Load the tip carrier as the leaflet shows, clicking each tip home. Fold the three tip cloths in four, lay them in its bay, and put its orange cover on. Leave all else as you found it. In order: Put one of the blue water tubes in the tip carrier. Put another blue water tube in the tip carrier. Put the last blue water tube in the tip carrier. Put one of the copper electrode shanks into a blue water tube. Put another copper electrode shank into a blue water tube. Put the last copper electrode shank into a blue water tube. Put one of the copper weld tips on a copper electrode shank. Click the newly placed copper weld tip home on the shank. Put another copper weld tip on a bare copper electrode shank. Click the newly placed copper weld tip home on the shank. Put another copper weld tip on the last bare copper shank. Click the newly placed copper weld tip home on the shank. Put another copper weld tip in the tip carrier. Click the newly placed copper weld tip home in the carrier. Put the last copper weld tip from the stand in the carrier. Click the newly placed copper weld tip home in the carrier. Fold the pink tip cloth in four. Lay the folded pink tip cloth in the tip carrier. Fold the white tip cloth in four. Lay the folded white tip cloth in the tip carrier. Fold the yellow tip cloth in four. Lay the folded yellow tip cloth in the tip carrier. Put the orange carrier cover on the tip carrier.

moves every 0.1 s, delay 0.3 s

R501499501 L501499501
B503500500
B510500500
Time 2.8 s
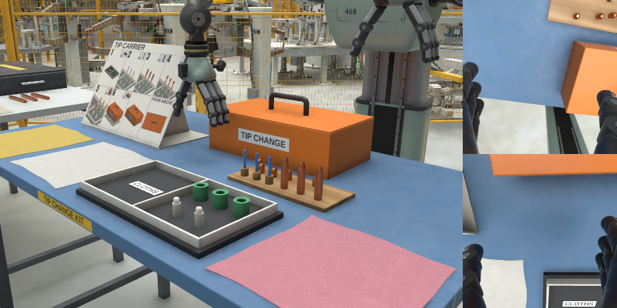C517 R481564537500600500577500436126t500425645i523574647m500574647r477574647e482465606 L580521482500600500423500563126t500576645i523426647m500426647r477426647e653432490

L500500500 B519500500
B529500500
B536500501
B542500501
B547500500
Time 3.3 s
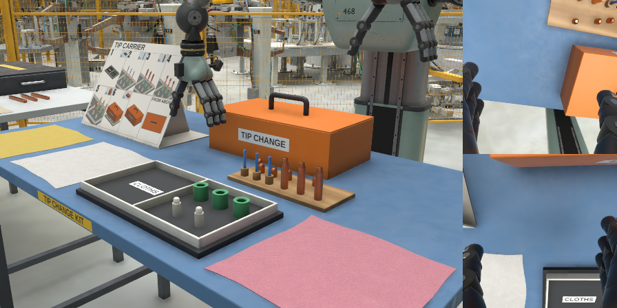C517 R478564533500600500577500436126t500425645i523574647m500574647r477574647e479465603 L577521478500600500423500563126t500576645i523426647m500426647r477426647e650432487

B549500500
B548500501
B546500501
B542500500
B537500500
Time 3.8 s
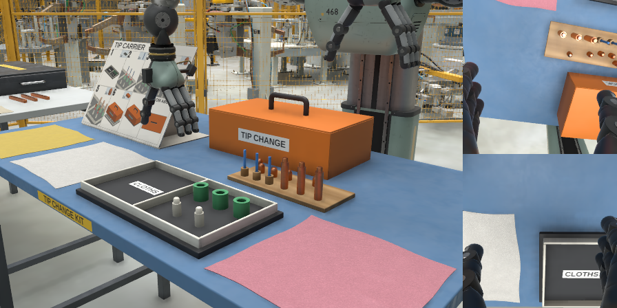C517 R462564513500600500577500436126t500425645i523574647m500574647r477574647e464465585 L561521458500600500423500563126t500576645i523426647m500426647r477426647e635432469

B529500500
B521500500
B511500500
hold
hold
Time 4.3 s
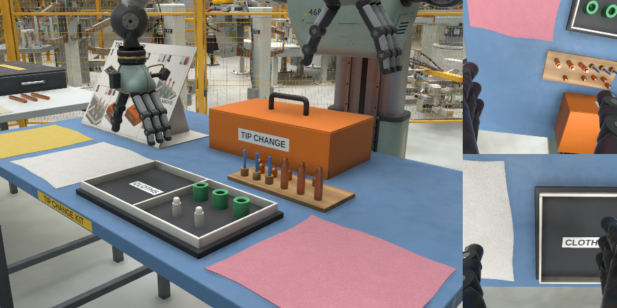C517 R449564498500600501577500436126t500425645i523574647m500574647r477574647e451465568 L549521443501600501423500563126t500576645i523426647m500426647r477426647e623432453

hold
hold
hold
hold
hold
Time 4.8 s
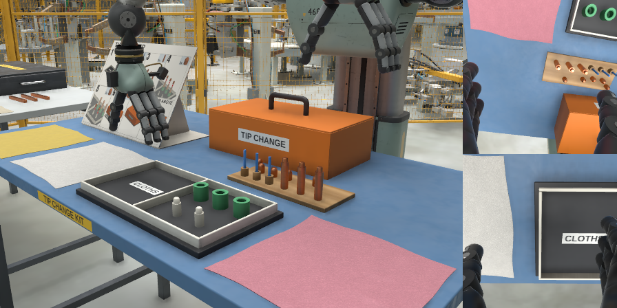C517 R449564497500600500577500436126t500425645i523574647m500574647r477574647e449465566 L548521442500600500423500563126t500576645i523426647m500426647r477426647e621432451

hold
hold
hold
Li500498499r500498499
Li500491496r500491496
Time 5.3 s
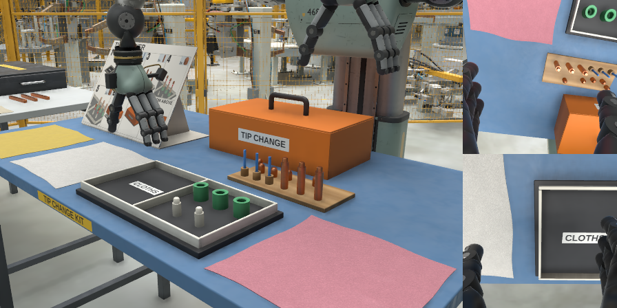C517 R448564497500600500577500436126t500425645i523574647m500574647r477574647e449465566 L548521442500600500423500563126t500576645i523426647m500426647r477426647e621432451

Li500483491r500483491
Li500481489r500481489
Li500480487r500480487
Li500486490r500486490
hold
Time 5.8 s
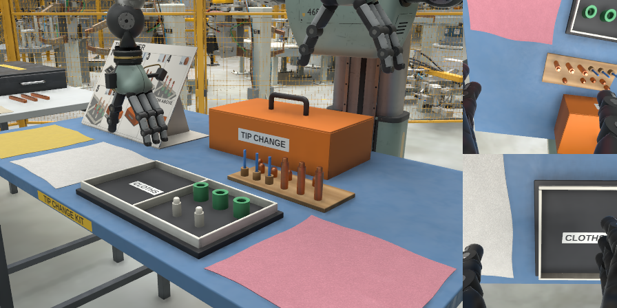C517 R448564497500600500577500437126t500425645i523574647m500574647r477574647e449465566 L548521442500600500423500563126t500576645i523415641m500426647r477415641e620432451

hold
Li500498498r500498498
L500500501500499500500t500496500m500504500
L500500502500496500500t500493500m500507500
L498501503500492500500t500490500m500510500
L497502504500488500500t500490500m500510500
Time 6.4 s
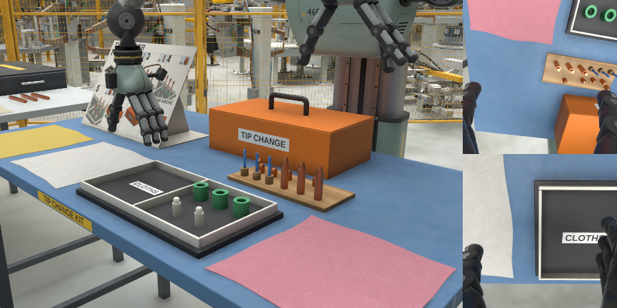C517 R448564497500600500577500436126t500425645i523574647m500574647r477574647e449465566 L548521442500600500422500563126t500576645i523400631m500426647r477400631e620432451

L496503505500485500500t500491500m500510500
L495503506500484500500t500492500m500511500
L495504506500483500500t500494500m500511500
L495504506500482500500t500494500m500511500
L495504506500482500500t500494499m500511500
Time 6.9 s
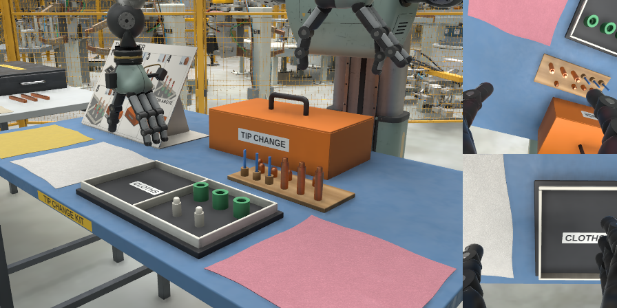C517 R448564497500600500577500436126t500425645i523574647m500574647r477574647e449465566 L546523443501600501411500546104t500562646i523400631m500441647r477400631e619433450

L495503506500482501500t500493499m500511500
L495503506499482501500t500492499m500511500
L495504506500482500500t500491500m500512500
L494504506500482500500t500491500m500512500e490502500
L495503505500482500500t500491500m500512500e491499502
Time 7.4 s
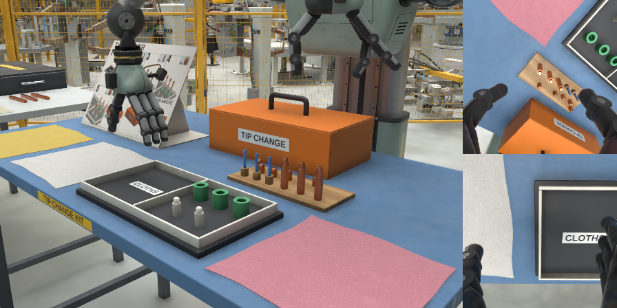C517 R448564497500600500577500437126t500425645i523574647m500574647r477574647e449465566 L543525446500600501401500513078t500553645i523400631m500457647r477400631e616436448

L495503506500482500500t500491500m500512500r500498498e491496503
L495503506500482500500t500491500i500498498m500506500e491496503
L495504506500482500500t500490500m500506500e491500501
L495504505500483500500t500489500
L495504505500482501500t500488500
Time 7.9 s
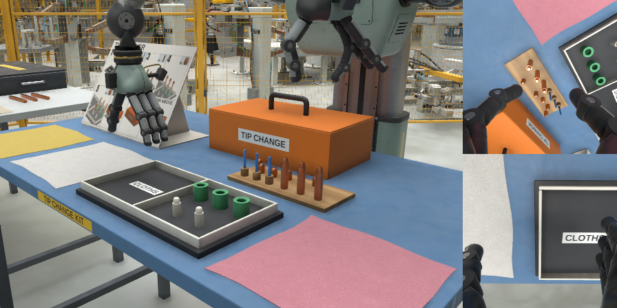C517 R448564497500600500577500436126t500425645i523574647m500574647r477574647e449465566 L539527449500600500402500479050t500542645i523400631m500474647r477400631e612436449

L495504506500482500500t500488500
L495503506500482500500t500496499m500507498
L495503506500482500500t500487496i500500499m500522492r500500499
L495504506500482500500t500498500i500497497m500499500r500497497
L495504506500482500500t500496500i500497497m500501500r500497497
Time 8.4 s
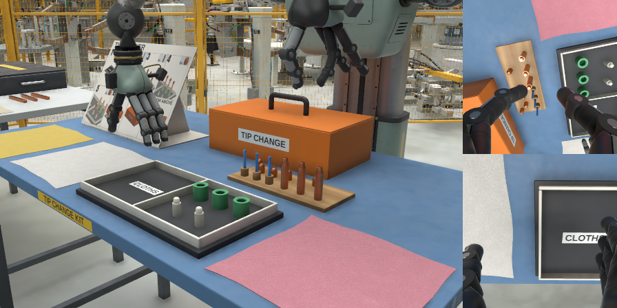C517 R448564497500600500577500436126t500425645i523574647m500574647r477574647e449465566 L536530452500600500415501447031t500527645i523400632m500479647r477400632e609437448

L495504505500482500500t500501502m500488504
L495504506500482500500t500500501
L495503506499482501500e492502500
L496504506499482501500e492499502
L496504505500483500500m500499500e491496504
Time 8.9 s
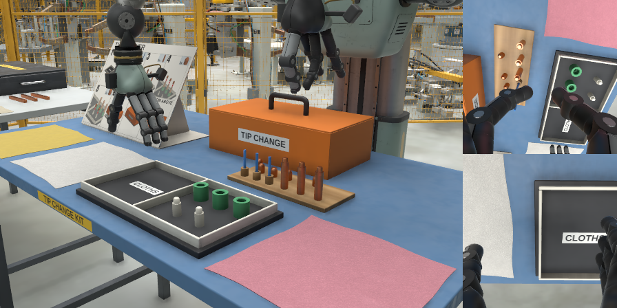C517 R448564497500600500577500436126t500425645i523574647m500574647r477574647e449465566 L533532454500600501438501421022t500522645i523402633m500483646r477402633e605440447

L495503506501482500500e490498504
L495503505500482500500e491501502
L495504505500483500500
L495504506500482500500
L495504506500482500500
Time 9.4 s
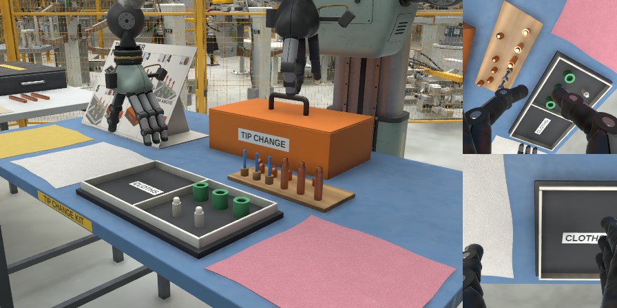C517 R448564497500600500577500436126t500425645i523574647m500574647r477574647e449465566 L530535457500600500469500405026t500523645i523402633m500479647r477402633e601439448

L495503505500482501500
L496503505500482501500
L496503506500482500500
L495504506500482500500
L495504506500483500500
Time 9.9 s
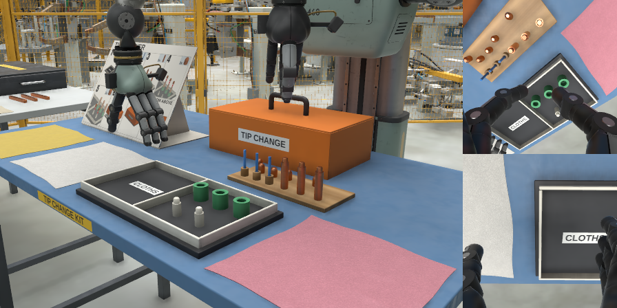C517 R448564497500600500577500436126t500425645i523574647m500574647r477574647e449465566 L526537460500600500502500400026t500523645i523402633m500479647r477402633e597442448

L495504505500483500500e491501502
L495503505500482500500e491496505
L495503506500482500500e491496505
L496503506500482500500e492501503
L495503505500482501500
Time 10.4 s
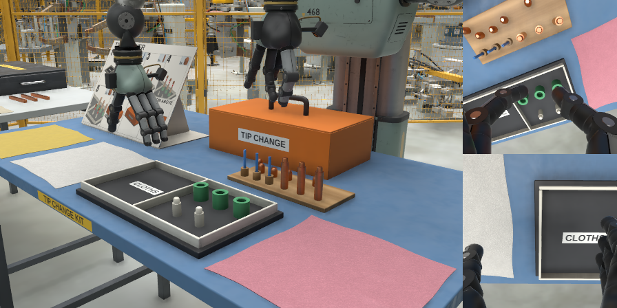C517 R448564497500600500577500436126t500425645i523574647m500574647r477574647e449465566 L523539462500600500536500407026t500523645i523402633m500479647r477402633e593445448

L495504505500482501500
L496504505500482500500
L496504505500482500500
L495503506500482500500
L495504506500482500500
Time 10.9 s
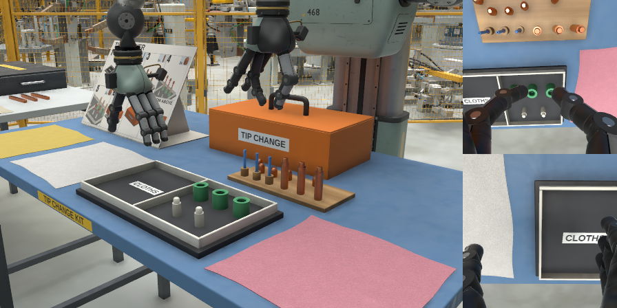C517 R448564497500600500577500436126t500425645i523574647m500574647r477574647e449465566 L520542465500600500566500425026t500523645i523402633m500479647r477402633e589445449

L496504505500483500500e492502502
L496504505500482501500e493496505
L495503506500482501500e492497506
L495503506500483500500e491503503
L496503505500482500500e491507501
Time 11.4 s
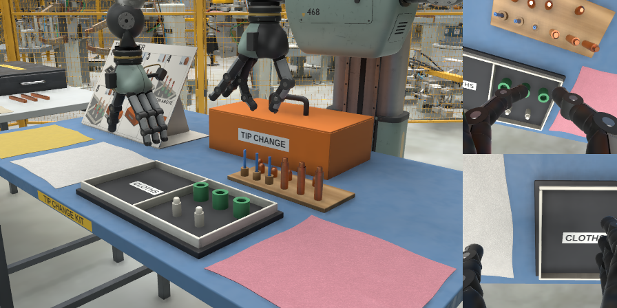C517 R448564497500600500577500436126t500425645i523574647m500574647r477574647e449465566 L517544468500600500587500451026t500523645i523402633m500479647r477402633e585448449

L496504505500482500500e492508500
L495504505500482500500e492508501
L495504505500482501500e492508501
L496504506500482501500
L496503506500482500500e492504502
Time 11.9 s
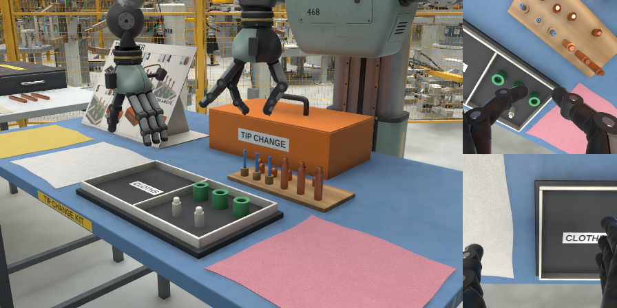C517 R448564497500600500577500436126t500425645i523574647m500574647r477574647e449465566 L513546470500600500599500483026t500523645i523402633m500479647r477402633e581449451

L495503505500482500500e491499506
L495503505500483500500e491499506
L496504505500483500500e493503503
L496504505500482500500e492507502
L496504505500481500500e493508501
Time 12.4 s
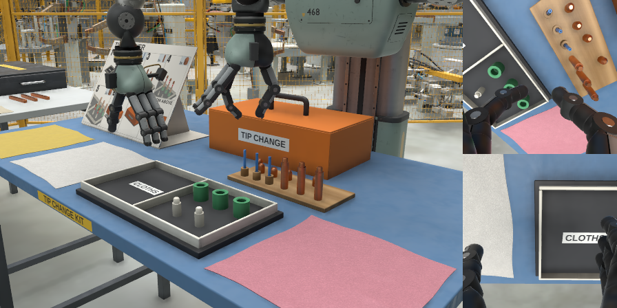C517 R448564497500600500577500436126t500425645i523574647m500574647r477574647e449465566 L510549473500600500598500518026t500523645i523402633m500479647r477402633e577451453

L496503505500483501500
L496503505500486501500
L498502504500489500500
L499501503500492500500
L500500501500495500500
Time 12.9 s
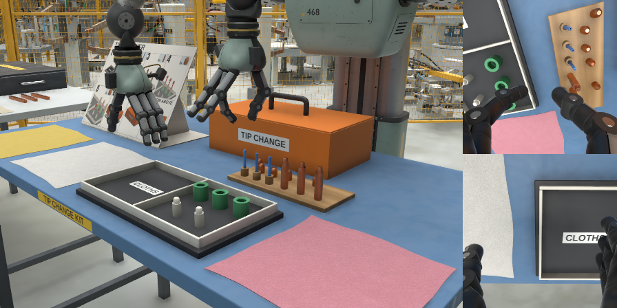C517 R448564497500600500577500436126t500425645i523574647m500574647r477574647e449465566 L507551476500600500587500549026t500523645i523402633m500479647r477402633e574453454

hold
hold
hold
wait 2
L502499501
L503499501
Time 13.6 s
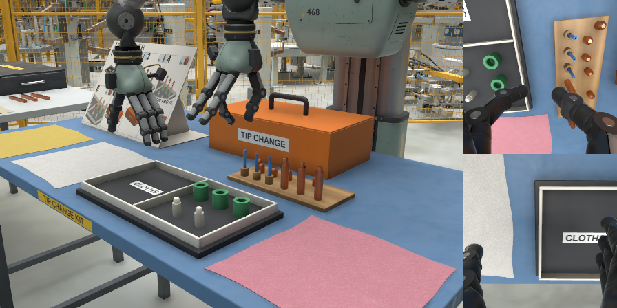C517 R448564497500600500577500436126t500425645i523574647m500574647r477574647e449465566 L506552476500600500581500558026t500523645i523402633m500479647r477402633e572455454

hold
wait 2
L502501504
L502504508
L503508514
L504511519
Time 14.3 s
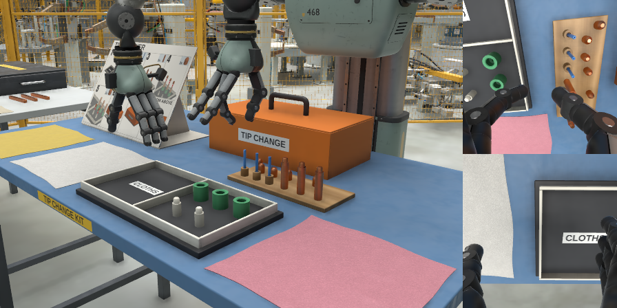C517 R448564497500600500577500436126t500425645i523574647m500574647r477574647e449465566 L506552477500600500581500558026t500523645i523402633m500479647r477402633e572455454

L505514522
L505515524
L505516523
L505517521
L504518516
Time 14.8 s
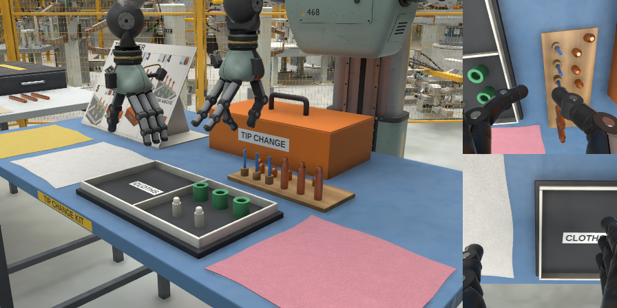C517 R448564497500600500577500436126t500425645i523574647m500574647r477574647e449465566 L508558486500600500581500558026t500523645i523402633m500479647r477402633e570459455

L503517510e494517500
L502514505e497516498
L502509502
L502504501
hold
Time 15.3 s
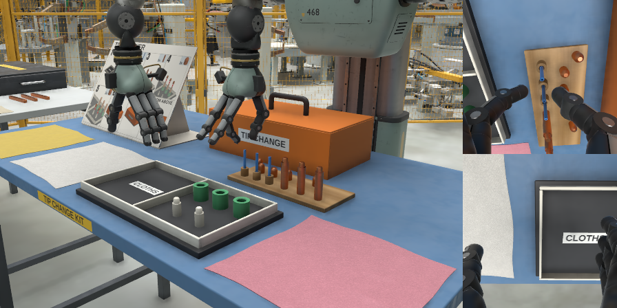C517 R448564497500600500577500436126t500425645i523574647m500574647r477574647e449465566 L509567495500600500581500558026t500523645i523402633m500479647r477402633e565466456

hold
hold
L502501500500501500500
L502502500500503500500
L501504500500504500500
L501506501500505501500
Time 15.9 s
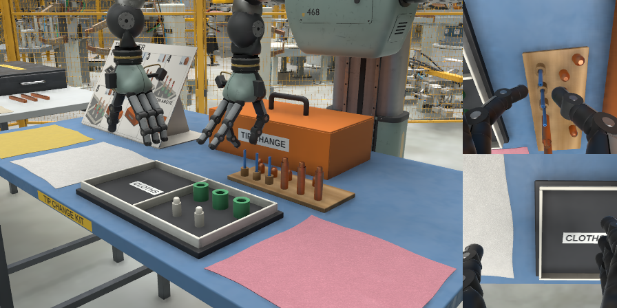C517 R448564497500600500577500436126t500425645i523574647m500574647r477574647e449465566 L509569495500600500582500558026t500523645i523402633m500479647r477402633e564468456

L502508501500506501500
L502509500500505500500
L501509500500503500500
L501508500500502500500
L502506500
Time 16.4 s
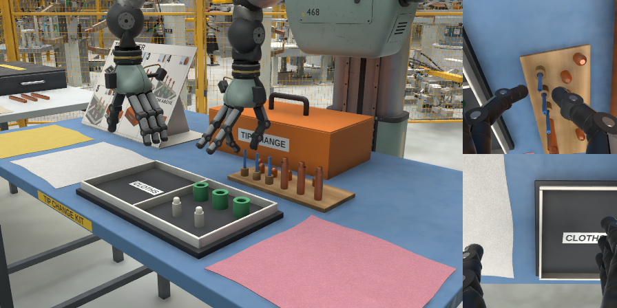C517 R448564497500600500577500436126t500425645i523574647m500574647r477574647e449465566 L510573495500600500586500550026t500523645i523402633m500479647r477402633e564470456

L502503500500501500500
hold
L501500501
hold
hold
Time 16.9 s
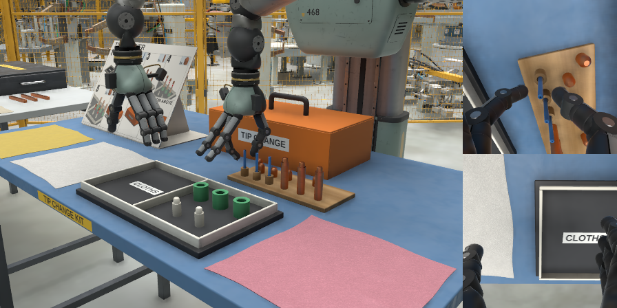C517 R448564497500600500577500436126t500425645i523574647m500574647r477574647e449465566 L510576495501600500588499548026t500523645i523402633m500479647r477402633e563472456

Lt500498500m500502500
Lt500495500m500505500
Lt500495500m500505500
Lt500495500m500505500
Lt500495500m500506500
Lt500495500m500506500
Lt500495500m500506500
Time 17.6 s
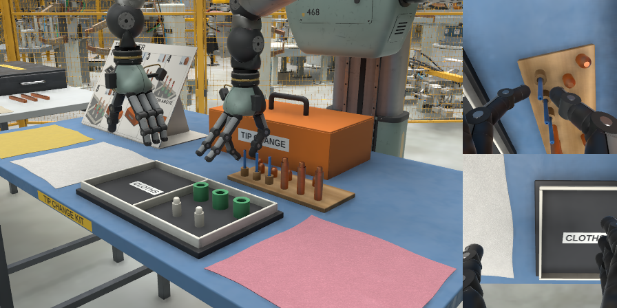C517 R448564497500600500577500436126t500425645i523574647m500574647r477574647e449465566 L509577495500600500588499548019t500519645i523402633m500483647r477402633e563472456

Lt500495500m500506500
Lt500495500m500506500
Lt500495500m500506500
Lt500496498m500506497
Lt500491495i500499499m500515491r500499499
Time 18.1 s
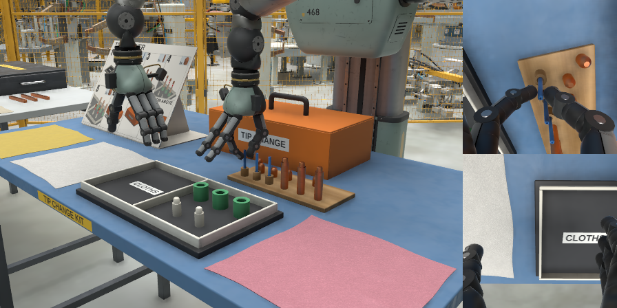C517 R448564497500600500577500436126t500425645i523574647m500574647r477574647e449465566 L509576495500600500588499548005t500513645i523402633m500490647r477402633e563472456

Lt500486492i500502502m500523486r500502502
Lt500485492i500505504m500523486r500505504
Li500505504m500523488r500505504
L502499500t500488494i500505504m500520490r500505504
Lt500493497i500505503m500513494r500505503
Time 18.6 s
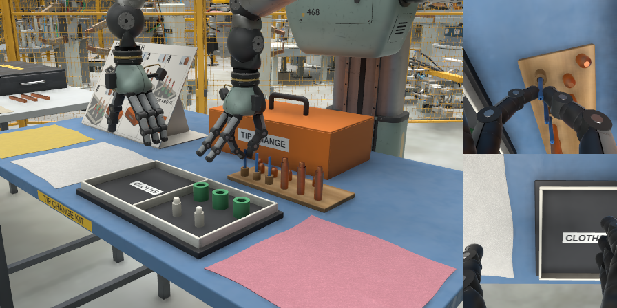C517 R448564497500600500577500436126t500425645i523574647m500574647r477574647e449465566 L509576495500600500588500548000t500511645i523403634m500493646r477403634e563472456

Lt500494498m500511496
Li500503502r500503502
Li500505503r500505503
Lm500511495
hold
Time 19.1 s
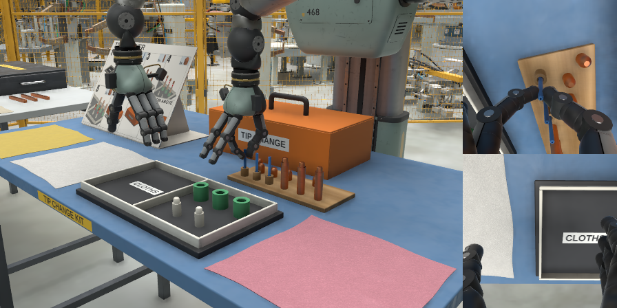C517 R448564497500600500577500436126t500425645i523574647m500574647r477574647e449465566 L510576495500600500588500548001t500511645i523411640m500492647r477411640e563472456

L501495500
L501491500i500502501r500502501
L502489501
L502489501
L502490500i500502501r500502501
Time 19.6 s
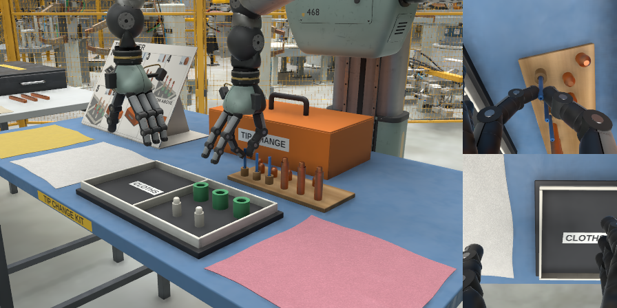C517 R448564497500600500577500436126t500425645i523574647m500574647r477574647e449465566 L509575495500600500588500548001t500511645i523416642m500493647r477416642e563472456

L501490500
L500489500
L500488499
L499486495
L496485490e503489500
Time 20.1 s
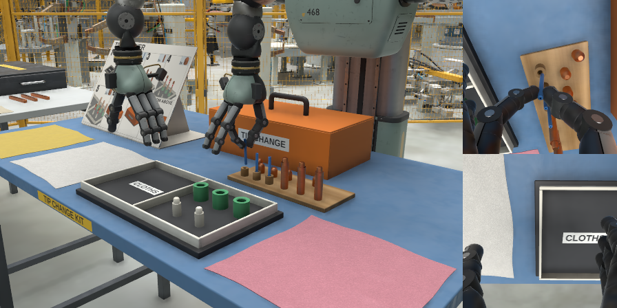C517 R448564497500600500577500436126t500425645i523574647m500574647r477574647e449465566 L509570495500600500588500548001t500511645i523418644m500493647r477418644e564469456

L492488484e502490501
L489493478
L487497475
L486498474
L486498474
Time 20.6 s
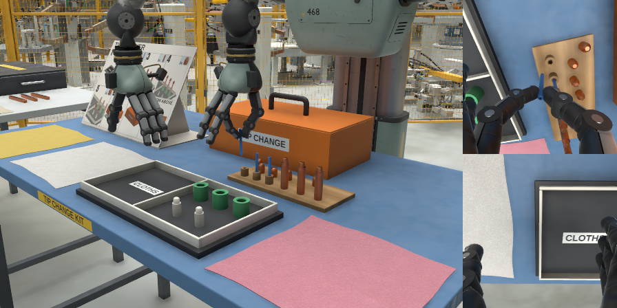C517 R448564497500600500577500436126t500425645i523574647m500574647r477574647e449465566 L506564489500600500588500548001t500511645i523418644m500493647r477418644e565464456

L486498473
L487499475
L486499474e493500506
L487499474
L487500475
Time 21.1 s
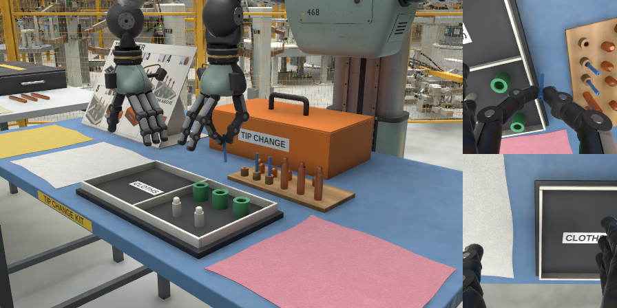C517 R448564497500600500577500436126t500425645i523574647m500574647r477574647e449465566 L497563475501600500588499548001t500511645i523418644m500493647r477418644e564464457

L489505480
L490507484
L493507489
L497505494
L500502498499500501500
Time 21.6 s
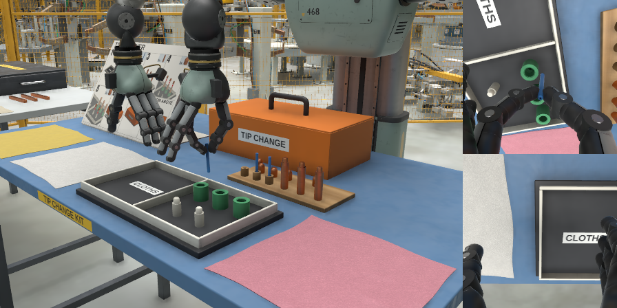C517 R448564497500600500577500436126t500425645i523574647m500574647r477574647e449465566 L489564462501600500588499548001t500511645i523418644m500493647r477418644e560466460

L501500499
hold
hold
L502501501499500502500
L502502501499500503500
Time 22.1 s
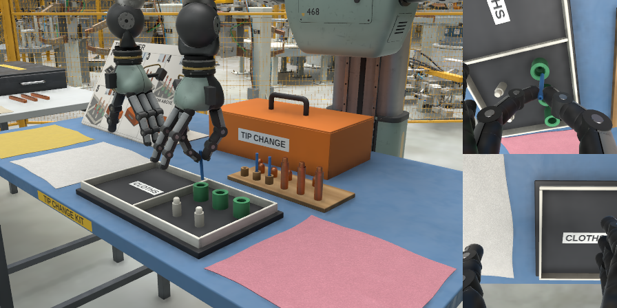C517 R448564497500600500577500436126t500425645i523574647m500574647r477574647e449465566 L487566459500600500588500548001t500511645i523418644m500493647r477418644e558468462

L502502501498500503500
L501502501498500503500
L501504501
L501507501
L502508501
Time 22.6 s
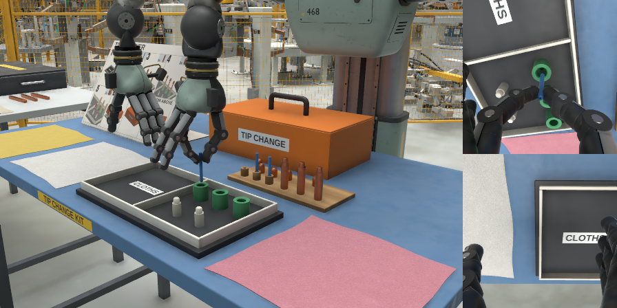C517 R448564497500600500577500436126t500425645i523574647m500574647r477574647e449465566 L487568460496600497588505548001t500511645i523418644m500493647r477418644e560469460

L502506500
L502503500
hold
hold
hold
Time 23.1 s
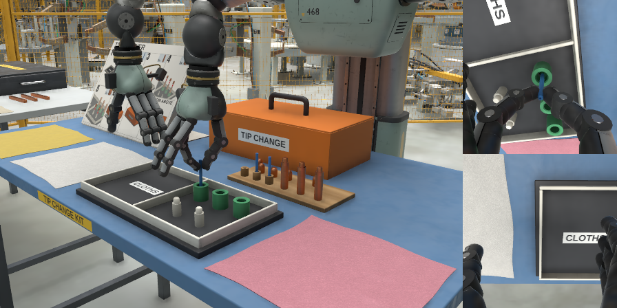C517 R448564497500600500577500436126t500425645i523574647m500574647r477574647e449465566 L487571460495600497588505548001t500511645i523418644m500493647r477418644e560471459

L501500500
L501502500
L502502500
L502502499
L502502500
L502502501
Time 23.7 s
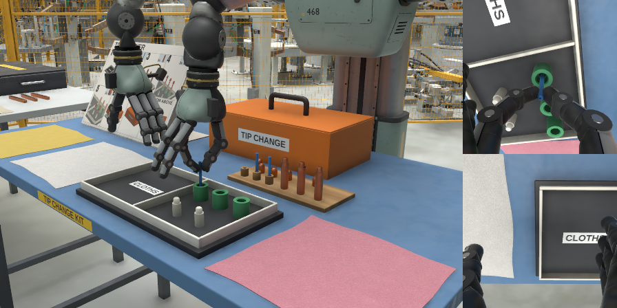C517 R448564497500600500577500436126t500425645i523574647m500574647r477574647e449465566 L487572460495600497588505547001t500511645i523418644m500493647r477418644e560471459

L502502501
L502502500
L502502500
L501502500
L501502500
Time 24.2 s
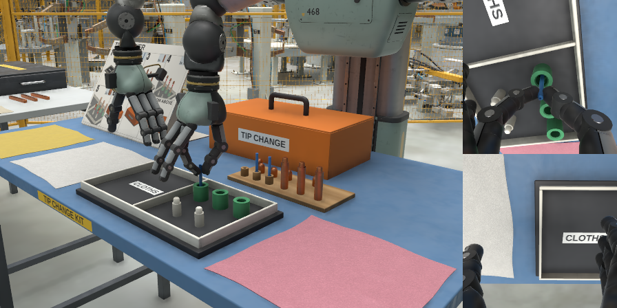C517 R448564497500600500577500436126t500425645i523574647m500574647r477574647e449465566 L487574460495600497588505547001t500511645i523418644m500493647r477418644e560472459

L502502500
hold
hold
hold
L501500501
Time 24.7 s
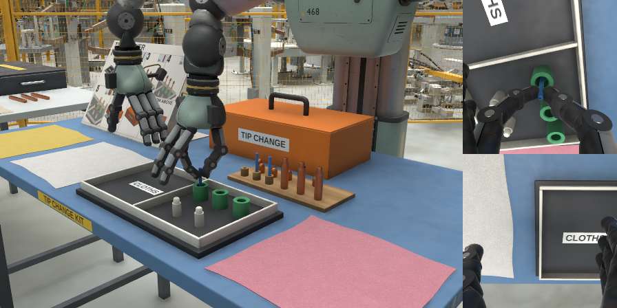C517 R448564497500600500577500436126t500425645i523574647m500574647r477574647e449465566 L487575460495600497588505548001t500511645i523418644m500493647r477418644e559473459

hold
L502501500
L502501500
L502501500
L502501501
L502501501
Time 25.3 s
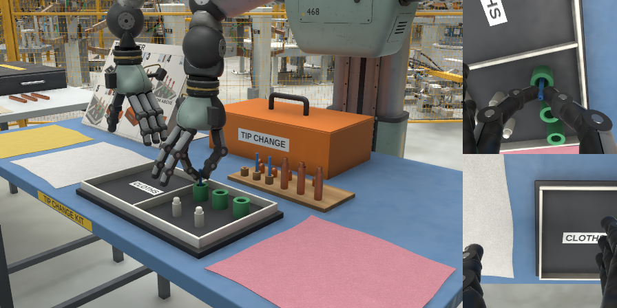C517 R448564497500600500577500436126t500425645i523574647m500574647r477574647e449465566 L487576460495600497588505548001t500511645i523418644m500493647r477418644e559474459

L502501500
L502501500
Lt500492497i500501500m500511495r500501500
Lt500490496m500514494
Lt500489495i500502500m500516492r500502500
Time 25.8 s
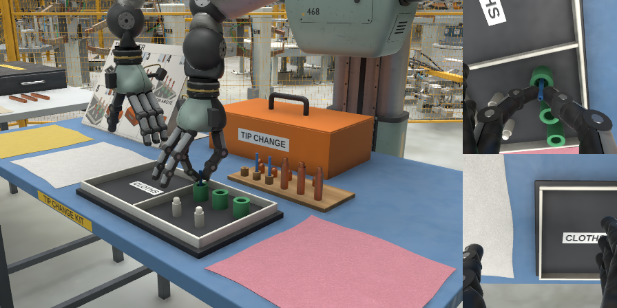C517 R448564497500600500577500436126t500425645i523574647m500574647r477574647e449465566 L487576459495600497588506548001t500511645i523418644m500493647r477418644e559474459

Lt500487494i500503501m500520490r500503501
L501502501t500486493m500522488
Lt500485493m500523487
L502502501
L502503500t500486493
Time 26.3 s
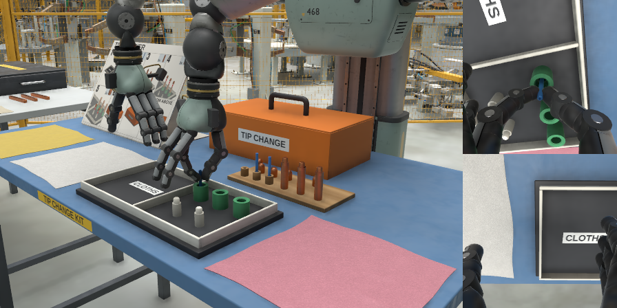C517 R448564497500600500577500436126t500425645i523574647m500574647r477574647e449465566 L487577459495600497588506548000t500510644i523421644m500493647r477421644e559474459

hold
L502502501
Lm500518490
hold
hold
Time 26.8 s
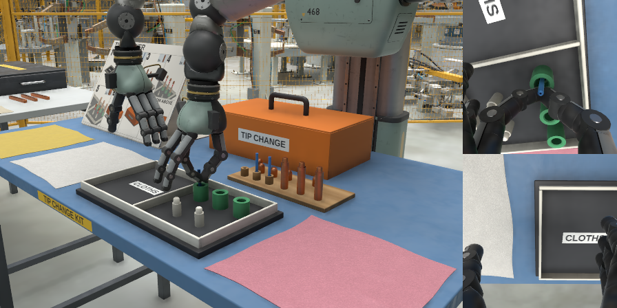C517 R448564497500600500577500437126t500425645i523574647m500574647r477574647e449465566 L487578459495600497588505548000t500507643i523422645m500498644r477422645e559475459

L501498502e497499503
L500497502e497498503
L500496502e497499503
L501495502e498500502
Le498500502
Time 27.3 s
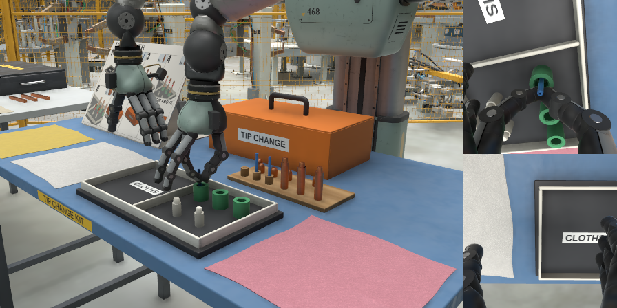C517 R448564497500600500577500436126t500425645i523574647m500574647r477574647e449465566 L487577459495600497588505548000t500508643i523422645m500496645r477422645e559475459

hold
hold
Lt500488494
Lt500494497i500494497m500511493r500494497
Lt500505500i500483491m500496499r500484491
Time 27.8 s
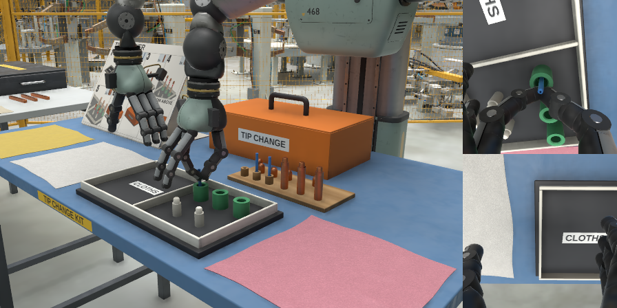C517 R448564497500600500577500436126t500425645i523574647m500574647r477574647e449465566 L487576459496600497588505548000t500508643i523422645m500496645r477422645e559474460

Lt500513501i500482489m500485501r500482489
Lt500513502i500485490m500484502r500483489
Lt500511502m500484503r500488491
Lt500506501i500494495m500493501
hold
Lt500501500r500498498
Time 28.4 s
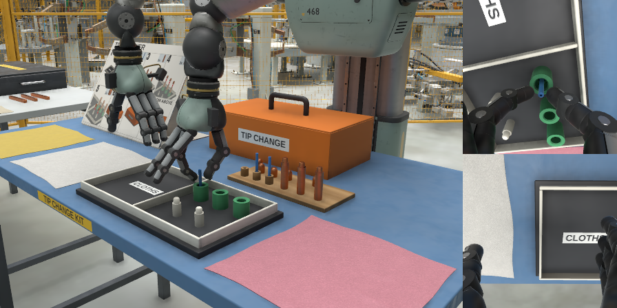C517 R448564497500600500577500436126t500425645i523574647m500574647r477574647e449465566 L487576460495600497588505547017t500518644i523405636m500484646r477402633e559473460

Li500496496r500497497
hold
Li500496496
Li500498498
Li500495496
hold
L502498500
L502495500
L502490501i500498498
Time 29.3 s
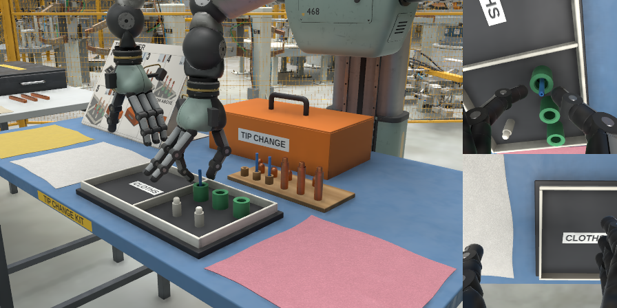C517 R448564497500600500577500437126t500425645i523574647m500574647r477574647e449465566 L487576460495600497588505548025t500522645i523403634m500479647r477400631e559473460

L502484502
L504481504
L510485509i500498498
L516490515
L520495518i500497497e510494493
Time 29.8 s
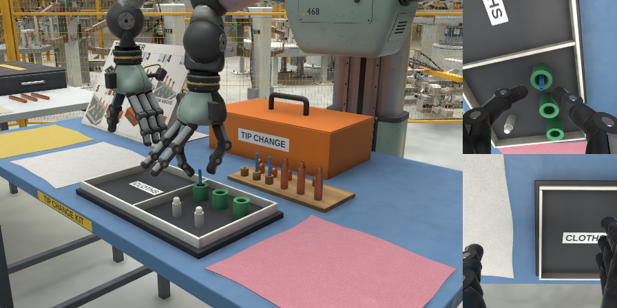C517 R448564497500600500577500436126t500425645i523574647m500574647r477574647e449465566 L487572460495600497588506548025t500522645i523399631m500479647r477400631e560471459

L522497521e510495493
L522498522e510497493
L522498521e508499494
L523498521e508499494
L522498521e507499495
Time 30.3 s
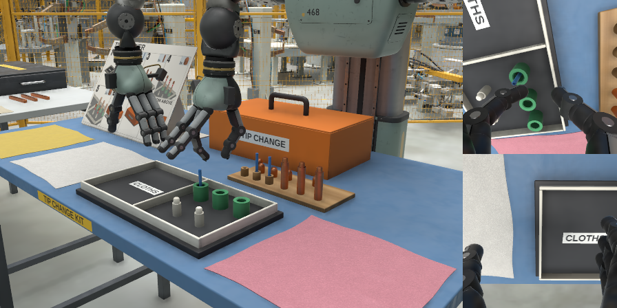C517 R448564497500600500577500436126t500425645i523574647m500574647r477574647e449465566 L495568468495600497588506547025t500522645i523399631m500479647r477400631e566467455

L522498522e506499496
L522499521e506500496
L521500520e504502497
L518504519e502503498
L514509515
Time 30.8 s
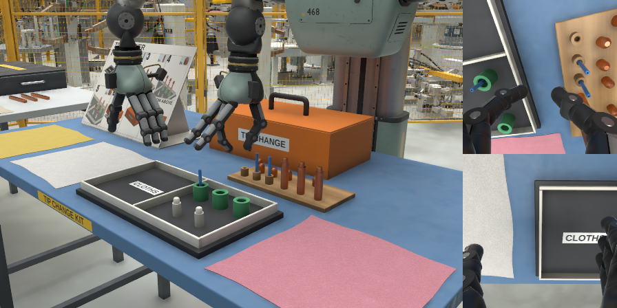C517 R448564497500600500577500436126t500425645i523574647m500574647r477574647e449465566 L507567479495600497588506548025t500522645i523399631m500479647r477400631e571465452

L510513510
L506512506500500500500
L505509504
L503504502
hold
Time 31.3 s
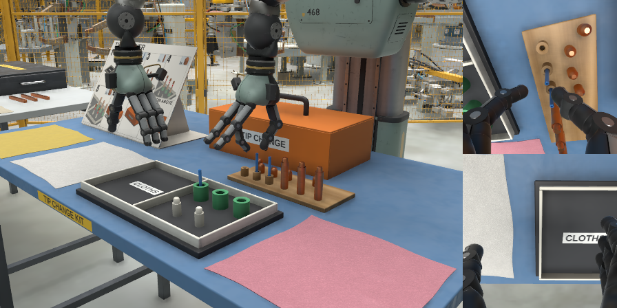C517 R448564497500600500577500436126t500425645i523574647m500574647r477574647e449465566 L515570488495600497588506548025t500522645i523399631m500479647r477400631e572467450

hold
L501502500
L501504501
L502505501
L502504500
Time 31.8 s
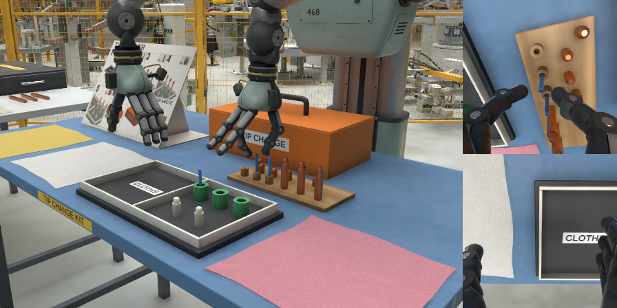C517 R448564497500600500577500437126t500425645i523574647m500574647r477574647e449465566 L516573489495600497588506548025t500522645i523399631m500479647r477400631e571469450

L501504500
L501504501
hold
hold
hold
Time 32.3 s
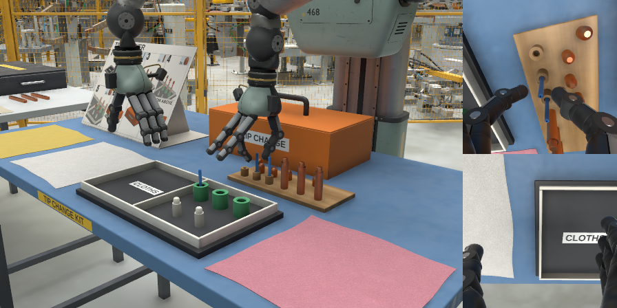C517 R448564497500600500577500436126t500425645i523574647m500574647r477574647e449465566 L516576489495600497588506548025t500522645i523399631m500479647r477400631e571471450

Lt500496500i500498498m500504500r500498498
L502500500t500495500m500505500
Lt500495500m500505500
Lt500495500m500505500
Lt500495500m500505500
Lt500495500m500505500
Lt500495500m500505500
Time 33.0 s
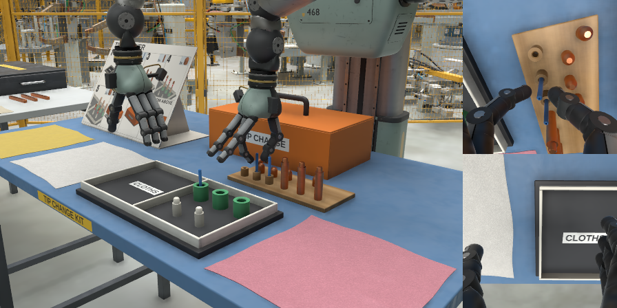C517 R448564497500600500577500436126t500425645i523574647m500574647r477574647e449465566 L516577489495600497588506548016t500518645i523400632m500484647r477400632e571471450

Lt500495500m500505500
Lt500495500m500505500
Lt500495500m500506500
Lt500495498i500498498m500509496r500498498
Lt500490494i500501501m500518490r500501501
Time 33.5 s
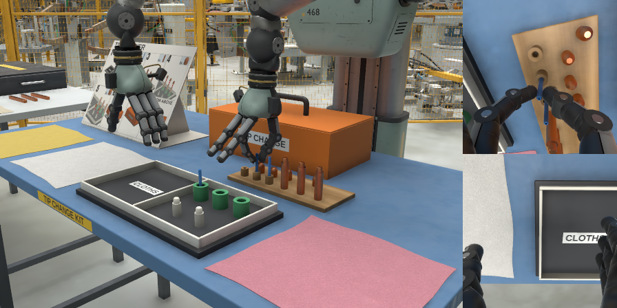C517 R448564497500600500577500436126t500425645i523574647m500574647r477574647e449465566 L516577489495600497588506548004t500512645i523400632m500490647r477401632e571471450

Lt500485491i500504504m500524485r500504503
Li500506505m500523487r500506505
Lt500486494i500507505m500520490r500507505
Lt500491497i500507505m500513495r500507505
Lt500493498m500510496
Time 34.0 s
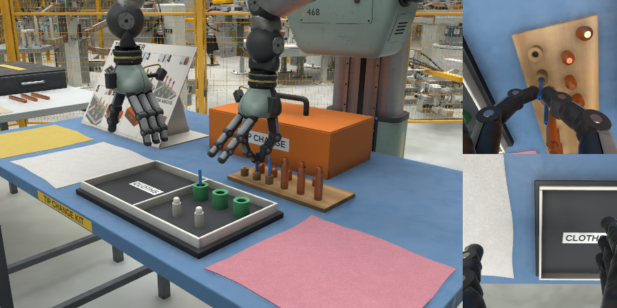C517 R448564497500600500577500436126t500425645i523574647m500574647r477574647e449465566 L516577489495600497588506548000t500510644i523403634m500492646r477403634e571471450

Li500505503m500511495r500505503
Li500504503
Li500504502r500504502
Lr500504502
L501497500i500501500r500504502
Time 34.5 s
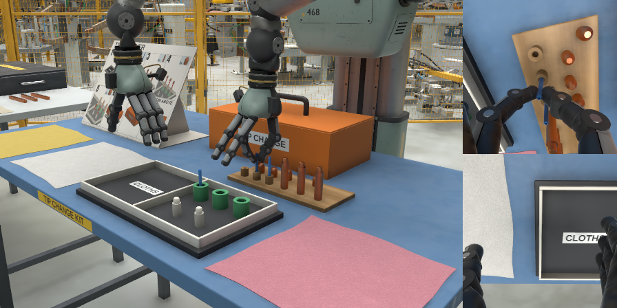C517 R448564497500600500577500436126t500425645i523574647m500574647r477574647e449465566 L516577489495600497588506548001t500510645i523412640m500492647r477412641e571471450

L501493501i500502501r500504502
L501490501i500504502r500504502
L501489500
L502489500
L502489500i500503501r500502501
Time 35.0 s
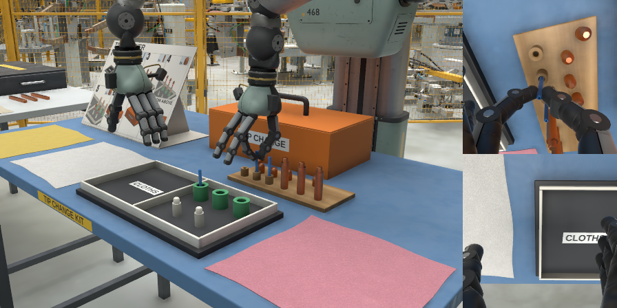C517 R448564497500600500577500436126t500425645i523574647m500574647r477574647e449465566 L516575489495600497588506548001t500510645i523416642m500492647r477418643e571471450

L501489500
L500489499
L499487496i500502501r500501500
L497486492e503489501
L494488486
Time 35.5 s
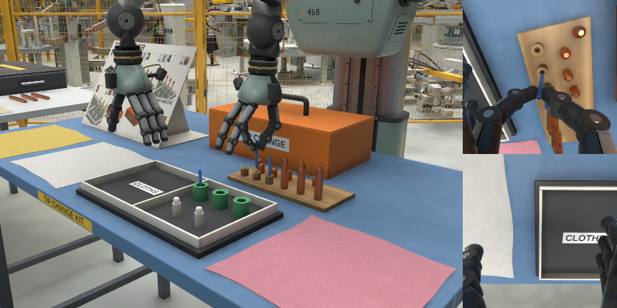C517 R448564497500600500577500436126t500425645i523574647m500574647r477574647e449465566 L516569489495600497588506548001t500510645i523421645m500492647r477421645e572467450

L491492478
L490496473
L490498472
L489499471
L489499472
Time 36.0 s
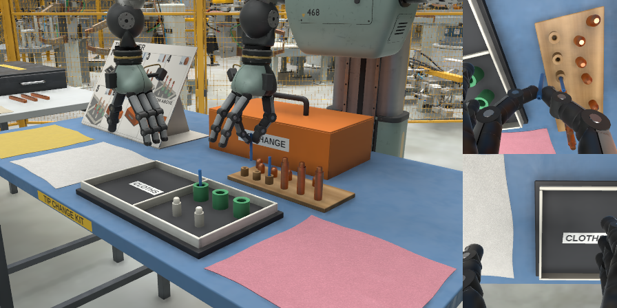C517 R448564497500600500577500436126t500425645i523574647m500574647r477574647e449465566 L512564481495600497588506547001t500510645i523422645m500492647r477422645e574463450

L489498471e497499502
L490498472e496498503
L489498472
L489500472
L489503475
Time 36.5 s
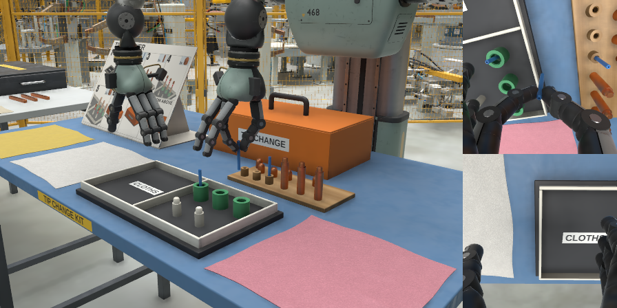C517 R448564497500600500577500436126t500425645i523574647m500574647r477574647e449465566 L505564465496600497588505548001t500510645i523422645m500492647r477422645e575463449

L490506481
L492507486
L495506491
L497504496
hold
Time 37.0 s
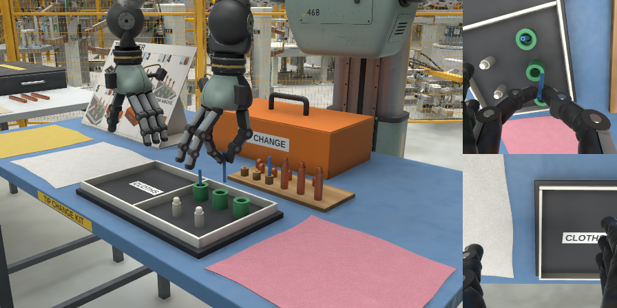C517 R448564497500600500577500436126t500425645i523574647m500574647r477574647e449465566 L498566452496600497588505548001t500510645i523422645m500492647r477422645e571465451

hold
L502499500
hold
L502501500
L502504501499500501500
L502507501
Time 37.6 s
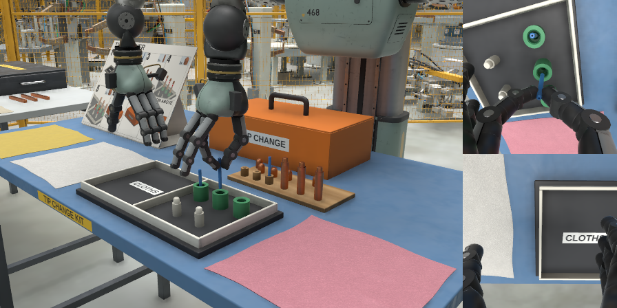C517 R448564497500600500577500436126t500425645i523574647m500574647r477574647e449465566 L497567450495600497588506548001t500510645i523422645m500492647r477422645e570467452

L502508501499500501500
L502508501
L502507501
L501506500
L501504500
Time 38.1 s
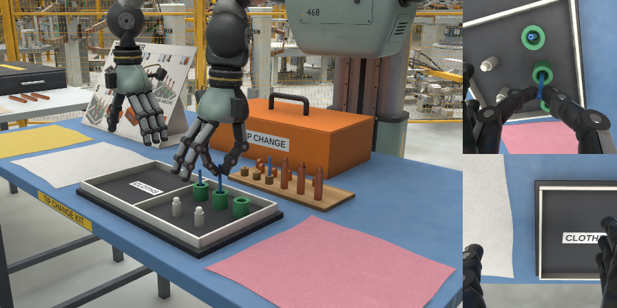C517 R448564497500600500577500436126t500425645i523574647m500574647r477574647e449465566 L497571450494600495588508547001t500510645i523422645m500492647r477422645e570469451

L502503501
L502503501
L501503500
L501502500
L502502500
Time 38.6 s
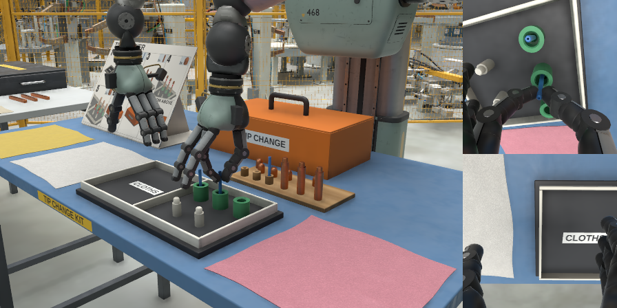C517 R448564497500600500577500436126t500425645i523574647m500574647r477574647e449465566 L497574450494600495588507547001t500510645i523422645m500492647r477422645e570471451

L502502500e497500502
L501502500
L501502501
hold
hold
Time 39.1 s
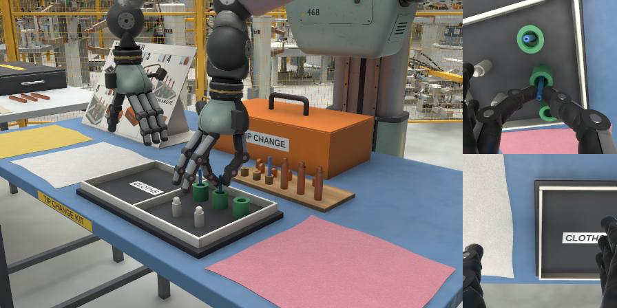C517 R448564497500600500577500436126t500425645i523574647m500574647r477574647e449465566 L497575450494600495588507547001t500510645i523422645m500492647r477422645e569472451

L501500500
hold
hold
hold
hold
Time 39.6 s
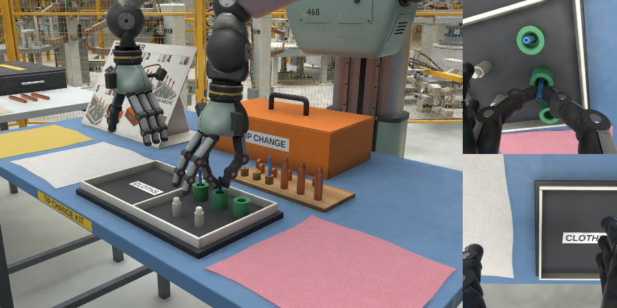C517 R448564497500600500577500436126t500425645i523574647m500574647r477574647e449465566 L497576450494600495588508547001t500510645i523422645m500492647r477422645e569472451

L502500501
L502501501
hold
L501501500t500492496m500512494r500501500
Lt500490495m500515493
Lt500489495m500517492
Lt500488494m500519490
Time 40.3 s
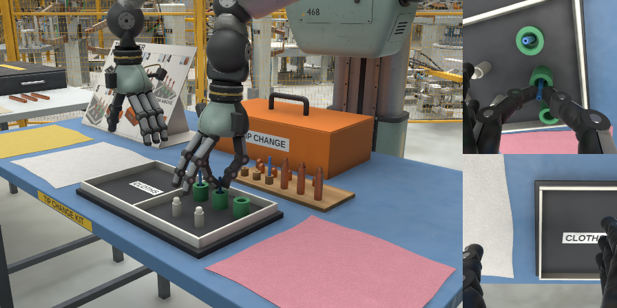C517 R448564497500600500577500436126t500425645i523574647m500574647r477574647e449465566 L497576450494600495588508547001t500510645i523422645m500492647r477422645e569472451

Lt500486493m500523488
L502499501t500485493m500524488
L502498501
L502497500t500488494m500520490
L501496500t500492497i500501500m500513494
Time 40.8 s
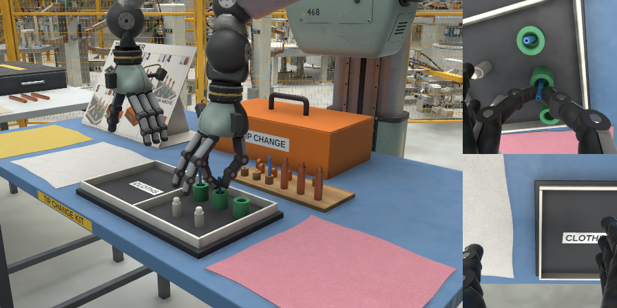C517 R448564497500600500577500436126t500425645i523574647m500574647r477574647e449465566 L497577450494600495588508547000t500509644i523422645m500492646r477423645e569472451

L500497502500500500500t500493497m500511494
Lt500491496m500514493
Lt500489495i500499500m500517491
L501499501t500488494m500519489
Lm500520489r500499500
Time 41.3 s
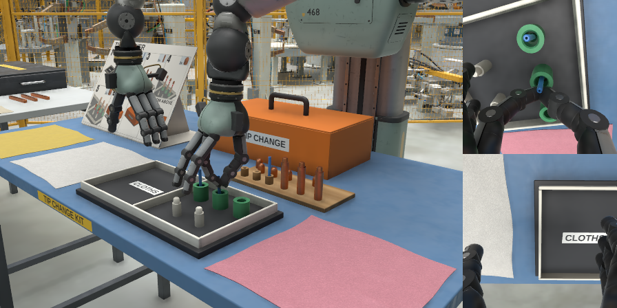C517 R448564497500600500577500437126t500425645i523574647m500574647r477574647e449465566 L497576450494600495588507547000t500507644i523423646m500495645r477423645e569472451

Lt500494496i500493497m500512493r500493497
Lt500506500i500484490m500497499r500484491
Lt500514501i500482489m500486501r500481489
Lt500514501i500485490m500485501r500484490
Lt500512501i500487491m500486502r500489491
Lt500506501m500493501r500494495
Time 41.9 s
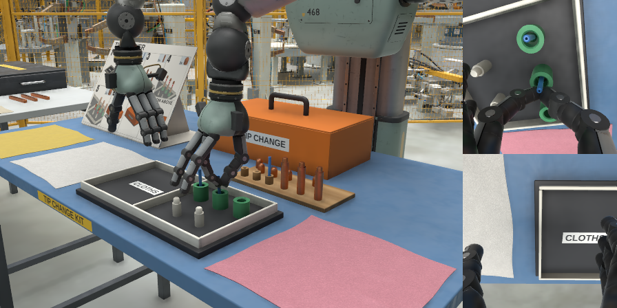C517 R448564497500600500577500436126t500425645i523574647m500574647r477574647e449465566 L497576450494600495588507547000t500508644i523416643m500495645r477416642e569472451

Lm500498500
Lt500501500
hold
hold
hold
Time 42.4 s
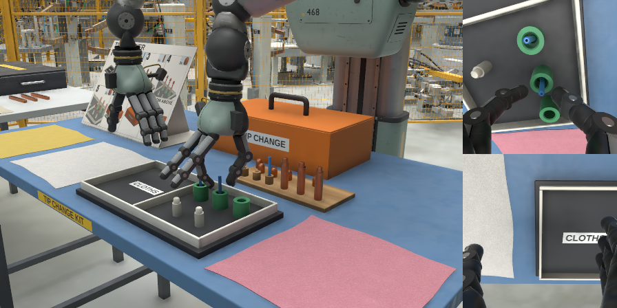C517 R448564497500600500577500436126t500425645i523574647m500574647r477574647e449465566 L497576450494600495588507547025t500522645i523398630m500479647r477399631e569472452

L501494500
L502489501
L503485502
L505483504
L509485511
L514491517
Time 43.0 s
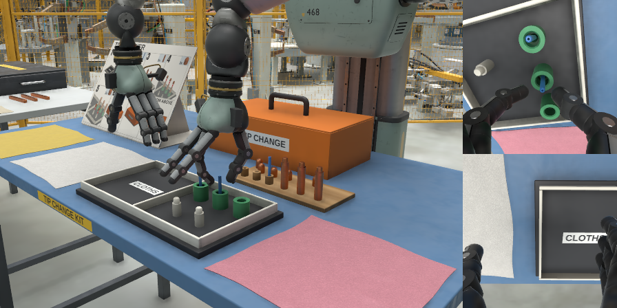C517 R448564497500600500577500436126t500425645i523574647m500574647r477574647e449465566 L497574450494600495588507547025t500522645i523399630m500480646r477397629e569471451

L518495521e508494496
L520497523501500499500
L519498524
L518498523
L518498523
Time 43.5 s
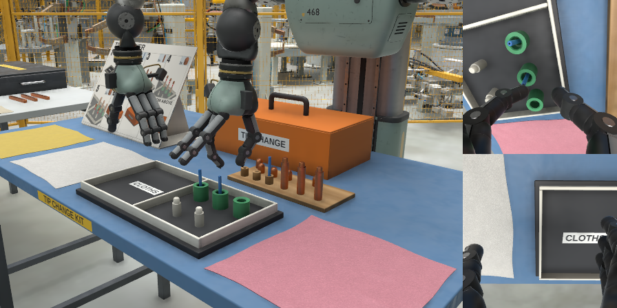C517 R448564497500600500577500436126t500425645i523574647m500574647r477574647e449465566 L502568457494600495588508547025t500522645i523399630m500480646r477397629e574466449

L519498524
L519498523501500500500e505497498
L519499523
L518501522
L517504521
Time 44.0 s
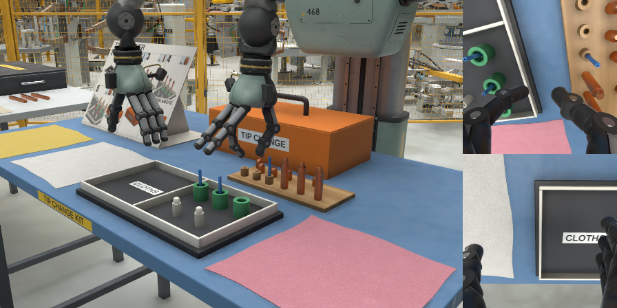C517 R448564497500600500577500436126t500425645i523574647m500574647r477574647e449465566 L512567470495600496588507548025t500522645i523399630m500480646r477397629e578465447

L513509516
L509513510
L506512507
L504509504
hold
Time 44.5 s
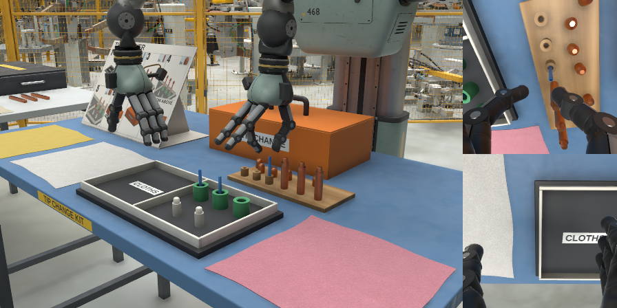C517 R448564497500600500577500436126t500425645i523574647m500574647r477574647e449465566 L521569480494600496588507548025t500522645i523399630m500480646r477397629e580466446

hold
hold
L501502501
L501504501
L501505501
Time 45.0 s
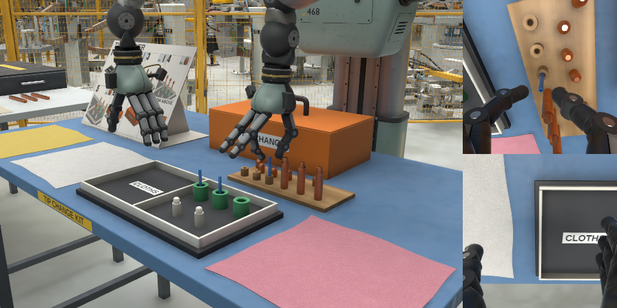C517 R448564497500600500577500437126t500425645i523574647m500574647r477574647e449465566 L522573482495600497588506548025t500522645i523399630m500480646r477397629e579469446

L501504501
L501504501
L501504501
hold
hold
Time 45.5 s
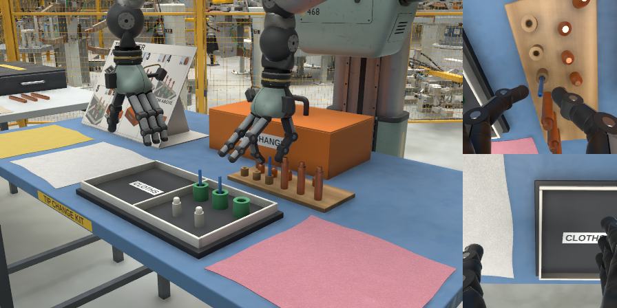C517 R448564497500600500577500436126t500425645i523574647m500574647r477574647e449465566 L522575483495600497588506548025t500522645i523399630m500480646r477397629e578470446

hold
L501500500t500497500m500503500
Lt500495500m500504500
hold
L501499501t500495500m500504500
Lt500495500m500504500
Lt500495500m500504500
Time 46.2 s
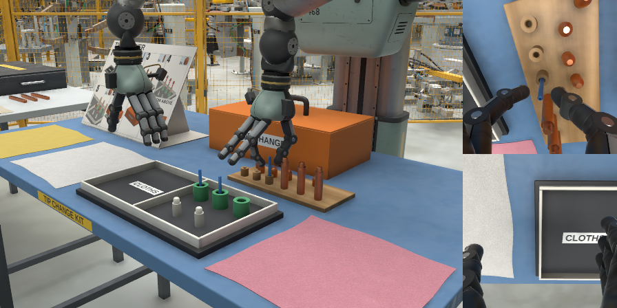C517 R448564497500600500577500436126t500425645i523574647m500574647r477574647e449465566 L522577483495600497588506548021t500521645i523399630m500482646r477397629e578471446

Lt500495500m500504500
Lt500495500m500504500
Lt500495500m500504500
Lt500495500m500504500
Lt500498500m500502500
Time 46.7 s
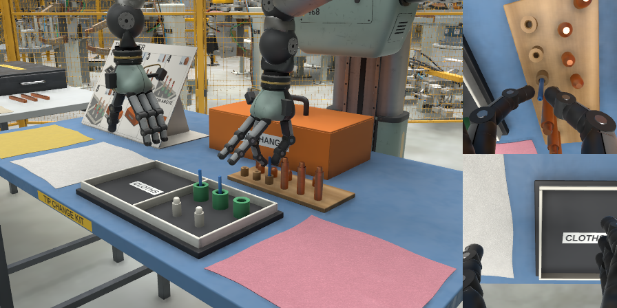C517 R448564497500600500577500436126t500425645i523574647m500574647r477574647e449465566 L522576483495600497588506548009t500514645i523399630m500487646r477397629e578471446

Lt500497499i500499499m500505498r500501500
Lt500494497i500502502m500511495r500503503
Lt500492496i500506505m500515493r500506505
Li500508506r500506505
Lt500491496i500508506m500514494r500506505
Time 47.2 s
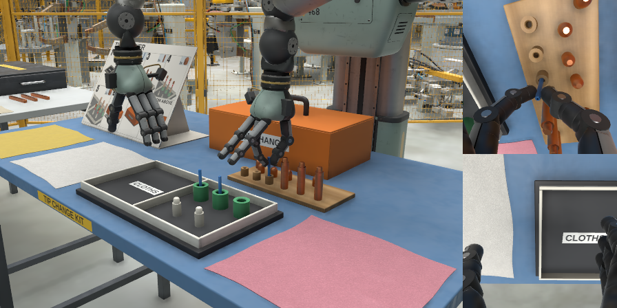C517 R448564497500600500577500436126t500425645i523574647m500574647r477574647e449465566 L522576483495600497588506548003t500510645i523399630m500489647r477398630e578471446

Li500507505r500506505
Li500507504r500507505
Li500507504
hold
Li500506503r500504502
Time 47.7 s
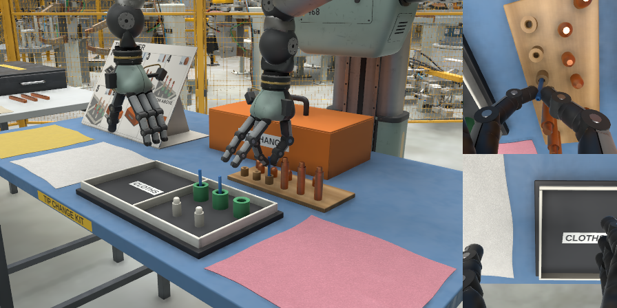C517 R448564497500600500577500436126t500425645i523574647m500574647r477574647e449465566 L522576483495600497588506548001t500509645i523408638m500491646r477405636e578471446

L501497500i500506503r500504502e498497502
L501493500i500506503r500505503e499493502
L501490501i500505502r500505503
L502489501
L502489500
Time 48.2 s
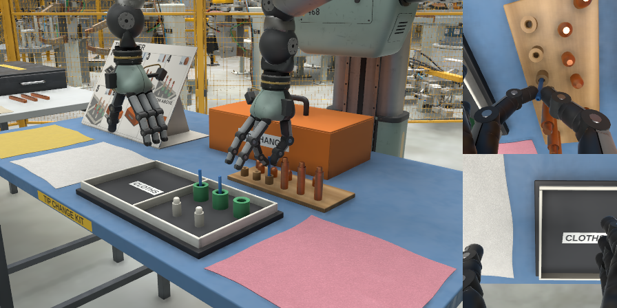C517 R448564497500600500577500436126t500425645i523574647m500574647r477574647e449465566 L522576483495600497588506548001t500509645i523418643m500491646r477414641e578471446

L501489500
L500490499500500499500
L498491497
L496489493
L494486489
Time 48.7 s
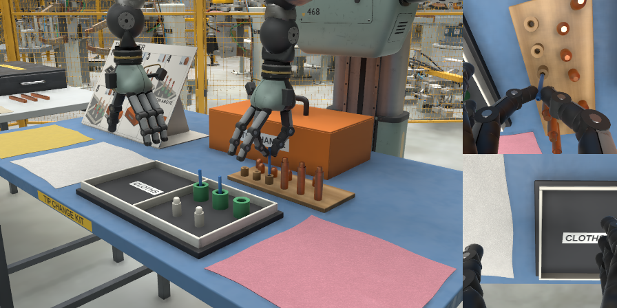C517 R448564497500600500577500436126t500425645i523574647m500574647r477574647e449465566 L522571483495600497588506548001t500509645i523423645m500491646r477418644e579467446

L492487483
L492491477
L493495472
L494497470e507498497
L494498470e504497499
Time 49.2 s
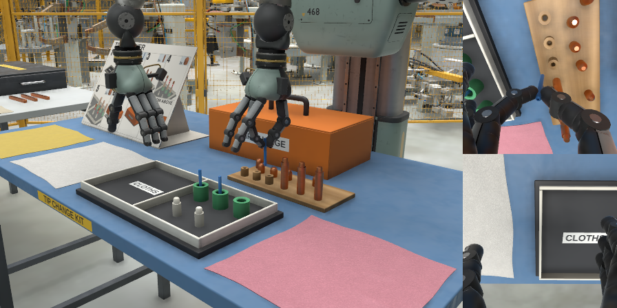C517 R448564497500600500577500436126t500425645i523574647m500574647r477574647e449465566 L519565478496600497588505548001t500509645i523423645m500491646r477418644e580463446

L494498470
L493498470
L493499470
L493500470
L493501472500500501500
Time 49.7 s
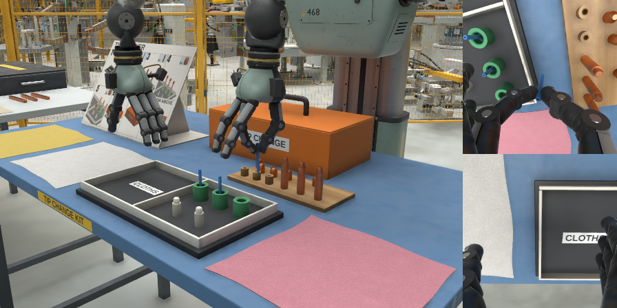C517 R448564497500600500577500437126t500425645i523574647m500574647r477574647e449465566 L514563461496600497588505547001t500509645i523423645m500491646r477418644e583462445

L492503475
L492505480
L493507486e488504505
L495506492e490504504
L497503496
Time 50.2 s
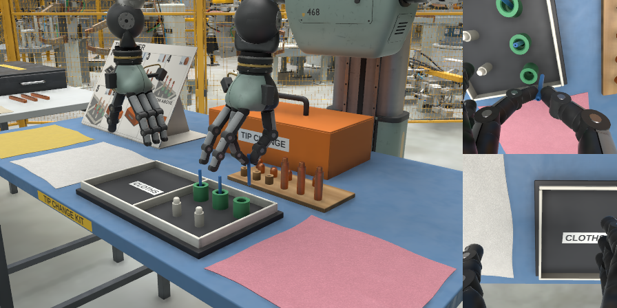C517 R448564497500600500577500436126t500425645i523574647m500574647r477574647e449465566 L509564445495600497588506548001t500509645i523423645m500491646r477418644e582464445

hold
L502500500
hold
hold
L501502502499500501500
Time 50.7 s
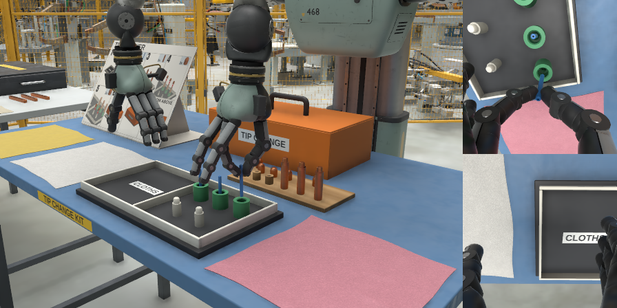C517 R448564497500600500577500436126t500425645i523574647m500574647r477574647e449465566 L506567441495600497588506548001t500509645i523423645m500491646r477418644e579466446

L502506502499500503500
L502508502
L502508501
L501508501
L501507501
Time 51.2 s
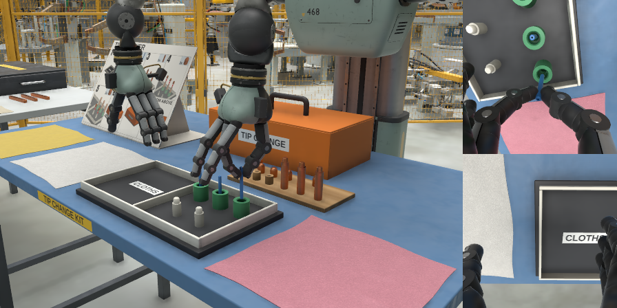C517 R448564497500600500577500436126t500425645i523574647m500574647r477574647e449465566 L507569441493600496588508547001t500509645i523423645m500491646r477418644e580467445

L501505501
L501503500
L501502500
L501503501
L501503501
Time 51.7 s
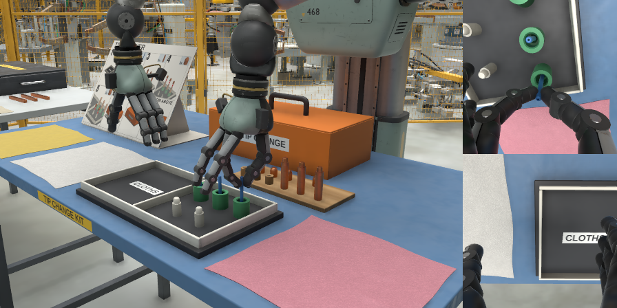C517 R448564497500600500577500436126t500425645i523574647m500574647r477574647e449465566 L507573441493600496588508547001t500509645i523423645m500491646r477418644e580470445

L501503501
L502502500
L502502500
L501502500
L501502501
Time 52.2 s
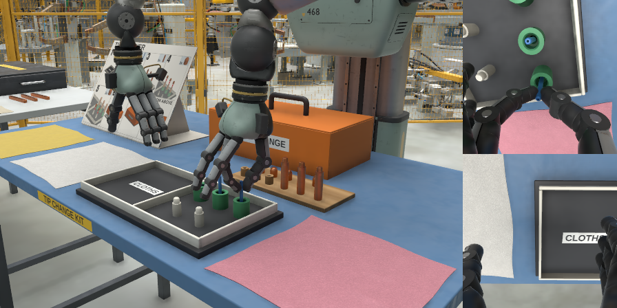C517 R448564497500600500577500436126t500425645i523574647m500574647r477574647e449465566 L507575441493600496588508548001t500509645i523423645m500491646r477418644e580471445

hold
L502500501
hold
hold
Lt500493497m500511496
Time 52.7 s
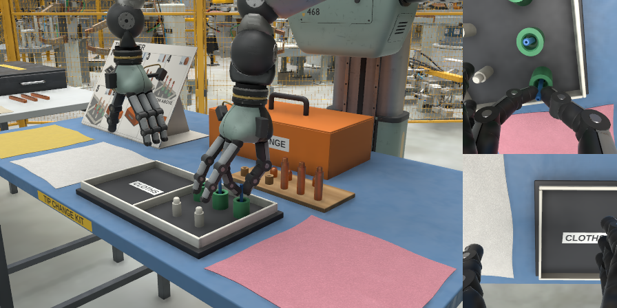C517 R448564497500600500577500436126t500425645i523574647m500574647r477574647e449465566 L507576441492600496588508547001t500509645i523423645m500491646r477418644e580472445

Lt500498499m500504499
Lt500501500m500499500
hold
Lt500501500
Lt500501500m500499500
Lt500503500m500497500
Lt500509500i500492496m500493500r500493496
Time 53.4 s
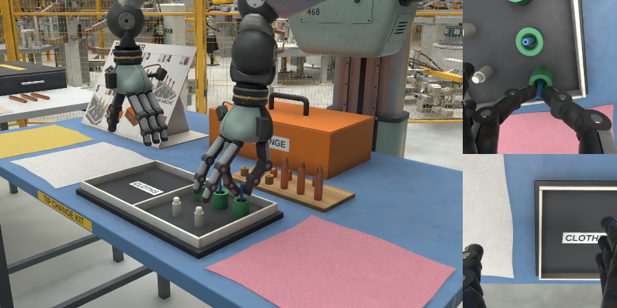C517 R448564497500600500577500436126t500425645i523574647m500574647r477574647e449465566 L507576441492600496588508548004t500511645i523423645m500489647r477418644e580472445

Lt500511500i500486492m500490500r500488493
Lt500513500i500482490m500489500r500485490
Lt500511500i500484490m500490500r500487490
Lt500507500i500488492m500494500r500490492
Li500493494
Lr500496497
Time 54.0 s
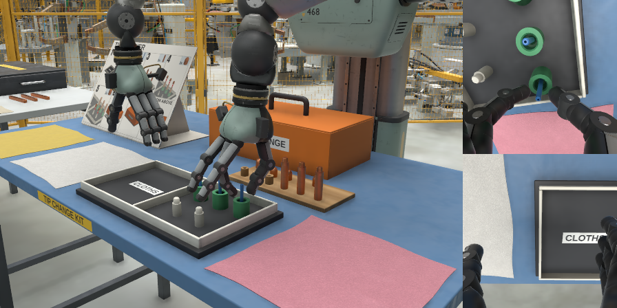C517 R448564497500600500577500436126t500425645i523574647m500574647r477574647e449465566 L507576441493600496588508548023t500520645i523410639m500480647r477408638e580472445

Li500497497
hold
Lr500499499
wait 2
L501494500
L501489501r500498498
L502482502
L504479504e503487501
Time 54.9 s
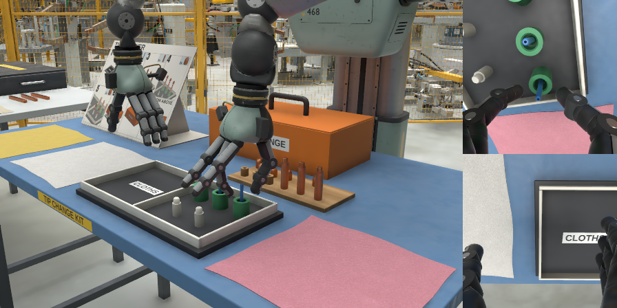C517 R448564497500600500577500436126t500425645i523574647m500574647r477574647e449465566 L507576441492600496588508547035t500527645i523400632m500474647r477399630e580472445

L509483512e503487501
L514490520500500499500
L517495525501500499500
L518498528501500499500
L519499529
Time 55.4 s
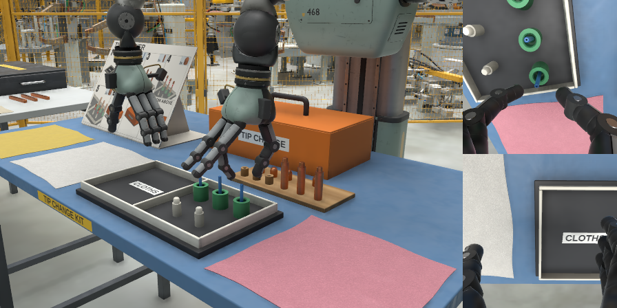C517 R448564497500600500577500436126t500425645i523574647m500574647r477574647e449465566 L508568444492600496588509547035t500527645i523400631m500474647r477399631e582466445

L519499528501500499500
L519498528501500498500e502497500
L518499529e501498500
L518499528e501500500
L518501527501500499500e502500499
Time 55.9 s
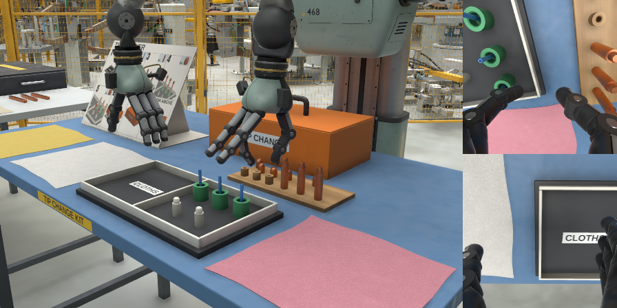C517 R448564497500600500577500436126t500425645i523574647m500574647r477574647e449465566 L518567458494600497588507548035t500527645i523400631m500474647r477399631e587465442

L515505522
L512509516
L509509510
L506508506
hold
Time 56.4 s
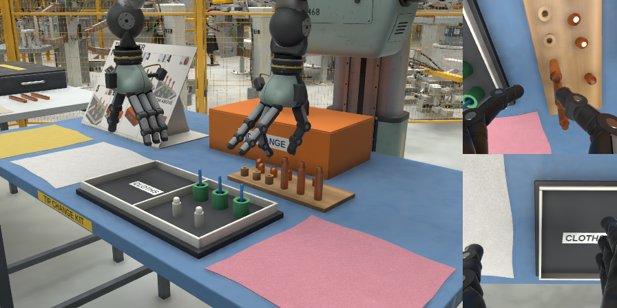C517 R448564497500600500577500436126t500425645i523574647m500574647r477574647e449465566 L527568472496600498588505548035t500527645i523400631m500474647r477399631e589464442

L502501502
L501499501
hold
hold
hold
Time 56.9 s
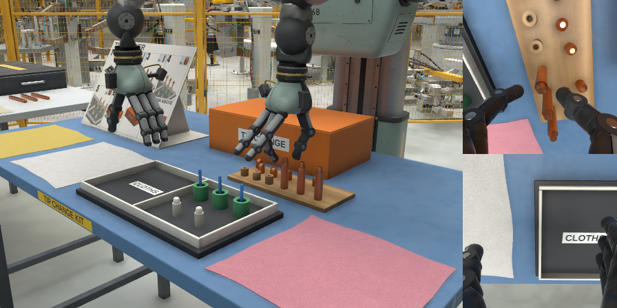C517 R448564497500600500577500437126t500425645i523574647m500574647r477574647e449465566 L530571475496600498588504548035t500527645i523400631m500474647r477399631e588467442

L501503501
L501506501
L501508501
L501507500
L501507500
L500507501
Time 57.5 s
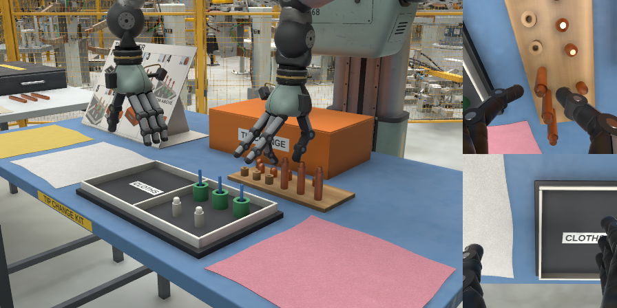C517 R448564497500600500577500436126t500425645i523574647m500574647r477574647e449465566 L530573475496600498588504548035t500527645i523400631m500474647r477399631e588468442

L500507501
L501507501
L502504500
hold
hold
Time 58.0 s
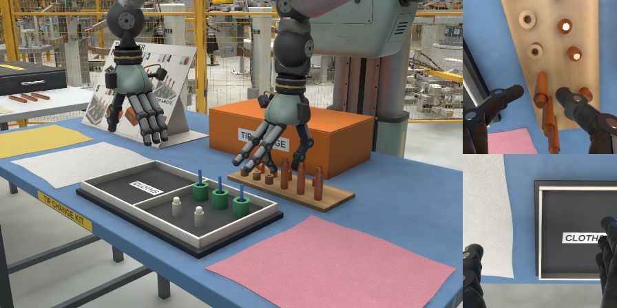C517 R448564497500600500577500436126t500425645i523574647m500574647r477574647e449465566 L529577475496600498588504548035t500527645i523400631m500474647r477399631e587471442

L501499501
hold
hold
hold
L500499501
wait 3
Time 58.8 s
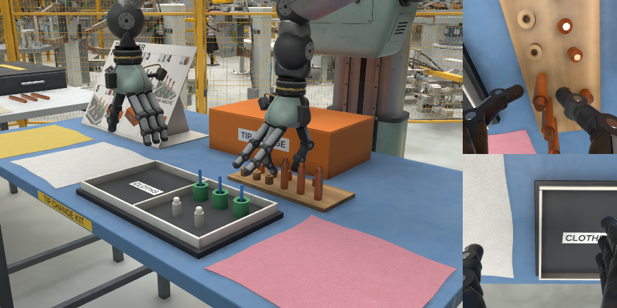C517 R448564497500600500577500436126t500425645i523574647m500574647r477574647e449465566 L529578475496600498588504548035t500527645i523400631m500474647r477399631e587472442

Lt500496500i500497498m500504500r500498498
Lt500495500m500505500
Lt500495500m500505500
Lt500495500m500505500r500498498
Lt500495500m500505500
Lt500495500m500505500
Lt500495500m500505500
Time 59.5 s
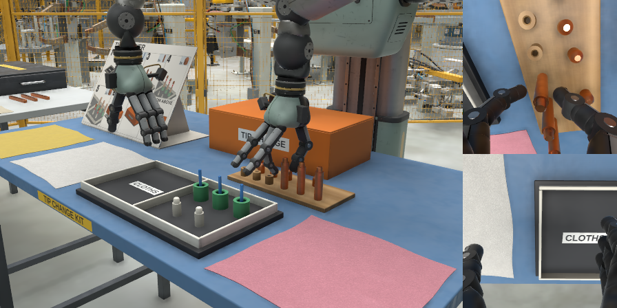C517 R448564497500600500577500436126t500425645i523574647m500574647r477574647e449465566 L529578476496600498588504548028t500524645i523398630m500478647r477400631e586472442

Lt500495500m500505500
Lt500495500m500505500
Lt500497500m500505500
Lt500495498i500501501m500509497r500498498
Lt500489495i500506505m500517492r500501501
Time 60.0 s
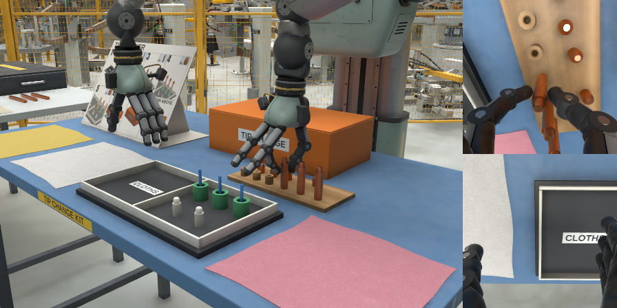C517 R448564497500600500577500436126t500425645i523574647m500574647r477574647e449465566 L529578476496600498588504548015t500517645i523397629m500485647r477400632e586472442

Lt500484492m500524487r500505504
Li500506505m500523488r500507505
Lt500484493i500506505m500524488r500507505
Li500506505r500507505
Li500507505r500507504
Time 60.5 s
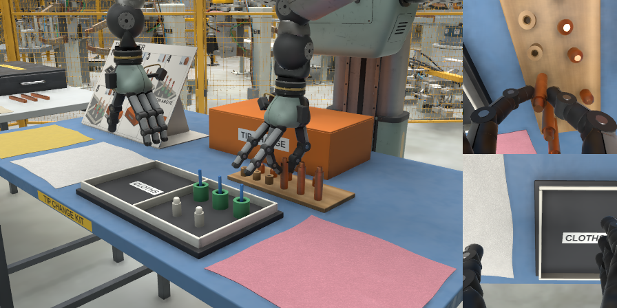C517 R448564497500600500577500436126t500425645i523574647m500574647r477574647e449465566 L529578476496600498588504548010t500515645i523401632m500487646r477402633e586472442

Li500507504r500507504
hold
Li500505503r500506503
Li500507504r500506503
L501497500
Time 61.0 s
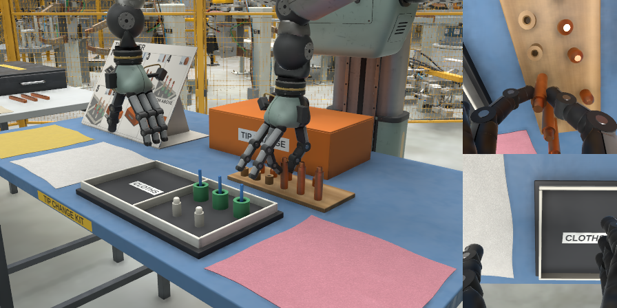C517 R448564497500600500577500436126t500425645i523574647m500574647r477574647e449465566 L529578476496600498588504548009t500515644i523412640m500487646r477414641e586472442

L501493500i500504502r500504502
L501490500
L501489501i500502501
L501489501
L501489501e500491502
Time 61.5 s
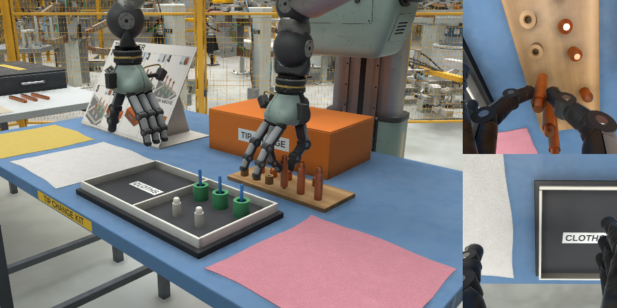C517 R448564497500600500577500436126t500425645i523574647m500574647r477574647e449465566 L529576475496600498588504548009t500515644i523419644m500487646r477421645e587471442

L501489500
L500489499
L497486496
L496481494
L493479493
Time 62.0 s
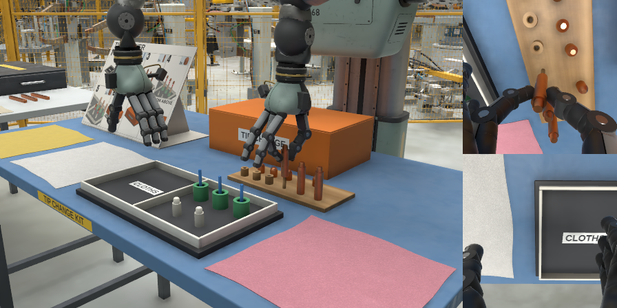C517 R448564497500600500577500436126t500425645i523574647m500574647r477574647e449465566 L529571475496600498588504548009t500515644i523420645m500487646r477422645e588467442

L488480493
L481484493
L476490495499500500500
L472494496
L470496496499500501500e478498511
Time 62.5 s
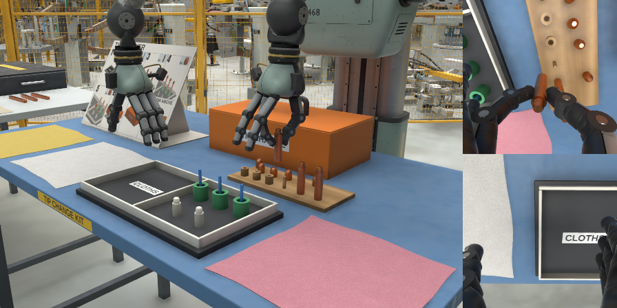C517 R448564497500600500577500436126t500425645i523574647m500574647r477574647e449465566 L524561472496600498588505548009t500515644i523420645m500487646r477422645e588462443

L472497496499500502500e478498512
L472496496498500502500
L471496496
L471497496499500501500
L472498495499500501500
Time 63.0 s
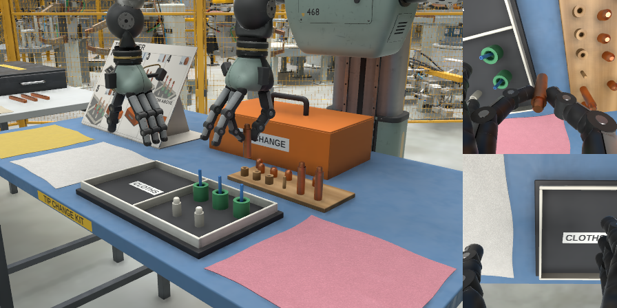C517 R448564497500600500577500436126t500425645i523574647m500574647r477574647e449465566 L508559469495600496588506548009t500515644i523420645m500487646r477422645e578460448

L474499494499500501500
L478501492499500501500
L483504490
L489505490
L494504491
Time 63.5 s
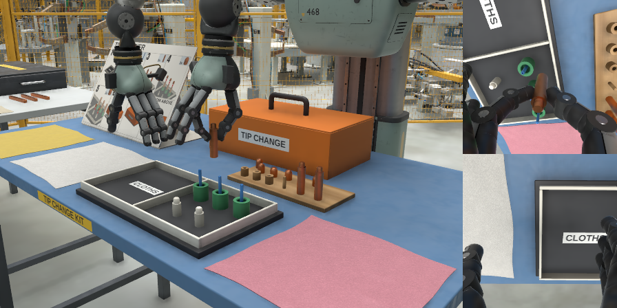C517 R448564497500600500577500436126t500425645i523574647m500574647r477574647e449465566 L492559466494600495588508547009t500515644i523420645m500487646r477422645e566461456

L497503495
L500501498
hold
hold
hold
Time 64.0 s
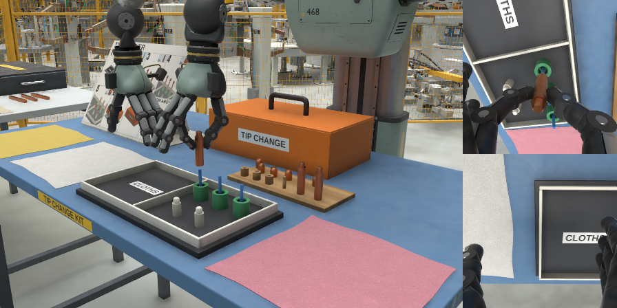C517 R448564497500600500577500436126t500425645i523574647m500574647r477574647e449465566 L486561462494600494588508547009t500515644i523420645m500487646r477422645e561464459

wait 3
L502499500
hold
hold
L502501500
L502503501499500500500
L502503501
L502502501
L502502500
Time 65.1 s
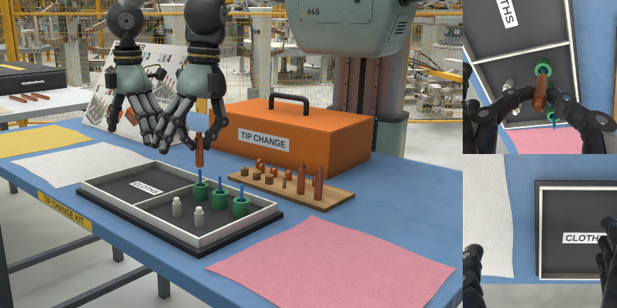C517 R448564497500600500577500436126t500425645i523574647m500574647r477574647e449465566 L487562461493600494588509547009t500515644i523420645m500487646r477422645e561465459

L502502500
L502502500
L502502500
L502503500
L502503499
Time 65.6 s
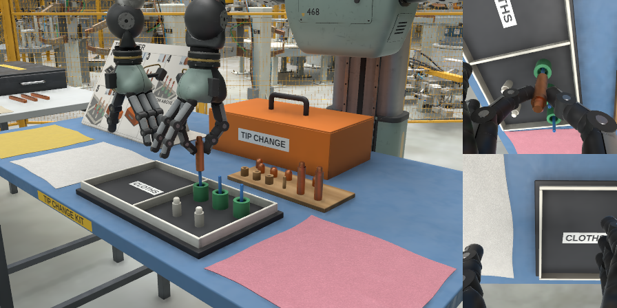C517 R448564497500600500577500436126t500425645i523574647m500574647r477574647e449465566 L487564461494600493588509547009t500515644i523420645m500487646r477422645e561466459

L502503499
L502503499
L502503498
L502503498
L502504499e498501502
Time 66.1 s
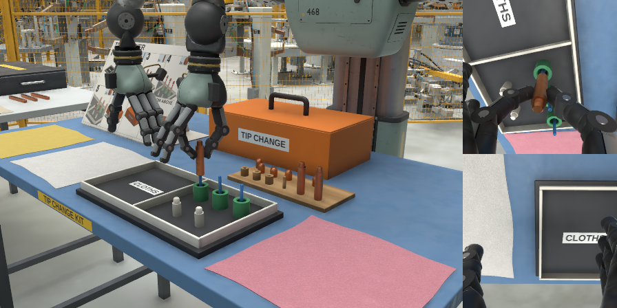C517 R448564497500600500577500436126t500425645i523574647m500574647r477574647e449465566 L487566461494600493588509547009t500515644i523420645m500487646r477422645e561467459

L502504500
L502503500
L502503500
L502502500
hold
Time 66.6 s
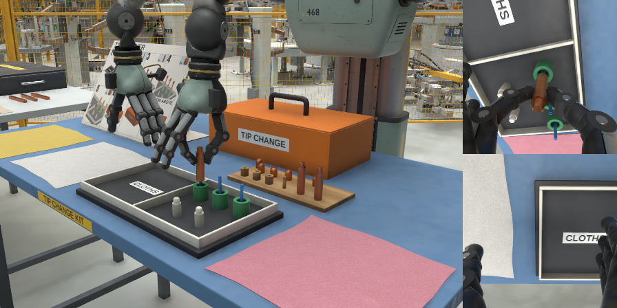C517 R448564497500600500577500436126t500425645i523574647m500574647r477574647e449465566 L487568460494600493588509547009t500515644i523420645m500487646r477422645e561468459

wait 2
L501500501
hold
L502501501
L502502500
L502503500
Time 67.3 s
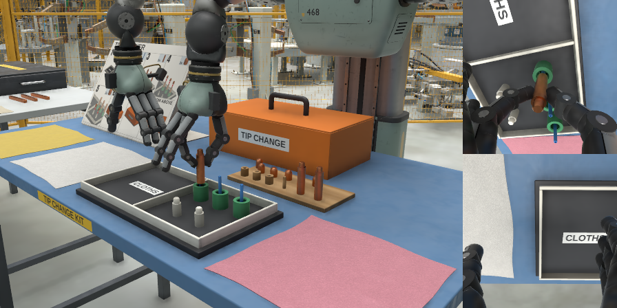C517 R448564497500600500577500436126t500425645i523574647m500574647r477574647e449465566 L487570460494600493588509547009t500515644i523420645m500487646r477422645e560469459

L502503500
L502503501
L501503501
L501503501
L502503500
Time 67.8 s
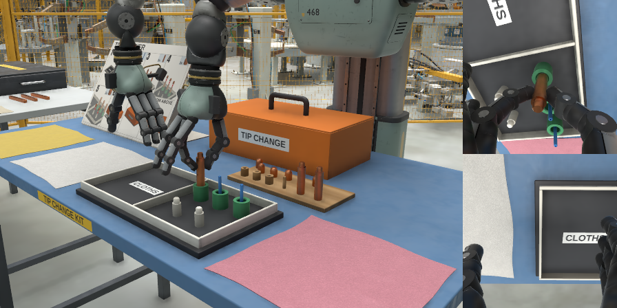C517 R448564497500600500577500436126t500425645i523574647m500574647r477574647e449465566 L487571460494600493588509547009t500515644i523420645m500487646r477422645e560470459

L502503500
L502502500
L501502501
L501501501
L502501500
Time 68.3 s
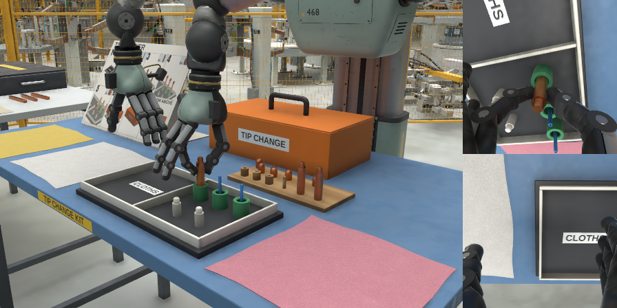C517 R448564497500600500577500436126t500425645i523574647m500574647r477574647e449465566 L487574460494600493588509547009t500515644i523420645m500487646r477422645e560472459

L502501500
hold
hold
hold
L502501500
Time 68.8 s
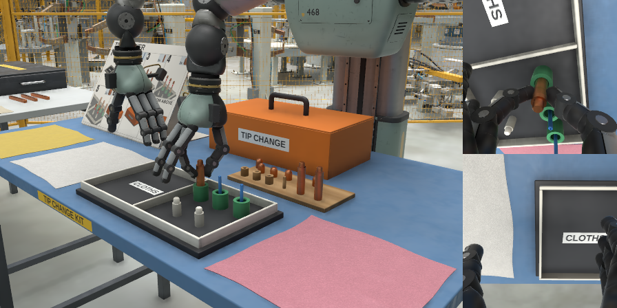C517 R448564497500600500577500436126t500425645i523574647m500574647r477574647e449465566 L487575460494600493588509547009t500515644i523420645m500487646r477422645e560472459

hold
L502502500
hold
hold
L501500501
L502498501
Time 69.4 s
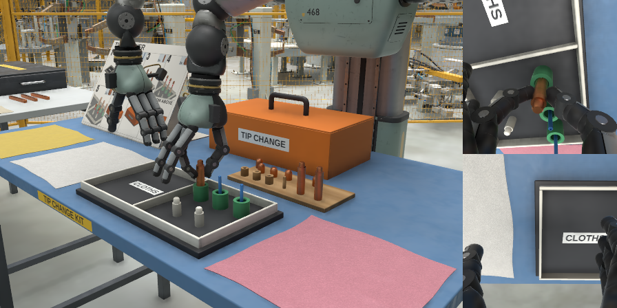C517 R448564497500600500577500436126t500425645i523574647m500574647r477574647e449465566 L487575460493600493588509547009t500515644i523420645m500487646r477422645e560473459

L502497501
hold
L501497500
hold
hold
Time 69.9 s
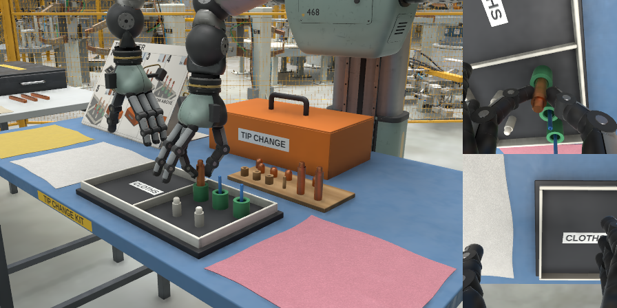C517 R448564497500600500577500436126t500425645i523574647m500574647r477574647e449465566 L487575460494600493588509547009t500515644i523420645m500487646r477422645e560472459

L502499501
hold
L502500500
L502501500
hold
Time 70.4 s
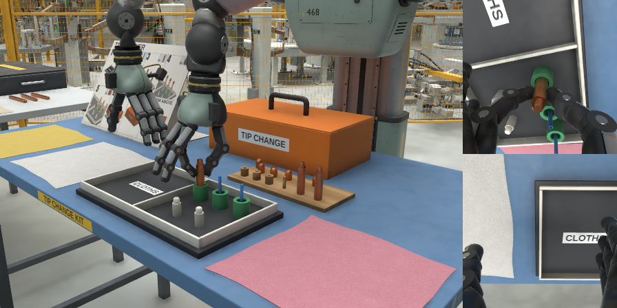C517 R448564497500600500577500436126t500425645i523574647m500574647r477574647e449465566 L487574460494600493588509547009t500515644i523420645m500487646r477422645e560472459

hold
hold
Lt500492497m500513494
Lt500499500m500501500
Lt500501500m500499500
hold
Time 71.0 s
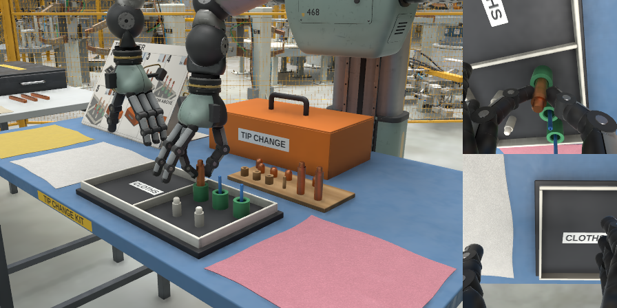C517 R448564497500600500577500436126t500425645i523574647m500574647r477574647e449465566 L487575460494600493588509547010t500515644i523420645m500487646r477422645e560473459

Lt500501500m500500499
Lt500501500
Lt500505500i500498499m500496500r500498499
Lt500510500i500488493m500490500r500487493
Lt500512500i500483490m500488500r500484491
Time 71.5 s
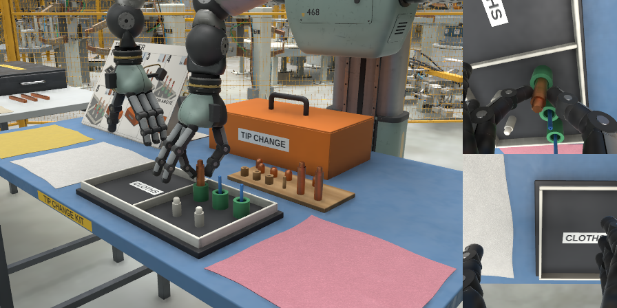C517 R448564497500600500577500436126t500425645i523574647m500574647r477574647e449465566 L487575460494600493588509547014t500517645i523420645m500485647r477422645e560472459

Lt500508500i500483489m500492500r500485491
Lt500504500i500489492r500489492
Li500493494r500492493
Li500496496r500494494
Li500496496r500495496
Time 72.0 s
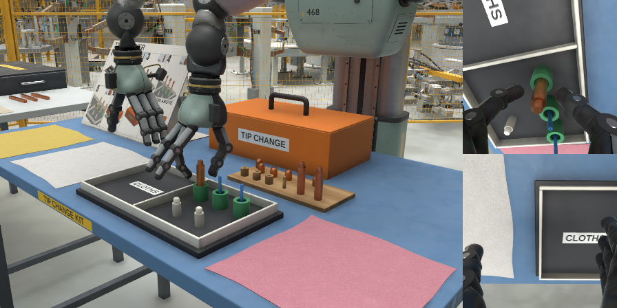C517 R448564497500600500577500436126t500425645i523574647m500574647r477574647e449465566 L487575460494600493588509547035t500527645i523404635m500474647r477406636e560473459

hold
Li500498498
hold
hold
L501495501i500495495
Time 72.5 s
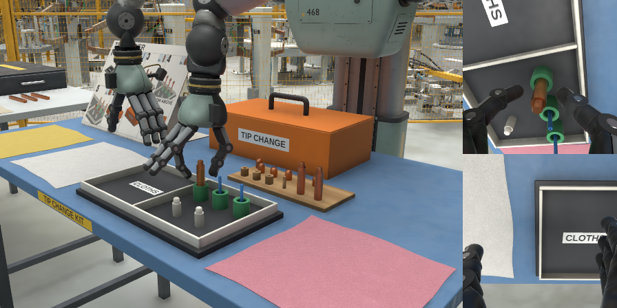C517 R448564497500600500577500436126t500425645i523574647m500574647r477574647e449465566 L487575460494600493588509547036t500528645i523401633m500474647r477397629e560473459

L501489501
L502482500
L503477500
L507477501e505485499
L513481502501500500500
L521489502
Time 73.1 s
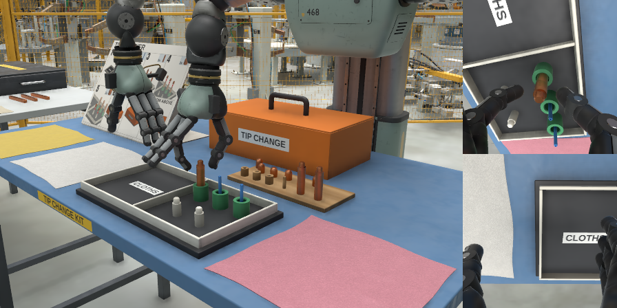C517 R448564497500600500577500436126t500425645i523574647m500574647r477574647e449465566 L487570460493600493588509547036t500528645i523402633m500474647r477397629e560470459

L528495503
L532499504
L533500504
L532500504501500500500
L532500504e524497487
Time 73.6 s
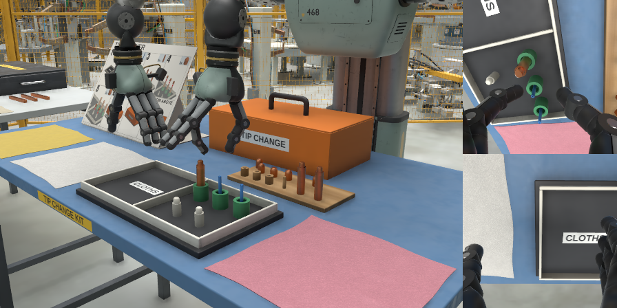C517 R448564497500600500577500436126t500425645i523574647m500574647r477574647e449465566 L497563462493600494588509547036t500528645i523402633m500474647r477397629e568464454

L532500504e522496489
L533500504e523498489
L532501505501500500500e524500489
L532501505
L532500504
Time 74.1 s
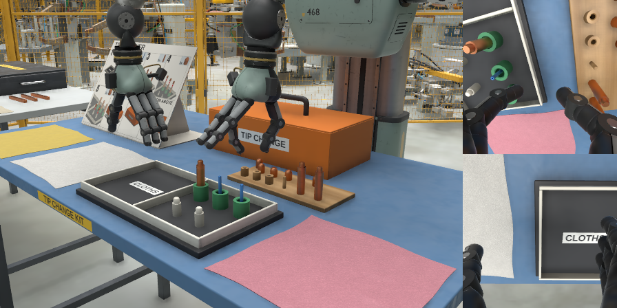C517 R448564497500600500577500436126t500425645i523574647m500574647r477574647e449465566 L514563464493600495588509547036t500528645i523402633m500474647r477397629e582462446

L531501504
L527506505
L522511505
L516516505
L511518505
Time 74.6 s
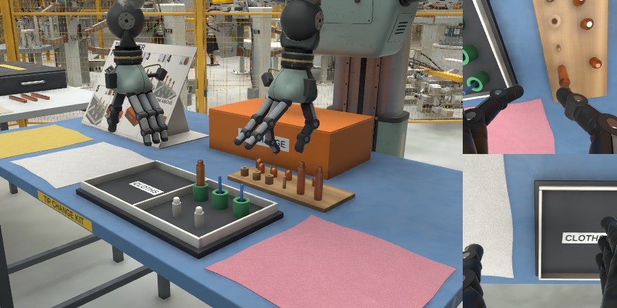C517 R448564497500600500577500436126t500425645i523574647m500574647r477574647e449465566 L531564466492600495588509547036t500528645i523402633m500474647r477397629e595462440

L506515505e499509498
L504509503e499505499
L503504502e499501500
hold
hold
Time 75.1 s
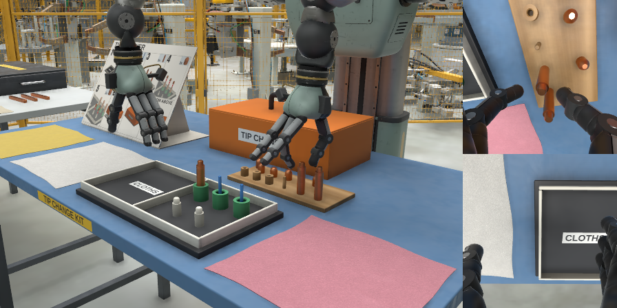C517 R448564497500600500577500436126t500425645i523574647m500574647r477574647e449465566 L537573468493600496588508547036t500528645i523402633m500474647r477397629e599467438

hold
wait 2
L500499501
hold
L500500501
hold
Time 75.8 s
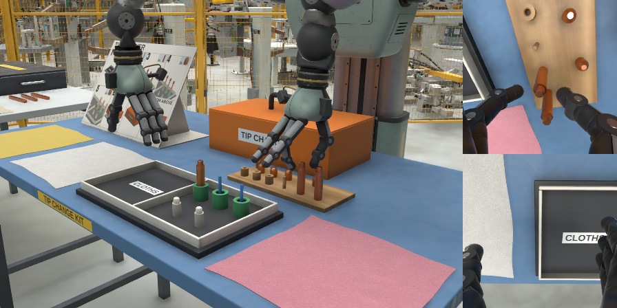C517 R448564497500600500577500436126t500425645i523574647m500574647r477574647e449465566 L537573468493600496588508547036t500528645i523402633m500474647r477397629e599467438

hold
hold
L501502501
L501505501
L501507501
L501506500
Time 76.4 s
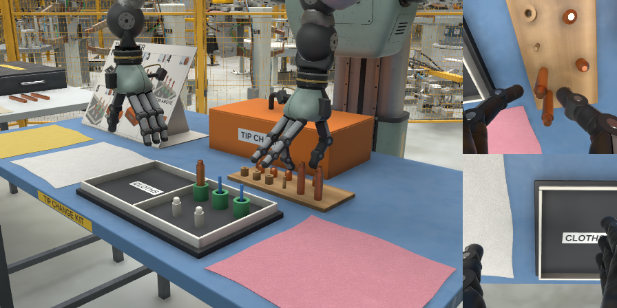C517 R448564497500600500577500436126t500425645i523574647m500574647r477574647e449465566 L537573468493600496588508547036t500528645i523402633m500474647r477397629e598467438

L501506501
L501506501
L501504501
hold
hold
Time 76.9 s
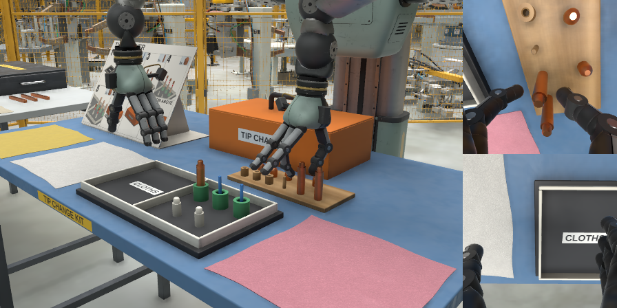C517 R448564497500600500577500436126t500425645i523574647m500574647r477574647e449465566 L537577468493600496588508548036t500528645i523402633m500474647r477397629e598470438

Lt500498500m500502500
Lt500495500m500505500
hold
Lt500495500m500505500
Lt500495500m500505500
Lt500495500m500505500
Lt500495500m500505500
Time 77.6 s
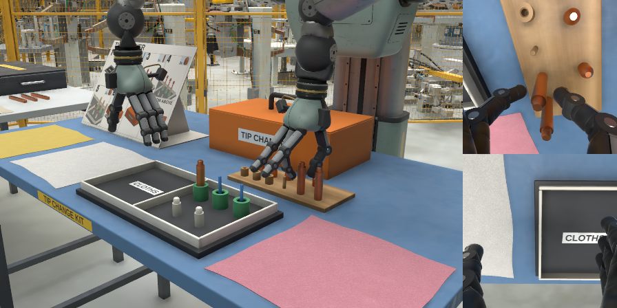C517 R448564497500600500577500436126t500425645i523574647m500574647r477574647e449465566 L537578468493600496588508547028t500524645i523402633m500478647r477397629e597470438

Lt500495500m500505500
Lt500495500m500505500
Lt500495500m500505500
Lt500499500m500501500
Lt500494498i500496497m500510496r500501501
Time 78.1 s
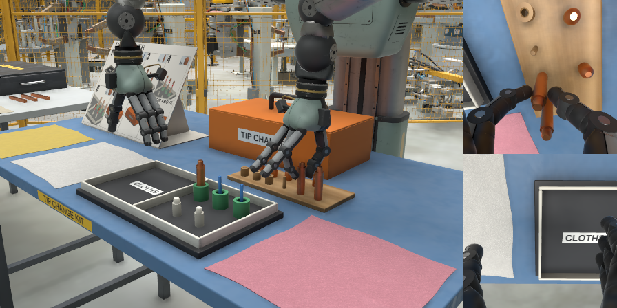C517 R448564497500600500577500436126t500425645i523574647m500574647r477574647e449465566 L537578468493600496588508547015t500517645i523402633m500485647r477397629e597470438

Lt500489495i500499500m500518491r500504504
Lt500484493i500503503m500524488r500507506
Li500507506r500507506
Lt500484493i500508506r500507505
Lr500507505
Li500504503
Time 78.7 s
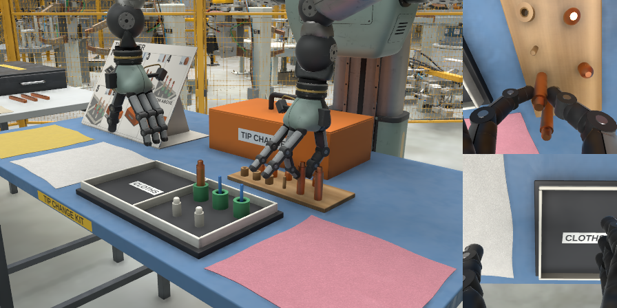C517 R448564497500600500577500436126t500425645i523574647m500574647r477574647e449465566 L537578468493600496588508548010t500515645i523401633m500487646r477401632e597470438

Lt500487494m500520491r500507504
Lt500492497m500513496r500507504
Lt500493497m500510496
L501498500m500511496r500506503
L501495501r500505503
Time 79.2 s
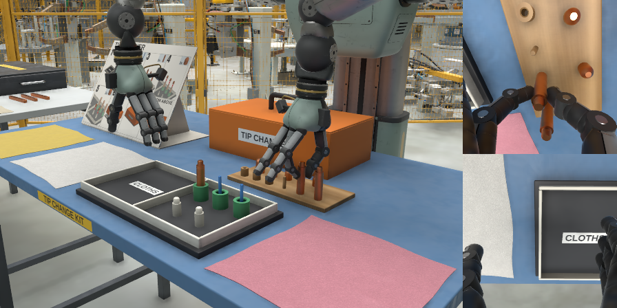C517 R448564497500600500577500436126t500425645i523574647m500574647r477574647e449465566 L537578468493600496588508548010t500515645i523411640m500487646r477410639e597470438

L501492501i500501500r500505502
L501490501
L501490501
L501490501t500492497i500504502m500514494r500502501
L500490500t500490496i500506503m500516493
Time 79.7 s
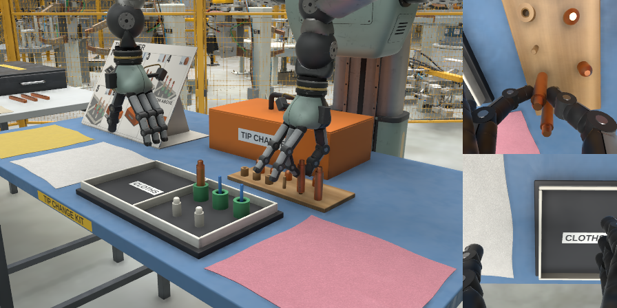C517 R448564497500600500577500436126t500425645i523574647m500574647r477574647e449465566 L537576468493600496588508548011t500515645i523411640m500487647r477419644e598469438

L500490500t500488495m500519491
L501489501t500487494i500505502m500520490
L500489500t500485493i500504502m500522489
L499488498i500504502m500523489
L497483496e502488502
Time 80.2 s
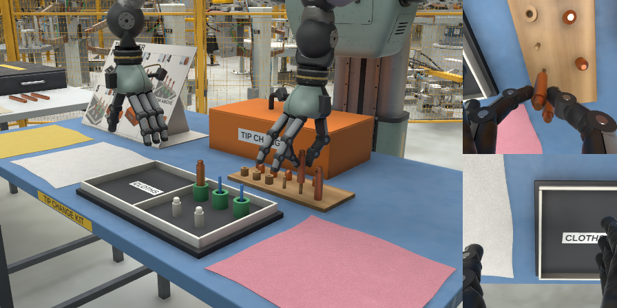C517 R448564497500600500577500436126t500425645i523574647m500574647r477574647e449465566 L537571468493600496588508547010t500515645i523417643m500487646r477422645e599467438

L494479495e500487503
L487481493e494490504
L479486492e487493505
L474491491e481497506
L471494490e476499508
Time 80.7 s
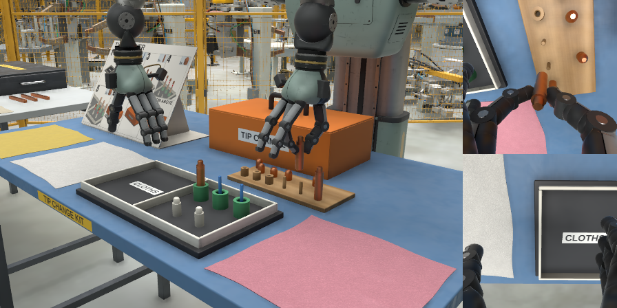C517 R448564497500600500577500436126t500425645i523574647m500574647r477574647e449465566 L535564466493600496588509547009t500515644i523422645m500487646r477423645e600461439

L470496490e474500509
L469497490500500500500
L471497491
L471496491500500499500
L471497490
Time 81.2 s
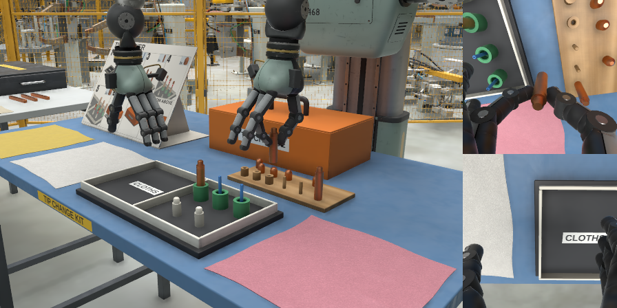C517 R448564497500600500577500436126t500425645i523574647m500574647r477574647e449465566 L520559461493600496588508547009t500514644i523422645m500487646r477423645e590459443

L471500489499500500500
L477503490
L481505491
L488505493
L493504495
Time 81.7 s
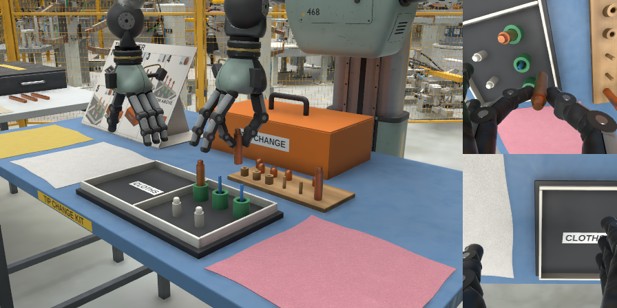C517 R448564497500600500577500436126t500425645i523574647m500574647r477574647e449465566 L504559455495600496588506547009t500514644i523422645m500487646r477423645e576461449

L497501498
hold
hold
hold
hold
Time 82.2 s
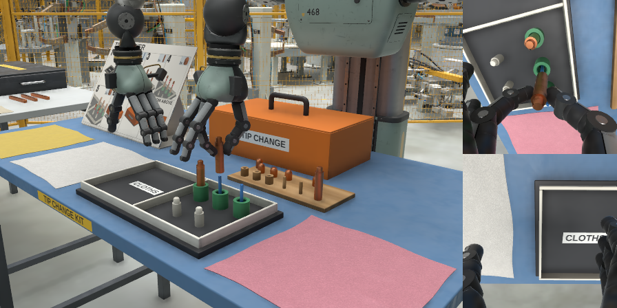C517 R448564497500600500577500436126t500425645i523574647m500574647r477574647e449465566 L497561452495600495588507547009t500514644i523422645m500487646r477423645e570464452

hold
L502499500
L503499500
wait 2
L501499501
Le498499502
L502501501500500501500
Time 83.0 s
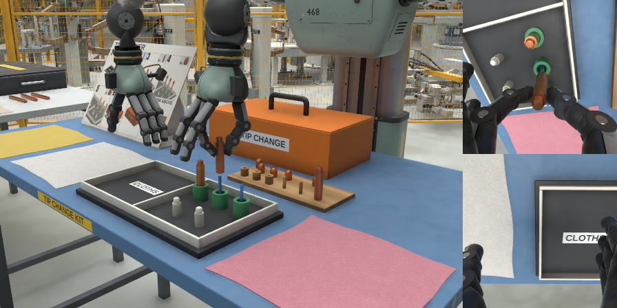C517 R448564497500600500577500436126t500425645i523574647m500574647r477574647e449465566 L497561452495600495588507547009t500514644i523422645m500487646r477423645e571464452

L502503500500500502500
L502503500
L502503500
L501503501
L501503501
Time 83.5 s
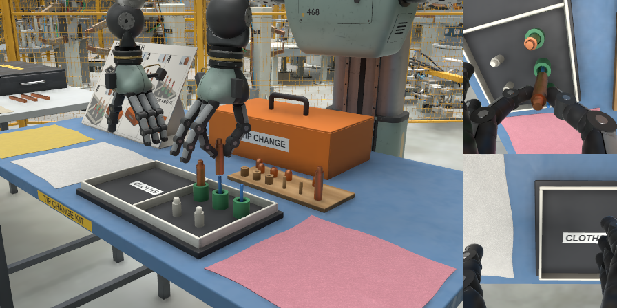C517 R448564497500600500577500436126t500425645i523574647m500574647r477574647e449465566 L497562452493600495588508547009t500514644i523422645m500487646r477423645e571464452

L501502500
L502502500
L502502499
L502502499
L502503499
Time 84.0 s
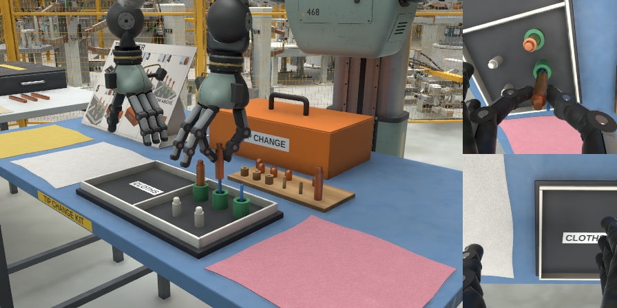C517 R448564497500600500577500436126t500425645i523574647m500574647r477574647e449465566 L497564452493600495588508547009t500514644i523422645m500487646r477423645e571465451

L502503499
L502503499
L501503499
L501504499
L502505500
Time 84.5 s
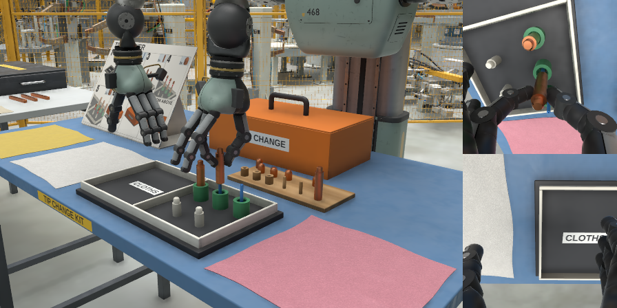C517 R448564497500600500577500436126t500425645i523574647m500574647r477574647e449465566 L497566451493600495588508547009t500514644i523422645m500487646r477423645e571466451

L502504501
L502503501
L501501500
L501500500
hold
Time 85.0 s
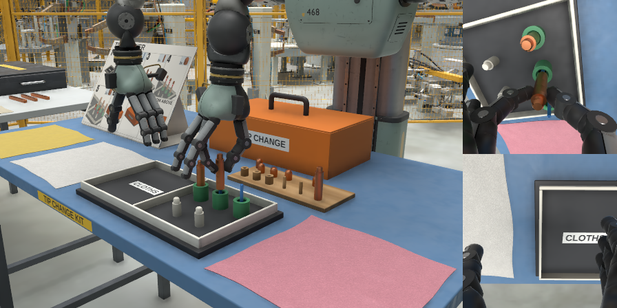C517 R448564497500600500577500436126t500425645i523574647m500574647r477574647e449465566 L497569451493600495588508547009t500514644i523422645m500487646r477423645e571468451

hold
L502500501
L502501500
L502501500
L502501500
L501502501
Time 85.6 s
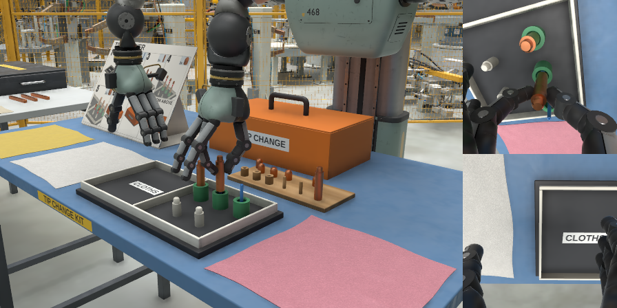C517 R448564497500600500577500436126t500425645i523574647m500574647r477574647e449465566 L497570451493600495588508547009t500514644i523422645m500487646r477423645e571469451

L501503501
L501503500
L502503500
L502503501
L502504501
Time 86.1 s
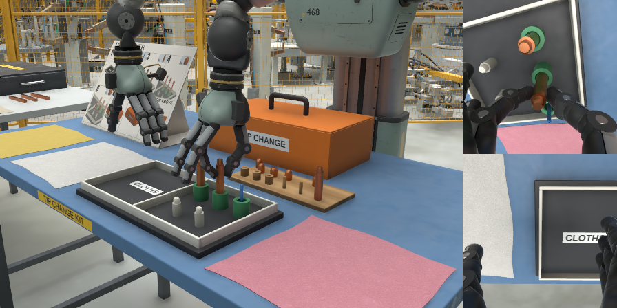C517 R448564497500600500577500436126t500425645i523574647m500574647r477574647e449465566 L497572451493600495588508547009t500514644i523422645m500487646r477423645e571470451

L502503500
L502502500
L501502500
L501502501e496499503
L502502501e497500502
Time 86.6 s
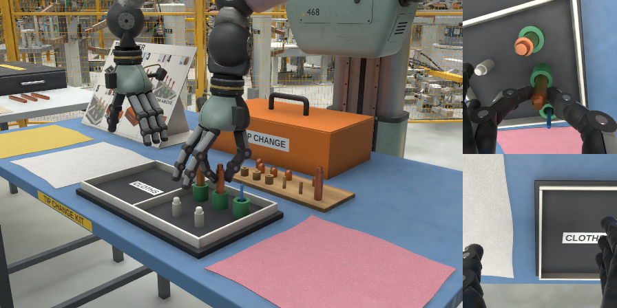C517 R448564497500600500577500436126t500425645i523574647m500574647r477574647e449465566 L497574450493600495588508547009t500514644i523422645m500487646r477423645e570471451

L501501501
hold
hold
Lt500489496m500518492
Lt500496499m500506498
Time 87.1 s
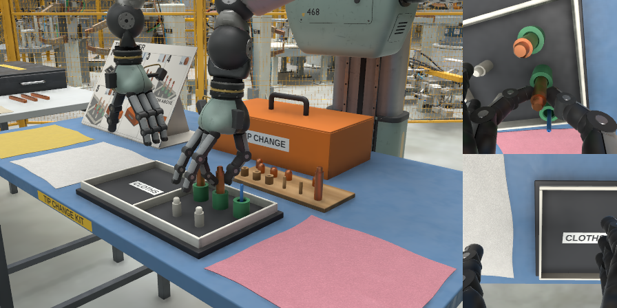C517 R448564497500600500577500436126t500425645i523574647m500574647r477574647e449465566 L497575450493600495588509548009t500514644i523422645m500487646r477423645e570471451

Lt500501500m500499500
hold
Lt500501500
L501499500t500501500m500500499
Lt500503500m500498500
Lt500508500i500492496m500493500r500492496
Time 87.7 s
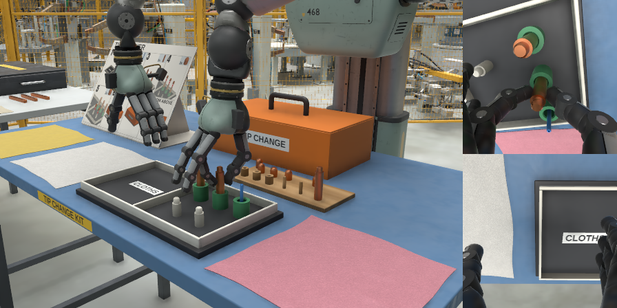C517 R448564497500600500577500436126t500425645i523574647m500574647r477574647e449465566 L497575451493600495588508547013t500516645i523422645m500485647r477423645e570471451

Lt500512500i500486492m500489500r500486492
Lt500509500i500484491m500491500r500486492
Li500486490r500487491
Li500489491r500489492
L502494501i500495496r500491493
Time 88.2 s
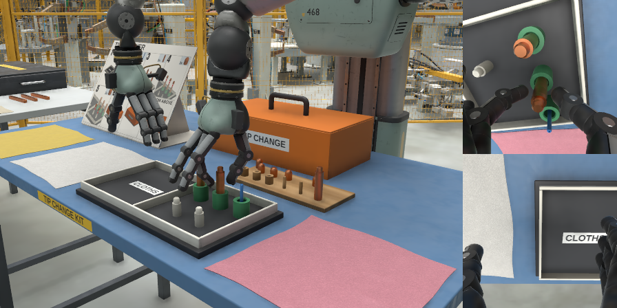C517 R448564497500600500577500436126t500425645i523574647m500574647r477574647e449465566 L497575450493600495588508547029t500524645i523413641m500478646r477414641e570471451

L502488501r500493494
L502481500
L503476500i500496496r500497498
L508477502i500497497r500499500
L515482504i500497497r500499500
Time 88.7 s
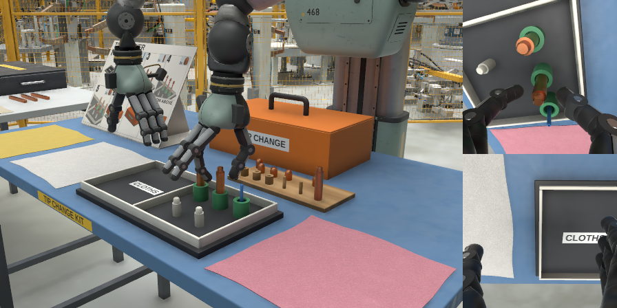C517 R448564497500600500577500436126t500425645i523574647m500574647r477574647e449465566 L497572451493600495588509547036t500527645i523401633m500474646r477400630e570470451

L525490505
L531497506e523493489
L534500506
L534500506
L535500507
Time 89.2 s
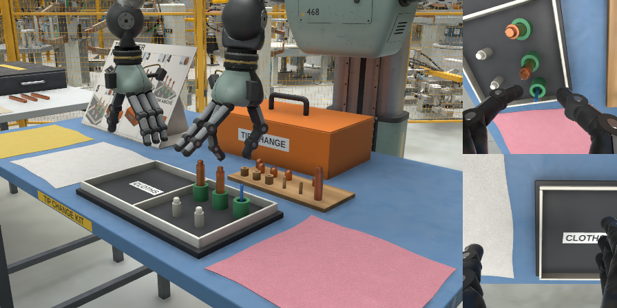C517 R448564497500600500577500436126t500425645i523574647m500574647r477574647e449465566 L505563452493600495588509547036t500528645i523401632m500474646r477397629e577464448

L534500507
L534500507
L533500506
L533501507e527498493
L533502507e525498495
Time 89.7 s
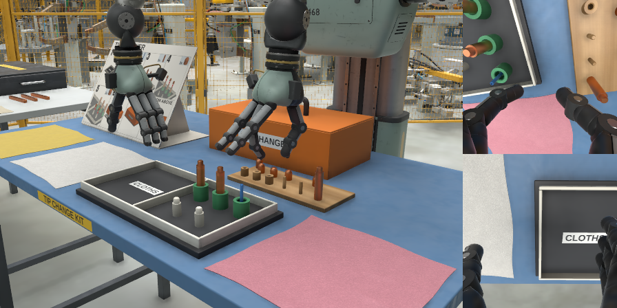C517 R448564497500600500577500436126t500425645i523574647m500574647r477574647e449465566 L523563455492600495588509547036t500528645i523401632m500474646r477398630e592462441

L531505507501500500500e522502496
L525510507
L518515507
L512518506
L507515504
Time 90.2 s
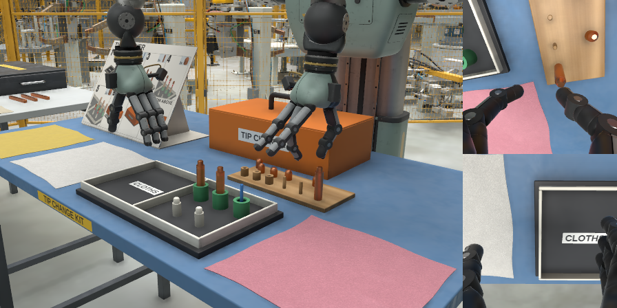C517 R448564497500600500577500436126t500425645i523574647m500574647r477574647e449465566 L540565459492600496588509548036t500528645i523401632m500474646r477398630e607462438

L504511503
L502505502
hold
L501499501
hold
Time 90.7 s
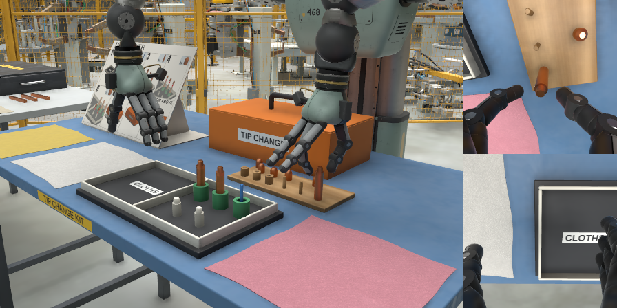C517 R448564497500600500577500437126t500425645i523574647m500574647r477574647e449465566 L545573461492600496588508548036t500528645i523401632m500474646r477398630e610467436

hold
hold
hold
L500499501
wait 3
L501503501
L501506501
L500507501
L500507501
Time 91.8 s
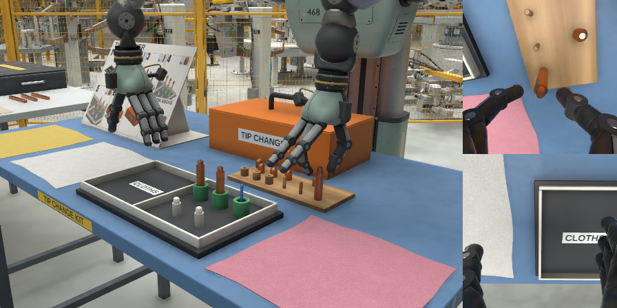C517 R448564497500600500577500436126t500425645i523574647m500574647r477574647e449465566 L545573461492600496588509548036t500528645i523401632m500474646r477398630e609467436

L501507501
L501506501
hold
L500501501
hold
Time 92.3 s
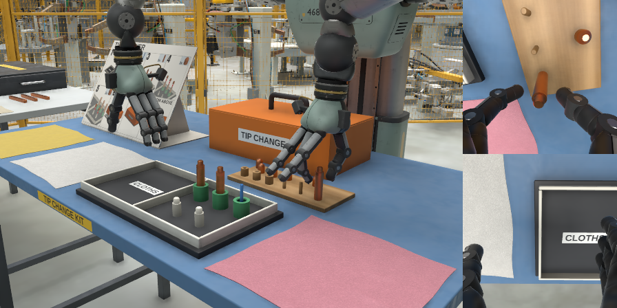C517 R448564497500600500577500436126t500425645i523574647m500574647r477574647e449465566 L545577461492600496588508547036t500528645i523401632m500474646r477398630e608470436

hold
Lt500499500m500501500
Lt500496500m500505500
hold
Lt500496500
Lt500496500m500505500
Lt500496500
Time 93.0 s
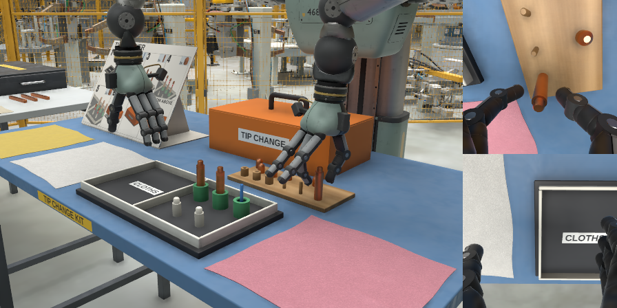C517 R448564497500600500577500436126t500425645i523574647m500574647r477574647e449465566 L544578461492600496588509548034t500527645i523401632m500475646r477398630e608470436

Lt500496500m500504500
Lt500496500m500505500
Lt500496500
Lt500496500m500505500
Lt500496500m500505500
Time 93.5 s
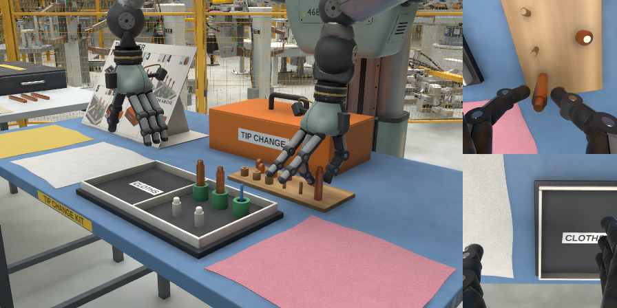C517 R448564497500600500577500436126t500425645i523574647m500574647r477574647e449465566 L544578461492600496588509548021t500521645i523401632m500482646r477398630e608470436

Lt500496500m500505500
Lt500497499i500497497m500505498
Lt500492496i500500499m500514493r500503502
Lt500486494i500503502m500522489r500506505
Lt500485494i500505504m500522489r500508507
L501499501i500505503m500522489r500506505
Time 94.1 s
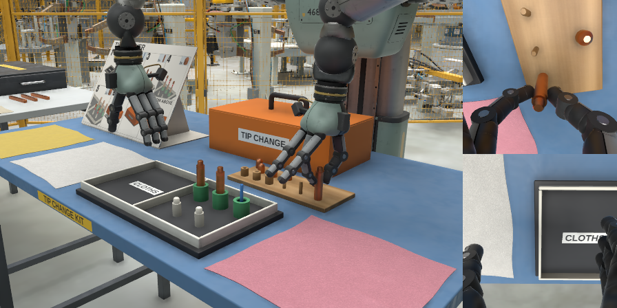C517 R448564497500600500577500436126t500425645i523574647m500574647r477574647e449465566 L544578461492600496588509548012t500517645i523401632m500487647r477398630e608470436

Lt500485494i500503502r500505503
Li500502501r500504503
hold
hold
L501495501
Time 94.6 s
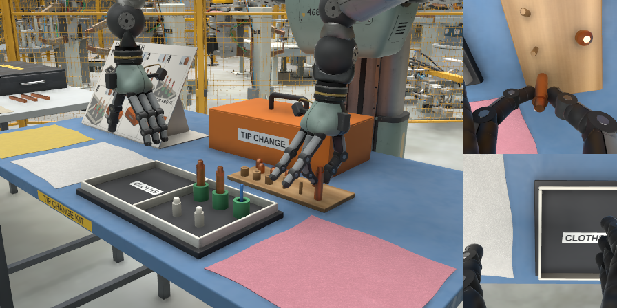C517 R448564497500600500577500436126t500425645i523574647m500574647r477574647e449465566 L544578461492600496588508548010t500516644i523411640m500488646r477408638e608471436

L501491501
L501490501
L501490501
L501489501e499491502
L501490501
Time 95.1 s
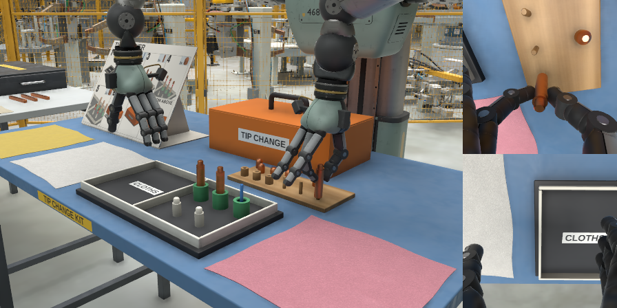C517 R448564497500600500577500436126t500425645i523574647m500574647r477574647e449465566 L544577461492600496588509548010t500516644i523415643m500488646r477411640e609470436

L500490501
L500490500
L500490499
L499488498
L497482497
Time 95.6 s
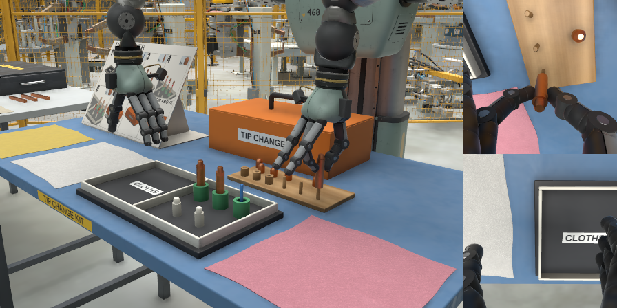C517 R448564497500600500577500436126t500425645i523574647m500574647r477574647e449465566 L544571461492600496588509547010t500516644i523416643m500488646r477411640e609466437

L494479495
L487481492
L481486490499500499500
L476491489
L472495488e476496505
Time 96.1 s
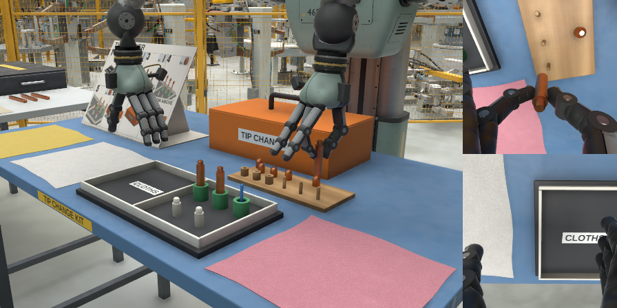C517 R448564497500600500577500436126t500425645i523574647m500574647r477574647e449465566 L543564459492600496588509548010t500516644i523416643m500488646r477411640e611462437

L472496487e473496507
L471496487499500499500
L472496487
L472496488
L473497487
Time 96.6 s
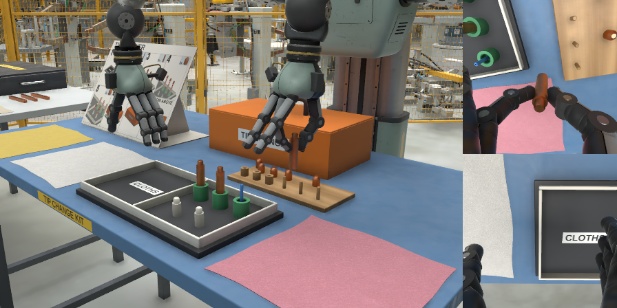C517 R448564497500600500577500436126t500425645i523574647m500574647r477574647e449465566 L529559452494600496588508547010t500516644i523416643m500488646r477411640e600459440

L474500487499500500500
L477503488
L481505491500500500500
L487505494
L493504496
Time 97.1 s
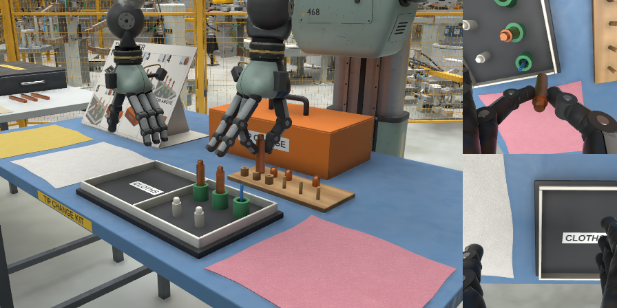C517 R448564497500600500577500436126t500425645i523574647m500574647r477574647e449465566 L513559445495600495588507547010t500516644i523416643m500488646r477411640e586460444

L498502498
hold
hold
hold
hold
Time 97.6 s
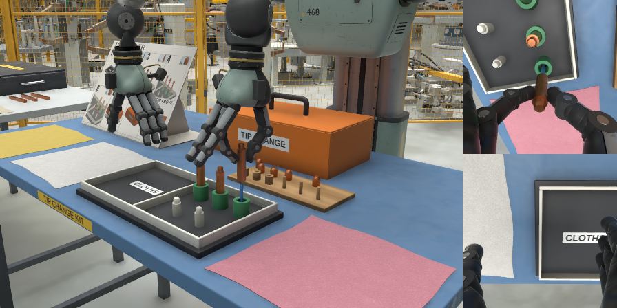C517 R448564497500600500577500436126t500425645i523574647m500574647r477574647e449465566 L506561442495600495588507547010t500516644i523416643m500488646r477411640e579463447

L501500501
L502501501
L502502501
L502503500
L501503500
L501503500
L501505501
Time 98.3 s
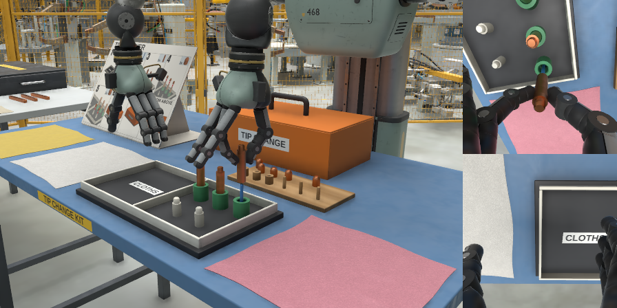C517 R448564497500600500577500436126t500425645i523574647m500574647r477574647e449465566 L506562442495600495588507547010t500516644i523416643m500488646r477411640e579463447

L502507501e497503501
L502508500
L501507500
L501507501
L501507501
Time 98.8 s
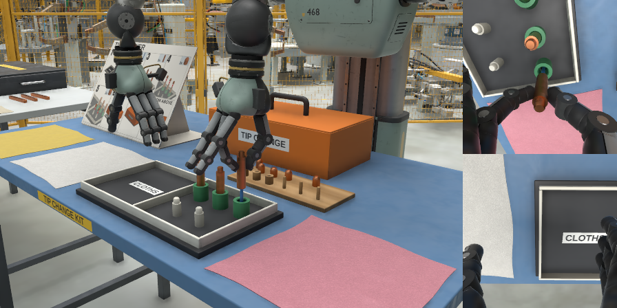C517 R448564497500600500577500436126t500425645i523574647m500574647r477574647e449465566 L506565441495600495588507547010t500516644i523416643m500488646r477411640e579465447

L501505501
L501503501
L501502501
L502503501
L502503500
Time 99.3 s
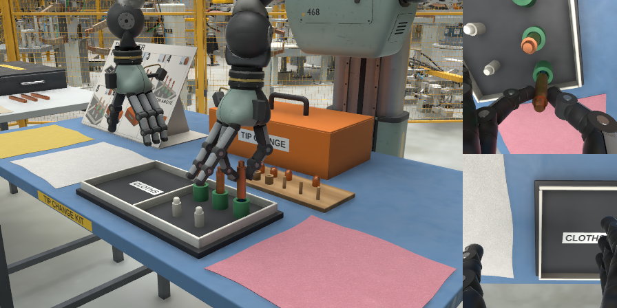C517 R448564497500600500577500436126t500425645i523574647m500574647r477574647e449465566 L506570441495600495588507547010t500516644i523416643m500488646r477411640e578467447

L502503500
L501504500
L501504501
L501504501
L501503500
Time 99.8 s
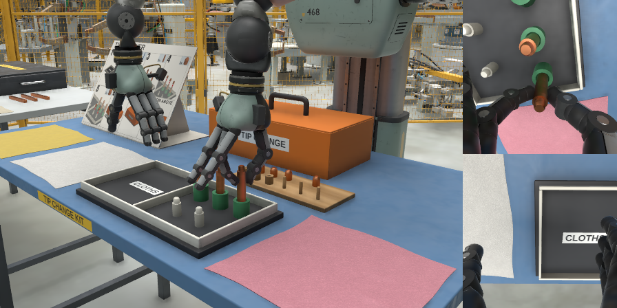C517 R448564497500600500577500436126t500425645i523574647m500574647r477574647e449465566 L506572441495600495588507547010t500516644i523416643m500488646r477411640e578468446

L502503500
L502503501t500485493i500496497m500521490r500501500
L501502501
L501501500
Lr500504502
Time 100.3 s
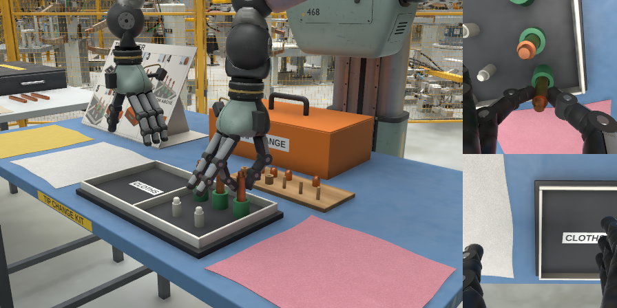C517 R448564497500600500577500436126t500425645i523574647m500574647r477574647e449465566 L506574441495600495588507547010t500516644i523416643m500488646r477411640e577470446

L502500501r500506503
hold
L501500501r500505503
Lt500489496i500496497m500517493
Lt500496499i500499499m500506498r500499500
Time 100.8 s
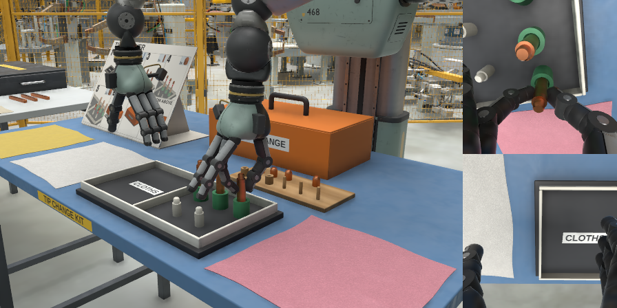C517 R448564497500600500577500436126t500425645i523574647m500574647r477574647e449465566 L506575441495600495588507547010t500515644i523416643m500488646r477415642e577471446

Lt500501500i500499500m500499500r500498498
hold
L501499500t500501500
L501499500t500501500m500500499
Lt500503500i500496498m500496500r500496498
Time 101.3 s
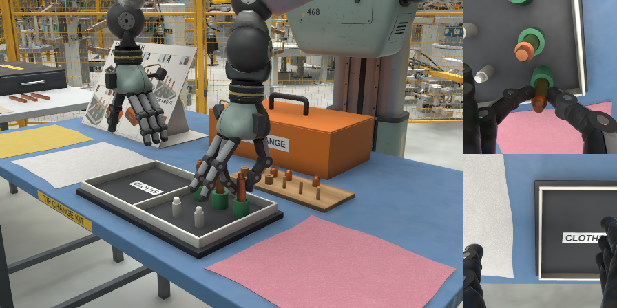C517 R448564497500600500577500436126t500425645i523574647m500574647r477574647e449465566 L506575441495600495588507547012t500516644i523419645m500487647r477418644e577471446

Lt500508500i500491495m500491500r500491495
Lt500509500i500491494r500487492
Lt500506500i500488491r500487491
Lt500502500i500489491m500498500r500490493
Li500492493r500493495
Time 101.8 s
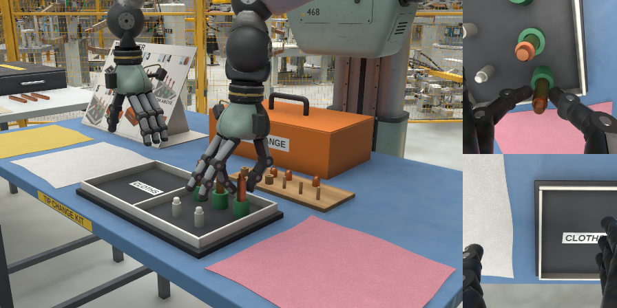C517 R448564497500600500577500437126t500425645i523574647m500574647r477574647e449465566 L506575441495600495588507547019t500520644i523413641m500482646r477414641e577471446

L502499501i500493494r500496497
Li500494495
Li500496496r500499499
Li500498498
hold
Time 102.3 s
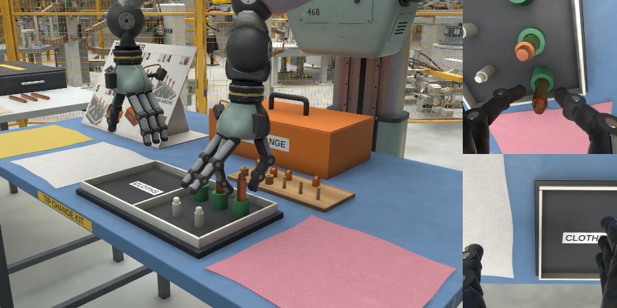C517 R448564497500600500577500436126t500425645i523574647m500574647r477574647e449465566 L506575441495600495588507547030t500525645i523402633m500477646r477398630e577471446

L501497500
L502492500r500498498
L502486501
L501480501e501488502
L503476503e500485503
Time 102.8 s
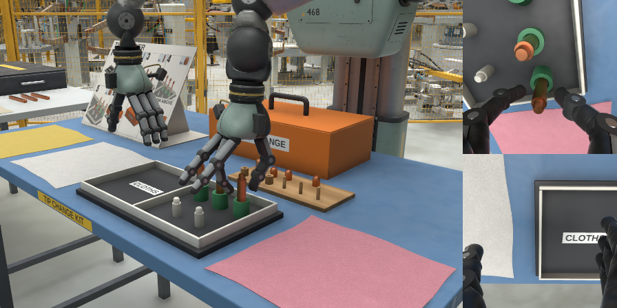C517 R448564497500600500577500436126t500425645i523574647m500574647r477574647e449465566 L506575441495600495588507547030t500525645i523398630m500477646r477399631e577471446

L507478506
L512484511501500500500
L518492516
L522498519
L524500521
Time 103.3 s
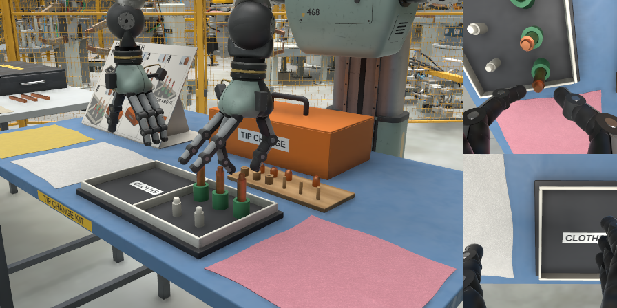C517 R448564497500600500577500436126t500425645i523574647m500574647r477574647e449465566 L507565443495600495588507547030t500525645i523398630m500477646r477399631e580464446

L524501522e513498495
L524501522501500500500e512498496
L523502521
L523503521
L524505521501500499500
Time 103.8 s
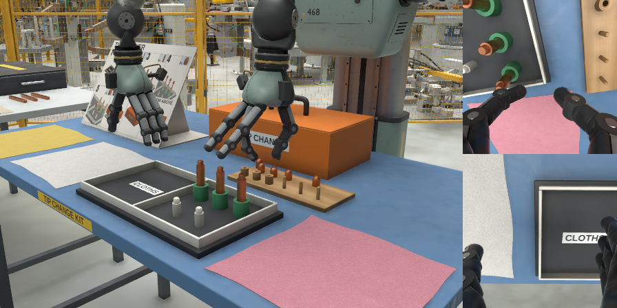C517 R448564497500600500577500436126t500425645i523574647m500574647r477574647e449465566 L519563453495600495588507547030t500525645i523398630m500477646r477399631e589462443

L524505520
L523505520e509502497
L523505521e507501498
L523506521501500500500e508504497
L522509520e506506497
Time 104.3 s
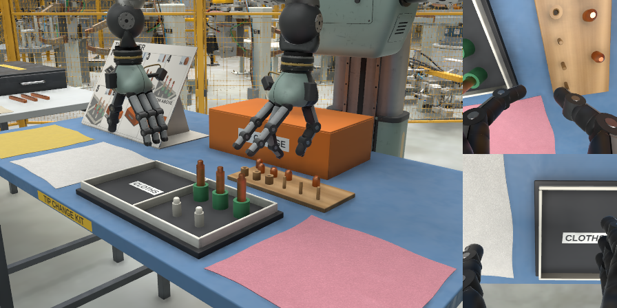C517 R448564497500600500577500436126t500425645i523574647m500574647r477574647e449465566 L531565464495600497588506548030t500525645i523398630m500477646r477399631e596463440

L519513518
L516518517
L513520515
L509519511
L505516506
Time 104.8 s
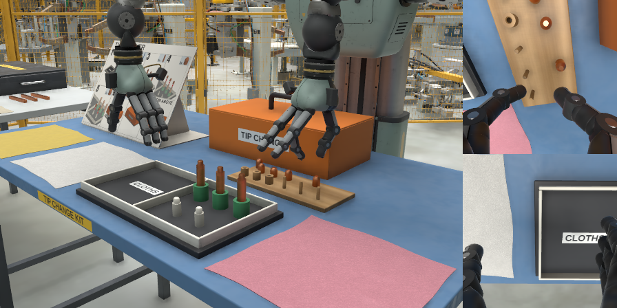C517 R448564497500600500577500436126t500425645i523574647m500574647r477574647e449465566 L543570474495600497588505548030t500525645i523398630m500477646r477399631e600465438

L503512503
L501507501
hold
hold
hold
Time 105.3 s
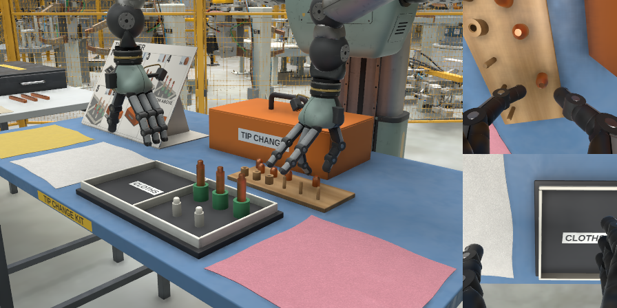C517 R448564497500600500577500437126t500425645i523574647m500574647r477574647e449465566 L547580479495600498588505548030t500525645i523398630m500477646r477399631e598472438

hold
L501502501
L501505501
L501506501
L501506501
L501505501
L501505501
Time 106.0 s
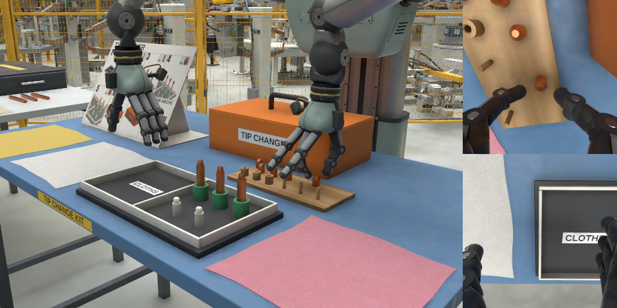C517 R448564497500600500577500436126t500425645i523574647m500574647r477574647e449465566 L547582479495600498588505548030t500525645i523398630m500477646r477399631e597473438

L501505500
L501505500
L501503501
hold
hold
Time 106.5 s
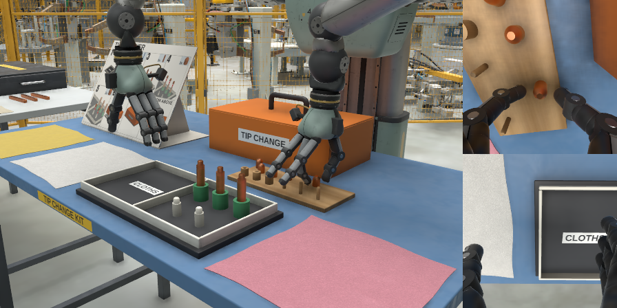C517 R448564497500600500577500436126t500425645i523574647m500574647r477574647e449465566 L547585479495600498588505548030t500525645i523398630m500477646r477399631e597476438

Lm500501500r500498498
Lt500496500m500505500
hold
L500500500m500505500r500498498
L500500500t500496500m500505500
Lm500505500
Lt500497501m500505500
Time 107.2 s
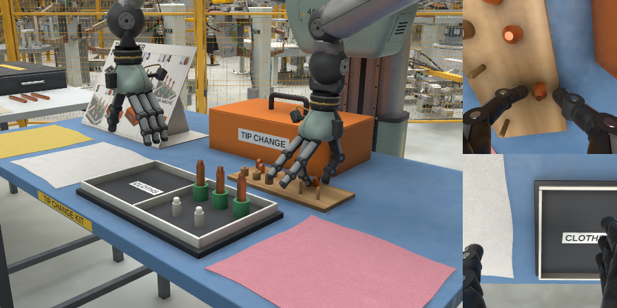C517 R448564497500600500577500436126t500425645i523574647m500574647r477574647e449465566 L547586479496600498588505548024t500523644i523398630m500480646r477399631e596477438

Lt500497501m500505500
Lt500496500m500505500
Lt500498500m500501500
Lt500494498i500501501m500509496r500499499
Lt500489496i500506505m500517492r500502501
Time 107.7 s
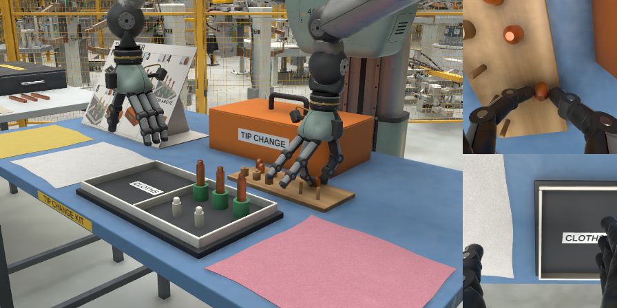C517 R448564497500600500577500436126t500425645i523574647m500574647r477574647e449465566 L547586479496600498588505548015t500519645i523398630m500487647r477400631e596477438

Lt500484493m500524488r500505504
Li500506505m500522489r500506505
Lt500484493i500506505m500522489r500505503
Li500507505r500503502
Lt500485494i500507505r500503502
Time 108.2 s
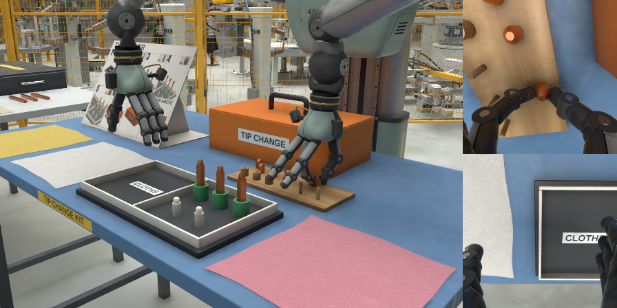C517 R448564497500600500577500436126t500425645i523574647m500574647r477574647e449465566 L547586479496600498588505548010t500518645i523402633m500489646r477404635e596477438

Lr500506503
Li500505503r500505503
L501499501
L501495501i500504502r500505503
L501490500i500504502r500504502e500490501
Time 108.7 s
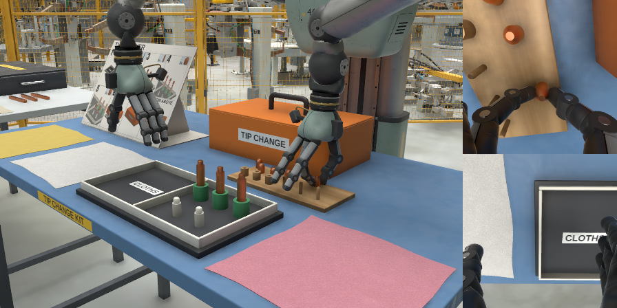C517 R448564497500600500577500436126t500425645i523574647m500574647r477574647e449465566 L547586479495600498588505548010t500517644i523410639m500489646r477411640e596477438

L501488500e499489502
L500488501i500504502r500502501e502492500
L500488501
L499486498i500503501r500502501
L498482497
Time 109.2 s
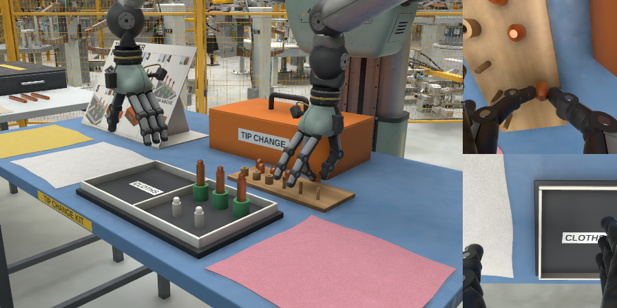C517 R448564497500600500577500436126t500425645i523574647m500574647r477574647e449465566 L547583479495600498588505548010t500517644i523416643m500489646r477418644e597473438

L495477496i500503501
L488476495
L481480494
L475482493
L473485493e483489508
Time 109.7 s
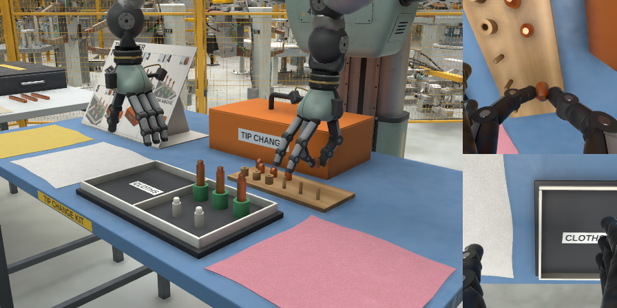C517 R448564497500600500577500436126t500425645i523574647m500574647r477574647e449465566 L545574477495600498588505548010t500517644i523421644m500489646r477420644e599468438

L471485493501499500500
L471486492
L471489492
L470492492500499500500
L469495492
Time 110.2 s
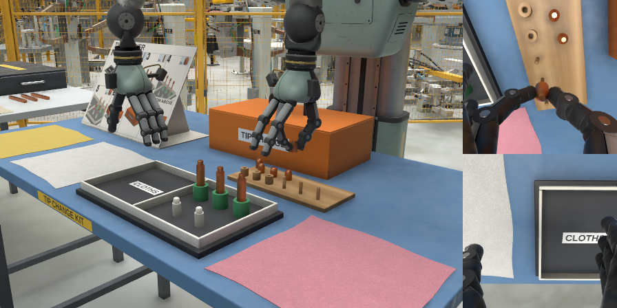C517 R448564497500600500577500437126t500425645i523574647m500574647r477574647e449465566 L531565474496600498588505548010t500517644i523422645m500489646r477420645e592462441

L468497491
L469498491
L470498491501499501500e476501513
L470497491
L469496491
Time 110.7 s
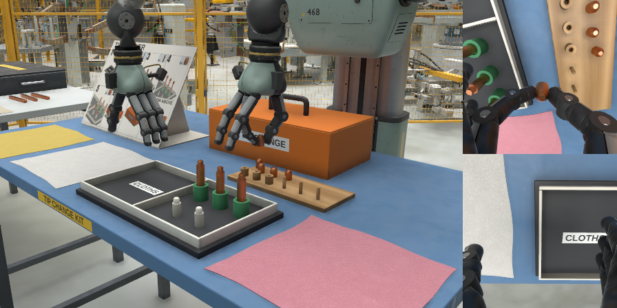C517 R448564497500600500577500436126t500425645i523574647m500574647r477574647e449465566 L514561469496600499587504549010t500517644i523422645m500489646r477420645e581461446

L471498492500499500500
L472500491
L476504490
L483507491
L490508493
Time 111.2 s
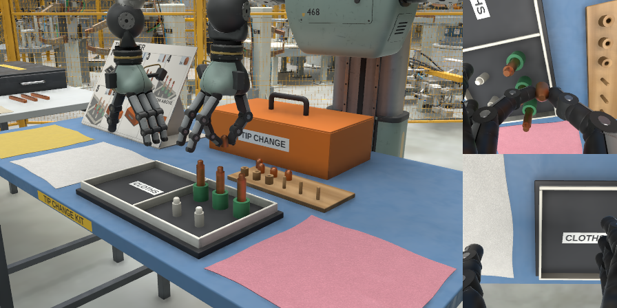C517 R448564497500600500577500436126t500425645i523574647m500574647r477574647e449465566 L497560464496600500586503550010t500517644i523422645m500489646r477420645e568462454

L495506495
L498502497
hold
L502499501
hold
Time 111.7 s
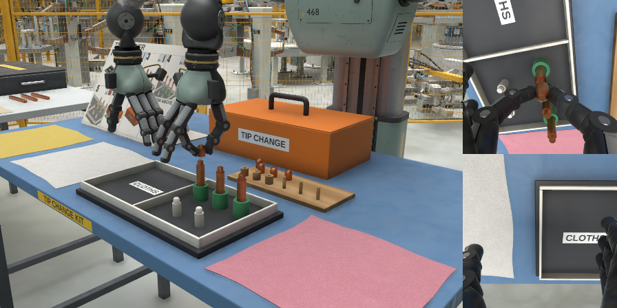C517 R448564497500600500577500436126t500425645i523574647m500574647r477574647e449465566 L487564459497600500586503551010t500517644i523422645m500489646r477420645e561467460

hold
L502500500501500499500
L503501500
L502502501
L502502500
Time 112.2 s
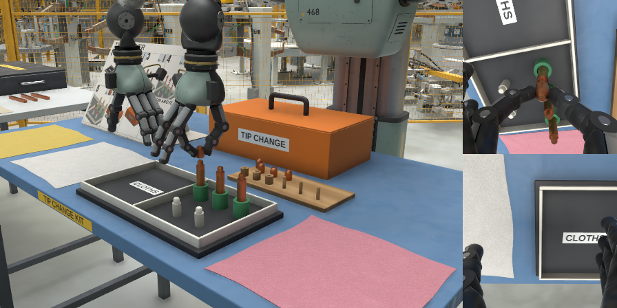C517 R448564497500600500577500436126t500425645i523574647m500574647r477574647e449465566 L487564459496600500586503551010t500517644i523422645m500489646r477420645e560467460

L502501500
L502501500
L502501500
L502501500
L501501500
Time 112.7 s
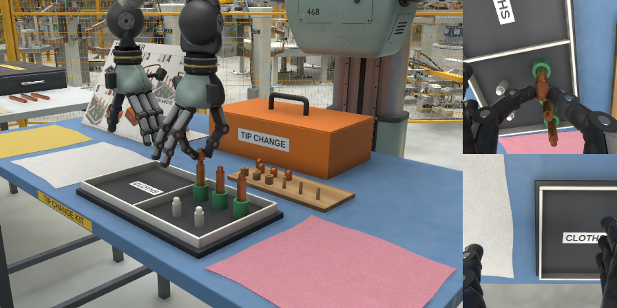C517 R448564497500600500577500436126t500425645i523574647m500574647r477574647e449465566 L487565459497600501586502551010t500517644i523422645m500489646r477420645e560468460

L502502500
L502502501
L502502501501500500500
L502503501
L502504500
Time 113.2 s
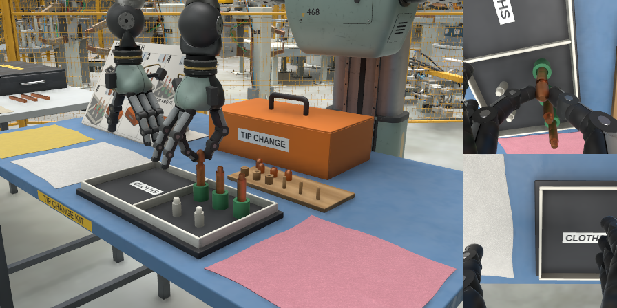C517 R448564497500600500577500436126t500425645i523574647m500574647r477574647e449465566 L487566459497600501586502551010t500517644i523422645m500489646r477420645e560469460

hold
L502503501
hold
hold
L502503501t500481492m500526486
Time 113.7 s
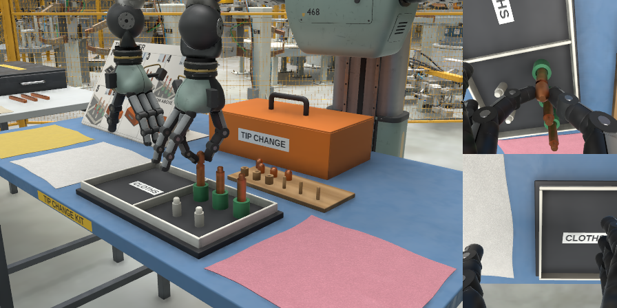C517 R448564497500600500577500436126t500425645i523574647m500574647r477574647e449465566 L487567459497600501586502551010t500517644i523422645m500489646r477420645e560469460

Lt500473485i500499500m500538475
L502503501t500471484m500539473
L502504501i500501500m500540472r500501500
Li500501500
L502504501
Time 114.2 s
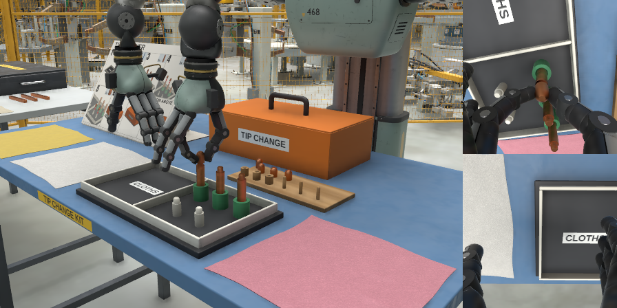C517 R448564497500600500577500436126t500425645i523574647m500574647r477574647e449465566 L487567459497600501586502551009t500516644i523422645m500489646r477420645e560469460

L502504501t500474486r500501500
L501503503t500478488m500531477
Lm500529479
Lt500508504i500475484m500491506r500475484
Lt500504504m500495505
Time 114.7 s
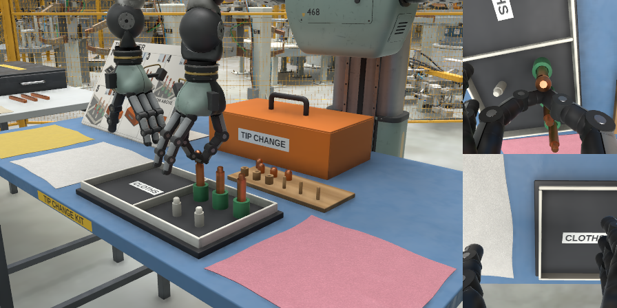C517 R448564497500600500577500437126t500425645i523574647m500574647r477574647e449465566 L487568458497600501586502551000t500508641i523422645m500500641r477421645e560470460

Lm500497504
Lt500499500i500494495m500502500r500494495
L500502504t500487493i500503502m500518489r500502502
L500501504t500477486i500506505m500530477r500506505
L501500503t500475485i500506505m500531475r500506505
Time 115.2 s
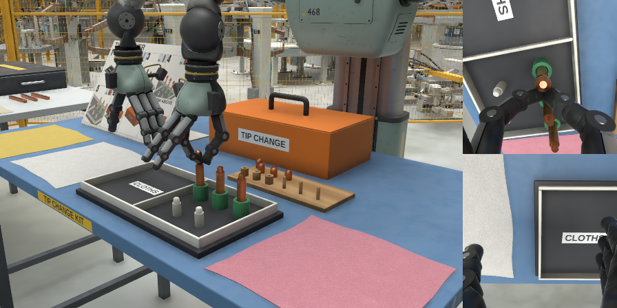C517 R448564497500600500577500436126t500425645i523574647m500574647r477574647e449465566 L488568458497600501586502551000t500513644i523399631m500498644r477399631e560470460

L501499503t500475486i500506505m500531476r500506505
L501499502i500507505r500506505
L501498501t500505502i500493494m500495505r500493494
L502498500t500496499i500493494m500505499r500493494
L502499500t500484492i500497498m500521487r500496496
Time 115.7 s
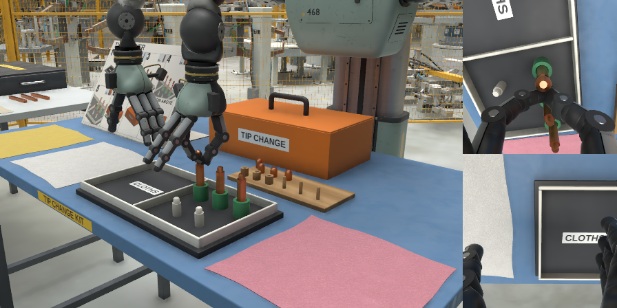C517 R448564497500600500577500436126t500425645i523574647m500574647r477574647e449465566 L488569458497600501586502551000t500511643i523405635m500501642r477404635e560470460

L503500499t500500501i500496496m500499501r500496497
Lt500492497i500501501m500512494r500501501
Lt500502501i500496497m500496502r500497497
L502499500t500497501m500497502
hold
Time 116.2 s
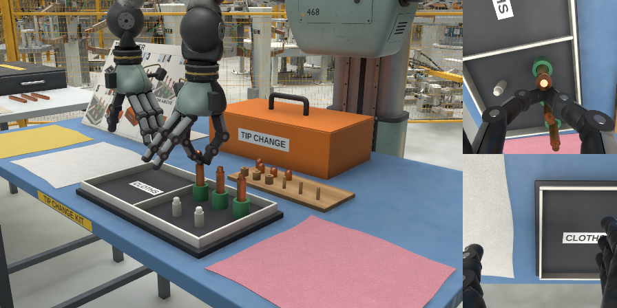C517 R448564497500600500577500436126t500425645i523574647m500574647r477574647e449465566 L488568458497600502586502551000t500512644i523401632m500500644r477401632e560470459

Lt500495500
Lt500494500
Lt500493497m500509496r500500501
Lt500496497m500507496
Lt500504498m500497498
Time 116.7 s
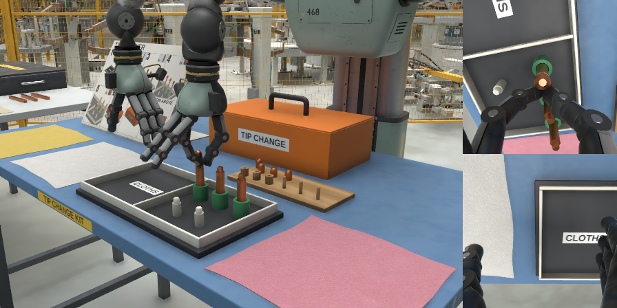C517 R448564497500600500577500436126t500425645i523574647m500574647r477574647e449465566 L488568457497600502586501551000t500511646i523397629m500496647r477398629e560470459

L502498500t500512500m500485500
Lt500514500m500481500r500500499
Lm500485501r500500499
Lr500499499
hold
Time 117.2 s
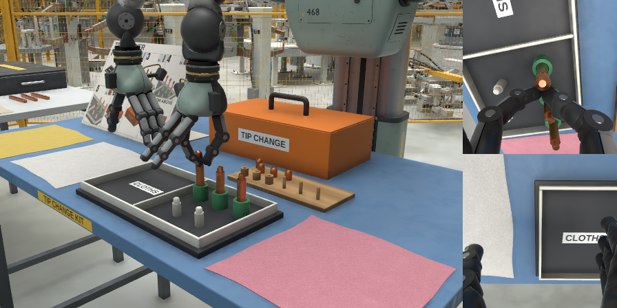C517 R448564497500600500577500437126t500425645i523574647m500574647r477574647e449465566 L488568457497600502586501551002t500513644i523397629m500492646r477398630e560470459

hold
Lm500499500
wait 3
L500498503497500499500e491497509
L499497505495500497500
L499497507494500497500
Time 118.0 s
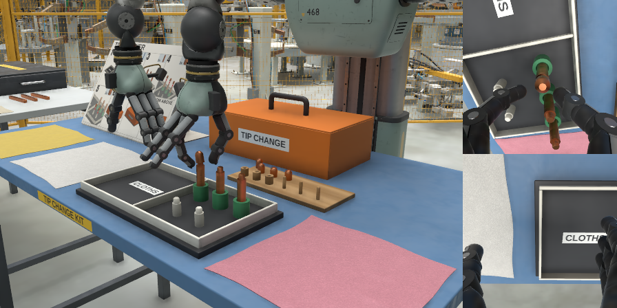C517 R448564497500600500577500436126t500425645i523574647m500574647r477574647e449465566 L488568457497600502586501551029t500524645i523397629m500477646r477397629e561470459

L499498506494500497500
L499499505494500497500
L499498505495500497500
L499498506495500497500
L499498506495500497500
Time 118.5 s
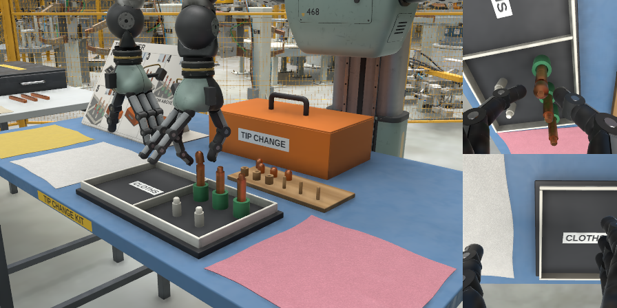C517 R448564497500600500577500436126t500425645i523574647m500574647r477574647e449465566 L487567459502600493586502551029t500524645i523397629m500477646r477397629e556468464

L500499504496500498500
hold
L502499500
hold
hold
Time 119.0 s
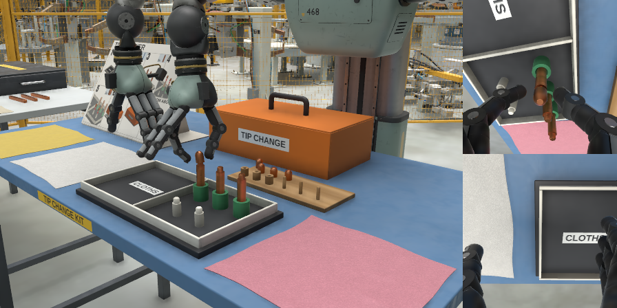C517 R448564497500600500577500436126t500425645i523574647m500574647r477574647e449465566 L486567462507598484586502550029t500524645i523397629m500477646r477397629e550468472

hold
L502499500
L503500499
L504500498
L504500498
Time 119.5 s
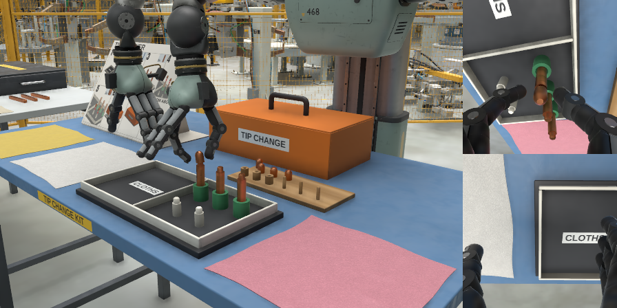C517 R448564497500600500577500436126t500425645i523574647m500574647r477574647e449465566 L486567461507598484586502550029t500524645i523397629m500477646r477397629e550468472

hold
hold
hold
Lt500497500m500503500
Lt500496500m500505500
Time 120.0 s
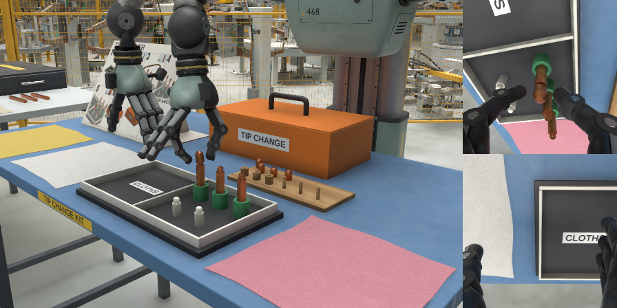C517 R448564497500600500577500437126t500425645i523574647m500574647r477574647e449465566 L486567461507598484586502550029t500524645i523397629m500477646r477397629e550468471

Lt500496500
Lt500496500m500505500
L502499500t500496500m500505500
Lt500496500m500505500
Lt500496500m500505500
Lt500496500m500505500
Lt500498499m500504498
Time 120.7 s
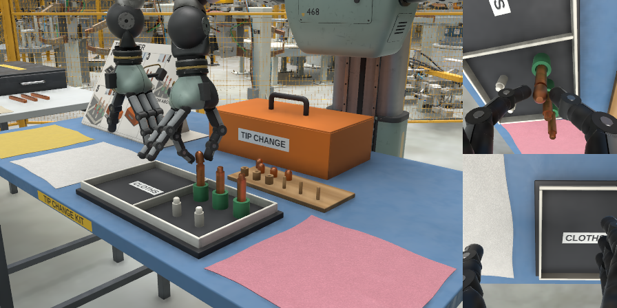C517 R448564497500600500577500436126t500425645i523574647m500574647r477574647e449465566 L486567461507598484586502550018t500519645i523397629m500483647r477397629e550468471

Lt500493497i500502502m500513494r500504504
Lt500487494i500506505m500521489r500506505
Lt500485494i500507506m500522489r500506505
Lt500485494i500507505m500522490r500506505
Li500506505r500506505
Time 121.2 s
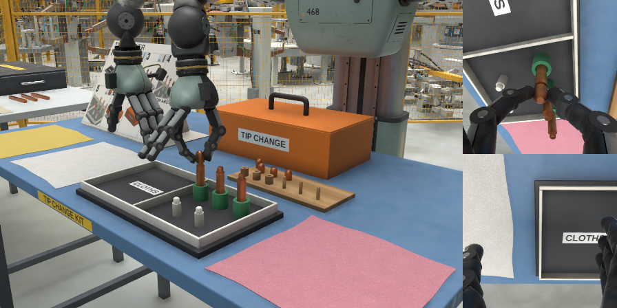C517 R448564497500600500577500436126t500425645i523574647m500574647r477574647e449465566 L486567461507598484586502550012t500517645i523398630m500487646r477398630e550468471

Li500507505r500506505
Li500507504r500506504
hold
Li500505503m500522489r500503502
Li500507504r500504503
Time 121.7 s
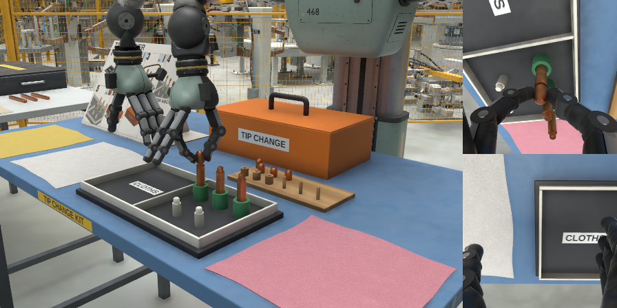C517 R448564497500600500577500437126t500425645i523574647m500574647r477574647e449465566 L486567461507598484586502550010t500516644i523408638m500488646r477408638e550468471

L502499500501500501500
L502499500503500502500r500502501
L503499499504500503500i500503501r500499499
L503499499505500504500
L503499499506500505500i500502501
L503499499506500504500
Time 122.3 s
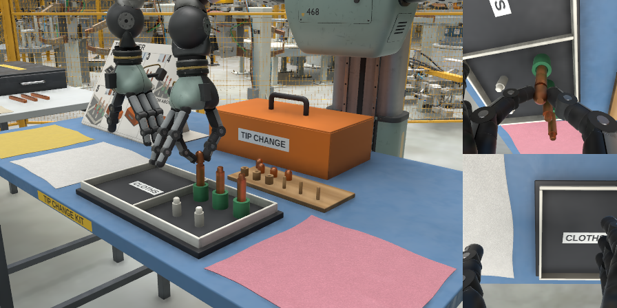C517 R448564497500600500577500436126t500425645i523574647m500574647r477574647e449465566 L486567461506599486586502550010t500516644i523419644m500488646r477414642e551468469

L503499499506500504500
L502499500505500504500
L502499499504500503500
L502499500503500502500
L502499500502500502500
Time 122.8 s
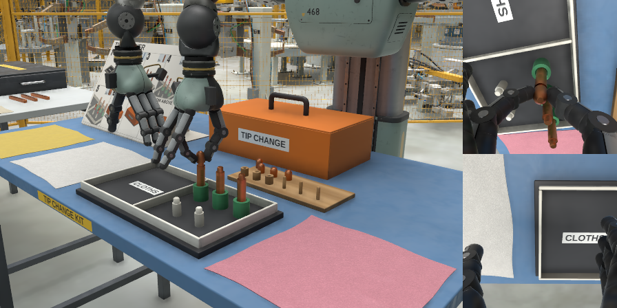C517 R448564497500600500577500437126t500425645i523574647m500574647r477574647e449465566 L487567460499600496586503551010t500516644i523421645m500488646r477416643e558468462

hold
hold
hold
Lt500493497m500511495r500497499
L501499501t500501500m500501500r500499500
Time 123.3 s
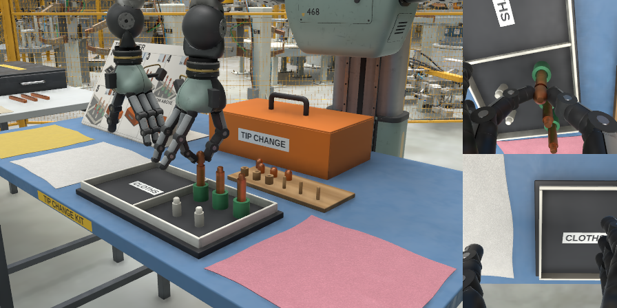C517 R448564497500600500577500436126t500425645i523574647m500574647r477574647e449465566 L487567460495600501586504551010t500516644i523421645m500488646r477416643e561469458

Lm500499500
Lt500501500r500502501
Lm500499500r500501500
Lt500501500i500498499m500499500r500499500
Lt500505500i500494497m500494500r500495497
Lt500511500i500486492m500489500r500489493
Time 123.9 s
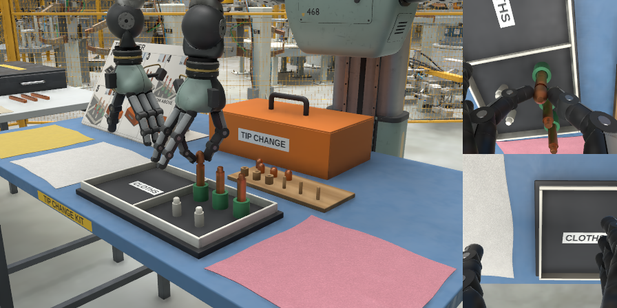C517 R448564497500600500577500436126t500425645i523574647m500574647r477574647e449465566 L487567460495600501586504551014t500518644i523421645m500485646r477417643e561469459

Li500484490r500489492
Lt500506500i500484489r500491493
Li500489492r500492494
Li500493494r500492494
hold
Li500498498
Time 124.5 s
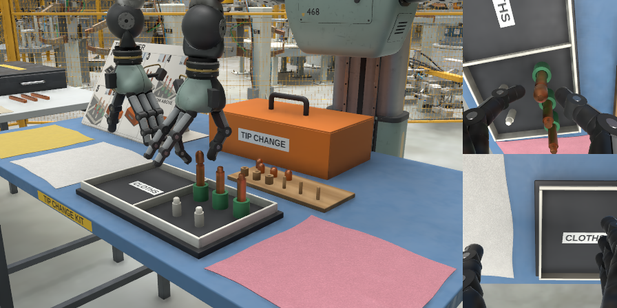C517 R448564497500600500577500436126t500425645i523574647m500574647r477574647e449465566 L487567460495600501586504551034t500527645i523405636m500475647r477406636e561469459

Li500496496r500498498
Li500496496
Li500497497
hold
Li500498498
L502496500500500499500
L502490500501500498500
L500487500501500497500
L498487499502500495500i500497498
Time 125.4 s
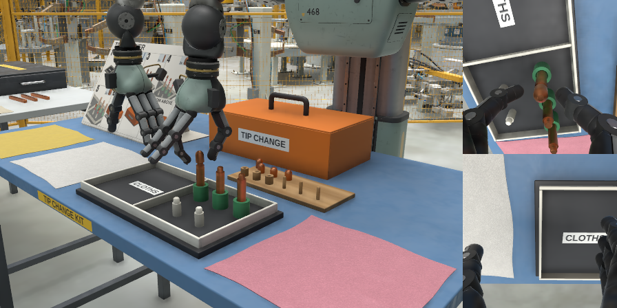C517 R448564497500600500577500436126t500425645i523574647m500574647r477574647e449465566 L487567460495600501586504551035t500527645i523401633m500474647r477399631e561469459

L495491497503500493500
L492496496504500491500i500496496e463509543
L492502496504500491500i500497497e460518552
L491501496503500493500e465525550
L493498499e477524535
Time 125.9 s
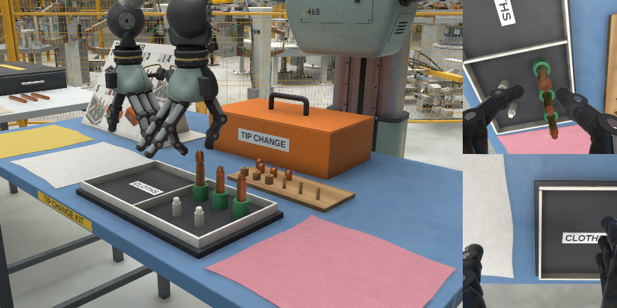C517 R448564497500600500577500436126t500425645i523574647m500574647r477574647e449465566 L485562459505600505586493551035t500527645i523400632m500474647r477399631e555468465

L498495501500501499500
hold
hold
hold
hold
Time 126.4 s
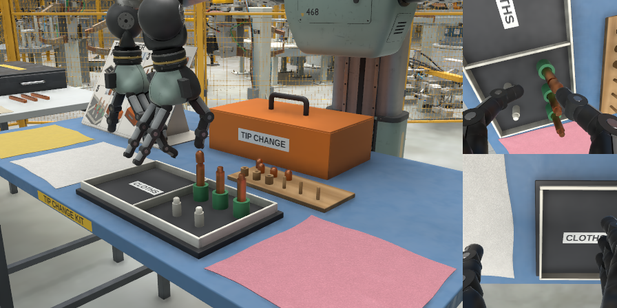C517 R448564497500600500577500436126t500425645i523574647m500574647r477574647e449465566 L481562457514599509585483550035t500527645i523398629m500474647r477399631e541476485

hold
L505500502
hold
hold
hold
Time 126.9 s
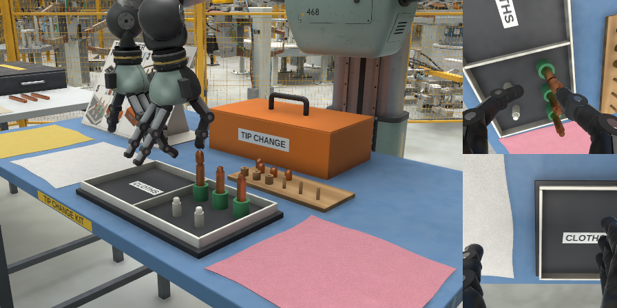C517 R448564497500600500577500436126t500425645i523574647m500574647r477574647e449465566 L481562457514599509585483550035t500527645i523398629m500474647r477399631e541476486

hold
L503500500499500502500
L503500499498500503500e506494489
L504499498498500503500e508491489
L503499500498500503500e507492490
L503501501
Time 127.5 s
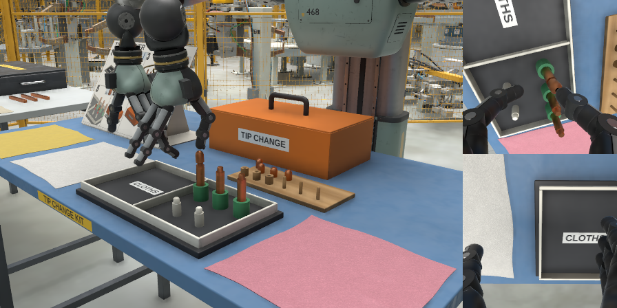C517 R448564497500600500577500436126t500425645i523574647m500574647r477574647e449465566 L481563457513599508585484550035t500527645i523398629m500474647r477399631e542475484

L503501501
L503502501
L503502499
L504503499t500501501
L504503499
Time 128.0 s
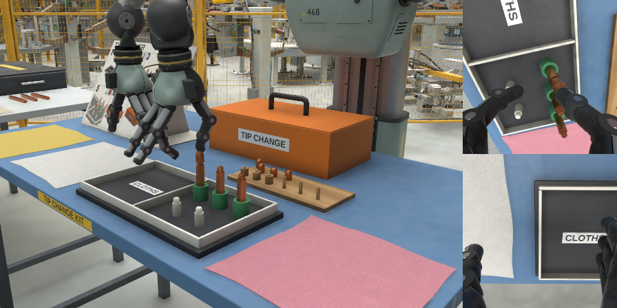C517 R448564497500600500577500437126t500425645i523574647m500574647r477574647e449465566 L481563457510599506586489550035t500527645i523398629m500474647r477399631e545471479

L503504499
hold
hold
L501504500
L501505500
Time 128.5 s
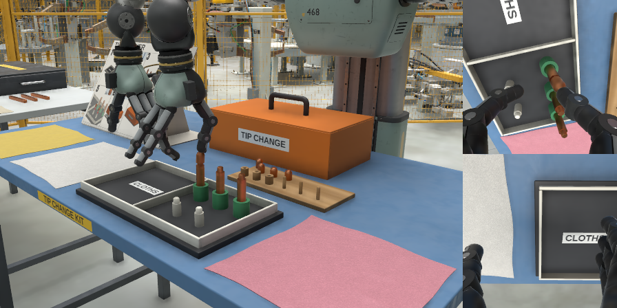C517 R448564497500600500577500436126t500425645i523574647m500574647r477574647e449465566 L482563456510599506586488550036t500528645i523398629m500474647r477399631e545472479

L501505500t500499500
L501506500
Lt500498500
L500506500
Lt500497500
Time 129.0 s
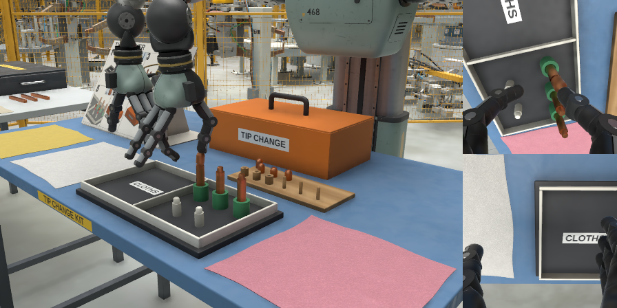C517 R448564497500600500577500436126t500425645i523574647m500574647r477574647e449465566 L482564456510599506586488550037t500529645i523398629m500474647r477399631e544473479

hold
hold
Lt500496501
hold
L502503501t500499500m500502500r500498498
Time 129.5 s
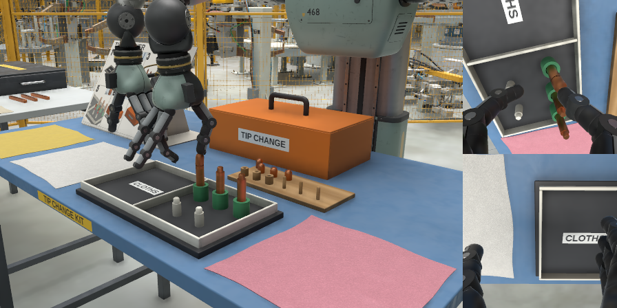C517 R448564497500600500577500436126t500425645i523574647m500574647r477574647e449465566 L481564456511599506586488550037t500529645i523398629m500474647r477399631e544474480

L503499502t500497499m500503499
L505496502t500494498i500503502m500509498r500500499
L510498503499499503500t500494499i500505504m500509498r500501501
L512497505497499505500t500494499i500505504m500509498r500502502
L513495506496500506500t500501501i500497498m500496502r500496496
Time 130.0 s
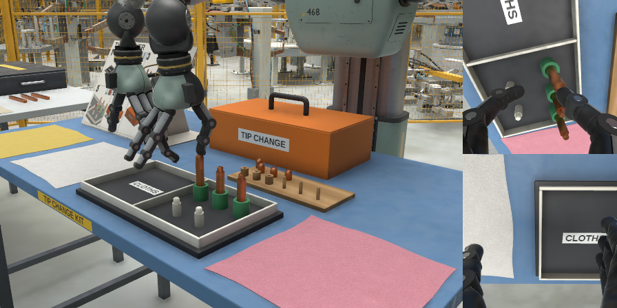C517 R448564497500600500577500436126t500425645i523574647m500574647r477574647e449465566 L481564456510599506586488550034t500528645i523398629m500475646r477399631e544473480

L512497508496501507500t500502501i500496497m500494502r500496496e524495472
L510499507497500506500
L509501506497500505500r500496496
L506505505498500504500r500496496
L504509503
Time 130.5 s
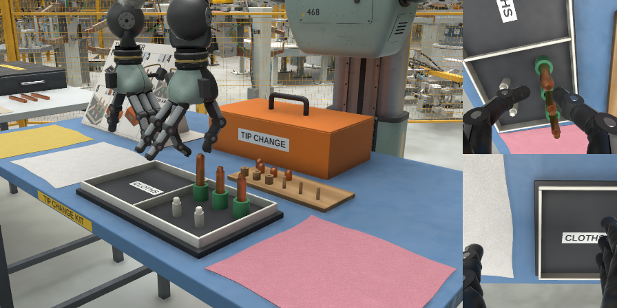C517 R448564497500600500577500437126t500425645i523574647m500574647r477574647e449465566 L486563459501600501586499551025t500523644i523398630m500480646r477401632e556467464

L503511501
L502511500
Lr500496496
L502501500
L502499500
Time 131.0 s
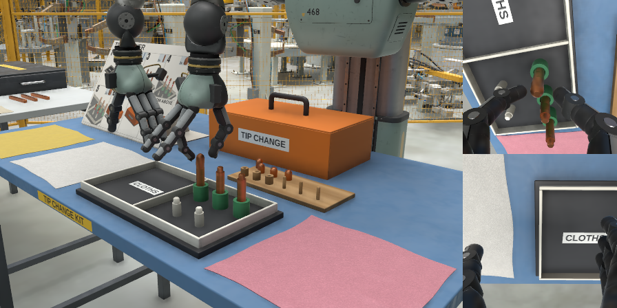C517 R448564497500600500577500436126t500425645i523574647m500574647r477574647e449465566 L488566461496600498586505551029t500524645i523398629m500478647r477402633e561468459

hold
Lr500496496
hold
L501499500
L500499500r500494494
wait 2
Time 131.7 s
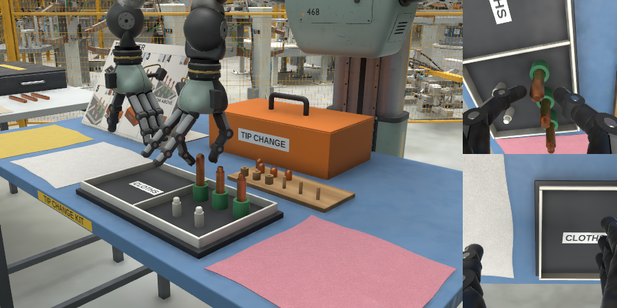C517 R448564497500600500577500436126t500425645i523574647m500574647r477574647e449465566 L488568460496600498586505551029t500524645i523398629m500478647r477402633e561469459

Lr500496496
hold
L501499500
L501499499
L501499499
Lr500496496
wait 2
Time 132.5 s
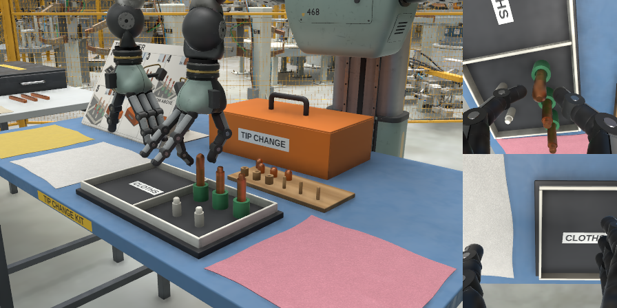C517 R448564497500600500577500436126t500425645i523574647m500574647r477574647e449465566 L487568460496600498586505551029t500524645i523398629m500478647r477402633e560469459

Lt500497500m500503500
Lt500495500m500505500
hold
Lt500495500m500505500
Lt500495500m500505500
Lt500495500m500505500
Lt500495500m500505500
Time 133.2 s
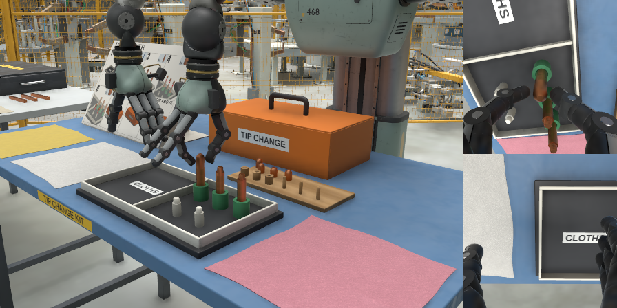C517 R448564497500600500577500436126t500425645i523574647m500574647r477574647e449465566 L487568460496600498586505551021t500520645i523398629m500482647r477402633e560469459

Lt500499500m500501500
Lt500496498i500501501m500507497r500497497
Lt500493497i500506505m500513494r500499500
Lt500490496m500517493r500503502
Li500506505m500515493r500505504
Lt500490496i500506505m500515494r500506505
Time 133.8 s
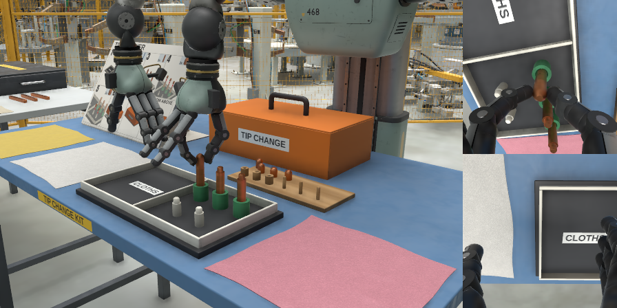C517 R448564497500600500577500436126t500425645i523574647m500574647r477574647e449465566 L487568460496600498586505551013t500516645i523398629m500485647r477402633e560469459

Li500506505r500507505
Li500507505
hold
Lr500504502
Li500503502r500504502
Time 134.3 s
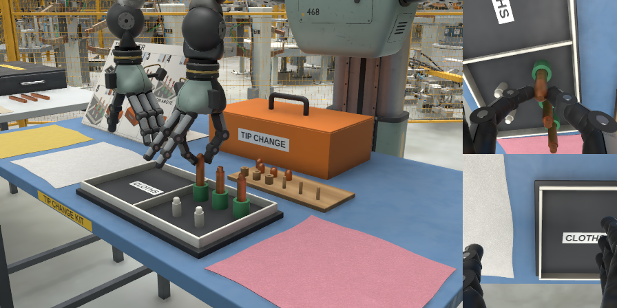C517 R448564497500600500577500436126t500425645i523574647m500574647r477574647e449465566 L487568460496600498586505551011t500516645i523406636m500487646r477408638e560469459

L501498501
L501497501i500503502r500505502
L502496500i500501500r500505502
hold
L502498500i500501500r500504502
Li500504502
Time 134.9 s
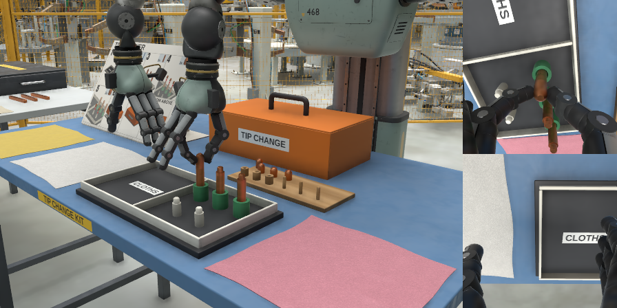C517 R448564497500600500577500436126t500425645i523574647m500574647r477574647e449465566 L487568460496600498586505551011t500516645i523413641m500487646r477416642e560469459

hold
Li500505502
hold
L502500501i500503501
L502502501i500503501
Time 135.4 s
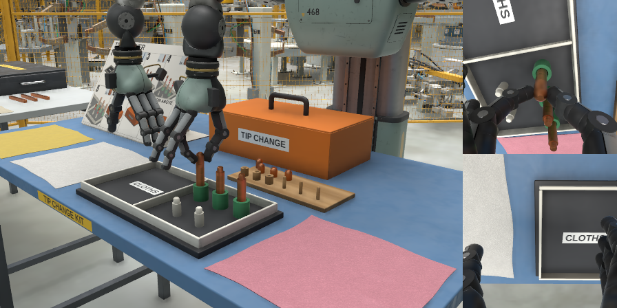C517 R448564497500600500577500436126t500425645i523574647m500574647r477574647e449465566 L487567460496600498586505551011t500516645i523418643m500487646r477422645e560469459

L502502500
hold
hold
Lt500492497m500511496
Lt500497499m500504499
Lt500501500m500499500
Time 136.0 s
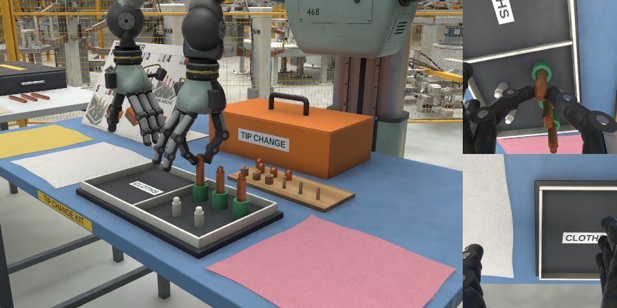C517 R448564497500600500577500436126t500425645i523574647m500574647r477574647e449465566 L487568460496600498586505551011t500516645i523422645m500487646r477422645e560469459

hold
Lt500501500
Lt500501500m500500499
Lt500503500i500498499m500497500r500498499
Lt500508500i500491495m500492500r500491495
Lt500508500i500486493m500492500r500486492
Lt500505500i500482489r500486492
Li500486491r500487492
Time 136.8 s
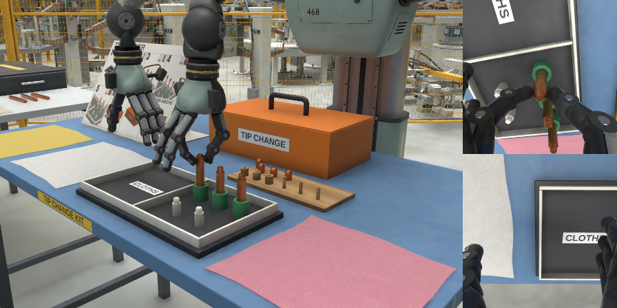C517 R448564497500600500577500436126t500425645i523574647m500574647r477574647e449465566 L487568460496600498586505551016t500518645i523422645m500485646r477422645e560469459

Li500489492r500490493
Li500493495r500491493
Li500496497
hold
hold
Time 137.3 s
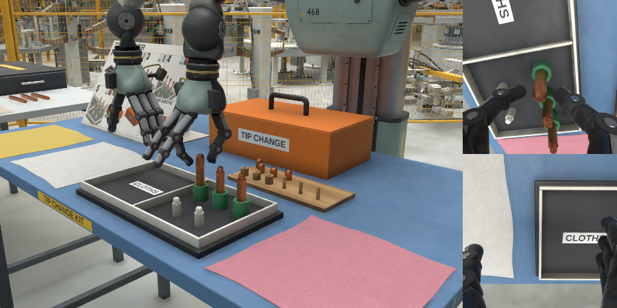C517 R448564497500600500577500436126t500425645i523574647m500574647r477574647e449465566 L487568460496600498586505551030t500524645i523402633m500477646r477403634e560469459

L501495501t500499500
L502489501t500496499m500505499r500501500
L503482501t500499500i500500499m500500501r500500499
L506480502500501500500t500498500m500502500r500499499
L513484508500504500500t500501501i500499499m500499501
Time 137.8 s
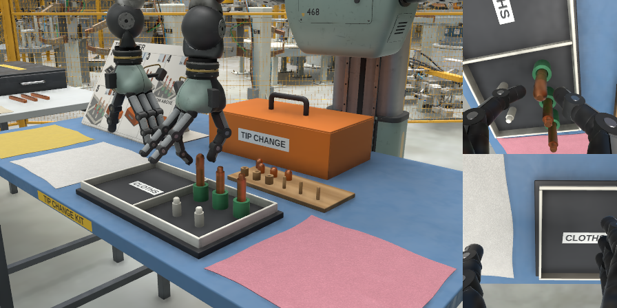C517 R448564497500600500577500436126t500425645i523574647m500574647r477574647e449465566 L487567460496600498586505551030t500524645i523398630m500477646r477398630e560469459

L521491513500507500500t500501500i500496496e513489492
L526496515500509500500t500501500i500496496e516490490
L528499516500509499500
L529500518500509499500i500498498
L529501518500510500500
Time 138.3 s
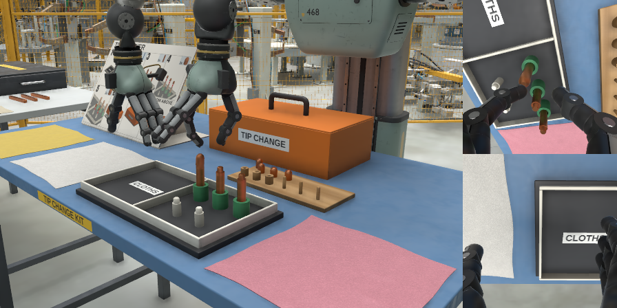C517 R448564497500600500577500436126t500425645i523574647m500574647r477574647e449465566 L493560464495600498590505544028t500523645i523400631m500478647r477397629e565463457

L529502517501510500500
L529504516501509500500
L529507515500509499500e512499493
L529508515500510499500e511499494
L529509514500510500500e513500493
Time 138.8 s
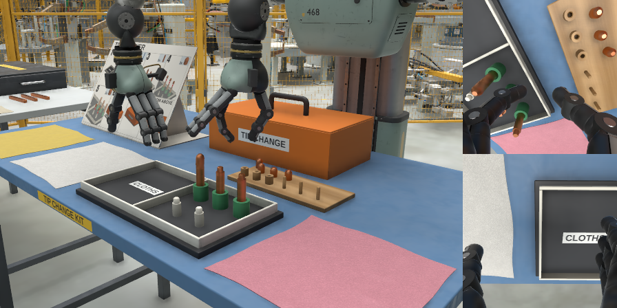C517 R448564497500600500577500436126t500425645i523574647m500574647r477574647e449465566 L509561473495600499596505527028t500523645i523401632m500478647r477397629e575460450

L529509514500509500500e511503494
L527510514500508499500
L525514515500508499500
L521518516500505500500
L517521516
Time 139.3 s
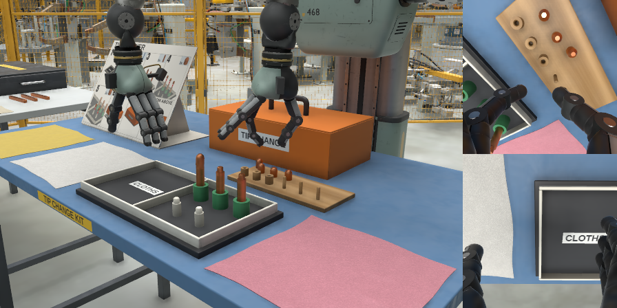C517 R448564497500600500577500436126t500425645i523574647m500574647r477574647e449465566 L524565481496600499599504510028t500524645i523401632m500478647r477397629e582460446

L512521513
L507519508
L504515504
L502510502
L501505501
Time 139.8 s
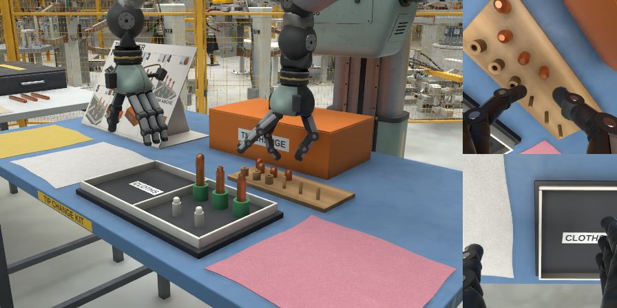C517 R448564497500600500577500436126t500425645i523574647m500574647r477574647e449465566 L533576488496600500600504504028t500524645i523401632m500478647r477397629e582467444

hold
hold
L501501500500497500500e498499501
L501503500500494500500
L501504500500493501500
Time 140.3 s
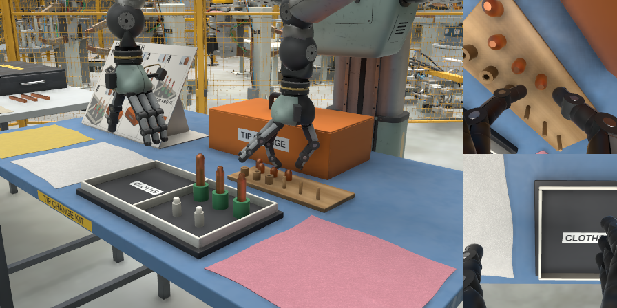C517 R448564497500600500577500437126t500425645i523574647m500574647r477574647e449465566 L533580488496600500600504504028t500524645i523401632m500478647r477397629e581471444

L501504501500492501500
L501503500500492501500
L501504500500493501500
L501508501500496500500
L501511501500498500500
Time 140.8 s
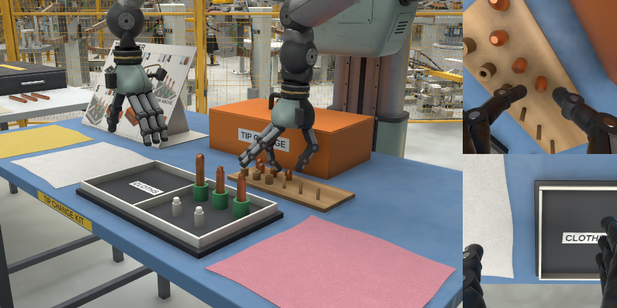C517 R448564497500600500577500436126t500425645i523574647m500574647r477574647e449465566 L533582488495600499599505516028t500524645i523401632m500478647r477397629e581472444

L501507500
L501502500
hold
hold
Lt500497500m500504500
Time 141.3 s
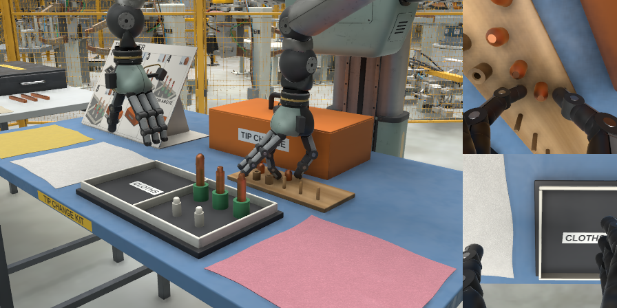C517 R448564497500600500577500436126t500425645i523574647m500574647r477574647e449465566 L533586488495600499598505522028t500524645i523401632m500478647r477397629e580475444

Lt500495500m500506500
hold
Lt500495500m500506500
Lt500495500m500506500
L501500501m500506500
Lt500495500m500506499
Lt500497499m500506498r500501501
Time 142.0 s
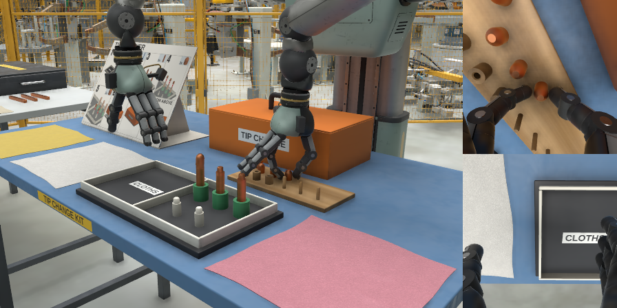C517 R448564497500600500577500436126t500425645i523574647m500574647r477574647e449465566 L533586488495600499598505521017t500519645i523401632m500484647r477397629e580475444

Lt500493497i500500499m500513494r500505504
Lt500488495i500503502m500519491r500506505
Lt500488495i500505504m500519491r500506505
Lt500491497i500505504m500513495r500506505
Lt500495498i500503502m500508497r500506505
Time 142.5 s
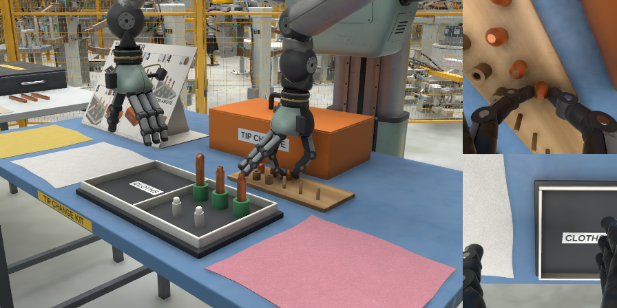C517 R448564497500600500577500436126t500425645i523574647m500574647r477574647e449465566 L533586488495600499598505521011t500517645i523402633m500488647r477400631e580475444

Lr500507505
Lr500506504
Li500502501r500503502
Li500503502r500503502
L501497500
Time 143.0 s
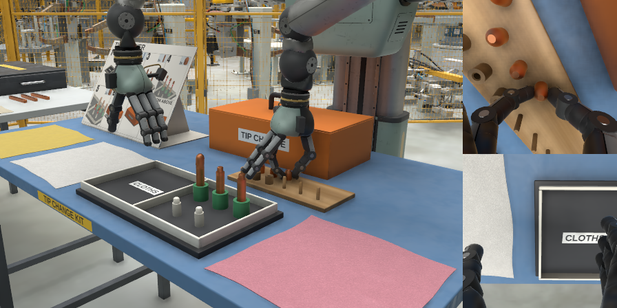C517 R448564497500600500577500436126t500425645i523574647m500574647r477574647e449465566 L533586488495600499598505521011t500517645i523410639m500488647r477409638e580475444

L501492500i500504502
L501489501t500494498i500502501
L501488501
L501487500i500502501
L500488499
L499486498e501489502
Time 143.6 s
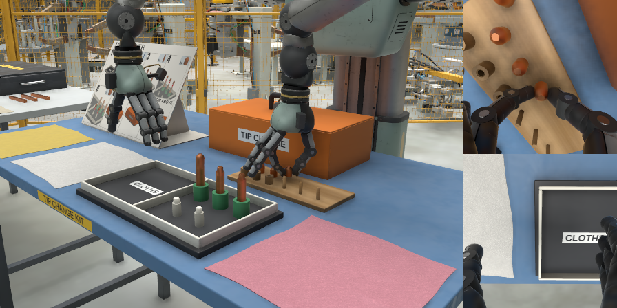C517 R448564497500600500577500436126t500425645i523574647m500574647r477574647e449465566 L533583488495600499598505521011t500517645i523414642m500488647r477413641e581474444

L497479496i500502501e503483502
L494476493
L490476488500498500500
L487478485500497499500i500502501
L484481482500496499500
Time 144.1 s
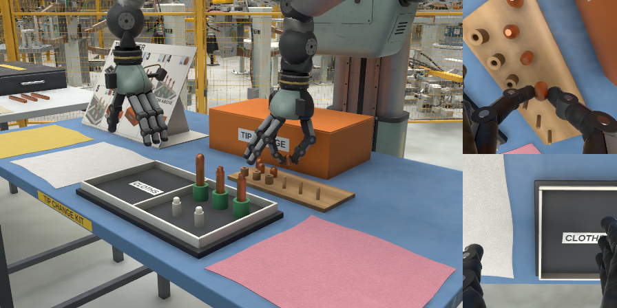C517 R448564497500600500577500436126t500425645i523574647m500574647r477574647e449465566 L532576487495600499598505521011t500517645i523416643m500488647r477413641e582468444

L482482480501496500500
L482484480501496500500
L482487479500495500500e495494504
L481492478500494500500e492496505
L480495477500494500500
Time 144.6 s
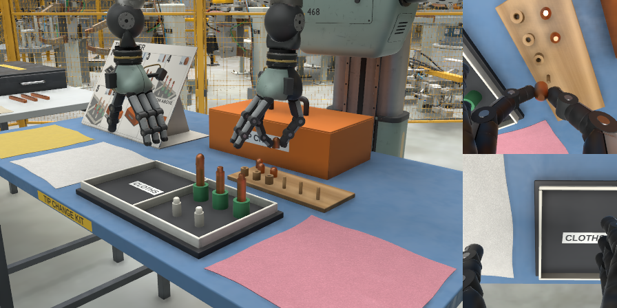C517 R448564497500600500577500436126t500425645i523574647m500574647r477574647e449465566 L524564479496600499596504527011t500517645i523418644m500488647r477413641e584461445

L480496476500494500500
L481497476500493500500
L481497476501493500500
L481498477501494500500
L480499477500494500500
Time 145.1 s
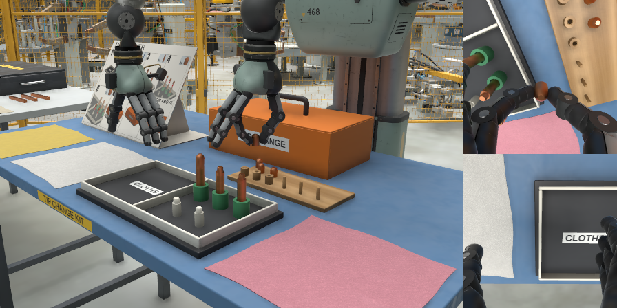C517 R448564497500600500577500436126t500425645i523574647m500574647r477574647e449465566 L512560466497600500593503537011t500517645i523418644m500488647r477413641e581460447

L482503480500495500500e482505510
L486507485
L489508490
L493508494
L497505497
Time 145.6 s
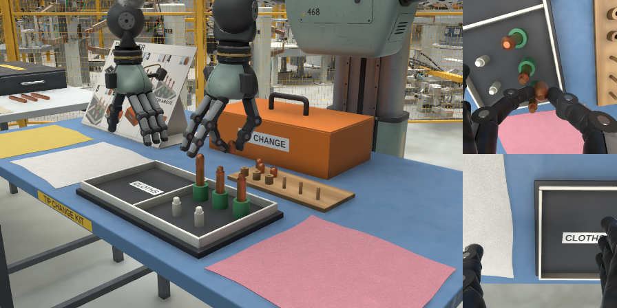C517 R448564497500600500577500436126t500425645i523574647m500574647r477574647e449465566 L501561453498600501588502548011t500517645i523418644m500488647r477413641e573463451

hold
hold
hold
L501501500
L501502500
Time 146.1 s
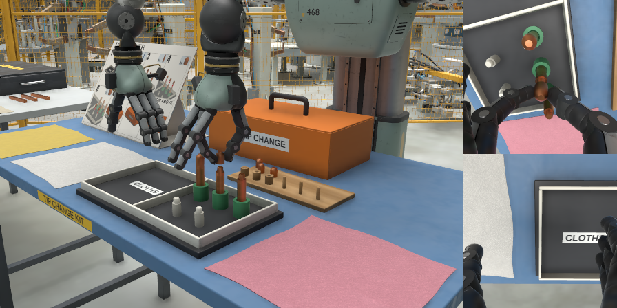C517 R448564497500600500577500436126t500425645i523574647m500574647r477574647e449465566 L497564450497600501588502548011t500517645i523418644m500488647r477413641e569465453

L502502500
L502502500
L502502501
L502502501
hold
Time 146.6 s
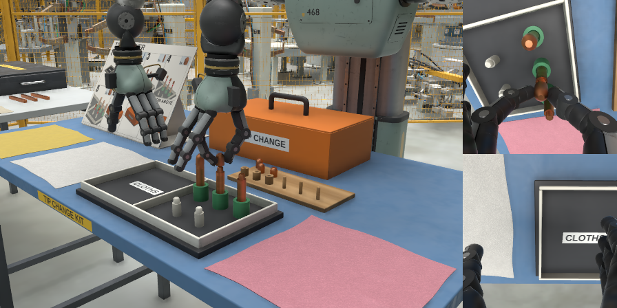C517 R448564497500600500577500436126t500425645i523574647m500574647r477574647e449465566 L497565450497600501588502548011t500517645i523418644m500488647r477413641e569466453

L501501500
L501502500
L502502501
Li500501500m500510497r500501500
Lt500492497i500502501m500511495
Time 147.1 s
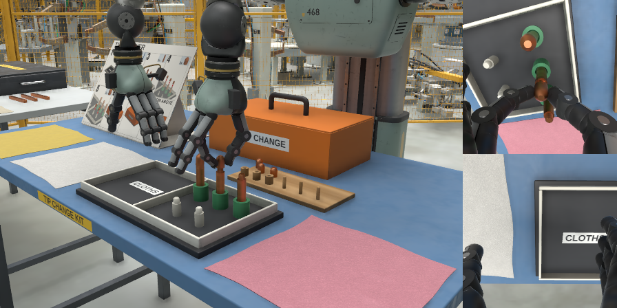C517 R448564497500600500577500436126t500425645i523574647m500574647r477574647e449465566 L497566450497600501588502548011t500517645i523418644m500488647r477413641e569467453

L501501500t500491497i500502501m500513495r500502501
Lt500490496i500502501m500515493r500504502
Lt500488496m500517493r500505503
L502501501t500491497m500513495r500503501
Lt500497499i500499500m500505498r500499499
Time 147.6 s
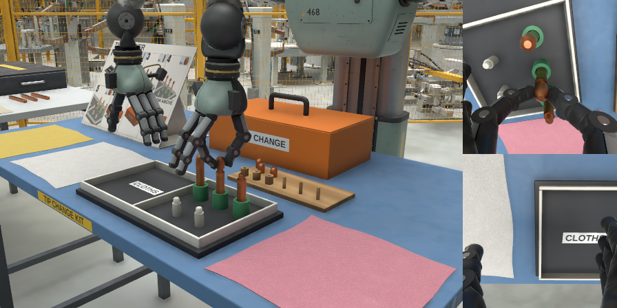C517 R448564497500600500577500436126t500425645i523574647m500574647r477574647e449465566 L497567450497600501588502548011t500516644i523420644m500488646r477414641e569467453

Lt500501500m500499500r500496498
hold
Lt500501500r500498499
Lt500502500m500499500
Lt500504500m500497500
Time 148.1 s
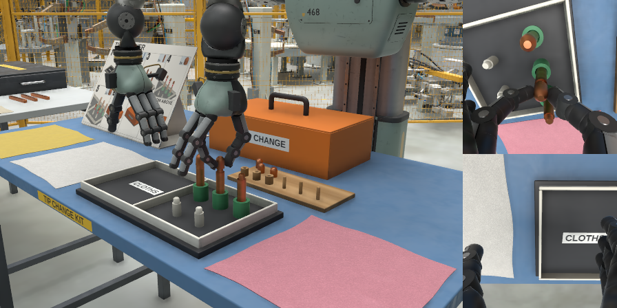C517 R448564497500600500577500436126t500425645i523574647m500574647r477574647e449465566 L497567450497600501588502548012t500517644i523420645m500487647r477417643e569467453

Lt500508500i500493496m500491500r500494496
Lt500510500i500486491m500490500r500489493
Lt500507500i500484490r500487491
Lt500503500i500485489r500489492
Li500490492m500498500r500493494
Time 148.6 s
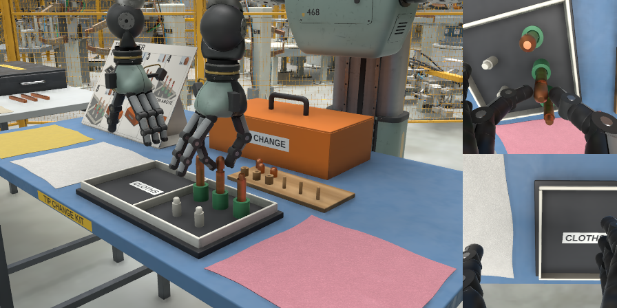C517 R448564497500600500577500436126t500425645i523574647m500574647r477574647e449465566 L497567450497600501588502548020t500521645i523419644m500483647r477414641e569467453

Lr500496496
Lr500498498
hold
Lr500498498
Lr500496496
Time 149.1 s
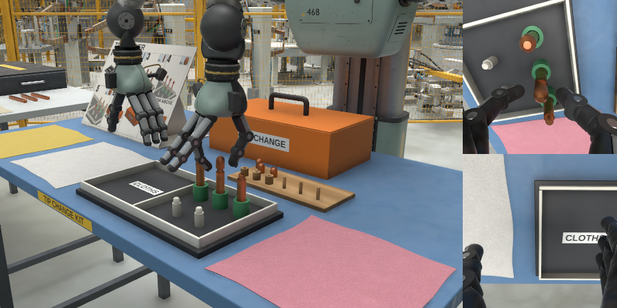C517 R448564497500600500577500436126t500425645i523574647m500574647r477574647e449465566 L497567450497600501588502548034t500527645i523403634m500475647r477400632e569467453

L501498500
L501492500500500499500r500496496
L501487501
L500485501501500498500
L499487499501500498500
L494491496501500497500
L491496495501500497500r500496496
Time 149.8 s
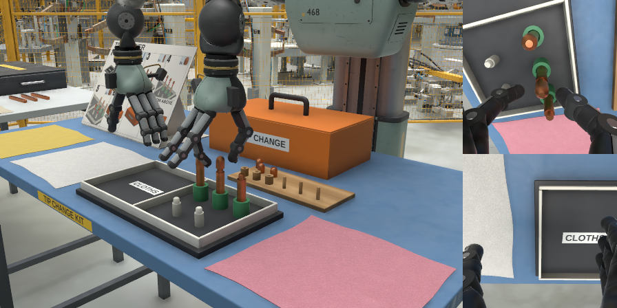C517 R448564497500600500577500436126t500425645i523574647m500574647r477574647e449465566 L497564450498600501588501548034t500527645i523403634m500475647r477401633e568466453

L489500495500500497500
L491501495500500497500
L495500498
Lr500496496
hold
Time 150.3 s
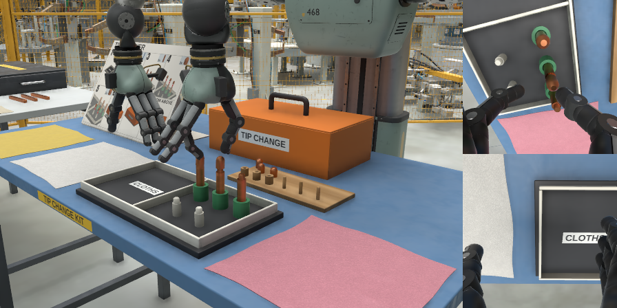C517 R448564497500600500577500436126t500425645i523574647m500574647r477574647e449465566 L492561448504600502588496548034t500527645i523403634m500475647r477402633e560466460

Lr500494494
hold
hold
L501501501r500496496
L502503500
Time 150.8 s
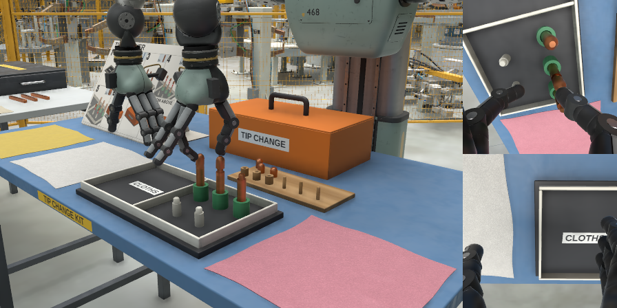C517 R448564497500600500577500436126t500425645i523574647m500574647r477574647e449465566 L491561447505600502588494547034t500527645i523403634m500475647r477402633e557467463

L502503500
L502503500
L502504501
L502505500r500496496
L502505500t500499501
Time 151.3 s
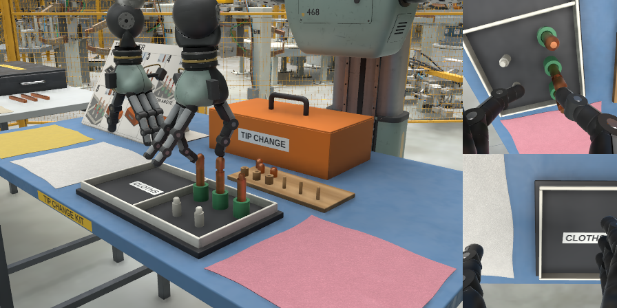C517 R448564497500600500577500436126t500425645i523574647m500574647r477574647e449465566 L491562447505600502588494548034t500527645i523403634m500475647r477401633e557467463

L501506500
L501506500
L501507499t500497500r500496496
L501508499t500496500
L501508499
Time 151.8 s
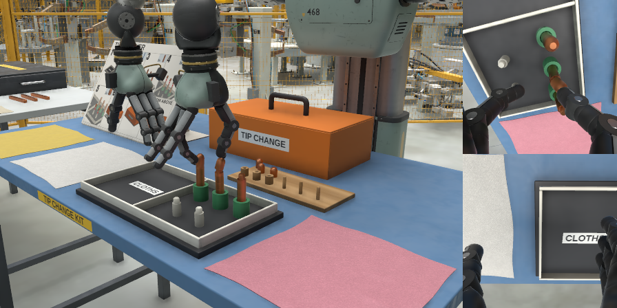C517 R448564497500600500577500436126t500425645i523574647m500574647r477574647e449465566 L491563447506600503588494548036t500529645i523403634m500475647r477402633e556468463

L501509499t500495500
Lr500496496
Lt500494500r500494494
L500509498
Lt500493500
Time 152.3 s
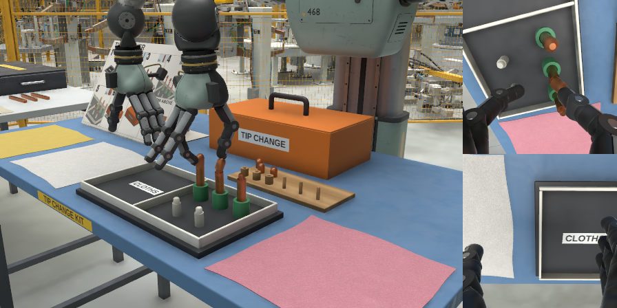C517 R448564497500600500577500436126t500425645i523574647m500574647r477574647e449465566 L491563447506600503588493548036t500529645i523403634m500475647r477402633e556469464

Lr500496496
Lt500492499
L500508499
L500506499t500492499
L500505498t500492499
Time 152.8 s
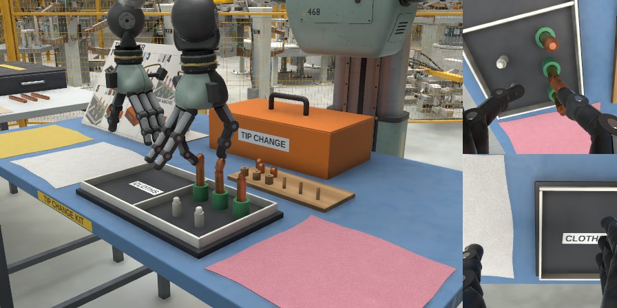C517 R448564497500600500577500436126t500425645i523574647m500574647r477574647e449465566 L491563447507600503588493548036t500529645i523403634m500475647r477401632e555469465

L500504498r500496496
L500503498t500492499
L499502498
hold
Lr500496496
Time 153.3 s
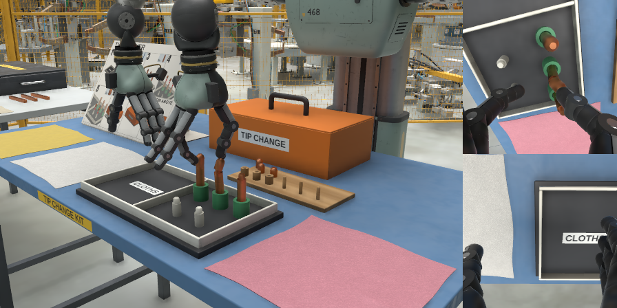C517 R448564497500600500577500436126t500425645i523574647m500574647r477574647e449465566 L491563447507600503588493548034t500527645i523403634m500475647r477402633e555469464

hold
Lt500498500
Lt500500501
Lt500501501r500496496
Lt500503501
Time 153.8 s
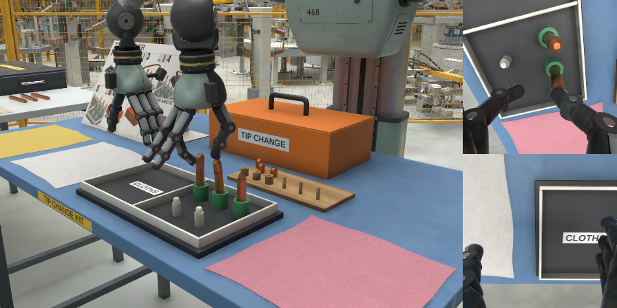C517 R448564497500600500577500436126t500425645i523574647m500574647r477574647e449465566 L490563447506600503588494547028t500521644i523403634m500475647r477402633e556469464

L503501500t500504501
L503500500t500505501
L503498500t500505501r500496496
L504497501t500504501
L503497501
Lt500501500
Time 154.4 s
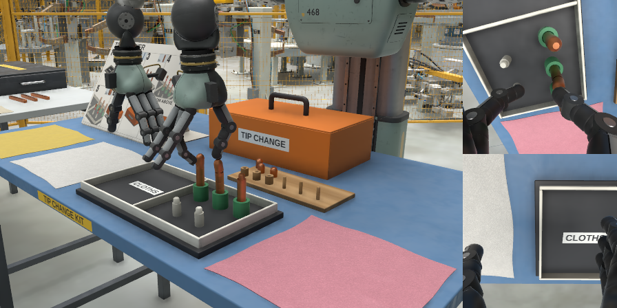C517 R448564497500600500577500436126t500425645i523574647m500574647r477574647e449465566 L490563447505600503588494547031t500524645i523403634m500475647r477402633e556468463

Lr500496496
hold
hold
L503501501
L503503501r500496497
L503503500
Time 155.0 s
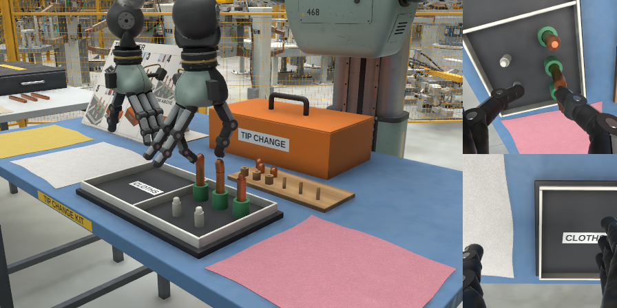C517 R448564497500600500577500436126t500425645i523574647m500574647r477574647e449465566 L490562447505600502588494547034t500527645i523403634m500475647r477403634e557468463

L502503500
L502503500r500496496
L502504501
L502505500r500496497
L501506500r500498498
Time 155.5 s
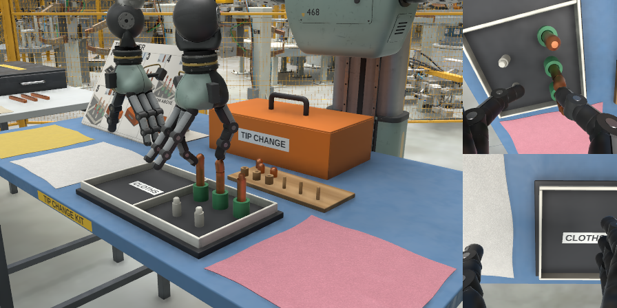C517 R448564497500600500577500436126t500425645i523574647m500574647r477574647e449465566 L491563447505600502588494548034t500527645i523403634m500475647r477401632e557468463

L501506500t500499500r500496496
Lr500498498
hold
hold
L502500500i500495495m500501500
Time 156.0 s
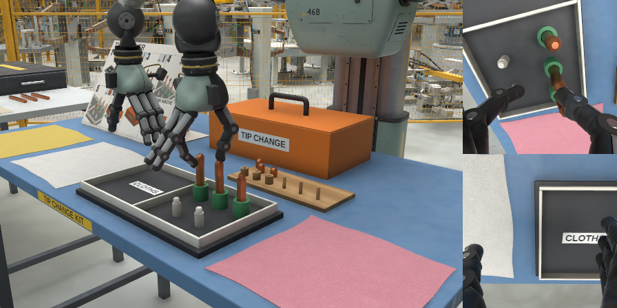C517 R448564497500600500577500436126t500425645i523574647m500574647r477574647e449465566 L491564447506600503588494547035t500527645i523403634m500475647r477399630e556469463

L503496501t500496499i500496496m500507498r500502502e504493498
L506495503499500502500t500495499i500498498m500509498r500505505e509491493
L509496505498500503500t500494499i500499500m500510498r500506505
L512498506498500504500t500494499i500501500m500507498r500506505
L512499506498500504500t500500501i500494494m500495502r500497497
L511500506499500503500t500502501i500494495m500493502
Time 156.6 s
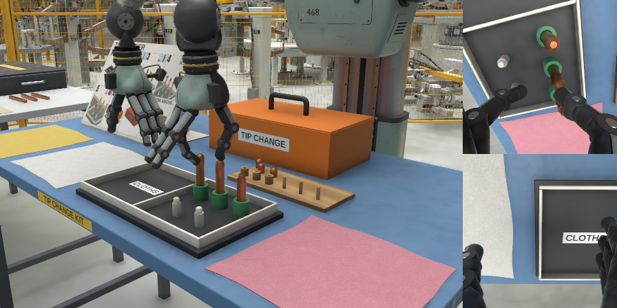C517 R448564497501600500577500437126t500425645i523574647m500574647r477574647e449465566 L491563447505600502588495547027t500525644i523403634m500480646r477398630e558467462

L509502506499500503500
L506506504
L503509502
L502511500
L502510500
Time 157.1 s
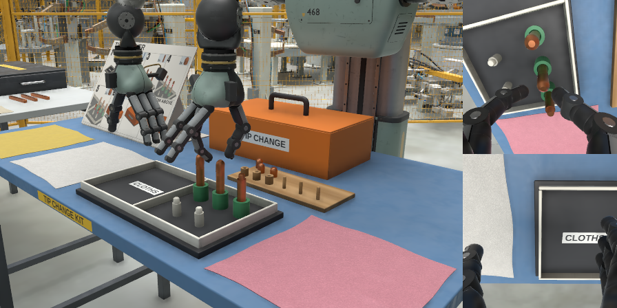C517 R448564497500600500577500436126t500425645i523574647m500574647r477574647e449465566 L496563450498600499588502548026t500523645i523397629m500479646r477399630e568465454

L502506501
hold
hold
L502499500
L501499499
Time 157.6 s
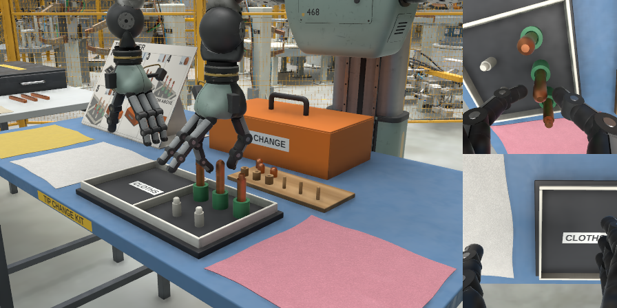C517 R448564497500600500577500436126t500425645i523574647m500574647r477574647e449465566 L497568451498600499588502547027t500523645i523397629m500478647r477398629e568468453

L501499499
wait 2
Lt500497500m500503500
Lt500495500m500505500
hold
Lt500495500m500505500
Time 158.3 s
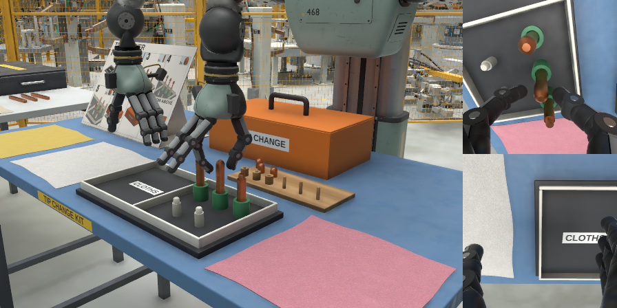C517 R448564497500600500577500436126t500425645i523574647m500574647r477574647e449465566 L497568450498600499588502547027t500523645i523397629m500478647r477398629e568468453

Lt500495500m500505500
Lm500505500
Lt500495500m500505500
Lt500498499m500504498
Lt500494498i500502502m500510496r500504503
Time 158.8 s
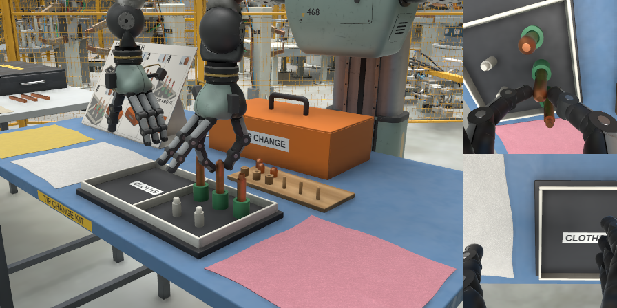C517 R448564497500600500577500436126t500425645i523574647m500574647r477574647e449465566 L497568450498600499588502547014t500517645i523397629m500485647r477398629e568468453

Lt500491496i500506505m500516493r500506505
Lt500490496i500508506r500506505
Lt500489495i500507506m500516493r500506505
Lt500489496i500506505r500506505
Li500507505r500507505
Lr500507504
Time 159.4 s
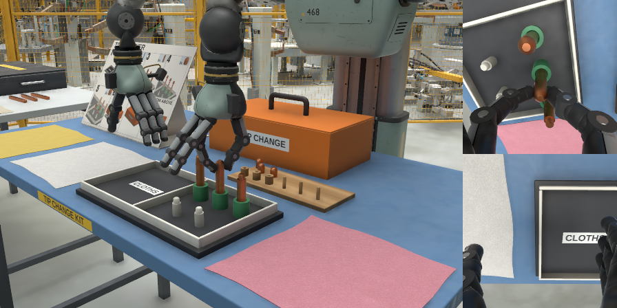C517 R448564497500600500577500436126t500425645i523574647m500574647r477574647e449465566 L497568450498600499588502547011t500516645i523404635m500487646r477403634e568468453

Lr500507504
L502498500i500504502r500507504
L502497500i500504502r500507504
Li500505503r500507504
L501497501i500505502r500506503
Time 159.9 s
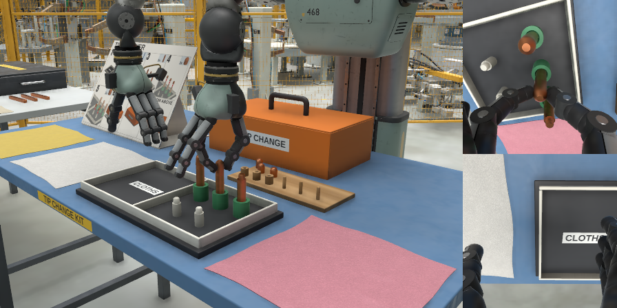C517 R448564497500600500577500436126t500425645i523574647m500574647r477574647e449465566 L497568450498600499588502547011t500515645i523412640m500487646r477413640e568468453

hold
hold
Li500504502
hold
L502500500
L502501500
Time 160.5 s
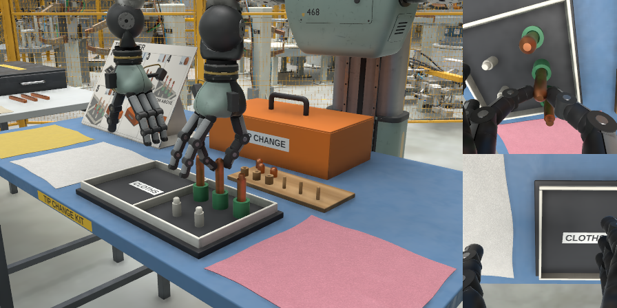C517 R448564497500600500577500436126t500425645i523574647m500574647r477574647e449465566 L497567450498600499588502547011t500515645i523419644m500487646r477422645e568467453

L502501501
L502500501
L501500500
hold
L502499501
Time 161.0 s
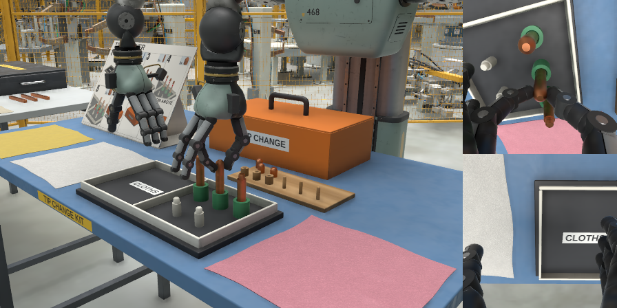C517 R448564497500600500577500436126t500425645i523574647m500574647r477574647e449465566 L497568450498600499588502547011t500515645i523423645m500487646r477422645e568468453

hold
hold
hold
Lt500495498m500508497
Lt500501500m500501500
Lm500499500
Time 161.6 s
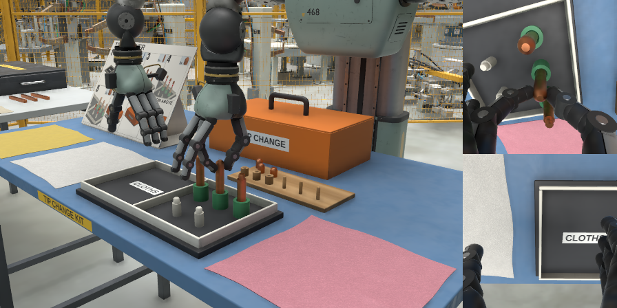C517 R448564497500600500577500436126t500425645i523574647m500574647r477574647e449465566 L497568450498600499588502547011t500516645i523423645m500486646r477422645e568468453

hold
Lt500501500m500499500
hold
Lt500505500i500498499m500495500r500498499
Lt500508500i500487493m500493500r500487493
Lt500506500i500481489r500486492
Lt500503500i500481488r500484490
Li500487491r500487491
Li500492494r500490492
Lr500494495
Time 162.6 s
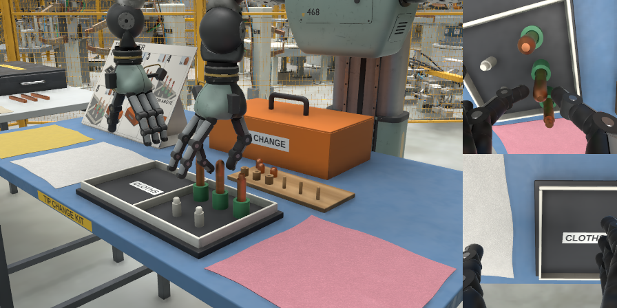C517 R448564497500600500577500436126t500425645i523574647m500574647r477574647e449465566 L497568450498600499588502547026t500523645i523412640m500479647r477412640e568468453

Li500497498
hold
Lr500496496
hold
L501497500i500499499
L501492500r500497498
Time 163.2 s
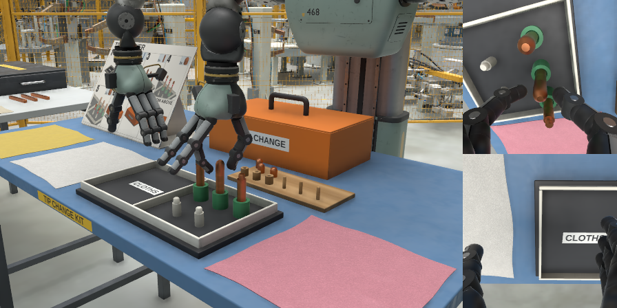C517 R448564497500600500577500436126t500425645i523574647m500574647r477574647e449465566 L497568450498600499588502547028t500524645i523398630m500478647r477400632e568468453

L502486501i500498498
L503481502r500497497
L506482507500502500500
L510487515500506500500r500499499
L515493521500510500500e509490497
L518497524500512501500
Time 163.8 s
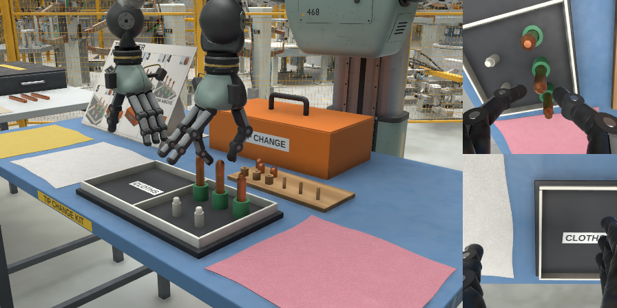C517 R448564497500600500577500436126t500425645i523574647m500574647r477574647e449465566 L497563450498600499588502547028t500524645i523399631m500478647r477398630e569465453

L519500526500512501500
L518500526500512500500
L517501526500512500500
L518503526500512500500
L518506526500512500500e504498498
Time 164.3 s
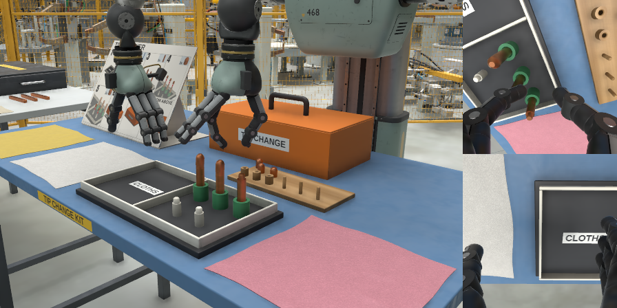C517 R448564497500600500577500436126t500425645i523574647m500574647r477574647e449465566 L504560462497600499595504531028t500524645i523399631m500478647r477397629e575460450

L517508526500512500500
L516509526500512501500
L516509526500512501500
L516510525500511500500
L516512524501510500500
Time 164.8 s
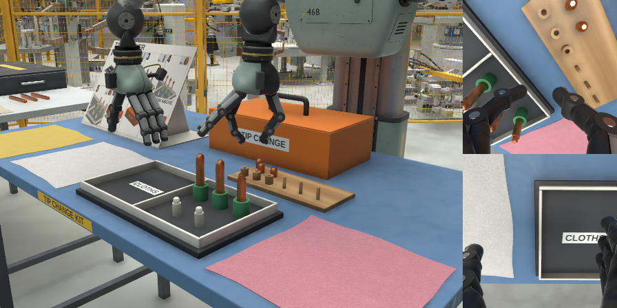C517 R448564497500600500577500436126t500425645i523574647m500574647r477574647e449465566 L514562476496600499600504508028t500524645i523399631m500478647r477397629e578459449

L515516521501507500500e496507500
L515520518500503500500
L512521514
L509520511
L505516505
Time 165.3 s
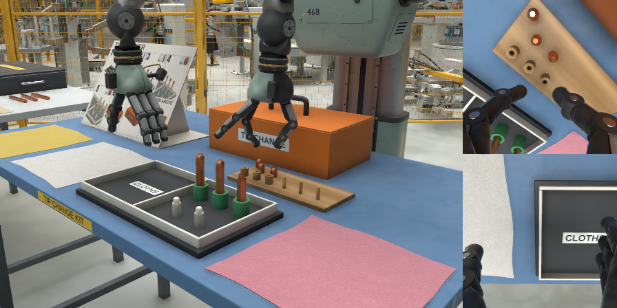C517 R448564497500600500577500436126t500425645i523574647m500574647r477574647e449465566 L522569489495600501599505489028t500524645i523399631m500478647r477397629e577462448

L503513502
L502508501
hold
hold
hold
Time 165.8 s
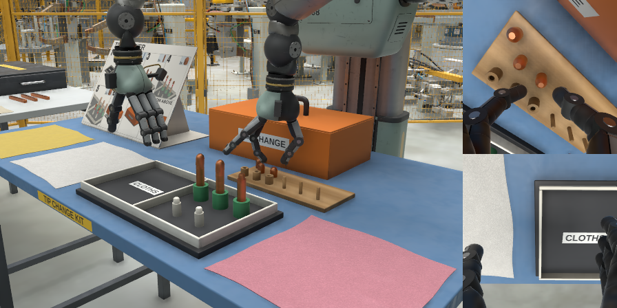C517 R448564497500600500577500436126t500425645i523574647m500574647r477574647e449465566 L526579493495600500599505489028t500524645i523399631m500478647r477397629e574469449

L501502500
L501505500
L501506500
L500506500
L500506500
L501505501
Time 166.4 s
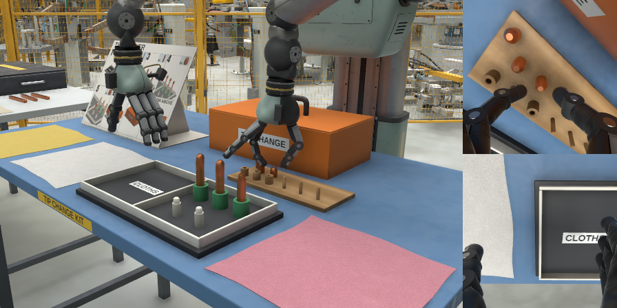C517 R448564497500600500577500436126t500425645i523574647m500574647r477574647e449465566 L526581493495600500599505489028t500524645i523399631m500478647r477397629e573471449

L501505501
L501506500
hold
hold
hold
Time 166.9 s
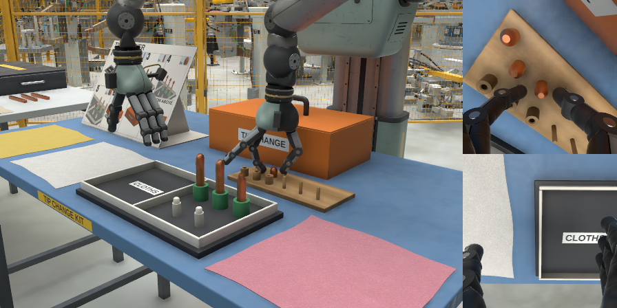C517 R448564497500600500577500436126t500425645i523574647m500574647r477574647e449465566 L525585493495600501599505489028t500524645i523399631m500478647r477397629e573473449

Lt500498500i500498498m500502500
Lt500495500m500506500
hold
Lt500495500i500498498m500506500
Lt500495500m500506500
Lt500495500m500506500
Lt500495500m500506500
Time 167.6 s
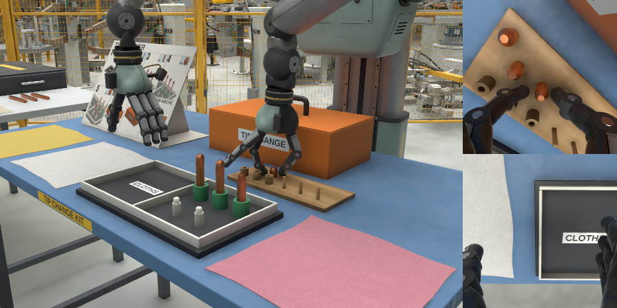C517 R448564497500600500577500436126t500425645i523574647m500574647r477574647e449465566 L525586493495600500599505489021t500520645i523399631m500482647r477397629e572474449

Lt500497499i500498498m500505498r500501501
Lt500493497i500501500m500512494r500505504
Lt500488494i500503503m500519490r500506505
Li500506504m500519490r500506505
Lt500487495i500505504m500519492r500506505
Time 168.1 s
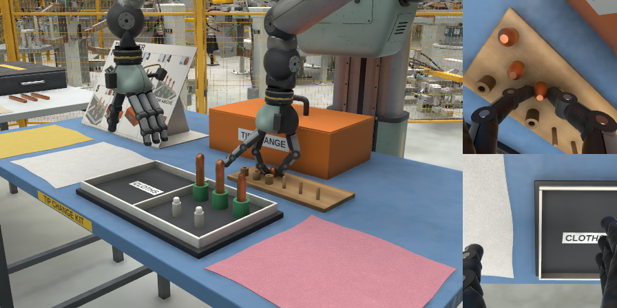C517 R448564497500600500577500436126t500425645i523574647m500574647r477574647e449465566 L525586493495600500599505489012t500517645i523400632m500486648r477398629e572474449

Lt500487495i500506504r500506505
Li500507504r500507505
Lt500489496i500505503m500516493r500507504
Lt500493498i500506504m500510496r500507504
Lt500495498i500507504m500508497r500507504
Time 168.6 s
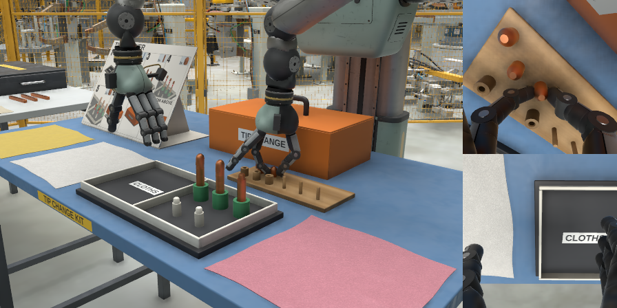C517 R448564497500600500577500436126t500425645i523574647m500574647r477574647e449465566 L525586493495600500599505489010t500516645i523409638m500488646r477406637e572474449

Lt500494498i500504502r500507504
L502495501i500501500
L502490501i500501500m500509497
L501487500
L501488500i500503501r500501500e501491501
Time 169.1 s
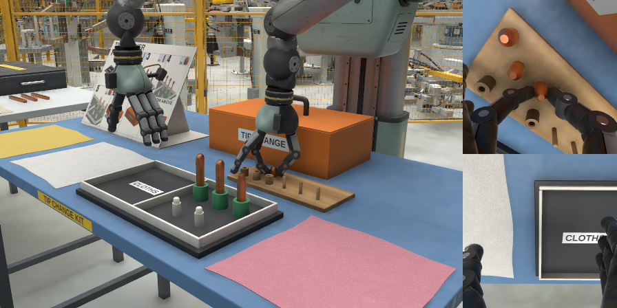C517 R448564497500600500577500436126t500425645i523574647m500574647r477574647e449465566 L525586493495600500599505489011t500516645i523418643m500487647r477417643e572474449

L500488500e501490501
L499488499
L499483497
L498478494
L496477489500498500500
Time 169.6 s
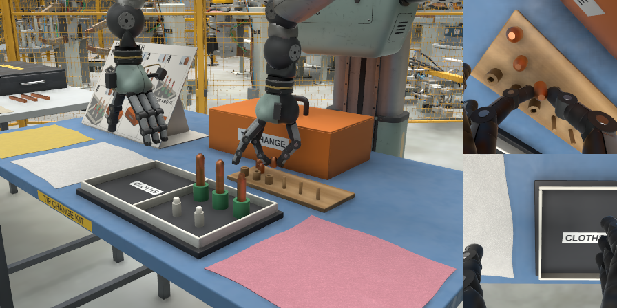C517 R448564497500600500577500436126t500425645i523574647m500574647r477574647e449465566 L525579493495600500599505489011t500516645i523420644m500487647r477420644e573469449

L495478484501495499500
L494480479501493499500
L494482476500492499500e509490498
L494484475500492499500e506491500
L494485474501492499500e506492500
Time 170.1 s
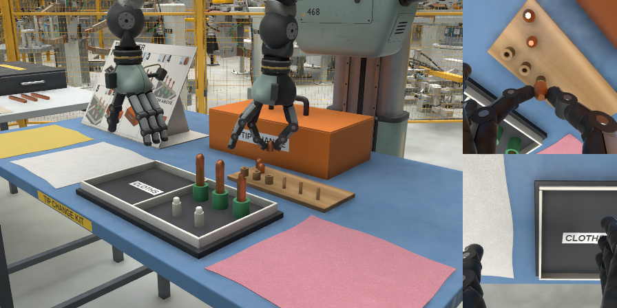C517 R448564497500600500577500436126t500425645i523574647m500574647r477574647e449465566 L522568487496600501600504494011t500516645i523420644m500487647r477420644e578463448

L494488473501491498500
L494491472501489498500
L493495471500488499500
L493497470500488499500
L494497470501488498500
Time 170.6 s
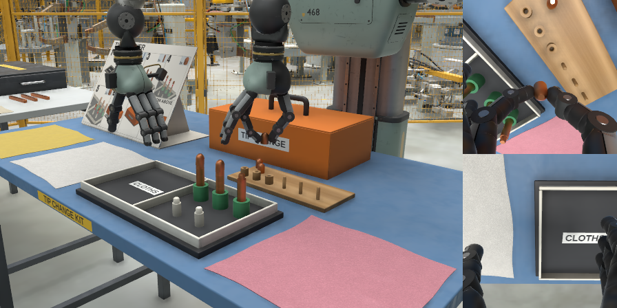C517 R448564497500600500577500436126t500425645i523574647m500574647r477574647e449465566 L518561473499600502599501510011t500516645i523420644m500487647r477420644e582458447

L494497470501489498500
L494497470500488499500
L494498470500488499500e491502504
L493500473501489498500
L491501474501490499500
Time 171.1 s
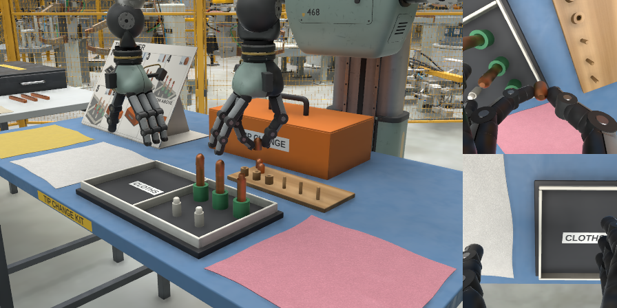C517 R448564497500600500577500436126t500425645i523574647m500574647r477574647e449465566 L514559456501600503595498532011t500516645i523420644m500487647r477420644e582460446

L491506481500494500500
L491510487
L493510493
L496506496499500500500
L499502499
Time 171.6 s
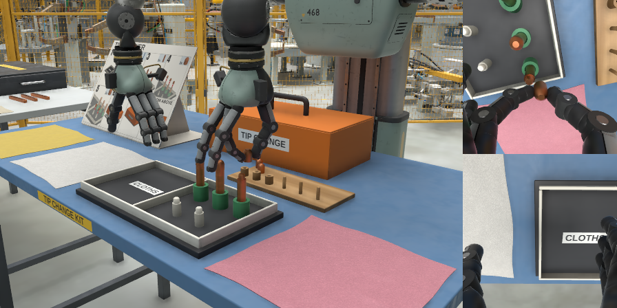C517 R448564497500600500577500436126t500425645i523574647m500574647r477574647e449465566 L508561442503600505588495547011t500516645i523420644m500487647r477420644e577462448

hold
hold
hold
L501501500501500500500
L502503499
L502503500
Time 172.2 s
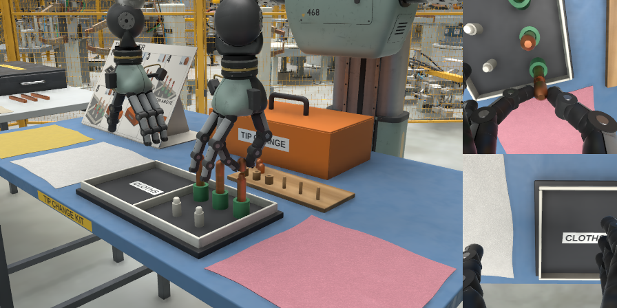C517 R448564497500600500577500436126t500425645i523574647m500574647r477574647e449465566 L506564441503600504588495547011t500516645i523420644m500487647r477420644e574465450

L502502500
L501501500
L501502500
L501502501
L502502501
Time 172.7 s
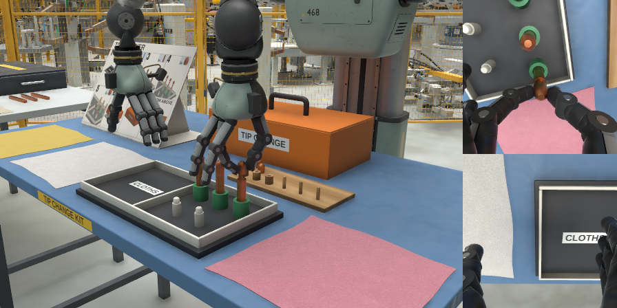C517 R448564497500600500577500436126t500425645i523574647m500574647r477574647e449465566 L506566440503600505588495547011t500516645i523420644m500487647r477420644e573466450

L502503501t500493497
L502503500t500492497i500501501m500512496r500501501
Lt500491497m500514495r500502501
L501502501t500490496i500502501m500516493
Lt500489495m500517492
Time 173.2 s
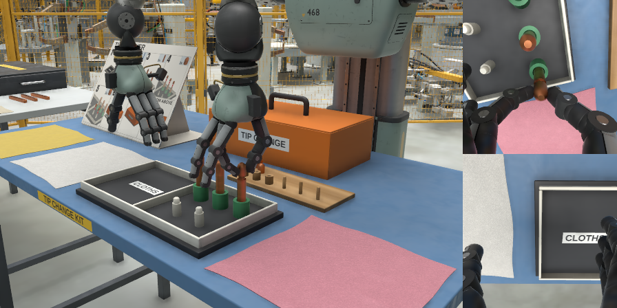C517 R448564497500600500577500436126t500425645i523574647m500574647r477574647e449465566 L506567440503600505588495547011t500516645i523420644m500487647r477420644e573467450

Lt500487495m500519492
L502501501t500491496m500514494
Lt500497499m500505498
L502500501t500501500i500499500m500499500
hold
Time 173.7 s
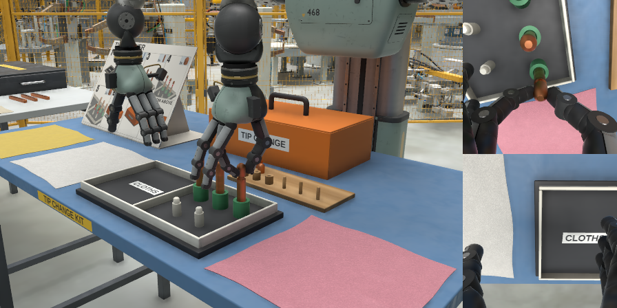C517 R448564497500600500577500436126t500425645i523574647m500574647r477574647e449465566 L506567440503600505588495547010t500515644i523422645m500488646r477422645e573467450

Lt500501500
Lt500501500m500499500
Lt500504500m500497500
Lt500508500i500492496m500492499r500492496
Lt500510500i500487492m500490499r500486492
Lt500507500i500486492m500492500r500486492
Li500487491r500487491
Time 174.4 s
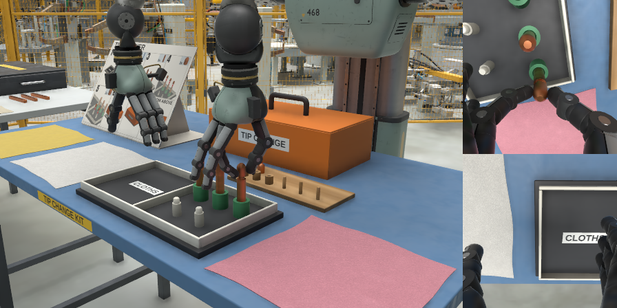C517 R448564497500600500577500436126t500425645i523574647m500574647r477574647e449465566 L506567440503600505588495547015t500518644i523421645m500485647r477422645e573467449

Li500488491r500489492
Li500495496r500491493
Li500492493
L501495500i500496496r500496497
L501488500i500497497
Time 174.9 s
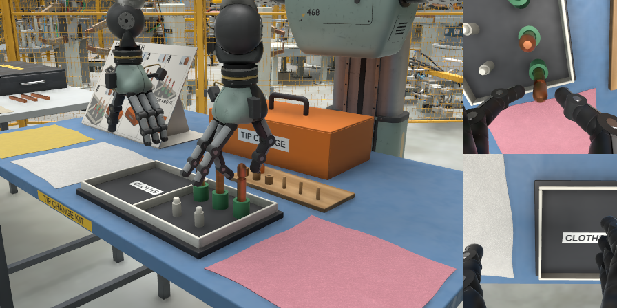C517 R448564497500600500577500436126t500425645i523574647m500574647r477574647e449465566 L506567440503600505588495547033t500526645i523404635m500475646r477404634e573467449

L500485500i500497497
L499487500499500499500
L495491498i500496496
L491495496499500499500i500496496
L490499494
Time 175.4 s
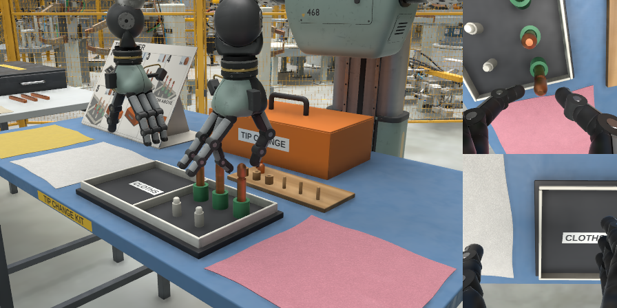C517 R448564497500600500577500436126t500425645i523574647m500574647r477574647e449465566 L506563440503600505588495547033t500527645i523401632m500475646r477397629e573465450

L491501495499500500500
L494501496498500500500
L499500499499500500500
hold
hold
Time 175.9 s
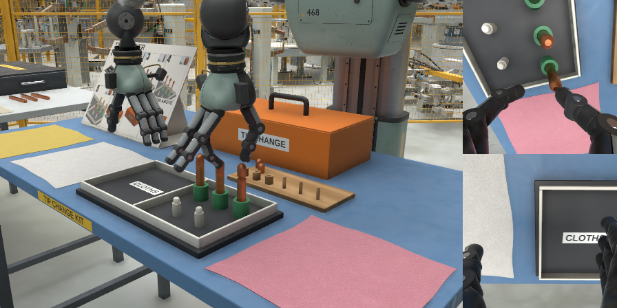C517 R448564497500600500577500436126t500425645i523574647m500574647r477574647e449465566 L501561438505600503588494547033t500527645i523400632m500475646r477397629e567466454

hold
L502500500
L502501500
L502502500
L502502501
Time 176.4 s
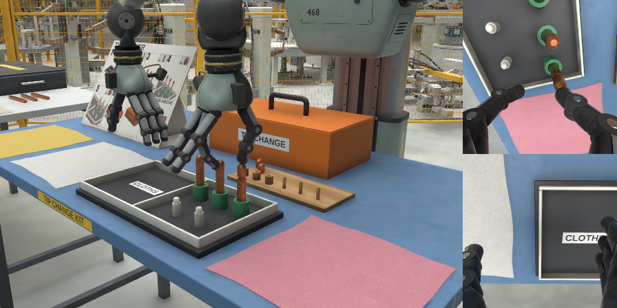C517 R448564497500600500577500436126t500425645i523574647m500574647r477574647e449465566 L501562437505600503588495547034t500527645i523400632m500475646r477397629e566466455

L501502502t500500501
L501502502
L501503502
hold
L501503501
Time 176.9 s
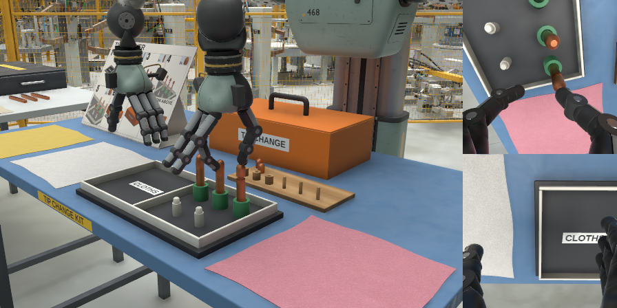C517 R448564497500600500577500436126t500425645i523574647m500574647r477574647e449465566 L501562437505600503588494547034t500527645i523400632m500475646r477397629e566466455

hold
hold
L501503500t500499500
hold
L501504500
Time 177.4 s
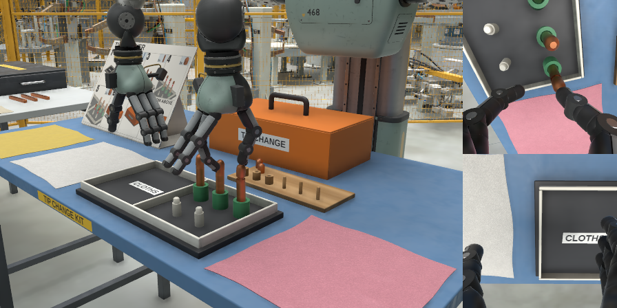C517 R448564497500600500577500436126t500425645i523574647m500574647r477574647e449465566 L501563438505600503588494547034t500527645i523400632m500475646r477397629e566467455

L501505500t500498500
hold
L500506500
hold
L501507500
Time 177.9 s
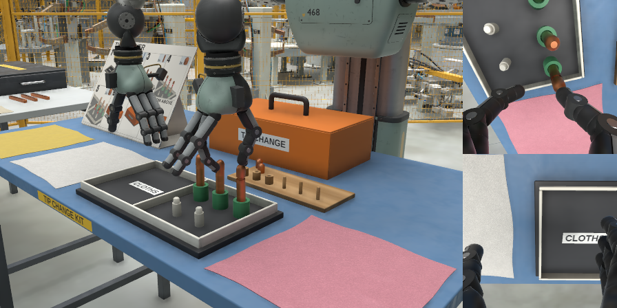C517 R448564497500600500577500436126t500425645i523574647m500574647r477574647e449465566 L500563437505600503588494547034t500527645i523400632m500475646r477397629e565467455

hold
L501507500
Lt500497500
L501505501
hold
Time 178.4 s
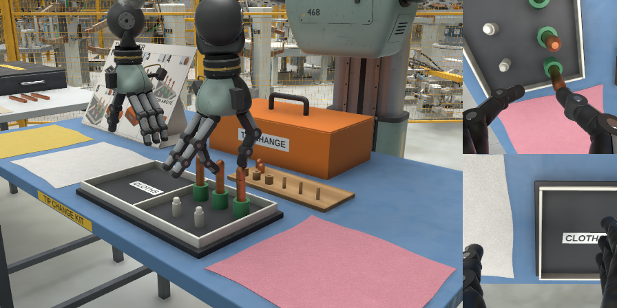C517 R448564497500600500577500436126t500425645i523574647m500574647r477574647e449465566 L500564437506600503588494547034t500527645i523400632m500475646r477397629e565468456

hold
hold
L502500500t500499500i500497497
L503496501t500496499i500498498m500506499r500501501e502496499
L506495503499500502500t500495499i500501500m500509498r500503503e508493495
L509496505498500503500t500494499i500501501m500510498r500505504e514493491
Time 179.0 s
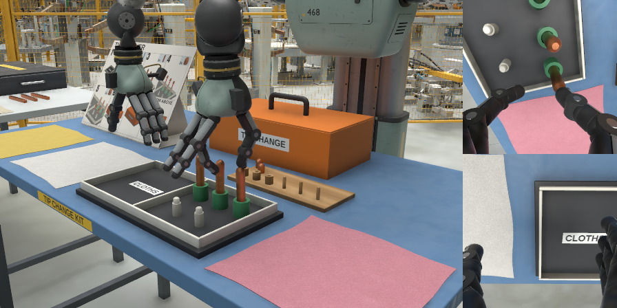C517 R448564497500600500577500436126t500425645i523574647m500574647r477574647e449465566 L500564438506600503588494548034t500527645i523400632m500475646r477397629e565468456

L512497506498500504500t500493499i500502501m500509498r500505505
L512499507498500504500t500500501i500494495m500498501r500498498
L511501506498500503500t500503501i500495495m500493502
L509502505499500503500i500495495
L506505503r500496496
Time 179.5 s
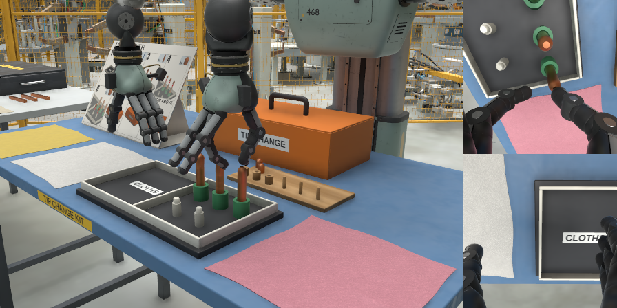C517 R448564497500600500577500436126t500425645i523574647m500574647r477574647e449465566 L503563439502600501588498547019t500521644i523403634m500485645r477401633e571464451

L503509502t500501500
L502511501
L502511501
L501506500
L501501500499500500500i500500501
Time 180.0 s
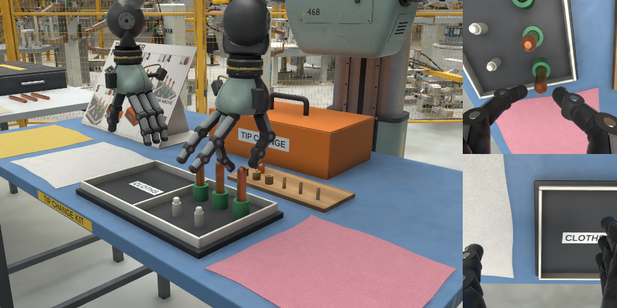C517 R448564497500600500577500436126t500425645i523574647m500574647r477574647e449465566 L506565441498600499588502547027t500523645i523398629m500478647r477400632e577465447

hold
hold
Lt500499500i500501500m500502500r500497497
Lt500495500m500505500
hold
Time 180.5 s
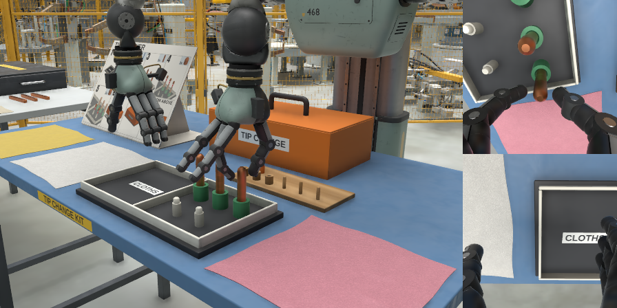C517 R448564497500600500577500437126t500425645i523574647m500574647r477574647e449465566 L506568441498600498588502547027t500523645i523397629m500478647r477401632e577467447

Lm500505500
Lt500495500m500505500
Lm500505500
Lt500496500m500505500
Lt500499500m500502500
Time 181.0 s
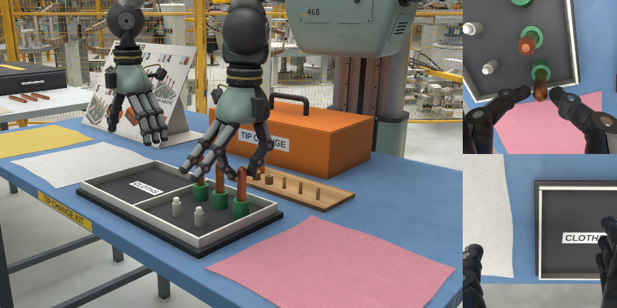C517 R448564497500600500577500436126t500425645i523574647m500574647r477574647e449465566 L506568441498600498588502547019t500519645i523402633m500483647r477401633e577467447

Lt500496498i500497497m500507497r500497498
Lt500492497i500500499m500513494r500501500
Lt500490496i500503503m500516493r500504503
Li500504503r500506505
Lt500489496i500504503r500506505
Li500504503r500507505
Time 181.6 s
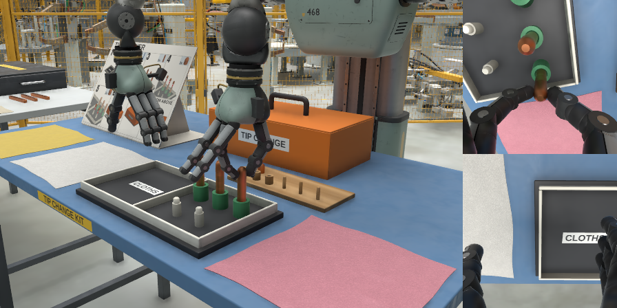C517 R448564497500600500577500436126t500425645i523574647m500574647r477574647e449465566 L506568441498600498588502547012t500516645i523403634m500487646r477401632e577467447

Li500505503
Lt500492497i500503502m500513495r500505503
Lt500495498i500502501m500508497r500505503
L501498501t500496499i500502501m500507498
L502497501i500501500
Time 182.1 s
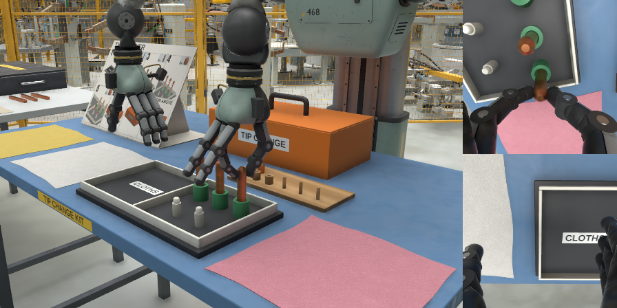C517 R448564497500600500577500437126t500425645i523574647m500574647r477574647e449465566 L506568441498600498588502547011t500516644i523411640m500487646r477410639e577467447

L502497501i500501500r500501500
Li500501501
L501498500i500503501m500507497
Lr500501500
Li500501500
Li500501500
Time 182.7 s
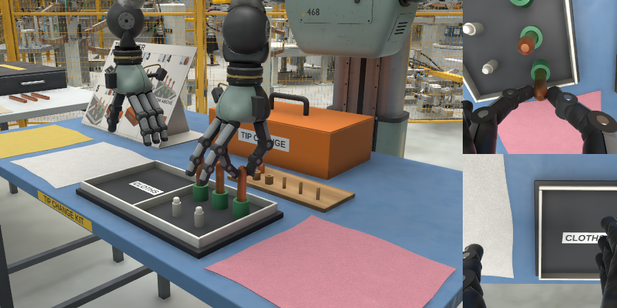C517 R448564497500600500577500436126t500425645i523574647m500574647r477574647e449465566 L507568441498600498588502547012t500516645i523413641m500487647r477415642e577466447

hold
L501500501
L501501501
hold
L502501500
hold
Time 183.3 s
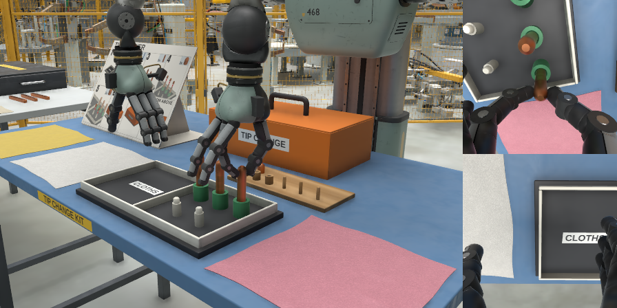C517 R448564497500600500577500436126t500425645i523574647m500574647r477574647e449465566 L506568441498600498588502547012t500516645i523417642m500487647r477416642e577466447

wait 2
Lt500498499m500504499
Lt500500501m500501500
Lt500501500m500499500
Lt500501500
Lt500501500m500499500
L501499501t500502500m500499500
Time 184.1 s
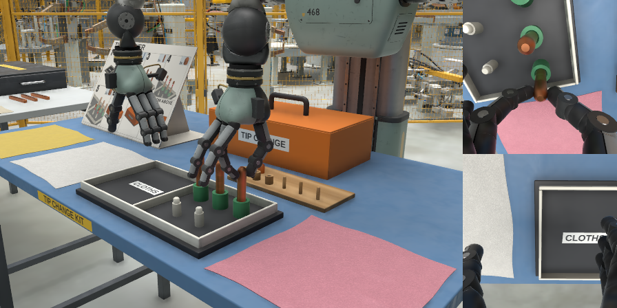C517 R448564497500600500577500436126t500425645i523574647m500574647r477574647e449465566 L507568441498600498588502547013t500517645i523417642m500486647r477416642e577467447

Lt500505500i500499499m500494500r500499499
Lt500508500i500491495m500491500r500490494
Li500489493m500491500r500489493
Li500485491r500489493
Li500488492r500491494
Lr500493495
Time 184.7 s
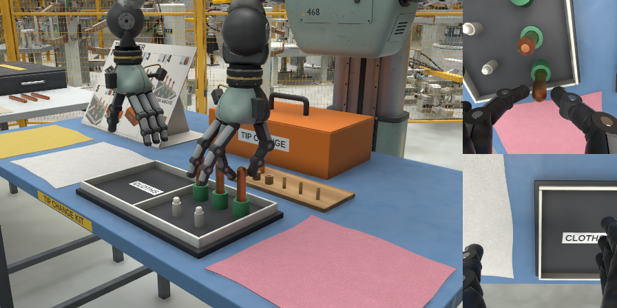C517 R448564497500600500577500437126t500425645i523574647m500574647r477574647e449465566 L506568441498600498588502547026t500523645i523413640m500479647r477411639e577467447

Li500497497r500494495
Li500498498
hold
hold
L501496501
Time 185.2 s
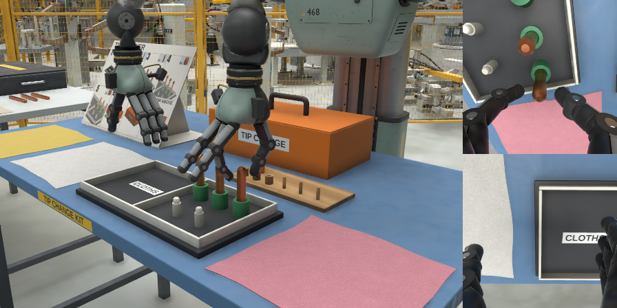C517 R448564497500600500577500436126t500425645i523574647m500574647r477574647e449465566 L506568441498600498588502547033t500526645i523399631m500475647r477399631e577467447

L501492501
L502487500
L501483501
L498484503
L494487505501500499500
L488492508
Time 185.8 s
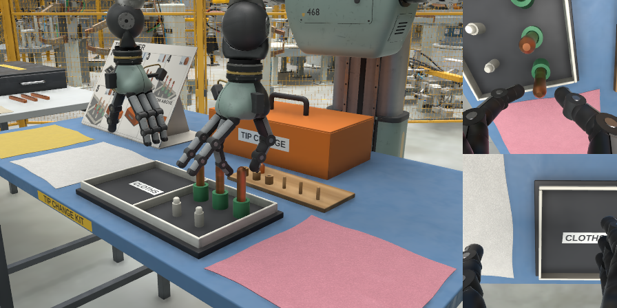C517 R448564497500600500577500436126t500425645i523574647m500574647r477574647e449465566 L506565441498600498588502547033t500526645i523398629m500475647r477398629e577465447

L483496511501500499500
L482499512501500498500e475502517
L482499512
L482499512500500499500
L483499512501500499500
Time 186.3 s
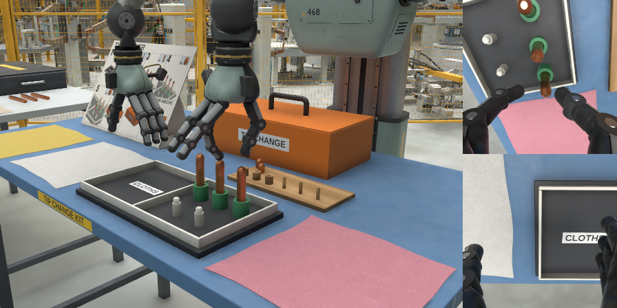C517 R448564497500600500577500436126t500425645i523574647m500574647r477574647e449465566 L501560444499600500588501547033t500526645i523398629m500475647r477398629e572463451

L483499511501500498500
L483500511501500498500
L482500512501500499500
L484500511501500499500
L488503510
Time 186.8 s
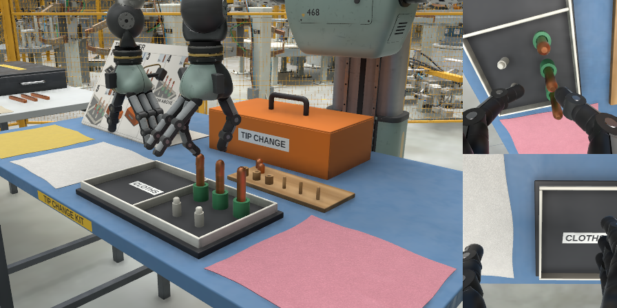C517 R448564497500600500577500436126t500425645i523574647m500574647r477574647e449465566 L491560450503600501588497547033t500526645i523398629m500475647r477398629e560465461

L492506508
L496506505
L498505503
hold
hold
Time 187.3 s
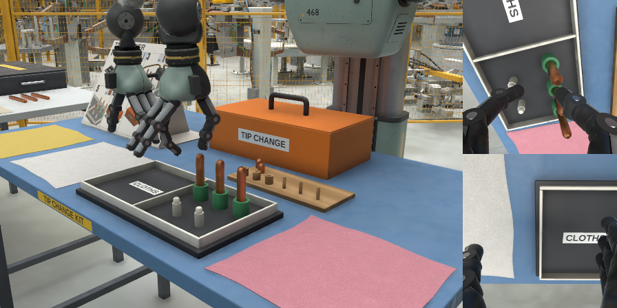C517 R448564497500600500577500436126t500425645i523574647m500574647r477574647e449465566 L482561456505600503588494547033t500526645i523398629m500475647r477398629e550470471

hold
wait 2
L504500501
hold
hold
L503499500t500501500
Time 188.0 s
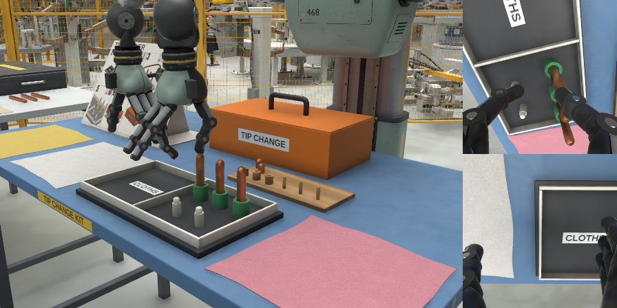C517 R448564497500600500577500436126t500425645i523574647m500574647r477574647e449465566 L481563457505600502588495547033t500526645i523398629m500475647r477398629e549471473

hold
hold
L502500501
L502501501
L502502501
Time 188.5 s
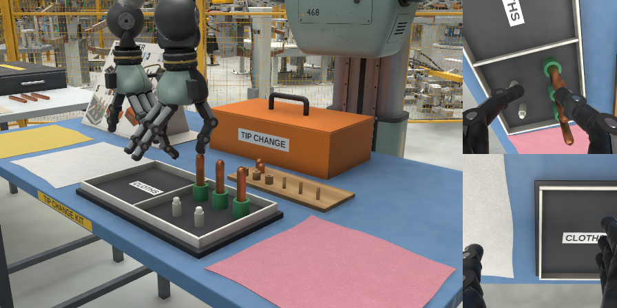C517 R448564497500600500577500436126t500425645i523574647m500574647r477574647e449465566 L481563457505600502588495547034t500526645i523398629m500475647r477398629e549471472

L503503500
L503503500
L502504500t500499499
hold
L502504500
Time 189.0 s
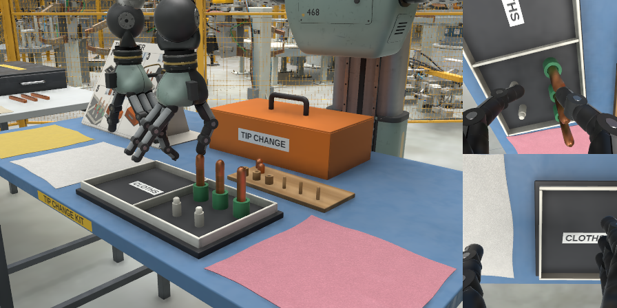C517 R448564497500600500577500436126t500425645i523574647m500574647r477574647e449465566 L481564457505600503588495547035t500527645i523398629m500475647r477398629e549471472

hold
hold
L501503500t500499501
hold
hold
L501504500
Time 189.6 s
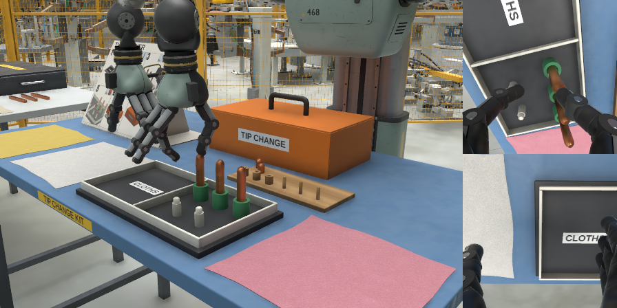C517 R448564497500600500577500436126t500425645i523574647m500574647r477574647e449465566 L482564456505600503588494548034t500527644i523398629m500475647r477398629e548472473

hold
L501505500
L501506500
Lt500498501
hold
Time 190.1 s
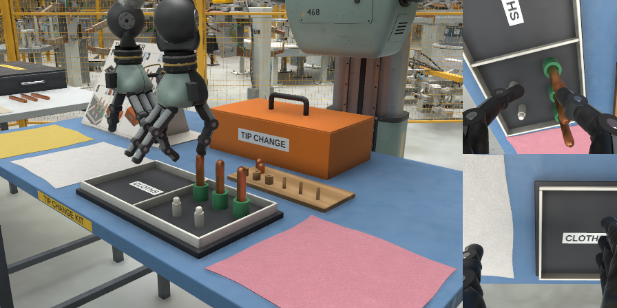C517 R448564497500600500577500436126t500425645i523574647m500574647r477574647e449465566 L481564456505600503588494548035t500527645i523398629m500475647r477398629e548472473

hold
L501502500t500499500m500502499
L502497500t500496499i500501501m500507498r500501501
L507492503499501501500t500495498i500505504m500509497r500504504
L513488507499503502500t500494498i500506505m500508498r500506505
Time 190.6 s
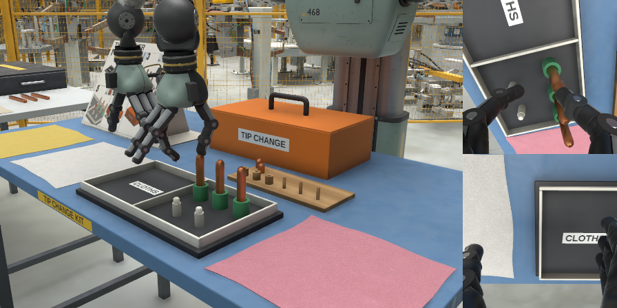C517 R448564497500600500577500436126t500425645i523574647m500574647r477574647e449465566 L482564457506600503588493548034t500527645i523398629m500475647r477398629e548473474

L521487511499505503500t500494499i500506505m500507499r500506505e523480476
L527489514499506503500t500501501i500496497m500495502r500497497
L529491515499507502500
L528494515499507502500m500494502
L528496515500508502500r500498498
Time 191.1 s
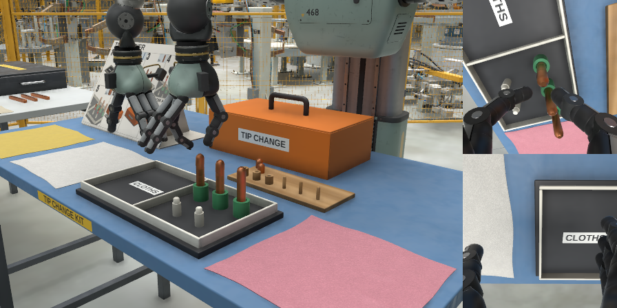C517 R448564497500600500577500437126t500425645i523574647m500574647r477574647e449465566 L487560460503600501590497543018t500521643i523403634m500485644r477403634e555466465

L528499515500508501500
L529500515500508500500
L529501516500509500500e517495490
L529502515500509501500e517495491
L529502515500508501500
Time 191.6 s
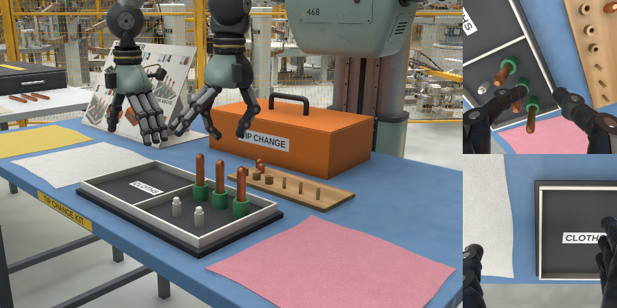C517 R448564497500600500577500436126t500425645i523574647m500574647r477574647e449465566 L502558468499600499596501529027t500524645i523398630m500478647r477398629e570460454

L529502515500508500500
L528502514500509500500
L525502513500508501500
L521501511500506501500
L516500508500504500500
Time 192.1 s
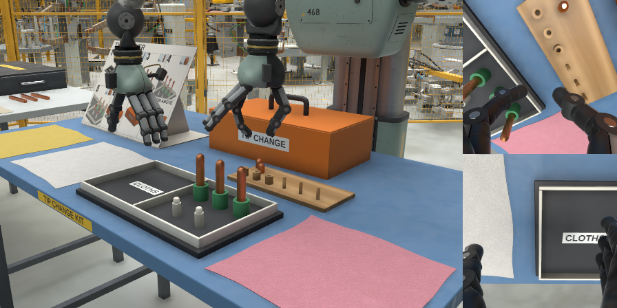C517 R448564497500600500577500436126t500425645i523574647m500574647r477574647e449465566 L517559476498600499599502513028t500524645i523398630m500478647r477398629e580458448

L510500506501503500500
L505500503
hold
hold
hold
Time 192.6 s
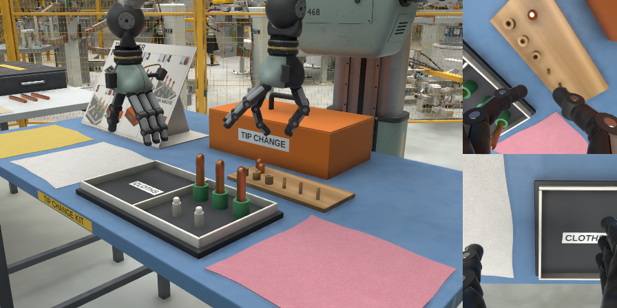C517 R448564497500600500577500436126t500425645i523574647m500574647r477574647e449465566 L526559480496600500600504504028t500524645i523398630m500478647r477398629e586458445

hold
L501499501
L500499501
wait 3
B502496500
B509486500
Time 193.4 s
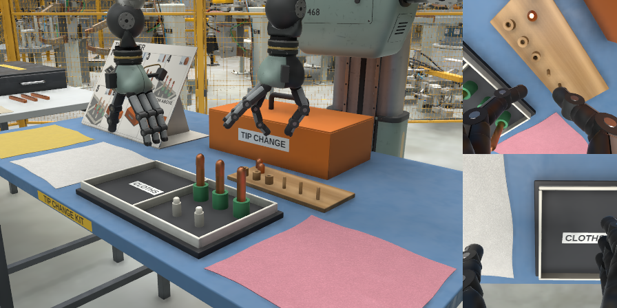C517 R448564497500600500577500436126t500425645i523574647m500574647r477574647e449465566 L525559480497600500600503504028t500524645i523398630m500478647r477398629e586458445

L499500501 B517473500
B523463500
B524461500
B521466500
B513478500
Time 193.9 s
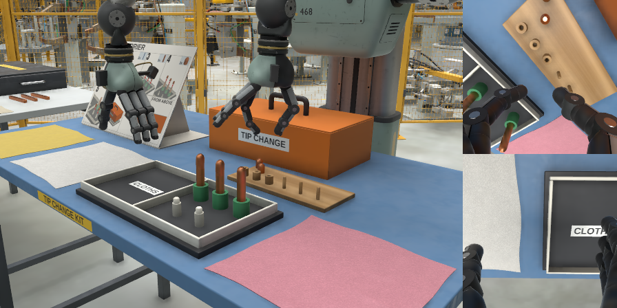C517 R440563497500600500577501437126t500425645i523574647m500574647r477574647e442465566 L518559481496600500600504505028t500524645i523398630m500478647r477398629e579458446

hold
hold
hold
hold
hold
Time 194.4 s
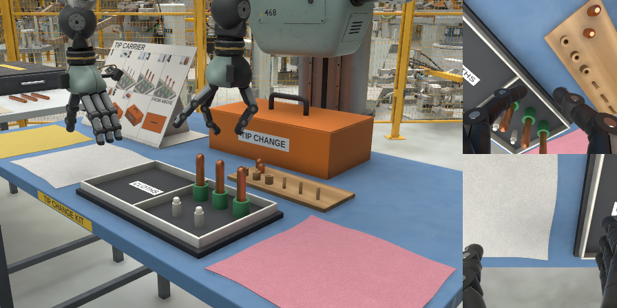C517 R424565500501600500577499436126t500425645i523574647m500574647r477574647e425465569 L501560484497600500600503504028t500524645i523398630m500478647r477398629e562458448

hold
hold
hold
hold
hold
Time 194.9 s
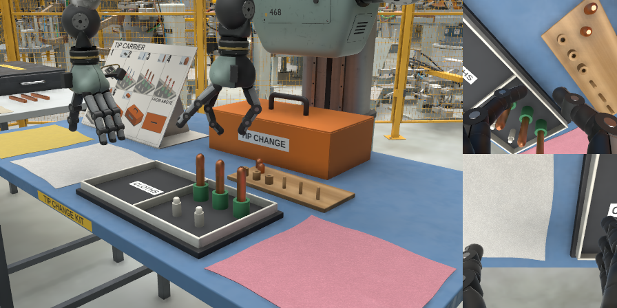C517 R424565500501600500577500436126t500425645i523574647m500574647r477574647e426465569 L501560483497600500600503504028t500524645i523398630m500478647r477398629e563458448

L503501503500501500500
L506504507
L511507512500502500500
L516508516500504500500
L519510518500505500500
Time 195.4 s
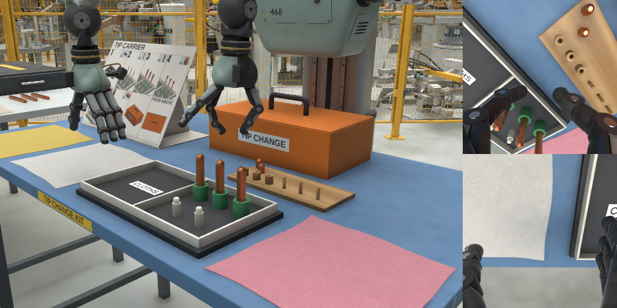C517 R425564500500600500577500437126t500425645i523574647m500574647r477574647e426465569 L503560484497600500600503504028t500524645i523398630m500478647r477398629e563458448

L520511519500505501500
L520512520500505501500
L519514519500504500500e494507501
L517518516
L513521512500501500500
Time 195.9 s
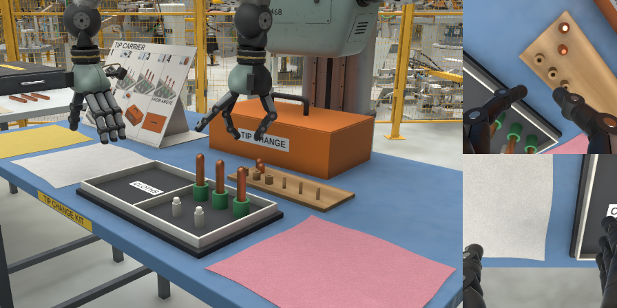C517 R425564500500600500577500436126t500425645i523574647m500574647r477574647e426465569 L512565493496600500600504496028t500524645i523398630m500478647r477398629e563462447

L509522508500501500500
L507520505
L504515503
L502510501
L501504500
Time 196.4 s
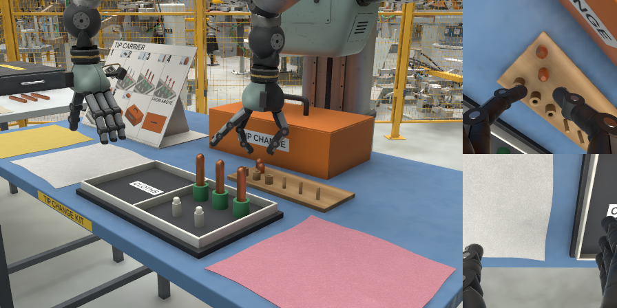C517 R425564500500600500577500437126t500425645i523574647m500574647r477574647e426465569 L519576499496600501600504492028t500524645i523398630m500478647r477398629e559468447

hold
hold
L501502500
L500505500
L500507501
L500507501
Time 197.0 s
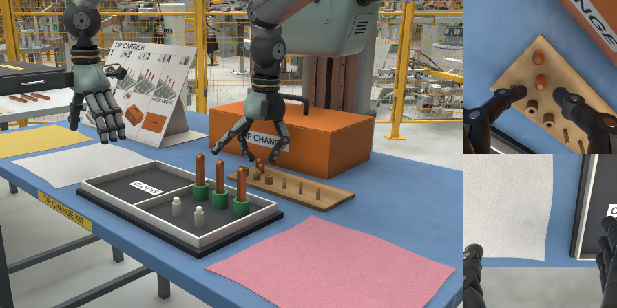C517 R425564500500600500577500437126t500425645i523574647m500574647r477574647e426465569 L519580500496600500600504492028t500524645i523398630m500478647r477398629e558472447

L501506500
L501506500
L501506500
L501506501
hold
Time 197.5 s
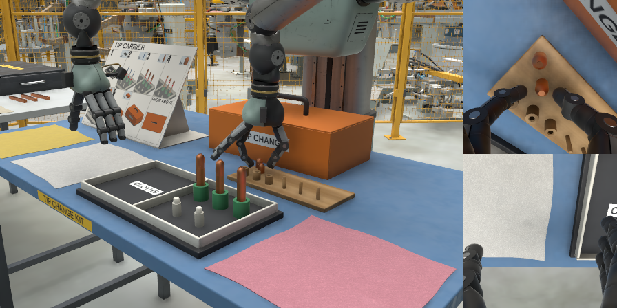C517 R425564500500600500577500436126t500425645i523574647m500574647r477574647e426465569 L519583500496600501600504492028t500524645i523398630m500478647r477398629e557475447

hold
L501500500
hold
Lt500499501m500502500
Lt500496501m500505500
Lt500496500m500505500
Lt500495500m500505500
Lt500494500m500505500
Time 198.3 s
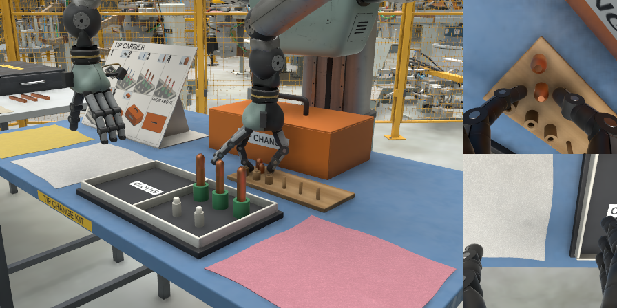C517 R425564500500600500577500436126t500425645i523574647m500574647r477574647e426465569 L519586500496600501600504492027t500523645i523398630m500479647r477398629e557477447

Lm500505500
Lt500495500m500505500
Lt500494500m500506500
Lt500496499m500505498r500500501
Lt500492497i500502502m500512495r500503503
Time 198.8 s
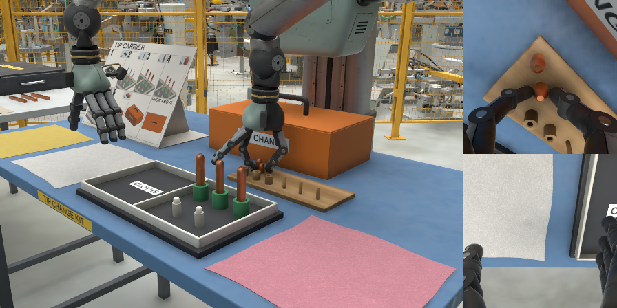C517 R425564500500600500577500437126t500425645i523574647m500574647r477574647e426465569 L519586500497600501600503492015t500518645i523398630m500486647r477398629e557477447

Lt500488494i500506505m500519490r500506505
Lt500487494i500508506r500506505
Lt500486495i500507506m500520491r500506505
Li500506505r500506505
Li500507504r500507505
Lt500487495r500507505
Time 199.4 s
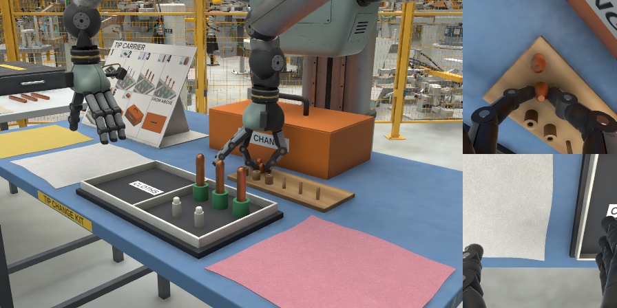C517 R425564500500600500577500437126t500425645i523574647m500574647r477574647e426465569 L519586500497600501600503492010t500516645i523403634m500488646r477402633e557477447

Li500503502r500507504
Lr500506504
hold
Li500497498r500505503
L501496501r500502501
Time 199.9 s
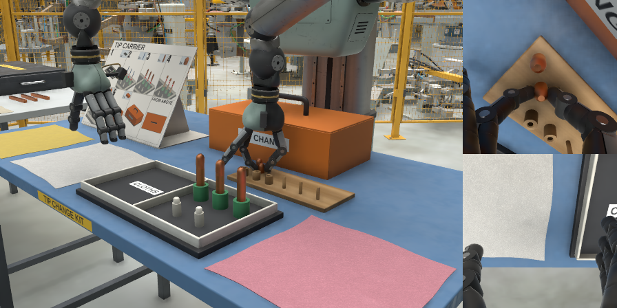C517 R425564500500600500577500437126t500425645i523574647m500574647r477574647e426465569 L519586500496600500600504492010t500516645i523415642m500488646r477411640e557477447

L501491501
L501488501t500489496m500517493r500501500e501489501
L501487500t500492497m500511496
L501488500t500494498m500509497r500502501
L500487499i500497498r500502501
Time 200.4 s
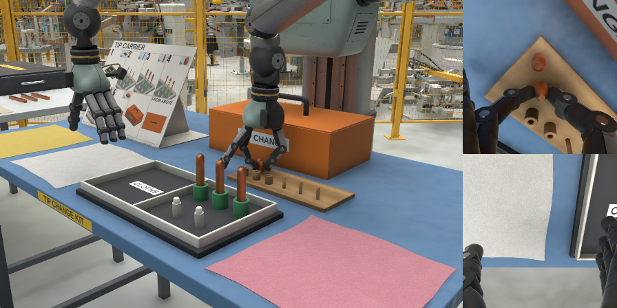C517 R425564500500600500577500436126t500425645i523574647m500574647r477574647e426465569 L519584500496600501600504492010t500516645i523414642m500488646r477417643e557476447

L498483497m500510496
L496478494r500501500
L494478490500498500500
L491479486500496499500
L488481481500495499500
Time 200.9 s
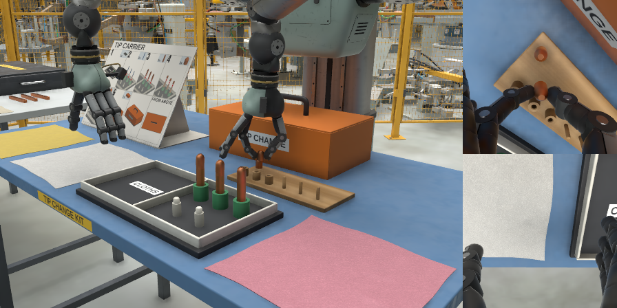C517 R425564500500600500577500436126t500425645i523574647m500574647r477574647e426465569 L518577499496600500600504492011t500516645i523413641m500488647r477419644e559470447

L486484478500495500500e508489499
L485485476500494500500e506491500
L486486477500493499500e504493500
L487487477500493499500e502495501
L485487476500493500500e502494501
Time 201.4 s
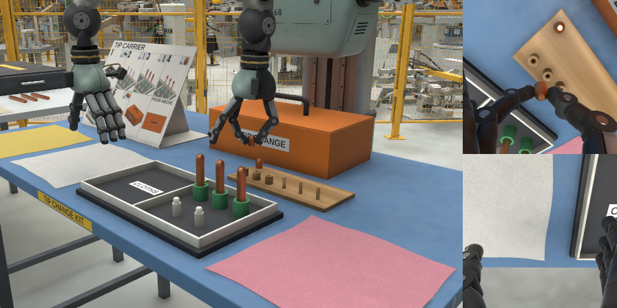C517 R425564500500600500577500437126t500425645i523574647m500574647r477574647e426465569 L512566490497600500600503499011t500516645i523413641m500488647r477419644e564463446

L485490476501492500500e501495501
L485493475500491500500
L484495475500490499500
L484495475500489499500
L484496474500489500500
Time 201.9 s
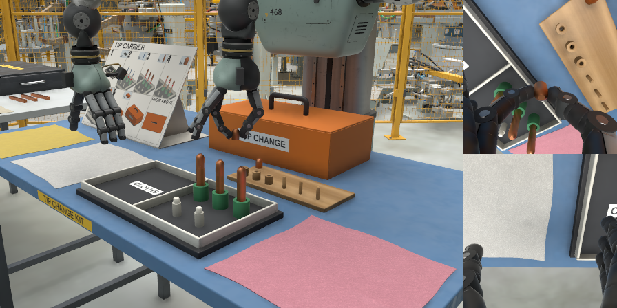C517 R425564500500600500577500437126t500425645i523574647m500574647r477574647e426465569 L503560477498600501599502513011t500516645i523413641m500488647r477419644e566459447

L485496474500489500500
L485496474500489499500
L485496475501490499500
L484496475500490500500e485501507
L483498474500491500500
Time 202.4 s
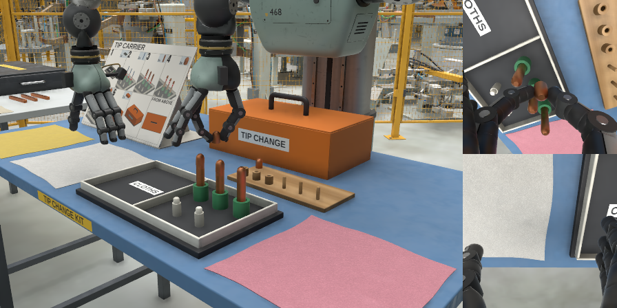C517 R425564500500600500577500437126t500425645i523574647m500574647r477574647e426465569 L494558462499600501594500533011t500516645i523413641m500488647r477419644e562460448

L484501476500495500500
L484505478
L485510480
L488514484
L493521490
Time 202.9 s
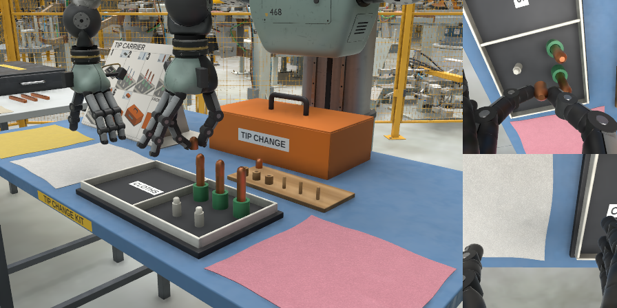C517 R425564500500600500577500437126t500425645i523574647m500574647r477574647e426465569 L484557448501600503588498548011t500516645i523413641m500488647r477419644e554462451

L498526496
L501526499i500497498r500501500
L502521500
L502516501
L501510501
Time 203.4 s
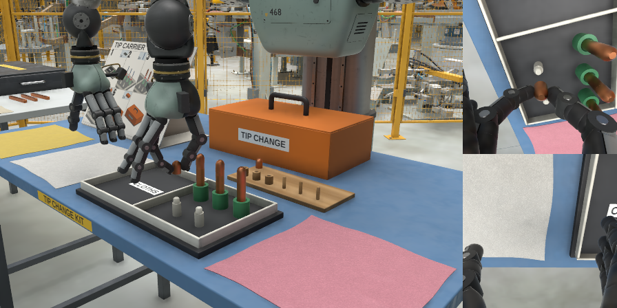C517 R425564500500600500577500437126t500425645i523574647m500574647r477574647e426465569 L478567441501600502588498548011t500516645i523413641m500488647r477419644e546469455

L501505501
hold
hold
hold
L501500500500500499500
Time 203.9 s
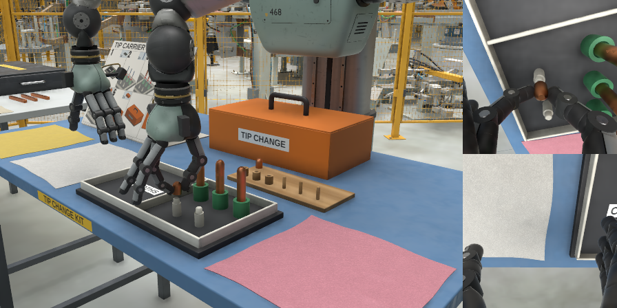C517 R425564500500600500577500437126t500425645i523574647m500574647r477574647e426465569 L478575441501600502588498548011t500516645i523411640m500488647r477421644e545475455

L500502500501500498500
L500503501
L501502501
L502502501
L502502501
L502502500e496501503
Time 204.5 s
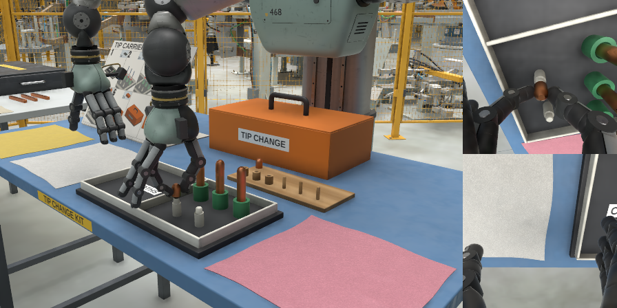C517 R425564500500600500577500437126t500425645i523574647m500574647r477574647e426465569 L477576441502600503588496548011t500516645i523411640m500488647r477421644e543476456

L502502500
L502502501
L501502501
L502502501t500492497i500499499m500512495
Lt500491496m500513494r500501501
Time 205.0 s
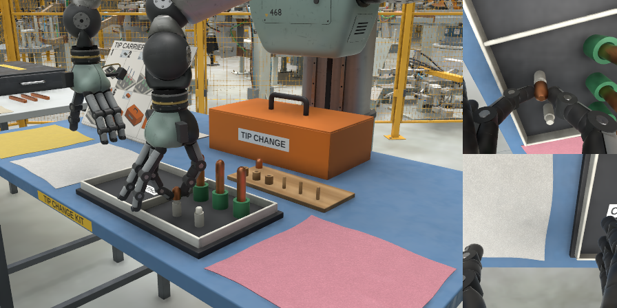C517 R425564500500600500577500437126t500425645i523574647m500574647r477574647e426465569 L477578441502600503588497548011t500516645i523411640m500488647r477421644e543476456

Lt500489496m500515494
Lt500488496i500498499m500517493
Lt500491497m500513495
Lt500497499i500499499m500505498
L501500501t500501500m500499500r500499499
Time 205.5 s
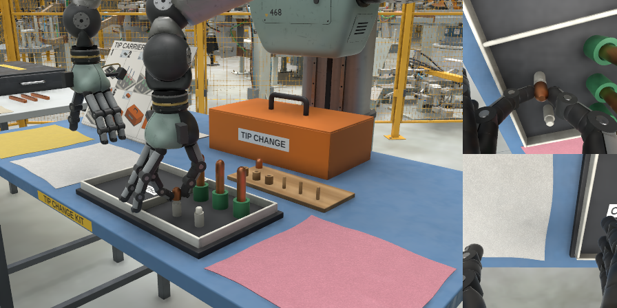C517 R425564500500600500577500437126t500425645i523574647m500574647r477574647e426465569 L477578441502600503588497548010t500516645i523414642m500488646r477421644e543476456

hold
Lt500501500i500498499m500499500
Lt500501500m500499500
Lt500503500i500495497m500497500r500498500
Lt500507500i500492495m500492500r500492496
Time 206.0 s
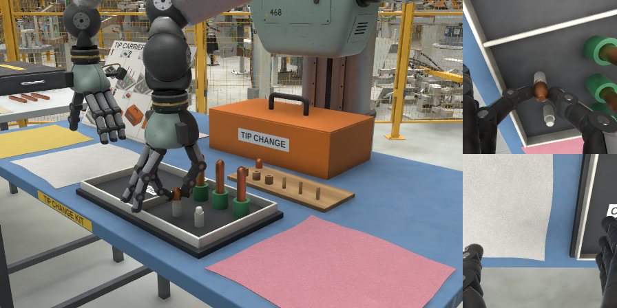C517 R425564500500600500577500437126t500425645i523574647m500574647r477574647e426465569 L477578441502600503588496548013t500518645i523417644m500486647r477421644e543476456

Lt500510499m500490500r500485491
Lt500507500i500489492r500485491
Lt500503500i500493495m500495500r500486490
L502498500r500491493
L502493500i500496496
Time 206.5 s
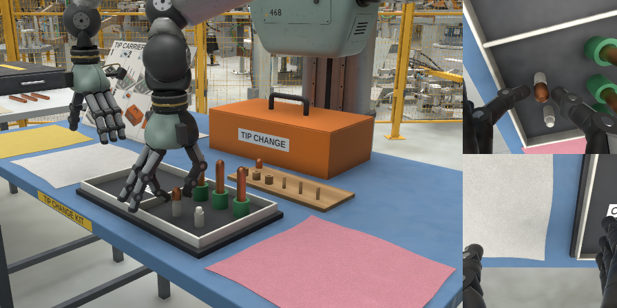C517 R425564500500600500577500437126t500425645i523574647m500574647r477574647e426465569 L477578441502600503588496548025t500523645i523411640m500480647r477414641e543476456

L502488501i500496496
L500487501500500499500
L499488499i500495496
L494491497i500495496
L491495495
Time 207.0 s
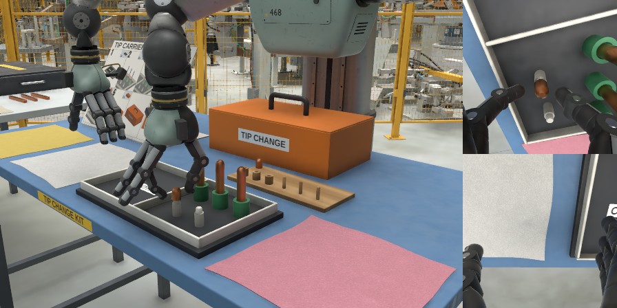C517 R425564500500600500577500437126t500425645i523574647m500574647r477574647e426465569 L477576441502600503588497548033t500526645i523404635m500475647r477402633e543475456

L491500495500500499500i500496496
L492502495i500497497
L495500498
L500499500
Li500497498
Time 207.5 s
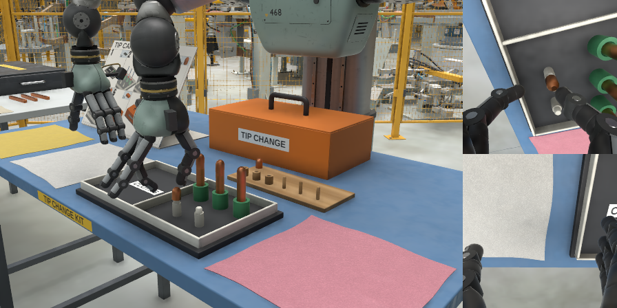C517 R425564500500600500577500437126t500425645i523574647m500574647r477574647e426465569 L473573439504600503588495548033t500526645i523400631m500475647r477402633e537475461

hold
Li500497497
hold
L502500501
L502501500
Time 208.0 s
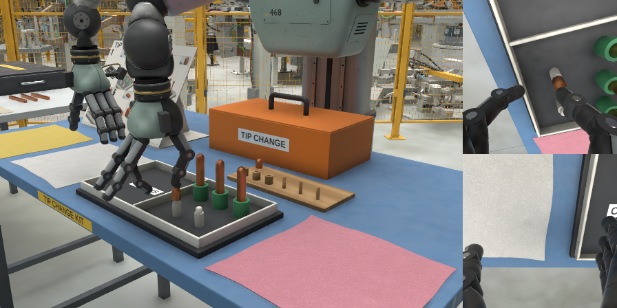C517 R425564500500600500577500437126t500425645i523574647m500574647r477574647e426465569 L472573438504600503588495547034t500527645i523399631m500475647r477402633e535476463

L502502500r500496496
L502503500
L502504501
L502504501
L502504500
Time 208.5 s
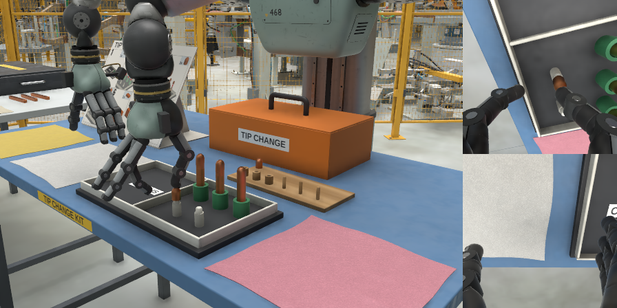C517 R425564500500600500577500436126t500425645i523574647m500574647r477574647e426465569 L471573438504600503588495548034t500527645i523397629m500475647r477402633e535477464

Lr500496496
hold
hold
L502504500t500500499
L502505500r500496496
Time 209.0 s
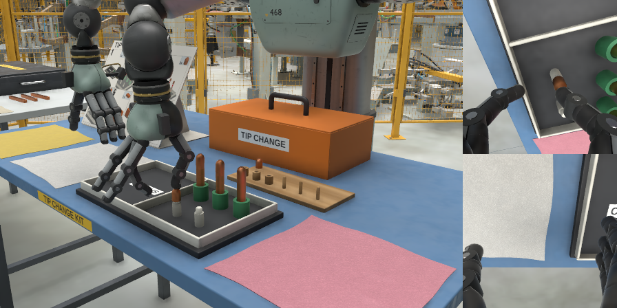C517 R425564500500600500577500437126t500425645i523574647m500574647r477574647e426465569 L471574438505600503588494548034t500527645i523397629m500475647r477402633e534477464

L502506499
L502506499
L502507500t500499501
L502507500r500496497
L501507500499500501500
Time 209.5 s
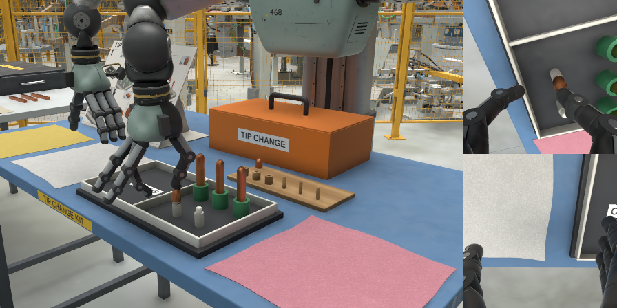C517 R425564500500600500577500437126t500425645i523574647m500574647r477574647e426465569 L472574438505600503588494548035t500527644i523397629m500475647r477403634e534478464

Lt500498501
Lt500497501r500496496
hold
Lt500496501r500496497
L502503499t500498500m500502500r500497497
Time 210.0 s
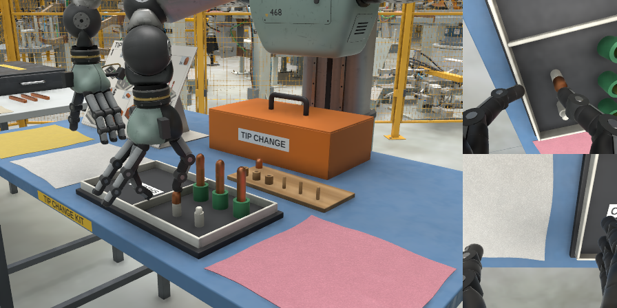C517 R425564500500600500577500437126t500425645i523574647m500574647r477574647e426465569 L471575438505600503588494548036t500529645i523397629m500475647r477400632e533479465

L502499500t500497499m500503499
L503496500t500493498i500503503m500509498r500501501
L507495502499500502500i500505505r500505504
L510495505498500503500i500506505r500506505
L512497506498500503500t500500501i500499498m500496501r500498498
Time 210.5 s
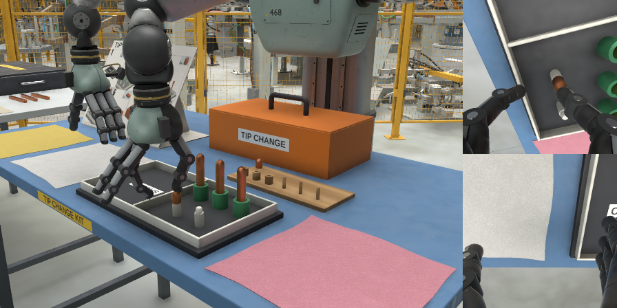C517 R425564500500600500577500437126t500425645i523574647m500574647r477574647e426465569 L472575438505600503588494548033t500528645i523397629m500477646r477398630e534478464

L512499507498500503500t500501501
L510501506498500503500i500495496
L508503505499500503500m500498501
L506506503i500496496
L503509502i500496497
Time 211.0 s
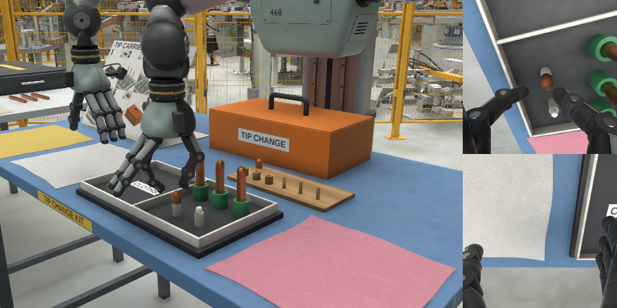C517 R425564500500600500577500437126t500425645i523574647m500574647r477574647e426465569 L476574440500600499588500548026t500523645i523403634m500479646r477399630e543474456

L501510501
L501510501
L502506501
hold
hold
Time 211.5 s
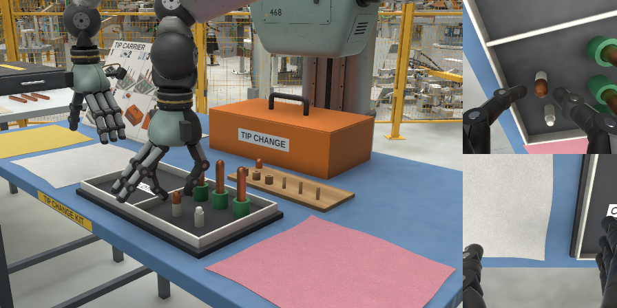C517 R425564500500600500577500436126t500425645i523574647m500574647r477574647e426465569 L477578441498600499588502548028t500524645i523398630m500478647r477398629e547476453

hold
Lt500497500m500504500
Lt500495500m500505500
Lt500495500m500505500
Lt500495500m500505500
Lt500495500m500505500
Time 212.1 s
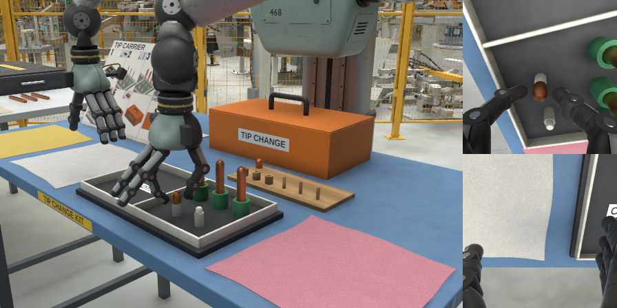C517 R425564500500600500577500437126t500425645i523574647m500574647r477574647e426465569 L478579441498600499588502548025t500523645i523397629m500480647r477398629e547477453

Lt500495500m500505500
Lt500495500m500505500
L501500501t500498499m500504498
Lt500495497i500504503m500510495r500503503
Lt500491496i500506505m500516493r500506505
Lt500490496i500506505m500516493
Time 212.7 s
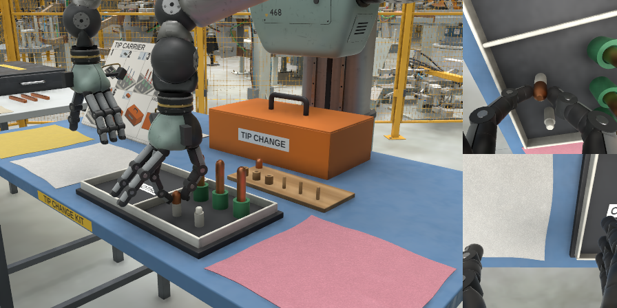C517 R425564500500600500577500437126t500425645i523574647m500574647r477574647e426465569 L478579441498600499588502548013t500516645i523397629m500486647r477398629e547477453

Lt500490496i500506505r500506505
Li500506505r500506505
Li500507505r500507505
Li500507504r500507505
Li500507504
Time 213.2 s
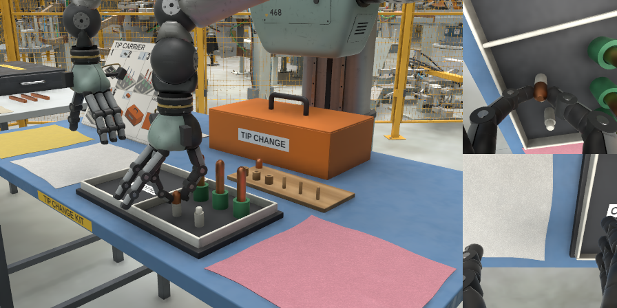C517 R425564500500600500577500437126t500425645i523574647m500574647r477574647e426465569 L477580441498600499588502548011t500516644i523405635m500487646r477404635e547477453

L502498501i500507504r500505503
L501497501i500507504
L501497501i500507504
L501496501r500503501
Le498497502
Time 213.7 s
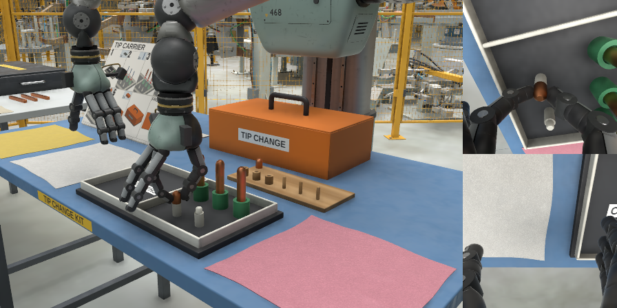C517 R425564500500600500577500437126t500425645i523574647m500574647r477574647e426465569 L477579441498600499588502548011t500516644i523415642m500487646r477413641e547477453

Li500502501r500503502
Lr500505502
hold
L502498501t500495498m500508497r500501500
L502499501t500499500i500499500m500500501r500496498
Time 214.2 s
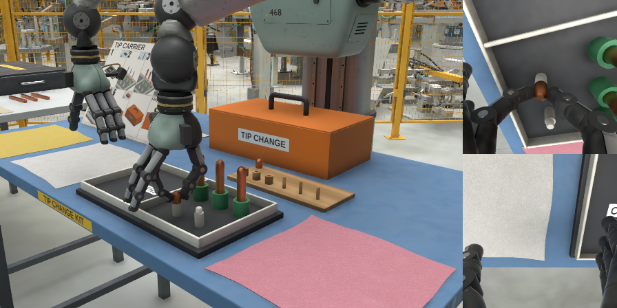C517 R425564500500600500577500437126t500425645i523574647m500574647r477574647e426465569 L477579441498600499588502548010t500516644i523421645m500487646r477417643e547476453

L501500501t500501500m500499500
Lt500501500
Lm500499499
Lt500501500i500501500
Lt500505500i500499499m500495500r500498499
Lt500508500i500490494m500493500r500490494
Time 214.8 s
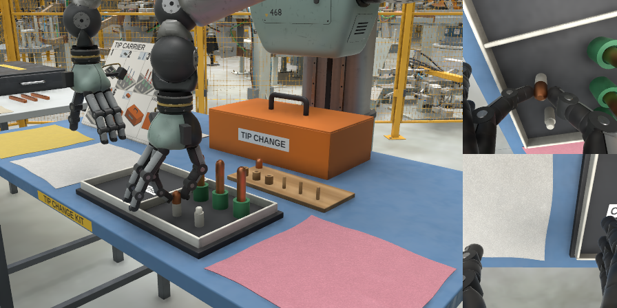C517 R425564500500600500577500437126t500425645i523574647m500574647r477574647e426465569 L477579441498600499588502548014t500517645i523420645m500486646r477417643e547477453

Li500486492r500487491
Lt500503500i500486492r500487491
L502496500i500489492r500489492
L502492500i500493495
L502485501i500495496r500496497
L502479501
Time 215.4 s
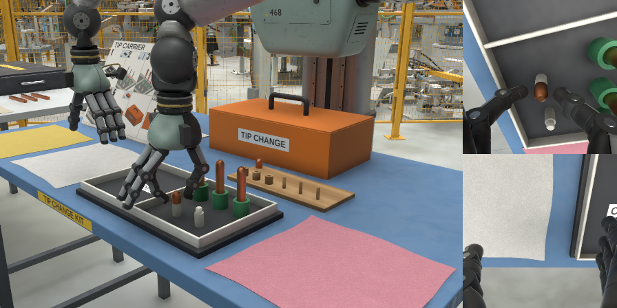C517 R425564500500600500577500437126t500425645i523574647m500574647r477574647e426465569 L477579441498600499588502548028t500524645i523408638m500479646r477406635e546477454

L501473501i500495496r500499499e501483502
L501468501
L503470503500500500500i500497497
L506476507
L510483514500502500500i500497497
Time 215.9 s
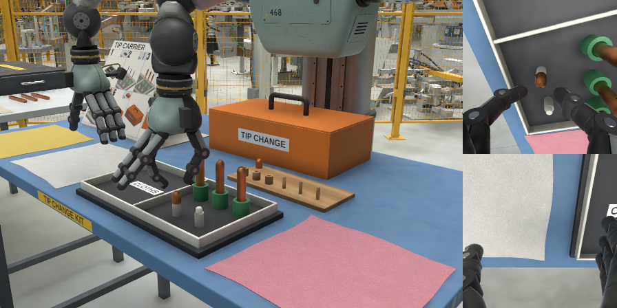C517 R425564500500600500577500437126t500425645i523574647m500574647r477574647e426465569 L477570441498600499588503548028t500524645i523400632m500478646r477398630e548471453

L514492521500504500500r500498498
L517498526500504500500
L518500528500504500500e511496495
L518500528500504500500
L517499528500504500500
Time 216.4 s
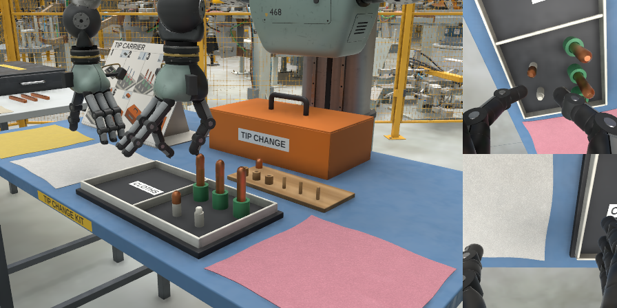C517 R425564500500600500577500437126t500425645i523574647m500574647r477574647e426465569 L481560447497600499589503545028t500524645i523400631m500478646r477399631e553464451

L517500529500504500500
L517500528501504500500
L518501528501504500500e505499498
L517502529500504500500
L517503529500504500500
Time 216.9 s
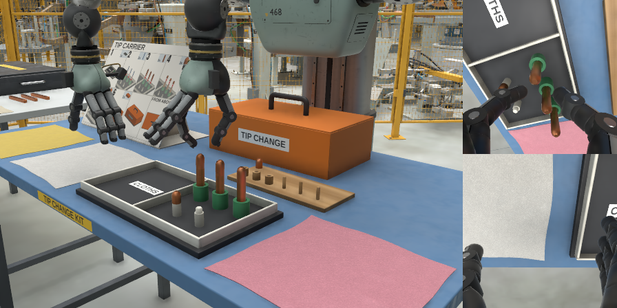C517 R425564500500600500577500436126t500425645i523574647m500574647r477574647e426465569 L490560462497600498592504538028t500524645i523400631m500478646r477399631e560462448

L516504528500504500500
L516505528500504500500
L516506528501504500500
L516506528500504500500e495501502
L516506528500504500500
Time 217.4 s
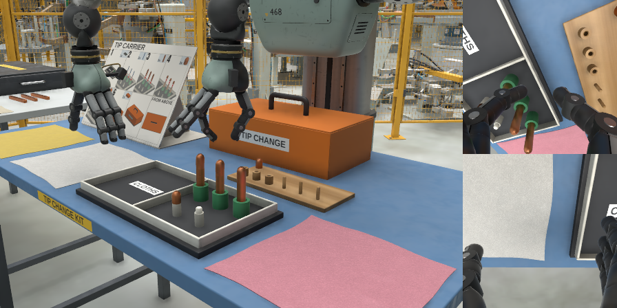C517 R425564500500600500577500437126t500425645i523574647m500574647r477574647e426465569 L499561477496600498595504531028t500524645i523400631m500478646r477399631e562462447

L516505528500504500500
L517505529500504500500
L516507527500504500500
L516510527501504500500
L515514523
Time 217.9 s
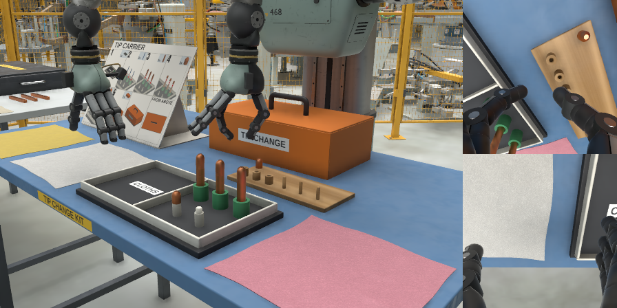C517 R425564500500600500577500437126t500425645i523574647m500574647r477574647e426465569 L508565492496600499597504524028t500524645i523400631m500478646r477399631e560463448

L514519519500501500500e487512505
L512521515
L509520511
L506517506
L504513502
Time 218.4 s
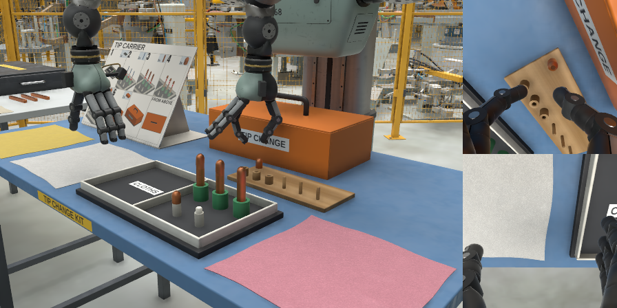C517 R425564500500600500577500437126t500425645i523574647m500574647r477574647e426465569 L516572505496600499598504519028t500524645i523400631m500478646r477399631e553469450

L502507501
hold
L501500500
hold
hold
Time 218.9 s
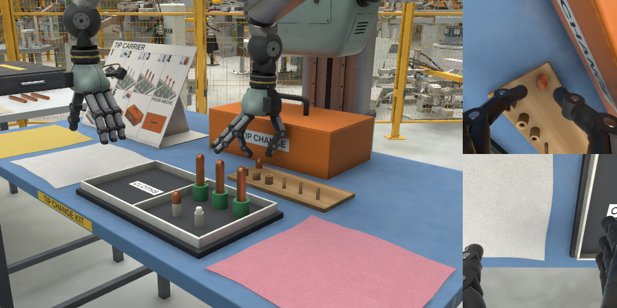C517 R425564500500600500577500437126t500425645i523574647m500574647r477574647e426465569 L518580508496600499598504518028t500524645i523400631m500478646r477399631e550475451

L501502500
L501505500
L501506500
L501506500
L501506501
L501506501
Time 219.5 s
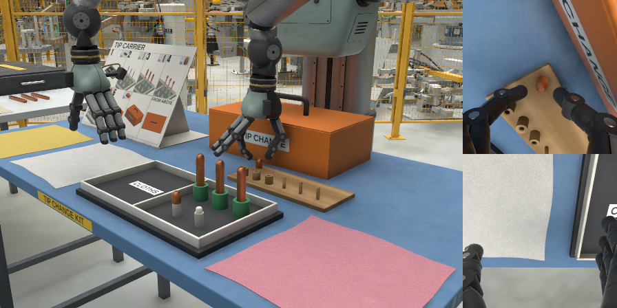C517 R425564500500600500577500436126t500425645i523574647m500574647r477574647e426465569 L518582508496600500598504518028t500524645i523400631m500478646r477399631e550476451

L502506500
L502505500
L501503500
hold
hold
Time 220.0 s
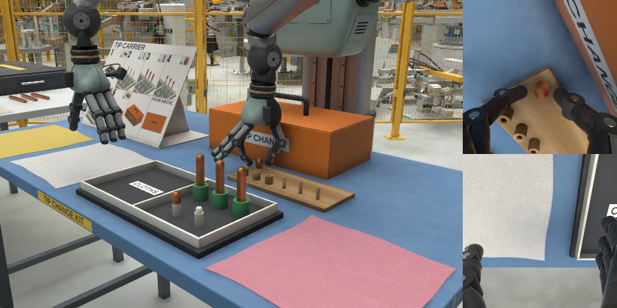C517 R425564500500600500577500437126t500425645i523574647m500574647r477574647e426465569 L518585508496600499598504518028t500524645i523400631m500478646r477399631e550479451

Lt500496500i500498498m500503500r500498498
Lt500495500m500504500
Lt500495500
Lt500495500m500504500
Lt500495500m500504500
Lt500495500m500504500
Lt500495500m500504500
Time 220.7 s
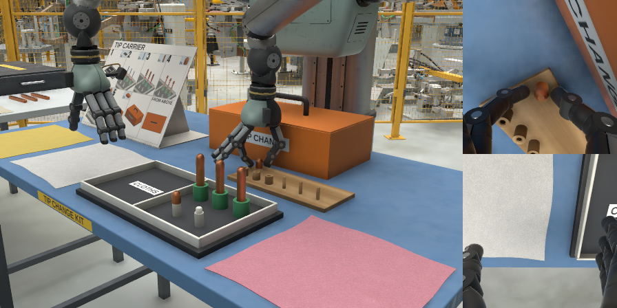C517 R425564500500600500577500437126t500425645i523574647m500574647r477574647e426465569 L518586508496600499598504518021t500521645i523400632m500481646r477400631e550480451

Lt500497500m500504500
Lt500497499m500504499r500498498
Lt500493497i500500499m500511495r500501500
Lt500488494i500503503m500518491r500504503
Lt500488495i500506504m500518492r500506505
Lt500487495i500506504m500518492r500505504
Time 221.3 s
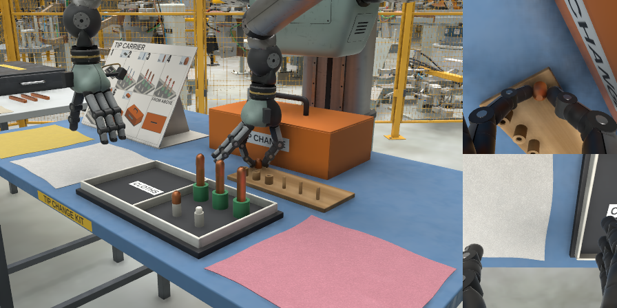C517 R425564500500600500577500437126t500425645i523574647m500574647r477574647e426465569 L518586508496600499598504518013t500516645i523400632m500485647r477400631e550480451

Li500506504r500504503
Li500507504
Li500507504r500503502
Li500507504
Li500507504
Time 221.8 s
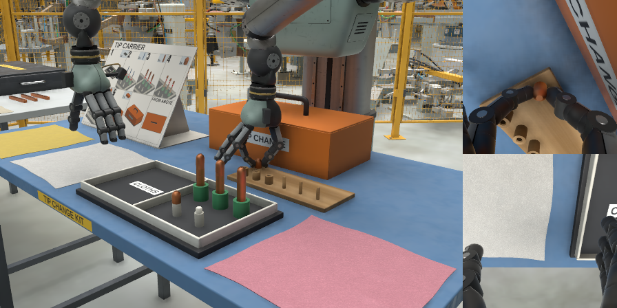C517 R425564500500600500577500437126t500425645i523574647m500574647r477574647e426465569 L518586508496600499598504518010t500515645i523408638m500487646r477408638e550480451

Li500507504r500501500
L501497501
L501492501r500502501
L501489500r500505503
L502488500
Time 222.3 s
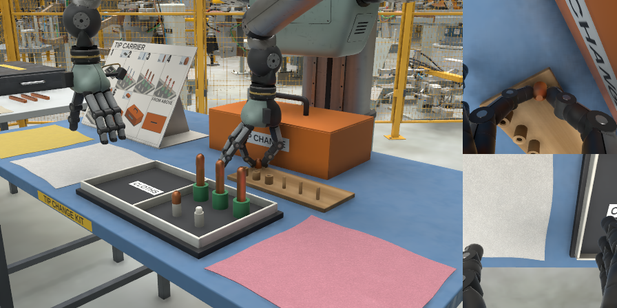C517 R425564500500600500577500437126t500425645i523574647m500574647r477574647e426465569 L518586508496600499598504518010t500515645i523418644m500487646r477412640e550480451

L501488500
L500488499
L499484498e504485499
L498479496
L496477492
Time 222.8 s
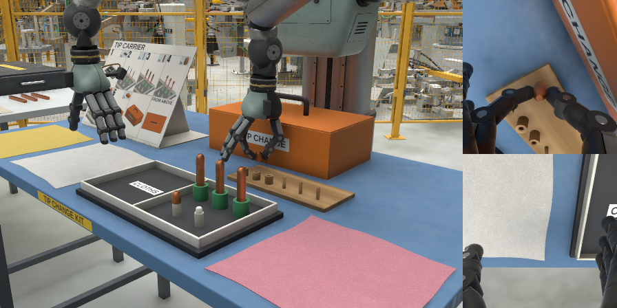C517 R425564500500600500577500437126t500425645i523574647m500574647r477574647e426465569 L518581508496600499598504518010t500515645i523421645m500487646r477417643e551476451

L495479485500499500500
L493481477500497500500
L493484473500497500500
L492486472500497500500
L491486471500497500500
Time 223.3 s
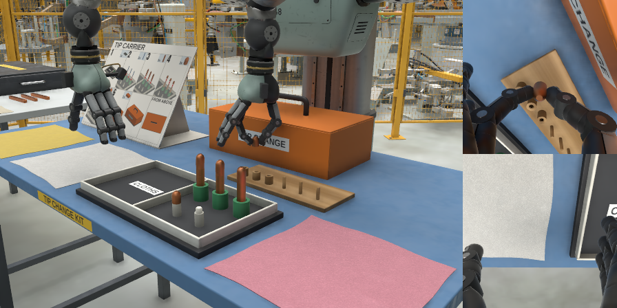C517 R425564500500600500577500437126t500425645i523574647m500574647r477574647e426465569 L516570504496600499598504519010t500515645i523421645m500487646r477417643e555468449

L491486471500496500500e516490496
L492486471500496500500e515489497
L492488471500497500500
L492491470500496501500
L493494470500495501500
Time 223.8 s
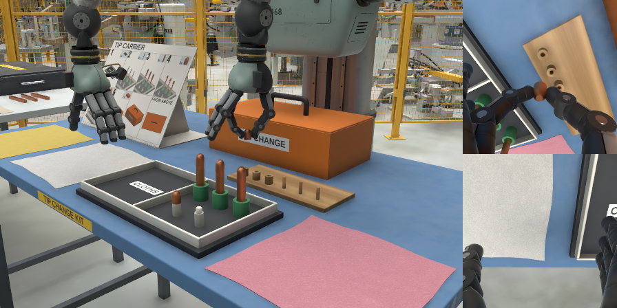C517 R425564500500600500577500437126t500425645i523574647m500574647r477574647e426465569 L510563488496600499597504525010t500515645i523421645m500487646r477417643e565463446

L493495469500495500500
L493496469500495500500
L493496468499495501500
L494496468499495501500e502498500
L494496469500495500500
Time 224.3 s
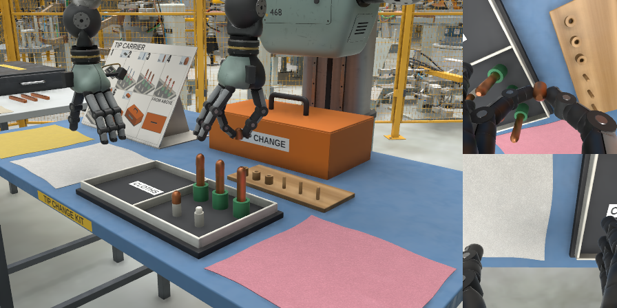C517 R425564500500600500577500437126t500425645i523574647m500574647r477574647e426465569 L505559472496600500594504533010t500515645i523421645m500487646r477417643e571461444

L493496469500495500500
L493497469500495501500
L492496469500495501500
L492497470500495500500
L490500472
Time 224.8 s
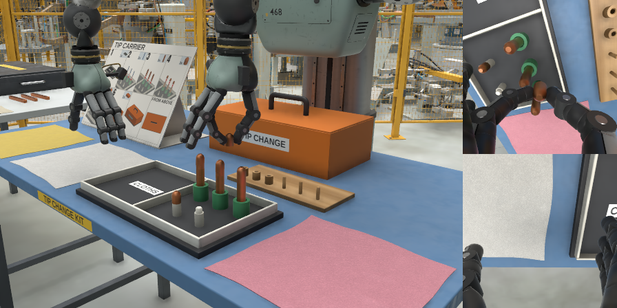C517 R425564500500600500577500437126t500425645i523574647m500574647r477574647e426465569 L501557454496600499591504542010t500515645i523421645m500487646r477417643e573460444

L486503474499499501500e482503505
L484507476499499501500
L485511480
L489518486
L494525493
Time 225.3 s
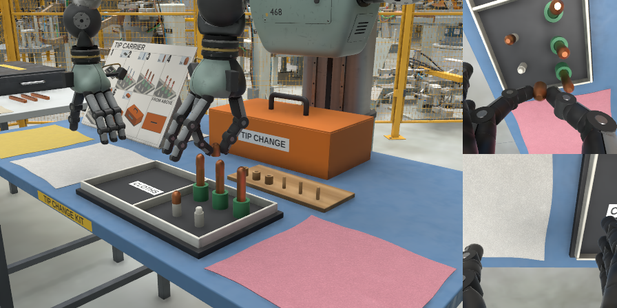C517 R425564500500600500577500437126t500425645i523574647m500574647r477574647e426465569 L494557437495600500588504548010t500515645i523421645m500487646r477417643e568462445

L499527498
L501525500
L502520500
L501514501
L501507501
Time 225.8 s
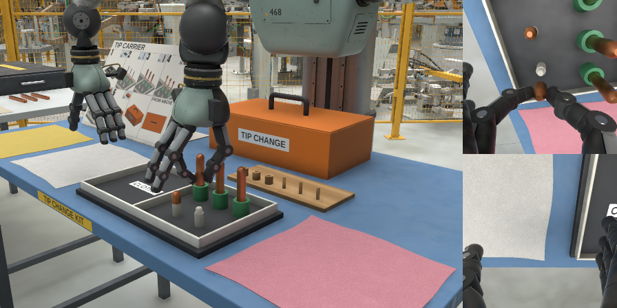C517 R425564500500600500577500437126t500425645i523574647m500574647r477574647e426465569 L489568431495600499588505548010t500515645i523421645m500487646r477417643e561469446

L501502501
hold
hold
hold
hold
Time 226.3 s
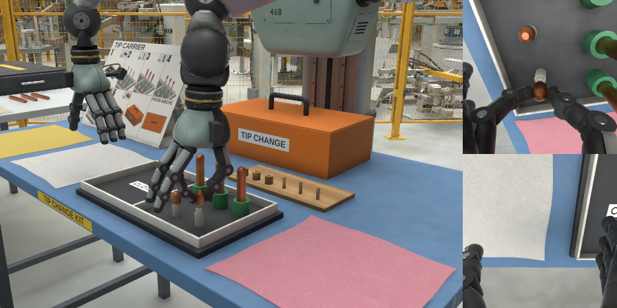C517 R425564500500600500577500436126t500425645i523574647m500574647r477574647e426465569 L489575431495600499588505548010t500515645i523421645m500487646r477417643e560474446

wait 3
L500500502
L499502502
L500503501
L501503501
L501502501
L501502501
L501502501e494499503
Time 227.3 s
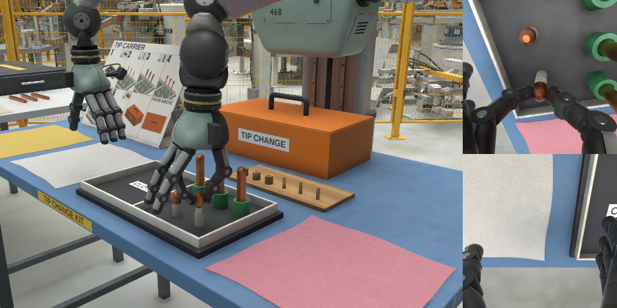C517 R425564500500600500577500437126t500425645i523574647m500574647r477574647e426465569 L488576431495600499588505548010t500515645i523421645m500487646r477417643e560474446

L501502501e494499503
L501501501e497503501
L501502501e497504501
Le497504501
hold
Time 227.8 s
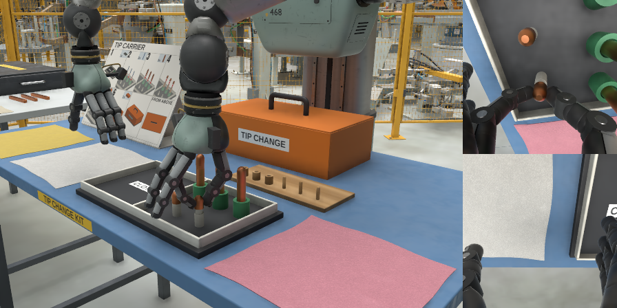C517 R425564500500600500577500437126t500425645i523574647m500574647r477574647e426465569 L488578431495600499588505548010t500515645i523421645m500487646r477417643e559474446

hold
hold
Lt500494498m500509497
Lt500499500m500501500
Lt500501500m500499500
Lt500501500
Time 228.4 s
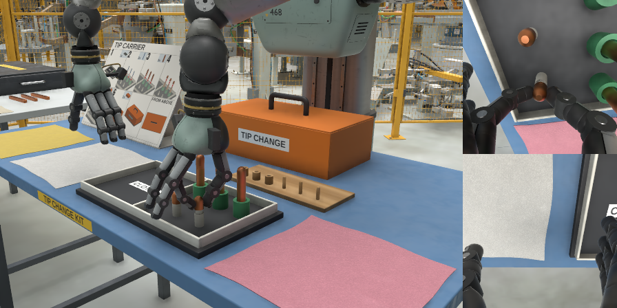C517 R425564500500600500577500437126t500425645i523574647m500574647r477574647e426465569 L488578431495600499588505548010t500515645i523421645m500487646r477417643e559475446

Lt500501500m500500499
Lt500501500m500499500
Lt500506500i500498499m500495500r500499499
Lt500511499i500488493m500490500r500490494
Li500483490m500491500r500488492
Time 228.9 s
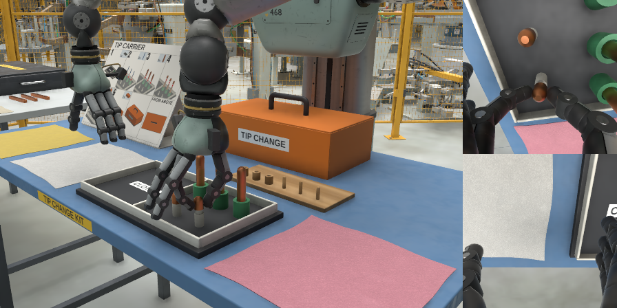C517 R425564500500600500577500437126t500425645i523574647m500574647r477574647e426465569 L488578431495600499588505548014t500517645i523421645m500485646r477417643e559475446

Lt500506500i500483489r500488492
Li500488491
Li500492493r500494495
Lr500496497
Lr500496497
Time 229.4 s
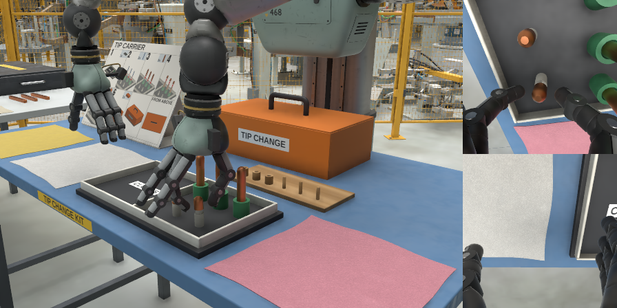C517 R425564500500600500577500437126t500425645i523574647m500574647r477574647e426465569 L488578431495600499588505548034t500526645i523405635m500475646r477407637e559475446

Li500498498r500496497
Lr500496496
Lr500496496
L501495501501500499500r500496496
L501489501
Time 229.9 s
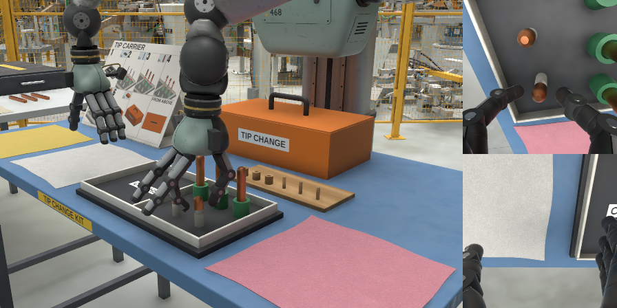C517 R425564500500600500577500437126t500425645i523574647m500574647r477574647e426465569 L488578431495600499588505548034t500527645i523398629m500475646r477402633e559475446

L500485500501500498500
L499487499501500497500
L495491498501500497500
L490495495501500496500
L489498494501500496500
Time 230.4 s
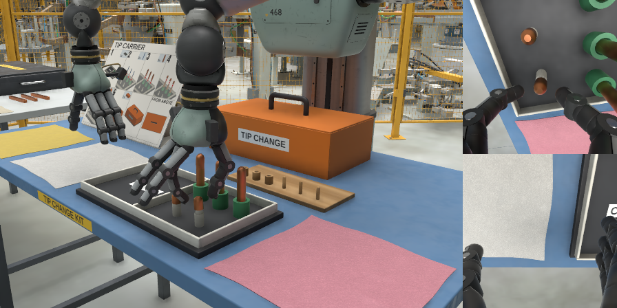C517 R425564500500600500577500437126t500425645i523574647m500574647r477574647e426465569 L488574431497600500588502548034t500527645i523398629m500475646r477398629e558473447

L489501495501500497500
L493501497501500498500
L497499499500500499500
hold
hold
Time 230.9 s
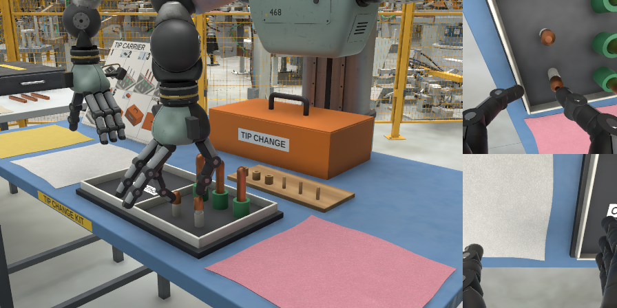C517 R425564500500600500577500437126t500425645i523574647m500574647r477574647e426465569 L482573428504600503588495548034t500527645i523398629m500475646r477398629e546475454

hold
hold
hold
L502500501
hold
hold
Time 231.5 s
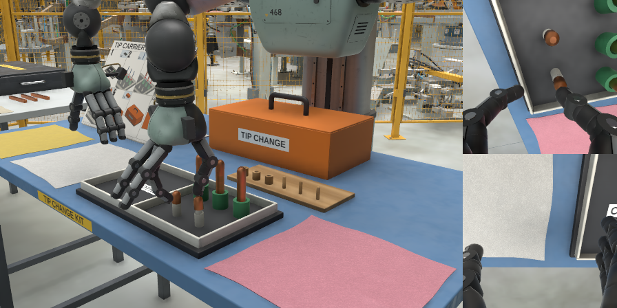C517 R425564500500600500577500436126t500425645i523574647m500574647r477574647e426465569 L482573427504600502588495548034t500527645i523398629m500475646r477398629e543475456

hold
L502500501
L502502501
L502502501
L503503501
L502504501
L502504501
hold
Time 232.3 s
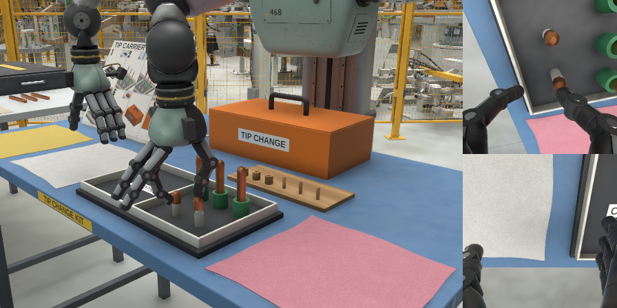C517 R425564500500600500577500436126t500425645i523574647m500574647r477574647e426465569 L482573428504600502588495548035t500527645i523398629m500475646r477398629e543476456

L502503500
hold
hold
L501504501
L501505501
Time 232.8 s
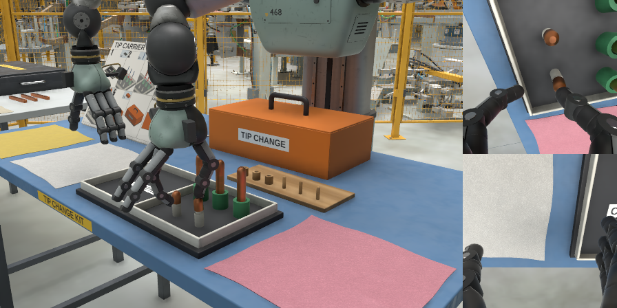C517 R425564500500600500577500437126t500425645i523574647m500574647r477574647e426465569 L482574427505600503587495548035t500527645i523398629m500475646r477398629e543476456

L502506501
L502506501t500499500
L501507501
L501508500t500498501
L501507500
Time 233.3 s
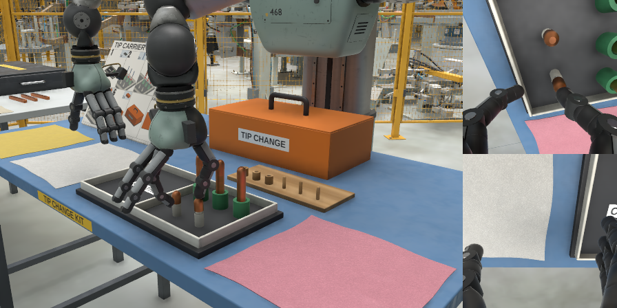C517 R425564500500600500577500437126t500425645i523574647m500574647r477574647e426465569 L482574428505600503587494548035t500528645i523398629m500475646r477398629e543477456

hold
Lt500497500
hold
L501503500t500498500m500501501
L502499501
L504495502t500495499i500501501m500505499r500501501
L508495504499500502500t500493498i500502502m500509497r500503503
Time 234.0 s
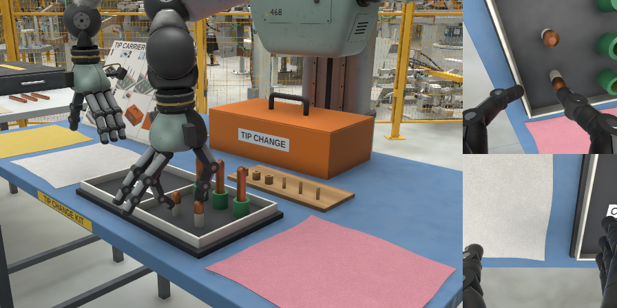C517 R425564500500600500577500437126t500425645i523574647m500574647r477574647e426465569 L482575428505600503588494548035t500528645i523398629m500475646r477398629e542478457

L511496506498500504500t500492498i500504503m500510497r500505504
L514498507497500505500t500493498i500505504m500509498r500506505
L514500507497500505500t500502501i500498499m500496502r500498498
L509504505i500497498
L504509503500500501500i500497497r500495496
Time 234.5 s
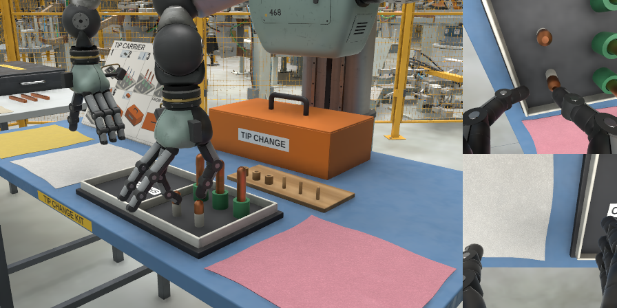C517 R424564500500600500577500436126t500425645i523574647m500574647r477574647e426465569 L484574429502600501588497548022t500522644i523399630m500482645r477400631e549475452

L502512502e495506502
L501512501i500497498
L501507501
Li500496496
Li500499499
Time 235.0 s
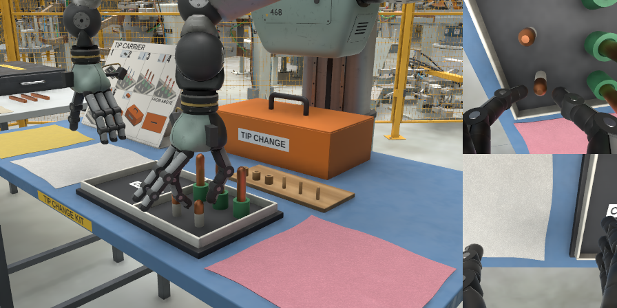C517 R425564500500600500577500436126t500425645i523574647m500574647r477574647e426465569 L488578431498600499588503548027t500523645i523401632m500479646r477397629e557475447

hold
Lt500499500m500501500
Lt500495500m500505500
hold
Lt500495500m500505500
Lt500495500m500505500
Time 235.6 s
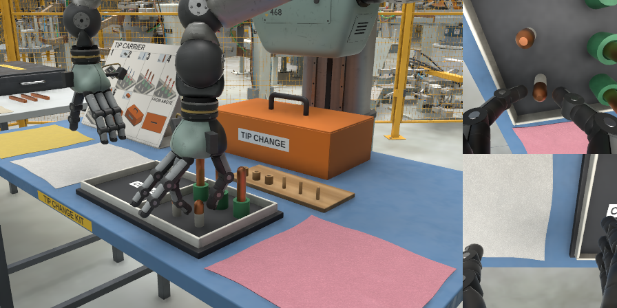C517 R425564500500600500577500436126t500425645i523574647m500574647r477574647e426465569 L488580431498600499588503548027t500523645i523397629m500478646r477397629e556476448

Lt500495500m500505500
Lt500495500m500505500
Lt500499500m500502500
Lt500496498i500502502m500507497r500502502
Lt500492496i500506505m500513494r500506505
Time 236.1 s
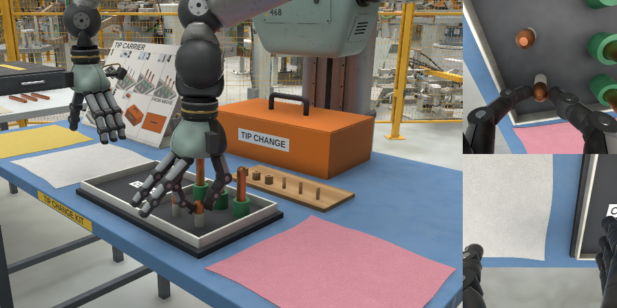C517 R425564500500600500577500437126t500425645i523574647m500574647r477574647e426465569 L488580431498600499588503548014t500517645i523397629m500485647r477397629e556476448

Lt500490496m500516493
Li500506505r500506505
Lt500490496i500506505m500516493r500506505
Li500506505r500506505
Li500507505r500507505
hold
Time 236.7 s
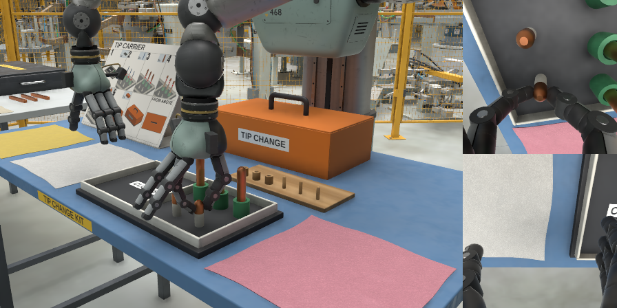C517 R425564500500600500577500437126t500425645i523574647m500574647r477574647e426465569 L488580431498600499588503548011t500515644i523403634m500487646r477403634e556476448

L501498501
Li500503501r500503502
L501497501
Li500504502r500503502
L501497501i500506503r500501501
Li500507504
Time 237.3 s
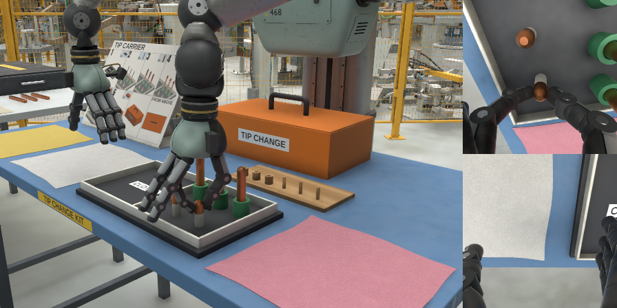C517 R425564500500600500577500437126t500425645i523574647m500574647r477574647e426465569 L488579431498600499588503548011t500515644i523412640m500487646r477411640e556476448

Lr500499499
hold
Lt500492497m500511495r500498499
Lt500497499i500499499m500504499r500497498
L501499501t500501500m500499500r500497498
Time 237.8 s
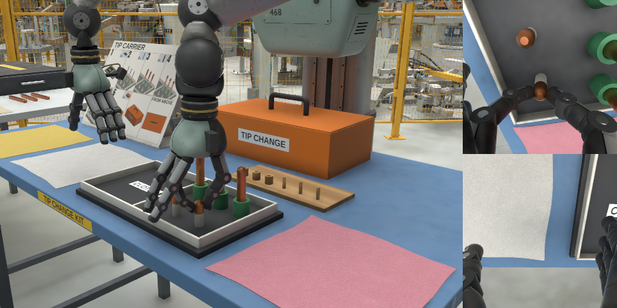C517 R425564500500600500577500437126t500425645i523574647m500574647r477574647e426465569 L488579431498600499588503548010t500515644i523420644m500487646r477413642e556476448

hold
L502500501t500501500m500499500
Lt500501500
Lt500503500m500497500
Lt500505500i500492496m500494500r500494496
Li500485491m500494500r500489492
L501499501i500484490r500484488
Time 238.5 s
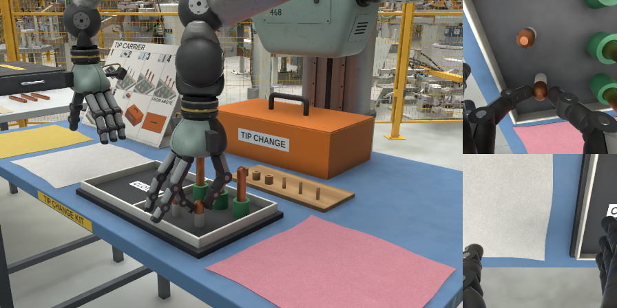C517 R425564500500600500577500436126t500425645i523574647m500574647r477574647e426465569 L488579431498600499588503548015t500517645i523420644m500485647r477416643e557476447

Rt500501500i500499500m500499500r500499500 L501498501t500502500i500487491r500485489
R502497500500499500500t500505500i500495500m500495500r500495500 L501494501i500491493r500490492
R502495500500497500500t500508500i500492500m500492500r500492500 L501487500r500494495
R503491499500494500500t500510500i500490500m500490500r500490500 L501478499500501500500i500497497r500495495
R505488498500492501500t500510500i500490500m500490500r500490500 L501471498500503500500i500498498r500495496
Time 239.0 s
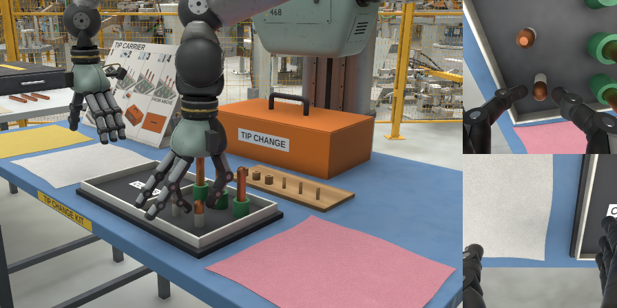C517 R425564500500600500577500437126t500425645i523573647m500573647r477573647e426465569 L488579431498600499588503548025t500522645i523402633m500479647r477405636e556476448

R507485496499490501500t500508500i500489500m500489500r500489500 L501466497501506499500
R508484495500490500500t500507499i500489499m500489499r500489499 L502465495501510498500
R509487494500490500500t500506499i500489499m500489499r500489499 L502471495500513498500
R509491493500491500500t500506500i500490500m500490500r500490500 L503480496500515499500e495485506
R510495494500493500500t500507499i500489500m500489500r500489500 L505489497500516499500
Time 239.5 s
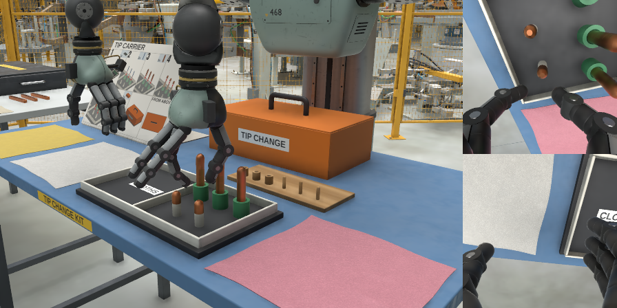C517 R427559498500600500585500448101t500438646i523557647m500557647r477557647e427462569 L488565429498600500591502542026t500523645i523398629m500479647r477397629e558469448

R511497493500494500500t500508499i500494500m500494500r500494500 L506494497500517500500
R511499493500493500500t500510500i500495500m500495500r500495500 L507498497500517500500
R510499493500493500500t500510500i500496500m500496500r500496500 L507498496500517500500
R510499494500494500500t500499500i500499500m500499500r500499500 L506498497500517500500
R510499494500494500500t500507500i500494500m500494500r500494500 L506498498500518500500
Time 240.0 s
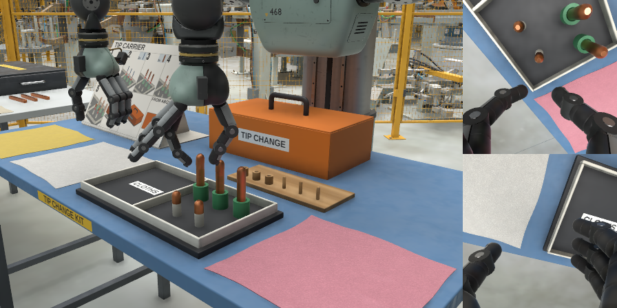C517 R432555494500600500592500461078t500448645i523543646m500543646r477543646e429460565 L490558427500600500599500513026t500523645i523398629m500479647r477397629e558461450

R510499493500494500500t500499500i500499500m500499500r500499500 L506498498500518500500
R510499493500494500500t500504500 L507498497500517500500
R511499493500493500500i500499500m500499500r500499500 L506498497500517500500
R510498493500494500500t500515498i500493499m500493499r500493499 L506498498500517500500
R510498494500494500500t500501500i500501500m500501500r500501500 L506498498500517500500e502502499
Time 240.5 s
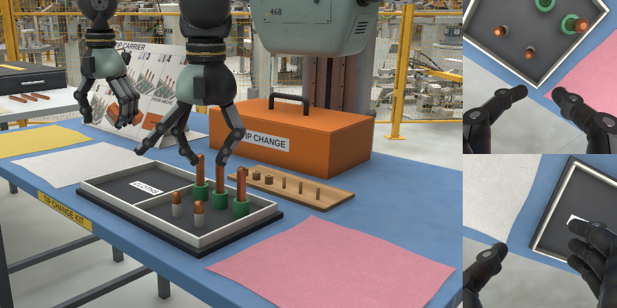C517 R436555490500600500596500473068t500454645i523539646m500539646r477539646e431459561 L493557425500600500598500480026t500523645i523398629m500479647r477397629e560459449

R510499494499494500500t500501500i500502500m500502500r500502500 L507498498500517500500
R510499493499493500500e507497490 L507498498500517500500
R510499493500493500500 L506497498499517500500
R510498493500494500500 L506497497499518500500e501505498
R510499494500494500500 L506498497500518500500e501505498
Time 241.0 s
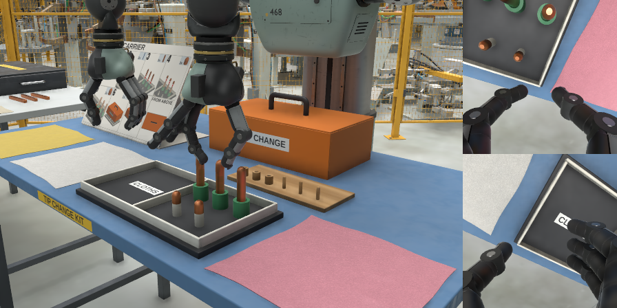C517 R441555486500600500599500485062t500459645i523539646m500539646r477539646e434459557 L496556423500600501586500449026t500523645i523398629m500479647r477397629e562458449

R510499494500493500500 L506499497500517500500
R509499494500494500500 L505497498500517500500
R510499494500494500500 L506498499500517500500e500503499
R510499494500494500500 L506498498500517500500e501505498
R510499493499493500500 L506499498500518500500e500503499
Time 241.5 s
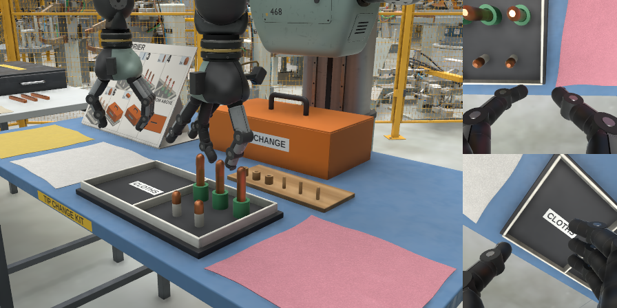C517 R447555482500600500600500497063t500458645i523540646m500540646r477540646e437457552 L498556421500600500564500423026t500523645i523398629m500479647r477397629e564457448

R511499492499493500500 L505498498500517500500e499502500
R512499492500493500500 L505499499499517500500e499504499
R513499492500494500500 L504499499499518500500e499503499
R513499492500494500500 L504500500500518500500
R513500492500493500500 L503499499500517500500
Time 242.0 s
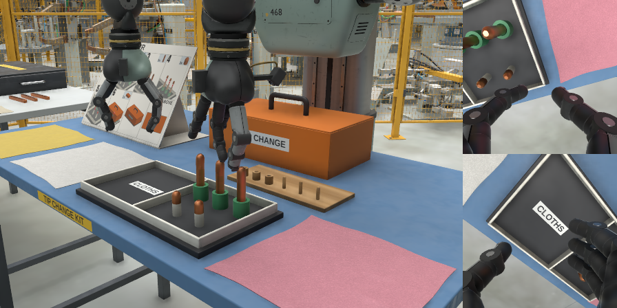C517 R452555477500600500600500510063t500458645i523540646m500540646r477540646e440457548 L501555419500600500536500407026t500523645i523398629m500479647r477397629e567457447

R513500492500493500500 L503499499500517500500
R513500492500493500500 L503499500500517500500e499505499
R513500492500493500500 L503499500500517500500
R513499492499493500500 L504500500500517500500
R513499492499494500500 L504499499499518500500e499503499
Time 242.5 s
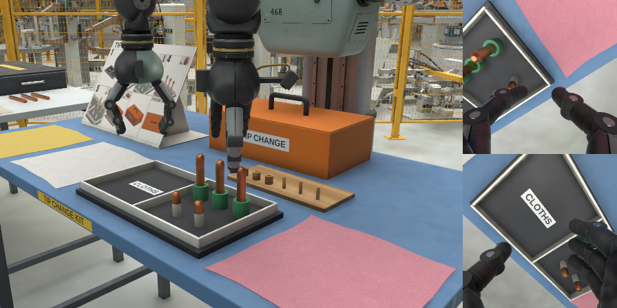C517 R459555472500600500597500522063t500458645i523540646m500540646r477540646e445457542 L502555418500600500503500400026t500523645i523398629m500479647r477397629e568456447

R512499492500494500500 L504499500499517500500e500506498
R512500492500493500500 L503500500500517500500e498505499
R513500491500493500500 L503500500500517500500
R513500492500493500500 L503499499500517500500
R512499492499493500500 L503499500500518500500
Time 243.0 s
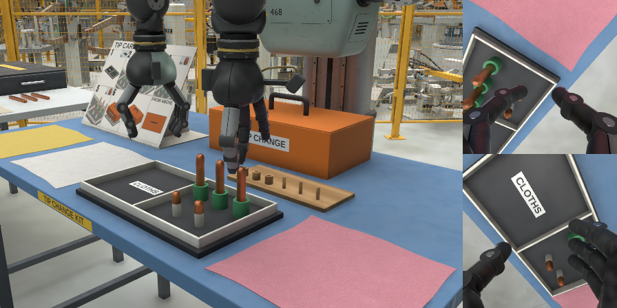C517 R465555467500600500594500534063t500458645i523540646m500540646r477540646e451457537 L504555417500600500470500405026t500523645i523398629m500479647r477397629e570457446

R512499492499493500500 L503499500499518500500e499504499
R512499492500493500500 L504499500499517500500
R513500492500493500500 L504500500500517500500
R513499492500494500500 L503499500500517500500e497503500
R511499494500495500500 L503499500500515500500
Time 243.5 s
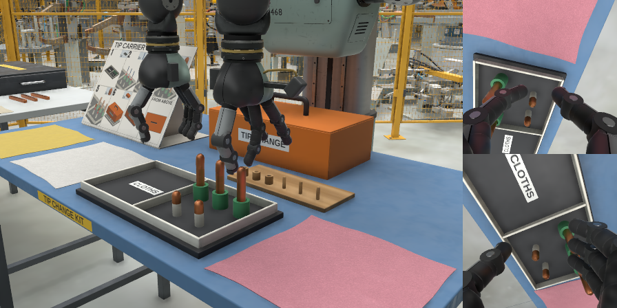C517 R472555461500600500588500547063t500458645i523540646m500540646r477540646e457457532 L506555416499600500440500420026t500523645i523398629m500479647r477397629e571457445

R509499495499495500500 L502499500500513500500e498505499
R507499497499496500500 L501499501500510500500
R504500499500498500500 L501500502499506500500
R502500500500499500500
hold
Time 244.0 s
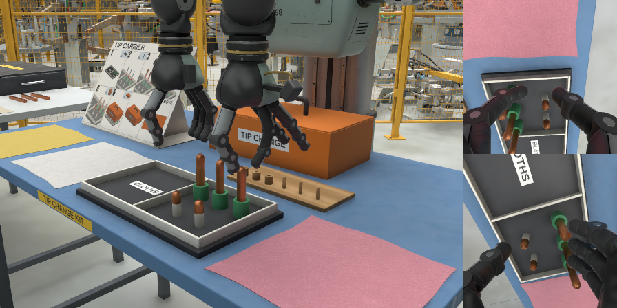C517 R478555457500600500583500556063t500458645i523540646m500540646r477540646e463458527 L507556415499600500420500440026t500523645i523398629m500479647r477397629e572458445

hold
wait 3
R499498504 L499498502
hold
hold
hold
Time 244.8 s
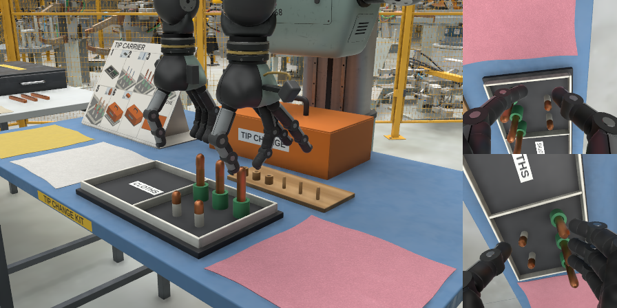C517 R479556456500600500582500557063t500458645i523540646m500540646r477540646e465458526 L507556415499600500418499443026t500523645i523398629m500479647r477397629e573458445

hold
Lt500502501m500499501r500501501
Lt500512504i500506505m500488503r500506505
Lt500531505i500516511m500470504r500515510
Lt500545501i500524515m500460501r500520513
Lt500543497i500523513m500462498r500523513
Lm500474496r500516508
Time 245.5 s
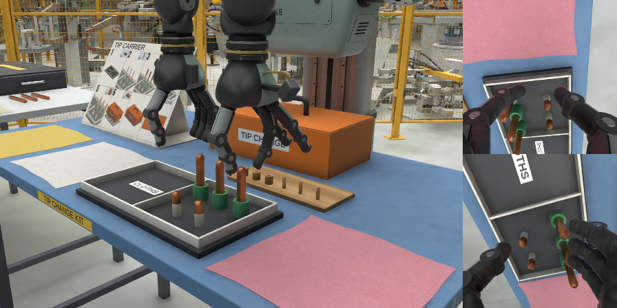C517 R479555457500600500582500557063t500458645i523540646m500540646r477540646e464458527 L507556415499600500418499443037t500528647i523400631m500473649r477400632e572458445

Lm500485496
hold
hold
Lt500502499
B501502501
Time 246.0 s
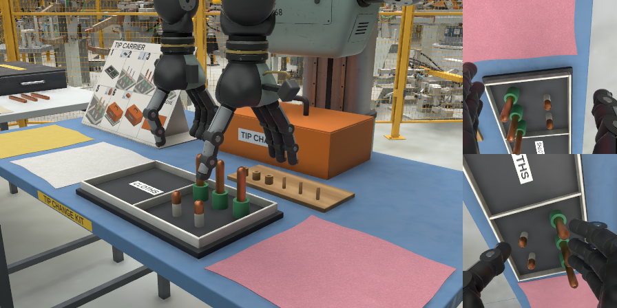C517 R479555457500600500582500557063t500458645i523540646m500540646r477540646e464458527 L507556415499600500418499443126t500573646i523425646m500428647r477425646e572458445

B501503502
hold
hold
B500501501
B501502502
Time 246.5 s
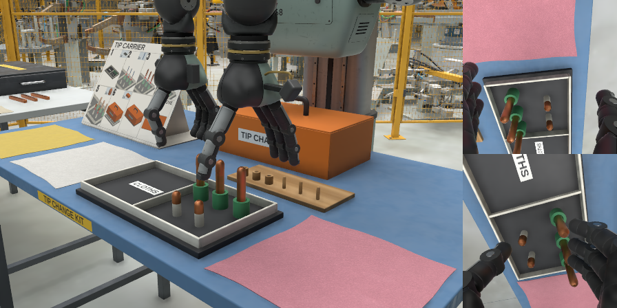C517 R479555456500600500582500557063t500458645i523540646m500540646r477540646e464458526 L508556414499600500418499442126t500575645i523426647m500426646r477426646e573458444

B501503502
B501504502
B501505503
B502506504
B502507504
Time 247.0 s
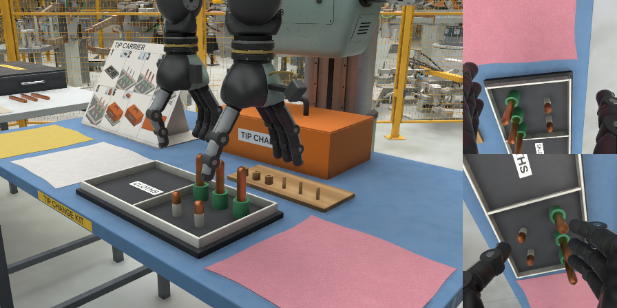C517 R480555454500600500582500558063t500458645i523540646m500540646r477540646e465458525 L509556414499600500419499442126t500575645i523426647m500426646r477426646e574458444

B502507505
B502508505
B502508506
B502509506
B502509506
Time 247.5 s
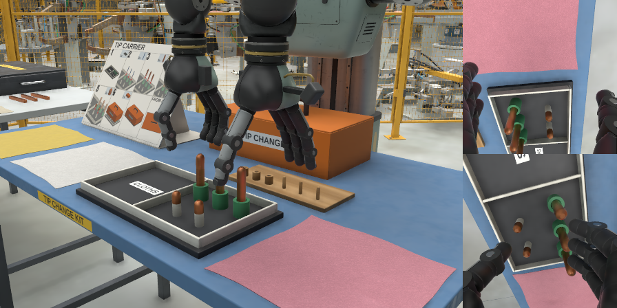C517 R485555450500600500581500559063t500458645i523540646m500540646r477540646e468458521 L514556410499600500420499441126t500575645i523426647m500426646r477426646e578458441

B503510506
B503510507
B503510507
B502510507
B502511507
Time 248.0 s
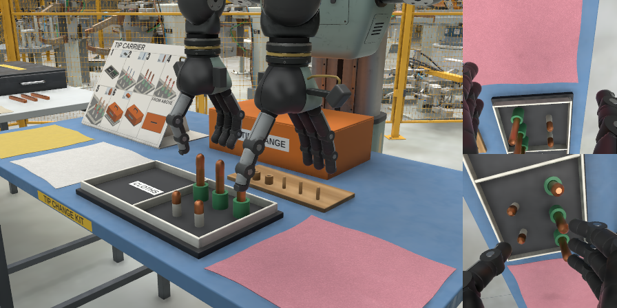C517 R491555444500600500579500561063t500458645i523540646m500540646r477540646e472458514 L521556404499600500421499439126t500575645i523426647m500426646r477426646e584458437

B503510507
B503510507
B503510507
B502510506
B502510506
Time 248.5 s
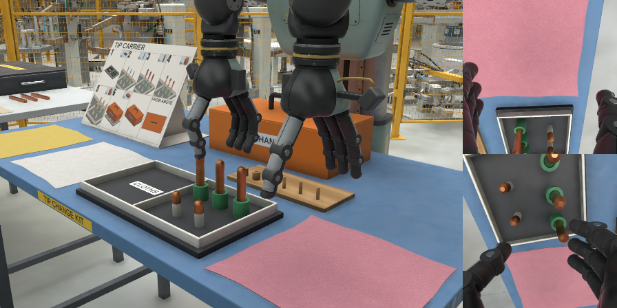C517 R498555438500600500578500563063t500458645i523540646m500540646r477540646e477458507 L529556399499600500423499437126t500575645i523426647m500426646r477426646e591458433

B502510506
B503508506
B502508505
B502507505
B502507505
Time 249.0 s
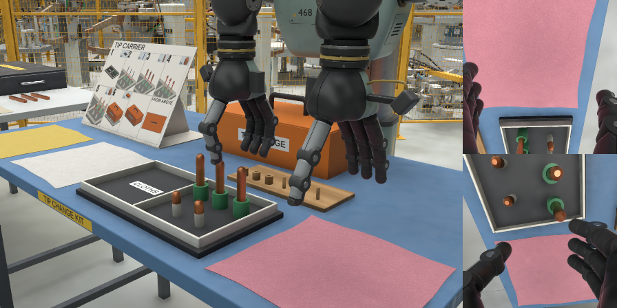C517 R505555432500600500576500565063t500458645i523540646m500540646r477540646e483458501 L537556394499600500424499435126t500575645i523426647m500426646r477426646e598458430

B502506504
B501506503
B501505503
B501504503
hold
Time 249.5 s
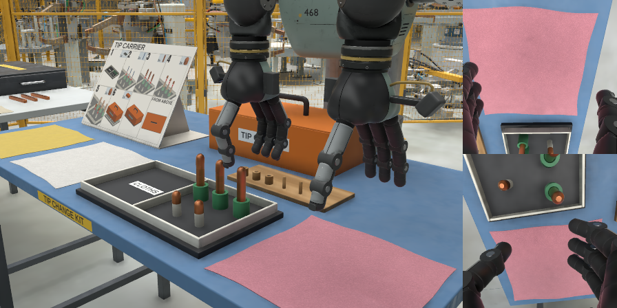C517 R509555428500600500575500566063t500458645i523540646m500540646r477540646e486458496 L542555390499600500425499434126t500575645i523426647m500426646r477426646e603458427

B501502501
hold
hold
B499498499
B497492495
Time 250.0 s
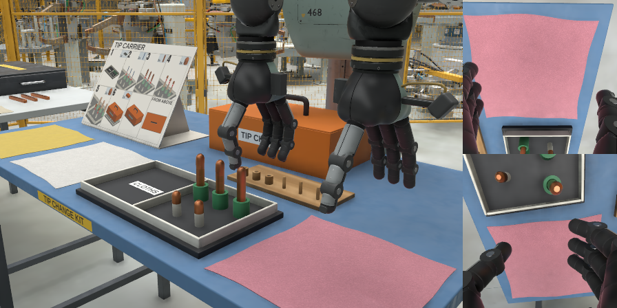C517 R511555426500600500574500567063t500458645i523540646m500540646r477540646e488458494 L544555389499600500426499433126t500575645i523426647m500426646r477426646e605458426

B497490493
hold
hold
hold
hold
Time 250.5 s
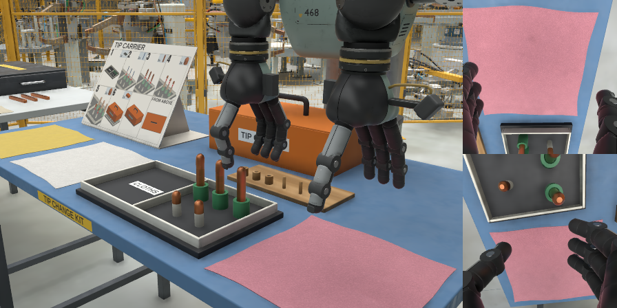C517 R507556429500600500575500566063t500458645i523540646m500540646r477540646e486458497 L540556391499600500425499434126t500575645i523426647m500426646r477426646e602458427

hold
hold
hold
hold
hold
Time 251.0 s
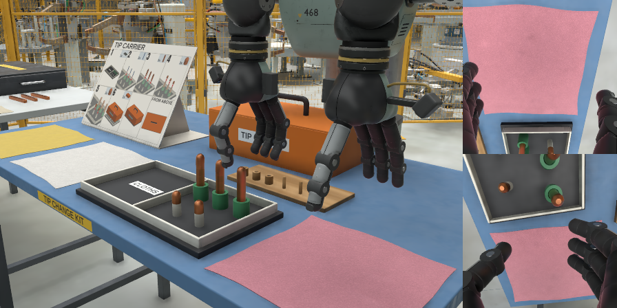C517 R508555429500600500575500566063t500458645i523540646m500540646r477540646e486458497 L541556391499600500425499434126t500575645i523426647m500426646r477426646e602458428

hold
hold
hold
hold
hold
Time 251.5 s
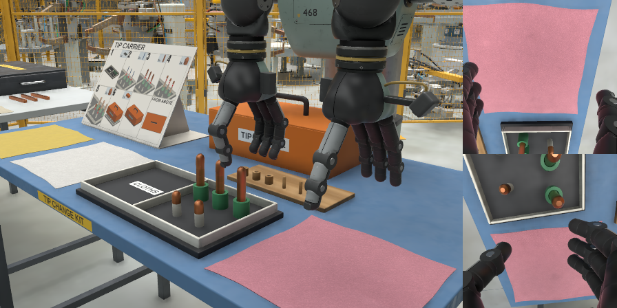C517 R508555429500600500575500566063t500458645i523540646m500540646r477540646e486458497 L540556391499600500425499434126t500575645i523426647m500426646r477426646e602458428

R501500500 L502500501t500499499i500502500m500502500r500502500
R504501498 L504501499t500496499i500505500m500506500r500506500
R507503496500499500500 L508503497500499500500t500492500i500508500m500509500r500509500
R509504494 L511504496501498501500t500490500i500510500m500510500r500510500
R511504493499498500500 L513505495t500489500i500510500m500510500r500510500
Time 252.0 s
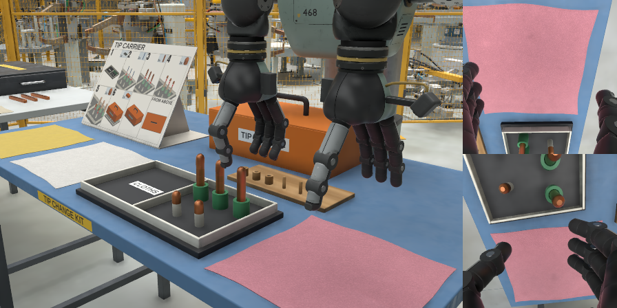C517 R508556429500600500575500566063t500458645i523540646m500540646r477540646e486458497 L541556391499600500425499434126t500574645i523427647m500428646r477427646e602458428

R512504492499498499500 L514505494500499500500t500491500i500510500m500510500r500510500
R512505491 L514505494500498500500t500493500i500511500m500511500r500511500
R511505491499499500500 L513505495t500494500i500511500m500511500r500512500
R512505492499498500500 L514506495501498500500t500494500i500511500m500512500r500512500e507513496
R512505492499498499500 L514506494501498501500t500493500i500511500m500512500r500512500
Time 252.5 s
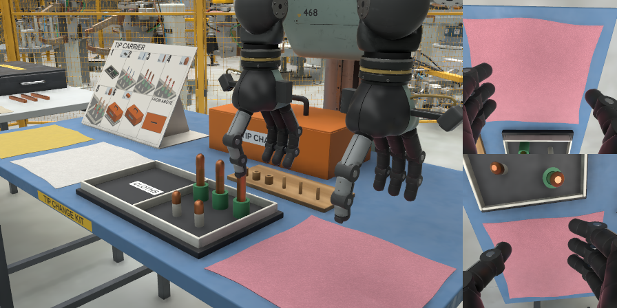C517 R514558424501600500574500568063t500458645i523540646m500540646r477540646e492461494 L547559387499600501427500432100t500561645i523442647m500443647r477443647e607459426

R510506493 L512507495501498501500t500492499i500510500m500505500r500505500
R508508494500498500500 L510508496t500491499i500504500m500505500r500505500
R506510496 L507510498t500490500i500503500
R504513499 L505512499t500498500i500501500m500501500r500501500
R502515501 L502514500t500498500i500504500m500503500r500503500
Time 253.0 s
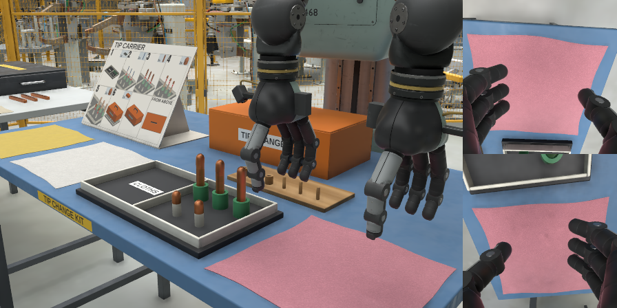C517 R520562418502600499572499570063t500458645i523540646m500540646r477540646e500466491 L554563384497600502429500429077t500552645i523458647m500457647r477457647e612464425

R501516502 L500516501t500501500i500501500m500501500r500501500
R499516502 L500517502t500496500e495515498
R499516502 L500516502t500495500e498519497
R500516502e504518497 L500516502
R500516502e504519497 L501516502t500498500i500501500m500501500r500501500
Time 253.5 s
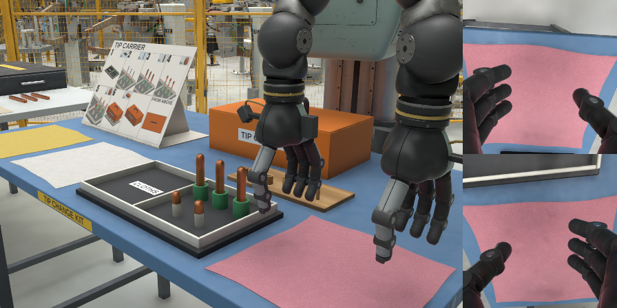C517 R522570417502600499571499571063t500458645i523540646m500540646r477540646e504472489 L556571383498600502429500429069t500547645i523460647m500460647r477460647e612468424

R500517503 L500516502t500495500i500503500m500503500r500503500
R499515502 L499514501t500499500i500500499m500499500r500499500
R500514503 L500514502t500499500i500499500m500499500r500499500
R500512503 L500511502
R499508502 L500508502
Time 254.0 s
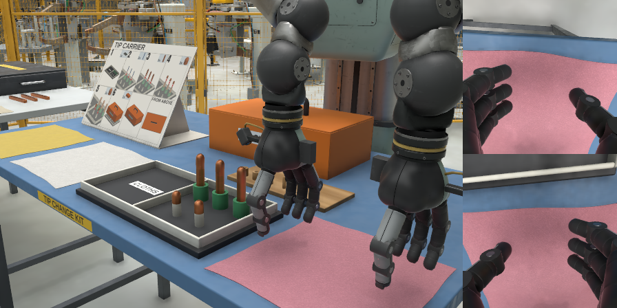C517 R522579417502600499571499571063t500458645i523540646m500540646r477540646e505479488 L556580383497600502429500429063t500542645i523461647m500461647r477461647e612475423

R499505502 L500505502
R500502503 L500502501
hold
hold
hold
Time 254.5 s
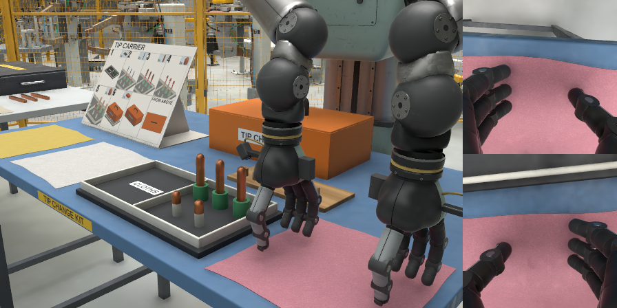C517 R522585417502600499571499571063t500458645i523540646m500540646r477540646e506484488 L556586383497600502429500429063t500541645i523460647m500460647r477460647e611479423

R499500502 L500499502
R499501502 L500501502
R500502502 L500502502
R500502502 L500502501
R500502503 L500502501
R499502503 L500502502
R499502503e504510500 L500502502
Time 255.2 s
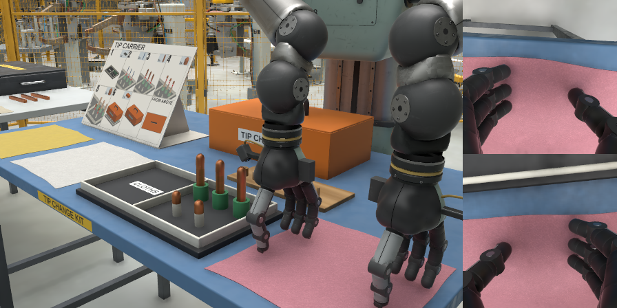C517 R522586417502600499571499571063t500458645i523540646m500540646r477540646e507485487 L556587383497600502429500429063t500541645i523460647m500460647r477460647e611480423

R500502502e506511501 L499501502
Re506508501
hold
hold
hold
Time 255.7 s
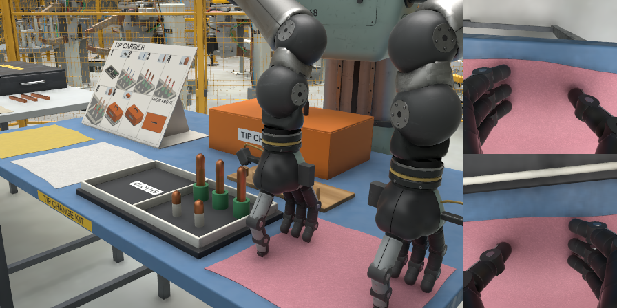C517 R522587417502600499571499571063t500458645i523540646m500540646r477540646e507487487 L556588383498600502429500429063t500541645i523460647m500460647r477460647e610481423

hold
R500499503
hold
R500499503
hold
hold
R499501503i500501501 L500500501i500501499
R499502503 L500501501
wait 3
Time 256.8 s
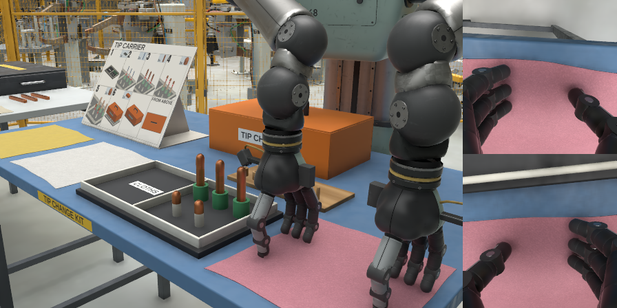C517 R522588417502600499571499571063t500458645i523540646m500540646r477540646e507488487 L556588383498600502429500429063t500541645i523460646m500460647r477460647e610481423

Rt500504500i500497500m500497500r500497500 Lt500497500i500504501m500503500r500503500
Rt500505500i500495500m500495500r500495500 Lt500495500i500505501m500505500r500505500
hold
Rt500505500i500495500m500495500r500495500 Lt500495500i500505501m500505500r500505500
Rt500505500i500495500m500495500r500495500 Lt500495500i500505500m500505500r500505500
Rt500505500i500495500m500495500r500495500 Lt500495500i500505500m500505500r500505500
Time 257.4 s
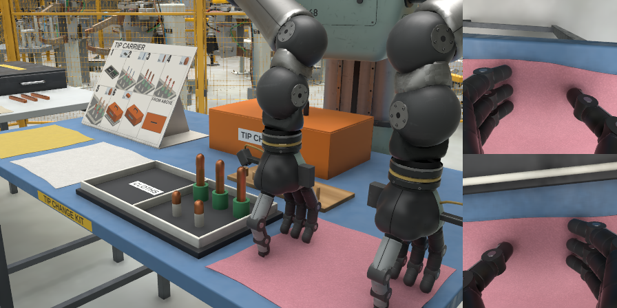C517 R522588417502600500571499570058t500461645i523538646m500537646r477537646e508488487 L556589383498600502429500429058t500539645i523462646m500463647r477463647e609481423

Rt500505500i500495500m500495500r500495500 Lt500495500i500505500m500505500r500505500
Rt500505500m500495500r500495500 Lt500495500i500505500m500505500r500505500
Rt500505500i500496500m500495500r500495500 Lt500494500m500505500r500505500
Rt500505500i500496500m500495500r500495500 Lt500494500i500504501m500505500r500505500
Rt500505500i500496501m500495500r500495500 Lt500494500i500504501m500505500r500505500
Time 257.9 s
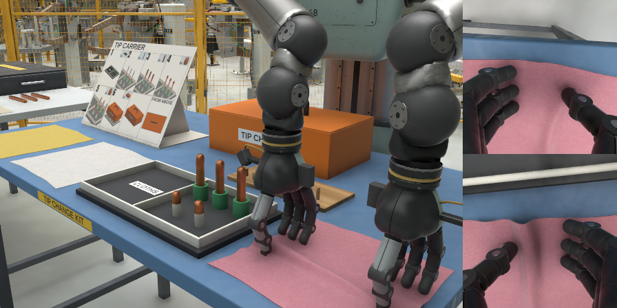C517 R522588417502600499571499570047t500466645i523533646m500531646r477530646e507488487 L556589383498600502429500429045t500533645i523467646m500470647r477470647e609481423

Rt500505500i500496501m500495500r500496500 Lt500494500i500504501m500505500r500505500
Rt500505500i500496501m500495500r500496500 Lt500494500i500505500m500505500r500505500
R500502502t500505500i500495500m500495500r500496500 Lt500494500i500505500m500505500r500505500
Rt500505500i500495500m500495500r500496500 Lt500494500i500505500m500505500r500505500
Rt500505500i500495500m500495500r500496500 Lt500494500i500505500m500505500r500505500
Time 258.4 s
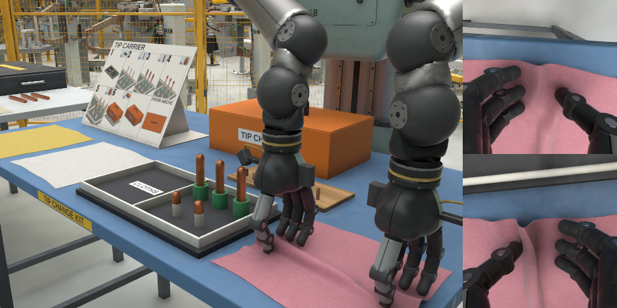C517 R522587417502600499571499571034t500472645i523528646m500524646r477523646e507488487 L556588383498600502429500429030t500525645i523472647m500477647r477477647e609481423

Rt500505500i500496500m500495500r500496500 Lt500494500i500505500m500505500r500505500
Rt500505500i500496500m500495500r500496500 Lt500494500i500505500m500505500r500505500
Rt500504500i500496500m500495500r500496500 Lt500494500m500505500r500505500
Rt500504500m500495500r500496500 Lt500494500i500504501m500505500r500505500
Rt500504500i500497500m500495500r500496500 Lt500494500i500504501m500505500r500505500
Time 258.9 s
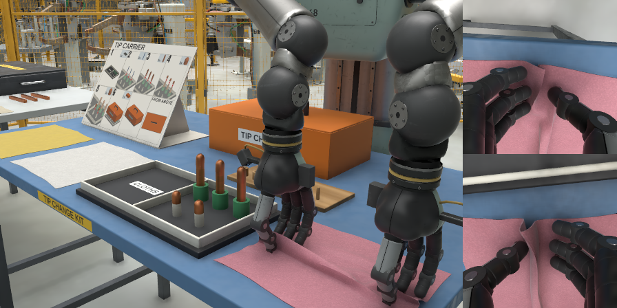C517 R522588417502600499571500571021t500479645i523522646m500517646r477518646e508488487 L556589383498600502429500429016t500517645i523478646m500484647r477484647e609481423

Rt500504500i500497501m500495500r500496500 Lt500494500i500504501m500505500r500505500
Rt500504500i500497501m500495500r500496500 Lt500494500i500505500m500506500r500505500
Rt500504500i500497500m500495500r500496500 Lt500494500i500505500m500506500r500506500
Rt500504500i500496500m500495500r500495500 Lt500493499i500505500m500506499r500506499
Rt500504500m500495500r500495500 Li500505500m500507499r500506499
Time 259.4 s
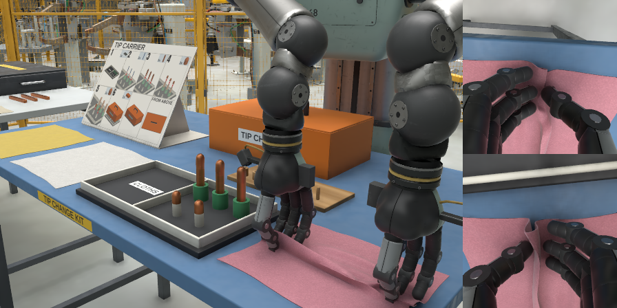C517 R522588417502600499571500571009t500484644i523517646m500510646r477512646e508488487 L556588383498600502429500429002t500510646i523484647m500490647r477490647e609481423

Rt500504500i500497501m500495500r500495500 Li500505500m500507499r500506499
Rt500505500i500496501m500500499r500495500 Lt500498499i500505500m500502499r500505500
Rt500505500r500495500 Li500505500
Rt500501500i500495500r500495500 Li500505500
Ri500495500m500499500 Li500506500
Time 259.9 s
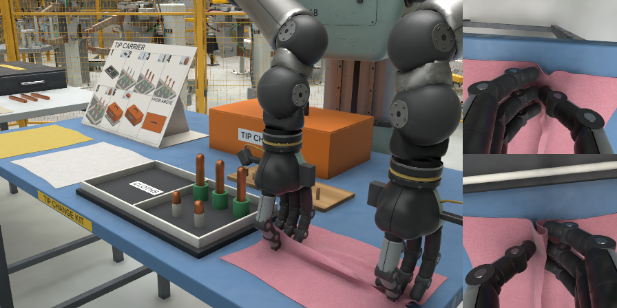C517 R522587417502600499571499571002t500487645i523512646m500507647r477506647e508488487 L556588383497600502429500429000t500506646i523491647m500493648r477497647e610481423

Ri500495500m500500501 Li500506500
Ri500495500 Lt500495498i500502499m500503499r500503499
Ri500495500 Lt500489495i500504497m500507497r500506497
Ri500495500 L501502501t500483491i500506496m500510496r500509496
Rt500505498i500499499m500497499r500498499 Lt500482490i500508496m500511495r500509495
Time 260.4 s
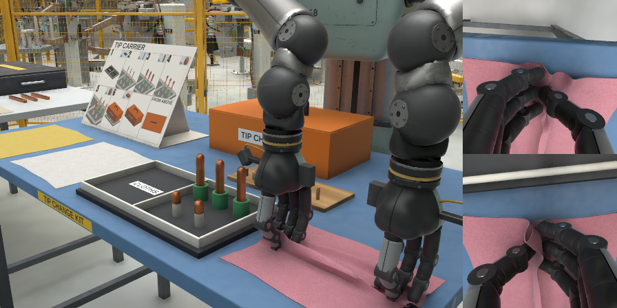C517 R522587417502600499571500571003t500488646i523506647m500508647r477501647e508488487 L556588383497600502429500429000t500507646i523496647m500493647r477499647e610481423

Rt500511496i500496498m500494498r500494498 Lt500483491
Rt500517492i500494496m500491496r500491496
Rt500517492m500490496 Li500504498
L501501501m500512495
hold
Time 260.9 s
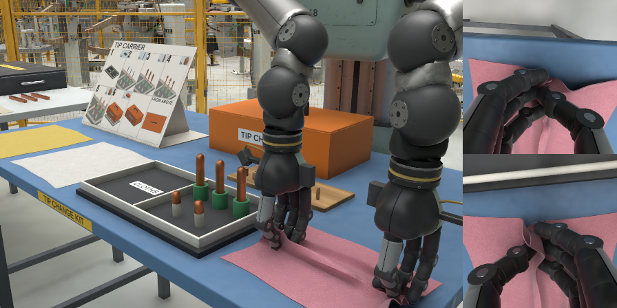C517 R522587417502600499571500571001t500489645i523502646m500508647r477499646e508488487 L556588383497600502429500430000t500504645i523501644m500492647r477504645e610481423

hold
hold
Lr500505498
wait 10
R500497504 L501496501
R500491504 L501491501
R499487503 L501487501
R499486502i500499500 L501486502
R500486503 L500485503
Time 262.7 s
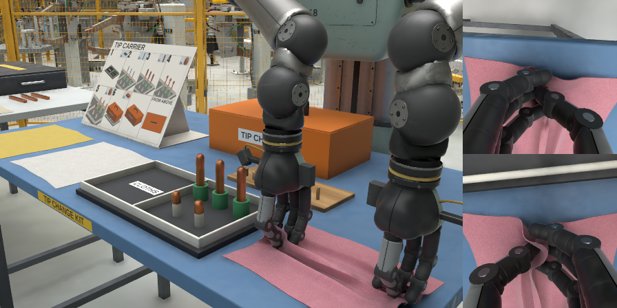C517 R522587417502600499571499571000t500492644i523497643m500509647r477497645e507487487 L556588383497600502429500430000t500502644i523503643m500490648r477505645e610481423

R500486503 L500486502
R499486502 L500487501
R500488502 L500488501
R500492502 L500492502t500505501i500492503m500506498r500488503
hold
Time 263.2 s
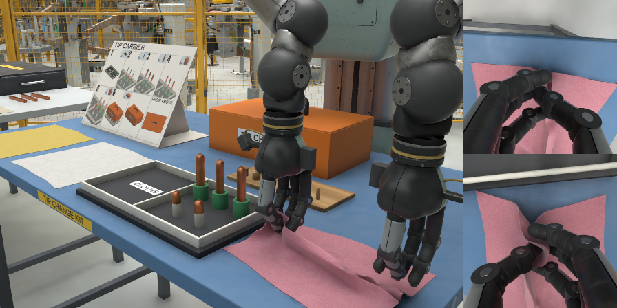C517 R522580417502600499571500571000t500494643i523497643m500510648r477493643e505482488 L556581383497600502429500430000t500501644i523503643m500489648r477508643e612477423

Li500493503
Lt500495497i500500501m500508497r500498500
Lt500496498i500501500m500506498r500500501
Li500501500r500501500
Lt500497499
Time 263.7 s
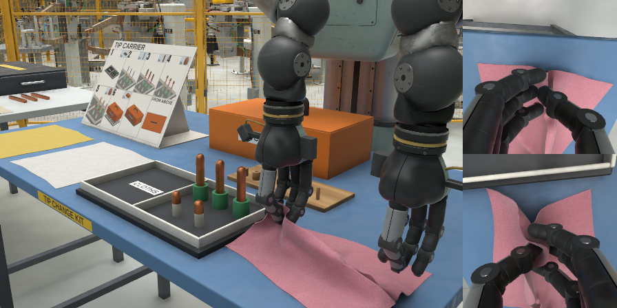C517 R522577417502600499571499571000t500494643i523497643m500510648r477493643e505480488 L556578383497600502429500429000t500506645i523497646m500491648r477498646e612475423

Lt500498499m500505498r500499500
Lm500504498r500499500
hold
hold
hold
Lr500501500
hold
hold
hold
Lt500498499m500504499
hold
hold
hold
Lr500499500
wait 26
Lt500499499
hold
Lt500498499r500501500
Lt500499499i500498500m500502499r500499500
Lt500510501i500489502m500492500r500489502
Lt500523501i500481501m500482500r500481501
Lt500528500i500477500m500478499r500477500
Li500480499m500480499r500481499
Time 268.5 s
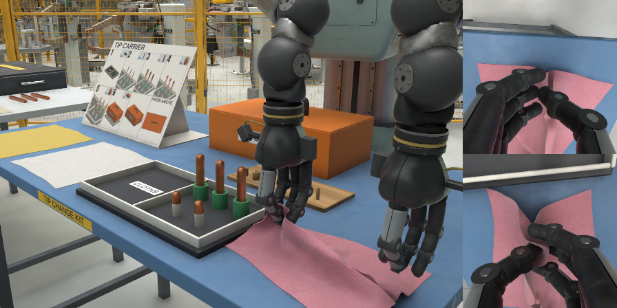C517 R522577417502600499571499571000t500494643i523497643m500510648r477493643e505480488 L556578383497600502429500429000t500506644i523497646m500492648r477497646e612475423

Li500485499m500488499r500485499
Li500491500r500491500
hold
Lt500501500
hold
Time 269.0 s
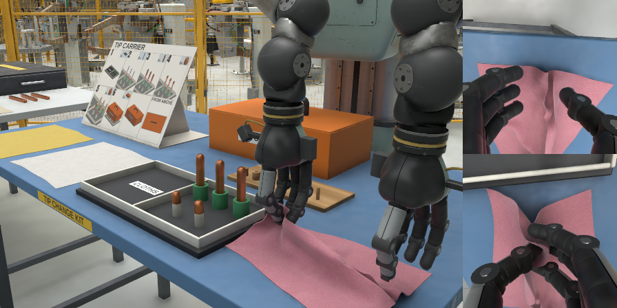C517 R522577417502600499571499571000t500494643i523497643m500510648r477493643e505480488 L556578383497600502429500429046t500533645i523471646m500468647r477472646e612475423

Lm500501500
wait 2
L498500502t500498500i500503500m500503500r500503500
L496501502t500499500i500501500m500501500r500501500
L494503502499499499500t500495500i500503500m500503500r500503500
L492504502t500499500i500501500m500501500r500501500
L491505503t500497500i500503500m500503500r500502500
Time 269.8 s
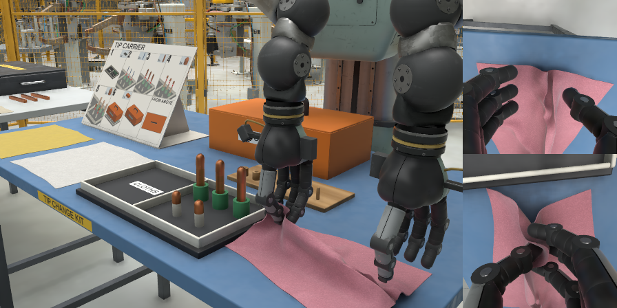C517 R522577417502600499571499571000t500494643i523497643m500510648r477493643e505480488 L556579383497600502429500430049t500535645i523468646m500468647r477469647e612475423

L490506503t500495499i500503499m500504499r500503499
L491506503499499499500t500499500i500501500m500501500r500501500
L492507502t500497500i500502500m500502500r500502500
L494508502t500500501i500500501m500499501r500500501
L497510502
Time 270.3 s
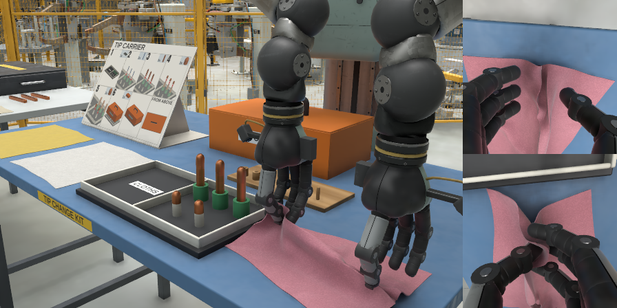C517 R522577417502600499571499571000t500494643i523497643m500510648r477493643e505480488 L551582383499600502430500429041t500531644i523471646m500472646r477471646e607477423

L499509502499500500500m500499500r500499500
L500508502
L500505501
L500503501
L500501502
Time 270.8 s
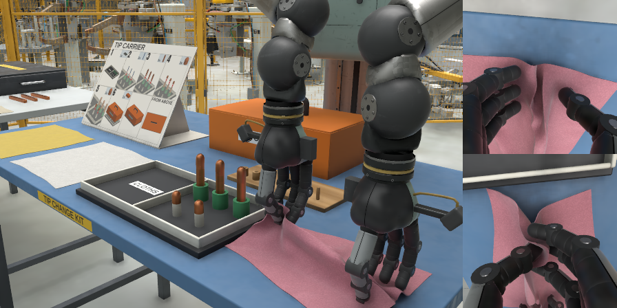C517 R522577417502600499571499571000t500494643i523497643m500510648r477493643e505480488 L549587384499600500430500428042t500530645i523471647m500471647r477471647e604481424

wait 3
Lt500496500i500504500m500504500r500503500
Lt500493500i500507500m500507500r500507500
Lt500490500i500511500m500510500r500510500
Lt500488500i500512500m500511500r500512500
Lt500497499i500501500m500501500r500501500
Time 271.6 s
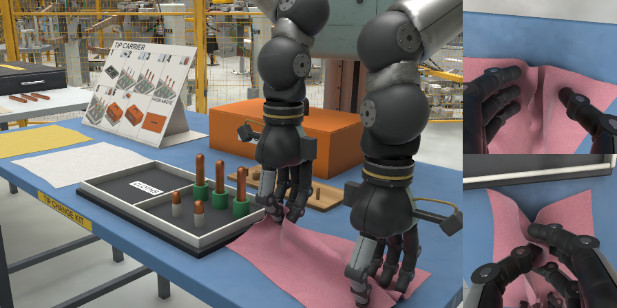C517 R522577417502600499571499571000t500494643i523497643m500510648r477493643e505480488 L549589383500600500430500428041t500530645i523472647m500471647r477471647e603482424

Lt500493498i500502499m500503499r500503499
Lt500491497i500504499m500505499r500504499
hold
hold
Li500502500r500502500
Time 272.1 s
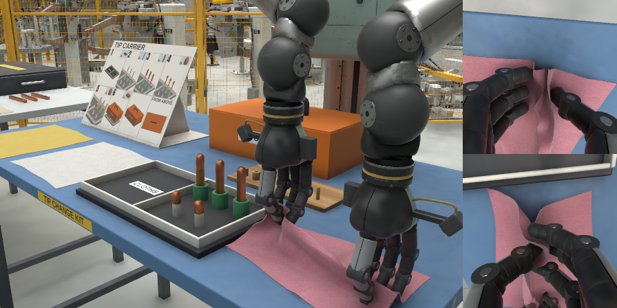C517 R522577417502600499571499571000t500494643i523497643m500511648r477493643e505480488 L549589383499600500430500428021t500520645i523482646m500481646r477481646e603482424

Lt500498500i500502500m500502500r500502500
Lt500498500
Li500502500m500502500r500502500
Lt500498500
Lt500500501
Lt500501501
Lt500502501
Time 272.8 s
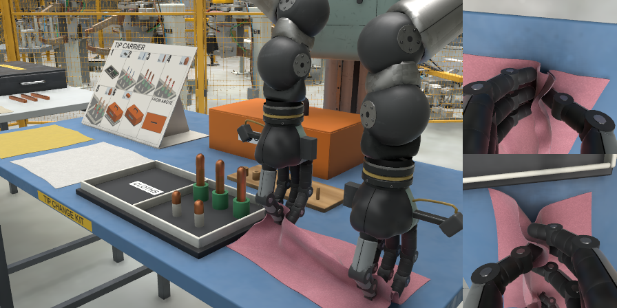C517 R522577417502600499571499571000t500494643i523497643m500511648r477493643e505480488 L549589384499600500430500428004t500510642i523488645m500488646r477487646e603482424

L501499501t500502501i500500501
Lt500502501i500499501m500499501r500499501
Lt500502501
hold
L500499502
hold
Lt500499500i500500501m500501500r500501500
Lt500496499i500502500m500502499r500503499
Lt500493497i500504499m500504498r500504498
Lt500492497m500505499r500505499
Li500503499m500504499
Li500502499
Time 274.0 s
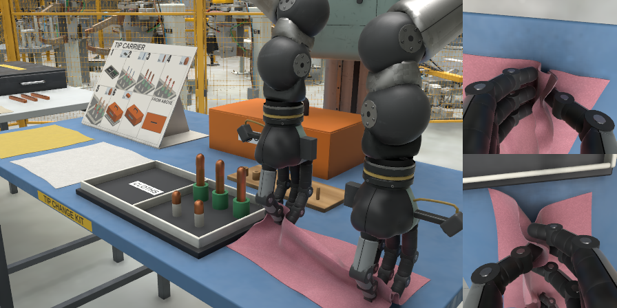C517 R522577417502600499571499571000t500494643i523497643m500511648r477493643e505480488 L549589383499600500430500428006t500512644i523489646m500488646r477488646e603482424

Lt500495498i500502499r500502499
hold
Lm500505499
hold
L500498502
L501494502i500501500
L501489501500501500500
L501486501
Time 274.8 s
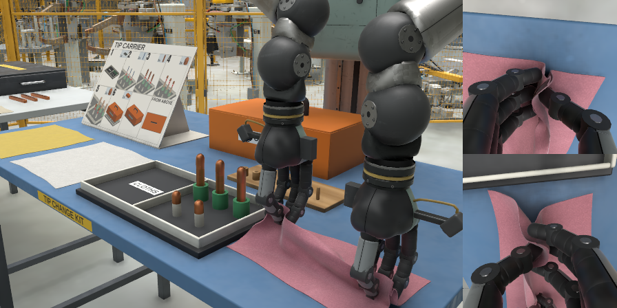C517 R522577417502600499571499571000t500494643i523497643m500511648r477493643e505480488 L549589383499600500430500428000t500507643i523493645m500489646r477493645e603482424

L501486502500501500500
L501487502500502500500
L501487502
L501487502501501500500e497490501
L501487502501501500500e497492501
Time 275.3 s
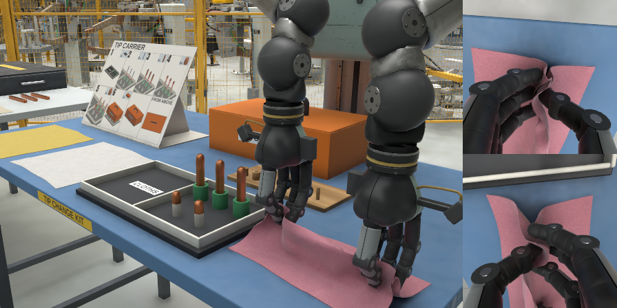C517 R522577417502600499571499571000t500494643i523497643m500511648r477492643e505480488 L550584383499600500429500429000t500507643i523494645m500489647r477493645e605479423

L500491502
hold
L500499501
hold
hold
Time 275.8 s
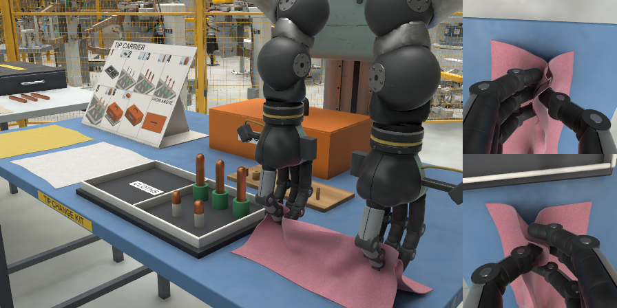C517 R522577417502600499571499571000t500494643i523497643m500511648r477492643e505480488 L550578384499600501428500431000t500507643i523494645m500489647r477493645e606475424

hold
R500495503500501500500 L500495502500501500500
R500491503500503500500 L500491502500502500500
R500487503500504500500 L501486502500503500500
R501483504501505499500 L501483503501503500500
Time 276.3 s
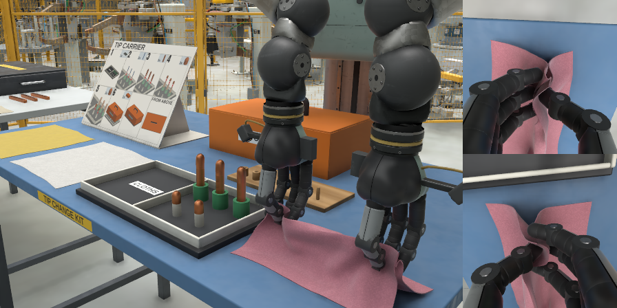C517 R522577417502600499571499570000t500494643i523497643m500511648r477492643e505480488 L550578383499600502428500431000t500507643i523494645m500489647r477493645e606475424

R503479504501506499500 L501479502501504499500
R504479505501506499500 L501478502501505499500
R506479506502506499500 L501478502502506498500
R507479508502507498500 L501480502502507498500
R511482509502508497500 L500482502502508498500
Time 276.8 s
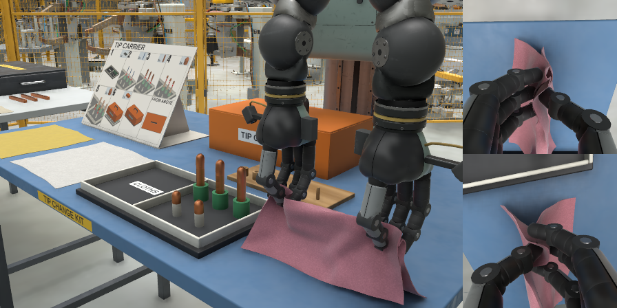C517 R523569418503600500577498564000t500494643i523497643m500511648r477492643e504476488 L551570383500600503423502436000t500507643i523494645m500489647r477493645e607471424

R512486510502509497500e499492501 L501485502502509497500
R516490511502510497500e500492501 L501489502501510496500
R517492511502512496500e498496501 L502492502502511496500
R519494511502513496500e497498501 L503494503502513496500
R519494511502512496500e497498501 L503494502502513496500
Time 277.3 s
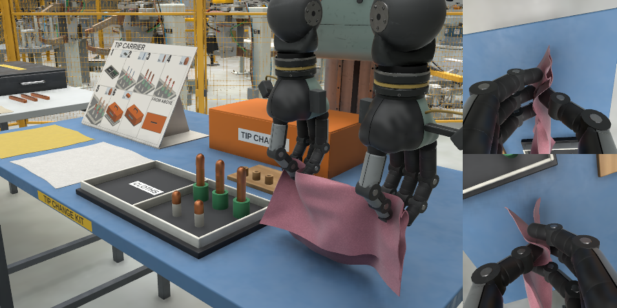C517 R529560421507600503585493551000t500495643i523497643m500511648r477492643e502471489 L551561384505600506415507448000t500507643i523494645m500489647r477493645e603465426

R520496510501512496500e496500501 L503496503501512496500
R520498509501512497500 L503497504500511496500i500501500
R521498508501512497500 L503498504501512497500
R521499508500511496500 L504499503501512497500r500501500
R521499508500512496500 L504499504500512497500
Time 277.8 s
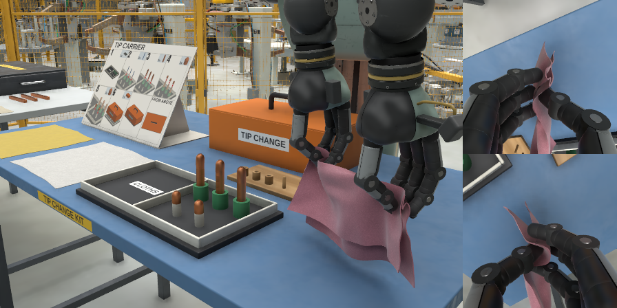C517 R539557426514599503594485530000t500495643i523497643m500511648r477492643e499468490 L553558384514599507406515469000t500507643i523494645m500489647r477493645e596462428

R521499508501512497500 L503499505500512497500
R520499507501512497500 L503499504500512497500t500495498
R521500506500512497500 L502500504500512497500m500506498
R520501505500513497500 L501501505500512497500
R519502504500513498500 L499501506500513497500
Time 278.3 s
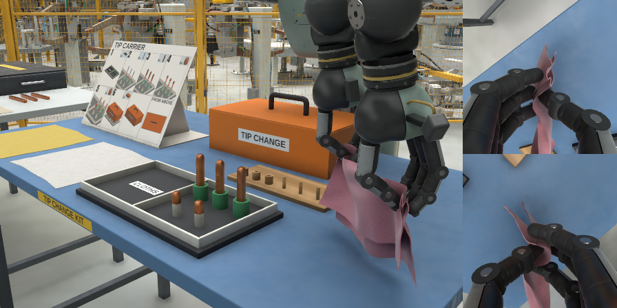C517 R551557429520598501598480508000t500495643i523497643m500511648r477492643e497471490 L555558385520598504403521491000t500507643i523494645m500489647r477494645e593460429

R518502504499513498500 L499501506500513498500
R519501503499513498500 L499501506499513498500
R516501503499512498500 L499501505499512498500
R514501503499510498500 L499501505500510498500
R509501502500507499500 L500501504500507499500
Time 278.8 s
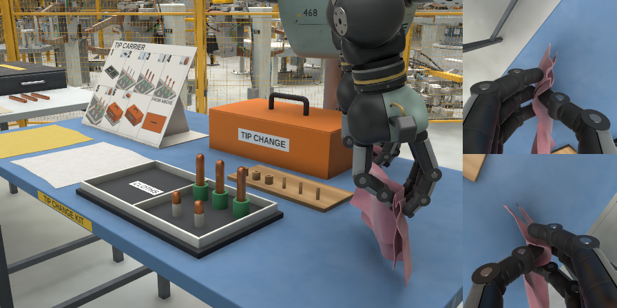C517 R562558430524597494596476484000t500495643i523497643m500511648r477492643e497476490 L555559387525597499404525515000t500507643i523494645m500489647r477494645e591458430

R507501502500505499500 L499500503500505499500
hold
hold
hold
L500499502
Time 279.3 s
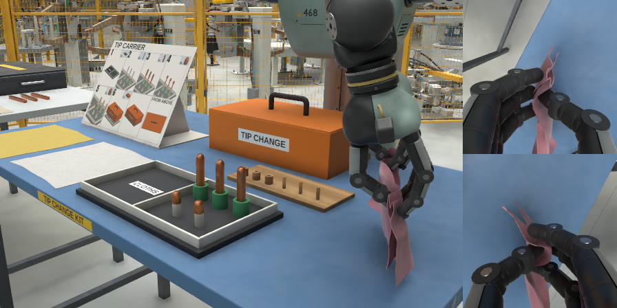C517 R568559430525596491592473471000t500495643i523497643m500511648r477492643e499479489 L555560388527596494408528529000t500506643i523494645m500489647r477494645e590457431

hold
R500499501
hold
hold
hold
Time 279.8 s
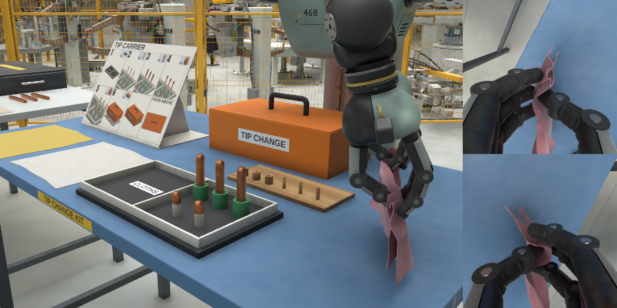C517 R568559430525596490592473471000t500495643i523496643m500511648r477492643e499479489 L555560388527596495408528528000t500506643i523494645m500489647r477494645e590457431

hold
hold
L500499502
hold
hold
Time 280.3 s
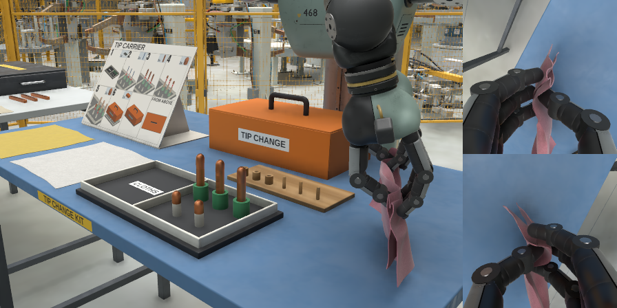C517 R568559430525596490592473471000t500495643i523496643m500511648r477492643e499479489 L555560388527596495408528528000t500506643i523494645m500489647r477494645e590457431

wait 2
R498501502 L498501502
R496503503 L496503503
R494507504 L494507504
R492509504 L492509504
R490511504 L490511504
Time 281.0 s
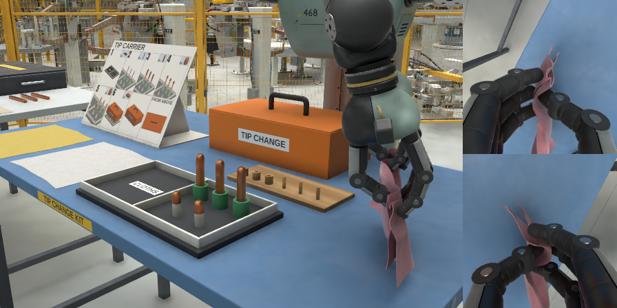C517 R568559430525596490592473471000t500495643i523496643m500511648r477492643e499479489 L555560388527596495408528528000t500506643i523494645m500489647r477494645e590457431

R488512505 L489511505
R487512506500500501500 L488511505
R486510505 L488510505500500501500
R487509506 L487509506
R486509506 L486508506499500501500
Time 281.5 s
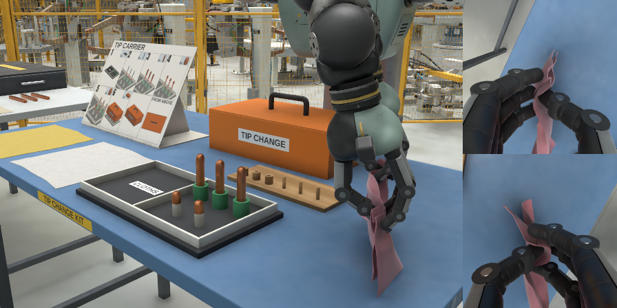C517 R564565432525596490592473471000t500495643i523497643m500511648r477492643e494483490 L550566390527596495408528528000t500506643i523494645m500489647r477494645e585462432

R486509506501500501500 L486509506500500501500
R486509506 L486509506500500501500e489517502
R486509505500500501500 L487509506500500501500
R486509505500500501500 L488509506500500501500
R486510506500500501500e492500503 L487509506
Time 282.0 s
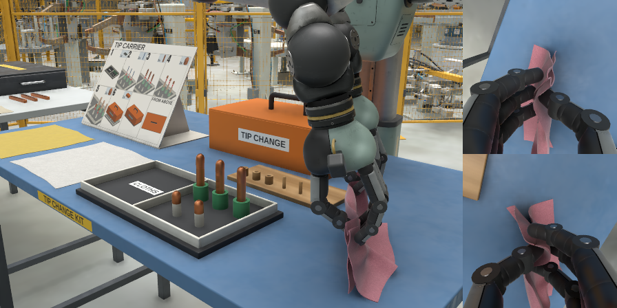C517 R556571434524597491592475470000t500495643i523497643m500511648r477492643e489486492 L543572392526596495408526529000t500506643i523494645m500489647r477494645e579467433

R487510506500500501500e493502503 L487509505500500502500
R487509506500500501500 L487510506
R486510506501500501500 L487509506500500501500
R486509505500500502500 L486509506500500501500
R486509505 L487510506
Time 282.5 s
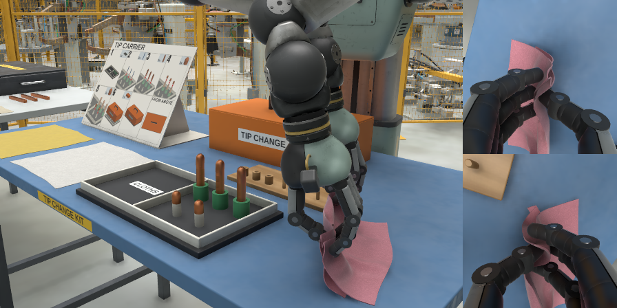C517 R549576436522597491593476471000t500495643i523497643m500511648r477492643e484487494 L535577394524597495407524529000t500506643i523494645m500489647r477494645e574473435

R487509506500500501500 L487509506500500501500
R487509506 L487508506
R488508505 L488507505
R489506504 L491506504
R492504503 L494503504
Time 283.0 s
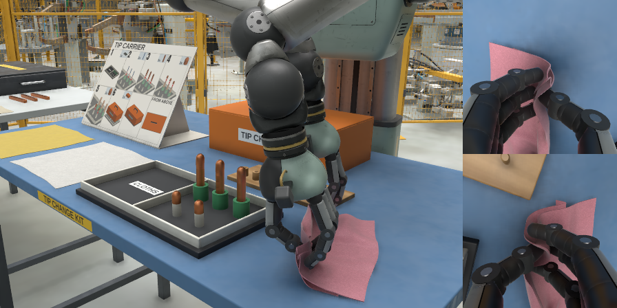C517 R541582439520598492593479470000t500495642i523497643m500511648r477492643e479490497 L528583396522597496407523529000t500506643i523494645m500489647r477494645e568479438

R495502503 L496502504
hold
hold
L501499501
hold
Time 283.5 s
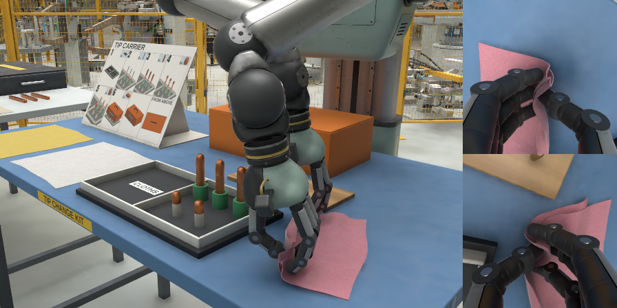C517 R536585440520598492593479470000t500495642i523497643m500511648r477492643e476492499 L523587398522597496407523529000t500506643i523494645m500489647r477494645e562484442

R500500501
hold
hold
R501499501 L502499502
L503499502
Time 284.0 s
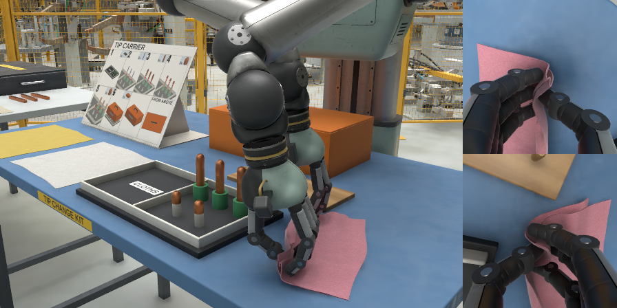C517 R536585440520598492593479470000t500495642i523497643m500511648r477492643e475492499 L522587398522597496407523529000t500507643i523494645m500489647r477494645e562484443

hold
hold
hold
Rt500507496i500502501m500488495r500502500 Lt500497499i500499500m500505498r500499500
Rt500497500i500511503m500497497r500513503 Lt500505501i500493501m500498499r500493501
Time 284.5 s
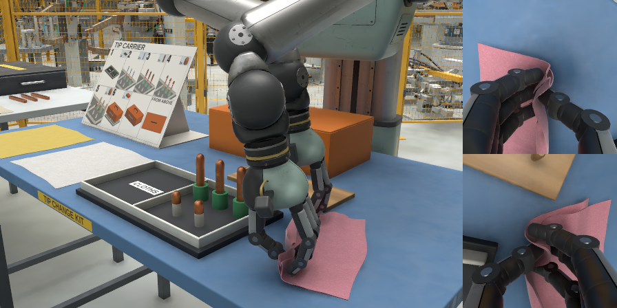C517 R536586440520598492593479470000t500495642i523497643m500511648r477492643e476492499 L523587398522597496407522529000t500506643i523494645m500489647r477494645e562484442

Rt500485502i500520503m500507498r500521503 Lt500514502i500486502m500492500r500487502
Rt500481503i500523503m500510499r500525503 Lt500517502i500485502m500489500r500486502
Rt500482502m500512499r500519501 Li500489501r500490501
Rt500490501m500507500r500512501
hold
Rt500499500
hold
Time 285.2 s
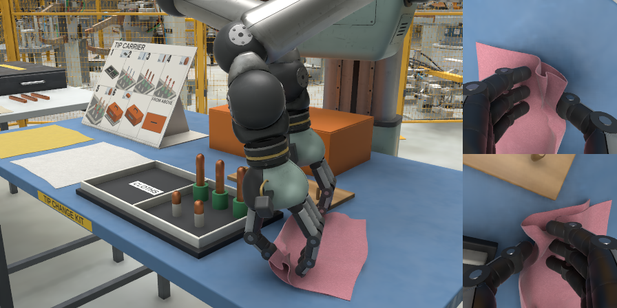C517 R536586440520598492593479470021t500481645i523518647m500519647r477516646e476492499 L523587398522597496407523529022t500520645i523480647m500480647r477480647e562484442

Rr500501500
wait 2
R499499503501500501500 L499498503501500502500
R497499506501500503500 L496498504501500503500
R495499509501500505500 L494499504501500505500e505505496
R493498513502500507500 L491500505502500507500e507506494
R491498515503500508500 L488499505503500508500
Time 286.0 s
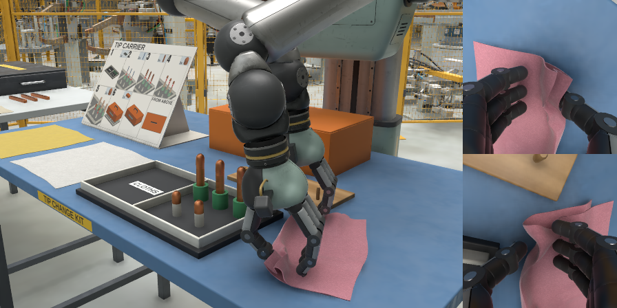C517 R535586441519598493593480470028t500476645i523522647m500522646r477522647e476492499 L522587398521598496407521529028t500524645i523478647m500478647r477478647e563484442

R491497515502500508500 L487496506502500508500
R492492513502500507500e504489497 L488493506501500507500
R494487509501500505500e504481496 L491488504501500505500
R497484505501499503500e504477497 L496485503501499503500
R499483502501498502500e503481498 L500484502501498502500
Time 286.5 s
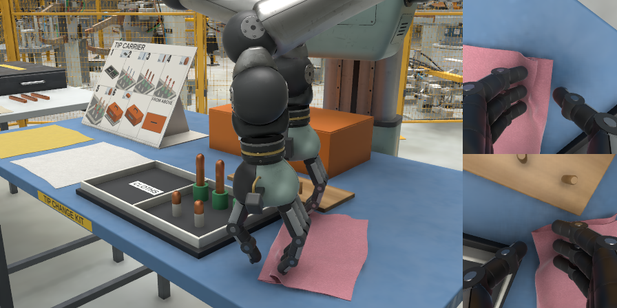C517 R531585447506600496595493470028t500477645i523522647m500522646r477522647e477489498 L516586400508600500405508529028t500524645i523478647m500478647r477478647e567483438

R501485497500496501500 L507485501501496501500
R502486494500495501500e507496497 L513485499500495501500
R502487493501494501500e508497496 L515486498500495501500
R502488492500494501500 L516486497501494501500
R502488493500494501500 L515487498501494501500
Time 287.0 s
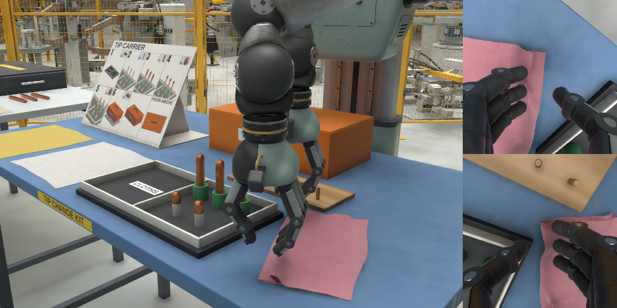C517 R530577448501600497596498474028t500477645i523522647m500522646r477522647e479479497 L515579401503600502403503526028t500524645i523478647m500478647r477478647e572479435

R502487493500494501500 L515487498501494501500
R502487493500494501500 L515486498500494501500
R501488493499494501500 L515487498500494500500
R500490494499492500500 L516489500501492500500
R499492494500489500500 L516491502501489500500
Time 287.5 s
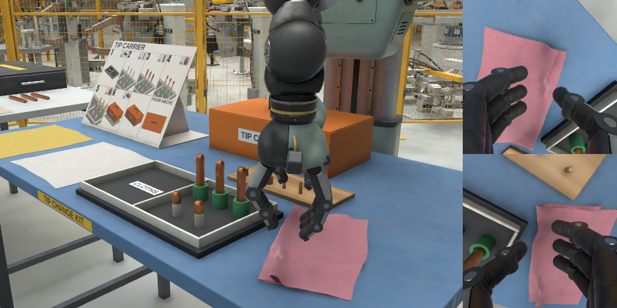C517 R531570443500600498599500485028t500477645i523522647m500522646r477522647e482476495 L523572398501600503401500515028t500524645i523478647m500478647r477478647e583473430

R498493494500487500500 L516493503501487500500
R497494494499485500500 L517494504500485500500
R496495495499485500500 L517494505500484500500
R496495495500485500500 L517494505501485500500
R496494495500485500500 L516494505501485500500e516498498
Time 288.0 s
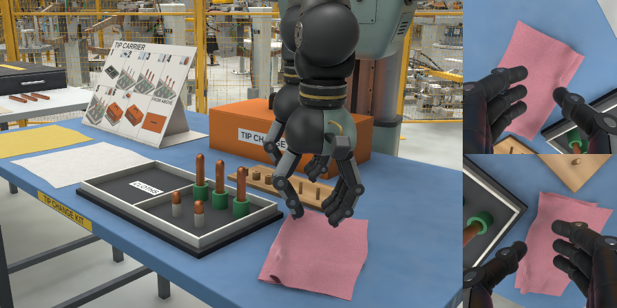C517 R530566439500600498600500505028t500477645i523522647m500522646r477522647e485472494 L532567398500600504400500495028t500524645i523478647m500478647r477478647e594470427

R496494494499485500500 L516495504500485500500
R496494495499485499500 L516495504500485500500
R496495494499484499500e505492500 L516494505501484500500e516497498
R497496494500484500500 L514496507501484500500e513498499
R498497493500485500500 L511497508500485500500e512501499
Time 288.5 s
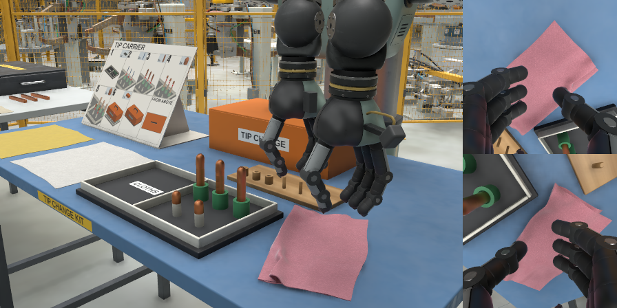C517 R528563435501600497594500533028t500477645i523522647m500522646r477522647e486469494 L541564400498600504406499466028t500524645i523478647m500478647r477478647e606469424

R498498492499485500500 L509499508500485500500e510503499
R498499492499485500500 L507499509500485500500e507499500
R498499492500485500500 L507499510500485500500e507494501
R498499493500485500500 L507499510500485500500e507496501
R499499494500487500500 L507499508500487500500
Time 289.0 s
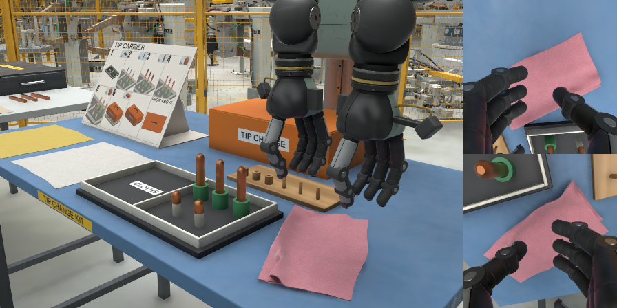C517 R527562430502600497581500559028t500477645i523522647m500522646r477522647e489465494 L547563403497600504420500440028t500524645i523478647m500478647r477478647e615468424

R499499495500489500500 L505498507500489500500
R499499496500492500500 L503499506500492500500
R499499498500495500500 L502500505500495500500
L501499503
R499499501499499500500 L500498502500499500500
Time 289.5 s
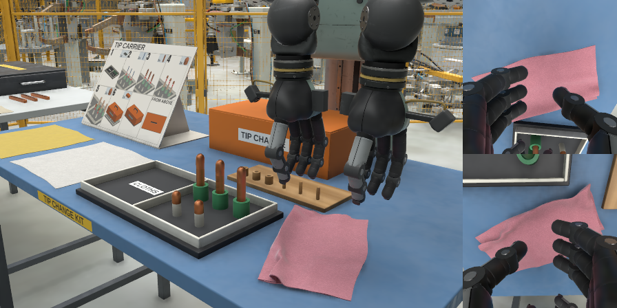C517 R527562426503600498564499577028t500477645i523522647m500522646r477522647e494464492 L551563407496600503437499422028t500524645i523478647m500478647r477478647e620467424

hold
hold
hold
hold
L499499501
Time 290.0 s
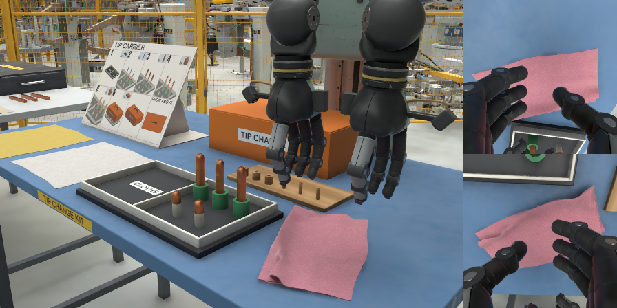C517 R526562425503600498561500579028t500477645i523522647m500522646r477522647e495464492 L551563407496600503440500420028t500524645i523478647m500478647r477478647e622467424

R499499503 L498499501
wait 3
R500501501500499500500t500498500i500502500m500501500r500502500 L500501503500499500500t500502500i500498500m500498500r500498500
R499503501500498499500t500495500i500505500m500505500r500505500 L499504504500498500500t500505500i500495500m500495500r500495500
R499506500500496499500t500491500i500509500m500508500r500508500 L497506506500496500500t500508500i500492500m500492500r500491500
R498508500500494500500t500489500i500511500m500511500r500511500 L495508507500494500500t500511500i500489500m500490500r500489500
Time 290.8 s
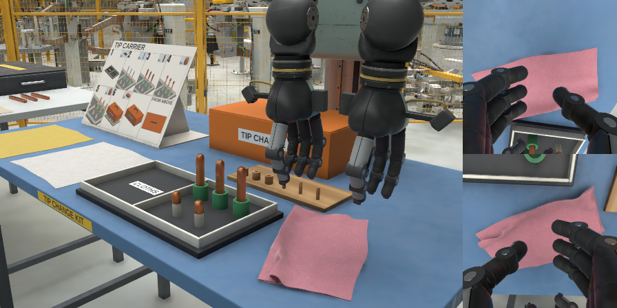C517 R526562425503600498561500579028t500477645i523522647m500522646r477522647e495464492 L551563407496600503440500420028t500524645i523478647m500478647r477478647e621467424

R499510500500493500500t500488500i500512500m500512500r500512500 L494510508500493500500t500512500i500488500m500488500r500488500
R498512499500493500500t500489500i500511500m500511500r500511500 L495511510500493500500t500511500i500489500m500489500r500489500
R498513499499492499500t500492500 L495512510500493500500t500508500r500493500
R499512499499492499500 L495512509500492501500
R499512500500494500500 L495512508500493501500
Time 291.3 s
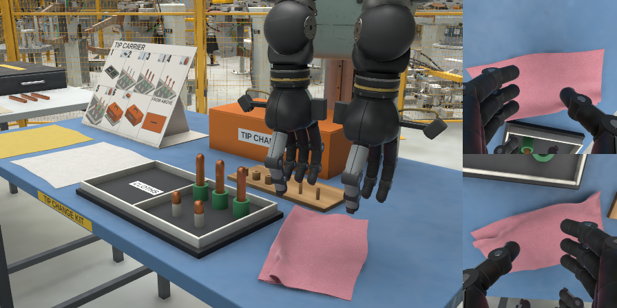C517 R526566425504600499554499584048t500466645i523533647m500533647r477533647e496467492 L549567409495600503447500415048t500534645i523467647m500468647r477467647e620470423

R500513500500495500500 L496513507500495500500
R500514499500495500500 L497514505500496500500
R501514499499496500500e505518497 L497514504500496500500
R502515500499496500500e504519497 L498514504500496500500
R501515500500497500500 L498515504500496500500
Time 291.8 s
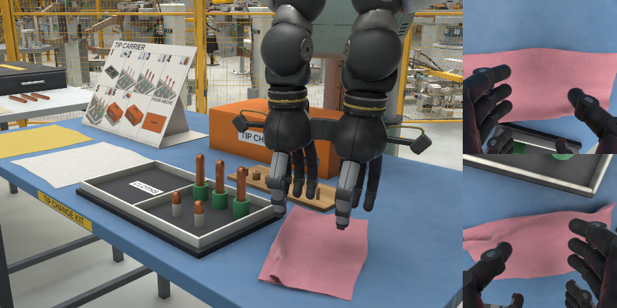C517 R525574423505600499543499590063t500459645i523540647m500540646r477540647e498471490 L546575414494600502458500409063t500541645i523460647m500460647r477461647e618475423

R501514500500498500500 L498515503
R501515501e506520498 L499515502500499500500
R500513501499499500500 L500513502
R500511502 L500511502
R499507502 L500507502
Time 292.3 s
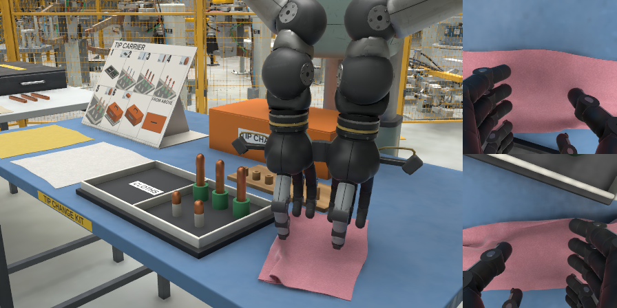C517 R526582422505600499537499593063t500459645i523540647m500540646r477540647e500479489 L545583415494600502464500407063t500541645i523460647m500460647r477461647e615480422

R500504503 L500504501
R500501502
R500501502500500500500
Ri500501500
hold
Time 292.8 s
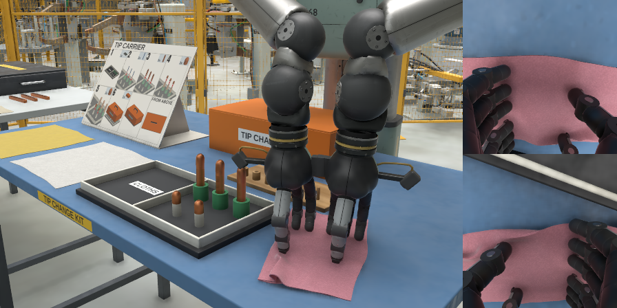C517 R526587422505600499536499593063t500459645i523540647m500540646r477540647e501484489 L545588415495600503464500407063t500541645i523460646m500460647r477461647e614483422

Rt500502500i500498500m500498500r500498500 Lt500498500i500502501m500502500r500502500
Rt500505500i500495500m500495500r500495500 Lt500495500i500505500m500505500r500505500
Rt500509500i500491500m500491500r500491500 Lt500491500i500509500m500509500r500509500
Rt500511500i500488500m500489500r500489500 Lt500489500i500512500m500511500r500511500
Rt500512500i500488500m500488500r500488500 Lt500488500i500512501m500512500r500512500
R499501501t500512500i500488500m500488500r500488500 Lt500488500i500512501m500512500r500512500
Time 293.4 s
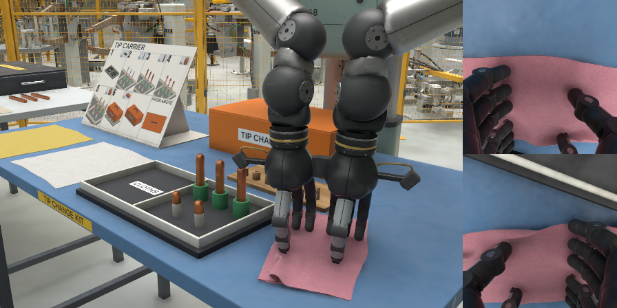C517 R526587422505600499536499593061t500460645i523539646m500538647r477538647e501484488 L545588415495600503464501407061t500540645i523460646m500461647r477462647e614483422

Rt500512500i500489500m500488500r500488500 Lt500488500i500511501m500512500r500512500
Rt500512500i500489501m500489500r500494500 Lt500488500i500512500m500511500r500506500
R500501502t500505500i500496501m500495500r500494500 Lt500494500i500505500m500506500r500506500
Rt500505500i500496500m500496500r500496500 Lt500494500i500505500m500505500r500504500
Rt500503499i500499499r500497499 L500502501t500498499i500501500m500501499r500502499
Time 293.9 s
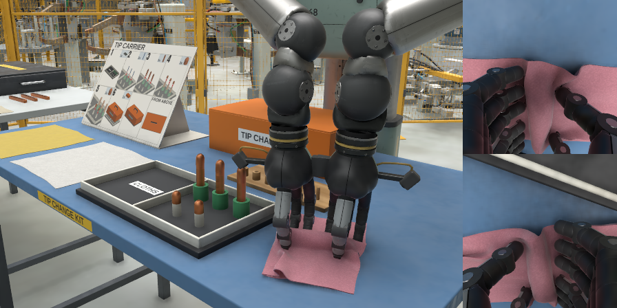C517 R526587422505600499536499593031t500474645i523523646m500522647r477522647e501484488 L545588415495600503464501407031t500525645i523476647m500477647r477478647e614483422

Rt500506498i500497499m500497499r500497499 Lt500495498i500502500m500503499r500503499
Rt500508497i500496499m500496498r500496498 Lt500492497i500503499m500505498r500504498
Rm500496499 Lm500504499r500504499
hold
Rr500498500
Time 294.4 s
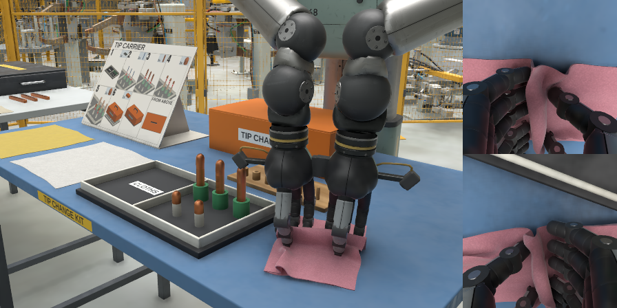C517 R526587422505600499536499593016t500482644i523516646m500516647r477516646e501484488 L545588415495600502464500407015t500517644i523483646m500484646r477484646e614483422

Rt500502500i500499500 Li500501501m500502500
Rm500499500 Lr500501500
Rt500502500i500498500m500498500r500499500
Rt500501500 Lt500500501
Rt500500501i500499501m500499500 Lt500501501i500499501m500500501
hold
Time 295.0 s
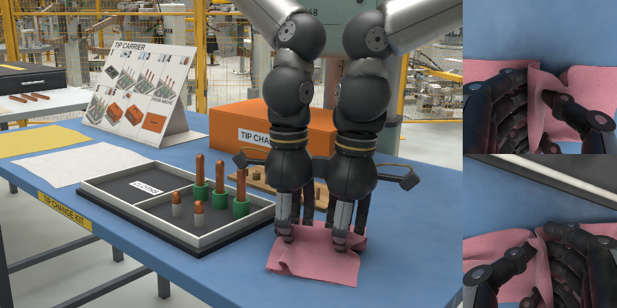C517 R526588422505600499536499593005t500488643i523512645m500511646r477511645e501484488 L545589415495600502464500407004t500511642i523487645m500489645r477489645e614483422

Rt500503499i500498500m500498499r500498500 Lt500497499i500501500m500502500r500502500
Rt500506498i500497499m500496499r500497500 Lt500495498i500502500m500503499
Lr500503499
Li500502500
Ri500497500m500496499r500498499 Lt500497499m500503499
Rt500504498
Lr500501500
Rt500505498r500498500
hold
R500497502 L500497501
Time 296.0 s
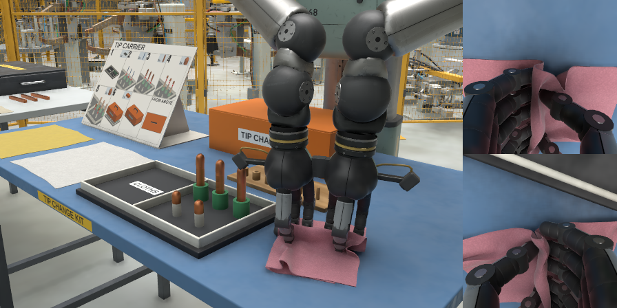C517 R526588422505600499536499593003t500490643i523508645m500510646r477508645e501484488 L545589415494600502464500407001t500509642i523490644m500490645r477491645e614483422

R500493502 L500493501
R499487502m500495499 L500487502t500497499
R499482503i500499500 L500482503i500501500r500501500
R500479503 L500479503
R500478503 L500478503r500502500e502487500
R499478504r500498499 L500477503t500496499e500486501
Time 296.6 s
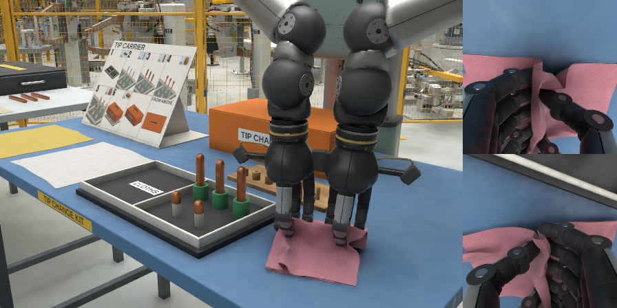C517 R526584422505600499536499593002t500491643i523508645m500510646r477508645e500482489 L545585415494600502464500407001t500508642i523490645m500490645r477491645e615482422

R499478504501501500500t500505498i500499499 L500478503
R500478506 L500478504501501499500m500504499
R500478507502502499500 L500478506502502499500i500501500
R500479508502503499500i500499500 L500478507502503499500r500502499
R499478508502503499500 L499479506502503499500m500505499e496486502
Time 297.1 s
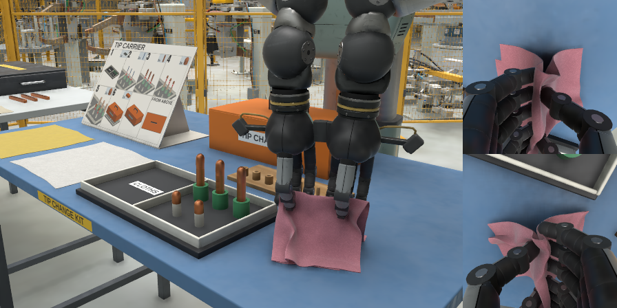C517 R526572423505600499537499593001t500491643i523507645m500510646r477507645e497475490 L545574416494600502464500407001t500508642i523491645m500489646r477492645e617475423

R500480510503502499500 L499480508502502499500t500496498e496488502
R500481512503503499500 L499481509502503499500
R500484515502504499500 L499484512503504499500e495490502
R500486517502504499500 L498486515503504498500i500501500e492484503
R499488520503504498500 L498488516502504498500e491482504
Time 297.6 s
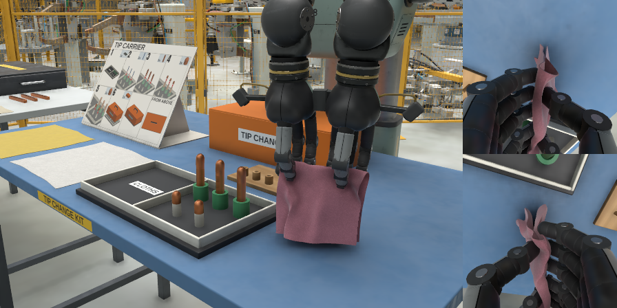C517 R526561427507600503541494591001t500491643i523507645m500510646r477507645e495468492 L545562419496600506460504409001t500508643i523492645m500490646r477493645e617468424

R500489521503505498500e488491507 L498489517503505498500e492483504
R500490521503505499500e490488507 L499490518503505499500e494488504
R501491521503505499500e490491507 L500491518503504499500
R503494522503504498500 L501493519502504499500
R503496522502504498500 L501496520502504498500
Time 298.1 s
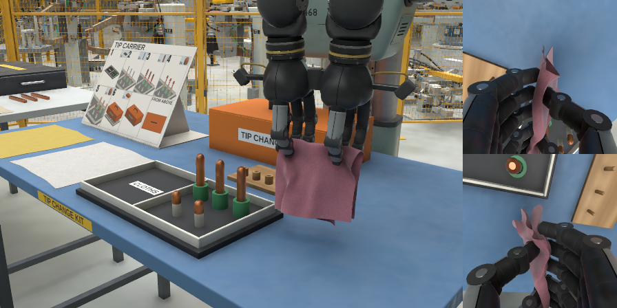C517 R526555436510599507548489587001t500491643i523507645m500510646r477507645e487462495 L544556427500599512452510413001t500508643i523493645m500490646r477493645e614460426

R502498522502504499500 L501498520502504498500
R502498522502504499500 L501499520502504499500
R502498521502503499500 L501499518502503499500
R502498518502502499500 L501498516501503499500
R502499513501502499500 L501498512501502499500
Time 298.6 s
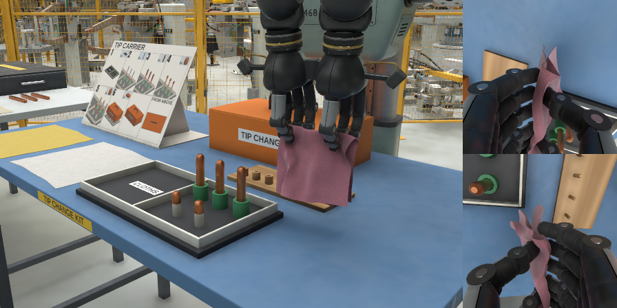C517 R528552448512599510555485582001t500491643i523507645m500510646r477507645e480460500 L545554437503599516446515417000t500508643i523493645m500490646r477493645e613458426

R501499509 L501499508501501500500
hold
hold
hold
hold
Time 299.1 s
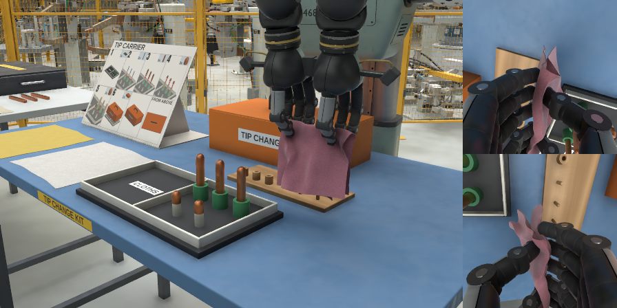C517 R529552454514598511557482580001t500491643i523507645m500510646r477507645e474460503 L546553443505598518443517420000t500508642i523493645m500490646r477493645e612458426

hold
hold
hold
hold
hold
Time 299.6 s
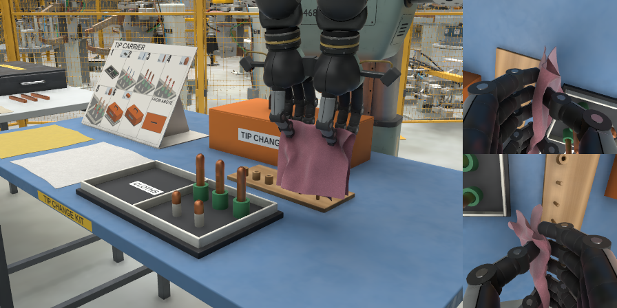C517 R529552454514598512557482580001t500491643i523507645m500510646r477507645e474460503 L546553443505598518443517420000t500508642i523493645m500490646r477493645e612458426

hold
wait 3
B500499499
B500497499
L499499502 B500496499
B500495498
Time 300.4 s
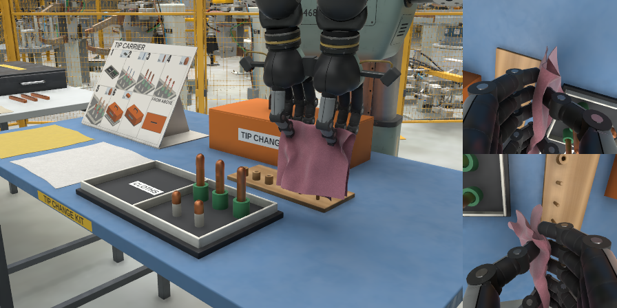C517 R529552454514598512557482580001t500491643i523507645m500510646r477507645e474460503 L546553443505598518443517420000t500508642i523493645m500490646r477493645e612458426

B500494498
B500493498
B499492497
B499491497
B500490497
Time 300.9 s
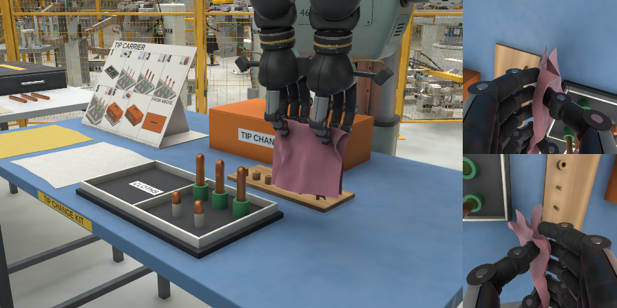C517 R527552456514598512558482580001t500491643i523507645m500510646r477507645e472460504 L543553444505598518443517420000t500508642i523493645m500490646r477493645e609458427

B500490496
B500490496
B500490497
B500489497
B500489497
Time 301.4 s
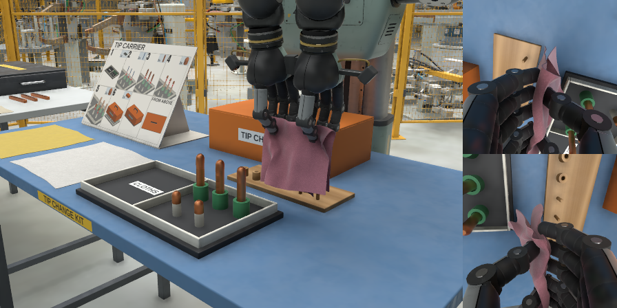C517 R522552459514598511559482579001t500491643i523507645m500510646r477507645e468460509 L538553448505598518442517421000t500508642i523493645m500490646r477493645e604458430

B500489496
B500490496
B500490497
B500491498
B500492498
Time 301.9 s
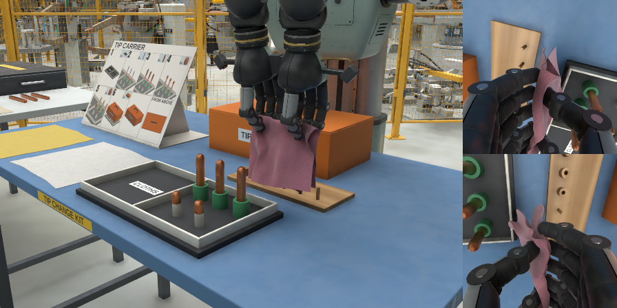C517 R516552463514598511560482578001t500491643i523507645m500510646r477507645e462461513 L532553451505598518441517421000t500508642i523493645m500490646r477493645e597458433

B500506502
B500516505
B501513504
hold
hold
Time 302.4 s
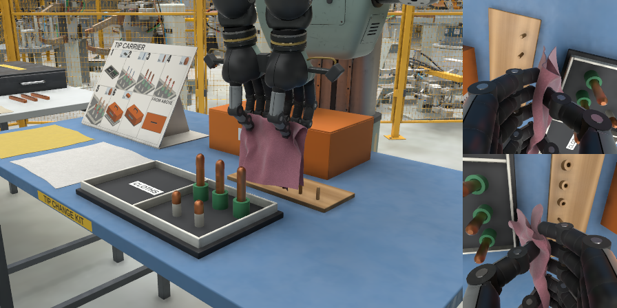C517 R512552466515598511560482578001t500491643i523507645m500510646r477507645e460461516 L528553454506598517440517422000t500508642i523493645m500490646r477493645e594458435

hold
hold
hold
hold
hold
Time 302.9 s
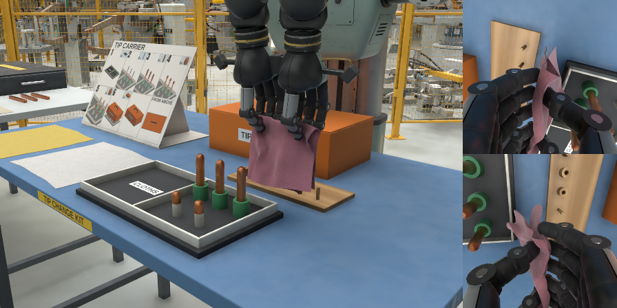C517 R516552463514598511560482578001t500491643i523507645m500510646r477507645e463461513 L532553451505598518441517421000t500508642i523493645m500490646r477493645e598458433

hold
hold
hold
hold
hold
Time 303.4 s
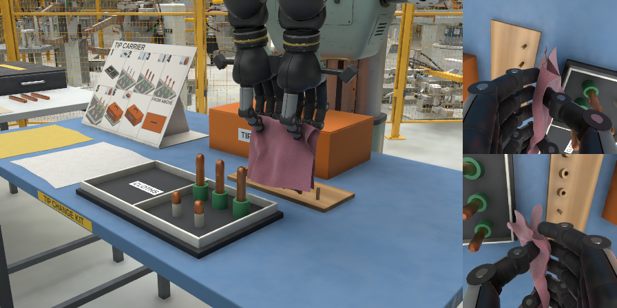C517 R516552463515598511560482578001t500491643i523507645m500510646r477507645e463461513 L532553451505598518441517421000t500508642i523493645m500490646r477493645e598458433

hold
hold
hold
hold
hold
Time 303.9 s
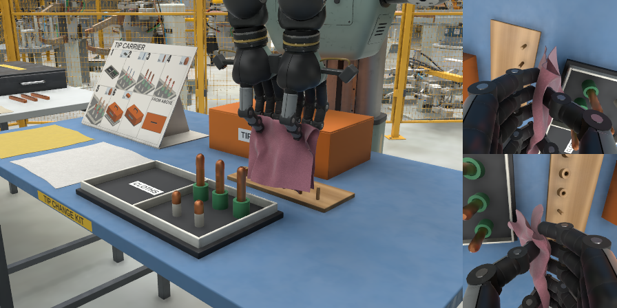C517 R516552463515598511560482578001t500491643i523507645m500510646r477507645e463461513 L532553451505598518441517421000t500508642i523493645m500490646r477493645e598458433

hold
hold
hold
hold
hold
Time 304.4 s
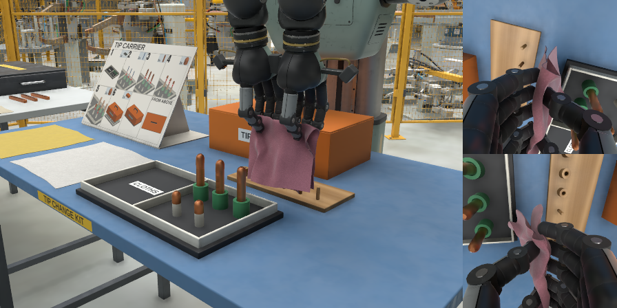C517 R516552463515598511560482578001t500491643i523507645m500510646r477507645e463461513 L532553451505598518441517421000t500508642i523493645m500490646r477493645e598458433

hold
hold
B495498493
B488495480
B483493472
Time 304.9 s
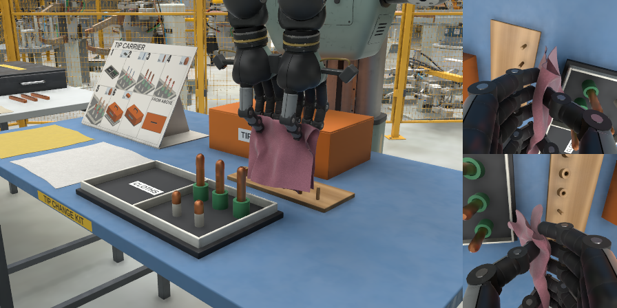C517 R516552463515598511560482578001t500491643i523507645m500510646r477507645e463461513 L532553451505598518441517421000t500508642i523493645m500490646r477493645e598458433

B485494476
B493494488
B499487494
B502473492
B503459487
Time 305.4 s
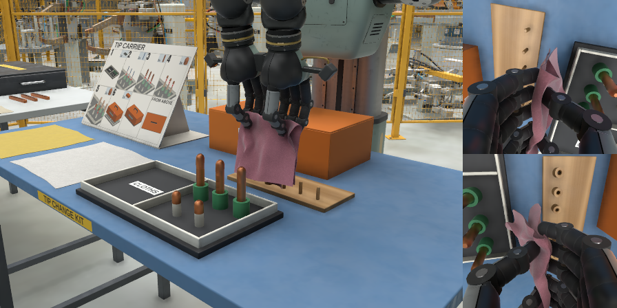C517 R510552473515598510565482574001t500491643i523507645m500510646r477507645e461460526 L526553460507598517436517425000t500508642i523493645m500490646r477493645e591458437

B504450483
B503446481
B502449483
B502459486
B501474491
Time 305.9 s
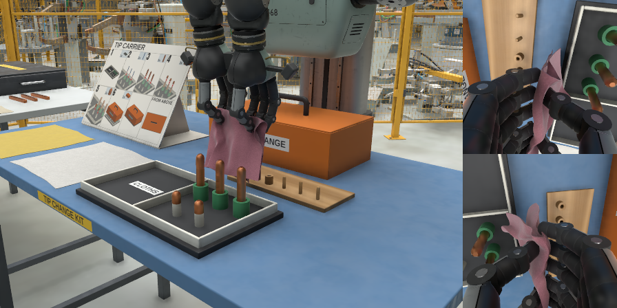C517 R494552484515598510568482571001t500491643i523507645m500510646r477507645e445461541 L508554470507598517433518428000t500508642i523493645m500490646r477493645e571458446

B500490496
hold
hold
hold
hold
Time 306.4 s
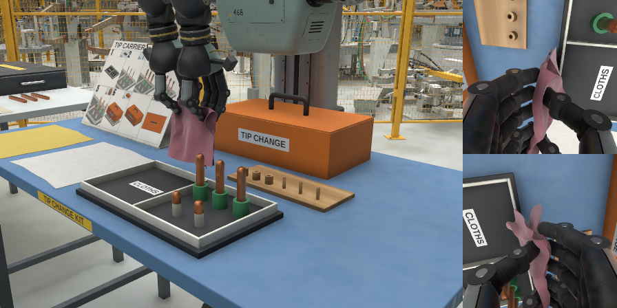C517 R474552500517598508571482568001t500491643i523507645m500510646r477507645e430461557 L488553486508598516430517431000t500508642i523493645m500490646r477493645e552458457

hold
hold
hold
hold
hold
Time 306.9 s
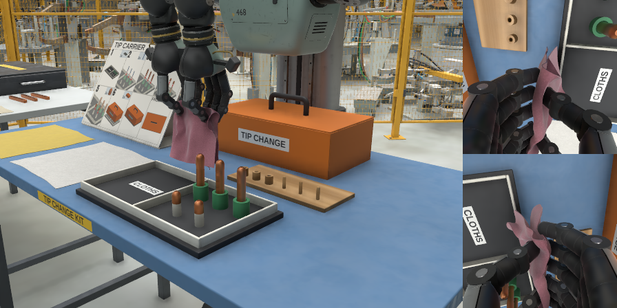C517 R475552500516598509571482568001t500491643i523507645m500510646r477507645e430460557 L489553485508598516429517431000t500508642i523493645m500490646r477493645e551458457

hold
hold
hold
hold
hold
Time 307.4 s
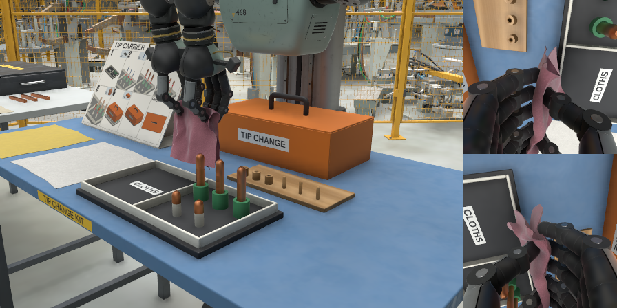C517 R475552500516598509571482568001t500491643i523507645m500510646r477507645e430460557 L489553485508598517430517431000t500508642i523493645m500490646r477493645e552458457

hold
L500499502e499507498
Le500513496
Le499516496
Re499505499
Re497510499
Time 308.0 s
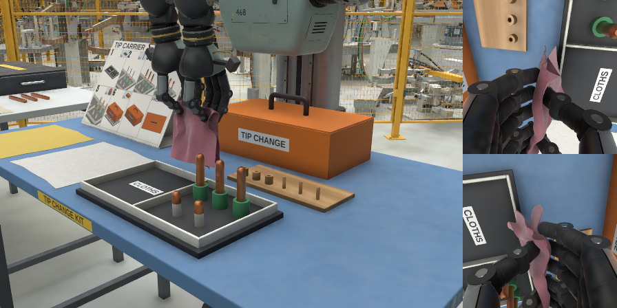C517 R475552500516598509571482568001t500491643i523507645m500510646r477507645e430460557 L489553485508598517430517431000t500508642i523493645m500490646r477493645e552459457

Re496517498
R498500502 L499500502e498506499
R496502502 L497502502e497510498
R494504501500499499500e498499502 L495504501501499500500e495510499
R492507501e497498503 L493507502502498501500
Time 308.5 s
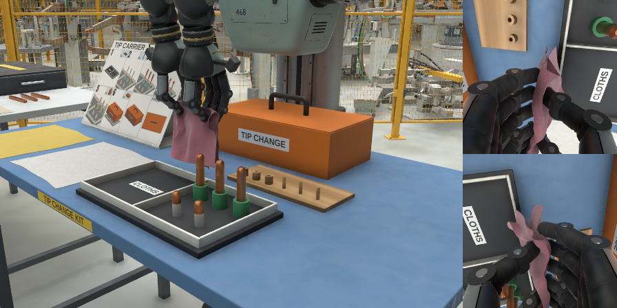C517 R475552500516598509571482568001t500491643i523507645m500510646r477507645e429464557 L489553485508598517430517431000t500508642i523493645m500490646r477493645e552463456

R489509501499499498500e497496504 L491508502502497501500
R488510501499498498500e495499505 L490510502502497501500
R487510500499498498500e496503503 L489510500
R488510497 L489510498501499500500
R489510494500500499500 L490510495501499500500
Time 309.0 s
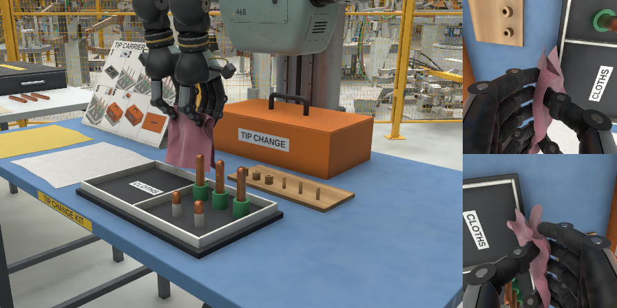C517 R471555499518598509570481569001t500491643i523507645m500510646r477507645e427464558 L486556486507598519431518430000t500508642i523493645m500490646r477493645e550467455

R490511493500500499500 L491511492501499500500
R491511492500500499500 L492511491501500499500
R492510492 L492510492
R492510492501500500500 L491510492500500500500
R492511492 L491510492
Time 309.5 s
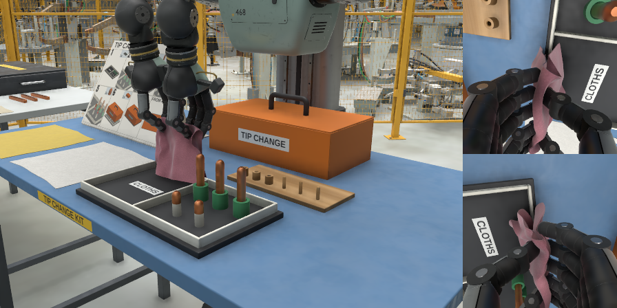C517 R465561497521597509568479571001t500491643i523507645m500510646r477507645e427467558 L480562483506597522433520429000t500508642i523493645m500490646r477493645e545471456

R491511492 L492511491500500500500
R491511492500500499500 L492511491
R491510492 L491510492500500500500
R491510492 L491510492
R491510492 L492510492
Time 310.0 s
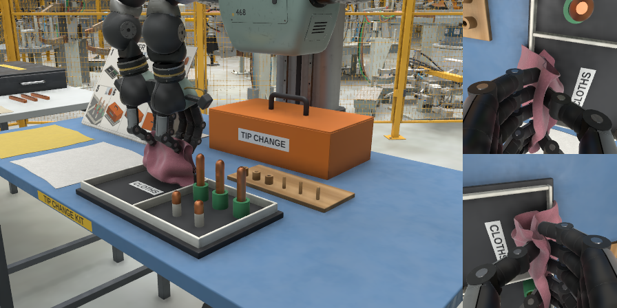C517 R460568491521597510568478570001t500491643i523507645m500510646r477507645e430471554 L475569478507597523433522429000t500508642i523493645m500490646r477493645e540474457

R491510492 L492510491
R491510492 L491509491500500500500
R491510492 L491510491
R491510492 L491510492
R491510492 L492509492
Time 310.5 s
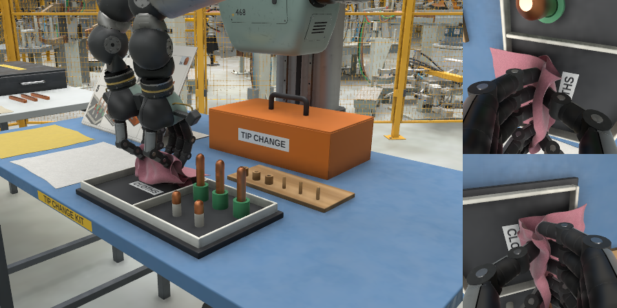C517 R455573486522597510567477570001t500491643i523507645m500510646r477507645e434476550 L470575473508597523433522429000t500508642i523493645m500490646r477493645e534478460

R491510492 L492509491
R491509491499500501500e518508490 L491509490499500501500
R491507492e517506491 L491507491
R492505493499500501500e515508492 L493505493
R494505495499500501500e512509493 L495504495499500501500
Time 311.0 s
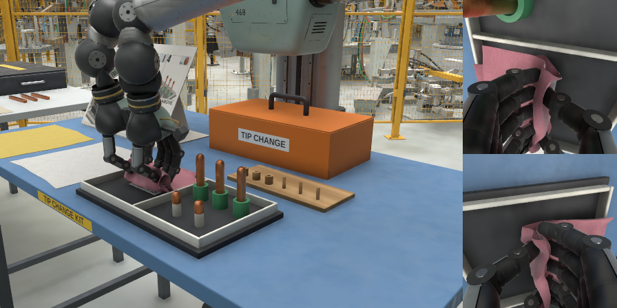C517 R450580481523597510567477570001t500491643i523507645m500510646r477507645e441481545 L465581467508597524433523429000t500508642i523493645m500490646r477493645e527481463

R495503497 L496503497
R497501499m500494498 L497501498
L499500500499499500500
hold
hold
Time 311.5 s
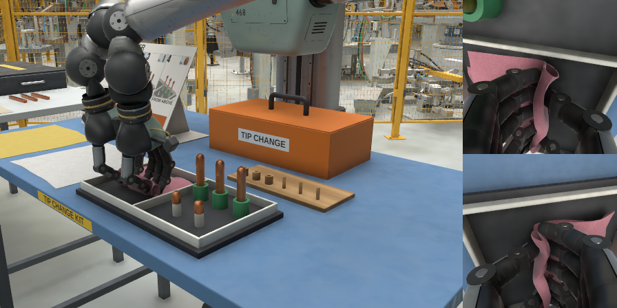C517 R446583476521597509568479571002t500491643i523507645m500511647r477507645e447483541 L461584463506597523433521429000t500508642i523493645m500490646r477493645e522484466

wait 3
Lt500496499r500501500
Rt500501499i500502500m500498498r500502500 Lt500500499i500497501m500502499r500498501
Rt500494501i500508501m500504499r500507501 Lt500507502i500492502m500496500r500492502
Rt500489502i500511501m500508500r500511501 Lt500512502i500489502m500492500r500489501
Rt500488502m500508500r500510501 Lt500512502m500491500r500490501
Ri500506501m500506501 Lm500494500
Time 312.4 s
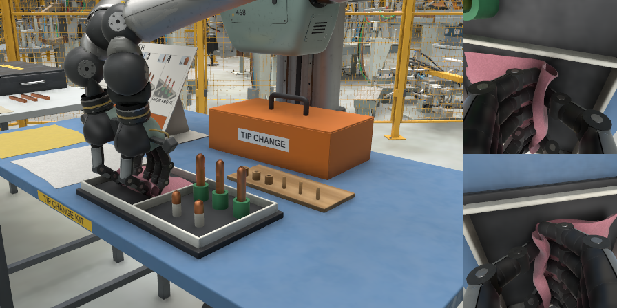C517 R445583476521597509568479571002t500491643i523508645m500511646r477508645e448484541 L460584462506597522433521428001t500508643i523492645m500489646r477492645e522484466

Rt500496501
Rm500501500 Li500499500
hold
hold
hold
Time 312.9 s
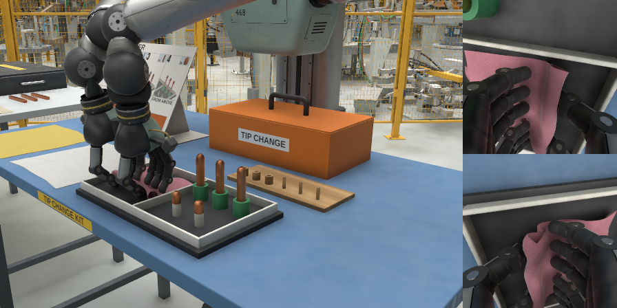C517 R445583476521597509568479571022t500479645i523519647m500519647r477519646e447484541 L460584462506597522433521428022t500520645i523482647m500481646r477481647e522484466

hold
R501499504
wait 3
R499499501499500501500 L499499500499500501500
R497499499497500503500 L497499498497500503500
R495498496495500505500 L495498495494500505500
R493497494493500506500 L494497493493500506500
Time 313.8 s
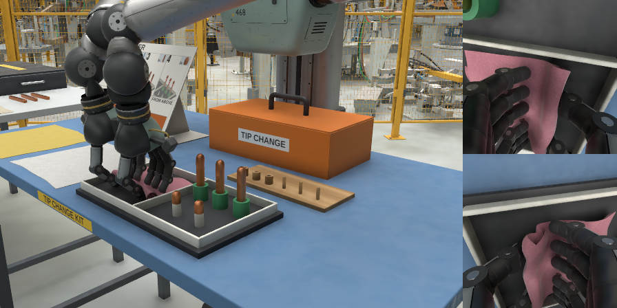C517 R445583476521597509568479571022t500479645i523519647m500519646r477519646e447484541 L460584462506597522433521428022t500521645i523481647m500481646r477481647e522484466

R492495493492500507500 L493495493492500507500
R493493494492500507500 L493493493492500507500
R495489496495500505500 L495489495495500505500
R497485499497500502500 L498485498498500502500
R499482501499500501500 L500483501
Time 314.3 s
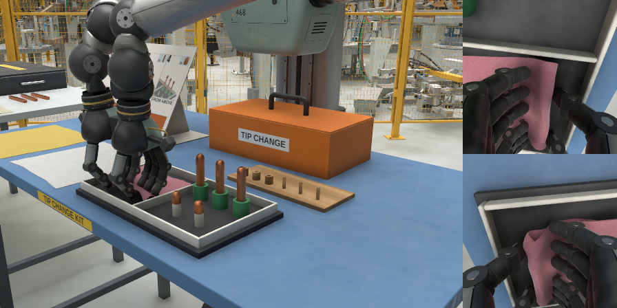C517 R442582472512599500569492572022t500479645i523519647m500519646r477519646e442480544 L457583459497599512432507427022t500521645i523481647m500481646r477481647e527482463

R499483504 L501483503499500500500
R500483506 L502483504
R500484509500500501500 L503484506
R500484510 L503484507
R500485510 L504484507499500499500
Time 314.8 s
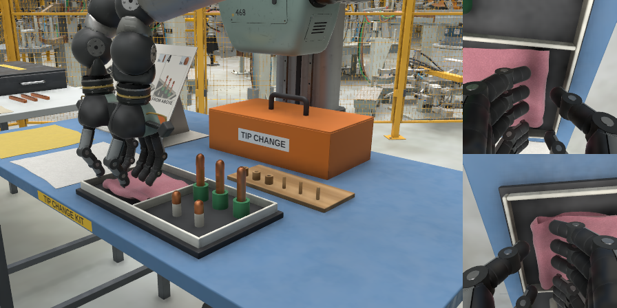C517 R440575471507600495569499572022t500479645i523519647m500519646r477519646e439474546 L456576457493599507432500427022t500521645i523481647m500481646r477481647e530478462

R500486509 L504486506
R500488508 L503488505
R501492506501500500500 L502492504
R501494504 L501495503
L501497502
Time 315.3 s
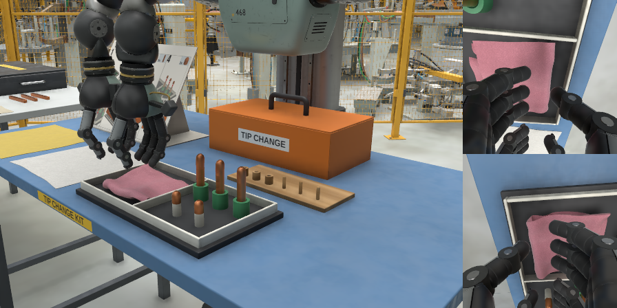C517 R440567475506600495569500572022t500479645i523519647m500519646r477519646e435467551 L457568460493600506432500427022t500521645i523481647m500481646r477481647e533473461

hold
hold
hold
R497499506t500496500i500504500m500503500r500503500 L498499504t500504500i500496500m500496500r500496500
R494499510t500493500i500507500m500507500r500507500 L496498508t500507500i500492500m500493500r500493500
R489498516t500490500i500510500m500510500r500510500 L493498513t500510500i500489500m500490500r500490500
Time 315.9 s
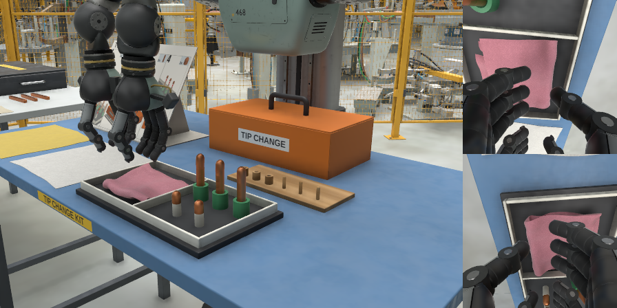C517 R440565477506600496569499572022t500479645i523519647m500519646r477519646e434466552 L458566461493600506432500427022t500521645i523481647m500481646r477481647e533472461

R485498520500500501500t500488500i500511500m500512500r500512500 L490498516499500499500t500512500i500488500m500489500r500489500
R481498524t500487500i500512500m500512500r500512500 L487499518t500512500i500488500m500488500r500488500
R480498526501501501500t500488500i500511500m500511500r500511500 L486498520499501499500t500511500i500490500m500489500r500489500
R480498527t500492500 L486498521t500508500e480496513
R481498527 L486498521e481491514
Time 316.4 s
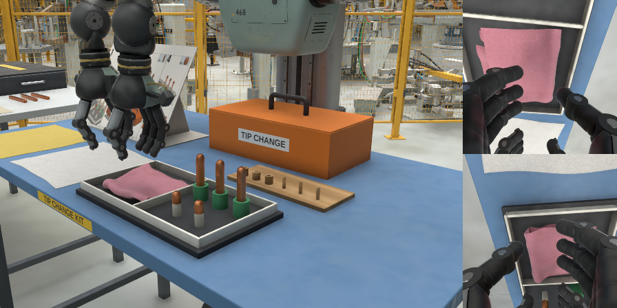C517 R436564482505600496569500572040t500471645i523528647m500528646r477528646e429464556 L455565465494600506432500427040t500529645i523471647m500472646r477472647e530472462

R481498527501500500500 L487498520499500500500
R480498527501500501500e489493517 L487497521
R480499526 L487499520500500499500
R481499526 L487499519
R482500526501500500500 L488500520499501500500
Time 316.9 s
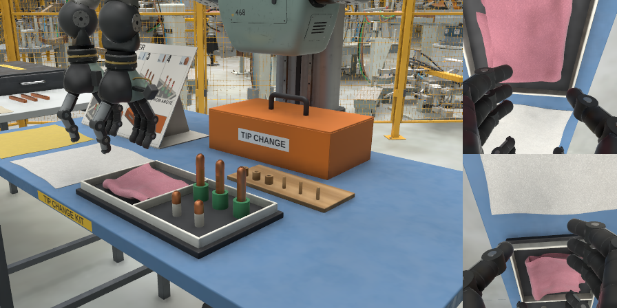C517 R425564496504600497570500572061t500460645i523538647m500539646r477539646e419461568 L447565476495600504431500428061t500540645i523462647m500461646r477461647e521469469

R482501526 L489501520
R482501527501501501500 L490502520
R483502527e487508522 L490502519500500499500
R483502527e487509523 L490502519
R481503528e489507522 L489502520
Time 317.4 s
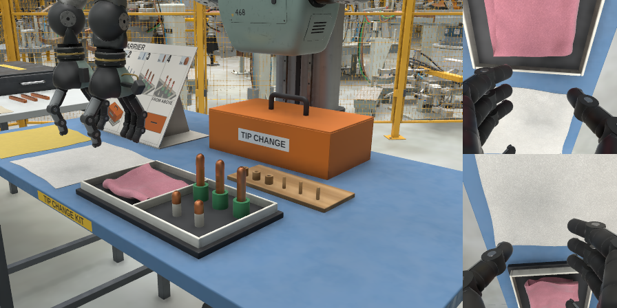C517 R414564511503600498570499572061t500460645i523539647m500539646r477539646e412459581 L440565486496600503430500428061t500540645i523462647m500461646r477461647e513470475

R482502527e491505521 L490502520
R483502527501500501500e490510523 L491503520
R484502526 L491503518499500500500
R484505526 L490504518
R485509522 L491509516
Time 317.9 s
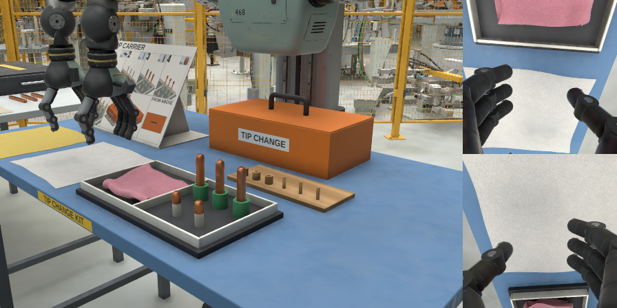C517 R403566526503600498570500571061t500460645i523539647m500539646r477539646e406461595 L433567497497600503430500428061t500540645i523462647m500461646r477461647e505472483

R487513518501501501500e495513511 L493514513
R490517514e495519507 L495517509500501500500
R494517509 L497517506
R497514506 L499515504499500500500
R499509504 L500509503
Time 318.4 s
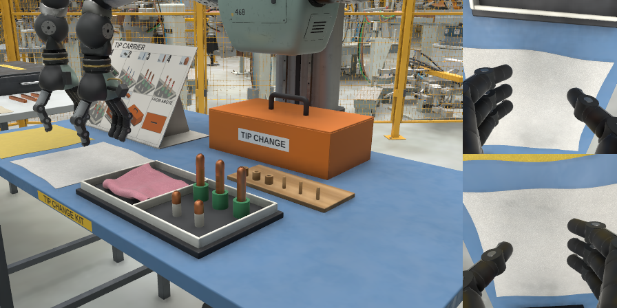C517 R394570538502600499570500571061t500460645i523539647m500539646r477539646e402466606 L428571506498600502430500428061t500540645i523462647m500461646r477461647e499476491

L501504502
hold
hold
R501499500
hold
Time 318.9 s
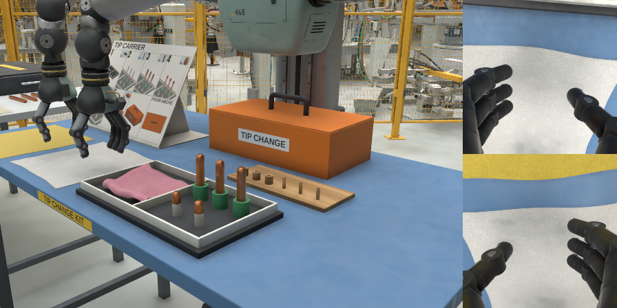C517 R392577542502600499571499571061t500460645i523539647m500539646r477539646e401471608 L426578508498600501430500429061t500540645i523462647m500461646r477461647e496480495

hold
R502499499 L503499500
R503499498 L504499499
hold
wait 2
R501500501 L502500501
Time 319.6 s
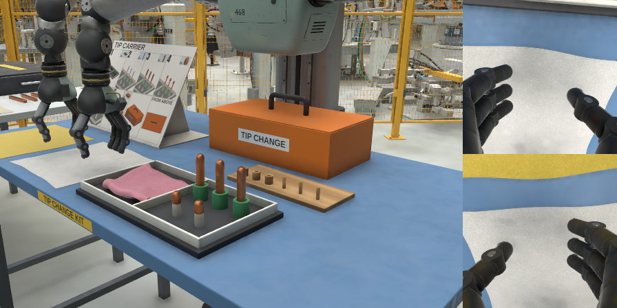C517 R392577541501600499571499571061t500460645i523539647m500539646r477539646e401471607 L426578508498600501430500429061t500540645i523462647m500461646r477461647e497480494

R501502501 L502501501
R502505501 L502503501
R502508501 L502505500
R502510502501500501500 L502507501
R503510502 L502507501
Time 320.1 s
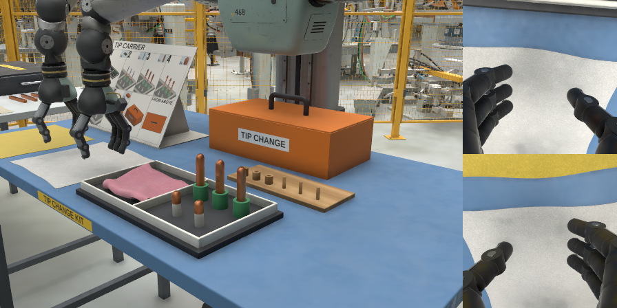C517 R392578541501600499571499571061t500460645i523539647m500539646r477539646e401472607 L426579508498600501430500429061t500540645i523462647m500461646r477461647e497480494

R503511501 L502506501500501500500
R502510501 L502506501
R502509502 L502506502
R503508502500501500500 L502505502
R502505501 L502503501
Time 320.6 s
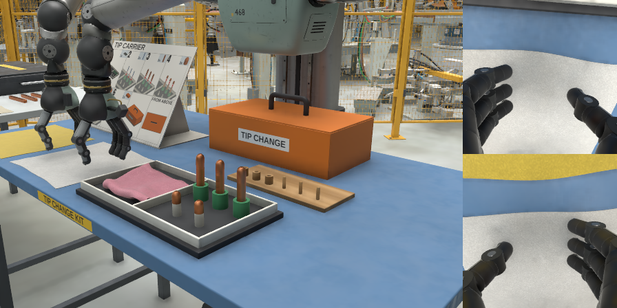C517 R392583542501600500571499571061t500460645i523539647m500539646r477539646e401474606 L427582508498600501429500429061t500540645i523462647m500461646r477461647e496483495

R502503500 L502501501
L503500500
hold
hold
hold
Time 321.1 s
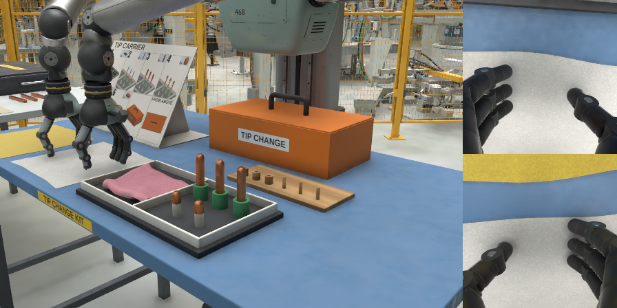C517 R393587542501600500571499570061t500460645i523539647m500539646r477539646e401477605 L427585509498600501429500429061t500540645i523462647m500461646r477461647e496484495

Rt500504500i500497500m500497500r500497500 L501500501
Rt500507500i500493500m500493500r500493500 L501501501
Rt500510500i500490500m500490500r500490500 L502502500
R501500501t500512500i500488500m500488500r500488500 L502502500
Rt500504499i500499500m500499500r500499500 L502503500
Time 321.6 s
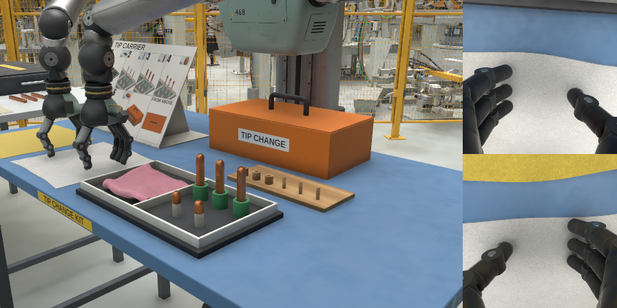C517 R393588542501600500571499570060t500461645i523538647m500538646r477538646e401477605 L427586509498600502429500429061t500540645i523462647m500461646r477461647e496485495

Rt500507499i500497500m500497500r500497500 L502504500
Rt500509498i500496499m500496499r500496499 L502504500
L501503500
Ri500496500 L501502500
Rt500505499i500496500m500497500r500497500 L502502500
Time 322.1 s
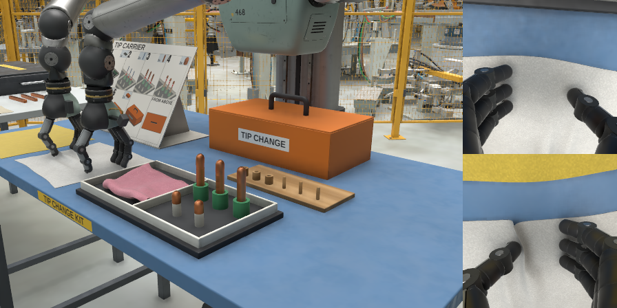C517 R393588542501600500571499570041t500471645i523529646m500529646r477529646e401477605 L427588509498600502429500429061t500540645i523462647m500461646r477461647e496486496

Ri500496500m500497500r500497500
Rt500503500m500497500r500497500 Li500499500
Rt500501500 L502501500499500500500
Rt500500501
Rt500499501m500500501
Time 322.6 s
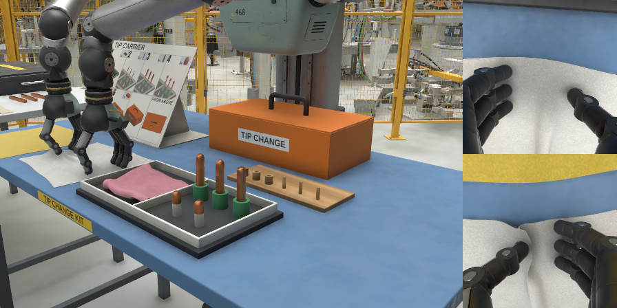C517 R393588542501600500571499570026t500479643i523523646m500523646r477523646e401477605 L427588509499600502429500429061t500540645i523462646m500461646r477461647e495487496

Rt500498501i500500501r500500501
hold
Rt500500501i500499500m500499500r500499500 Lt500498500i500501501m500502500r500502500
Rt500504499i500497499m500497499r500497499 Lt500495500i500505500m500505500r500505500
Rt500506498i500496499 Lt500491500i500509500m500509500r500509500
Rm500497500r500497500 Lt500489500i500512500m500511500r500511500
Rt500504499i500497500 Lt500488500i500512500m500512500r500512500
Rm500498500r500498500 Lt500488500i500511500m500512500r500512500
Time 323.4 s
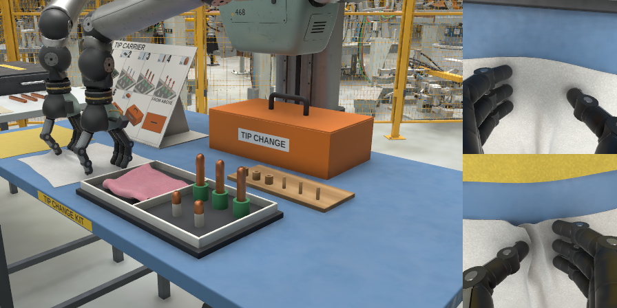C517 R393588542501600500571499570024t500479644i523522646m500521646r477521646e401477605 L427589509499600501429500429059t500539645i523462646m500463646r477463647e495487497

Rt500502500i500498500m500498500r500498500 Lt500488500i500511500m500512500r500512500
Rt500502500i500498500m500498500r500498500 Lt500489500i500510501m500510500r500506500
Rt500502500i500498500m500498500r500498500 Lt500495500i500504501m500505500r500506500
Rt500502500i500498500m500498500r500498500 Lt500496500i500504500m500503500r500504500
Rt500502500i500498500m500498500r500498500 Lt500497499i500501500r500503499
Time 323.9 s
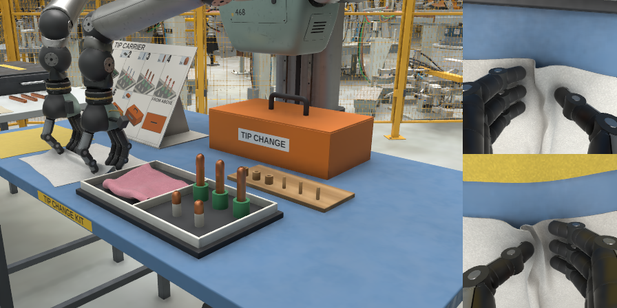C517 R393588542501600500571499570015t500485643i523518645m500518646r477518646e401477605 L427589509499600501429500429027t500524645i523478646m500479646r477478647e495487497

Rt500502500i500498500m500498500r500498500 Lt500494498i500502499m500503499r500504499
Rt500502500i500498500r500498500 Lt500492497i500503499m500504499r500504498
Rt500502500i500498500m500498500r500498500
Rt500502500i500498500
Rt500502500i500498500m500498500r500498500 Li500502500r500502500
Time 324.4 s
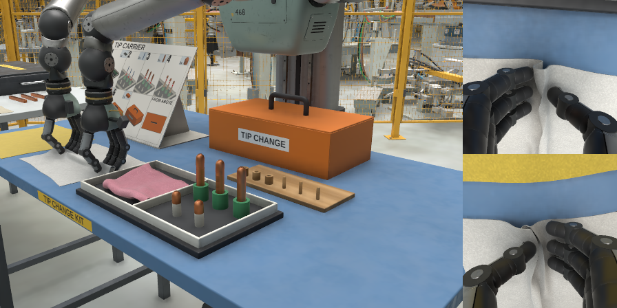C517 R393588542501600500571499570010t500487643i523515645m500515646r477515646e401477605 L427589509499600501429500429014t500517644i523484646m500485646r477485646e495487497

Lt500499500i500501500m500501500
Lt500500501r500500501
Rt500499501 Lt500502501i500499501
Rt500498502i500500501m500501501r500501501 Lt500501501i500500501
Rt500497502i500501501 Lt500497499i500502500m500502499r500502499
Lt500495498m500503499r500503499
L501500500i500502499
Ri500500501 Lt500496499i500502500r500503500
Lm500502500
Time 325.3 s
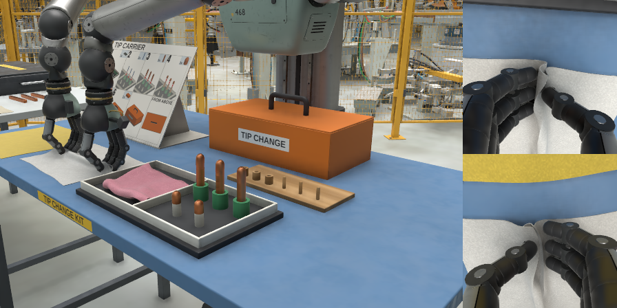C517 R393588542501600500571499570007t500488644i523513646m500513646r477513646e401477605 L427589509499600501429500429003t500510643i523488645m500489645r477488645e495487497

hold
Rm500499500 Lt500497499i500502500m500504500
Lr500502499
L502499500t500496499m500504499
R501497499t500495500i500505500m500504500r500504500 L502497500
R501493499t500487501i500512501m500512501r500511501 L501494500i500501500
R501492499t500483500i500516500m500517500r500516500 L501491500i500501500m500504499
R501493500t500485500i500514500m500514500r500514500 L502489500t500496498m500505499
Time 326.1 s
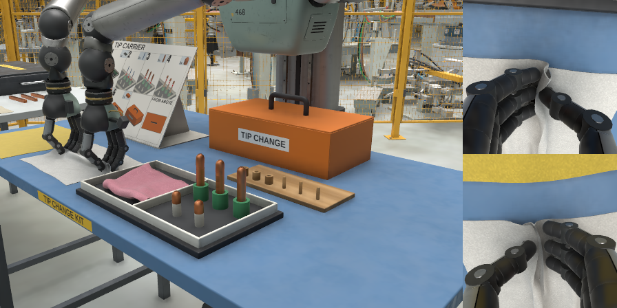C517 R393588542501600500571499570007t500487645i523512646m500512646r477513646e401477605 L427589509499600501429500429000t500508642i523491645m500490646r477492645e495487497

R500494499 L502488500i500501500r500502500
Ri500504500 L502489501
R500498499 L501490501t500495498m500505498
L501491501i500501500
L501493501
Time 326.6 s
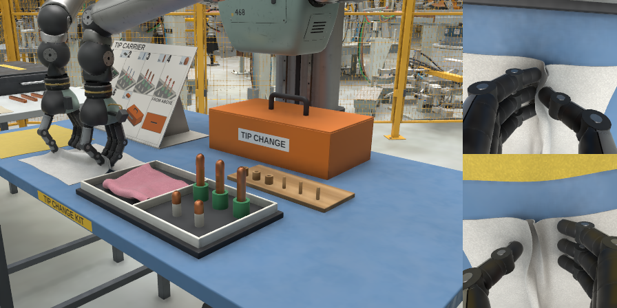C517 R392585542501600500571499570040t500471645i523529647m500528647r477529647e401475606 L427584509499600501429499429000t500507643i523492645m500490647r477493645e496484496

L501495501m500506498
hold
L502498500
L502498500
hold
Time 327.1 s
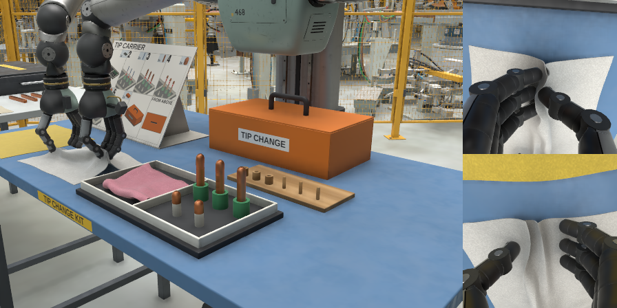C517 R392585542501600500571499570044t500468645i523530647m500530647r477530647e401475605 L426581509499600501429500429000t500507643i523493645m500490647r477494645e496482496

hold
hold
R502501500 L502498501
R502503499 L502496501
R502504499501500500500 L501495500
R502505499 L501495500
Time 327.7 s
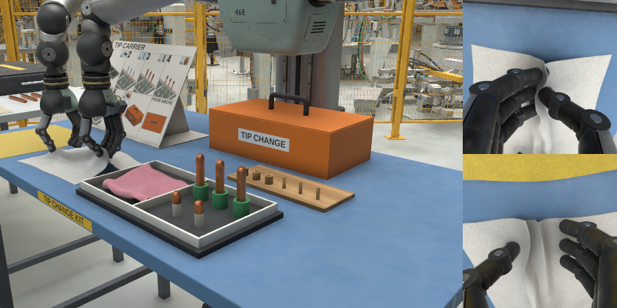C517 R392585542501600500571499570044t500468645i523530647m500530647r477530647e401475605 L426580510499600501429500429000t500507643i523493645m500490647r477494645e496482496

R502505499501500500500 L501495501
R502504500 L501496501
L502497501
hold
hold
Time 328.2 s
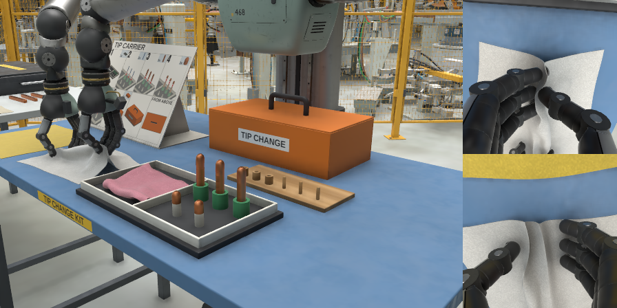C517 R392587541501600502571498570043t500469645i523530647m500530647r477530647e401477603 L426578510499600501429499429000t500507643i523493645m500490647r477494645e496480496

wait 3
Rt500496501i500504500m500504500r500504500
Rt500491501i500509500m500507500r500508500
Rt500486500i500514499m500510500r500513499
Rt500481500i500515500m500512500r500513500
Rt500479499m500512500r500511500
Rt500482498
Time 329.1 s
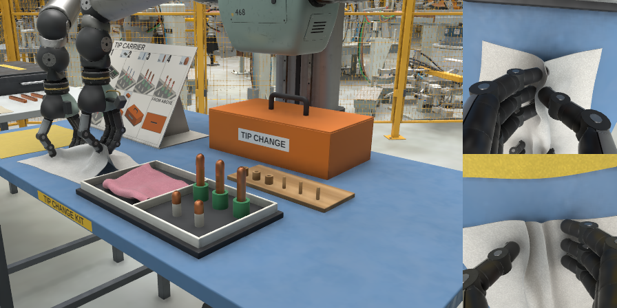C517 R392587541501600501571498570048t500467645i523533647m500532647r477533647e401477603 L426578510499600501429499429000t500507643i523493645m500490647r477494645e496480496

Rt500487498i500502500r500503500
Rt500496499m500504500
Rt500505501r500501500
Rt500508501
Rt500508501
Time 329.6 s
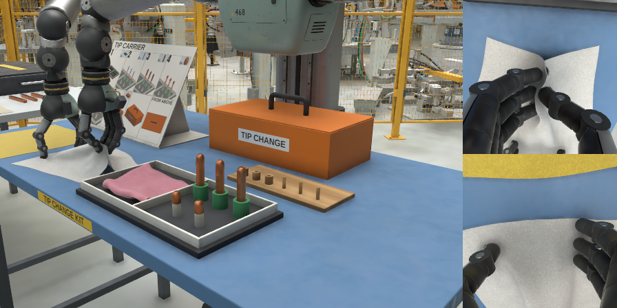C517 R392588541501600501571498570084t500444644i523547647m500546647r477547646e401477603 L426578510499600501429500429000t500507643i523493645m500490647r477494645e496480496

Rt500506501
Rt500503501r500499500
Rt500505500i500498500m500498500r500497500
Rt500508500i500495500m500495500r500495500
R502498501t500509500
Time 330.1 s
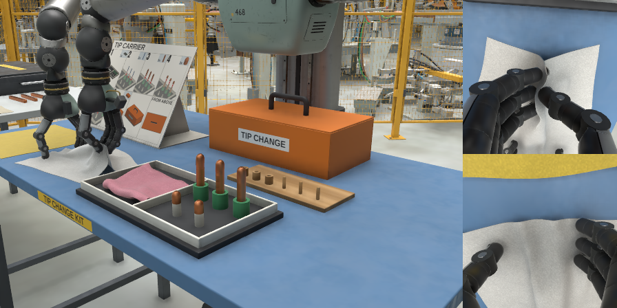C517 R392588541501600501571498570081t500450645i523547647m500548647r477547646e401477603 L426578510499600501429499429000t500507643i523493645m500490647r477494645e496480496

R503494501t500506500
R503491500m500498500r500498500
R503490500t500495500i500504500m500503500r500504500
R502493500
hold
hold
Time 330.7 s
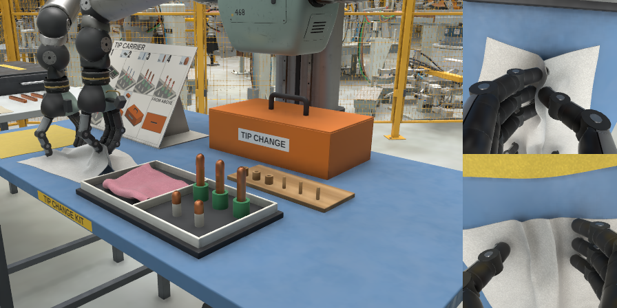C517 R393586541501600502571498570069t500457645i523543647m500544647r477542646e401476604 L426578510499600501429500429000t500507643i523493645m500490647r477494645e496480496

R501499501t500501500i500499500m500499500r500499500
Rt500505500i500495500m500496500r500495500
R501498501t500509500i500492500m500492500r500492500
Rt500511500i500490500m500490500r500489500
Rt500512500i500489500m500488500r500489500
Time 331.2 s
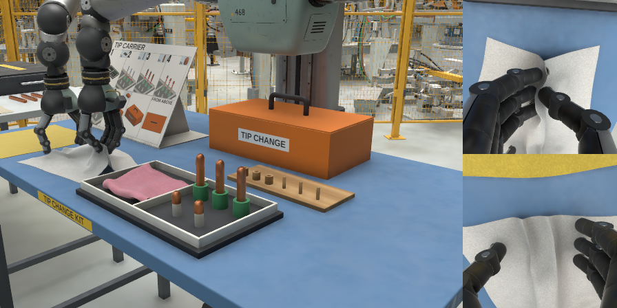C517 R393584541501600502571498570076t500452645i523546647m500546647r477546646e401476604 L426578510499600501429500429000t500507643i523493645m500490647r477494645e496480496

Rt500511500i500488500m500488500r500488500
Rt500502500i500498500m500499500r500499500
Rt500506499i500497500m500497500r500497500
Rt500502500i500498500m500498500r500498500
Rt500501500i500499500m500499500r500499500
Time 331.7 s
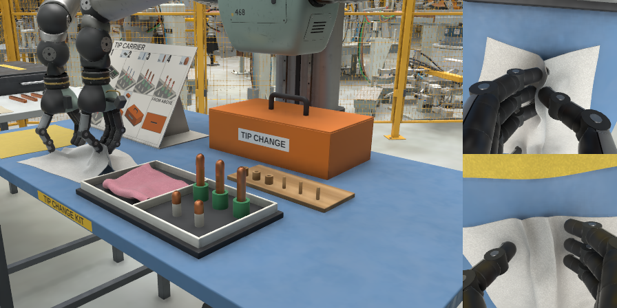C517 R393584541501600502571498570050t500465645i523533647m500533647r477533647e401475604 L426578510499600501429500429000t500507643i523493645m500490647r477494645e496480496

R501500500t500504500i500497500m500497500r500498500
R501501500t500501500i500498500m500498500
R502501501t500501500i500499500m500499500
R502502501t500505499i500497499m500497499r500497499
R501504500t500501500i500499500m500499500r500499500
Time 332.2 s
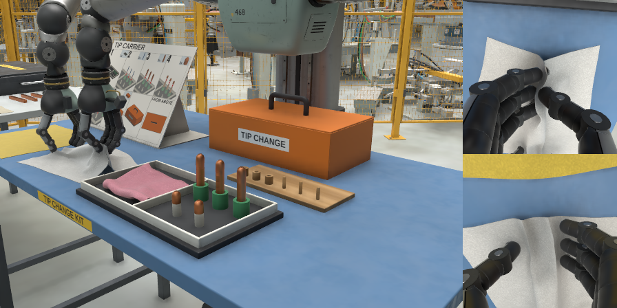C517 R393585541501600502571498570043t500469645i523530647m500530647r477530647e401475604 L426578510499600501429500429000t500507643i523493645m500490647r477494645e496480496

R501505500t500503500i500498500m500498500r500498500
R502505500t500499500i500500501
R502505501
hold
Rt500498501
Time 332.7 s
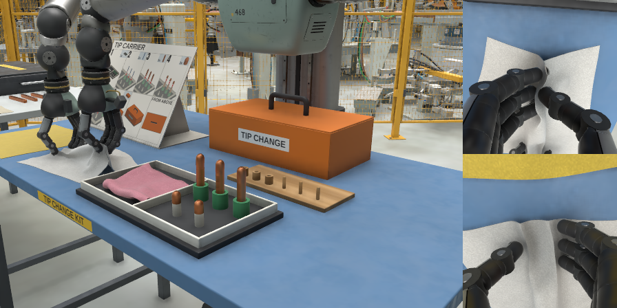C517 R393587541501600502571498570038t500472645i523527646m500528647r477528646e401477604 L426578510499600501429500429000t500507643i523493645m500490647r477494645e496480496

hold
Ri500501500m500501500
Rt500500501i500498500m500498500r500499500
Rt500504500i500494500m500495500r500495500
Rt500507500i500491500m500491500r500492500
Rt500510500i500489500m500489500r500489500
Rt500507500i500495500m500495500r500496500
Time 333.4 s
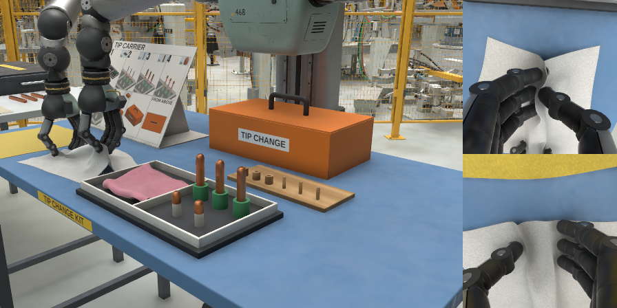C517 R393587541501600501571498570037t500472645i523527647m500527647r477527646e401477604 L426578510499600501429499429000t500507643i523493645m500490647r477494645e496480496

Ri500495500m500495500r500495500
Ri500499500m500499500r500500501
Rt500502500i500498500m500498500r500498500
Rt500506498i500497499m500497499r500497499
Rt500507498i500496499m500496499r500496499
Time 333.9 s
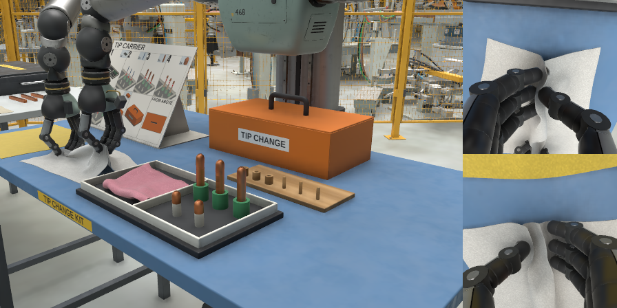C517 R393588541501600501571499570018t500481644i523516647m500517647r477517646e401477604 L426578510499600501429499429000t500507643i523493645m500490647r477494645e496480496

hold
Rm500497499
Rt500503500i500498500r500498500
Ri500498500m500498500r500498500
hold
Rt500500501
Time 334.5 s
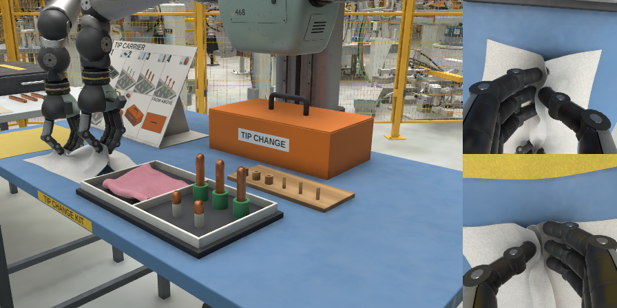C517 R393588541501600501571498570006t500488643i523511645m500512645r477513645e401477604 L426578510499600501429499429000t500507643i523493645m500490647r477494645e496480496

Rt500499501
Rt500498501i500500501
Rm500500501r500500501
R502496502t500494501i500505501m500505501r500505501
R504492503t500486501i500513501m500513501r500512501
R503491502t500482501i500518500m500518500r500517500
R502493501t500485501i500515500m500515500r500514500
R502496500
R502497500
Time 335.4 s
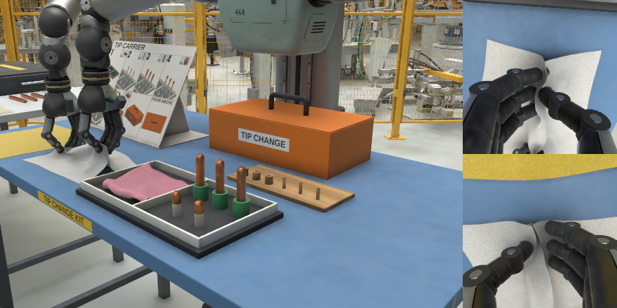C517 R393586542501600502571498570019t500481644i523517647m500518647r477518647e401477605 L426578510499600501429500429000t500507643i523493645m500490647r477494645e496480496

Ri500502500
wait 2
R501500500
R501503500
R502505500
R502507500
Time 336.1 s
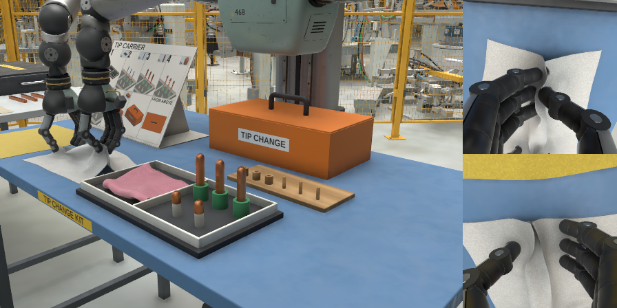C517 R393585542501600502571498570043t500469645i523530646m500530646r477530646e401476605 L426578510499600501429500429000t500507643i523493645m500490647r477494645e496480496

R501507500
hold
hold
hold
Rt500498500
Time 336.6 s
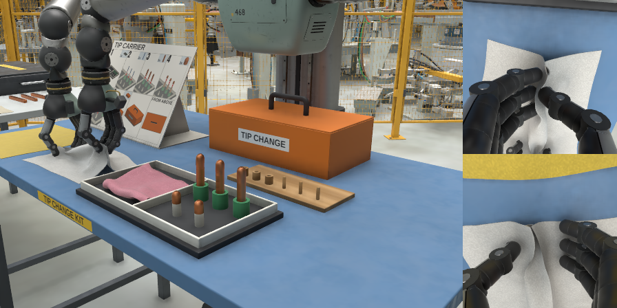C517 R393588542501600501571498570043t500470645i523530646m500530646r477530646e401477605 L426578510499600501429499429000t500507643i523493645m500490647r477494645e496480496

Rt500501500i500499500m500499500r500499500
Rt500505500i500495500m500495500r500495500
Rt500509500i500492500m500492500r500492500
Rt500512500i500489500m500489500r500489500
Rt500511500i500489500m500489500r500489500
Rt500503499i500499500m500499500r500499500 Lr500501500
Rt500506498i500497499m500497499r500497499
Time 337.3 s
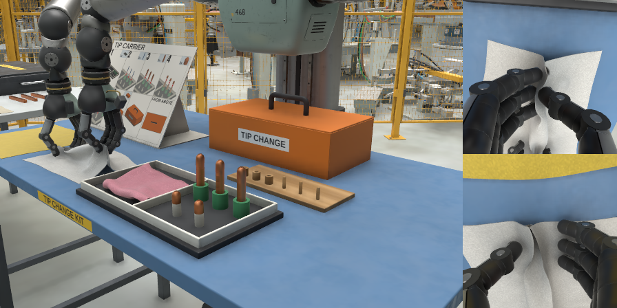C517 R393588542501600501571498570037t500472645i523526646m500526646r477526646e401478605 L426578510499600501429500429000t500507643i523493645m500490647r477494645e496480496

Rt500508498i500497499m500496499r500496499
R502501501
Rt500505499m500497500r500497500
Rt500503499i500498500m500498500r500498500 Lt500495498
Ri500498500r500498500
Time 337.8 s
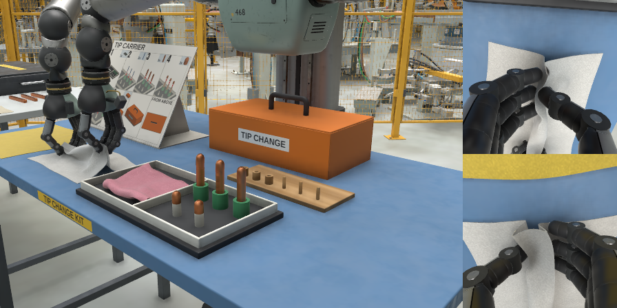C517 R393588542501600501571498570017t500483644i523518646m500518646r477518646e401478604 L426578510499600501429500429000t500507643i523493645m500490647r477494645e496480496

Rt500502500i500498500m500498500
Rt500503499i500498500r500498500 Li500501500
Rt500504499i500498500m500498500r500498500
Ri500498500m500498500r500498500
Rt500503499i500498500m500498500r500498500 Lr500501500
Ri500498500m500498500r500498500
Rt500502500i500498500r500498500
Rt500502500m500498500
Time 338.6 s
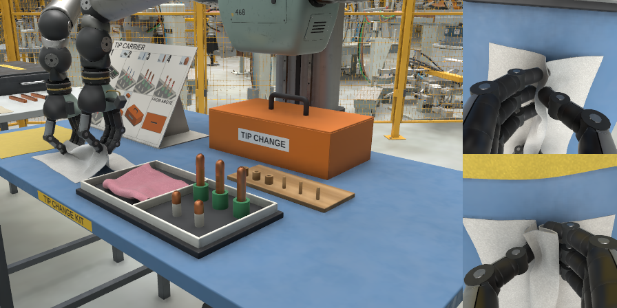C517 R394588542501600502571498570003t500491642i523512645m500512645r477512645e401478604 L426578510499600501429499429000t500507643i523494645m500490647r477494645e496480496

hold
Rt500503499i500499500m500498500r500498500 Lr500501499
Ri500498500
hold
Rt500503499m500497500
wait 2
R501498501i500499500r500498500 L502498500
R501495501t500504499 L502497500
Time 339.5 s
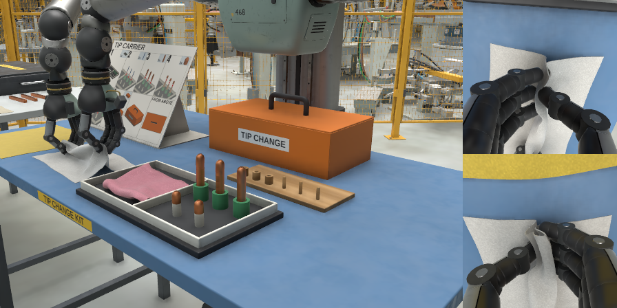C517 R394588542501600502571498570001t500492642i523508645m500510645r477509645e401478604 L426578510499600501429499429000t500507643i523494645m500490647r477495645e496480496

R501489500m500497499 L502495500501501500500
R501483500499501499500i500499500m500496499 L502493500
R501479500t500504499r500499500 L502490500501500500500
R501478501i500499500 L503487501
R501478500500499500500i500499500r500498500 L503484501501499500500
R500478499500498500500t500504498m500495498 L503482501501498500500
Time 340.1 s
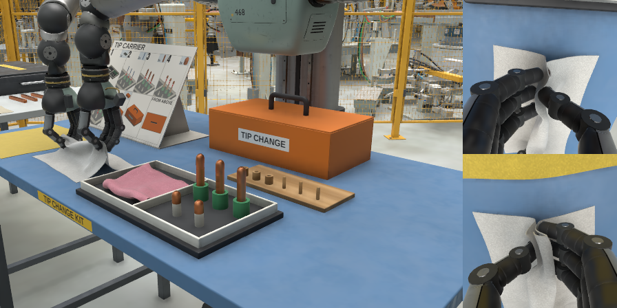C517 R393583542502600501572498569000t500493642i523508645m500511646r477507645e401476606 L426576510499600502429500430000t500507643i523494645m500490647r477495645e496479495

R500477498500497500500i500499500m500494498 L503480502500497500500e500484503
R499477499501496499500t500505498i500499500 L504479503500497499500e500480505
R499478500501495499500e503487494 L504479506501496499500e500484505
R498479499502494499500i500499500 L504479507502494499500e500485505
R497481498502492499500 L505481509502492498500e500488505
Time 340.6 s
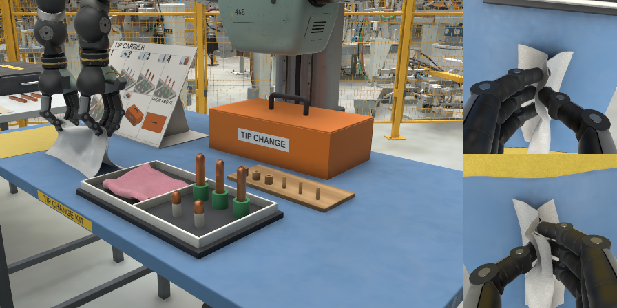C517 R393571542502600501569498572000t500493643i523506645m500511646r477506645e401470609 L427566510499600502431501427000t500507643i523494645m500490647r477495645e497473494

R496485499503491498500 L505485510502491498500e499493505
R495489499503490498500i500499500r500499499 L504490513503489499500e499493504
R495493498503488499500 L504493515503488499500e500494503
R495495498503487499500 L505495516503487499500
R496495498503487499500 L505495517503487499500
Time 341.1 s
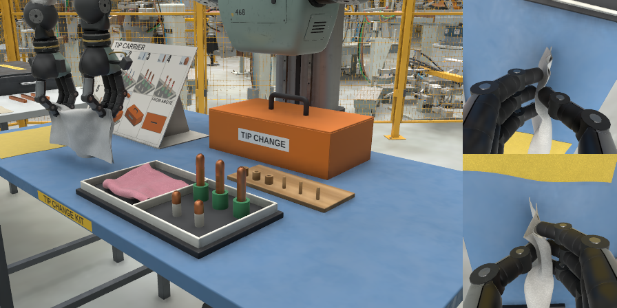C517 R390562541505600505559493581000t500493643i523506645m500511646r477506645e403464606 L428557515501600506442505419000t500507643i523494645m500490647r477495645e498465496

R496495498503487499500 L505495516503487499500t500495498
R496495498503487499500 L505496516503488498500e499498503
R496496498503487499500 L504497517503487499500e499499502
R497497498503488499500 L503497518503487499500e499504500
R498498498503488499500 L503498517503487500500e499505499
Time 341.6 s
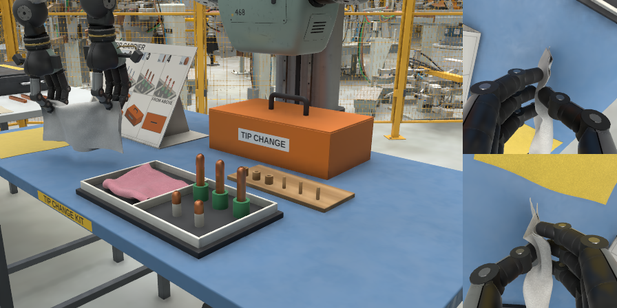C517 R387559540506599512537487592000t500494643i523505645m500511646r477505644e405461599 L430555524501599511464511408000t500507643i523494645m500490647r477495645e499464495

R499498497502487500500 L502499517503488500500e499507499
R499499497503487500500 L501500518503487500500e498509500
R500499497503487500500 L501500518503487500500
R500499497503487500500 L501499518503487500500t500495498
R500499497503487500500 L501500517503487500500
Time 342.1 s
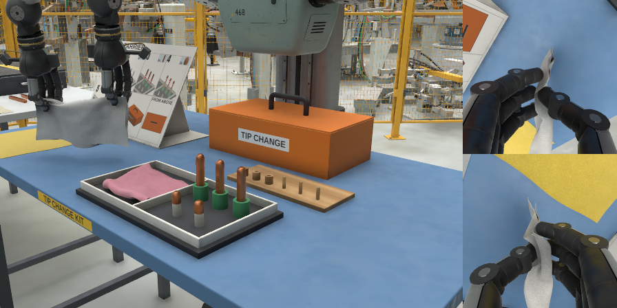C517 R385558539504598518514482597000t500494643i523505645m500511646r477505644e407459591 L430554534499599517487517402000t500507643i523494645m500490647r477495645e499465494

R501500497503487500500 L500500517503487500500
R501501497503487500500 L500501517503487501500m500507498r500501500
R502502497502487500500 L499503517503488501500
R503504497502487501500 L498504516502487501500
R504504497502487501500 L498504517502487501500
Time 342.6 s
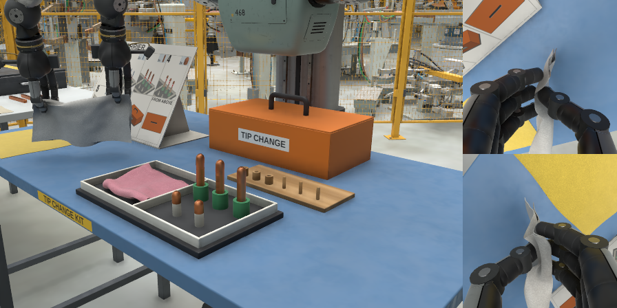C517 R384559537499597524490476597000t500494643i523505645m500511646r477505644e411459584 L430554543495598521512522403000t500507643i523494645m500489647r477495645e498469494

R504504497502487501500 L497504517502487501500t500494498
R504503496501488500500 L498504515502488501500i500501500
R504503497501490500500 L499503512501490501500
R503502498501493501500 L499502509501493501500m500508497r500502500
R502501499501495501500 L500501506501495500500
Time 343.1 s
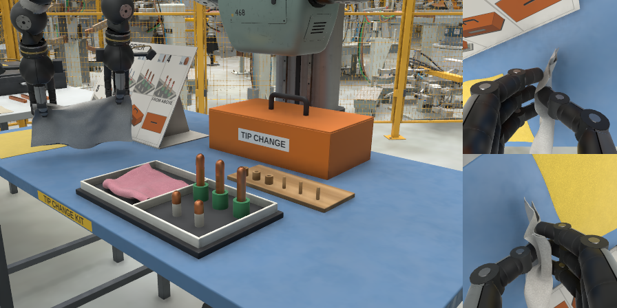C517 R384561535492596527466472590000t500494643i523505645m500511646r477505644e413458579 L428557552488597523534526410000t500507643i523494645m500490647r477495645e497475495

L501500504t500494497i500501500
R502499500500499500500
Lr500502499
hold
hold
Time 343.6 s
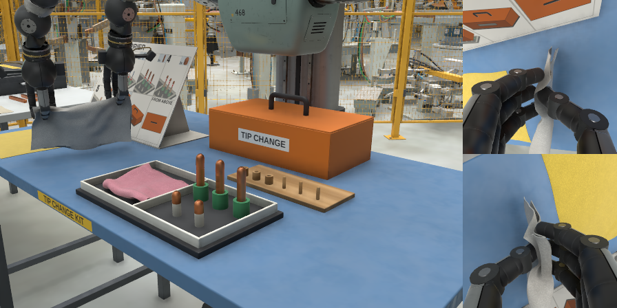C517 R385562535489596527457471586000t500494643i523505645m500511646r477505644e414458578 L427558556485596523544527414000t500506643i523495645m500489647r477495645e496478496

hold
hold
hold
hold
R503501499 L502501498
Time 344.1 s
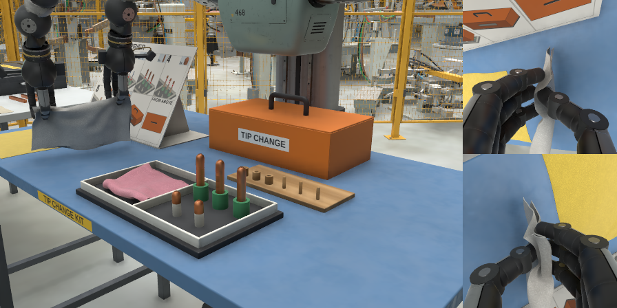C517 R385562534489596527457471586000t500494643i523505645m500511646r477505644e414458578 L427558556485596523543527414000t500506643i523496645m500489647r477496645e496478496

R504503497 L504503496
R505505493 L505506493
R506507491 L506507491
R507508490 L507509489
R508509489 L508510488
R508508489 L509510488499499500500
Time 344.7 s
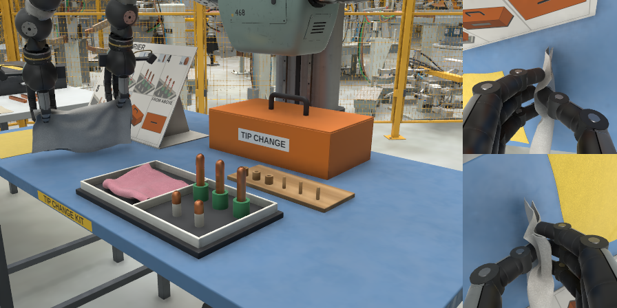C517 R386564532489596527457471586000t500494643i523505645m500511646r477505644e415460576 L428560554485596523543527414000t500506643i523496645m500489647r477496645e496479495

R508507489499500500500 L508509487
R508507489 L508509488
R507507490499500500500 L508509487
R507507490 L508509487499501500500
R507507490499500499500 L508509487e505500493
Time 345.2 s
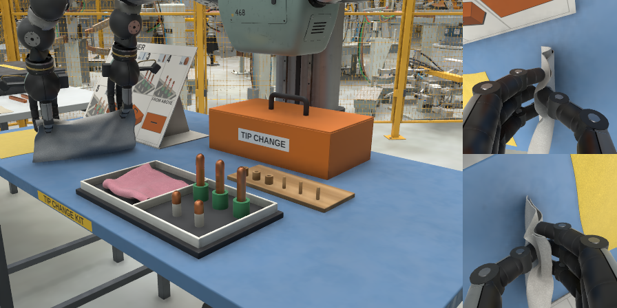C517 R389569526489596526457472586000t500494643i523505645m500511646r477505644e417464570 L431566547485596522544526414000t500506643i523496645m500489647r477496645e500482489

R507507490 L508510489499500499500e504502495
R507508491499500500500 L508511488e504505493
R507509492499500500500 L508511488
R506506490 L507508488499500500500
R507508490499500500500 L508511488
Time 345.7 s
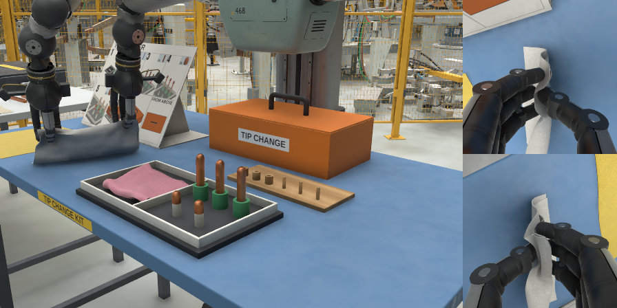C517 R392574520490596525457473586000t500494643i523505645m500511646r477505644e419468565 L435572540486597521544525414000t500506643i523496645m500489647r477496645e503483485

R507508491 L508511488499500500500
R506507491499500500500 L508510488499500500500
R506508491499500499500 L508510489499500499500
R507508492 L507510489
R507507492499500500500 L507510488499500500500
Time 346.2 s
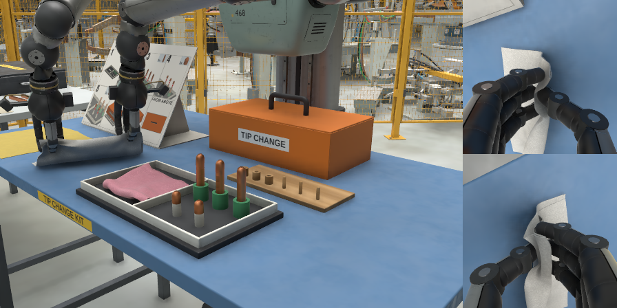C517 R395579515491597524457475587000t500494643i523505645m500511646r477505644e422473561 L438578534487597520544524413000t500506643i523496645m500489647r477496645e506486481

R506507491e508515490 L508510488
R507506490e509516488 L508510488
R506505492 L507508489
R506504493 L506507490
R505503495 L505504494
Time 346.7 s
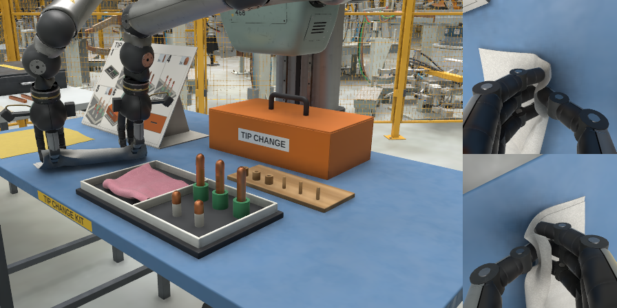C517 R398583509492597523457476587000t500494643i523505645m500511646r477505644e425478557 L441584527487597518544522413000t500506643i523496645m500489647r477496645e509489477

R503502497 L504502496
hold
L501500500
hold
hold
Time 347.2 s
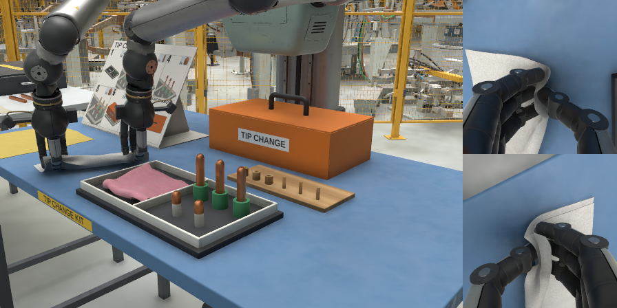C517 R400586506492597523457476587000t500494643i523505645m500511646r477505644e429482553 L444587523487597518544522413000t500506643i523496645m500489647r477496645e512491475

hold
hold
hold
R501498502
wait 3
Rt500503498i500501500m500495498r500501500 Lt500496498i500499500m500507497r500499500
Rt500496500i500507501m500501499r500507501 Lt500503500i500493501m500500498r500493501
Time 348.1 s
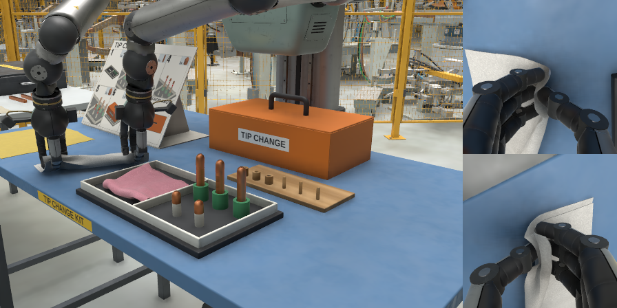C517 R399585506492597522457476587000t500494643i523505645m500511646r477505644e429482553 L444587523487597518544522413000t500506643i523496645m500489647r477496645e512491475

Rt500488502i500513502m500507500r500513502 Lt500512501i500486501m500493499r500487501
Rt500485502i500514501m500509500r500514502 Lt500515501i500485501m500491499r500486501
Lt500513501m500491500
Ri500505500 Lt500508501i500495501
hold
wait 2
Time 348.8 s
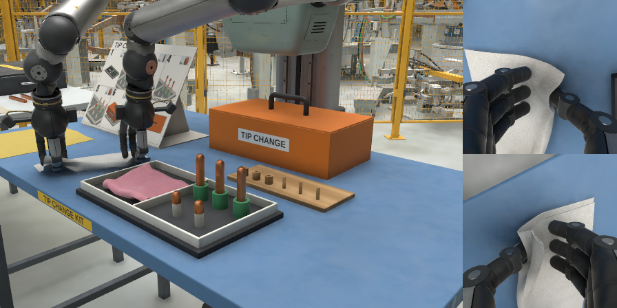C517 R399585506492597522457476587021t500480645i523519646m500519646r477519647e429482553 L444587523487597518544522413020t500519644i523481646m500481646r477482646e512491475

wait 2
R503499499499500500500 L501499500499500499500
R504499496497500499500 L502498499497500499500
R506499493496500498500 L503498497496500498500
R508499490495500498500 L504499495495500498500
R509499487494500497500 L504499495494500497500
R509498485494500497500 L504498495494500497500
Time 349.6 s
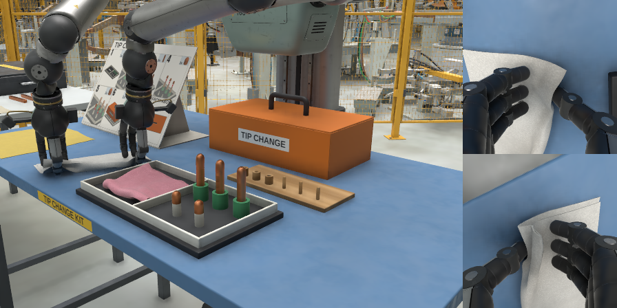C517 R400586504493598520456479588024t500478645i523520646m500520646r477520647e429482554 L444587522488598516544519412024t500521645i523480647m500480646r477480646e512490475

R509497486494500497500 L504496494494499497500
R509495487494500497500 L504494495494500497500
R507490490495500497500e497504502 L504490496495500497500
R505485495 L503485497
R501484502499502499500 L502484500499502499500e498485502
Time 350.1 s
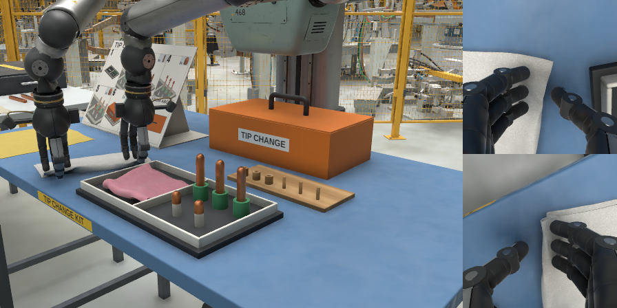C517 R404585496498600510455490589024t500478645i523520646m500520646r477520647e428482555 L446586519494600505545508411024t500521645i523480647m500480646r477480646e508487478

R499484506499504500500 L501485501499504500500e497482504
R498485511499505500500 L500485502499505500500e496483506
R496486514499505499500 L499486502499505500500e496484506
R495487516499506499500 L499488502499506500500
R495486515499506500500 L499487502499506500500
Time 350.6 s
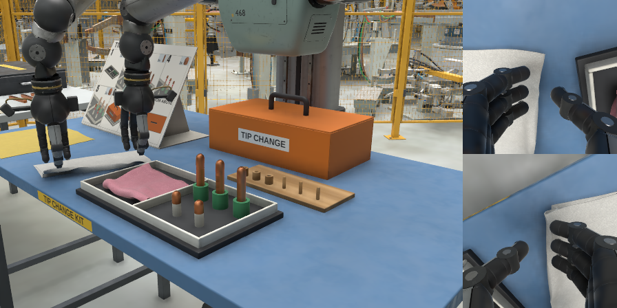C517 R405578495500600505459495591024t500478645i523520646m500520646r477520647e424479558 L446578518496600501542503409024t500521645i523480647m500480646r477480646e507480480

R496486514499506499500 L499487503499506500500
R496486514499506499500 L499487502499505500500
R496488515499506500500 L499488501499506500500
R496488515500507500500e493492513 L499488501499507500500
R498490516500510499500e493492514 L497490499499510500500
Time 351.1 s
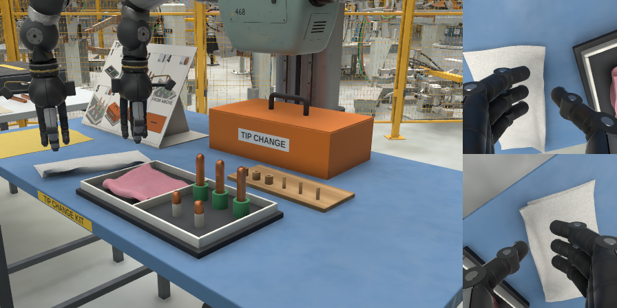C517 R402571503502600503469498595024t500478645i523520646m500520646r477520647e416473568 L445572519496600500532501405024t500521645i523480647m500480646r477480646e506473482

R500493516500513499500e492497515 L496493497499513500500
R501494517500515499500 L496494496500515500500
R502495517500515499500 L495495495500515501500
R502494517500515500500 L495495495500515501500
R502494517500515500500 L496494495500515501500
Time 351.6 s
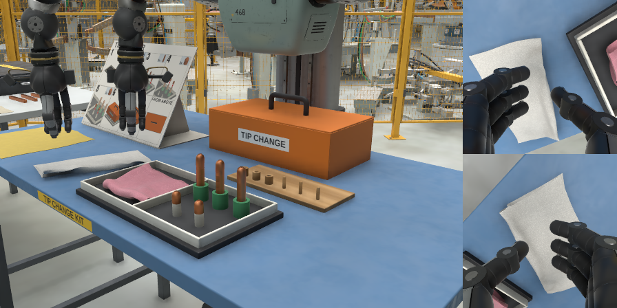C517 R400566511503600501487499599024t500478645i523520646m500520646r477520647e411469578 L443567518496600499513499401024t500521645i523480647m500480646r477480646e505469484

R501494517500515499500e494498515 L496494495500515501500
R501495518500515499500e495497514 L495495495500515501500
R502495516500515500500 L495495496500515501500
R503495515500516500500e496497514 L494495496500516501500
R505496513500516499500e498494511 L494496496500516501500
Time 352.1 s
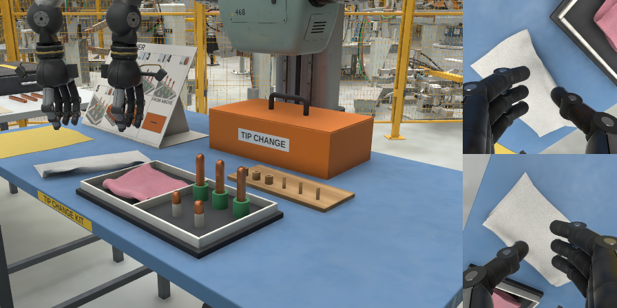C517 R400563520505600500516499599024t500478645i523520646m500520646r477520647e406468589 L439565515494600500485500401024t500522645i523480647m500480646r477480646e505466485

R507498511500515499500e498497510 L494498496500515500500
R507499509500514500500 L493499497500514500500
R508499509500515500500 L492499497500515501500
R508499509499516500500 L492499496500516501500
R508499508499515500500 L492499497500515501500
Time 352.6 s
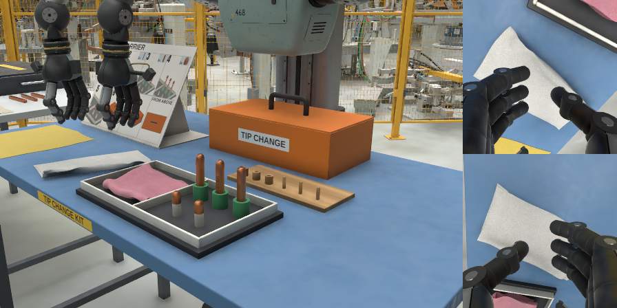C517 R402562528505600498544499590024t500478645i523520646m500520646r477520647e404466598 L435563513494600502457500410024t500521645i523480647m500480646r477480646e505463487

R508499507500513499500 L494499498500513501500
R507499506500511499500 L496499497500511500500
R505499504500508500500 L497499498501508500500
R503499503500505500500 L498499499500505501500
R503499502
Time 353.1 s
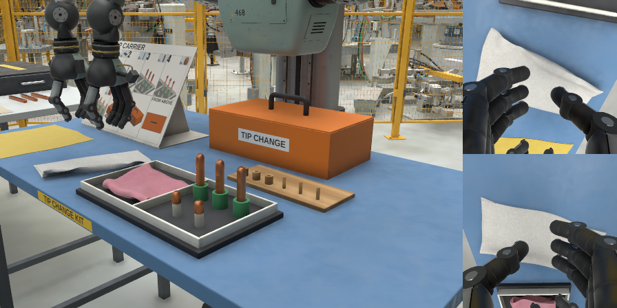C517 R406562532505600496567499575024t500478645i523520646m500520646r477520647e402468604 L430563512494600504434499425024t500522645i523480647m500480646r477480646e502462490

hold
hold
hold
hold
hold
R501499499
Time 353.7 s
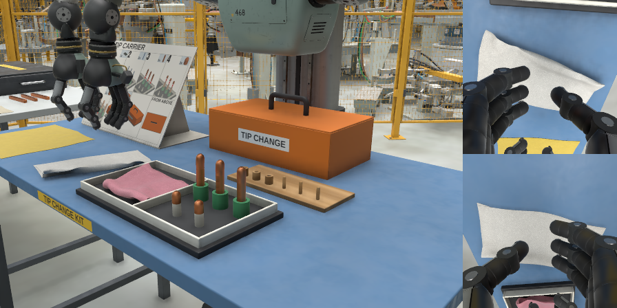C517 R407562533505600496571499570024t500478645i523520646m500520646r477520647e402469606 L429563511494600505429499429024t500522645i523480647m500480646r477480646e502462491

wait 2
R502499500
hold
R502499500t500498500i500502500m500502500r500502500 L501500500t500502500i500498500m500499500r500498500
R503501500500502500500t500494500i500506500m500506500r500506500 L501502500500502500500t500505500i500495500m500495500r500494500
R504504500500503500500t500491500i500509500m500509500r500509500 L500504500500504500500t500509500i500491500m500492500r500491500
R506507499500505501500t500489500i500511500m500511500r500511500 L498507500500505500500t500511500i500489500m500489500r500489500
R507510499500507501500t500488500i500512500m500512500r500512500 L497510501500507500500t500512500i500488500m500488500r500488500
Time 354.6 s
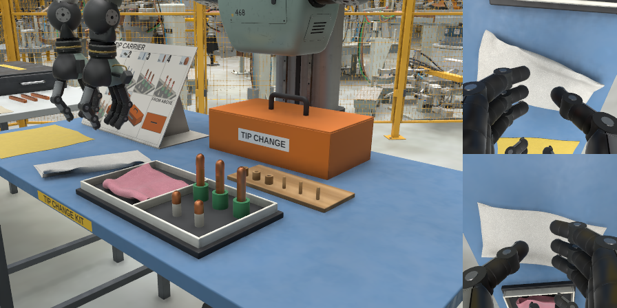C517 R406562533505600496571499570025t500478645i523520646m500520646r477520647e402469606 L429563511494600505430499429024t500522645i523480647m500479646r477480646e502462491

R508513499500509500500t500487500i500512500m500512500r500512500 L496513501500509500500t500513500i500488500m500488500r500488500
R509514499499510500500 L496514500500510500500i500491500m500491500r500491500
R509515499499509500500t500494500 L496515500500509500500
R508515499500508500500 L496515501500508500500
R506515498500506501500 L498516501500506500500e493518506
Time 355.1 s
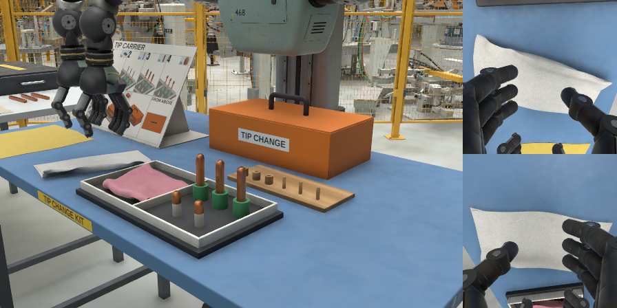C517 R409567532504600495579500562053t500464645i523535646m500535646r477535647e401472605 L427568511495600505422499438052t500535645i523466647m500466646r477466646e499465494

R505516498500504501500 L499516502500504501500e495520503
R504516499500503500500 L500516501500503501500e496518503
R504516499500503500500 L499516501499503500500
R503516500 L500516501
R502516500500501500500 L500516502500501500500e495520504
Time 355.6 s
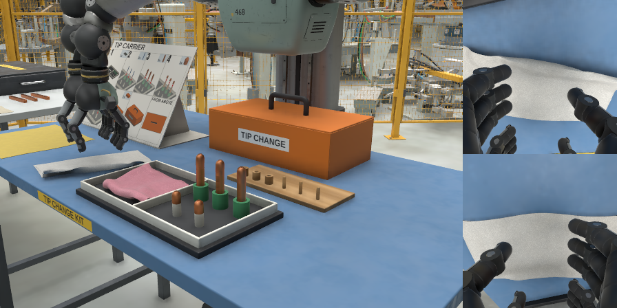C517 R412576531503600495586500551063t500459645i523539646m500539646r477540647e401477603 L424577512496600506414500449063t500541645i523461647m500460646r477460646e496473497

R502514500500501500500e501505493 L501514500e497520502
R502511499e501504494 L502512500
R501507500 L502508499
R501505501 L502505500
hold
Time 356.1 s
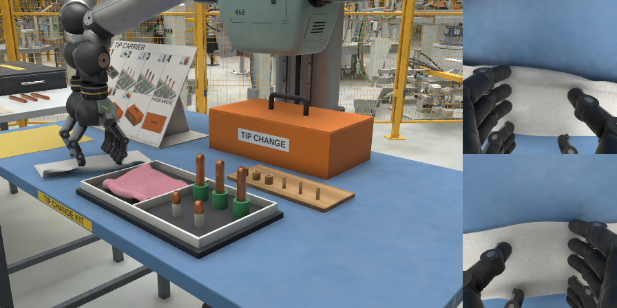C517 R413585531503600495588500548063t500459645i523539646m500539646r477540647e401481600 L423586512497600506413500451063t500541645i523460647m500460646r477460646e494481499

hold
hold
Ri500501501m500501501
Rt500504500i500497500m500497500r500496500 Lt500496500i500504500m500503500r500503500
Rt500507500i500493500m500493500r500493500 Lt500493500i500507500m500507500r500507500
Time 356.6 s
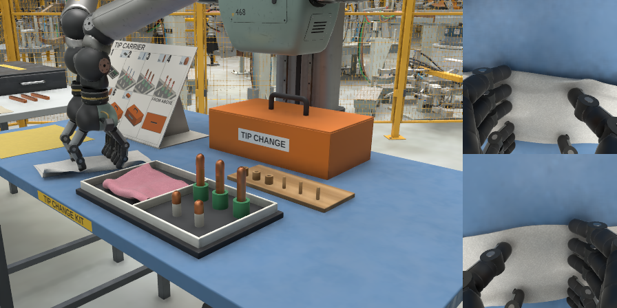C517 R413587530503600495588500548063t500459645i523539646m500539646r477540647e401482600 L424588512497600506413500451063t500541645i523460646m500460646r477460646e494483500

Rt500510500i500490500m500490500r500490500 Lt500490500i500510500m500510500r500510500
Rt500512500i500488500m500488500r500489500 Lt500488500i500512501m500512500r500512500
Rt500512500i500488500m500488500r500488500 L501502500t500488500i500512501m500512500r500512500
Rt500512500i500488500m500488500r500488500 Lt500488500i500511501m500512500r500512500
Rt500512500i500488500m500489500r500488500 L501502500t500487499i500511500m500512500r500512500
Rt500511500i500490500m500490500r500494500 Lt500494500i500511500m500506500r500505500
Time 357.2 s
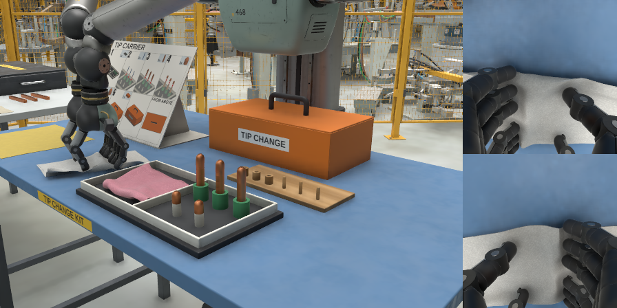C517 R413587530503600495588500548048t500466645i523532646m500532646r477531647e402482600 L424588512497600506413500451047t500533645i523467646m500469646r477469647e494483500

Rt500505500i500496500m500496500r500494500 Lt500494500i500504500m500505500r500505500
Rt500505500i500496500m500496500 Lt500496500i500503501m500504500r500503500
R502502501t500502499i500499500m500499500r500497499 Lt500498500i500499501m500501500r500501500
Rt500506498i500497499m500498499r500496498 Lt500495498i500502500m500502499r500503499
Rt500507497i500497499m500497499r500496498 Lt500492497i500503499m500504499r500504498
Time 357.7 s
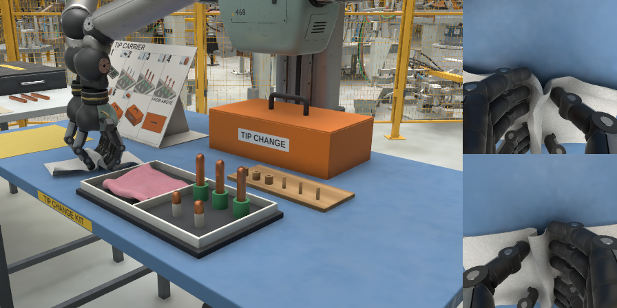C517 R413587530503600494588500548019t500480645i523517646m500517646r477517647e401482600 L424589512497600506413500451021t500520645i523482646m500482646r477482647e494483500

Rt500506498
Rr500498500 Li500502500r500503499
hold
Ri500499500m500499500r500499500 Li500501501r500502500
Rt500501500i500498500r500499500 Lm500501500
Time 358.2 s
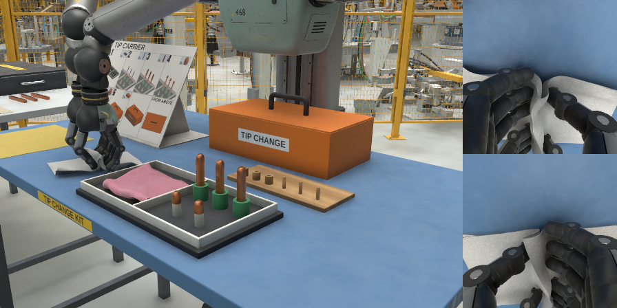C517 R413588530503600495588500548010t500486643i523514645m500514645r477512645e401483600 L424589512497600506413500451010t500513643i523485645m500486646r477486645e494483499

Rr500499500 Lt500498500
Rt500501500m500499500 Lm500501500
Rr500499500 Lt500499500
Rt500503499i500499500m500498500r500498499 Lt500497499i500501500m500502500r500503500
Ri500498500 Lt500496499i500502500m500503500
Rt500503499m500498500r500498500
Lt500496499i500502500m500503499r500503499
Rt500503500m500498500r500498500 Lt500496499r500503499
Ri500499500 Li500502500m500504499
Rm500497500
Rt500503499i500498500r500498500 Lt500496498r500503499
Rt500504499
Rm500496500
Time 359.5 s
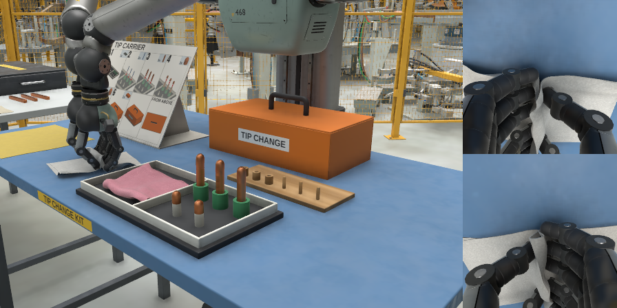C517 R413588530503600495588500548003t500491643i523509645m500511645r477508645e401483600 L424589512497600506413500451003t500509643i523490645m500488646r477490645e494483499

R501498501r500498500 L502498500
R501494501i500498500r500497499 L502494500
R502487500t500505498m500495499 L502487500
R503479500 L503479500t500496499
R504474500 L505474500
R504470500i500499500 L505470500i500501500m500504499
R505469500r500498500 L506469500501500500500r500502500
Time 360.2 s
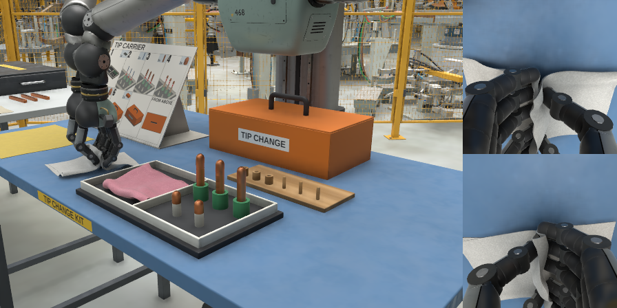C517 R413584530503600495588500548002t500491643i523507645m500511647r477506645e401481600 L424585512497600506413500451002t500508642i523491645m500489646r477492645e494481498

R506469500500499499500 L507469501501499500500
R507471500501498498500t500505498m500494498e502483500 L509471501501498499500m500505499
R508470499501498498500r500498499e504477497 L511471500502498498500i500502500
R512473498501497498500i500499500e505477495 L514474500502498498500t500495498r500502499
R516478497501497498500e504485494 L518478498502497498500
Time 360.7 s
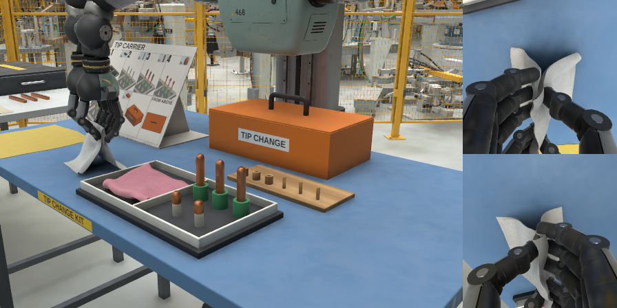C517 R415568530504600494587499549002t500492643i523506645m500511647r477505646e401474603 L426569512496600507413500450002t500508643i523491645m500489646r477492645e498471494

R520483495501497497500e504491491 L523483497502496498500m500505498r500503499
R524487493501496497500e505490488 L527487495502496498500
R527489492501495498500e508485484 L530489495502495498500
R528490493502495498500e508487483 L530490495502495498500
R528490492502495497500e507492483 L530491494502496498500
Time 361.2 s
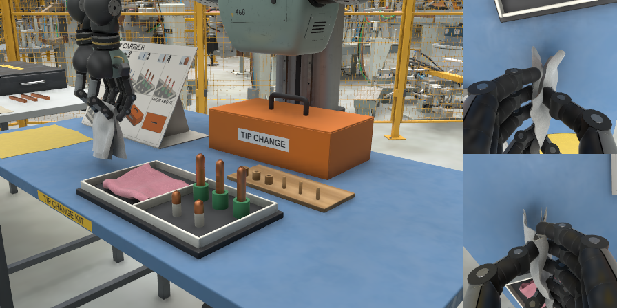C517 R423556529509600496584495553002t500492643i523505645m500511647r477505645e403464601 L435558511499600510416504446001t500508643i523492645m500489646r477493645e504463487

R527492492501496497500e507496483 L530492493502496498500
R527494490501496498500 L530494492502496498500
R528496488501496498500 L530497490502496498500
R527498487501497498500 L529498489502497498500
R527499486501497499500 L529499488501497498500
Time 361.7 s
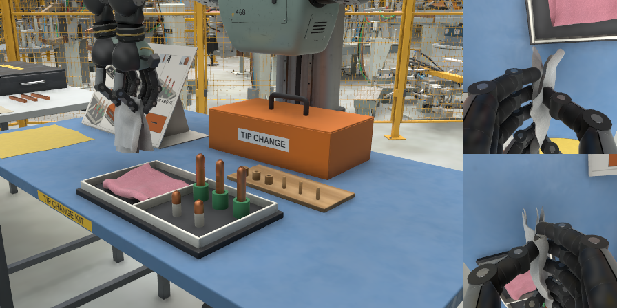C517 R437552524513599500579490560002t500492643i523505645m500511647r477505645e407458593 L451553508501599513421509439001t500508643i523491645m500489646r477493645e516460476

R527499486501497499500 L528499487501497498500e522497487
R527499486501497498500 L529499487501497498500
R527499486501497498500 L529499488501497498500
R526500486501497499500 L529500488501497498500
R526500486501497499500 L528500487501497499500
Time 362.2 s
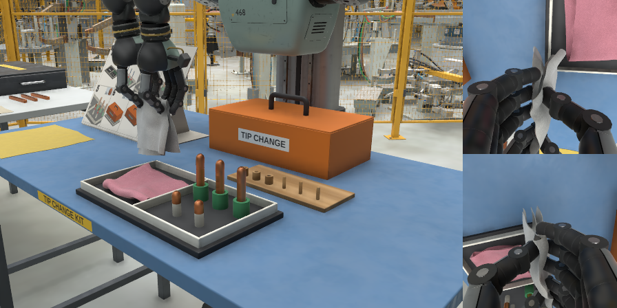C517 R451551516516599503575486565002t500492643i523505645m500511647r477505645e412458581 L466552501503599516426513434001t500508643i523492645m500489646r477493645e529459466

R526500485501497498500 L527501486502496499500e525500490
R522500484501497498500 L524501486502497498500e520493495
R517501485501497499500t500505498 L519501487501498498500e516492497
R513502488500498499500 L514501489500498499500e513497497
R508501491500499499500 L510500492500498500500e509500498
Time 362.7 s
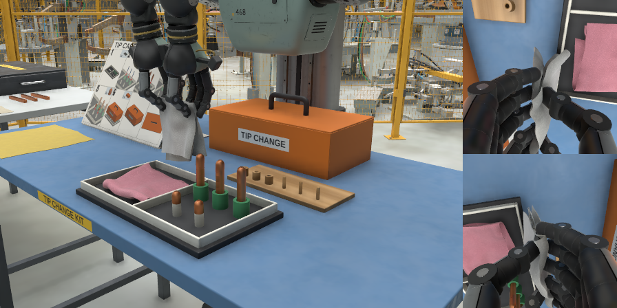C517 R465552508518598507570482569002t500492643i523505645m500511647r477505645e419459569 L481553493505598519430517430001t500508643i523492645m500489646r477493645e544459459

R504500496 L506500496
R502500500500499500500 L502500499
L500499501500500499500
hold
hold
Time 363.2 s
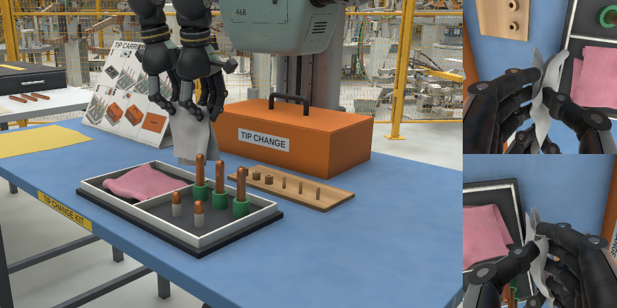C517 R470552502519598509568480570002t500492643i523505645m500511647r477505645e425460561 L487553488505598520433518428001t500508643i523492645m500489646r477493645e551457457

hold
hold
R499499502 L499500502
hold
hold
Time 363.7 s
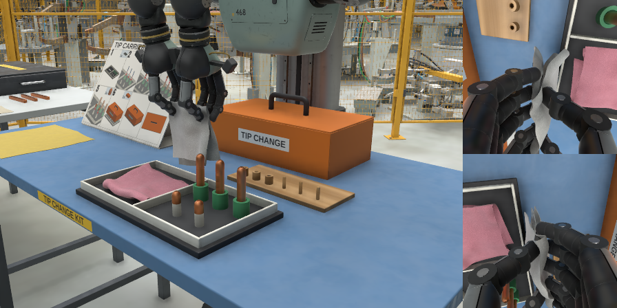C517 R470552502519598509568480571002t500492643i523505645m500511647r477505645e426460561 L487553488506598520433519428001t500508643i523492645m500489646r477493645e551457458

R500499502
hold
hold
hold
hold
hold
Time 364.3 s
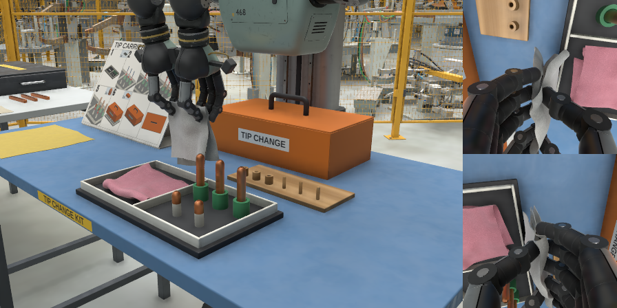C517 R470552502519598509568480571002t500492643i523505645m500511647r477505645e425460561 L486554488506598520433519428001t500508643i523492645m500489646r477493645e550457458

hold
hold
Le500506498
Le500512496
Le500516495
hold
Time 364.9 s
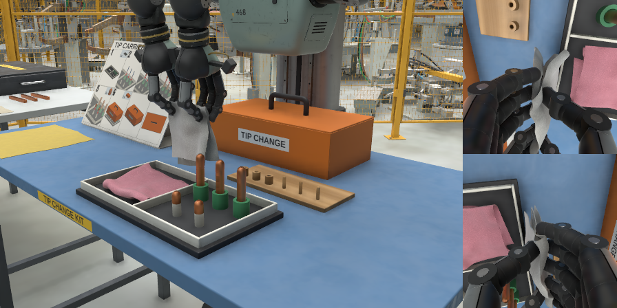C517 R470552502519598509568480571002t500492643i523505645m500511647r477505645e425460561 L486554488506598520433519428001t500508643i523492645m500489646r477493645e550457458

Re498509499
Re496514499
R499500501e497514498 L499499501
R498502500e500505498 L498501499
R497504498e502500498 L497504497
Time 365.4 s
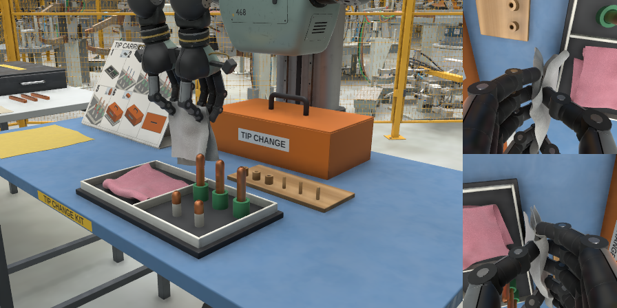C517 R470552502519598509568480571002t500492643i523505645m500511647r477505645e425462561 L486554488506598520433519428001t500508643i523492645m500489646r477493645e551462456

R495505495e504497497 L495506495500500501500
R492507493e504499496 L493507493501500501500
R491509492500501499500e504503495 L492508491
R490510491 L491509491501500499500
R490510491500500499500 L491510491
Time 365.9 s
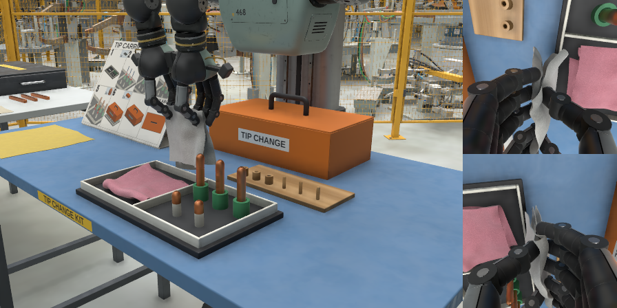C517 R468555500519598509568480571002t500492643i523505645m500511647r477505645e425464560 L484556486505598520432518429001t500508643i523492645m500489646r477493645e549463456

R490509491 L491509491
R491509491501500500500 L491509491500500500500
R492510492501500500500 L492510492501500499500
R491511492 L492510491
R491510492 L490510491
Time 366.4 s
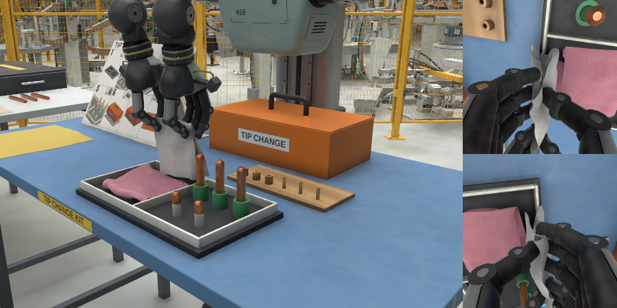C517 R462560495521597509568479570002t500492643i523505645m500511647r477505645e427466557 L479561480506597522433520429001t500508643i523492645m500489646r477493645e545466457

R490510492500500500500 L490510491
R491510492 L491510491
R491510491 L492509491
R491509491 L492509491
R491509492 L491509491
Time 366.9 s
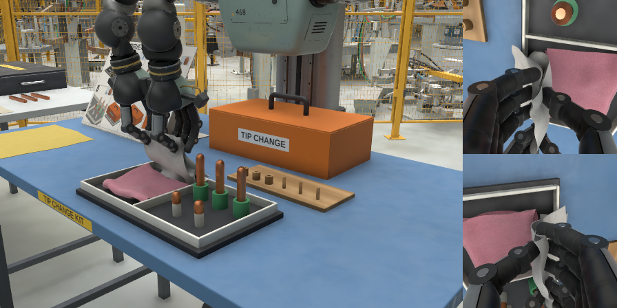C517 R457566489522597510567477570002t500492643i523505645m500511647r477505645e431470553 L474567475507597523433522429001t500508643i523492645m500489646r477493645e538469459

R490510492 L491509491
R490510492 L491509491
R491509491 L491510491
R491510492500500500500 L491510491
R491510492 L491509491
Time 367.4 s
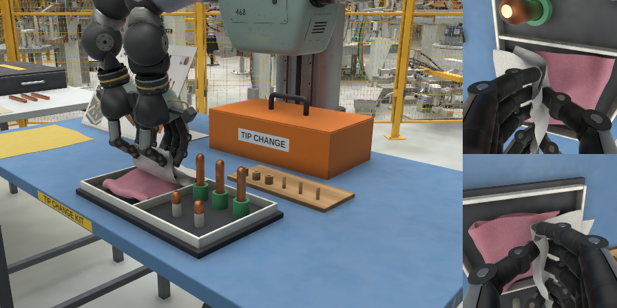C517 R452572484522597510567477570002t500492643i523505645m500511647r477505645e436475548 L468573469507597523433522429001t500508643i523492645m500489646r477493645e532473461

R490508491e519509489 L491508491
R491508492499500501500e516506490 L492507491
R492506493 L493505493499499501500
R493504495498500501500 L494503495
R496503497 L496504496
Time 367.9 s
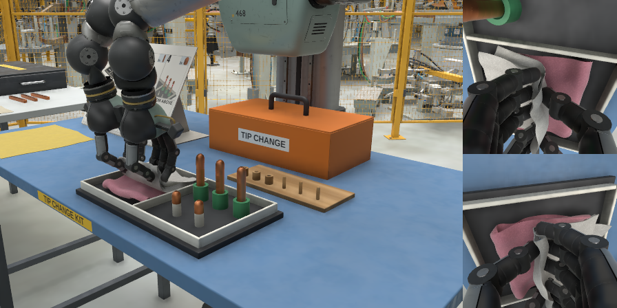C517 R447578478522597511567477570002t500492643i523505645m500511647r477505645e444480543 L463579463507597523433522429001t500508643i523492645m500489646r477493645e525477464

R497500499e505503498 L497502498499500500500
Le495508504
hold
L501499501
hold
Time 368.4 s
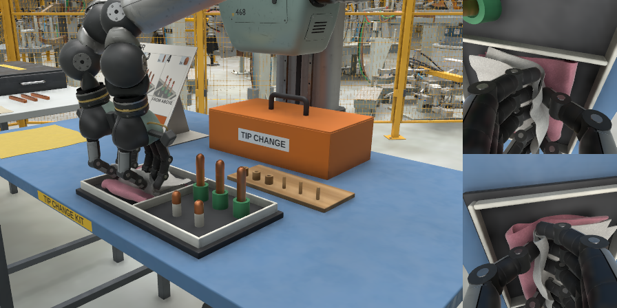C517 R444580475521597509567479571002t500492643i523505645m500511647r477505645e448482541 L460581461507597522433521429001t500508643i523492645m500489646r477493645e521479467

hold
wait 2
R501500504
hold
R500499503
hold
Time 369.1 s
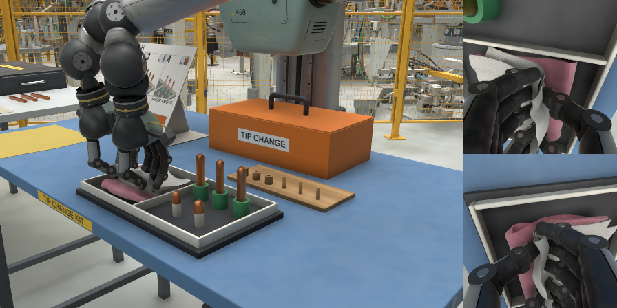C517 R444580475521597509567479571002t500492643i523505645m500511647r477505645e448482541 L460581460506597522433520428001t500508643i523492645m500489646r477493645e521480467

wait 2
Rt500502499i500503500m500497498r500501500 Lt500499499i500499500m500503499r500499500
Rt500494501i500509501m500502499r500508501 Lt500506501i500494501m500497500r500493501
Rt500488502i500513502m500507500r500513502 Lt500512502i500490501m500493500r500489501
Rt500487502m500507500r500512501 Lt500513502i500491501m500492500r500489501
Rt500491502i500507501 Lt500509501
Rt500496501
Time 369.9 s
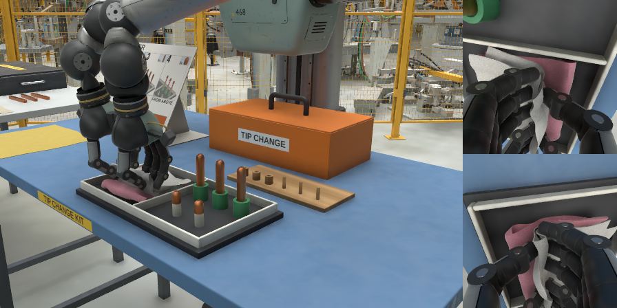C517 R444580475521597509567479571005t500490643i523510645m500512646r477509646e448482541 L460581460507597522433520428004t500510643i523489646m500488646r477490646e521480467

Lm500499500
Li500499500
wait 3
R499499501499500501500 L500499500498500502500
R497499500497500503500 L498498498497500503500
R496498498495500505500 L496498496495500504500
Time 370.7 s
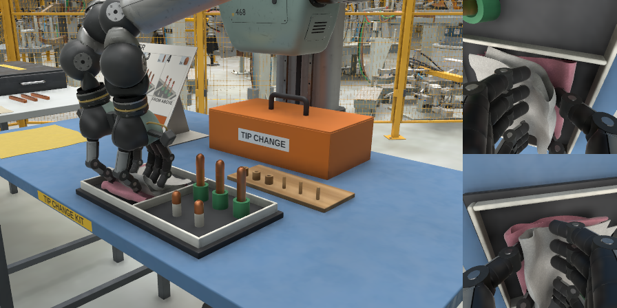C517 R444580475521597509567479571021t500480645i523519647m500519646r477519646e448482541 L460581460506597522433520428022t500521645i523481647m500481647r477481647e521480467

R495498496493500506500 L494498495493500506500
R493497494492500507500 L493497494492500507500
R493495494492500507500 L494495493492500507500
R495490496495500505500 L496490496495500505500
R498486498498500502500 L498486498498500502500
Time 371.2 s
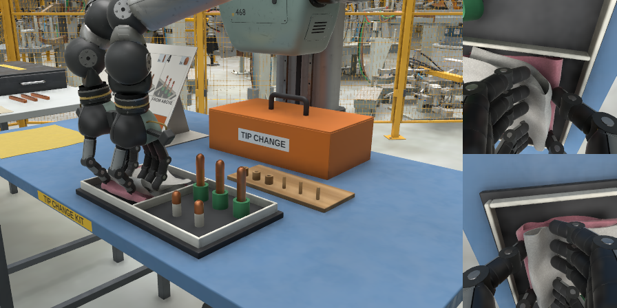C517 R441580473513599501569490572021t500480645i523519647m500519646r477519646e444479543 L458580458499599513432509427022t500521644i523481647m500481647r477481647e525479464

R499484500499500501500 L499484500499500501500
R499484503 L500484502499500501500
R499484507 L501484505499500500500
R500484510 L502485507
R500485511500500501500 L502485508
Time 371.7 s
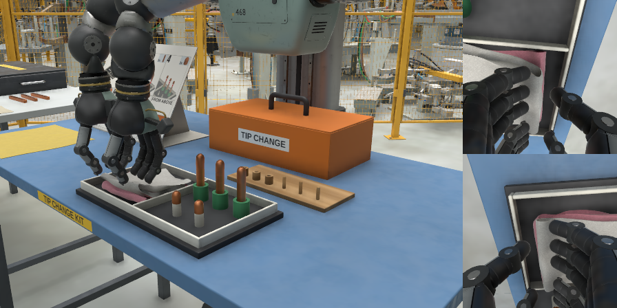C517 R439574470507600495569499573021t500480645i523519647m500519646r477519646e440474546 L456574456492599507432500427022t500521645i523481647m500481647r477481647e530476462

R500485510 L503485508
R501487509 L503487507499500499500
R501489508501500500500 L503489506
R500492506 L502492505
R501495504 L502495503
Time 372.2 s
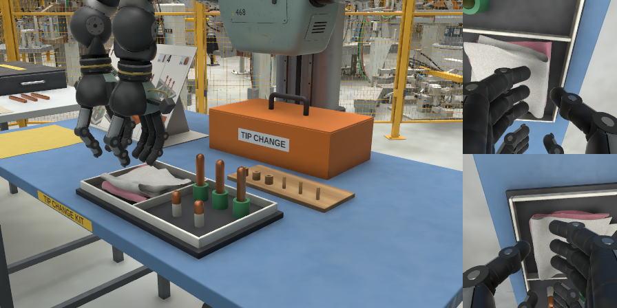C517 R439566474506600494569500573021t500480645i523519647m500519646r477519646e436467550 L457567458493600506432499427022t500521644i523481647m500481647r477481647e532471461

R501497503 L501497502
R500498502
hold
hold
hold
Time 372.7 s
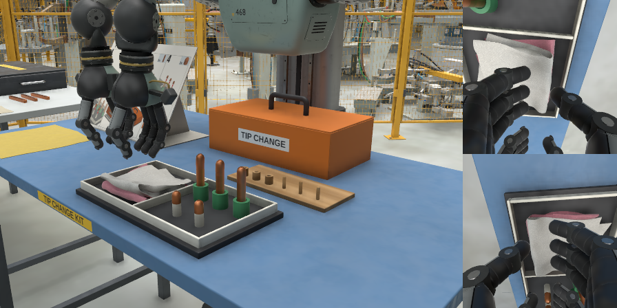C517 R439563476506600495569500573021t500480645i523519647m500519646r477519646e435464552 L457564460493600505432499427022t500521644i523481647m500481647r477481647e533469461

hold
R501499501
hold
hold
R500499501
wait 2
R497500506t500497500i500503500m500503500r500503500 L498499505t500503500i500497500m500497500r500497500
R493500510t500496500i500504500m500504500r500504500 L495499508
R486499516500500501500r500503500 L491500513i500497500m500497500
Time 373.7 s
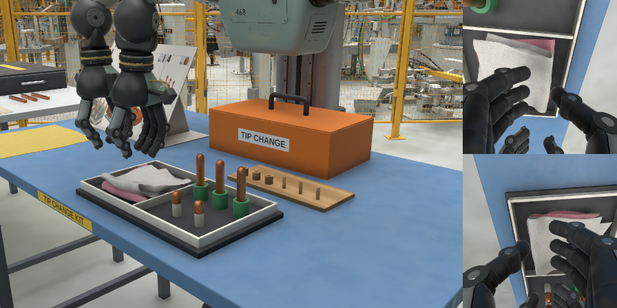C517 R439563476506600495569500573021t500480645i523519647m500519646r477519646e435464551 L457564460493600505432499427022t500521644i523481647m500481647r477481647e533469461

R481499521 L488500517499499499500
R478500526501499500500 L486500520e479500512
R476500528501499500500 L485500521499499499500e479499513
R475500528501499501500 L485500521
R476500527 L485500521499499500500
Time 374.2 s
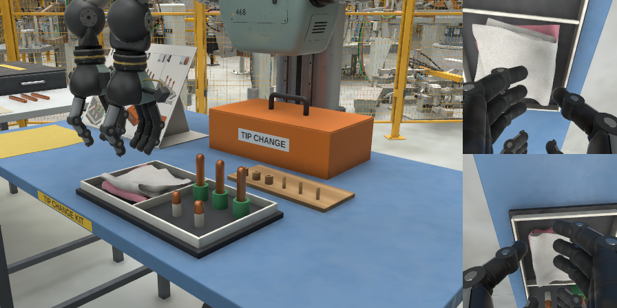C517 R432563483505600496569500573029t500476645i523523647m500523646r477522647e430463556 L453564465494600505432499426028t500524645i523478647m500478647r477478647e529469463

R476500527501499501500 L485500522
R476500528501499501500 L485500522500499499500
R476501527501499501500 L485501521500499499500
R476502527501499501500e485505520 L485502521499499499500
R477504527e486506519 L486504520
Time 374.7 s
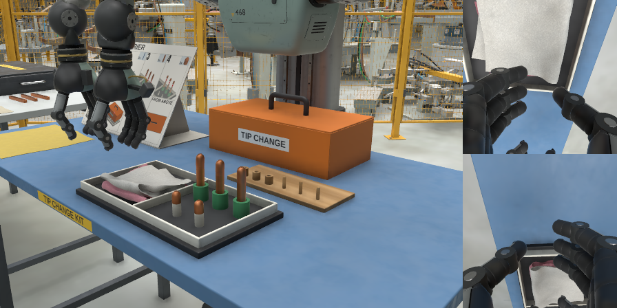C517 R419563497504600497567500574029t500476645i523523647m500523646r477522647e420460568 L444565476495600503433499426028t500524645i523478647m500478647r477478647e520469470

R476506527501499501500e486509520 L486506520499499500500
R477507526e487512518 L486507520499498500500
R478509526501499501500 L487508519
R478510525 L487510519500499499500
R478510525501499501500e490514517 L487510519
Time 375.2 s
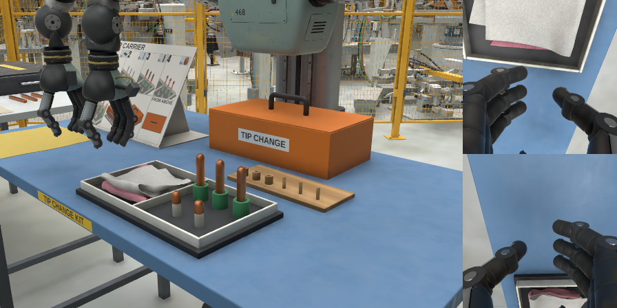C517 R405566512502600498566500575029t500476645i523523647m500523646r477522647e411462580 L436567487496600502435499424028t500524645i523478647m500478647r477478647e510472478

R478510526501499501500e490515518 L487510519499499500500
R479510525 L487510519499499500500
R481508522500499501500 L488509517
R485507518 L491507514500499500500
R489505513501499501500e496511508 L495505510
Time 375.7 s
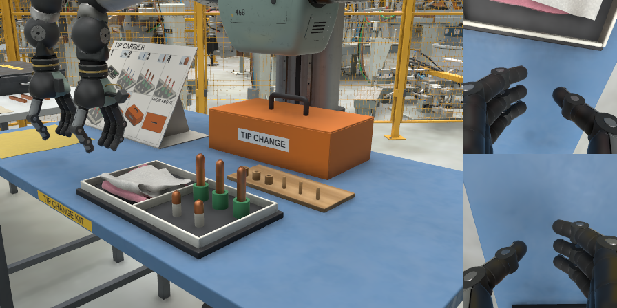C517 R392572526501600499564500576029t500476645i523523647m500523646r477522647e405467592 L427573498498600501436500423028t500524645i523478647m500478647r477478647e500477489

R493502509 L498503506
L500501503499500500500
R501499501
hold
L502499500
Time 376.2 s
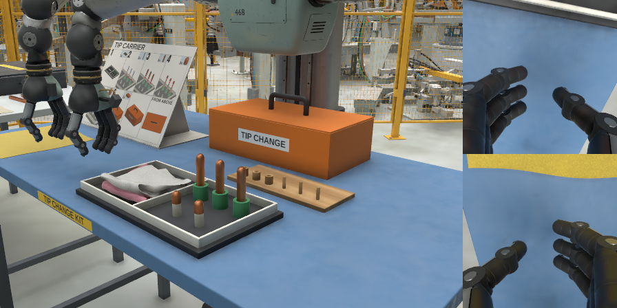C517 R385575534501600500563500577029t500476645i523523647m500523646r477522647e403471599 L423576504498600501437500422028t500524645i523478647m500478647r477478647e495480497

hold
hold
R502499499 L503499500
hold
L503499499
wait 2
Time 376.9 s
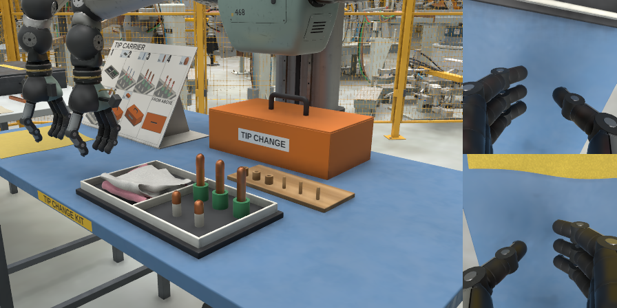C517 R385575534500600500563500577029t500476645i523523647m500523646r477522647e403471599 L423576504499600500437499422028t500524645i523478647m500478647r477478647e494480498

hold
B500497499
B500490498
B500479495
B500467492
B501458490
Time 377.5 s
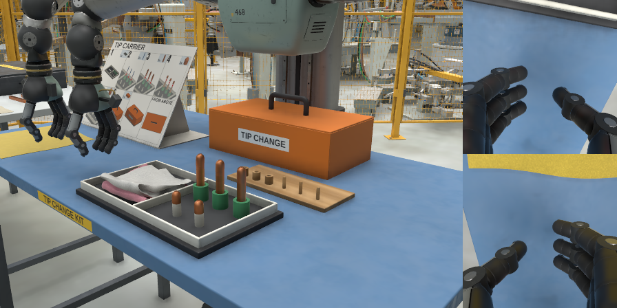C517 R385575534500600500563500577029t500476645i523523647m500523646r477522647e402471599 L423576504499600500437499422028t500524645i523478647m500478647r477478647e494480498

B501450488
B500445487
B500443486
B500442486
B500445487
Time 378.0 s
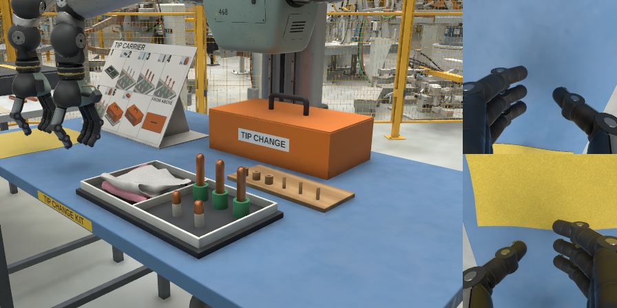C517 R370575551500600500566500575029t500476645i523523647m500523646r477522647e389471616 L407576520498600500435499424028t500524645i523478647m500478647r477478647e478480512

B500449488
B500456489
R503498498 B500464491
B501474493
B501485496
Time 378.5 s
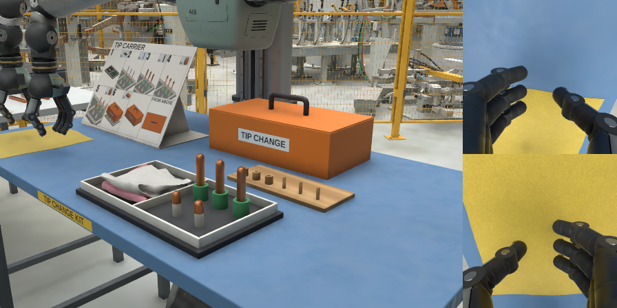C517 R346576582501600500570500572029t500476645i523523647m500523646r477522647e369471645 L381577549499600500431499428028t500524645i523478647m500478647r477478647e452480537

hold
hold
hold
hold
hold
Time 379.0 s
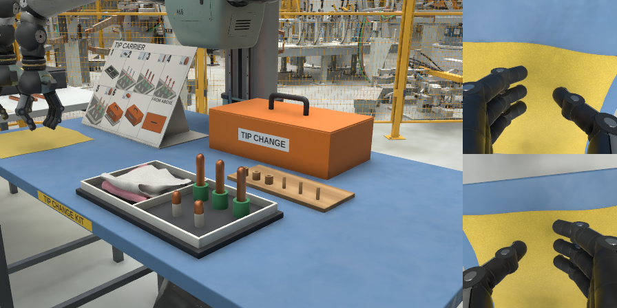C517 R337576594501600500571500570029t500476645i523523647m500523646r477522647e361471657 L371577561499600500429499429028t500524645i523478647m500478647r477478647e442480546

hold
hold
hold
L503499499
hold
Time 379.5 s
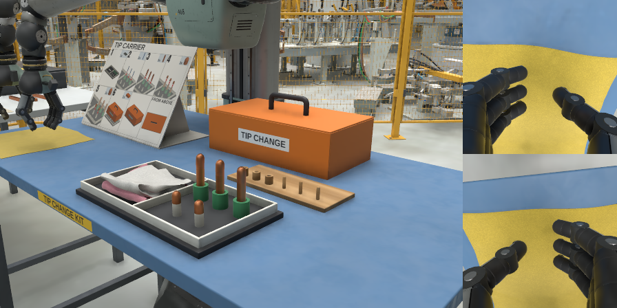C517 R337575594501600500571500570029t500476645i523523647m500523646r477522647e361471657 L371576560499600500429499429028t500524645i523478647m500478647r477478647e442480547

R501500501t500498500i500502500m500502500r500502500 Lt500502500i500498500m500498500r500498500
R501502501 L502502501
R502504501 L503505500r500498500
R503507501 L504507500
R504509501 L505509500t500501500
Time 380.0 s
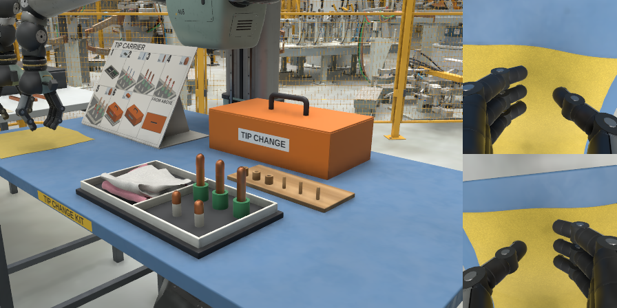C517 R337575594500600500571500570030t500476645i523523647m500523646r477522647e361471657 L372576560499600500429499429029t500524645i523477647m500477647r477478647e442480547

R504511502 L505511501501500500500
R503512502 L504512501
R502512501 L503513500
R502512500 L503513500
R502510500 L502510500
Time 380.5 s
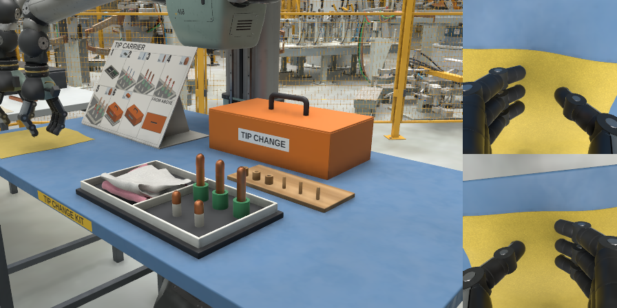C517 R338580594500600500571500570033t500474645i523525647m500525646r477524647e361474657 L373581560499600501429500429032t500526645i523476647m500476647r477476647e442483546

R502508501 L502508500
R501505501 L502506501
R501503500 L502503500
hold
hold
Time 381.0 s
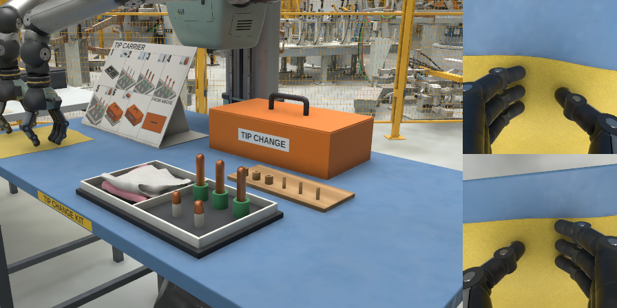C517 R338587595501600500571499570033t500474645i523525647m500525646r477524647e360478656 L373588560499600501429500429032t500526645i523476647m500476647r477476647e442488547

Rt500504500i500497500m500498500r500497500 Lt500498500i500502500m500503500r500503500
Rt500506500i500495500m500494500r500495500 Lt500494500i500504500m500505500r500505500
Ri500495500m500491500 Lt500491500r500505500
Rt500506500i500495500m500495500r500495500 Lt500496500i500504500m500505500r500505500
Rt500506500i500495500m500495500r500495500 Lt500496500i500504501m500505500r500505500
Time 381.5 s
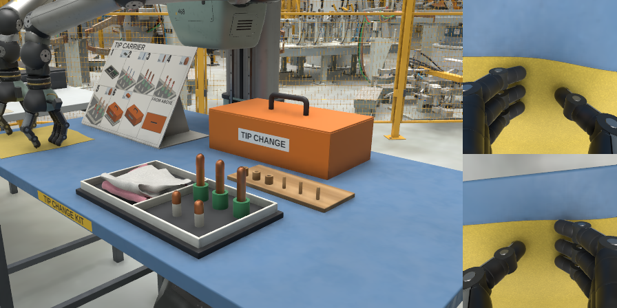C517 R338587595500600500571500570031t500475645i523524647m500524646r477523647e360478655 L373589561499600501429500429031t500525645i523477646m500477647r477477647e442488548

Ri500495500m500497500r500495500 Lt500496500m500505500r500505500
Rt500503499i500499500m500498500r500499500 Li500504501
Rt500506498i500497499m500497499r500497499 Lt500499500i500501500m500501500r500501500
Rt500508497i500496499m500495499r500496499 Lt500496498i500502499m500502499r500503499
Lt500493498i500503499m500504499r500504499
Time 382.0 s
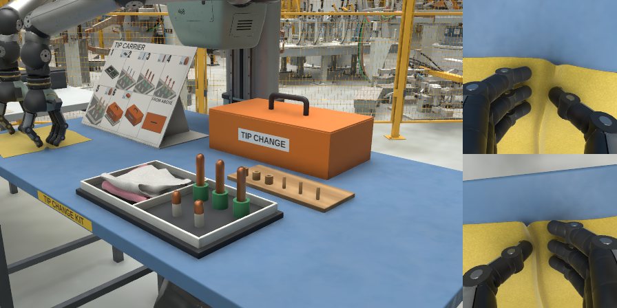C517 R338587594500600500571500570015t500483645i523516647m500516647r477516647e360478655 L373589561499600501429500429017t500518645i523482646m500484647r477484647e442488548

Lt500493498
Rt500501500
Rt500499501 Lt500496499i500502500m500502500r500502500
Rt500498501i500501500m500501500r500501500 Lt500499500
Ri500501501m500501501
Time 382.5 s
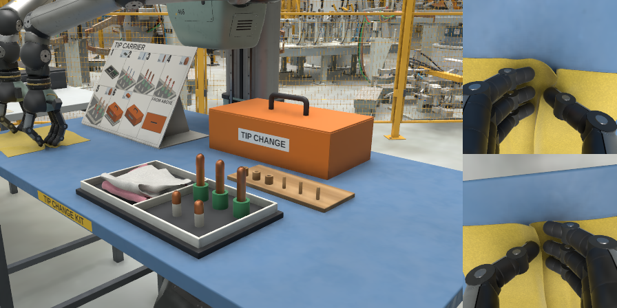C517 R338588595501600500571500570003t500490642i523513645m500511646r477512646e360478655 L373589561499600501429500429007t500512643i523486645m500488646r477488646e442488548

Rt500498501r500501501 Lt500502501
Rt500498501m500501501 Li500500501m500499500r500499500
Rt500500501m500500501 Lt500500501i500501500m500501500r500501500
Rt500504498i500498499m500498499r500497499 Lt500496499i500503500m500502500r500502500
Rt500507497i500496499m500496499r500496499 Lt500494498i500504499m500503499r500503499
Rt500507497r500496499 Lt500494497i500504499m500504499r500503499
Lt500495498i500503499r500503499
Rm500498499 Li500502500
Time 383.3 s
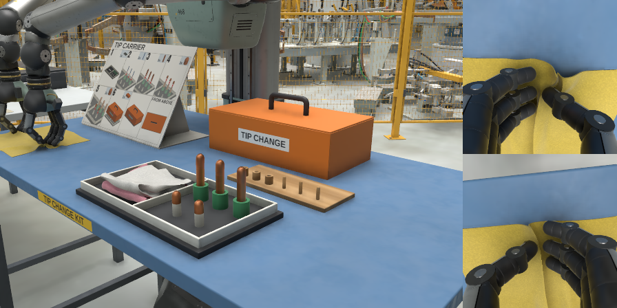C517 R338588595501600500571500570004t500489644i523513646m500511646r477512646e360478655 L373589561499600501429500429004t500511644i523487646m500489646r477490646e442488548

Ri500498500r500498500
Rt500503500m500497499
Li500501500m500504499r500501500
hold
Rt500503499i500499500m500496499r500498499 Li500501500
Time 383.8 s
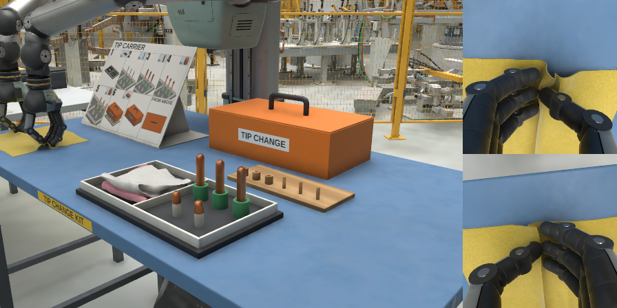C517 R338588595501600500571500570000t500494641i523509645m500509645r477508645e360478655 L373589561499600501429500429000t500508642i523491645m500490646r477493645e442488548

Rt500503499i500498500 Lt500496499
Li500501500r500501500
Rt500504499
L502499500t500495498i500501500m500505499
R502498500m500495499r500498500 L502498500i500501500r500502500
R502497500 L502497500
R501496500i500499500 L502496500t500495498i500501500
R501495500t500504499r500498500 L502495500t500495498i500501500m500506498
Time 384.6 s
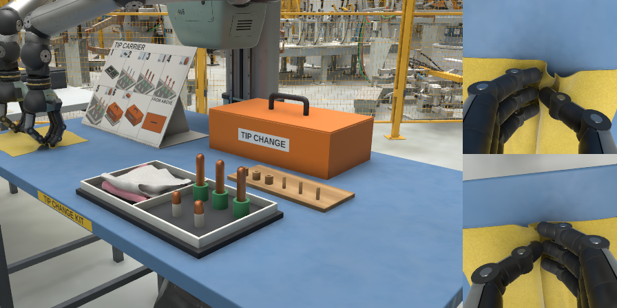C517 R338588594500600500571500570000t500495643i523506645m500509646r477507645e360478655 L373589560499600501429500429000t500508643i523492645m500490646r477494645e442488547

R502494500i500499500m500494498 L502494500r500501499
R502493500i500499500 L502493501t500495498i500501500
R501492500t500505498i500498500m500493498r500499500 L502493501
R501492500r500499500 L502493500
R502493500m500492497 L502493500
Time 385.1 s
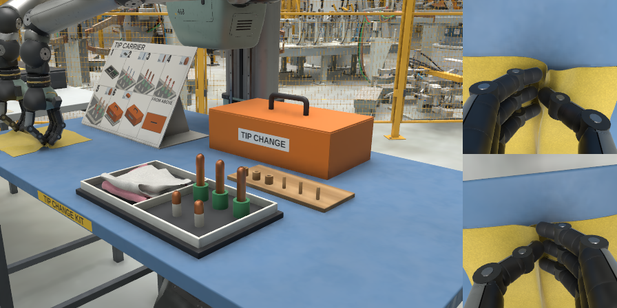C517 R338586595501600500571500570000t500496643i523505645m500509647r477504645e360477656 L373587560499600501429500429000t500507643i523493645m500490647r477495645e442487547

R502494500t500505498r500499500 L502494500
Rm500491497
R501498500i500499500r500499500
hold
hold
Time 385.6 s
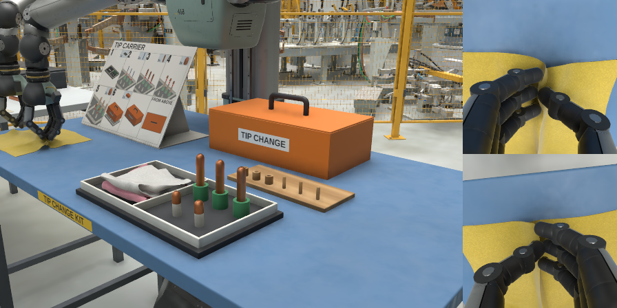C517 R338583595500600500571500570000t500497643i523503645m500509648r477503645e360475657 L373584561499600501429500429000t500507643i523494645m500490647r477496645e442485546

Rt500503499i500501500m500493497r500501500
R502500500t500494500i500507501m500500498r500508501 L502500500t500502500i500495501m500500499r500494501
R502501500t500482502i500518502m500512499r500518502 L502501501t500513502i500486502m500491500r500485502
R501501500t500475501i500520501m500513499r500520501 L502501501t500520502i500481502m500485500r500479502
R501501500i500518501m500517500r500518501 L502501500t500519502i500484501m500485500
R502501501i500511500 L502502499
R502501501t500494500 L503502500t500506500
R501501500m500502500 L503501500
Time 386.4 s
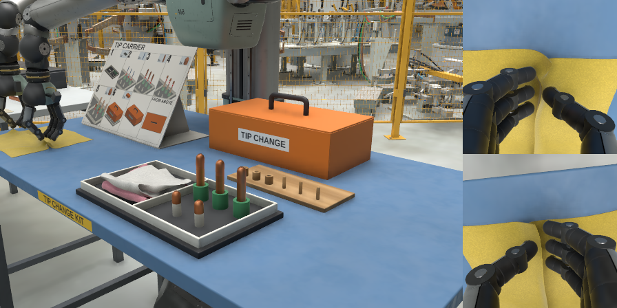C517 R338583594500600500571500570015t500484645i523516647m500517647r477516646e360476656 L373584561499600501429500429014t500515644i523483647m500484647r477484646e442485547

R501501500 L502501500
hold
R502500500 L502500501
R502500500 L502500500
hold
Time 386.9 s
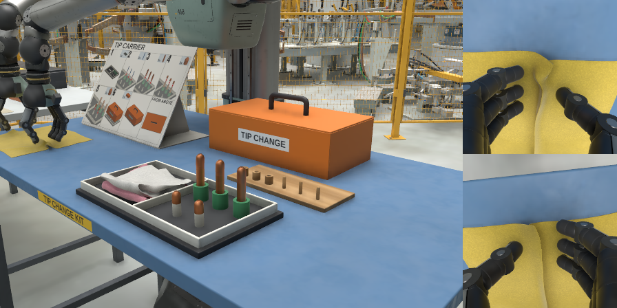C517 R338584595501600500571500570038t500471645i523527647m500527647r477527647e360476656 L373585560499600501429500429035t500527645i523474647m500474646r477474647e442486547

hold
hold
R501501501 L502502500
R501504501 L502504500
R501505500 L502505501
R502504500 L502504500
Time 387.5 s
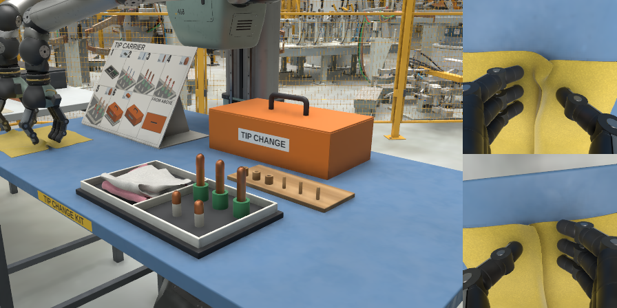C517 R338585594500600500571500570038t500471645i523527647m500527647r477527647e360477656 L373586561499600501429500429036t500527645i523474647m500474646r477474647e442486547

R502503500 L502503500
R502503500 L502502500
hold
hold
hold
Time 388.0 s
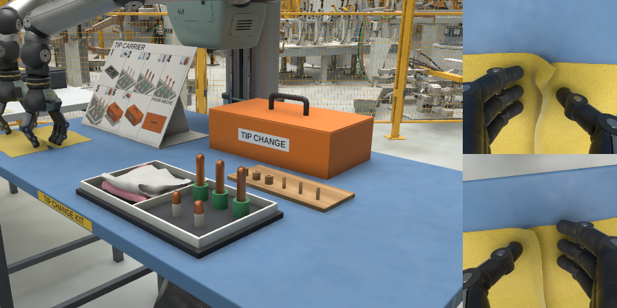C517 R338587595501600500571500570038t500471645i523527647m500527647r477527647e360478656 L373588561499600501429500429036t500527645i523474647m500474646r477474647e442488548

Rt500503500i500497500m500497500r500497500 Lt500496500i500503500m500503500r500504500
Rt500507500i500493500m500493500r500493500 Lt500493500i500507500m500506500r500507500
Rt500510500i500490500m500490500r500490500 Lt500490500i500510500m500510500r500510500
Rt500501500i500499500m500499500r500499500 Lt500495500i500504500m500504500r500505500
Rt500504499i500498500m500498500r500498500 Lt500495500i500504500m500504500r500505500
Rt500508498i500497499m500496499r500496499 Lt500499499i500500501m500501500r500501499
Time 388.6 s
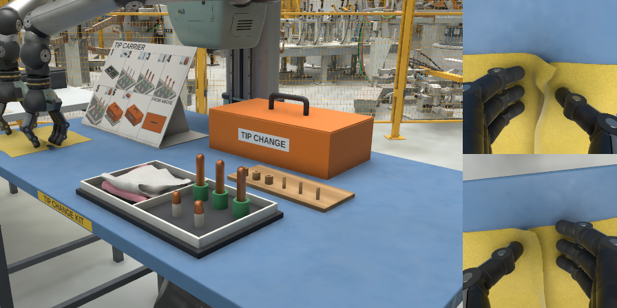C517 R338587595501600500571499570034t500473645i523525646m500525646r477524647e360478655 L373589561499600501429500429031t500525645i523476646m500476646r477477647e442488548

Lt500496499i500502500m500502500r500503499
Lt500493497i500503499m500504499r500504498
Rt500504499i500497500m500497500r500497500 Lt500493498r500504499
Rt500503499i500497500
Rm500498500r500498500 Li500502500
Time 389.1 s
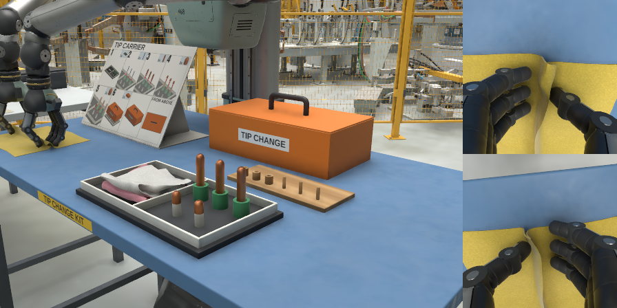C517 R338588595501600500571499570018t500482644i523518646m500518646r477517646e360478655 L373589561499600501429500429018t500518644i523482646m500482646r477484646e442488548

Rt500502500i500498500m500498500r500498500 Lt500498500m500501500r500501500
Rt500502500m500498500 Lm500501500r500501500
Rt500502500i500498500r500498500 Lt500498500i500501500m500502500
Rt500502500m500498500 Li500501500r500502500
Rt500504499i500497500m500497500r500497500 Lt500497499i500502500m500502500r500502500
Lt500497499i500503500m500502500r500503500
Rt500504499i500497500m500497500r500497500 Lt500497499m500502500
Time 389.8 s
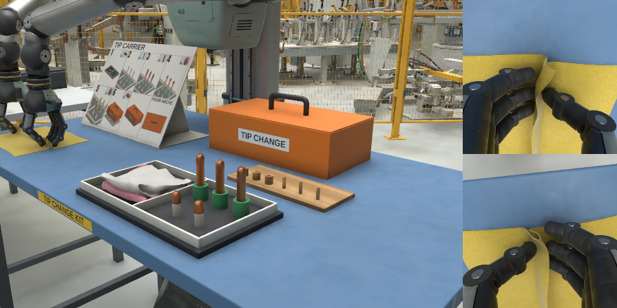C517 R338588595501600500571499570008t500488643i523513645m500513645r477513646e360478655 L373589561499600501429500429006t500511643i523486645m500487645r477488645e442489548

Rr500497499 Lt500497499i500502500m500502500r500502500
Rt500503499m500498499 Li500502500m500502499
Ri500498499m500497499 Lt500497500r500502500
Ri500498500r500498500 Li500502500m500503500
Rr500499500
Lt500497499i500502500r500502499
Rt500503500r500499500 Li500502500m500504499
Lt500496499r500502500
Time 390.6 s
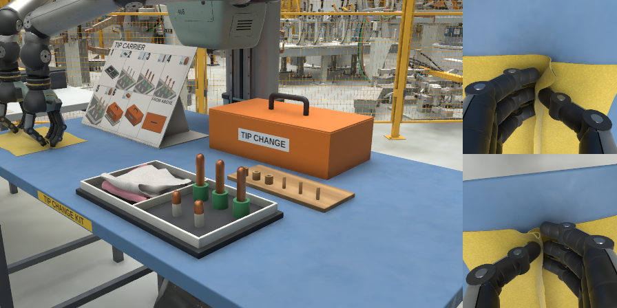C517 R338588595501600500571500570001t500492642i523509645m500510645r477508645e360478655 L373589561499600501429500429001t500507642i523490645m500489646r477493645e442489548

R501498500i500499500 L502499500
R501496500t500503499m500496499r500499500 L502496500i500501500m500505499
R501492500t500504499i500498499 L502492500i500502500r500502500
R502487500r500499500 L503487500t500496498
R502483500m500495499r500499500 L503484500t500495498m500506498
R502481500i500499500 L503482500r500502499
R501481499500499500500r500498500 L502482500501499500500
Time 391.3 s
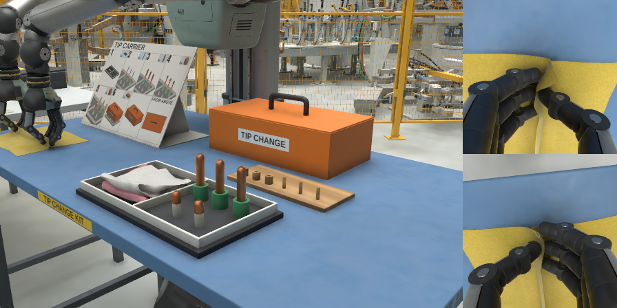C517 R338586594501600500571500570000t500493642i523507645m500511646r477507645e360478656 L373587561499600501429500429000t500507643i523493645m500489647r477495645e442488547

R501481499t500504498i500499500 L502481501i500501499
R501482500i500499500 L503482501
R501481500501500499500i500499500m500494498 L502481500
R501481500 L502481501500499500500i500501500
R501482499500499500500i500499500 L503482501
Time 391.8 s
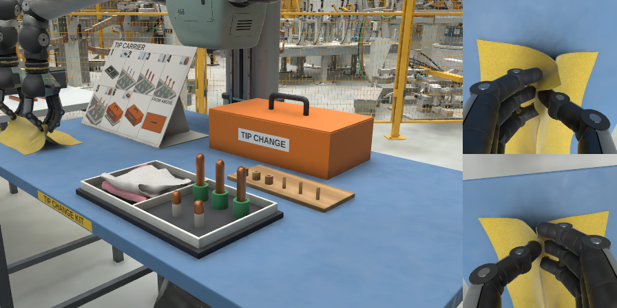C517 R338576594500600500570500571000t500493643i523506645m500511646r477505645e361473658 L373577561499600502430501429000t500507643i523494645m500489647r477496645e443482545

R500482499500498500500t500505498 L504482502501498499500e500487502
R499482499501496499500 L504482504501496499500e500484504
R499482499501495499500 L504483505501495499500e500486504
R499483498501495499500 L504484506501495499500e500489504
R498485498502494499500 L504485507502494499500e500490504
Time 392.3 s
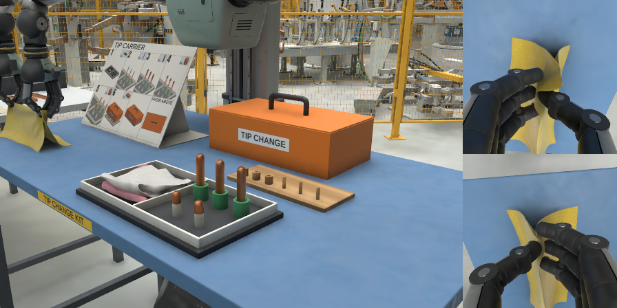C517 R337567594502600501569498573000t500493643i523505645m500510646r477505645e361468659 L373568562499600503432501427000t500507643i523494645m500489647r477496645e444475544

R497488498502491498500 L505488509502492499500
R497491497502490498500r500499500 L506491510502490499500
R496492497502489499500 L506492512502489499500e501494501
R496493497502490499500 L506494512502490499500e500493503
R497494498502491499500 L506494511502491499500
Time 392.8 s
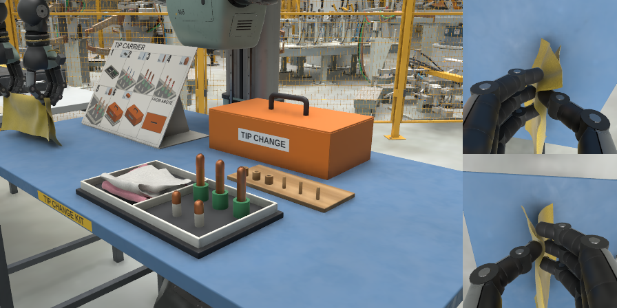C517 R336559593504600504558495581000t500493643i523505645m500511646r477505645e363463655 L375560566501600505442505419000t500507643i523495645m500489647r477496645e444468544

R498495498502493500500 L505496508502493499500
R499496499501495500500 L504497505501495499500
L503498503501497500500
R501499500500499500500
hold
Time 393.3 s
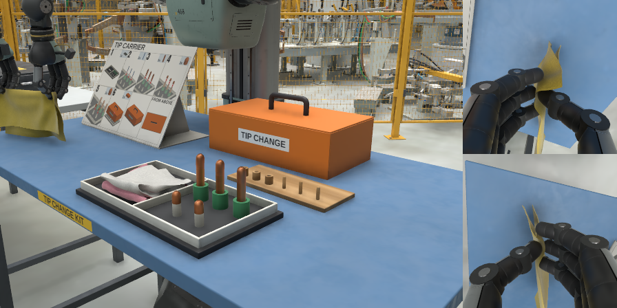C517 R333556592505600508544491589000t500493643i523505645m500511646r477504645e365461648 L377558571501600509456508411000t500507643i523495645m500489647r477496645e445466544

hold
R502499501
hold
hold
hold
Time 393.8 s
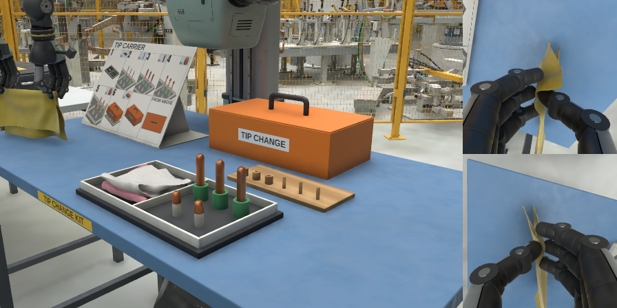C517 R333556592505600508543491590000t500493643i523505645m500511646r477504645e365461647 L377557572501600509458509410000t500507643i523495645m500489647r477496645e445466543

hold
hold
hold
hold
hold
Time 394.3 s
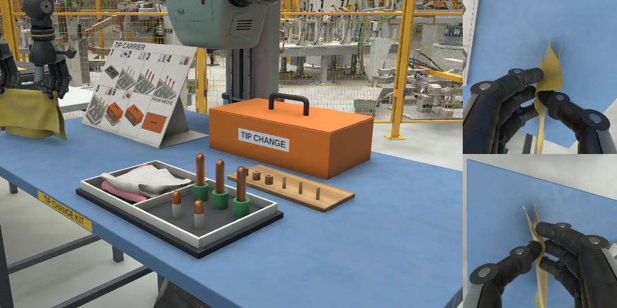C517 R333556592505600508543491590000t500493643i523505645m500511646r477504645e365461648 L377558572501600509458509410000t500507643i523495645m500489647r477496645e445466543

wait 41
B500504501
B499514504
B499527507
B498539510
B498549513
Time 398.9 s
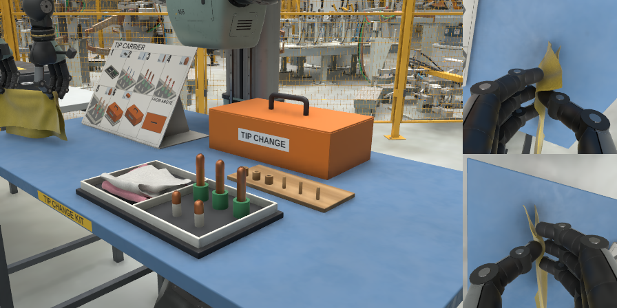C517 R333556591505600508543491590000t500493643i523505645m500511646r477504645e365461647 L378558571501600509458509410000t500507643i523495645m500489647r477496645e446466543

B497558515
B497561515
B497562516
B497559516
B497553514
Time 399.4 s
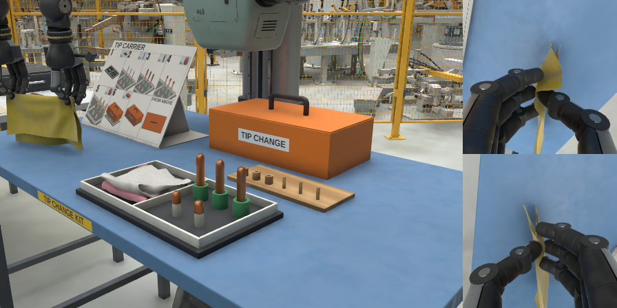C517 R354556564505600508538491592000t500493643i523505645m500511646r477504645e380461625 L399557547501600510462509408000t500507643i523495645m500489647r477496645e466466524

B498544511
L500499502499500500500 B499533509
B499520506
B500508503
L499500504
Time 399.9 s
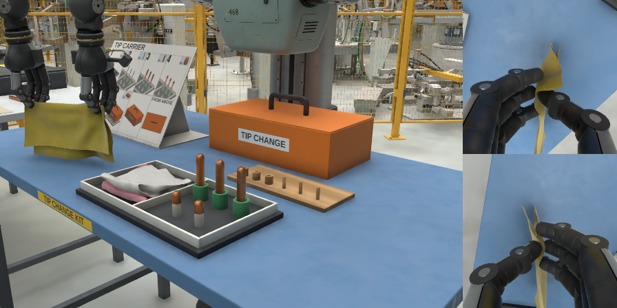C517 R378556536504600509534490594000t500493643i523505645m500511646r477504645e402461597 L424557521500600510467509406000t500507643i523495645m500489647r477496645e492466501

hold
hold
hold
hold
hold
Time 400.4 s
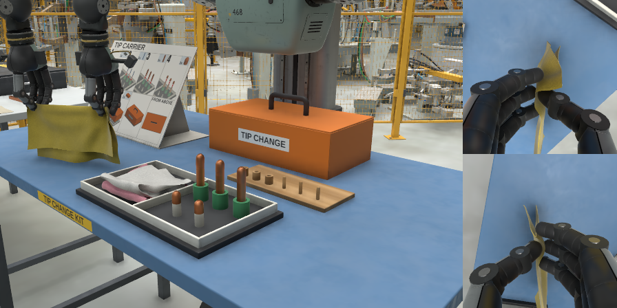C517 R380556534505600508533491594000t500493643i523505645m500511646r477504645e406461592 L426558519500600509468508406000t500507643i523495645m500489647r477496645e497466497

hold
hold
hold
hold
hold
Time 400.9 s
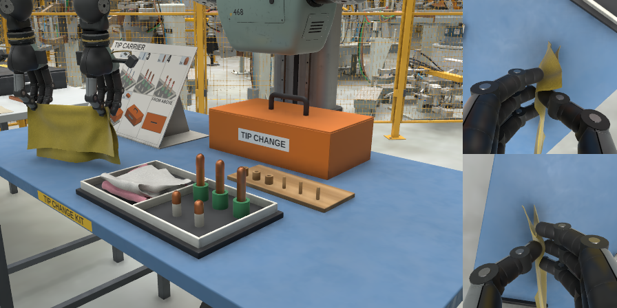C517 R380556533504600508533491594000t500493643i523505645m500511646r477504645e406461592 L427557518500600509468508406000t500507643i523495645m500489647r477496645e497466497

hold
hold
hold
hold
hold
hold
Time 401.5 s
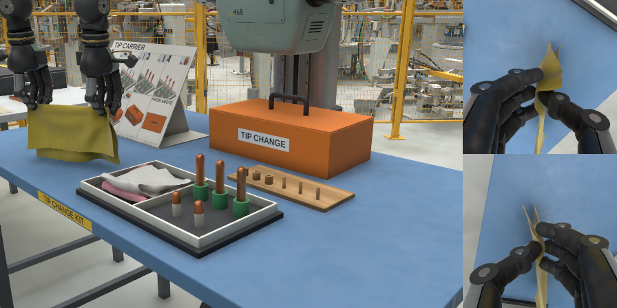C517 R380556533504600508533491594000t500493643i523505645m500511646r477504645e406461592 L426558518500600509468508406000t500507643i523495645m500489647r477496645e497466497

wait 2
R502498500500498500500 L502499503500498500500
R501498501501497500500 L502498506501497500500e499498503
R501498501501495500500 L502498510501495500500e499495504
R501497501501493500500 L503497512501493500500
R501497501502491500500 L503497516502491500500
R501497501503490500500 L503497517502490500500t500495498
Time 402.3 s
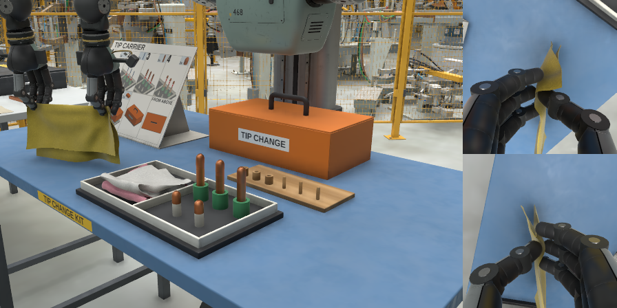C517 R380556534504599509530490595000t500493643i523505645m500511646r477504645e406461592 L426557520500600510471509405000t500507643i523495645m500489647r477496645e497466497

R500497500502490500500 L503498518502490500500
R500497501502490500500 L503498517502490500500
R501497502502490500500 L503497518503490500500
R501497501502490500500 L503497518503490500500
R501497501502490500500 L502497517502490500500
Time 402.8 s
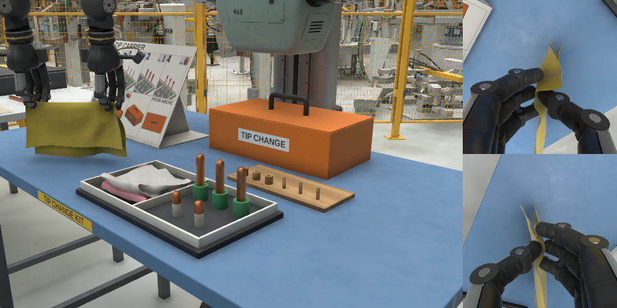C517 R379555534503599513513486598000t500493643i523505645m500511646r477504645e408460588 L427556529498599512488512401000t500507643i523495645m500489647r477496645e497466497

R501497502502490500500 L501498518502491500500
R502498503502491500500 L500499518502491500500
R502499503502491500500 L500499519502491500500
R502499503502491500500 L500498518502491500500
R503498503502491500500 L499498517502491501500
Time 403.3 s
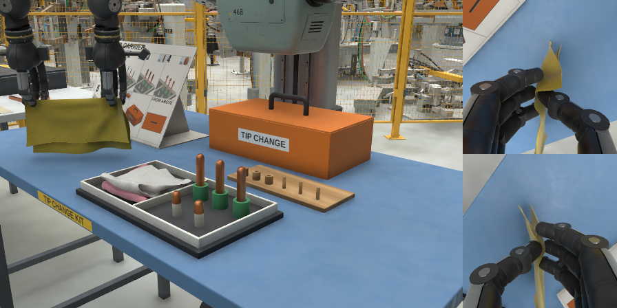C517 R379554535500598517494483598000t500493643i523505645m500511646r477504645e410458586 L427555538496599516506516402000t500507643i523495645m500489647r477496645e497468497

R503498502502491501500 L500499517502491501500
R503498502502491501500 L500499518502491501500
R503498503503491501500 L499499518502491501500
R503499503503491500500 L499499517502491501500
R504501501502490500500 L500500515503490501500
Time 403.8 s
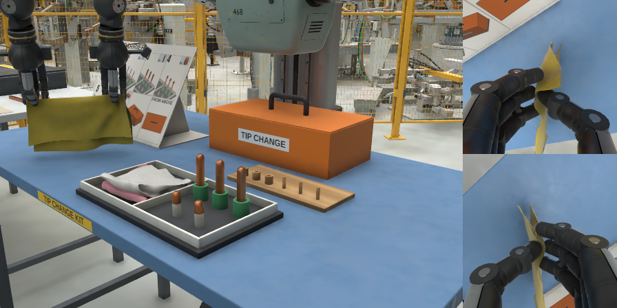C517 R379554536497598521477479595000t500493643i523505645m500511646r477504645e411456584 L426555548492598519523520405000t500507643i523495645m500489647r477496645e495471499

R506502498502490501500 L501502514503490501500
R508503496503491501500 L502504510503491501500
R508505494503493501500 L503505505503492501500
R508508491502496501500 L506508497
R508509489 L507509491501499501500
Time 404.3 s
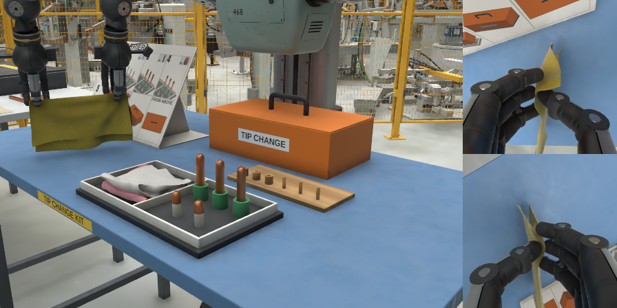C517 R381555536492597524461474588000t500493643i523505645m500511646r477504645e412455583 L425556557487597521540525411000t500507643i523495645m500489647r477496645e494475500

R508510488500500501500 L508511489
R508511489 L508511488e507504488
R508511489 L508511489
R508510489 L508510488
R508510489 L508510489
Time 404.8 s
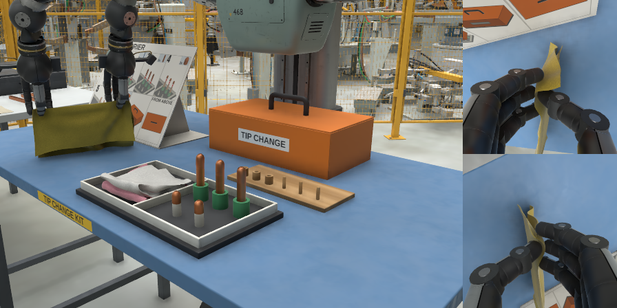C517 R384560531489596527457471586000t500493643i523505645m500511646r477504645e415458576 L428561554485596523544527414000t500507643i523495645m500489647r477496645e497480495

R508510488 L508511488
R508511488 L508511487499500500500
R508510488499500500500 L508510487
R508510489 L508510488499500499500
R508509489499500500500 L508510488
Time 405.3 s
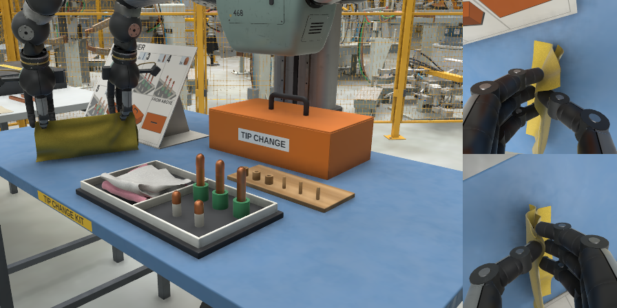C517 R388566524489596527457471586000t500493643i523505645m500511646r477504645e418464569 L431568547485596523544527414000t500507643i523495645m500489647r477496645e500482490

R508510489499500499500 L508510489499500500500
R508511488 L508511489499500500500
R508511489499500500500 L508511488
R508511489 L508511488499500500500
R507510489498500500500 L508510488
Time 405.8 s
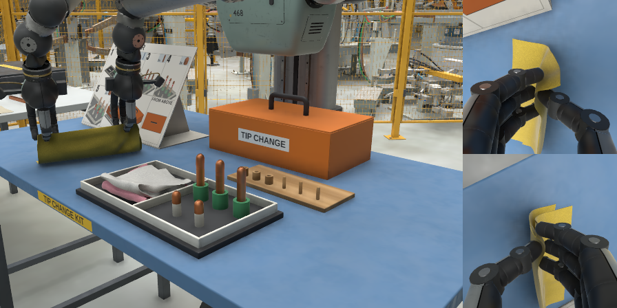C517 R391572517491596525457473586000t500493643i523505645m500511646r477504645e422470563 L434574541486597521544525414000t500507643i523495645m500489647r477496645e503485486

R508510489 L508511488499500499500
R507510489 L508511489
R508511489499499500500 L507511489499500500500
R508510489 L507510488
R508509489499500500500 L508509488
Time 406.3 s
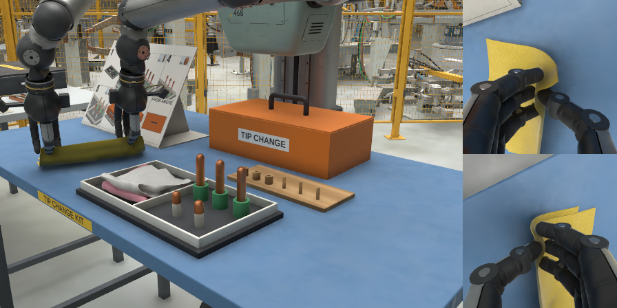C517 R394579511491597523456475586000t500493643i523505645m500511646r477504645e426476558 L438580534487597520544524414000t500507643i523495645m500489647r477496645e507488482

R507507490 L508508489
R506506492 L507506491
R505504494 L505504494e502499498
R504502497 L503502496
L502501498
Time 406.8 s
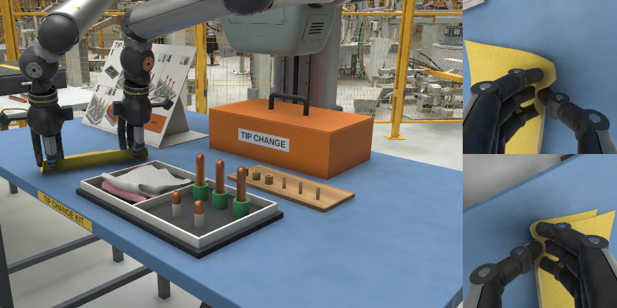C517 R398584504491597522456476587000t500493643i523505645m500511646r477504645e432483552 L441586527487597519544523413000t500507643i523495645m500489647r477496645e511491478

R502500502
hold
hold
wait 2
R502499504 L500498501
hold
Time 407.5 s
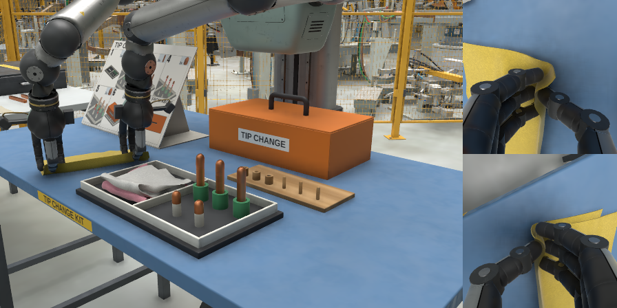C517 R399586502491597522456476587000t500493643i523505645m500511646r477504645e436486550 L442587525487597519544523413000t500507643i523495645m500489647r477496645e512491477

R501499503
hold
hold
hold
Rt500500499i500503501m500497499r500503500 Lt500500499i500497501m500503499r500497501
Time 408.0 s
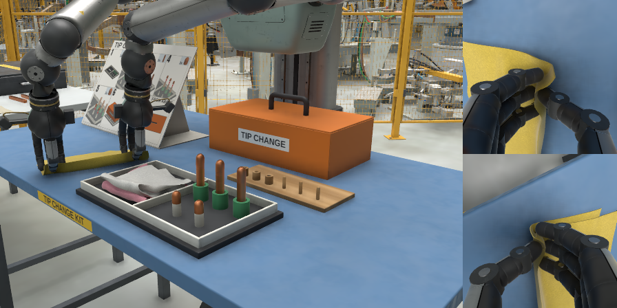C517 R399586502491597522456476587000t500493643i523505645m500511646r477504645e435485550 L442587526487597519544523413000t500507643i523495645m500489647r477496645e512491477

Rt500492501i500510502m500504500r500510501 Lt500508501i500491502m500497500r500490502
Rt500486502i500514502m500508500r500514501 Lt500514502i500487502m500492500r500485502
Rt500486502m500509500r500512501 Lt500514502i500488501m500491500
Lt500509501
Rt500495501i500503500m500503500 Lm500497500
Lt500502500
Rr500501500
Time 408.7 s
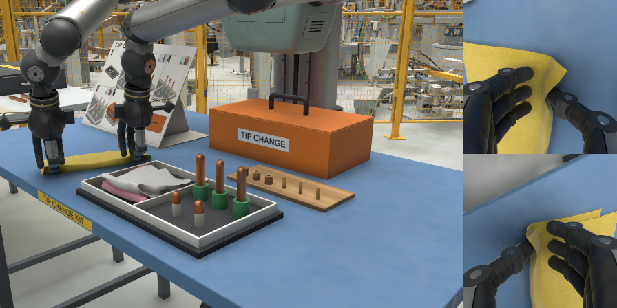C517 R399586502491597522456476587018t500482644i523517647m500518646r477517646e435485550 L442587526487597519544523413018t500518645i523483646m500482647r477483647e512491477

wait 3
R503499500499500499500 L503499498498500499500
R504499497497500498500 L504499495496500498500
R506499493495500497500 L505499492495500497500
R507499491493500496500e492502506 L507499490493500496500
R509497489491500496500e486501510 L508498488491500495500
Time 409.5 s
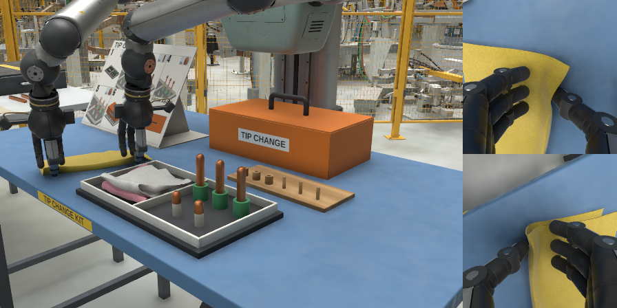C517 R399586502492597521456478587023t500478645i523519647m500519646r477519646e435485550 L443587525488598517545521413023t500521645i523480646m500481647r477481647e511491477

R508494489491500496500e486498511 L508495488491500496500
R506489492494500497500 L506489491494500497500
R504484496497501498500 L505484495
R502482502498502499500 L502482499499501499500
R500484508499503499500 L500485501498503499500e493478508
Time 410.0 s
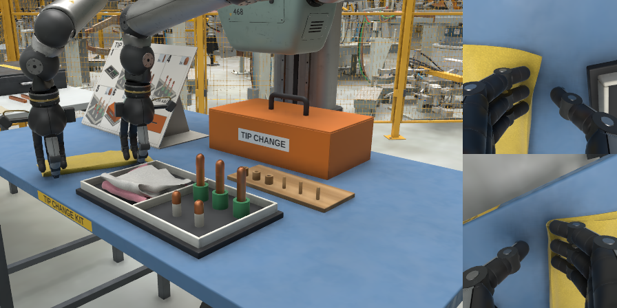C517 R403584495499600508455493589023t500478645i523519647m500519646r477519646e428484555 L446586518495600504546506411023t500521645i523480646m500481647r477481647e508487480

R497485513499505499500 L496485504498505500500e493477508
R496486516499506500500 L495486506499506500500e494484508
R496487517499506500500 L496487506499506500500e494491508
R496487516499505499500 L496487505499506500500
R496486515499505499500 L497487505499505500500
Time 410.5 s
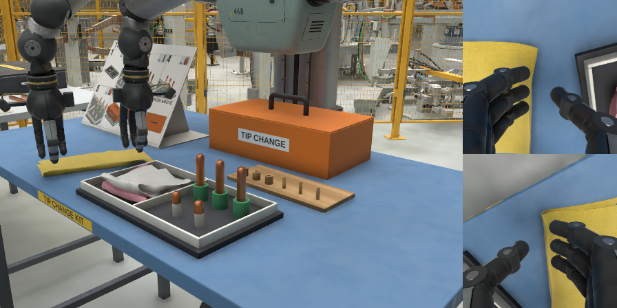C517 R402576498501600504460496592023t500478645i523519647m500519646r477519646e422477561 L445577518496600501541503409023t500521645i523480646m500481647r477481647e507477482

R496486515500506499500 L497487505499505500500
R497487515500507499500e492490514 L496487504499506500500
R498488516499508500500 L496488502499508500500e496498505
R499491516500510500500 L496491500500510500500
R500494515500512499500 L496494497500513500500
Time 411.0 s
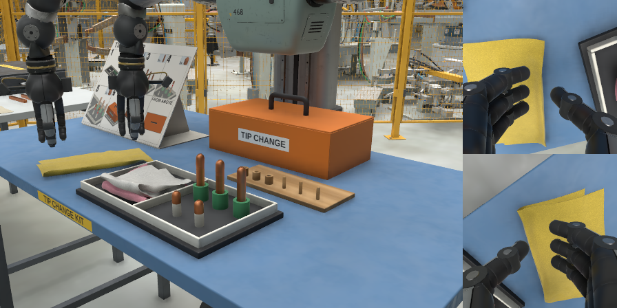C517 R399569506502600503470498595023t500478645i523519647m500519646r477519646e414472572 L443570521496600499531501405023t500521645i523480646m500481647r477481647e504472485

R502495515500514499500 L496495494500514501500
R502495516500515500500 L496495494500514501500
R502494516500515500500 L496494495500515501500
R502494516500514499500 L496494495500515501500
R502494516500514499500 L497495495500514501500
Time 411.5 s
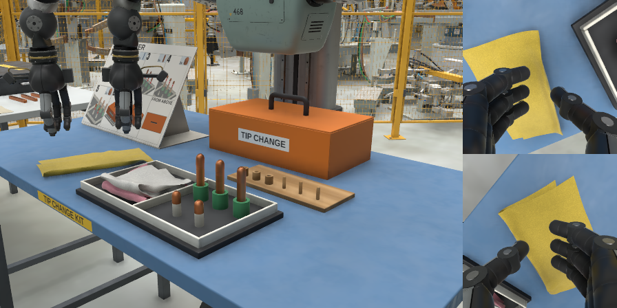C517 R399565514503600501492499600023t500478645i523519647m500519646r477519646e409468582 L439567519496600500509500400023t500521645i523480646m500481647r477481647e504470487

R502495515500515499500 L496495494500514501500
R502495514500514500500 L496495494500514501500
R503495514500514500500e496496514 L496495495500514501500
R504496513500515499500e497496512 L495496496500515501500
R506498511500515499500 L494498497500515501500
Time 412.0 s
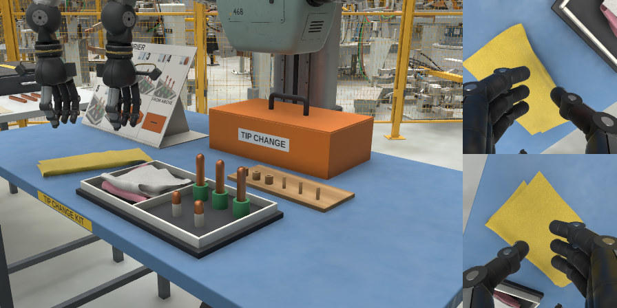C517 R399563523505600500520499598023t500478645i523519647m500519646r477519646e404468592 L436564516495600501481500402023t500521645i523480646m500481647r477481647e504467487

R507499509500514500500 L493499497500514501500
R508499509500514500500 L492499497500514501500
R508499509499514499500 L492499496500514500500
R507499508499514500500 L493499497500514500500
R507499507500513500500e499498505 L494499498500513501500
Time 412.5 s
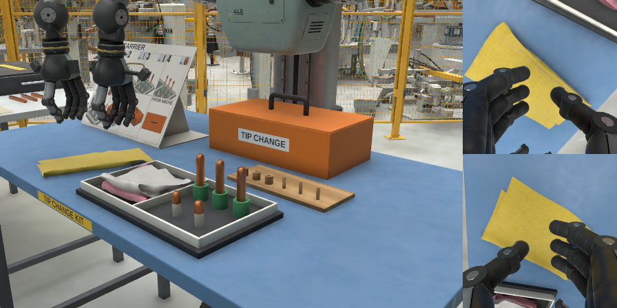C517 R401562529505600498546499589023t500478645i523519647m500519646r477519646e402467600 L432563514494600503455500411023t500521645i523480646m500481647r477481647e503465489

R507499506500511500500e501493502 L496499498500510501500
R506499504500508500500e501494501 L497499498500508501500
R504498503500505500500 L499499499500505501500
L500499499500502500500
hold
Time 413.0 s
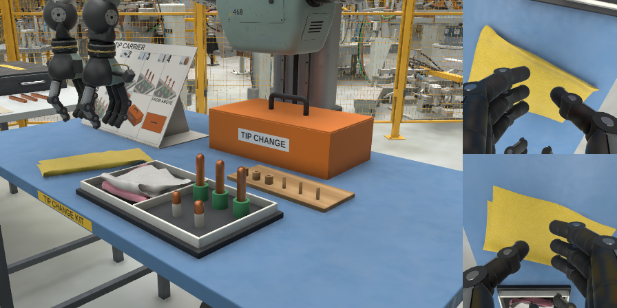C517 R404562533504600496565500576023t500478645i523519647m500519646r477519646e401467605 L428563513494600505436500423023t500521645i523480646m500481647r477481647e501464492

hold
hold
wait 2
R502500499
L502499500
R502499499
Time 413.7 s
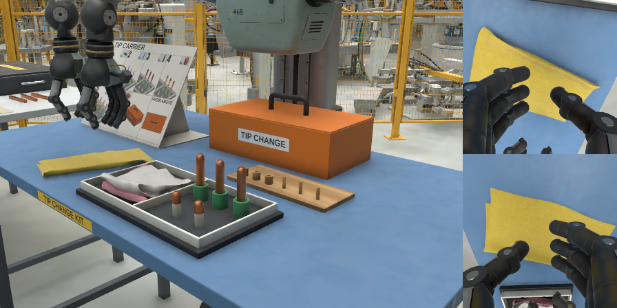C517 R404562533504600496568500574023t500478645i523519647m500519646r477519646e401466606 L427563513494600505433500426023t500521645i523480646m500481647r477481647e500464493

hold
hold
hold
R503501500500502500500t500497500i500503500m500503500r500503500 L501501500500502501500t500503500i500497500m500497500r500497500
R505503500500503500500t500494500i500507500m500507500r500507500 L501503500500504501500t500507500i500494500m500493500r500493500
R507506500500505500500t500491500i500510500m500510500r500510500 L501506499500506500500t500510500i500490500m500490500r500490500
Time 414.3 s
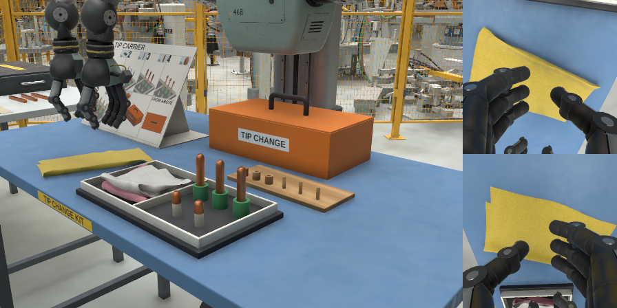C517 R405562533505600496567500574023t500478645i523519647m500519646r477519646e401466606 L428563513494600505433500426023t500521645i523480646m500481647r477481647e500464493

R509508500500508500500t500489500i500511500m500511500r500511500 L500508499500507500500t500512500i500489500m500489500r500488500
R510510500500509500500t500488500i500512500m500512500r500512500 L499510500500509500500t500512500i500488500m500488500r500488500
R512511500500510500500t500487500i500512500m500512500r500512500 L499512500500510500500t500512500i500488500m500488500r500488500
R512511500499510500500 L499512500500510500500
R511511500499510500500r500505500 L499512500500510500500
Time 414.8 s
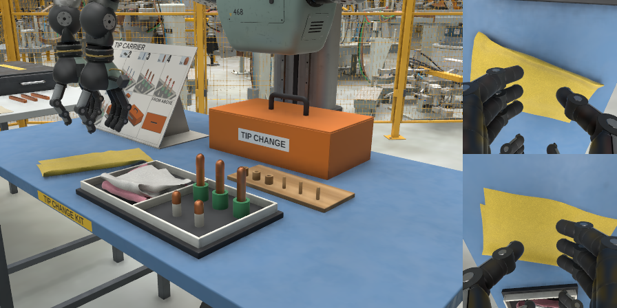C517 R407565533504600496573500568039t500471645i523528647m500528647r477528647e401468605 L427566512494600506427500431040t500529645i523472647m500472647r477472647e500465493

R510512500500509500500 L499511500500509500500
R508513499500507501500 L500513500500507500500
R506514499500505501500 L499514501500505501500
R505515499500504500500 L499515501500504501500
R504515500500503500500 L499514501499503500500
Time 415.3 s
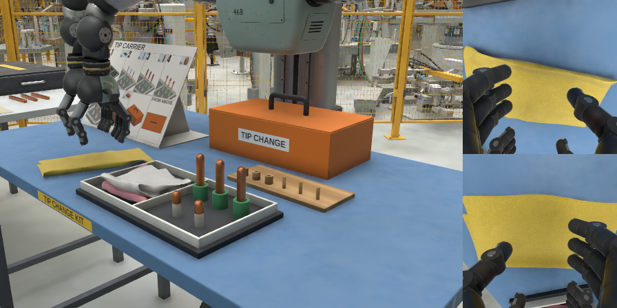C517 R412572532504600494585500553063t500459645i523539647m500540647r477540647e400473604 L426573512496600507416501446062t500541645i523460647m500460647r477460647e497469497

R503515500500503500500 L500515502499503500500e495517505
R503515500 L500515502e496520502
R503514499500501501500 L501515501500501500500e496521502
R502512499500501501500 L501513500500501500500
R502511500 L502511500
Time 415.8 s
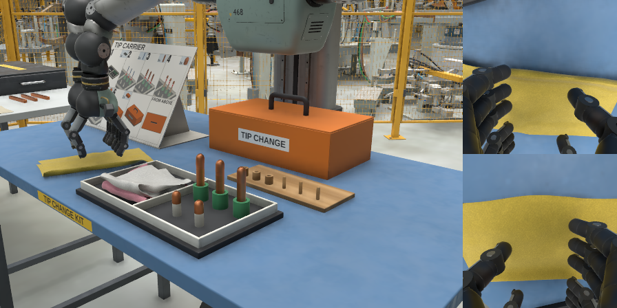C517 R414580532503600494588500547064t500459645i523540647m500540647r477540647e400478602 L424581513497600506412500453063t500541645i523460647m500460647r477460647e495475499

R501507500 L502507500
R501505501 L502505500
hold
L502502500
R501502501
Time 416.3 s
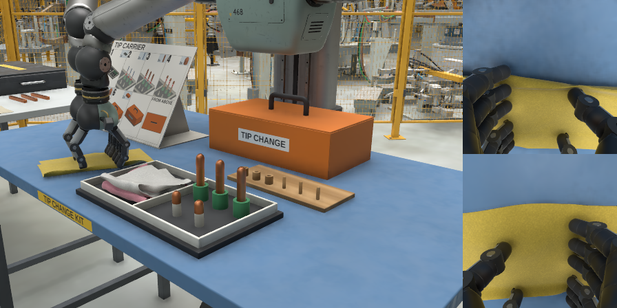C517 R414587531502600495589500545064t500459645i523540647m500540647r477540647e401482600 L424588513497600506411500454063t500541645i523460647m500460647r477460647e494482500

hold
Rt500502499i500498500m500498500r500498500 Lt500498500i500502501m500502500r500502500
Rt500505499i500495500m500495500r500495500 Lt500495500i500505501m500505500r500505500
Rt500509500i500492500m500492500r500491500 Lt500491500i500509501m500509500r500509500
Rt500511500i500489500m500489500r500489500 L501502500t500489500i500512500m500511500r500511500
Rt500512500i500488500m500488500r500488500 Lt500488500i500512500m500512500r500512500
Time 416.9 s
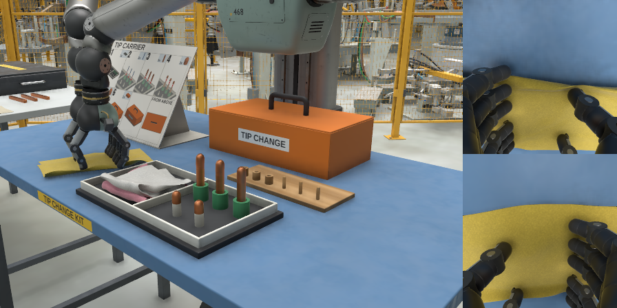C517 R414587531503600495589500545062t500459645i523539646m500539646r477539647e401482600 L424588513497600506411501454062t500541645i523461646m500461647r477461647e494483500

Rt500512500i500489501m500488500r500488500 Lt500488500i500512500m500512500r500512500
Rt500512500i500489501m500489500r500488500 Lt500488500i500512500m500512500r500512500
Rt500512500i500489501m500489500r500490500 Lt500488500i500512500m500511500r500506500
Rt500505500i500491500m500496500r500495500 Lt500494500i500512500m500505500r500506500
Rt500505500i500496500m500496500r500496500 Lt500494500i500505500m500505500r500504500
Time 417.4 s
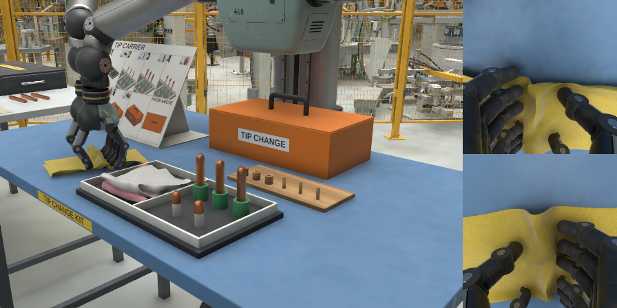C517 R414587532503600495589500545035t500473645i523526646m500525646r477524647e401482600 L424588513497600506411501454034t500527645i523471647m500476647r477476647e493483501

Rt500501500i500501500m500500501r500499500 Li500505500
Rt500504499i500499500m500498500r500498499 Lt500498499i500501500m500501500r500502499
Rt500507497i500498499m500497499r500496498 Lt500495498i500503499m500503499r500503498
Ri500497500m500496499r500496499 Lt500492497i500504499m500504499r500505498
Rt500506498i500498500
hold
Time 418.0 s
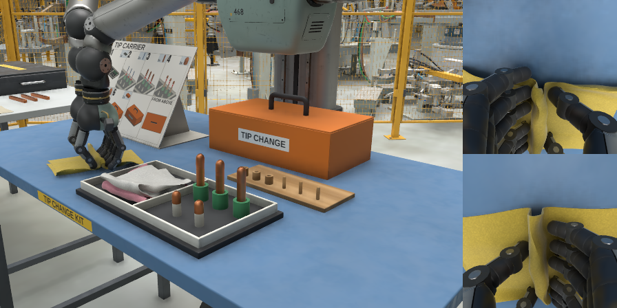C517 R414587532502600495589500545019t500482645i523517646m500518646r477516647e401482600 L424588513497600506411500454016t500518645i523482646m500484647r477484647e494483500

Ri500499500r500499500
Rt500502500m500499500r500499500
Ri500499500
Rm500499500r500499500 Lt500499500
Rr500499500
Rm500499500 Lt500498500
Rt500503499i500498500m500497500r500498499 Lt500495498i500502500m500504499r500502500
Rt500504499r500497499
Ri500498500 Lt500495498m500504499r500503500
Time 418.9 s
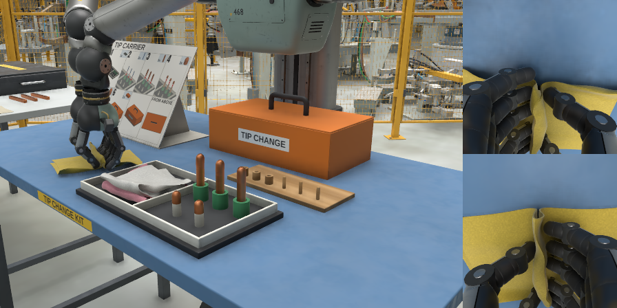C517 R414588532502600494589500545006t500490642i523513645m500514645r477511645e401482600 L424589513497600506411500454008t500512643i523486645m500486646r477489645e494483500

Li500502500
Rt500503499i500498500m500497499r500498500 Lt500496499
Lm500504499
Lt500496499
Rt500503499 Lm500505499r500502499
hold
Rr500498500 Li500501500
Rm500496500 Lt500496498
Ri500499500
Rt500504499 L502500499r500502500
R501498500r500498499 L502497499
R501494500i500499500m500496499 L502494499t500496499
R501488500 L502488500
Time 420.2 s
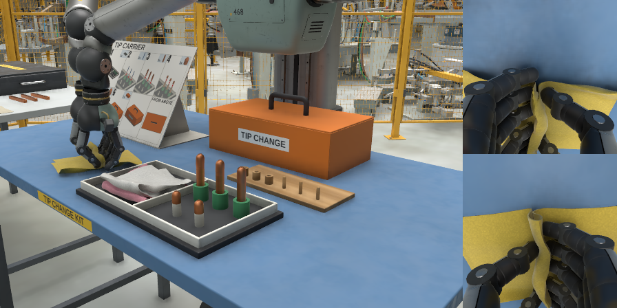C517 R414588532502600494589500545003t500491642i523509645m500513646r477508646e401482600 L424589513497600506411500454004t500509642i523490645m500487646r477491645e494483500

R501482501i500499500 L502483501t500496499m500504499r500502499
R502479501500499500500t500504499m500495499r500498500e500487502 L502480500500499500500t500496499i500501500
R501478500 L502478500m500505499
R501478500t500505498i500499500r500497499 L502477500
R501477500501500499500 L502477500t500496498i500501500r500502500
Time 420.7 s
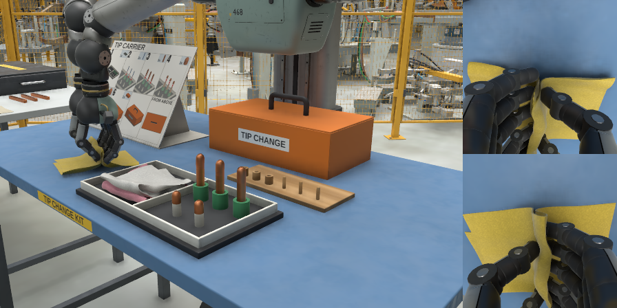C517 R414582531502600494589500546003t500492643i523508645m500513646r477508645e400480601 L424583513497600506411500454002t500508643i523490645m500488646r477492645e494479499

R501478500i500499500m500494498r500497499 L502478500t500495498
R501478500 L503478500501499499500
R502477500500499500500i500499500 L503477500m500506498
R503478499 L504478500i500501500r500502499
R505478498500499499500e504482496 L506479498500499500500
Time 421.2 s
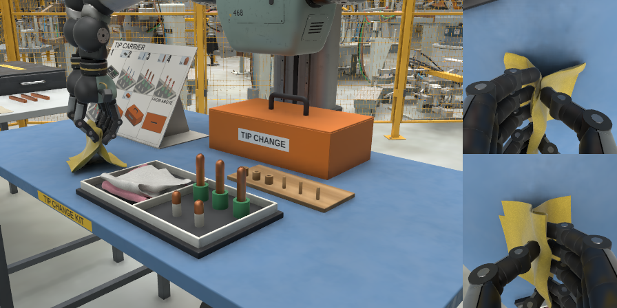C517 R414570531503600495589499546002t500492643i523507645m500512647r477507645e401473603 L424571513497600507412500453002t500508643i523491645m500488646r477493645e496472497

R507479497501499499500e505478495 L508480498501499499500
R509481496501499499500t500506498r500497499e505483494 L510481496501499499500
R511484495501498499500 L513484495501498499500
R514487494501498498500 L515486495501498499500
R516489493501498498500 L517489493501498498500
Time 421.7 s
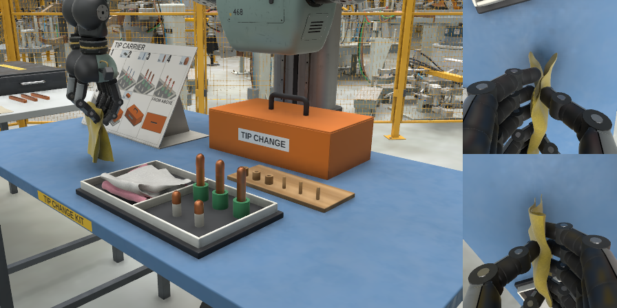C517 R416559530505600495588498548002t500492643i523506645m500512647r477507645e402465603 L426560512498600508413502452002t500508643i523492645m500488646r477493645e499465496

R518490492i500499500 L519491492501498498500
R519491491500498499500 L520492492501498499500
R519493491501498498500r500497499e507491486 L521492492502498499500
R519494491501498498500m500493498e509487485 L521493492502498498500
R519494491501497499500e508490485 L522495492501498498500
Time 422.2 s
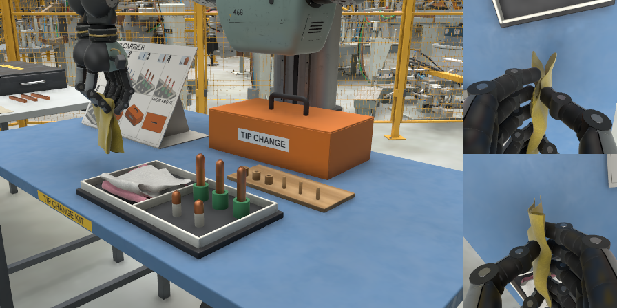C517 R423553527507600497586495551002t500493643i523506645m500513647r477507646e404461599 L434554509500600509415505448002t500508643i523492645m500488646r477493645e504460489

R519496491501497499500e507495485 L521497493501497499500
R519498491500497498500 L521498493501496499500
R519498491500497498500r500497499 L521498492501497499500
R519498491501497499500 L521498492501497499500
R520498490501496499500 L522498492501496499500
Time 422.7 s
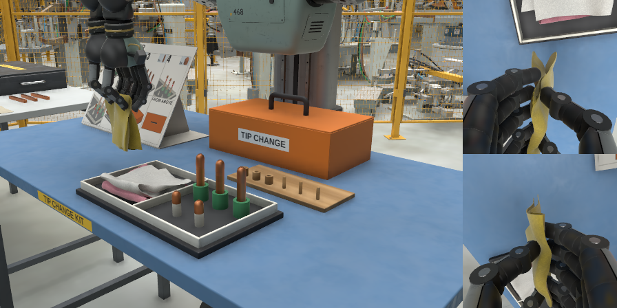C517 R433550521510599499583492555002t500493643i523506645m500513647r477506646e408456591 L445551504502599512417508444002t500508643i523492645m500488646r477493645e513458481

R520499490501496499500 L522499492501496499500
R519499491500497499500 L521499492501497499500
R519498491500497499500 L521498492501497499500
R518498491500497499500 L521498492501497499500e516497491
R519498491501497499500 L521498493501497498500
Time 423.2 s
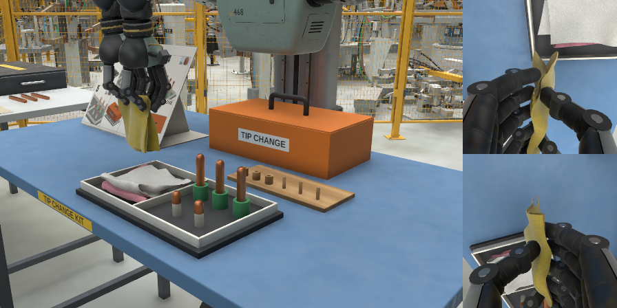C517 R443550516513599501579489560002t500493643i523506645m500513647r477506646e412456583 L456551499502599514421510439002t500508643i523492645m500488646r477493645e523458473

R519499492501497498500 L521499493501497498500
R519499492501496498500 L521500492501496499500
R519499491500497499500 L521499492501496499500e518496493
R519499491500497499500 L521499493501497499500e516491497
R519500492501497499500 L521499493501498499500e516494496
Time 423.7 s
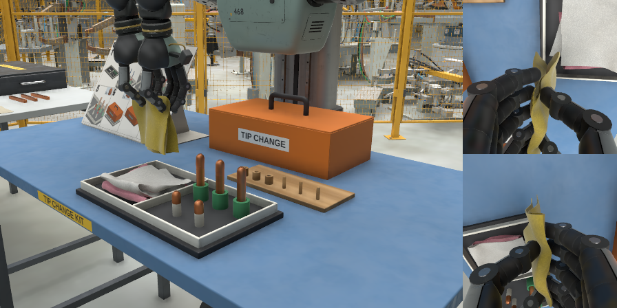C517 R453549511515599504575486565002t500493643i523506645m500513647r477506646e416456576 L467550495504599516425513435002t500508643i523492645m500488646r477493645e532457467

R519500492501498499500 L521500493501498499500e517499494
R519500491501498499500 L521500492501497499500
R519500491501497498500 L520500492501497499500
R519500492 L520500492501498499500
R516500493500498499500 L518500494501498499500
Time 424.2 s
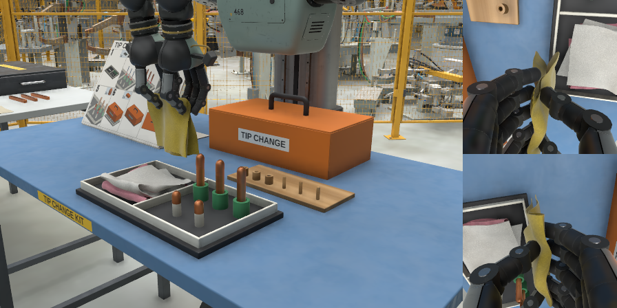C517 R463549505517598506571484568002t500493643i523506645m500513647r477506646e422457568 L479551490505598518429516431002t500508643i523492645m500488646r477493645e543454463

R513500494500498499500 L515500496501498499500
R510500497 L511500497
R507500499500499499500 L507500498501499499500
R503499500
R500499501500500500500 L501499501
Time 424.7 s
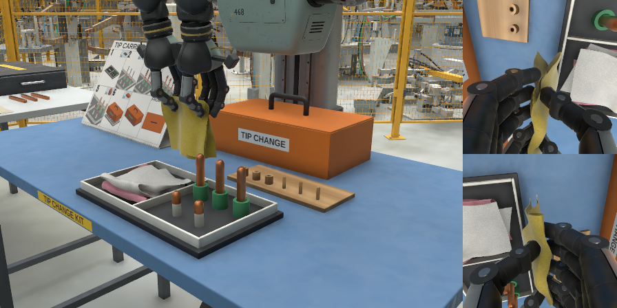C517 R472550500519598508568481571002t500493643i523506645m500513647r477506646e428458561 L488551486505598520433518428002t500508643i523492645m500488646r477493645e553456460

hold
hold
hold
hold
R499499503 L499500502
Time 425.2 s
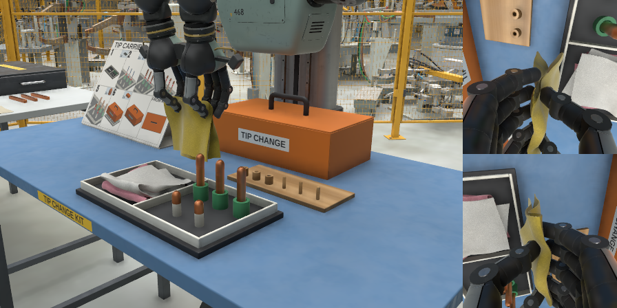C517 R473550500519598508568481571002t500493643i523506645m500513647r477506646e429459559 L489551485506598521433519428002t500508643i523492645m500488646r477493645e555456460

L498500503
R499500503 L499499503
hold
hold
hold
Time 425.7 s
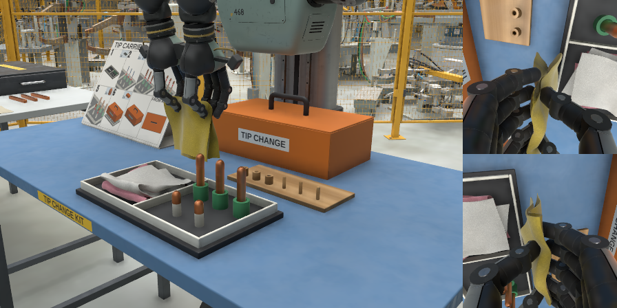C517 R473550500519598508568481571002t500493643i523506645m500513647r477506646e429459560 L489551486506598521433519428002t500508643i523492645m500488646r477493645e554456460

hold
hold
hold
hold
hold
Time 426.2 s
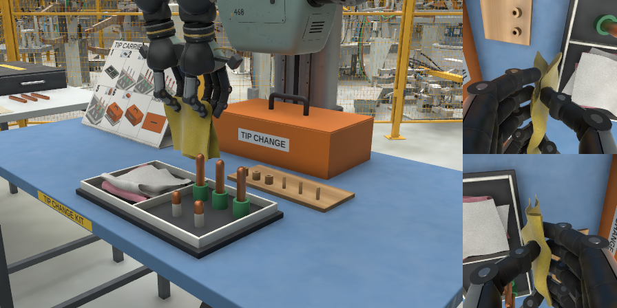C517 R473550500519598508568481571002t500493643i523506645m500513647r477506646e429459560 L489551486506598521433519428002t500508643i523492645m500488646r477493645e554456460

hold
Le498507498
Le499513496
R499499501 Le499515496
R498500500 L499500500
R496501499 L496501498
R493502497 L493502496
R490504494 L491504494
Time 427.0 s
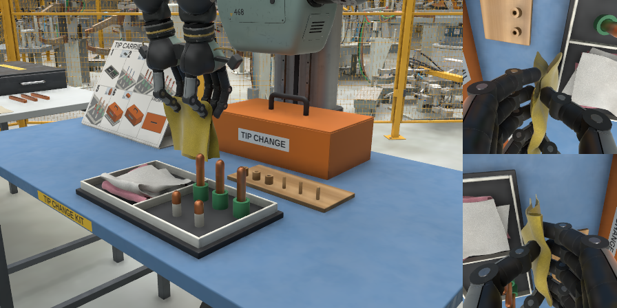C517 R473550500519598508568481571002t500493643i523506645m500513647r477506646e429459560 L489551486506598521433519428002t500508643i523492645m500488646r477493645e555460458

R489506492 L489506492
R489507492500500499500 L489507491
R489508491 L490508491501500500500
R490509491 L491508491
R491509492500500500500 L491509491
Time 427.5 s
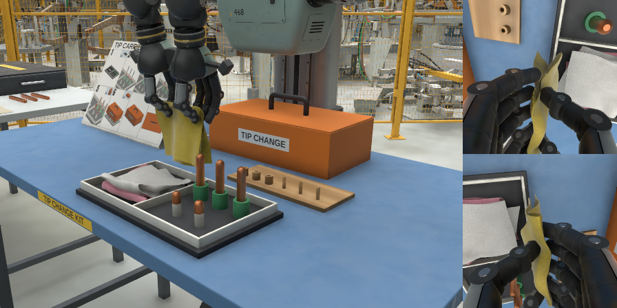C517 R468553496520598508568480571002t500493643i523506645m500513647r477506646e430460559 L484554482506598521433519428002t500508643i523492645m500488646r477493645e551462459

R491509492501500499500 L491510491500500500500
R490510492 L491510492501500499500
R491511492 L491510492
R491511492500500500500 L491510491
R491511492 L492510491
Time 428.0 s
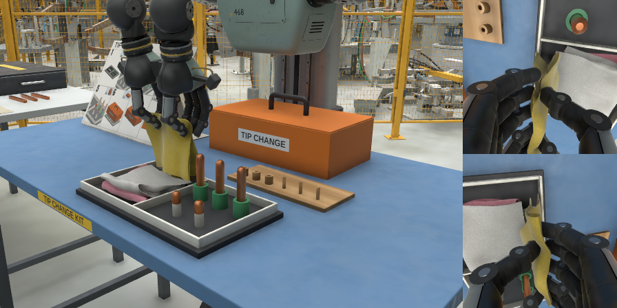C517 R463558491521597510567478571002t500493643i523506645m500513647r477506646e432464555 L479559476507597523433521429002t500508643i523492645m500488646r477493645e545465460

R491510492500500500500 L492510492500500500500
R491510493 L492511492
R491511493 L491511491
R491511492 L491510491
R491511492 L491510492
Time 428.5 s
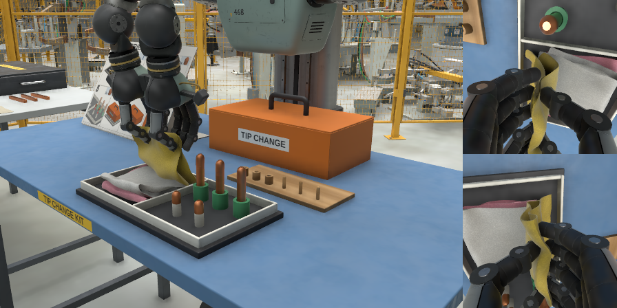C517 R458564485522597510567477571002t500493643i523506645m500513647r477506646e437468551 L474565471507597524433522429002t500508643i523492645m500488646r477493645e539468461

R491510492 L492510492
R491510492 L492510492
R491510493 L492510491
R490510493 L491510491
R490509492 L491508491e484514506
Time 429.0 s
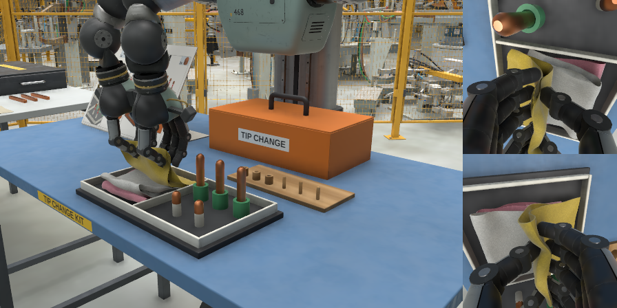C517 R453570480522597510567477571002t500493643i523506645m500513647r477506646e443474546 L469572466508597524433523429002t500508643i523492645m500488646r477493645e532472464

R492508493499500501500e516513492 L492506493499500501500
R493505494e511508495 L495505494
R495503497499500501500 L496503496
R497502499 L497502498499500500500
L498501499
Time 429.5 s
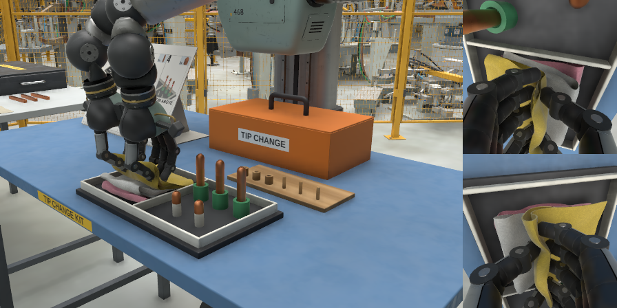C517 R448576474522597510567478571002t500493643i523506645m500513647r477506646e451481541 L464577460507597523433522429002t500508643i523492645m500488646r477493645e525478467

hold
hold
hold
hold
hold
R500499504
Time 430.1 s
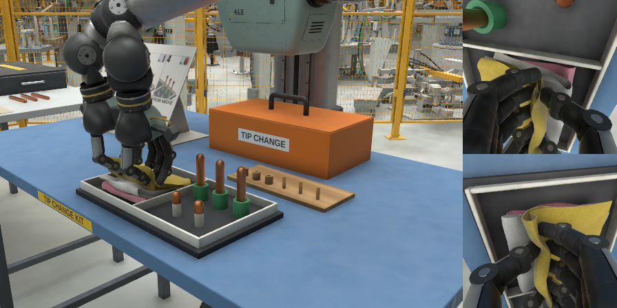C517 R447577473521597509567479571002t500493643i523506645m500513647r477506646e453483540 L462578459507597523433521429002t500508643i523492645m500488646r477493645e523479468

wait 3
Rt500504498i500501500m500494498r500498499 Lt500497499i500499500m500505499r500501500
Rt500497500i500506501m500499499r500504500 Lt500503501i500495501m500500499r500495501
Rt500489501i500512501m500505499r500511500 Lt500510501i500490501m500494500r500490501
Rt500487502i500513502m500507500r500512501 Lt500512502i500490502m500492500r500489501
Rt500488501i500509501m500507500r500510501 Lt500512502m500492501
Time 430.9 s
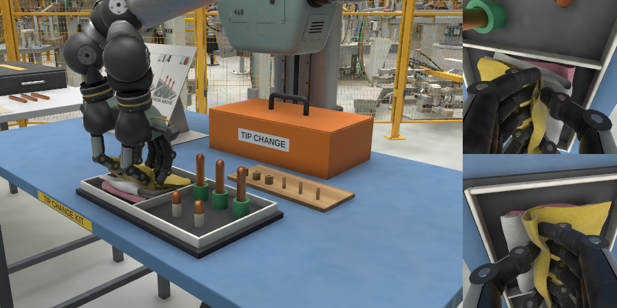C517 R447577473521597509567479571002t500492643i523506645m500513647r477506646e453482541 L462578459507597523433521429002t500508643i523492645m500488647r477493645e523479468

Rt500493501 Lt500507501
Lt500503500i500498500m500499500r500498500
Rt500499500
hold
hold
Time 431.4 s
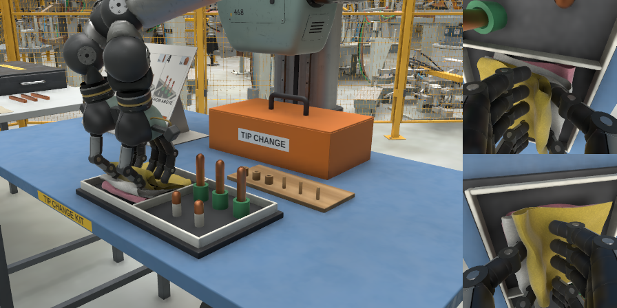C517 R447577473521597509567479571023t500479645i523519647m500520647r477519647e453482541 L462578459507597523433521429023t500521645i523481647m500480647r477481647e523479468

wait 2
R499499502498500502500 L499499500498500502500
R497499499497500503500 L497499498496499503500
R494498497495500505500 L495498496494499505500
R492498495493500506500 L494498493493500506500
R492496494492500507500 L492496492493500507500
R493494494492500507500 L492494493493500507500
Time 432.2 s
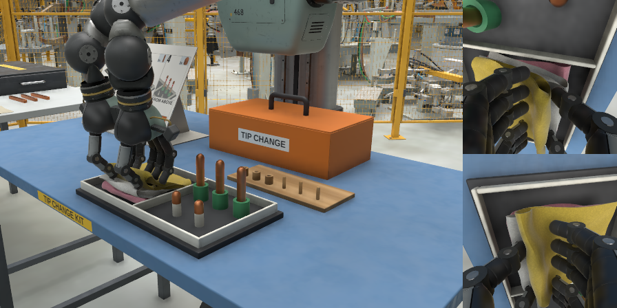C517 R446577472518598506568483572023t500479645i523519647m500520647r477520647e451481541 L461578458503598519433516428023t500521645i523480647m500481647r477481647e524478467

R495488496 L495489496494500505500
R497484499498500502500 L498484498
R498482502e497494501 L500482501
R499483505499500501500e496494503 L501483503499500500500
R499483507 L501483505
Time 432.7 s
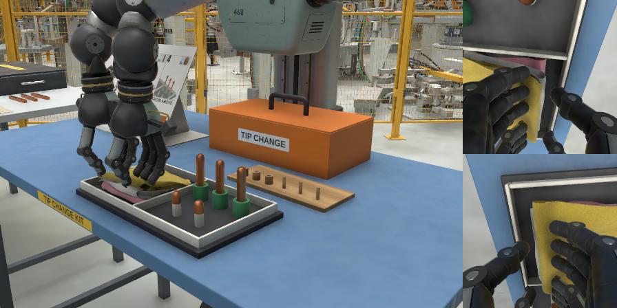C517 R441573468508600495569498573023t500479645i523519647m500520647r477520647e445476544 L457574453493599508432500427023t500521645i523480647m500481647r477481647e531476464

R499483510 L502483506
R500484511501500500500 L503483507500500499500
R500484510 L503483507
R500485509 L503486507
R499488508 L502488505
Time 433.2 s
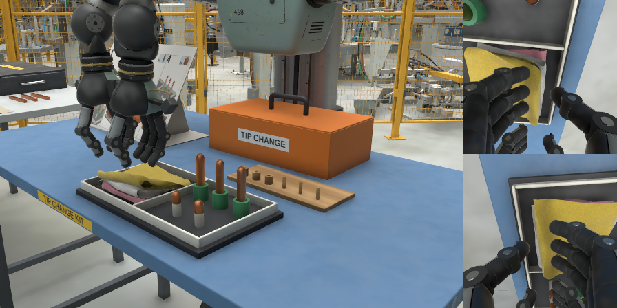C517 R441564471506600494568500573023t500479645i523519647m500520647r477520647e441470548 L458566455492600507432500427023t500521645i523480647m500481647r477481647e533471463

R499492507 L501491504
R500494505 L501494504499500499500
hold
L501498501500500500500
hold
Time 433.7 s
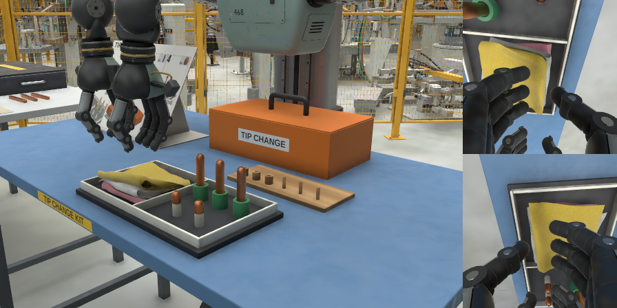C517 R441558474506600495568500573023t500479645i523519647m500520647r477520647e438464551 L459560457493600506432500427023t500521645i523480647m500481647r477481647e534467463

R501499502500500501500
L500499502
hold
R500499502
hold
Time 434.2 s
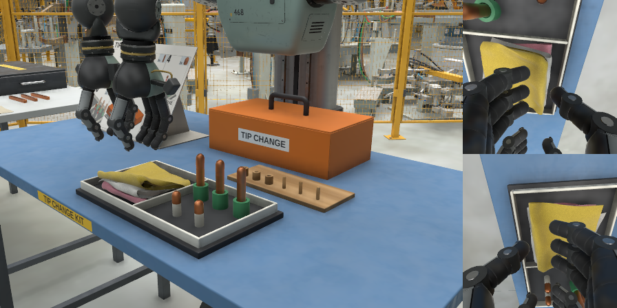C517 R441558474505600495568500573023t500479645i523519647m500520647r477520647e438464551 L459559457494600506432500427023t500521645i523480647m500481647r477481647e534467463

R500499501
R500499500
hold
hold
hold
R496499505t500496500i500504500m500503500r500503500 L502497506t500504500i500497500m500496500r500496500
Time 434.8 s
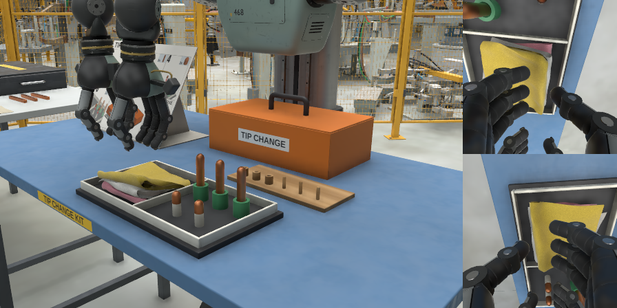C517 R440558474505600495568500573023t500479645i523519647m500520647r477520647e438464551 L459559457494600506432500427023t500521645i523480647m500481647r477481647e534467463

R491498509500500499500t500493500i500507500m500507500r500507500 L503494510t500507500i500493500m500493500r500493500
R483496514t500490500i500510500m500510500r500510500 L505491516t500510500i500490500m500490500r500490500
R477495518499500499500t500488500i500511500m500511500r500512500 L506489522499500500500t500512500i500489500m500489500r500489500e503489501
R472494522t500488500i500512500m500512500r500512500 L508488526499500499500t500512500i500488500m500488500r500488500e503483503
R471494524499500499500t500487500i500512500m500512500r500512500 L509487528t500510500i500491500m500490500r500490500e502486503
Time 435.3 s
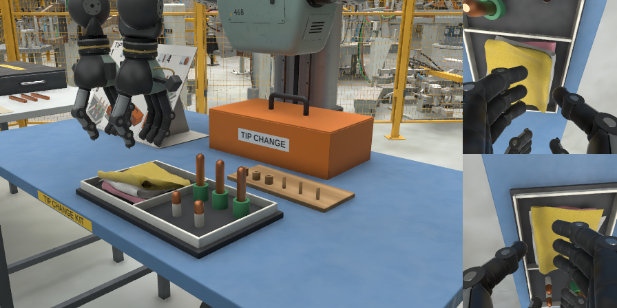C517 R438557475506600495568500573031t500475645i523523647m500524647r477523647e436463552 L460558459493600506432500427031t500525645i523476647m500476647r477477647e535466463

R470495523499500499500t500487500i500512500m500512500r500512500 L509487530i500494500
R470496523499500499500t500487500i500512500m500512500r500512500 L510487530500500499500m500497500e502488503
R471498522499500499500t500487500i500512500m500512500r500512500 L511488531e501483505
R471499522t500487500i500512500m500512500r500512500 L511489533500500499500e500487505
R471500522499500499500t500487500i500512500m500512500r500512500 L511490535e499491504
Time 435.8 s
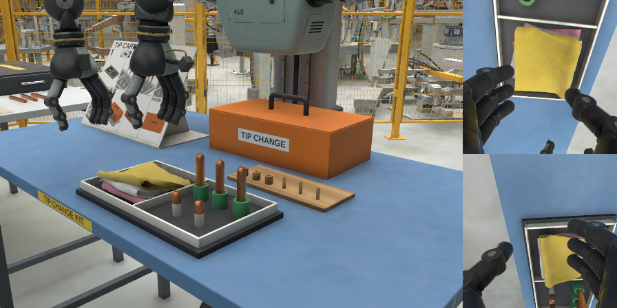C517 R422555487507599493568500573065t500458645i523540647m500541647r477541647e425460563 L464551474494600505432500427058t500538645i523463647m500463647r477463647e539459463

R473501521t500487500i500512500m500512500r500512500 L511491535499499499500e498494503
R473501521499500499500t500487500i500512500m500512500r500512500 L511491535
R473502521t500488500i500512500m500512500r500512500 L512492536500500499500
R472502521499500499500t500490500i500510499m500510499r500510499 L512491536500500499500e494491506
R473502520t500492499 L512491536e493483511
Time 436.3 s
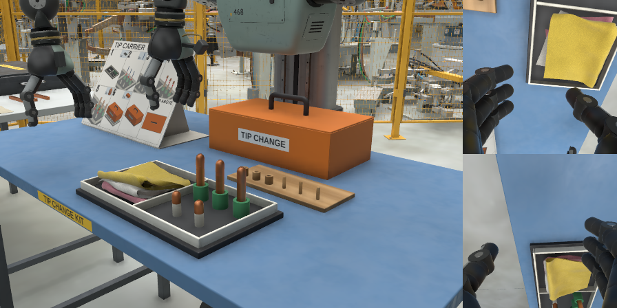C517 R407555498509599491568500573100t500441645i523558647m500559647r477559647e416459574 L470546491496600503433499426059t500539645i523463647m500462647r477462647e540452465

R474502521499500499500t500496500i500503500e491510512 L512492537500500499500e492483512
R476502519m500501500e491512511 L513494536
R476503518t500499500e493510509 L513494536500500499500
R479503516500500499500 L512495536
R480504516 L512497536499500499500
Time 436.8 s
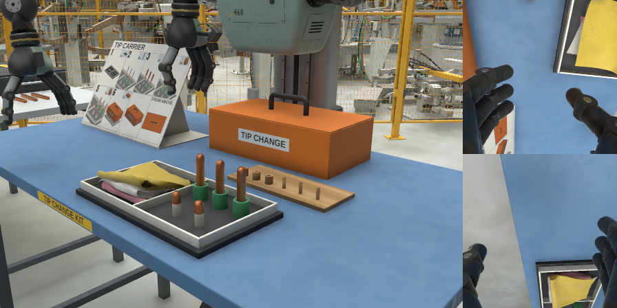C517 R392557509512599489568500573124t500429645i523571646m500570646r477570647e410461584 L477542511497600503433500426059t500539645i523463647m500462647r477462647e538446470

R482504515499501500500 L512498536
R482504515 L513498537500499499500
R482503515499500500500 L514498537
R483503513 L513498536500500499500
R483504513500500499500e498513499 L513498536e480494519
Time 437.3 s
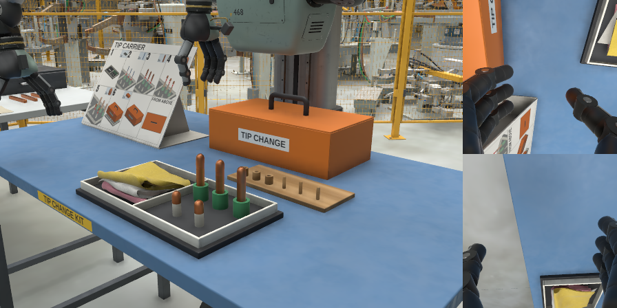C517 R380559517513598488569500573125t500428645i523571647m500571647r477570646e406465589 L483540530498600501433499425059t500539645i523463647m500462647r477462647e530442476

R485503512e498514498 L511498531
R488502511e499510498 L510498526500500499500
R492501508500500500500 L508498520
R495500504 L506498513
R499500502 L504499506
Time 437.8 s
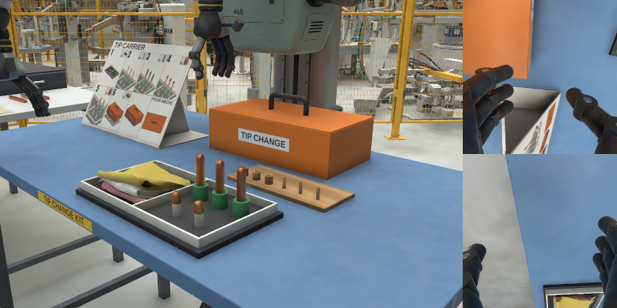C517 R370562524514598487569499573125t500428645i523571647m500571647r477570646e404469592 L490539548499600500434500425059t500539645i523463647m500462647r477462647e520440485

hold
R502499500
hold
hold
hold
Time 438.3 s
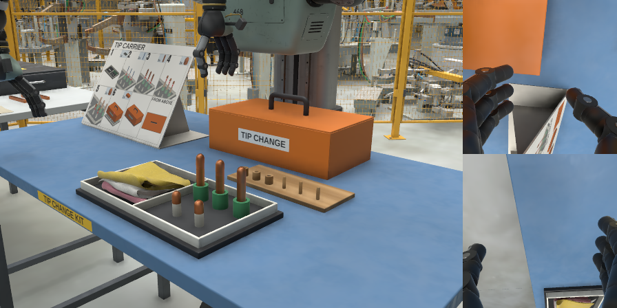C517 R368562526514598487569499573125t500428645i523571647m500571647r477570646e404470592 L491539553500600500434500425059t500539645i523463647m500462647r477462647e516439489

R503499500 L502500500
R504498499 L503500499
hold
hold
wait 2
B497505500
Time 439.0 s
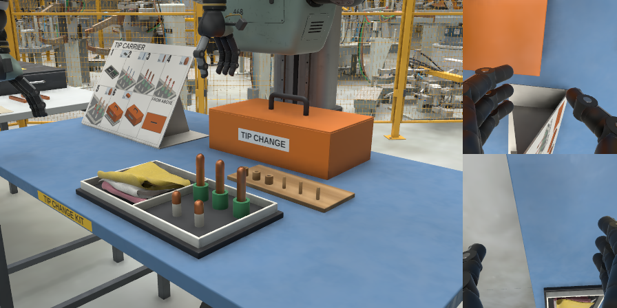C517 R368562526514598487569499573125t500428645i523571647m500571647r477570646e404470592 L492539553500600500434500425059t500539645i523463647m500462647r477462647e516439489

B490516500
B482528500
B475538500
B471545500
B469548500
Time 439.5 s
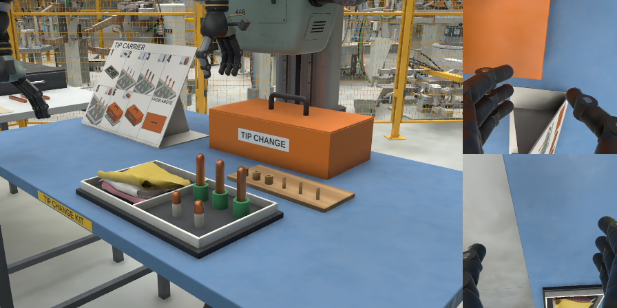C517 R371563525515598487569499573125t500428645i523571647m500571647r477570646e407470591 L495539552501600500434501425059t500539645i523463647m500462647r477462647e520439488

B469547500
B472543500
R498502502 B478534500
B486522500
B493511500
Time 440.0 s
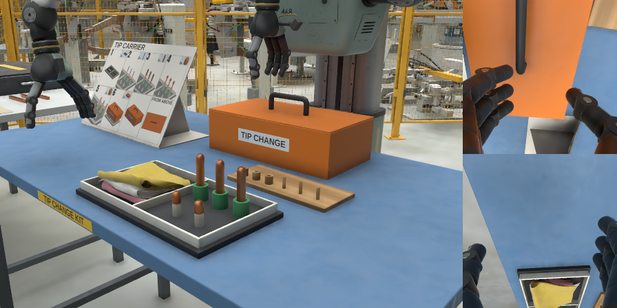C517 R403561519514598487569500573125t500428645i523571647m500571647r477570646e435470586 L526539547500600500434500425059t500539645i523463647m500462647r477462647e548439483

hold
hold
hold
hold
hold
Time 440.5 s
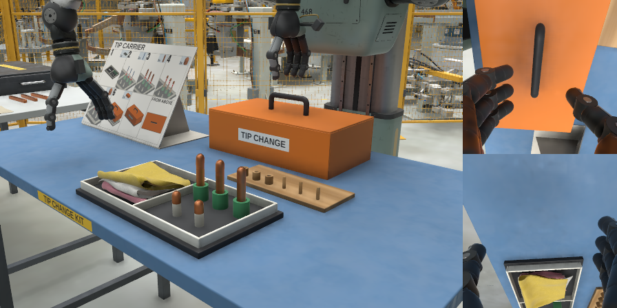C517 R412562517514598487569499573125t500428645i523571647m500571647r477570646e448470584 L535539545500600501434500425059t500539645i523463647m500462647r477462647e560439481

hold
hold
hold
hold
L502502500t500499500i500501500m500501500r500501500
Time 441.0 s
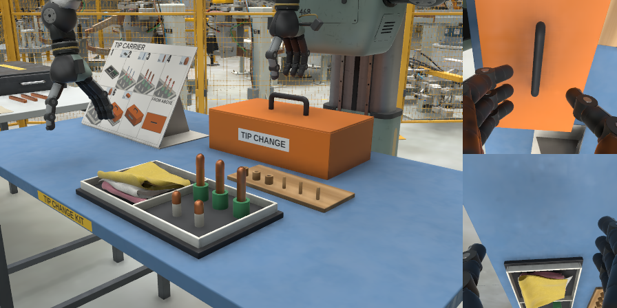C517 R412562518514598487569500573125t500428645i523571647m500571647r477570646e448470584 L536539545500600500434500425059t500539645i523463647m500462647r477462647e560439481

L504505500t500495500i500505500m500505500r500505500
L505508500t500492500i500508500m500508500r500508500
L506511499t500489500i500511500m500511500r500511500
L506514499500501500500t500496500i500502500m500503500r500503500
L505516500t500491498i500505499m500505499r500505499
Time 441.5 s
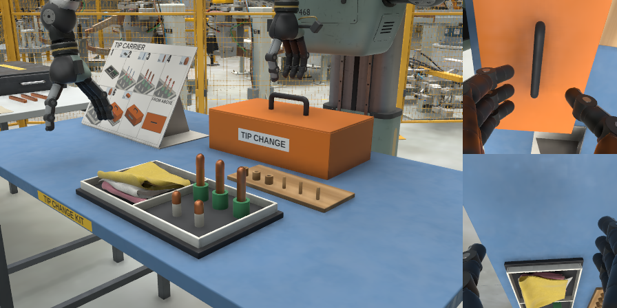C517 R412562518514598487569499573125t500428645i523571647m500571647r477570646e448470584 L536541545500600500434500425055t500537645i523465647m500465647r477464647e560440481

L504517500t500499500i500502500m500502500r500501500
L503517500t500496500i500505500m500505500r500505500
L502514500t500497500i500502500m500501500r500501500
L502511500t500483495i500508498m500508498r500508498
L502508500t500499500i500501500m500501500r500501500
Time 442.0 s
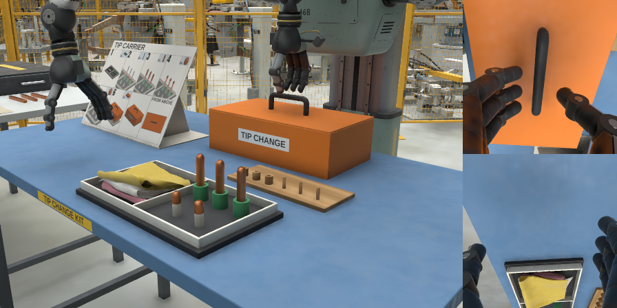C517 R412562518514598487569499573125t500428645i523571647m500571647r477570646e448470584 L538549544501600500433501426038t500528644i523473647m500473646r477472646e556445481

L501506500t500497500i500503500m500503500r500502500
Lt500506502i500498501m500498501r500499501
hold
hold
Lt500498501i500503500m500503500r500503500
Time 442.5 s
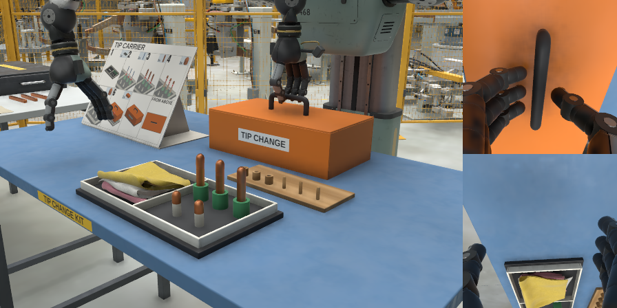C517 R412562518514598487569499573125t500428645i523571647m500571647r477570646e448470584 L537555544500600500433501426027t500522644i523477646m500477646r477476646e553449481

Lt500496500i500505500m500505500r500505500
Lt500496500
Lt500495500i500505500m500505500r500504500
Lt500495500i500505500m500505500r500505500
Li500505500m500505500
Lt500495500i500505500m500505500r500505500
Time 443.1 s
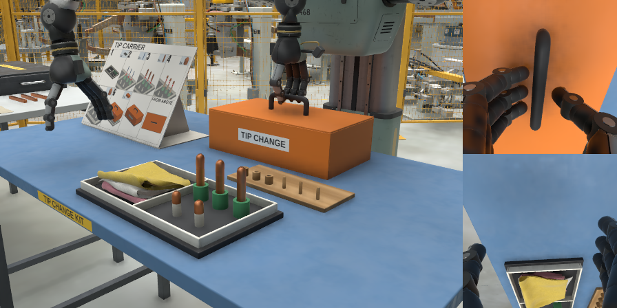C517 R412562518514598487569499573125t500428645i523571647m500571647r477570646e448470584 L537555544500600500433501426024t500522645i523480647m500480646r477480646e553450481

Lt500496500i500505500m500505500r500505500
Lt500496500i500505500m500502500r500505500
Lt500495500i500500499m500499500r500499500
Lt500499500i500501500m500501500r500501500
Lt500488495i500508497m500508497r500507497
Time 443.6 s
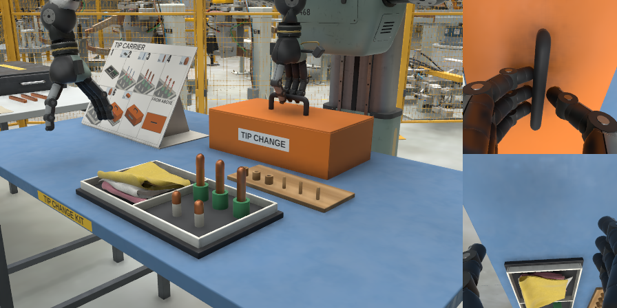C517 R412562518514598487569499573125t500428645i523571647m500571647r477570646e448470584 L538555544500600500433501426012t500516645i523486647m500486647r477485647e553449481

Lt500478488i500515494m500515494r500515494
Lt500470481i500520491m500519492r500519492
hold
Lt500471482
hold
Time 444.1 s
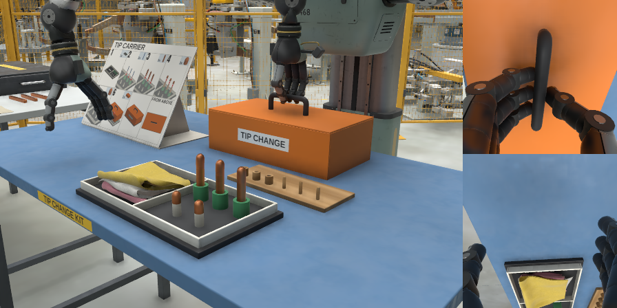C517 R412562518514598487569499573125t500428645i523571647m500571647r477570646e448470584 L537555544500600500433501426006t500512644i523489646m500488646r477488646e553450481

hold
Lr500517492
hold
hold
hold
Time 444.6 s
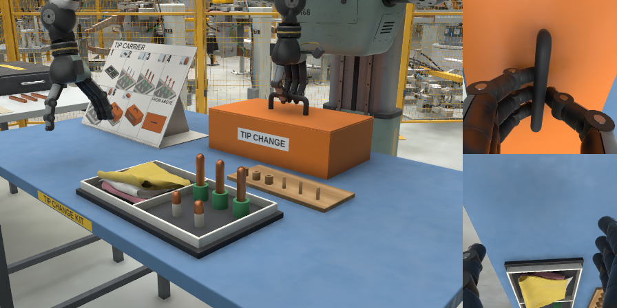C517 R412562518514598487569499573125t500428645i523571647m500571647r477570646e448470584 L537555544500600501433501426004t500511643i523490646m500489646r477489646e553450481

Lt500482488i500508497m500515493r500508497
L502496500m500517493r500504499
Lt500483489i500506498
Lr500504499
Lt500483489i500506497m500518492r500505498
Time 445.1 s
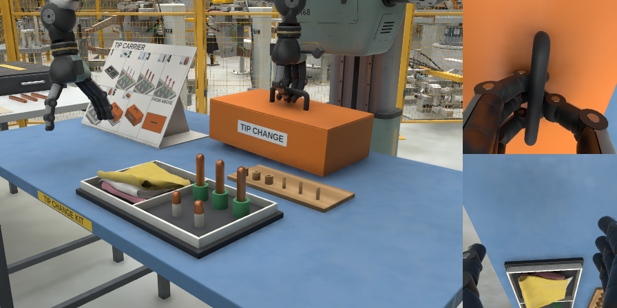C517 R412562518514598487569499573125t500428645i523571647m500571647r477570646e448470584 L537555544500600500433501426000t500500639i523500642m500490646r477500641e553450481

Lt500482489m500519492r500506498
Lt500482488i500507497
L502494500
L501490500m500520491r500507497
L500485499499500500500t500482487
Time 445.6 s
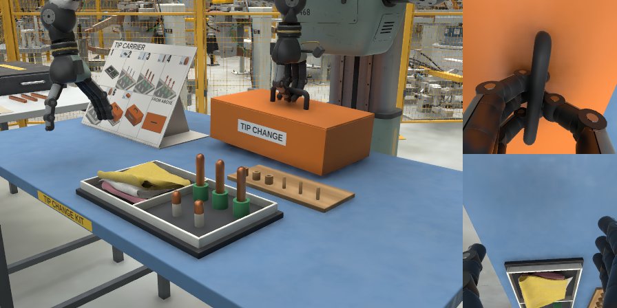C517 R412562518514598487569499573125t500428645i523571647m500571647r477570646e448470584 L538554544500600500433500426000t500500639i523501642m500490646r477500642e553449481

L499479498i500507497
L498476496
L496476493500499500500e516485495
L494477490t500481487e516486495
L493479489500500499500e515489494
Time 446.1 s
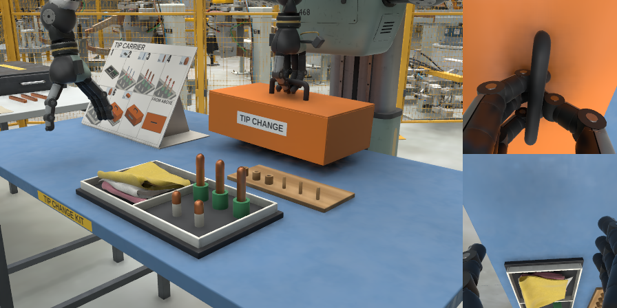C517 R412562518514598487569499573125t500428645i523571647m500571647r477570646e448470584 L537548544500600500433500426000t500500639i523502642m500490646r477502642e556446481

L493481487e513493495
L491481486e514492495
L491483485499499500500m500521491e512492496
L490484484e510494496
L490486484i500507497e509496496
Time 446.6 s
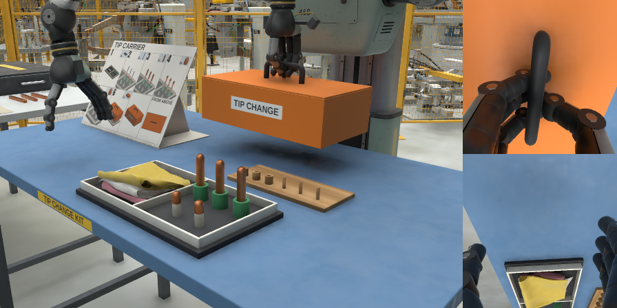C517 R412562518514598487569499573125t500428645i523571647m500571647r477570646e448470584 L532537537501600499434500425000t500499639i523502642m500490646r477502642e564439478

L489488483500500499500e509495497
L488490481e510490501
L489491481i500507496e510486505
L489490482499499500500e508489504
L488490481e505495501
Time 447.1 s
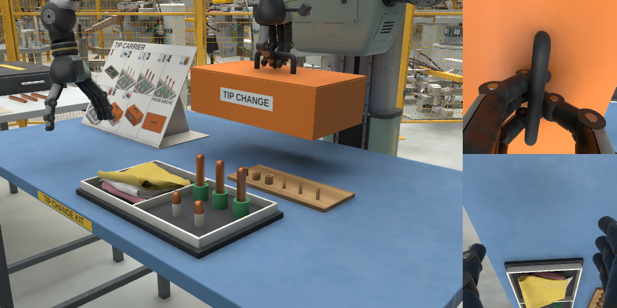C517 R412562518514598487569499573125t500428645i523571647m500571647r477570646e448470584 L525531528502600499434501425000t500499639i523503643m500490647r477502642e569436475

L488491481e503498500
L488491481i500506497e502498500
L488492481e500499501
L488493481e499499502
L488494480499500500500e498500502
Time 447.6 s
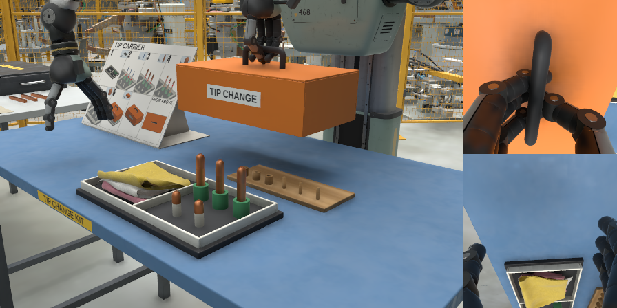C517 R412562518514598487569499573125t500428645i523571647m500571647r477570646e448470584 L518527518503600498435500424000t500499639i523503642m500490647r477502642e573431476

L489495481e496501502
L488496481e495501502
L488497480500499500500e494501503
L488497480e494502504
L488496480499500500500e493502505
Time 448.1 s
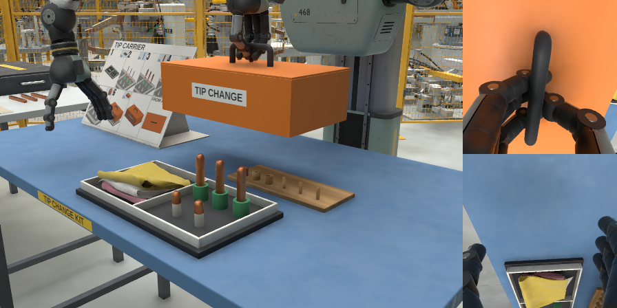C517 R412562518514598487569499573125t500428645i523571647m500571647r477570646e448470585 L510525507503600497435500424000t500499639i523503642m500490647r477502642e573431477

L488496481499500500500e491502505
L488496482e491502505
L488497480e490503505
L488497480e490503505
L489498480e489504505
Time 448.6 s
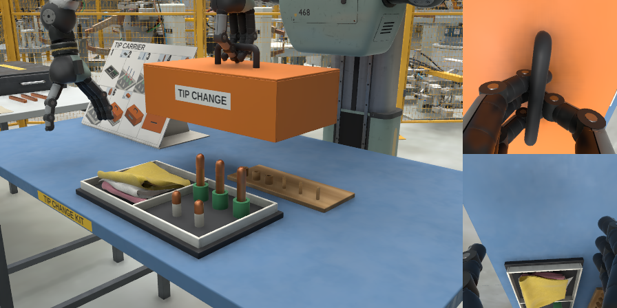C517 R412562518514598487569499573125t500428645i523571647m500571647r477570646e448470585 L502524496504600497436500424000t500499639i523503642m500490647r477502642e570432478

L489498480e488505506
L488498480e487505507
L488498480r500505498
L488498481
L488498481
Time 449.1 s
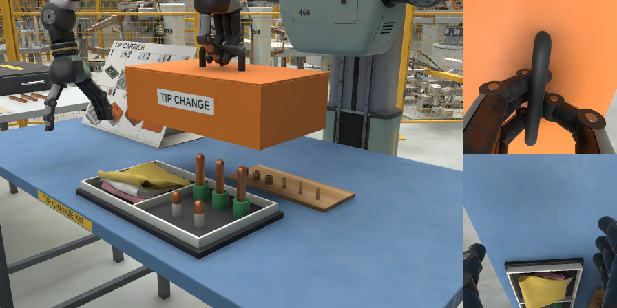C517 R412562518514598487569499573125t500428645i523571647m500571647r477570646e448470585 L494525485504600497436500424000t500499639i523503642m500490647r477502642e566433480

L489498480t500481487
L489498480
L488499481
L489500481
L489501481i500507497
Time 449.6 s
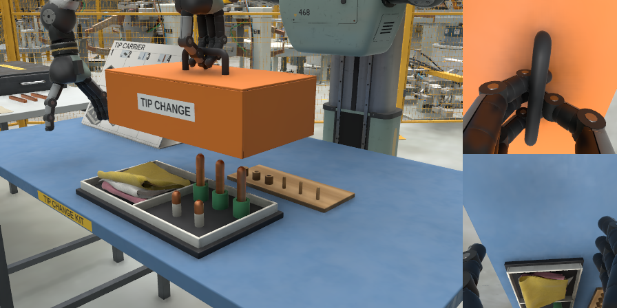C517 R411562518514598487569499573125t500428645i523571647m500571647r477570646e448470585 L487525474504600497436500423000t500499639i523503642m500490647r477502642e560436484

L489502481
L490506483r500506497
L492509485i500507496m500522490
L494511487
L495513490
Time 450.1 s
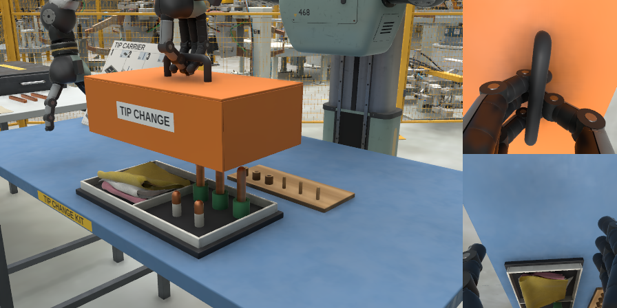C517 R411562518514598487569499573125t500428645i523571647m500571647r477570646e448470585 L479527463504600497436500423000t500499639i523503643m500490647r477502642e551443489

L498514493
L500514497
L502510498
L503506500
L503501500i500506497
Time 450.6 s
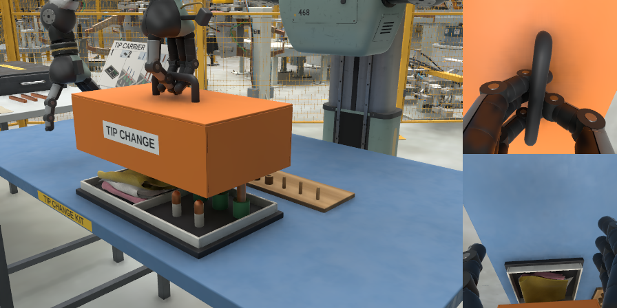C517 R411562518514598487569499573125t500428645i523571647m500571647r477570646e448470585 L475535457504600497436500424000t500499640i523504642m500490647r477502642e545452491

hold
hold
hold
hold
hold
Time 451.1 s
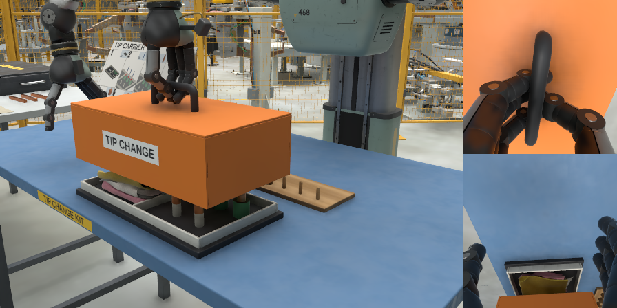C517 R411562518514598487569499573125t500428645i523571647m500571647r477570646e448470585 L474538457504600497436500424000t500499640i523504642m500490647r477502642e544454490

L505499501
hold
hold
hold
L503498502
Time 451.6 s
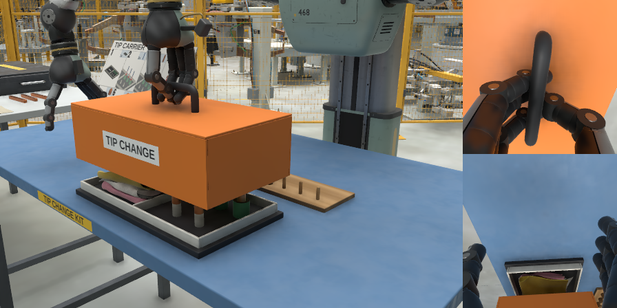C517 R411562518514598487569499573125t500428645i523571647m500571647r477570646e448470585 L475539457504600497436500423000t500499640i523504642m500490647r477502642e544454490

L502500503
L501501503
L500502503500501500500
L500503503
L499503503
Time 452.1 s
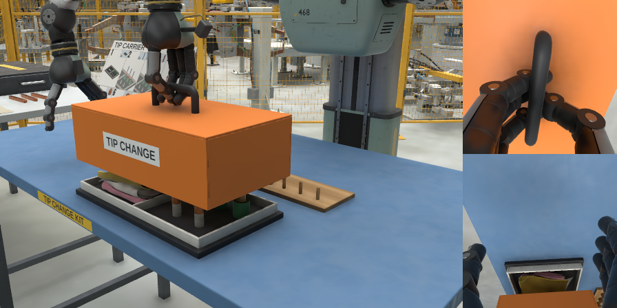C517 R411562518514598487569499573125t500428645i523571647m500571647r477570646e448470585 L475539457504600497436500424000t500499640i523504642m500490647r477502642e544455490

L500503503500501500500
L501504503
L502505502
L502505502
L502505502
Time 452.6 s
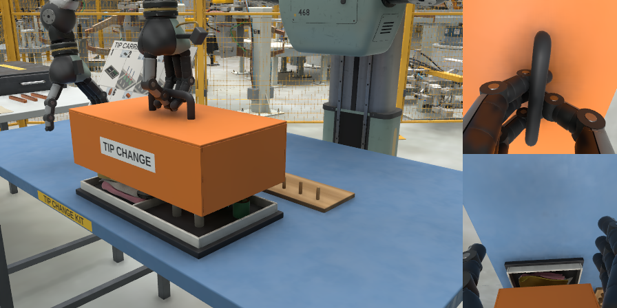C517 R411562518514598487569499573125t500428645i523571647m500571647r477570646e448470585 L473542458504600497434500425000t500499640i523503642m500490647r477503642e542457491

L503506501
L503505501
L503505501
L503504501
L504503501r500505498
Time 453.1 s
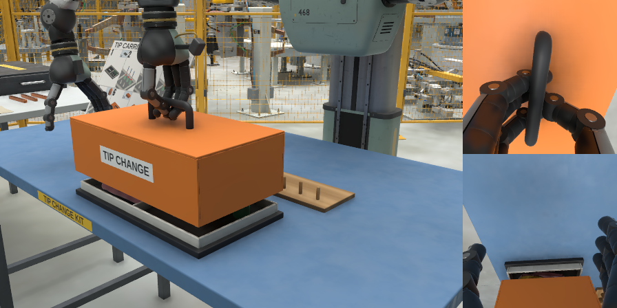C517 R411562518514598487569499573125t500428645i523571647m500571647r477570646e448470585 L472547459504600497434500425000t500499640i523504642m500490647r477503642e542460491

L504501501
L504500501i500507496
L503499501r500506497
hold
hold
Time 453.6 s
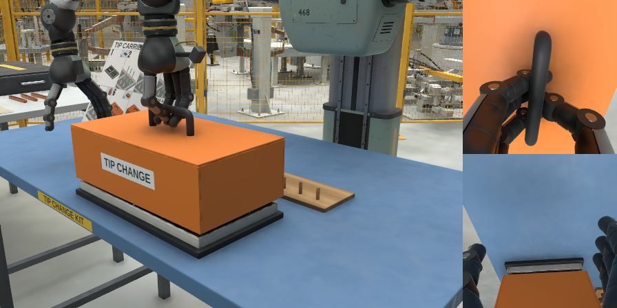C517 R411562518514598487569499573125t500428645i523571647m500571647r477570646e448470585 L472550459504600497434500425000t500499640i523503642m500490647r477502642e542461490

Lt500480487i500506497
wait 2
L503499500500500501500t500480486
L503500500i500507496
L504501501m500523490
L504501501
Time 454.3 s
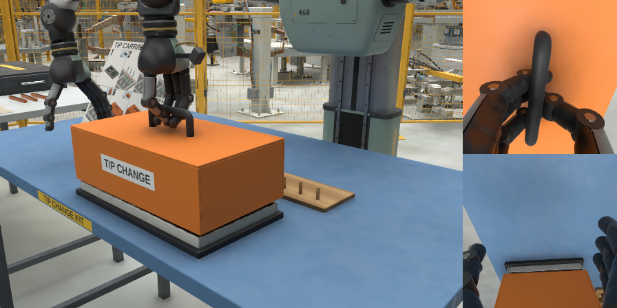C517 R411562518514598487569499573125t500428645i523571647m500571647r477570646e448470585 L472550459504600497434500425000t500499640i523504642m500489647r477503642e542462490

L503501501
L503501501i500507497
L503502501r500507497
L504502501
L504502501
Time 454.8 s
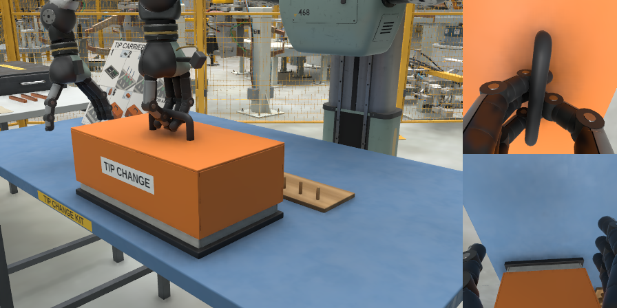C517 R411562518514598487569499573125t500428645i523571647m500571647r477570646e448470585 L472552458503600497434500425000t500499640i523504642m500490648r477503642e542462489

L503502501
L503502501e496513501
L503501501
L504501500
L504500501
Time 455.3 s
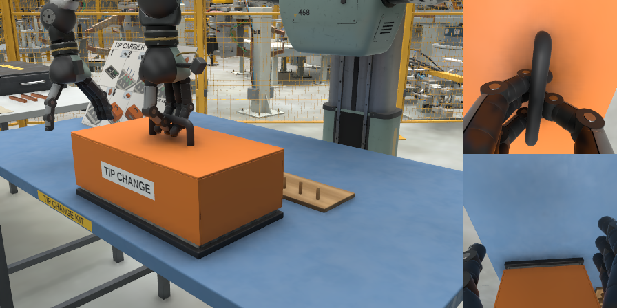C517 R411562518514598487569499573125t500428645i523571647m500571647r477570646e448470585 L472554459503600497434500425000t500499640i523504643m500490648r477503642e542464489

L503500501i500508496
hold
L503499501
Li500507496
L504498501
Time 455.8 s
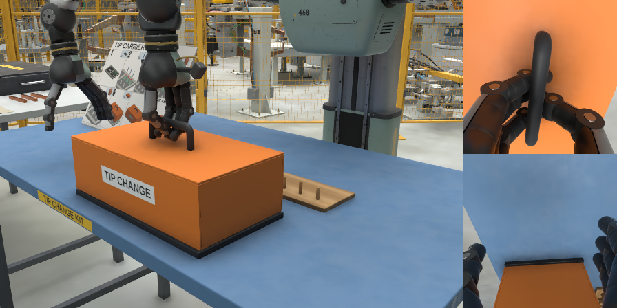C517 R411562518514598487569499573125t500428645i523571647m500571647r477570646e448470585 L472556458503600497434500425000t500499640i523504643m500490648r477503642e541466489

hold
hold
L503499501t500484490i500505498m500518493r500505498
Lt500494497i500502499m500506498r500502499
Lt500501500i500499500m500500499r500499500
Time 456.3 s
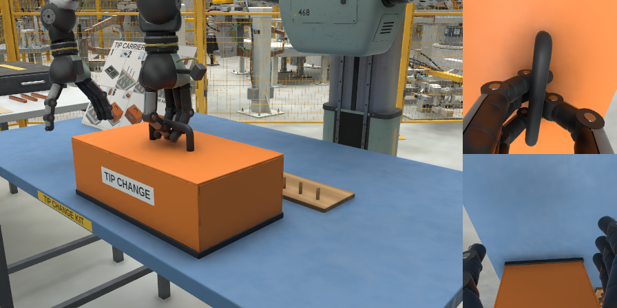C517 R411562518514598487569499573125t500428645i523571647m500571647r477570646e448470585 L472557459503600497434500425000t500499640i523504642m500490648r477503642e541466488

Lm500500499
Lt500501500i500499500m500500499r500499500
Li500499500m500500499r500499500
Lt500502500i500497500m500498500r500497500
Lt500509501i500488501m500496499r500489501
Lt500515502i500482502m500494499r500483502
Lt500519503i500479503m500491499r500482503
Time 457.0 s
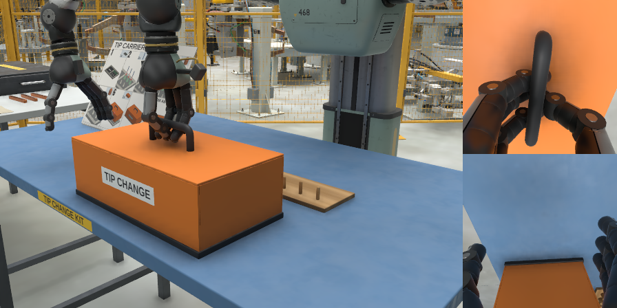C517 R412562518514598487569499573125t500428645i523571647m500571647r477570646e448470585 L472557459503600497434500425000t500501641i523502643m500487648r477501643e541467489

Lt500519503i500482503m500490500r500483503
Lt500517502i500485502m500489500r500485502
Lt500516501i500487501m500489500r500486501
Lt500512501i500490500m500491500r500489500
Lm500495500
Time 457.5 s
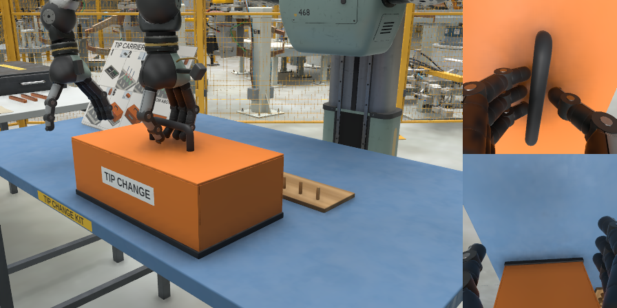C517 R412562518514598487569499573125t500428645i523571647m500571647r477570646e448470585 L472557459503600497434500425026t500521644i523479646m500477647r477480646e541467489

Lt500504500
hold
hold
hold
hold
hold
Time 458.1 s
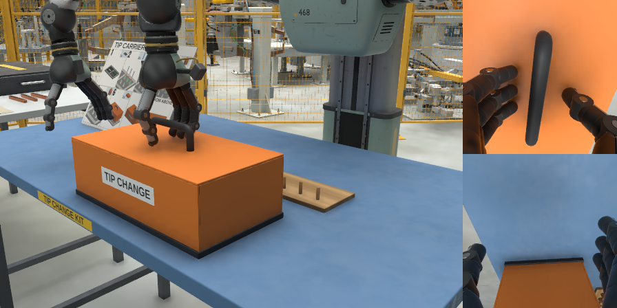C517 R412562518514598487569499573125t500428645i523571647m500571647r477570646e448470585 L472557459503600497434500425050t500535645i523467646m500467647r477467646e541467489

hold
R502497501 L503495501t500503500i500496500m500496500r500496500
R503495501 L503489501t500507500i500493500m500493500r500493500
R503492502 L504482501t500510500i500490500m500490500r500490500
R504490503 L504478501t500512500i500489500m500489500r500489500
R504489503 L506474501501500501500t500513500i500488500m500488500r500488500
R505488504 L509473502t500513500i500488500m500488500r500488500
R506486504 L513473503501501501500t500513500i500488500m500488500r500488500
R507485505 L517475506501502501500t500513500i500488500m500488500r500488500
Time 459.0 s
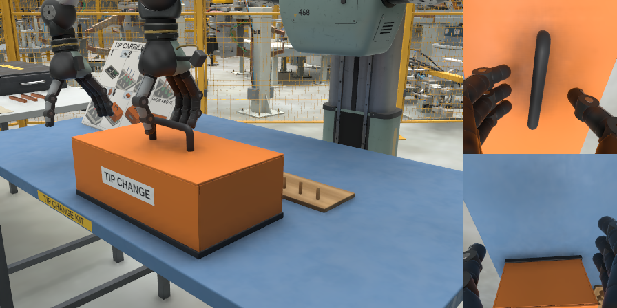C517 R412559518514598487569500573125t500428645i523571647m500571647r477570646e447468586 L472550459503600497434500425067t500543645i523458647m500458647r477458646e542463489

R507486507 L521478505502501501500t500513500i500488500m500488500r500488500
R506486507 L525482506502501501500t500512500i500488500m500488500r500488500
R507487507501500501500 L527487506t500510501i500489500m500489500r500490500
R507488506 L528491506t500509500
R506488506501500501500 L530493505t500505500r500497500
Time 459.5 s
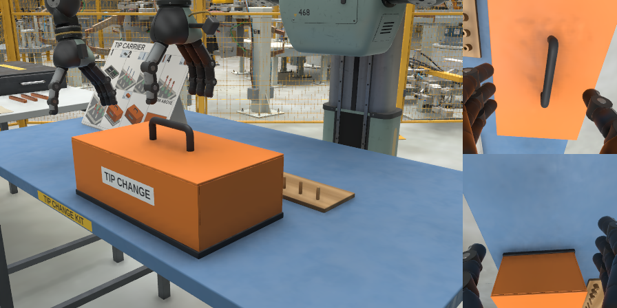C517 R414553521514598487569500573125t500428645i523571647m500571647r477570646e447464591 L478536460501600499433500426103t500561645i523440647m500440647r477440647e551450483

R506489506501500501500 L531495505
R506489506502500502500 L531496505
R506489506 L532497505
R507488506501500501500 L532497505
R507489507501500502500 L531496506
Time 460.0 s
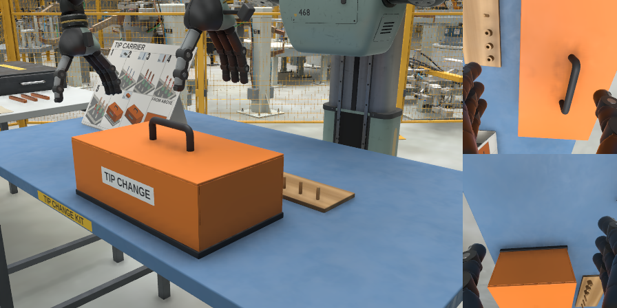C517 R417547524512599489569500573125t500428645i523571647m500571647r477570646e447460595 L493532463500600500432500427125t500572646i523429647m500429647r477429647e567442472

R506489506502500502500 L530496506
R506489506 L531496505
R506489506502500501500 L531497505e525495493
R506489506 L531497505e525490498
R506489506501499502500e503491500 L531496505e525490499
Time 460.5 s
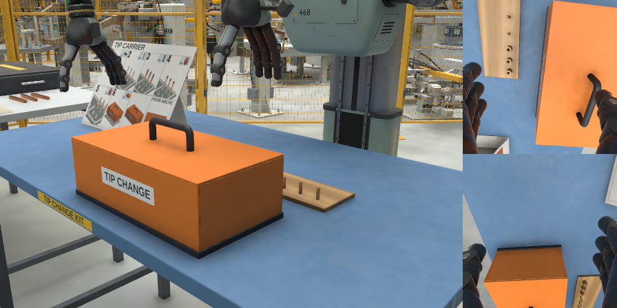C517 R419541527509599491569500573125t500428645i523571647m500571647r477570646e447456599 L510530466500600500432500427126t500572645i523429647m500429647r477429647e583439465

R506489507501500502500e504488500 L531496506
R507488506501500501500e504488499 L530496506
R506489506502500501500e504491499 L530497505
R505491505502500502500e503494498 L526497504
R505492504e503494499 L523498504
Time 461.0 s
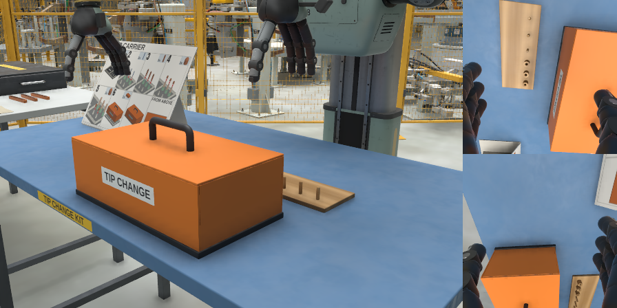C517 R421536531506600494569500573125t500428645i523571647m500571647r477570646e448451602 L526528469500600500432500426126t500572645i523429647m500429647r477429647e598435462

R503494504e502496499 L517498503
R502496503e501499498 L511498502
R502498502e500500497 L506499502
Re500501496
hold
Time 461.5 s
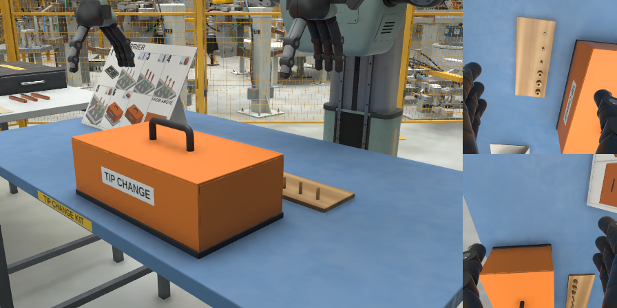C517 R424531533504600496569500573125t500428645i523571647m500571647r477570646e450447603 L539527470500600500432500426126t500572645i523429647m500429647r477429647e610435460

hold
hold
hold
L500499501
L499499501
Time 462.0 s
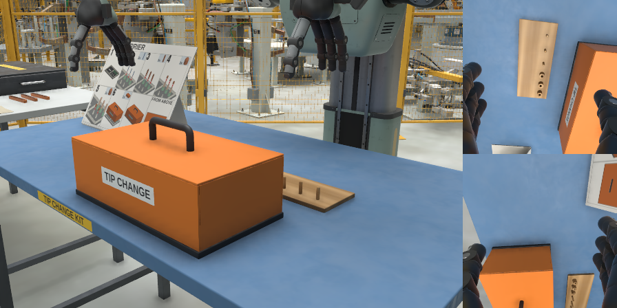C517 R424531533505600496569499573125t500428645i523571647m500571647r477570646e450447604 L540527471500600500432500427126t500572645i523429647m500429647r477429647e612435460

hold
hold
hold
hold
hold
R501499501 L501499500
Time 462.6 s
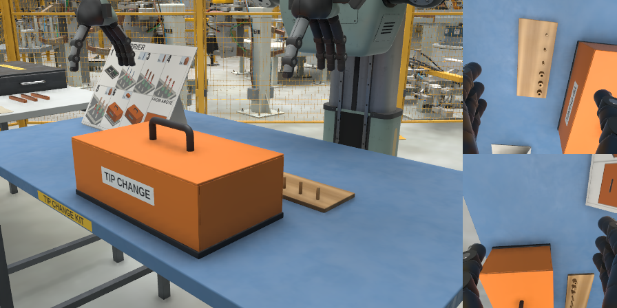C517 R424531533505600496569500573125t500428645i523571647m500571647r477570646e450447604 L539527471500600500432500427126t500572645i523429647m500429647r477429647e611435460

hold
hold
hold
hold
hold
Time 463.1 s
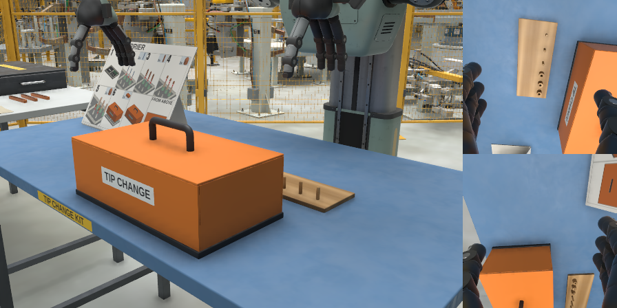C517 R424531533505600496569500573125t500428645i523571647m500571647r477570646e450447604 L539527471500600500432500427126t500572645i523429647m500429647r477429647e611435460

done
